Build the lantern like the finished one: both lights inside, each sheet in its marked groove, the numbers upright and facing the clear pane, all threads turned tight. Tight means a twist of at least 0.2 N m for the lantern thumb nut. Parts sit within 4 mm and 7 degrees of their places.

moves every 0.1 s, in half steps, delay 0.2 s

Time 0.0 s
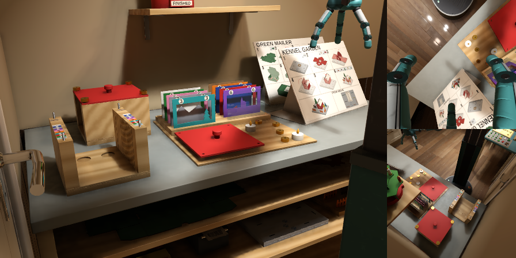C520 R608531517500600500434500575148t500416653i573542653m427542653e573475469

hold
R498508499500494500500t500506500i495497500m505497500
R495520497498484499500t500512500i490494500m510494500
R488534497499474497500i490494500m510494500
R483544496498466496500t500509500i491495500m509495500
R480550494498464496500t500506500i491495500m509495500
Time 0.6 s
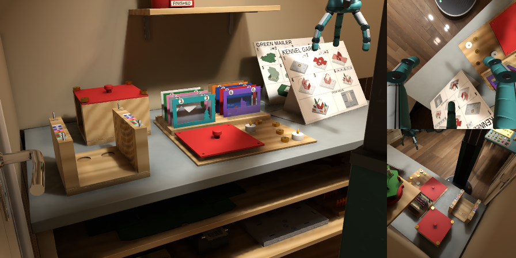C520 R607533517500600499429501570135t500424653i565538653m435538653e572479468

R478550493497464498500t500505500i491495500m509495500
R477550492497462498500t500505500i491495500m509495500
R475550494497462498500t500507500i491495500m509495500
R474554493498464496500t500508500i491495500m510495500
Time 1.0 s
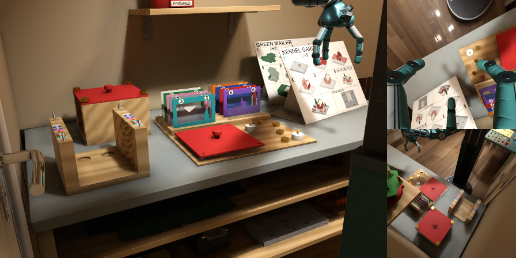C520 R603544516503600498413503549113t500433653i555532653m445532653e567493464

R473554494498464496500t500508500i490494500m510494500
R471554493497464498500t500508500i490494500m510494500
R473552494497464498500t500508500i490494500m510494500
R473552494497462498500t500508500i490494500m510494500
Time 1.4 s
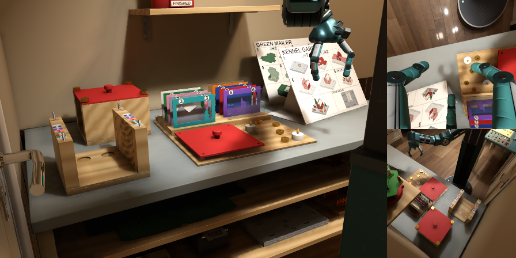C520 R598555514506600497403506524090t500442653i544526653m456525653e561504458

R471554493497462498500t500508500i489494500m511494500
R471554493497464498500t500511500i495497500m505497500
R470554495497464498500t500512500i495497500m505497500
R472552496497464498500t500512500
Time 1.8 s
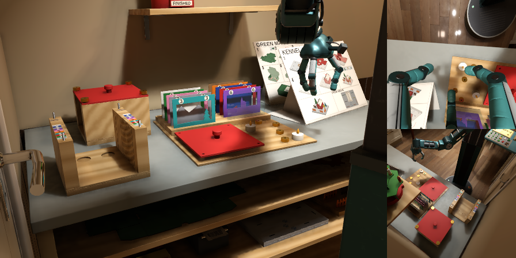C520 R593564513508600495400508500069t500450653i534520653m466520653e557513452

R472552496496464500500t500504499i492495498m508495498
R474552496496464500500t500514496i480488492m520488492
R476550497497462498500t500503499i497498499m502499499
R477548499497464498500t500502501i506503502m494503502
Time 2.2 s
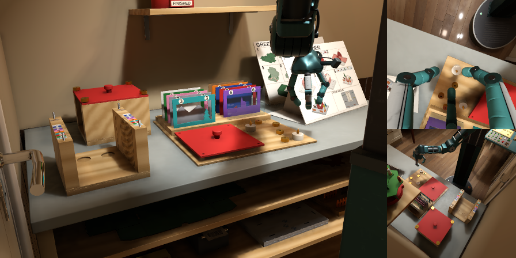C520 R586577513510599495405508471049t500463652i527515652m474515652e553519446

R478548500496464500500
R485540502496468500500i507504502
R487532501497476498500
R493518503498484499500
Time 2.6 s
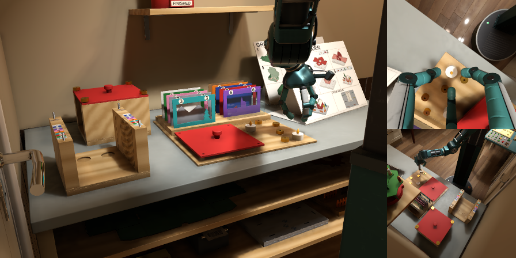C520 R582587512513599494416508447048t500467653i527516653m473516653e550522442

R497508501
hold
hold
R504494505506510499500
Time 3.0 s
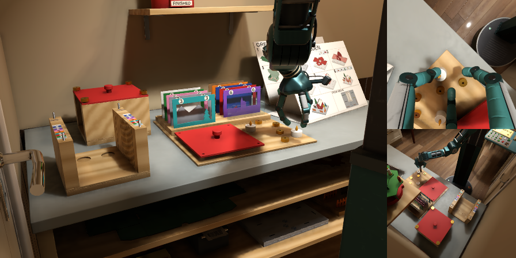C520 R581590513514599494421508439050t500467653i529517653m471516653e550523441

R511490509508522498500
R516486512513530499500
R520486510514534500500
R518486509515536498500
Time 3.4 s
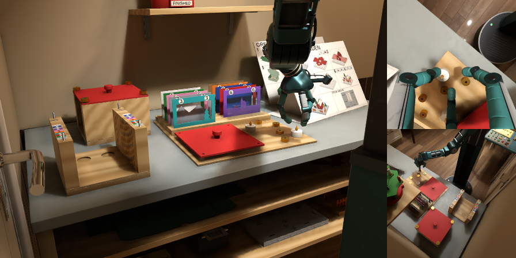C520 R582589514515599497416511447050t500467653i529517653m471516653e550522442

R516484508515538498500
R515484507514536500500
R514488504513536501500
R513488506515536502500
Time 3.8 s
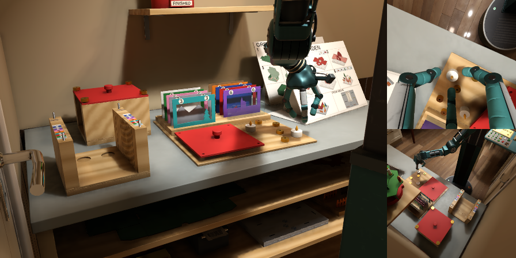C520 R585586516515599503406516469050t500467653i529517653m471516653e551520444

R511488505515538502500
R511488502512538503500
R509490501512536503500
R506490502514536504500
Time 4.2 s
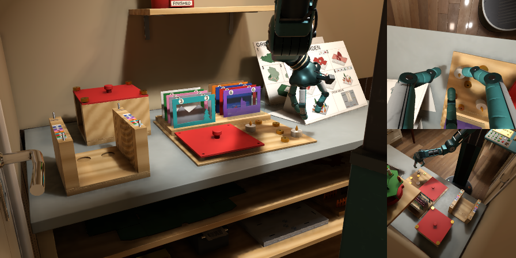C520 R588583517516598510401516500050t500467653i529517653m471516653e552518447

R503492499514536504500
R503492499513536506500
R501492498511536505500
R500492500511536505500
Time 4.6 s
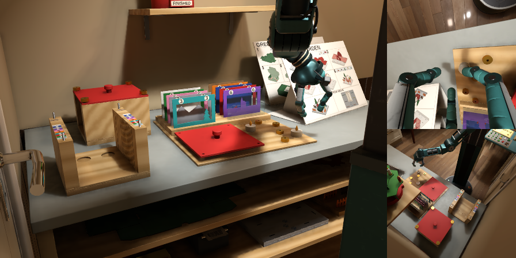C520 R590581517516597516405512527050t500467653i529517653m471516653e553516449

R497492501512536508500
R498494499512538508500
R497494498512538508500
R496494500512536508500
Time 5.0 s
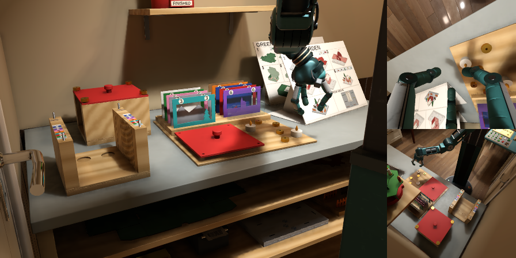C520 R589580518517597520415504552050t500467653i529517653m471516653e553514451

R493494500511536509500
R491494499511536509500
R491494499511536509500
R490494501510536511500
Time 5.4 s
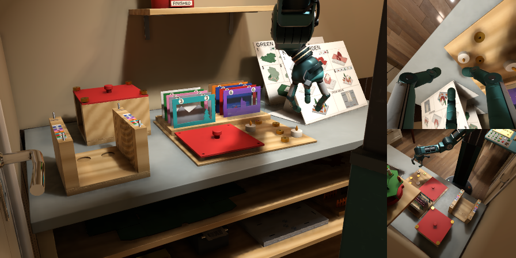C520 R588579518517596524432494573050t500467653i529517653m471516653e554513452

R489494502510538511500
R487494501508538510500
R487494501508536510500
R486494503510536511500
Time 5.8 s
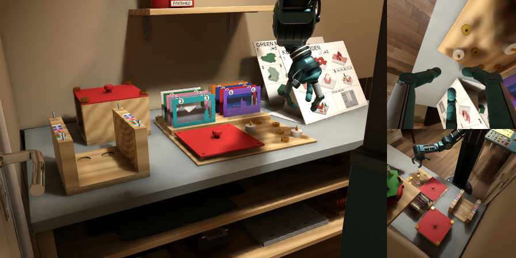C520 R586578518518595526455484588050t500467653i529517653m471516653e555511454

R486494503510536511500
R485494505510536511500
R485492505507536512500
R484492506507538512500
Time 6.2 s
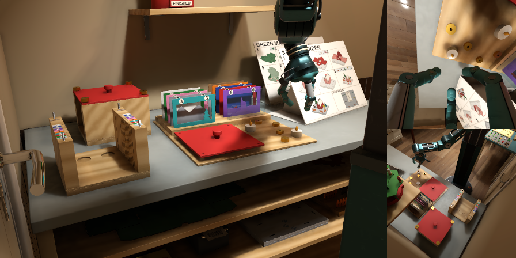C520 R584576518518594528477477594050t500467653i529517653m471516653e556509455

R484492506507538512500
R484492506509536513500
R484490506509536513500
R484490506507536512500
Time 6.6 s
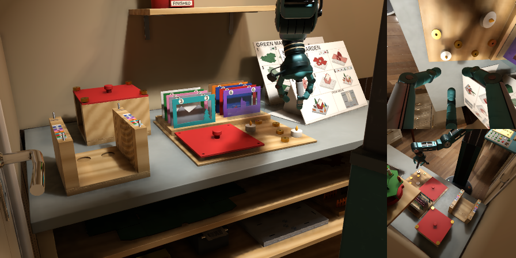C520 R580575520518594528509470595050t500467653i529517653m471516653e557508456

R485490509507536512500
R485490509507536512500
R485490509506538513500
R485488509504538512500
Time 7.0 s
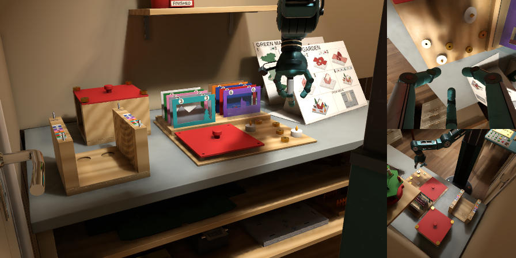C520 R577573521518594528536467587050t500467653i529517653m471516653e558507456

R485486512504536512500
R487486513505536510500
R488486511505538510500
R488486511504538512500
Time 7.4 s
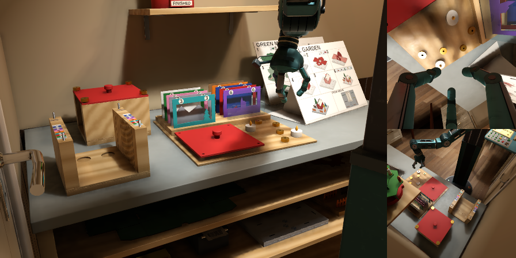C520 R574570524517595527560468573050t500467653i529517653m471516653e559506457

R490486512504536512500
R492486512504536512500
R492486512504538512500
R492486512502538511500
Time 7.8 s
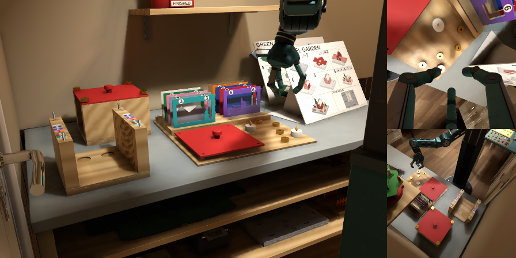C520 R571567526517595525580472553050t500467653i529517653m471516653e559506457

R492484512502538511500
R494484510502538511500
R496486510501538510500
R498486511501538510500
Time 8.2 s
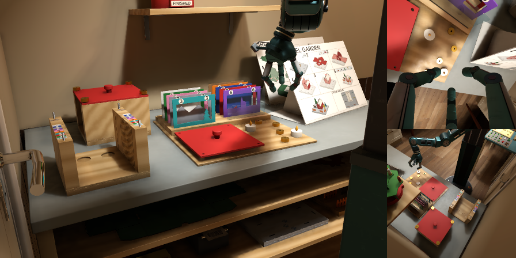C520 R570564529516596522593478528050t500467653i529517653m471516653e560506457

R499484509501538510500
R502486508501538510500
R502486508500538507500
R505486508500538507500
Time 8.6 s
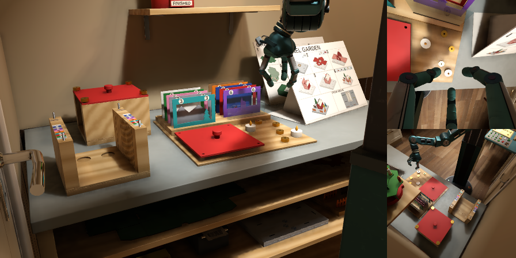C520 R569562530515597519599484505050t500467653i529517653m471516653e561506457

R504486505499538509500
R507486504499538509500
R508486503497538508500
R509488501498538506500
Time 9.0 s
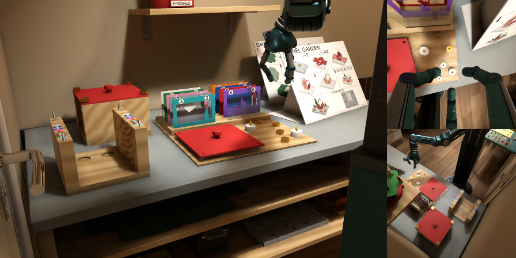C520 R570558532513598514596491474050t500467653i529517653m471516653e562506456

R509488501497538505500
R510490499496538507500
R511488498496538507500
R513490494495538504500
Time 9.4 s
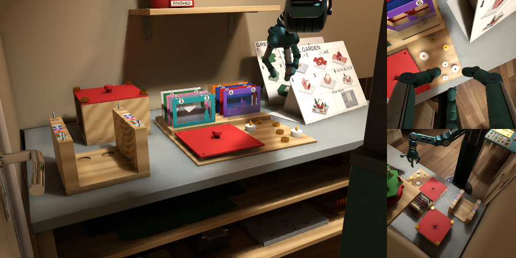C520 R572556532511599508586495449050t500467653i529517653m471516653e562507455

R514490492495538504500
R514492492495538504500
R515492491493538503500
R516492486493538503500
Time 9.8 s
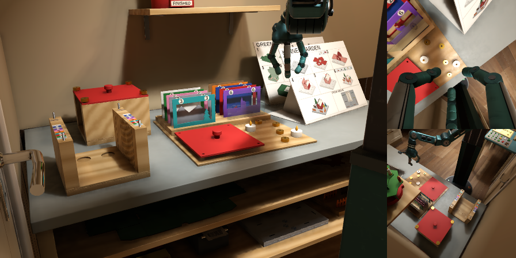C520 R575554531508600502568496427050t500467653i529517653m471516653e563508455

R517490485493540503500
R516492482492540502500
R515492484492536502500
R510496488493522500500
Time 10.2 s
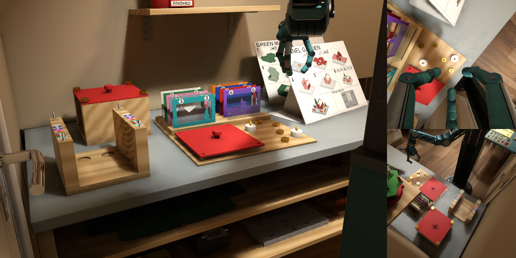C520 R578552528506600496549493413050t500467653i529517653m471516653e563509454

hold
R498500499
hold
R501500498500502500500
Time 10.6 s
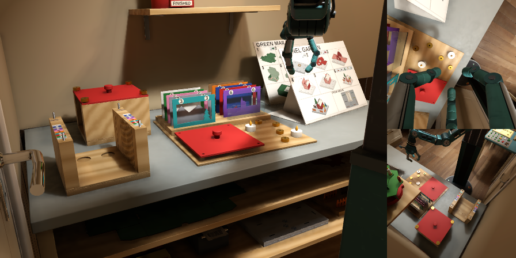C520 R580551525504599490533489406050t500467653i529517653m471516653e563509454

R506496490497514501500
R512494481493528500500
R513496480491530499500
R511498483494524498500
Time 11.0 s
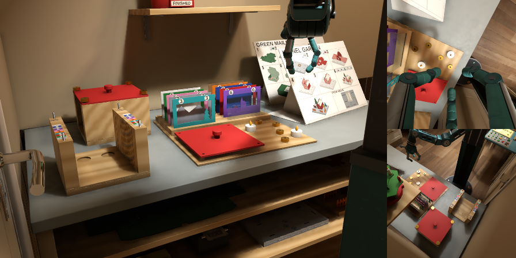C520 R580551524503599489527488404050t500467653i529517653m471516653e563509453

R506498490
R500498496498504499500
hold
hold
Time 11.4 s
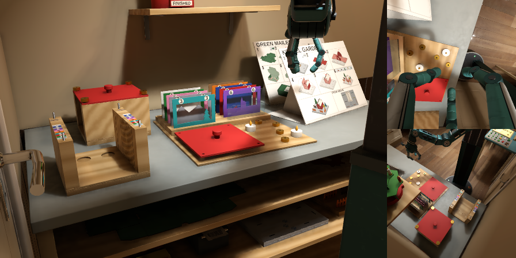C520 R582550521502599485513485402050t500467653i529517653m471516653e563510453

R500502500
R500506500e500506500
R500518500e500518500
R500532500e500532500
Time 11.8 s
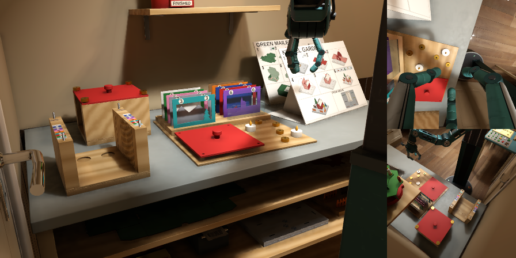C520 R582550521502599484513484402050t500467653i529517653m471516653e563510453

R500544500e500542500
R500552500e501546498
R500552500e501546498
R500548500e501546498
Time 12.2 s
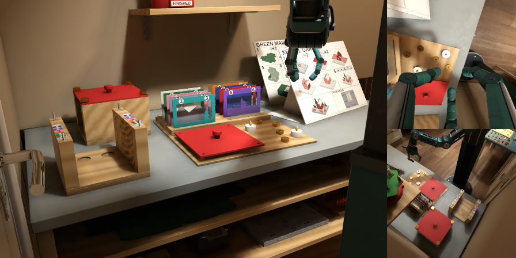C520 R582556521502599484513484402050t500467653i529517653m471516653e563515453

R500544500e500546500
R500546500e500546500
R500546500e500546500
R500544500e500544500
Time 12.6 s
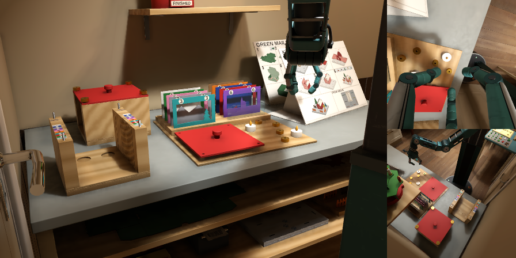C520 R582568521502599484513484402050t500467653i529517653m471516653e563525452

R500542500e500544500
R500542500e500544500
R500544500e500544500
R500540500e500542500
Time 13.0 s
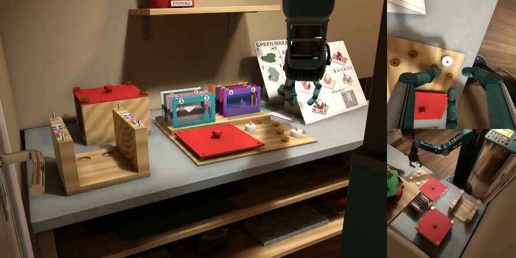C520 R582578521502599484513484402050t500467653i529517653m471516653e563534452

R500540500e500542500
R500540500e500542500
R498534499e502540501
R498520499e501532503
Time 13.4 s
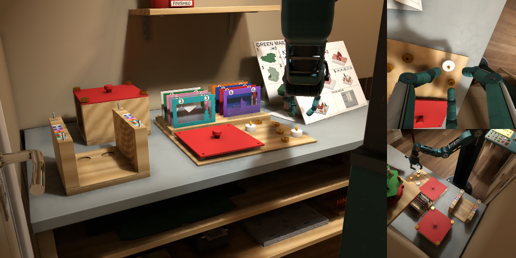C520 R582586521502599484513484402050t500467653i529517653m471516653e563543452

hold
R500502500
hold
hold
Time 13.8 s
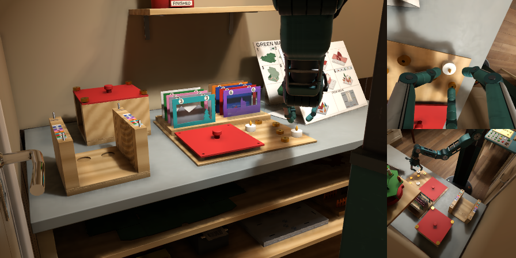C520 R582590521502599484513484402050t500467653i529517653m471516653e563550453

hold
hold
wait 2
R500518500
R500534500
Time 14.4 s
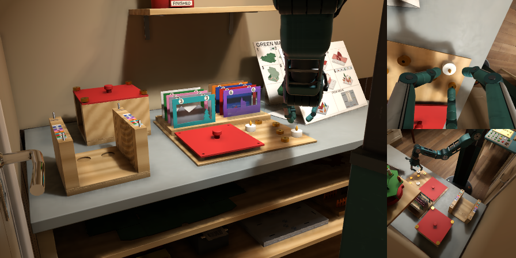C520 R582590521502599484513484402050t500467653i529517653m471516653e563550453

R498540499
R499536502
R499534502502500501500
R500530500
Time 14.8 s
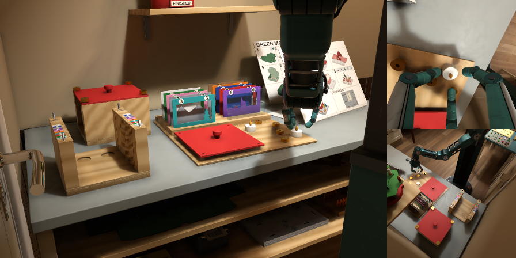C520 R582596521502599484513484402050t500467653i529517653m471516653e563551452

R501518498
hold
hold
hold
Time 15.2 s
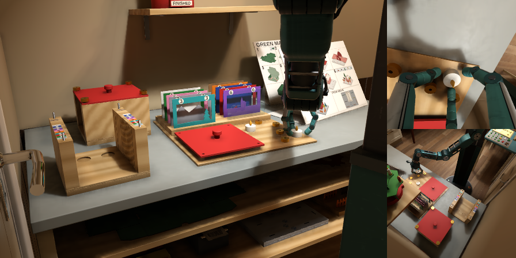C520 R582601521502599485513485402050t500467653i529517653m471516653e563552451

hold
hold
hold
Rt500499500
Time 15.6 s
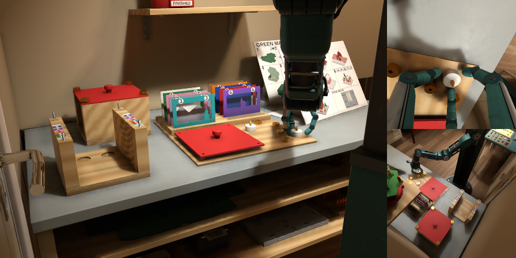C520 R582601521502599485513485402050t500467653i529517653m471516653e563552451

hold
hold
Rt500500499i499499500m501499500
Rt500505500i495497500m505497500
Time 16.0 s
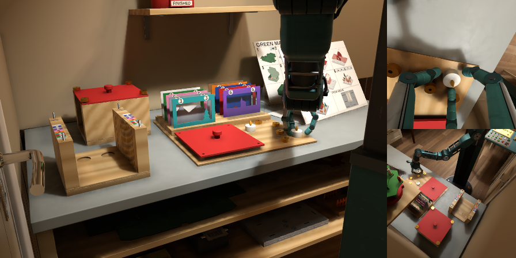C520 R582601521502599485513485402050t500467653i529517653m471516653e563552451

hold
Ri495497500m505497500
Rt500505500i495497500m505497500
Rt500505500i495497500m505497500
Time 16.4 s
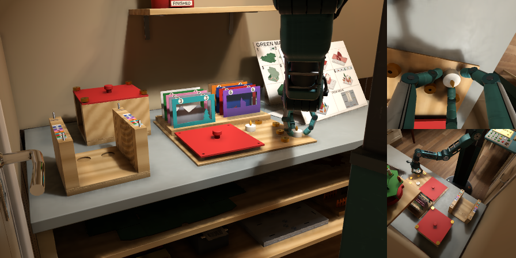C520 R582602521502599485513485402041t500471653i525514653m475514653e563552451

Rt500505500i495497500m505497500
Rt500501500i498499499m502499499
Rt500505498i493496497m507496497
Rt500509496i488493494m512493494
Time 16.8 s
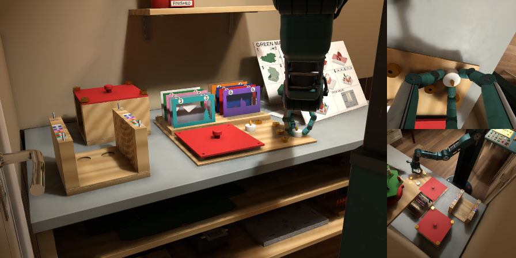C520 R582601521502599485513485402034t500474653i522513653m479512653e563552451

Rt500511495i485491493m515491493
hold
Rm514492493
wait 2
R500474500
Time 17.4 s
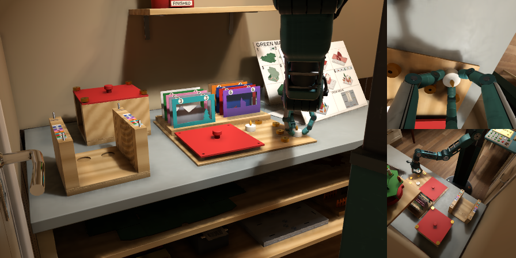C520 R582601521502599485513485402031t500476652i521512652m480512653e563552451

R497448501
R491436504500496500500
R477442507500488500500
R449448517500478500500
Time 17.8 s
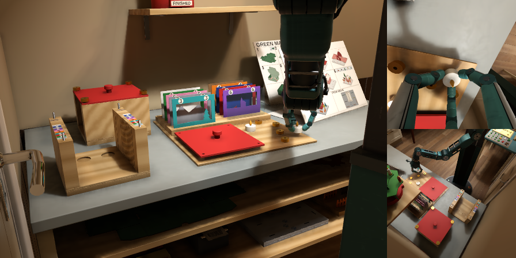C520 R582596521502599485513485402031t500476652i521512652m480512652e563551451

R422454526500468500500
R402460528499462502500
R394462525500462500500
R393464519500462500500
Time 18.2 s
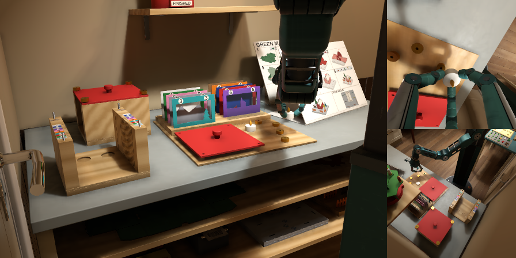C520 R575587524504599485524485404031t500476652i521512652m480512652e559548456

R392464517500464500500
R391466511499466502500
R389468507501466503500
R389470503502466501500
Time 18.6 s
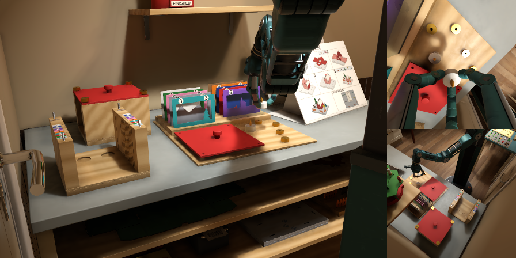C520 R553579529508599487549485414031t500476652i521512652m480512652e549543461

R390470498500466500500
R390470494499466502500
R390472490499468502500
R389474484500468500500
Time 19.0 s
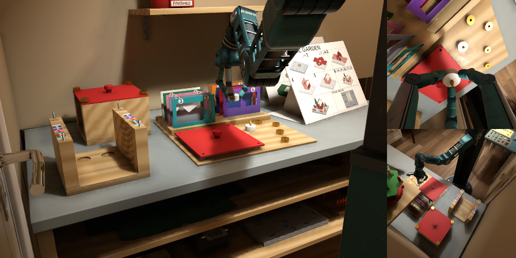C520 R527571530511599490571485431031t500476652i521512652m480512652e538539464

R390474480500468500500
R391474473499468502500
R393476470501468503500
R394478466502466501500
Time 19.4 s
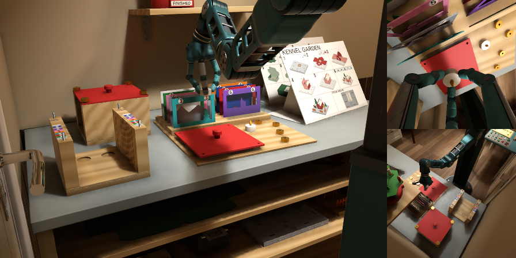C520 R504566527513599492585485450031t500476652i521512652m480512652e526534465

R394480461500466500500
R396482455500466500500
R397482453500466500500
R400484448499468502500
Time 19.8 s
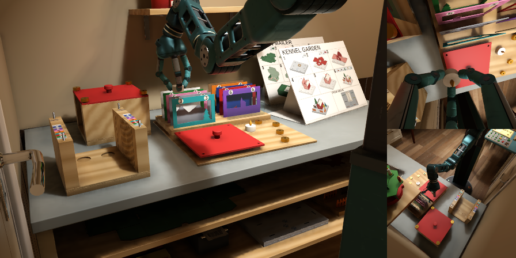C520 R482561521514599496595485472031t500476652i521512652m480512652e514530463

R401484444499466502500
R405488437500466500500
R407492434500464500500
R409496430500464500500
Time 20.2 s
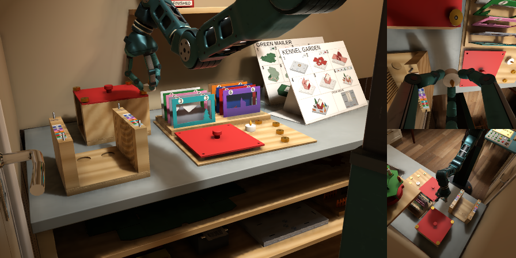C520 R461558510514599499599486495031t500476652i521512652m480512652e502526459

R413500428500464500500
R420508425500462500500
R427516428500462500500
R447522442500468500500
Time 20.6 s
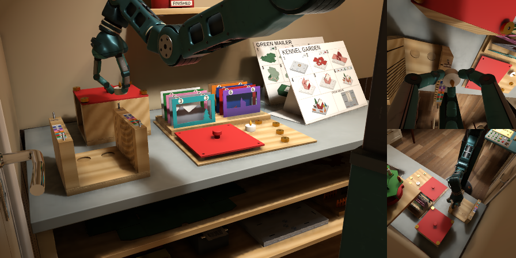C520 R444557498515599503597485518031t500476652i521512652m480512652e490523452

R465524459499476502500
R485516479499488502500
hold
R502500501
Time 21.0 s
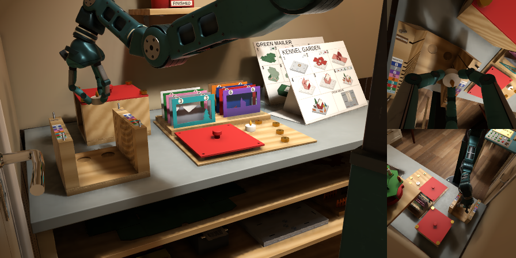C520 R430561484514599507589485543031t500476652i521512652m480512652e484523446

hold
R500504500
R503528502501500498500
R510556504501498498500
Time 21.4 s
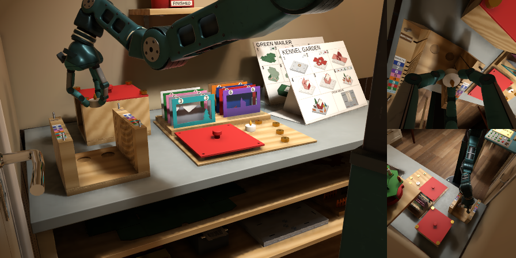C520 R429562483513599507588485544031t500476652i521512652m480512652e484524445

R510582504
R503594502
R502596501
R503588502
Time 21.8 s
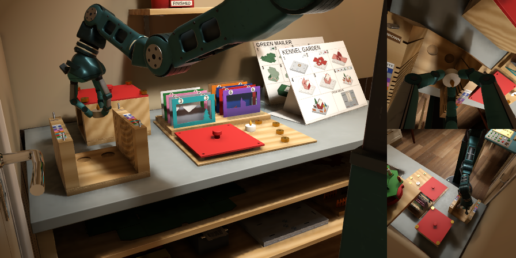C520 R431572483514599507588484545031t500476652i521512652m480512652e485528444

R508572505
R515558507
R513546506
R508536503
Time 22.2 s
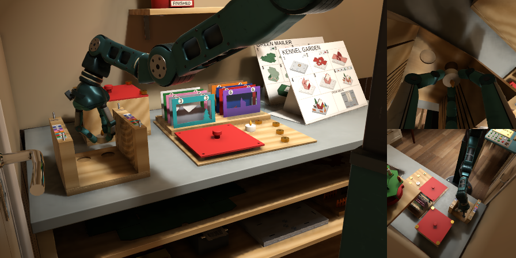C520 R432590484515599507588484545031t500476652i521512652m480512652e487533443

R502520501
hold
R500500500
hold
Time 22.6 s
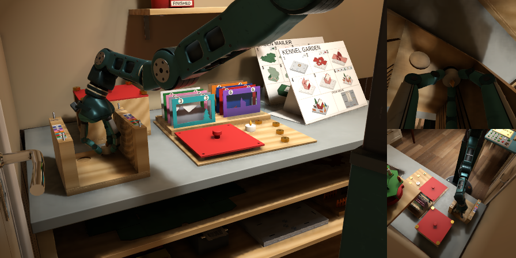C520 R434598485514599507588484545031t500476652i521512652m480512652e489535443

hold
R498502499
R498506499
R498508499
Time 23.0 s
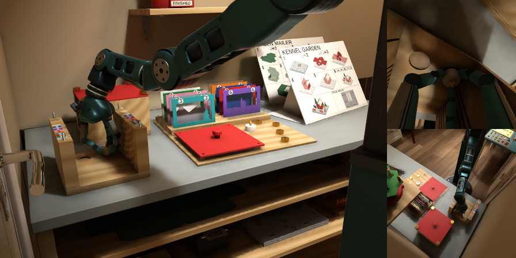C520 R434598485514599507588484545031t500476652i521512652m480512652e489535443

R500510500
hold
hold
R500504500t500507498i489493495m511495496
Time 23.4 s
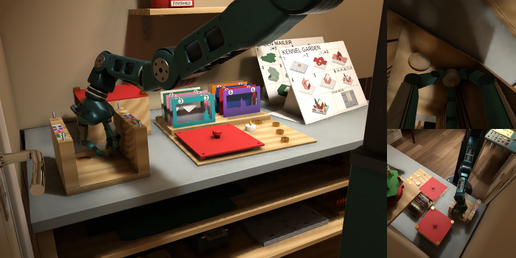C520 R433599485514599507588484545031t500476652i521512652m480512652e488534443

Rt500503499i496498498m504498498
Rt500499500i501500500m499500500
Rt500499500i501501500
Rt500498500i501501500m499501500
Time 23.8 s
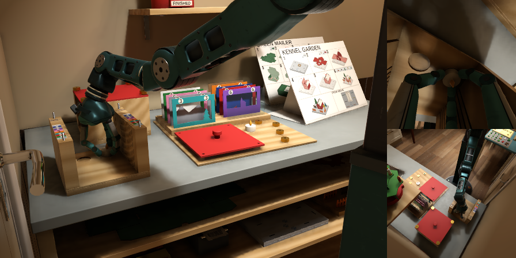C520 R433599485514599507588484545031t500476652i521512652m479512653e488534443

Rt500497500i502501500m498501500
Rt500495501i503502500m497502500
Rt500494501
Rt500493501
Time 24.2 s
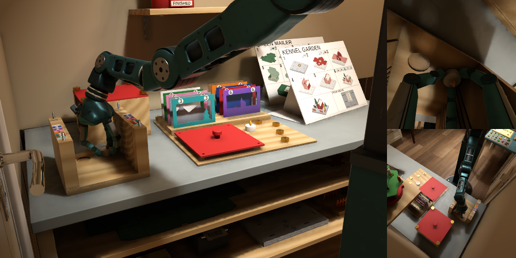C520 R433600485514599507588485545035t500475651i523513653m478513653e488534443

hold
Rt500494501
hold
Rt500495502
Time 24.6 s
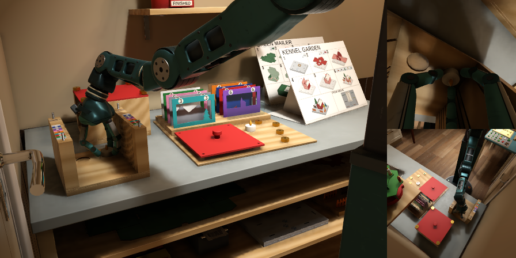C520 R433599485514599507588484545041t500472651i526515653m475514653e489534443

hold
hold
hold
hold
hold
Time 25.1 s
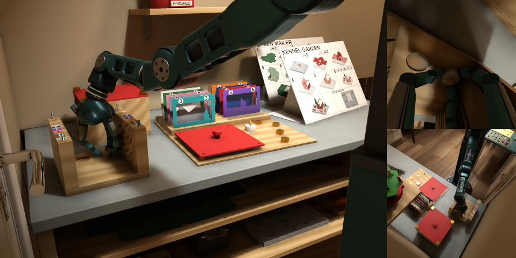C520 R433599485514599507588485545043t500470652i526515653m475514653e489534443

hold
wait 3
R500486500t500493502i503502500m496502500
R497466501t500491502
R488442497t500497501
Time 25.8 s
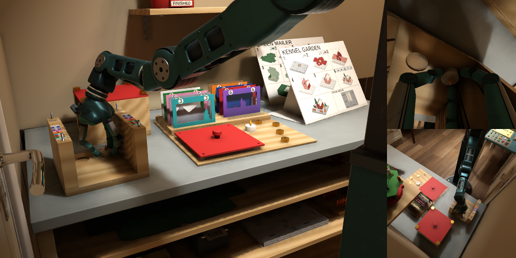C520 R433599484514599507588485545043t500469652i526515653m475514653e488534443

R484424492t500502499
R487408491t500504499
R495398497500502500500t500503499
R499394502
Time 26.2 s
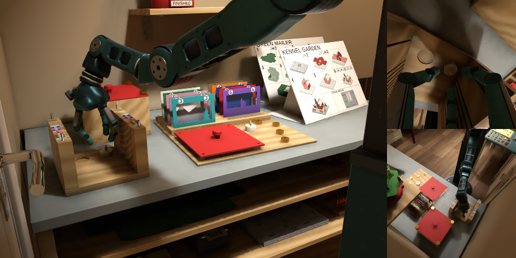C520 R431589484514599507588484545052t500464653i529517653m471517653e487533443

R506402509497506501500
R526430533495518504500
R550460560494530506500
R568482576496534507500
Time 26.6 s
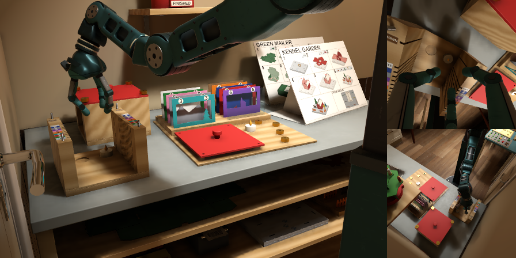C520 R431568484513599507589485543050t500466653i529517653m471517653e485527445

R575488579496534507500
R580492575497532505500
R584492573497532505500
R586496566498532503500
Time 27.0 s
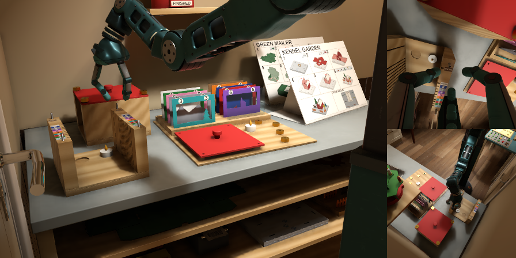C520 R443562498509600501597491523050t500466653i529517653m471517653e493526453

R590498564498530503500
R593502559500530504500
R597502557500530504500
R597504552500530504500
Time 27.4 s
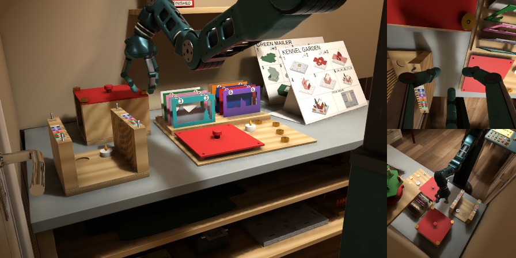C520 R463560513505600497600495498050t500466653i529517653m471517653e505527460

R598506548498530503500
R600510545498530503500
R602512541500530504500
R602514537500530504500
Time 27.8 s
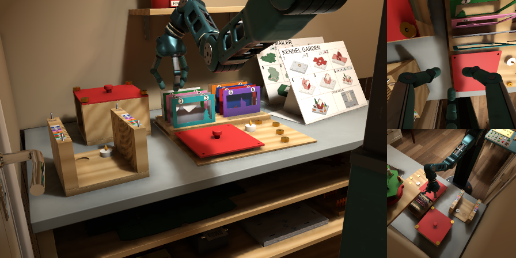C520 R484562524501600495597498476050t500466653i529517653m471517653e518530465

R603518532500530504500
R603522528500528504500
R604524523500528504500
R603530521500530504500
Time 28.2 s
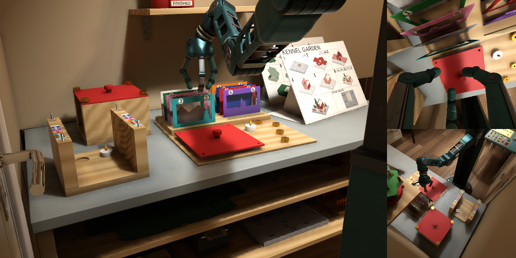C520 R505565531496600494590501455050t500466653i529517653m471517653e531533466

R604536516500530504500
R601544512500530504500
R594552508500530504500
R587562505501528506500
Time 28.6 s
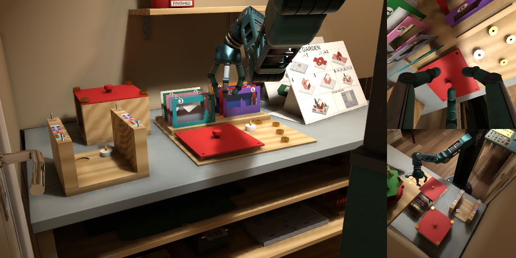C520 R527572535491599495578504438050t500466653i529517653m471517653e543537465

R576570503501526506500
R556568502500520504500
R532556502500514504500
R513532501
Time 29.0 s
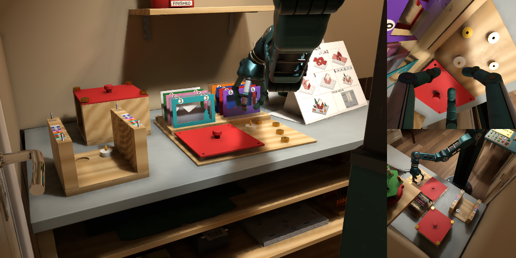C520 R544585536486599497564507423050t500466653i529517653m471517653e553543461

hold
hold
hold
hold
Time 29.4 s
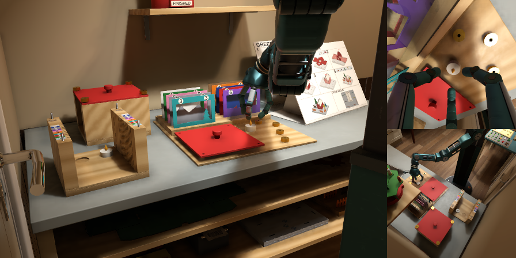C520 R547591537484599498560508421050t500466653i529517653m471517653e555544459

hold
R500516500
R499532502
R499538502
R499534502
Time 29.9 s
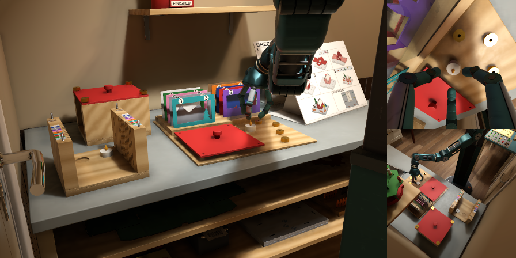C520 R547591537484599498561508421050t500466653i529517653m471517653e555544459

R500532500
R499528497
R500518500
hold
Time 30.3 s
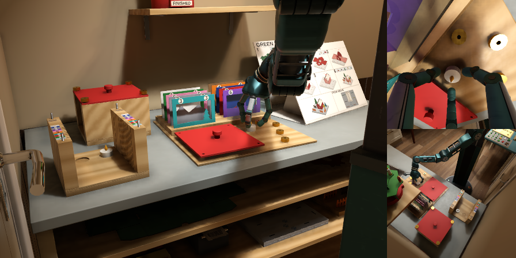C520 R547599537484599498561508421050t500466653i529517653m471517653e555545459

R500500500
hold
hold
hold
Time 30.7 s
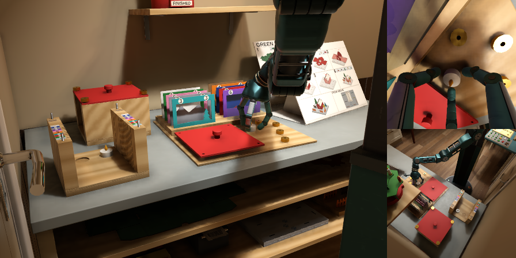C520 R547601537484599498561508421050t500466653i529517653m471517653e555545459

hold
Rt500503500i497498500m503498500
Rt500505500i495497500m505497500
Rt500505500
Rt500505500i495497500m505497500
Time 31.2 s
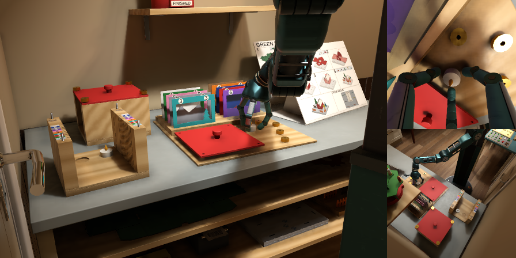C520 R547601537484599498561508421049t500467652i528516653m472516653e555545459

Rt500505500i495497500m505497500
Rt500505500i495497500m505497500
Rt500505500i495497500m505497500
Rt500503499i496497498m504497498
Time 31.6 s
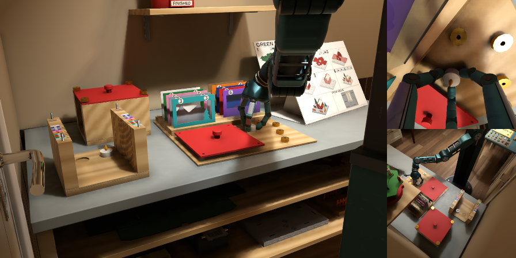C520 R547601537484599498561508421036t500473653i523513653m477513653e555545459

Rt500507497i490495495m510494495
Rt500511495i486492492m515492492
Ri485492492
Ri486492493
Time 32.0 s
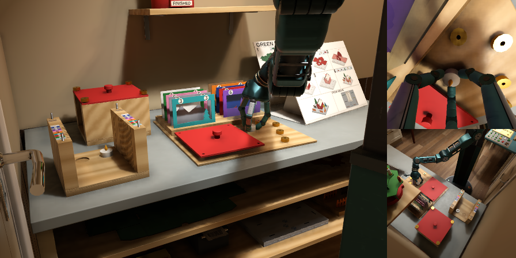C520 R547601537484599498561508421032t500475653i521512653m479512653e555545459

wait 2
R500476500
R500452500501502498500
R504436500501504498500
R512438500500508500500
R536436499500518500500
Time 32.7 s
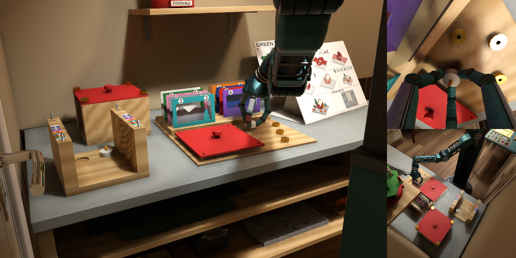C520 R547598537485599498560508421031t500476652i520512652m480512652e555545459

R562438496500528500500
R582440491500534500500
R588444485500536500500
R589448479500534500500
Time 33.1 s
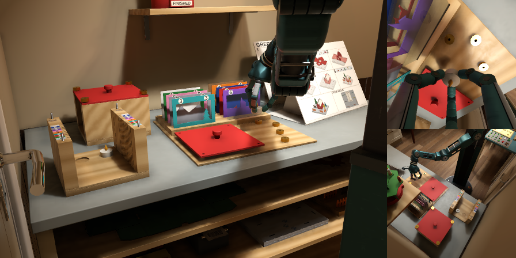C520 R552585537485599500553508415031t500476652i520512652m480512652e558545459

R589452476498534499500
R589456471498534499500
R590456467500534500500
R587456463500534500500
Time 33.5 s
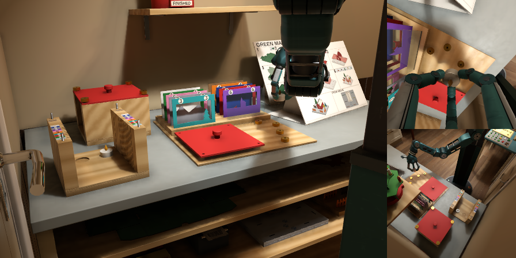C520 R572573533485599504527508404031t500476652i520512652m480512652e566545456

R587456460500534500500
R583456458500534500500
R579456458500532500500
R566464464500528500500
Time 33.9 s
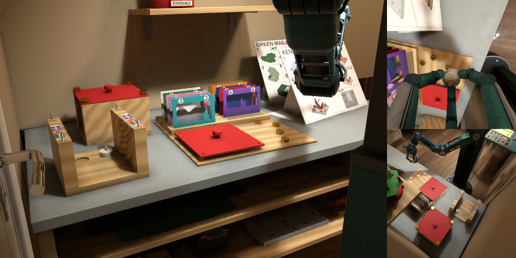C520 R588565526486599508506508401031t500476652i520512652m480512652e574544453

R546474472498520499500
R523486486498512499500
R508494495
hold
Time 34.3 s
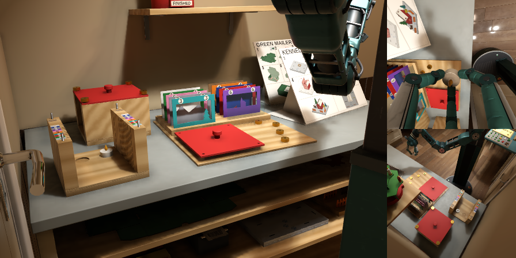C520 R604556518488599511482509402031t500476652i520512652m480512652e581542451

hold
B500500502
B501500507
B502500515
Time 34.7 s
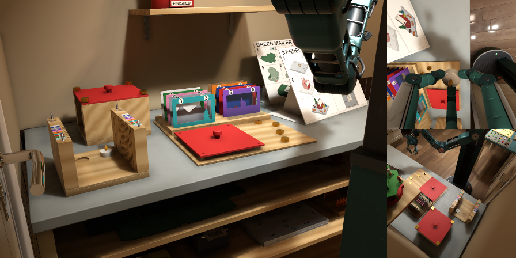C520 R605555517489599511480508402031t500476652i520512652m480512652e581542451

B504500524
R496500502 B505500533
B506500541
B506500548
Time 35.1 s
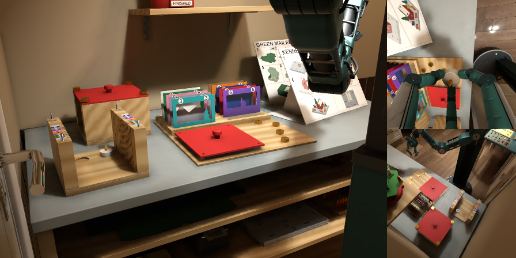C520 R598555520488599510485508401031t500476652i520512652m480512652e578542452

R498498499 B507500554
R498498499 B509501561
R497500500 B510501567
R496500501500498500500 B511501572
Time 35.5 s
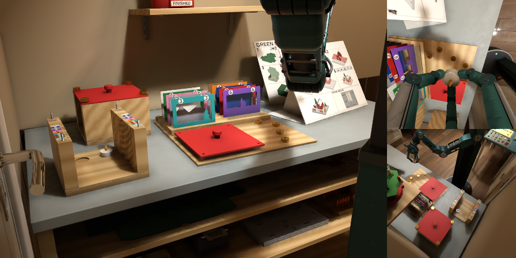C520 R575555526487599508499508400031t500476652i520512652m480512652e566542456

B511501576
B511501579
R500500497 B511501582
B512501585
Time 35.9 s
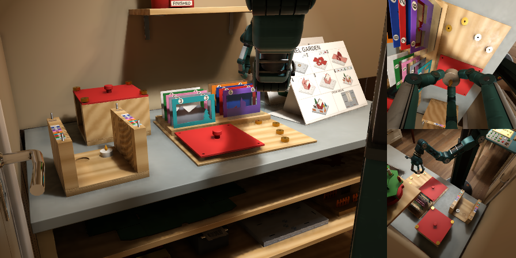C520 R543555530486599506519508402031t500476652i520512652m480512652e546542460

R499500498 B513501587
B513501587
B512501587
B512501586
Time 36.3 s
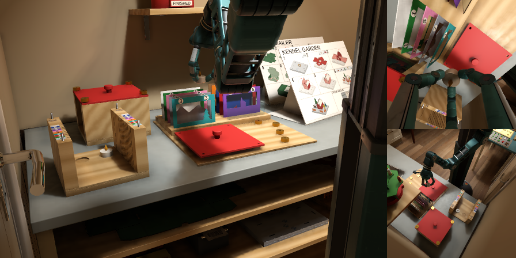C520 R498555524485599501545508411031t500476652i520512652m480512652e522542458

B512501584
B512501581
B511501577
Rt500511495i487492494 B510501574
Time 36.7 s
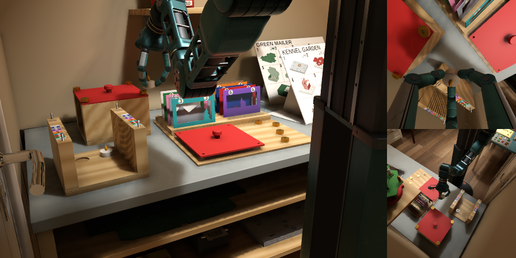C520 R460555509485599498565508425031t500476652i520512652m480512652e499542450

B510501569
B509501562
R502498500 B508501556
B507501549
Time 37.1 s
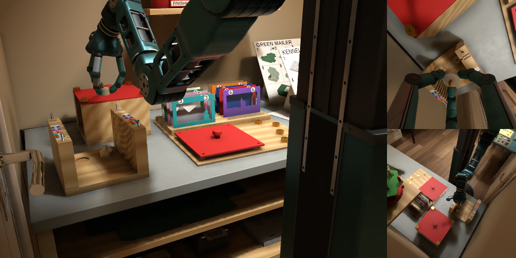C520 R434555491486599495578508438031t500476652i520512652m480512652e481542439

R502500502 B506501543
B505501535
B504501527
R502498501 B503501519
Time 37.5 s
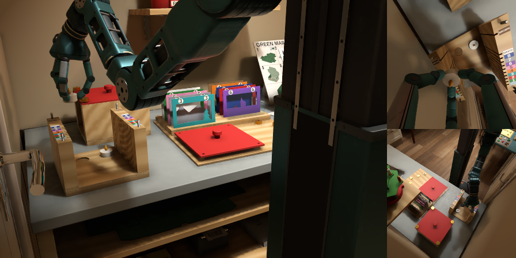C520 R414555472487599493587508451031t500476652i520512652m480512652e471542430

B501500510
R503500503
R503500503
hold
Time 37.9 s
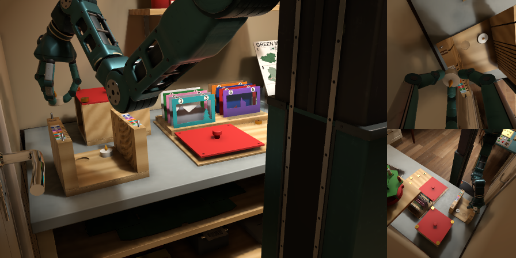C520 R409555466487599492589508456031t500476652i520512652m480512652e467542425

R498500499500502500500
R499500498
hold
hold
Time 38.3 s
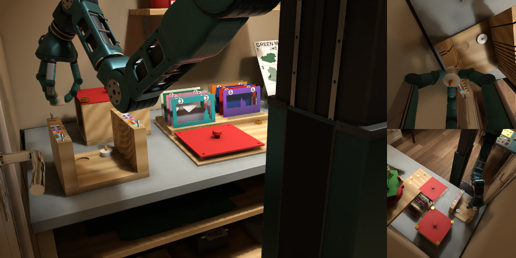C520 R410555467487599492589508455031t500476652i520512652m480512652e467542426

hold
R514506515500504500500
R528512531500508500500
R544516547498512499500
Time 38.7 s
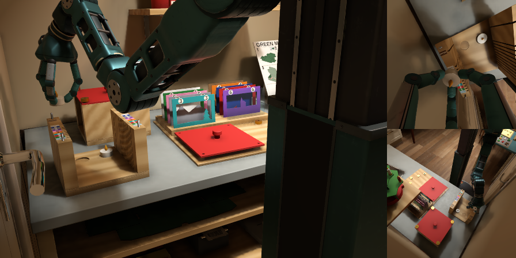C520 R410555467487599492589508455031t500476652i520512652m480512652e467542425

R549520552498514499500
R542524542500512500500
R526524525500508500500
R512514510
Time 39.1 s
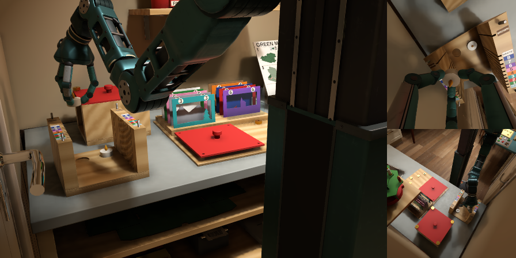C520 R419559476486599492584508447031t500476652i520512652m480512652e472543429

hold
hold
R498528499502498501500
R494558498
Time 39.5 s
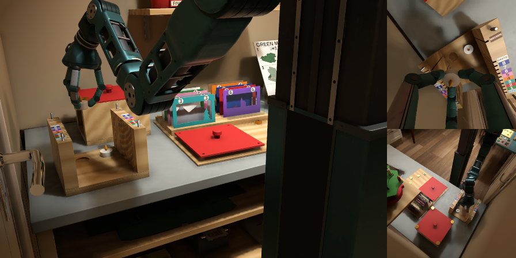C520 R421562478486599493583508445031t500476652i520512652m480512652e475545429

R495586496501498498500
R496594499
R498596499
R499588498
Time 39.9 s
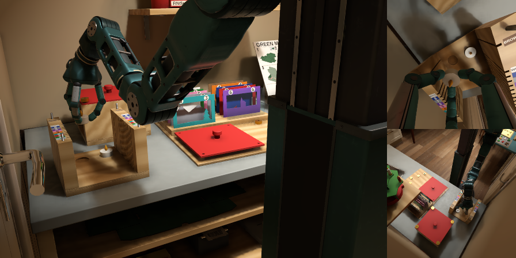C520 R420572478486599493584508446031t500476652i520512652m480512652e476549426

R494572494
R488558492
R487544494
R493536496
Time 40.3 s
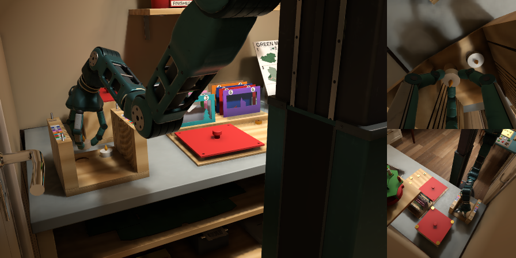C520 R419591478487599493584507446031t500476652i520512652m480512652e479555421

R496520499
hold
hold
hold
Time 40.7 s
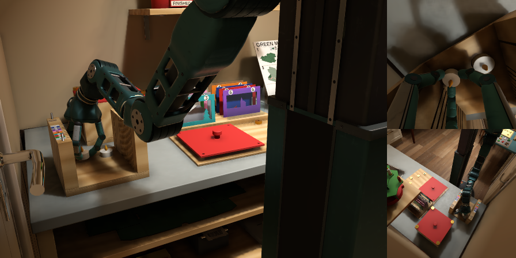C520 R418598477487599493584507446031t500476652i520512652m480512652e479556420

hold
R501504498499500502500
R501506496
R501510498
R498510499
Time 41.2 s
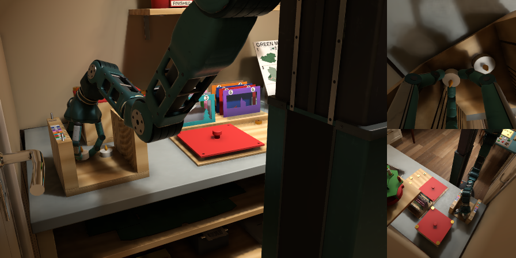C520 R418598477486599493584508446031t500476652i520512652m480512652e479556419

hold
hold
Rt500508497i490494496m511493495
Rt500503499i497498499m504498499
Rt500499500i501500500m499500500
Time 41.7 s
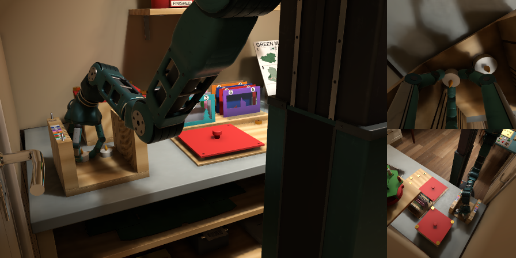C520 R418599476486599493584508446031t500476652i520512652m480512653e479557419

Rt500499500i501501500m499501500
Rt500498500i502501500m499501500
Ri503502500m498501499
Rt500496499i504503500m497502499
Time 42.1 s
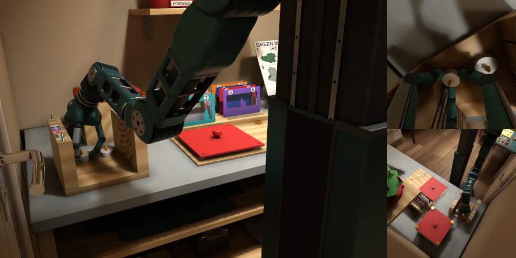C520 R417599476486599493584508446034t500474652i521512652m478513653e479557419

Rt500497500i505503501
Rt500499500i505503501
Ri505503501
Ri506503502
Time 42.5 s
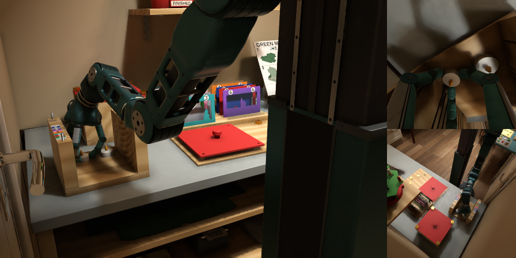C520 R417600476486599493584508446040t500470652i523513651m475515652e479557419

hold
Ri505503502
Ri506503502
hold
R502500501t500502500i502501502m502499500
R502486501t500504500i498499501m504498500
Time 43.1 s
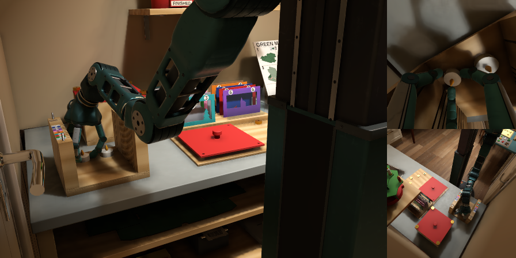C520 R417599476486599493584508446041t500471652i524514651m474515652e479557419

R504466501498500499500i497498501
R509442505t500503501i495497500m504498501
R514426508t500502499i495497498m504498499
R513410506t500501500i498499500m501499500
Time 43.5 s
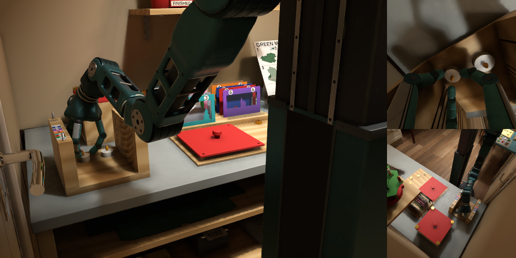C520 R418595477486599492584508446035t500475652i523513653m478513652e479556420

R507398504
R503394503500498500500
R501400504502496501500
R498422514506486502500
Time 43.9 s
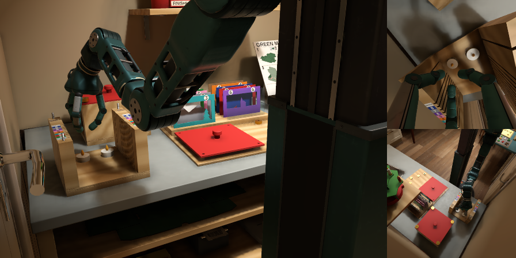C520 R420579478486599493584508446031t500476652i521512652m480512652e478552424

R498450527511474503500
R502470542516468503500
R508480555518466503500
R518488570518468501500
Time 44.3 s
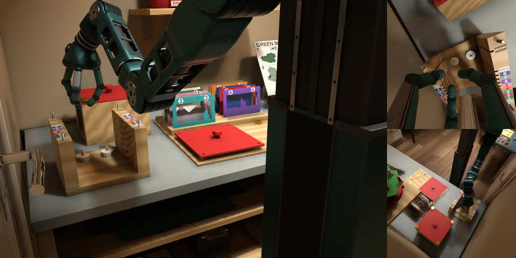C520 R420562482485599497590512458031t500476652i521512653m479512652e475544430

R526496579519468499500
R535502586519468499500
R542504588520468498500
R549506586520470496500
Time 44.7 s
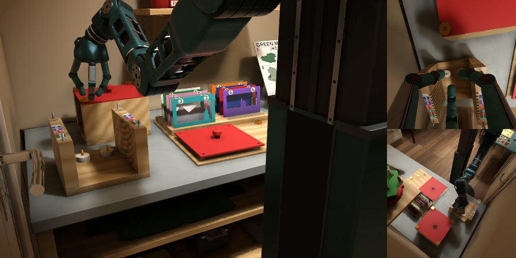C520 R424559497485599506597516482031t500476652i521512653m479512652e478537437

R549506580520470496500
R540504560516476496500
R530500540512482495500
R515500519507490496500
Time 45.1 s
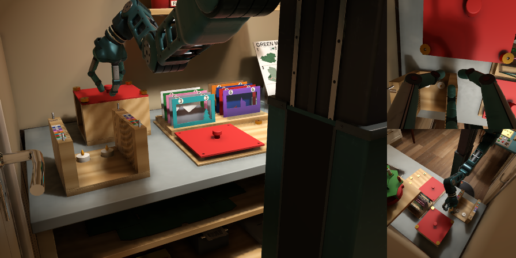C520 R434561514485598516599514506031t500476652i521512653m479512652e483526446

hold
hold
R501500498500500500500
hold
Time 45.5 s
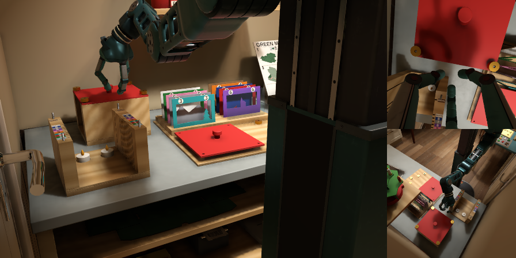C520 R437561518486597519598512512031t500476652i521512653m479512652e485521449

B494500497
R500500500 B484500493
B471500487
B460501482
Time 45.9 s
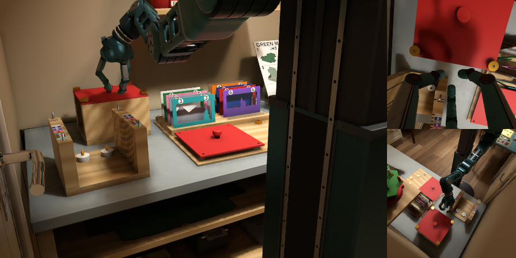C520 R438561518486597519599512512031t500476652i521512653m479512652e486521449

B450501477
B442501475
R504498501 B436501473
B433502470
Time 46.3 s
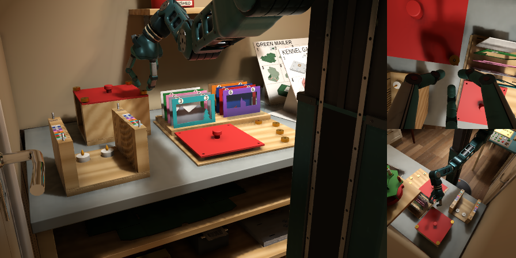C520 R459561529487597520599512507031t500476652i521512653m479512652e503521458

B432502469
B432502470
B435502472
B440502474
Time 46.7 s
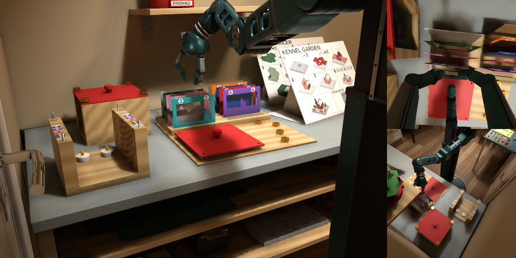C520 R502561548489597521599512498031t500476652i521512653m479512652e535521471

B448501478
B458501482
R492500497 B468501486
B480500491
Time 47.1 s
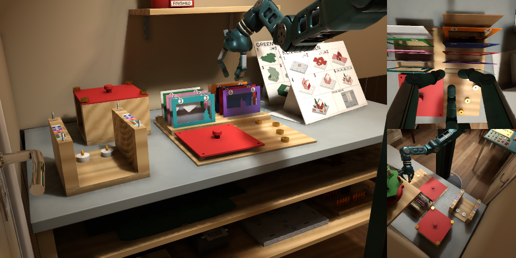C520 R533561558490597521599512491031t500476652i521512653m479512652e565521480

B491500497
hold
hold
hold
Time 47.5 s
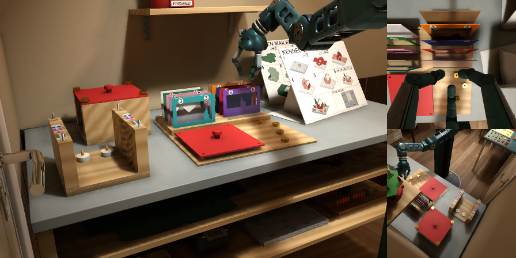C520 R547561562490597522599513489031t500476652i521512653m479512652e577521483

hold
R504500500
hold
hold
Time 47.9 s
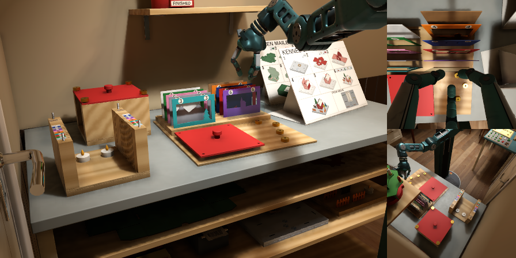C520 R546561562491597522599512488031t500476652i521512653m479512652e577521483

hold
E491499
E467497
E435494
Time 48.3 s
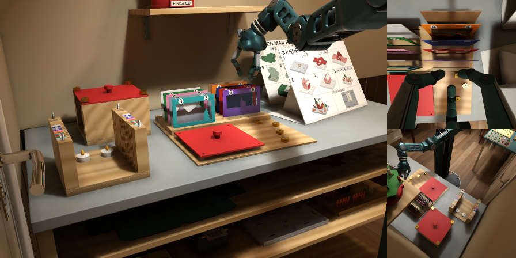C520 R546561562491597522599512488031t500476652i521512653m479512652e577521483

E407491
E396490
E407491
E437494
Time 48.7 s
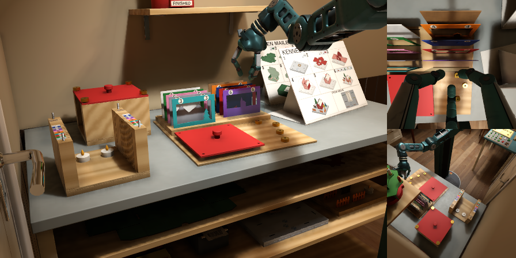C520 R546561562491597522599512488031t500476652i521512653m479512652e577521483

hold
hold
hold
hold
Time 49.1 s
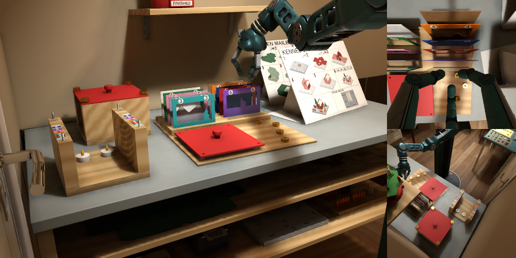C520 R547561562491597522599512488031t500476652i521512653m479512652e577521483

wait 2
R499512498
R496524497
R496530497
R497524499
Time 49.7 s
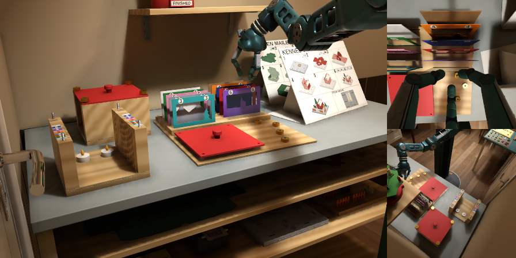C520 R546561562491597522599512488031t500476652i521512653m479512652e577521483

R497514499
hold
hold
hold
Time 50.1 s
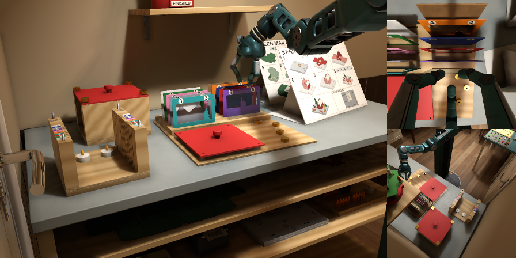C520 R546566562491597522599512488031t500476652i521512653m479512652e576523482

R501514502502500499500
R502528504502502499500
R502536504
R501532502
R502530499
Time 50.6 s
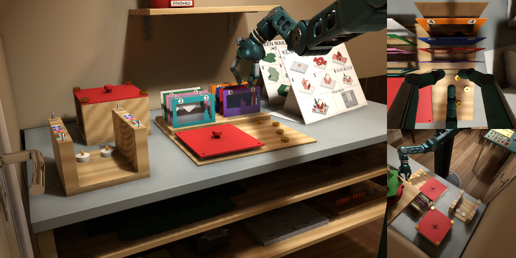C520 R546569562491597522599512488031t500476652i521512653m479512652e576524482

R502526499
R500516500
hold
hold
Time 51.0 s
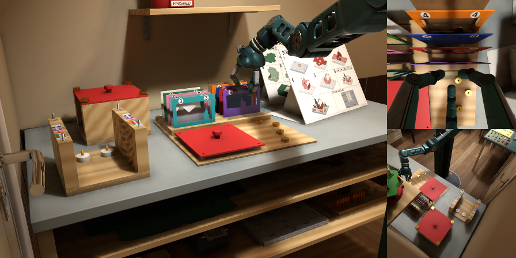C520 R546576562491597522599512488031t500476652i521512653m479512652e577525482

R500500500
hold
Rt500502500i497498499m502499500
Rt500504500i495497499m504498500
Rt500504500i495497500
Rt500504500i496498500m504498500
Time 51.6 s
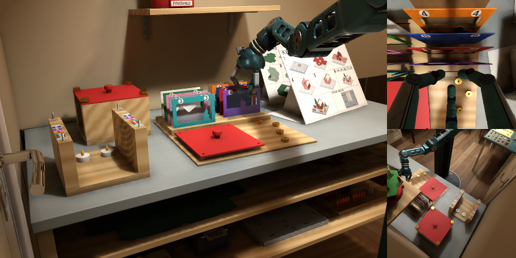C520 R546576562491597523599512488029t500477652i520511652m480512652e576525482

Rt500504500i496498500m504498500
Rt500504500i496498500m504498500
Rt500504500i496498500m504498500
Rt500504500i496498500m504498500
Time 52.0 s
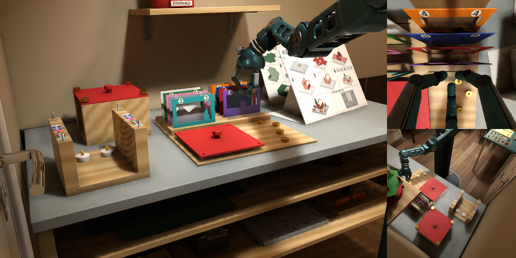C520 R546576562491597523599512488020t500482652i515509652m484509652e576525482

Rt500504500i496498500m504498500
Rt500504500i496498500m504498500
Rt500504500i496497500m504497500
Rt500504500i495497500m505497500
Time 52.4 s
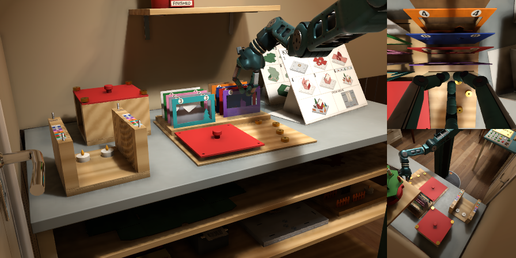C520 R546576562491597523599512488009t500487652i510506653m489507653e576525482

Rt500505500i495497499m500500499
Rt500505500i495497499m500500499
Rt500506500
Rt500505497i491495495m511494495
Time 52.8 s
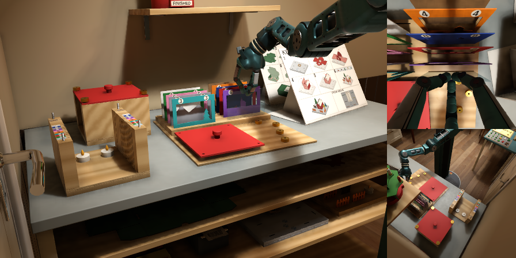C520 R546576562491597523599512488004t500491653i508504654m489506653e576525482

Rt500511493i484491489m519489490
Rt500515489i478487483m524486485
Ri479488484
hold
R500498500
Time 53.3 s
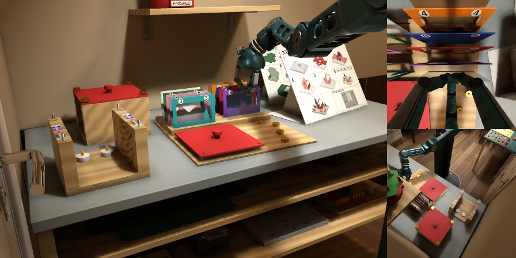C520 R546577562491597522599512488000t500493652i506503653m491505653e576525482

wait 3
R500496500
R500478500
R500458500
R499446498
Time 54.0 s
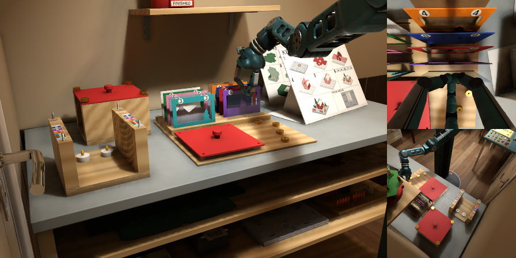C520 R546576562491597522599512488000t500493652i506503653m491505653e576525482

R497442495501502502500
R486432482498504501500
R472422469496506502500
R456416460495506503500
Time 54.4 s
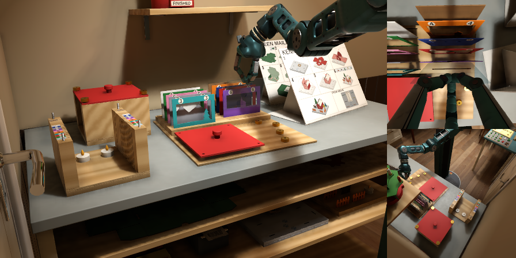C520 R546565562491597523598512487000t500493651i505503652m491505653e576524482

R444420455494504501500
R436426452494502501500
R428434450494500501500
R423442448494498501500
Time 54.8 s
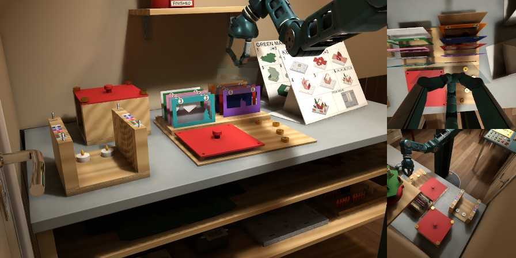C520 R536548553491598520598513483000t500493651i505503652m491505653e571524481

R419450446494498501500
R415460443493496499500
R415464443495496498500
R414470441496494500500
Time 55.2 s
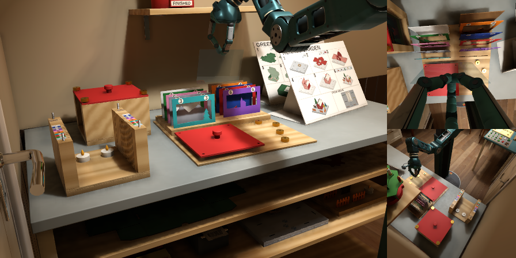C520 R520536542490598516598513483000t500493651i505503652m491505653e562521480

R414476437496494500500
R415482434496494500500
R414484432496492500500
R416488432496492500500
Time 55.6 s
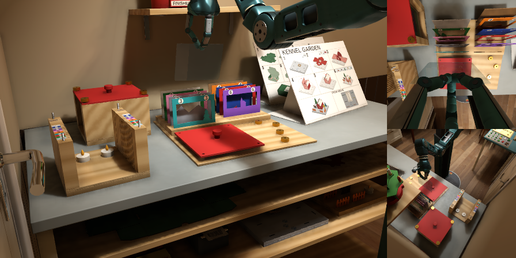C520 R504531531490599512598512486000t500493651i505503652m491505653e550518476

R419492430495492498500
R419496425496494497500
R421498424496494497500
R423502423497492499500
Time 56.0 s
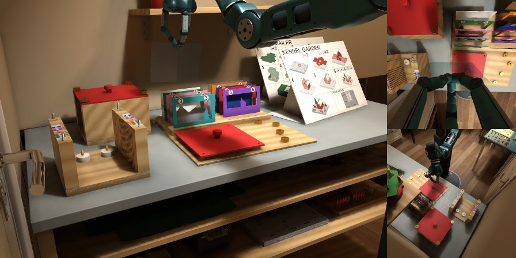C520 R484529515490599508599510492000t500493651i505503652m491505653e539517470

R425504422497492499500
R428508420496494497500
R427508419496494497500
R429510418496494497500
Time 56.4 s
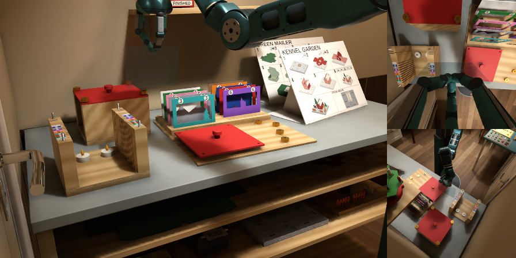C520 R468529499491599506600509497000t500493651i505503652m491505653e528516461

R431512417496494497500
R432516416498496496500
R432518416498498496500
R432522419497500495500
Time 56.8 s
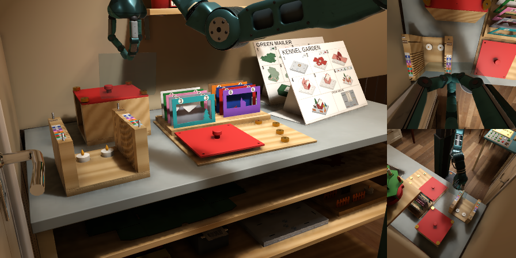C520 R455531484494600503600506500000t500493651i505503652m491505653e519515451

R433522425497502495500
R440520443498506496500
R452518465498508496500
R473510483499506498500
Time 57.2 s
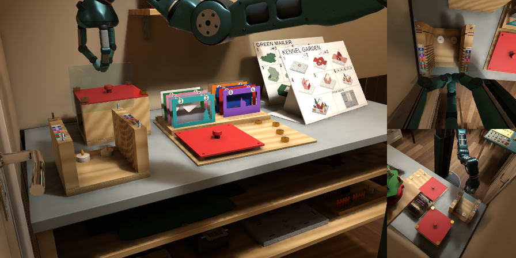C520 R439536466498600501600502500000t500493651i505503652m491505653e511511441

hold
hold
hold
hold
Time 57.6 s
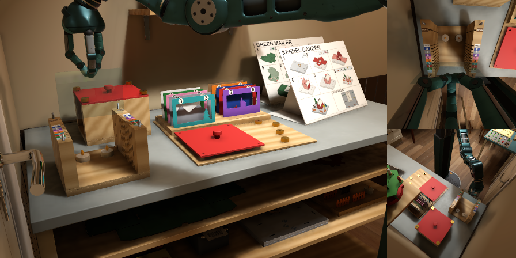C520 R434538462500600500600500496000t500493651i505503652m491505653e508505437

R509504486
R517508473
R521514464501502497500
R521512464500502496500
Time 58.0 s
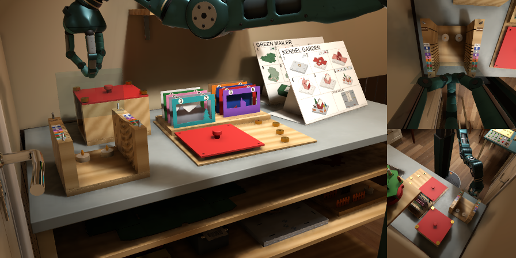C520 R435538462499600500600501496000t500493651i505503652m491505653e509507436

R521512464
R520510469
R510506481499500498500
R503500494
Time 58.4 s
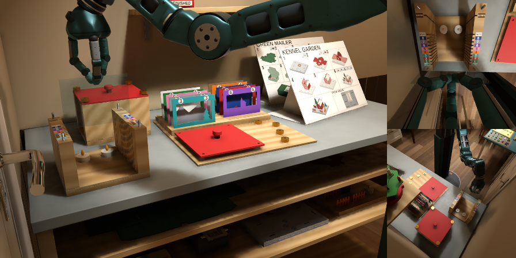C520 R440541453501600500600499495000t500493651i505503652m491505653e509517433

hold
hold
R502508499
R501518497
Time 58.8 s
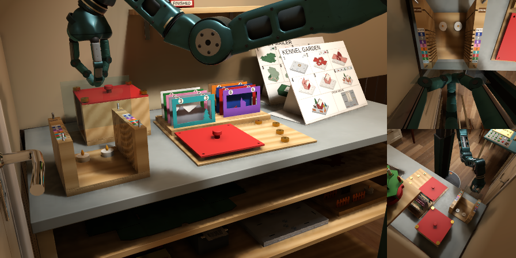C520 R441542452501600500600499495000t500493651i505503652m491505653e510519431

R501524497
R500522500
R500520500
R500518500
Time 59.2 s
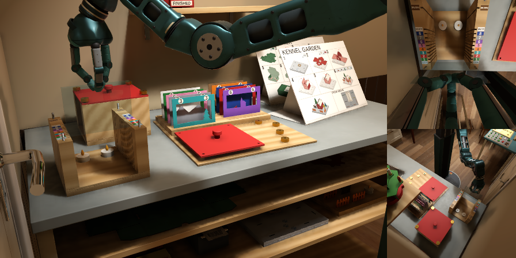C520 R441545452501600500600499495000t500493651i505503652m491505653e510521431

R500510500
R500504500
hold
hold
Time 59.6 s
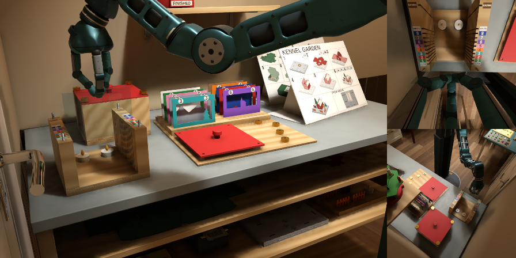C520 R441549452501600500600499495000t500493651i505503652m491505653e511524431

R502522499
R502546499
R500564500
R498566501
R500570500
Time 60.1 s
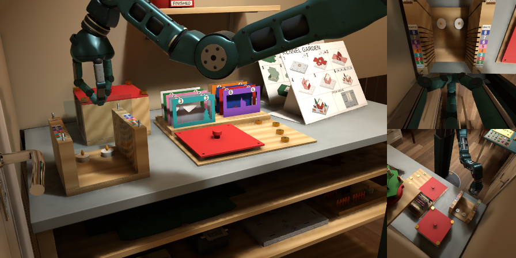C520 R441555452501600500600499495000t500493651i505503652m491505653e512526430

R502566499
R502558499
R500548500
R500528500
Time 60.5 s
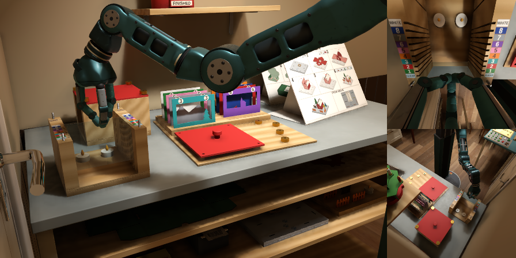C520 R441569452502600500600498495000t500493651i505503652m491505653e515533429

hold
R500500500
hold
Rt500514492m521488486
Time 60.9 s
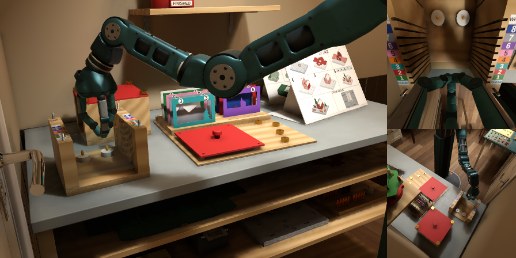C520 R441574452502600500600498495000t500493651i505503652m491505653e516536429

Rt500508495i487492490m515491490
Rt500498498i499500496m503498496
Rt500491501i508505500m495503500
Rt500491501i509505501m494503500
Rt500492502i510506502m494503501
Rt500497501i505503501
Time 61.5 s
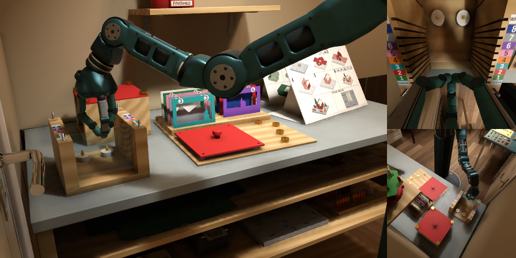C520 R441574452502600500600498495001t500492651i506504651m491505652e517536429

Ri501501500m499501500
hold
hold
hold
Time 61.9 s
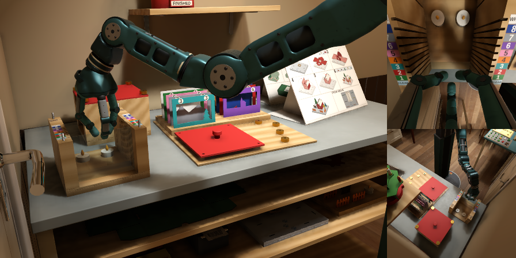C520 R441574452501600500600499495019t500483653i516509653m485509653e517536429

R500470500t500494500i504502500m496502500
R502444504500498500500i505503500m495503500
R506436515500486500500
R513454534500474500500t500498500
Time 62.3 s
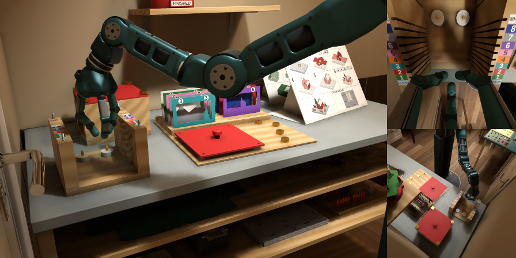C520 R441572451502600500600498495019t500482653i515509652m485509652e516535429

R524468562498468501500
R535482588498468501500
R544490599498472501500
R546496595500474500500
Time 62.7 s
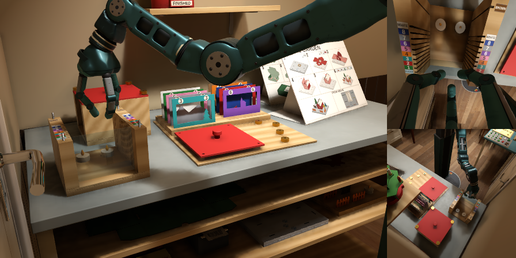C520 R443562458501600500599499511029t500477653i520511652m480511653e516530435

R540496576501478502500
R533494553501482502500
R519496526500490500500
R507498510
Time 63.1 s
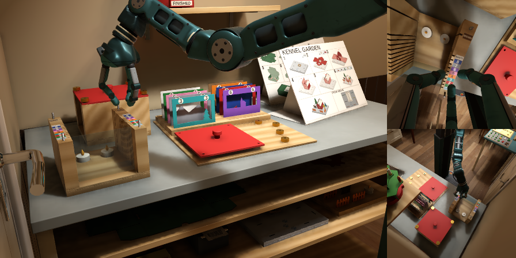C520 R452560477500600500596500529029t500477653i520512653m480512653e520525447

hold
hold
B500500499
B501500492
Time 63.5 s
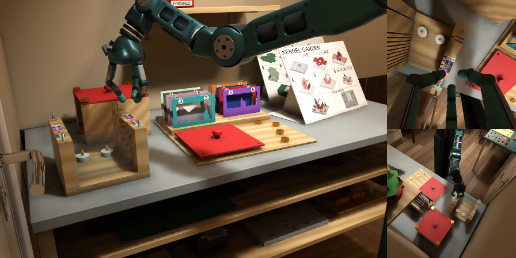C520 R455560481500600500594500534029t500477653i520512653m480512653e522524450

B503500478
B505500462
R499502503 B507500447
R500502504 B508500436
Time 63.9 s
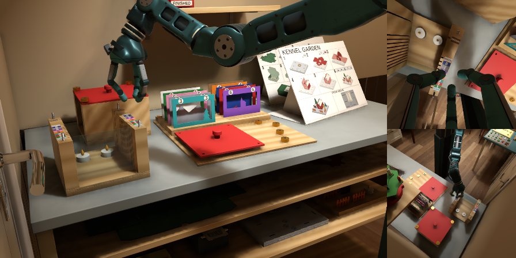C520 R456559484500600500595500531030t500477653i520512653m480512653e522524452

R502500503 B509499429
B510499425
B510499426
R500500500 B509499430
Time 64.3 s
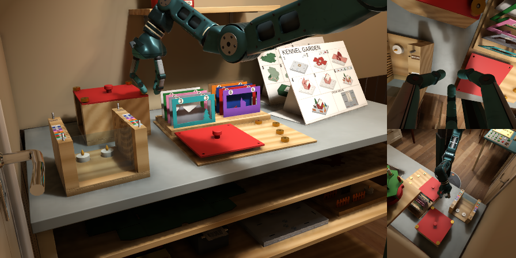C520 R467560505500600500599500517030t500477653i520512653m480512653e528524465

B508499438
B507500449
B505500462
R498498496 B503500477
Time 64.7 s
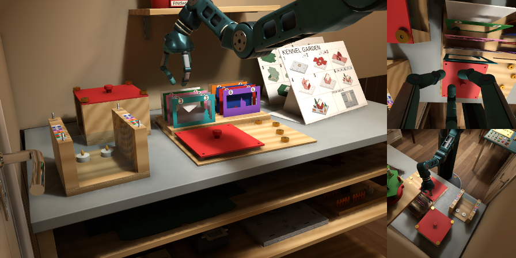C520 R487560532500600500600500496030t500477653i520512653m480512653e538524480

hold
R496500495
hold
hold
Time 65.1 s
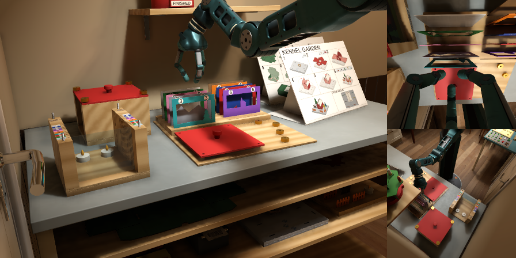C520 R498560543500600500599500486030t500477653i520512653m480512653e542524484

hold
R502514501
R502528501
R502532501
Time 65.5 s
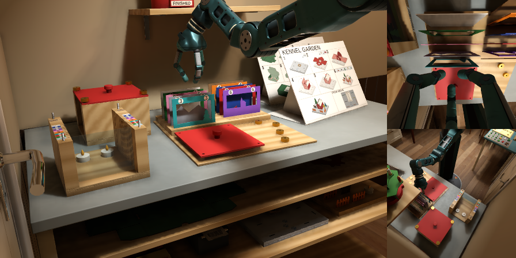C520 R497560542500600500599500486030t500477653i520512653m480512653e542524484

R501526503
hold
R500506500
hold
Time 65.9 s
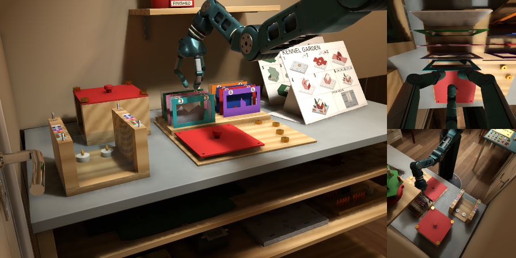C520 R497565542500600500599500486030t500477653i520512653m480512653e543526483

hold
R500514500
R500528500
R500536500
R500532500500498500500
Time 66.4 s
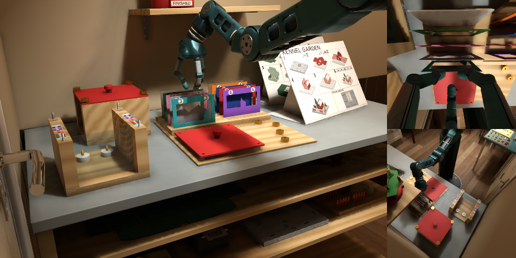C520 R497567543500600500599500486030t500477653i520512653m480512653e543527483

R500528500
R500526500
R500518500
hold
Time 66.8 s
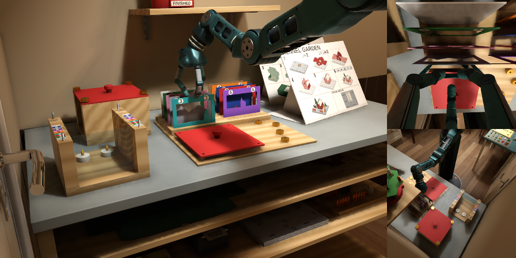C520 R497573543500600500599500487030t500477653i520512653m480512653e543529482

hold
hold
Rt500506500i496497500m505497500
hold
Rt500506500i496497500
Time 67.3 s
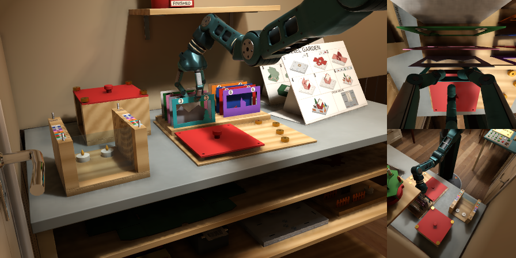C520 R497576543500600500599500487029t500477653i520512653m480512653e543529482

Rt500506500i495497500m505497500
Rt500506500i495497500m505497500
Rt500506500i495497500m505497500
Rt500506500i495497500m505497500
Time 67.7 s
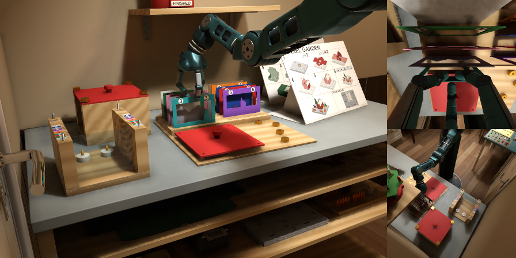C520 R497576543500600500599500487015t500485653i515508653m486508653e543530482

Rt500506500i495497500m505497500
Rt500506500i495497500m505497500
Rt500500499i495497499m501500499
R500500500t500505497i496497497m506496496
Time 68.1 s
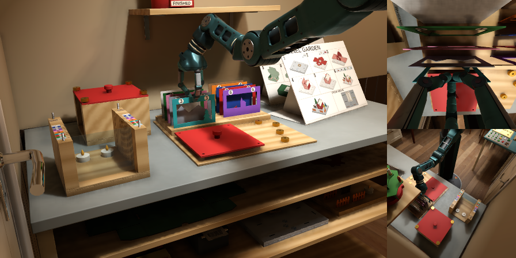C520 R497576543500600500599500487005t500491653i510506653m490506653e543530482

Rt500511493i489494492m514492491
Rt500517491i483490488m521488486
Rt500518490i481489486m523487484
Rt500517491m522487485
Rt500516491
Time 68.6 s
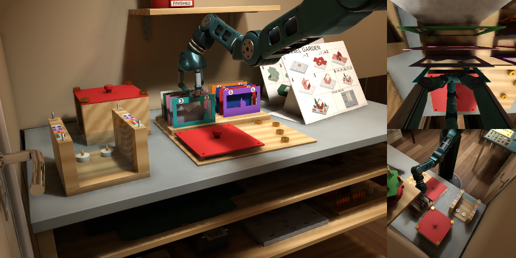C520 R497576543500600500599500487000t500494652i506504652m491505653e543529482

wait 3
R500496500
R500478500
R500458500
R499446497
R498442492500502500500
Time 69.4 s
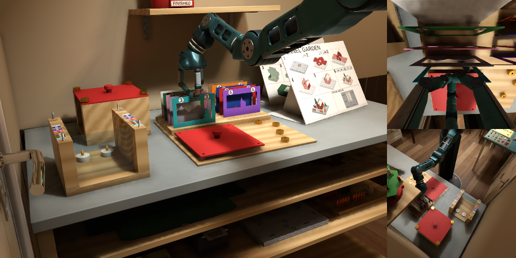C520 R497574543500600500599500487000t500494652i506504651m491505653e543529482

R493432475500504500500
R486424457500506500500
R475422441
R463424433500502500500
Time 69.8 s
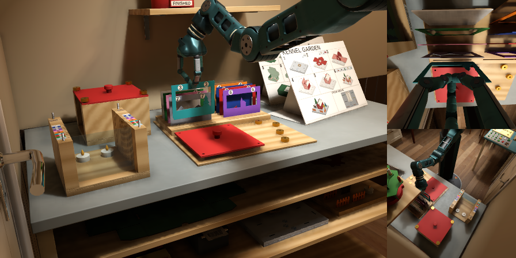C520 R497562541500600500599500486000t500494652i506504651m492505653e542527483

R455428428
R451436427
R447444425498496499500
R444450420498494499500
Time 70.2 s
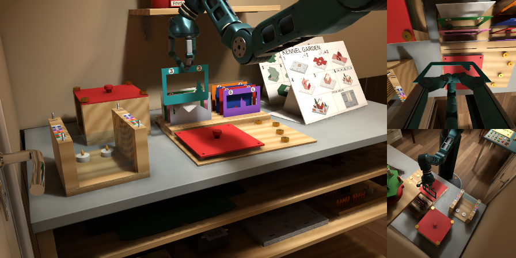C520 R491548529499600501599501484000t500494652i506504651m492505653e536527479

R443458417498494499500
R441462416500494500500
R441468413500492500500
R439472412500492500500
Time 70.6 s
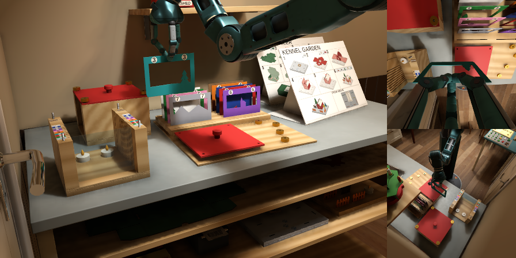C520 R480537513500600500599500486000t500494652i506504651m492505653e526525473

R440480410497492501500
R441484409499492502500
R441490409500492500500
R441496409500492500500
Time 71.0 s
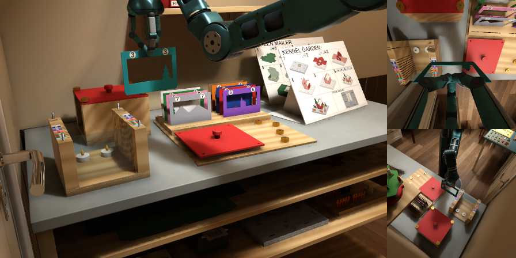C520 R467530495500600501600500492000t500494652i506504651m492505653e516523464

R440504410500494500500
R439514412500496500500
R435526419
R434536430499502502500
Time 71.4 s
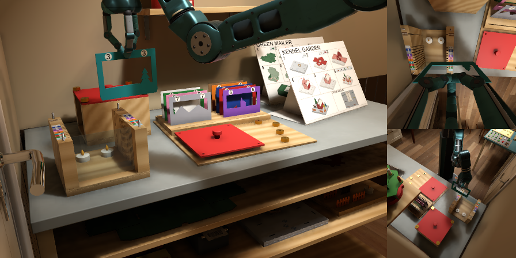C520 R455529476500600500600500497000t500494652i506504651m492505653e508522452

R441538452499504502500
R455534474500506500500
R475520490
hold
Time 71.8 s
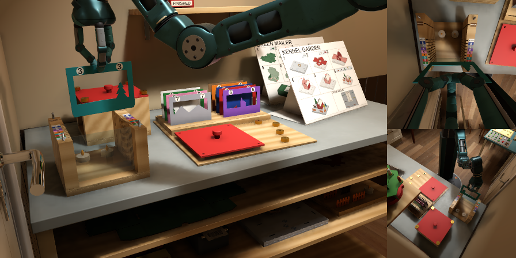C520 R441534460500600500600500498000t500494652i506504651m492505653e503523442

hold
R502500501
hold
hold
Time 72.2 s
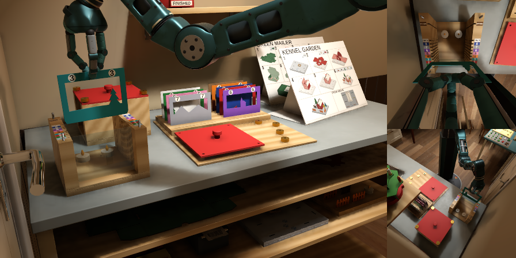C520 R437538458500600500600500495000t500494652i506504651m492505653e502523440

R497512505499502502500
R495522507497502501500
R498518506
hold
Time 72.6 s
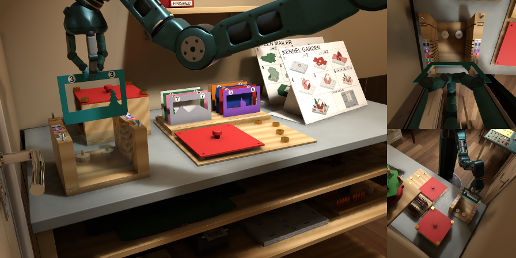C520 R436539459499600500600501495000t500494652i506504651m492505653e502523440

hold
R500500500
R500502500
R500510500
R500518500
R500522500
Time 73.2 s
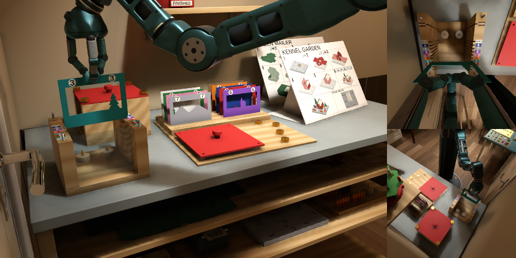C520 R436541459500600499600500494000t500494652i506504651m492505653e503524441

R498520499
R500520500
R500520500
R500512500m522489485
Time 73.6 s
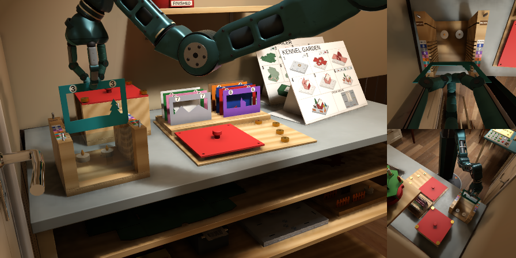C520 R436545459500600499600500494000t500494652i506504651m492505653e504527440

Rm522489485
Rm522489485
Rm522489485
R500504500m522489485
R500524500m522489485
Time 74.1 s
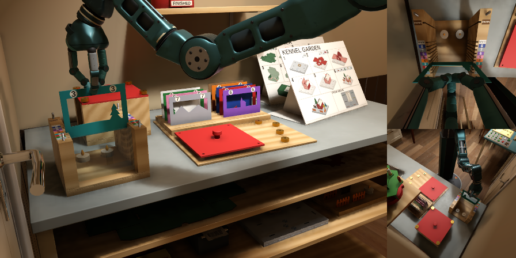C520 R436548459500600499600500494000t500494652i506504651m492505653e504528440

R500546500m522489485
R502562501t499516491m522489485
R500566500t499516491m522489485
R500570500t499516491m523489485
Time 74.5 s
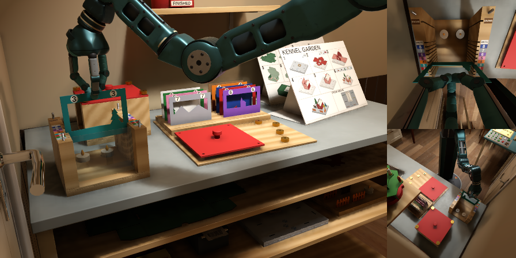C520 R436553459500600499600500494000t500494652i506504651m492505653e506531439

R500568500502500501500t499516491m523489485
R500560500t499516491m522489485
R500548500t499516491m522489485
R500528500t499516491m522489485
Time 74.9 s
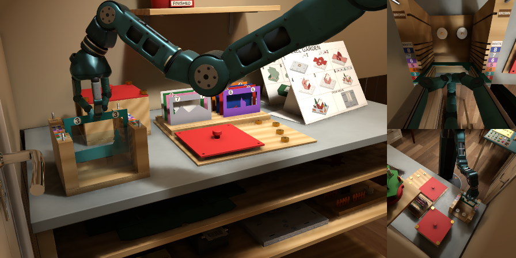C520 R436567459500600499600500494000t500494652i506504651m491505653e509538438

Rt499516491m523489485
Rt499516491m523489485
Rt499516491m523489485
Rt499512493i486492490m517492489
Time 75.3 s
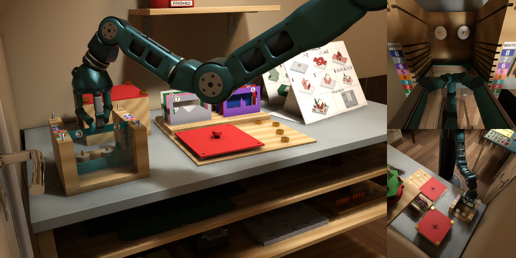C520 R436573459499600500600500494000t500494652i506504651m491505653e511541437

Rt500504498i495497497m506497497
Rt500499500i501500500m499500500
Rt500499500i501501500
Rt500498500i501501500m499501500
Rt500498499i502501499m499501499
Rt500493500i505503500m496502499
Rt500491500i507504501m494503499
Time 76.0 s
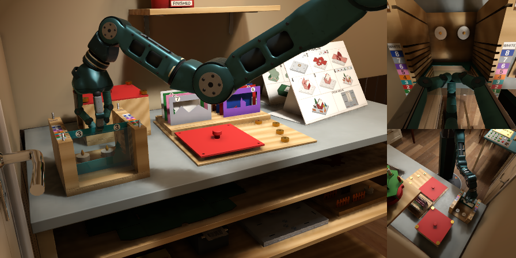C520 R436573459499600500600501494004t500491653i508505652m489506653e511541437

Rt500493500m496502500
Rt500497500i503502501m499501500
hold
hold
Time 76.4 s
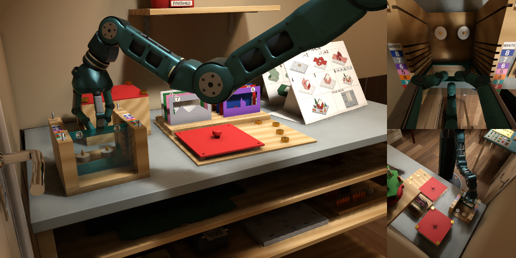C520 R436573459499600500600501494018t500483652i515508653m484509652e511541437

R500474500t500494500i505503500m495503500
R501448503
R505438513500488500500i505503500
R510450528500476500500
R517458556500472500500
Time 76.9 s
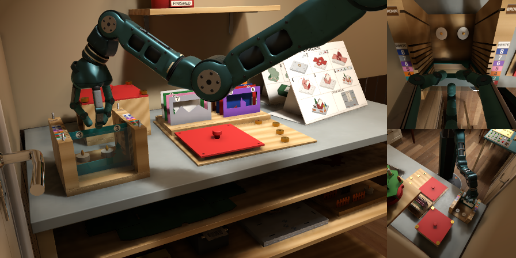C520 R436568459499600500600501494025t500479653i518510653m482510652e510539438

R524464577500472500500
R531472592500476500500
R536482595500480500500
R542492594500484500500
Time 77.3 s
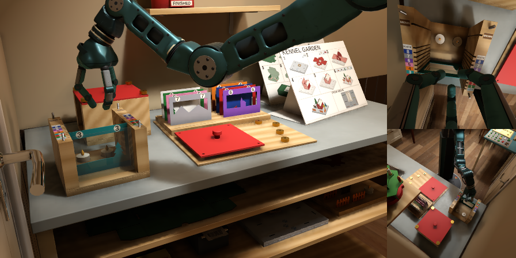C520 R439559470499600500599501513030t500477653i520512653m480512652e509533446

R544502591500486500500
R548514589501488498500
R550524586501488498500
R552536580500488500500
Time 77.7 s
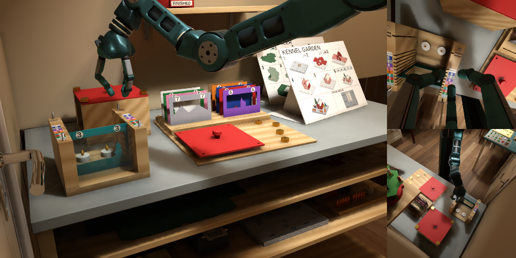C520 R448557489499600500597501525030t500477653i520512653m480512652e514527459

R553544575500488500500
R551554567500488500500
R550560558500488500500
R539556542500488500500
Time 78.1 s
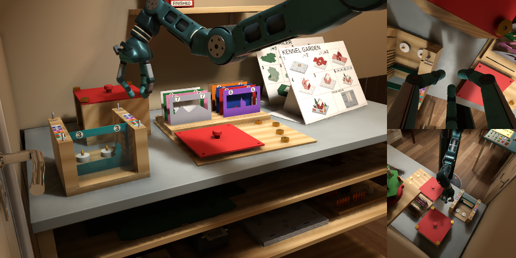C520 R457562504499600500595501533030t500477653i520512653m480512652e521525468

R527544528500492500500
R513524514
hold
hold
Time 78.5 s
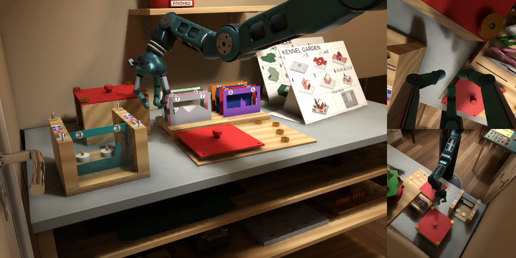C520 R466574515499600500591501541030t500477653i520512653m480512652e526524473

hold
R501496498
R500482500e499486497
R500466500e498468499
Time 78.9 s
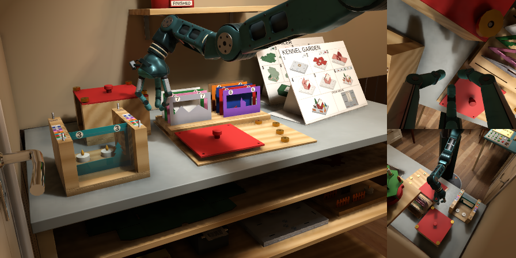C520 R467576516499600500591501541030t500477653i520512653m480512652e526524473

R500454500e498458499
R501458498e501462498
R501470498e501464498
hold
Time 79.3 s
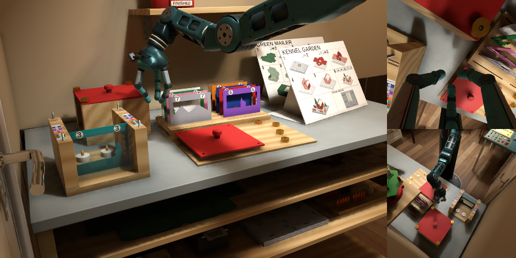C520 R467570516500600500591501541030t500477653i520512653m480512652e526519473

hold
hold
hold
hold
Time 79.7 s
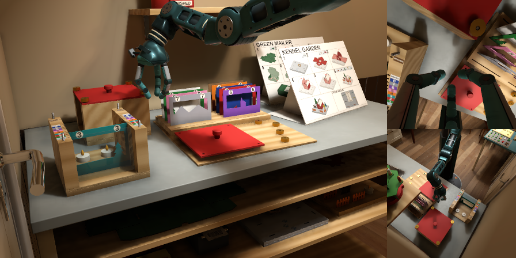C520 R468566516500600500591501541030t500477653i520512653m480512652e526515473

B500500498
B500500491
B501500477
R501500503 B502500461
B502500448
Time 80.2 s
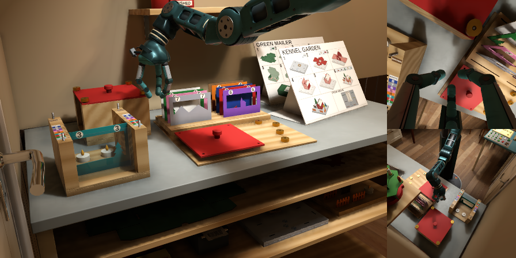C520 R468566517500600500592501540030t500477653i520512653m480512652e527515474

R502500504 B502500438
R503500502 B502500430
B503500425
B503500423
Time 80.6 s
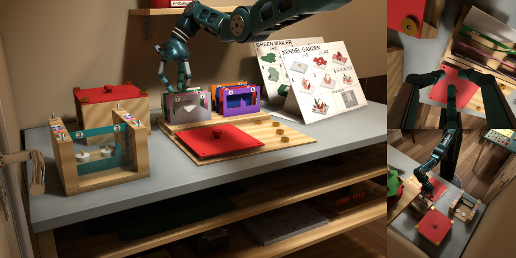C520 R484566534500600500596500527030t500477653i520512653m480512652e536514483

R500500500 B503500423
B503500427
B503500434
B502500444
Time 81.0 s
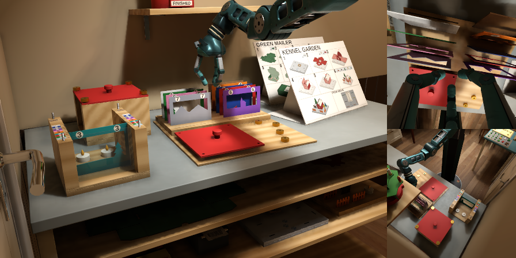C520 R518566559499600500600501503030t500477653i520512653m480512652e553514495

B502500456
R496498498 B501500469
B501500484
R494500498
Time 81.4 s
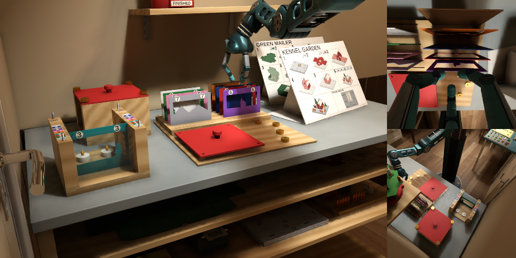C520 R541566569499600500599501488030t500477653i520512653m480512652e568514502

hold
hold
hold
hold
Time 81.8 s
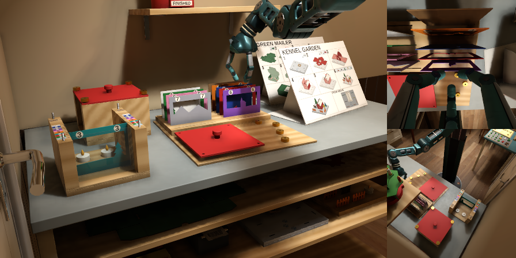C520 R543566570499600500599501486030t500477653i520512653m480512652e570515502

hold
R498500500
R498500498500498498500
R498500498
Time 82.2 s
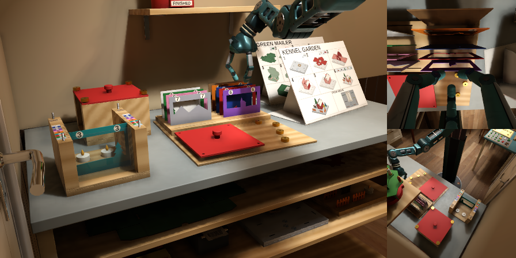C520 R543566570499600500599501486030t500477653i520512653m480512652e570515502

hold
hold
R500514502
R498530502500500502500
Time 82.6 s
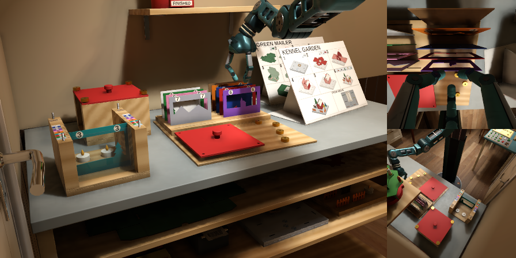C520 R543566570500600500599500487030t500477653i520512653m480512652e569515502

R498536502
R498532502
R500528502
R500526500
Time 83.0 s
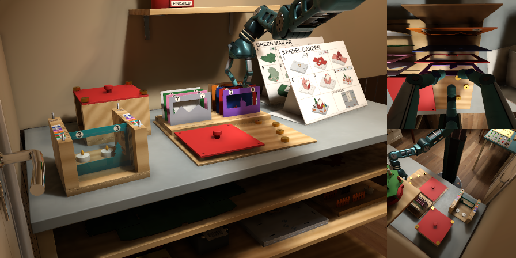C520 R542572570499600500599500487030t500477653i520512653m480512652e570514502

R500516500
R500506500
hold
hold
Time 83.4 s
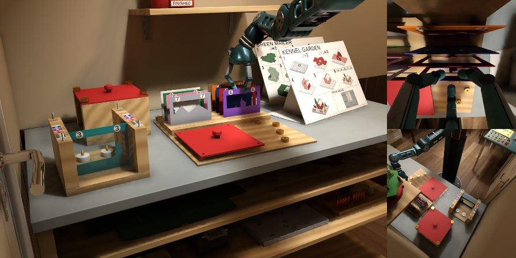C520 R542576570499600500599501487030t500477653i520512653m480512652e570514503

Rt500505500i495497500m504498500
hold
Rt500505500m504497500
Rt500505500i495497500m505497500
Rt500505500i495497500
Rt500505500i495497500m505497500
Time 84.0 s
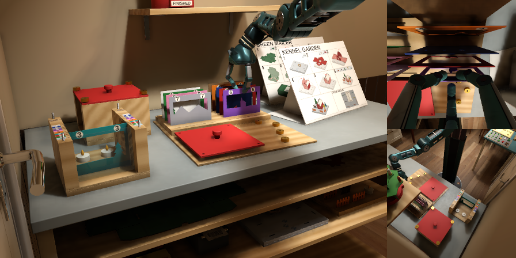C520 R542576570499600500599501487021t500482653i516509653m483510653e570514503

Rt500505500i495497500m505497500
Rt500505500i495497500m505497500
Rt500505500i495497500m505497500
Rt500505500i494497500m503498500
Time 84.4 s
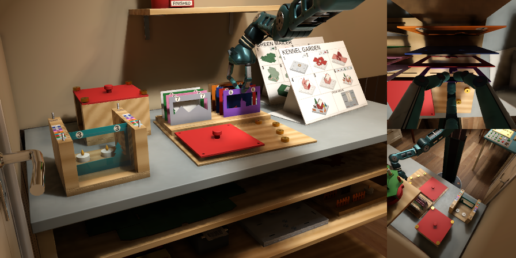C520 R542576570499600500599501487009t500487653i511506653m488507653e570514503

Rt500503498i495497497m505497497
Rt500508494i488493491m513492491
Rt500514491i481489485m520488485
Rt500515491i480489485m521488485
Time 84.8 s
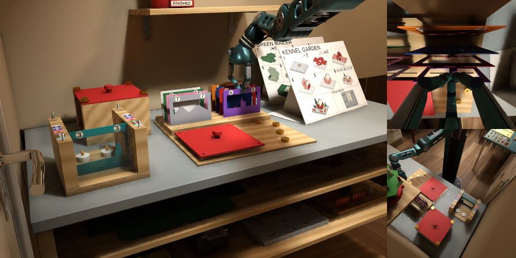C520 R542576570499600500599501487003t500491653i508504654m490506654e570514503

hold
hold
hold
R500496500
R500476500
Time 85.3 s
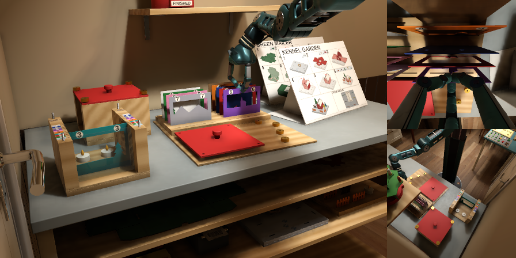C520 R542576570499600500599500487000t500493651i506503652m492505652e570514503

R500458500
R500450492500502500500
R499452482500504500500
R490462460500508500500
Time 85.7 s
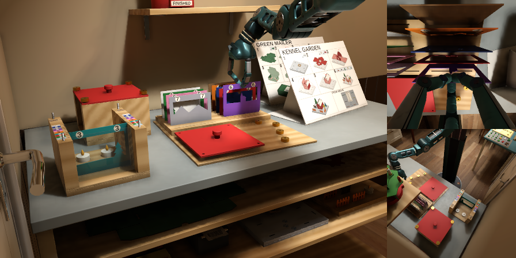C520 R542570570499600500599501487000t500493651i506503652m492505652e570514502

R476468439500510500500
R463472424498510500500
R445466420498508500500
R431464419
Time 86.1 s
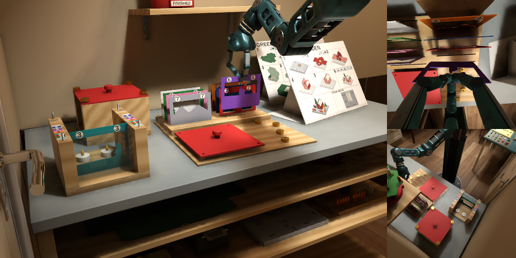C520 R540563563499600501598501482000t500493651i506503652m492505652e568525497

R423464423500500498500
R421466425500496498500
R419466427498494500500
R419466427498494500500
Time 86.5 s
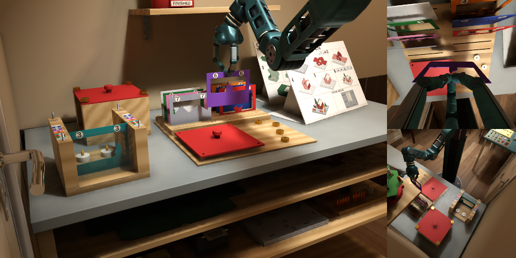C520 R525555545500600501598500479000t500493651i506503652m492505652e561534489

R419466427498492500500
R419468425500492500500
R421468425500492500500
R421468423500490500500
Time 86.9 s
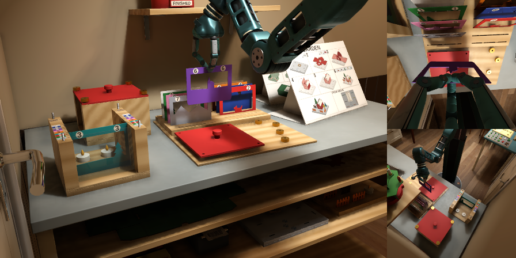C520 R510549531500600500599500483000t500493651i506503652m492505652e550535484

R423470423498490500500
R423470421498490502500
R425472419500490502500
R425474417500490500500
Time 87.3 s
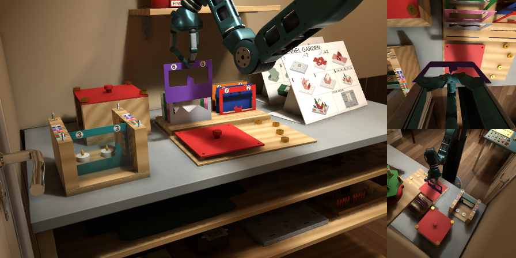C520 R494543515500600500599500490000t500493651i506503652m492505652e538534478

R425476417500490500500
R425476415500490500500
R427480415498490500500
R425482415498492500500
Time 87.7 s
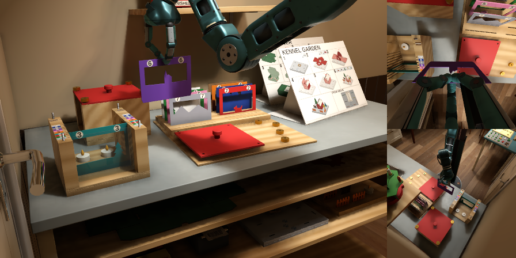C520 R476536496500600501600500498000t500493651i506503652m492505652e527531470

R425486417500494500500
R421490419500494502500
R419496423
R413504432500502502500
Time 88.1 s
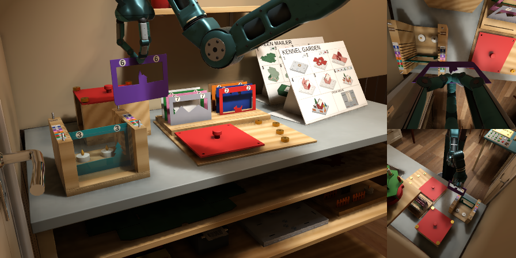C520 R460533478501600500600499503000t500493651i506503652m492505652e516526460

R406516448500506500500
R409526468500510500500
R426528493502512502500
R450522508502510504500
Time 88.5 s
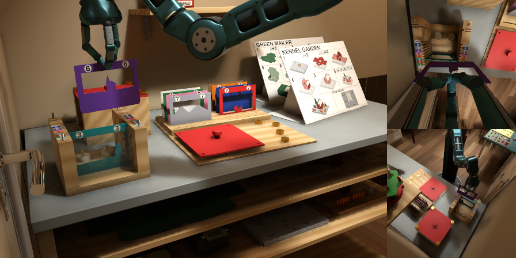C520 R442535465501600500600499502000t500493651i506503652m492505652e508520450

R478512509
R496502506500502502500
R502500502
hold
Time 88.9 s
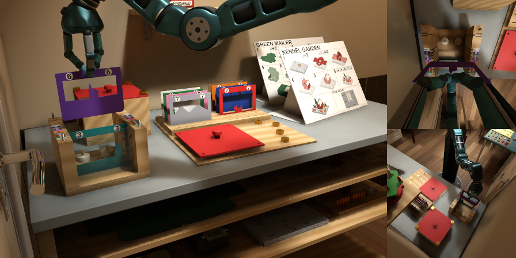C520 R433539466500600500600500496000t500493651i506503652m492505652e505514447

R500506504
R498514510496502500500
R497516514
R498510510
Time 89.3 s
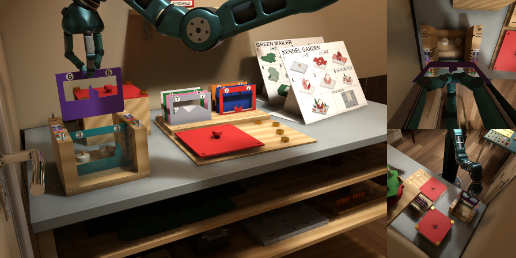C520 R433539466500600500600500496000t500493651i506503652m492505652e505514448

hold
hold
hold
R500508498
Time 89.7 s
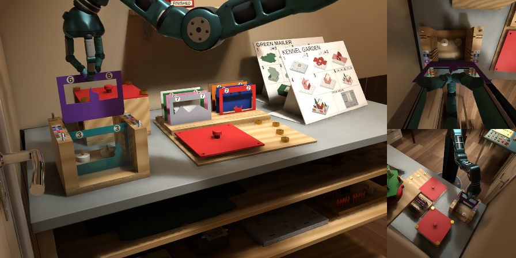C520 R432541468500600498600500495000t500493651i506503652m492505652e505514449

R500518498
R500522498
R498520498
R500520498
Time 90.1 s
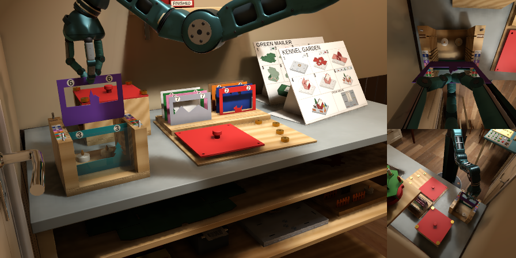C520 R432544467500600499600500495000t500493651i506503652m492505652e506515449

R500520500
R500512502
hold
hold
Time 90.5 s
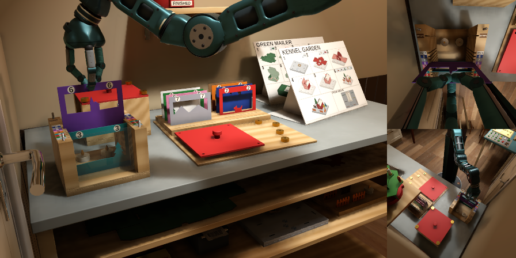C520 R432547467500600499600500495000t500493651i506503652m492505652e506518448

hold
R500524500
R500548500
R502564500498500500500
R500566500
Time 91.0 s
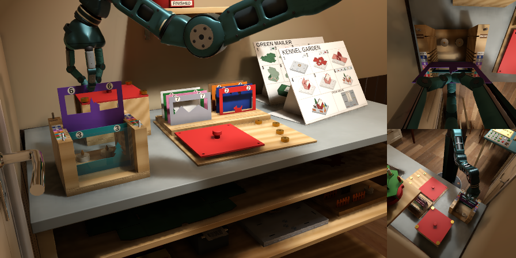C520 R432548467500600499600500495000t500493651i506503652m492505652e507518448

R500570500
R500568500
R500560500
R500546500
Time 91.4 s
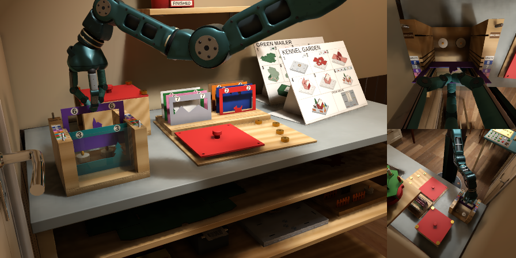C520 R432563467500600498600500495000t500493651i506503652m492505652e509524447

R500526500
R502510500
hold
hold
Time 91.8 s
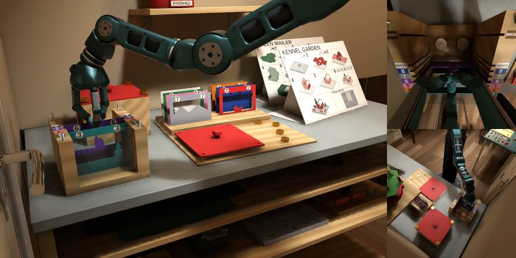C520 R432573467500600498600500495000t500493651i506503652m492505652e511527447

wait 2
Rt500511493i484491488m518490488
Rt500503497i493496494m509495494
Rt500494500i504503499m498501499
Rt500491502i508505501m494503500
Rt500490503i509505502m494504501
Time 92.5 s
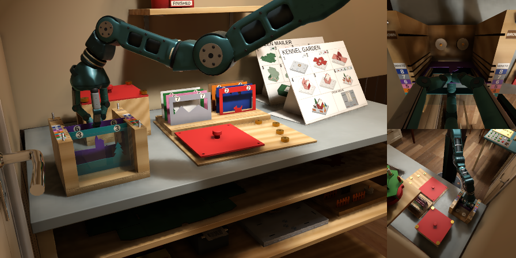C520 R432573467500600498600500495000t500493651i506504651m491505652e511528447

Rt500493502i508505502m495503501
Rt500498500i503502500m498501500
hold
Ri499499500
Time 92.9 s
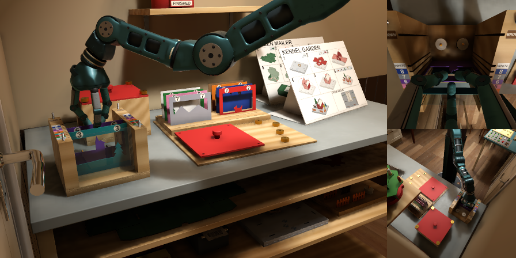C520 R432573467500600498600500495019t500482653i515509653m485509653e511528447

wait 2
E508499
E530497
E563494
E597490
E624487
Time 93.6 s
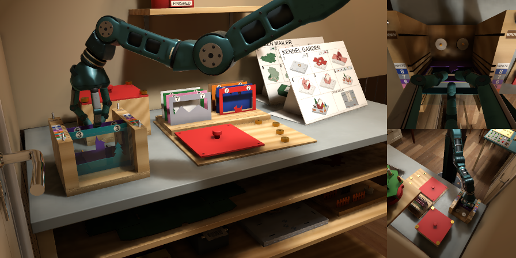C520 R432573467500600498600500495017t500483652i515508652m485508652e511528447

E638485
E637486
E620488
E590491
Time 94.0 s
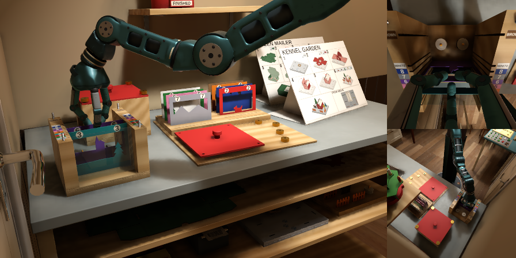C520 R432573467500600498600500495017t500483652i515508652m485508652e511528447

hold
hold
hold
hold
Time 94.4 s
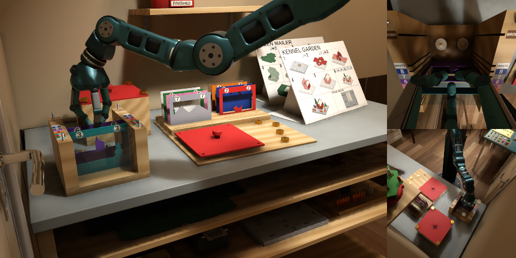C520 R432573467500600498600500495017t500483652i515508652m485508652e511528447

hold
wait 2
R500472500t500496500i504502500m496502500
R502444506t500494500i506503500m494503500
R510438537500496500500
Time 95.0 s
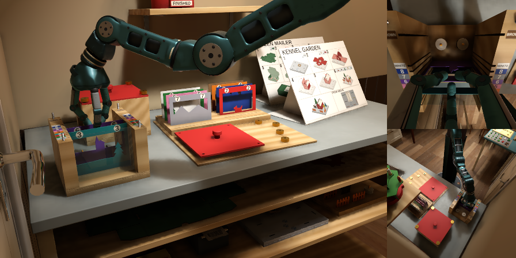C520 R432573467500600498600500495017t500483652i515508652m485508652e511528447

R525456570500494500500
R534470592
R539482599
R544488600500502500500
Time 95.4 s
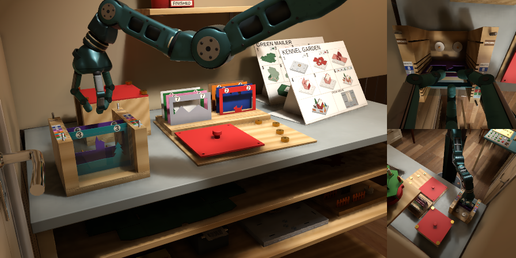C520 R434563474500600498600500497029t500477652i520511652m480511652e511524451

R548490598502504499500
R551492596502506499500
R553496595500508500500
R559500593500508500500
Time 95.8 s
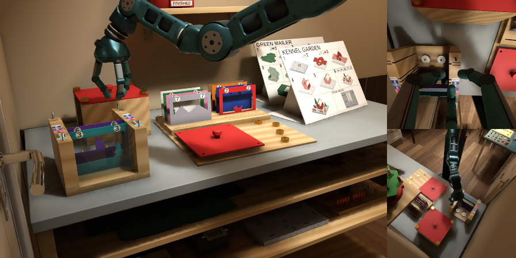C520 R442560492500600498600500497030t500477652i520512653m480512652e515522463

R562500591502508499500
R564500587502506499500
R568502585500506500500
R570504581500506500500
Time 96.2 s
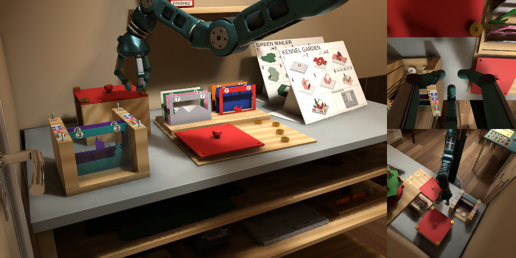C520 R454559512500600498600500492030t500477652i520512653m480512652e522521473

R573506579500508500500
R577510576502506499500
R582512573502504499500
R583516568
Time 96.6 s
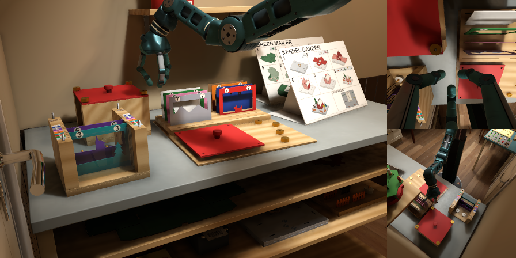C520 R470560531500600499599500486030t500477652i520512653m480512652e530520482

R582520559
R569522546500498500500
R550522529500494500500
R526514514
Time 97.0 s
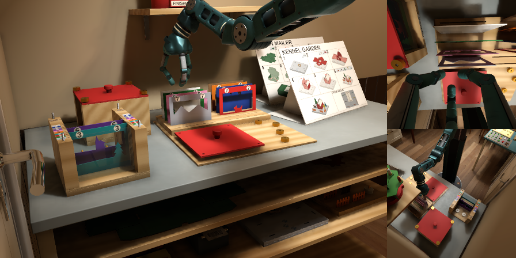C520 R485563544500600499599500485030t500477652i520512653m480512652e539520489

R508504504502498499500
hold
hold
R499514503
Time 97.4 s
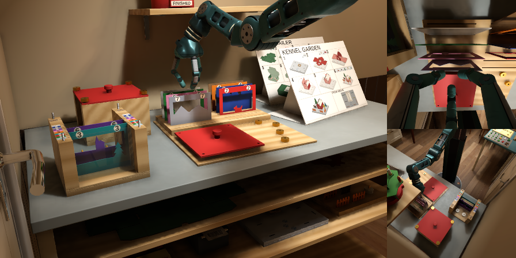C520 R494566549500600499599500487030t500477652i520512653m480512652e543521491

R499528506501500502500
R499534503
R498532501
R500530500
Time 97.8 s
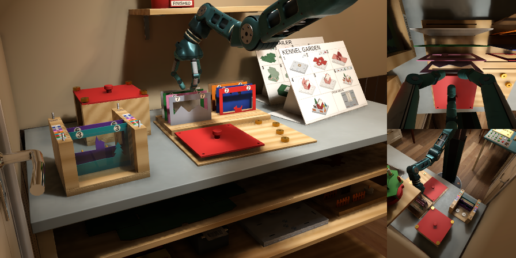C520 R494568550500600500599500487030t500477652i520512653m480512652e543521491

R500528500
R500518500
R500506500
hold
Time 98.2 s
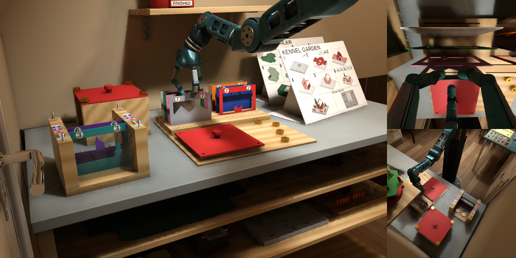C520 R494575550500600500599500487030t500477652i520512653m480512652e544522490

hold
Rt500505500i496497500m503498500
hold
Rt500505500i495497500m503498500
Rt500505500i495497500m504498500
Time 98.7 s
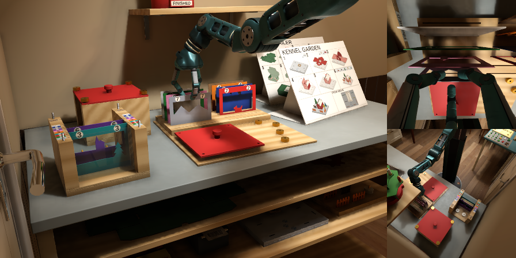C520 R494576550500600500599500487029t500478652i520511653m480512652e544522490

Rt500505500i495497500
Rt500505500i495497500m504498500
Rt500505500i495497500m504498500
Rt500505500i495497500m504498500
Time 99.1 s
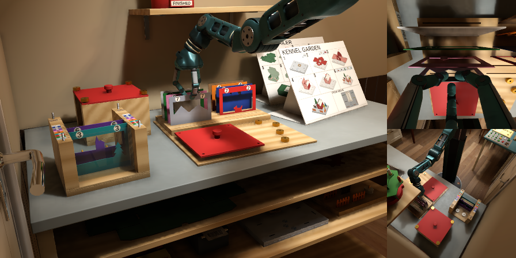C520 R494576550500600500599500487017t500485652i514508653m484509652e544522490

Rt500505500i495497500m504498500
Rt500505500i495497499m504498500
Rt500505500i495497499m504498500
Rt500503498i495497497m503498498
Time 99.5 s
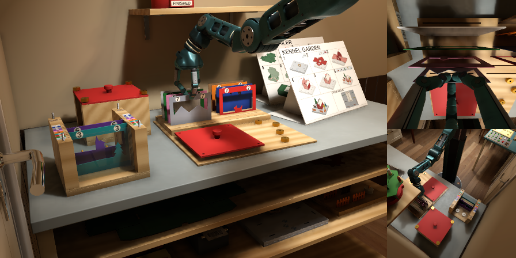C520 R494576550500600500599500487005t500491653i508505653m488507652e544522490

Rt500508494i488493492m511494493
Rt500514491i481489486m517490488
Rt500516491i480488485m519489487
hold
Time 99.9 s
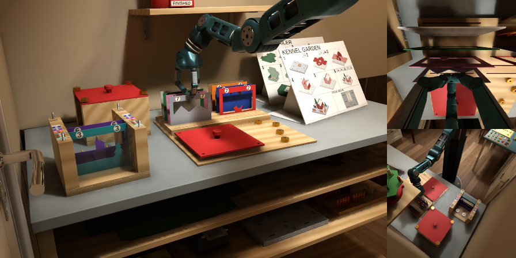C520 R494576550500600500599500487000t500493652i506503652m490506652e544522490

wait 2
R500496500t500514491
R500478500
R500458500
R501448494
R502448484500502500500
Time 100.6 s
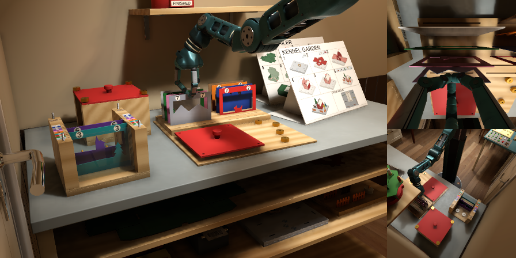C520 R494575550500600500599500487000t500493651i506503652m491505651e544522490

R503448457499504498500
R504446430499504498500
R499444412500504500500
R490442406
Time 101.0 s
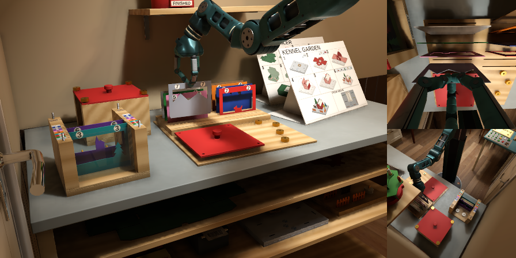C520 R494565548499600500599501486000t500493651i506503652m491505651e543524489

R478444404
R470446407499498498500
R463450407498496497500
R457452409497494499500
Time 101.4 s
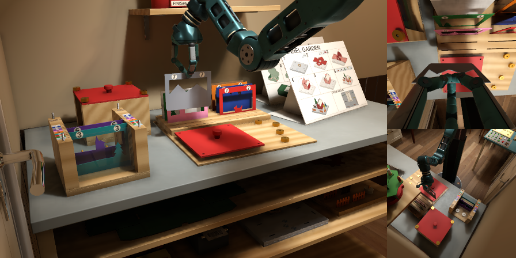C520 R492552528499600501599501484000t500493651i506503652m491505651e541533481

R452454409497494499500
R449456412499494498500
R444460412499492498500
R439464415500490500500
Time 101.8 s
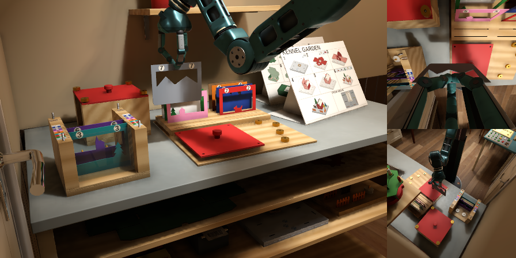C520 R484542509500600500599500488000t500493651i506503652m491505651e532533474

R433470417500492500500
R429476418498492501500
R425484423498492501500
R419490429500494500500
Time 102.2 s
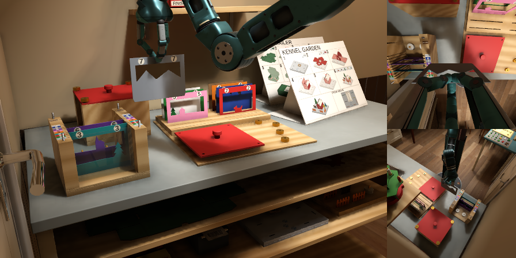C520 R471534491500600501600500493000t500493651i506503652m491505651e522528466

R411498434500496500500
R407506442
R402518457
R402528471501502502500
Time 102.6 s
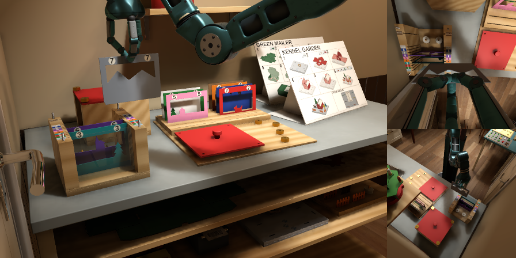C520 R457532477501600500600499498000t500493651i506503652m491505651e512522456

R417528487501504502500
R440524499499506503500
R469514504499504503500
R491506504
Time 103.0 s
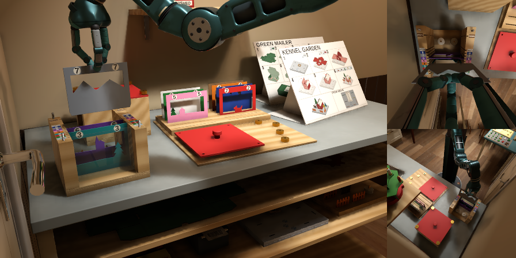C520 R435537469501600500600499497000t500493651i506503652m491505651e505513450

hold
hold
hold
hold
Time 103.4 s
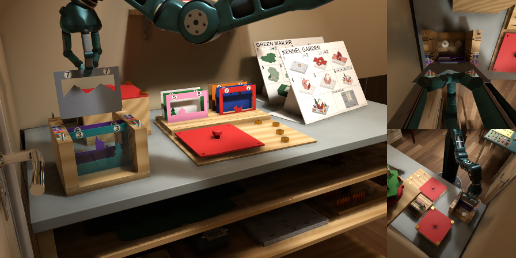C520 R431538469501600500600499495000t500493651i506503652m491505651e504511449

hold
R501500502
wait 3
R501500504506500501500
R500502507509500503500
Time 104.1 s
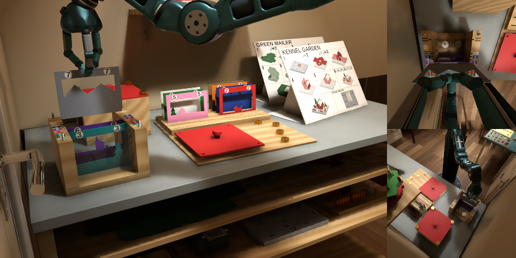C520 R431539469500600500600500495000t500493651i506503652m491505651e504511449

hold
hold
hold
R499512503
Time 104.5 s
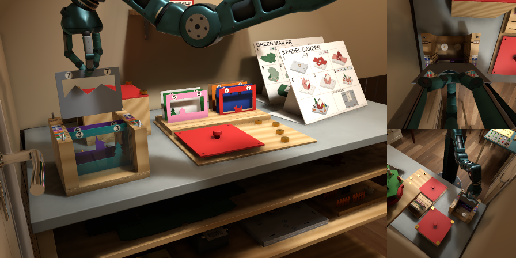C520 R431539470499600504600501495000t500493651i506503652m491505651e504513449

R499526503
R499532503
R498528501
R500528500
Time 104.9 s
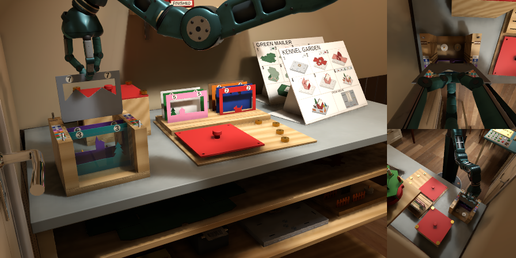C520 R431542471499600504600501495000t500493651i506503652m491505651e505514449

R500526500
hold
R503508501
hold
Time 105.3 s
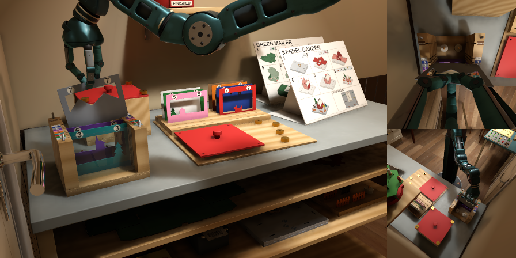C520 R430547471499600504600502495000t500493651i505503652m491505651e506517448

hold
R501486502
R500470500
R498458501
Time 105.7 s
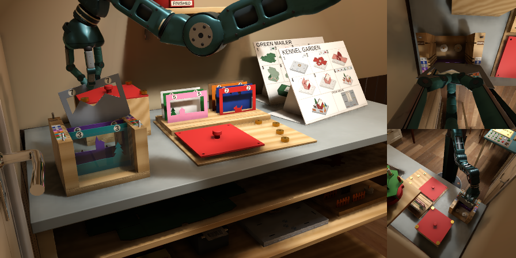C520 R431548471499600504600501495000t500493651i505503652m491505651e506517448

R500460500499498503500
R501470502497500507500
R503482501495500511500
R501492502496500508500
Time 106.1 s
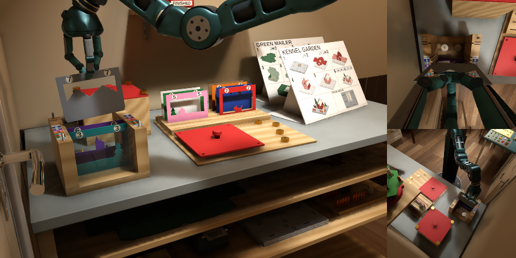C520 R431541471498600504600502496000t500493651i505503652m491505651e505514449

hold
hold
hold
hold
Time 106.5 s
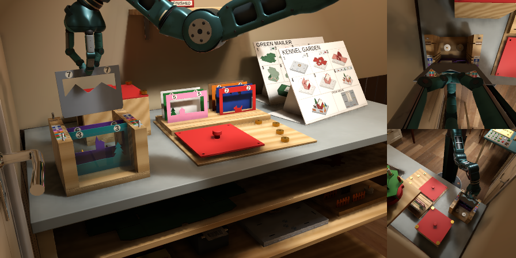C520 R431538471493600502600507495000t500493651i505503652m491505651e506515450

hold
R502498499
R501498497
hold
hold
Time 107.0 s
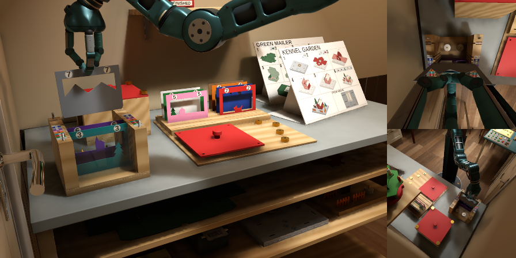C520 R431538471493600502600507495000t500493651i505503652m491505651e506515450

hold
R502512499498500501500
R502522496497500502500
R501520497497500502500
hold
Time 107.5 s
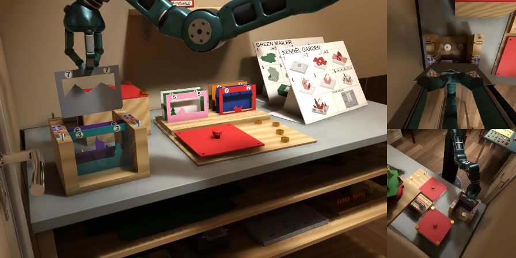C520 R431539470493600501600507495000t500493651i505503652m491505651e506516450

hold
hold
R501508502
R501518502
R501524502
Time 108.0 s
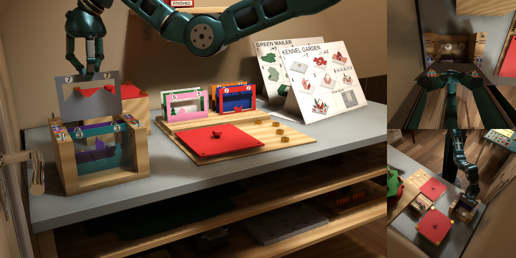C520 R431541470492600500600508495000t500493651i505503652m491505651e507518450

R500522500
R500520500
R500518500
R500512500
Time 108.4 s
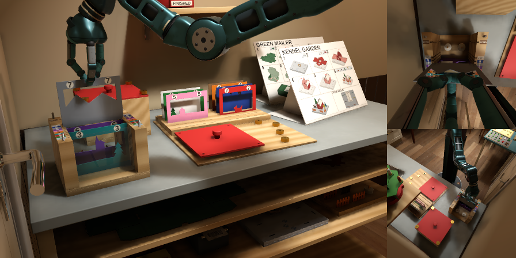C520 R431546470492600500600508495000t500493651i505503652m491505651e508520450

hold
hold
hold
R500520500
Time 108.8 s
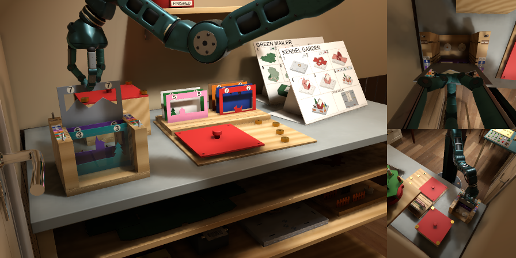C520 R431548470492600500600508495000t500493651i505503652m491505651e509521449

R500540500
R500556500
R500558500
R500562500
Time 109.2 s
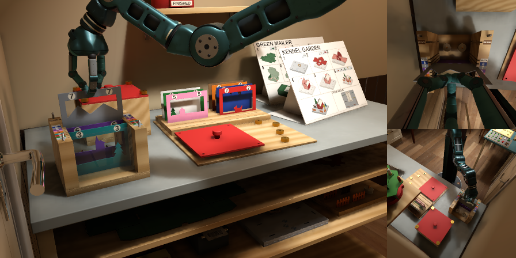C520 R431554470492600500600508495000t500493651i505503652m491505651e509523449

R500560500
R500552500
R500540500
R500522500
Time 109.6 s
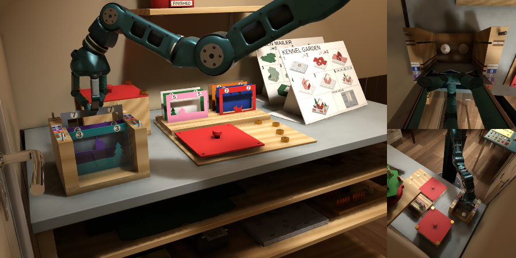C520 R431566470492600500600508495000t500493651i505503652m491505651e512528448

R500508500
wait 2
Rt500512493i483490488m516491490
Rt500503497i493496494m507496495
Rt500493500i505503499m498501500
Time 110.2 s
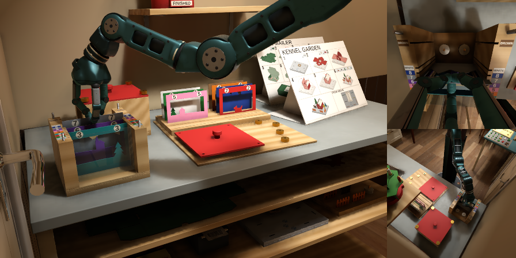C520 R431570470492600500600508495000t500493651i505503652m491505651e513530448

Rt500490501i509505500m494503501
Rm494503502
Ri507504502
Ri503502501
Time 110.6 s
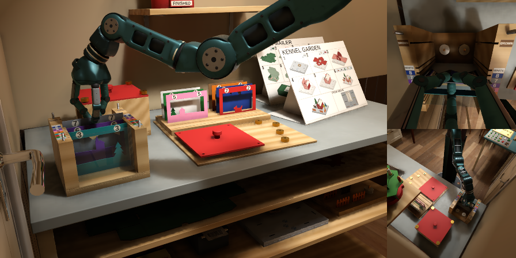C520 R431570470492600500600508495010t500486652i511506651m488507652e513530448

hold
Rm499500500
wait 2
R500470500t500494500i505503500m495503500
R501442502500498500500t500492500i507504500m493504500
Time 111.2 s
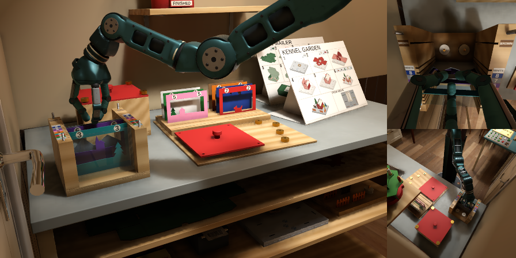C520 R431570470492600500600508495018t500483652i515509652m485508652e513530448

R501440516502484503500
R506464534504470507500t500496500
R513476563507466507500
R524480587508468509500
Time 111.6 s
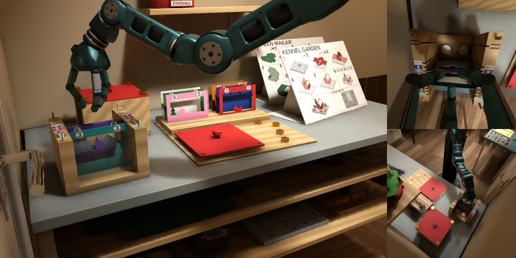C520 R431562471491600500600509500030t500476652i520512652m480512652e512527449

R536482601508472509500
R543486606509478506500
R548490602509482503500
R553494602509486503500
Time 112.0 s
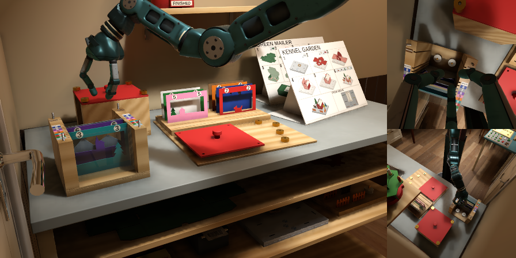C520 R435557487485599503596514523034t500475652i522513652m478512652e515525460

R556498600509488503500
R561500596508490502500
R566500593508490502500
R569500591508490502500
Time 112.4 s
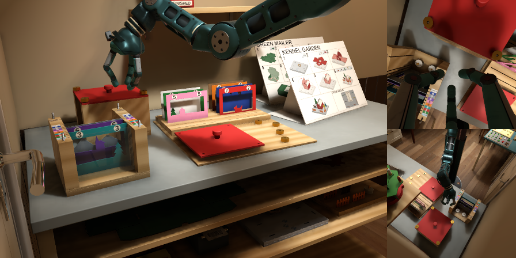C520 R447556511481598509592515536034t500475652i522513652m478512652e522523471

R573502589510492501500
R575502585510492501500
R579504580509492499500
R583504579509492499500
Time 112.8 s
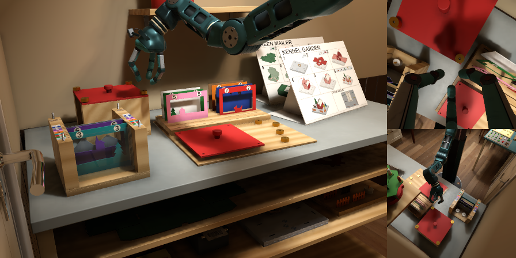C520 R462556530479597514590513542034t500475652i522513652m478512652e530521481

R586506575511494498500
R588508571511494498500
R590508568511492498500
R593508565511490495500
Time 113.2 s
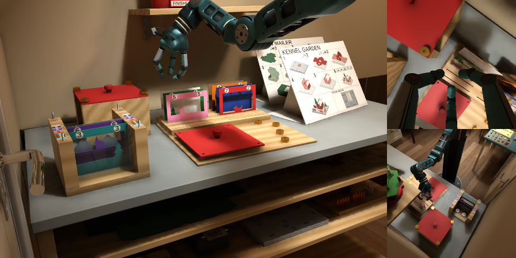C520 R477557544479596518587510548034t500475652i522513652m478512652e539520488

R595510560511490495500
R597512556511490495500
R601514551513488494500
R601514548512488492500
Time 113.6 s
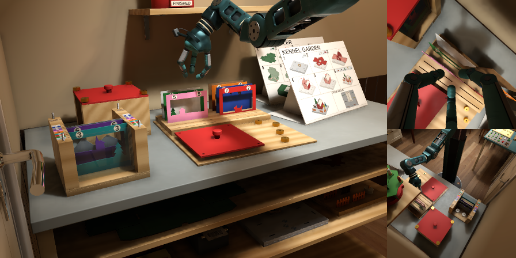C520 R499559560480595525584503555034t500475652i522513652m478512652e549519494

R604518544512486490500
R604520542512482490500
R602524535514476488500
R596524530516474487500
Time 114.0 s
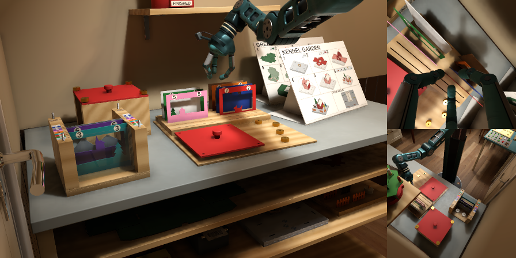C520 R521562569482593532578494563034t500475652i522513652m478512652e560518499

R573522519514476488500
R548516511511482491500
R522510505506490494500
hold
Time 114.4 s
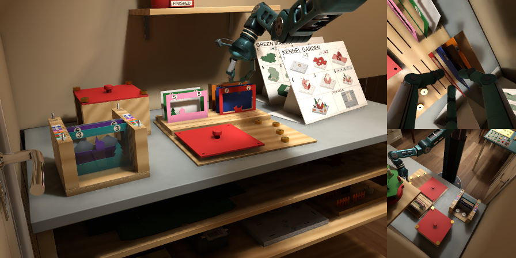C520 R538567575483591538565482574034t500475652i522513652m478512652e569517501

hold
hold
hold
R498514501
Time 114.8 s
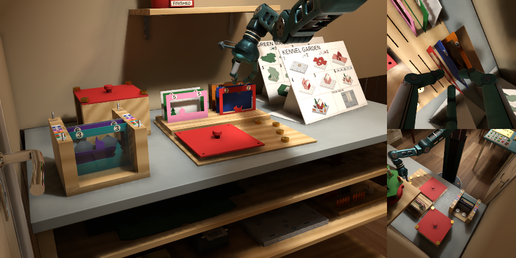C520 R540568575483591539562479575034t500475652i522513652m478512652e570517501

R499528503
R499534503
R499530503
R500528500
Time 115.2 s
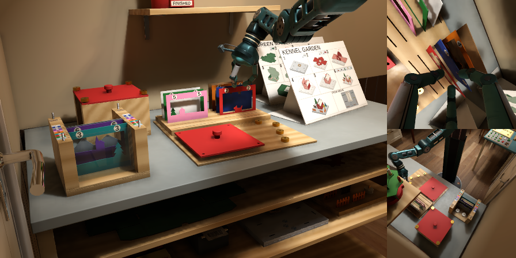C520 R540571576484591539563479575034t500475652i522513652m478512652e570517501

R499526498
R499516498
R500506500
hold
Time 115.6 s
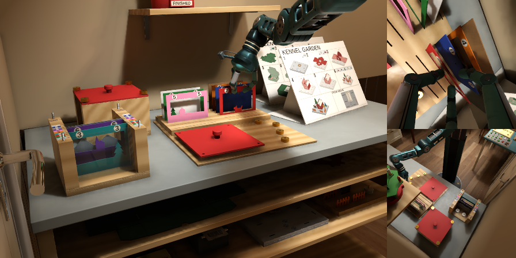C520 R540577576484591539563479575034t500475652i522513652m478512652e570517502

hold
Rt500503500i498499500m502499500
Rt500505500i496498500m504498500
hold
Rt500505500i496498500m504497500
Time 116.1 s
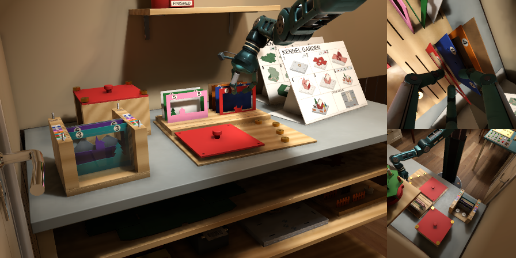C520 R540577576484591539563479575032t500476652i521512652m479512652e570516502

Rt500505500i496498500m504497500
Rt500505500i496498500m504497500
Rt500505500i496498500m504497500
Rt500505500i496498500m505497500
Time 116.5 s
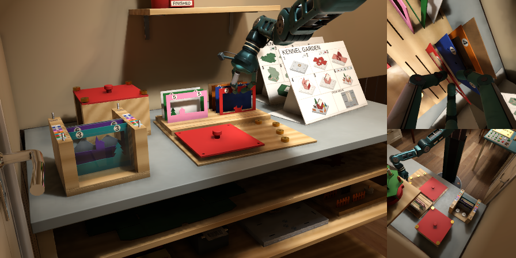C520 R540577576484591539563479575022t500482652i517510652m483510653e570516502

Rt500505500i496498500m505497500
Rt500505500i496497500m505497500
Rt500505500i496497500m505497500
Rt500505500i495497500m506497499
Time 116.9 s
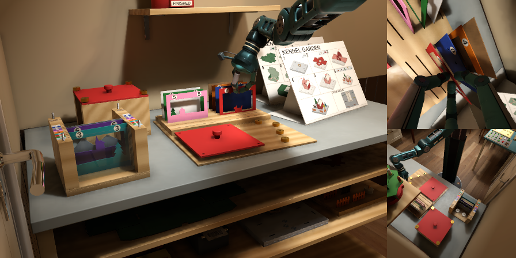C520 R540577576484591539563479575010t500488653i512507653m489507653e570516502

Rt500506499i500500499m506496499
Rt500505497i494496496m507496496
Rt500510494i486492491m514492491
Rt500515490i479488486m520489485
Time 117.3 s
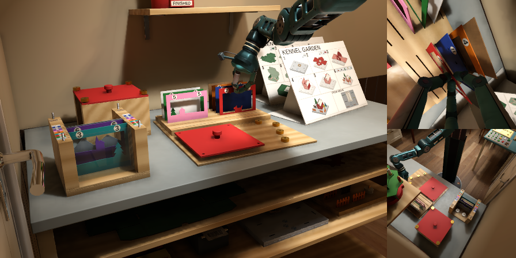C520 R540577576484591539563479575005t500491654i511507654m491505654e570516502

R498498501t500515491i478487486m520488485
Rt500515491
Rt500510495i484491491m514492491
hold
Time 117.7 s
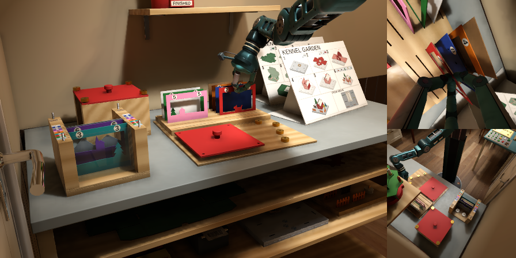C520 R540578576484591539563479575001t500493651i510506652m494504652e570516502

hold
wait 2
R501502502
R499502503
hold
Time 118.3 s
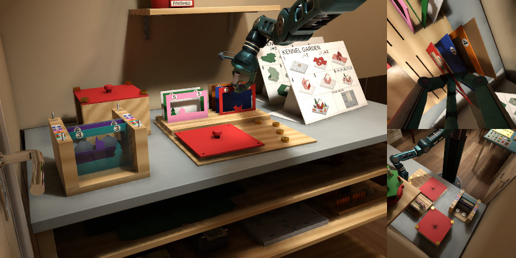C520 R540577576484591539562479575001t500493652i511506653m494504652e570516502

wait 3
Rt500511494i483490490m515492490
R500496500t500512493i481489488m517490488
R500480500t500514492i479488487m518489487
R498460501t500512493i481489488m516490488
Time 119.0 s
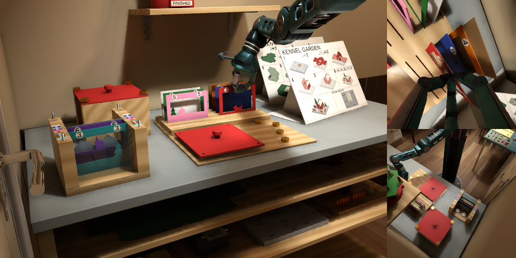C520 R540578576484591539562479575001t500493652i510506653m494504652e570515502

R498446501t500510495i484491491m514492491
R494440499
R477432491496500501500
R456426484490500499500
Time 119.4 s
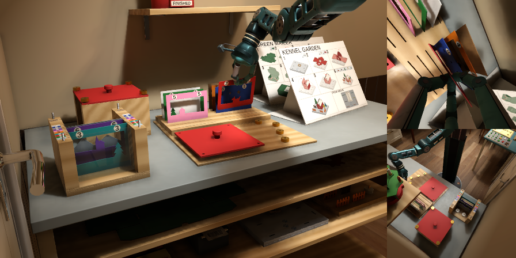C520 R540569576484591539563479575000t500493652i509505652m494504652e570516502

R435426478488502500500
R421434471491502504500t500510494
R414442464494502506500
R410450458497502507500
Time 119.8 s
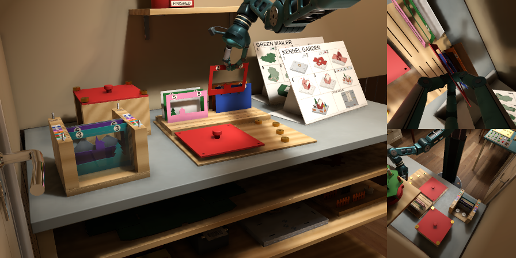C520 R532556573484593534563483576000t500493652i509505652m494504652e565510503

R409458452498502508500
R411464449499502510500
R412468446499502510500
R411472441498500508500
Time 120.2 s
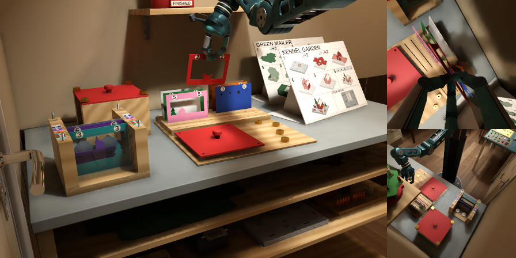C520 R511544564479592532565489575000t500493652i509505652m494504652e556511500

R413472437495498503500
R417476435491496501500
R419478431488494496500
R419480429486492493500
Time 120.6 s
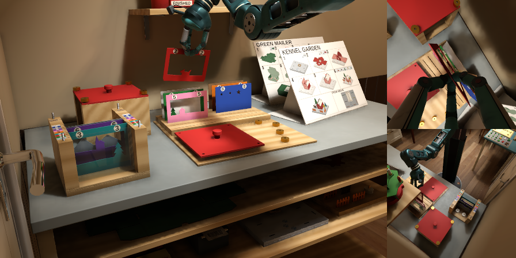C520 R492538551475592530565493575000t500493652i509505652m494504652e546514495

R423480424485492491500
R426482420485492491500
R432486415486494490500
R436488413489496491500
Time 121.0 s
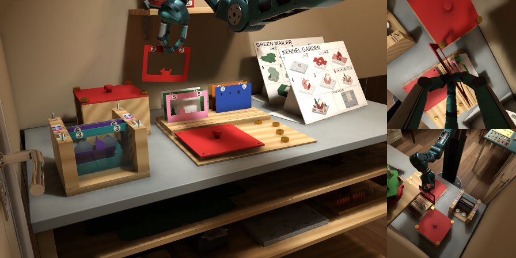C520 R476534536479596519561498579000t500493652i509505652m494504652e535508491

R438492409490496492500
R441492407490496492500
R447496405493498493500
R451498403494498494500
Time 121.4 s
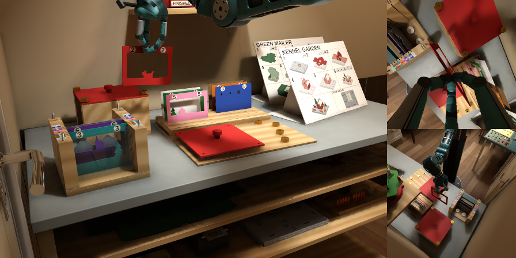C520 R462532517485598510558500581000t500493652i509505652m494504652e524504484

R453500399494498494500
R454498398494498494500
R457500399496496493500
R460502399496496493500
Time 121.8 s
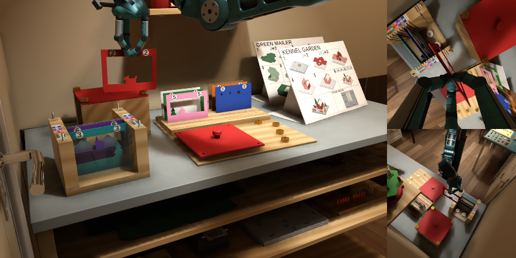C520 R452531496490599506557501582000t500493652i509505652m494504652e516506474

R462504396496496493500
R465506396494496492500
R468510397494496492500
R469516403496498493500
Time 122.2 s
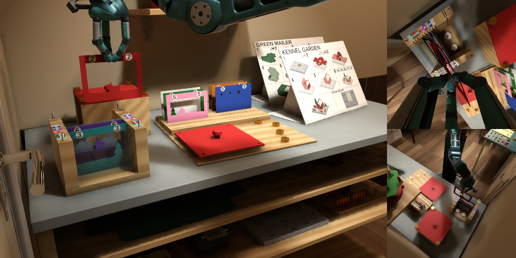C520 R445532478494600503555501583000t500493652i509505652m494504652e508507463

R478528426498498497500
R488534453499498498500
R497524481499500498500
R499510496
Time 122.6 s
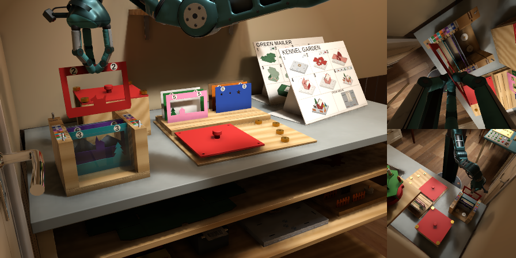C520 R438537457500600500553500585000t500493652i509505652m494504652e504507452

hold
hold
R502502499508498504500
R502506496513498508500
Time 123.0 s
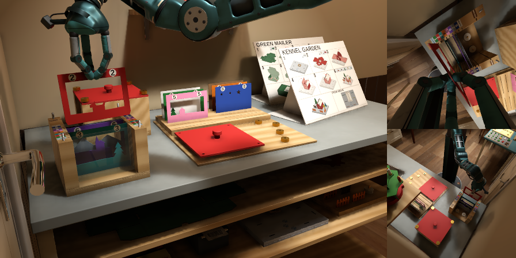C520 R438539455500600500554500584000t500493652i509505652m494504652e504509450

R501508494514500510500
R502506496513500508500
hold
hold
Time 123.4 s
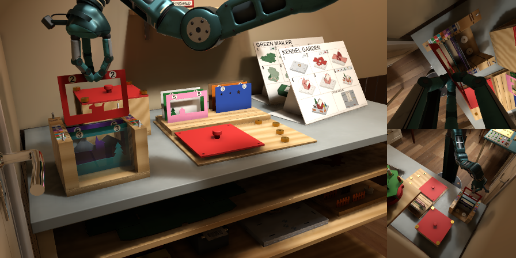C520 R438540455495600508553496584000t500493652i509505652m494504652e505514448

hold
hold
R500512500
R500526500
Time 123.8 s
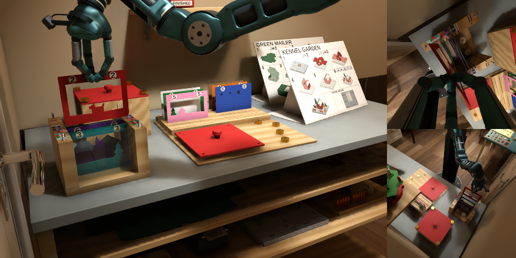C520 R438540455494599510553495585000t500493652i509505652m494504652e505516447

R502532499
R502528499
R500526500
R500526500
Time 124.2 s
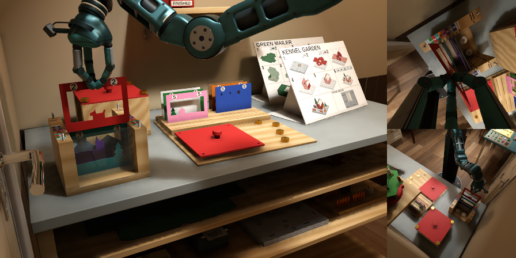C520 R438545455494599510553495585000t500493652i509505652m494504652e506519447

R500516500
hold
hold
hold
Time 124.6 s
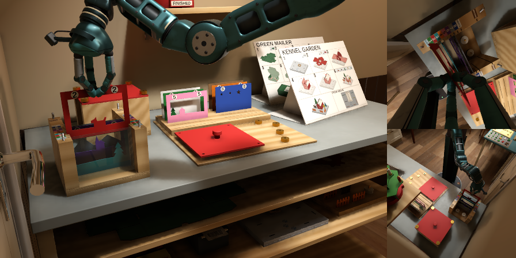C520 R438549455494599510553495585000t500493652i509505652m494504652e508521446

hold
R500498500
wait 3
R500528500
R500556500
R500576500
R500576500501500502500
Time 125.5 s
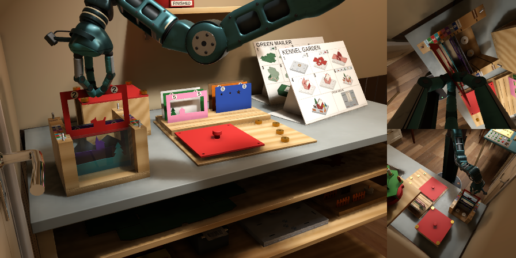C520 R438551455494599510553495585000t500493652i509505652m494504652e508522446

R501572502
R500560500
R500534500
R500512500
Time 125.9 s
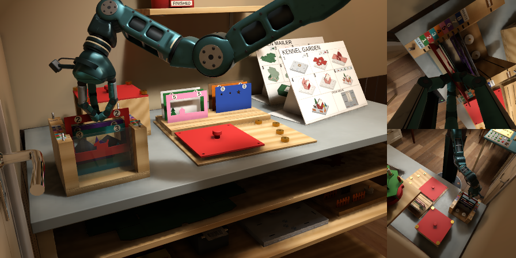C520 R438566455493599510553495585000t500493652i509505652m494504652e511529445

hold
hold
Rt500505497i493496496m507496496
Rt500501500i499500500m501500500
Rt500499500i501500500m499500500
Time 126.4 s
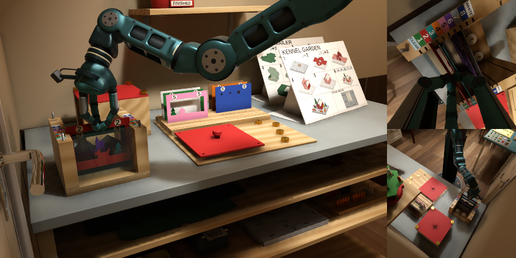C520 R438571455493599510553495585000t500493652i509505652m494504652e512530445

Rt500498500i501501500m499501500
Rt500498499i501501499m498501499
Rt500497499i502501499m498501499
Rt500492500i506503500m493504500
Ri505503500m492505500
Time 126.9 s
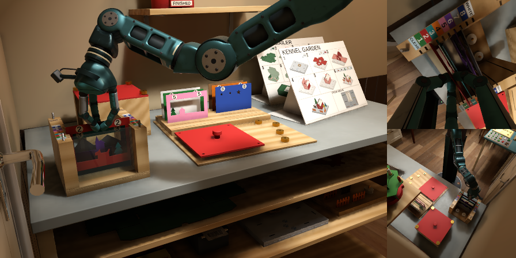C520 R438571455493599510553495585005t500491652i511506652m492505652e512530445

Rt500495501i502501501m494504501
Rm498501501
hold
hold
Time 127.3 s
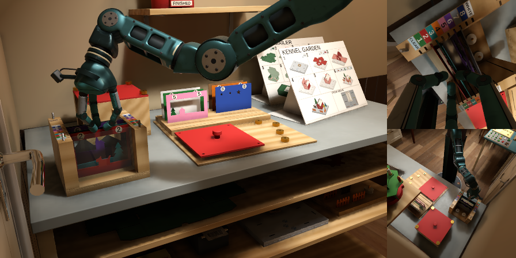C520 R438571455493599510553495585018t500483652i515509652m485509652e512530445

hold
hold
R500470500t500497500i502501500m498501500
R503442505t500493500i506504500m494504500
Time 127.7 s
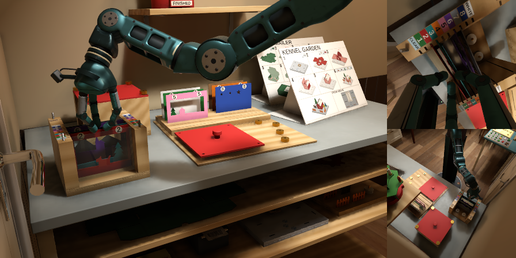C520 R438571455493599510553495585017t500483652i515508653m485509653e512530445

R510434534503492505500t500493500
R522448569506484508500
R533464593506484508500
R539478603507488507500
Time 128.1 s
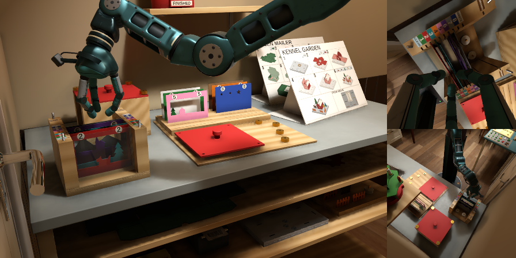C520 R439562457491599511551495586027t500477652i519511653m481511653e511528447

R545492605509494506500
R549498600508498504500
R554504596508500504500
R557510594508500504500
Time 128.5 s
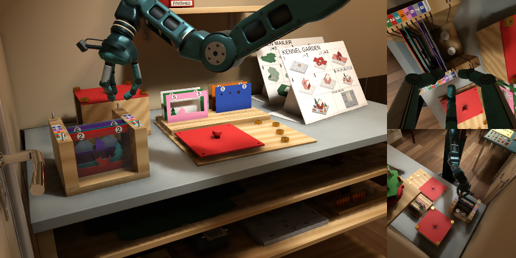C520 R448556480484597516544493590032t500476652i521512653m479512653e516528457

R561518592508498502500
R562522591508498502500
R566530586510498501500
R563534578511498502500
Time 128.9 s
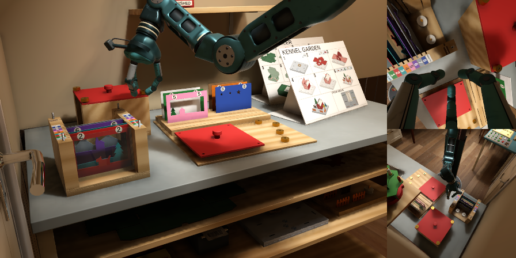C520 R460559500481596521543489589032t500476652i521512653m479512653e524531466

R553534563508498502500
R540528546507498500500
R522516522
R506506506
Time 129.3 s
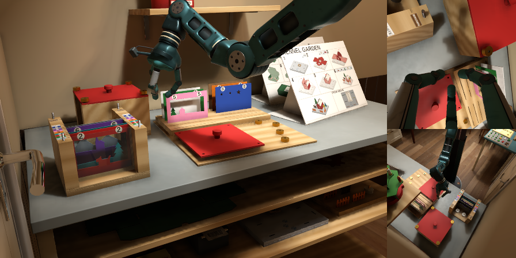C520 R472565515479594526542484589032t500476652i521512653m479512653e533535472

R500500500
hold
R500500500 B501500498
B506500489
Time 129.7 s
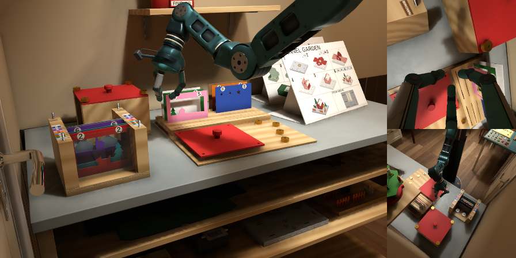C520 R474567517480594528542483589032t500476652i521512653m479512653e535536473

B514500472
R499502503 B521499458
R499504508 B522499456
B516500469
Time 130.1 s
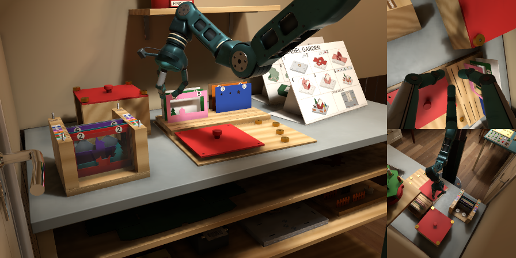C520 R476566522480594529545482588032t500476652i521512653m479512653e535536476

hold
R501494489
hold
hold
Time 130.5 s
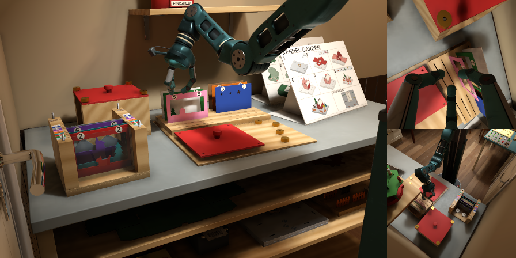C520 R483568540483594530553483583032t500476652i521512653m479512653e537536487

hold
hold
hold
hold
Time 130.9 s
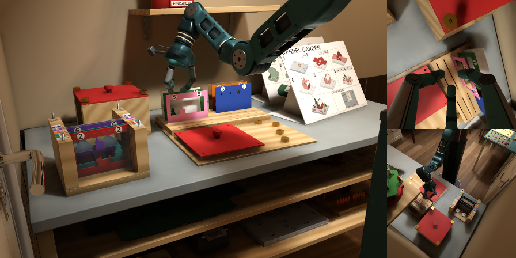C520 R482567538483594530552483584032t500476652i521512653m479512653e537536486

R511494517500504500500
R523494543500508500500
R534494565500514500500
R540494571500514500500
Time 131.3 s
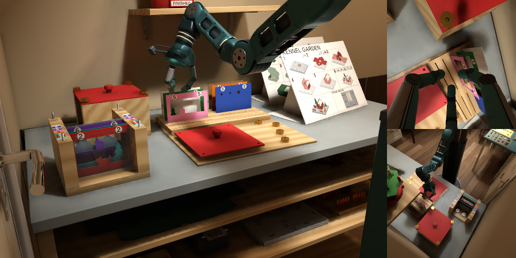C520 R484566540484594530554483583032t500476652i521512653m479512653e537535487

R535500560500512500500
R525508539500508500500
R513508518
hold
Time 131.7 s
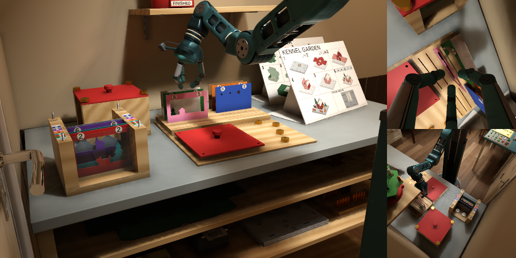C520 R491566553486594531561483578032t500476652i521512653m479512653e541530494

hold
hold
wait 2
R499500498
hold
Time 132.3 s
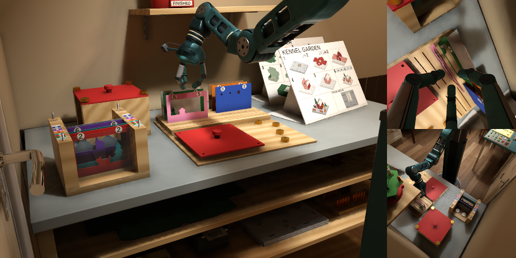C520 R492567554487594531562483577032t500476652i521512653m479512653e542529495

R499500498
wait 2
R501516502
R501532504
R501538504
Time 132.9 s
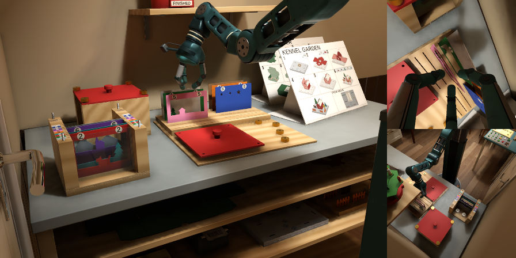C520 R492567554487594531561483577032t500476652i521512653m479512653e541529495

R500532503501502502500
R501530502
R500528500
R500516500
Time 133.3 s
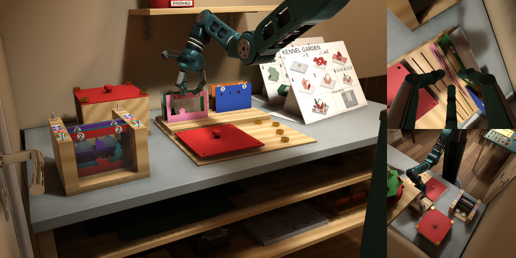C520 R492573555487594532562483577032t500476652i521512653m479512653e542531494

R500506500
hold
hold
Rt500503500i497498499m503498499
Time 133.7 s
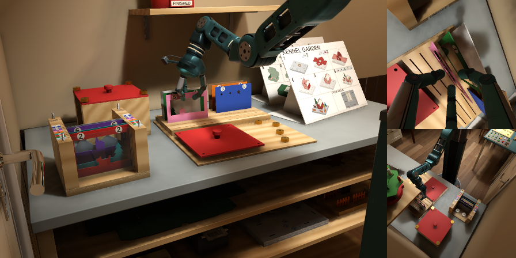C520 R492577555486594532562483576032t500476652i521512653m479512653e543532493

Rt500505500i495497499m505497499
Ri495497500
Rt500505500i496498500m504498500
Rt500505500i496498500m504498500
Rt500505500i496497500m504498500
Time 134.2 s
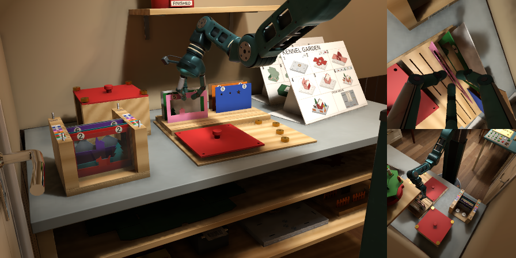C520 R492577555486594532562483576023t500480652i517510652m483510652e543532493

Rt500505500i496498500m504498500
Rt500505500i496498500m504498500
Rt500505500i496497500m504498500
Rt500505500i496497500m504498500
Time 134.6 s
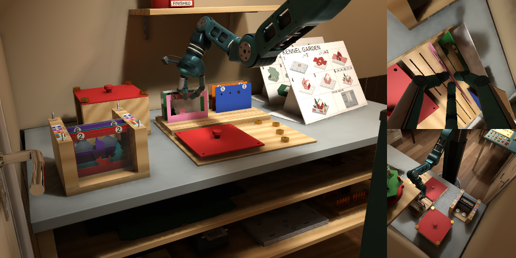C520 R492577555486594532562483576012t500486652i512507653m487507652e543532493

Rt500505500i499500500m504498500
Rt500505500m505497500
Rt500505500m505497500
Rt500502499i497498498m502499499
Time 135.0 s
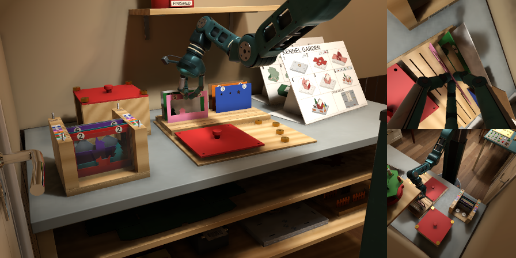C520 R492577555486594532562483576005t500491653i511507654m491505653e543532493

Rt500507496i489493494m508495494
Rt500513492i481489489m515491489
Rt500516490i477487485m520488485
hold
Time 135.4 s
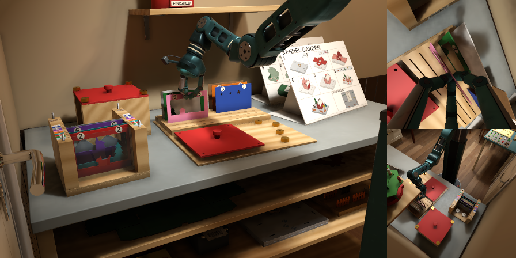C520 R492577555486594532562483576002t500493653i511506653m492504653e543532493

hold
hold
hold
hold
R500500503
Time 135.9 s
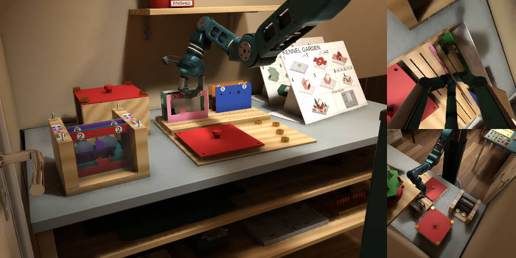C520 R492577555486594532562483577000t500494652i510506652m494504652e543532493

hold
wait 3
R500496500
R500478500
R498460501
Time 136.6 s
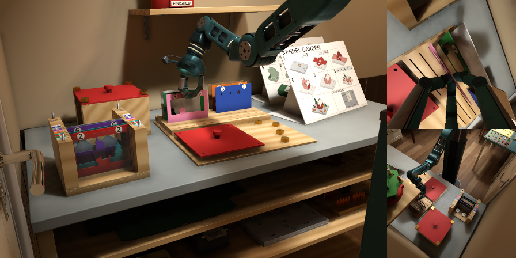C520 R492577555486594532562483577000t500494652i510506652m494504652e543532493

R498448501
R496442501
R485430497500502503500t500515491
R471416496502504506500
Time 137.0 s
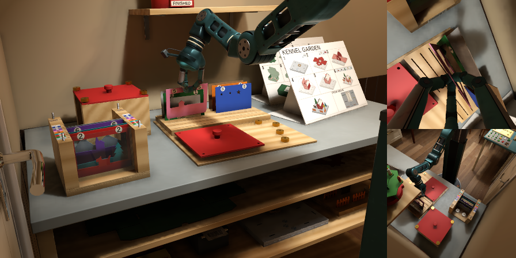C520 R492572555486594532562483576000t500494652i509505652m494504652e542530494

R458410491504502507500
R450410485502502506500
R441414477501500507500
R433422468499500508500
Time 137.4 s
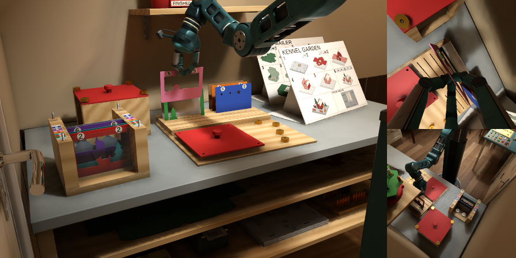C520 R487554554484593534564484575000t500494652i509505652m494504652e538524496

R430432457498498507500
R426442450497496505500
R424452441495494504500
R424462436495494504500
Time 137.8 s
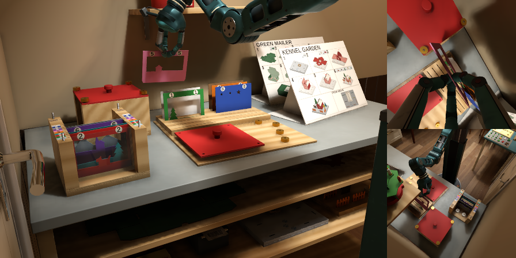C520 R473537548479592533565487575000t500494652i509505652m494504652e530515496

R426470429495494504500
R430476423494492502500
R433484418493492501500
R436490415493492501500
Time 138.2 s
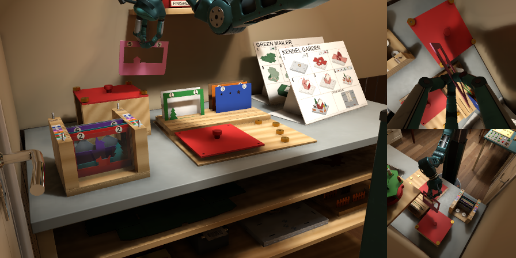C520 R457529535476592529562491578000t500494652i509505652m494504652e521509491

R441496411492492499500
R446500409490492498500
R451506405489492496500
R455510404490494495500
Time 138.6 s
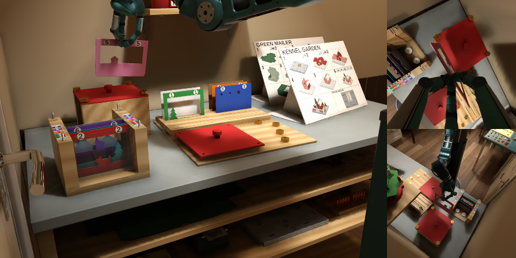C520 R444527517474594523557496582000t500494652i509505652m494504652e513506483

R461514402489494493500
R470518400489494491500
R479522398488494489500
R484526398488496486500
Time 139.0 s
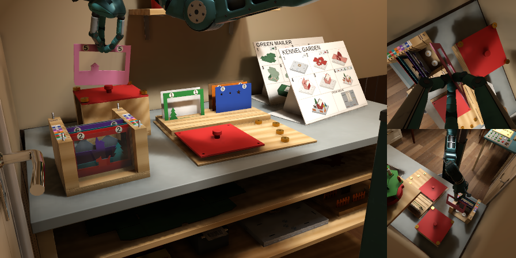C520 R435528500476596516553499584000t500494652i509505652m494504652e506506474

R495528399486500480500
R506530405486502478500
R516526426488504479500
R517518452490504482500
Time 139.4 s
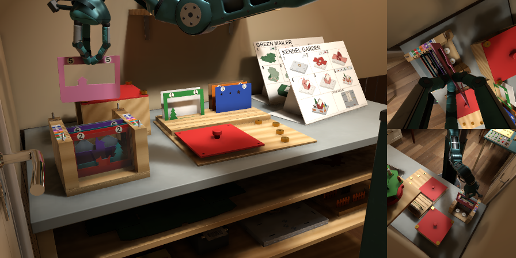C520 R431533478485599507551501586000t500494652i509505652m494504652e501507464

R510508478495504488500
R506502495
hold
hold
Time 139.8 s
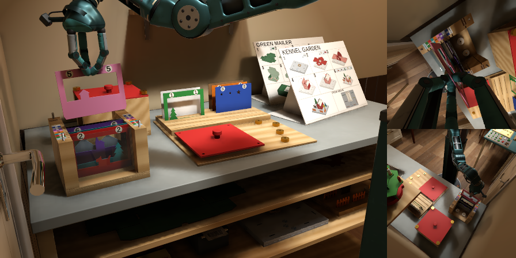C520 R434538464500600500554500584000t500494652i509505652m494504652e500508459

R500510497502498506500
R502520496505496509500
R503524495508494509500
R502516496506496508500
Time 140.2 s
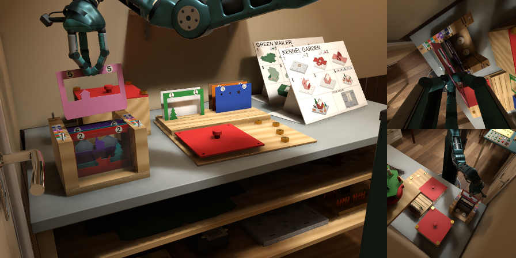C520 R434538464499600500553500585000t500494652i509505652m494504652e500510459

R502510496504498505500
hold
hold
hold
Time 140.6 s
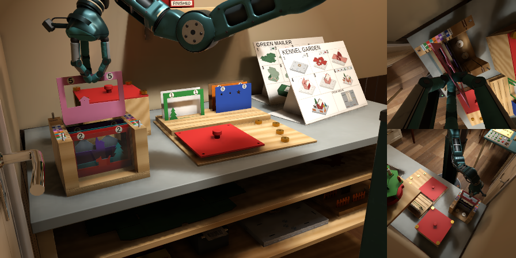C520 R434542463493600504551500586000t500494652i509505652m494504652e502516457

R498508501
R497518500
R499524498
R499522498
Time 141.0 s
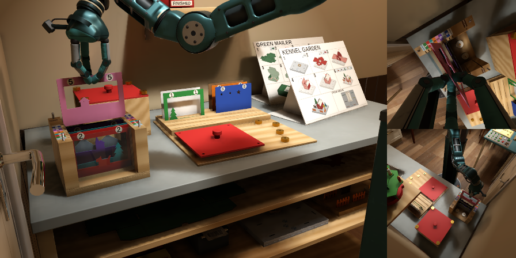C520 R434543463493600505551499586000t500494652i509505652m494504652e502516457

R500520500
R501518502
R501512502
hold
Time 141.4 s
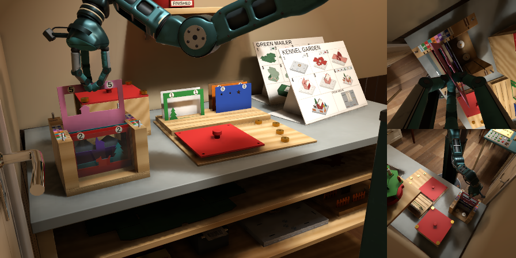C520 R434548463494600504551499586000t500494652i509505652m494504652e503519456

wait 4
R500500497
hold
hold
hold
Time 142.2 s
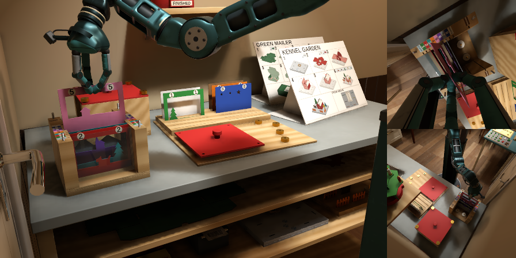C520 R434549463493600505551499586000t500494652i509505652m494504652e504520456

R501528502
R500556503
R501574502
R498574501500500503500
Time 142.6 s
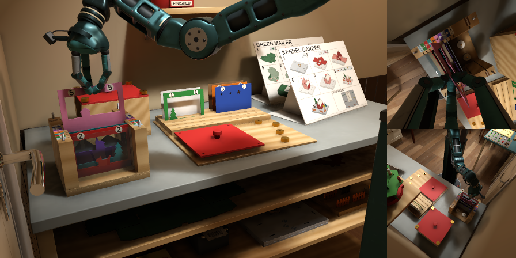C520 R434549462493600505551500586000t500494652i509505652m494504652e504521456

R500570500
R501558502
R500534500
hold
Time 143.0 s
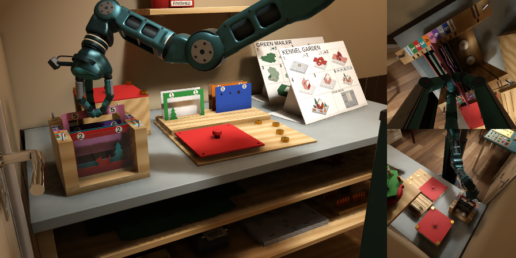C520 R434565463493600504551500586000t500494652i509505652m494504652e507527455

R500500500
hold
Rt500512493i484491490m515492490
Rt500504498i494497497m505497497
Rt500499500i501500500m499500500
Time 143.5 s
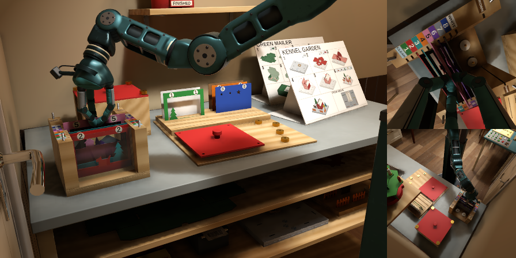C520 R434571463492600504551500586000t500494652i509505652m494504652e508529455

Rt500499500m499501500
Rt500498500i501501500m499501500
Rt500498499i501501499m498501499
Rt500493500i504503500m495503500
Rt500490500i507504500m493504500
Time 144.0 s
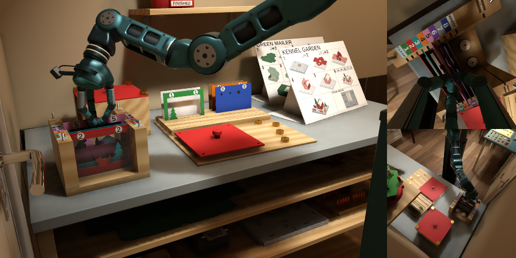C520 R434570463492600504551500586003t500492652i511506653m492505652e508529455

Rt500492500i505503500
Rt500497500i502501500m497502500
Ri499499500
hold
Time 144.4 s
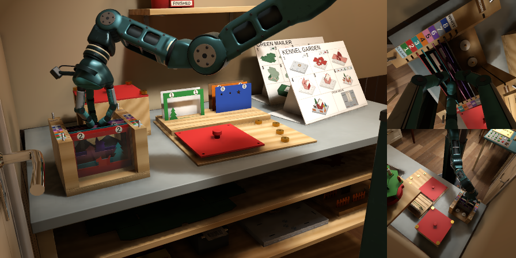C520 R434571463492600504551500586015t500484652i515509652m487508652e508529455

hold
hold
R500470500t500493500i505503500m494503500
R504442505i506503500
R526440533500508503500
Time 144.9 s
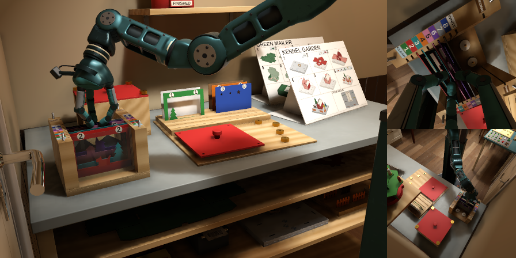C520 R434570463493600504551500586018t500483652i515509652m485509652e508529455

R551462567498518504500
R562480592498524504500
R560486601498524504500
R555492602500526503500
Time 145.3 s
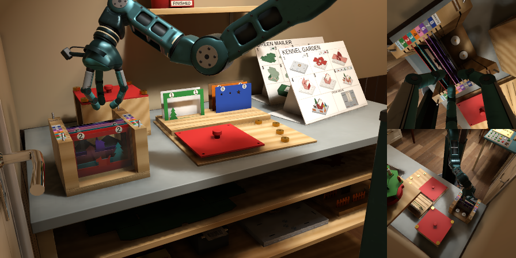C520 R441560472490599505558502582031t500476652i520512652m480512652e510530459

R553494599500526503500
R554496598500526503500
R557498598503524503500
R560500599503524503500
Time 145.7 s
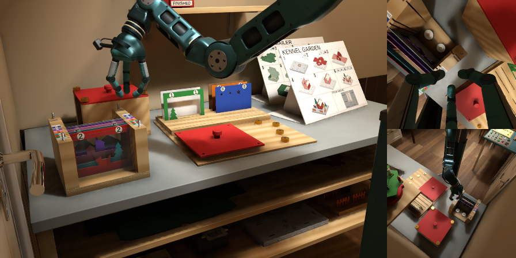C520 R452558493488599506572504570031t500476652i521512652m479512652e519534469

R562500597501526502500
R563500593500526503500
R565502592501524502500
R569504591501524502500
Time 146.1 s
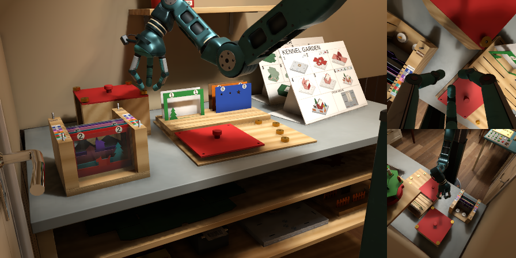C520 R465558513488599509583505555031t500476652i521512652m479512652e527535478

R572504588501524502500
R575504586503526503500
R577506584503526503500
R578506583503524503500
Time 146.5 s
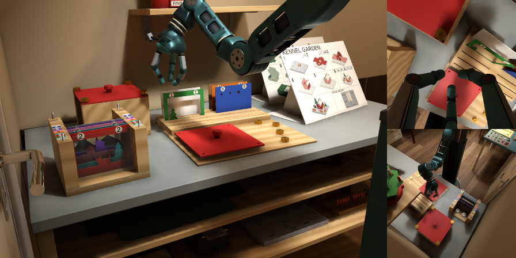C520 R480559532488599511591507540031t500476652i521512652m479512652e536536486

R580506579501524502500
R582506578501524502500
R586508577501524502500
R586510574503522503500
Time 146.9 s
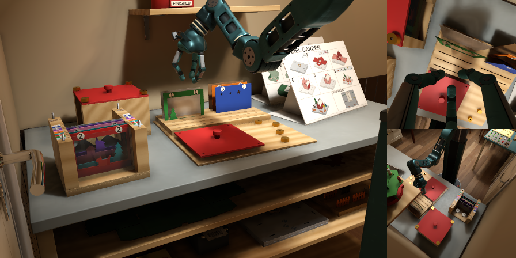C520 R494560547488598514596508525031t500476652i521512652m479512652e545536492

R586512571504522502500
R586512571504522502500
R586512571503522503500
R585514572503522503500
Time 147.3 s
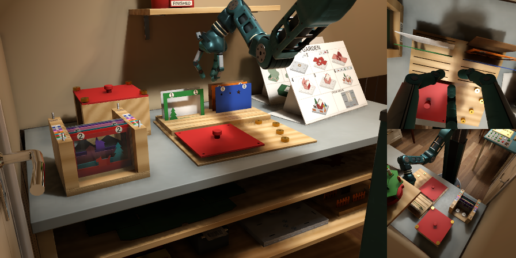C520 R515562564489598518599510507031t500476652i521512652m479512652e555534497

R581518573504520502500
R564516563504516502500
R546514551504512502500
R522508529
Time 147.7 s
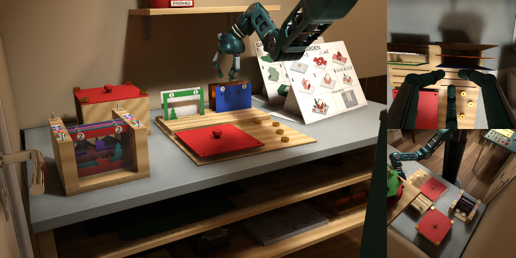C520 R530565577489597520599512494031t500476652i521512652m479512652e565530502

hold
hold
hold
hold
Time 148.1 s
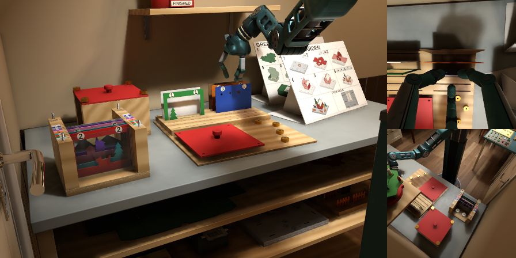C520 R536567584490597523599513489031t500476652i521512652m479512652e568526505

R500514500499500498500
R501528502
R500534500
R502532499
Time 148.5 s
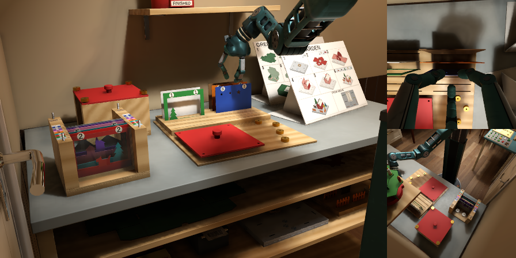C520 R536569584490597522599512489031t500476652i521512652m479512652e568526505

R502530499
R500526500
R500514500
hold
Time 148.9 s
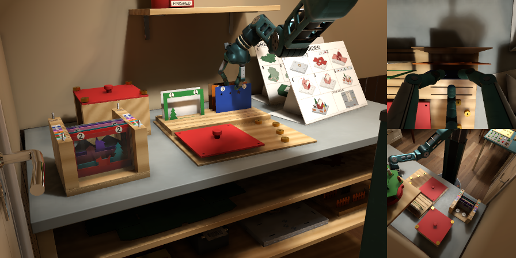C520 R536575584491597522599512489031t500476652i521512652m479512652e568528505

hold
R500500500t500502500i498499500m502499500
Rt500504500i496498500m503498500
Rt500504500
Rt500504500i496498500m503498500
Rt500504500i496498500m503498500
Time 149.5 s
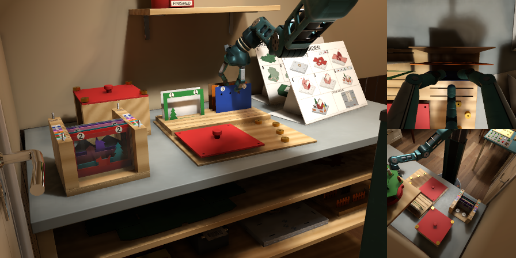C520 R536577584490597522599512489028t500478652i519511652m481511652e568528504

Rt500504500i496498500m503498500
Rt500504500i496498500m504498500
Rt500504500i496498500m504498500
Rt500504500i496498500m504498500
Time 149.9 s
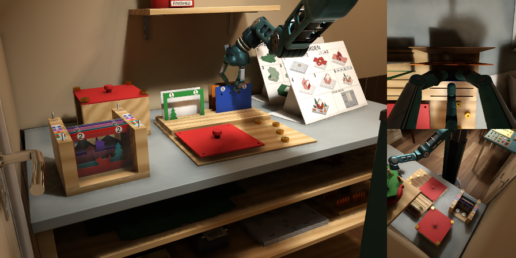C520 R536577584490597522599512489019t500483652i515509652m484509652e568528504

Rt500504500i496498500m504498500
Rt500504500i496498500m504498500
Rt500504500i496497500m504498500
Rt500505500i495497500m499500500
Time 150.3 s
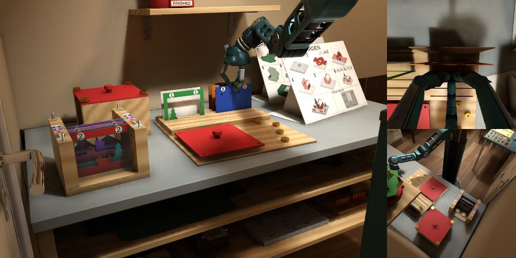C520 R536576584490597522599512489009t500488652i511506652m488507652e568528504

Rt500505500i495497500
Ri497498499m502499499
Rt500506496i492495494m510494495
Rt500511492i485491488m517490490
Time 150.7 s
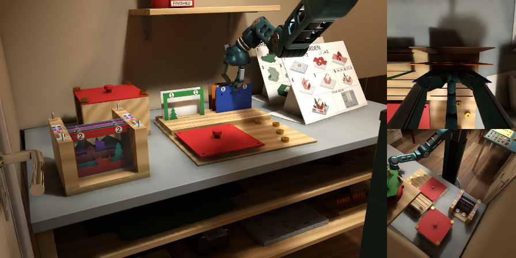C520 R536576584490597522599512489004t500492653i507504653m488507653e568528504

Rt500515490i480488485m522487486
hold
hold
Rm520489487
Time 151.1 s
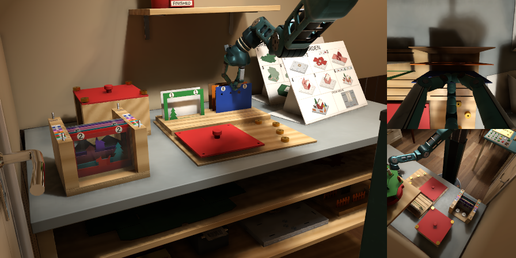C520 R536577584491597522599512489000t500493652i506503652m491505652e568528504

R498496501
R498476501
R499456498
R498448491500502500500
R493452480500504500500
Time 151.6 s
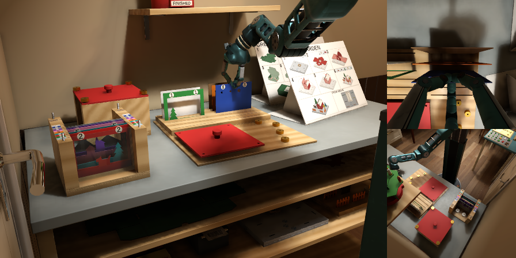C520 R536573584491597522599512489000t500493652i506503652m491505652e568527505

R478460453496506501500
R461466426494508502500
R443468412493506501500
R435466411493504501500
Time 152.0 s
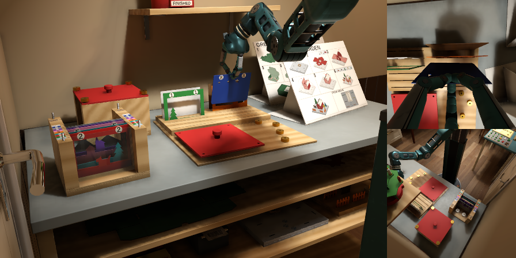C520 R533564578491597521598513486000t500493651i505503652m491505652e566530503

R429464416493502501500
R429466419493500501500
R426466422493498501500
R426466422493496501500
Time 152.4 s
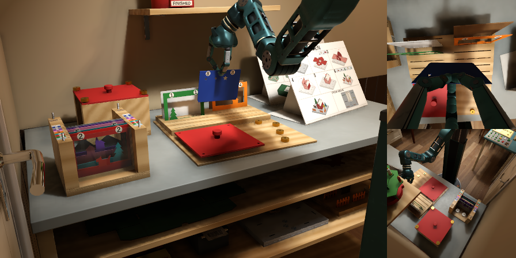C520 R520557559490598517598513482000t500493651i505503652m491505652e559539495

R423466421493494501500
R423466421494494500500
R424466423494494500500
R426466422494492500500
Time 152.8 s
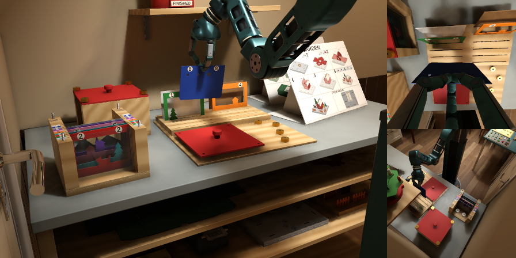C520 R504550543489599512598512485000t500493651i505503652m491505652e550540490

R427468420494492500500
R426468419496492498500
R426470419495492497500
R426472416495490497500
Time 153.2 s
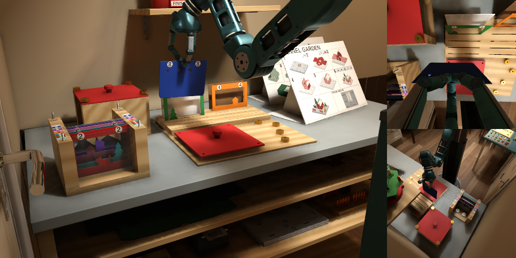C520 R488543526490599509599511489000t500493651i505503652m491505652e539538486

R428474415496490498500
R428474415496492498500
R428476415496492498500
R428480415495492497500
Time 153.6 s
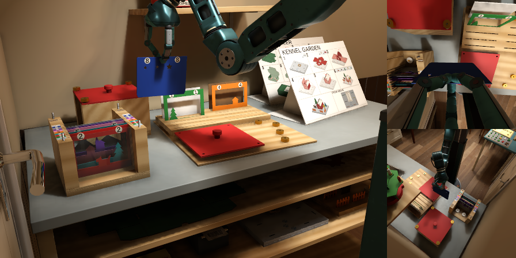C520 R475538511491599505599509495000t500493651i505503652m491505652e527534479

R426484416496494495500
R423488416497496497500
R420494418497496497500
R418500422497498497500
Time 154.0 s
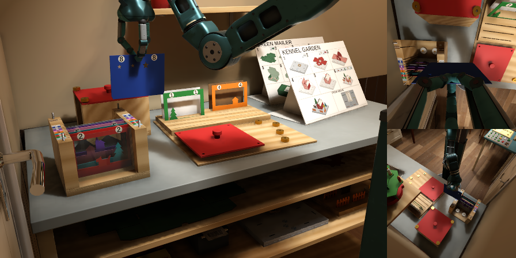C520 R457533491494600502600506500000t500493651i505503652m491505652e516529470

R413510432499502496500
R410520443499506496500
R421524462499508496500
R439524481500510497500
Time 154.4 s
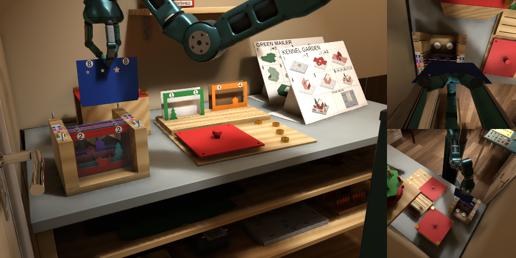C520 R442534477497600500600503501000t500493651i505503652m491505652e506522460

R468516496
hold
hold
hold
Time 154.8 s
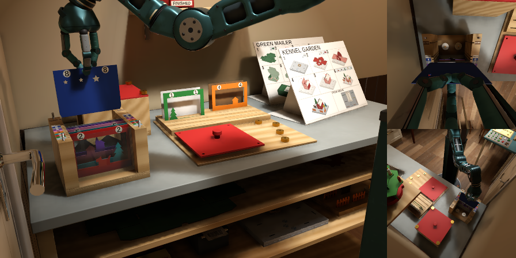C520 R429539472501600500600499495000t500493651i505503652m491505652e501515455

hold
R498500501
R498506501
R500518503501498502500
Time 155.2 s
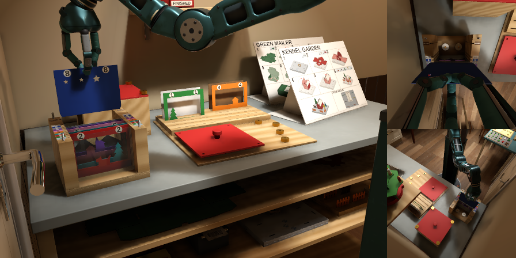C520 R429539472500600500600500495000t500493651i505503652m491505652e501515455

R501522504501496502500
hold
hold
R500500500
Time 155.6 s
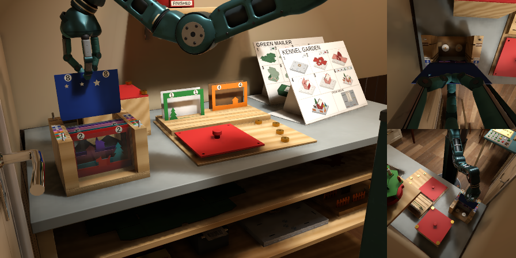C520 R429542472499600501600501496000t500493651i505503652m491505652e502517455

hold
R501506502
R501514502
R503520500
R502522499
R500522500
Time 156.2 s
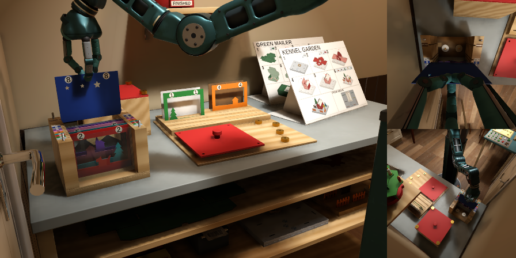C520 R429543473499600501600501497000t500493651i505503652m491505652e502518455

R500520500
R500514500
R500508500
hold
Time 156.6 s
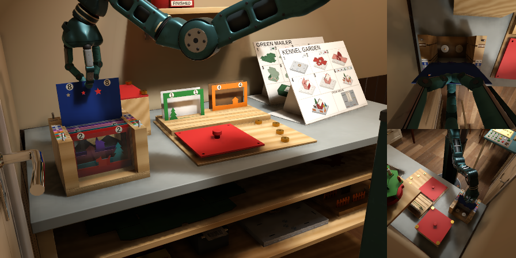C520 R429548473499600501600501497000t500493651i505503652m491505652e503520455

hold
hold
R500526500
R500556500
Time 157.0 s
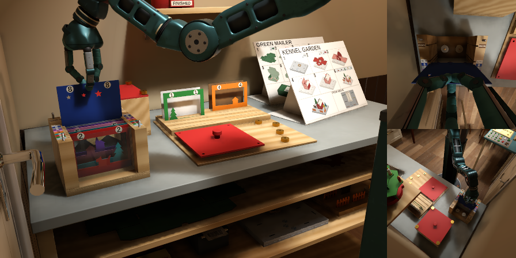C520 R429549473499600501600501497000t500493651i505503652m491505652e504521454

R502576499502500499500
R500574500
R500570500
R501558502
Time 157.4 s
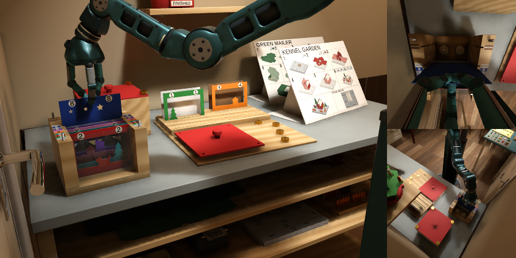C520 R429560473500600501600500497000t500493651i505503652m491505652e506525454

R501534502
hold
R500500500
hold
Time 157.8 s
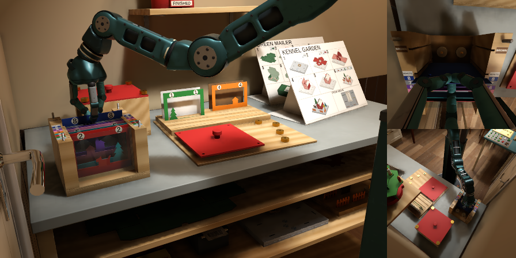C520 R429570473500600501600500497000t500493651i505503652m491505652e508529453

hold
Rt500508495i488493491m514492491
Rt500498499i500500497m503498497
Rt500491500i508505500m495503500
Rt500491501i509505501m494503500
Rt500492502i509505502m494503501
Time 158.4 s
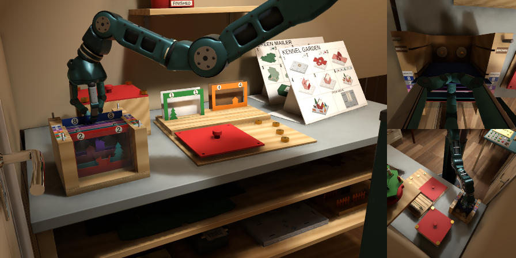C520 R429570473500600501600501497000t500492651i506503651m491505652e508530453

Ri505503501m497502501
Ri501501501
hold
hold
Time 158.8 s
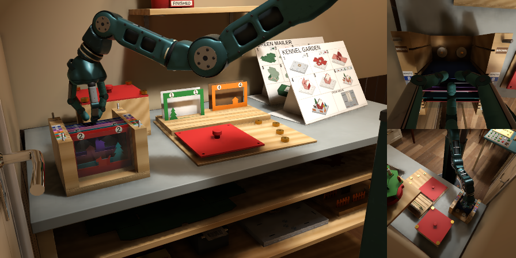C520 R429570473499600501600501497018t500483653i515509652m485509652e508530453

R500472500t500495500i504503500m495503500
R498446501500498500500t500491500i508505500m492505500
R496444511502488506500
R497462524504476507500i505503500
R500472547508468509500
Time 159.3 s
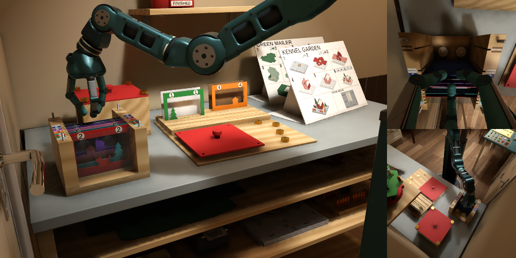C520 R429565473499600502600501497026t500478653i518510653m481511652e507528453

R507476570509466511500
R520484588511470509500
R528488597512474508500
R537492600512478508500
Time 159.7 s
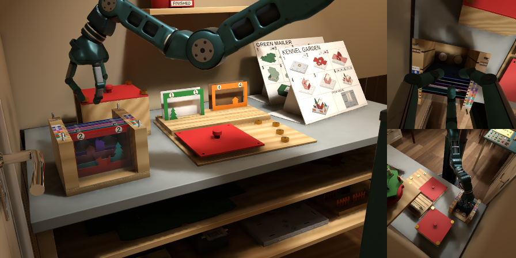C520 R429558482492600506598507518036t500474653i523513653m477513653e508526459

R542496598514480507500
R548500596514484504500
R551502594513486502500
R555504592513486502500
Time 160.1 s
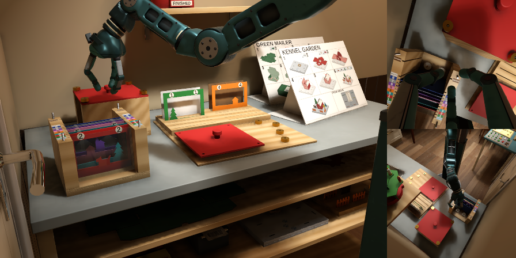C520 R436556502485598513593510535037t500474653i523513653m477513653e514526470

R558506590514486501500
R563508586514488498500
R566508583514488498500
R569510581514488498500
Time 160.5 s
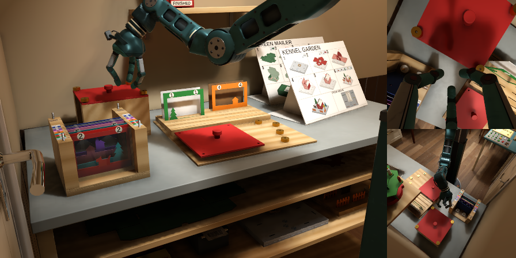C520 R447557522481596520589508545037t500474653i523513653m477513653e521527479

R572512578516486497500
R575514576516486494500
R578516573518484493500
R580520569518482493500
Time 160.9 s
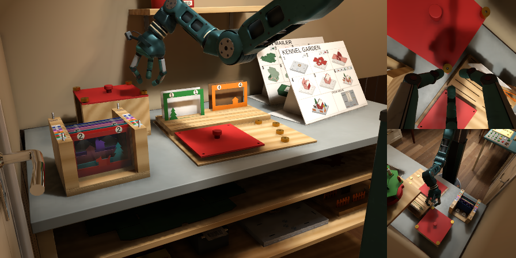C520 R459558537480594528585502552037t500474653i523513653m477513653e529529486

R578524565519480492500
R573524558521476488500
R566526549520474486500
R547522534517478489500
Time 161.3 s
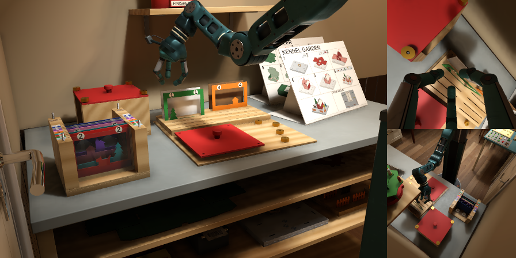C520 R478563554480590538576490564037t500474653i523513653m477513653e537530491

R530516519512484492500
R512508508506492495500
R504502502
hold
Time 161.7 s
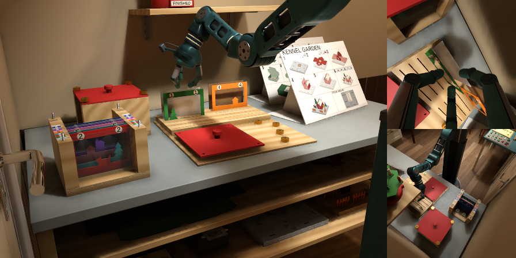C520 R488567561481587545565477572037t500474653i523513653m477513653e542532493

R500498500500500500500
R498502501
R498516504
R497530505501500502500
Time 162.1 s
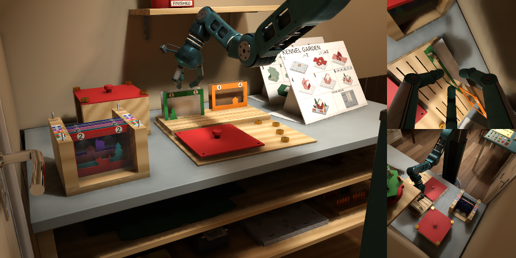C520 R489567562481587546563475573037t500474653i523513653m477513653e542532493

R498536504
R497534503
R498530501
R500528500
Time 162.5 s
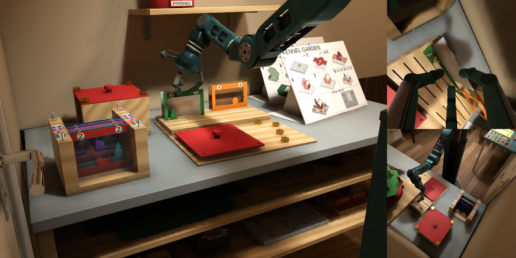C520 R489572563480586546563475573037t500474653i523513653m477513653e543533493

R502518499
hold
hold
hold
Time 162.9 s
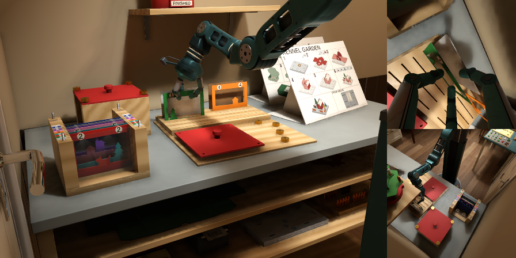C520 R488578563480586547563475573037t500474653i523513653m477513653e543533492

Rt500506500i495497500m504497500
hold
Rt500506500i495497500m504497500
Rt500506500i495497500m505497500
Rt500506500i495497500m505497500
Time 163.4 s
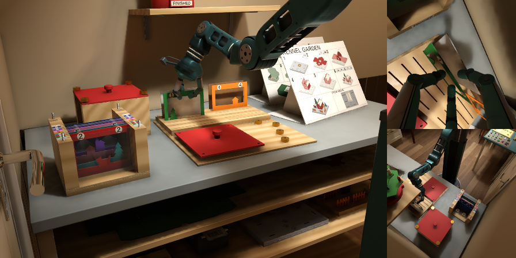C520 R488578563480586547563475573028t500479653i519511653m480512653e543534492

Rt500506500i495497500m505497500
Rt500506500i495497500m505497500
Rt500506500i495497500m505497500
Rt500506499i495497499m505497499
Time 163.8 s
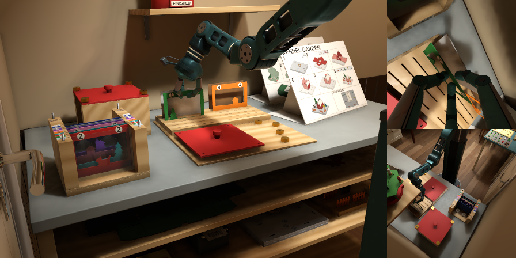C520 R488578563480586547563475573015t500485653i514508653m485509653e543534492

Rt500507499m505497500
Rt500507499i499499499m505497500
hold
Rm506497500
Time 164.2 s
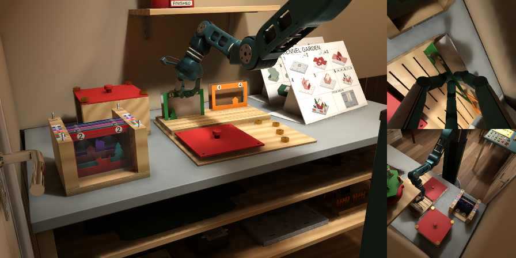C520 R488578563480586547563475573007t500489653i512507654m490506653e543534492

Rt500506496i492495496m506497496
Rt500512493i484491491m513493491
Rt500517490i477487486m519489485
Rt500517490i477487485m520489485
hold
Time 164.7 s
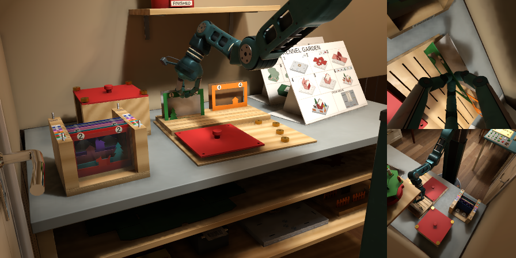C520 R489578563480586546563475573003t500493653i512507653m493504653e543534492

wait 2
R500494503
R500476503
R500454503
R497444500
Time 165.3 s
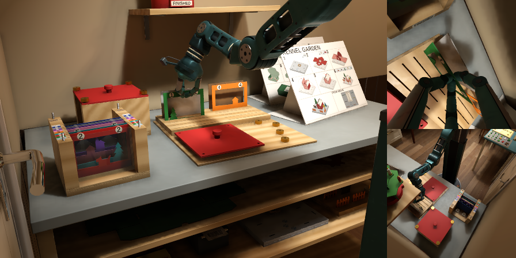C520 R489578563481587546563475573001t500494652i511506653m493504652e543533492

R492440496500502503500
R475430489500502506500t500511494i485492491m513493492
R458420481498502507500
R441418471496502508500
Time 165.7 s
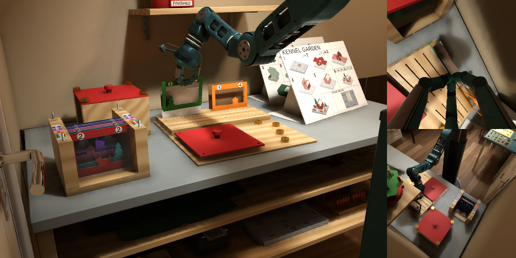C520 R488567563480586547564475573000t500494652i509505652m494504652e542531494

R434422462496502508500
R429432450496498508500
R425440440495496507500
R426450432492496506500
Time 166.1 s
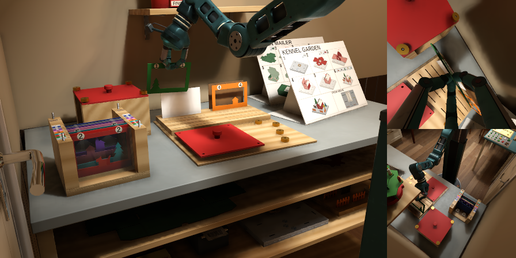C520 R475549556475586545566481573000t500494652i509505652m494504652e536525494

R428456427491494505500
R431464422493492504500
R433470418491492502500
R436474412490492501500
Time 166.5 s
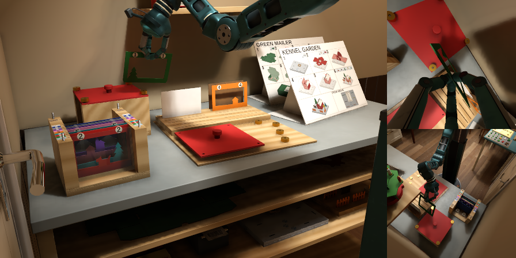C520 R459539542470587539564487576000t500494652i509505652m494504652e527520490

R441478409489492499500
R445482405489492499500
R448486402489492499500
R454490400487492498500
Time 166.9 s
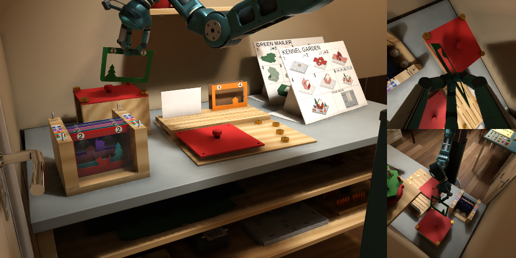C520 R448534526468589533560492580000t500494652i509505652m494504652e518517484

R459492399488492495500
R464496396489492493500
R470498394488492492500
R479502392487494490500
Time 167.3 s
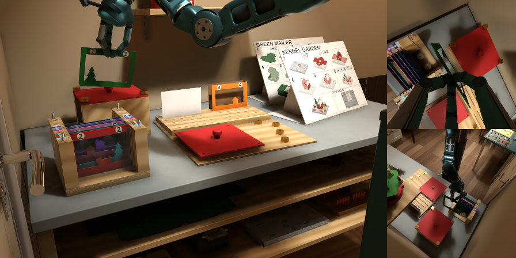C520 R438532505469592523555498583000t500494652i509505652m494504652e511516476

R486504391487494488500
R493510390487496485500
R502512391484498482500
R516518395485500476500
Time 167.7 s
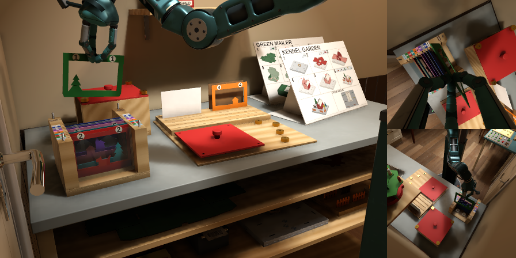C520 R433533479476596513551501586000t500494652i509505652m494504652e505515466

R526520404485502473500
R527518427488504476500
R526512454490506479500
R517506480
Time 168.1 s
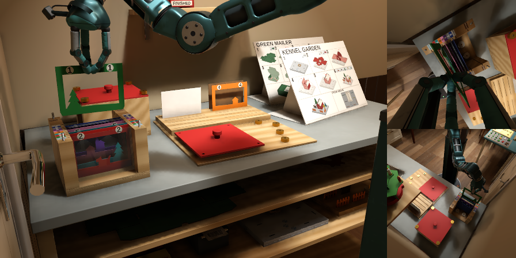C520 R436536457492600503552502586000t500494652i509505652m494504652e502517456

R506502495
hold
hold
R500510497504498502500
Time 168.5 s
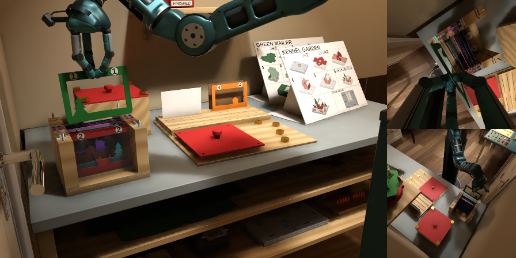C520 R439538453499600500554501584000t500494652i509505652m494504652e502518453

R502520496508496506500
R502524493509496508500
R502520493506496508500
R502512496
hold
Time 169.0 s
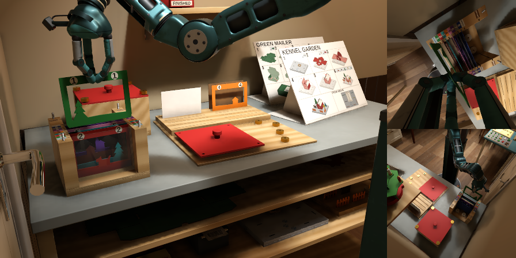C520 R440541453496600504552499585000t500494652i509505652m494504652e503521451

hold
hold
hold
R500508500
R500518503
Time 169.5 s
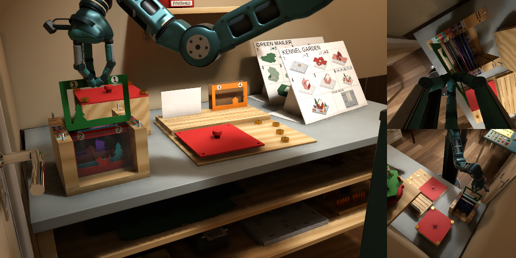C520 R440542452494600505551499586000t500494652i509505652m494504652e504523451

R500522503
R498522501
R500520500
R500518500
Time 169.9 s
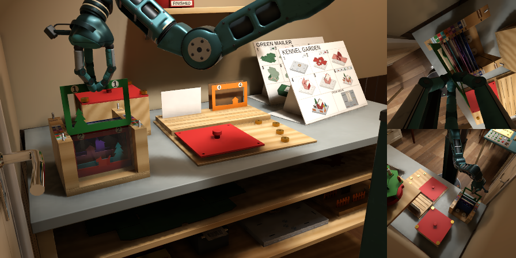C520 R439546452494600505551499586000t500494652i509505652m494504652e505525451

R500512500
hold
hold
hold
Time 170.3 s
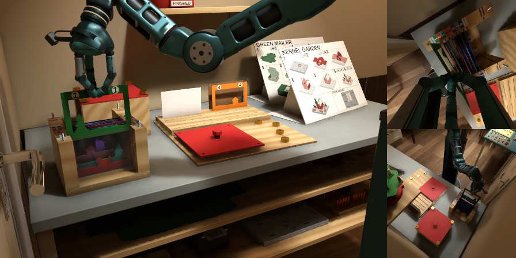C520 R439549452494600505551499586000t500494652i509505652m494504652e506527450

R500526500501500502500
R503554500
R503572500
R500574500501500502500
R500568500
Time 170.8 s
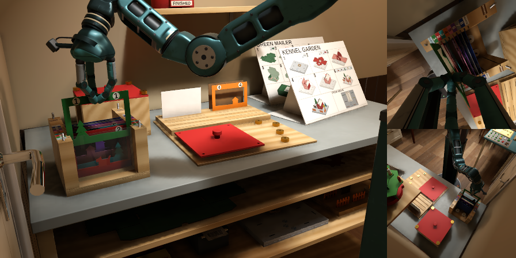C520 R440554452494600506551498586000t500494652i509505652m494504652e507530450

R502556499
R500532500
R501514502
hold
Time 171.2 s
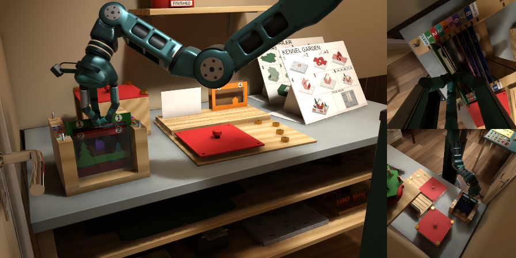C520 R440567452493600506551498586000t500494652i509505652m494504652e512536449

hold
R500498500t500509496i489494494m510494494
Rt500503498i496498498m504498498
Rt500499500i501500500m499500500
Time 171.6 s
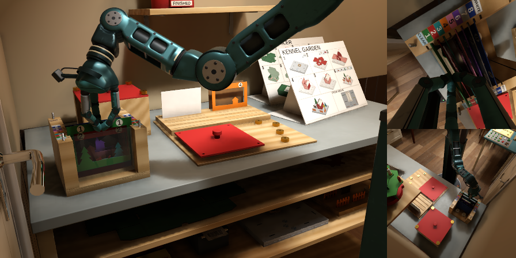C520 R440570452493600506551498586000t500494652i509505652m494504652e512537449

Rt500499500m499501500
Rt500498500i501501500m498501500
Rt500498499i502501499m498501499
Rt500493499i505503499m495503499
Rt500490500i506503500m493504500
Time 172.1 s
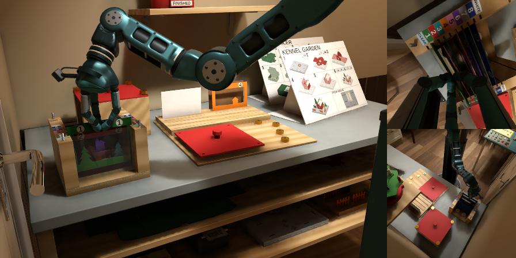C520 R440570452493600506551498586004t500491653i511506653m491505652e512536449

Rt500493500i504502500
Ri500500501m497502501
hold
hold
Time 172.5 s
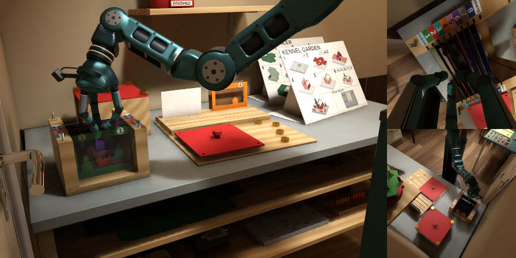C520 R440570452493600506551498586019t500483652i516509652m485508652e512536449

R500470500t500493500i505503500m494503500
R502442506501498502500t500489501i510506500m491505500
R520440536501494507500t500490500m491505500
R541462567502490512500
R548478593503492513500
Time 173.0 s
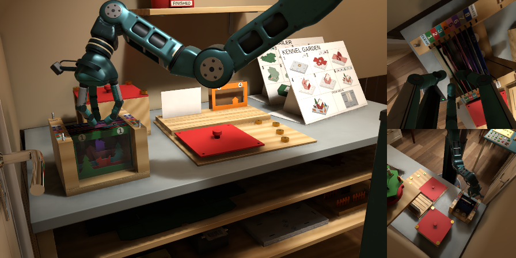C520 R440564453492599507551498586027t500477652i518511653m481511652e511535449

R544486604503496513500
R538492607503500510500
R538496604505504509500
R540498603506506508500
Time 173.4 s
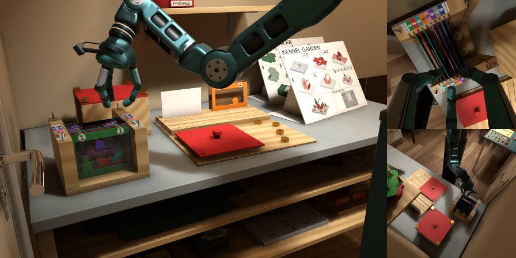C520 R447558467484598508547501588040t500472652i525514653m476514652e517538459

R544500604506508508500
R546500603507508505500
R548502603507508505500
R551502601507508505500
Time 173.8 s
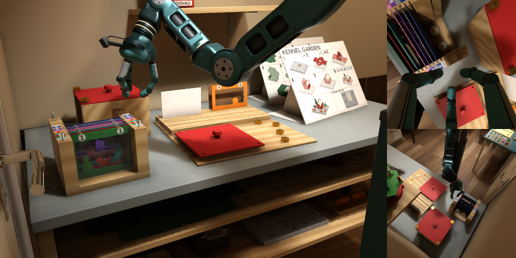C520 R456557492477597512550501587040t500472652i525514653m475514652e523539469

R554504598510508505500
R556504594510508505500
R559504594508508504500
R562504592508508504500
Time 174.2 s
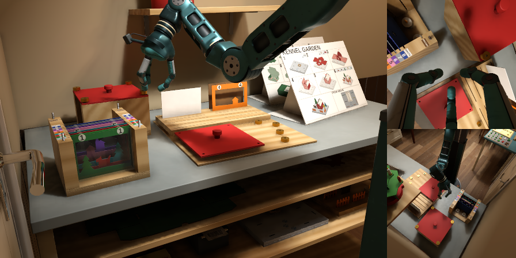C520 R467558513474595518554498584040t500472652i525514653m475514652e531539478

R565506592508510504500
R568508589510510502500
R570508585510508502500
R573508583508508501500
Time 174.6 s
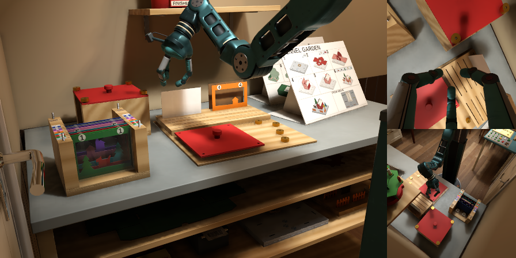C520 R480559532473593525559496580040t500472652i525514653m475514652e539538486

R576510583510508499500
R577510581510506499500
R579510580511506501500
R579510577513506500500
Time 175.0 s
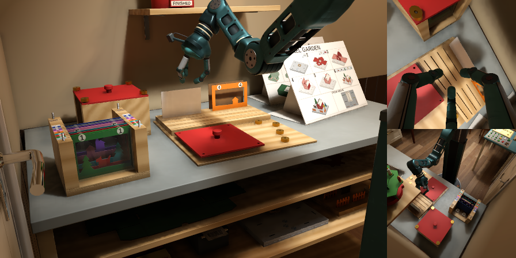C520 R495561550474591533564491576040t500472652i525514653m475514652e548537492

R581512573512506498500
R581514573512504498500
R582514575513502497500
R580516576515500496500
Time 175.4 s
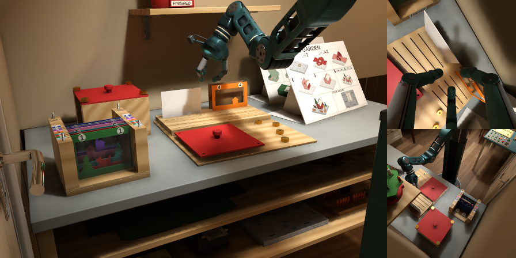C520 R512563567475588541567485573040t500472652i525514653m475514652e556534497

R576516574516498494500
R560516564515496496500
R541512549512496495500
R520506527
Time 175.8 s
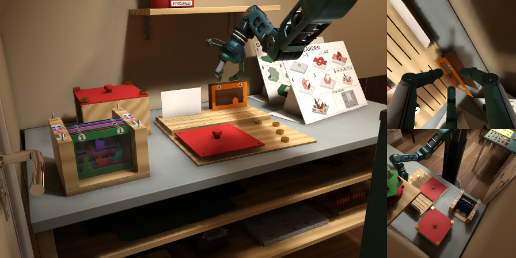C520 R527566581477585548567478571040t500472652i525514653m475514652e565529503

R505502509503498497500
hold
R499500498500500500500
R500502500
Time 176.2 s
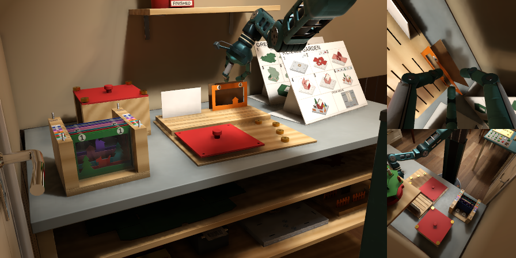C520 R534568590478582553564471571040t500472652i525514653m475514652e567524506

R500516503
R497530505
R495536504
R495534504
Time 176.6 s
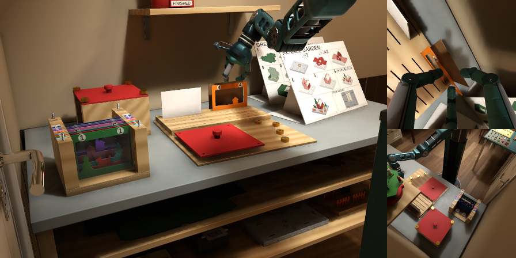C520 R534569590478582553564471571040t500472652i525514653m475514652e567524507

R498532501
R500526500
R500516500
R500506500498500501500
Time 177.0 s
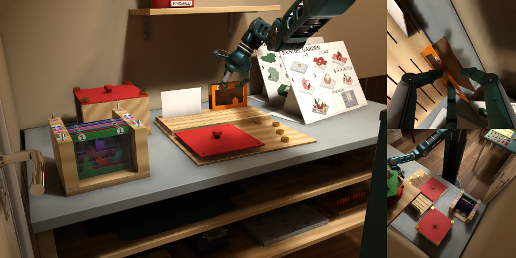C520 R534576591478582553564471571040t500472652i525514653m475514652e567523507

hold
hold
Rt500502501i497498500m502499500
Rt500504501i495497500m504497500
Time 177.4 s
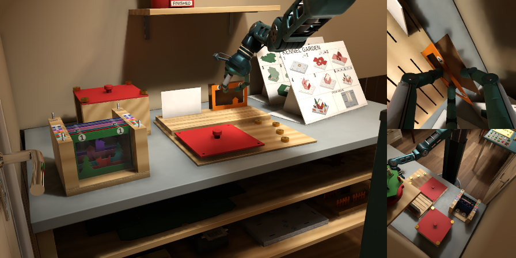C520 R534579591477582553564472571040t500472652i525514653m475514652e567522507

Rt500505500
Rt500506500i495497500m504497500
Rt500506500i495497500m504497500
Rt500505500i495497500m504497500
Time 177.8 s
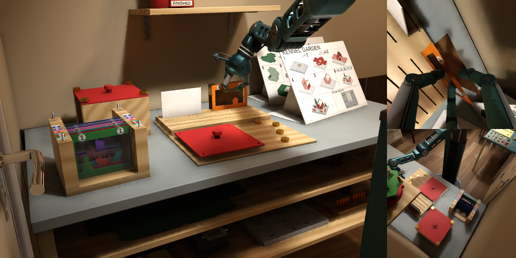C520 R534578591477582553564472571032t500476653i521512653m479512653e567522507

Rt500506500i495497500m505497500
Rt500506500i495497500m505497500
Rt500506500i495497500m505497500
Rt500506500i495497500m505497500
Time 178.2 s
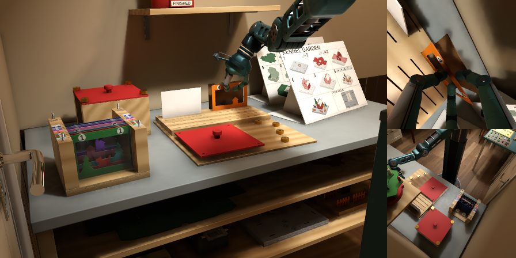C520 R534578590477582553564472571019t500483653i515509653m484509653e567522507

Rt500506500i494497500m505497500
Rt500507499i499499499m505497499
Rt500507499m506497500
Rt500507498m506497499
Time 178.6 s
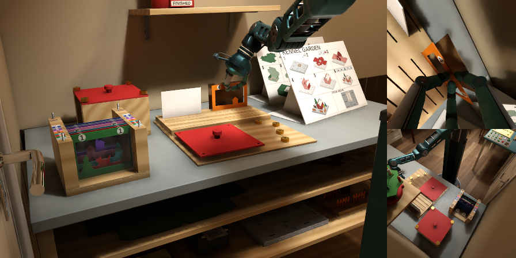C520 R534578590477582553564472571009t500488654i512507654m488507653e567522507

Rt500506499m505497500
Rt500505497i493496497m505497497
Rt500511494i485491492m512493492
Rt500516490i478487486m519489486
Rt500517490i477487485m520489485
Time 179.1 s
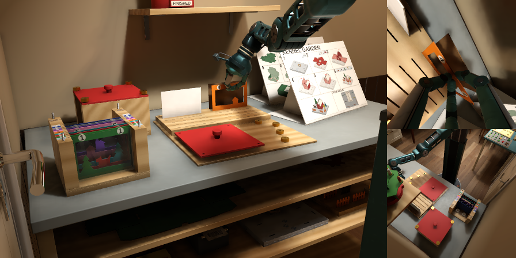C520 R534579590477582552564472571005t500492654i513508654m492505654e567522507

hold
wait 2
R500494503
R500476503
R498456501
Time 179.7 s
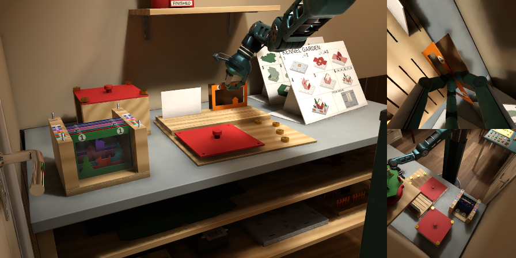C520 R534579590477582552564472571001t500494652i511506653m494503652e567522507

R497446497503500500500
R492442491504502502500
R478434480507504505500t500511494i486492491m513493492
R462426464509506508500t500513493i484491490m515491490
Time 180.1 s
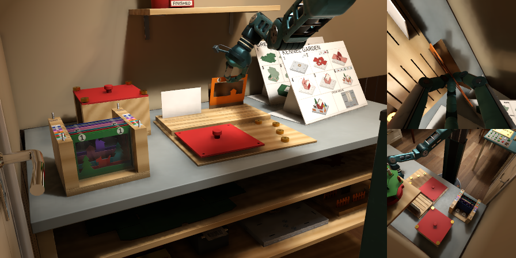C520 R534570590477581553564471571000t500494652i510506652m494503652e567523507

R447424453509504511500t500514492i482489488m517490488
R438424448509502511500t500516490i480488486m519489486
R431430446508500512500
R427438444505500512500t500516491
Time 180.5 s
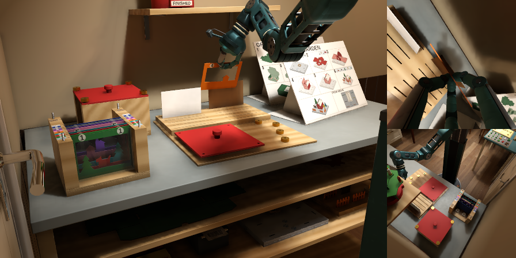C520 R527556584475578558568471567000t500494652i509505652m494503652e564531502

R425446443502498512500i481489487
R424450441501496510500t500513493i484491490m516491489
R421456438499492508500t500511494i487492492m513492491
R420460434498492507500
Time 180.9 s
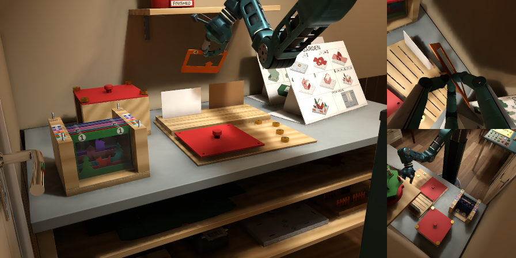C520 R509542571468573561570475567000t500494652i509505652m494503652e557534498

R420464431495492507500
R422468430495492507500
R422472427495490507500
R424476423492490506500
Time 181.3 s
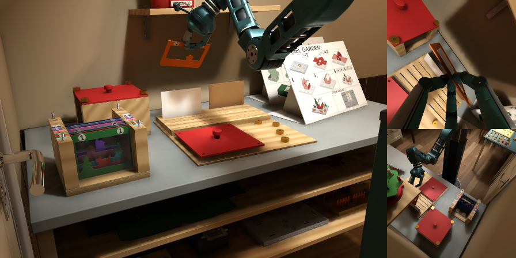C520 R492533557462572557568480571000t500494652i509505652m494504652e548534494

R426478422491490505500
R427482420490490503500
R430486418488490502500
R432490414487490500500
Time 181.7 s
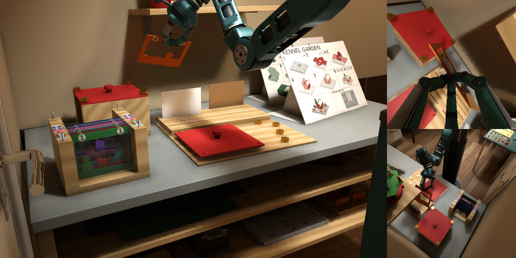C520 R478529543456573552564485575000t500494652i509505652m494504652e539534490

R435492411487490498500
R436494410487490498500
R441498409486490496500
R442502407485490495500
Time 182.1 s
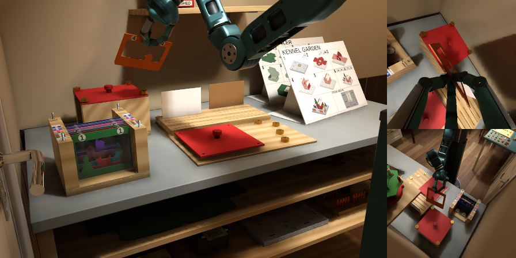C520 R462527522452578541558492581000t500494652i509505652m494504652e530532484

R445504405484490493500
R448508402482490491500
R453510401482492489500
R456514401483494483500
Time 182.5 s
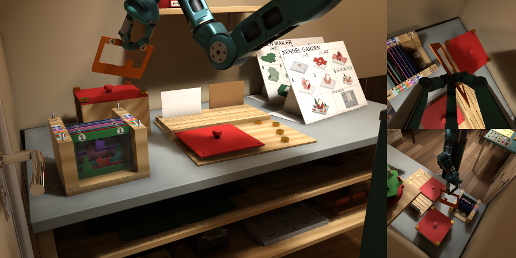C520 R450527502454584529552499586000t500494652i509505652m494504652e521530476

R458518402482494479500
R463520400482496476500
R468524407481498471500
R473524415481502469500
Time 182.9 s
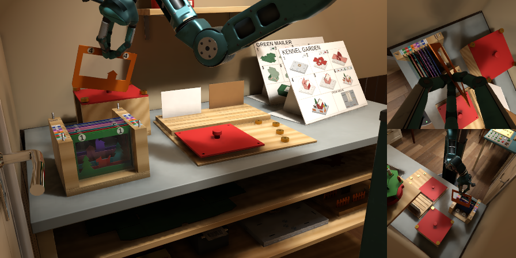C520 R441531481464592516548504588000t500494652i509505652m494504652e512526467

R479524432483504467500t500512493i485492491m514492490
R484522448486506468500
R490516467489506472500
R494510481495506478500t500511494i486492492m513492492
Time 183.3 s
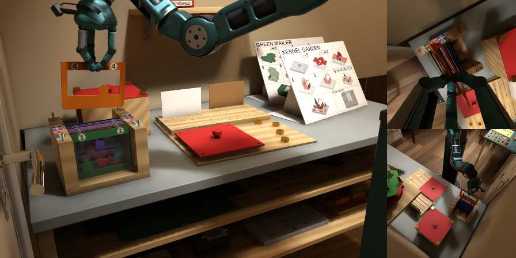C520 R436536465487599504550503586000t500494652i509505652m494504652e504519459

R498504491
hold
Rm513492491
R501500502
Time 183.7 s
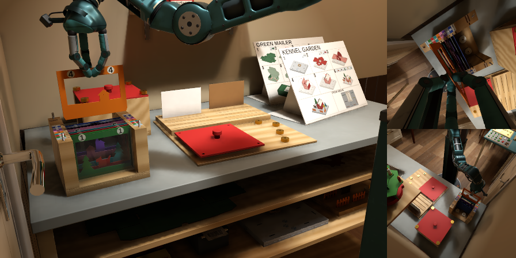C520 R435538461500600501553500585000t500494652i509505652m494504652e500512457

hold
hold
R502506499504500502500
R500510497508500504500
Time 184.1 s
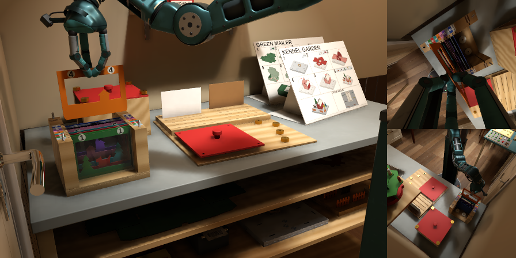C520 R436538461499600501553500585000t500494652i509505652m494504652e500512457

R500512494511498504500
R499510496511498504500
hold
hold
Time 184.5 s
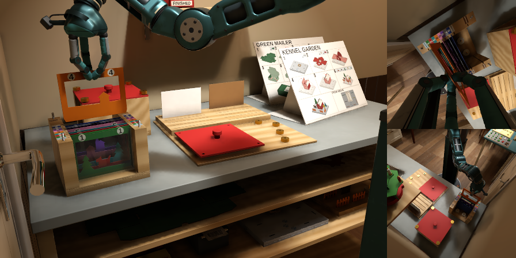C520 R436540460497600506553496585000t500494652i509505652m494504652e501515455

hold
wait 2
R500512500
R498526501
R498532501
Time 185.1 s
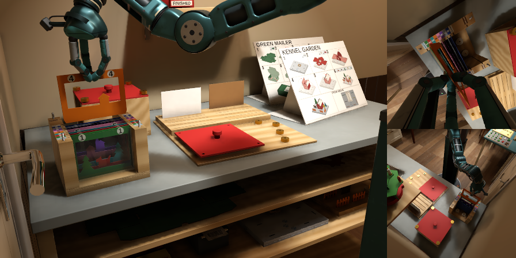C520 R435541460497600508553495585000t500494652i509505652m494504652e501516454

R498528501
R500526500
R502524499
R502518499
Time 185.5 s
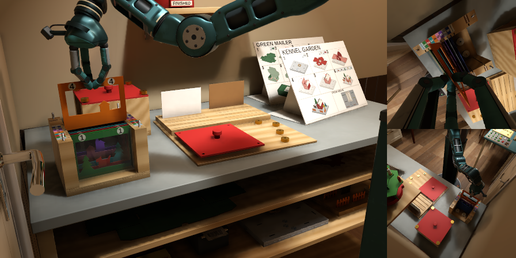C520 R435546460497600508553495585000t500494652i509505652m494504652e502519454

Rt500513493i484491490m515491490
Rt500511494i486492492m513492492
hold
R501498502
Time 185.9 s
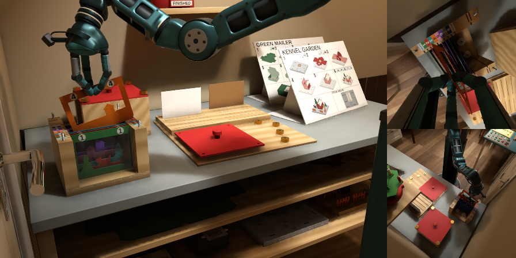C520 R435550460497600508553495585000t500494652i509505652m494503652e503520454

R500484500
R500468500500500503500
R500458500m513492491
R501460502500500503500
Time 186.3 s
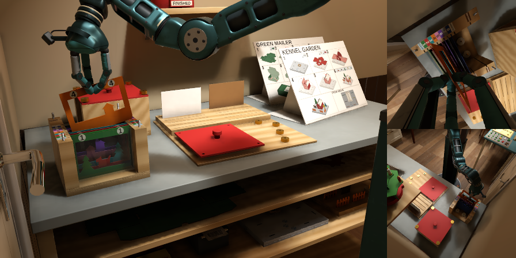C520 R435549460497600508553495585000t500494652i509505652m494504652e503520454

R503468500498498507500
R503480500495498510500
R503492500495500507500
hold
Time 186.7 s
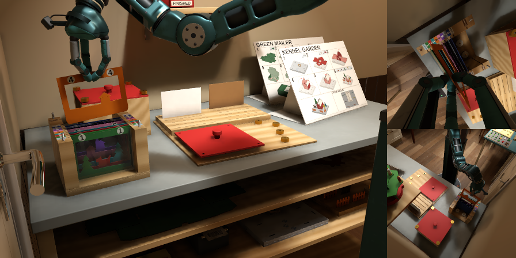C520 R435540460492599507552498585000t500494652i509505652m494504652e502518455

hold
hold
hold
R500510500501500502500
R502520499503500503500
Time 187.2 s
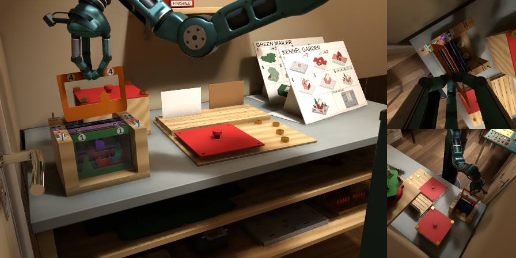C520 R436540460491599506553500585000t500494652i509505652m494504652e503519455

R500528497504500502500
R499526498504500502500
R500524500
R500522500
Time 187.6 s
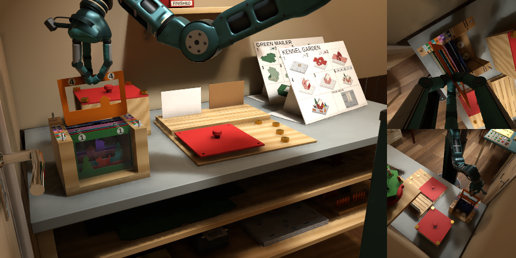C520 R436543460489599507553499585000t500494652i509505652m494504652e504522454

R500522500
R500528500t500513493i484491490m515491490
Rt500514492i483490489m517490488
Rt500516490i481489487m519489486
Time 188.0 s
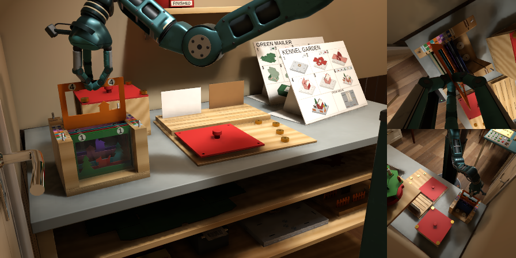C520 R435546460488599509552499585000t500494652i509505652m494503652e505524454

Rt500513492i484491490m516491489
Rt500515491i482490488m518490487
R497510500i481489488m519489487
R497496500
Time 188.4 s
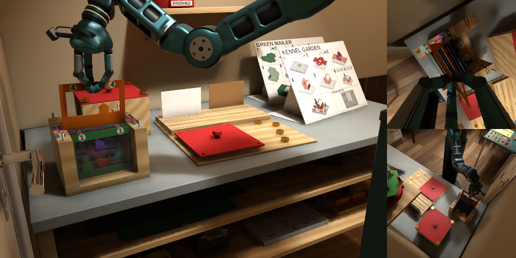C520 R436548460488599509553499585000t500494652i509505651m494503651e505525454

R498478501
R497464503499500498500i481489487
R498462501499500498500t500511494i487492492m513492491
R500476500
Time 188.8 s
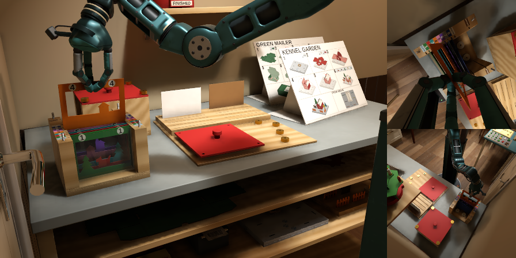C520 R436547460489599508553499585000t500494652i509505652m494503652e505524454

hold
R500498500
hold
R500500500499500498500
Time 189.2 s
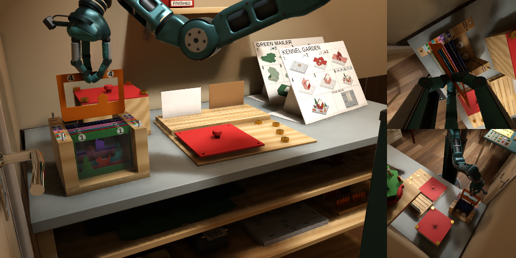C520 R435541460490599508552499585000t500494652i509505652m494503652e503520454

R501506502496500495500
R501510502494502492500
R501508502495502494500
hold
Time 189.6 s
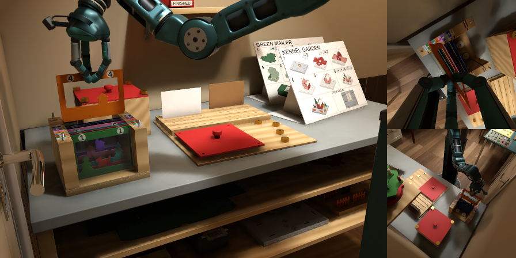C520 R435542460491599507552499585000t500494652i509505652m494503652e503520455

R500500500
hold
R500502500
R500510500
R500520500
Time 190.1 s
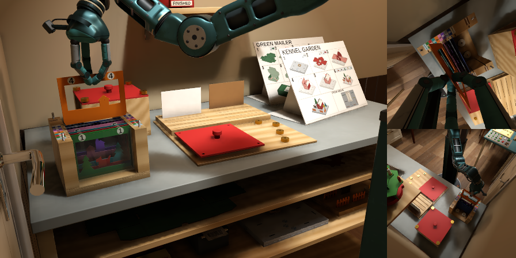C520 R435543460494600504553500585000t500494652i509505652m494503652e503519455

R500524500
R500522500
R500520500
R500518500
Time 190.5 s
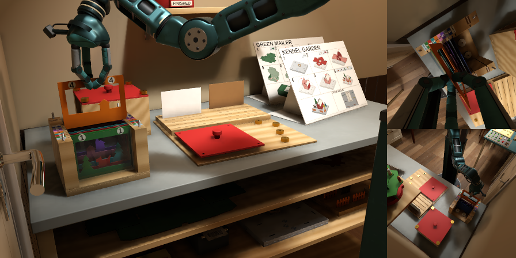C520 R435546460494600504553499585000t500494652i509505652m494503652e503520455

R500514500
hold
R501502502
hold
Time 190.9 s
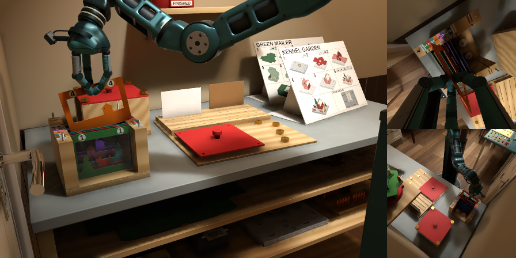C520 R435550460494600505553499585000t500494652i509505652m494503652e504522455

R501498502
R500486500
R500470500
R500460500
R500460500498500501500
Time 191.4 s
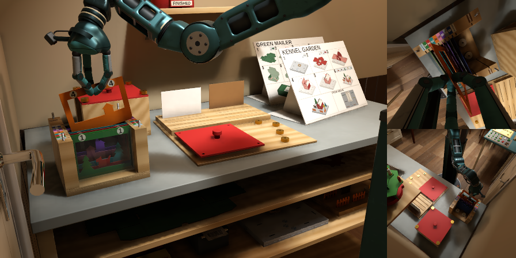C520 R435549460494600505553499585000t500494652i509505652m494503652e504522455

R501468502497500505500
R504478502494500508500
hold
R501496502
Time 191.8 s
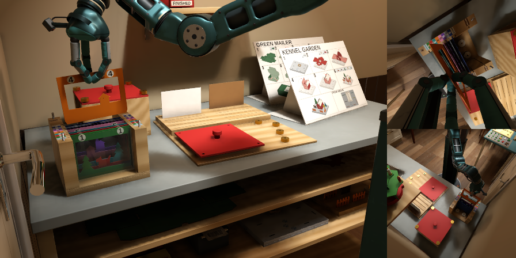C520 R435541460492600504553501585000t500494652i509505652m494503652e503518456

hold
hold
hold
R500514500494498500500
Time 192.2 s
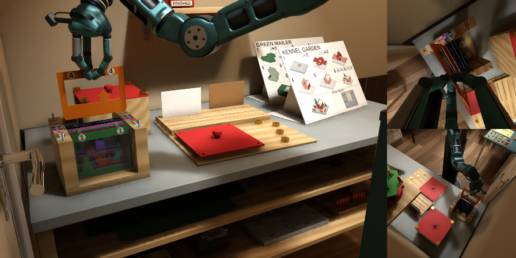C520 R436540460490599501553504585000t500494652i509505652m494503652e503519457

R497526500490498498500
R498524501490498498500
hold
hold
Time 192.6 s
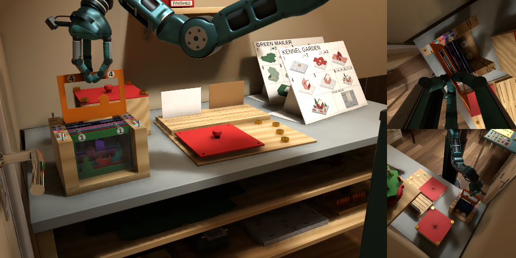C520 R436543460491600498552507585000t500494652i509505652m494503652e504519458

hold
R502508499
R501516502
R501522502
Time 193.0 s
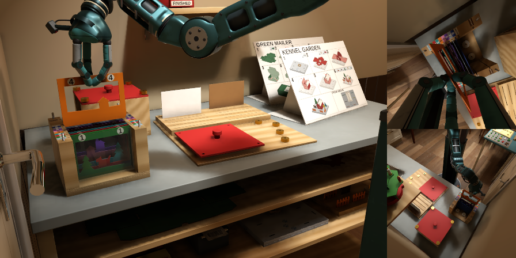C520 R435544460491600496552508585000t500494652i509505652m494503652e504520458

R501520502
R500520500
R500518500
hold
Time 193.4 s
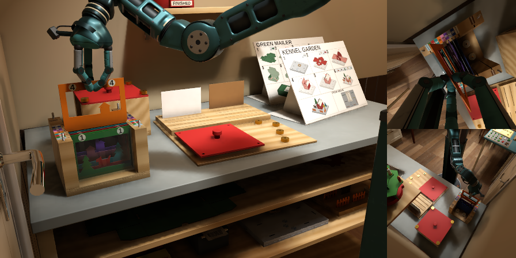C520 R436548460491600496552508585000t500494652i509505652m494503652e505522458

hold
hold
R500526500
R500552500
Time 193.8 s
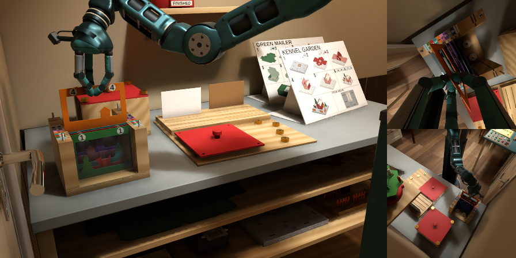C520 R436550460491600496552508585000t500494652i509505652m494503652e506523458

R500570500502500499500
R498570501
R500566500
R500554500
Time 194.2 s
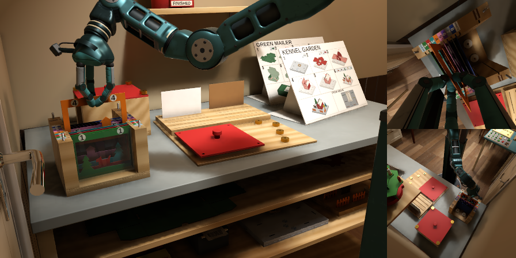C520 R435559460491600496552508585000t500494652i509505652m494503652e508527457

R500532500501500502500
hold
R500500500
hold
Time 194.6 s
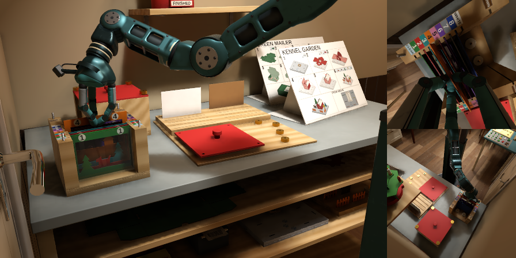C520 R435570460492600497552507585000t500494652i509505652m494503652e510530456

Rt500509496i490494494m510494494
Rt500503498i496498498m504498498
Rt500499500i501500500m499500500
Rt500499500m499501500
Rt500498500i501501500m498501500
Rt500498499i502501499m498501499
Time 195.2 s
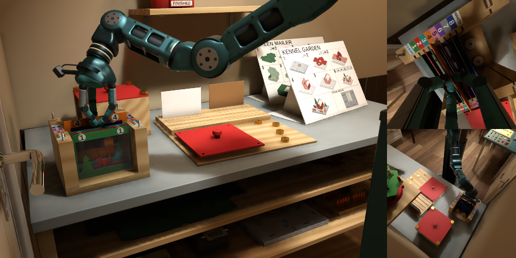C520 R435570460491600497552507585003t500492653i511506652m492504652e510531456

Rt500493500i505503500m495503500
Rt500491500i506503500m493504500
Ri504502500
Rt500497500i501500500m497502500
hold
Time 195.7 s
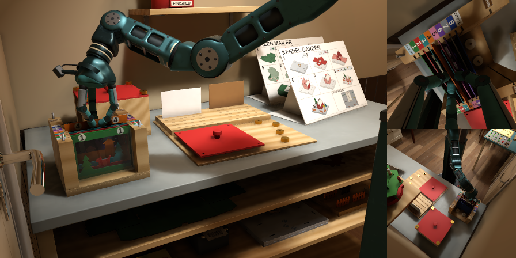C520 R435570460491600497552507585013t500486652i514508652m488507652e510531456

Ri499499501
hold
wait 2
R500470500t500494500i505503500m495503501
R504442505500502500500t500493500i506504500m494504501
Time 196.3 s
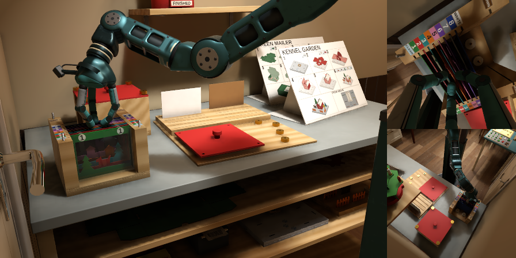C520 R435570460491600497552507585018t500483652i515509653m485509652e510531456

R520442533503514503500
R540462566505528506500m497502500
R549480592505534509500
R547488602504534507500
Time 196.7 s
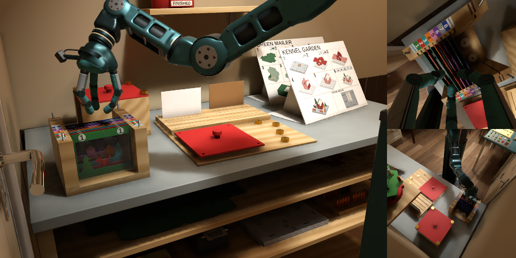C520 R438561465489599499557507582030t500476653i520512653m480512653e510530457

R542494606504534505500
R540496603504534505500
R540500603504532505500
R543502603504530505500
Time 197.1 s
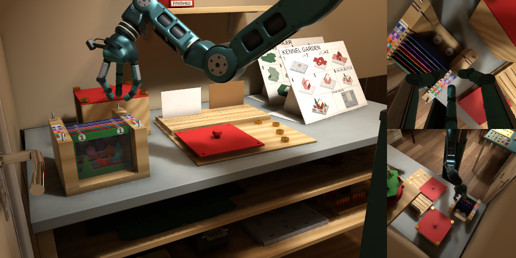C520 R447558486485599505575508565032t500476653i521512653m479512653e518536465

R544502604505530503500
R546504603505530503500
R547506602505530506500
R547508599504530505500
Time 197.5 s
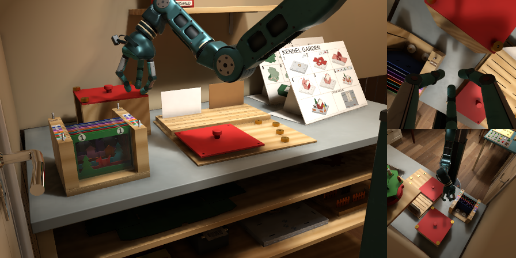C520 R456558507483598511588509547032t500476653i521512653m479512653e525537473

R550508599505530503500
R550508599505530503500
R550510599507528505500
R550510599507528505500
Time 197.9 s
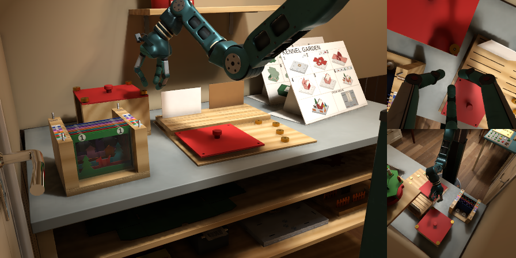C520 R467560528483597518596511527032t500476653i521512653m479512653e531538480

R550512599505528503500
R549514598505526503500
R546514600507526505500
R539516598508526506500
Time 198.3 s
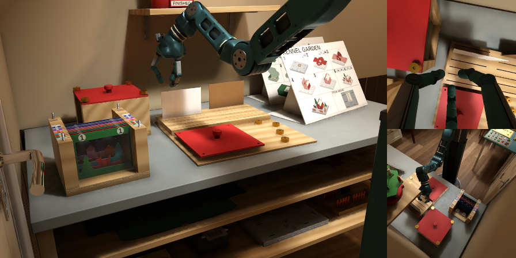C520 R477562549485596524599513508032t500476653i521512653m479512653e538536486

R526514583507520505500
R515512564505514503500
R506506535504508502500
hold
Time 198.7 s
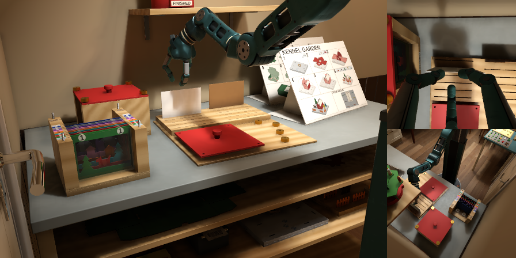C520 R485565568486594530598517493032t500476653i521512653m479512653e541531493

R499500498
hold
hold
hold
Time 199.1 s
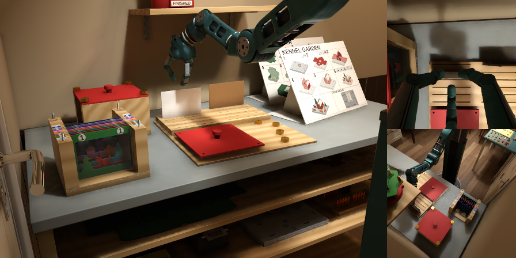C520 R485566571487594532598517491032t500476653i521512653m479512653e542529495

R498516501
R500532503
R500538503
R501534502
R501530502498502501500
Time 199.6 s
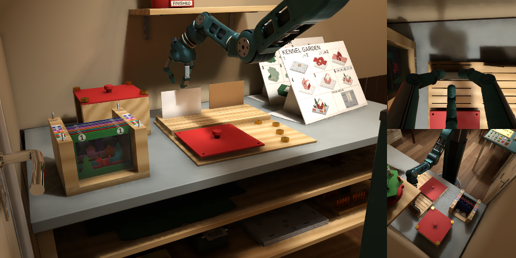C520 R485569571487594532598517491032t500476653i521512653m479512653e542530495

R500526500
R500516500500500500500
hold
hold
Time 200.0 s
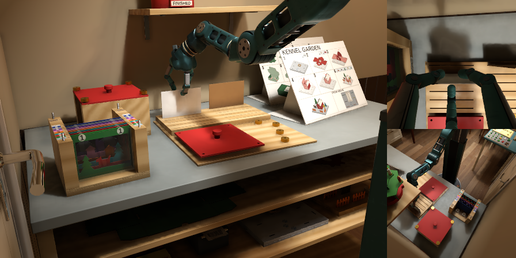C520 R485576572487594531598517490032t500476653i521512653m479512653e542530494

hold
Rt500505500i495497500m505497500
hold
Rt500505500i495497500
Rt500505500i495497500m505497500
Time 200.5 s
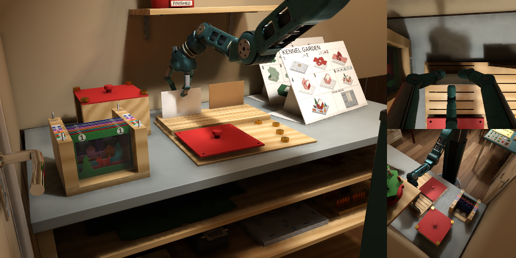C520 R485577572487594532598517490028t500478653i519511653m481511653e542530494

Rt500505500i495497500m505497500
Rt500505500i495497500m505497500
Rt500505500i494497500m505497500
Rt500505500i494497499m505497499
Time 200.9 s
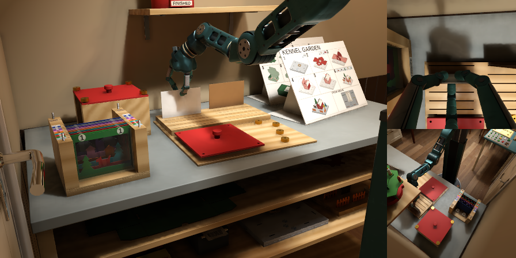C520 R485577572487594532598517490016t500484653i514508653m486508653e542530494

Rt500505500i494497499m505497499
Rt500506499i494497499m501499499
Rt500506499
Rt500503499i498499499m503498499
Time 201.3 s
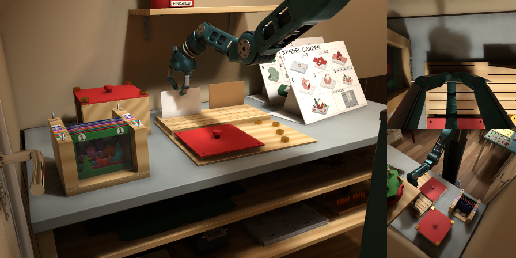C520 R485577572487594531598517490006t500489653i509505653m489506653e542530494

Rt500506496i491495494m511494494
Rt500512493i484491489m519489489
Rt500516490i479488484m523487484
Ri480489485m522487485
hold
Ri481489486
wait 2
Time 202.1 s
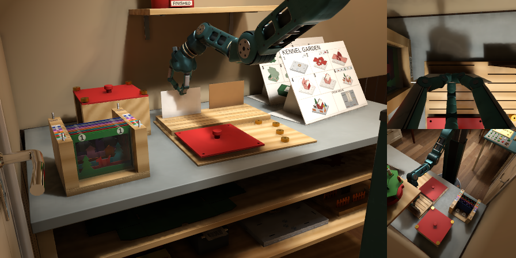C520 R485577571487594531598517490000t500493652i505503652m490506652e542530494

hold
hold
R498500501
hold
hold
R498500501
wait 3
R500496500
R500478500
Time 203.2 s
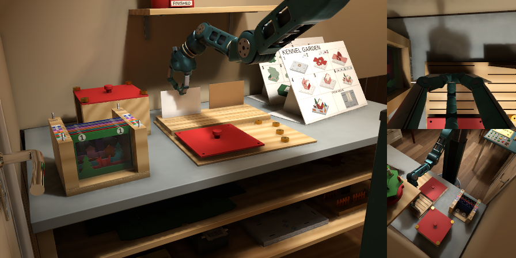C520 R485577572487594531598517490000t500493652i505503652m490506652e542530494

R500458500
R503448495
R510452484498502501500
R520464452494506502500t500514492
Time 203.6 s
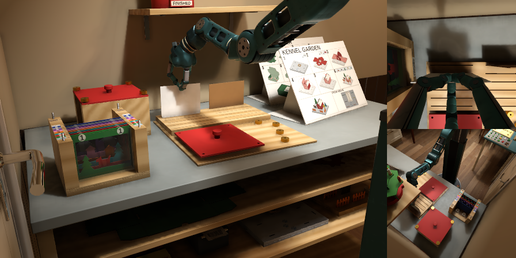C520 R485571572487594531598517490000t500493651i505503652m491505652e542530495

R525468421491510502500
R518466401490510501500
R506458395489508499500
R494454397489506499500
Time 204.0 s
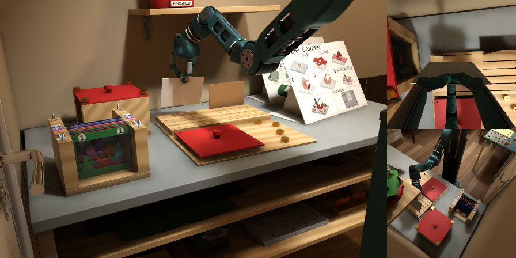C520 R489563560486595529597519485000t500493651i505503652m491505652e544537490

R483450399487502498500
R475448403487500498500
R469446405487498498500
R462446406490496498500
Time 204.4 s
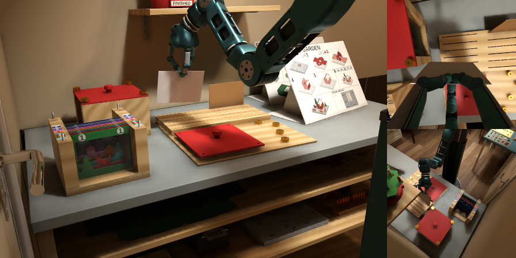C520 R487553539487597522597517481000t500493651i505503652m491505652e542543482

R456446408490496498500
R453448411489494496500
R449448412489494496500
R445452413490494495500
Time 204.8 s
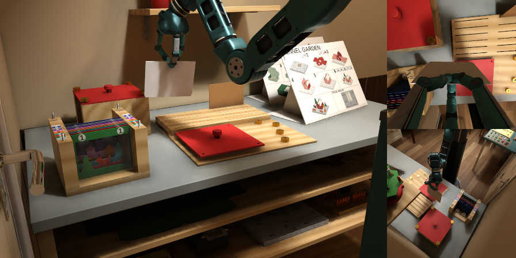C520 R480543522488598516597515481000t500493651i505503652m491505652e533540479

R442458413493492495500
R437464414492492494500
R432468416492492494500
R424476420492492494500
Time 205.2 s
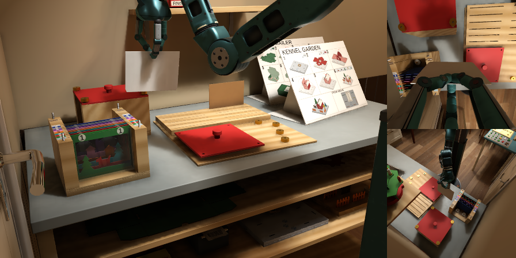C520 R467532501491599509599510486000t500493651i505503652m491505652e521533474

R420488421492494494500
R417500427493496495500
R415510433495496494500
R428516449496498495500
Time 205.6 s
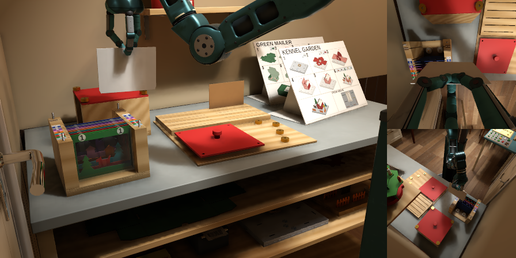C520 R452528484496600502599504490000t500493651i505503652m491505652e510524465

R445518466497500497500
R470512483
hold
hold
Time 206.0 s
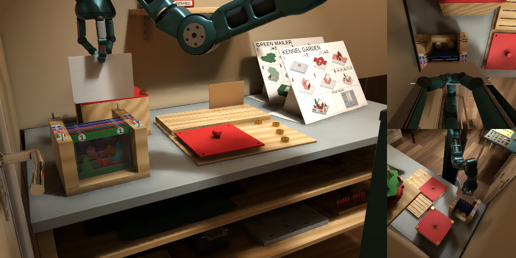C520 R439531475500600500600500491000t500493651i505503652m491505652e503518457

R501500502
B500500499
B503500490
B506500476
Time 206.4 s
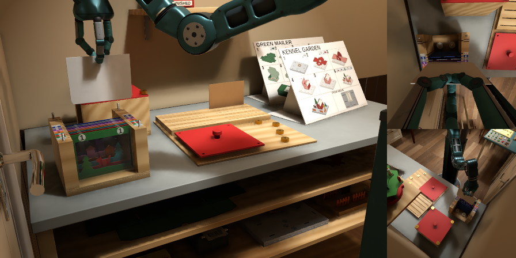C520 R437532474499600500600501491000t500493651i505503652m491505652e503517457

R501500504 B509500465
B507500468
B504500483
hold
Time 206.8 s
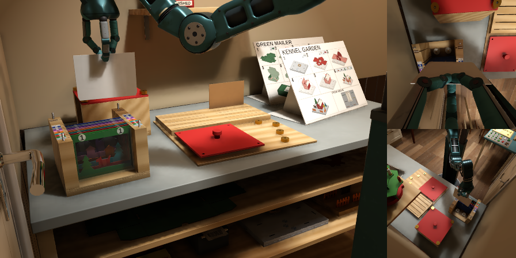C520 R439532483499600500599501486000t500493651i505503652m491505652e504517463

hold
hold
R499500499
hold
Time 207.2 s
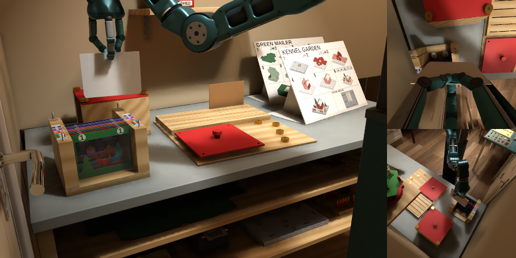C520 R441532489499600500599501483000t500493651i505503652m491505652e505517467

hold
hold
hold
R482506482500494500500
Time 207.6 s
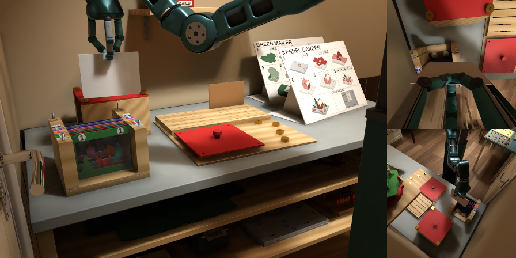C520 R441532489499600500599501483000t500493651i505503652m491505652e505517466

R463512466499490499500
R449518449497486497500
R445522442499484496500
R455526449500484497500
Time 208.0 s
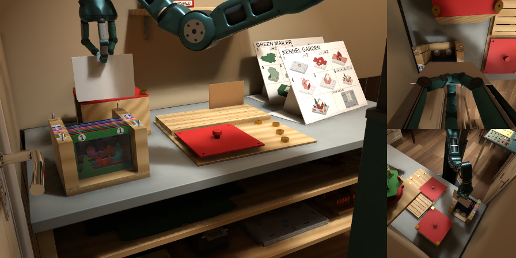C520 R436534484500600499599500488000t500493651i505503652m491505652e503516464

R473526465500490500500
R489516483499494501500
hold
hold
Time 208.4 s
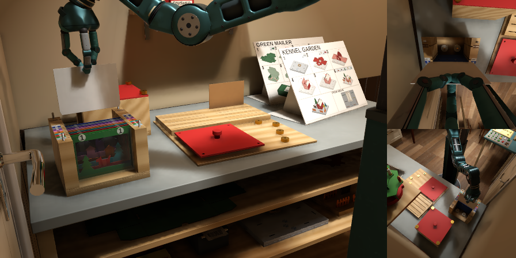C520 R428539475502600499600498497000t500493651i505503652m491505652e500512459

hold
hold
hold
hold
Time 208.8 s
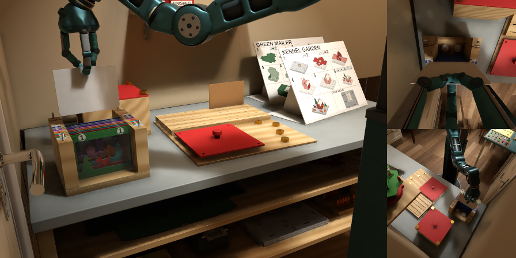C520 R428539475502600498600498498000t500493651i505503652m491505652e500513458

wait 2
R503514503500502500500
R504524504500504500500
R501520504
R500506503
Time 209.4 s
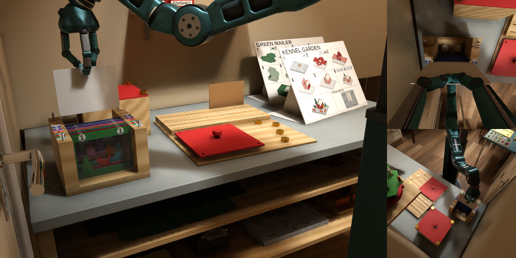C520 R428539475502600498600498498000t500493651i505503652m491505652e500513458

hold
hold
R501510499
R500518500
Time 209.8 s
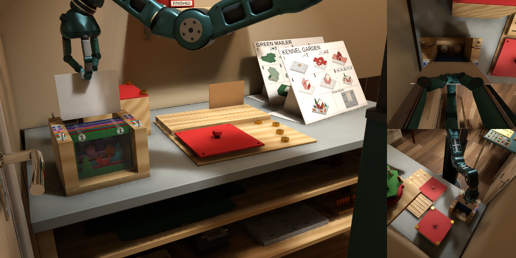C520 R428542475502600498600498496000t500493651i505503652m491505652e501515459

R500522500
R500520500
R500520500
R500518500
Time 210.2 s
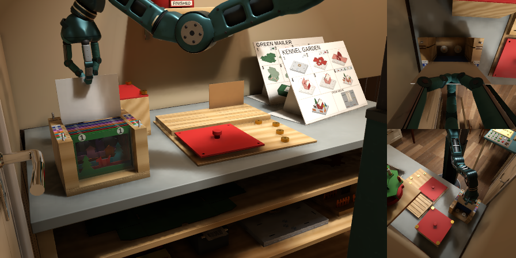C520 R428546475502600498600498496000t500493651i505503652m491505652e501516458

R500512500
hold
hold
R500526500
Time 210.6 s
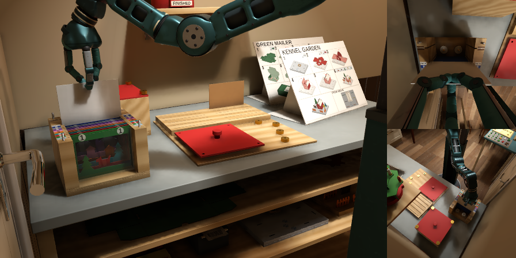C520 R428549475502600498600498496000t500493651i505503652m491505652e502518458

R500556500499500501500
R501576501
R500574503
R500570500
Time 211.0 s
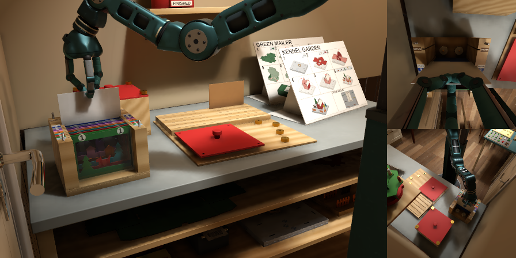C520 R428556475502600498600498496000t500493651i505503652m491505652e503521458

R500558500
R500534500
hold
hold
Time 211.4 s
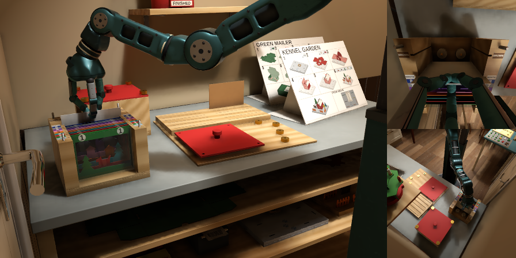C520 R428570476502600498600498496000t500493651i505503652m491505652e506526457

hold
Rt500512493i484490488m518489488
Rt500503497i493496494m509495494
Rt500494500i505503499m498501499
Rt500490501i509505501m494503500
Ri509505502
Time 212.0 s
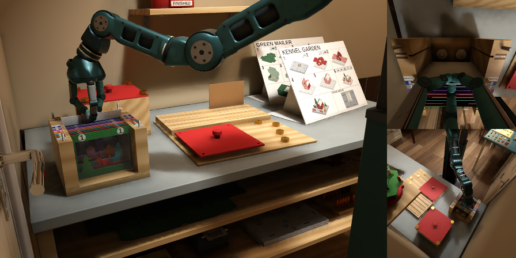C520 R428570476501600498600499496000t500493651i505503652m491505652e506527457

Ri508504502m495503501
Ri503502501m498501501
hold
hold
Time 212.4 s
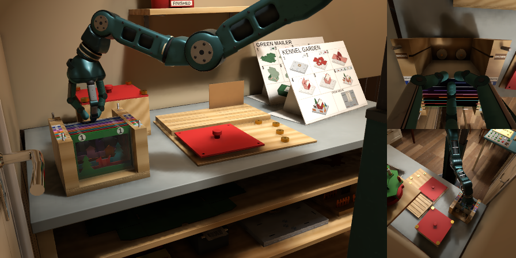C520 R428570476501600498600499496016t500483652i514508652m486508652e506527457

hold
hold
hold
R500472500t500494500i504503499m495503499
R507446501500498500500t500492500i507504499m491505499
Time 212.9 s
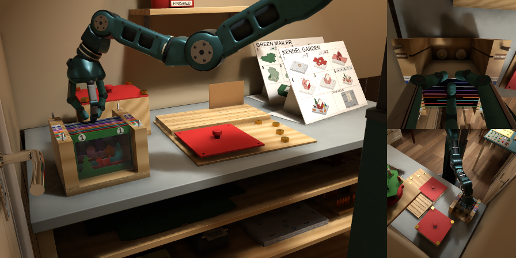C520 R428570476501600498600499496018t500483652i515509653m485509653e506527457

R535442513500494506500i506504500m493504500
R571462528501490510500
R588478551503492511500
R586484567503496511500
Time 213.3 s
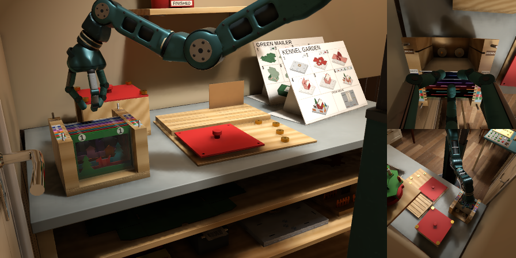C520 R429563476501600498600499497029t500477652i519511652m480511652e507528458

R579490577503500508500
R573494582503502508500
R569496586504504507500
R566498586506506506500
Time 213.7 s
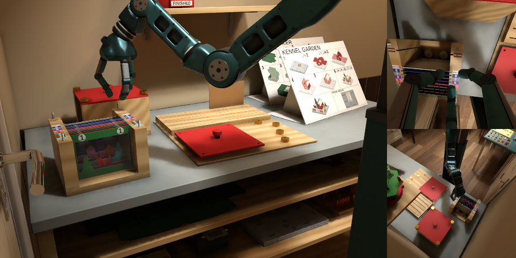C520 R448558489491600500600509502034t500475652i522512652m478513653e519539464

R565500588506506506500
R565500588506506506500
R565502588506508506500
R563504586507510504500
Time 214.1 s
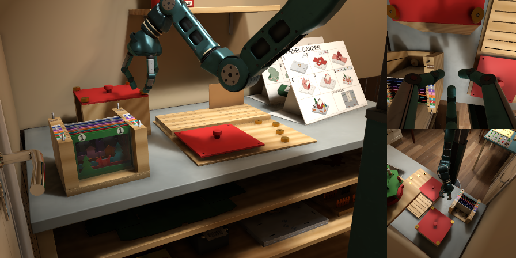C520 R461557507486599504599514499034t500475652i522512652m478513653e528543472

R565504585507510504500
R566504584507508504500
R568506585508508503500
R568508585508508503500
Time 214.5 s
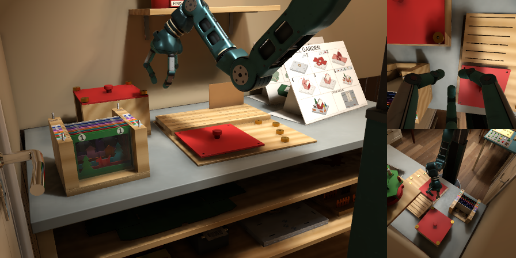C520 R475558525482598509598518493034t500475652i522512652m478513653e537545479

R569508584508508503500
R570508582510508501500
R569508581510508501500
R569510581508506500500
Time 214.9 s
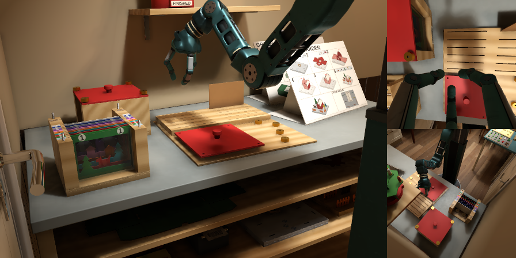C520 R489559543480597516597521489034t500475652i522512652m478513653e546545486

R570510582508506500500
R570510579511504500500
R569510581511504500500
R569512581510504499500
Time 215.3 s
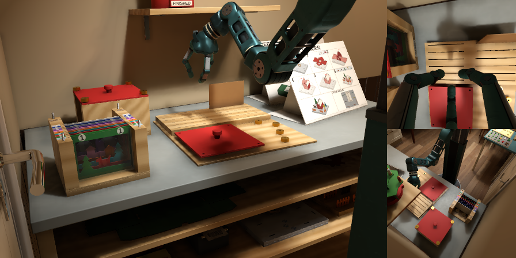C520 R502561558481596522596522486034t500475652i522512652m478513653e554544491

R566512584510502499500
R565514585511500497500
R559514588513498496500
R552514586513496496500
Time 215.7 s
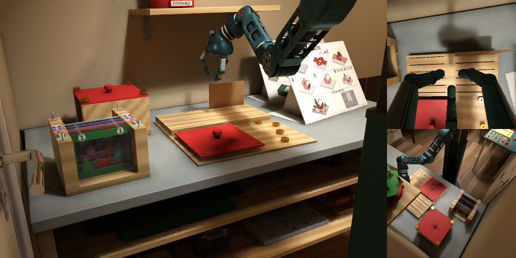C520 R518564577482594530596523485034t500475652i522512652m478513653e561539498

R537512574511494497500
R522510557508494497500
R510506533
R503502511503500500500
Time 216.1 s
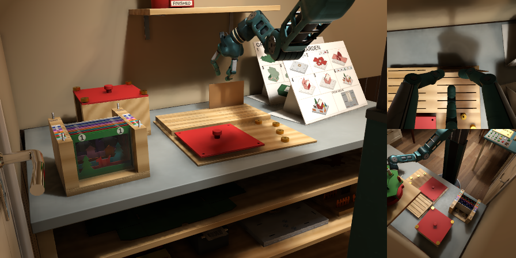C520 R529567595483591537597522490034t500475652i522512652m478513653e566529507

R500500500
hold
R500502500
R500514500
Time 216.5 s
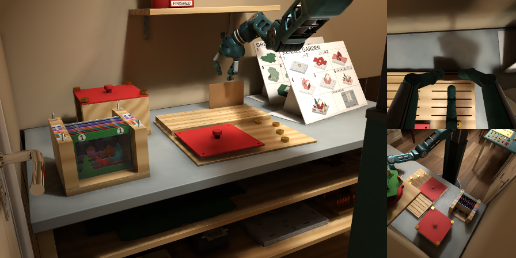C520 R531567599483591539597522492034t500475652i522512652m478513653e567524510

R499526501
R499532501
R499530501
R500528500501500499500
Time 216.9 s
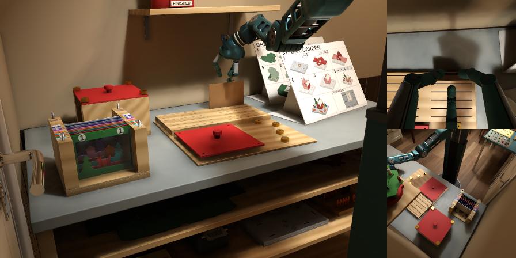C520 R531570599483591539597522491034t500475652i522512652m478513653e567524510

R499524499
R499516499
R500506500
hold
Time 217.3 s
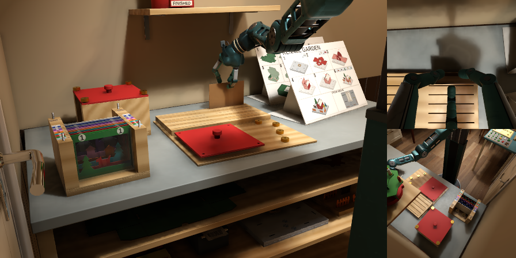C520 R531576599484591539597521492034t500475652i522512652m478513653e566525509

hold
Rt500502500i498499500m503498500
Rt500504500i496497500m505497500
Rt500504500
Rt500504500i495497500m505497500
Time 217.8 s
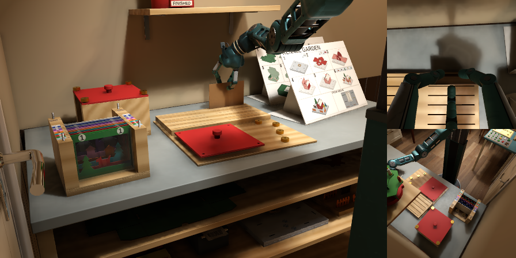C520 R531577599484590539597521492034t500475652i522512653m478513653e566524510

Rt500504500i495497500m505497500
Rt500504500m505497500
Rt500504501i495497500m505497500
Rt500504501i495497500m505497500
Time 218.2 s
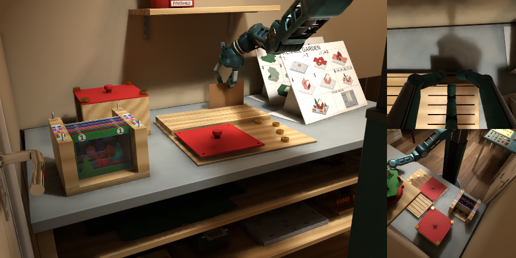C520 R531577599484590539597521492021t500480652i516509653m484509653e566524510

Rt500505500i495497500m505497500
Rt500506500i495497500m505497500
Rt500506499i495497499m501499499
Rt500507499i494496499
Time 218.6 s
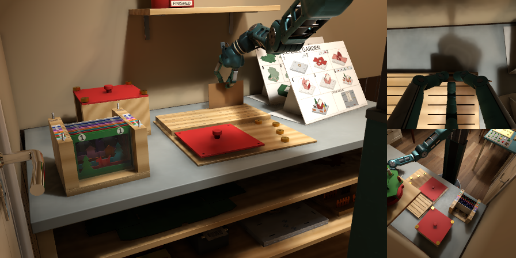C520 R531577599484590539597521492011t500485653i512507653m488507653e566524510

Rt500507499
Rt500506499
Rt500506496i492496495m510494495
hold
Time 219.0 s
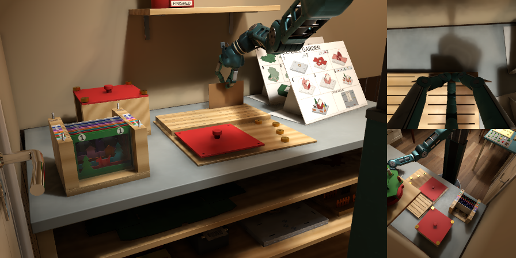C520 R531577599484590539597521492005t500491653i507504653m488507653e566524510

Rt500507496i491495495m511493495
hold
hold
R500500500500500500500
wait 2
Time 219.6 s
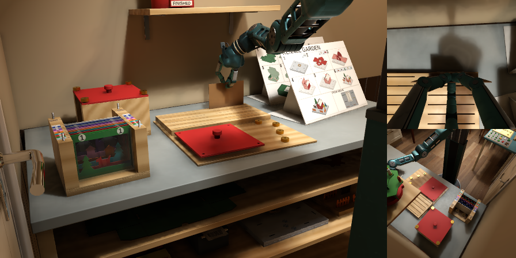C520 R531577599484591539597521491002t500492653i506503653m489506653e566524510

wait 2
R499496501
R499478501
R500458500
R501450493
R504452482
R509462455497504500500i491495495m510494495
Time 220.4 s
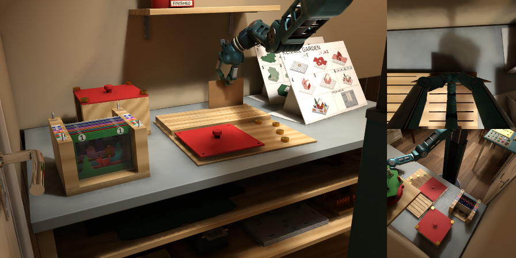C520 R531574599484591539597521491002t500492653i506503653m489507653e566524510

R514472429496506501500t500507496i490494494m511494494
R519474408494506503500t500508496i489494493m512493493
R521466400494508503500t500509495i488493492m513493492
R523460398493510501500t500510495i487492492m514492492
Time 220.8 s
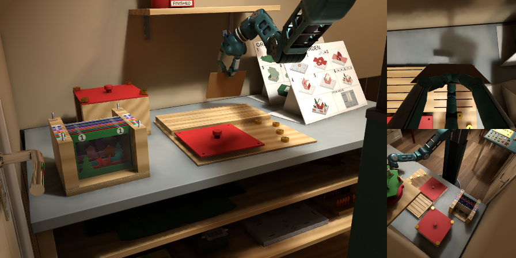C520 R532564591485591538597521489000t500492652i506503653m491505653e567534504

R524454400492510500500t500511494i486492491m515491491
R527446405492510500500i485491490m516491490
R527438411492512500500t500512493i484491489m517490489
R527426425490514501500t500513493i483490488m518490489
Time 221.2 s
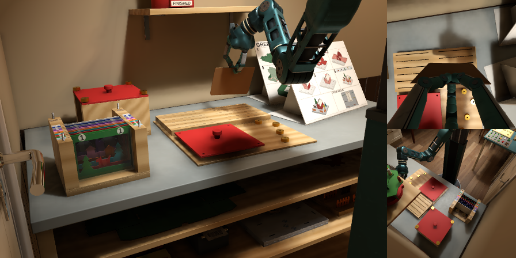C520 R537556570486592536596522482000t500493652i506503653m491505653e569546493

R527412442489516503500t500514492i482490487m519489487
R526404480487518501500i481489487m520489487
R521406521487518501500t500515491i480489485m521488486
R514422548490516501500t500516491i479488485m521488485
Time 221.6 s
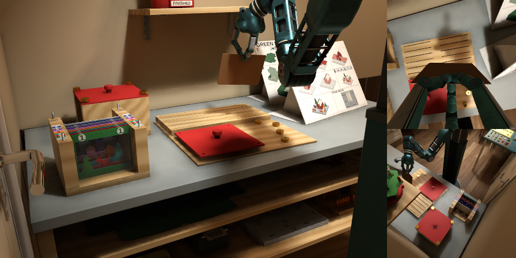C520 R543541554488594532593522472000t500493652i505503652m491505653e570546494

R507446555493510501500
R501472538497506500500
hold
R499498501501500499500
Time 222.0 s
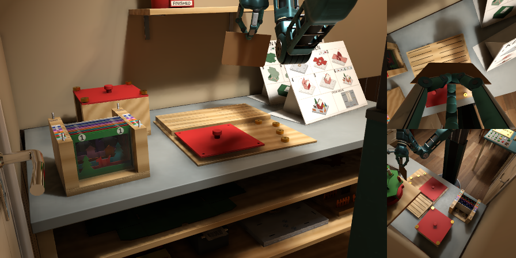C520 R546526560490596526589520460000t500493652i505503652m491505653e570531506

hold
R500500500
B496500504
B485500514
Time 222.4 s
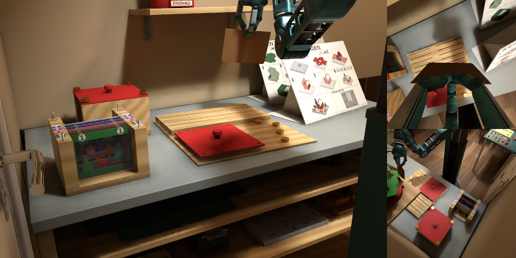C520 R546524562491596526589520459000t500493652i505503652m491505653e570529507

B471499527
B458498540
R502492487 B448498549
B441497555
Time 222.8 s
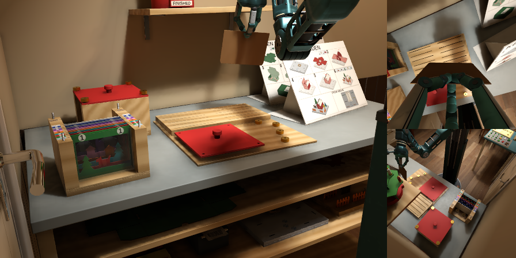C520 R543525558490596525591519462000t500493652i505503652m491505653e570529502

B436496560
B435496561
B437497557
B443497551
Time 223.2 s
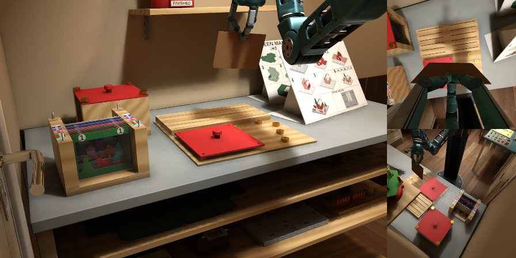C520 R536524528486596524595520477000t500493652i505503652m491505653e570529479

B451498545
B462498535
B475499523
R496504506 B489499510
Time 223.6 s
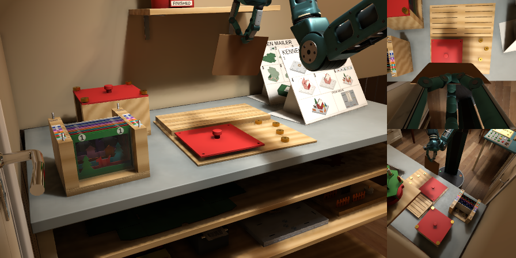C520 R534524499482596522598520492000t500493652i505503652m491505653e575529455

R499504507 B504499504
B519499509
B532500520
R490504502 B544501531
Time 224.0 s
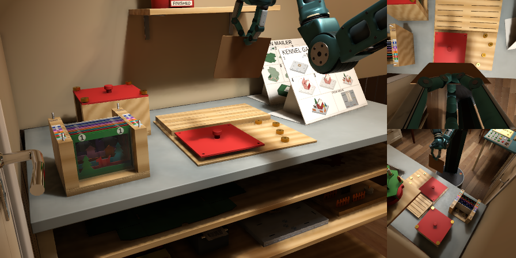C520 R534524491481596521598520496000t500493652i505503652m491505653e577529450

B554501537
R491502499 B562502540
B565502543
B565503543
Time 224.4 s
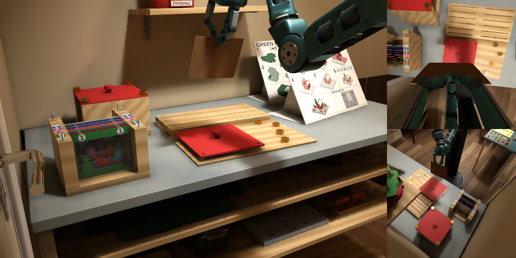C520 R512524494480596520598520503000t500493652i505503652m491505653e558529456

B562502539
B556502535
B546501529
B534501523
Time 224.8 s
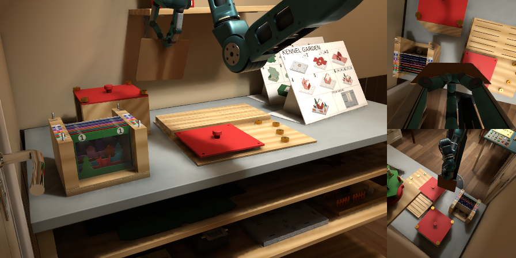C520 R475524495478596517597520515000t500493652i505503652m491505653e526529462

B521501514
R510496499
hold
hold
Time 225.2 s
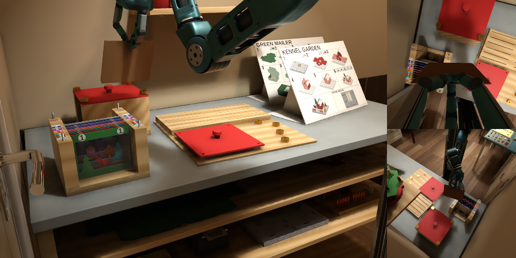C520 R455525494477596515596519521000t500493652i505503652m491505653e508529464

hold
hold
hold
R498500500
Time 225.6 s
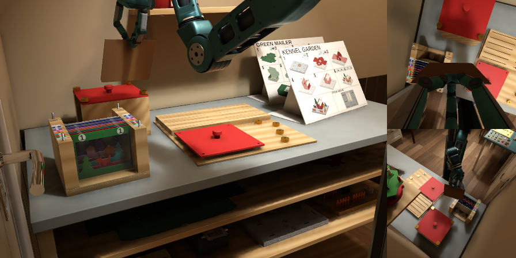C520 R456524493476596516596520521000t500493652i505503652m491505653e508529464

hold
hold
hold
R476508499495504497500
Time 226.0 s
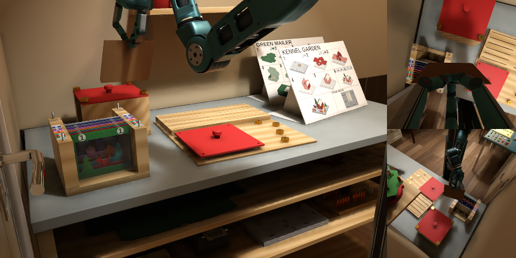C520 R455524494477596516596520521000t500493652i505503652m491505653e508529464

R449518497491508493500
R424522492488510489500
R412522490488510487500
R407520485490510487500
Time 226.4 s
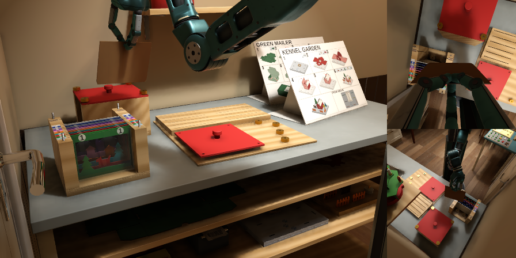C520 R451526494479597513597518518000t500493652i505503652m491505653e505528463

R408524480490512487500
R416530477492514485500
R426538478494516485500
R451538483496516486500
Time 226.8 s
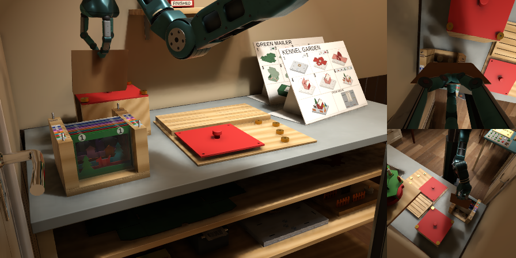C520 R432531491490599506599510509000t500493652i505503652m491505653e495519459

R477532491497514490500
R494518499
hold
hold
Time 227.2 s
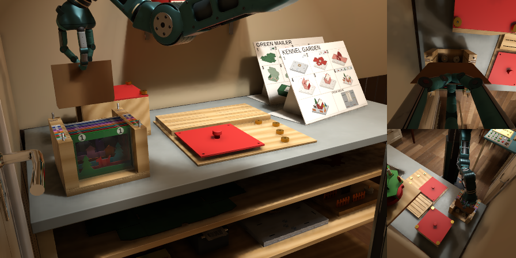C520 R422538487501600502600499499000t500493652i505503652m491505653e488511454

hold
R500510498
R500520498
R502524500
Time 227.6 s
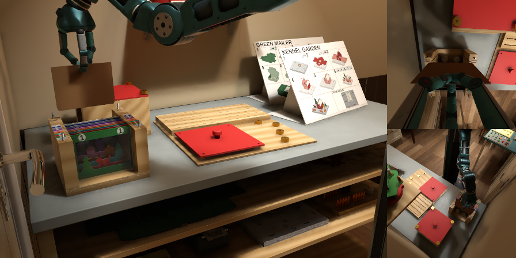C520 R422539487501600502600499498000t500493652i505503652m491505653e488512454

R500522502
R500522502
R500522500
R500520500
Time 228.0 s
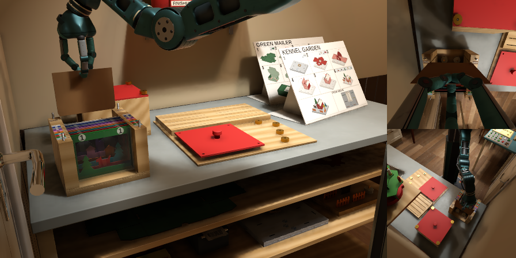C520 R422543487501600502600499498000t500493652i505503652m491505653e489514454

R500518500
R500512500
hold
hold
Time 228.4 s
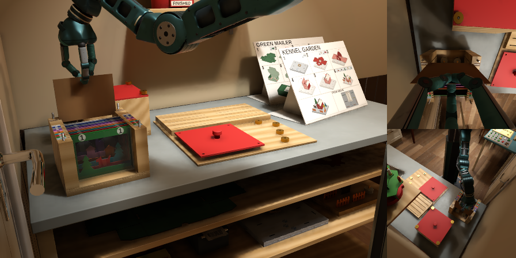C520 R422548487501600502600499498000t500493652i505503652m491505653e490517453

R502522500
R500546500
R500564500502502500500
R500566500
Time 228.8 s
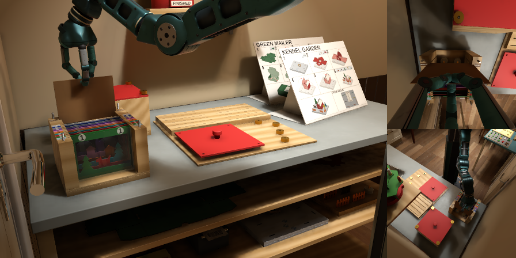C520 R422550487501600502600499498000t500493652i505503652m491505653e490518453

R500568498
R500566498
R500558500
R500550500502500502500
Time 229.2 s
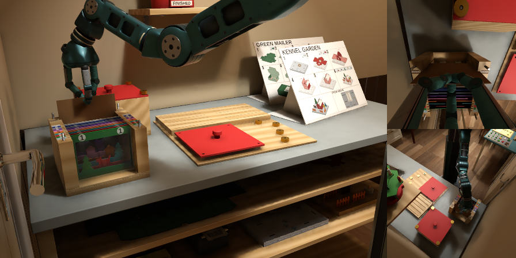C520 R422564487501600502600499497000t500493652i505503652m491505653e493524451

R500528502
hold
R500498500500500500500
hold
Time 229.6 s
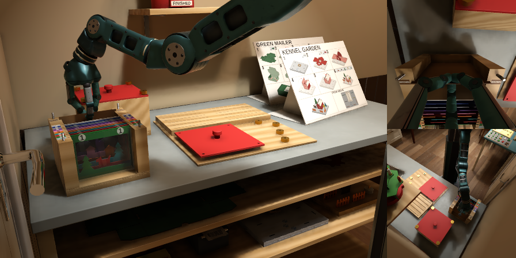C520 R422573487501600503600499497000t500493652i505503652m491505653e494527450

Rt500515491i480488485m521488486
Rt500510494i486492490m515491490
Rt500499498i499499496m503498496
Rt500491500i508505499m495503499
Rt500491501i509505501m494503500
Ri509505502m494503501
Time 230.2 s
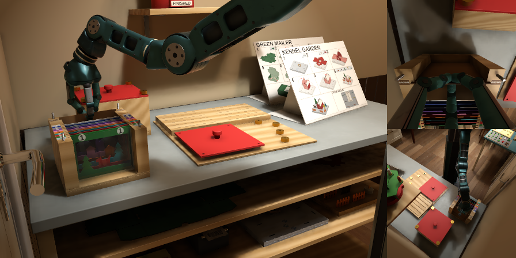C520 R422573487501600503600499497001t500492651i506504651m490506652e494527450

R500500500m497502501
Ri502501500
hold
hold
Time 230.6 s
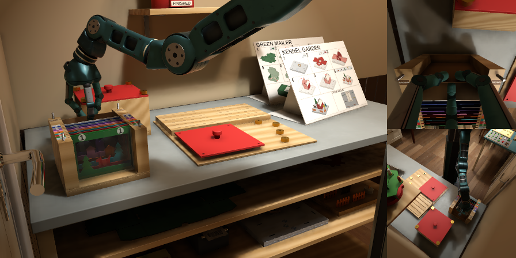C520 R422573487501600503600499497018t500484653i515509653m485509652e494527450

R500472500t500494500i504502500m496502500
R505444503t500489500i509505500m491505500
R528432516500496500500t500488500i510506500m490506500
R557442533498494498500
R579462548
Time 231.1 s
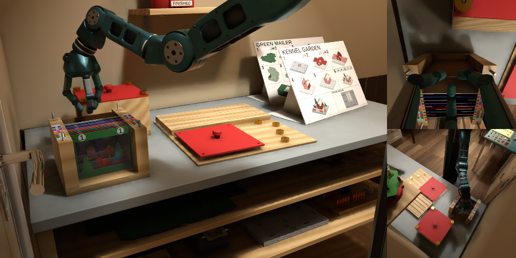C520 R423566488500600504600500497030t500476653i520511652m480511652e494526450

R590482552
R596498551498502498500
R595506547498504498500
R597512543498506498500
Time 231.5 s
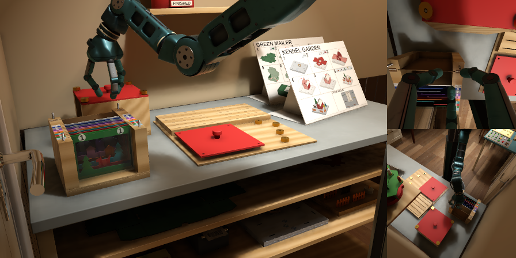C520 R437559496501600503600499499042t500471653i525515652m475515653e501530456

R599516541500506500500
R602520536500508500500
R601524530500508498500
R601528527498508498500
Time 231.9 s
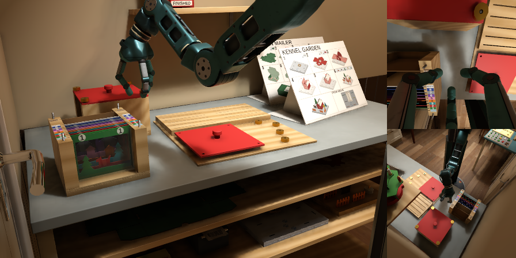C520 R460562506500600502600500495042t500471653i525515652m474515653e512537461

R600530521498508500500
R601534516500508500500
R600536510500508498500
R602540504498506498500
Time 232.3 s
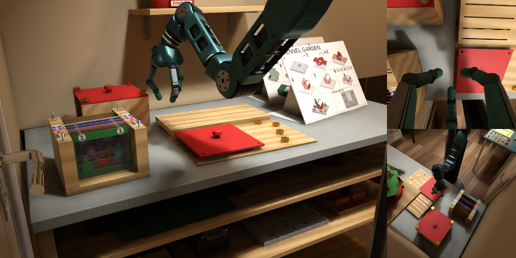C520 R479567510500600501600500490042t500471653i525515652m474515653e525545461

R599544498498506500500
R596548493
R589550488
R571546486500496500500
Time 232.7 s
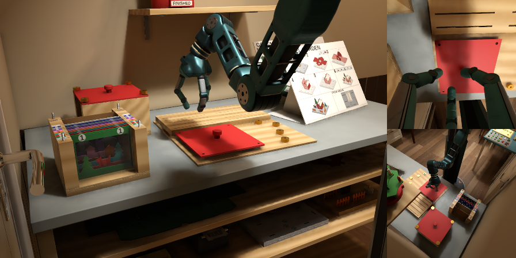C520 R502576511500600501599500485042t500471653i525515652m474515653e538553457

R548538485500494500500
R523522491
hold
hold
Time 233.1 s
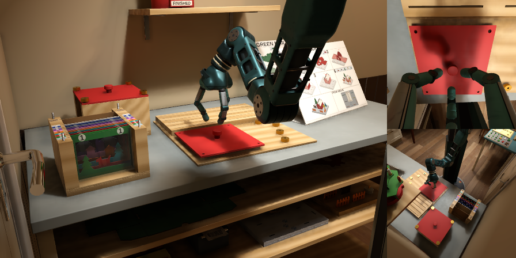C520 R515585508500600501599501487042t500471653i525515652m474515653e547559450

R500500500
hold
R500510502
R500526502
R500538502498500500500
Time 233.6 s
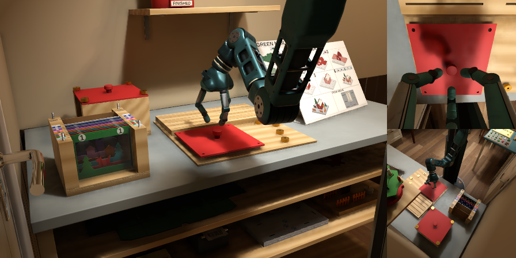C520 R515585508500600501599500487042t500471653i525515652m474515653e547559449

R500538502
R500534502
R500532500
R500526500
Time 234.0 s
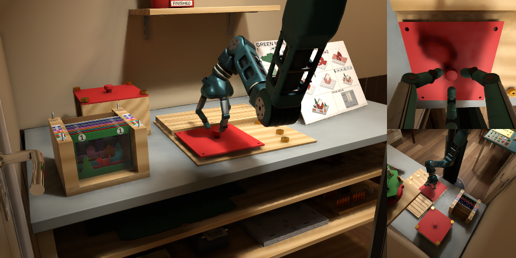C520 R516591509500600500599500487042t500471653i525515652m474515653e548560448

hold
hold
hold
Rt500506500i496498500m504497500
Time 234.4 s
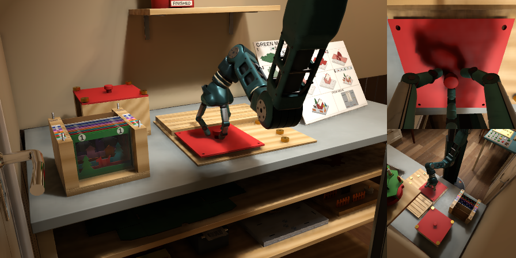C520 R516597509500600500599500487042t500471653i525515652m474515653e548561446

hold
Rt500506500i496498500m504497500
Rt500506500i496498500m505497500
Rt500506500i496498500m505497500
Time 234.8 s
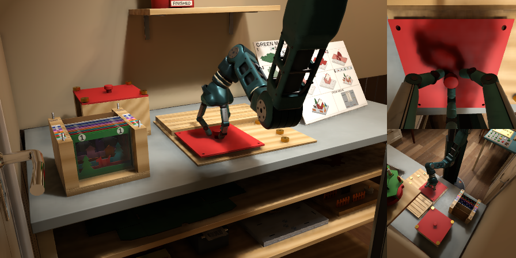C520 R516597509500600500599500487034t500476653i523513652m478513653e548561446

Rt500501500i496498500
Ri496498500m500500499
Rt500507498i495497498m507496497
Rt500518492i483490490m519489489
Rt500522489i477487486m526485485
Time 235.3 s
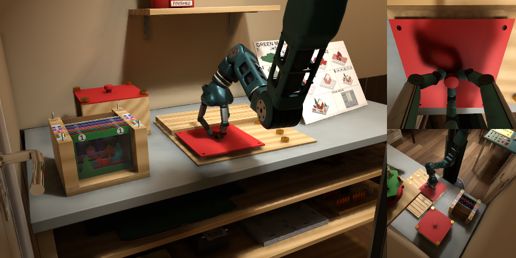C520 R516597509500600500599500487028t500478653i519511653m480512653e548561446

hold
Rm524486486
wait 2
R500474500
R498450500
R496432501t500521489i476486485m525485485
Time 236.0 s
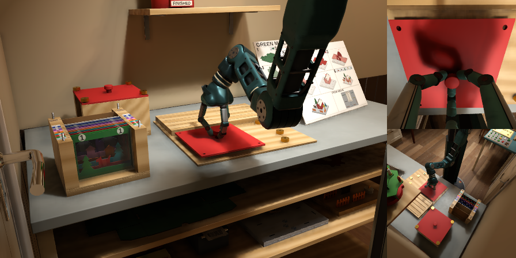C520 R516597509500600500599500487024t500481652i518510652m482511652e548561446

R492426499500502498500
R476416501500504498500t500523487i473485482m528484482
R458412504500506500500t500525485i471483479m531482479
R439414500t500527485i469482478m532481478
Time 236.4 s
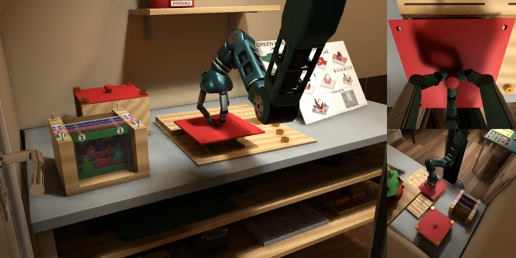C520 R515587509500600500599500487024t500481652i518510652m482511652e547559450

R426422494
R415436487t500526485
R408448480500496500500
R403458473500494500500
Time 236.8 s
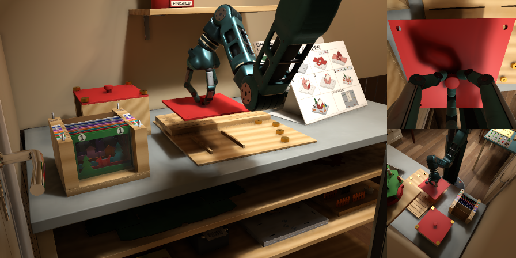C520 R503568509500600500599500484023t500482652i518510652m482510652e539552459

R401466469500492500500
R402474463500492500500
R403480457500492502500
R404486451500492502500
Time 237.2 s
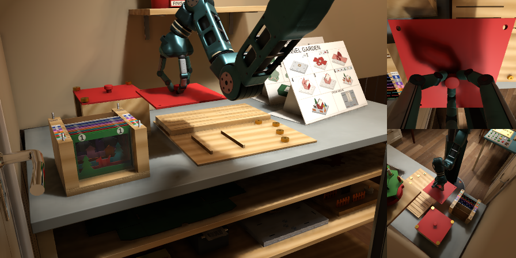C520 R484559504501600500599499488023t500482652i518510652m482510652e526546461

R406490446500490500500
R409494442500490500500
R413498439500492502500
R414502435500494502500
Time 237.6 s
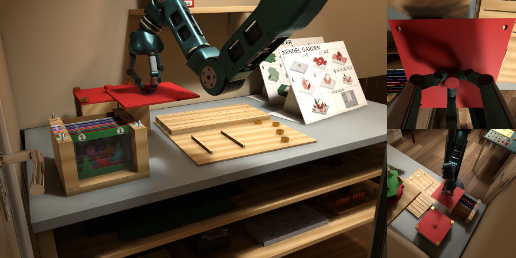C520 R463556494501600500600499494023t500482652i518510652m482510652e514541457

R416506431500496502500
R421510428
R428514429
R441516441500504500500
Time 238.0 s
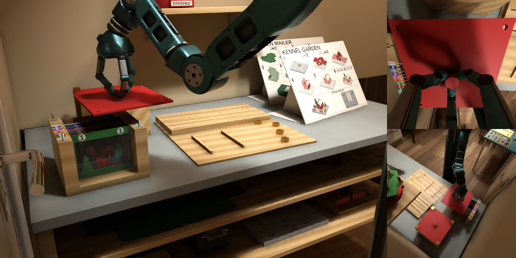C520 R445556481501600500600499499023t500482652i518510652m482510652e504539450

R458516457500506500500
R477510479
R493502493500502502500
hold
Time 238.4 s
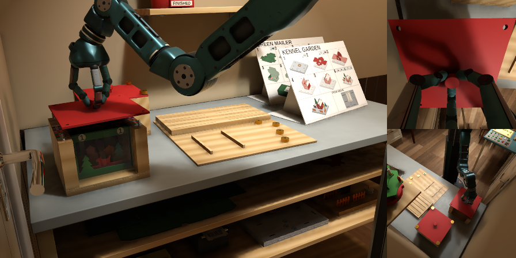C520 R433559470501600500600499497023t500482652i518510652m482510652e498538442

hold
R500504502498502500500
R501510504498504500500
hold
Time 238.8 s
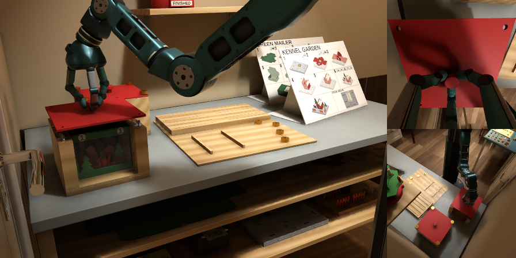C520 R431560468500600500600500496023t500482652i518510652m482510652e498538441

hold
hold
hold
R500500500
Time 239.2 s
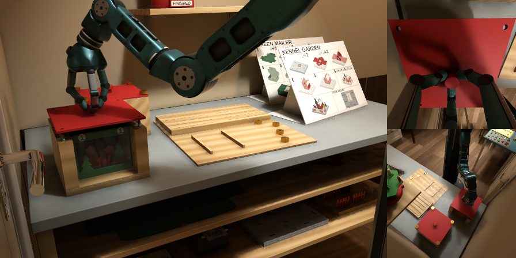C520 R431562468500600499600500494023t500482652i518510652m482510652e499538441

R500506500
R500510500
R500510500
R500510498
R500510498
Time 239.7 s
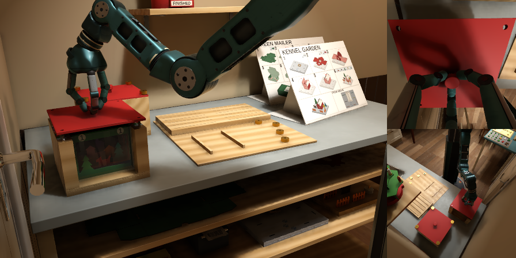C520 R431563469500600499600500494023t500482652i518510652m482510652e499539441

R500512500
R500512500
R502510500
R502508500
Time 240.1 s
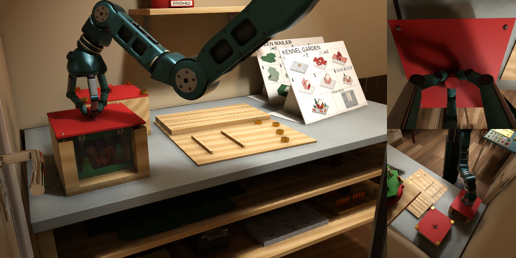C520 R431565468500600499600500494023t500482652i518510652m482510652e500540441

hold
hold
R500500500t500524487i472484480m529483481
Rt500511495i486492493m514492493
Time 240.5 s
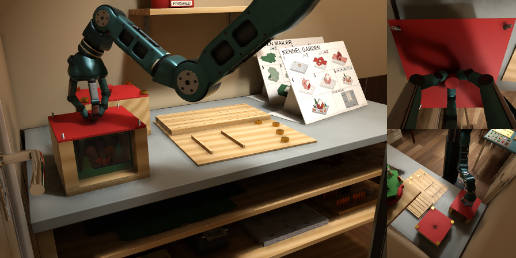C520 R431567468500600499600500494023t500482652i518510652m482510652e500541441

Rt500499500i500500501m500500501
Rt500499500i501500500m499500500
Rt500499500i501501500m499501500
Rt500499499i501501499m499501499
Rt500497499i503502499m497502499
Rt500491500i507504500m493504500
Rt500492500m494503500
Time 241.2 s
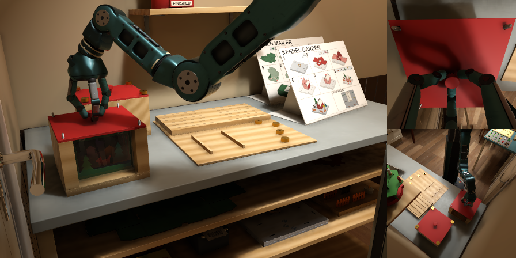C520 R431567468500600499600500494029t500479653i520511652m480512653e500541441

Ri503502500m497502500
Rt500499500
Ri499500500
hold
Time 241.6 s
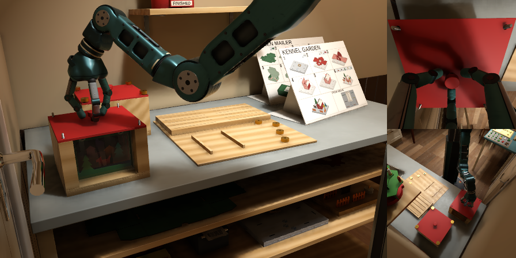C520 R431567468500600499600500494042t500471652i525515652m474515652e500541441

hold
R500472500t500502500i498499500m502499500
R503446504t500506498i492496497m508495497
R515436524502508500500t500501500i499499500m501499500
R535448546500516498500t500506499i493496498m507496498
R553470565500522500500t500498501i503502502m498501502
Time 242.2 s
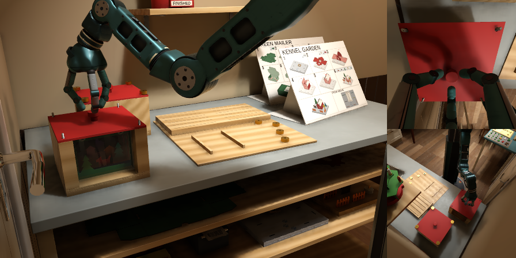C520 R432560469500600499600500494034t500474651i522512651m478513651e499539441

R565490576500524500500m498501501
R571504579500526500500
R573510575500526498500
R576516568500526498500
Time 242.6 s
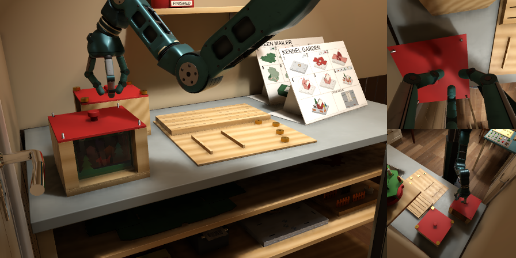C520 R443555483500600500598500478036t500474652i523513652m478513652e502538448

R578522566502524500500
R581528561502524500500
R583532557502524500500
R582536553500524500500
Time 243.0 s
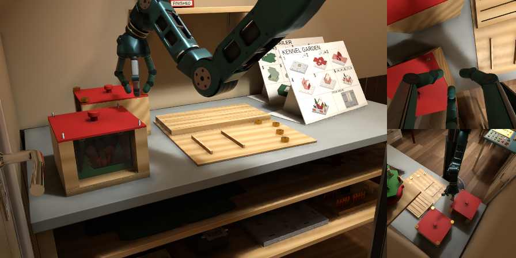C520 R457558495500600500593500462038t500473652i524514653m477514652e511542454

R582540549500524500500
R583546543500524498500
R582552539502522498500
R578558536502522500500
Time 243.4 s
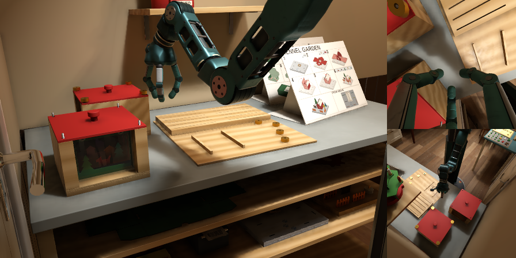C520 R476567508499600500583500445038t500473652i524514653m477514652e522547456

R577564532502522500500
R572568526500520500500
R568570523500518500500
R553562517500514500500
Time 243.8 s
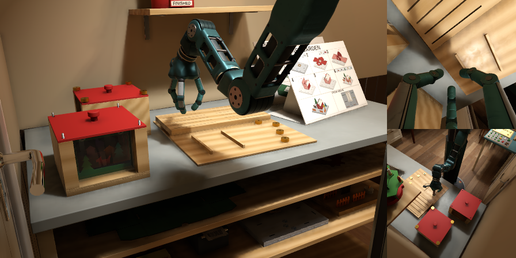C520 R493579515500600500574500432038t500473652i524514653m476514652e532554453

R536548509502510498500
R517526504
R506508501
R500500500500500500500
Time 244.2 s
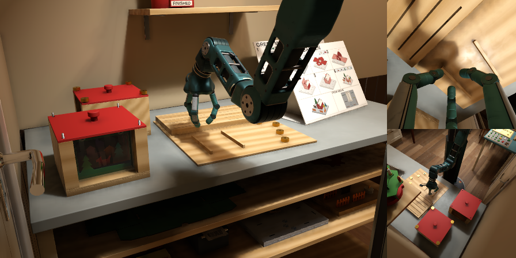C520 R503591518500600500567500426038t500473652i524514653m476514652e539558449

hold
B500500499
B501500493
B503500481
R500500500 B505500465
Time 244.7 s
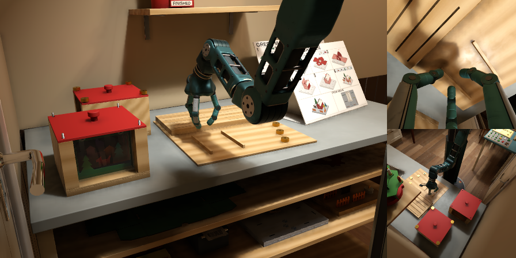C520 R503591518500600500567500426038t500473652i524514653m476514652e540558449

R500500502 B507500450
R503500504 B508500439
B510499430
B511499422
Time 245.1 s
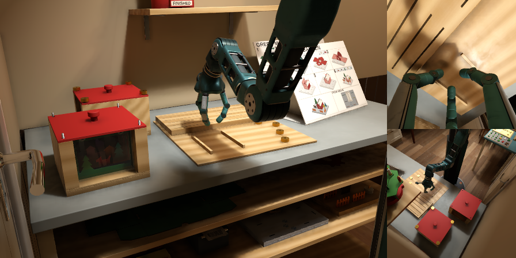C520 R511591524501600501561500421038t500473652i524514653m476514652e542558452

R502500499500502500500 B512499418
B511499416
B511499418
B511499423
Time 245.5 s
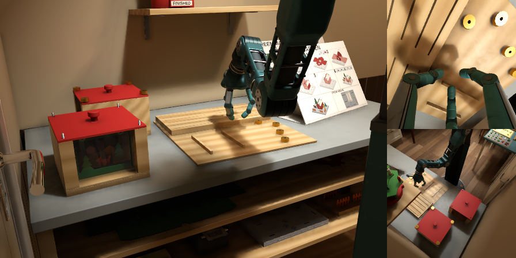C520 R537591538501600500541500409038t500473652i524514653m476514652e549558460

B511499431
B509499440
R497500500 B507500453
B505500468
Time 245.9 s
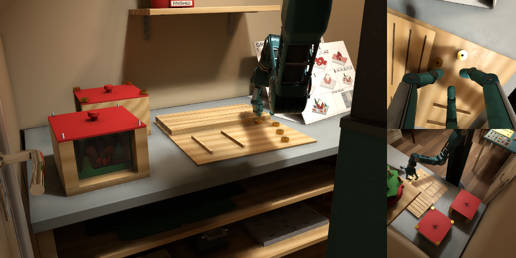C520 R561591545500600500521500402038t500473652i524514653m476514652e558558466

R499500498 B503500484
R497500500500498500500
hold
hold
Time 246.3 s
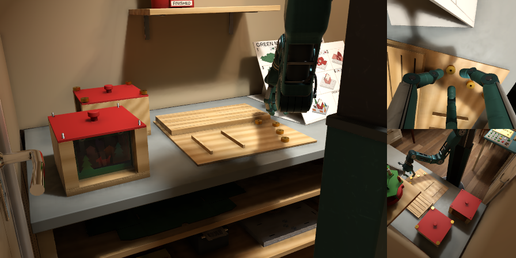C520 R571591546500600500513500401038t500473652i524514653m476514652e562558468

hold
hold
hold
hold
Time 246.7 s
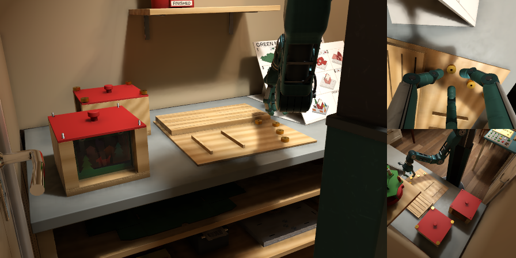C520 R571591546500600500514500401038t500473652i524514653m476514652e562558468

R501502499
R501502499500502500500
R501502499
hold
hold
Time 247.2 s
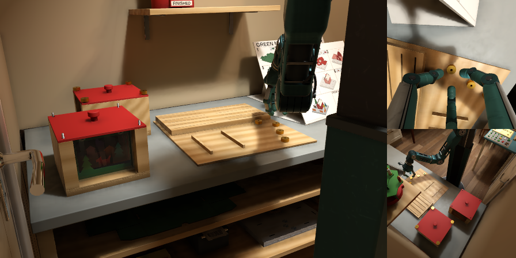C520 R571591546500600500514500401038t500473652i524514653m476514652e562558468

R500518500
R500534500500500503500
R500540500
R501536501
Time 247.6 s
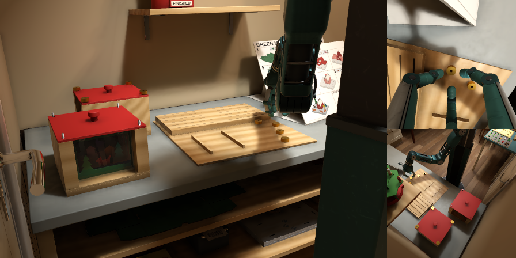C520 R571593546500600500513500401038t500473652i524514653m476514652e562558468

R500534500
R500530500
R500518500
R500506500
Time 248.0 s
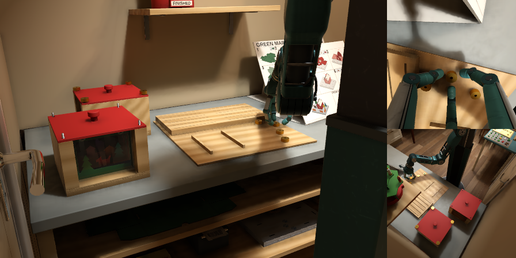C520 R571601546499600500513500401038t500473652i524514653m476514652e562559466

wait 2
Rt500504500i496498500m504498500
hold
Rt500504500m504498500
Rt500504500i496498500m504498500
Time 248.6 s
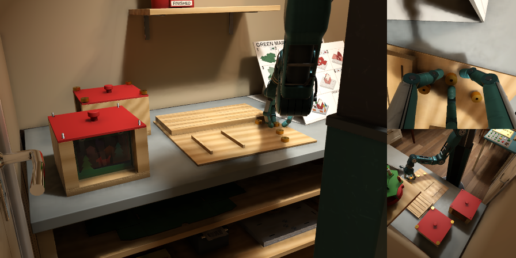C520 R571603546499600500513500401037t500473652i523513652m477513652e562560465

Rt500504500i496498500m504498500
Rt500504500i496498500m504498500
Rt500504500i496498500m504498500
Rt500499500i496498500m500500499
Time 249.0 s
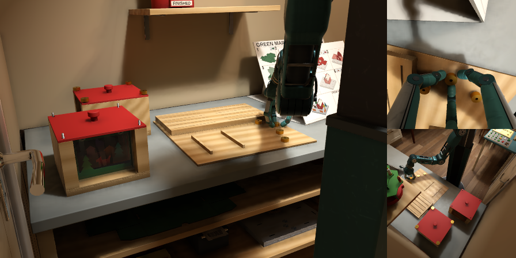C520 R571603546499600500513500401026t500479652i519511652m482511652e562560465

Rt500501499i499499499m502499499
Rt500505498i495497497m506497497
Rt500509497i492495496m510494496
Rt500508497
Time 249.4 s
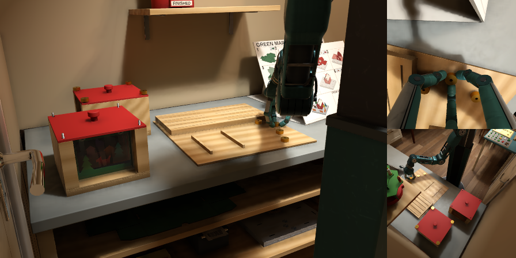C520 R571603546499600500513500401023t500479653i516509653m482510652e562560465

Ri492495496
Rm509494496
Ri491495496
Rm510494495
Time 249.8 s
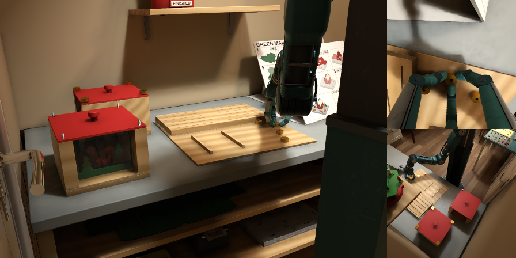C520 R571603546499600500513500401021t500481652i516509652m484509652e562560465

hold
R500488500t500508497
R500464500i491494495m510494495
R499444501500498500500t500508496m511493495
R496440498500494500500m511493495
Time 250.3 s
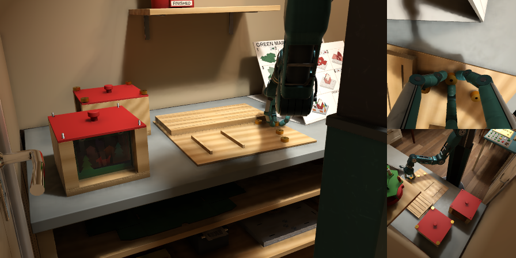C520 R571601546499600500513500401021t500481652i516509652m484509652e562560465

R485452498500486500500
R466466498500474500500
R448478496499466499500
R435484494500462500500
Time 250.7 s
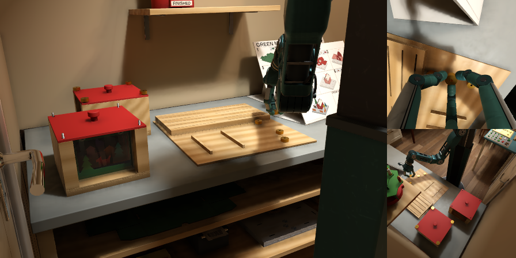C520 R570591546499600500518500402020t500481652i516509652m484509652e562558468

R427486490500462500500
R424490487500462500500
R422490484500462500500
R420492480499462501500
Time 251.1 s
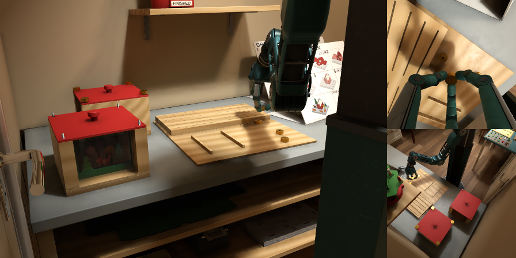C520 R555587545500600500546500411020t500481652i516509652m484509652e559558469

R416494476499462501500
R416494473500464500500
R418494469500464500500
R418494466499462501500
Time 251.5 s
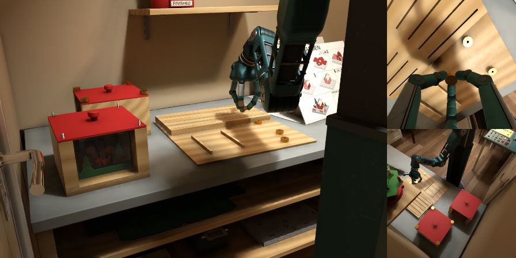C520 R538586540500600500568500427020t500481652i516509652m484509652e554558469

R421496463499462501500
R421496460500462500500
R423496456500462500500
R425496452499464501500
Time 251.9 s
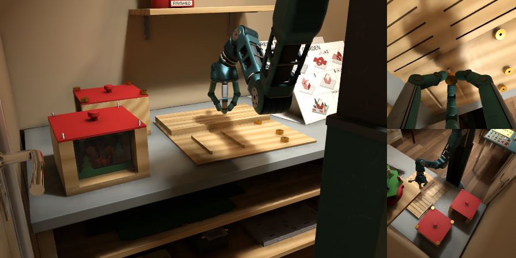C520 R523585534500600500583500445020t500481652i516509652m484509652e548559468

R428496449499464501500
R431498447499462501500t500508497m511493494
R434498444499462501500
R437498441500462500500
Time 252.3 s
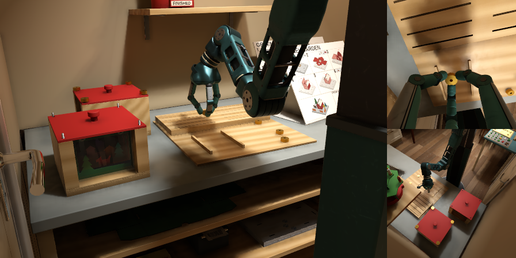C520 R508584524501600500595499469020t500481652i516509652m484509652e542559465

R442496439500464500500
R444496438499464501500m510493494
R448496436499462501500m510493494
R451496436499462501500m510493494
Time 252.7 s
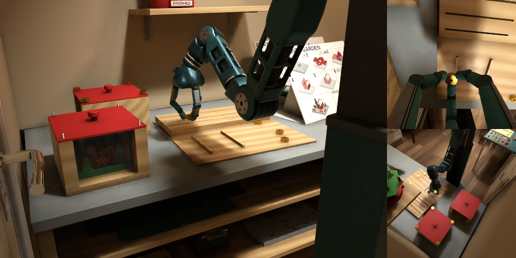C520 R494583512501600500600499496020t500481652i516509652m484509652e537560461

R457496434499462501500m510493495
R460496434500462500500m510493495
R464496433500462500500m510493495
R467496433499464501500m510492495
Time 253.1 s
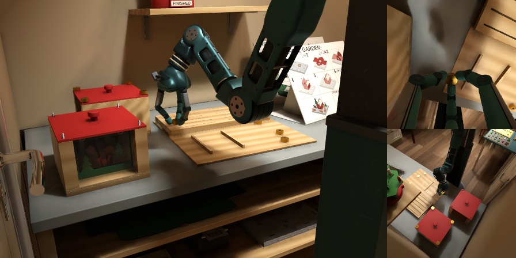C520 R483583497500600500596500527020t500481652i516509652m484509652e533560458

R473496441499468501500m510492495
R483496454500474500500m510492495
R490498471500482500500m510492494
Rm510492494
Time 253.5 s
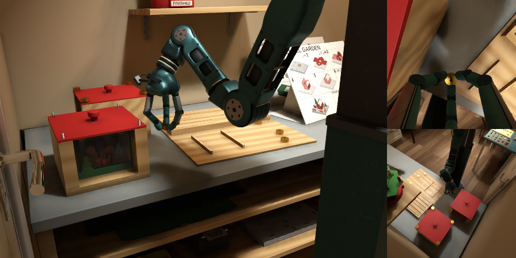C520 R476582484500600500587500549020t500481652i515509652m484509652e530561454

R499500499497498500500m510492494
Rm510492495
Rm510492495
R500494500m510492495
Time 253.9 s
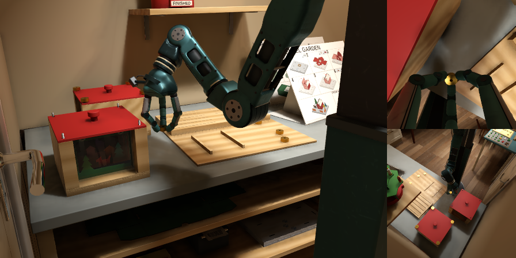C520 R476582482500600500584500555020t500481652i516509652m484509652e529561453

R500482500m510492494e500484500
R500466500m510492494e501466499
R501454501i491494495m510492494e501454499
R503446500m510492495e499452501
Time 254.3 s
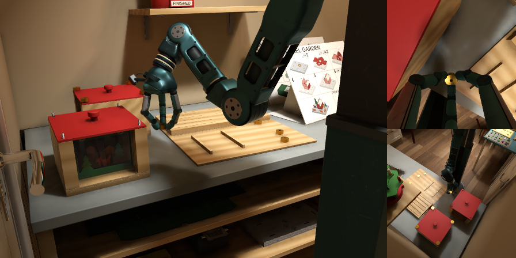C520 R475579482500600500584500554020t500481652i516509652m484509652e529560453

R501446499m510492495e497454503
R500454500i491494496m510492495e499456501
R500458500i491494496m510492495e500458500
R500462500m510492494e501458499
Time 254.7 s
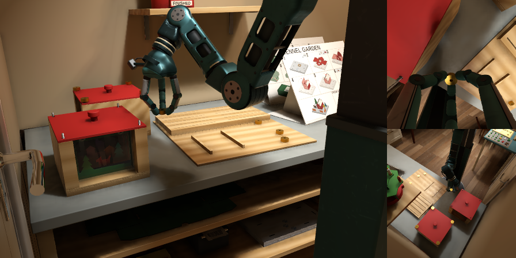C520 R476568482500600500584500554020t500481652i515509652m484509652e528550454

R500472500i491494495m510492494e506464495
Ri491494495m510492494
Ri491494495m509492495
Ri491494495m509492495
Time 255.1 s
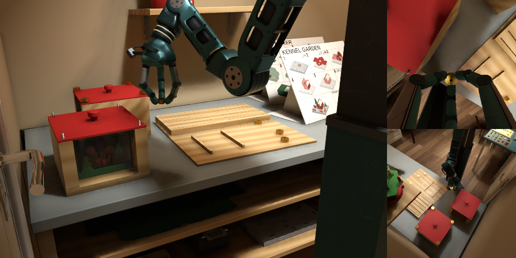C520 R476561482500600500584500554020t500481652i516509652m484509652e529541453

Ri491494495m509492495
Ri491494495m509492494
R492496500501498501500i491494496m509492495
R470484500505490506500i491494496m509492495
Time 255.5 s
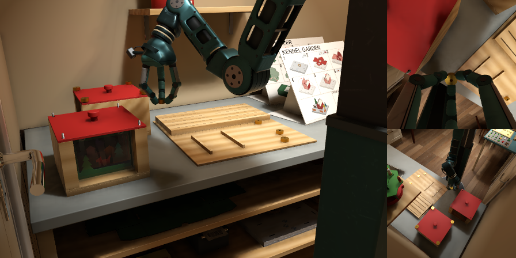C520 R476562482500600500584500554020t500481652i516509652m484509652e529541453

R443472500510482508500i491494495m509492495
R420466494512472511500i491493495m509492495
R407466487511468512500i491493495m509492495
R402468475511466512500i491494495m509492495
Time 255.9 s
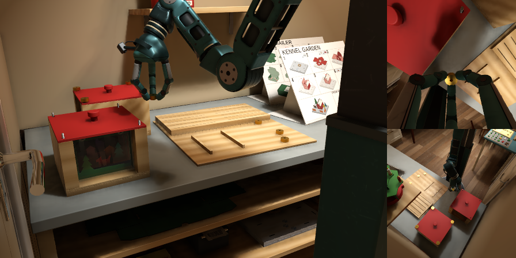C520 R468558482496600504579500562020t500481652i516509652m484509652e525539454

R404472465509464510500i491494495m509491495
R406478455507464507500i491494495m509491495
R409482447505464506500i491494495m509491495
R411488437504462504500i491494495m509491495
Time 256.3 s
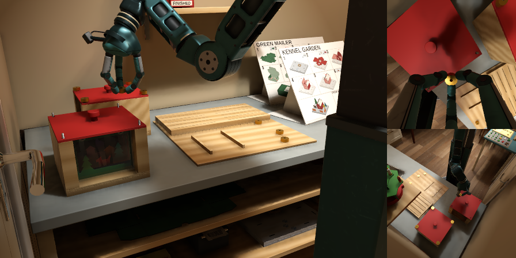C520 R447552477487599509561500580020t500481652i515509652m484509652e513532456

R417494429503462500500i492494495m509491495
R428500423500462497500i492494495m509491495
R439506417499464496500t500509496i492494496m509491495
R452512417499464493500i492494496m509491495
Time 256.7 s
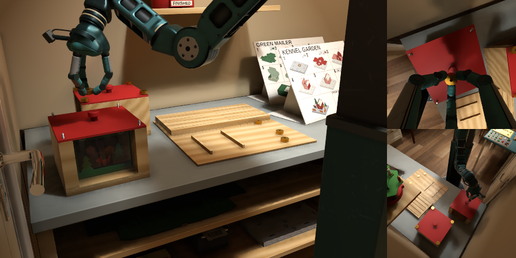C520 R429550463484598508537499593020t500481652i516509652m484509652e500524452

R466516417499464490500i492494496m509491495
R483520424498466486500i491494496m509491495
R498522435497470484500i491494496m509491495
R510518454497478484500i491494496m509491495
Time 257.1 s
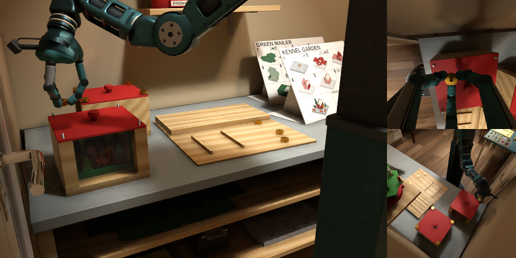C520 R420553446489599503512498599020t500481652i516509652m484509652e490516446

R514514471496484487500i491494496m509491495
R511506488i491494495m509491495
Ri491493495m509491495
Ri491493495m509491495
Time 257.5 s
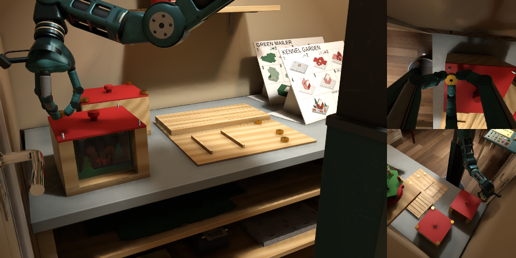C520 R422556437499600501497499600020t500481652i516509652m484509652e485511442

Ri492494496m509491495
Ri492494496m509491495
Ri492494496m509491495
Ri491494495m509491495
R501500501i491494495m509491495
Ri491494495m509491495
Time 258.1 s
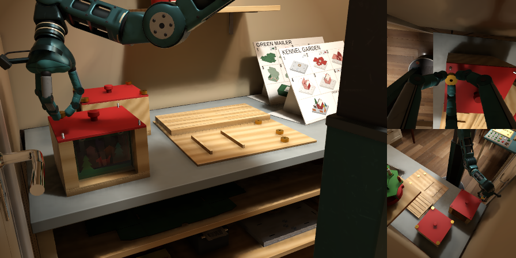C520 R422557437499600500497500600020t500481652i516509652m484509652e485511441

Ri492494496m509491495
Ri492494496m509491495
R500500500i492494496m509491495
R499514499500500497500i492494496m509491495
R500532497i492494495m509491495
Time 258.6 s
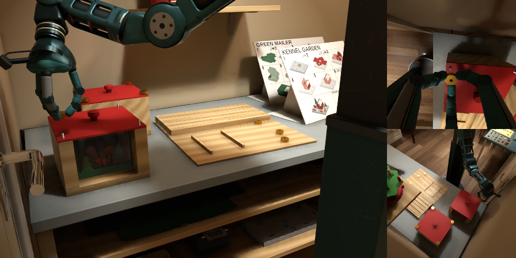C520 R422557437499600500497500600020t500481652i516509652m484509652e485511441

R502538496i492494495m509491495
R503536497i492494495m509491495
R501522499i492494496m509491495
R500510500i492494496m509491495
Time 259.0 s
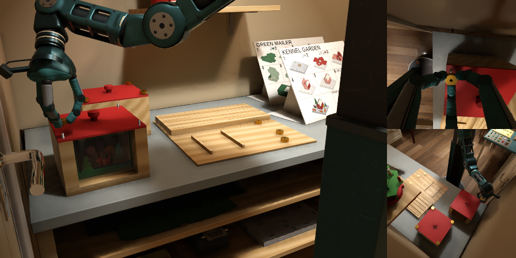C520 R422562436501600500497500600020t500481652i516509652m484509652e486512441

Ri492494496m509491495
Ri492494496m509491495
R500498500i492494496m509491495
R500498500499500501500i492494496m509491495
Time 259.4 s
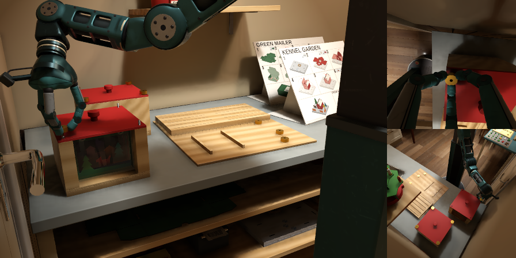C520 R422565436501600500497500600020t500481652i516509652m484509652e486512441

R500500500i492494496m509491495
R500504500499498501500i492494496m509491495
R501508499i492494496m509491495
R500512500i492494496m509491495
R500512500i492494496m509491495
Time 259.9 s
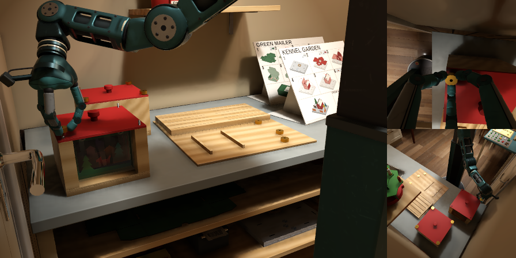C520 R422566436500600499496501600020t500481652i516509652m484509652e486512441

R500510500i492494496m509491495
Ri492494496m509491495
R501504501i492494496m509491495
Ri492494496m509491495
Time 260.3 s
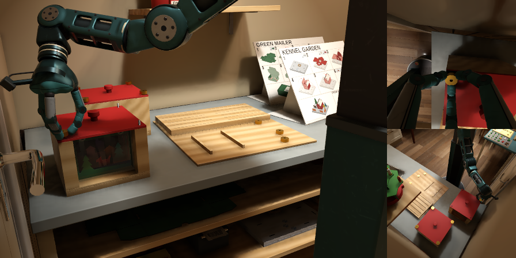C520 R422568436500600499496501600020t500481652i516509652m484509652e486513441

Ri492494496m509491495
R500502500500502500500i491494496m509491495
R500500500500510500500i491493496m509491495
R500500500500522500500t500509496i491493496m510491495
R500502500500536500500i491493495m510491494
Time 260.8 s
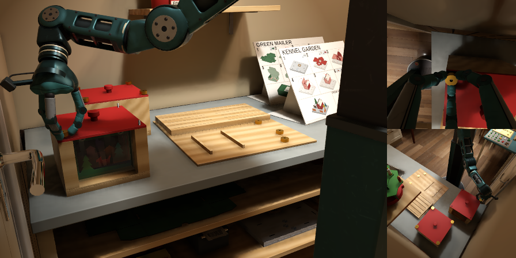C520 R422568436500600499497501600020t500481652i516509652m484509652e486513441

R500502500500548500500i491493495m510491494
R500502500500566500500i491493495m510490494
R500502500500584500500i491493496m509491495
R500502500500594500500i491493496m509491495
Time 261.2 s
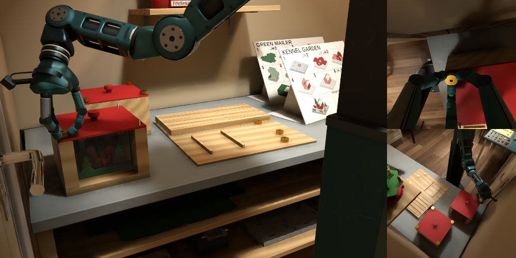C520 R422568436500600500525500597020t500481652i516509652m484509652e490518441

R500502500500596500500i491493496m509491495
R500502500500596500500i491493495m509491495
R499502499500594500500i491493495m509490495
R499500499500580500500i491493495m509490495
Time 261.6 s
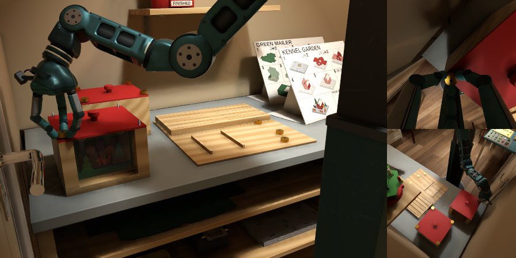C520 R422568436500600499579500561020t500481652i516509652m484509652e498527437

R499500499501562501500i491493495m510490494
R499502499501536501500i491493495m510490494
Ri491493495m510490494
Ri491493495m510490494
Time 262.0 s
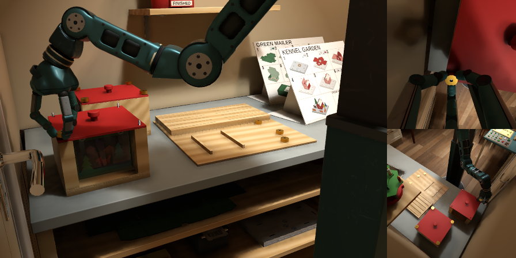C520 R422568436499600499599501513020t500482652i516509652m484509652e502531433

Ri491493495m509491494
Rt500507497i493494496m508492496
R499500499t500503499i497498499m503497499
Rt500499500i501500500m499500500
Rt500499500
Rt500498500i501501500m498501500
R500500500t500498500i502501500m498501500
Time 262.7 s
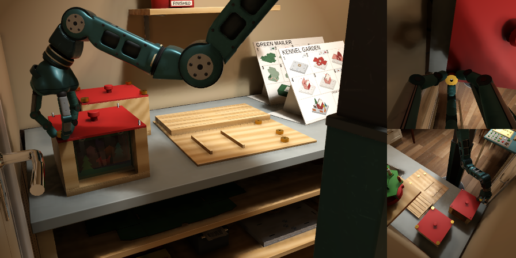C520 R422568436499600500599501511021t500481652i516509652m483510652e503531432

Rt500498500
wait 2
Rt500499500
R500498500i501501500m499500500
R500486500
R500472500
R500474500
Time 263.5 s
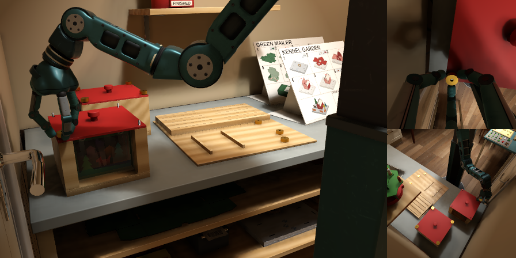C520 R422568436499600500599501511028t500478652i519511653m481511652e503531432

hold
hold
hold
R500500500500464500500t500504500i495497500m504497500
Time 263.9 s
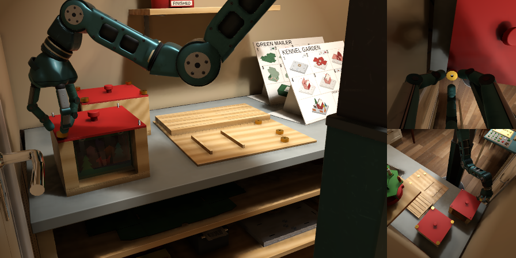C520 R422564436499600500599501511029t500477652i520512653m480511652e501530432

R501500501500426500500t500510500i490494500m509495500
R500500503500410500500t500502499i496498498m504498498
R499500501500408500500t500506498i492495496m508495496
R500500500500408500500t500503500i497498500m503498500
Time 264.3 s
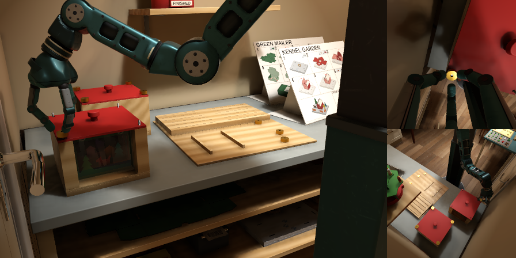C520 R422564436499600500596501527026t500479652i518511653m482511653e501529434

R500498500500408500500t500501500i498499500m501499500
R500498500500408500500t500502499i496498499m503498499
R499500501500408500500t500502501i500500501m501500501
R499500501500408500500t500502500i498499500m502499500
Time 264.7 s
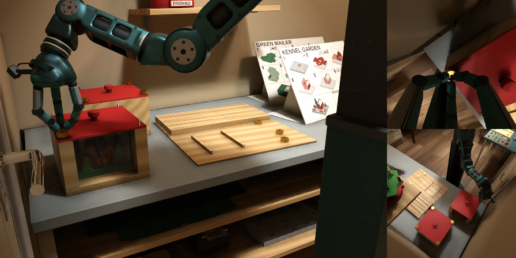C520 R422564436500600500552500585010t500486652i511506652m489507651e495523439

R499500501499416501500t500498502i501501502m498501502
R499510499499462501500t500501500i499500500m500500501
R499518499500514500500t500504499i496497498m504498498
R501516499501558499500t500501500i499499500m501499500
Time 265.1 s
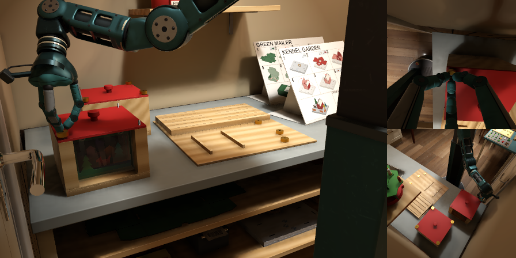C520 R422564436499600500491500600007t500487652i510506652m490506651e485512441

R501514499499582499500i502501501m500500501
R500512500499594499500m498501502
R500512500499596499500i504502502m497502502
R501512499500598500500i505503503m496502503
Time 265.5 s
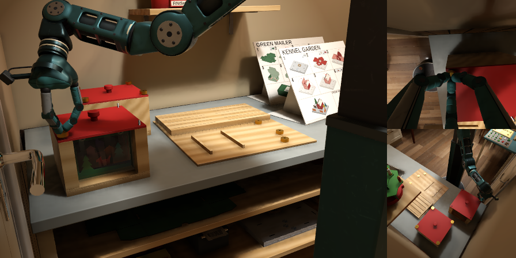C520 R422565436499600500520500598004t500488652i508505651m492505651e490517440

R501512499500598500500
R501512499500598500500i506503503m495503503
R500510497500594500500i506504503
R500502497499576501500m494503503
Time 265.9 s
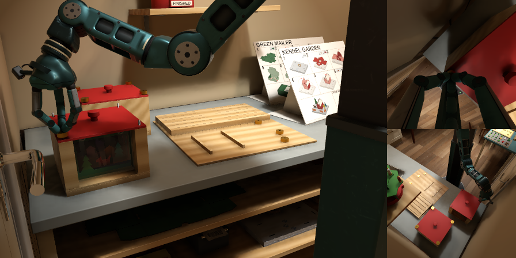C520 R422565436500600500577500564004t500488652i508505651m492505651e498526437

R500494497499546501500i507504504m494504504
R500494500500484500500
R500496500500424500500m496502502
R500498503500392500500m501499499
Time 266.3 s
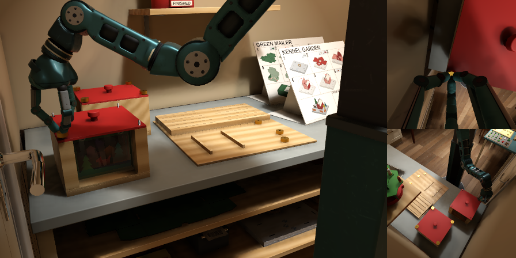C520 R422564436500600499598500518009t500487652i511507653m489506653e501530433

R500500503499386501500i498499499m503498498
R497500503500384503500i496498498
R497500500500384503500
R497498500500384500500
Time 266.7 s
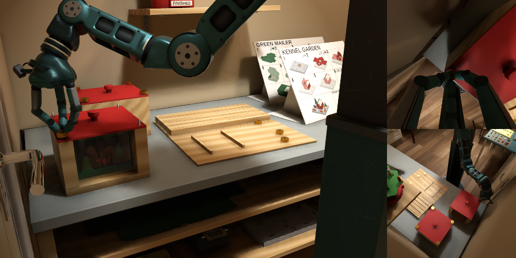C520 R423564436501600500568500574013t500487652i515508655m487507654e496525438

R500500500500394500500
R499506499499446501500
R500516500499508501500
R501516501500558500500
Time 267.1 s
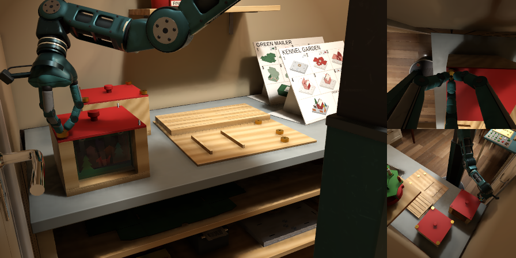C520 R422564436500600500493500600009t500487652i511507653m489506653e486512441

R503516500499584499500
R500514500499594499500
R500514500499596499500
R501514499499598499500
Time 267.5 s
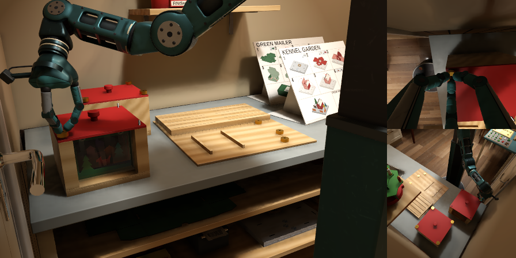C520 R422565436499600500520500598008t500487652i511506652m489506652e490517441

R501514499499600499500
R501514499499598499500
R500512497500594500500
R500504497499576501500
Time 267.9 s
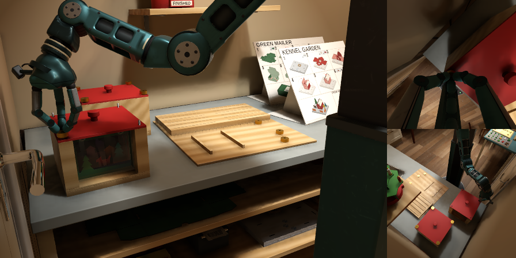C520 R422565436500600500577500564008t500487652i510506652m489506652e498526437

R500496497499546501500
R500496497500484500500
R500496500501424501500
R500498503501392501500
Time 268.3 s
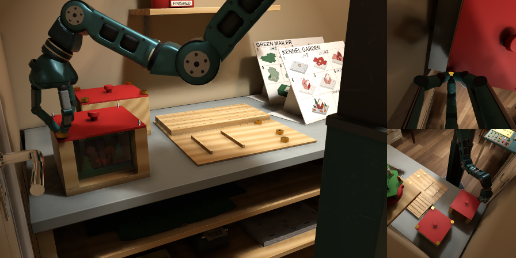C520 R422565436500600499598500520008t500487652i510506652m489506652e501530433

R500498503499386501500
R499498501499384501500
R497500500499384501500
R497500500500384500500
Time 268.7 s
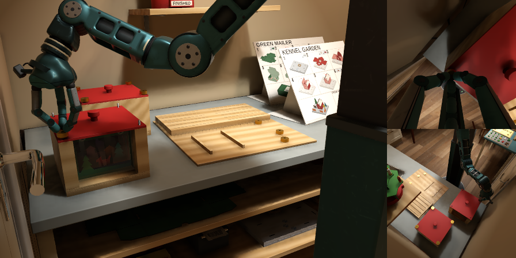C520 R423564436500600500574500567009t500487652i511506653m489506653e497525438

R497500500500396500500
R499508499499446501500
R501516499499506501500
R501516501500556500500
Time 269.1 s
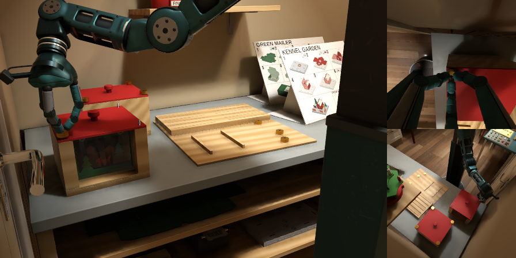C520 R422564436500600500493500600009t500487652i511506653m489506653e486512441

R503514500500584497500
R503514500500596497500
R503514500499598499500
R503514500499598499500
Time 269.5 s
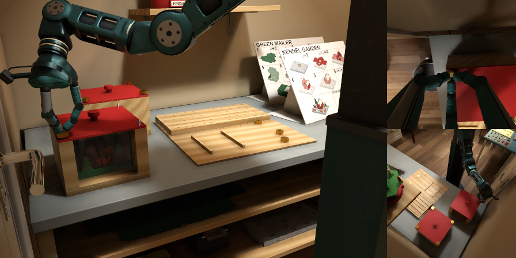C520 R422565436499600500519500598008t500487652i511506652m490506652e489517441

R503514497499598499500
R503514497500598500500
R503512497499594501500
R500504497499576501500
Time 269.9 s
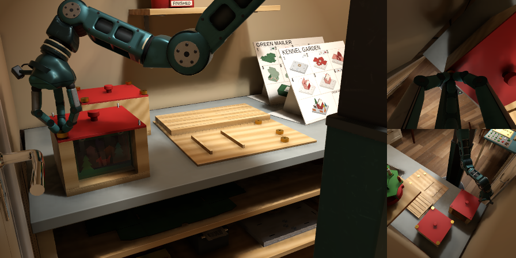C520 R422565436500600500577500564008t500487652i511506652m490506652e498526437

R500496497499546499500
R500496497500484500500
R500496500501424501500
R500498503500392503500
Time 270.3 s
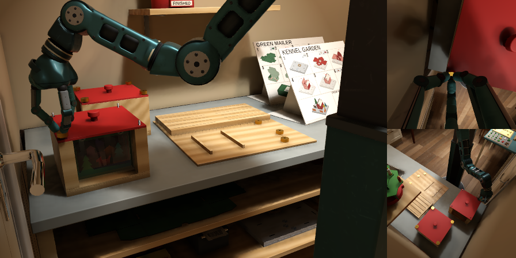C520 R422565436500600500598500518008t500487652i511506653m489506652e501530433

R500498503499384501500
R499500501499384501500
R497500500500386500500
R497500500500386500500
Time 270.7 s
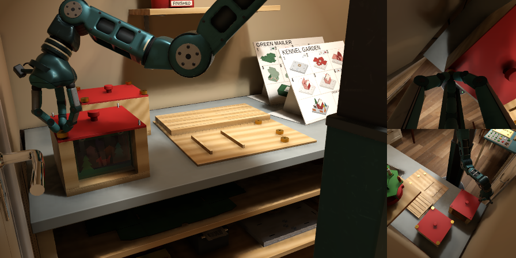C520 R423564436500600500567500574009t500487652i511506653m489506653e497525438

R499498499500392500500
R500498497499430501500
R500498500
R501500501500496500500
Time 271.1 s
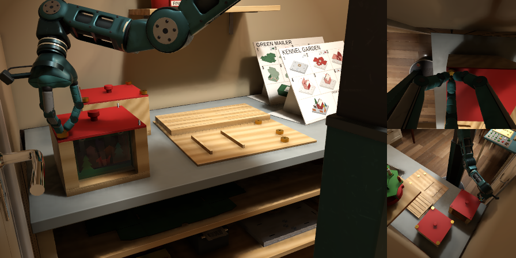C520 R422564436500600500493500600009t500487652i511506653m489506653e486512441

hold
R500502500500504500500
R499510501500516500500
R499518501500534500500
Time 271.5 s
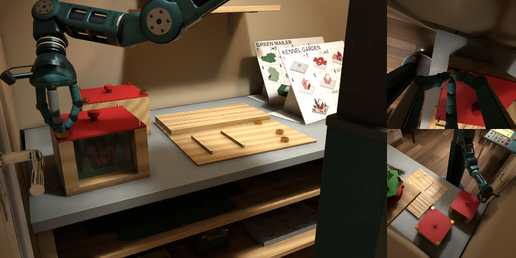C520 R422564436499600499480501598009t500487652i511506653m489506653e484509441

R501514501500562500500
R503514500499584499500
R503514500499594499500
R501514499499596499500
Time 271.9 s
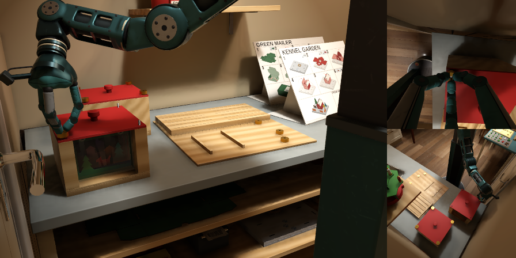C520 R422565436499600500497500600008t500487652i510506652m489506652e487514441

R501514499499596499500
R501514499499596499500
R503514497499596499500
R502512496499594499500i502501501
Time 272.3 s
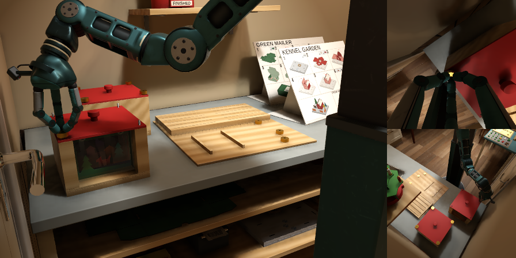C520 R422565436499600500565501576008t500487652i510506652m490506652e496525438

R500504497500576500500
R500496497500544500500
R500496497500482500500m499501501
R501496499500422500500
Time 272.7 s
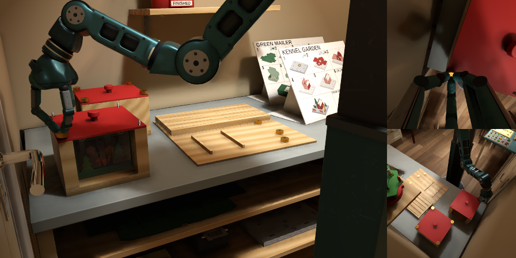C520 R422565436500600500597501523008t500487652i510506652m490506652e501530433

R501498501500392500500i499500500
R500498503500386500500
R499500501499384501500
R497500500499384501500
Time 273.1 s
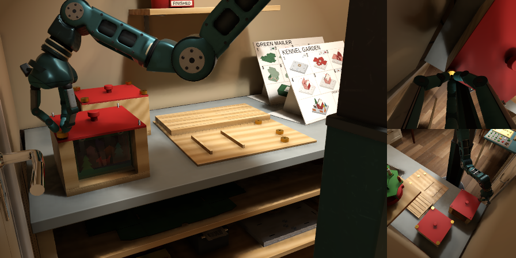C520 R423564436500600500581500559009t500487652i512507653m489506653e499527436

R497500500499384501500
R497500500500394500500
R500506500500446500500
R501514499500508500500
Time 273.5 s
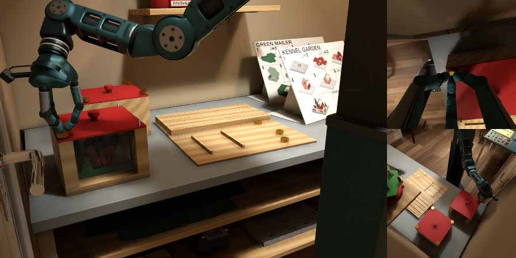C520 R422564436500600500522500598009t500487652i511506653m489506653e489516441

R501516501500558500500
R503516500500584500500
R503514500499594499500
R501514499499598499500
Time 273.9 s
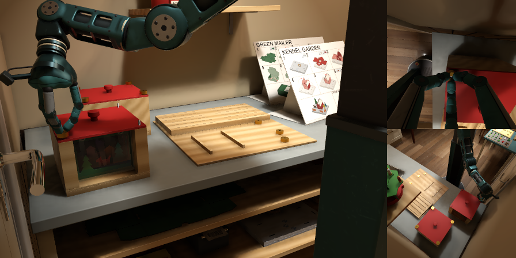C520 R422565436499600500504500600008t500487652i510506652m489506652e487514441

R501514499499598499500
R501514499500598500500
R501514499500598500500
R501512499499594501500
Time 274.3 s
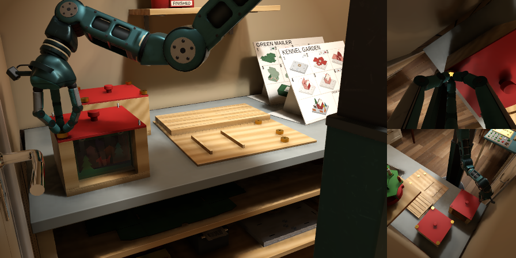C520 R422565436500600500565500576008t500487652i511506652m489506652e496525438

R500504497499576501500
R500496497499546501500
R499496499500484500500i501501500
R500496500500424500500
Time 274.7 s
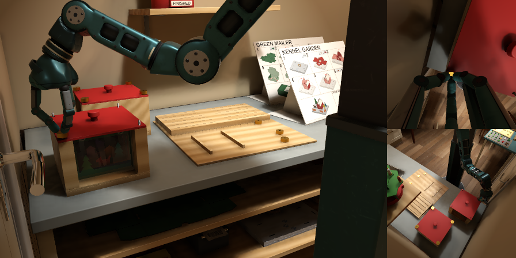C520 R422565436499600500596501529008t500487652i510506652m490506652e501530433

R500498503500392500500
R500498503499384501500
R499498501500384503500
R497500500500386503500
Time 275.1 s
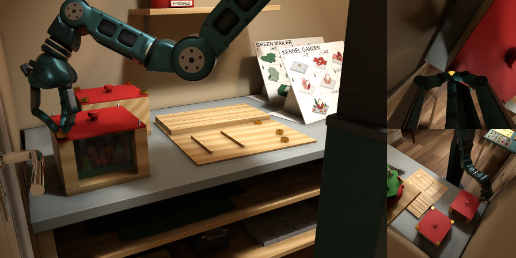C520 R423564436501600500581499559009t500487652i511506652m489506653e498527436

R497500500500386500500
R499500499500396500500
R499506499499446501500
R500516500500506500500
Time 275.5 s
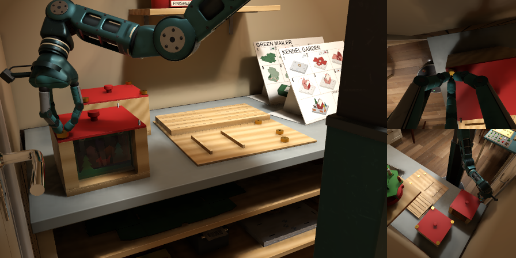C520 R422565436500600500512500599009t500487652i511506652m489506653e489516441

R501516501500556500500
R500514500499582499500
R500514500499596499500i500500501
R500514500499598499500
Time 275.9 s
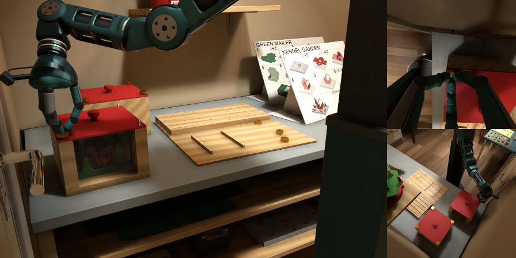C520 R422565436499600500497500600008t500487652i511506652m490506652e487514441

R501514499500598500500i500500501
R501514499500598500500
R500514497500598500500
R500512497497594500500m498501501
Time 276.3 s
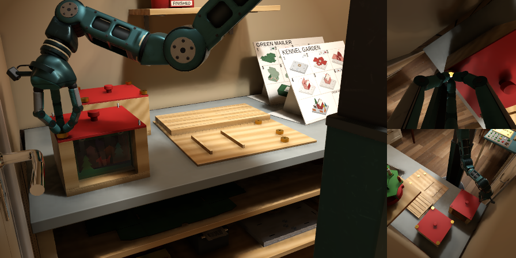C520 R422565436500600500565500576007t500487652i510506652m490506652e496525438

R500504497499576501500
R500496497499546501500i501501501
R500494497500484500500
R500496500500424500500
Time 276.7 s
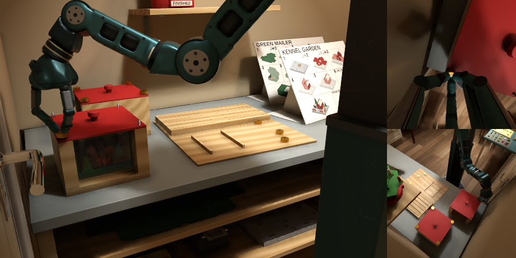C520 R422565436500600499596500529007t500487652i510506652m490506652e501530434

R499498501501392501500m501500500
R500498503500386503500
R499498501499384501500
R497500500499384501500
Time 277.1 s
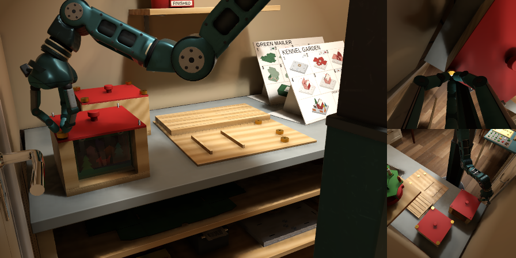C520 R423564436501600500581499559009t500487652i511506653m488507653e498527436

R497500500500384500500
R497500500500392500500
R499498499499432501500
R501498499499474501500
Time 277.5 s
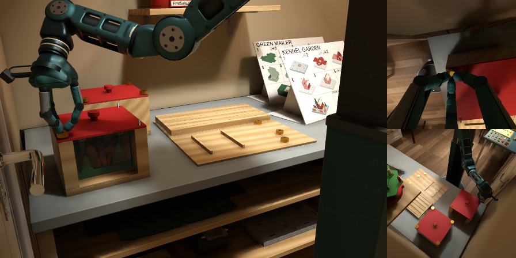C520 R422565436500600500522500598009t500487652i511506653m489506653e489516441

hold
hold
R499510501500516500500
R499518501500536500500
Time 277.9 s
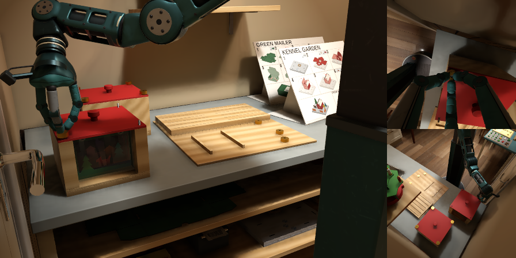C520 R422564436499600499481501598009t500487652i511506653m489506653e484509441

R501516501501562499500
R503514500500582497500
R503514500499594499500
R503514500499596499500
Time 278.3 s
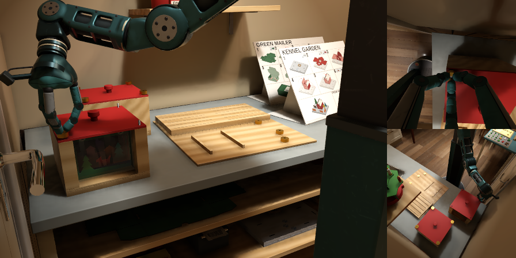C520 R422565436499600500497500600008t500487652i510506652m490506652e487514441

R501514499499598499500
R501514499499598499500
R503514497500596500500
R503512497500592500500
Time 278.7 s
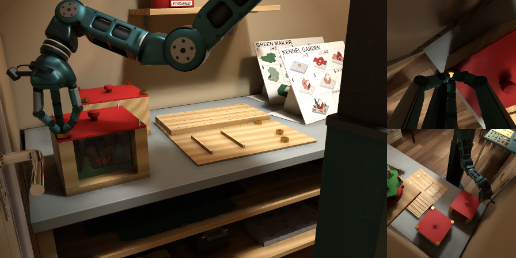C520 R422565436500600500558500581008t500487652i510506652m490506652e496525438

R500504497499576499500
R500496497499546499500
R500496497500482500500
R501496499501422501500
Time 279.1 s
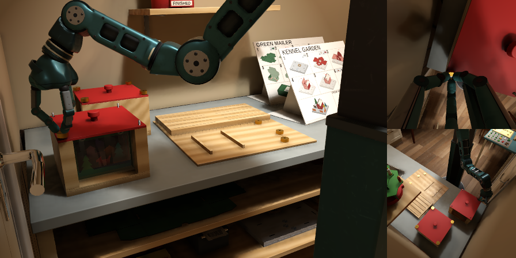C520 R422565436500600500597500523008t500487652i511506652m490506652e501530433

R501498501500392503500
R500498503499386501500
R497500503500384500500
R497500500500384500500
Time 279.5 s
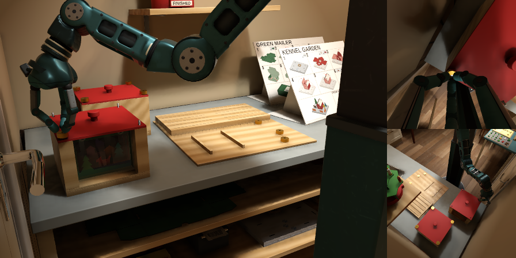C520 R422564436500600500587500550009t500487652i511506653m489506653e499527436

R497500500500384500500
R500500500499394501500
R500506500499446501500
R500516500500508500500
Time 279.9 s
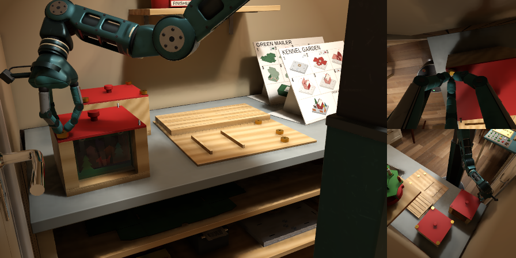C520 R422565436500600500512500599009t500487652i511506653m489506653e489516441

R500514500500558500500
R503514500499584499500
R501514499499594499500
R501514499499598499500
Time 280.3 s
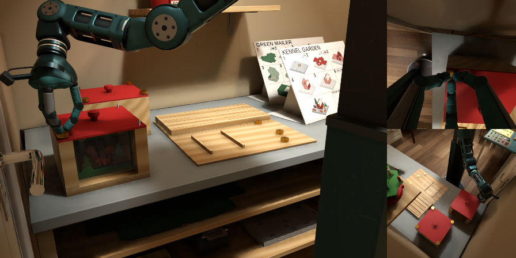C520 R422565436499600500504500600008t500487652i511506652m489506652e487514441

R501514499499598499500
R501514499499598499500
R501514499499598499500
R500512497500594500500
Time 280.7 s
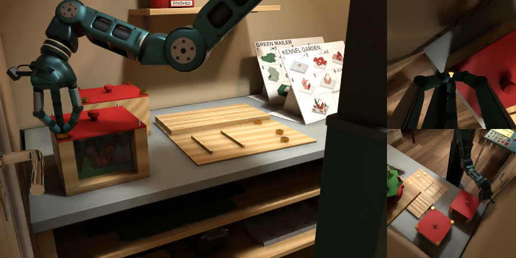C520 R422565436499600500558500581008t500487652i511506652m489506652e496525438

R500504497499576501500
R500496497499546501500
R500496497500484500500
R500496500501424501500
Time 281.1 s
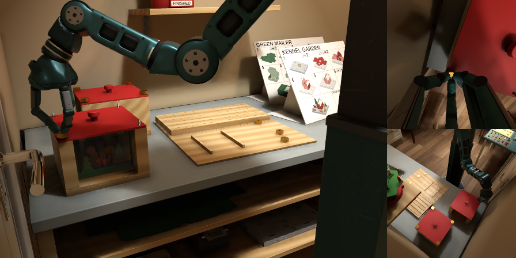C520 R422565436500600500597500524008t500487652i511506652m490506652e501530434

R500496503500392503500
R500498503499386501500
R499500501500384500500
R497500500500384500500
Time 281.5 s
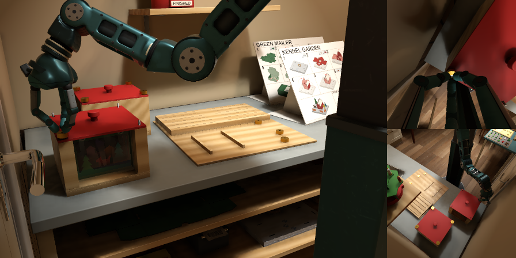C520 R423565436500600500581500559009t500487652i511506653m489506653e499527436

R497500500499384501500
R497500500499394501500
R500508500499448501500
R501514499500508500500
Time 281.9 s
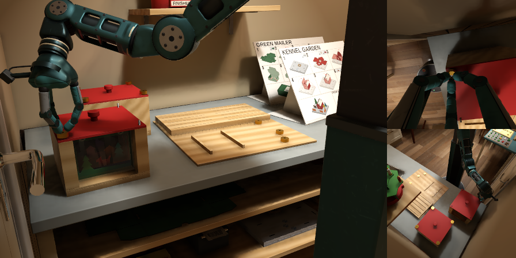C520 R422565436500600500511500599009t500487652i511506653m489506653e488516441

R503514500500556500500
R503514500500582500500
R503514500499596499500
R503514500499598499500
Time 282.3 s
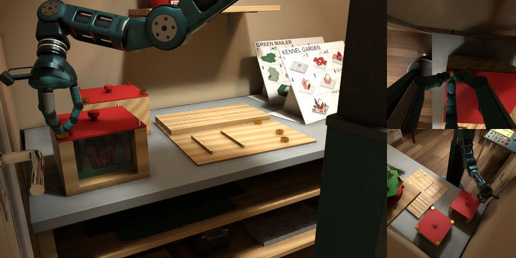C520 R422565436499600500497500600008t500487652i511506652m490506652e487514441

R501514499499598499500
R501514499499598499500
R501514499499598499500i499500500
R503512497499594499500
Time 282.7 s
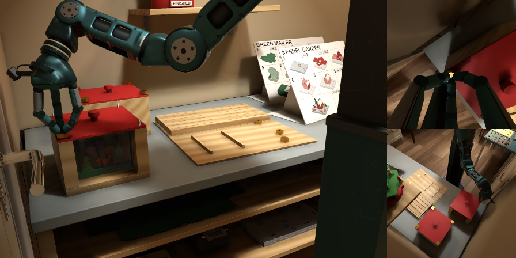C520 R422565436499600500565500576008t500487652i511506652m490506652e496525438

R502504496499576501500
R500496497499546501500m499501501
R499494499500484500500i500500501
R500496500500424500500
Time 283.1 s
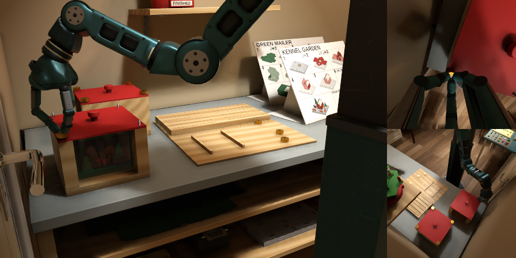C520 R422565436500600500596500529008t500487652i510506652m490506652e501530433

R501498501501392501500
R500500503500386503500
R497498503499384501500
R497498500500384500500
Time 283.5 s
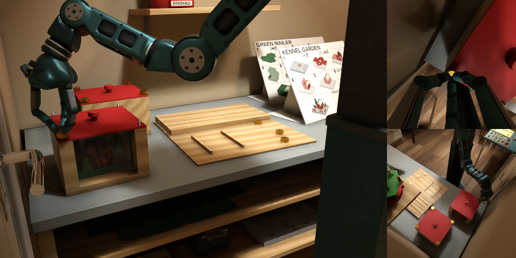C520 R422565436500600500587500550008t500487652i510506653m489506653e499527436

R497500500500384500500
R499500499499392501500
R499498499499432501500
R501498499500472500500
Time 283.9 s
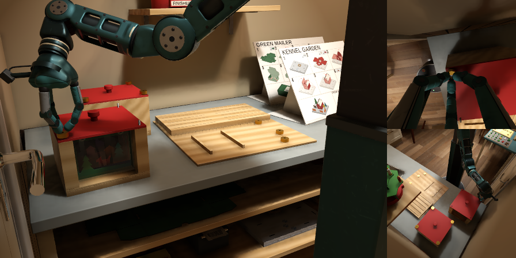C520 R422565436500600500522500598008t500487652i510506653m489506653e489516441

hold
hold
R499510501500518500500
R499518501500538500500
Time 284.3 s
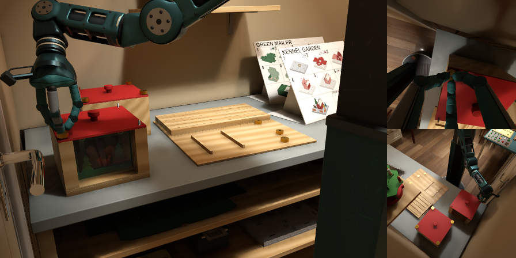C520 R422564436500600500480500598008t500487652i510506653m489506653e484509441

R501516501500562500500
R501514501499582499500i501501500
R501514499499594499500
R501514499499596499500i502501500
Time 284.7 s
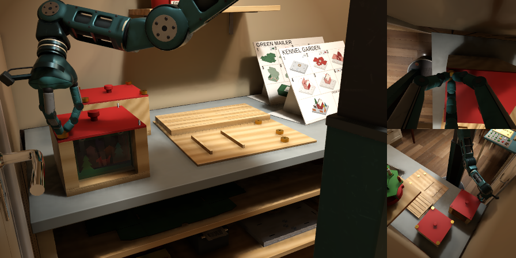C520 R422565436499600500497500600007t500487652i509505652m489506652e487514441

R500514497500596500500
R500512497500598500500
R500512497500596500500i503502501
R499510499499592501500i503502502
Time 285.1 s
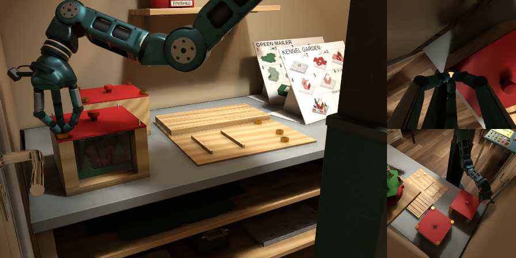C520 R422565436500600500559500581007t500487652i509505652m490506652e496525438

R499502499499574501500
R497494497500546500500m498501502
R499494499500484500500m498501502
R500496500501422501500i501500501m499500500
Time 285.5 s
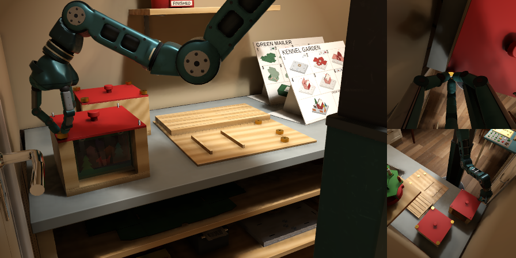C520 R422565436500600499597501524008t500487652i511506652m490506652e501530434

R500498503501390501500i499499499
R500498503500386500500
R499500501500384500500
R497500500499384501500
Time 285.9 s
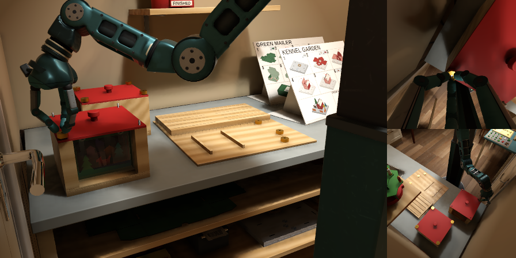C520 R422565436500600500581500559010t500487652i512507653m489506653e499527436

R497500500499384501500
R500500500499396501500
R501508499500448500500
R500516500500506500500
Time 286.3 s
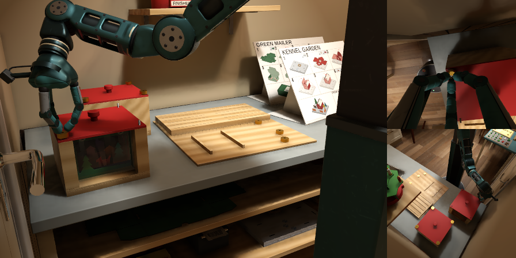C520 R422565436500600500511500599009t500487652i511506652m489506653e489516441

R500514500500556500500
R500514500500584500500
R499514499499596499500i500500501m500500501
R499512499499598499500
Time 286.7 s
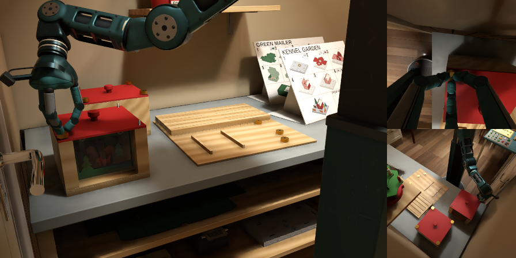C520 R422565436499600500503500600008t500487652i511506652m489506652e487514441

R500512497500598500500
R500514497500598500500
R500514497499598501500
R500512497499594501500
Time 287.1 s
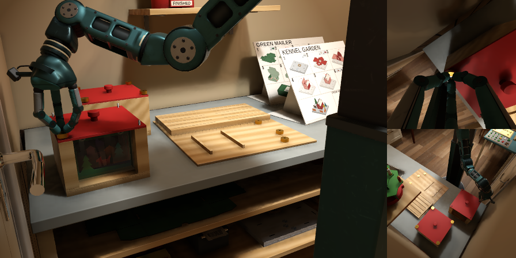C520 R422565436500600500558500581008t500487652i510506652m489506652e496525438

R499504499499576501500i501501501m499500501
R499496499500546500500
R499496499500484500500
R499496499500424500500
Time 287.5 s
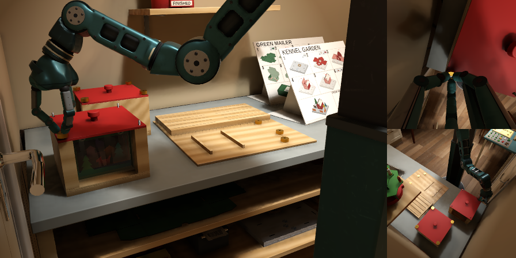C520 R422565436500600500596500529008t500487652i510506652m490506652e501530434

R501496501500392503500
R500498503500386503500
R498500504499384501500
R496500501500384500500
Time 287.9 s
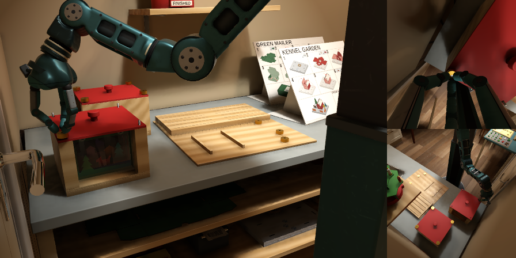C520 R422565436501600500587499550009t500487652i511506653m489506653e499527436

R497500500500384500500
R499500499499396501500
R500506497499446501500
R501516499500506500500
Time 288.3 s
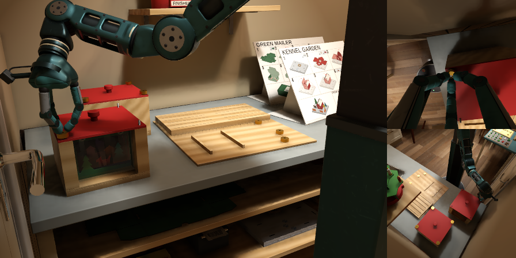C520 R422565436500600500511500599009t500487652i511506653m489506653e489516441

R501516501500556500500
R501514501499584499500
R501514501499596499500
R500514500499598499500i499500500
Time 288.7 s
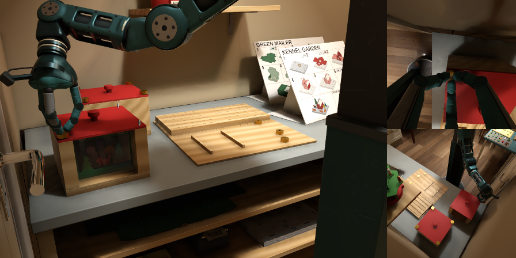C520 R422565436499600500496500600009t500487652i511506653m489506652e487514441

R501514499499598499500
R501514499499598499500
R501514499499600499500
R503512497500594500500
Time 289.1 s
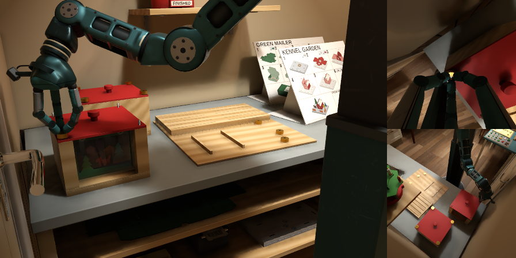C520 R422565436500600500565500576009t500487652i511506652m489506652e496525438

R503504497499576501500
R500496497499546501500
R499496499500484500500
R500496500501424501500
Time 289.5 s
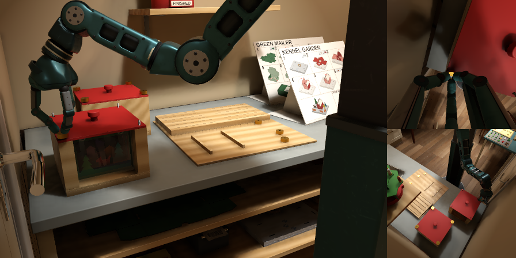C520 R422565436500600500596500529008t500487652i511506652m490506652e501530434

R500498503501392501500
R500498503499386501500
R499498501499384501500
R497500500499384501500
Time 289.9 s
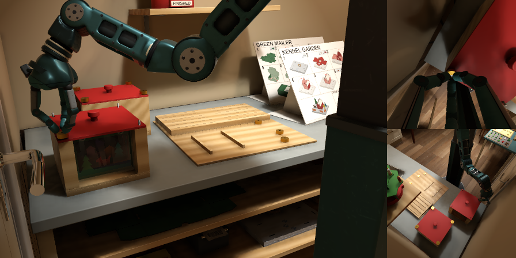C520 R422565436500600500587500550008t500487652i510506653m489506653e499527436

R497500500500384500500
R497498500500392500500
R499498499499432501500
R501500499499474501500
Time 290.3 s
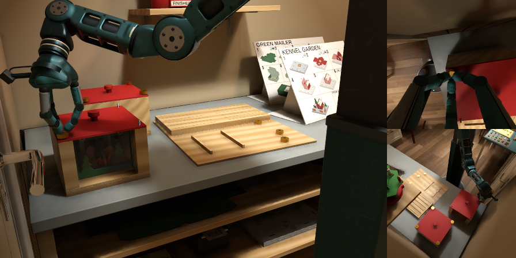C520 R422565436500600500511500599008t500487652i510506653m489506653e489516441

hold
hold
R499510501500516500500
R499518501500536500500
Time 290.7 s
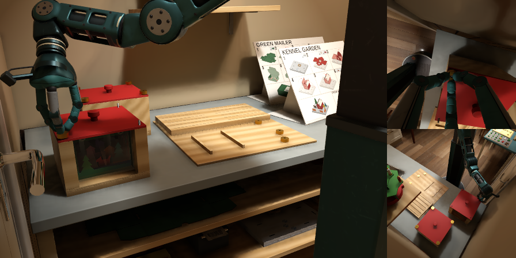C520 R422565436499600499480501598008t500487652i510506653m489506653e484509441

R500514500501562499500
R500514500500584500500
R500514500499594499500i501501500
R501514499499596499500
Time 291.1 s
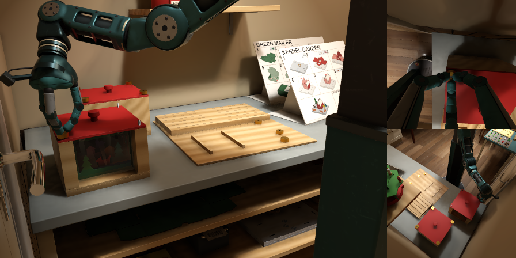C520 R422565436499600500497500600008t500487652i510506652m490506652e487514441

R500514497499596499500i502501501
R500512497500598500500t500501500
R500512497500598500500
R500510497499594501500i503501502
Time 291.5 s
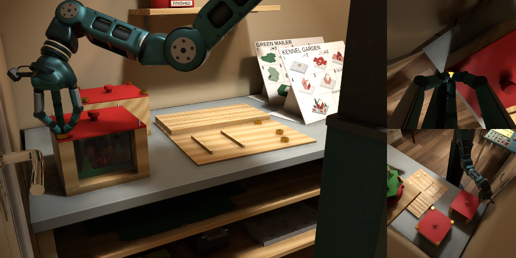C520 R422565436500600500565500576007t500487652i510506651m490506652e496525438

R499504499499574501500m498501502
R497496497500544500500
R499494499501482499500
R501496499500424500500m498501501
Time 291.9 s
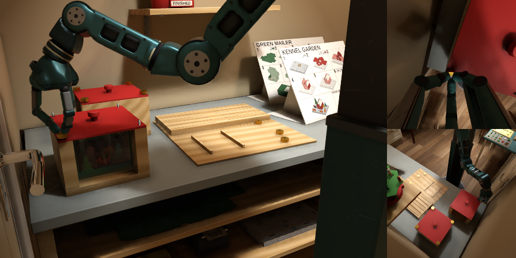C520 R422565436499600499596501528007t500487653i510506652m490506652e501530434

R501498501500392503500i499500500m500500499
R500500503500384503500i499499499
R497498503500384500500
R497498500500384500500
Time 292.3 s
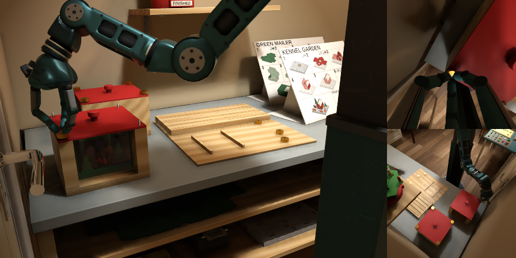C520 R422565436500600500587500550010t500488652i512507653m488507653e499528436

R497500500500384500500
R499502499499396501500
R499508499499448501500
R501516499500506500500
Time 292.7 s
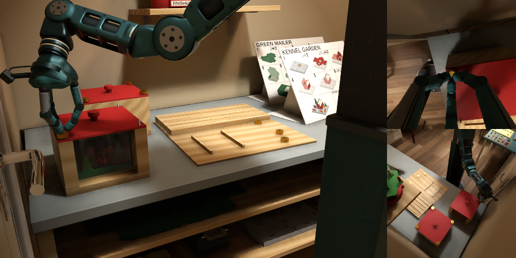C520 R422565436500600500511500599008t500488652i511506652m489506652e489516441

R501514501500556500500
R503514500499584499500m500500501
R503514500499596499500
R501512499499598499500
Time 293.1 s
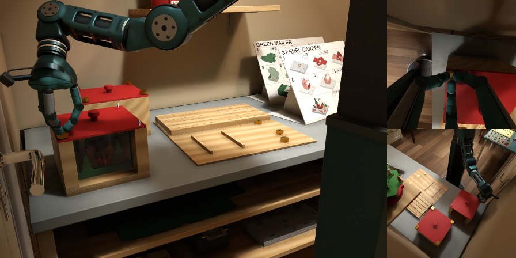C520 R422565436499600500503500600008t500488652i510506652m489506652e487514441

R501512499499598499500
R501512499499598499500i502501502
R502512496500598500500m498501502
R502510496500594500500
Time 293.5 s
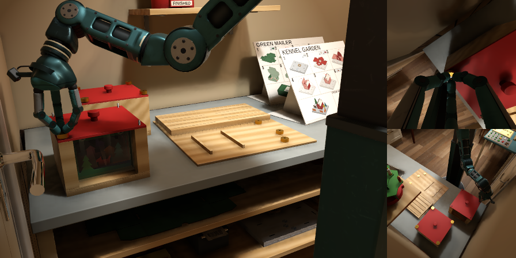C520 R422566436499600500558500581006t500488652i510505651m491505651e496525438

R502502496499576501500i503502502m497502502
R502496496499546501500i504502502m496502502
R501494499500484500500m496502502
R500496500500424500500m498501501
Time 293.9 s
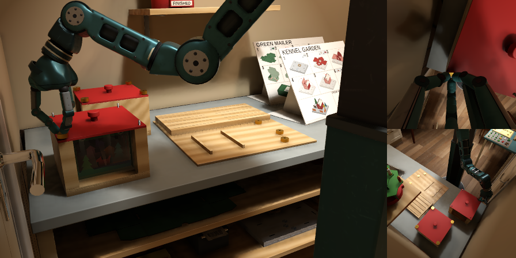C520 R422565436500600500597500524006t500488652i509505652m491505652e501530433

R500498503500392500500i499500500m501500500
R500500503500386503500m501499499
R497498503500384503500i498499499
R497498500499384501500
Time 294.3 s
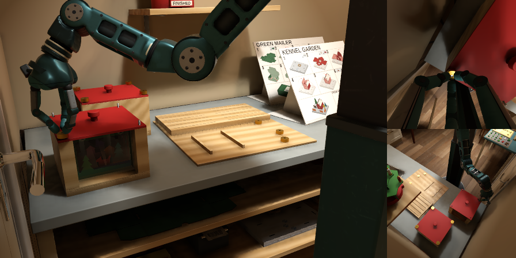C520 R423565436501600500581499559010t500488652i512507653m488507654e499527436

R497498500500386500500
R499502499500396500500
R499508499500446500500
R500516500500506500500
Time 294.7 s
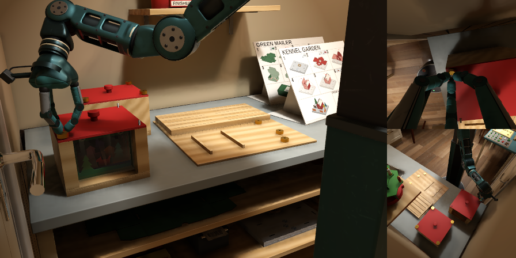C520 R422565436500600500512500599008t500488652i511506653m489506653e489516441

R501514501500556500500
R501514501499584499500
R503514500499596499500i501501501
R501512499499598499500
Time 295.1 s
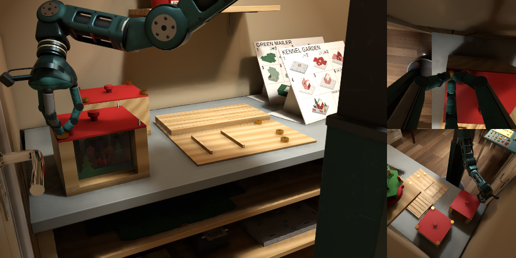C520 R422565436499600500503500600007t500488652i510506652m490506652e487514441

R503512497500598500500i503502502
R503512497500600500500m498501502
R503512497499598499500
R503510497497594500500i504502502m497502502
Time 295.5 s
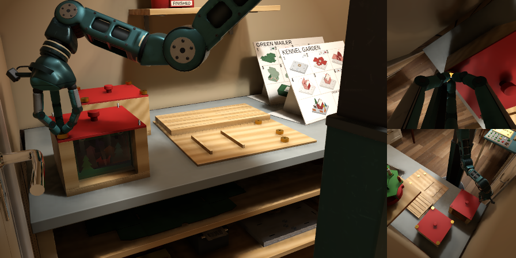C520 R422566436500600500565500576005t500488652i509505651m491505651e496525438

R503502497499576501500i505503503m496502503
R502494496500554500500m495503503
R500494497500530500500
R500496500
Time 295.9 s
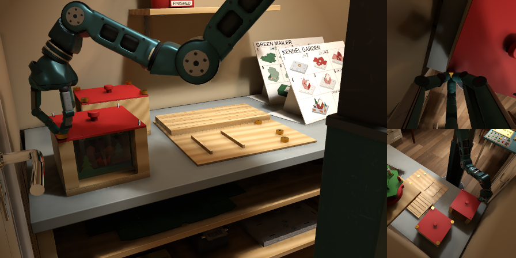C520 R422565436500600499597500524005t500488652i509505652m491505652e501530433

Ri499499499m501500499
hold
R500500500500492500500t500497500i500500499m500500499
R500500500500454500500t500492500i505503499m494503499
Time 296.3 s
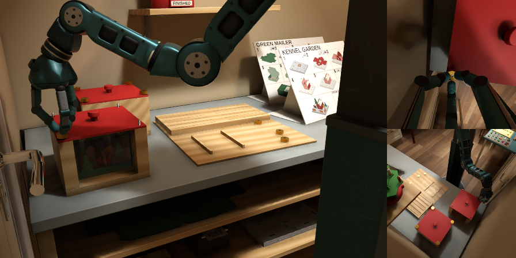C520 R422565436500600499599500511011t500488652i513508654m487507654e501530432

R500500500500414500500t500489500i509505499m491505499
R499500501501390501500t500491500
R499500501499386501500i505503500m495503500
R499498501499384501500
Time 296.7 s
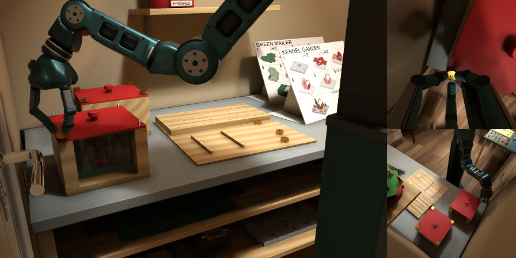C520 R422565436500600500591500541020t500481652i516509652m484509652e500529435

R499498501499386501500
R499500501501386501500
R497502500500392500500
R499508499500420500500
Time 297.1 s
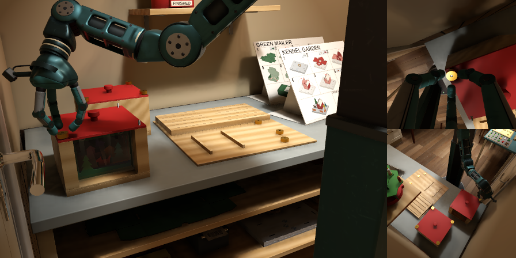C520 R422565436500600500532500595031t500476652i520512652m480512652e492520440

R501516499500452500500
R501518499500480500500
R500512500500494500500
hold
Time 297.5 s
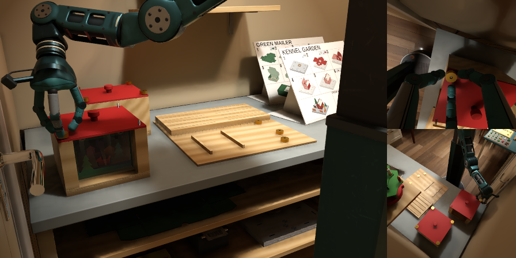C520 R422567436500600500475500597031t500476652i520512652m480512652e483508441

hold
hold
R500502500500504500500t500505500i496498500m504498500
R500500500500508500500
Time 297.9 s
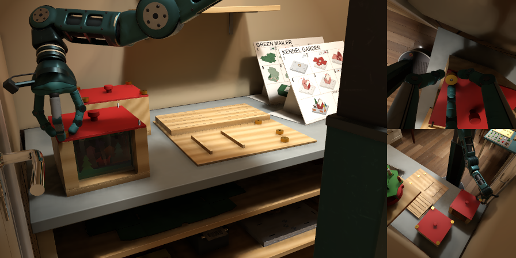C520 R422568436500600500472500596031t500476652i520512652m480512652e482507441

R500500500500508500500t500505500
R500500500500510500500t500505500i496498500m504498500
R500500500500526500500t500501500i496498500m499500500
R501500501500542500500t500505498i494497498m506496497
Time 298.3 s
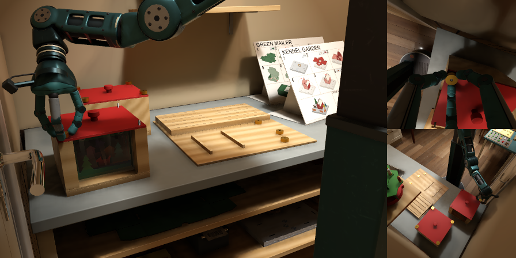C520 R422568436500600500476500597024t500480653i517510652m482510653e483508441

R501500501500554500500t500516492i481489489m520488488
R501500501500560500500t500522488i475486482m528484482
R501500501500564500500t500524487i472484480m529483480
R501500501499566501500t500525485i470483477m532482477
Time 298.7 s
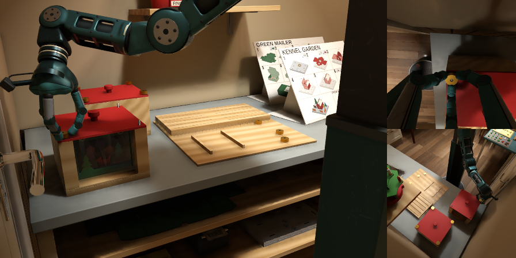C520 R422568436500600500507500600020t500482652i516509652m483510652e487514441

R503498500500566500500t500527483i468482474m535480473
R503498503500566500500
R503498503500566500500i467481474
R504498502500564500500t500525484i467482474
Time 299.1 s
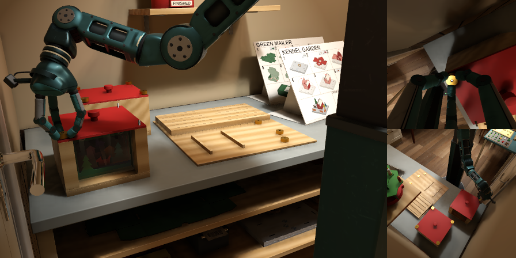C520 R422568436500600500546501589019t500484651i515509652m483510652e494522439

R504498502500558500500
R503498500500552500500
R501498499501542501500
R501498499501530501500
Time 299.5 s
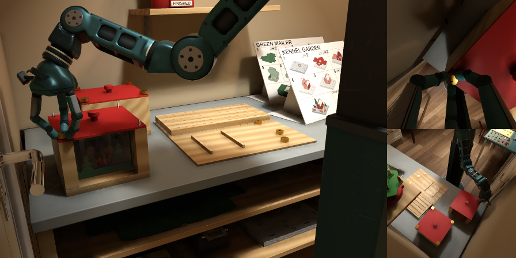C520 R422568436500600499582501557018t500483652i515509651m484509652e499528437

R501498499500516500500
hold
hold
Rt500521489i474486482m526485482
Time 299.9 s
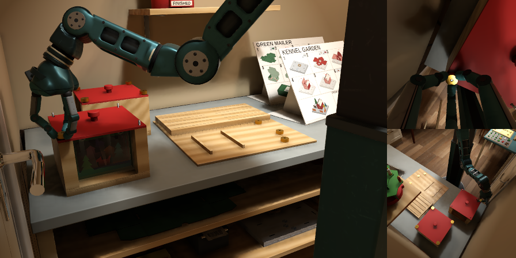C520 R422568436499600499591501542018t500484651i515509651m484509652e501530435

Rt500507496i490495495m510494495
Rt500499500i500500501m499500500
Rt500499500i501500500
Rt500499500i501500500m499501500
Rt500498500i501501499m498501500
Rt500496500i502501499m497502500
Ri502501499
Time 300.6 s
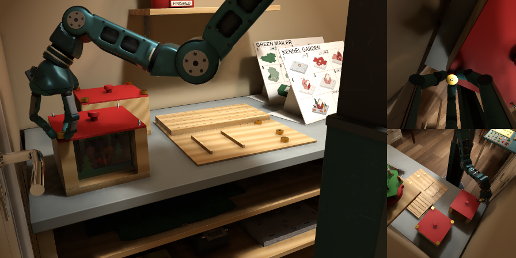C520 R422568436499600499591501542023t500481652i518510653m482510652e501530435

hold
hold
Rt500499500i501501501
Rt500499500
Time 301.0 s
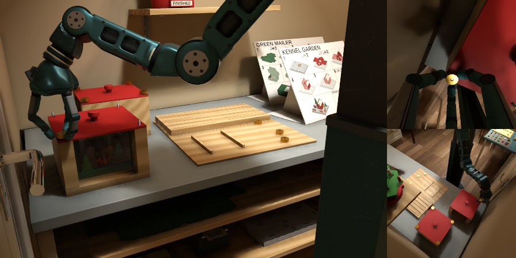C520 R422568436499600499591501542029t500477652i519511652m480512652e501530435

Rt500499500i501501501
Rt500499500m499500500
hold
R500494500t500497500i503502500m497502500
R500470500
R501444507
R506438540500498500500
R513450577501496499500
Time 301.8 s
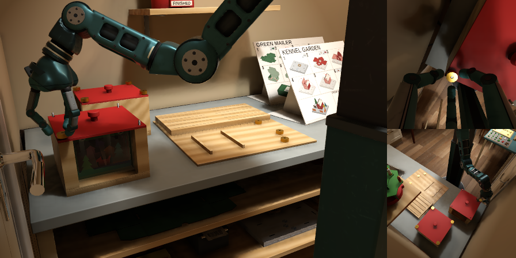C520 R422564436499600499591501542037t500473652i523513653m477513652e501529435

R519468602500498500500
R523482609500504500500
R528490612500508500500
R531494609501508499500
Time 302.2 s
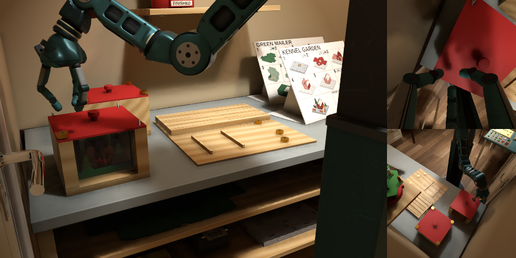C520 R425555452499600499590501543038t500473652i524514653m476514652e499526442

R537500607500508497500
R540504604500510500500
R545506604500512500500
R548508602500512500500
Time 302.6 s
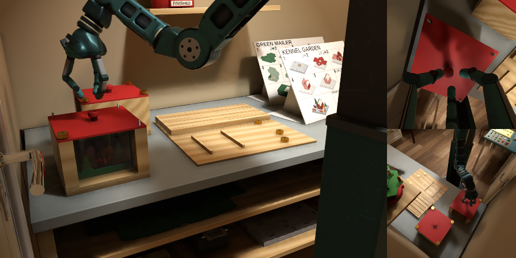C520 R431554472500600500593500538038t500473652i524514653m476514652e501525453

R554508599500512500500
R557510597501512499500
R562512593501514499500
R565512590500514500500
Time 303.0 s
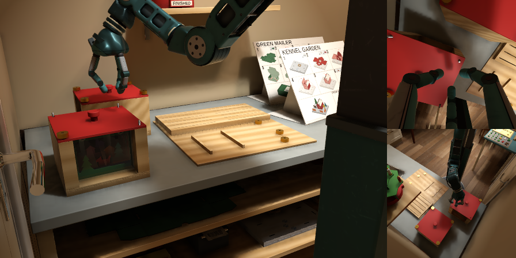C520 R443556496499600499596501529038t500473652i524514653m476514652e507525463

R569514586500512500500
R573516585501512499500
R578516581501514499500
R582518577500514500500
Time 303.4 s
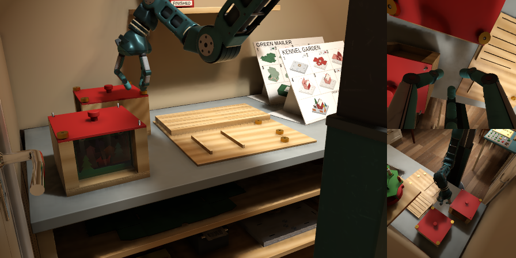C520 R455558512499600499598501521038t500473652i524514653m476514652e514525471

R584518572500512500500
R586520568500512500500
R590520564501512499500
R593522559501514499500
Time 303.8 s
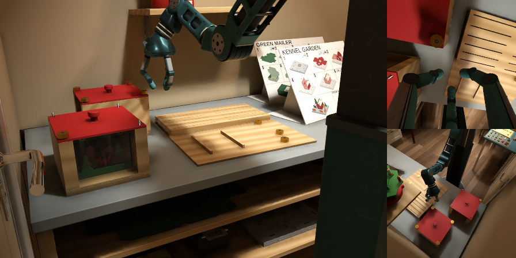C520 R474562530499600499599501510038t500473652i524514653m476514652e523525478

R595524555500514500500
R596524550500512500500
R599526548501512499500
R600528542501512499500
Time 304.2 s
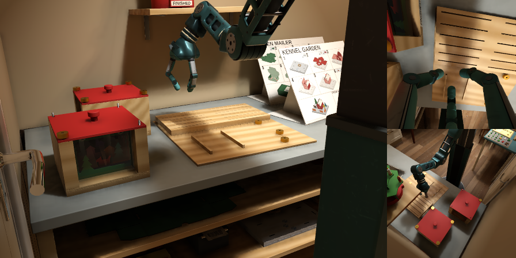C520 R493567542499600499600501501038t500473652i524514653m476514652e533525482

R603530537500510500500
R604530532500510500500
R605532527501510499500
R602534521501510499500
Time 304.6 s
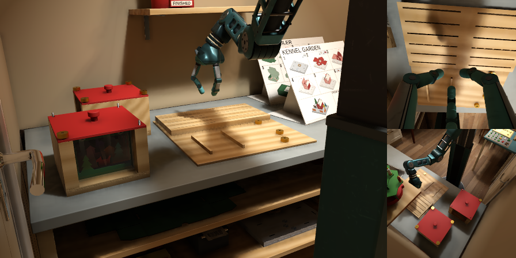C520 R512572549499600499600501494038t500473652i524514653m476514652e543526485

R604538514499508499500
R603540510499506499500
R602546505
R596550499
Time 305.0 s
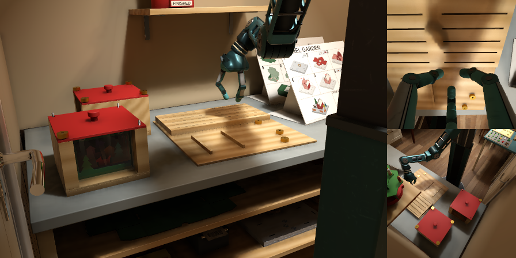C520 R536581554499600499599501486038t500473652i524514653m476514652e553526486

R577548496501498499500
R553540493501496499500
R526522496
R507506499
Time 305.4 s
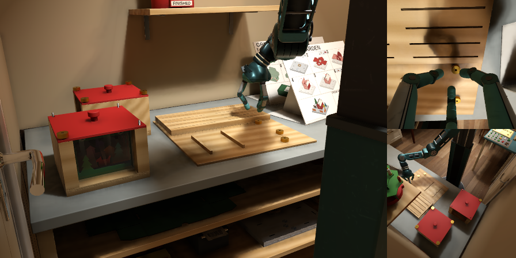C520 R554591554499600499599500486038t500473652i524514653m476514652e563524487

R500500500500500500500
hold
hold
R500514500
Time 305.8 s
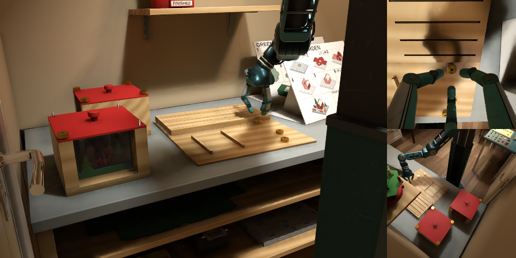C520 R557593553500600500599500487038t500473652i524514653m476514652e564524487

R500528497
R500536497
R500534497501500499500
R500530500
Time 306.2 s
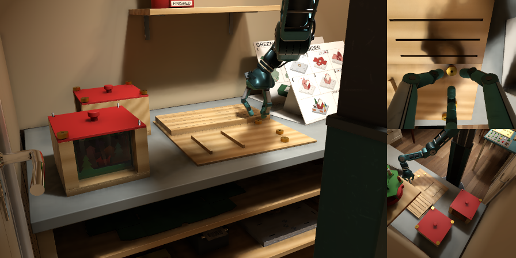C520 R557596553500600499599500487038t500473652i524514653m476514652e564523488

R500528500
R500516500
R500506500
hold
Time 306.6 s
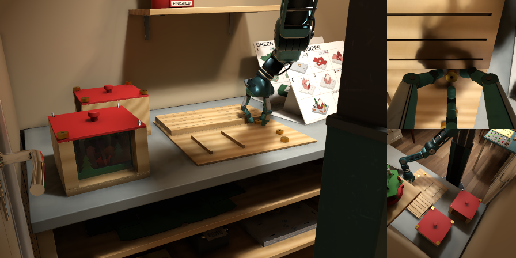C520 R557602553500600500599500487038t500473652i524514653m476514652e565521489

hold
Rt500502500i498499500m502499500
Rt500504500i496498500m504498500
Rt500504500
Rt500504500i496497500m504498500
Rt500504500i496497500m504498500
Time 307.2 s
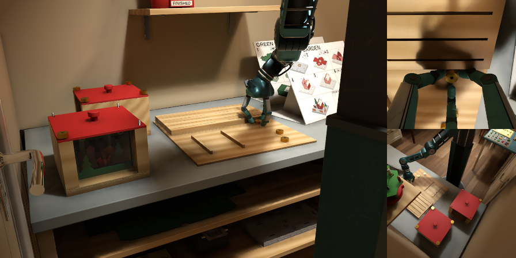C520 R557603553500600500599500487035t500475652i522513652m477513652e565521490

Rt500504500i496497500m504498500
Rt500499500i500500499m504498500
Ri500500499m504498500
Rm504498500
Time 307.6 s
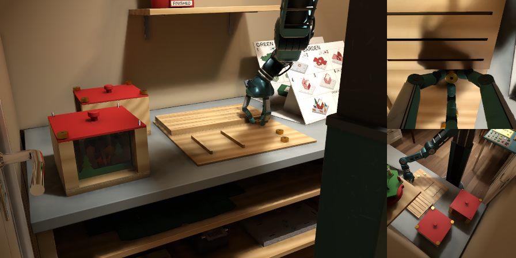C520 R557603553500600500599500487026t500479653i519511653m482510652e565521490

Rm504498500
Rm504497500
Rm504497500
Rt500501500m501499499
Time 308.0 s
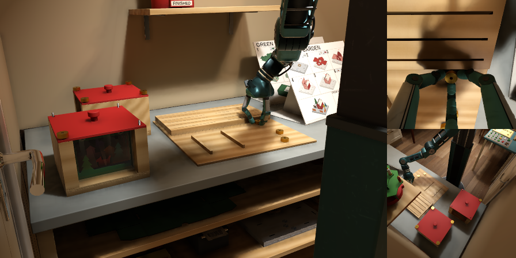C520 R557603553500600500599500487024t500477652i519511652m486508653e565521490

Rt500505498i495497498m505497497
Rt500508497i491495496m508495495
Rt500507497i493496497m506496496
Rt500506498
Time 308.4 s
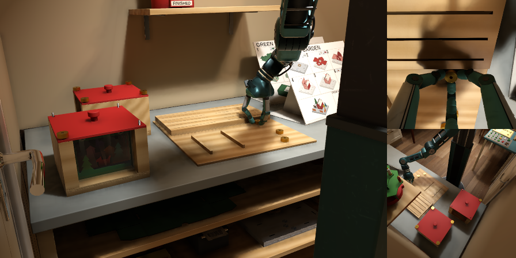C520 R557603553500600500599500487021t500477652i518511652m489507652e565521490

Rm505497497
hold
hold
R500474500
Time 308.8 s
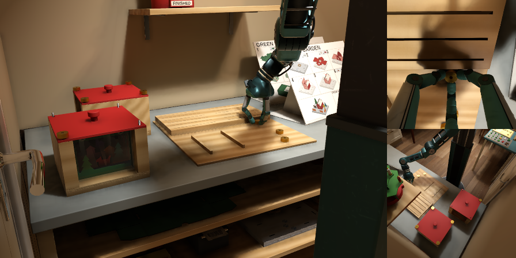C520 R557603553500600500599500487020t500478652i518510652m489506651e565521490

R499448499
R492438497503498500500
R479440495507492499500t500507497i493496497m506496497
R448444493511482498500t500508497i492495497m507495497
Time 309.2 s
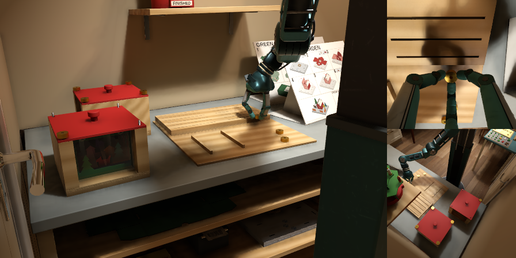C520 R557596553500600501599500487020t500478652i518510652m489506651e564524487

R420448491514474498500t500509496i491494496m508495496
R401452489516470499500i491494496
R397456487513470499500
R397458485508470500500m507495496
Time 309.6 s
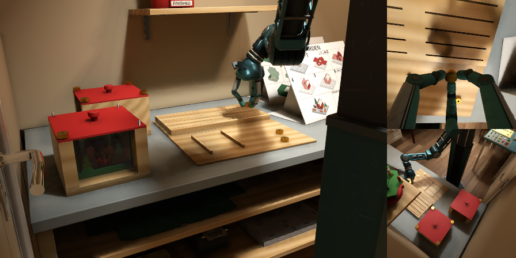C520 R545584552501600510600499501020t500478652i517510652m489506652e559530481

R398460482506470500500
R398462479506470500500
R397464475506470500500t500506498i495496497m504497498
R398466471503470500500i495496497m504496498
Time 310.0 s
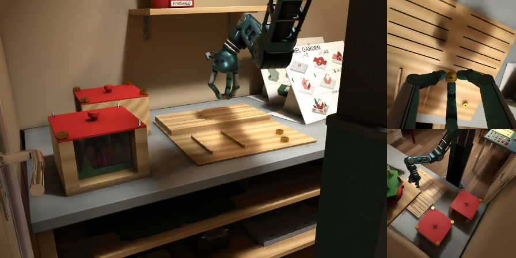C520 R523576549498599516597498523020t500478652i517510652m489506652e550531479

R397468466501470501500i495496497m504496498
R399468462501470501500i495496497m504496497
R400470458500470500500i495496497m504496497
R402470454500470500500i495496497m504496497
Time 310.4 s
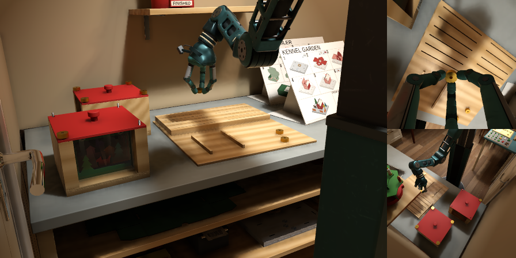C520 R504570543495598518591497541020t500478652i518510651m489506652e540530479

R405472451499470499500i495496498m504496498
R407474447499470499500i495496498m504496498
R408476443496470498500i495496498m504496498
R408476437496468498500i494495498m504496498
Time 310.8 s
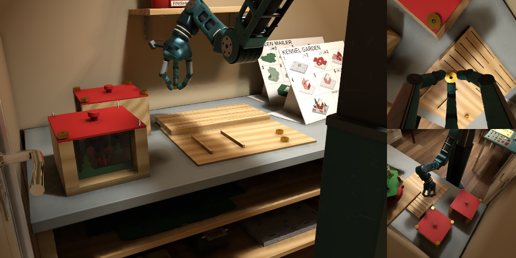C520 R481563533492598516579496562020t500478652i518510651m489506652e530527479

R411478434495468497500i495495498m504496498
R416480430496470496500i495495497m504496497
R417482429495470494500i495495497m504496497
R419488425490468492500i495495497m504496497
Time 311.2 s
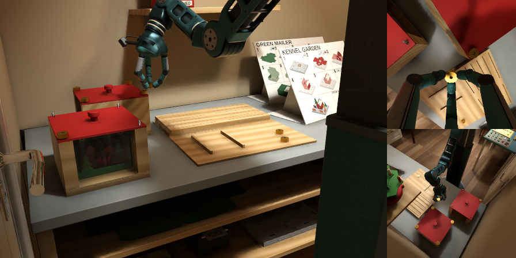C520 R464559521491599512565497576020t500478652i518510652m489506652e518522477

R426490427488468489500i494495497m504496497
R444496443489474488500i495495498m503496498
R462500464491482490500i494495497m504495498
R481502482i495495497m503496498
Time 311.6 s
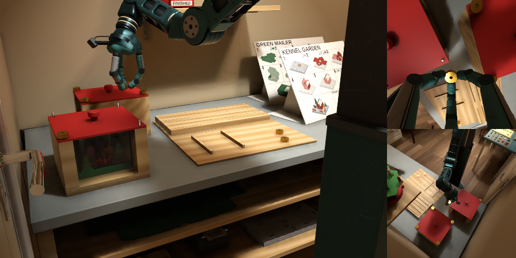C520 R446556504496600503543499590020t500478652i518510651m489506651e505514475

Ri495495497m503496498
Ri495495498m503496498
Ri495495498m503496498
R500504500i495495498m503496498
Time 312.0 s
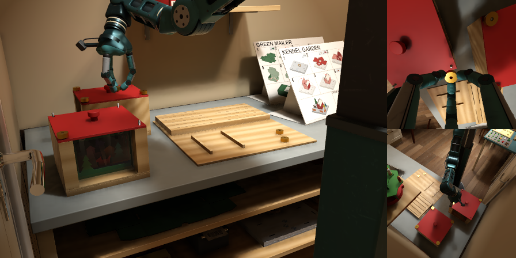C520 R442556501500600500538500592020t500478652i518510651m489507652e499508475

R500520500i495495497m503496498
R501536499499500499500i495495497m503496498
R503540500i495495497m503496498
R500534500i495495497m503496498
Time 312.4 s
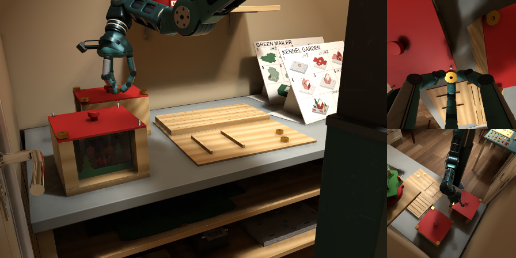C520 R443559501500600500539500592020t500478652i518510652m489507652e499508474

R500520500i495495497m503496498
Ri495495497m503496498
Ri495495497m503496498
Rt500507497i495495497m503496498
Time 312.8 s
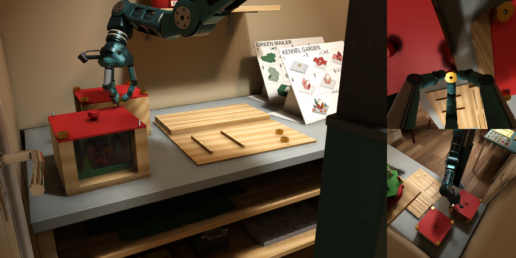C520 R443565501500600499539500592020t500478652i518510651m489507652e500509474

Ri495495498m503496498
Ri495495498m503496498
R500502500501500501500i495495498m503496498
R500506500i495495497m503496498
R500510500i495495497m503496498
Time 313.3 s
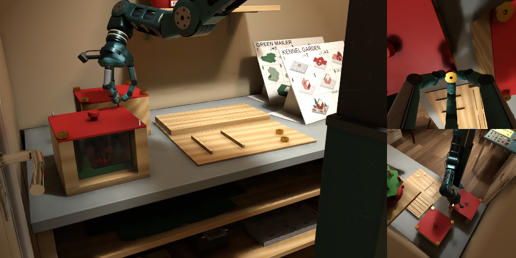C520 R443565501500600500539500592020t500478652i518510652m489507652e500509474

R500510500i495495497m503496498
R500510500i495495497m503496498
R500510500i495495497m503496498
Ri495495497m503496498
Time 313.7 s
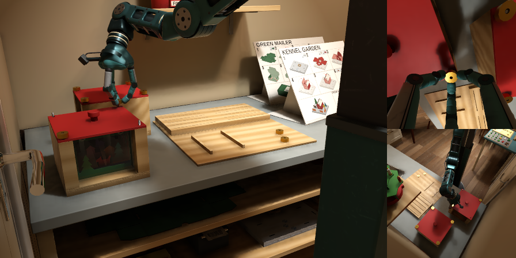C520 R443566501499600500539500592020t500478652i518510652m489507652e500510474

R500502500i495495497m503496498
Ri495495497m503496498
Ri495495497m503496498
Rt500504499i496497499m502497499
Rt500501500i499499500m500499500
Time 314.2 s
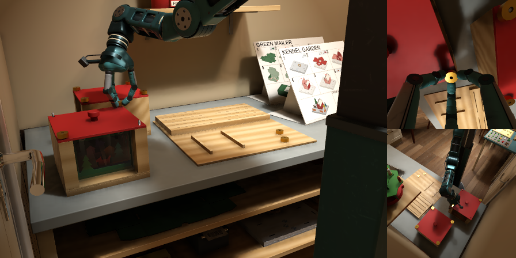C520 R442568501499600500539500592021t500478652i518511652m488507652e500509474

Rt500499500i501500500m499500500
Rt500499500i501501500m499501500
Rt500498500i502501500m498501500
Rt500498500i502501500m497502500
Rt500496500i504502500m496502500
Rt500497500m494504500
Rt500499500i501501500m492505500
Ri501500500
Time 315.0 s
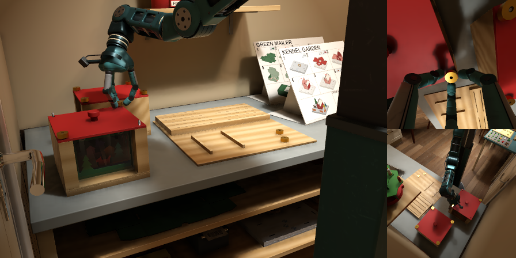C520 R443568501499600500539500592029t500474652i522512652m485509652e500510474

hold
hold
hold
hold
R500494500
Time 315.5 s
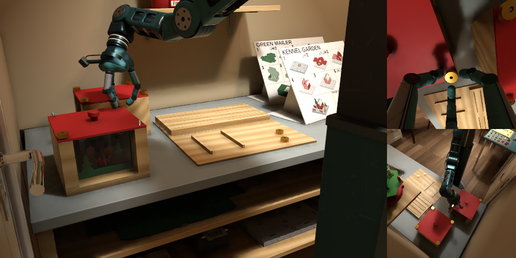C520 R443568501499600500539500592036t500474652i523513652m478513652e500510474

R500480500
R500472500m499500500
R493480498
R489494497
hold
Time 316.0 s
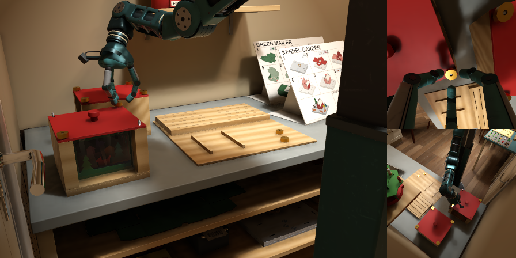C520 R442565501499600500539500592036t500474652i523513652m477513652e500509474

hold
hold
R501498501500494500500t500501500
R501498499500490500500t500507500i495497500m505497500
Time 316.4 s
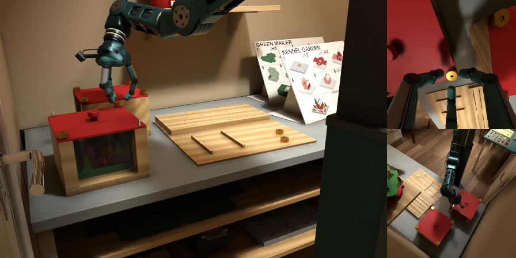C520 R441564500500600500539500592037t500474652i523513652m477513652e499508474

R500500500500488500500t500512500i491495500m510494500
R500500500500488500500t500512500i491495500
R500500500500488500500t500505500i491495500m509495500
R500500500500488500500t500504500i496498500m504497500
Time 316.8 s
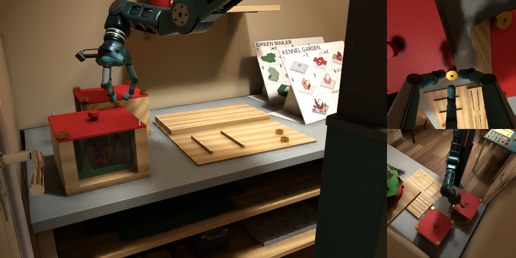C520 R441564500499600500533500594027t500479653i520511652m480511652e498507474

R500500500500490500500i496498500m503498500
R500498500500490500500t500504498i497498498m504498498
R501500499500488500500t500501500i499499500m501499500
R500502500
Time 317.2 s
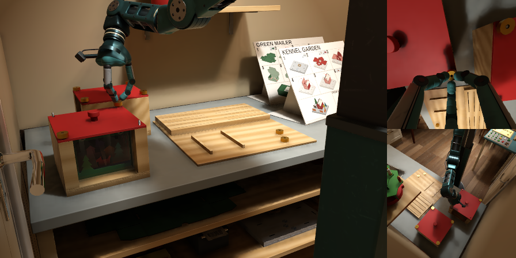C520 R441564500499600500525500597011t500487653i512507652m488507653e497504475

R500512500500510500500
R500518500500532500500
R500516500500564500500
R500514500499588499500
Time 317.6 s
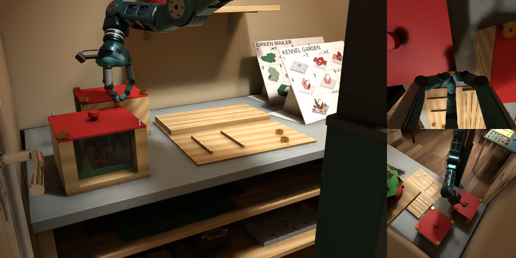C520 R441564500499600500521500598008t500488652i511506652m489506652e496503475

R500514500497602500500i500500501
R500514500497604500500
R501514499500606500500
R500514497500606500500i501501501m499501501
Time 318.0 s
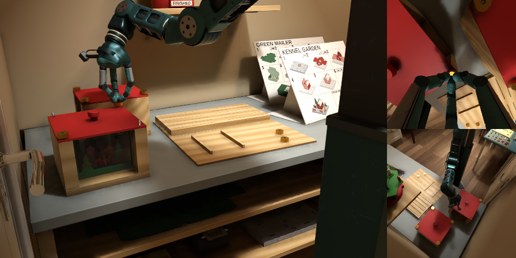C520 R441565500500600500571500571007t500488653i510506652m490506652e503516471

R500514497500606500500
R500512497499602501500i502501502m499501502
R500504497499580501500
R499496499500548500500
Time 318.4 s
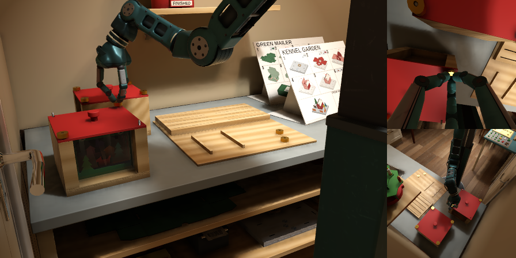C520 R441565500500600501599500513007t500488653i510506652m490506652e509526463

R500496500500488500500i502501501
R500498500500434500500
R503498500500406500500m500500499
R501498501500402500500i500500499
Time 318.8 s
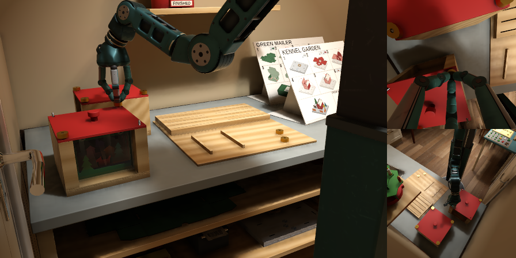C520 R441564500500600500595500467008t500488653i511506653m489506653e509528459

R499500501500402500500
R499500501500400500500
R499500501500400500500
R499500501500402500500
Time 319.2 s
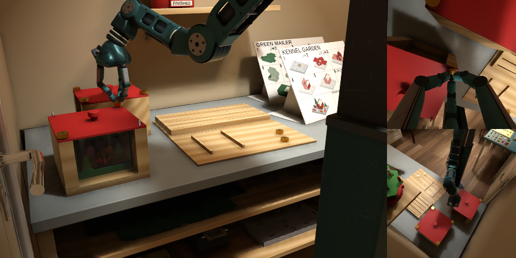C520 R441564500500600500592500540008t500488653i511506653m489506652e507522466

R500498500500402500500
R500500500500410500500
R500508500499456501500
R500516500499510501500
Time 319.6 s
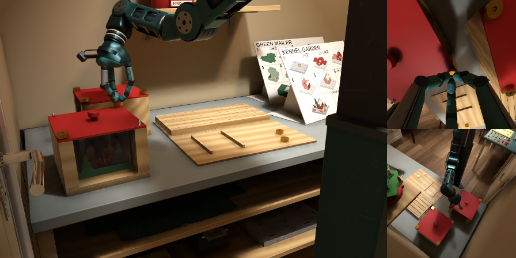C520 R441564500500600500544500590008t500488653i511506652m489506652e499509474

R501516501500560500500
R501514499501590499500
R501514499499604499500i500500501
R501514499497606500500
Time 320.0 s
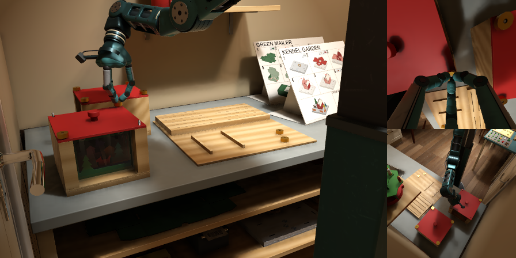C520 R441565500499600500541500591008t500488653i510506652m490506652e499508474

R501514499499608501500m499500501
R501514499500608500500
R500514497500606500500m499500502
R500512497499602501500i502501502
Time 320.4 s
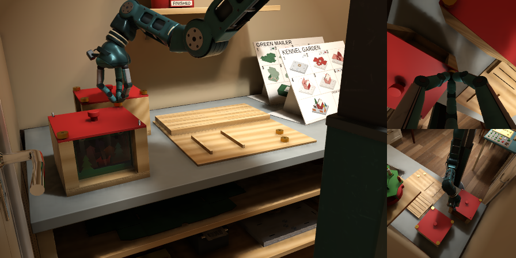C520 R441565500500600501592500540007t500487653i510506652m490506652e507522467

R500504497499582501500
R499498499500548500500t500501499
R499496499500490500500
R500498500500436500500i502501501
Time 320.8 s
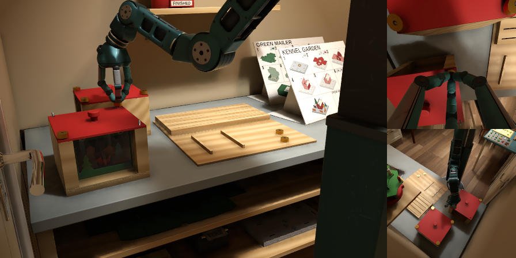C520 R441565500500600500598500479007t500487653i510506652m490506652e509528460

R501498501500408500500i501500500m499500500
R501498501500402503500i500500499m500500499
R499500501500400503500
R499500501500400500500
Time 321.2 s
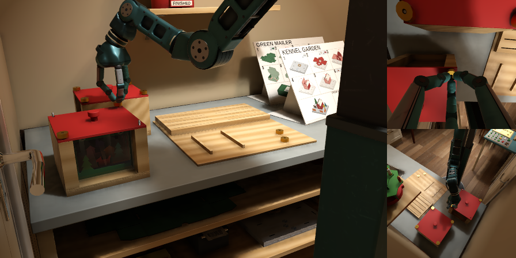C520 R441564500501600500600499505008t500488652i512507654m489506653e509526463

R499500501500400500500t500499501
R499500501500402500500
R499500501500402500500
R500498500500408500500
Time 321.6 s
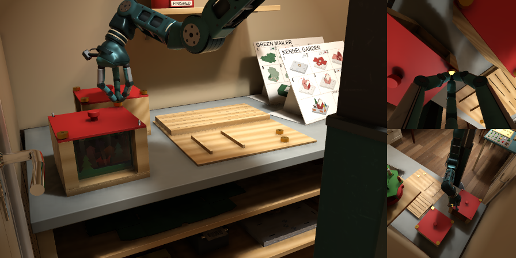C520 R441564500500600500572500570008t500488652i511506653m489506652e504517470

R501498499500440500500
hold
R500500500500496500500
hold
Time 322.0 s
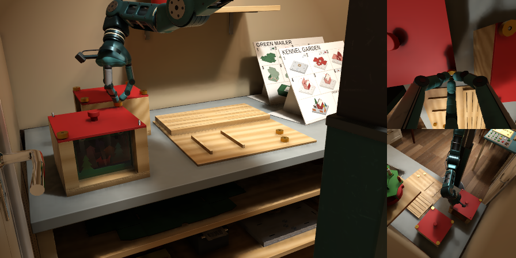C520 R441564500500600500523500597009t500487653i511506653m489506652e496502476

R500500500
R500504500500504500500
R500510500500516500500
R500516500500536500500
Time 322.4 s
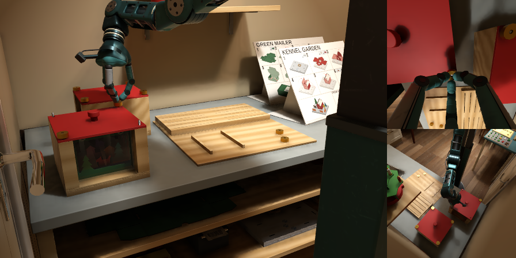C520 R441564500500600500518500598009t500487653i511506653m489506652e495501476

R500516500500564500500
R501514499500590500500
R501514499499602501500
R500514500497604500500
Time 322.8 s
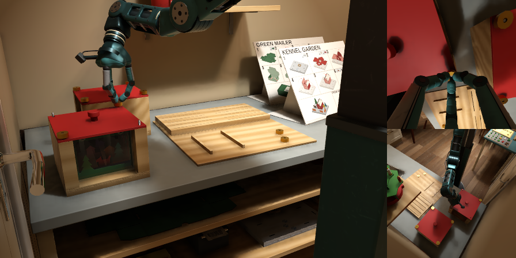C520 R441565500500600501542499591008t500487653i510506652m489506652e499508474

R500514500497606500500
R501514499500606500500m499500501
R501514499500606500500i501501502
R499512499500602500500m499501502
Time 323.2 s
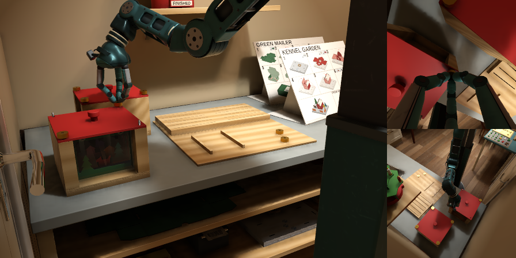C520 R441565500500600500592500540008t500487653i510506652m490506652e507522467

R499504499499580501500
R499496499500548500500
R500496500500488500500i502501501
R500498500500434500500
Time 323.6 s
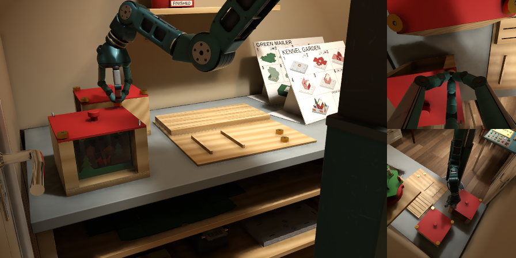C520 R441565500500600500598500479007t500487653i510505652m490506652e509528460

R501498501500408500500i500500499m500500499
R501498501500402500500
R500500500500400500500
R499500501500400500500
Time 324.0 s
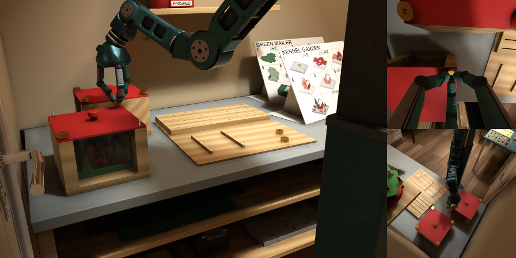C520 R441564500500600500600500505009t500487653i511506653m489506653e509526463

R499500501500402500500
R499498501500402500500
R499500501500400500500
R500500500499410501500
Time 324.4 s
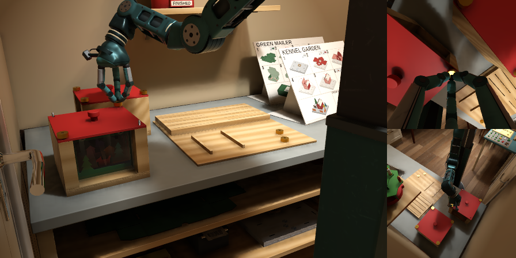C520 R441564500500600500572499569008t500487653i511506652m489506652e504517470

R500508500499458501500
R500516500500512500500
R500516500500560500500
R501514499500590500500
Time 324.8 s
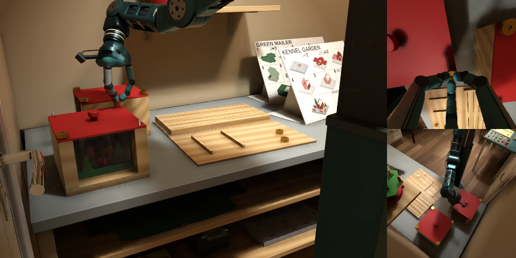C520 R441565500499600500524500597008t500487653i511506652m489506652e496503475

R501514499499604499500m500500501
R501514499499606499500
R501514499499606501500t500501499i501501501
R501514499499606501500
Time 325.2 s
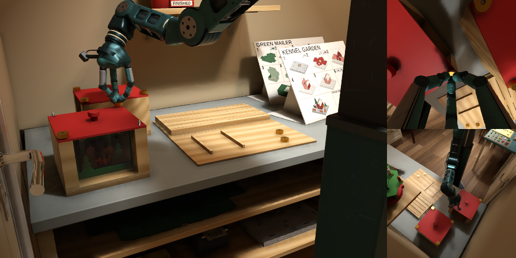C520 R441565500499600501564500577008t500487653i510506652m490506652e503516471

R500514497499608501500i502501502m499501502
R499512499500604500500
R499504499500580500500
R499496499500548500500m498501502
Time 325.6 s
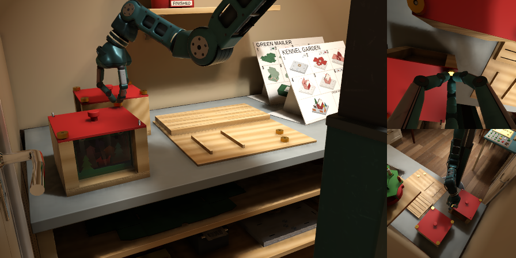C520 R441565500500600500600500504007t500487652i510506652m490506652e509526463

R499496499500490500500i503502502
R500498500501436501500i502501501
R501498501501408501500i500500499m500500499
R501498501500402500500
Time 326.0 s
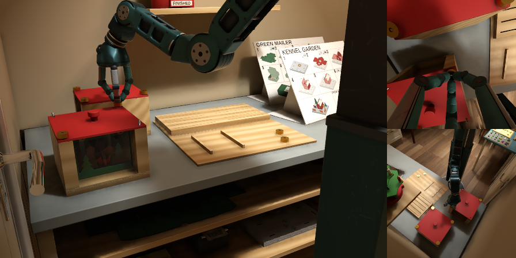C520 R441564500500600500596499473009t500488652i511506653m489506654e509528460

R499500501500400500500
R499500501499400501500
R499500501499402501500
R500498503500402500500
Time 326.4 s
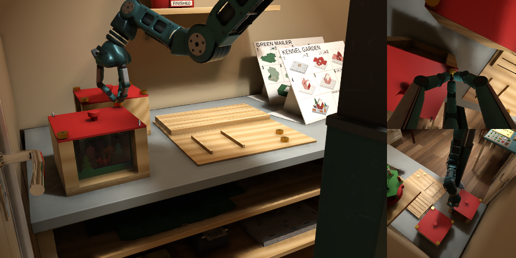C520 R441564500500600500595499531008t500488652i511506653m489506653e507522466

R499498501500400500500
R499500499500410500500
R499510499500456500500
R500518500500512500500
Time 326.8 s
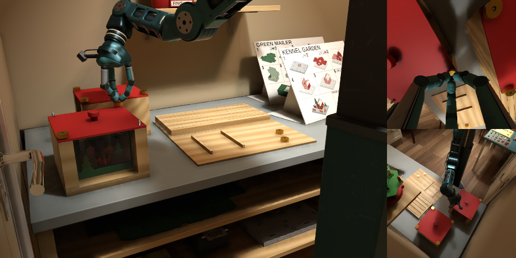C520 R441564500500600500543500590008t500488652i511506652m489506653e499509474

R501516501500560500500
R503514500500590500500
R501514499499604501500i500500501
R501514499499608501500
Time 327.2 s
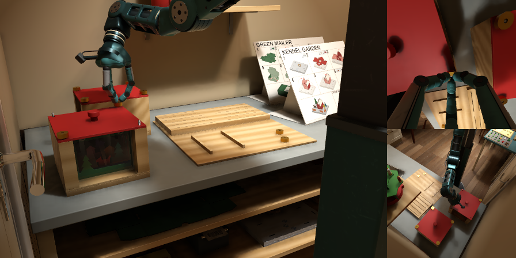C520 R441565500500600501534500594008t500488652i511506652m489506652e499508474

R501514499497608500500
R501514499497606500500t500500501
R501514499500606500500i501501501m499501501
R500512497500602500500m499501502
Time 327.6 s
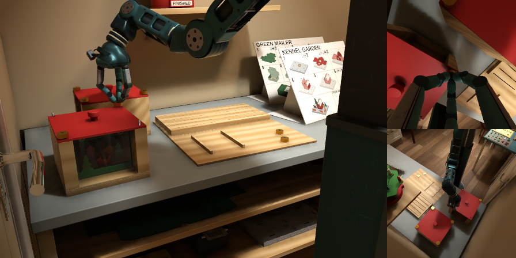C520 R441565500500600501591500540007t500488652i510506652m490506652e507522467

R500504497499582501500i502501502
R499496499499550501500t500500499
R499496499500490500500
R499498499501436501500
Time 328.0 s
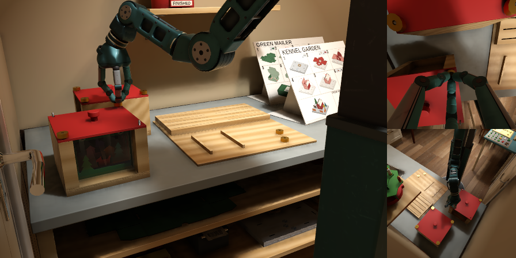C520 R441565500500600500597500474007t500487653i510506652m490506652e509528460

R501498501501408501500i500500499m500500499
R501498501500400500500
R500500500500400500500
R499500501500402500500
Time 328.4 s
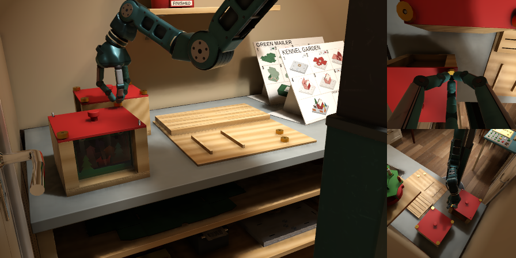C520 R441564500500600500600500505009t500487652i511506653m489506653e509526463

R499500501500402500500
R500498503500400500500
R499500501499400501500
R500500500499408501500
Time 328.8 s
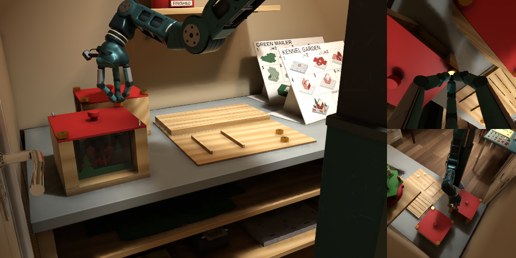C520 R441564500500600501572499569008t500488652i511506652m489506652e504517470

R500500497500442500500
R500498497500476500500
R500500500
hold
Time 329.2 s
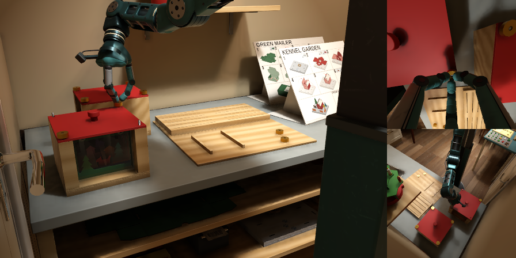C520 R441564500500600500520500598008t500488652i511506652m489506652e496502476

hold
hold
hold
R500510500500516500500
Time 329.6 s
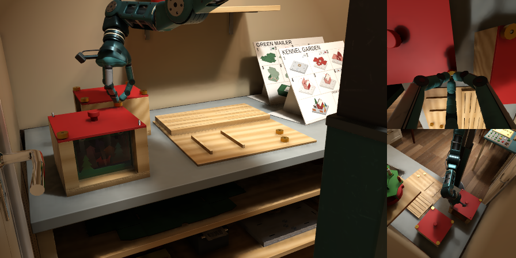C520 R441564500499600500518500598008t500488652i511506652m489506652e495501476

R500518500500536500500
R500516500500566500500
R501514499500590500500
R501514499499602499500
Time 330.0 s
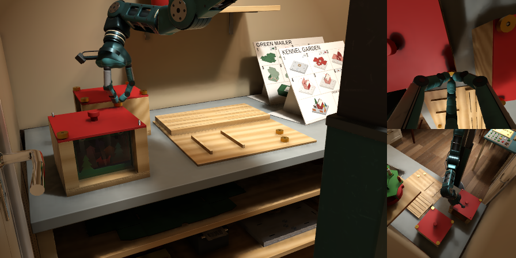C520 R441565500499600500534500594008t500488652i510506652m489506652e497505475

R500514500497604500500
R500514500499606501500t500504498i496498498m504498498
R501514499500606500500t500507497i492496496m508495496
R501514499500606500500t500509496i491495495m510494495
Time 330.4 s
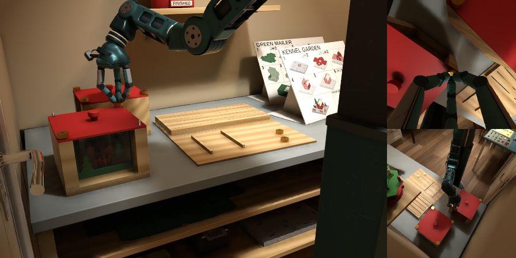C520 R441565500500600500587500548007t500487652i510506651m490506651e505519469

R501510499500600500500m507496496
R503500500500580500500
R504492502499548499500t500506497m505497497
R505492503499490499500t500505498i495497498m504498498
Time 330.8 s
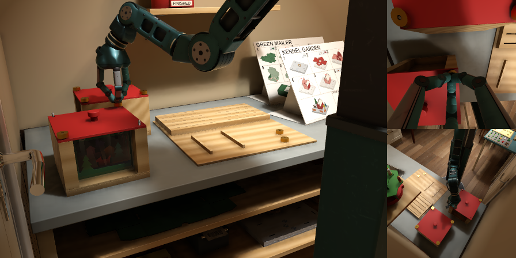C520 R440566500499600500598501479000t500490651i507504650m494503650e509528461

R505494503501436499500t500498501i504502503m495503503
R503498500503408500500
R499498499500400500500
R497500500500400500500
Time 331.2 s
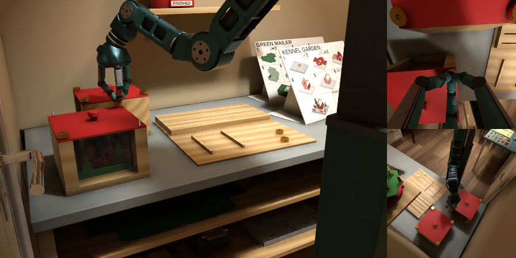C520 R441565500500600500599500487000t500491651i507504651m493504650e509528461

R497500503500400500500
R499500501500400500500
R501498501500402500500
R500498500500402500500
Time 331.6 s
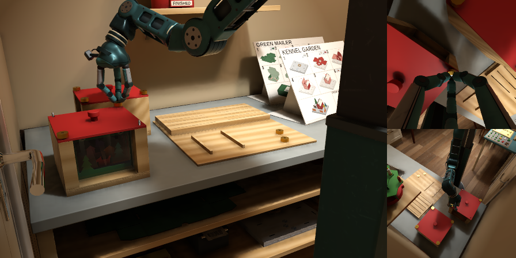C520 R441565500500600501583500556007t500488652i510506653m489506652e506520468

R500500500500410500500
R499508499499456501500
R500518500499512501500
R501516501500562500500
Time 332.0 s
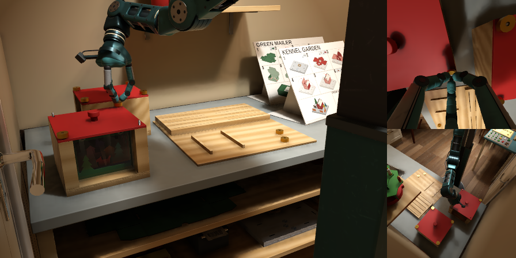C520 R441564500500600501524500597008t500488652i510506653m489506652e497505475

R503514500499590499500
R501514499499604499500i502501501
R501514499499606499500
R501514499499606501500
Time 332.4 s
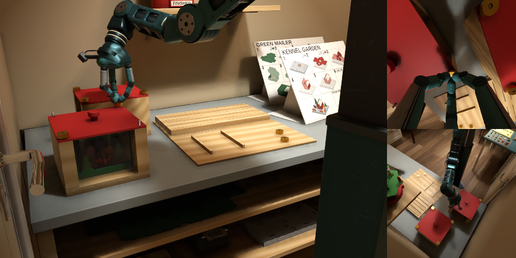C520 R441565500499600501564500577006t500488652i509505652m490506652e501513472

R501514499499608501500i503502501
R501514499499608501500i503502502m499501502
R499512499500602500500
R499504499500580500500i504502502
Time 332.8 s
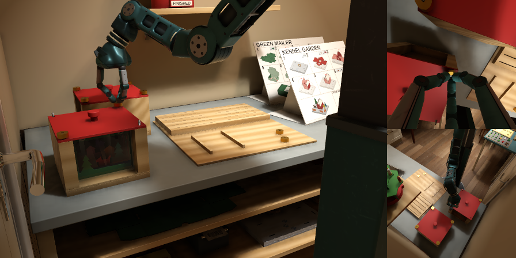C520 R441565500500600500599500513006t500487653i509505651m490506651e508525465

R499496499500548500500m498501502
R500496500500490500500i504502502m497502502
R500496500500436500500i502501501
R501498501501408501500i499499500m499500500
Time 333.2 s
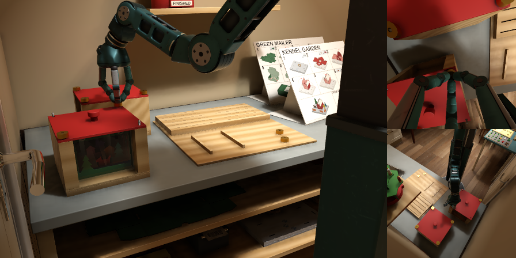C520 R441565500500600500595500468009t500487653i512507653m490506653e509528459

R501498501500402503500i498499499
R499500501499400501500
R499500501500402500500m501500499
R499500501500402500500
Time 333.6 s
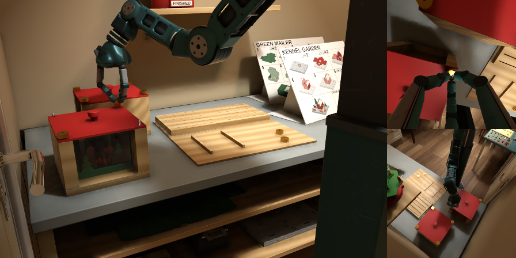C520 R441564500500600500595500531009t500487652i512507653m489507653e508525464

R499500501500402500500
R499498501500400500500
R500500500500410500500
R500508500500456500500
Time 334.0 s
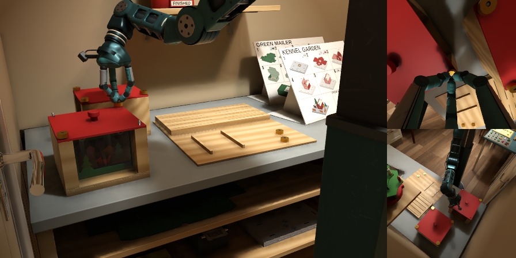C520 R441565500500600500551500586009t500487652i511506653m489506652e502513472

R499516499500512500500
R500516500500560500500
R501514499500590500500
R501514499499604501500
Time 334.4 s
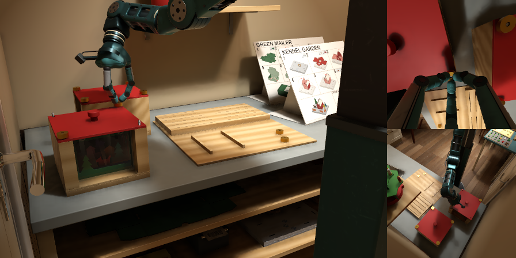C520 R441565500500600501534500594008t500487652i510506652m489506652e497505475

R501514499497606500500
R501514499497608500500m500500501
R500514497500608500500
R500514497500606500500
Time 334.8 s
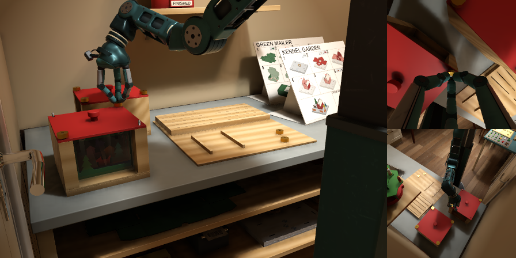C520 R441565501500600500587500549008t500487653i510506652m490506652e505519469

R500512497499602501500
R499504499499582501500i501501502m499501502
R499496499501550501500
R499496499501490501500
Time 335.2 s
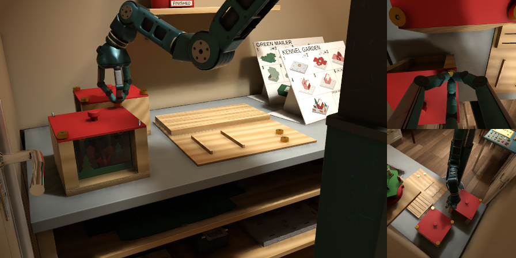C520 R441565500500600500599500487007t500487653i510506652m490506652e509527461

R501498499500436500500
R501498501500408500500i500500499
R500498503500402500500m500500499
R499500501499400501500
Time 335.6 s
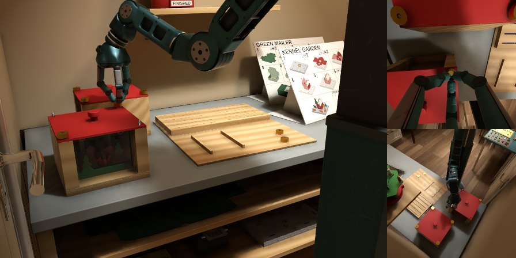C520 R441565500501600500600499496009t500487653i511506654m489506654e509528461

R499500501499400501500
R499500501501400501500
R499500501501402501500
R500500500500402500500
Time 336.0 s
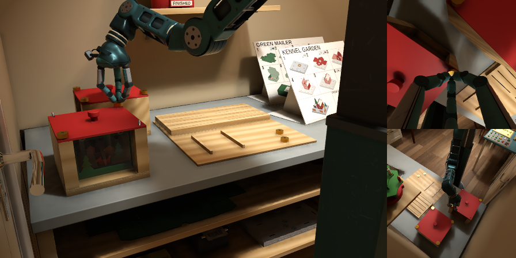C520 R441565500500600500583500556008t500487653i511506652m489506653e505520468

R500498500500408500500
R500498500500440500500
hold
hold
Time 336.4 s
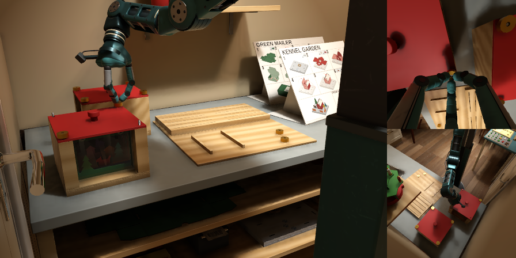C520 R441564500499600500522500597008t500487653i511506652m489506653e497505475

R501500499500500500500
hold
R500502500500502500500
R499510501500516500500
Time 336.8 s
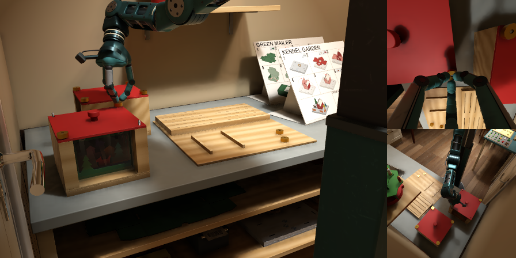C520 R441564500499600500518500598008t500487653i511506652m489506653e496502476

R499518501500536500500
R501516501500564500500
R501514499500590500500
R501514499497602500500
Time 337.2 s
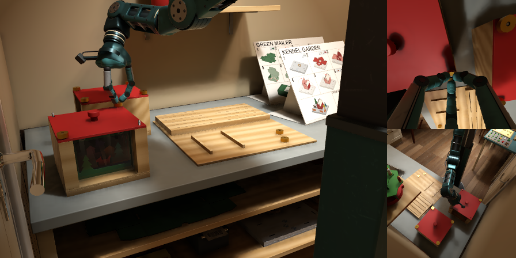C520 R441565500499600501529500596008t500487653i510506652m489506652e497505475

R500514500497606500500
R501514499497606500500
R500514497500606500500m499500502
R500514497500604500500i501501502
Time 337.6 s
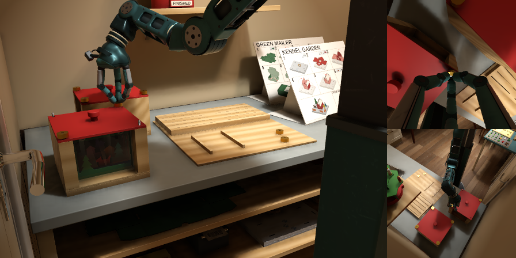C520 R441565500500600500588500548007t500487653i510506652m490506652e505519469

R499512499500600500500
R500504500500580500500i502501502m498501502
R500498500500548500500
R500496500500490500500
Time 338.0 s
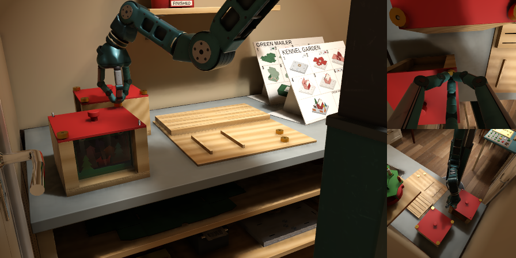C520 R441565500500600500598500479007t500487653i510506652m490506652e509528461

R499498499500436500500
R501498501500408500500i500500499m500500499
R501498501500402500500
R499500501500400500500
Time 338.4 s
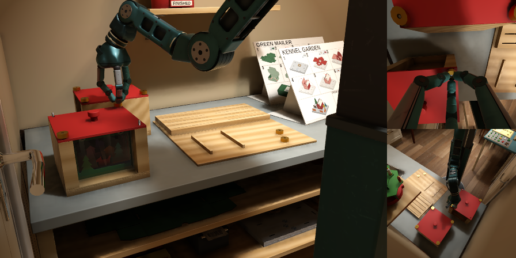C520 R441565500500600500600500496009t500487653i511507654m489506654e509528461

R499500501500400500500
R499500501500400500500
R499500501500402500500
R499498501499402501500
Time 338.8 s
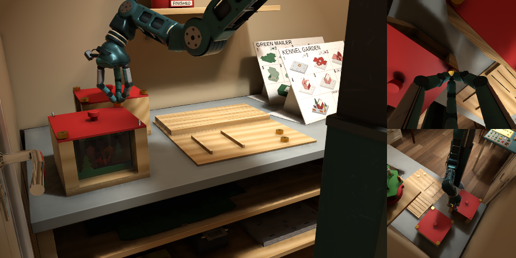C520 R441565500500600500583499555008t500487652i511506652m489506652e505520468

R500500500499410501500
R500508500500456500500
R500518500500510500500
R501516499500560500500
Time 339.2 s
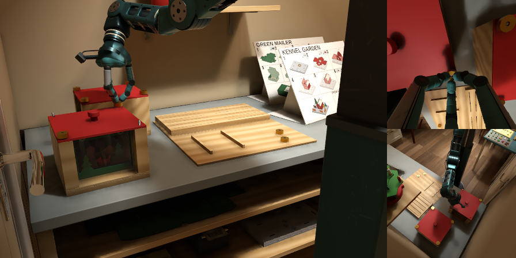C520 R441565500500600500524500597009t500487652i511506652m489506652e497505475

R501514499500590500500
R501514499499604499500
R501514499497608500500
R501514499499608501500
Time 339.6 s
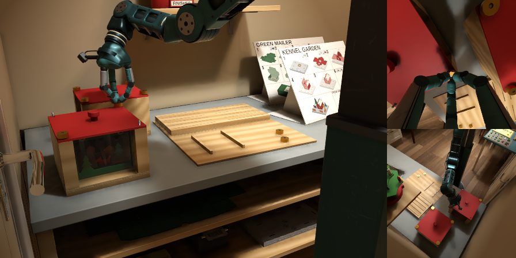C520 R441565500500600501563500577008t500487653i510506652m490506652e501512472

R501514499499606501500m499500502
R500514497500606500500i501500502
R500512497500602500500
R499504499499582501500
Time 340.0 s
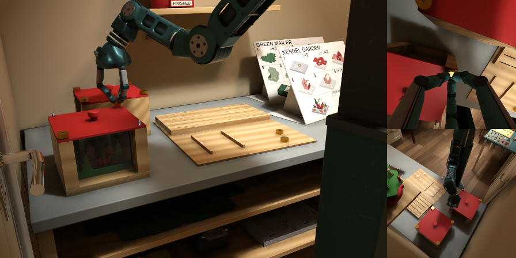C520 R441565500500600500599500514008t500487653i510506652m490506652e508524465

R499498499499550501500
R499496499500490500500m498501501
R500498500501436501500
R501498501501408501500i501500500m500500499
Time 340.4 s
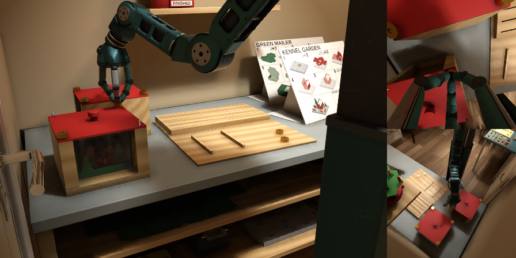C520 R441565500500600500595500468008t500487653i510506653m489506653e509528459

R501498501500400500500i500500499
R499500501500400500500
R499500501500400500500
R499500501500400500500
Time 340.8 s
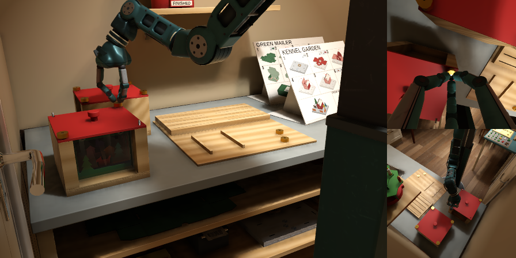C520 R441564500500600500595500532008t500487653i511506653m489506653e508525464

R499498501500402500500
R500500500499402501500
R500500500499410501500
R500508500500456500500
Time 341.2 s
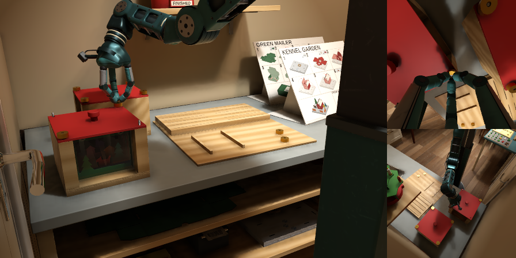C520 R441565500500600501551500586008t500487652i511506652m489506652e502513472

R500516500500512500500
R501516499500560500500
R501514499500590500500
R501514499499604499500
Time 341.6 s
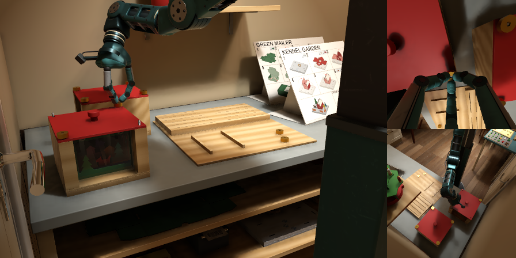C520 R441565500499600500534500594008t500487652i510506652m489506652e497505475

R501514499497606500500
R501514499499608501500
R501514499500608500500i501501501m500500501
R501514499500606500500
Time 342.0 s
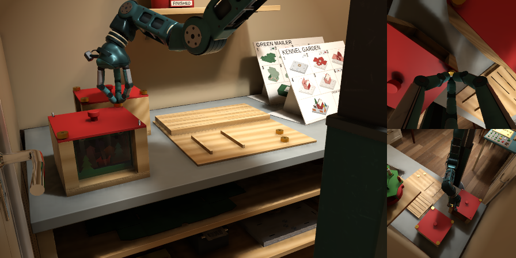C520 R441565500500600500582500557007t500487653i510506652m490506652e505519469

R499512499499602501500m499500502
R499504499499582501500i502501502
R500496500500548500500
R500496500500490500500
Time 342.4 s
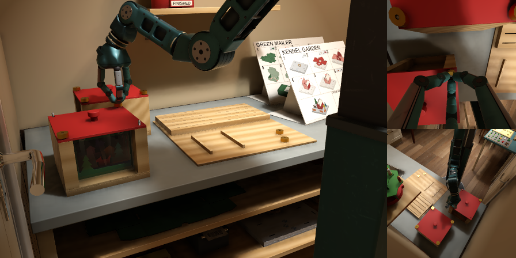C520 R441565500500600500598500479007t500487653i510506652m490506652e509527461

R499498499501436501500
R500498500501408501500i500500499m500500499
R501498501501400501500
R500500503500400500500
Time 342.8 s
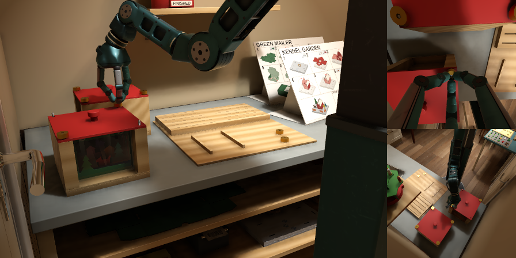C520 R441565500500600500600500496009t500487653i511507653m489506653e509528461

R499500501500402500500
R499500501500402500500
R499500501500402500500
R499498501500400500500
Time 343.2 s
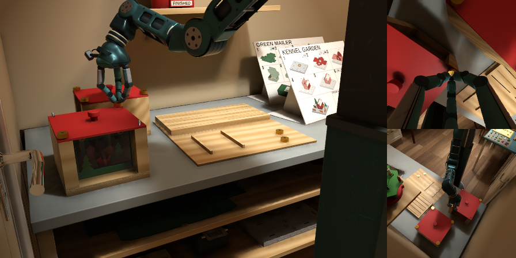C520 R441565500500600501578500562008t500487653i511506652m490506652e506520468

R500498500500406500500
R500500500499440501500
hold
R501500499
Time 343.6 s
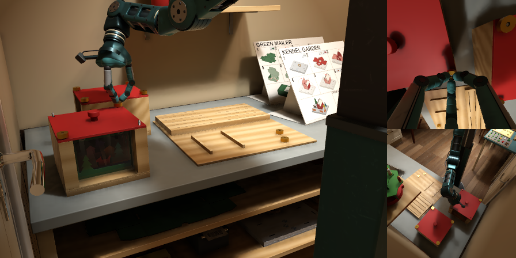C520 R441565500500600501528499596008t500487653i511506652m490506652e497505475

hold
hold
R499510501501516499500
R499518501500536497500
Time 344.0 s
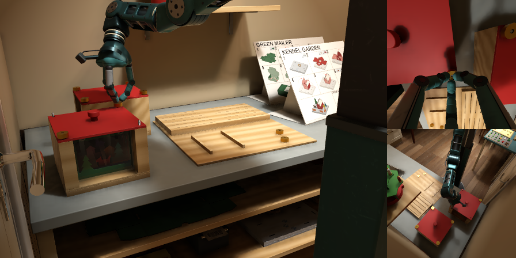C520 R441564500499600500518500598008t500487652i511506652m490506652e496502476

R500516500500564500500
R500514500499590501500i500500501
R501514499499602501500
R501514499497604500500
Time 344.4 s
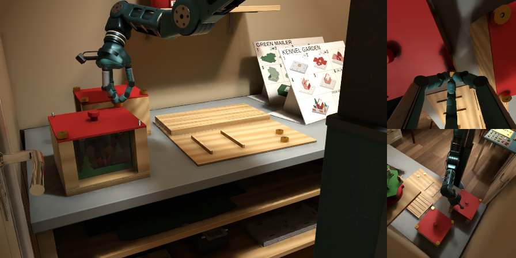C520 R441565500499600501549499587007t500487652i510506652m490506652e499508474

R501514499499606499500i501501501m499501501
R500514497499606499500m499501502
R500514497500606500500i502501502
R500512497499600501500
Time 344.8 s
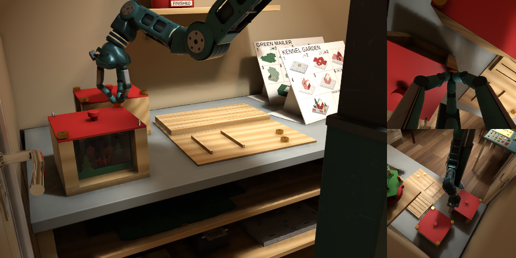C520 R441565501500600500592500540007t500487653i509505652m490506652e507522467

R499504499499580501500i502501502m498501502
R499498499500548500500i503502502
R499496499501488499500
R501498499501434499500m498501501
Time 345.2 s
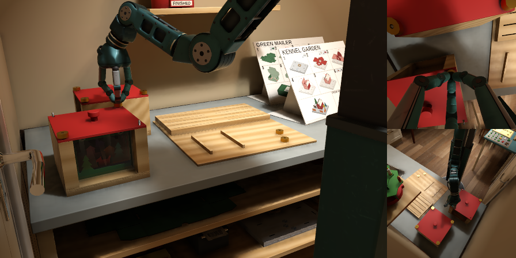C520 R441565500499600500596501474007t500487653i510506652m490506652e509528460

R501498501500408500500i501501500m500500499
R501500501499402501500i500500499
R500500503500400500500
R500500503500400500500i499499499
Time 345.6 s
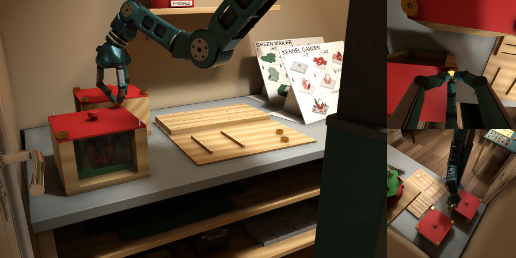C520 R441565500500600500600500505010t500487652i512507654m488507654e509526462

R499498501500400500500
R499500501500402500500
R499500501499402501500
R500500500499410501500
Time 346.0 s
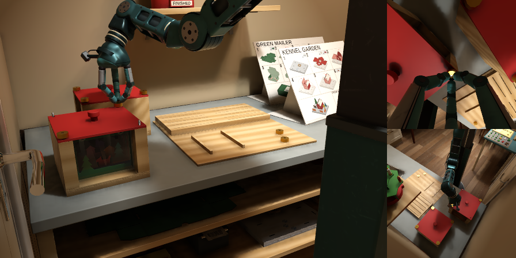C520 R441565500500600500572499569009t500487652i511506653m489506652e504517470

R500508497500456500500
R499516499500512500500
R500516500500560500500
R503516500500590500500
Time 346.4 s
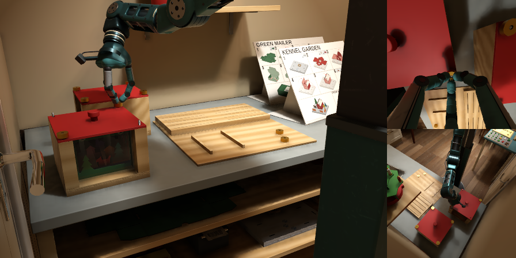C520 R441565500500600500524500597008t500487652i511506652m489506652e496503475

R501514499499604499500
R501514499497606500500m500500501
R501514499499606501500
R501514499500608500500i501501501
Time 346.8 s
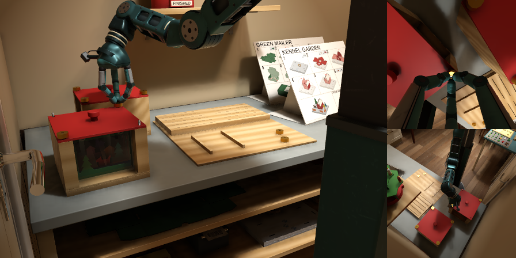C520 R441565500500600501570500571008t500487653i510506652m490506652e503516471

R500514497500608500500
R499512499499602501500i502501502m499501502
R499504499499580501500
R499496499500548500500
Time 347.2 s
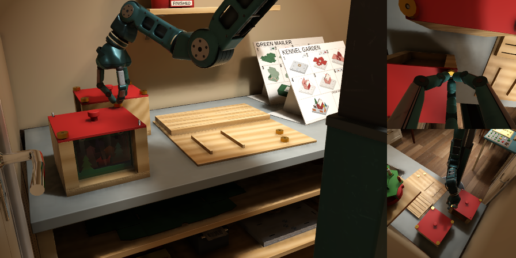C520 R441565500500600500600500495007t500487653i510506652m490506652e509526463

R500496500501490501500t500502499
R500498500501436501500t500501500
R501498501500408500500i500500499m500500499
R501498501500402500500
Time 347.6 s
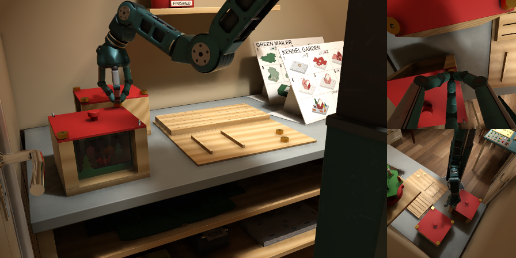C520 R441565500500600500596500473008t500488652i511506653m489506653e509528459

R499500501500402500500
R499500501500400500500
R499500501499400501500
R499500501499402501500
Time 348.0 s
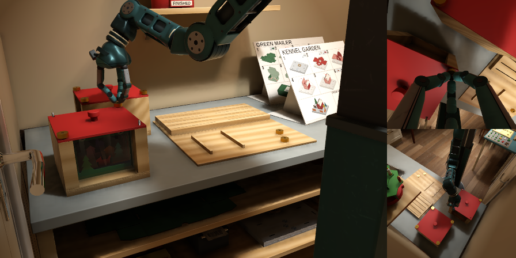C520 R441565500500600500592499539008t500488653i511506652m490506652e507523466

R499498501500402500500
R500500500501410501500
R500508500500456500500
R500518500500510500500
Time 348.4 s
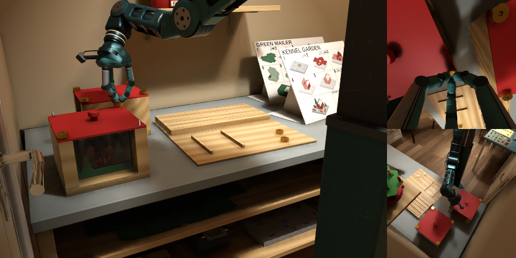C520 R441565500500600500536500593008t500488653i511506652m489506652e499509474

R500514500500560500500
R501514499500590500500
R500514500497604500500i500500501
R500514500497606500500
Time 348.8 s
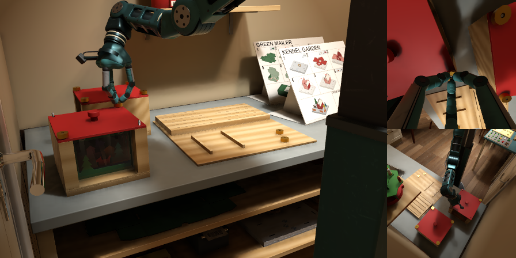C520 R441565500499600501541499591008t500488653i511506652m489506652e499508474

R501514499500608500500t500500499
R500514497500608500500m500500501
R500514497499606501500i502501501
R500512497499602501500i503502502m499501502
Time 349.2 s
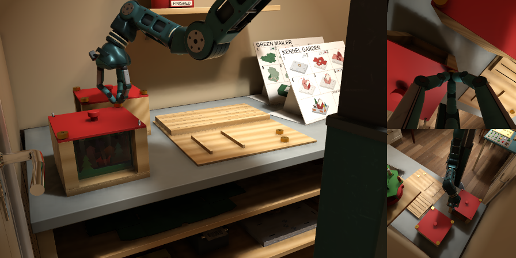C520 R441565501500600501595500532007t500487653i509505652m490506652e507522467

R499504496499582501500t500501500
R497496497501550501500
R499496499501490501500i504502502m497502502
R500496500500436500500
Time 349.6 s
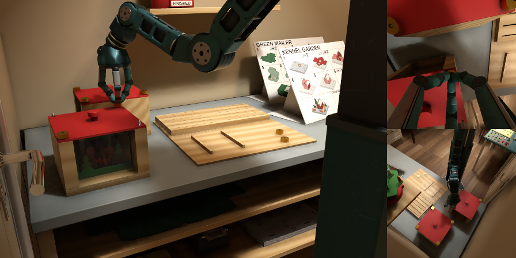C520 R441565500500600500597500474006t500487652i509505652m491505652e509528460

R501498501500408500500i501500500m499501500
R501498501501402501500i499500499
R500500500500400500500m500500499
R499500501500402500500
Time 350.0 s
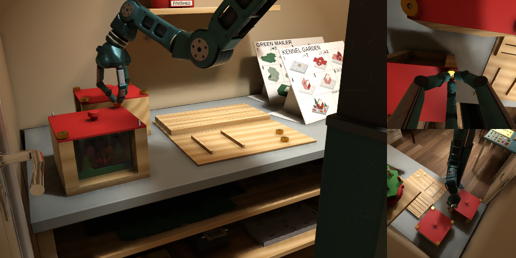C520 R441565500500600500599500514010t500488652i512507653m489507653e509526463

R499500501499402501500
R499500501500400500500
R499498501500400500500
R500498500500408500500
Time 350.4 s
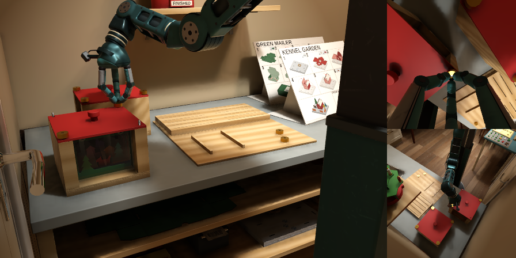C520 R441565500500600500566500575009t500488652i511506652m489506652e504517470

R500500500499442501500
R499500499500476500500
hold
R501500499
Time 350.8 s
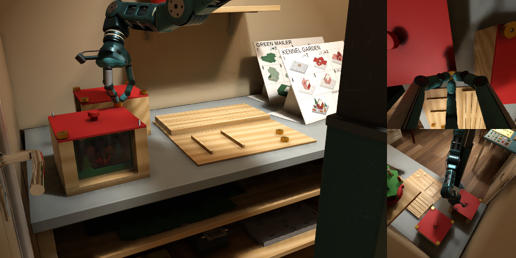C520 R441565500499600500519500598009t500488652i511506652m489506652e496502476

hold
hold
R499510501500516500500
R499518501500538500500
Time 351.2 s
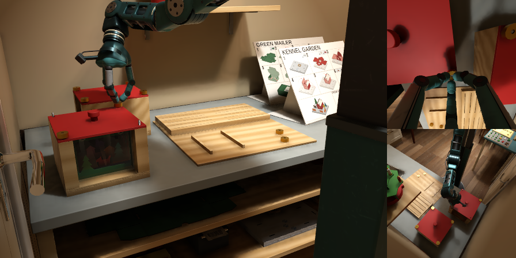C520 R441565500500600500518500598009t500488652i511506652m489506652e495502476

R501516501500566500500
R503514500499590501500m500500501
R501514499497602500500m500500501
R500514497497604500500
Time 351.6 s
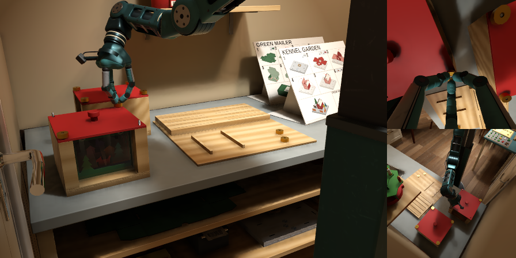C520 R441566501500600501549499587007t500487653i510506651m490506651e499508474

R500514497499606499500i502501502m498501502
R502514496500606500500
R502512496500606500500m497502503
R502512496499600501500i503502503m496502503
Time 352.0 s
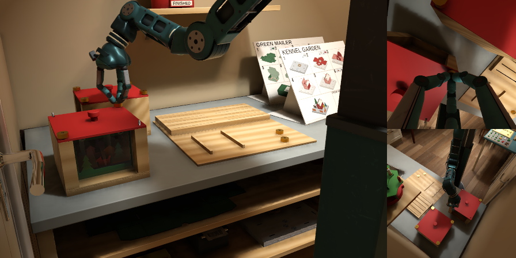C520 R441566501500600500595500531005t500488652i509505651m491505651e507522467

R500504497499580501500i504502503
R500496497499554499500m495503503
R500496497499528499500i504503502m495503502
R499498499500510500500
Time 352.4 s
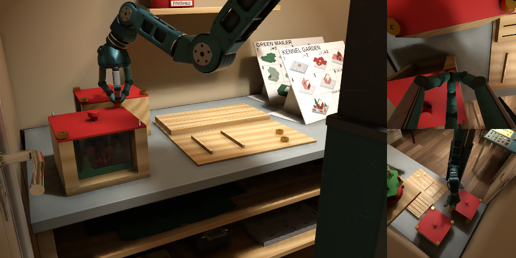C520 R441565501499600500596501474005t500488652i509505652m491505652e510529459

Ri501500500m500500499
Ri500500499m502499498
Ri499499499m502499499
R500500500
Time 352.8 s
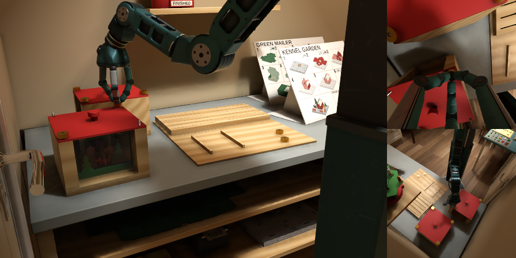C520 R441565500499600500592501462011t500488652i512507654m487507653e509529458

R500500500500480500500t500494500i504502499m496502500
R500500500500444500500t500489500i509505500m491505500
R501500501500418500500t500489500i509505500
R501498501500408500500
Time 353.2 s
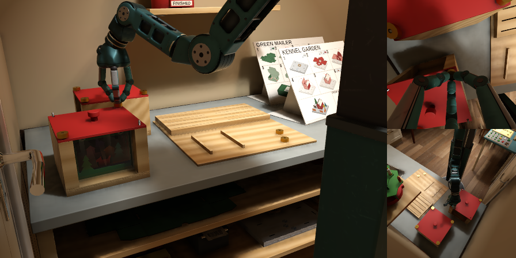C520 R441565500500600500594500466010t500487652i512507653m488507653e509529459

R501498501500406500500
R499500501500406500500
R497500500500406500500
R499498501500406500500
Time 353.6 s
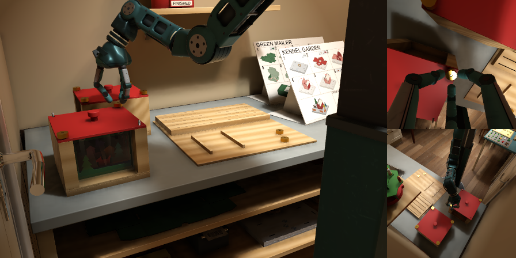C520 R441565500500600500596500528030t500476652i520512653m480511653e508524465

R500498503500408500500
R501500501500408500500
R500506500500420500500
R499514499500446500500
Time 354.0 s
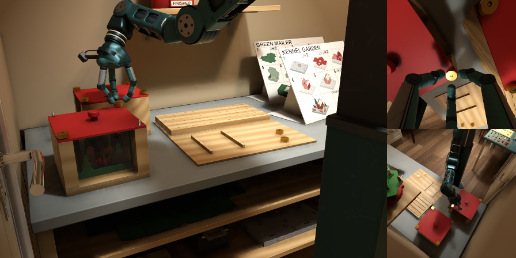C520 R441565500500600500551500586031t500476652i521512653m480512653e502513472

R499518499500472500500
R500514500500488500500
R500508500
R500504500
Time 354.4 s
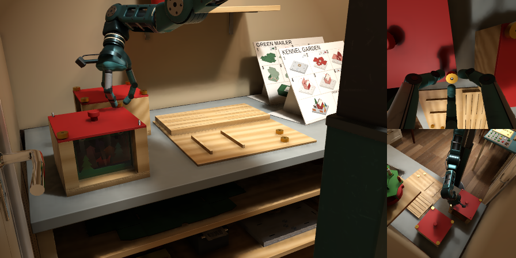C520 R441568500500600500519500598031t500476652i521512653m480512653e495501476

hold
hold
hold
R500500500500504500500t500505500i495497500m505497500
R500500500500508500500
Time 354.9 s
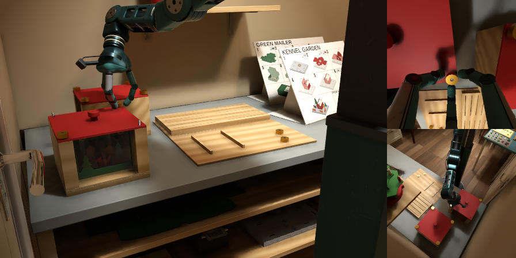C520 R441568500500600500518500598031t500476652i521512653m480512653e495500476

R501500501500508500500t500505500m505497500
R501500501500510500500t500505500i499500499m501499499
R500500500500524500500t500505498i492495496m508495496
R500500500500542500500t500516492i478487487m521488487
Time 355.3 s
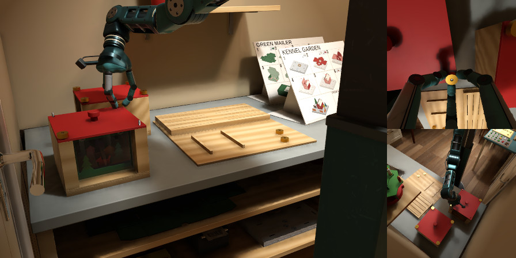C520 R441568500500600500523500597024t500480653i518510653m483510653e496502476

R501500501499556501500t500525485i467481476m533481476
R501500501499562501500t500527483i465480472m535480472
R500498500500564500500i466480473
R500498500500564500500
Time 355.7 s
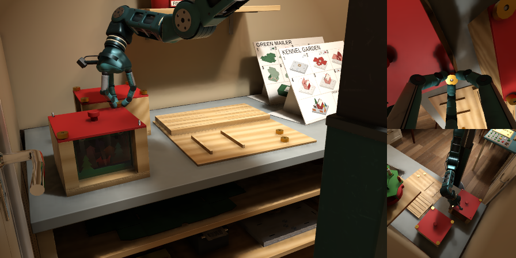C520 R441569500500600500552501586019t500483652i516509652m485509652e500510473

R500498500501564501500
R501498499501566501500
R503498500500566500500
R501498501500564500500
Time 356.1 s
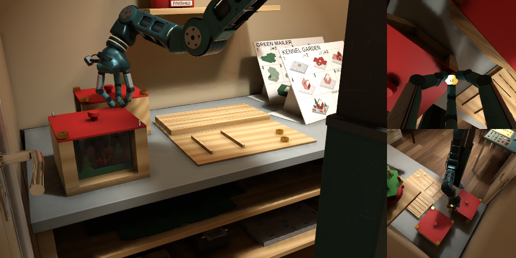C520 R441569500500600500584500554018t500483651i516509652m485509652e506520469

R500498500500558500500
R501498499500552500500
R503498500500542500500
R501498501500530500500
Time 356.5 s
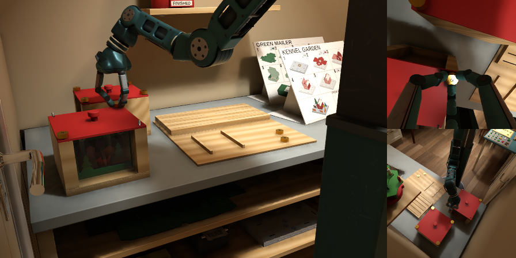C520 R441569500500600500599500514018t500483651i516509652m485509652e509526464

R501498499500518500500
hold
R501500501500498500500
hold
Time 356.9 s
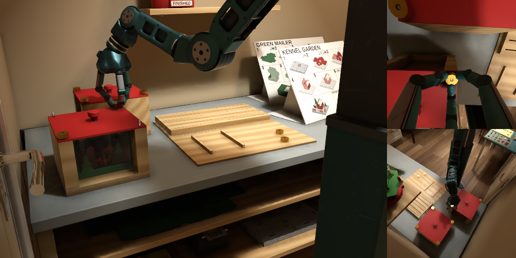C520 R441569500500600500600500497018t500483651i516509652m485509652e510528461

hold
hold
hold
Rt500520489i473485482m527485482
Rt500507496i490494495m510494495
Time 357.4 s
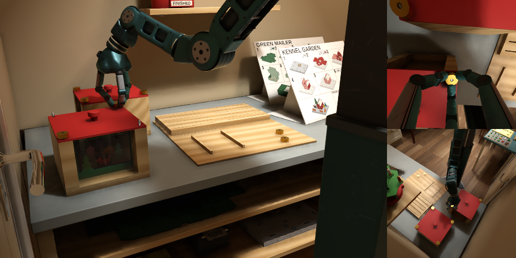C520 R441569500500600500600500499019t500483652i516509652m485509652e510528462

Rt500499500i501500500m499500500
Rt500499500
R500500500t500499500i502501500m499501500
R500500500500502500500t500499500i502501500m499501500
Rt500497500i503502500m497502500
Rt500497499m497502499
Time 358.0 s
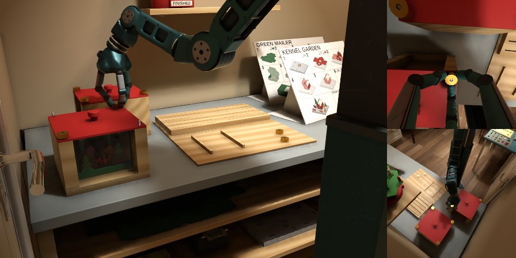C520 R441568500500600500600500498024t500480652i518510652m483510653e510528462

hold
Rt500499500m498501500
Rt500499501i501501500
hold
hold
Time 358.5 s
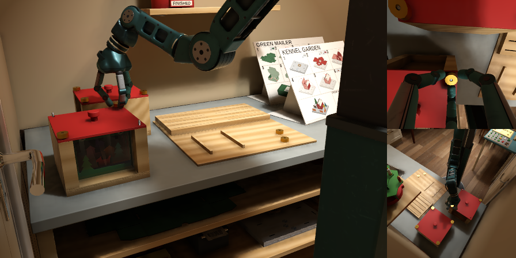C520 R441568500500600500600500498030t500477651i520512652m480512652e510528461

Rt500499500
hold
R500484500t500497500i503501500m497502500
R500458500
R514452512500504500500
R541470536499510499500
R564498556499516499500
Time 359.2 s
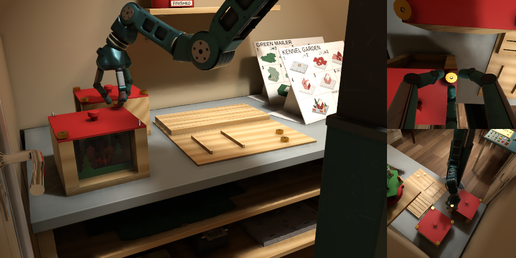C520 R441565500499600500600501498036t500473652i523513652m477513652e509527462

R573520563500520500500
R579534561500522500500
R579540558500520500500
R579544552501520499500
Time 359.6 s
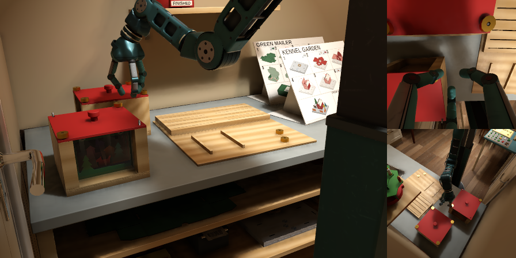C520 R450562508500600500599500490038t500473652i524514652m476514652e515529465

R578546548501520499500
R581546545500520500500
R584548543500520500500
R586550539500520500500
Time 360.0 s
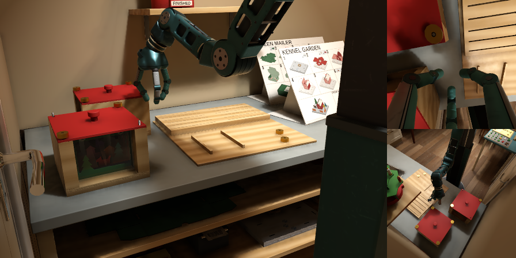C520 R469572521500600500596500473038t500473652i524514652m476514652e524533466

R585548534501520499500
R585548531501522499500
R586548527501522499500
R580542523500518500500
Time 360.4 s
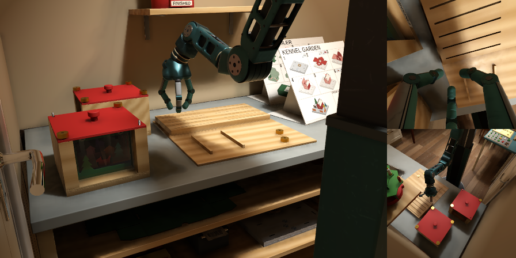C520 R486582529499600500591500459038t500473652i524514652m476514652e534537465

R563532516500514500500
R541520509501510499500
R520510504
hold
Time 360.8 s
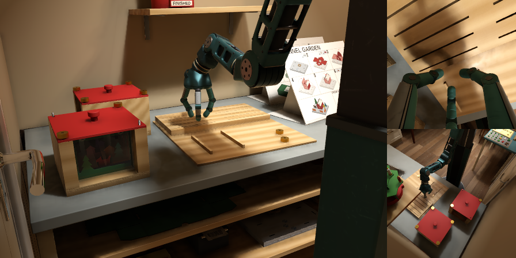C520 R502590534499600500585500448038t500473652i524514652m476514652e541540464

hold
hold
hold
B499500499
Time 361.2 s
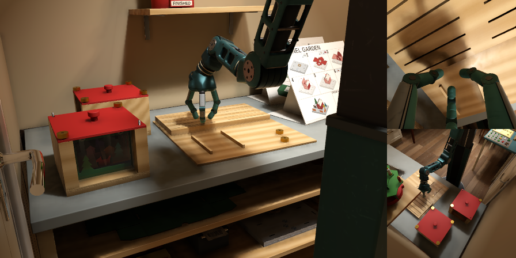C520 R505592534500600500584500446038t500473652i524514652m476514652e542540463

B492500491
B479500475
B463501457
R507494493 B451502443
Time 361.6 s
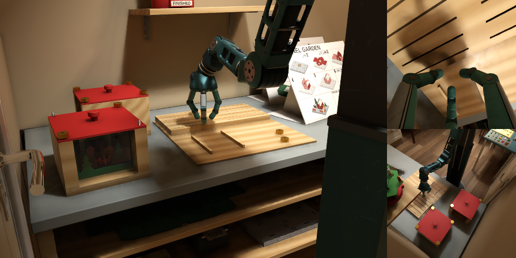C520 R506592534500600500584500445038t500473652i524514652m476514652e543540462

R510492493 B442503434
B439504431
B441504432
B448503440
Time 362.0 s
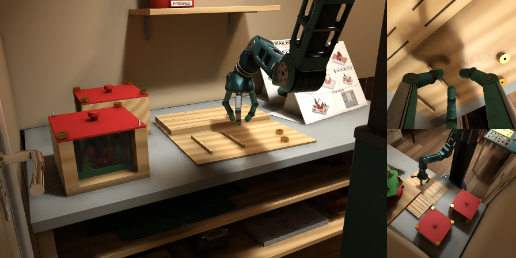C520 R540591523500600500573500431038t500473652i524514652m476514652e560540449

B458502453
B471501468
R495502504 B487501485
R495504506
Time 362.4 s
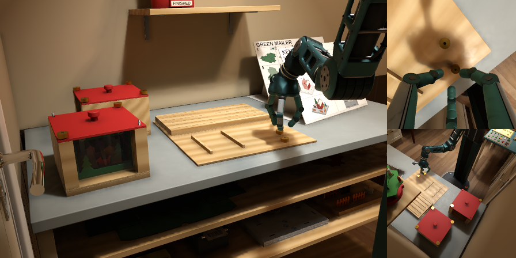C520 R569591508500600501560500420038t500473652i524514652m476514652e578540430

hold
hold
hold
hold
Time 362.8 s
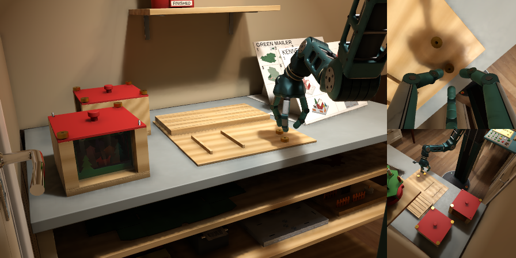C520 R570592507500600500559500420038t500473652i524514652m476514652e580540427

hold
hold
hold
hold
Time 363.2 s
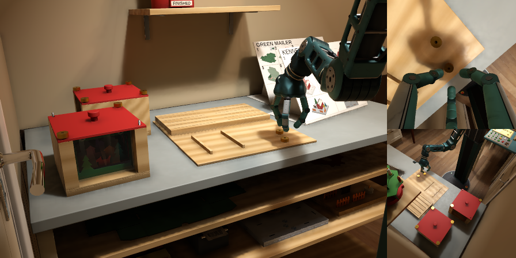C520 R571591507500600500559500419038t500473652i524514652m476514652e580540427

hold
R496498503500498500500 B500500500
R495498506500496500500
hold
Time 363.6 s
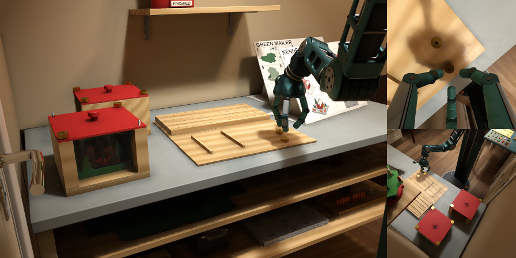C520 R570592507500600500559500419038t500473652i524514652m476514652e580540427

R498502504
hold
hold
hold
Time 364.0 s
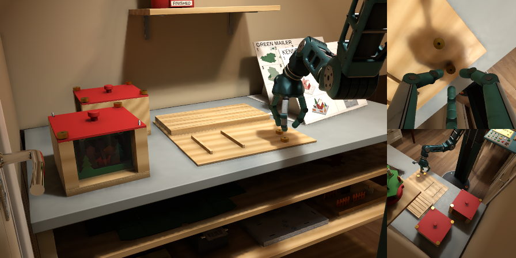C520 R570592508500600500561500421038t500473652i524514652m476514652e580539428

hold
hold
R498500499
hold
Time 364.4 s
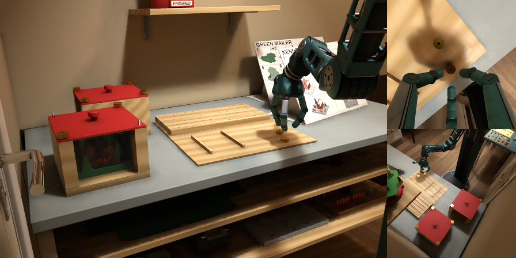C520 R570591508500600500561500421038t500473652i524514652m476514652e580539428

hold
hold
R500518500
R499534502
R499540502499498502500
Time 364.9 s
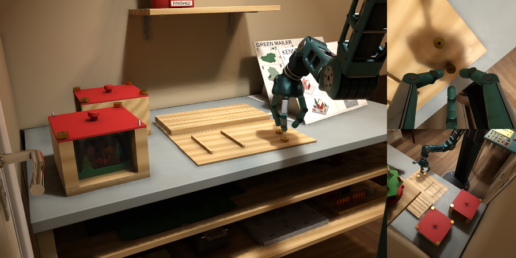C520 R569591508500600500561500421038t500473652i524514652m476514652e580540428

R499536502
R500534500
R501530498
R500518500
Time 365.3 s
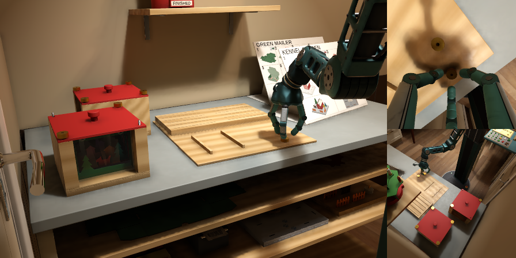C520 R569599508500600500561500421038t500473652i524514652m476514652e580539428

R500506500
hold
hold
Rt500505500i496498500m504498500
hold
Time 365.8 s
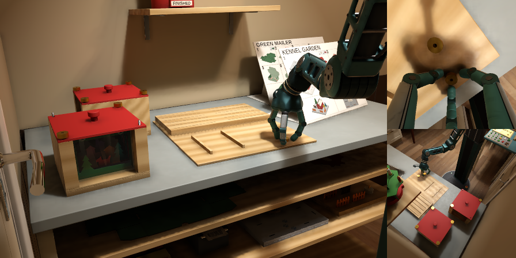C520 R569603508500600500561500421038t500473652i523514652m476514652e580539428

Rt500505500m504498500
Rt500505500i496498500m504498500
Rt500505500i496498500m504498500
Rt500505500m504498500
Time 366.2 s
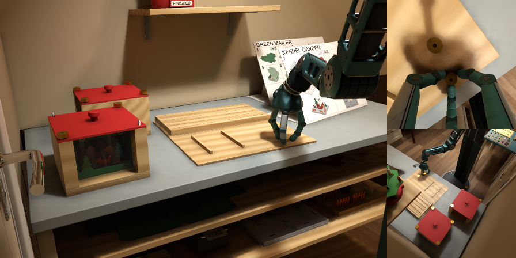C520 R569603508500600500561500421029t500478652i520512652m480512652e580539428

Rt500505500i496498500m504498500
Rt500501499i499499499m501499499
Rt500504498i494497497m505497497
Rt500507496i490495495m509495495
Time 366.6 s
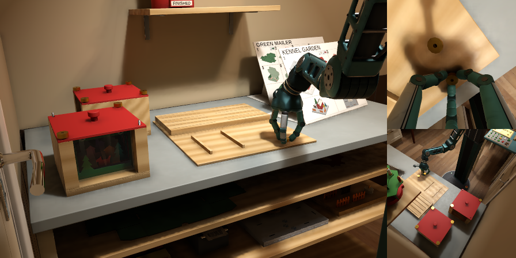C520 R569603508499600500561500421023t500482653i518510653m482510653e580539428

Rt500509496i489494495m511494495
hold
hold
hold
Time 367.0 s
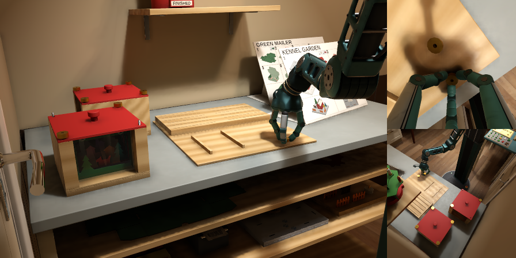C520 R569603508499600500561500421021t500482652i517510652m483510652e580539428

R500474500
R500450500
R495440502500498500500
R488446498500492500500
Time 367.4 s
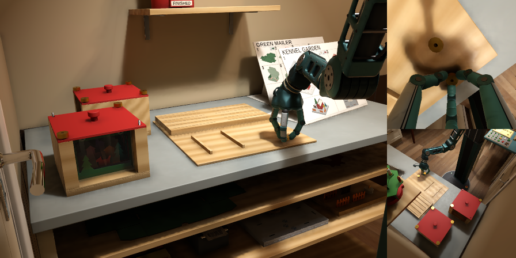C520 R569601508500600500561500421021t500483652i517510652m484510652e580539428

R470454498500480500500
R452462498500468500500
R438468497500462500500
R434468497500462500500
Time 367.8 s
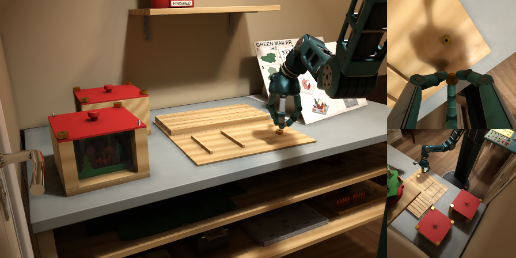C520 R565589508500600500569500427021t500483652i517510652m484510652e579539429

R429468495498462499500
R427468494498462499500
R423470492500462500500
R422472489499462502500
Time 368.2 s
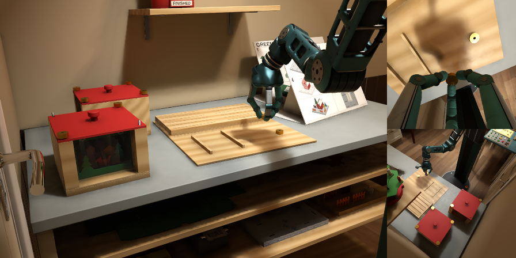C520 R551582507500600500586500449021t500483652i517510652m484510652e575537433

R420472486499462502500
R419470483500462500500
R417472478500462500500
R418472476499462502500
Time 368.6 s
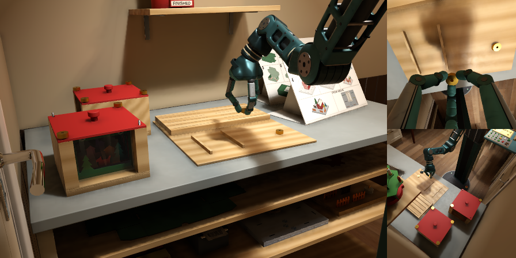C520 R535577505500600500597500474021t500483652i517510652m484510652e568533437

R419472474499464502500
R418472471500464500500
R420474468500462500500
R421474466500462500500
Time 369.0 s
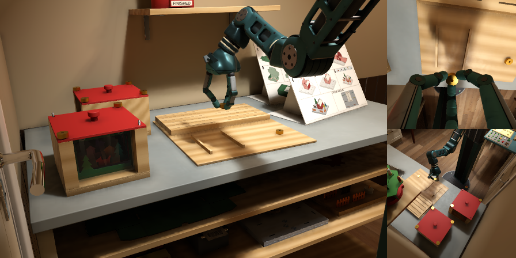C520 R517571499500600500600500501021t500483652i517510652m484510652e560529440

R421474461499462502500
R423476458499462502500
R426478455500462500500
R427478454500464500500
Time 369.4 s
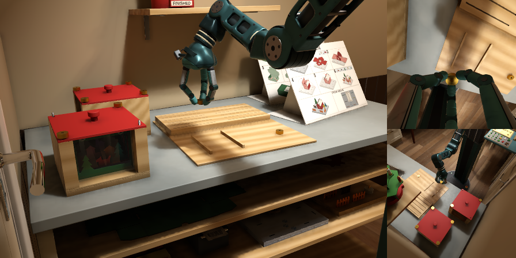C520 R501565492500600500596500529021t500483652i517510652m484510652e550525441

R431478451500464500500
R434480450499462502500
R437482447499462502500
R440484446498462499500
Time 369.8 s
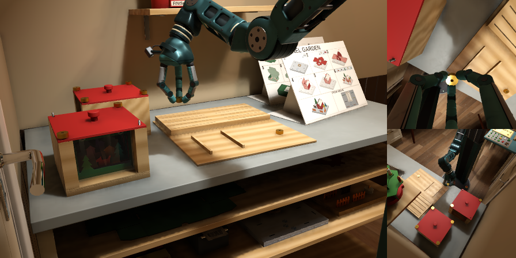C520 R487562484500600500586499550021t500483652i517510652m484510652e541520441

R443484446498462499500
R447484446500462500500
R451490446499462502500
R458492447500462500500
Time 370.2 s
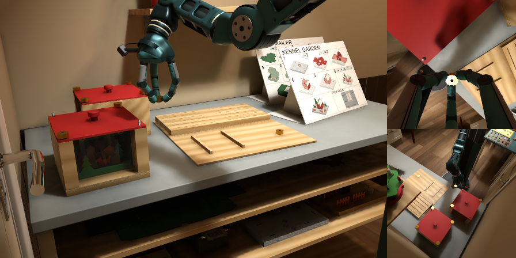C520 R473558471500600500567500574021t500483652i517510652m484510652e531514439

R464494452500464500500
R473498457500464500500
R483502467499470502500
R491504478500478500500
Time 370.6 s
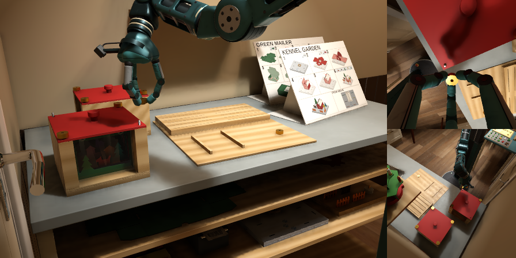C520 R465556462500600500547500588021t500483652i517510652m484510652e524509435

R497502489500488500500
hold
hold
R500500500
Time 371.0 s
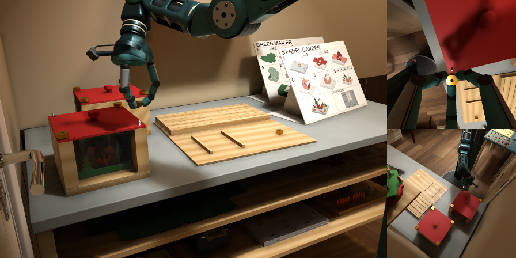C520 R463557456500600500531500595021t500483652i517510652m484510652e520507433

R500502500
R502518501
R502532501
R502538501
R501530503
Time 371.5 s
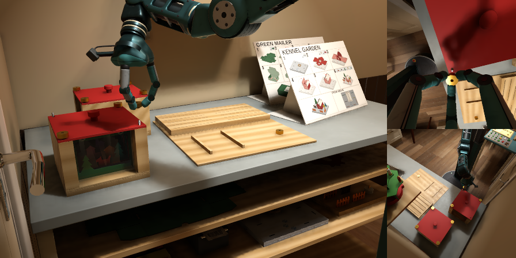C520 R463558457500600500531500595021t500483652i517510652m484510652e521507433

R501518503
hold
hold
hold
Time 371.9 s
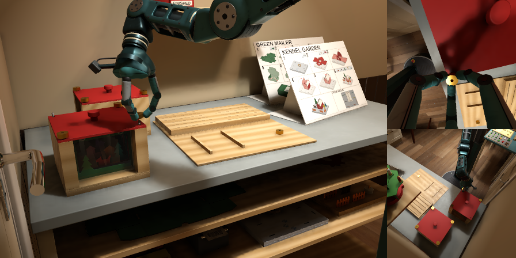C520 R463564457500600500532500595021t500483652i517510652m484510652e521508433

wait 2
R501500498
R501502498497500501500
R500506500
R500510500500500500500
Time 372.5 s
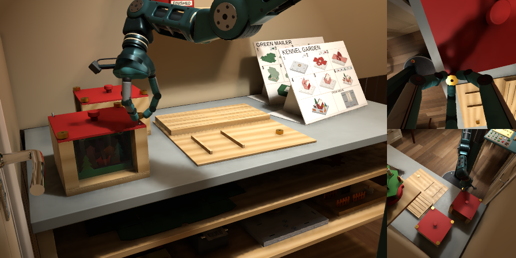C520 R463565457500600500532500595021t500483652i517510652m484510652e521508433

R500512500
R501512498
R500510500
hold
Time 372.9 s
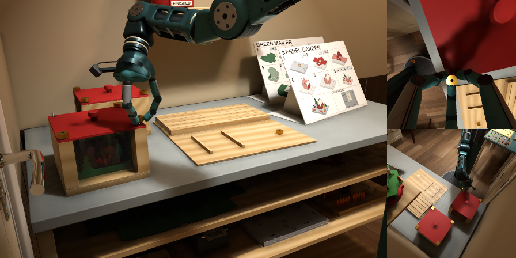C520 R463567457500600500532500595021t500483652i517510652m483510652e521507434

hold
R500500500500512500500
R500500500500524500500i490493495
R500500500500538500500
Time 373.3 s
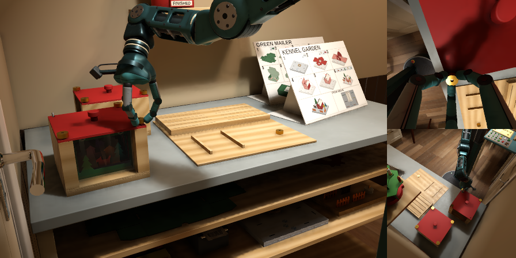C520 R463568457500600500532500595021t500483652i517510652m483510652e521507434

R502500501500552500500
R502500501500574500500
R502500501500592500500
R502500501500600500500
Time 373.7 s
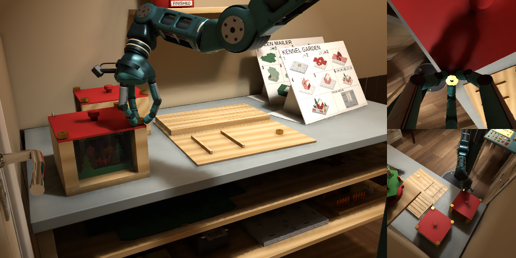C520 R463568457500600500560500580020t500483652i516510652m483510652e525514431

R501500498500602500500
R501500498500602500500
R501500498500600500500
R501500498500584500500
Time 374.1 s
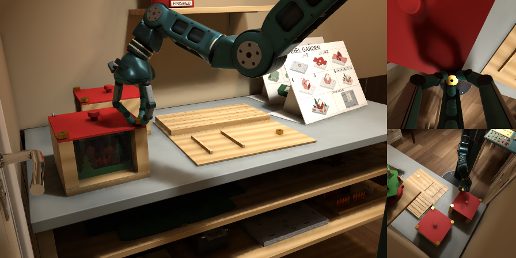C520 R463568457500600500598500521020t500483652i516510652m483510652e532525424

R501500498500564500500
R501500498500536500500
hold
hold
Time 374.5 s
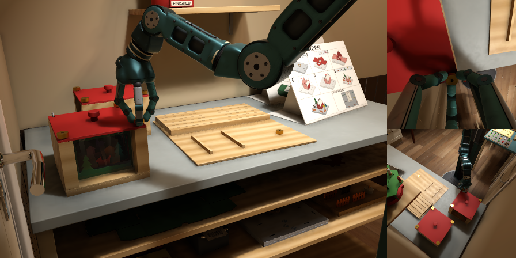C520 R463568457499600499595501467020t500483652i516510652m484510652e534530418

hold
Rt500504498i495496497m505497497
R501498498t500501500i499500500m501500500
Rt500499500i501500500m499500500
Rt500499500i501501500m498501500
Rt500498500i502501500m498501500
Rm498501500
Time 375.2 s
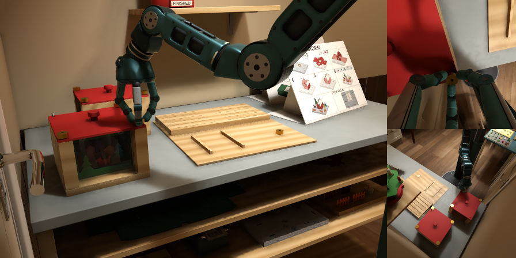C520 R463568457499600500594501465022t500481652i517510652m483510652e533530418

Rt500498500
hold
Rt500498500
hold
R502492501
R502478501
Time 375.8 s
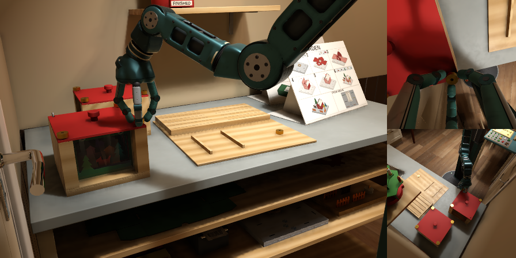C520 R463568457499600499594501465028t500478653i519511652m481511652e533530418

R500474500i501500500m499500500
R500484500
hold
hold
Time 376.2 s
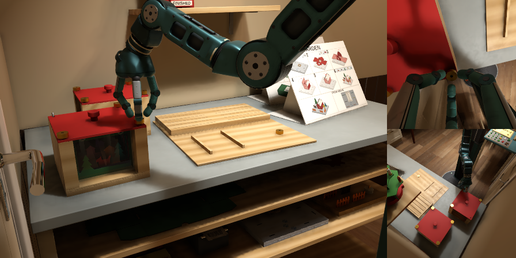C520 R463564457499600500594501465029t500477653i520511652m480511652e533529418

hold
R500500500501460498500t500506500i495497500m504497500
R500500500501418498500t500510500i491495500m509495500
R500500500500398500500t500503499i496498499m504498499
R501500503499398502500t500502500i499499500m501499500
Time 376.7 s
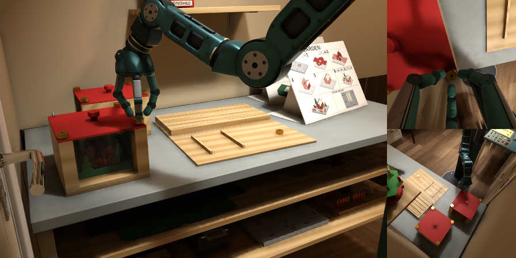C520 R463564457499600500595500467029t500477653i520512652m480512652e533529419

R501500503499398502500t500503500i496498500m503498500
R499498502499396502500t500504499i497498499m503498499
R497498501500396500500t500506497i492495496m508496496
R497500501500398500500t500502500i498499500m502499500
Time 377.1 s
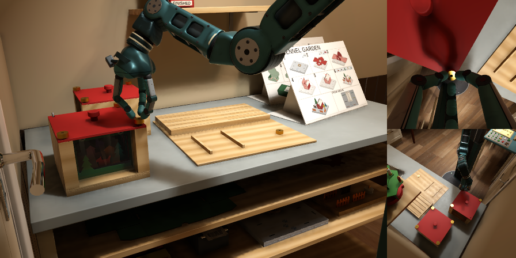C520 R463564457500600500589500546017t500484653i515508652m485509652e530523426

R500500500500404500500t500501500i498499500m502499500
R500500500499410502500t500497502i504502503m496502503
R501506498499446502500t500499501i501500501m499501501
R501516498500498500500t500503499i496498498m504498498
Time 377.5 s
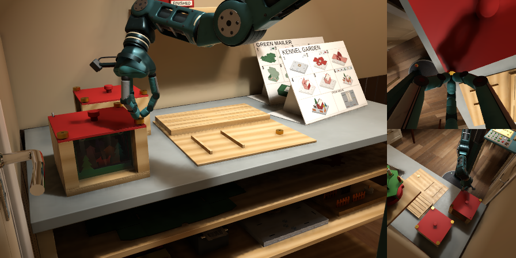C520 R463564457500600500536500593007t500488652i510506651m490506651e522509433

R500518500501548498500t500500501i499500500m500500501
R502514501499582497500t500499500i501500501m500500501
R500514500498602499500t500501500i501501501m499500501
R501514498498610499500t500505498i496498498m504498498
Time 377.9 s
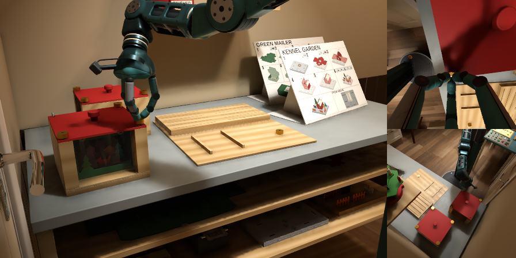C520 R463565457499600500521500598006t500488652i509505651m489506651e520506434

R501514498500612500500t500508496i492496496m508496496
R501512498500612500500
R502510501500612500500t500505498i496497498m504498498
R504510502500612500500i497498499m502499499
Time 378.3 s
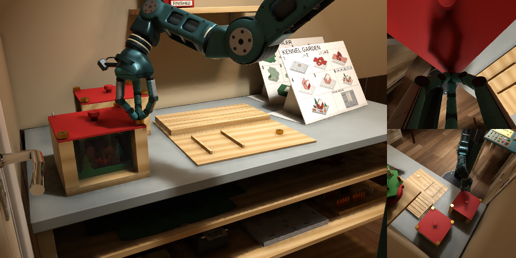C520 R463565457500600500585500553001t500490652i507504650m492504650e529521427

R504504502500594500500t500504499
R504496500500568500500t500503499i498499499m501499499
R503492499500514500500t500502499i499500500m501500500
R502494501500452500500t500498500i504503502m497502502
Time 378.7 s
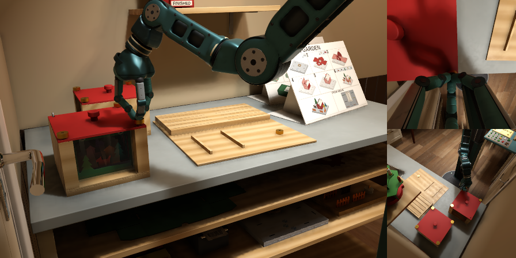C520 R463565457500600500599500489000t500490651i506504650m493504650e532528420

R504496502500412500500
R502498501501422503500
R500500500499460502500
hold
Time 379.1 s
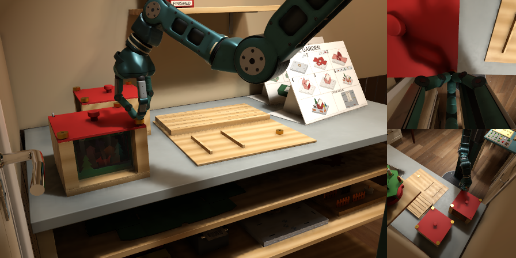C520 R463564457501600499600499503005t500488652i509505652m491505651e532527422

R498500499500500500500
hold
hold
R502500501500490500500
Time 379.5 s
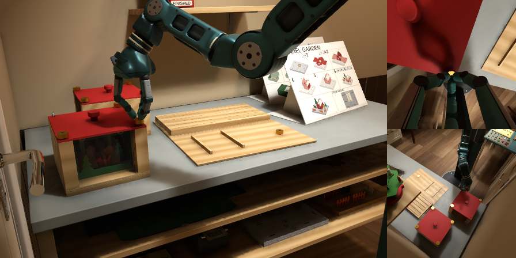C520 R463564457500600499598500521008t500487652i510506652m490506652e532525424

R500500500500478500500
R499500502500476500500
R499500502500472500500
R502498501500446500500
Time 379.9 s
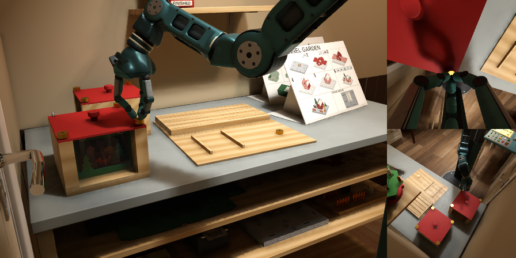C520 R463564457500600500596500528008t500487652i510506652m490506652e531525424

R502498501500416500500
R501500503500400500500
R499500502500398500500
R498500499500402500500
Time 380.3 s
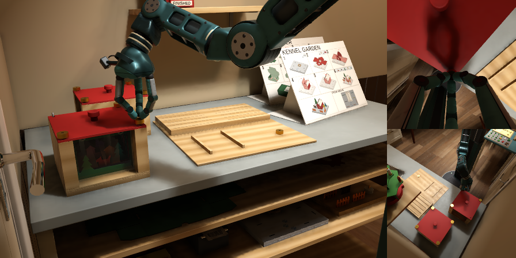C520 R463564457500600500584500555008t500487652i510506652m490506652e528520428

R498498499500410500500
R499504497500448500500
R500514500499498502500
R502518501500548500500
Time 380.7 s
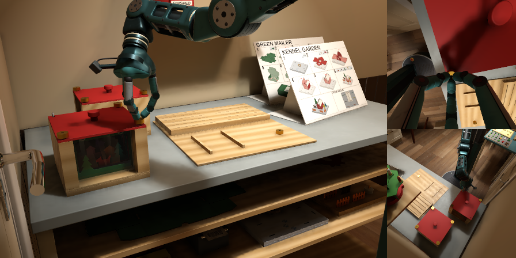C520 R463564457500600500521500598008t500487652i510506652m490506652e519504434

R504514502500584500500
R503514499498602499500m499501501
R503514499498608499500i502501502m499501502
R501514498498612499500m498501502
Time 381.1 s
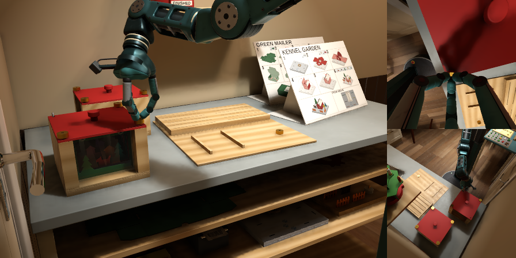C520 R463565457500600501534499594007t500487652i509505651m490506651e522510433

R501514498498612499500i503502502
R501514498499612502500i504502502m498501502
R501514498500612500500m497502502
R499508497500596500500
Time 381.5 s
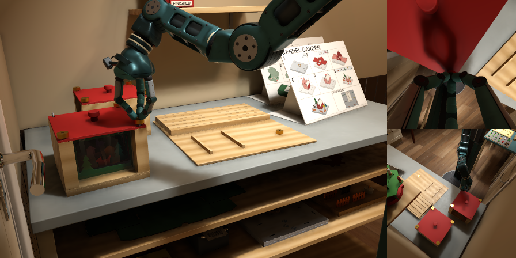C520 R463565457501600500593499536006t500487652i509505651m491505651e530523426

R499498497499568502500i505503503m497502503
R499496497499514502500m496502503
R500496500500452500500
R502498501500412500500
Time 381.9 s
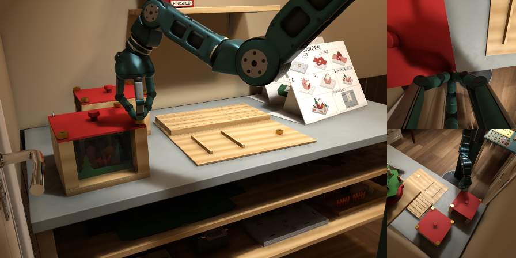C520 R463565457500600500596500472008t500487652i510506652m490506652e532528419

R501500503499398502500i501501500m500500499
R499500502499396502500i498499498m502499498
R497500501499396502500
R497498501499396502500i498499499
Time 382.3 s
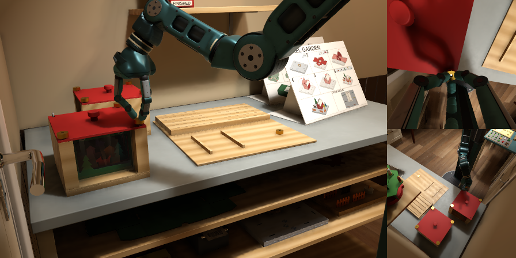C520 R463564457501600500599499512012t500487652i513508654m487507654e531525424

R499498502500398500500
R500498500500402500500
R500500500499408502500
R500500500499422502500
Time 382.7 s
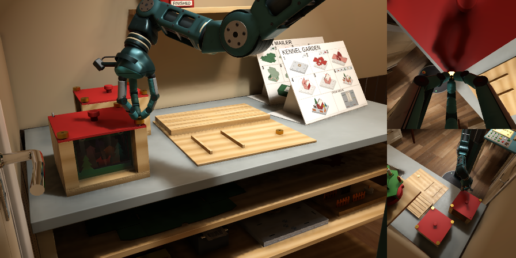C520 R463564457500600500564500576009t500487652i511507652m489506652e525514431

R500500500500454500500
hold
R500500500
hold
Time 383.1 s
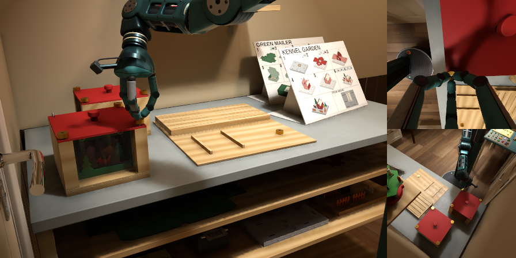C520 R463564457500600500508500600009t500487652i511506653m489506652e517500436

R500502500500506500500
R500512500500520500500
R500518500500540500500
R502516501500570500500
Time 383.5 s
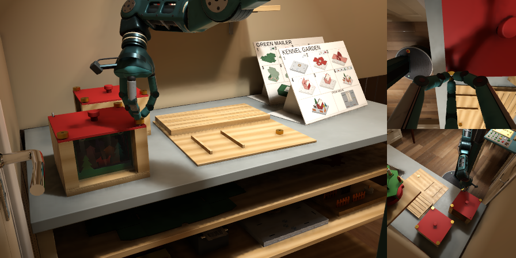C520 R463564457500600500508500600009t500487652i511506653m489506652e517500435

R503514499500594500500
R503514499498606499500m500500501
R501514498498608499500
R501514498498610499500
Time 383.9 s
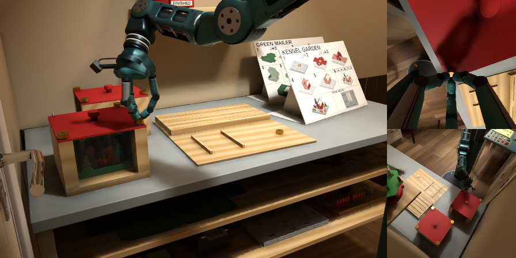C520 R463565457500600501551499586008t500487652i510506652m490506652e524512432

R502514496500610500500
R501514498500610500500i502501502m499500502
R499512497500604500500
R498504499500580500500t500501500
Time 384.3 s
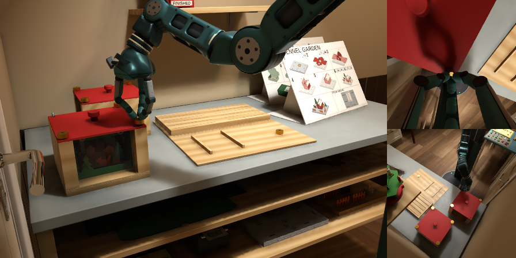C520 R463565458500600500594500535007t500487652i510506652m490506652e531525424

R498498499500544500500
R498496499500482500500m498501501
R500498500500428500500m498501501
R502498501500402500500m499500500
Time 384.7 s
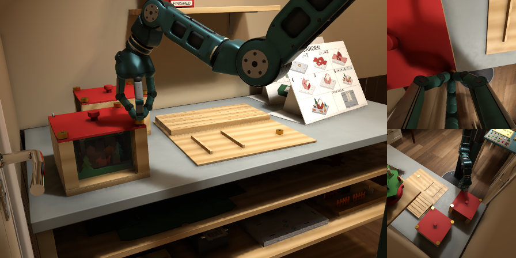C520 R463565457500600500596500473007t500487652i510506653m490506653e532529419

R502498501499398502500i500500499m500500499
R499500502499396502500i499500499
R497500501499396502500
R499500502500396500500
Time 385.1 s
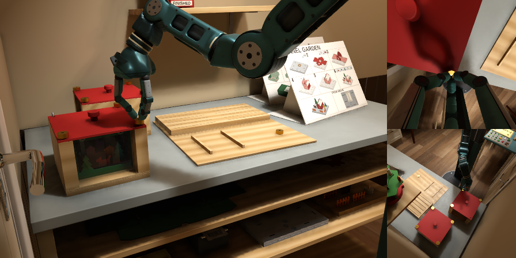C520 R464564457501600500595499530009t500488652i511507653m489506653e531524425

R499500502500398500500
R499498502500404500500
R498498499499412502500
R501506498
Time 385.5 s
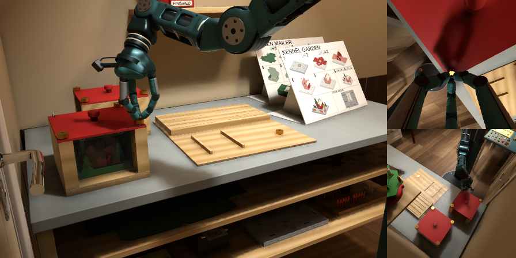C520 R463565457501600500550500587008t500488652i511506653m489506652e524512432

R501516498500500500500
R502518501501550498500
R502516501500584500500
R502514501498602499500
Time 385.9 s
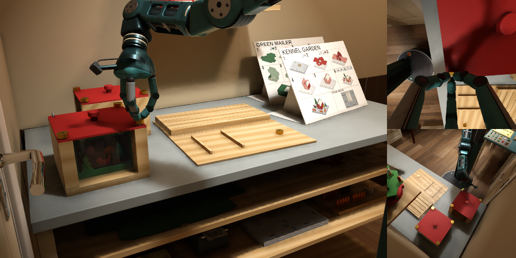C520 R463565457500600500516500599008t500488652i510506652m489506652e519503435

R503514499498610499500
R501514498498612499500
R501514498500612500500i502501502m499500502
R501514498499612502500
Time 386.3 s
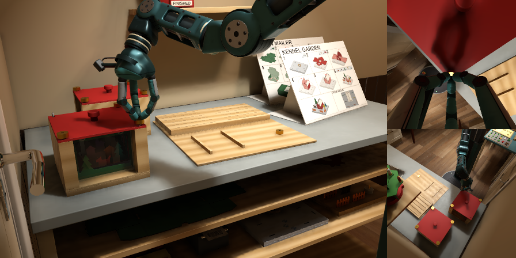C520 R463565457500600500566500575007t500488652i510506652m490506652e527518430

R501514498499610502500
R499508497500594500500i503502502
R498500499500568500500
R498496499500514500500m498501502
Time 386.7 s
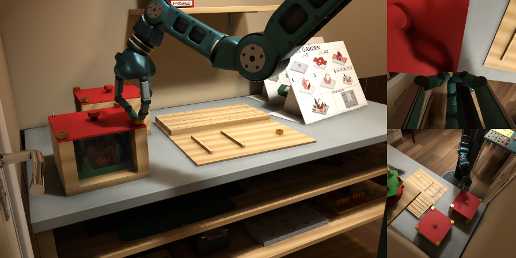C520 R463565457500600500600500507007t500487653i509505652m490506652e532527421

R500498500499452502500m498501501
R502498501499412502500
R502500501499398502500i500500499m500500499
R499500502500396500500i499500499
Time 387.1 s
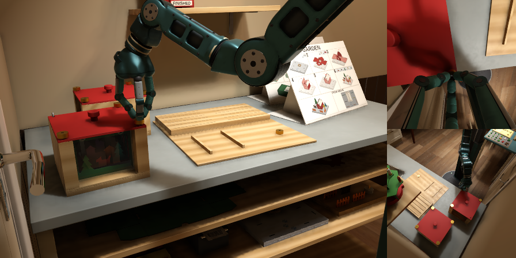C520 R463564457501600500599499486009t500488652i512507653m489506653e532528420

R497500501500398500500
R497498501499398502500
R499498502499396502500
R499498502499400502500
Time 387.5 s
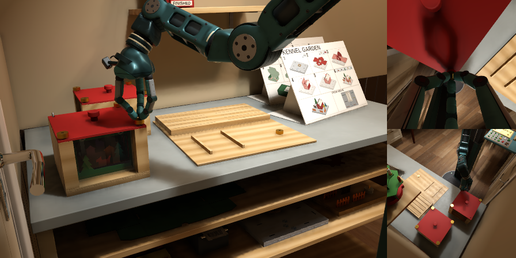C520 R463565457501600500583499556008t500488652i511507653m489506653e529521428

R500500500500408500500
R501504498500428500500
R501510498500474500500
R500516500500526500500
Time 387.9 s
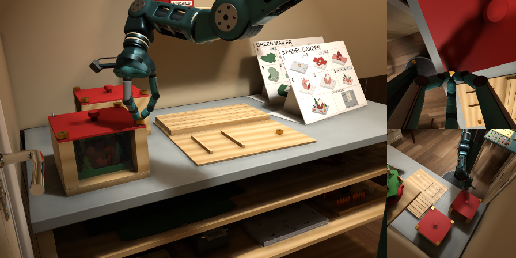C520 R463564457500600500527500596008t500488652i511507653m489506653e520506434

R502516501500568500500
R502516501500594500500
R503516499498606499500
R501514498498610499500
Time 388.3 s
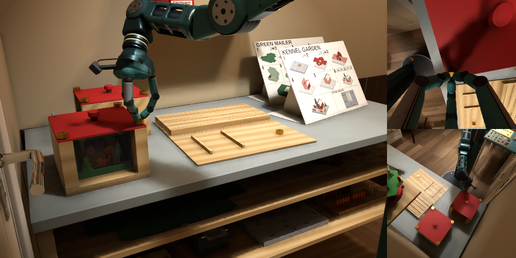C520 R463565457500600500527500596008t500488652i510506652m489506652e521508434

R501514498498612499500
R501514498500612500500
R501514498499612502500m499501501
R501512498499606502500i501501502
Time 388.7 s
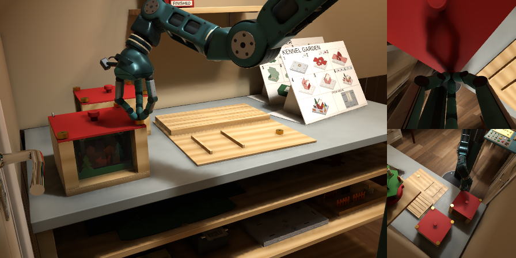C520 R463565457501600500584499554007t500488652i510506652m490506652e530522427

R499504497499582502500m499501502
R499496497500544500500
R499496497500482500500
R500498500500430500500
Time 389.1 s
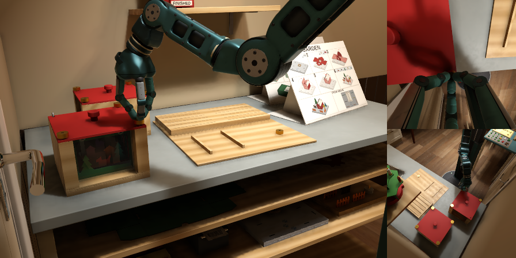C520 R463565457500600500597500477007t500488653i510506652m490506652e533528419

R502500501499404502500i500500499m500500499
R501500503499398502500
R499500502499396502500
R497498501499396502500
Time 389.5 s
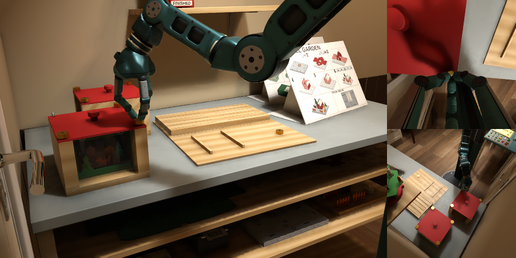C520 R463565457501600500599499513009t500488652i511506653m489507653e532526423

R499498502500398500500
R499498502502398501500
R500500500499404502500
R498500499500412500500
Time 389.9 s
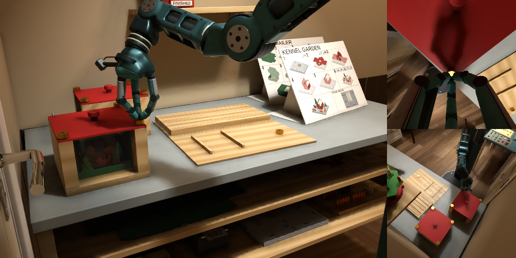C520 R463565457501600500565500576008t500488652i511506652m489506652e526516430

R500500500500438500500
R500500500500472500500
hold
hold
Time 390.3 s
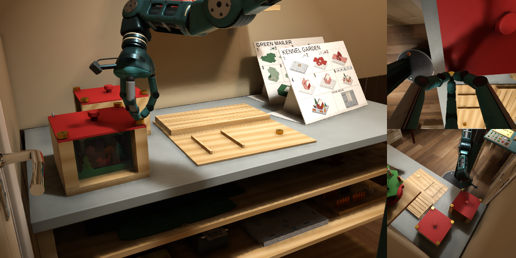C520 R463564457500600500510500599009t500488652i511506652m489506652e518501435

hold
R500500500
R500502500500506500500
R500512500500520500500
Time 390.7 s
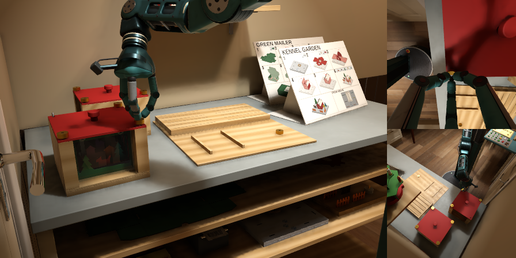C520 R463564457500600500507500600009t500488652i511506652m489506652e517500435

R500518500500540500500
R502516501500568500500
R503516499500592500500m501500501
R501514498498606499500
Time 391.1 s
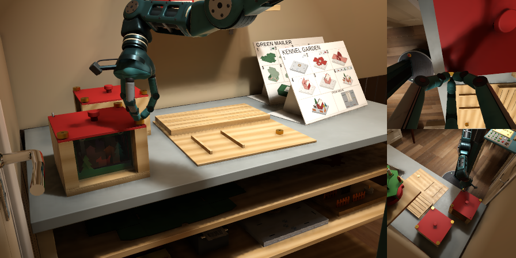C520 R463565457500600500521500598008t500488652i510506652m489506652e519504435

R501514498498610499500
R501514498498610499500
R499514497500610500500i501501501
R498514499500610500500
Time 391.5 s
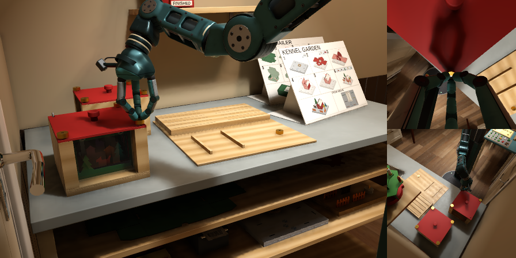C520 R463565457500600500579499561008t500487653i510506652m490506652e528520428

R498512499499604502500
R498504499499580502500i501501502
R498496499502544501500m499501502
R498496499501482498500
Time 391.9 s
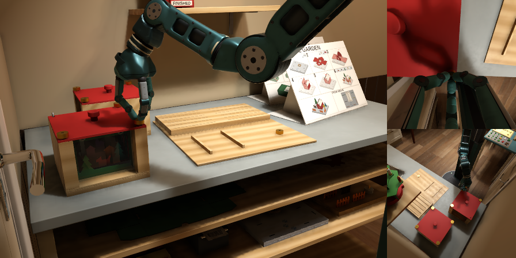C520 R464565457500600499599500489008t500487653i510506652m490506652e533528421

R500498500501428498500i501501501m499500500
R502500501500402500500i500500499m500500499
R501500503499398502500
R499500502499396502500
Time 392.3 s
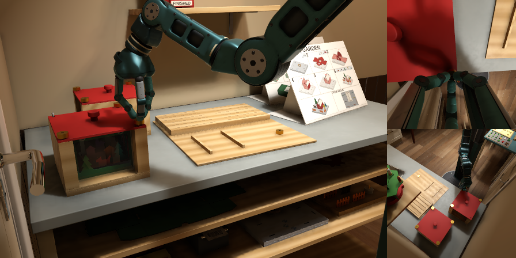C520 R463565457501600500600499494009t500488652i511506654m489506654e532527421

R497498501499396502500
R499498502500396500500
R499498502500400500500
R500500500500406500500
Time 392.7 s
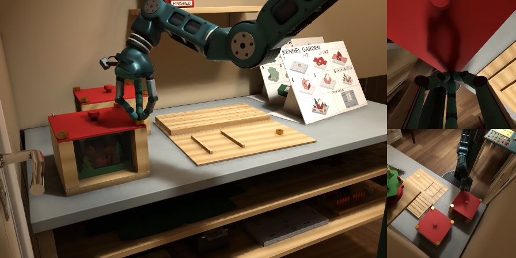C520 R463565457500600500577500563008t500488652i511506653m489506653e528520428

R500500500499412502500
R500506500
R500514500500500500500
R500516500501548498500
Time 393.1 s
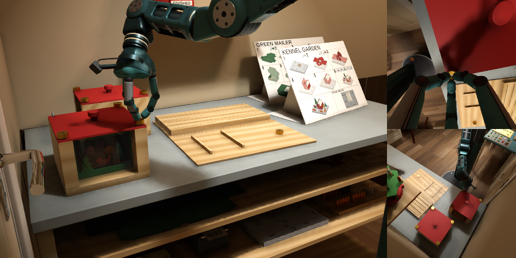C520 R463565457500600500527500596008t500488652i511506653m489506653e519504434

R502516501500582500500
R503516499500602500500
R501514498498610499500
R501514498498612499500
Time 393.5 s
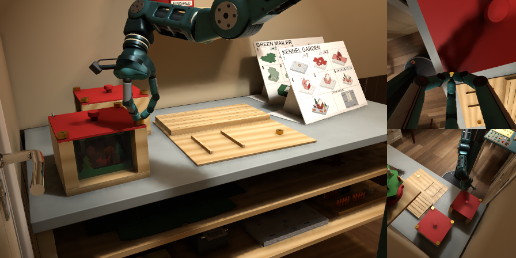C520 R463565457500600501534499594008t500488652i510506652m489506652e522510433

R501514498499612502500
R501514498499610502500
R501514498499610502500i501501502m499500502
R498508499500594500500
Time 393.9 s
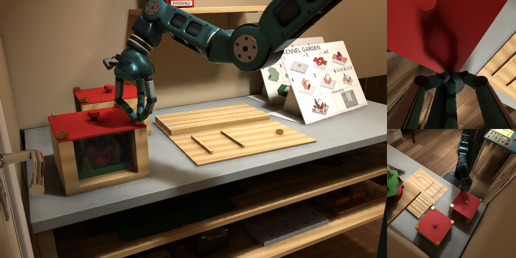C520 R463565457500600500593500536008t500487653i510506652m490506652e531524425

R498500499500568500500
R498496499500514500500
R500498500499452502500
R500498500499412502500m499500500
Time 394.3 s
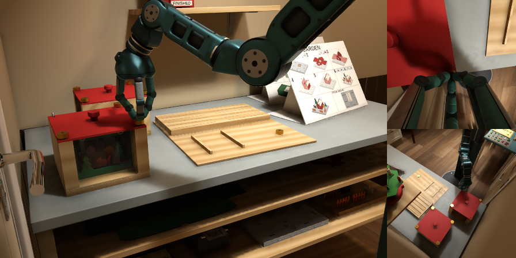C520 R463565457500600500597500477007t500487653i510506653m490506653e532528419

R502498501499400502500i500500499m500500499
R500500500500396500500
R499500502500396500500
R496500503499396502500
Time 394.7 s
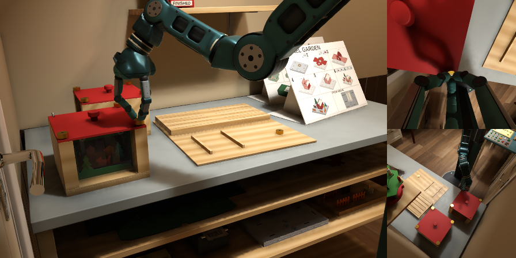C520 R463565457500600500598500521008t500488652i511506653m489506653e532525424

R499500502499398502500
R500498500499402502500
R500498500500408500500
R498502499500426500500
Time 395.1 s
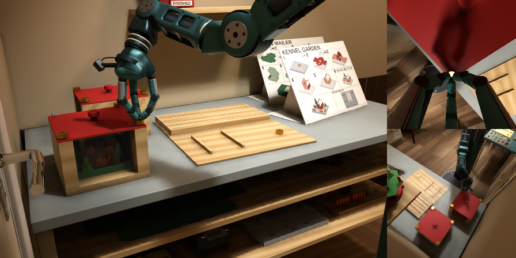C520 R463565457500600500564500576008t500488652i511506652m489506652e525514431

R498510499500474500500
R500518500500526500500
R504516502500568500500
R504514500500594500500
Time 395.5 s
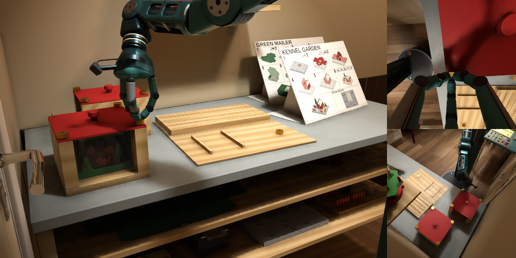C520 R463565457500600500512500599008t500488652i511506652m489506652e518501435

R503514499498608499500
R501514498498610499500
R501514498498610499500m499501502
R501514498500612500500i502501502
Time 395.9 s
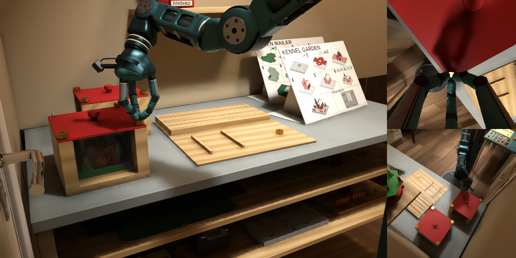C520 R463565457500600501558500581007t500488653i510506652m490506651e526516430

R501514498500612500500m498501502
R501512498499606502500
R499504497499582502500
R499496497500544500500i503502502
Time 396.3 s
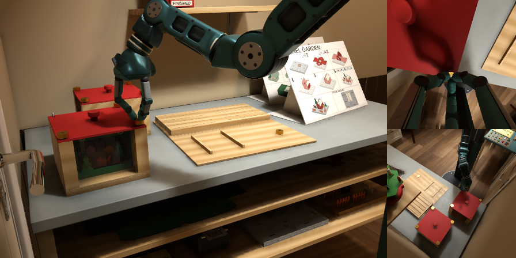C520 R463565457501600500600499507007t500487653i510506652m491505652e532526422

R498496499500482500500m497502502
R500498500500430500500m499501501
R502498501499402502500i500500499m500500499
R502500501499396502500
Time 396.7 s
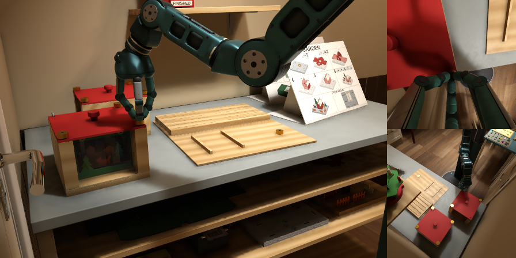C520 R463565457501600500598499478009t500488652i512507653m489507653e532528419

R499500502499396502500i499499499m501499499
R497500501499398502500
R499498502500398500500
R499498502500398500500
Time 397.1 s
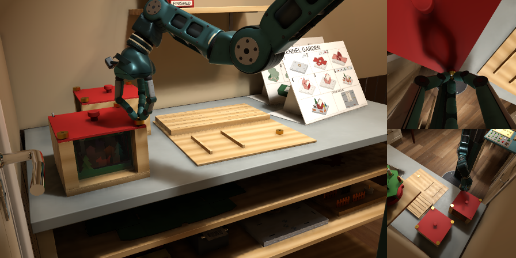C520 R463565457501600500588500548009t500488652i511507653m489506653e530522427

R500498500499404502500
R500500500499412502500
R500500500500438500500
hold
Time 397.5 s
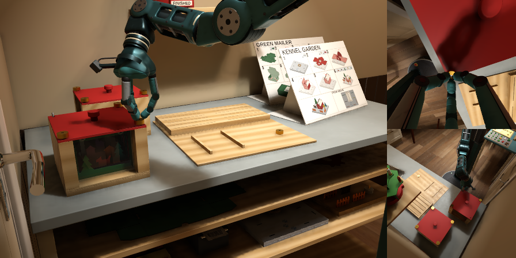C520 R463564457500600500534500594008t500488652i511506653m489506653e522508434

R501502498500494500500
hold
hold
R499506502500512500500
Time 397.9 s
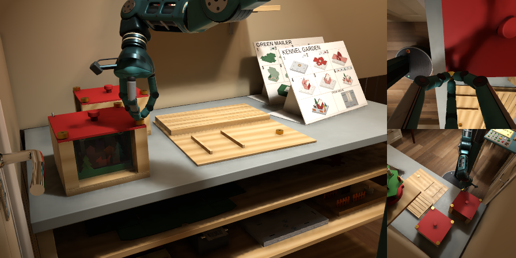C520 R463564457500600500507500600008t500488652i511506653m489506653e517499436

R499516502500528500500
R502516501500556500500
R502516501500584500500
R501516498498602499500
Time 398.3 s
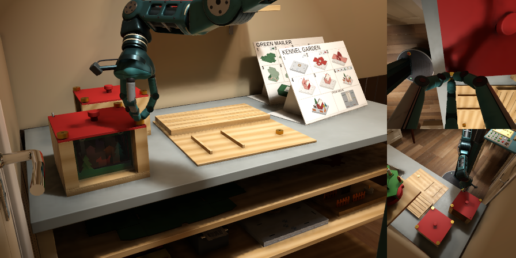C520 R463565457500600500513500599008t500488652i511506652m489506652e518502435

R501514498498608499500
R501514498498610499500
R501514498500610500500m499501501
R501514498500610500500i501501501
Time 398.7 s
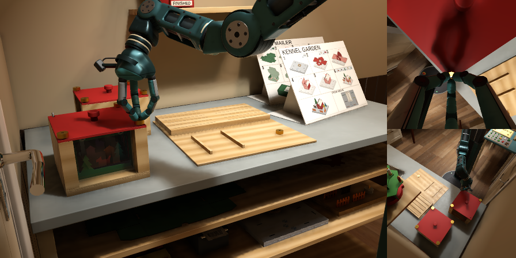C520 R463565457500600500573500568007t500487653i510506652m490506652e527518429

R501514498500610500500
R499508497500594500500
R498500499500566500500i502501502m498501502
R498496499500512500500
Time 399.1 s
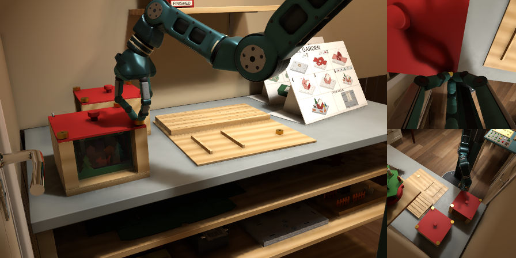C520 R463565457500600500600500497007t500487653i510506652m490506652e532527421

R500496500500452500500
R502498501500412500500
R501498503500398500500m501500499
R499500502499396502500i499499499
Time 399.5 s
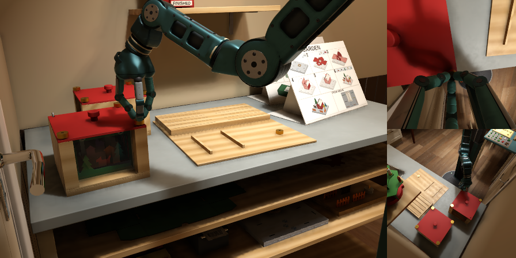C520 R463565457500600500598500478009t500488652i512507653m488507653e533528420

R499500502499396502500
R500500500500398500500
R498498499500396500500
R497498501500400500500
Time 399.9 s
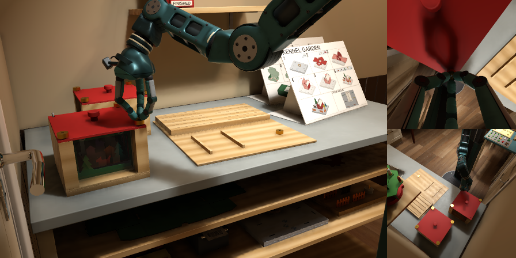C520 R463565457500600500588500548009t500488652i511507653m489506653e529521428

R499498502499408502500
R500502500500428500500
R501512498500474500500
R501516498500524500500
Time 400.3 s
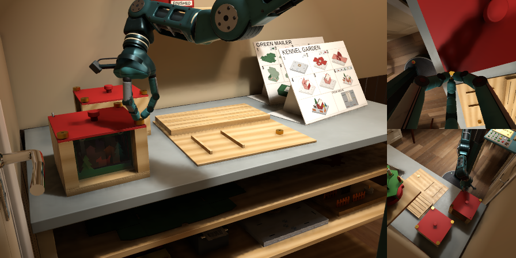C520 R463565457500600500534500594008t500488652i511506653m489506652e520506434

R503516499498568499500
R503516499498594499500
R503516499498608499500
R503514499498610499500
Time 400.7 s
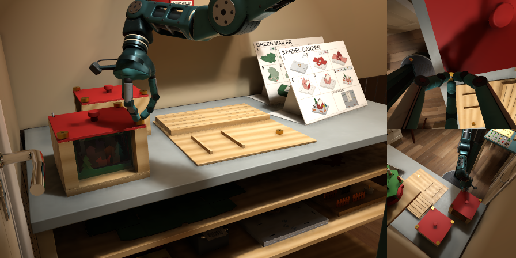C520 R463565457499600501534500594008t500488652i510506652m489506652e521508434

R503514499498612499500m500500501
R502514496498612499500i501501501
R502514496500612500500
R501512498499606502500
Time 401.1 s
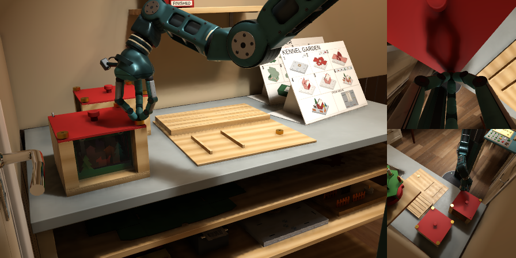C520 R463565458500600500589500545007t500488652i510506652m489506652e530522427

R499504497499582502500
R499496497500544500500
R498496499500482500500
R500498500500428500500
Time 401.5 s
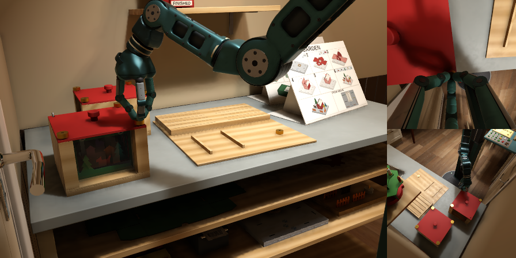C520 R463565457500600500597500477007t500487653i510506652m490506652e533528419

R502498501499402502500
R502498501499398502500
R499498502499398502500
R497500501500398500500
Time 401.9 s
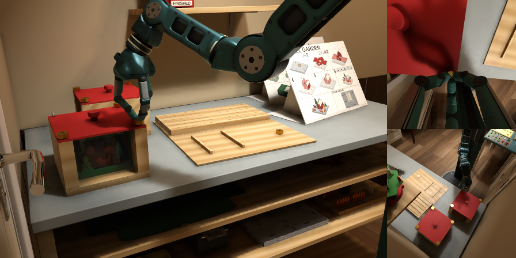C520 R463565457501600500599499513008t500488652i511506653m489506653e532526423

R499500502500396500500
R499500502499398502500
R499498502499404502500
R500500500500412500500
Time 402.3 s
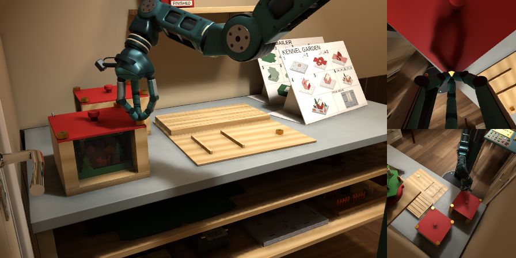C520 R463565457501600500565499576008t500488652i511506653m489506653e526516430

R501506498500450500500
R501514498500500500500
R502518501500550500500
R502516501500584500500
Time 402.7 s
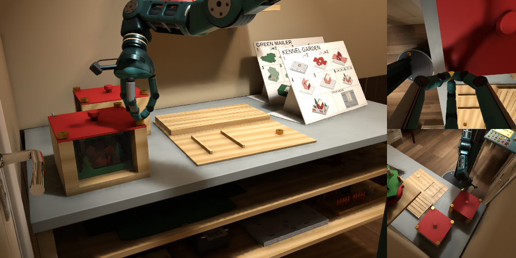C520 R463565457500600500513500599008t500488652i511506653m489506653e518501435

R502516501498602499500
R500516500498608499500
R501516498498612499500
R501514498500612500500
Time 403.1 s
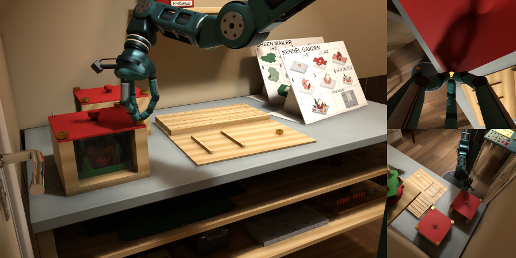C520 R463565457500600501550500586007t500488652i510506652m490506652e525514431

R501514498500612500500m499501501
R501514498499612502500
R501508498499594502500
R499500497499568502500i502501501
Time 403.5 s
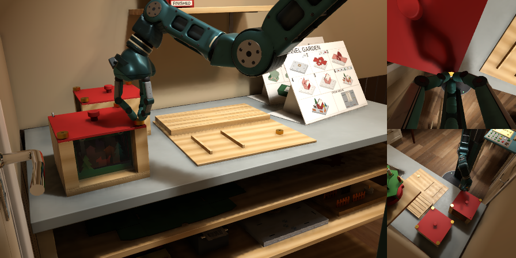C520 R463565457501600500599499517007t500487653i510506652m490506652e531525423

R498496499500514500500m498501501
R500496500500452500500i502501501
R502498501500412500500i500500501m499500500
R502498501501398503500i499500500m501500500
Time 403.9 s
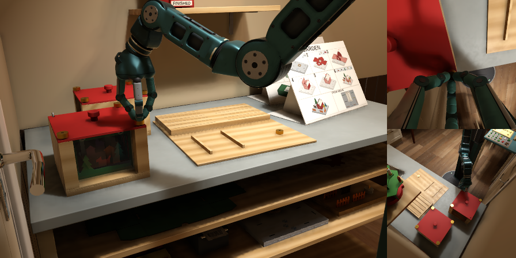C520 R463565457500600499596500473008t500488652i511506653m489506653e533529419

R500498500499396502500
R497498501499398502500
R496500503500398500500
R499500502500398500500
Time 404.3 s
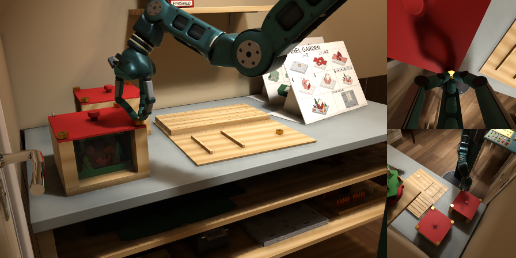C520 R464565457500600500592500539009t500488652i511506653m489506653e531524426

R500498500499400502500
R500498500499408502500
R500500500500424500500
R498500499500454500500
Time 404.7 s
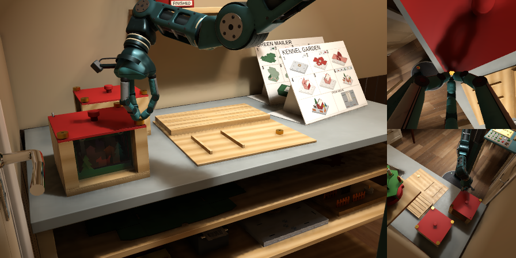C520 R463565457500600500542500591008t500488652i511506653m489506653e523511433

hold
hold
hold
hold
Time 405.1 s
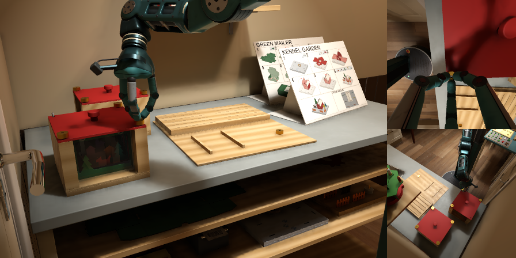C520 R463565457500600500507500600008t500488652i511506653m489506653e517499436

hold
R502502501
hold
hold
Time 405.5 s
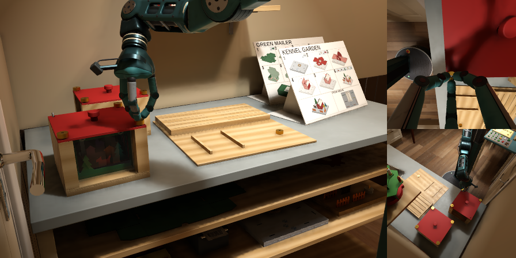C520 R463565457500600500507500600008t500488652i511506653m489506653e517499436

hold
R500508500500516500500
R500516500500536500500
R502518501500566500500
R503516499500590500500
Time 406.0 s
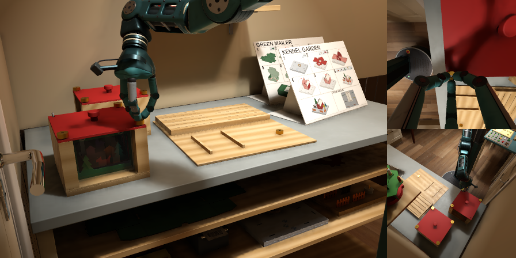C520 R463565457500600500508500600008t500488652i511506653m489506653e518501435

R501516498498604499500
R500516500498608499500
R500516500498610499500
R501516498500610500500
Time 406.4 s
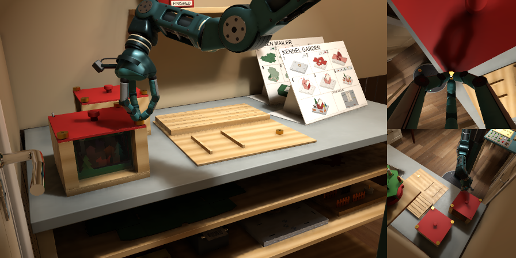C520 R463565457499600500563500577007t500488652i510506652m490506652e526516431

R501516498500610500500i501501500
R500516500498606499500t500499501
R498508499498586499500m499501501
R500498500501554498500i501501501
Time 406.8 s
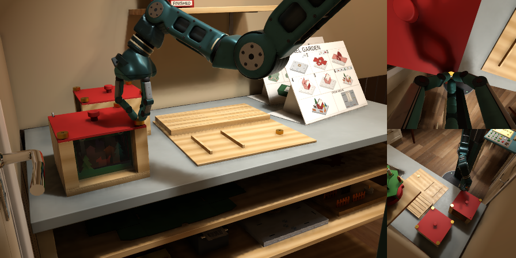C520 R463565457499600500599501511007t500488652i510506652m490506652e532527423

R499498502501494498500
R499498502501436498500
R502498501500404500500i499500500
R502498501499398502500
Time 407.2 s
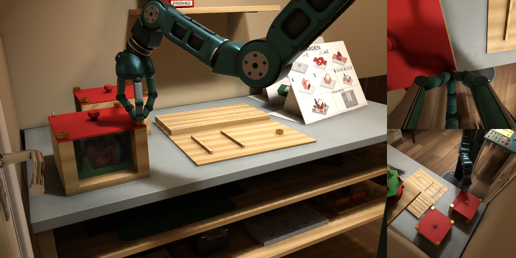C520 R463565457500600499597500475009t500487653i511507653m489506653e533529419

R499500502499396502500
R499500502500396500500
R499500502500396500500
R499498502499398502500
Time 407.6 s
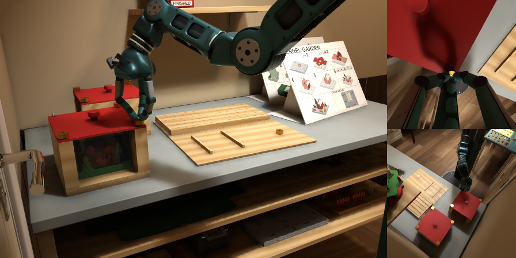C520 R464565457500600500590500544009t500487653i511506653m489506653e530523426

R499498502499404502500t500501499m501500499
R497498501500410500500
R499504497500440500500
R501514498500490500500
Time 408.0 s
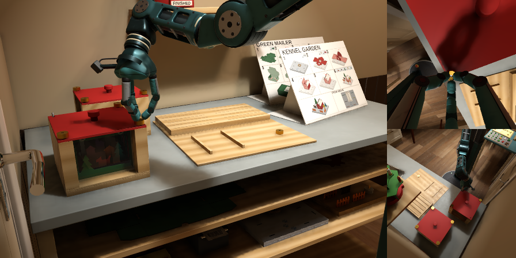C520 R463565458500600500538500593009t500487653i511506653m489506653e522509433

R503520499500540500500
R503516499500578500500
R504516500498600499500
R503514499498608499500i502501501m499501501
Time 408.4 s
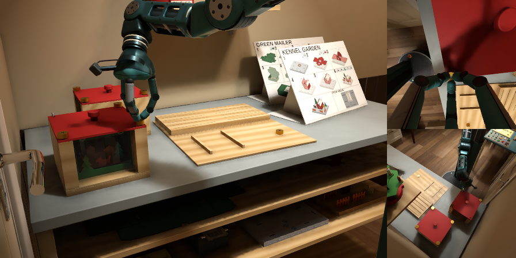C520 R463565457499600500524500597007t500487652i509505652m490506652e520505435

R503514499498612499500i503502502m498501502
R504514497498612499500
R502514496498612499500i504502502
R502514496498612499500i504503503m496502503
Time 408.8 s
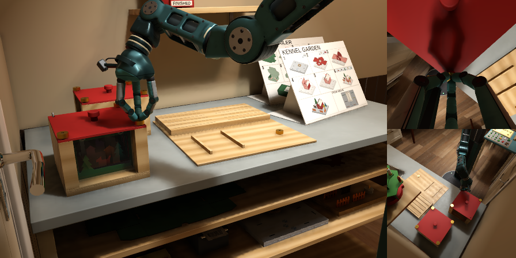C520 R463566458500600501582500557005t500487652i508505651m491505651e529520428

R502510496500600500500i505503503
R502500496500574500500m495503503
R499496497500544500500i506503503m495503503
R498496499499522502500m495503503
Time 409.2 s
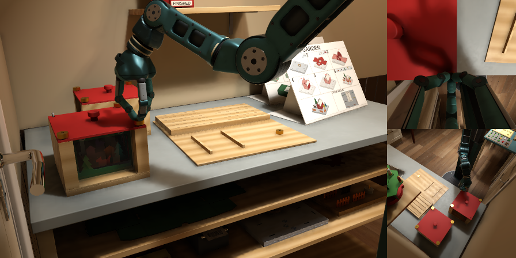C520 R463566458500600500599500485005t500487652i509505651m492505651e533528420

Ri502501501
Ri498499499m498501501
hold
R500500500i497498498m502499498
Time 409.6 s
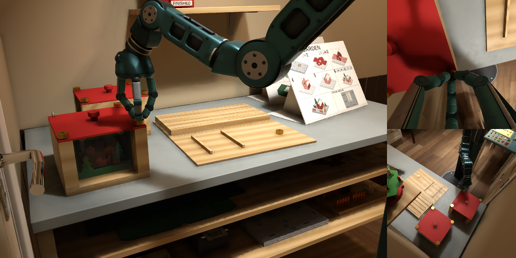C520 R463565457500600499594500465012t500488652i514508654m488507654e533529418

R500500500500482500500t500495500i502501499m499501498
R500500500501446498500t500490500i508504499m494504498
R502500501500416500500t500489500i509505500m492505499
R502500501500404500500
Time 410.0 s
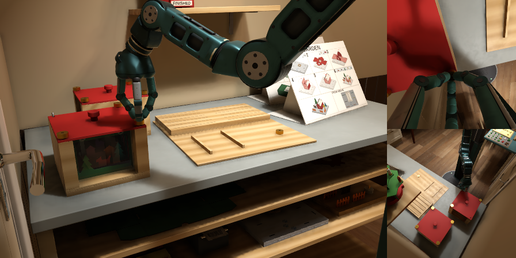C520 R463565457500600499594500466010t500488652i511507653m487507654e533529419

R499500502499402502500
R499500502499402502500
R499500502500402500500
R499498502500402500500
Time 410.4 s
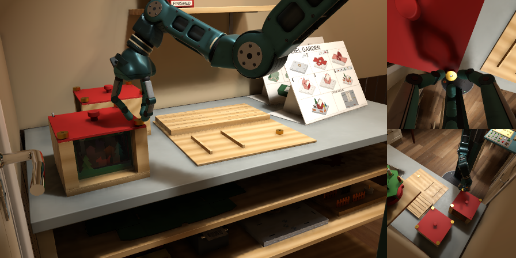C520 R463565457500600500595500532030t500476652i520511652m480512652e531524425

R500498500500402500500
R500500500500404500500
R498504499500416500500
R498512499499442502500
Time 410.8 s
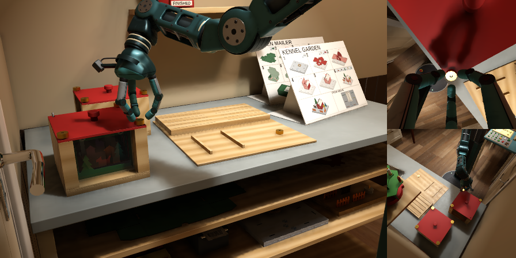C520 R464565457500600500551500586031t500476652i520512652m480512652e524513432

R500518500500468500500
R502516501500486500500
R502508501
hold
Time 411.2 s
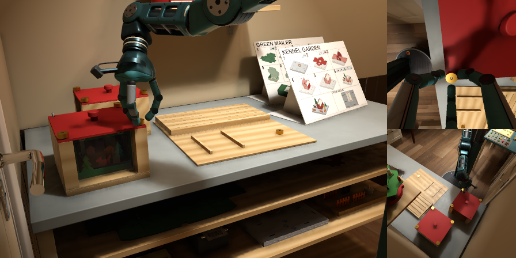C520 R463567457500600500511500599031t500476652i520512652m480512652e517500436

hold
hold
R500500500500504500500t500505500i496498500m504498500
R500502500500508500500
R500502500500510500500i496497500
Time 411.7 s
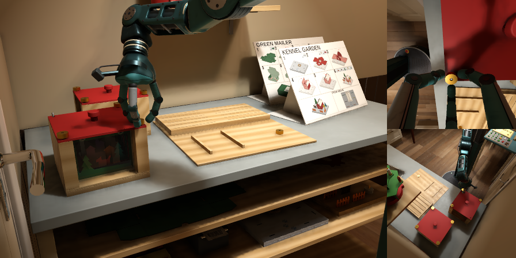C520 R463568457500600500507500600031t500476652i520512652m480512652e517498436

R500500500500512500500t500499500i495497500m504498500
R500500500500524500500t500501500i499500500m501500500
R500500500500540500500t500512495i486492492m513492493
R503502499500554500500t500523488i474485482m526485482
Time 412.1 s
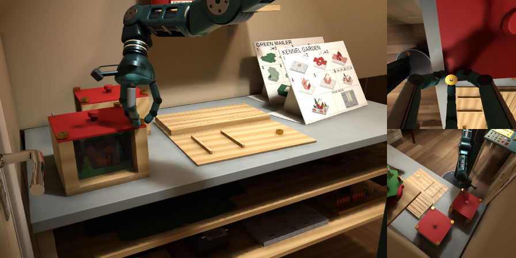C520 R463568457500600500512500599024t500480653i517510653m483510652e518501435

R503500499500562500500t500530482i466480472m534480472
R501498498500564500500t500528483i467481474m533481474
R500498500500566500500
R500498500500566500500m532481475
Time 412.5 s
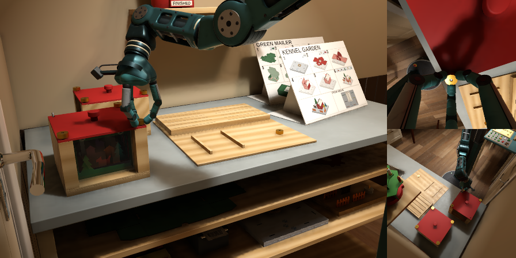C520 R463569457500600500547500588019t500482652i515509652m485509651e524512432

R502498501500566500500
R500498500500564500500
R500498500500564500500
R500498500500560500500
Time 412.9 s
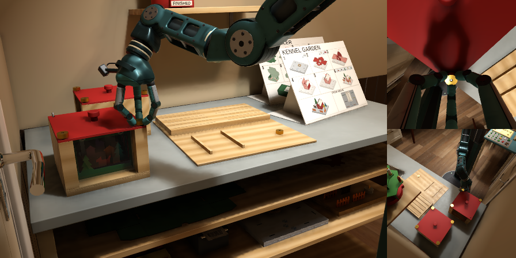C520 R463569457500600500582500558018t500482651i515509651m485509651e529521428

R500498500500552500500
R500498500502534501500
R500498500502520501500
R500498500500512500500
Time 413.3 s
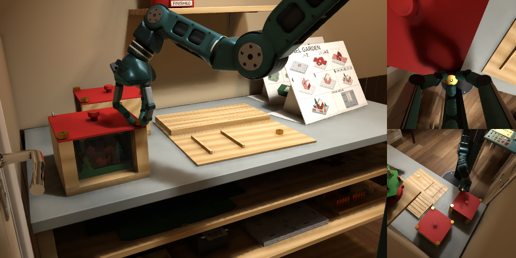C520 R463569457500600499598500521018t500482651i515509651m485509651e532526423

R500498500500512500500
R500498500500512500500
R500498500500512500500
hold
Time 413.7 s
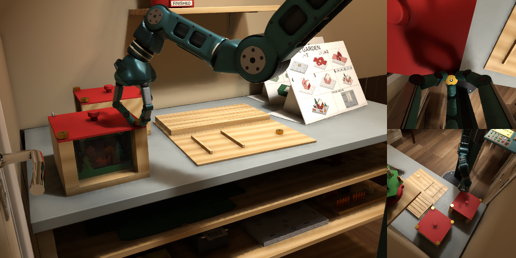C520 R463569457500600500599500512019t500482651i515509651m485509651e533527422

hold
hold
hold
hold
R500496500
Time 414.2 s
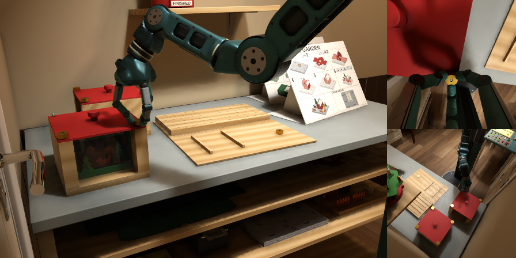C520 R463569457500600500600500508019t500482651i515509652m485509651e533528422

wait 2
Rt500514493i482489489m518489489
Rt500499500i499500500m501500500
Ri501500500m499500500
Rt500499500i501501500m499501500
Rt500499499i501501499m499500499
Rt500498499i502501499m499501499
Rt500497499
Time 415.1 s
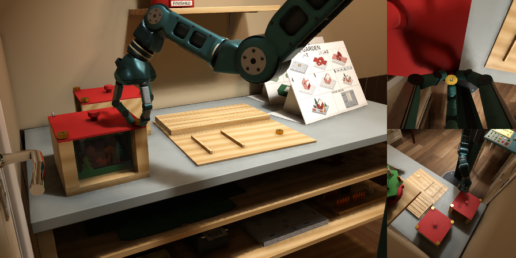C520 R463568457500600500600500507024t500480652i517510652m482510652e533527422

Rt500498500
Ri502501500
Rt500499501i502501501m498501501
Ri502501501
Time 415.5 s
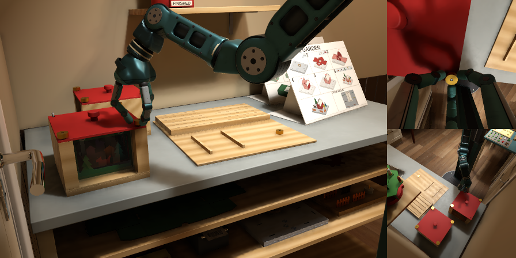C520 R463568457500600500600500506027t500478651i519511651m481511651e533527422

Rt500499501m498501501
Rt500499501
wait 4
R500470500t500497500i503502500m497502500
R505444507500502500500
R523448539500510500500
R545474570500518500500
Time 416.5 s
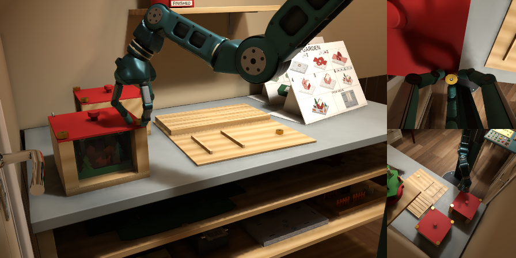C520 R463568457500600500600500506032t500475653i521512652m479512652e533527422

R560496589500522500500
R567510593500524500500
R570518590500524500500
R573520585500524500500
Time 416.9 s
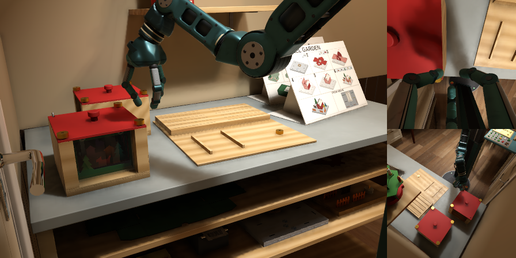C520 R471559469500600500600500496038t500472653i524514652m476514652e535526428

R577520582501524498500
R580522580501524498500
R582524576500524500500
R587524572500524500500
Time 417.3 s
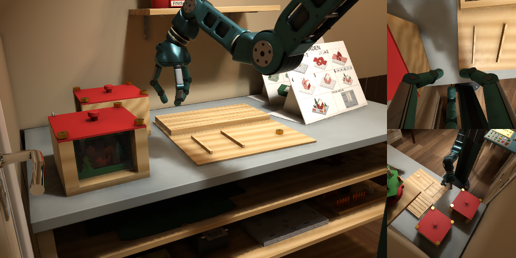C520 R486563487500600500598500478038t500472653i524514652m476514652e543526435

R590524566500524500500
R591526563503524499500
R594528557503524499500
R596528554501524498500
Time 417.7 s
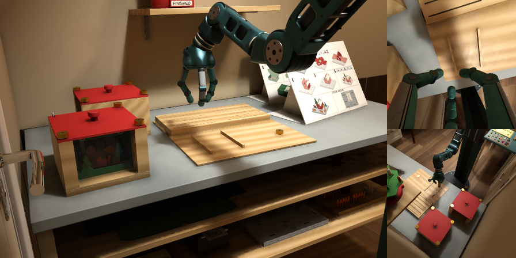C520 R504568502500600499592500462038t500472653i524514652m476514652e552526440

R598528550500524500500
R600528547500522500500
R602530541500522500500
R604530538501524498500
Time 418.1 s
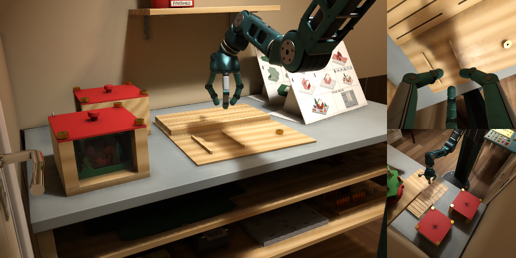C520 R524574514500600500584500446038t500472653i524514652m476514652e561527443

R604532533501524498500
R603534528500522500500
R605538523500522500500
R601540518501522498500
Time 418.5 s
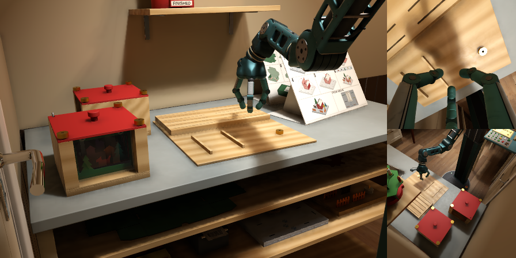C520 R546581522500600499574500433038t500472653i524514652m476514652e570527445

R581540513501518498500
R556534509501512498500
R529522504
R509508500502502501500
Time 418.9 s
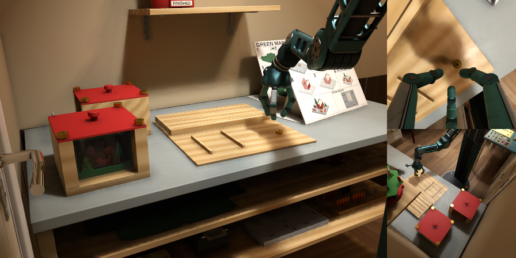C520 R566589526500600499563500422038t500472653i524514652m476514652e578527447

R500500500
hold
R500502500
R497516501499500497500
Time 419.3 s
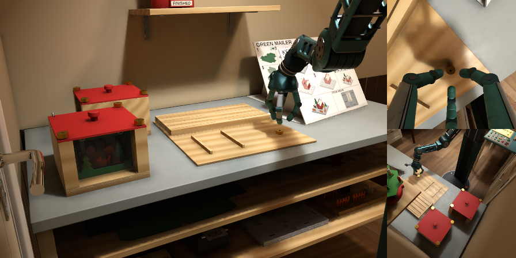C520 R570592526499600500561500421038t500472653i524514652m476514652e580527446

R495530502
R495536502
R497534501
R498534499
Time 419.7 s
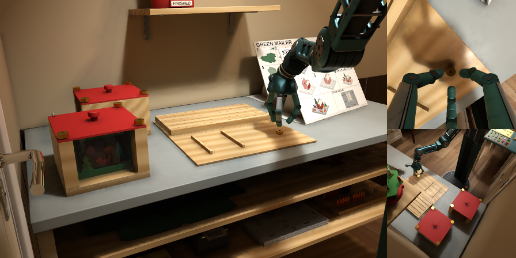C520 R570595526501600500561499421038t500472653i524514652m476514652e580526447

R500530500
R500518500
hold
hold
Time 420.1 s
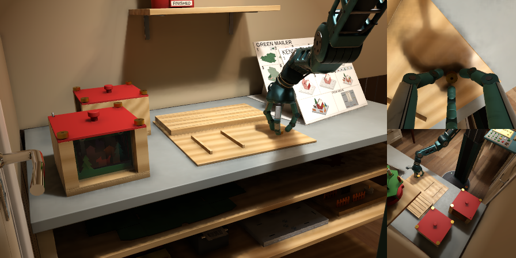C520 R569602526501600499561499421038t500472653i524514652m476514652e579524450

hold
Rt500505500i496498500m504498500
R500500500
Rt500505500i496498500m504498500
Rt500505500i496498500m504498500
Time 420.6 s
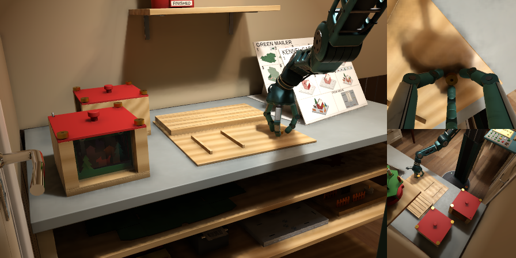C520 R569603526501600500561500421037t500473653i523513652m477513652e580523450

Rt500505500i496498500m504498500
Rt500505500i496498500m504498500
Rt500505500i496498500m504498500
Rt500502499i497498499m503498499
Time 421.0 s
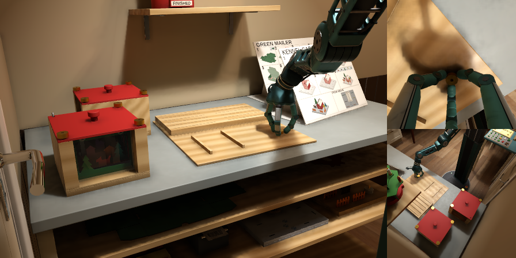C520 R569603526501600500561499421027t500479653i519511652m481511652e580523450

Rt500505497i493496496m507496496
Rt500508495i489494494m511494494
Rt500509496i489494494m511494494
hold
hold
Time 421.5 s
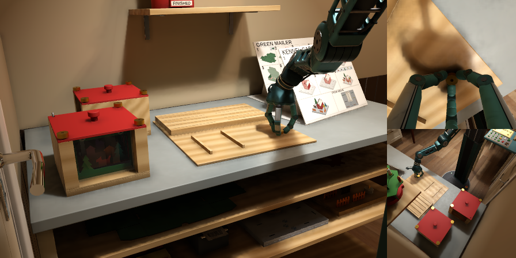C520 R569603526501600500561499421022t500481653i517510652m483510652e580523450

R500474500
R500448500
R500438500500496500500
R499442497500490500500
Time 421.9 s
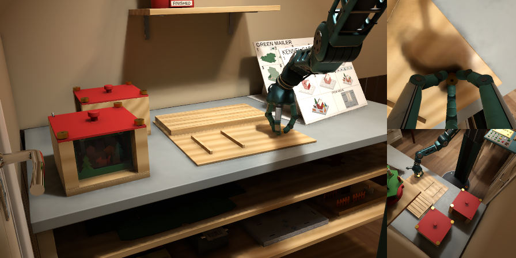C520 R569601526501600500561499421021t500482652i517510652m483510652e580524449

R497448496500478500500
R497452496500468500500
R503452499500464500500
R509450500500462500500
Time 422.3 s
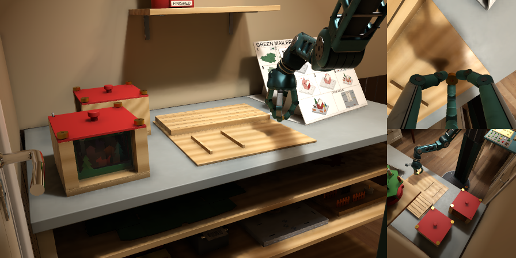C520 R569589526501600500567500426021t500482652i517510652m483510652e580526447

R515448501499462502500
R519446503499462502500
R525446504498462499500
R529446504498462499500
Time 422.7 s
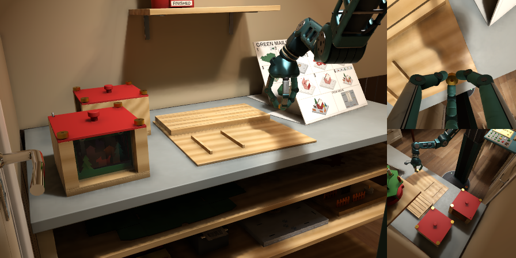C520 R570579526500600501584500446021t500482652i517510652m483510652e582523450

R534446504498462499500
R538446504499462502500
R541446503499462502500
R543448500500462500500
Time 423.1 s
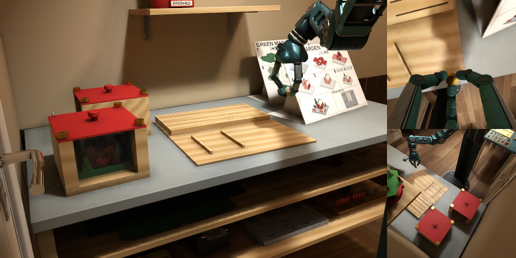C520 R575569526501600500595500468021t500482652i517510652m483510652e586516456

R541448499498462499500
R539450498498464499500
R531460496500470500500
R523472494500478500500
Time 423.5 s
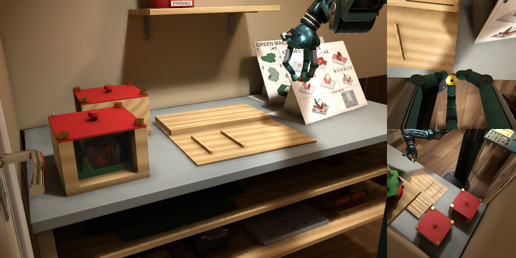C520 R585557527500600501600500499021t500482652i517510652m483510652e592507462

R513486497500488500500
R504494500498496499500
hold
hold
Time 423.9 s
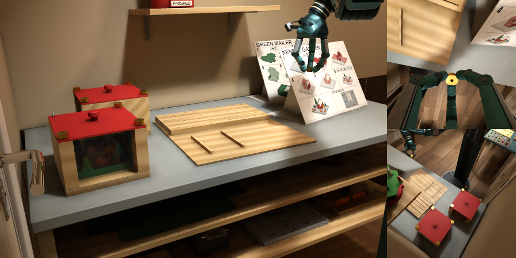C520 R590550526500600501599500516021t500482652i517510652m483510652e595501464

R500500500500500500500 B499500501
B492500506
B479500515
B464499527
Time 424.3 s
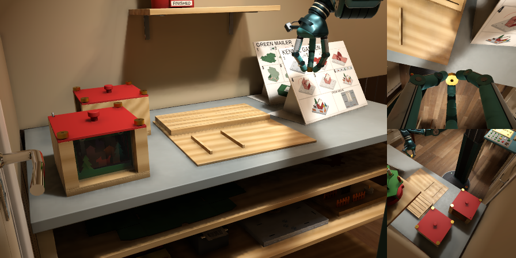C520 R590550526500600500599500516021t500482652i517510652m483510652e595500465

R498492490 B451498538
B443498544
R498494492 B438497546
B438497546
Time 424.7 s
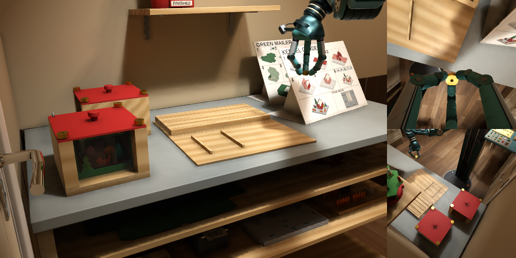C520 R584551518500600499598500521021t500482652i517510652m483510652e591500453

B442498543
B451498535
B462499529
R499502504 B476499518
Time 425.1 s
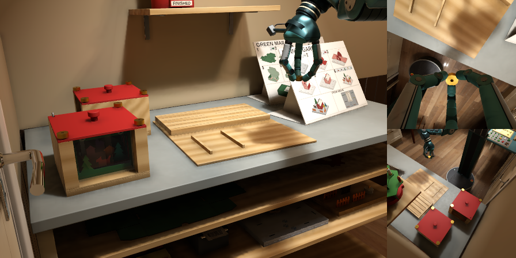C520 R571550487500600500593500536021t500482652i517510652m483510652e587501428

R500504506 B492500507
B506500506
B518500514
B527500526
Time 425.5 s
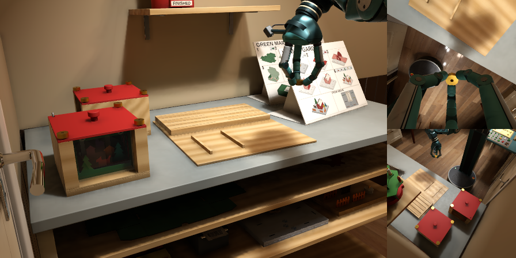C520 R567549475500600501591500541021t500482652i517510652m483510652e587501418

R494502503 B537501537
B545502545
R493500501 B553502552
R494502503 B559503556
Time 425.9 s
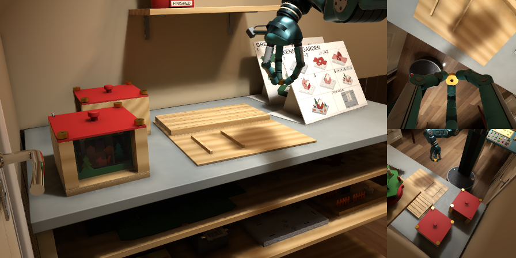C520 R557550481500600500589500545021t500482652i517510652m483510652e576501426

B565504561
B569504565
B571504566
R496500498 B571504567
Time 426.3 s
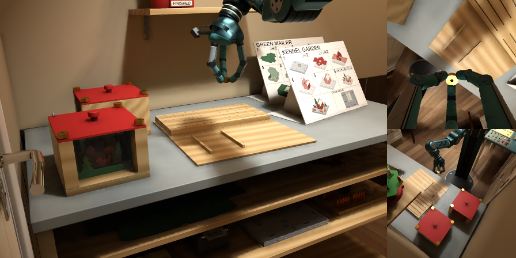C520 R515550493500600500580500560021t500482652i517510652m483510652e547501441

B570505566
B568504564
B564504559
B558503553
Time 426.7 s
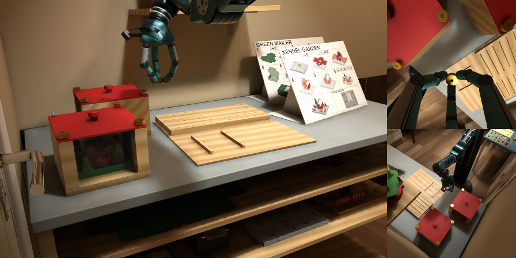C520 R467550498500600500567500575021t500482652i517510652m483510652e509501453

B551503548
B543502539
B534502531
R506496499 B525501522
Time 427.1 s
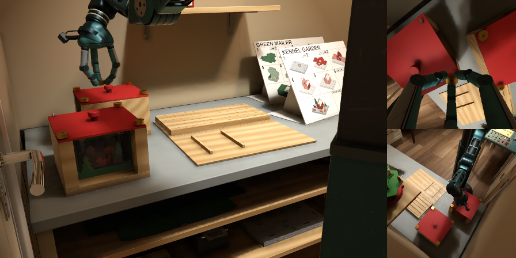C520 R427551495500600500554500584021t500482652i517510652m483510652e476501457

R506496501 B514501512
R509496502500500502500
hold
hold
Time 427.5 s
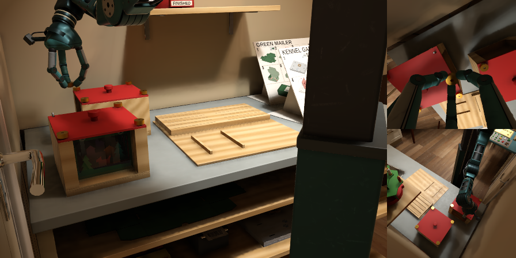C520 R410551492500600500548500588021t500482652i517510652m483510652e461500458

hold
hold
hold
hold
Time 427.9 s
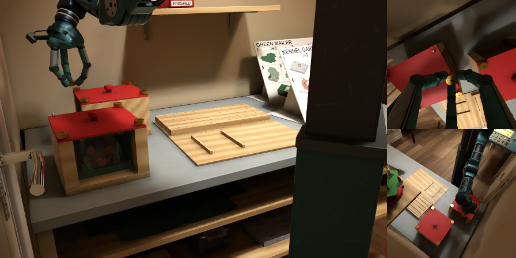C520 R411550492499600500548500588021t500482652i517510652m483510652e462501458

hold
hold
R487504482500494500500
R471512465500488500500
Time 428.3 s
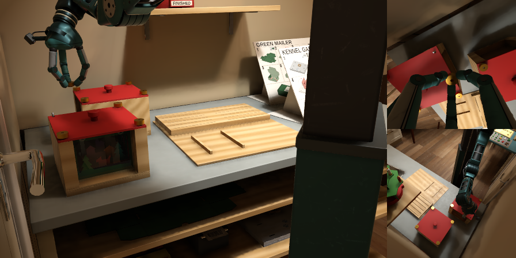C520 R410550492500600500548500588021t500482652i517510652m483510652e462501458

R458518449500484500500
R457520445500482500500
R465522452500484500500
R478522468500490500500
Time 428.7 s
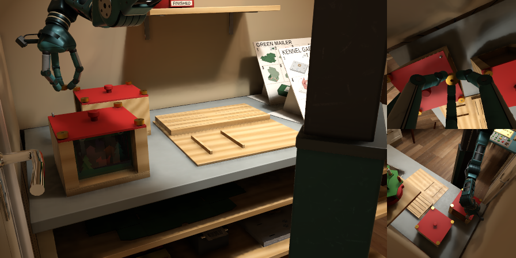C520 R405552486500600500541500591021t500482652i517510652m483510652e459501455

R491514485
R497504496500498500500
R500500502
hold
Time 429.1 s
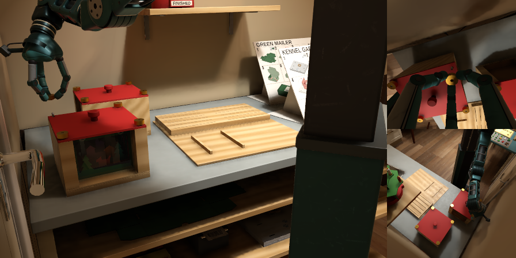C520 R400556479500600500534500594021t500482652i517510652m483510652e455501451

R500502500t500507497i489495495m511495495
R500518500i489495495m511495495
R500534500i489495495m511495495
R500540500i489495495m511495495
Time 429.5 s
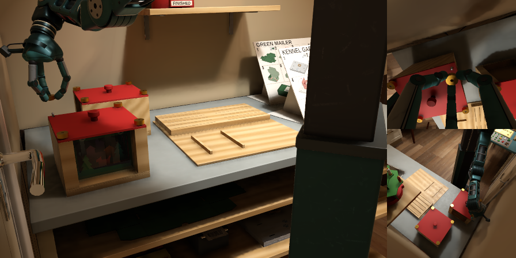C520 R400557479500600500533500594021t500482652i517510652m483510652e455501451

R500534500i489495495m511495495
R500520500i489495495m511495495
Ri489495495m511495495
Ri489495495m511495495
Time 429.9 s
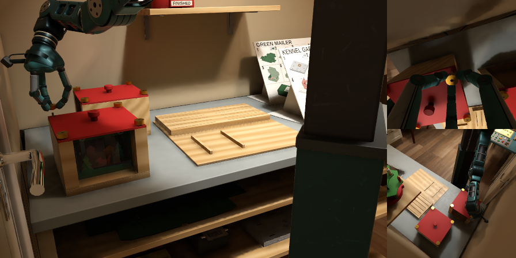C520 R400563479500600500533500594021t500482652i517510652m483510652e455500451

R500498500i489495495m511495495
Ri489495495m511495495
R498500500498500500500i489495495m511495495
R498502500i489495495m511495495
R500504500i489495495m511495495
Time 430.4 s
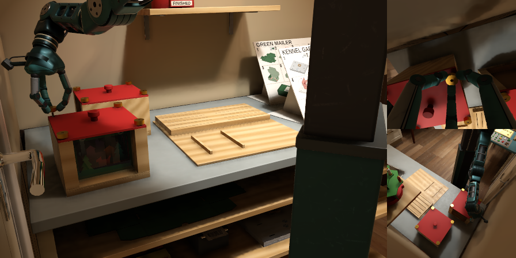C520 R400565479500600500533500594021t500482652i517510652m483510652e455500451

R502510500i489495495m511495495
R500512500i489495495m511495495
R500512500i489495495m511495495
R500510500i489495495m511495495
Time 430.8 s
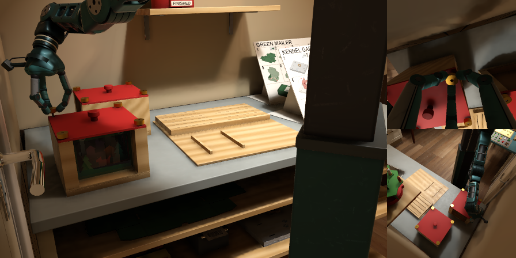C520 R400566479500600499533501594021t500482652i517510652m483510652e454499452

Ri489495495m511495495
Ri489495495m511495495
Ri489495495m511495495
Ri489495495m511495495
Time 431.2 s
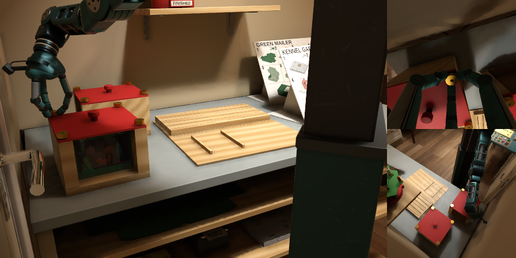C520 R400568479500600499533501594021t500482652i517510652m483510652e454498452

R500502500500504500500i488495494m512494494
R500502502500514500500i488495494m512494494
R500500502500526500500i488495494m512494494
R500500502500542500500t500508496i488495494m512494494
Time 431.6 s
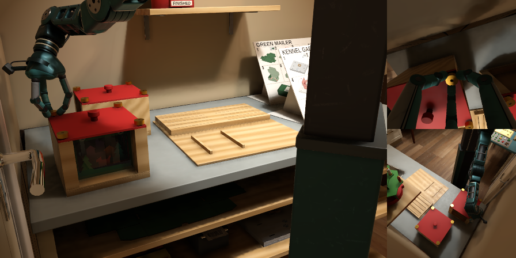C520 R400568479500600500535501594021t500482652i516509652m483510652e454498452

R500502502500558500500i489495495m512495495
R500502502500582500500i489495495m511495495
R500500502500598500500i489495495m512494495
R500500500500606500500i489495495m512494495
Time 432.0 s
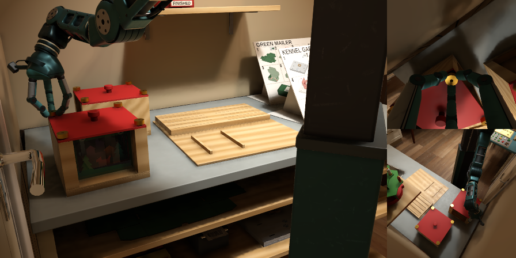C520 R400568479500600499565501576021t500482652i516509652m483510652e459509449

R500502500500606500500i489495495m511494495
R500502500500606500500
R500500500500602498500
R500500500500586500500
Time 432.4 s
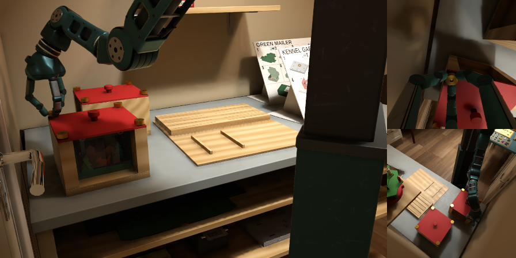C520 R400568479500600499599500511021t500482652i516509652m483510652e466523440

R500500500500562500500
R500500500500532500500
hold
hold
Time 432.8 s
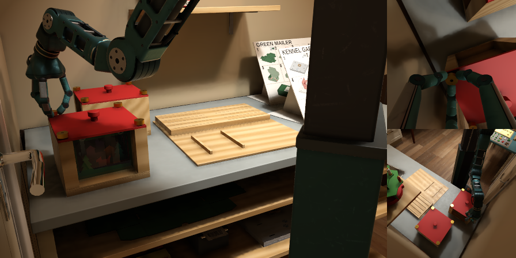C520 R400568479500600499591500458021t500482652i516509652m483510652e467528434

Rt500507497i490495495
Rt500503499i495498498m505497498
Rt500499500i501500500m499500500
Rt500499500
Rt500498500i501501500m499501500
Rt500498500i502501500m498501500
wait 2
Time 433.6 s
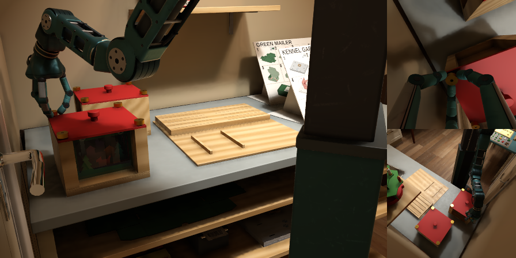C520 R400568479500600499590500457026t500479652i519511652m481511652e467528434

Rt500499500
Rt500499500
Rt500499500
R502488500t500499500
R502474500
R500474500i501500500
R500488500
hold
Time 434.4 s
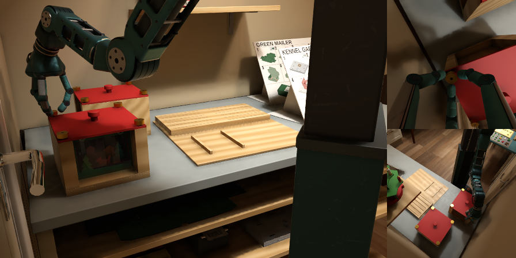C520 R400565479500600499590500457029t500477652i519511652m480511653e467527434

hold
R500500500500464500500t500501500m501499500
R500500500500426500500t500506500i495497500m506497500
R500498500500408500500t500510500i491495500m509495500
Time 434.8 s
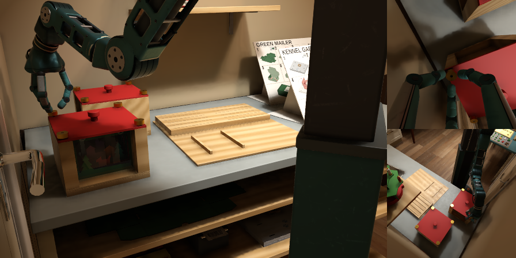C520 R400564479500600499590500457029t500477652i520512652m480511653e466527434

R500498500500408502500t500503499i496498499m504497498
R498500500500408502500t500501500i499500500m502499500
R500500502500408500500t500503500i497498500m503498500
R498498500500408500500t500503499i497498499m503498499
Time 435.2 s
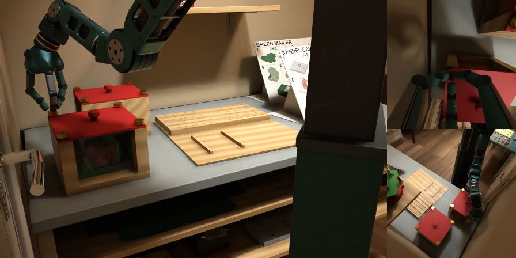C520 R400564479500600500599500513015t500485652i514508652m487508652e466523440

R500500502498408500500t500506497i492496496m507496496
R500500502498410500500t500502500i498499500m501499500
R500500502500418502500t500501501i498499500m502499500
R500508498500458502500t500503499i496498498m505497498
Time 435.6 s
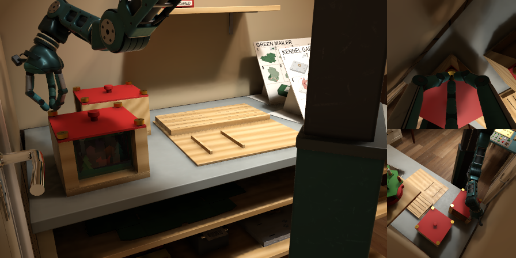C520 R400564479500600500570500572009t500487651i511507651m490506651e460512447

R500518498500508500500t500498501i502501501m498501501
R500518498500554498500t500502499i498499499m502499499
R500512502500582500500t500503499i495497498m505497498
R500512502500594500500t500505498i492495496m508495496
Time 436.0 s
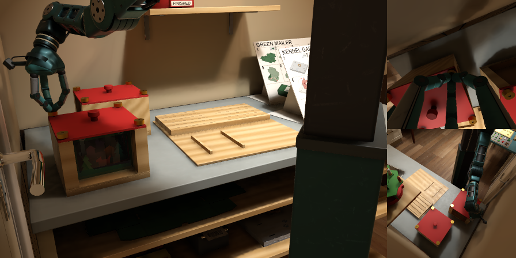C520 R400565479500600499545501589002t500490650i508505650m493504650e456504451

R500510502500598498500t500505498
R500510502500598498500
R502510502500598498500
R502510502500598498500
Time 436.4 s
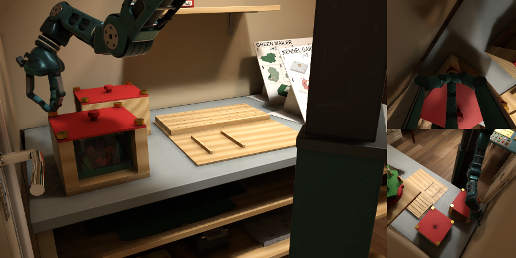C520 R400565479499600499583501555000t500491650i507504650m494503650e463518444

R502510502502596498500
R502502502502578500500
R504494501500552500500
R502492502500490500500i493496496
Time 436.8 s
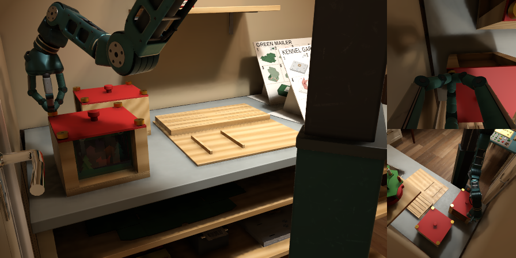C520 R400565479500600499598500482000t500492650i507504650m494503650e466525437

R500494500500428500500t500496503i504502503m495503503
R500498500500394500500
R500498502500424502500
R498498502500468502500m498501501
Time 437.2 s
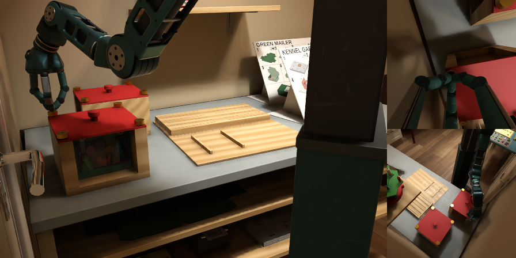C520 R400564479500600499599499485000t500491650i507504650m493504650e466525437

hold
R500500498500500500500
hold
R500500500
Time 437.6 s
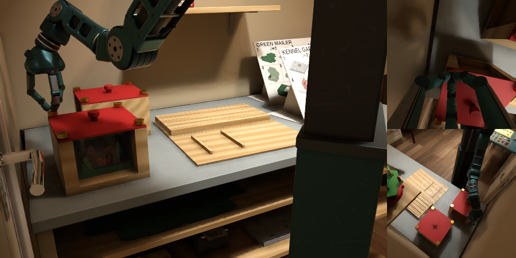C520 R400564479500600499598500519008t500488653i510506653m490506653e465522441

R500500500 B500500500
R500500500500496500500
R500500500500490500500
R500500500500482500500
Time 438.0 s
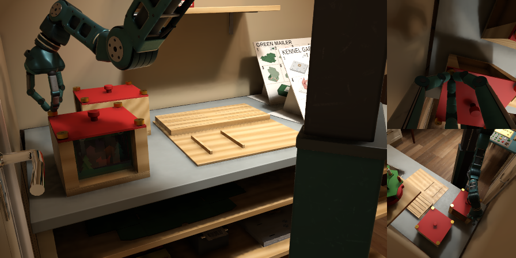C520 R400564479500600499598500519008t500488653i510506653m490506653e466522440

R500500500502478500500
R498500500502480500500
R500500502500484500500
R500500502500462500500
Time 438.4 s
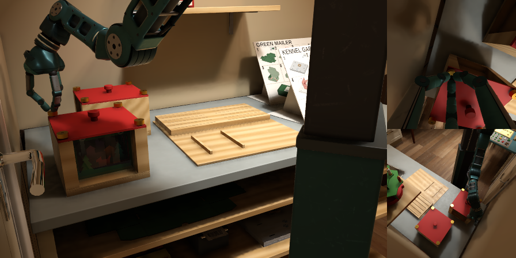C520 R400564479500600500595500531008t500488653i510506653m490506653e465521442

R500500500500422500500
R500500500500400500500
R498498500498402500500
R498500500500418500500
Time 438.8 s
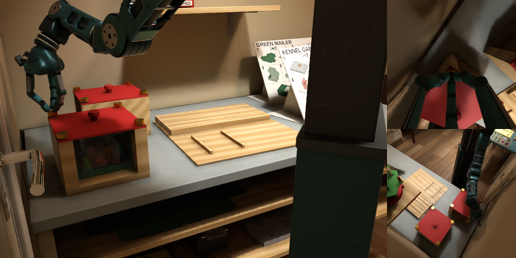C520 R400564479500600501582499557008t500488653i510506653m490506653e462516445

R500508500500462500500
R502516498500512500500
R502516500500558500500
R502516500500584500500
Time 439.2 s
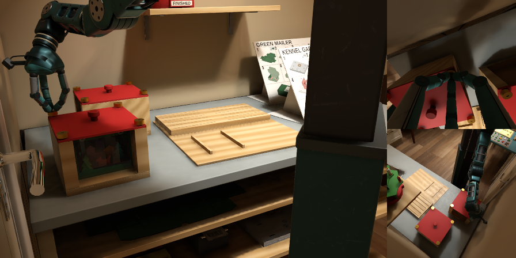C520 R400565479500600500541500591008t500488653i510506653m490506653e456502451

R500516500498596500500t500500499
R500516498498598500500
R500516498498598500500t500501499
R500516498498598500500m499501501
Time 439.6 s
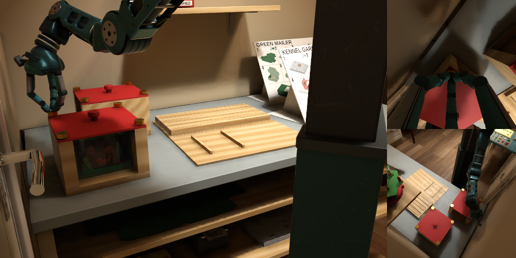C520 R400565480500600501585500553008t500487653i510506652m490506652e462515446

R500516498500598500500t500501500i502501501
R498514498500594500500
R498506498500576500500
R498498498500546502500
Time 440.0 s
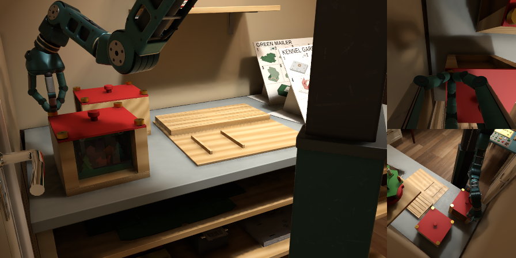C520 R400565480500600500599500488008t500487652i510506652m490506652e466524438

R498496498500484502500
R498498498500424500500
R500498500500392500500
R500498502500384502500i499500500
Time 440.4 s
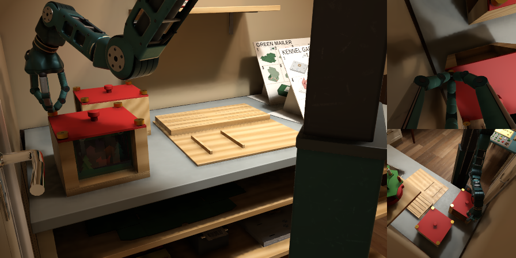C520 R400565479500600500595500469009t500488652i511506653m489506653e466527435

R498498502500384502500
R498500502500386500500
R498500500498396500500
R498500502498406500500
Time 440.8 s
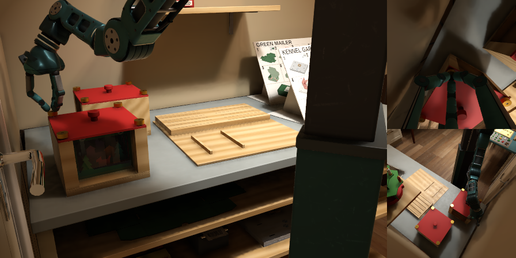C520 R400564479500600501589499546009t500488652i511506653m489506653e463519443

R500504500500434500500
R502512498500482500500
R502518498500532500500
R502518500500570500500m501500500
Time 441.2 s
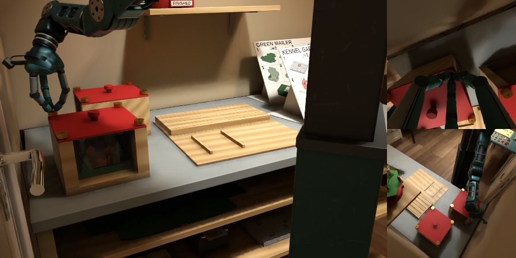C520 R400565479500600500540500591008t500488652i511506653m489506653e456503451

R502516500500590500500
R500516500498598500500
R500516498498600500500
R500516498500598500500
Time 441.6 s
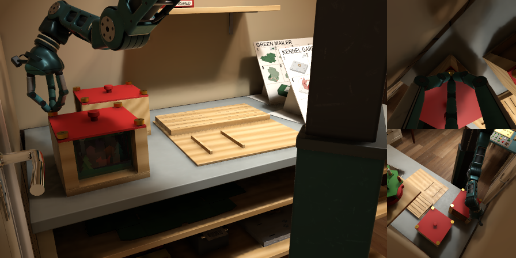C520 R400565480500600501578500562008t500488652i510506652m489506652e461513447

R500516498500598500500
R498516498500598500500i501501500
R498512498500588500500
R498504498500568500500
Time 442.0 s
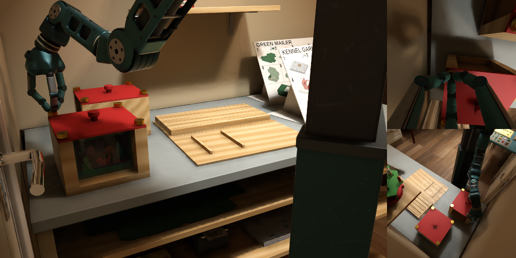C520 R400565480500600500600500498008t500488652i510506652m489506652e466524439

R498498500500522500500t500499501
R498498500500458500500
R500498500500408500500
R502498500500388502500
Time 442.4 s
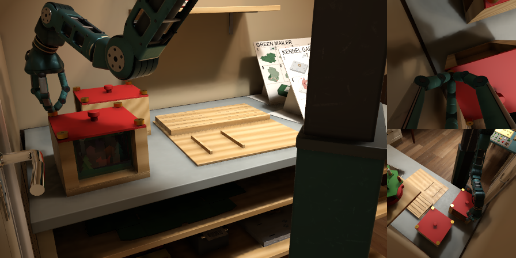C520 R400565479501600500593499464007t500488652i511506652m490506652e466527435

R500498502500384502500
R498500502500384502500
R496500501498390500500
R498500500498400500500
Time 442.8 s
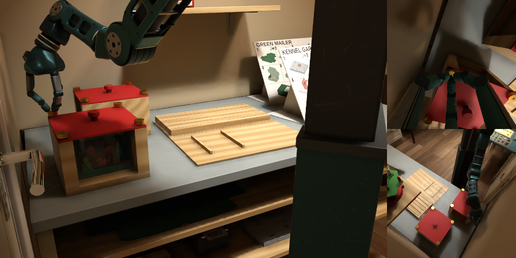C520 R400564479500600501589499545008t500487653i511506652m490506652e464520442

R498498502500410500500
R502500500500440500500
R502498498500474500500
R502502500500494500500
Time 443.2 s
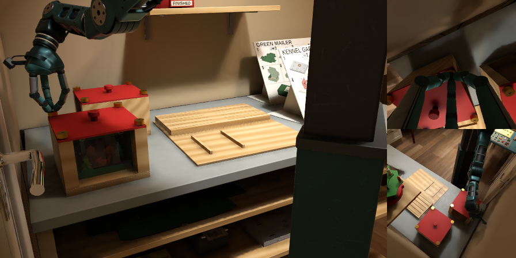C520 R400565480500600500546500589008t500487653i511506652m490506652e457504450

hold
hold
R500510500500518500500
R500518500500536500500
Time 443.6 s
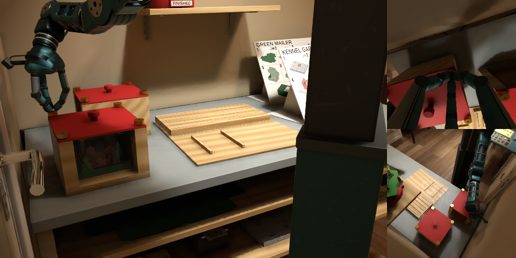C520 R400564479500600500535500594008t500487653i511506652m490506652e455500452

R502516500500562500500
R502516498500582500500i500500501m499501501
R500516498498594498500t500501499
R500516498498596498500m498501501
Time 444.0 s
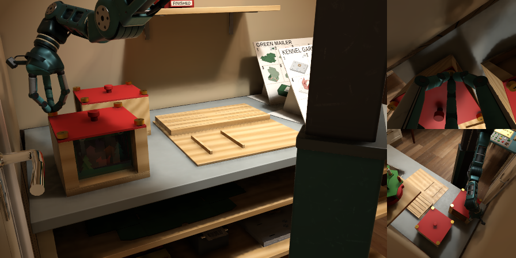C520 R400565480499600501563500578008t500487653i511506652m490506652e458508449

R500516498498598500500
R499516496500596500500
R499516496500596500500
R497514496500594500500i502501502m498501502
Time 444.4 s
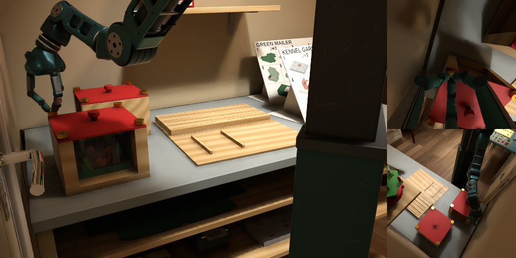C520 R400565480500600500598500521007t500487653i510506652m490506652e465521442

R497506496500576500500
R495498497500544500500t500502499
R498498498500482500500t500501500
R500500498500422500500
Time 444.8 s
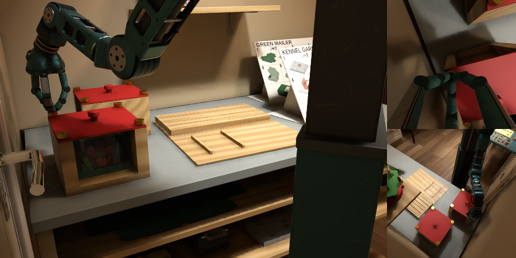C520 R400565480500600500595500468007t500487652i510506652m490506652e466527435

R502500500500392500500t500499501m500500499
R500500502498386500500t500499500
R498500502498384500500m501500499
R496500503500386500500i500500499
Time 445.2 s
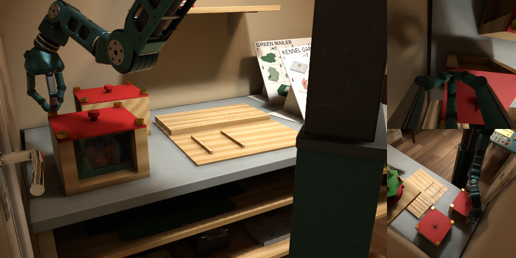C520 R400564479500600500599499517009t500488653i511506653m489507653e466524439

R498500500500396502500
R498500500500406500500
R500502500500432500500
R500510500498482500500
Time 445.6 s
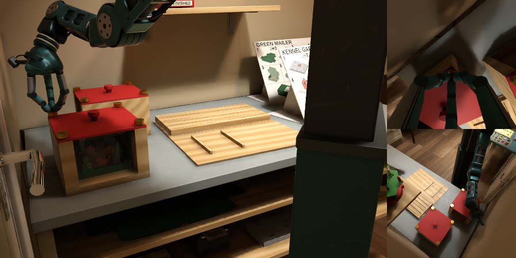C520 R400565479500600500558500581009t500488652i511506652m489506652e460511448

R502518500498532500500
R500516500500570500500
R500516500500590500500
R500516500500598500500m500500501
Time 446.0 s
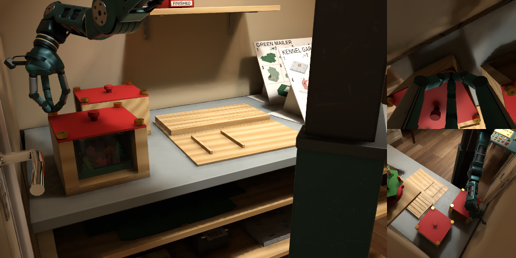C520 R400565479499600500554500584008t500487652i510506652m489506652e457505450

R500516498500598500500
R500514498500598500500t500501500
R500514498498598500500i501501502m500500502
R498514498498598500500
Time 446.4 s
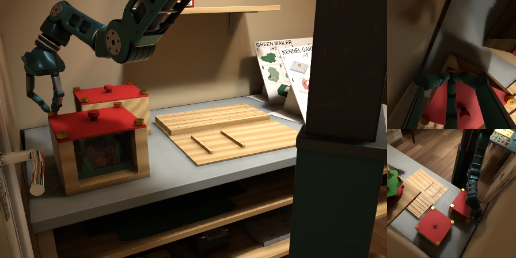C520 R400565479500600501595500532008t500487652i510506652m489506652e464519443

R498510498500588500500i502501502
R498502498500568500500
R498498500500524502500
R498498500500456502500t500501500i502501501
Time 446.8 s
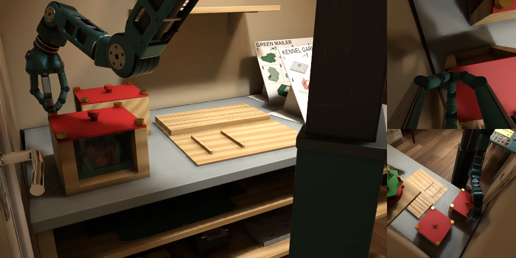C520 R400565479501600500595499470007t500487653i510506653m490506653e466526436

R500500500500406500500
R500500502500388500500
R500500502500386502500m500500499
R498500502500384502500i500500499
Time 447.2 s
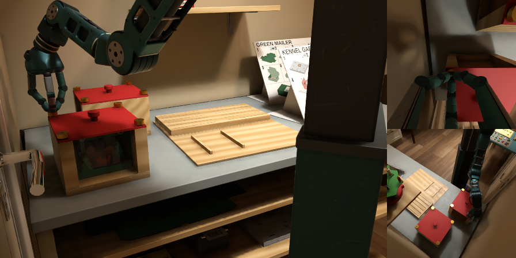C520 R400565479501600500600499505008t500488653i511506653m490506653e466525438

R496500501500388502500
R496500501500400500500
R498500500500412500500
R500506500498452500500
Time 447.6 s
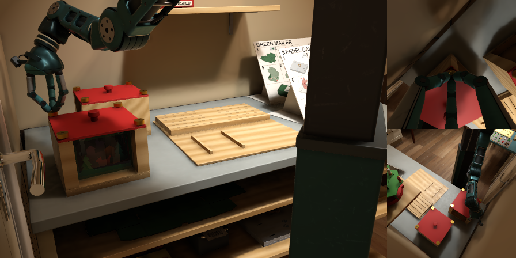C520 R400565479500600500566500576008t500488653i511506652m490506652e461513447

R502514500498504500500
R502516500500550500500
R502516500500580500500i500500501
R502516500500594500500
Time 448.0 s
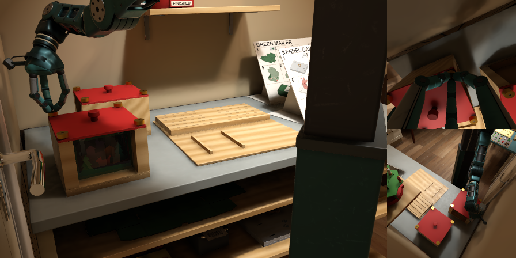C520 R400565479500600500548500588007t500488653i511506652m490506652e456503451

R502516500500598498500t500500499m499501501
R502516498498598498500
R502516498498598500500
R501516496500598500500
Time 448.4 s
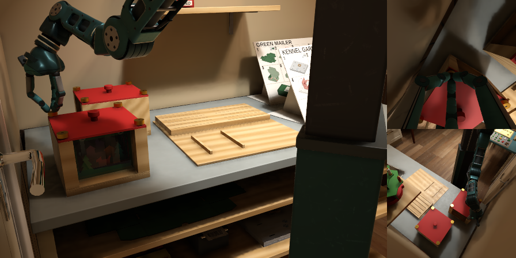C520 R400565480500600501591500541007t500488652i510506652m490506652e463518444

R499514496500596500500i501501501m499501501
R499508496500580500500
R497498496500556502500t500500501m499501502
R497496496500496500500
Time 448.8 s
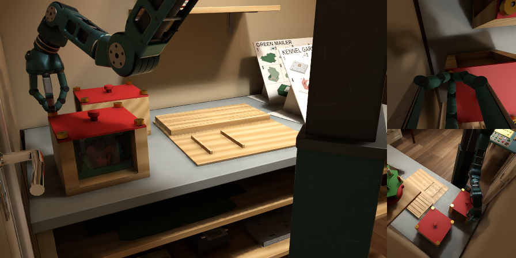C520 R400565480500600500597500476007t500488652i510506652m490506652e466525437

R500498498500434500500
R502500502500396500500
R502500502498386502500
R500500502498384502500m499500500
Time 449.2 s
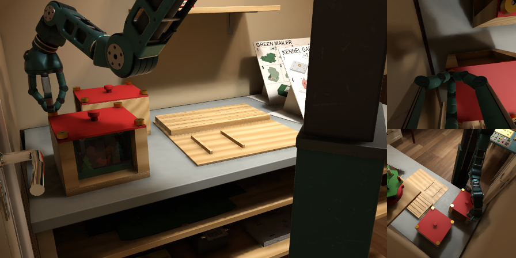C520 R400565479501600500600499492008t500488653i511506653m489506653e466526436

R498500502500384500500
R496500503500394500500m500500499
R498500500500404500500
R500500500500420500500
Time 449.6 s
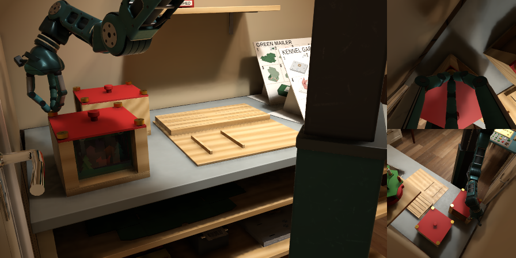C520 R400565479500600500580499561008t500488653i511506653m489506653e462516445

R500498500498452500500
R500498500
hold
hold
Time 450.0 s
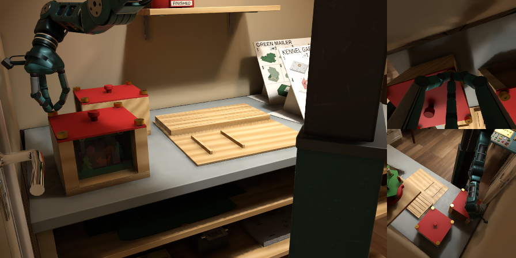C520 R400564479500600500535500594008t500488653i511506653m489506652e455500452

hold
R500510500500516500500
R500518500500536500500
R502516500500562500500
R504516499500584500500
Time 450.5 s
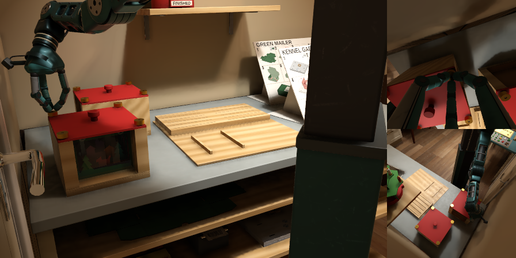C520 R400564479500600500536500593008t500488653i511506653m489506652e455501452

R502516498500594498500
R502516498500596498500
R502516498498596500500
R502516498498598500500
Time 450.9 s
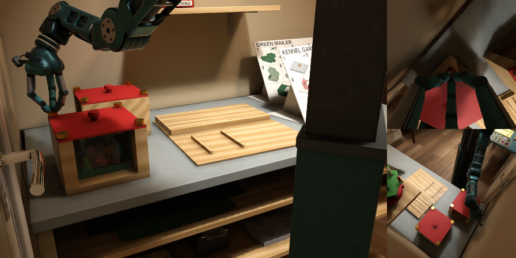C520 R400565480500600501580500560008t500488653i510506652m489506652e462515446

R499516496498598500500m500500501
R499514496500592500500
R497506496500574500500
R498498498500544500500
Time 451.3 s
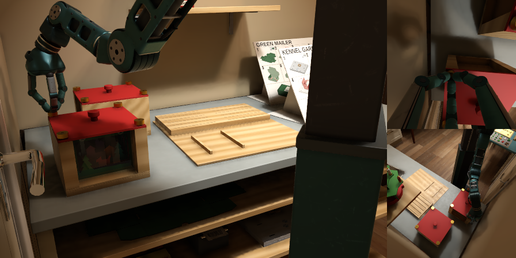C520 R400565480500600500600500495008t500488653i510506652m489506652e466525438

R498498498500482498500i501501501m500500501
R500498498500422498500
R500498500500392500500
R500498502500386502500
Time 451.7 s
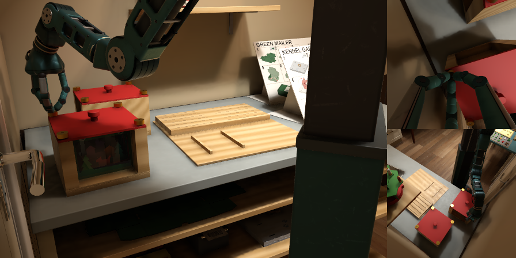C520 R400565479500600500595500469008t500488653i511506653m489506653e466527435

R498498502500384502500
R498500502498386500500i499500499m500500499
R498500502498396500500
R498498502500406500500
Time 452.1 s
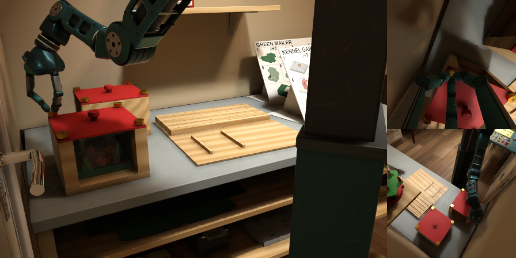C520 R400565479500600501589499547008t500488653i511506653m490506653e464519443

R500502500500434500500
R500512498500482500500
R502518498500532500500
R502516500500570500500
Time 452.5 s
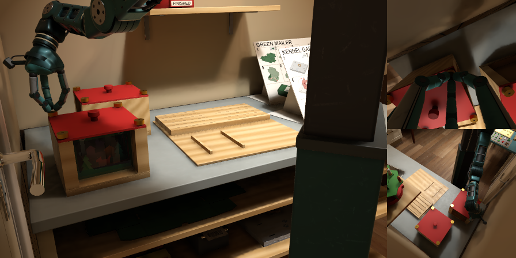C520 R400565480500600500545500589008t500488653i510506652m490506652e456503451

R500514500500590500500t500500499i501501501
R500514500500598500500m499500501
R500514498498598500500
R500514498498598500500i502501502m499500502
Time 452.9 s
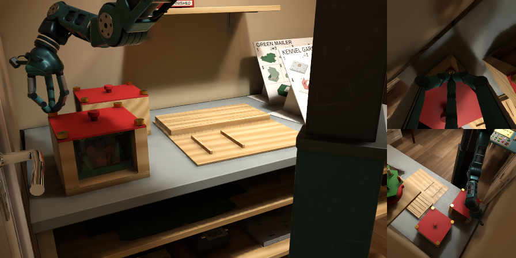C520 R400565480500600501573500568007t500487653i510506652m490506651e461513447

R500514498500598500500
R500514498500598500500
R498510498500588500500
R498502498500566500500i503502502
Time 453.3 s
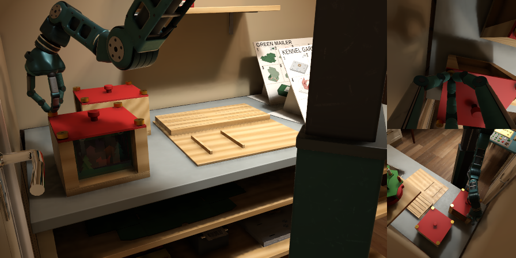C520 R400565480500600500599500515007t500487652i510505652m490506652e466524439

R498498498500522502500m498501502
R498498500500458502500
R500498500500408500500
R500500502500388500500
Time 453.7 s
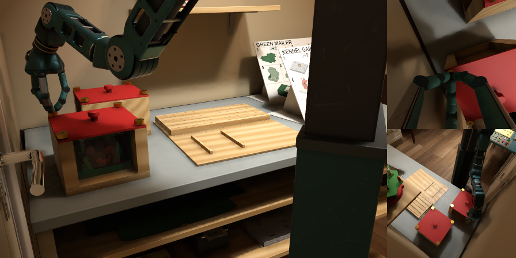C520 R400565479501600500593499463008t500487652i510506653m490506653e466527435

R500500502500384502500i500500499m499500499
R500500502500384502500i499499499
R498500500500390500500m500500499
R498498500498400500500
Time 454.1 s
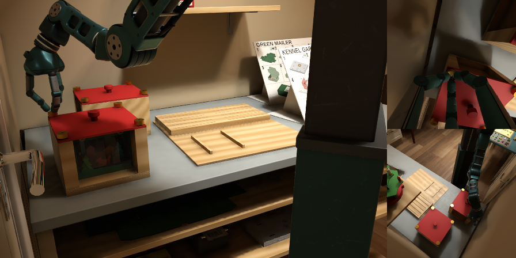C520 R400565479501600500594499535010t500487652i512507654m489506654e464520442

R498500500498410500500
R500506500500452500500
R500516498500504500500
R502518500500550500500
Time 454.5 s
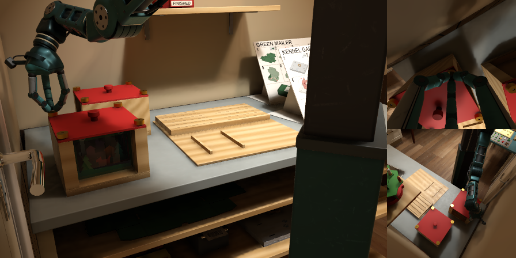C520 R400565479500600500546500589009t500487652i511506653m489507653e457504450

R502516500500580500500
R500516500500594500500m500500501
R498514498500598500500t500501500
R498514498500598500500t500502500
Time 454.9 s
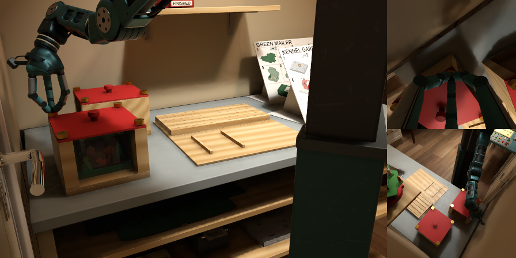C520 R400565480500600500566500575009t500487652i511507653m490506651e460511448

R498514498500598500500
R498514498500598502500m499501502
R498514498500596502500
R498506498500580502500
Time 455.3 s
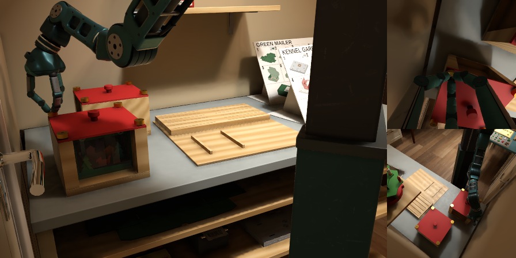C520 R400565479501600500599499517008t500487653i511506653m490506652e465522440

R496498501500554500500t500502499m498501502
R496496501500496500500
R498498498500434500500
R502498500500396500500t500499500
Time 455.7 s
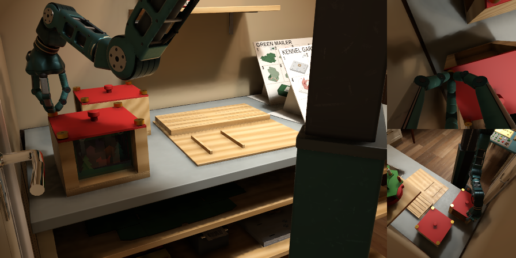C520 R400565479500600500593500463008t500487653i511506653m490506653e466527435

R502498502500386502500
R498500502500384502500m500500499
R498500502500384502500
R496500503500394500500
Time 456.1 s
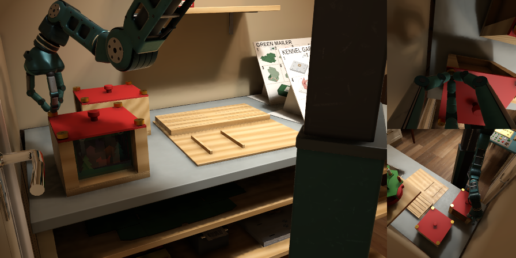C520 R400565479501600500599499513009t500488652i511506653m489506653e465522441

R498500502500404500500
R500498500500420500500
R502498498498454500500
R500500498498484500500
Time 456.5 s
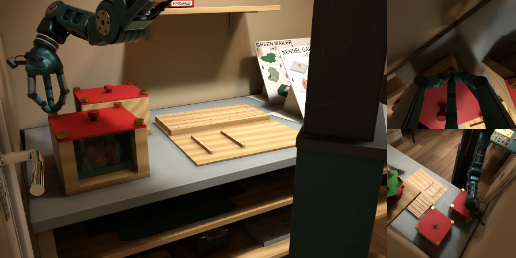C520 R400565480500600500561499579009t500487652i511506653m489506652e458507449

R500502500500498500500
hold
hold
R500510500500516500500
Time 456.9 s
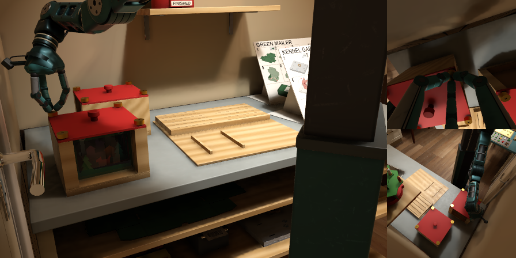C520 R400564479500600500535500594009t500487652i511506653m489506652e455500452

R500518500500536500500
R502516500500562500500
R500514498500584500500
R500514498500594500500t500501500m499501502
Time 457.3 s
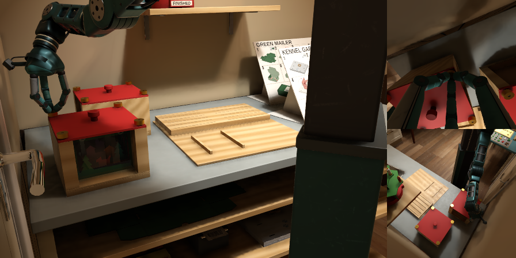C520 R400565479500600500542500591008t500487652i511506653m490506652e456504451

R500514498498596500500
R500514498498596500500
R498514498500596500500m498501502
R498514498500596500500
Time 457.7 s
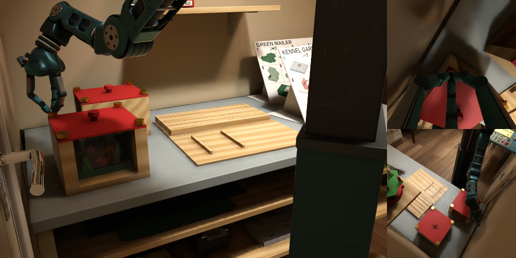C520 R400565480500600500589500546008t500487653i511506653m490506651e464518444

R498512498500594500500t500502500m498501503
R496504499500576500500i499499499
R496498499500544500500m497502503
R496498501500482500500t500502499
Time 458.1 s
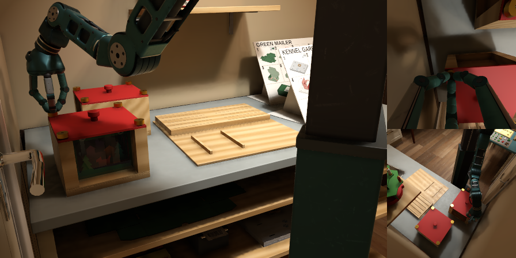C520 R400565479500600500598500480008t500487653i511506653m490506652e467526436

R500498500500424500500t500500499
R502500500502392500500
R502500502500384500500t500499500i500500501
R500500502500384500500m498501500
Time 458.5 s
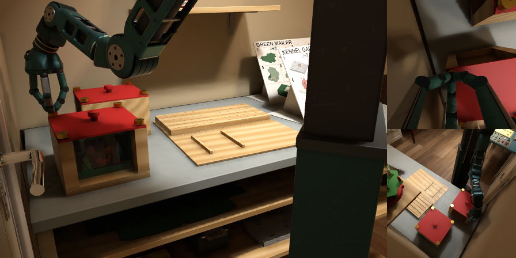C520 R400565479500600500599500486007t500489652i510506652m489506654e466525437

R498500502500386500500
R496500501498396500500m501500499
R498498502498406500500
R500502500500432502500
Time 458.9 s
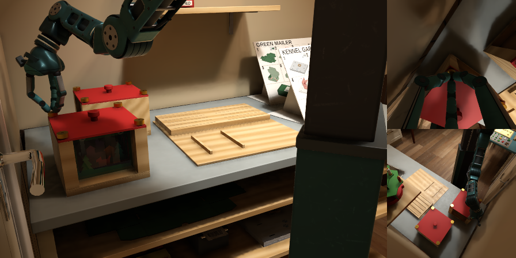C520 R400565479501600501577499563009t500488652i510506653m488507654e462515446

R500512498500482502500m502499498
R502518498500532500500m501499499
R500518500500570498500
R500516500498590498500i501501500
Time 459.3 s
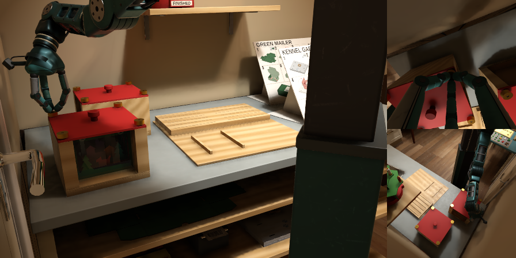C520 R400565479499600500542500591008t500488652i510506653m488507653e456503451

R500516498498598500500m502499500
R500516498500598500500
R500516498500598500500
R500516498500598500500
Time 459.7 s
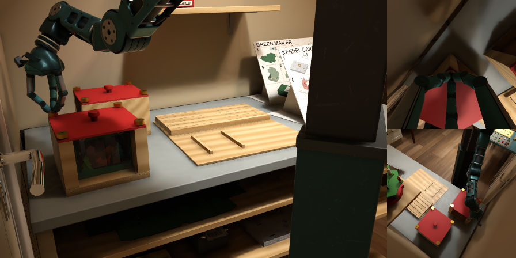C520 R400565480500600500584500555008t500488652i510506652m488507652e463516445

R498516498500598500500t500499500
R498512498500588500500t500499501
R498502498500568500500i501501501
R498498500500522500500t500498501
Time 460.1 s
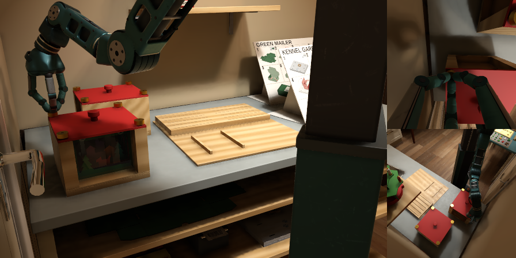C520 R400565479500600500600500498007t500488652i510506652m489506652e466525437

R498498500500458500500
R500498500500408500500t500499500m499500500
R500498502500388502500t500501500
R500498502500384502500
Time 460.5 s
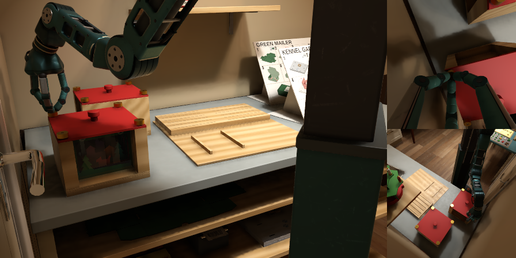C520 R400565479501600500595499468008t500487653i511506653m490506652e466526436

R498500502500384502500i499500500
R496500501498390500500
R498498500498400500500
R500500500500412500500
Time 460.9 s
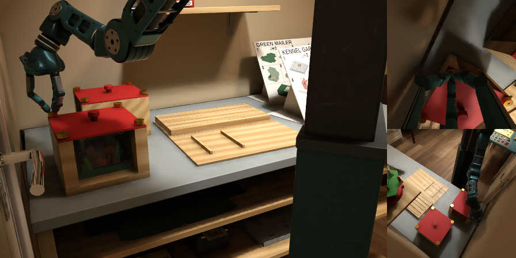C520 R400565479500600501584499554009t500488653i511507653m489506652e463517444

R500508500500452500500
R500516500500502500500
R502516500500550500500
R504516499500580500500
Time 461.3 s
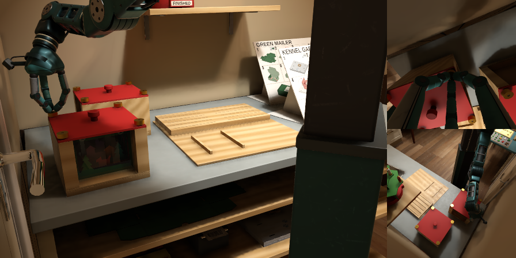C520 R400565479500600500542500591008t500488653i511506653m489506652e456502451

R502516498498594500500t500500499
R502516498498598498500
R502516498498598498500i502501501m500500501
R501516496498598500500
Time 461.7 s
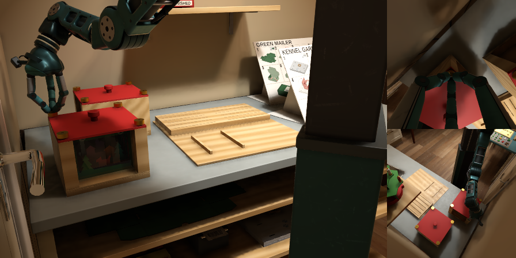C520 R400565480500600501578500563008t500488653i510506652m489506652e462515446

R501516496500598500500
R499514496500596500500
R498508498500580500500i502501501
R498498498500556502500
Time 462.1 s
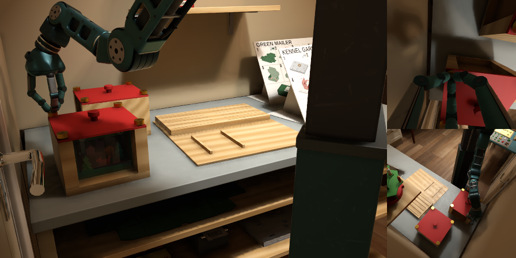C520 R400565480500600500600500500008t500487652i510506652m490506652e466524438

R498496498500496502500
R498498498500434500500
R502498500500396500500i499500500
R502498502500386502500
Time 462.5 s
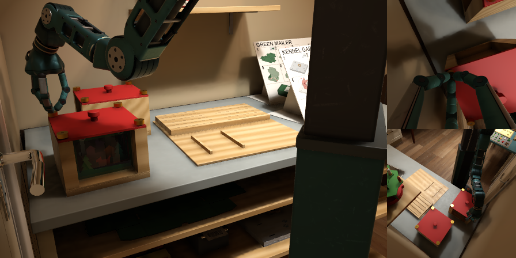C520 R400565479500600500594500467009t500487652i511507653m489506653e466527435

R498500502500384502500
R496500503500384500500
R498500500500394500500
R498498500498406500500
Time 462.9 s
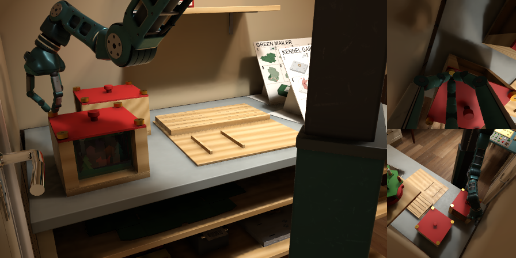C520 R400565479500600500591499542008t500487652i511506653m489506653e464519443

R500500500498420500500
R500498500500452500500
R502500500500482500500
hold
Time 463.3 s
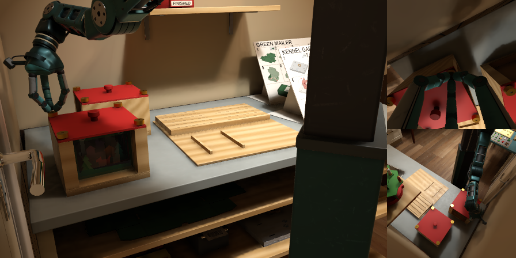C520 R400565479500600500543500590008t500487652i511506653m489506653e456503451

hold
R500510500500516500500
R500518500500536500500
R502516500500562500500
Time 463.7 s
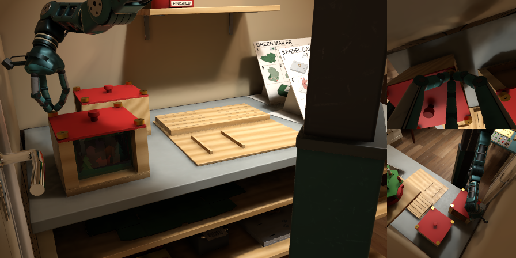C520 R400565479500600500535500594008t500487652i511506653m489506653e455500452

R502516498500584500500
R500516498500594500500
R500516498498596498500t500500501
R500516498498596500500
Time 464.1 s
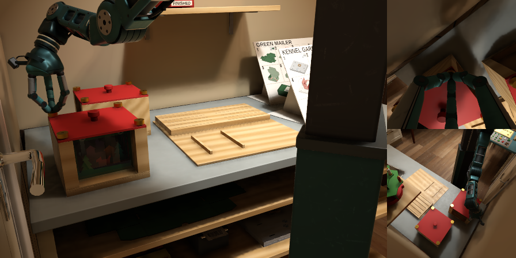C520 R400565480500600501569500573007t500488652i510506652m490506652e460512447

R500516498500598500500i501501501m499501501
R500516498500598500500
R498514498500594500500i502501501
R498506498500574500500m498501501
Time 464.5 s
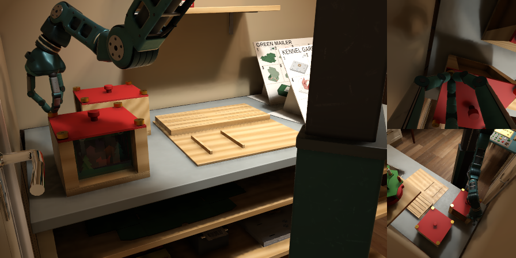C520 R400565480500600500599500513007t500488652i510506652m490506652e466523440

R498498498500544498500
R498498498500482498500
R500498498500422500500
R502498502500392500500i500500499
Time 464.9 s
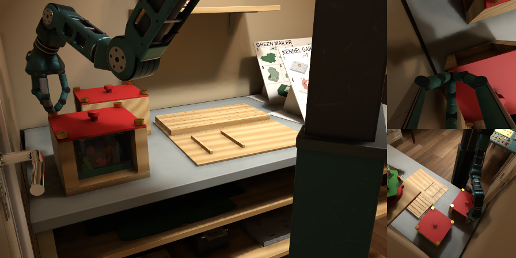C520 R400565479500600500593500463008t500488653i511506653m489506653e466527434

R501498504500386500500m501500500
R498500502500384500500i499500500
R498500500498386500500
R498500500498396502500
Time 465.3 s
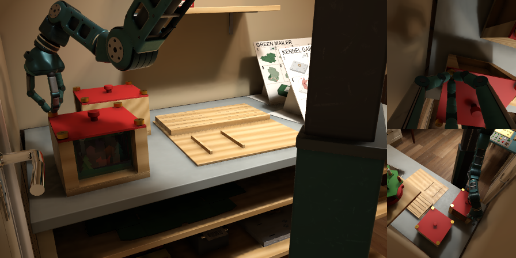C520 R400565479501600500599499517009t500488653i511507652m489507653e465521441

R498498502500408502500
R500502500500432500500
R500510498500480500500
R502518500500528500500
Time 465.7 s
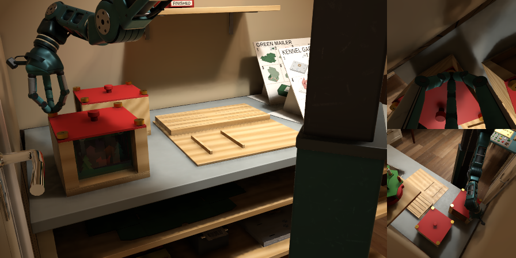C520 R400565479500600500558500581008t500488653i511506653m489506653e458507449

R502516500500566500500
R502516500498588498500
R500516498498598498500t500501499
R500516498500600500500
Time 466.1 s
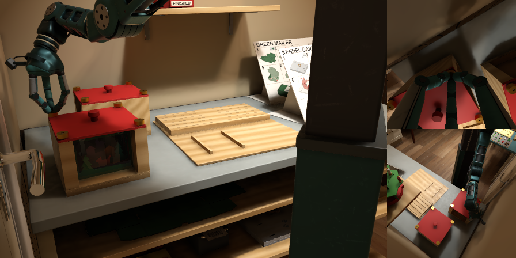C520 R400565480499600501559500580007t500487653i510506652m490506652e459509449

R499516496500598500500i502501501m499501501
R499514496498598500500
R499514496498598500500i503502501m498501501
R499510496500590500500m497502502
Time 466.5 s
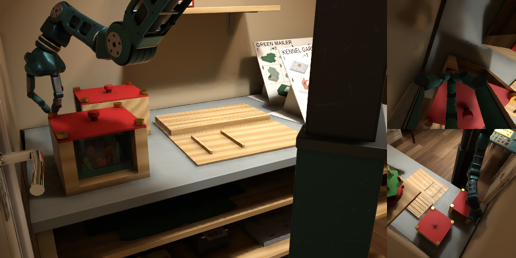C520 R400565480500600501597500525006t500487653i509505652m491505652e465522441

R497502496500568502500i504502502
R497496496500528502500i504502502m496502502
R500496498500464500500i504502502m496502502
R500498500500412500500i501501501
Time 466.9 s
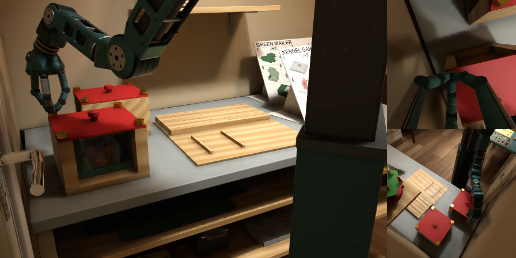C520 R400566480500600500594500466006t500488652i510506651m491505651e466527435

R500498502500390500500i499500500m499500500
R500498502500386502500m501499499
R498498502500384502500i498499499
R498500500500388502500
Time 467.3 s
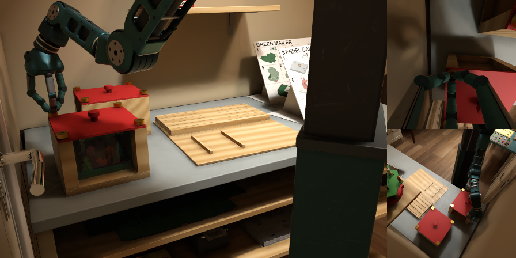C520 R400565479501600500599499513011t500488652i513507653m488507653e466523440

R498500500500400500500
R500500500500410500500
R500504500500446500500
R500514500498494500500
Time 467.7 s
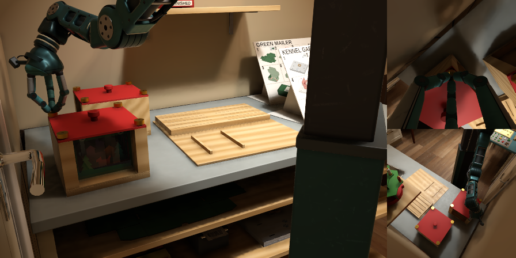C520 R400565479500600500561500579009t500488652i511506652m489506652e459510448

R500518500500542500500
R502516500500576500500
R502514498500592498500m500500501
R500514498498598498500
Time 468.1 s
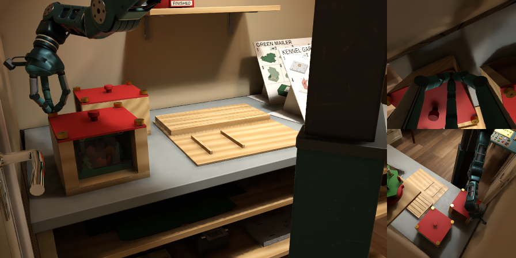C520 R400565480500600500551500586008t500487652i510506652m489506652e457506450

R500514498498598500500t500501500i502501502
R502514498500598500500m498501502
R501514496500598500500i503502502
R499514496500598500500i504502503m497502503
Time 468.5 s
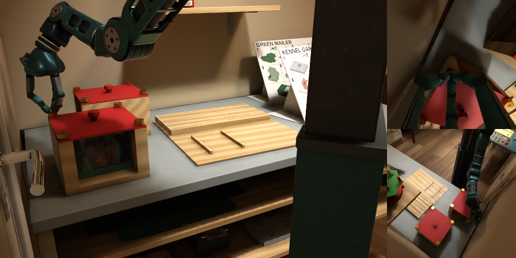C520 R400566480500600500593500537005t500488652i509505651m491505651e464520443

R499508496500584500500i505503503
R499498496500564500500m496502503
R500496498500538500500m495503503
R500498498500518502500i504502502
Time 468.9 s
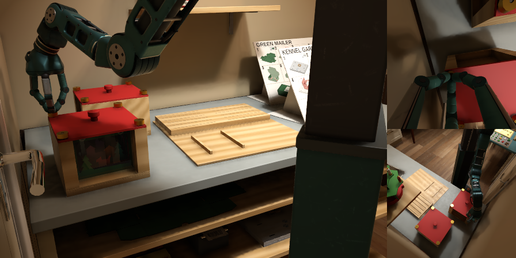C520 R400565480500600500596500473005t500488652i509505652m492505652e466526436

hold
Ri499499499
R500500500i498499498m498501500
hold
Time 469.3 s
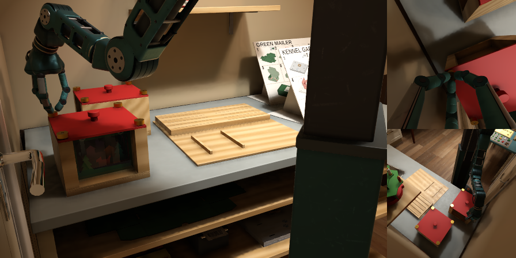C520 R400565479500600500590500457010t500488653i513508654m489506654e466527434

R498500500500490500500t500497500i501500499m497502499
R500500500500452500500t500492500i506504500m492504499
R500500500500414500500t500489500i509505500m491505499
R500500502500394500500t500491500m494504500
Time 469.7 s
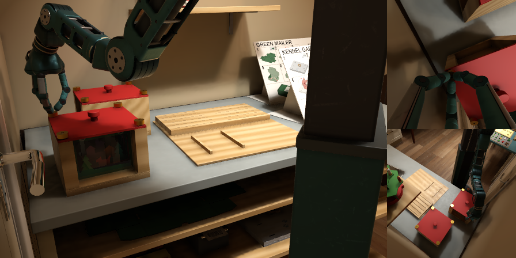C520 R400565479500600500591500459011t500487653i511507652m487507653e466527434

R500498502500390500500m497502500
R500500502500390500500
R498500500500390500500
R498498500498394500500
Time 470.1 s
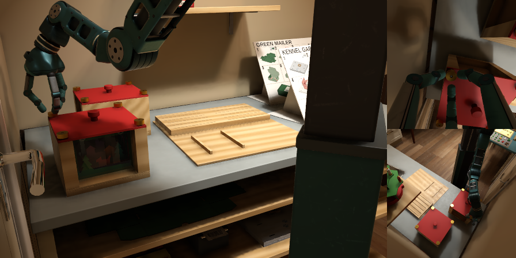C520 R400565479501600500597499526030t500477653i520511652m480512653e465522441

R498498502498402500500
R498508502500426500500
R500518500500454500500
R502518498500478500500
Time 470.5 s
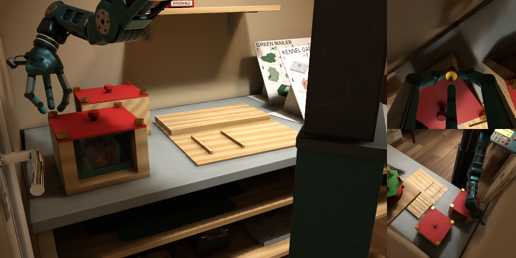C520 R400565479500600500553500585031t500476653i520512652m479512653e458507450

R502512498
hold
R500504500
hold
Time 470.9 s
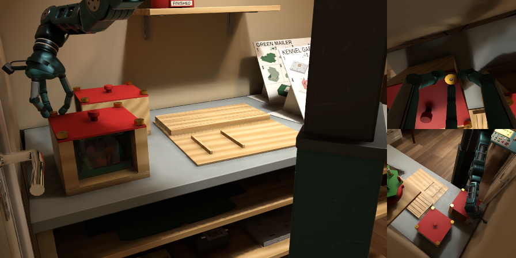C520 R400568479500600500533500594031t500476653i520512652m479512653e454497452

hold
R502500500500504500500t500503500i498499500m502499500
R502500500500508500500t500505500i496498500m505497500
R502502500500508500500t500505500
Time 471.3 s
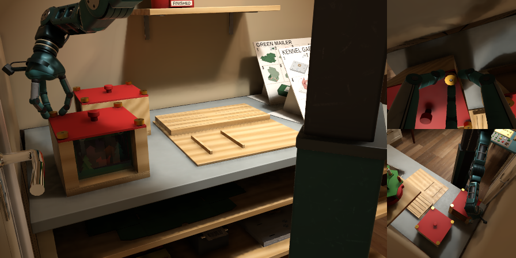C520 R400568479500600500533500594031t500476653i520512652m479512653e453497452

R500500500500510500500t500505500i496498500m505497500
R498500500500526500500t500500499i498499500m501500500
R500500500500542500500t500512494i487492493m514492492
R500502500500554500500t500521488i475486483m527485482
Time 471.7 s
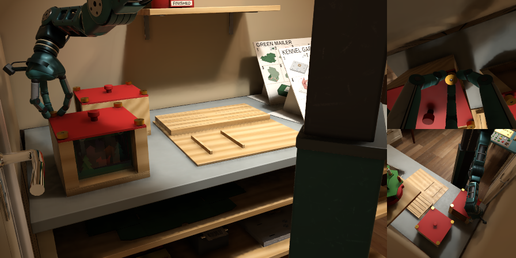C520 R400568479500600500539500592024t500480653i517510653m483510653e455501451

R500500500500560502500t500524487i473485481m529483479
R500498500500564502500
R500498500500566500500t500525486i471483479m531482477
R500498500500566500500t500528483i468482475m533481473
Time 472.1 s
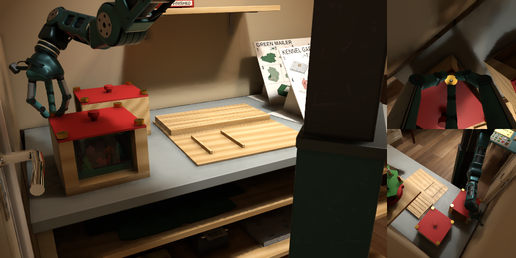C520 R400569479500600500568500573019t500482652i515509651m484509652e460512447

R500498500500566500500
R500498500500566500500
R498498500500562500500t500527484
R498498500500546502500
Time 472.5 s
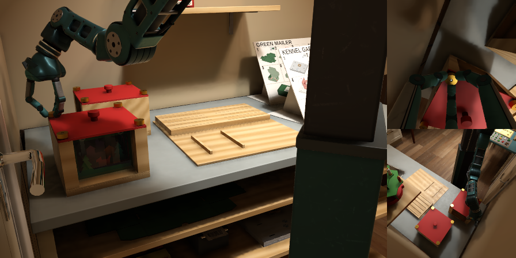C520 R400569479500600500594500535018t500482651i515509651m485509652e465521442

R500498500502530502500
R500498500502520500500
R500500500500492500500
R500500500498486500500
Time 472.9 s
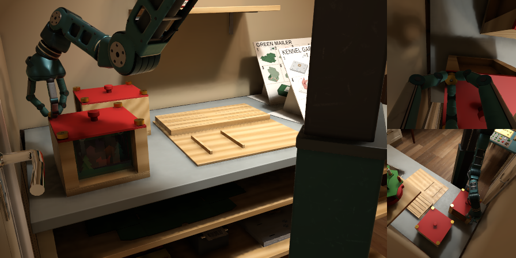C520 R400569479499600500600501503019t500482651i515509651m485509652e467525438

hold
hold
hold
R498498500502516500500
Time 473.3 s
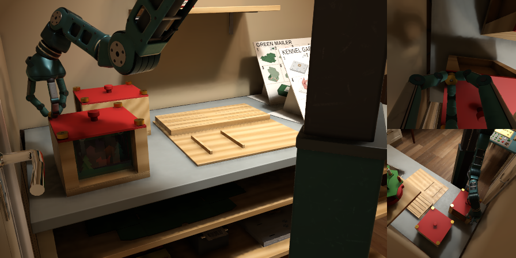C520 R400569479499600500600501507018t500482651i515509651m485509652e467525439

R498498500502530498500
R498498500500534500500
R498498500500530500500
R498498500500524500500
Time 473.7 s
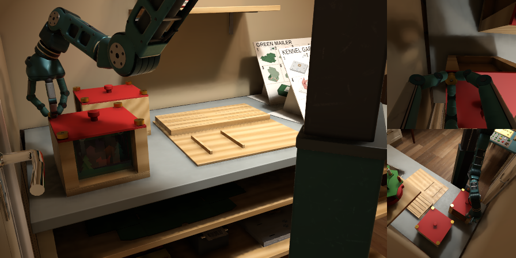C520 R400569479501600500600499495019t500482651i515509651m485509652e467525437

R498498500500520500500
R498498500500514500500
hold
Ri470483476m535479473
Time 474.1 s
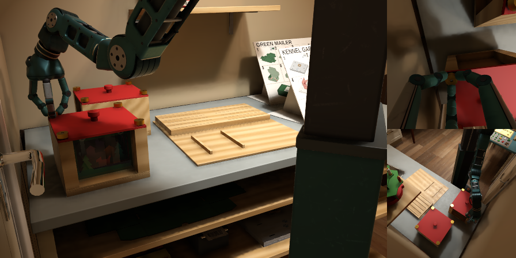C520 R400569479500600500598500481019t500482651i515508651m484509652e467526436

hold
Rt500521489i477487484m528483481
Rt500507497i492495496m510494495
Rt500499500i501500500m500500501
Rt500499500m499500500
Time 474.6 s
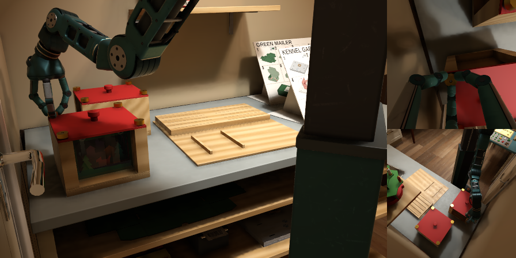C520 R400569480500600500598500479019t500482651i513508651m483510652e467526436

Rt500498500i501501500m499501500
Rt500498499i501500499m499501499
Rt500497500i501501499m498501499
Rt500498500
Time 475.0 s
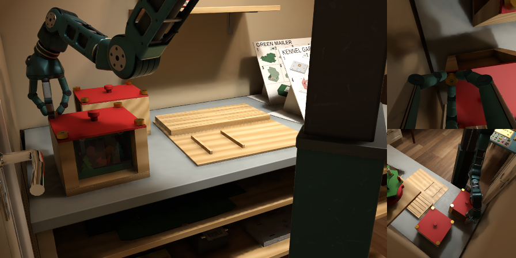C520 R400568480500600500598500479024t500480652i517510652m480511653e467526436

Ri500500499
hold
hold
Ri499499499
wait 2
R502474500t500494500i506504500m495503500
R500448500t500487501i514508501m490505501
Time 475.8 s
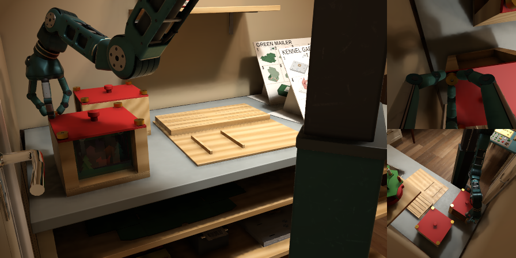C520 R400568479500600500598500479028t500478652i518510651m479512652e467526436

R500424500t500485500i516509501m489506500
R500416500t500489500i511506501m492505500
R500408500t500495500i505503501
R500410500
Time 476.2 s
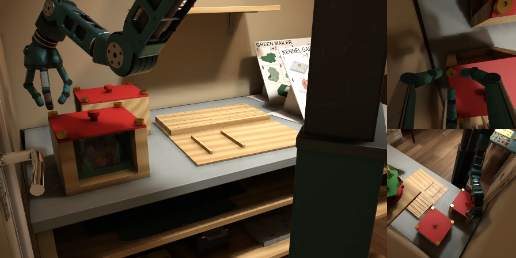C520 R400559479500600500598500479049t500467652i528516651m471517653e465525437

R500424500
R500446500
R500472500
hold
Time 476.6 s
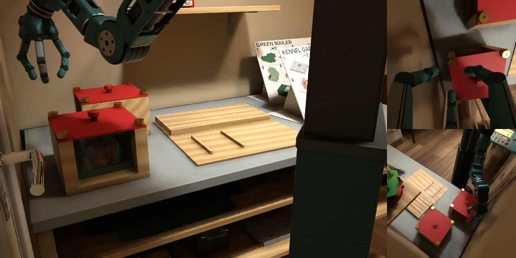C520 R400543479500600500598500479060t500462652i533519652m467519652e461519440

R500500500
hold
hold
hold
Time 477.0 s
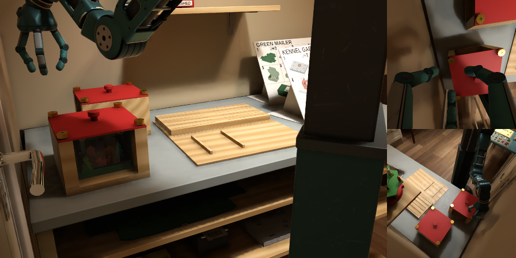C520 R400538479500600500598500479060t500462652i533519652m467519652e460517441

hold
hold
hold
hold
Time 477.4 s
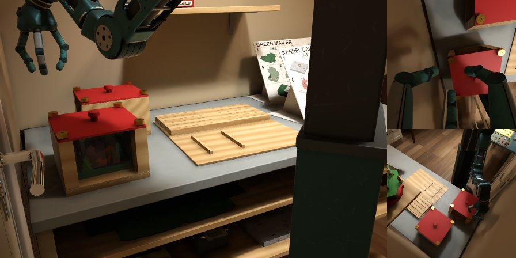C520 R400538479500600500598500479060t500462652i533519652m467519652e460517441

hold
hold
hold
hold
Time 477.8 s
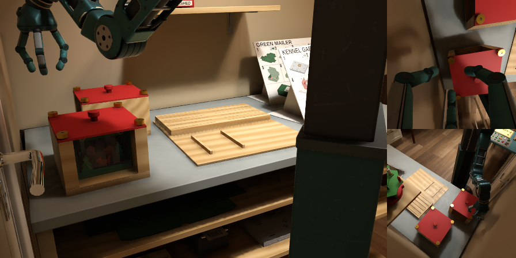C520 R400538479500600500598500479060t500462652i533519652m467519652e460517441

done
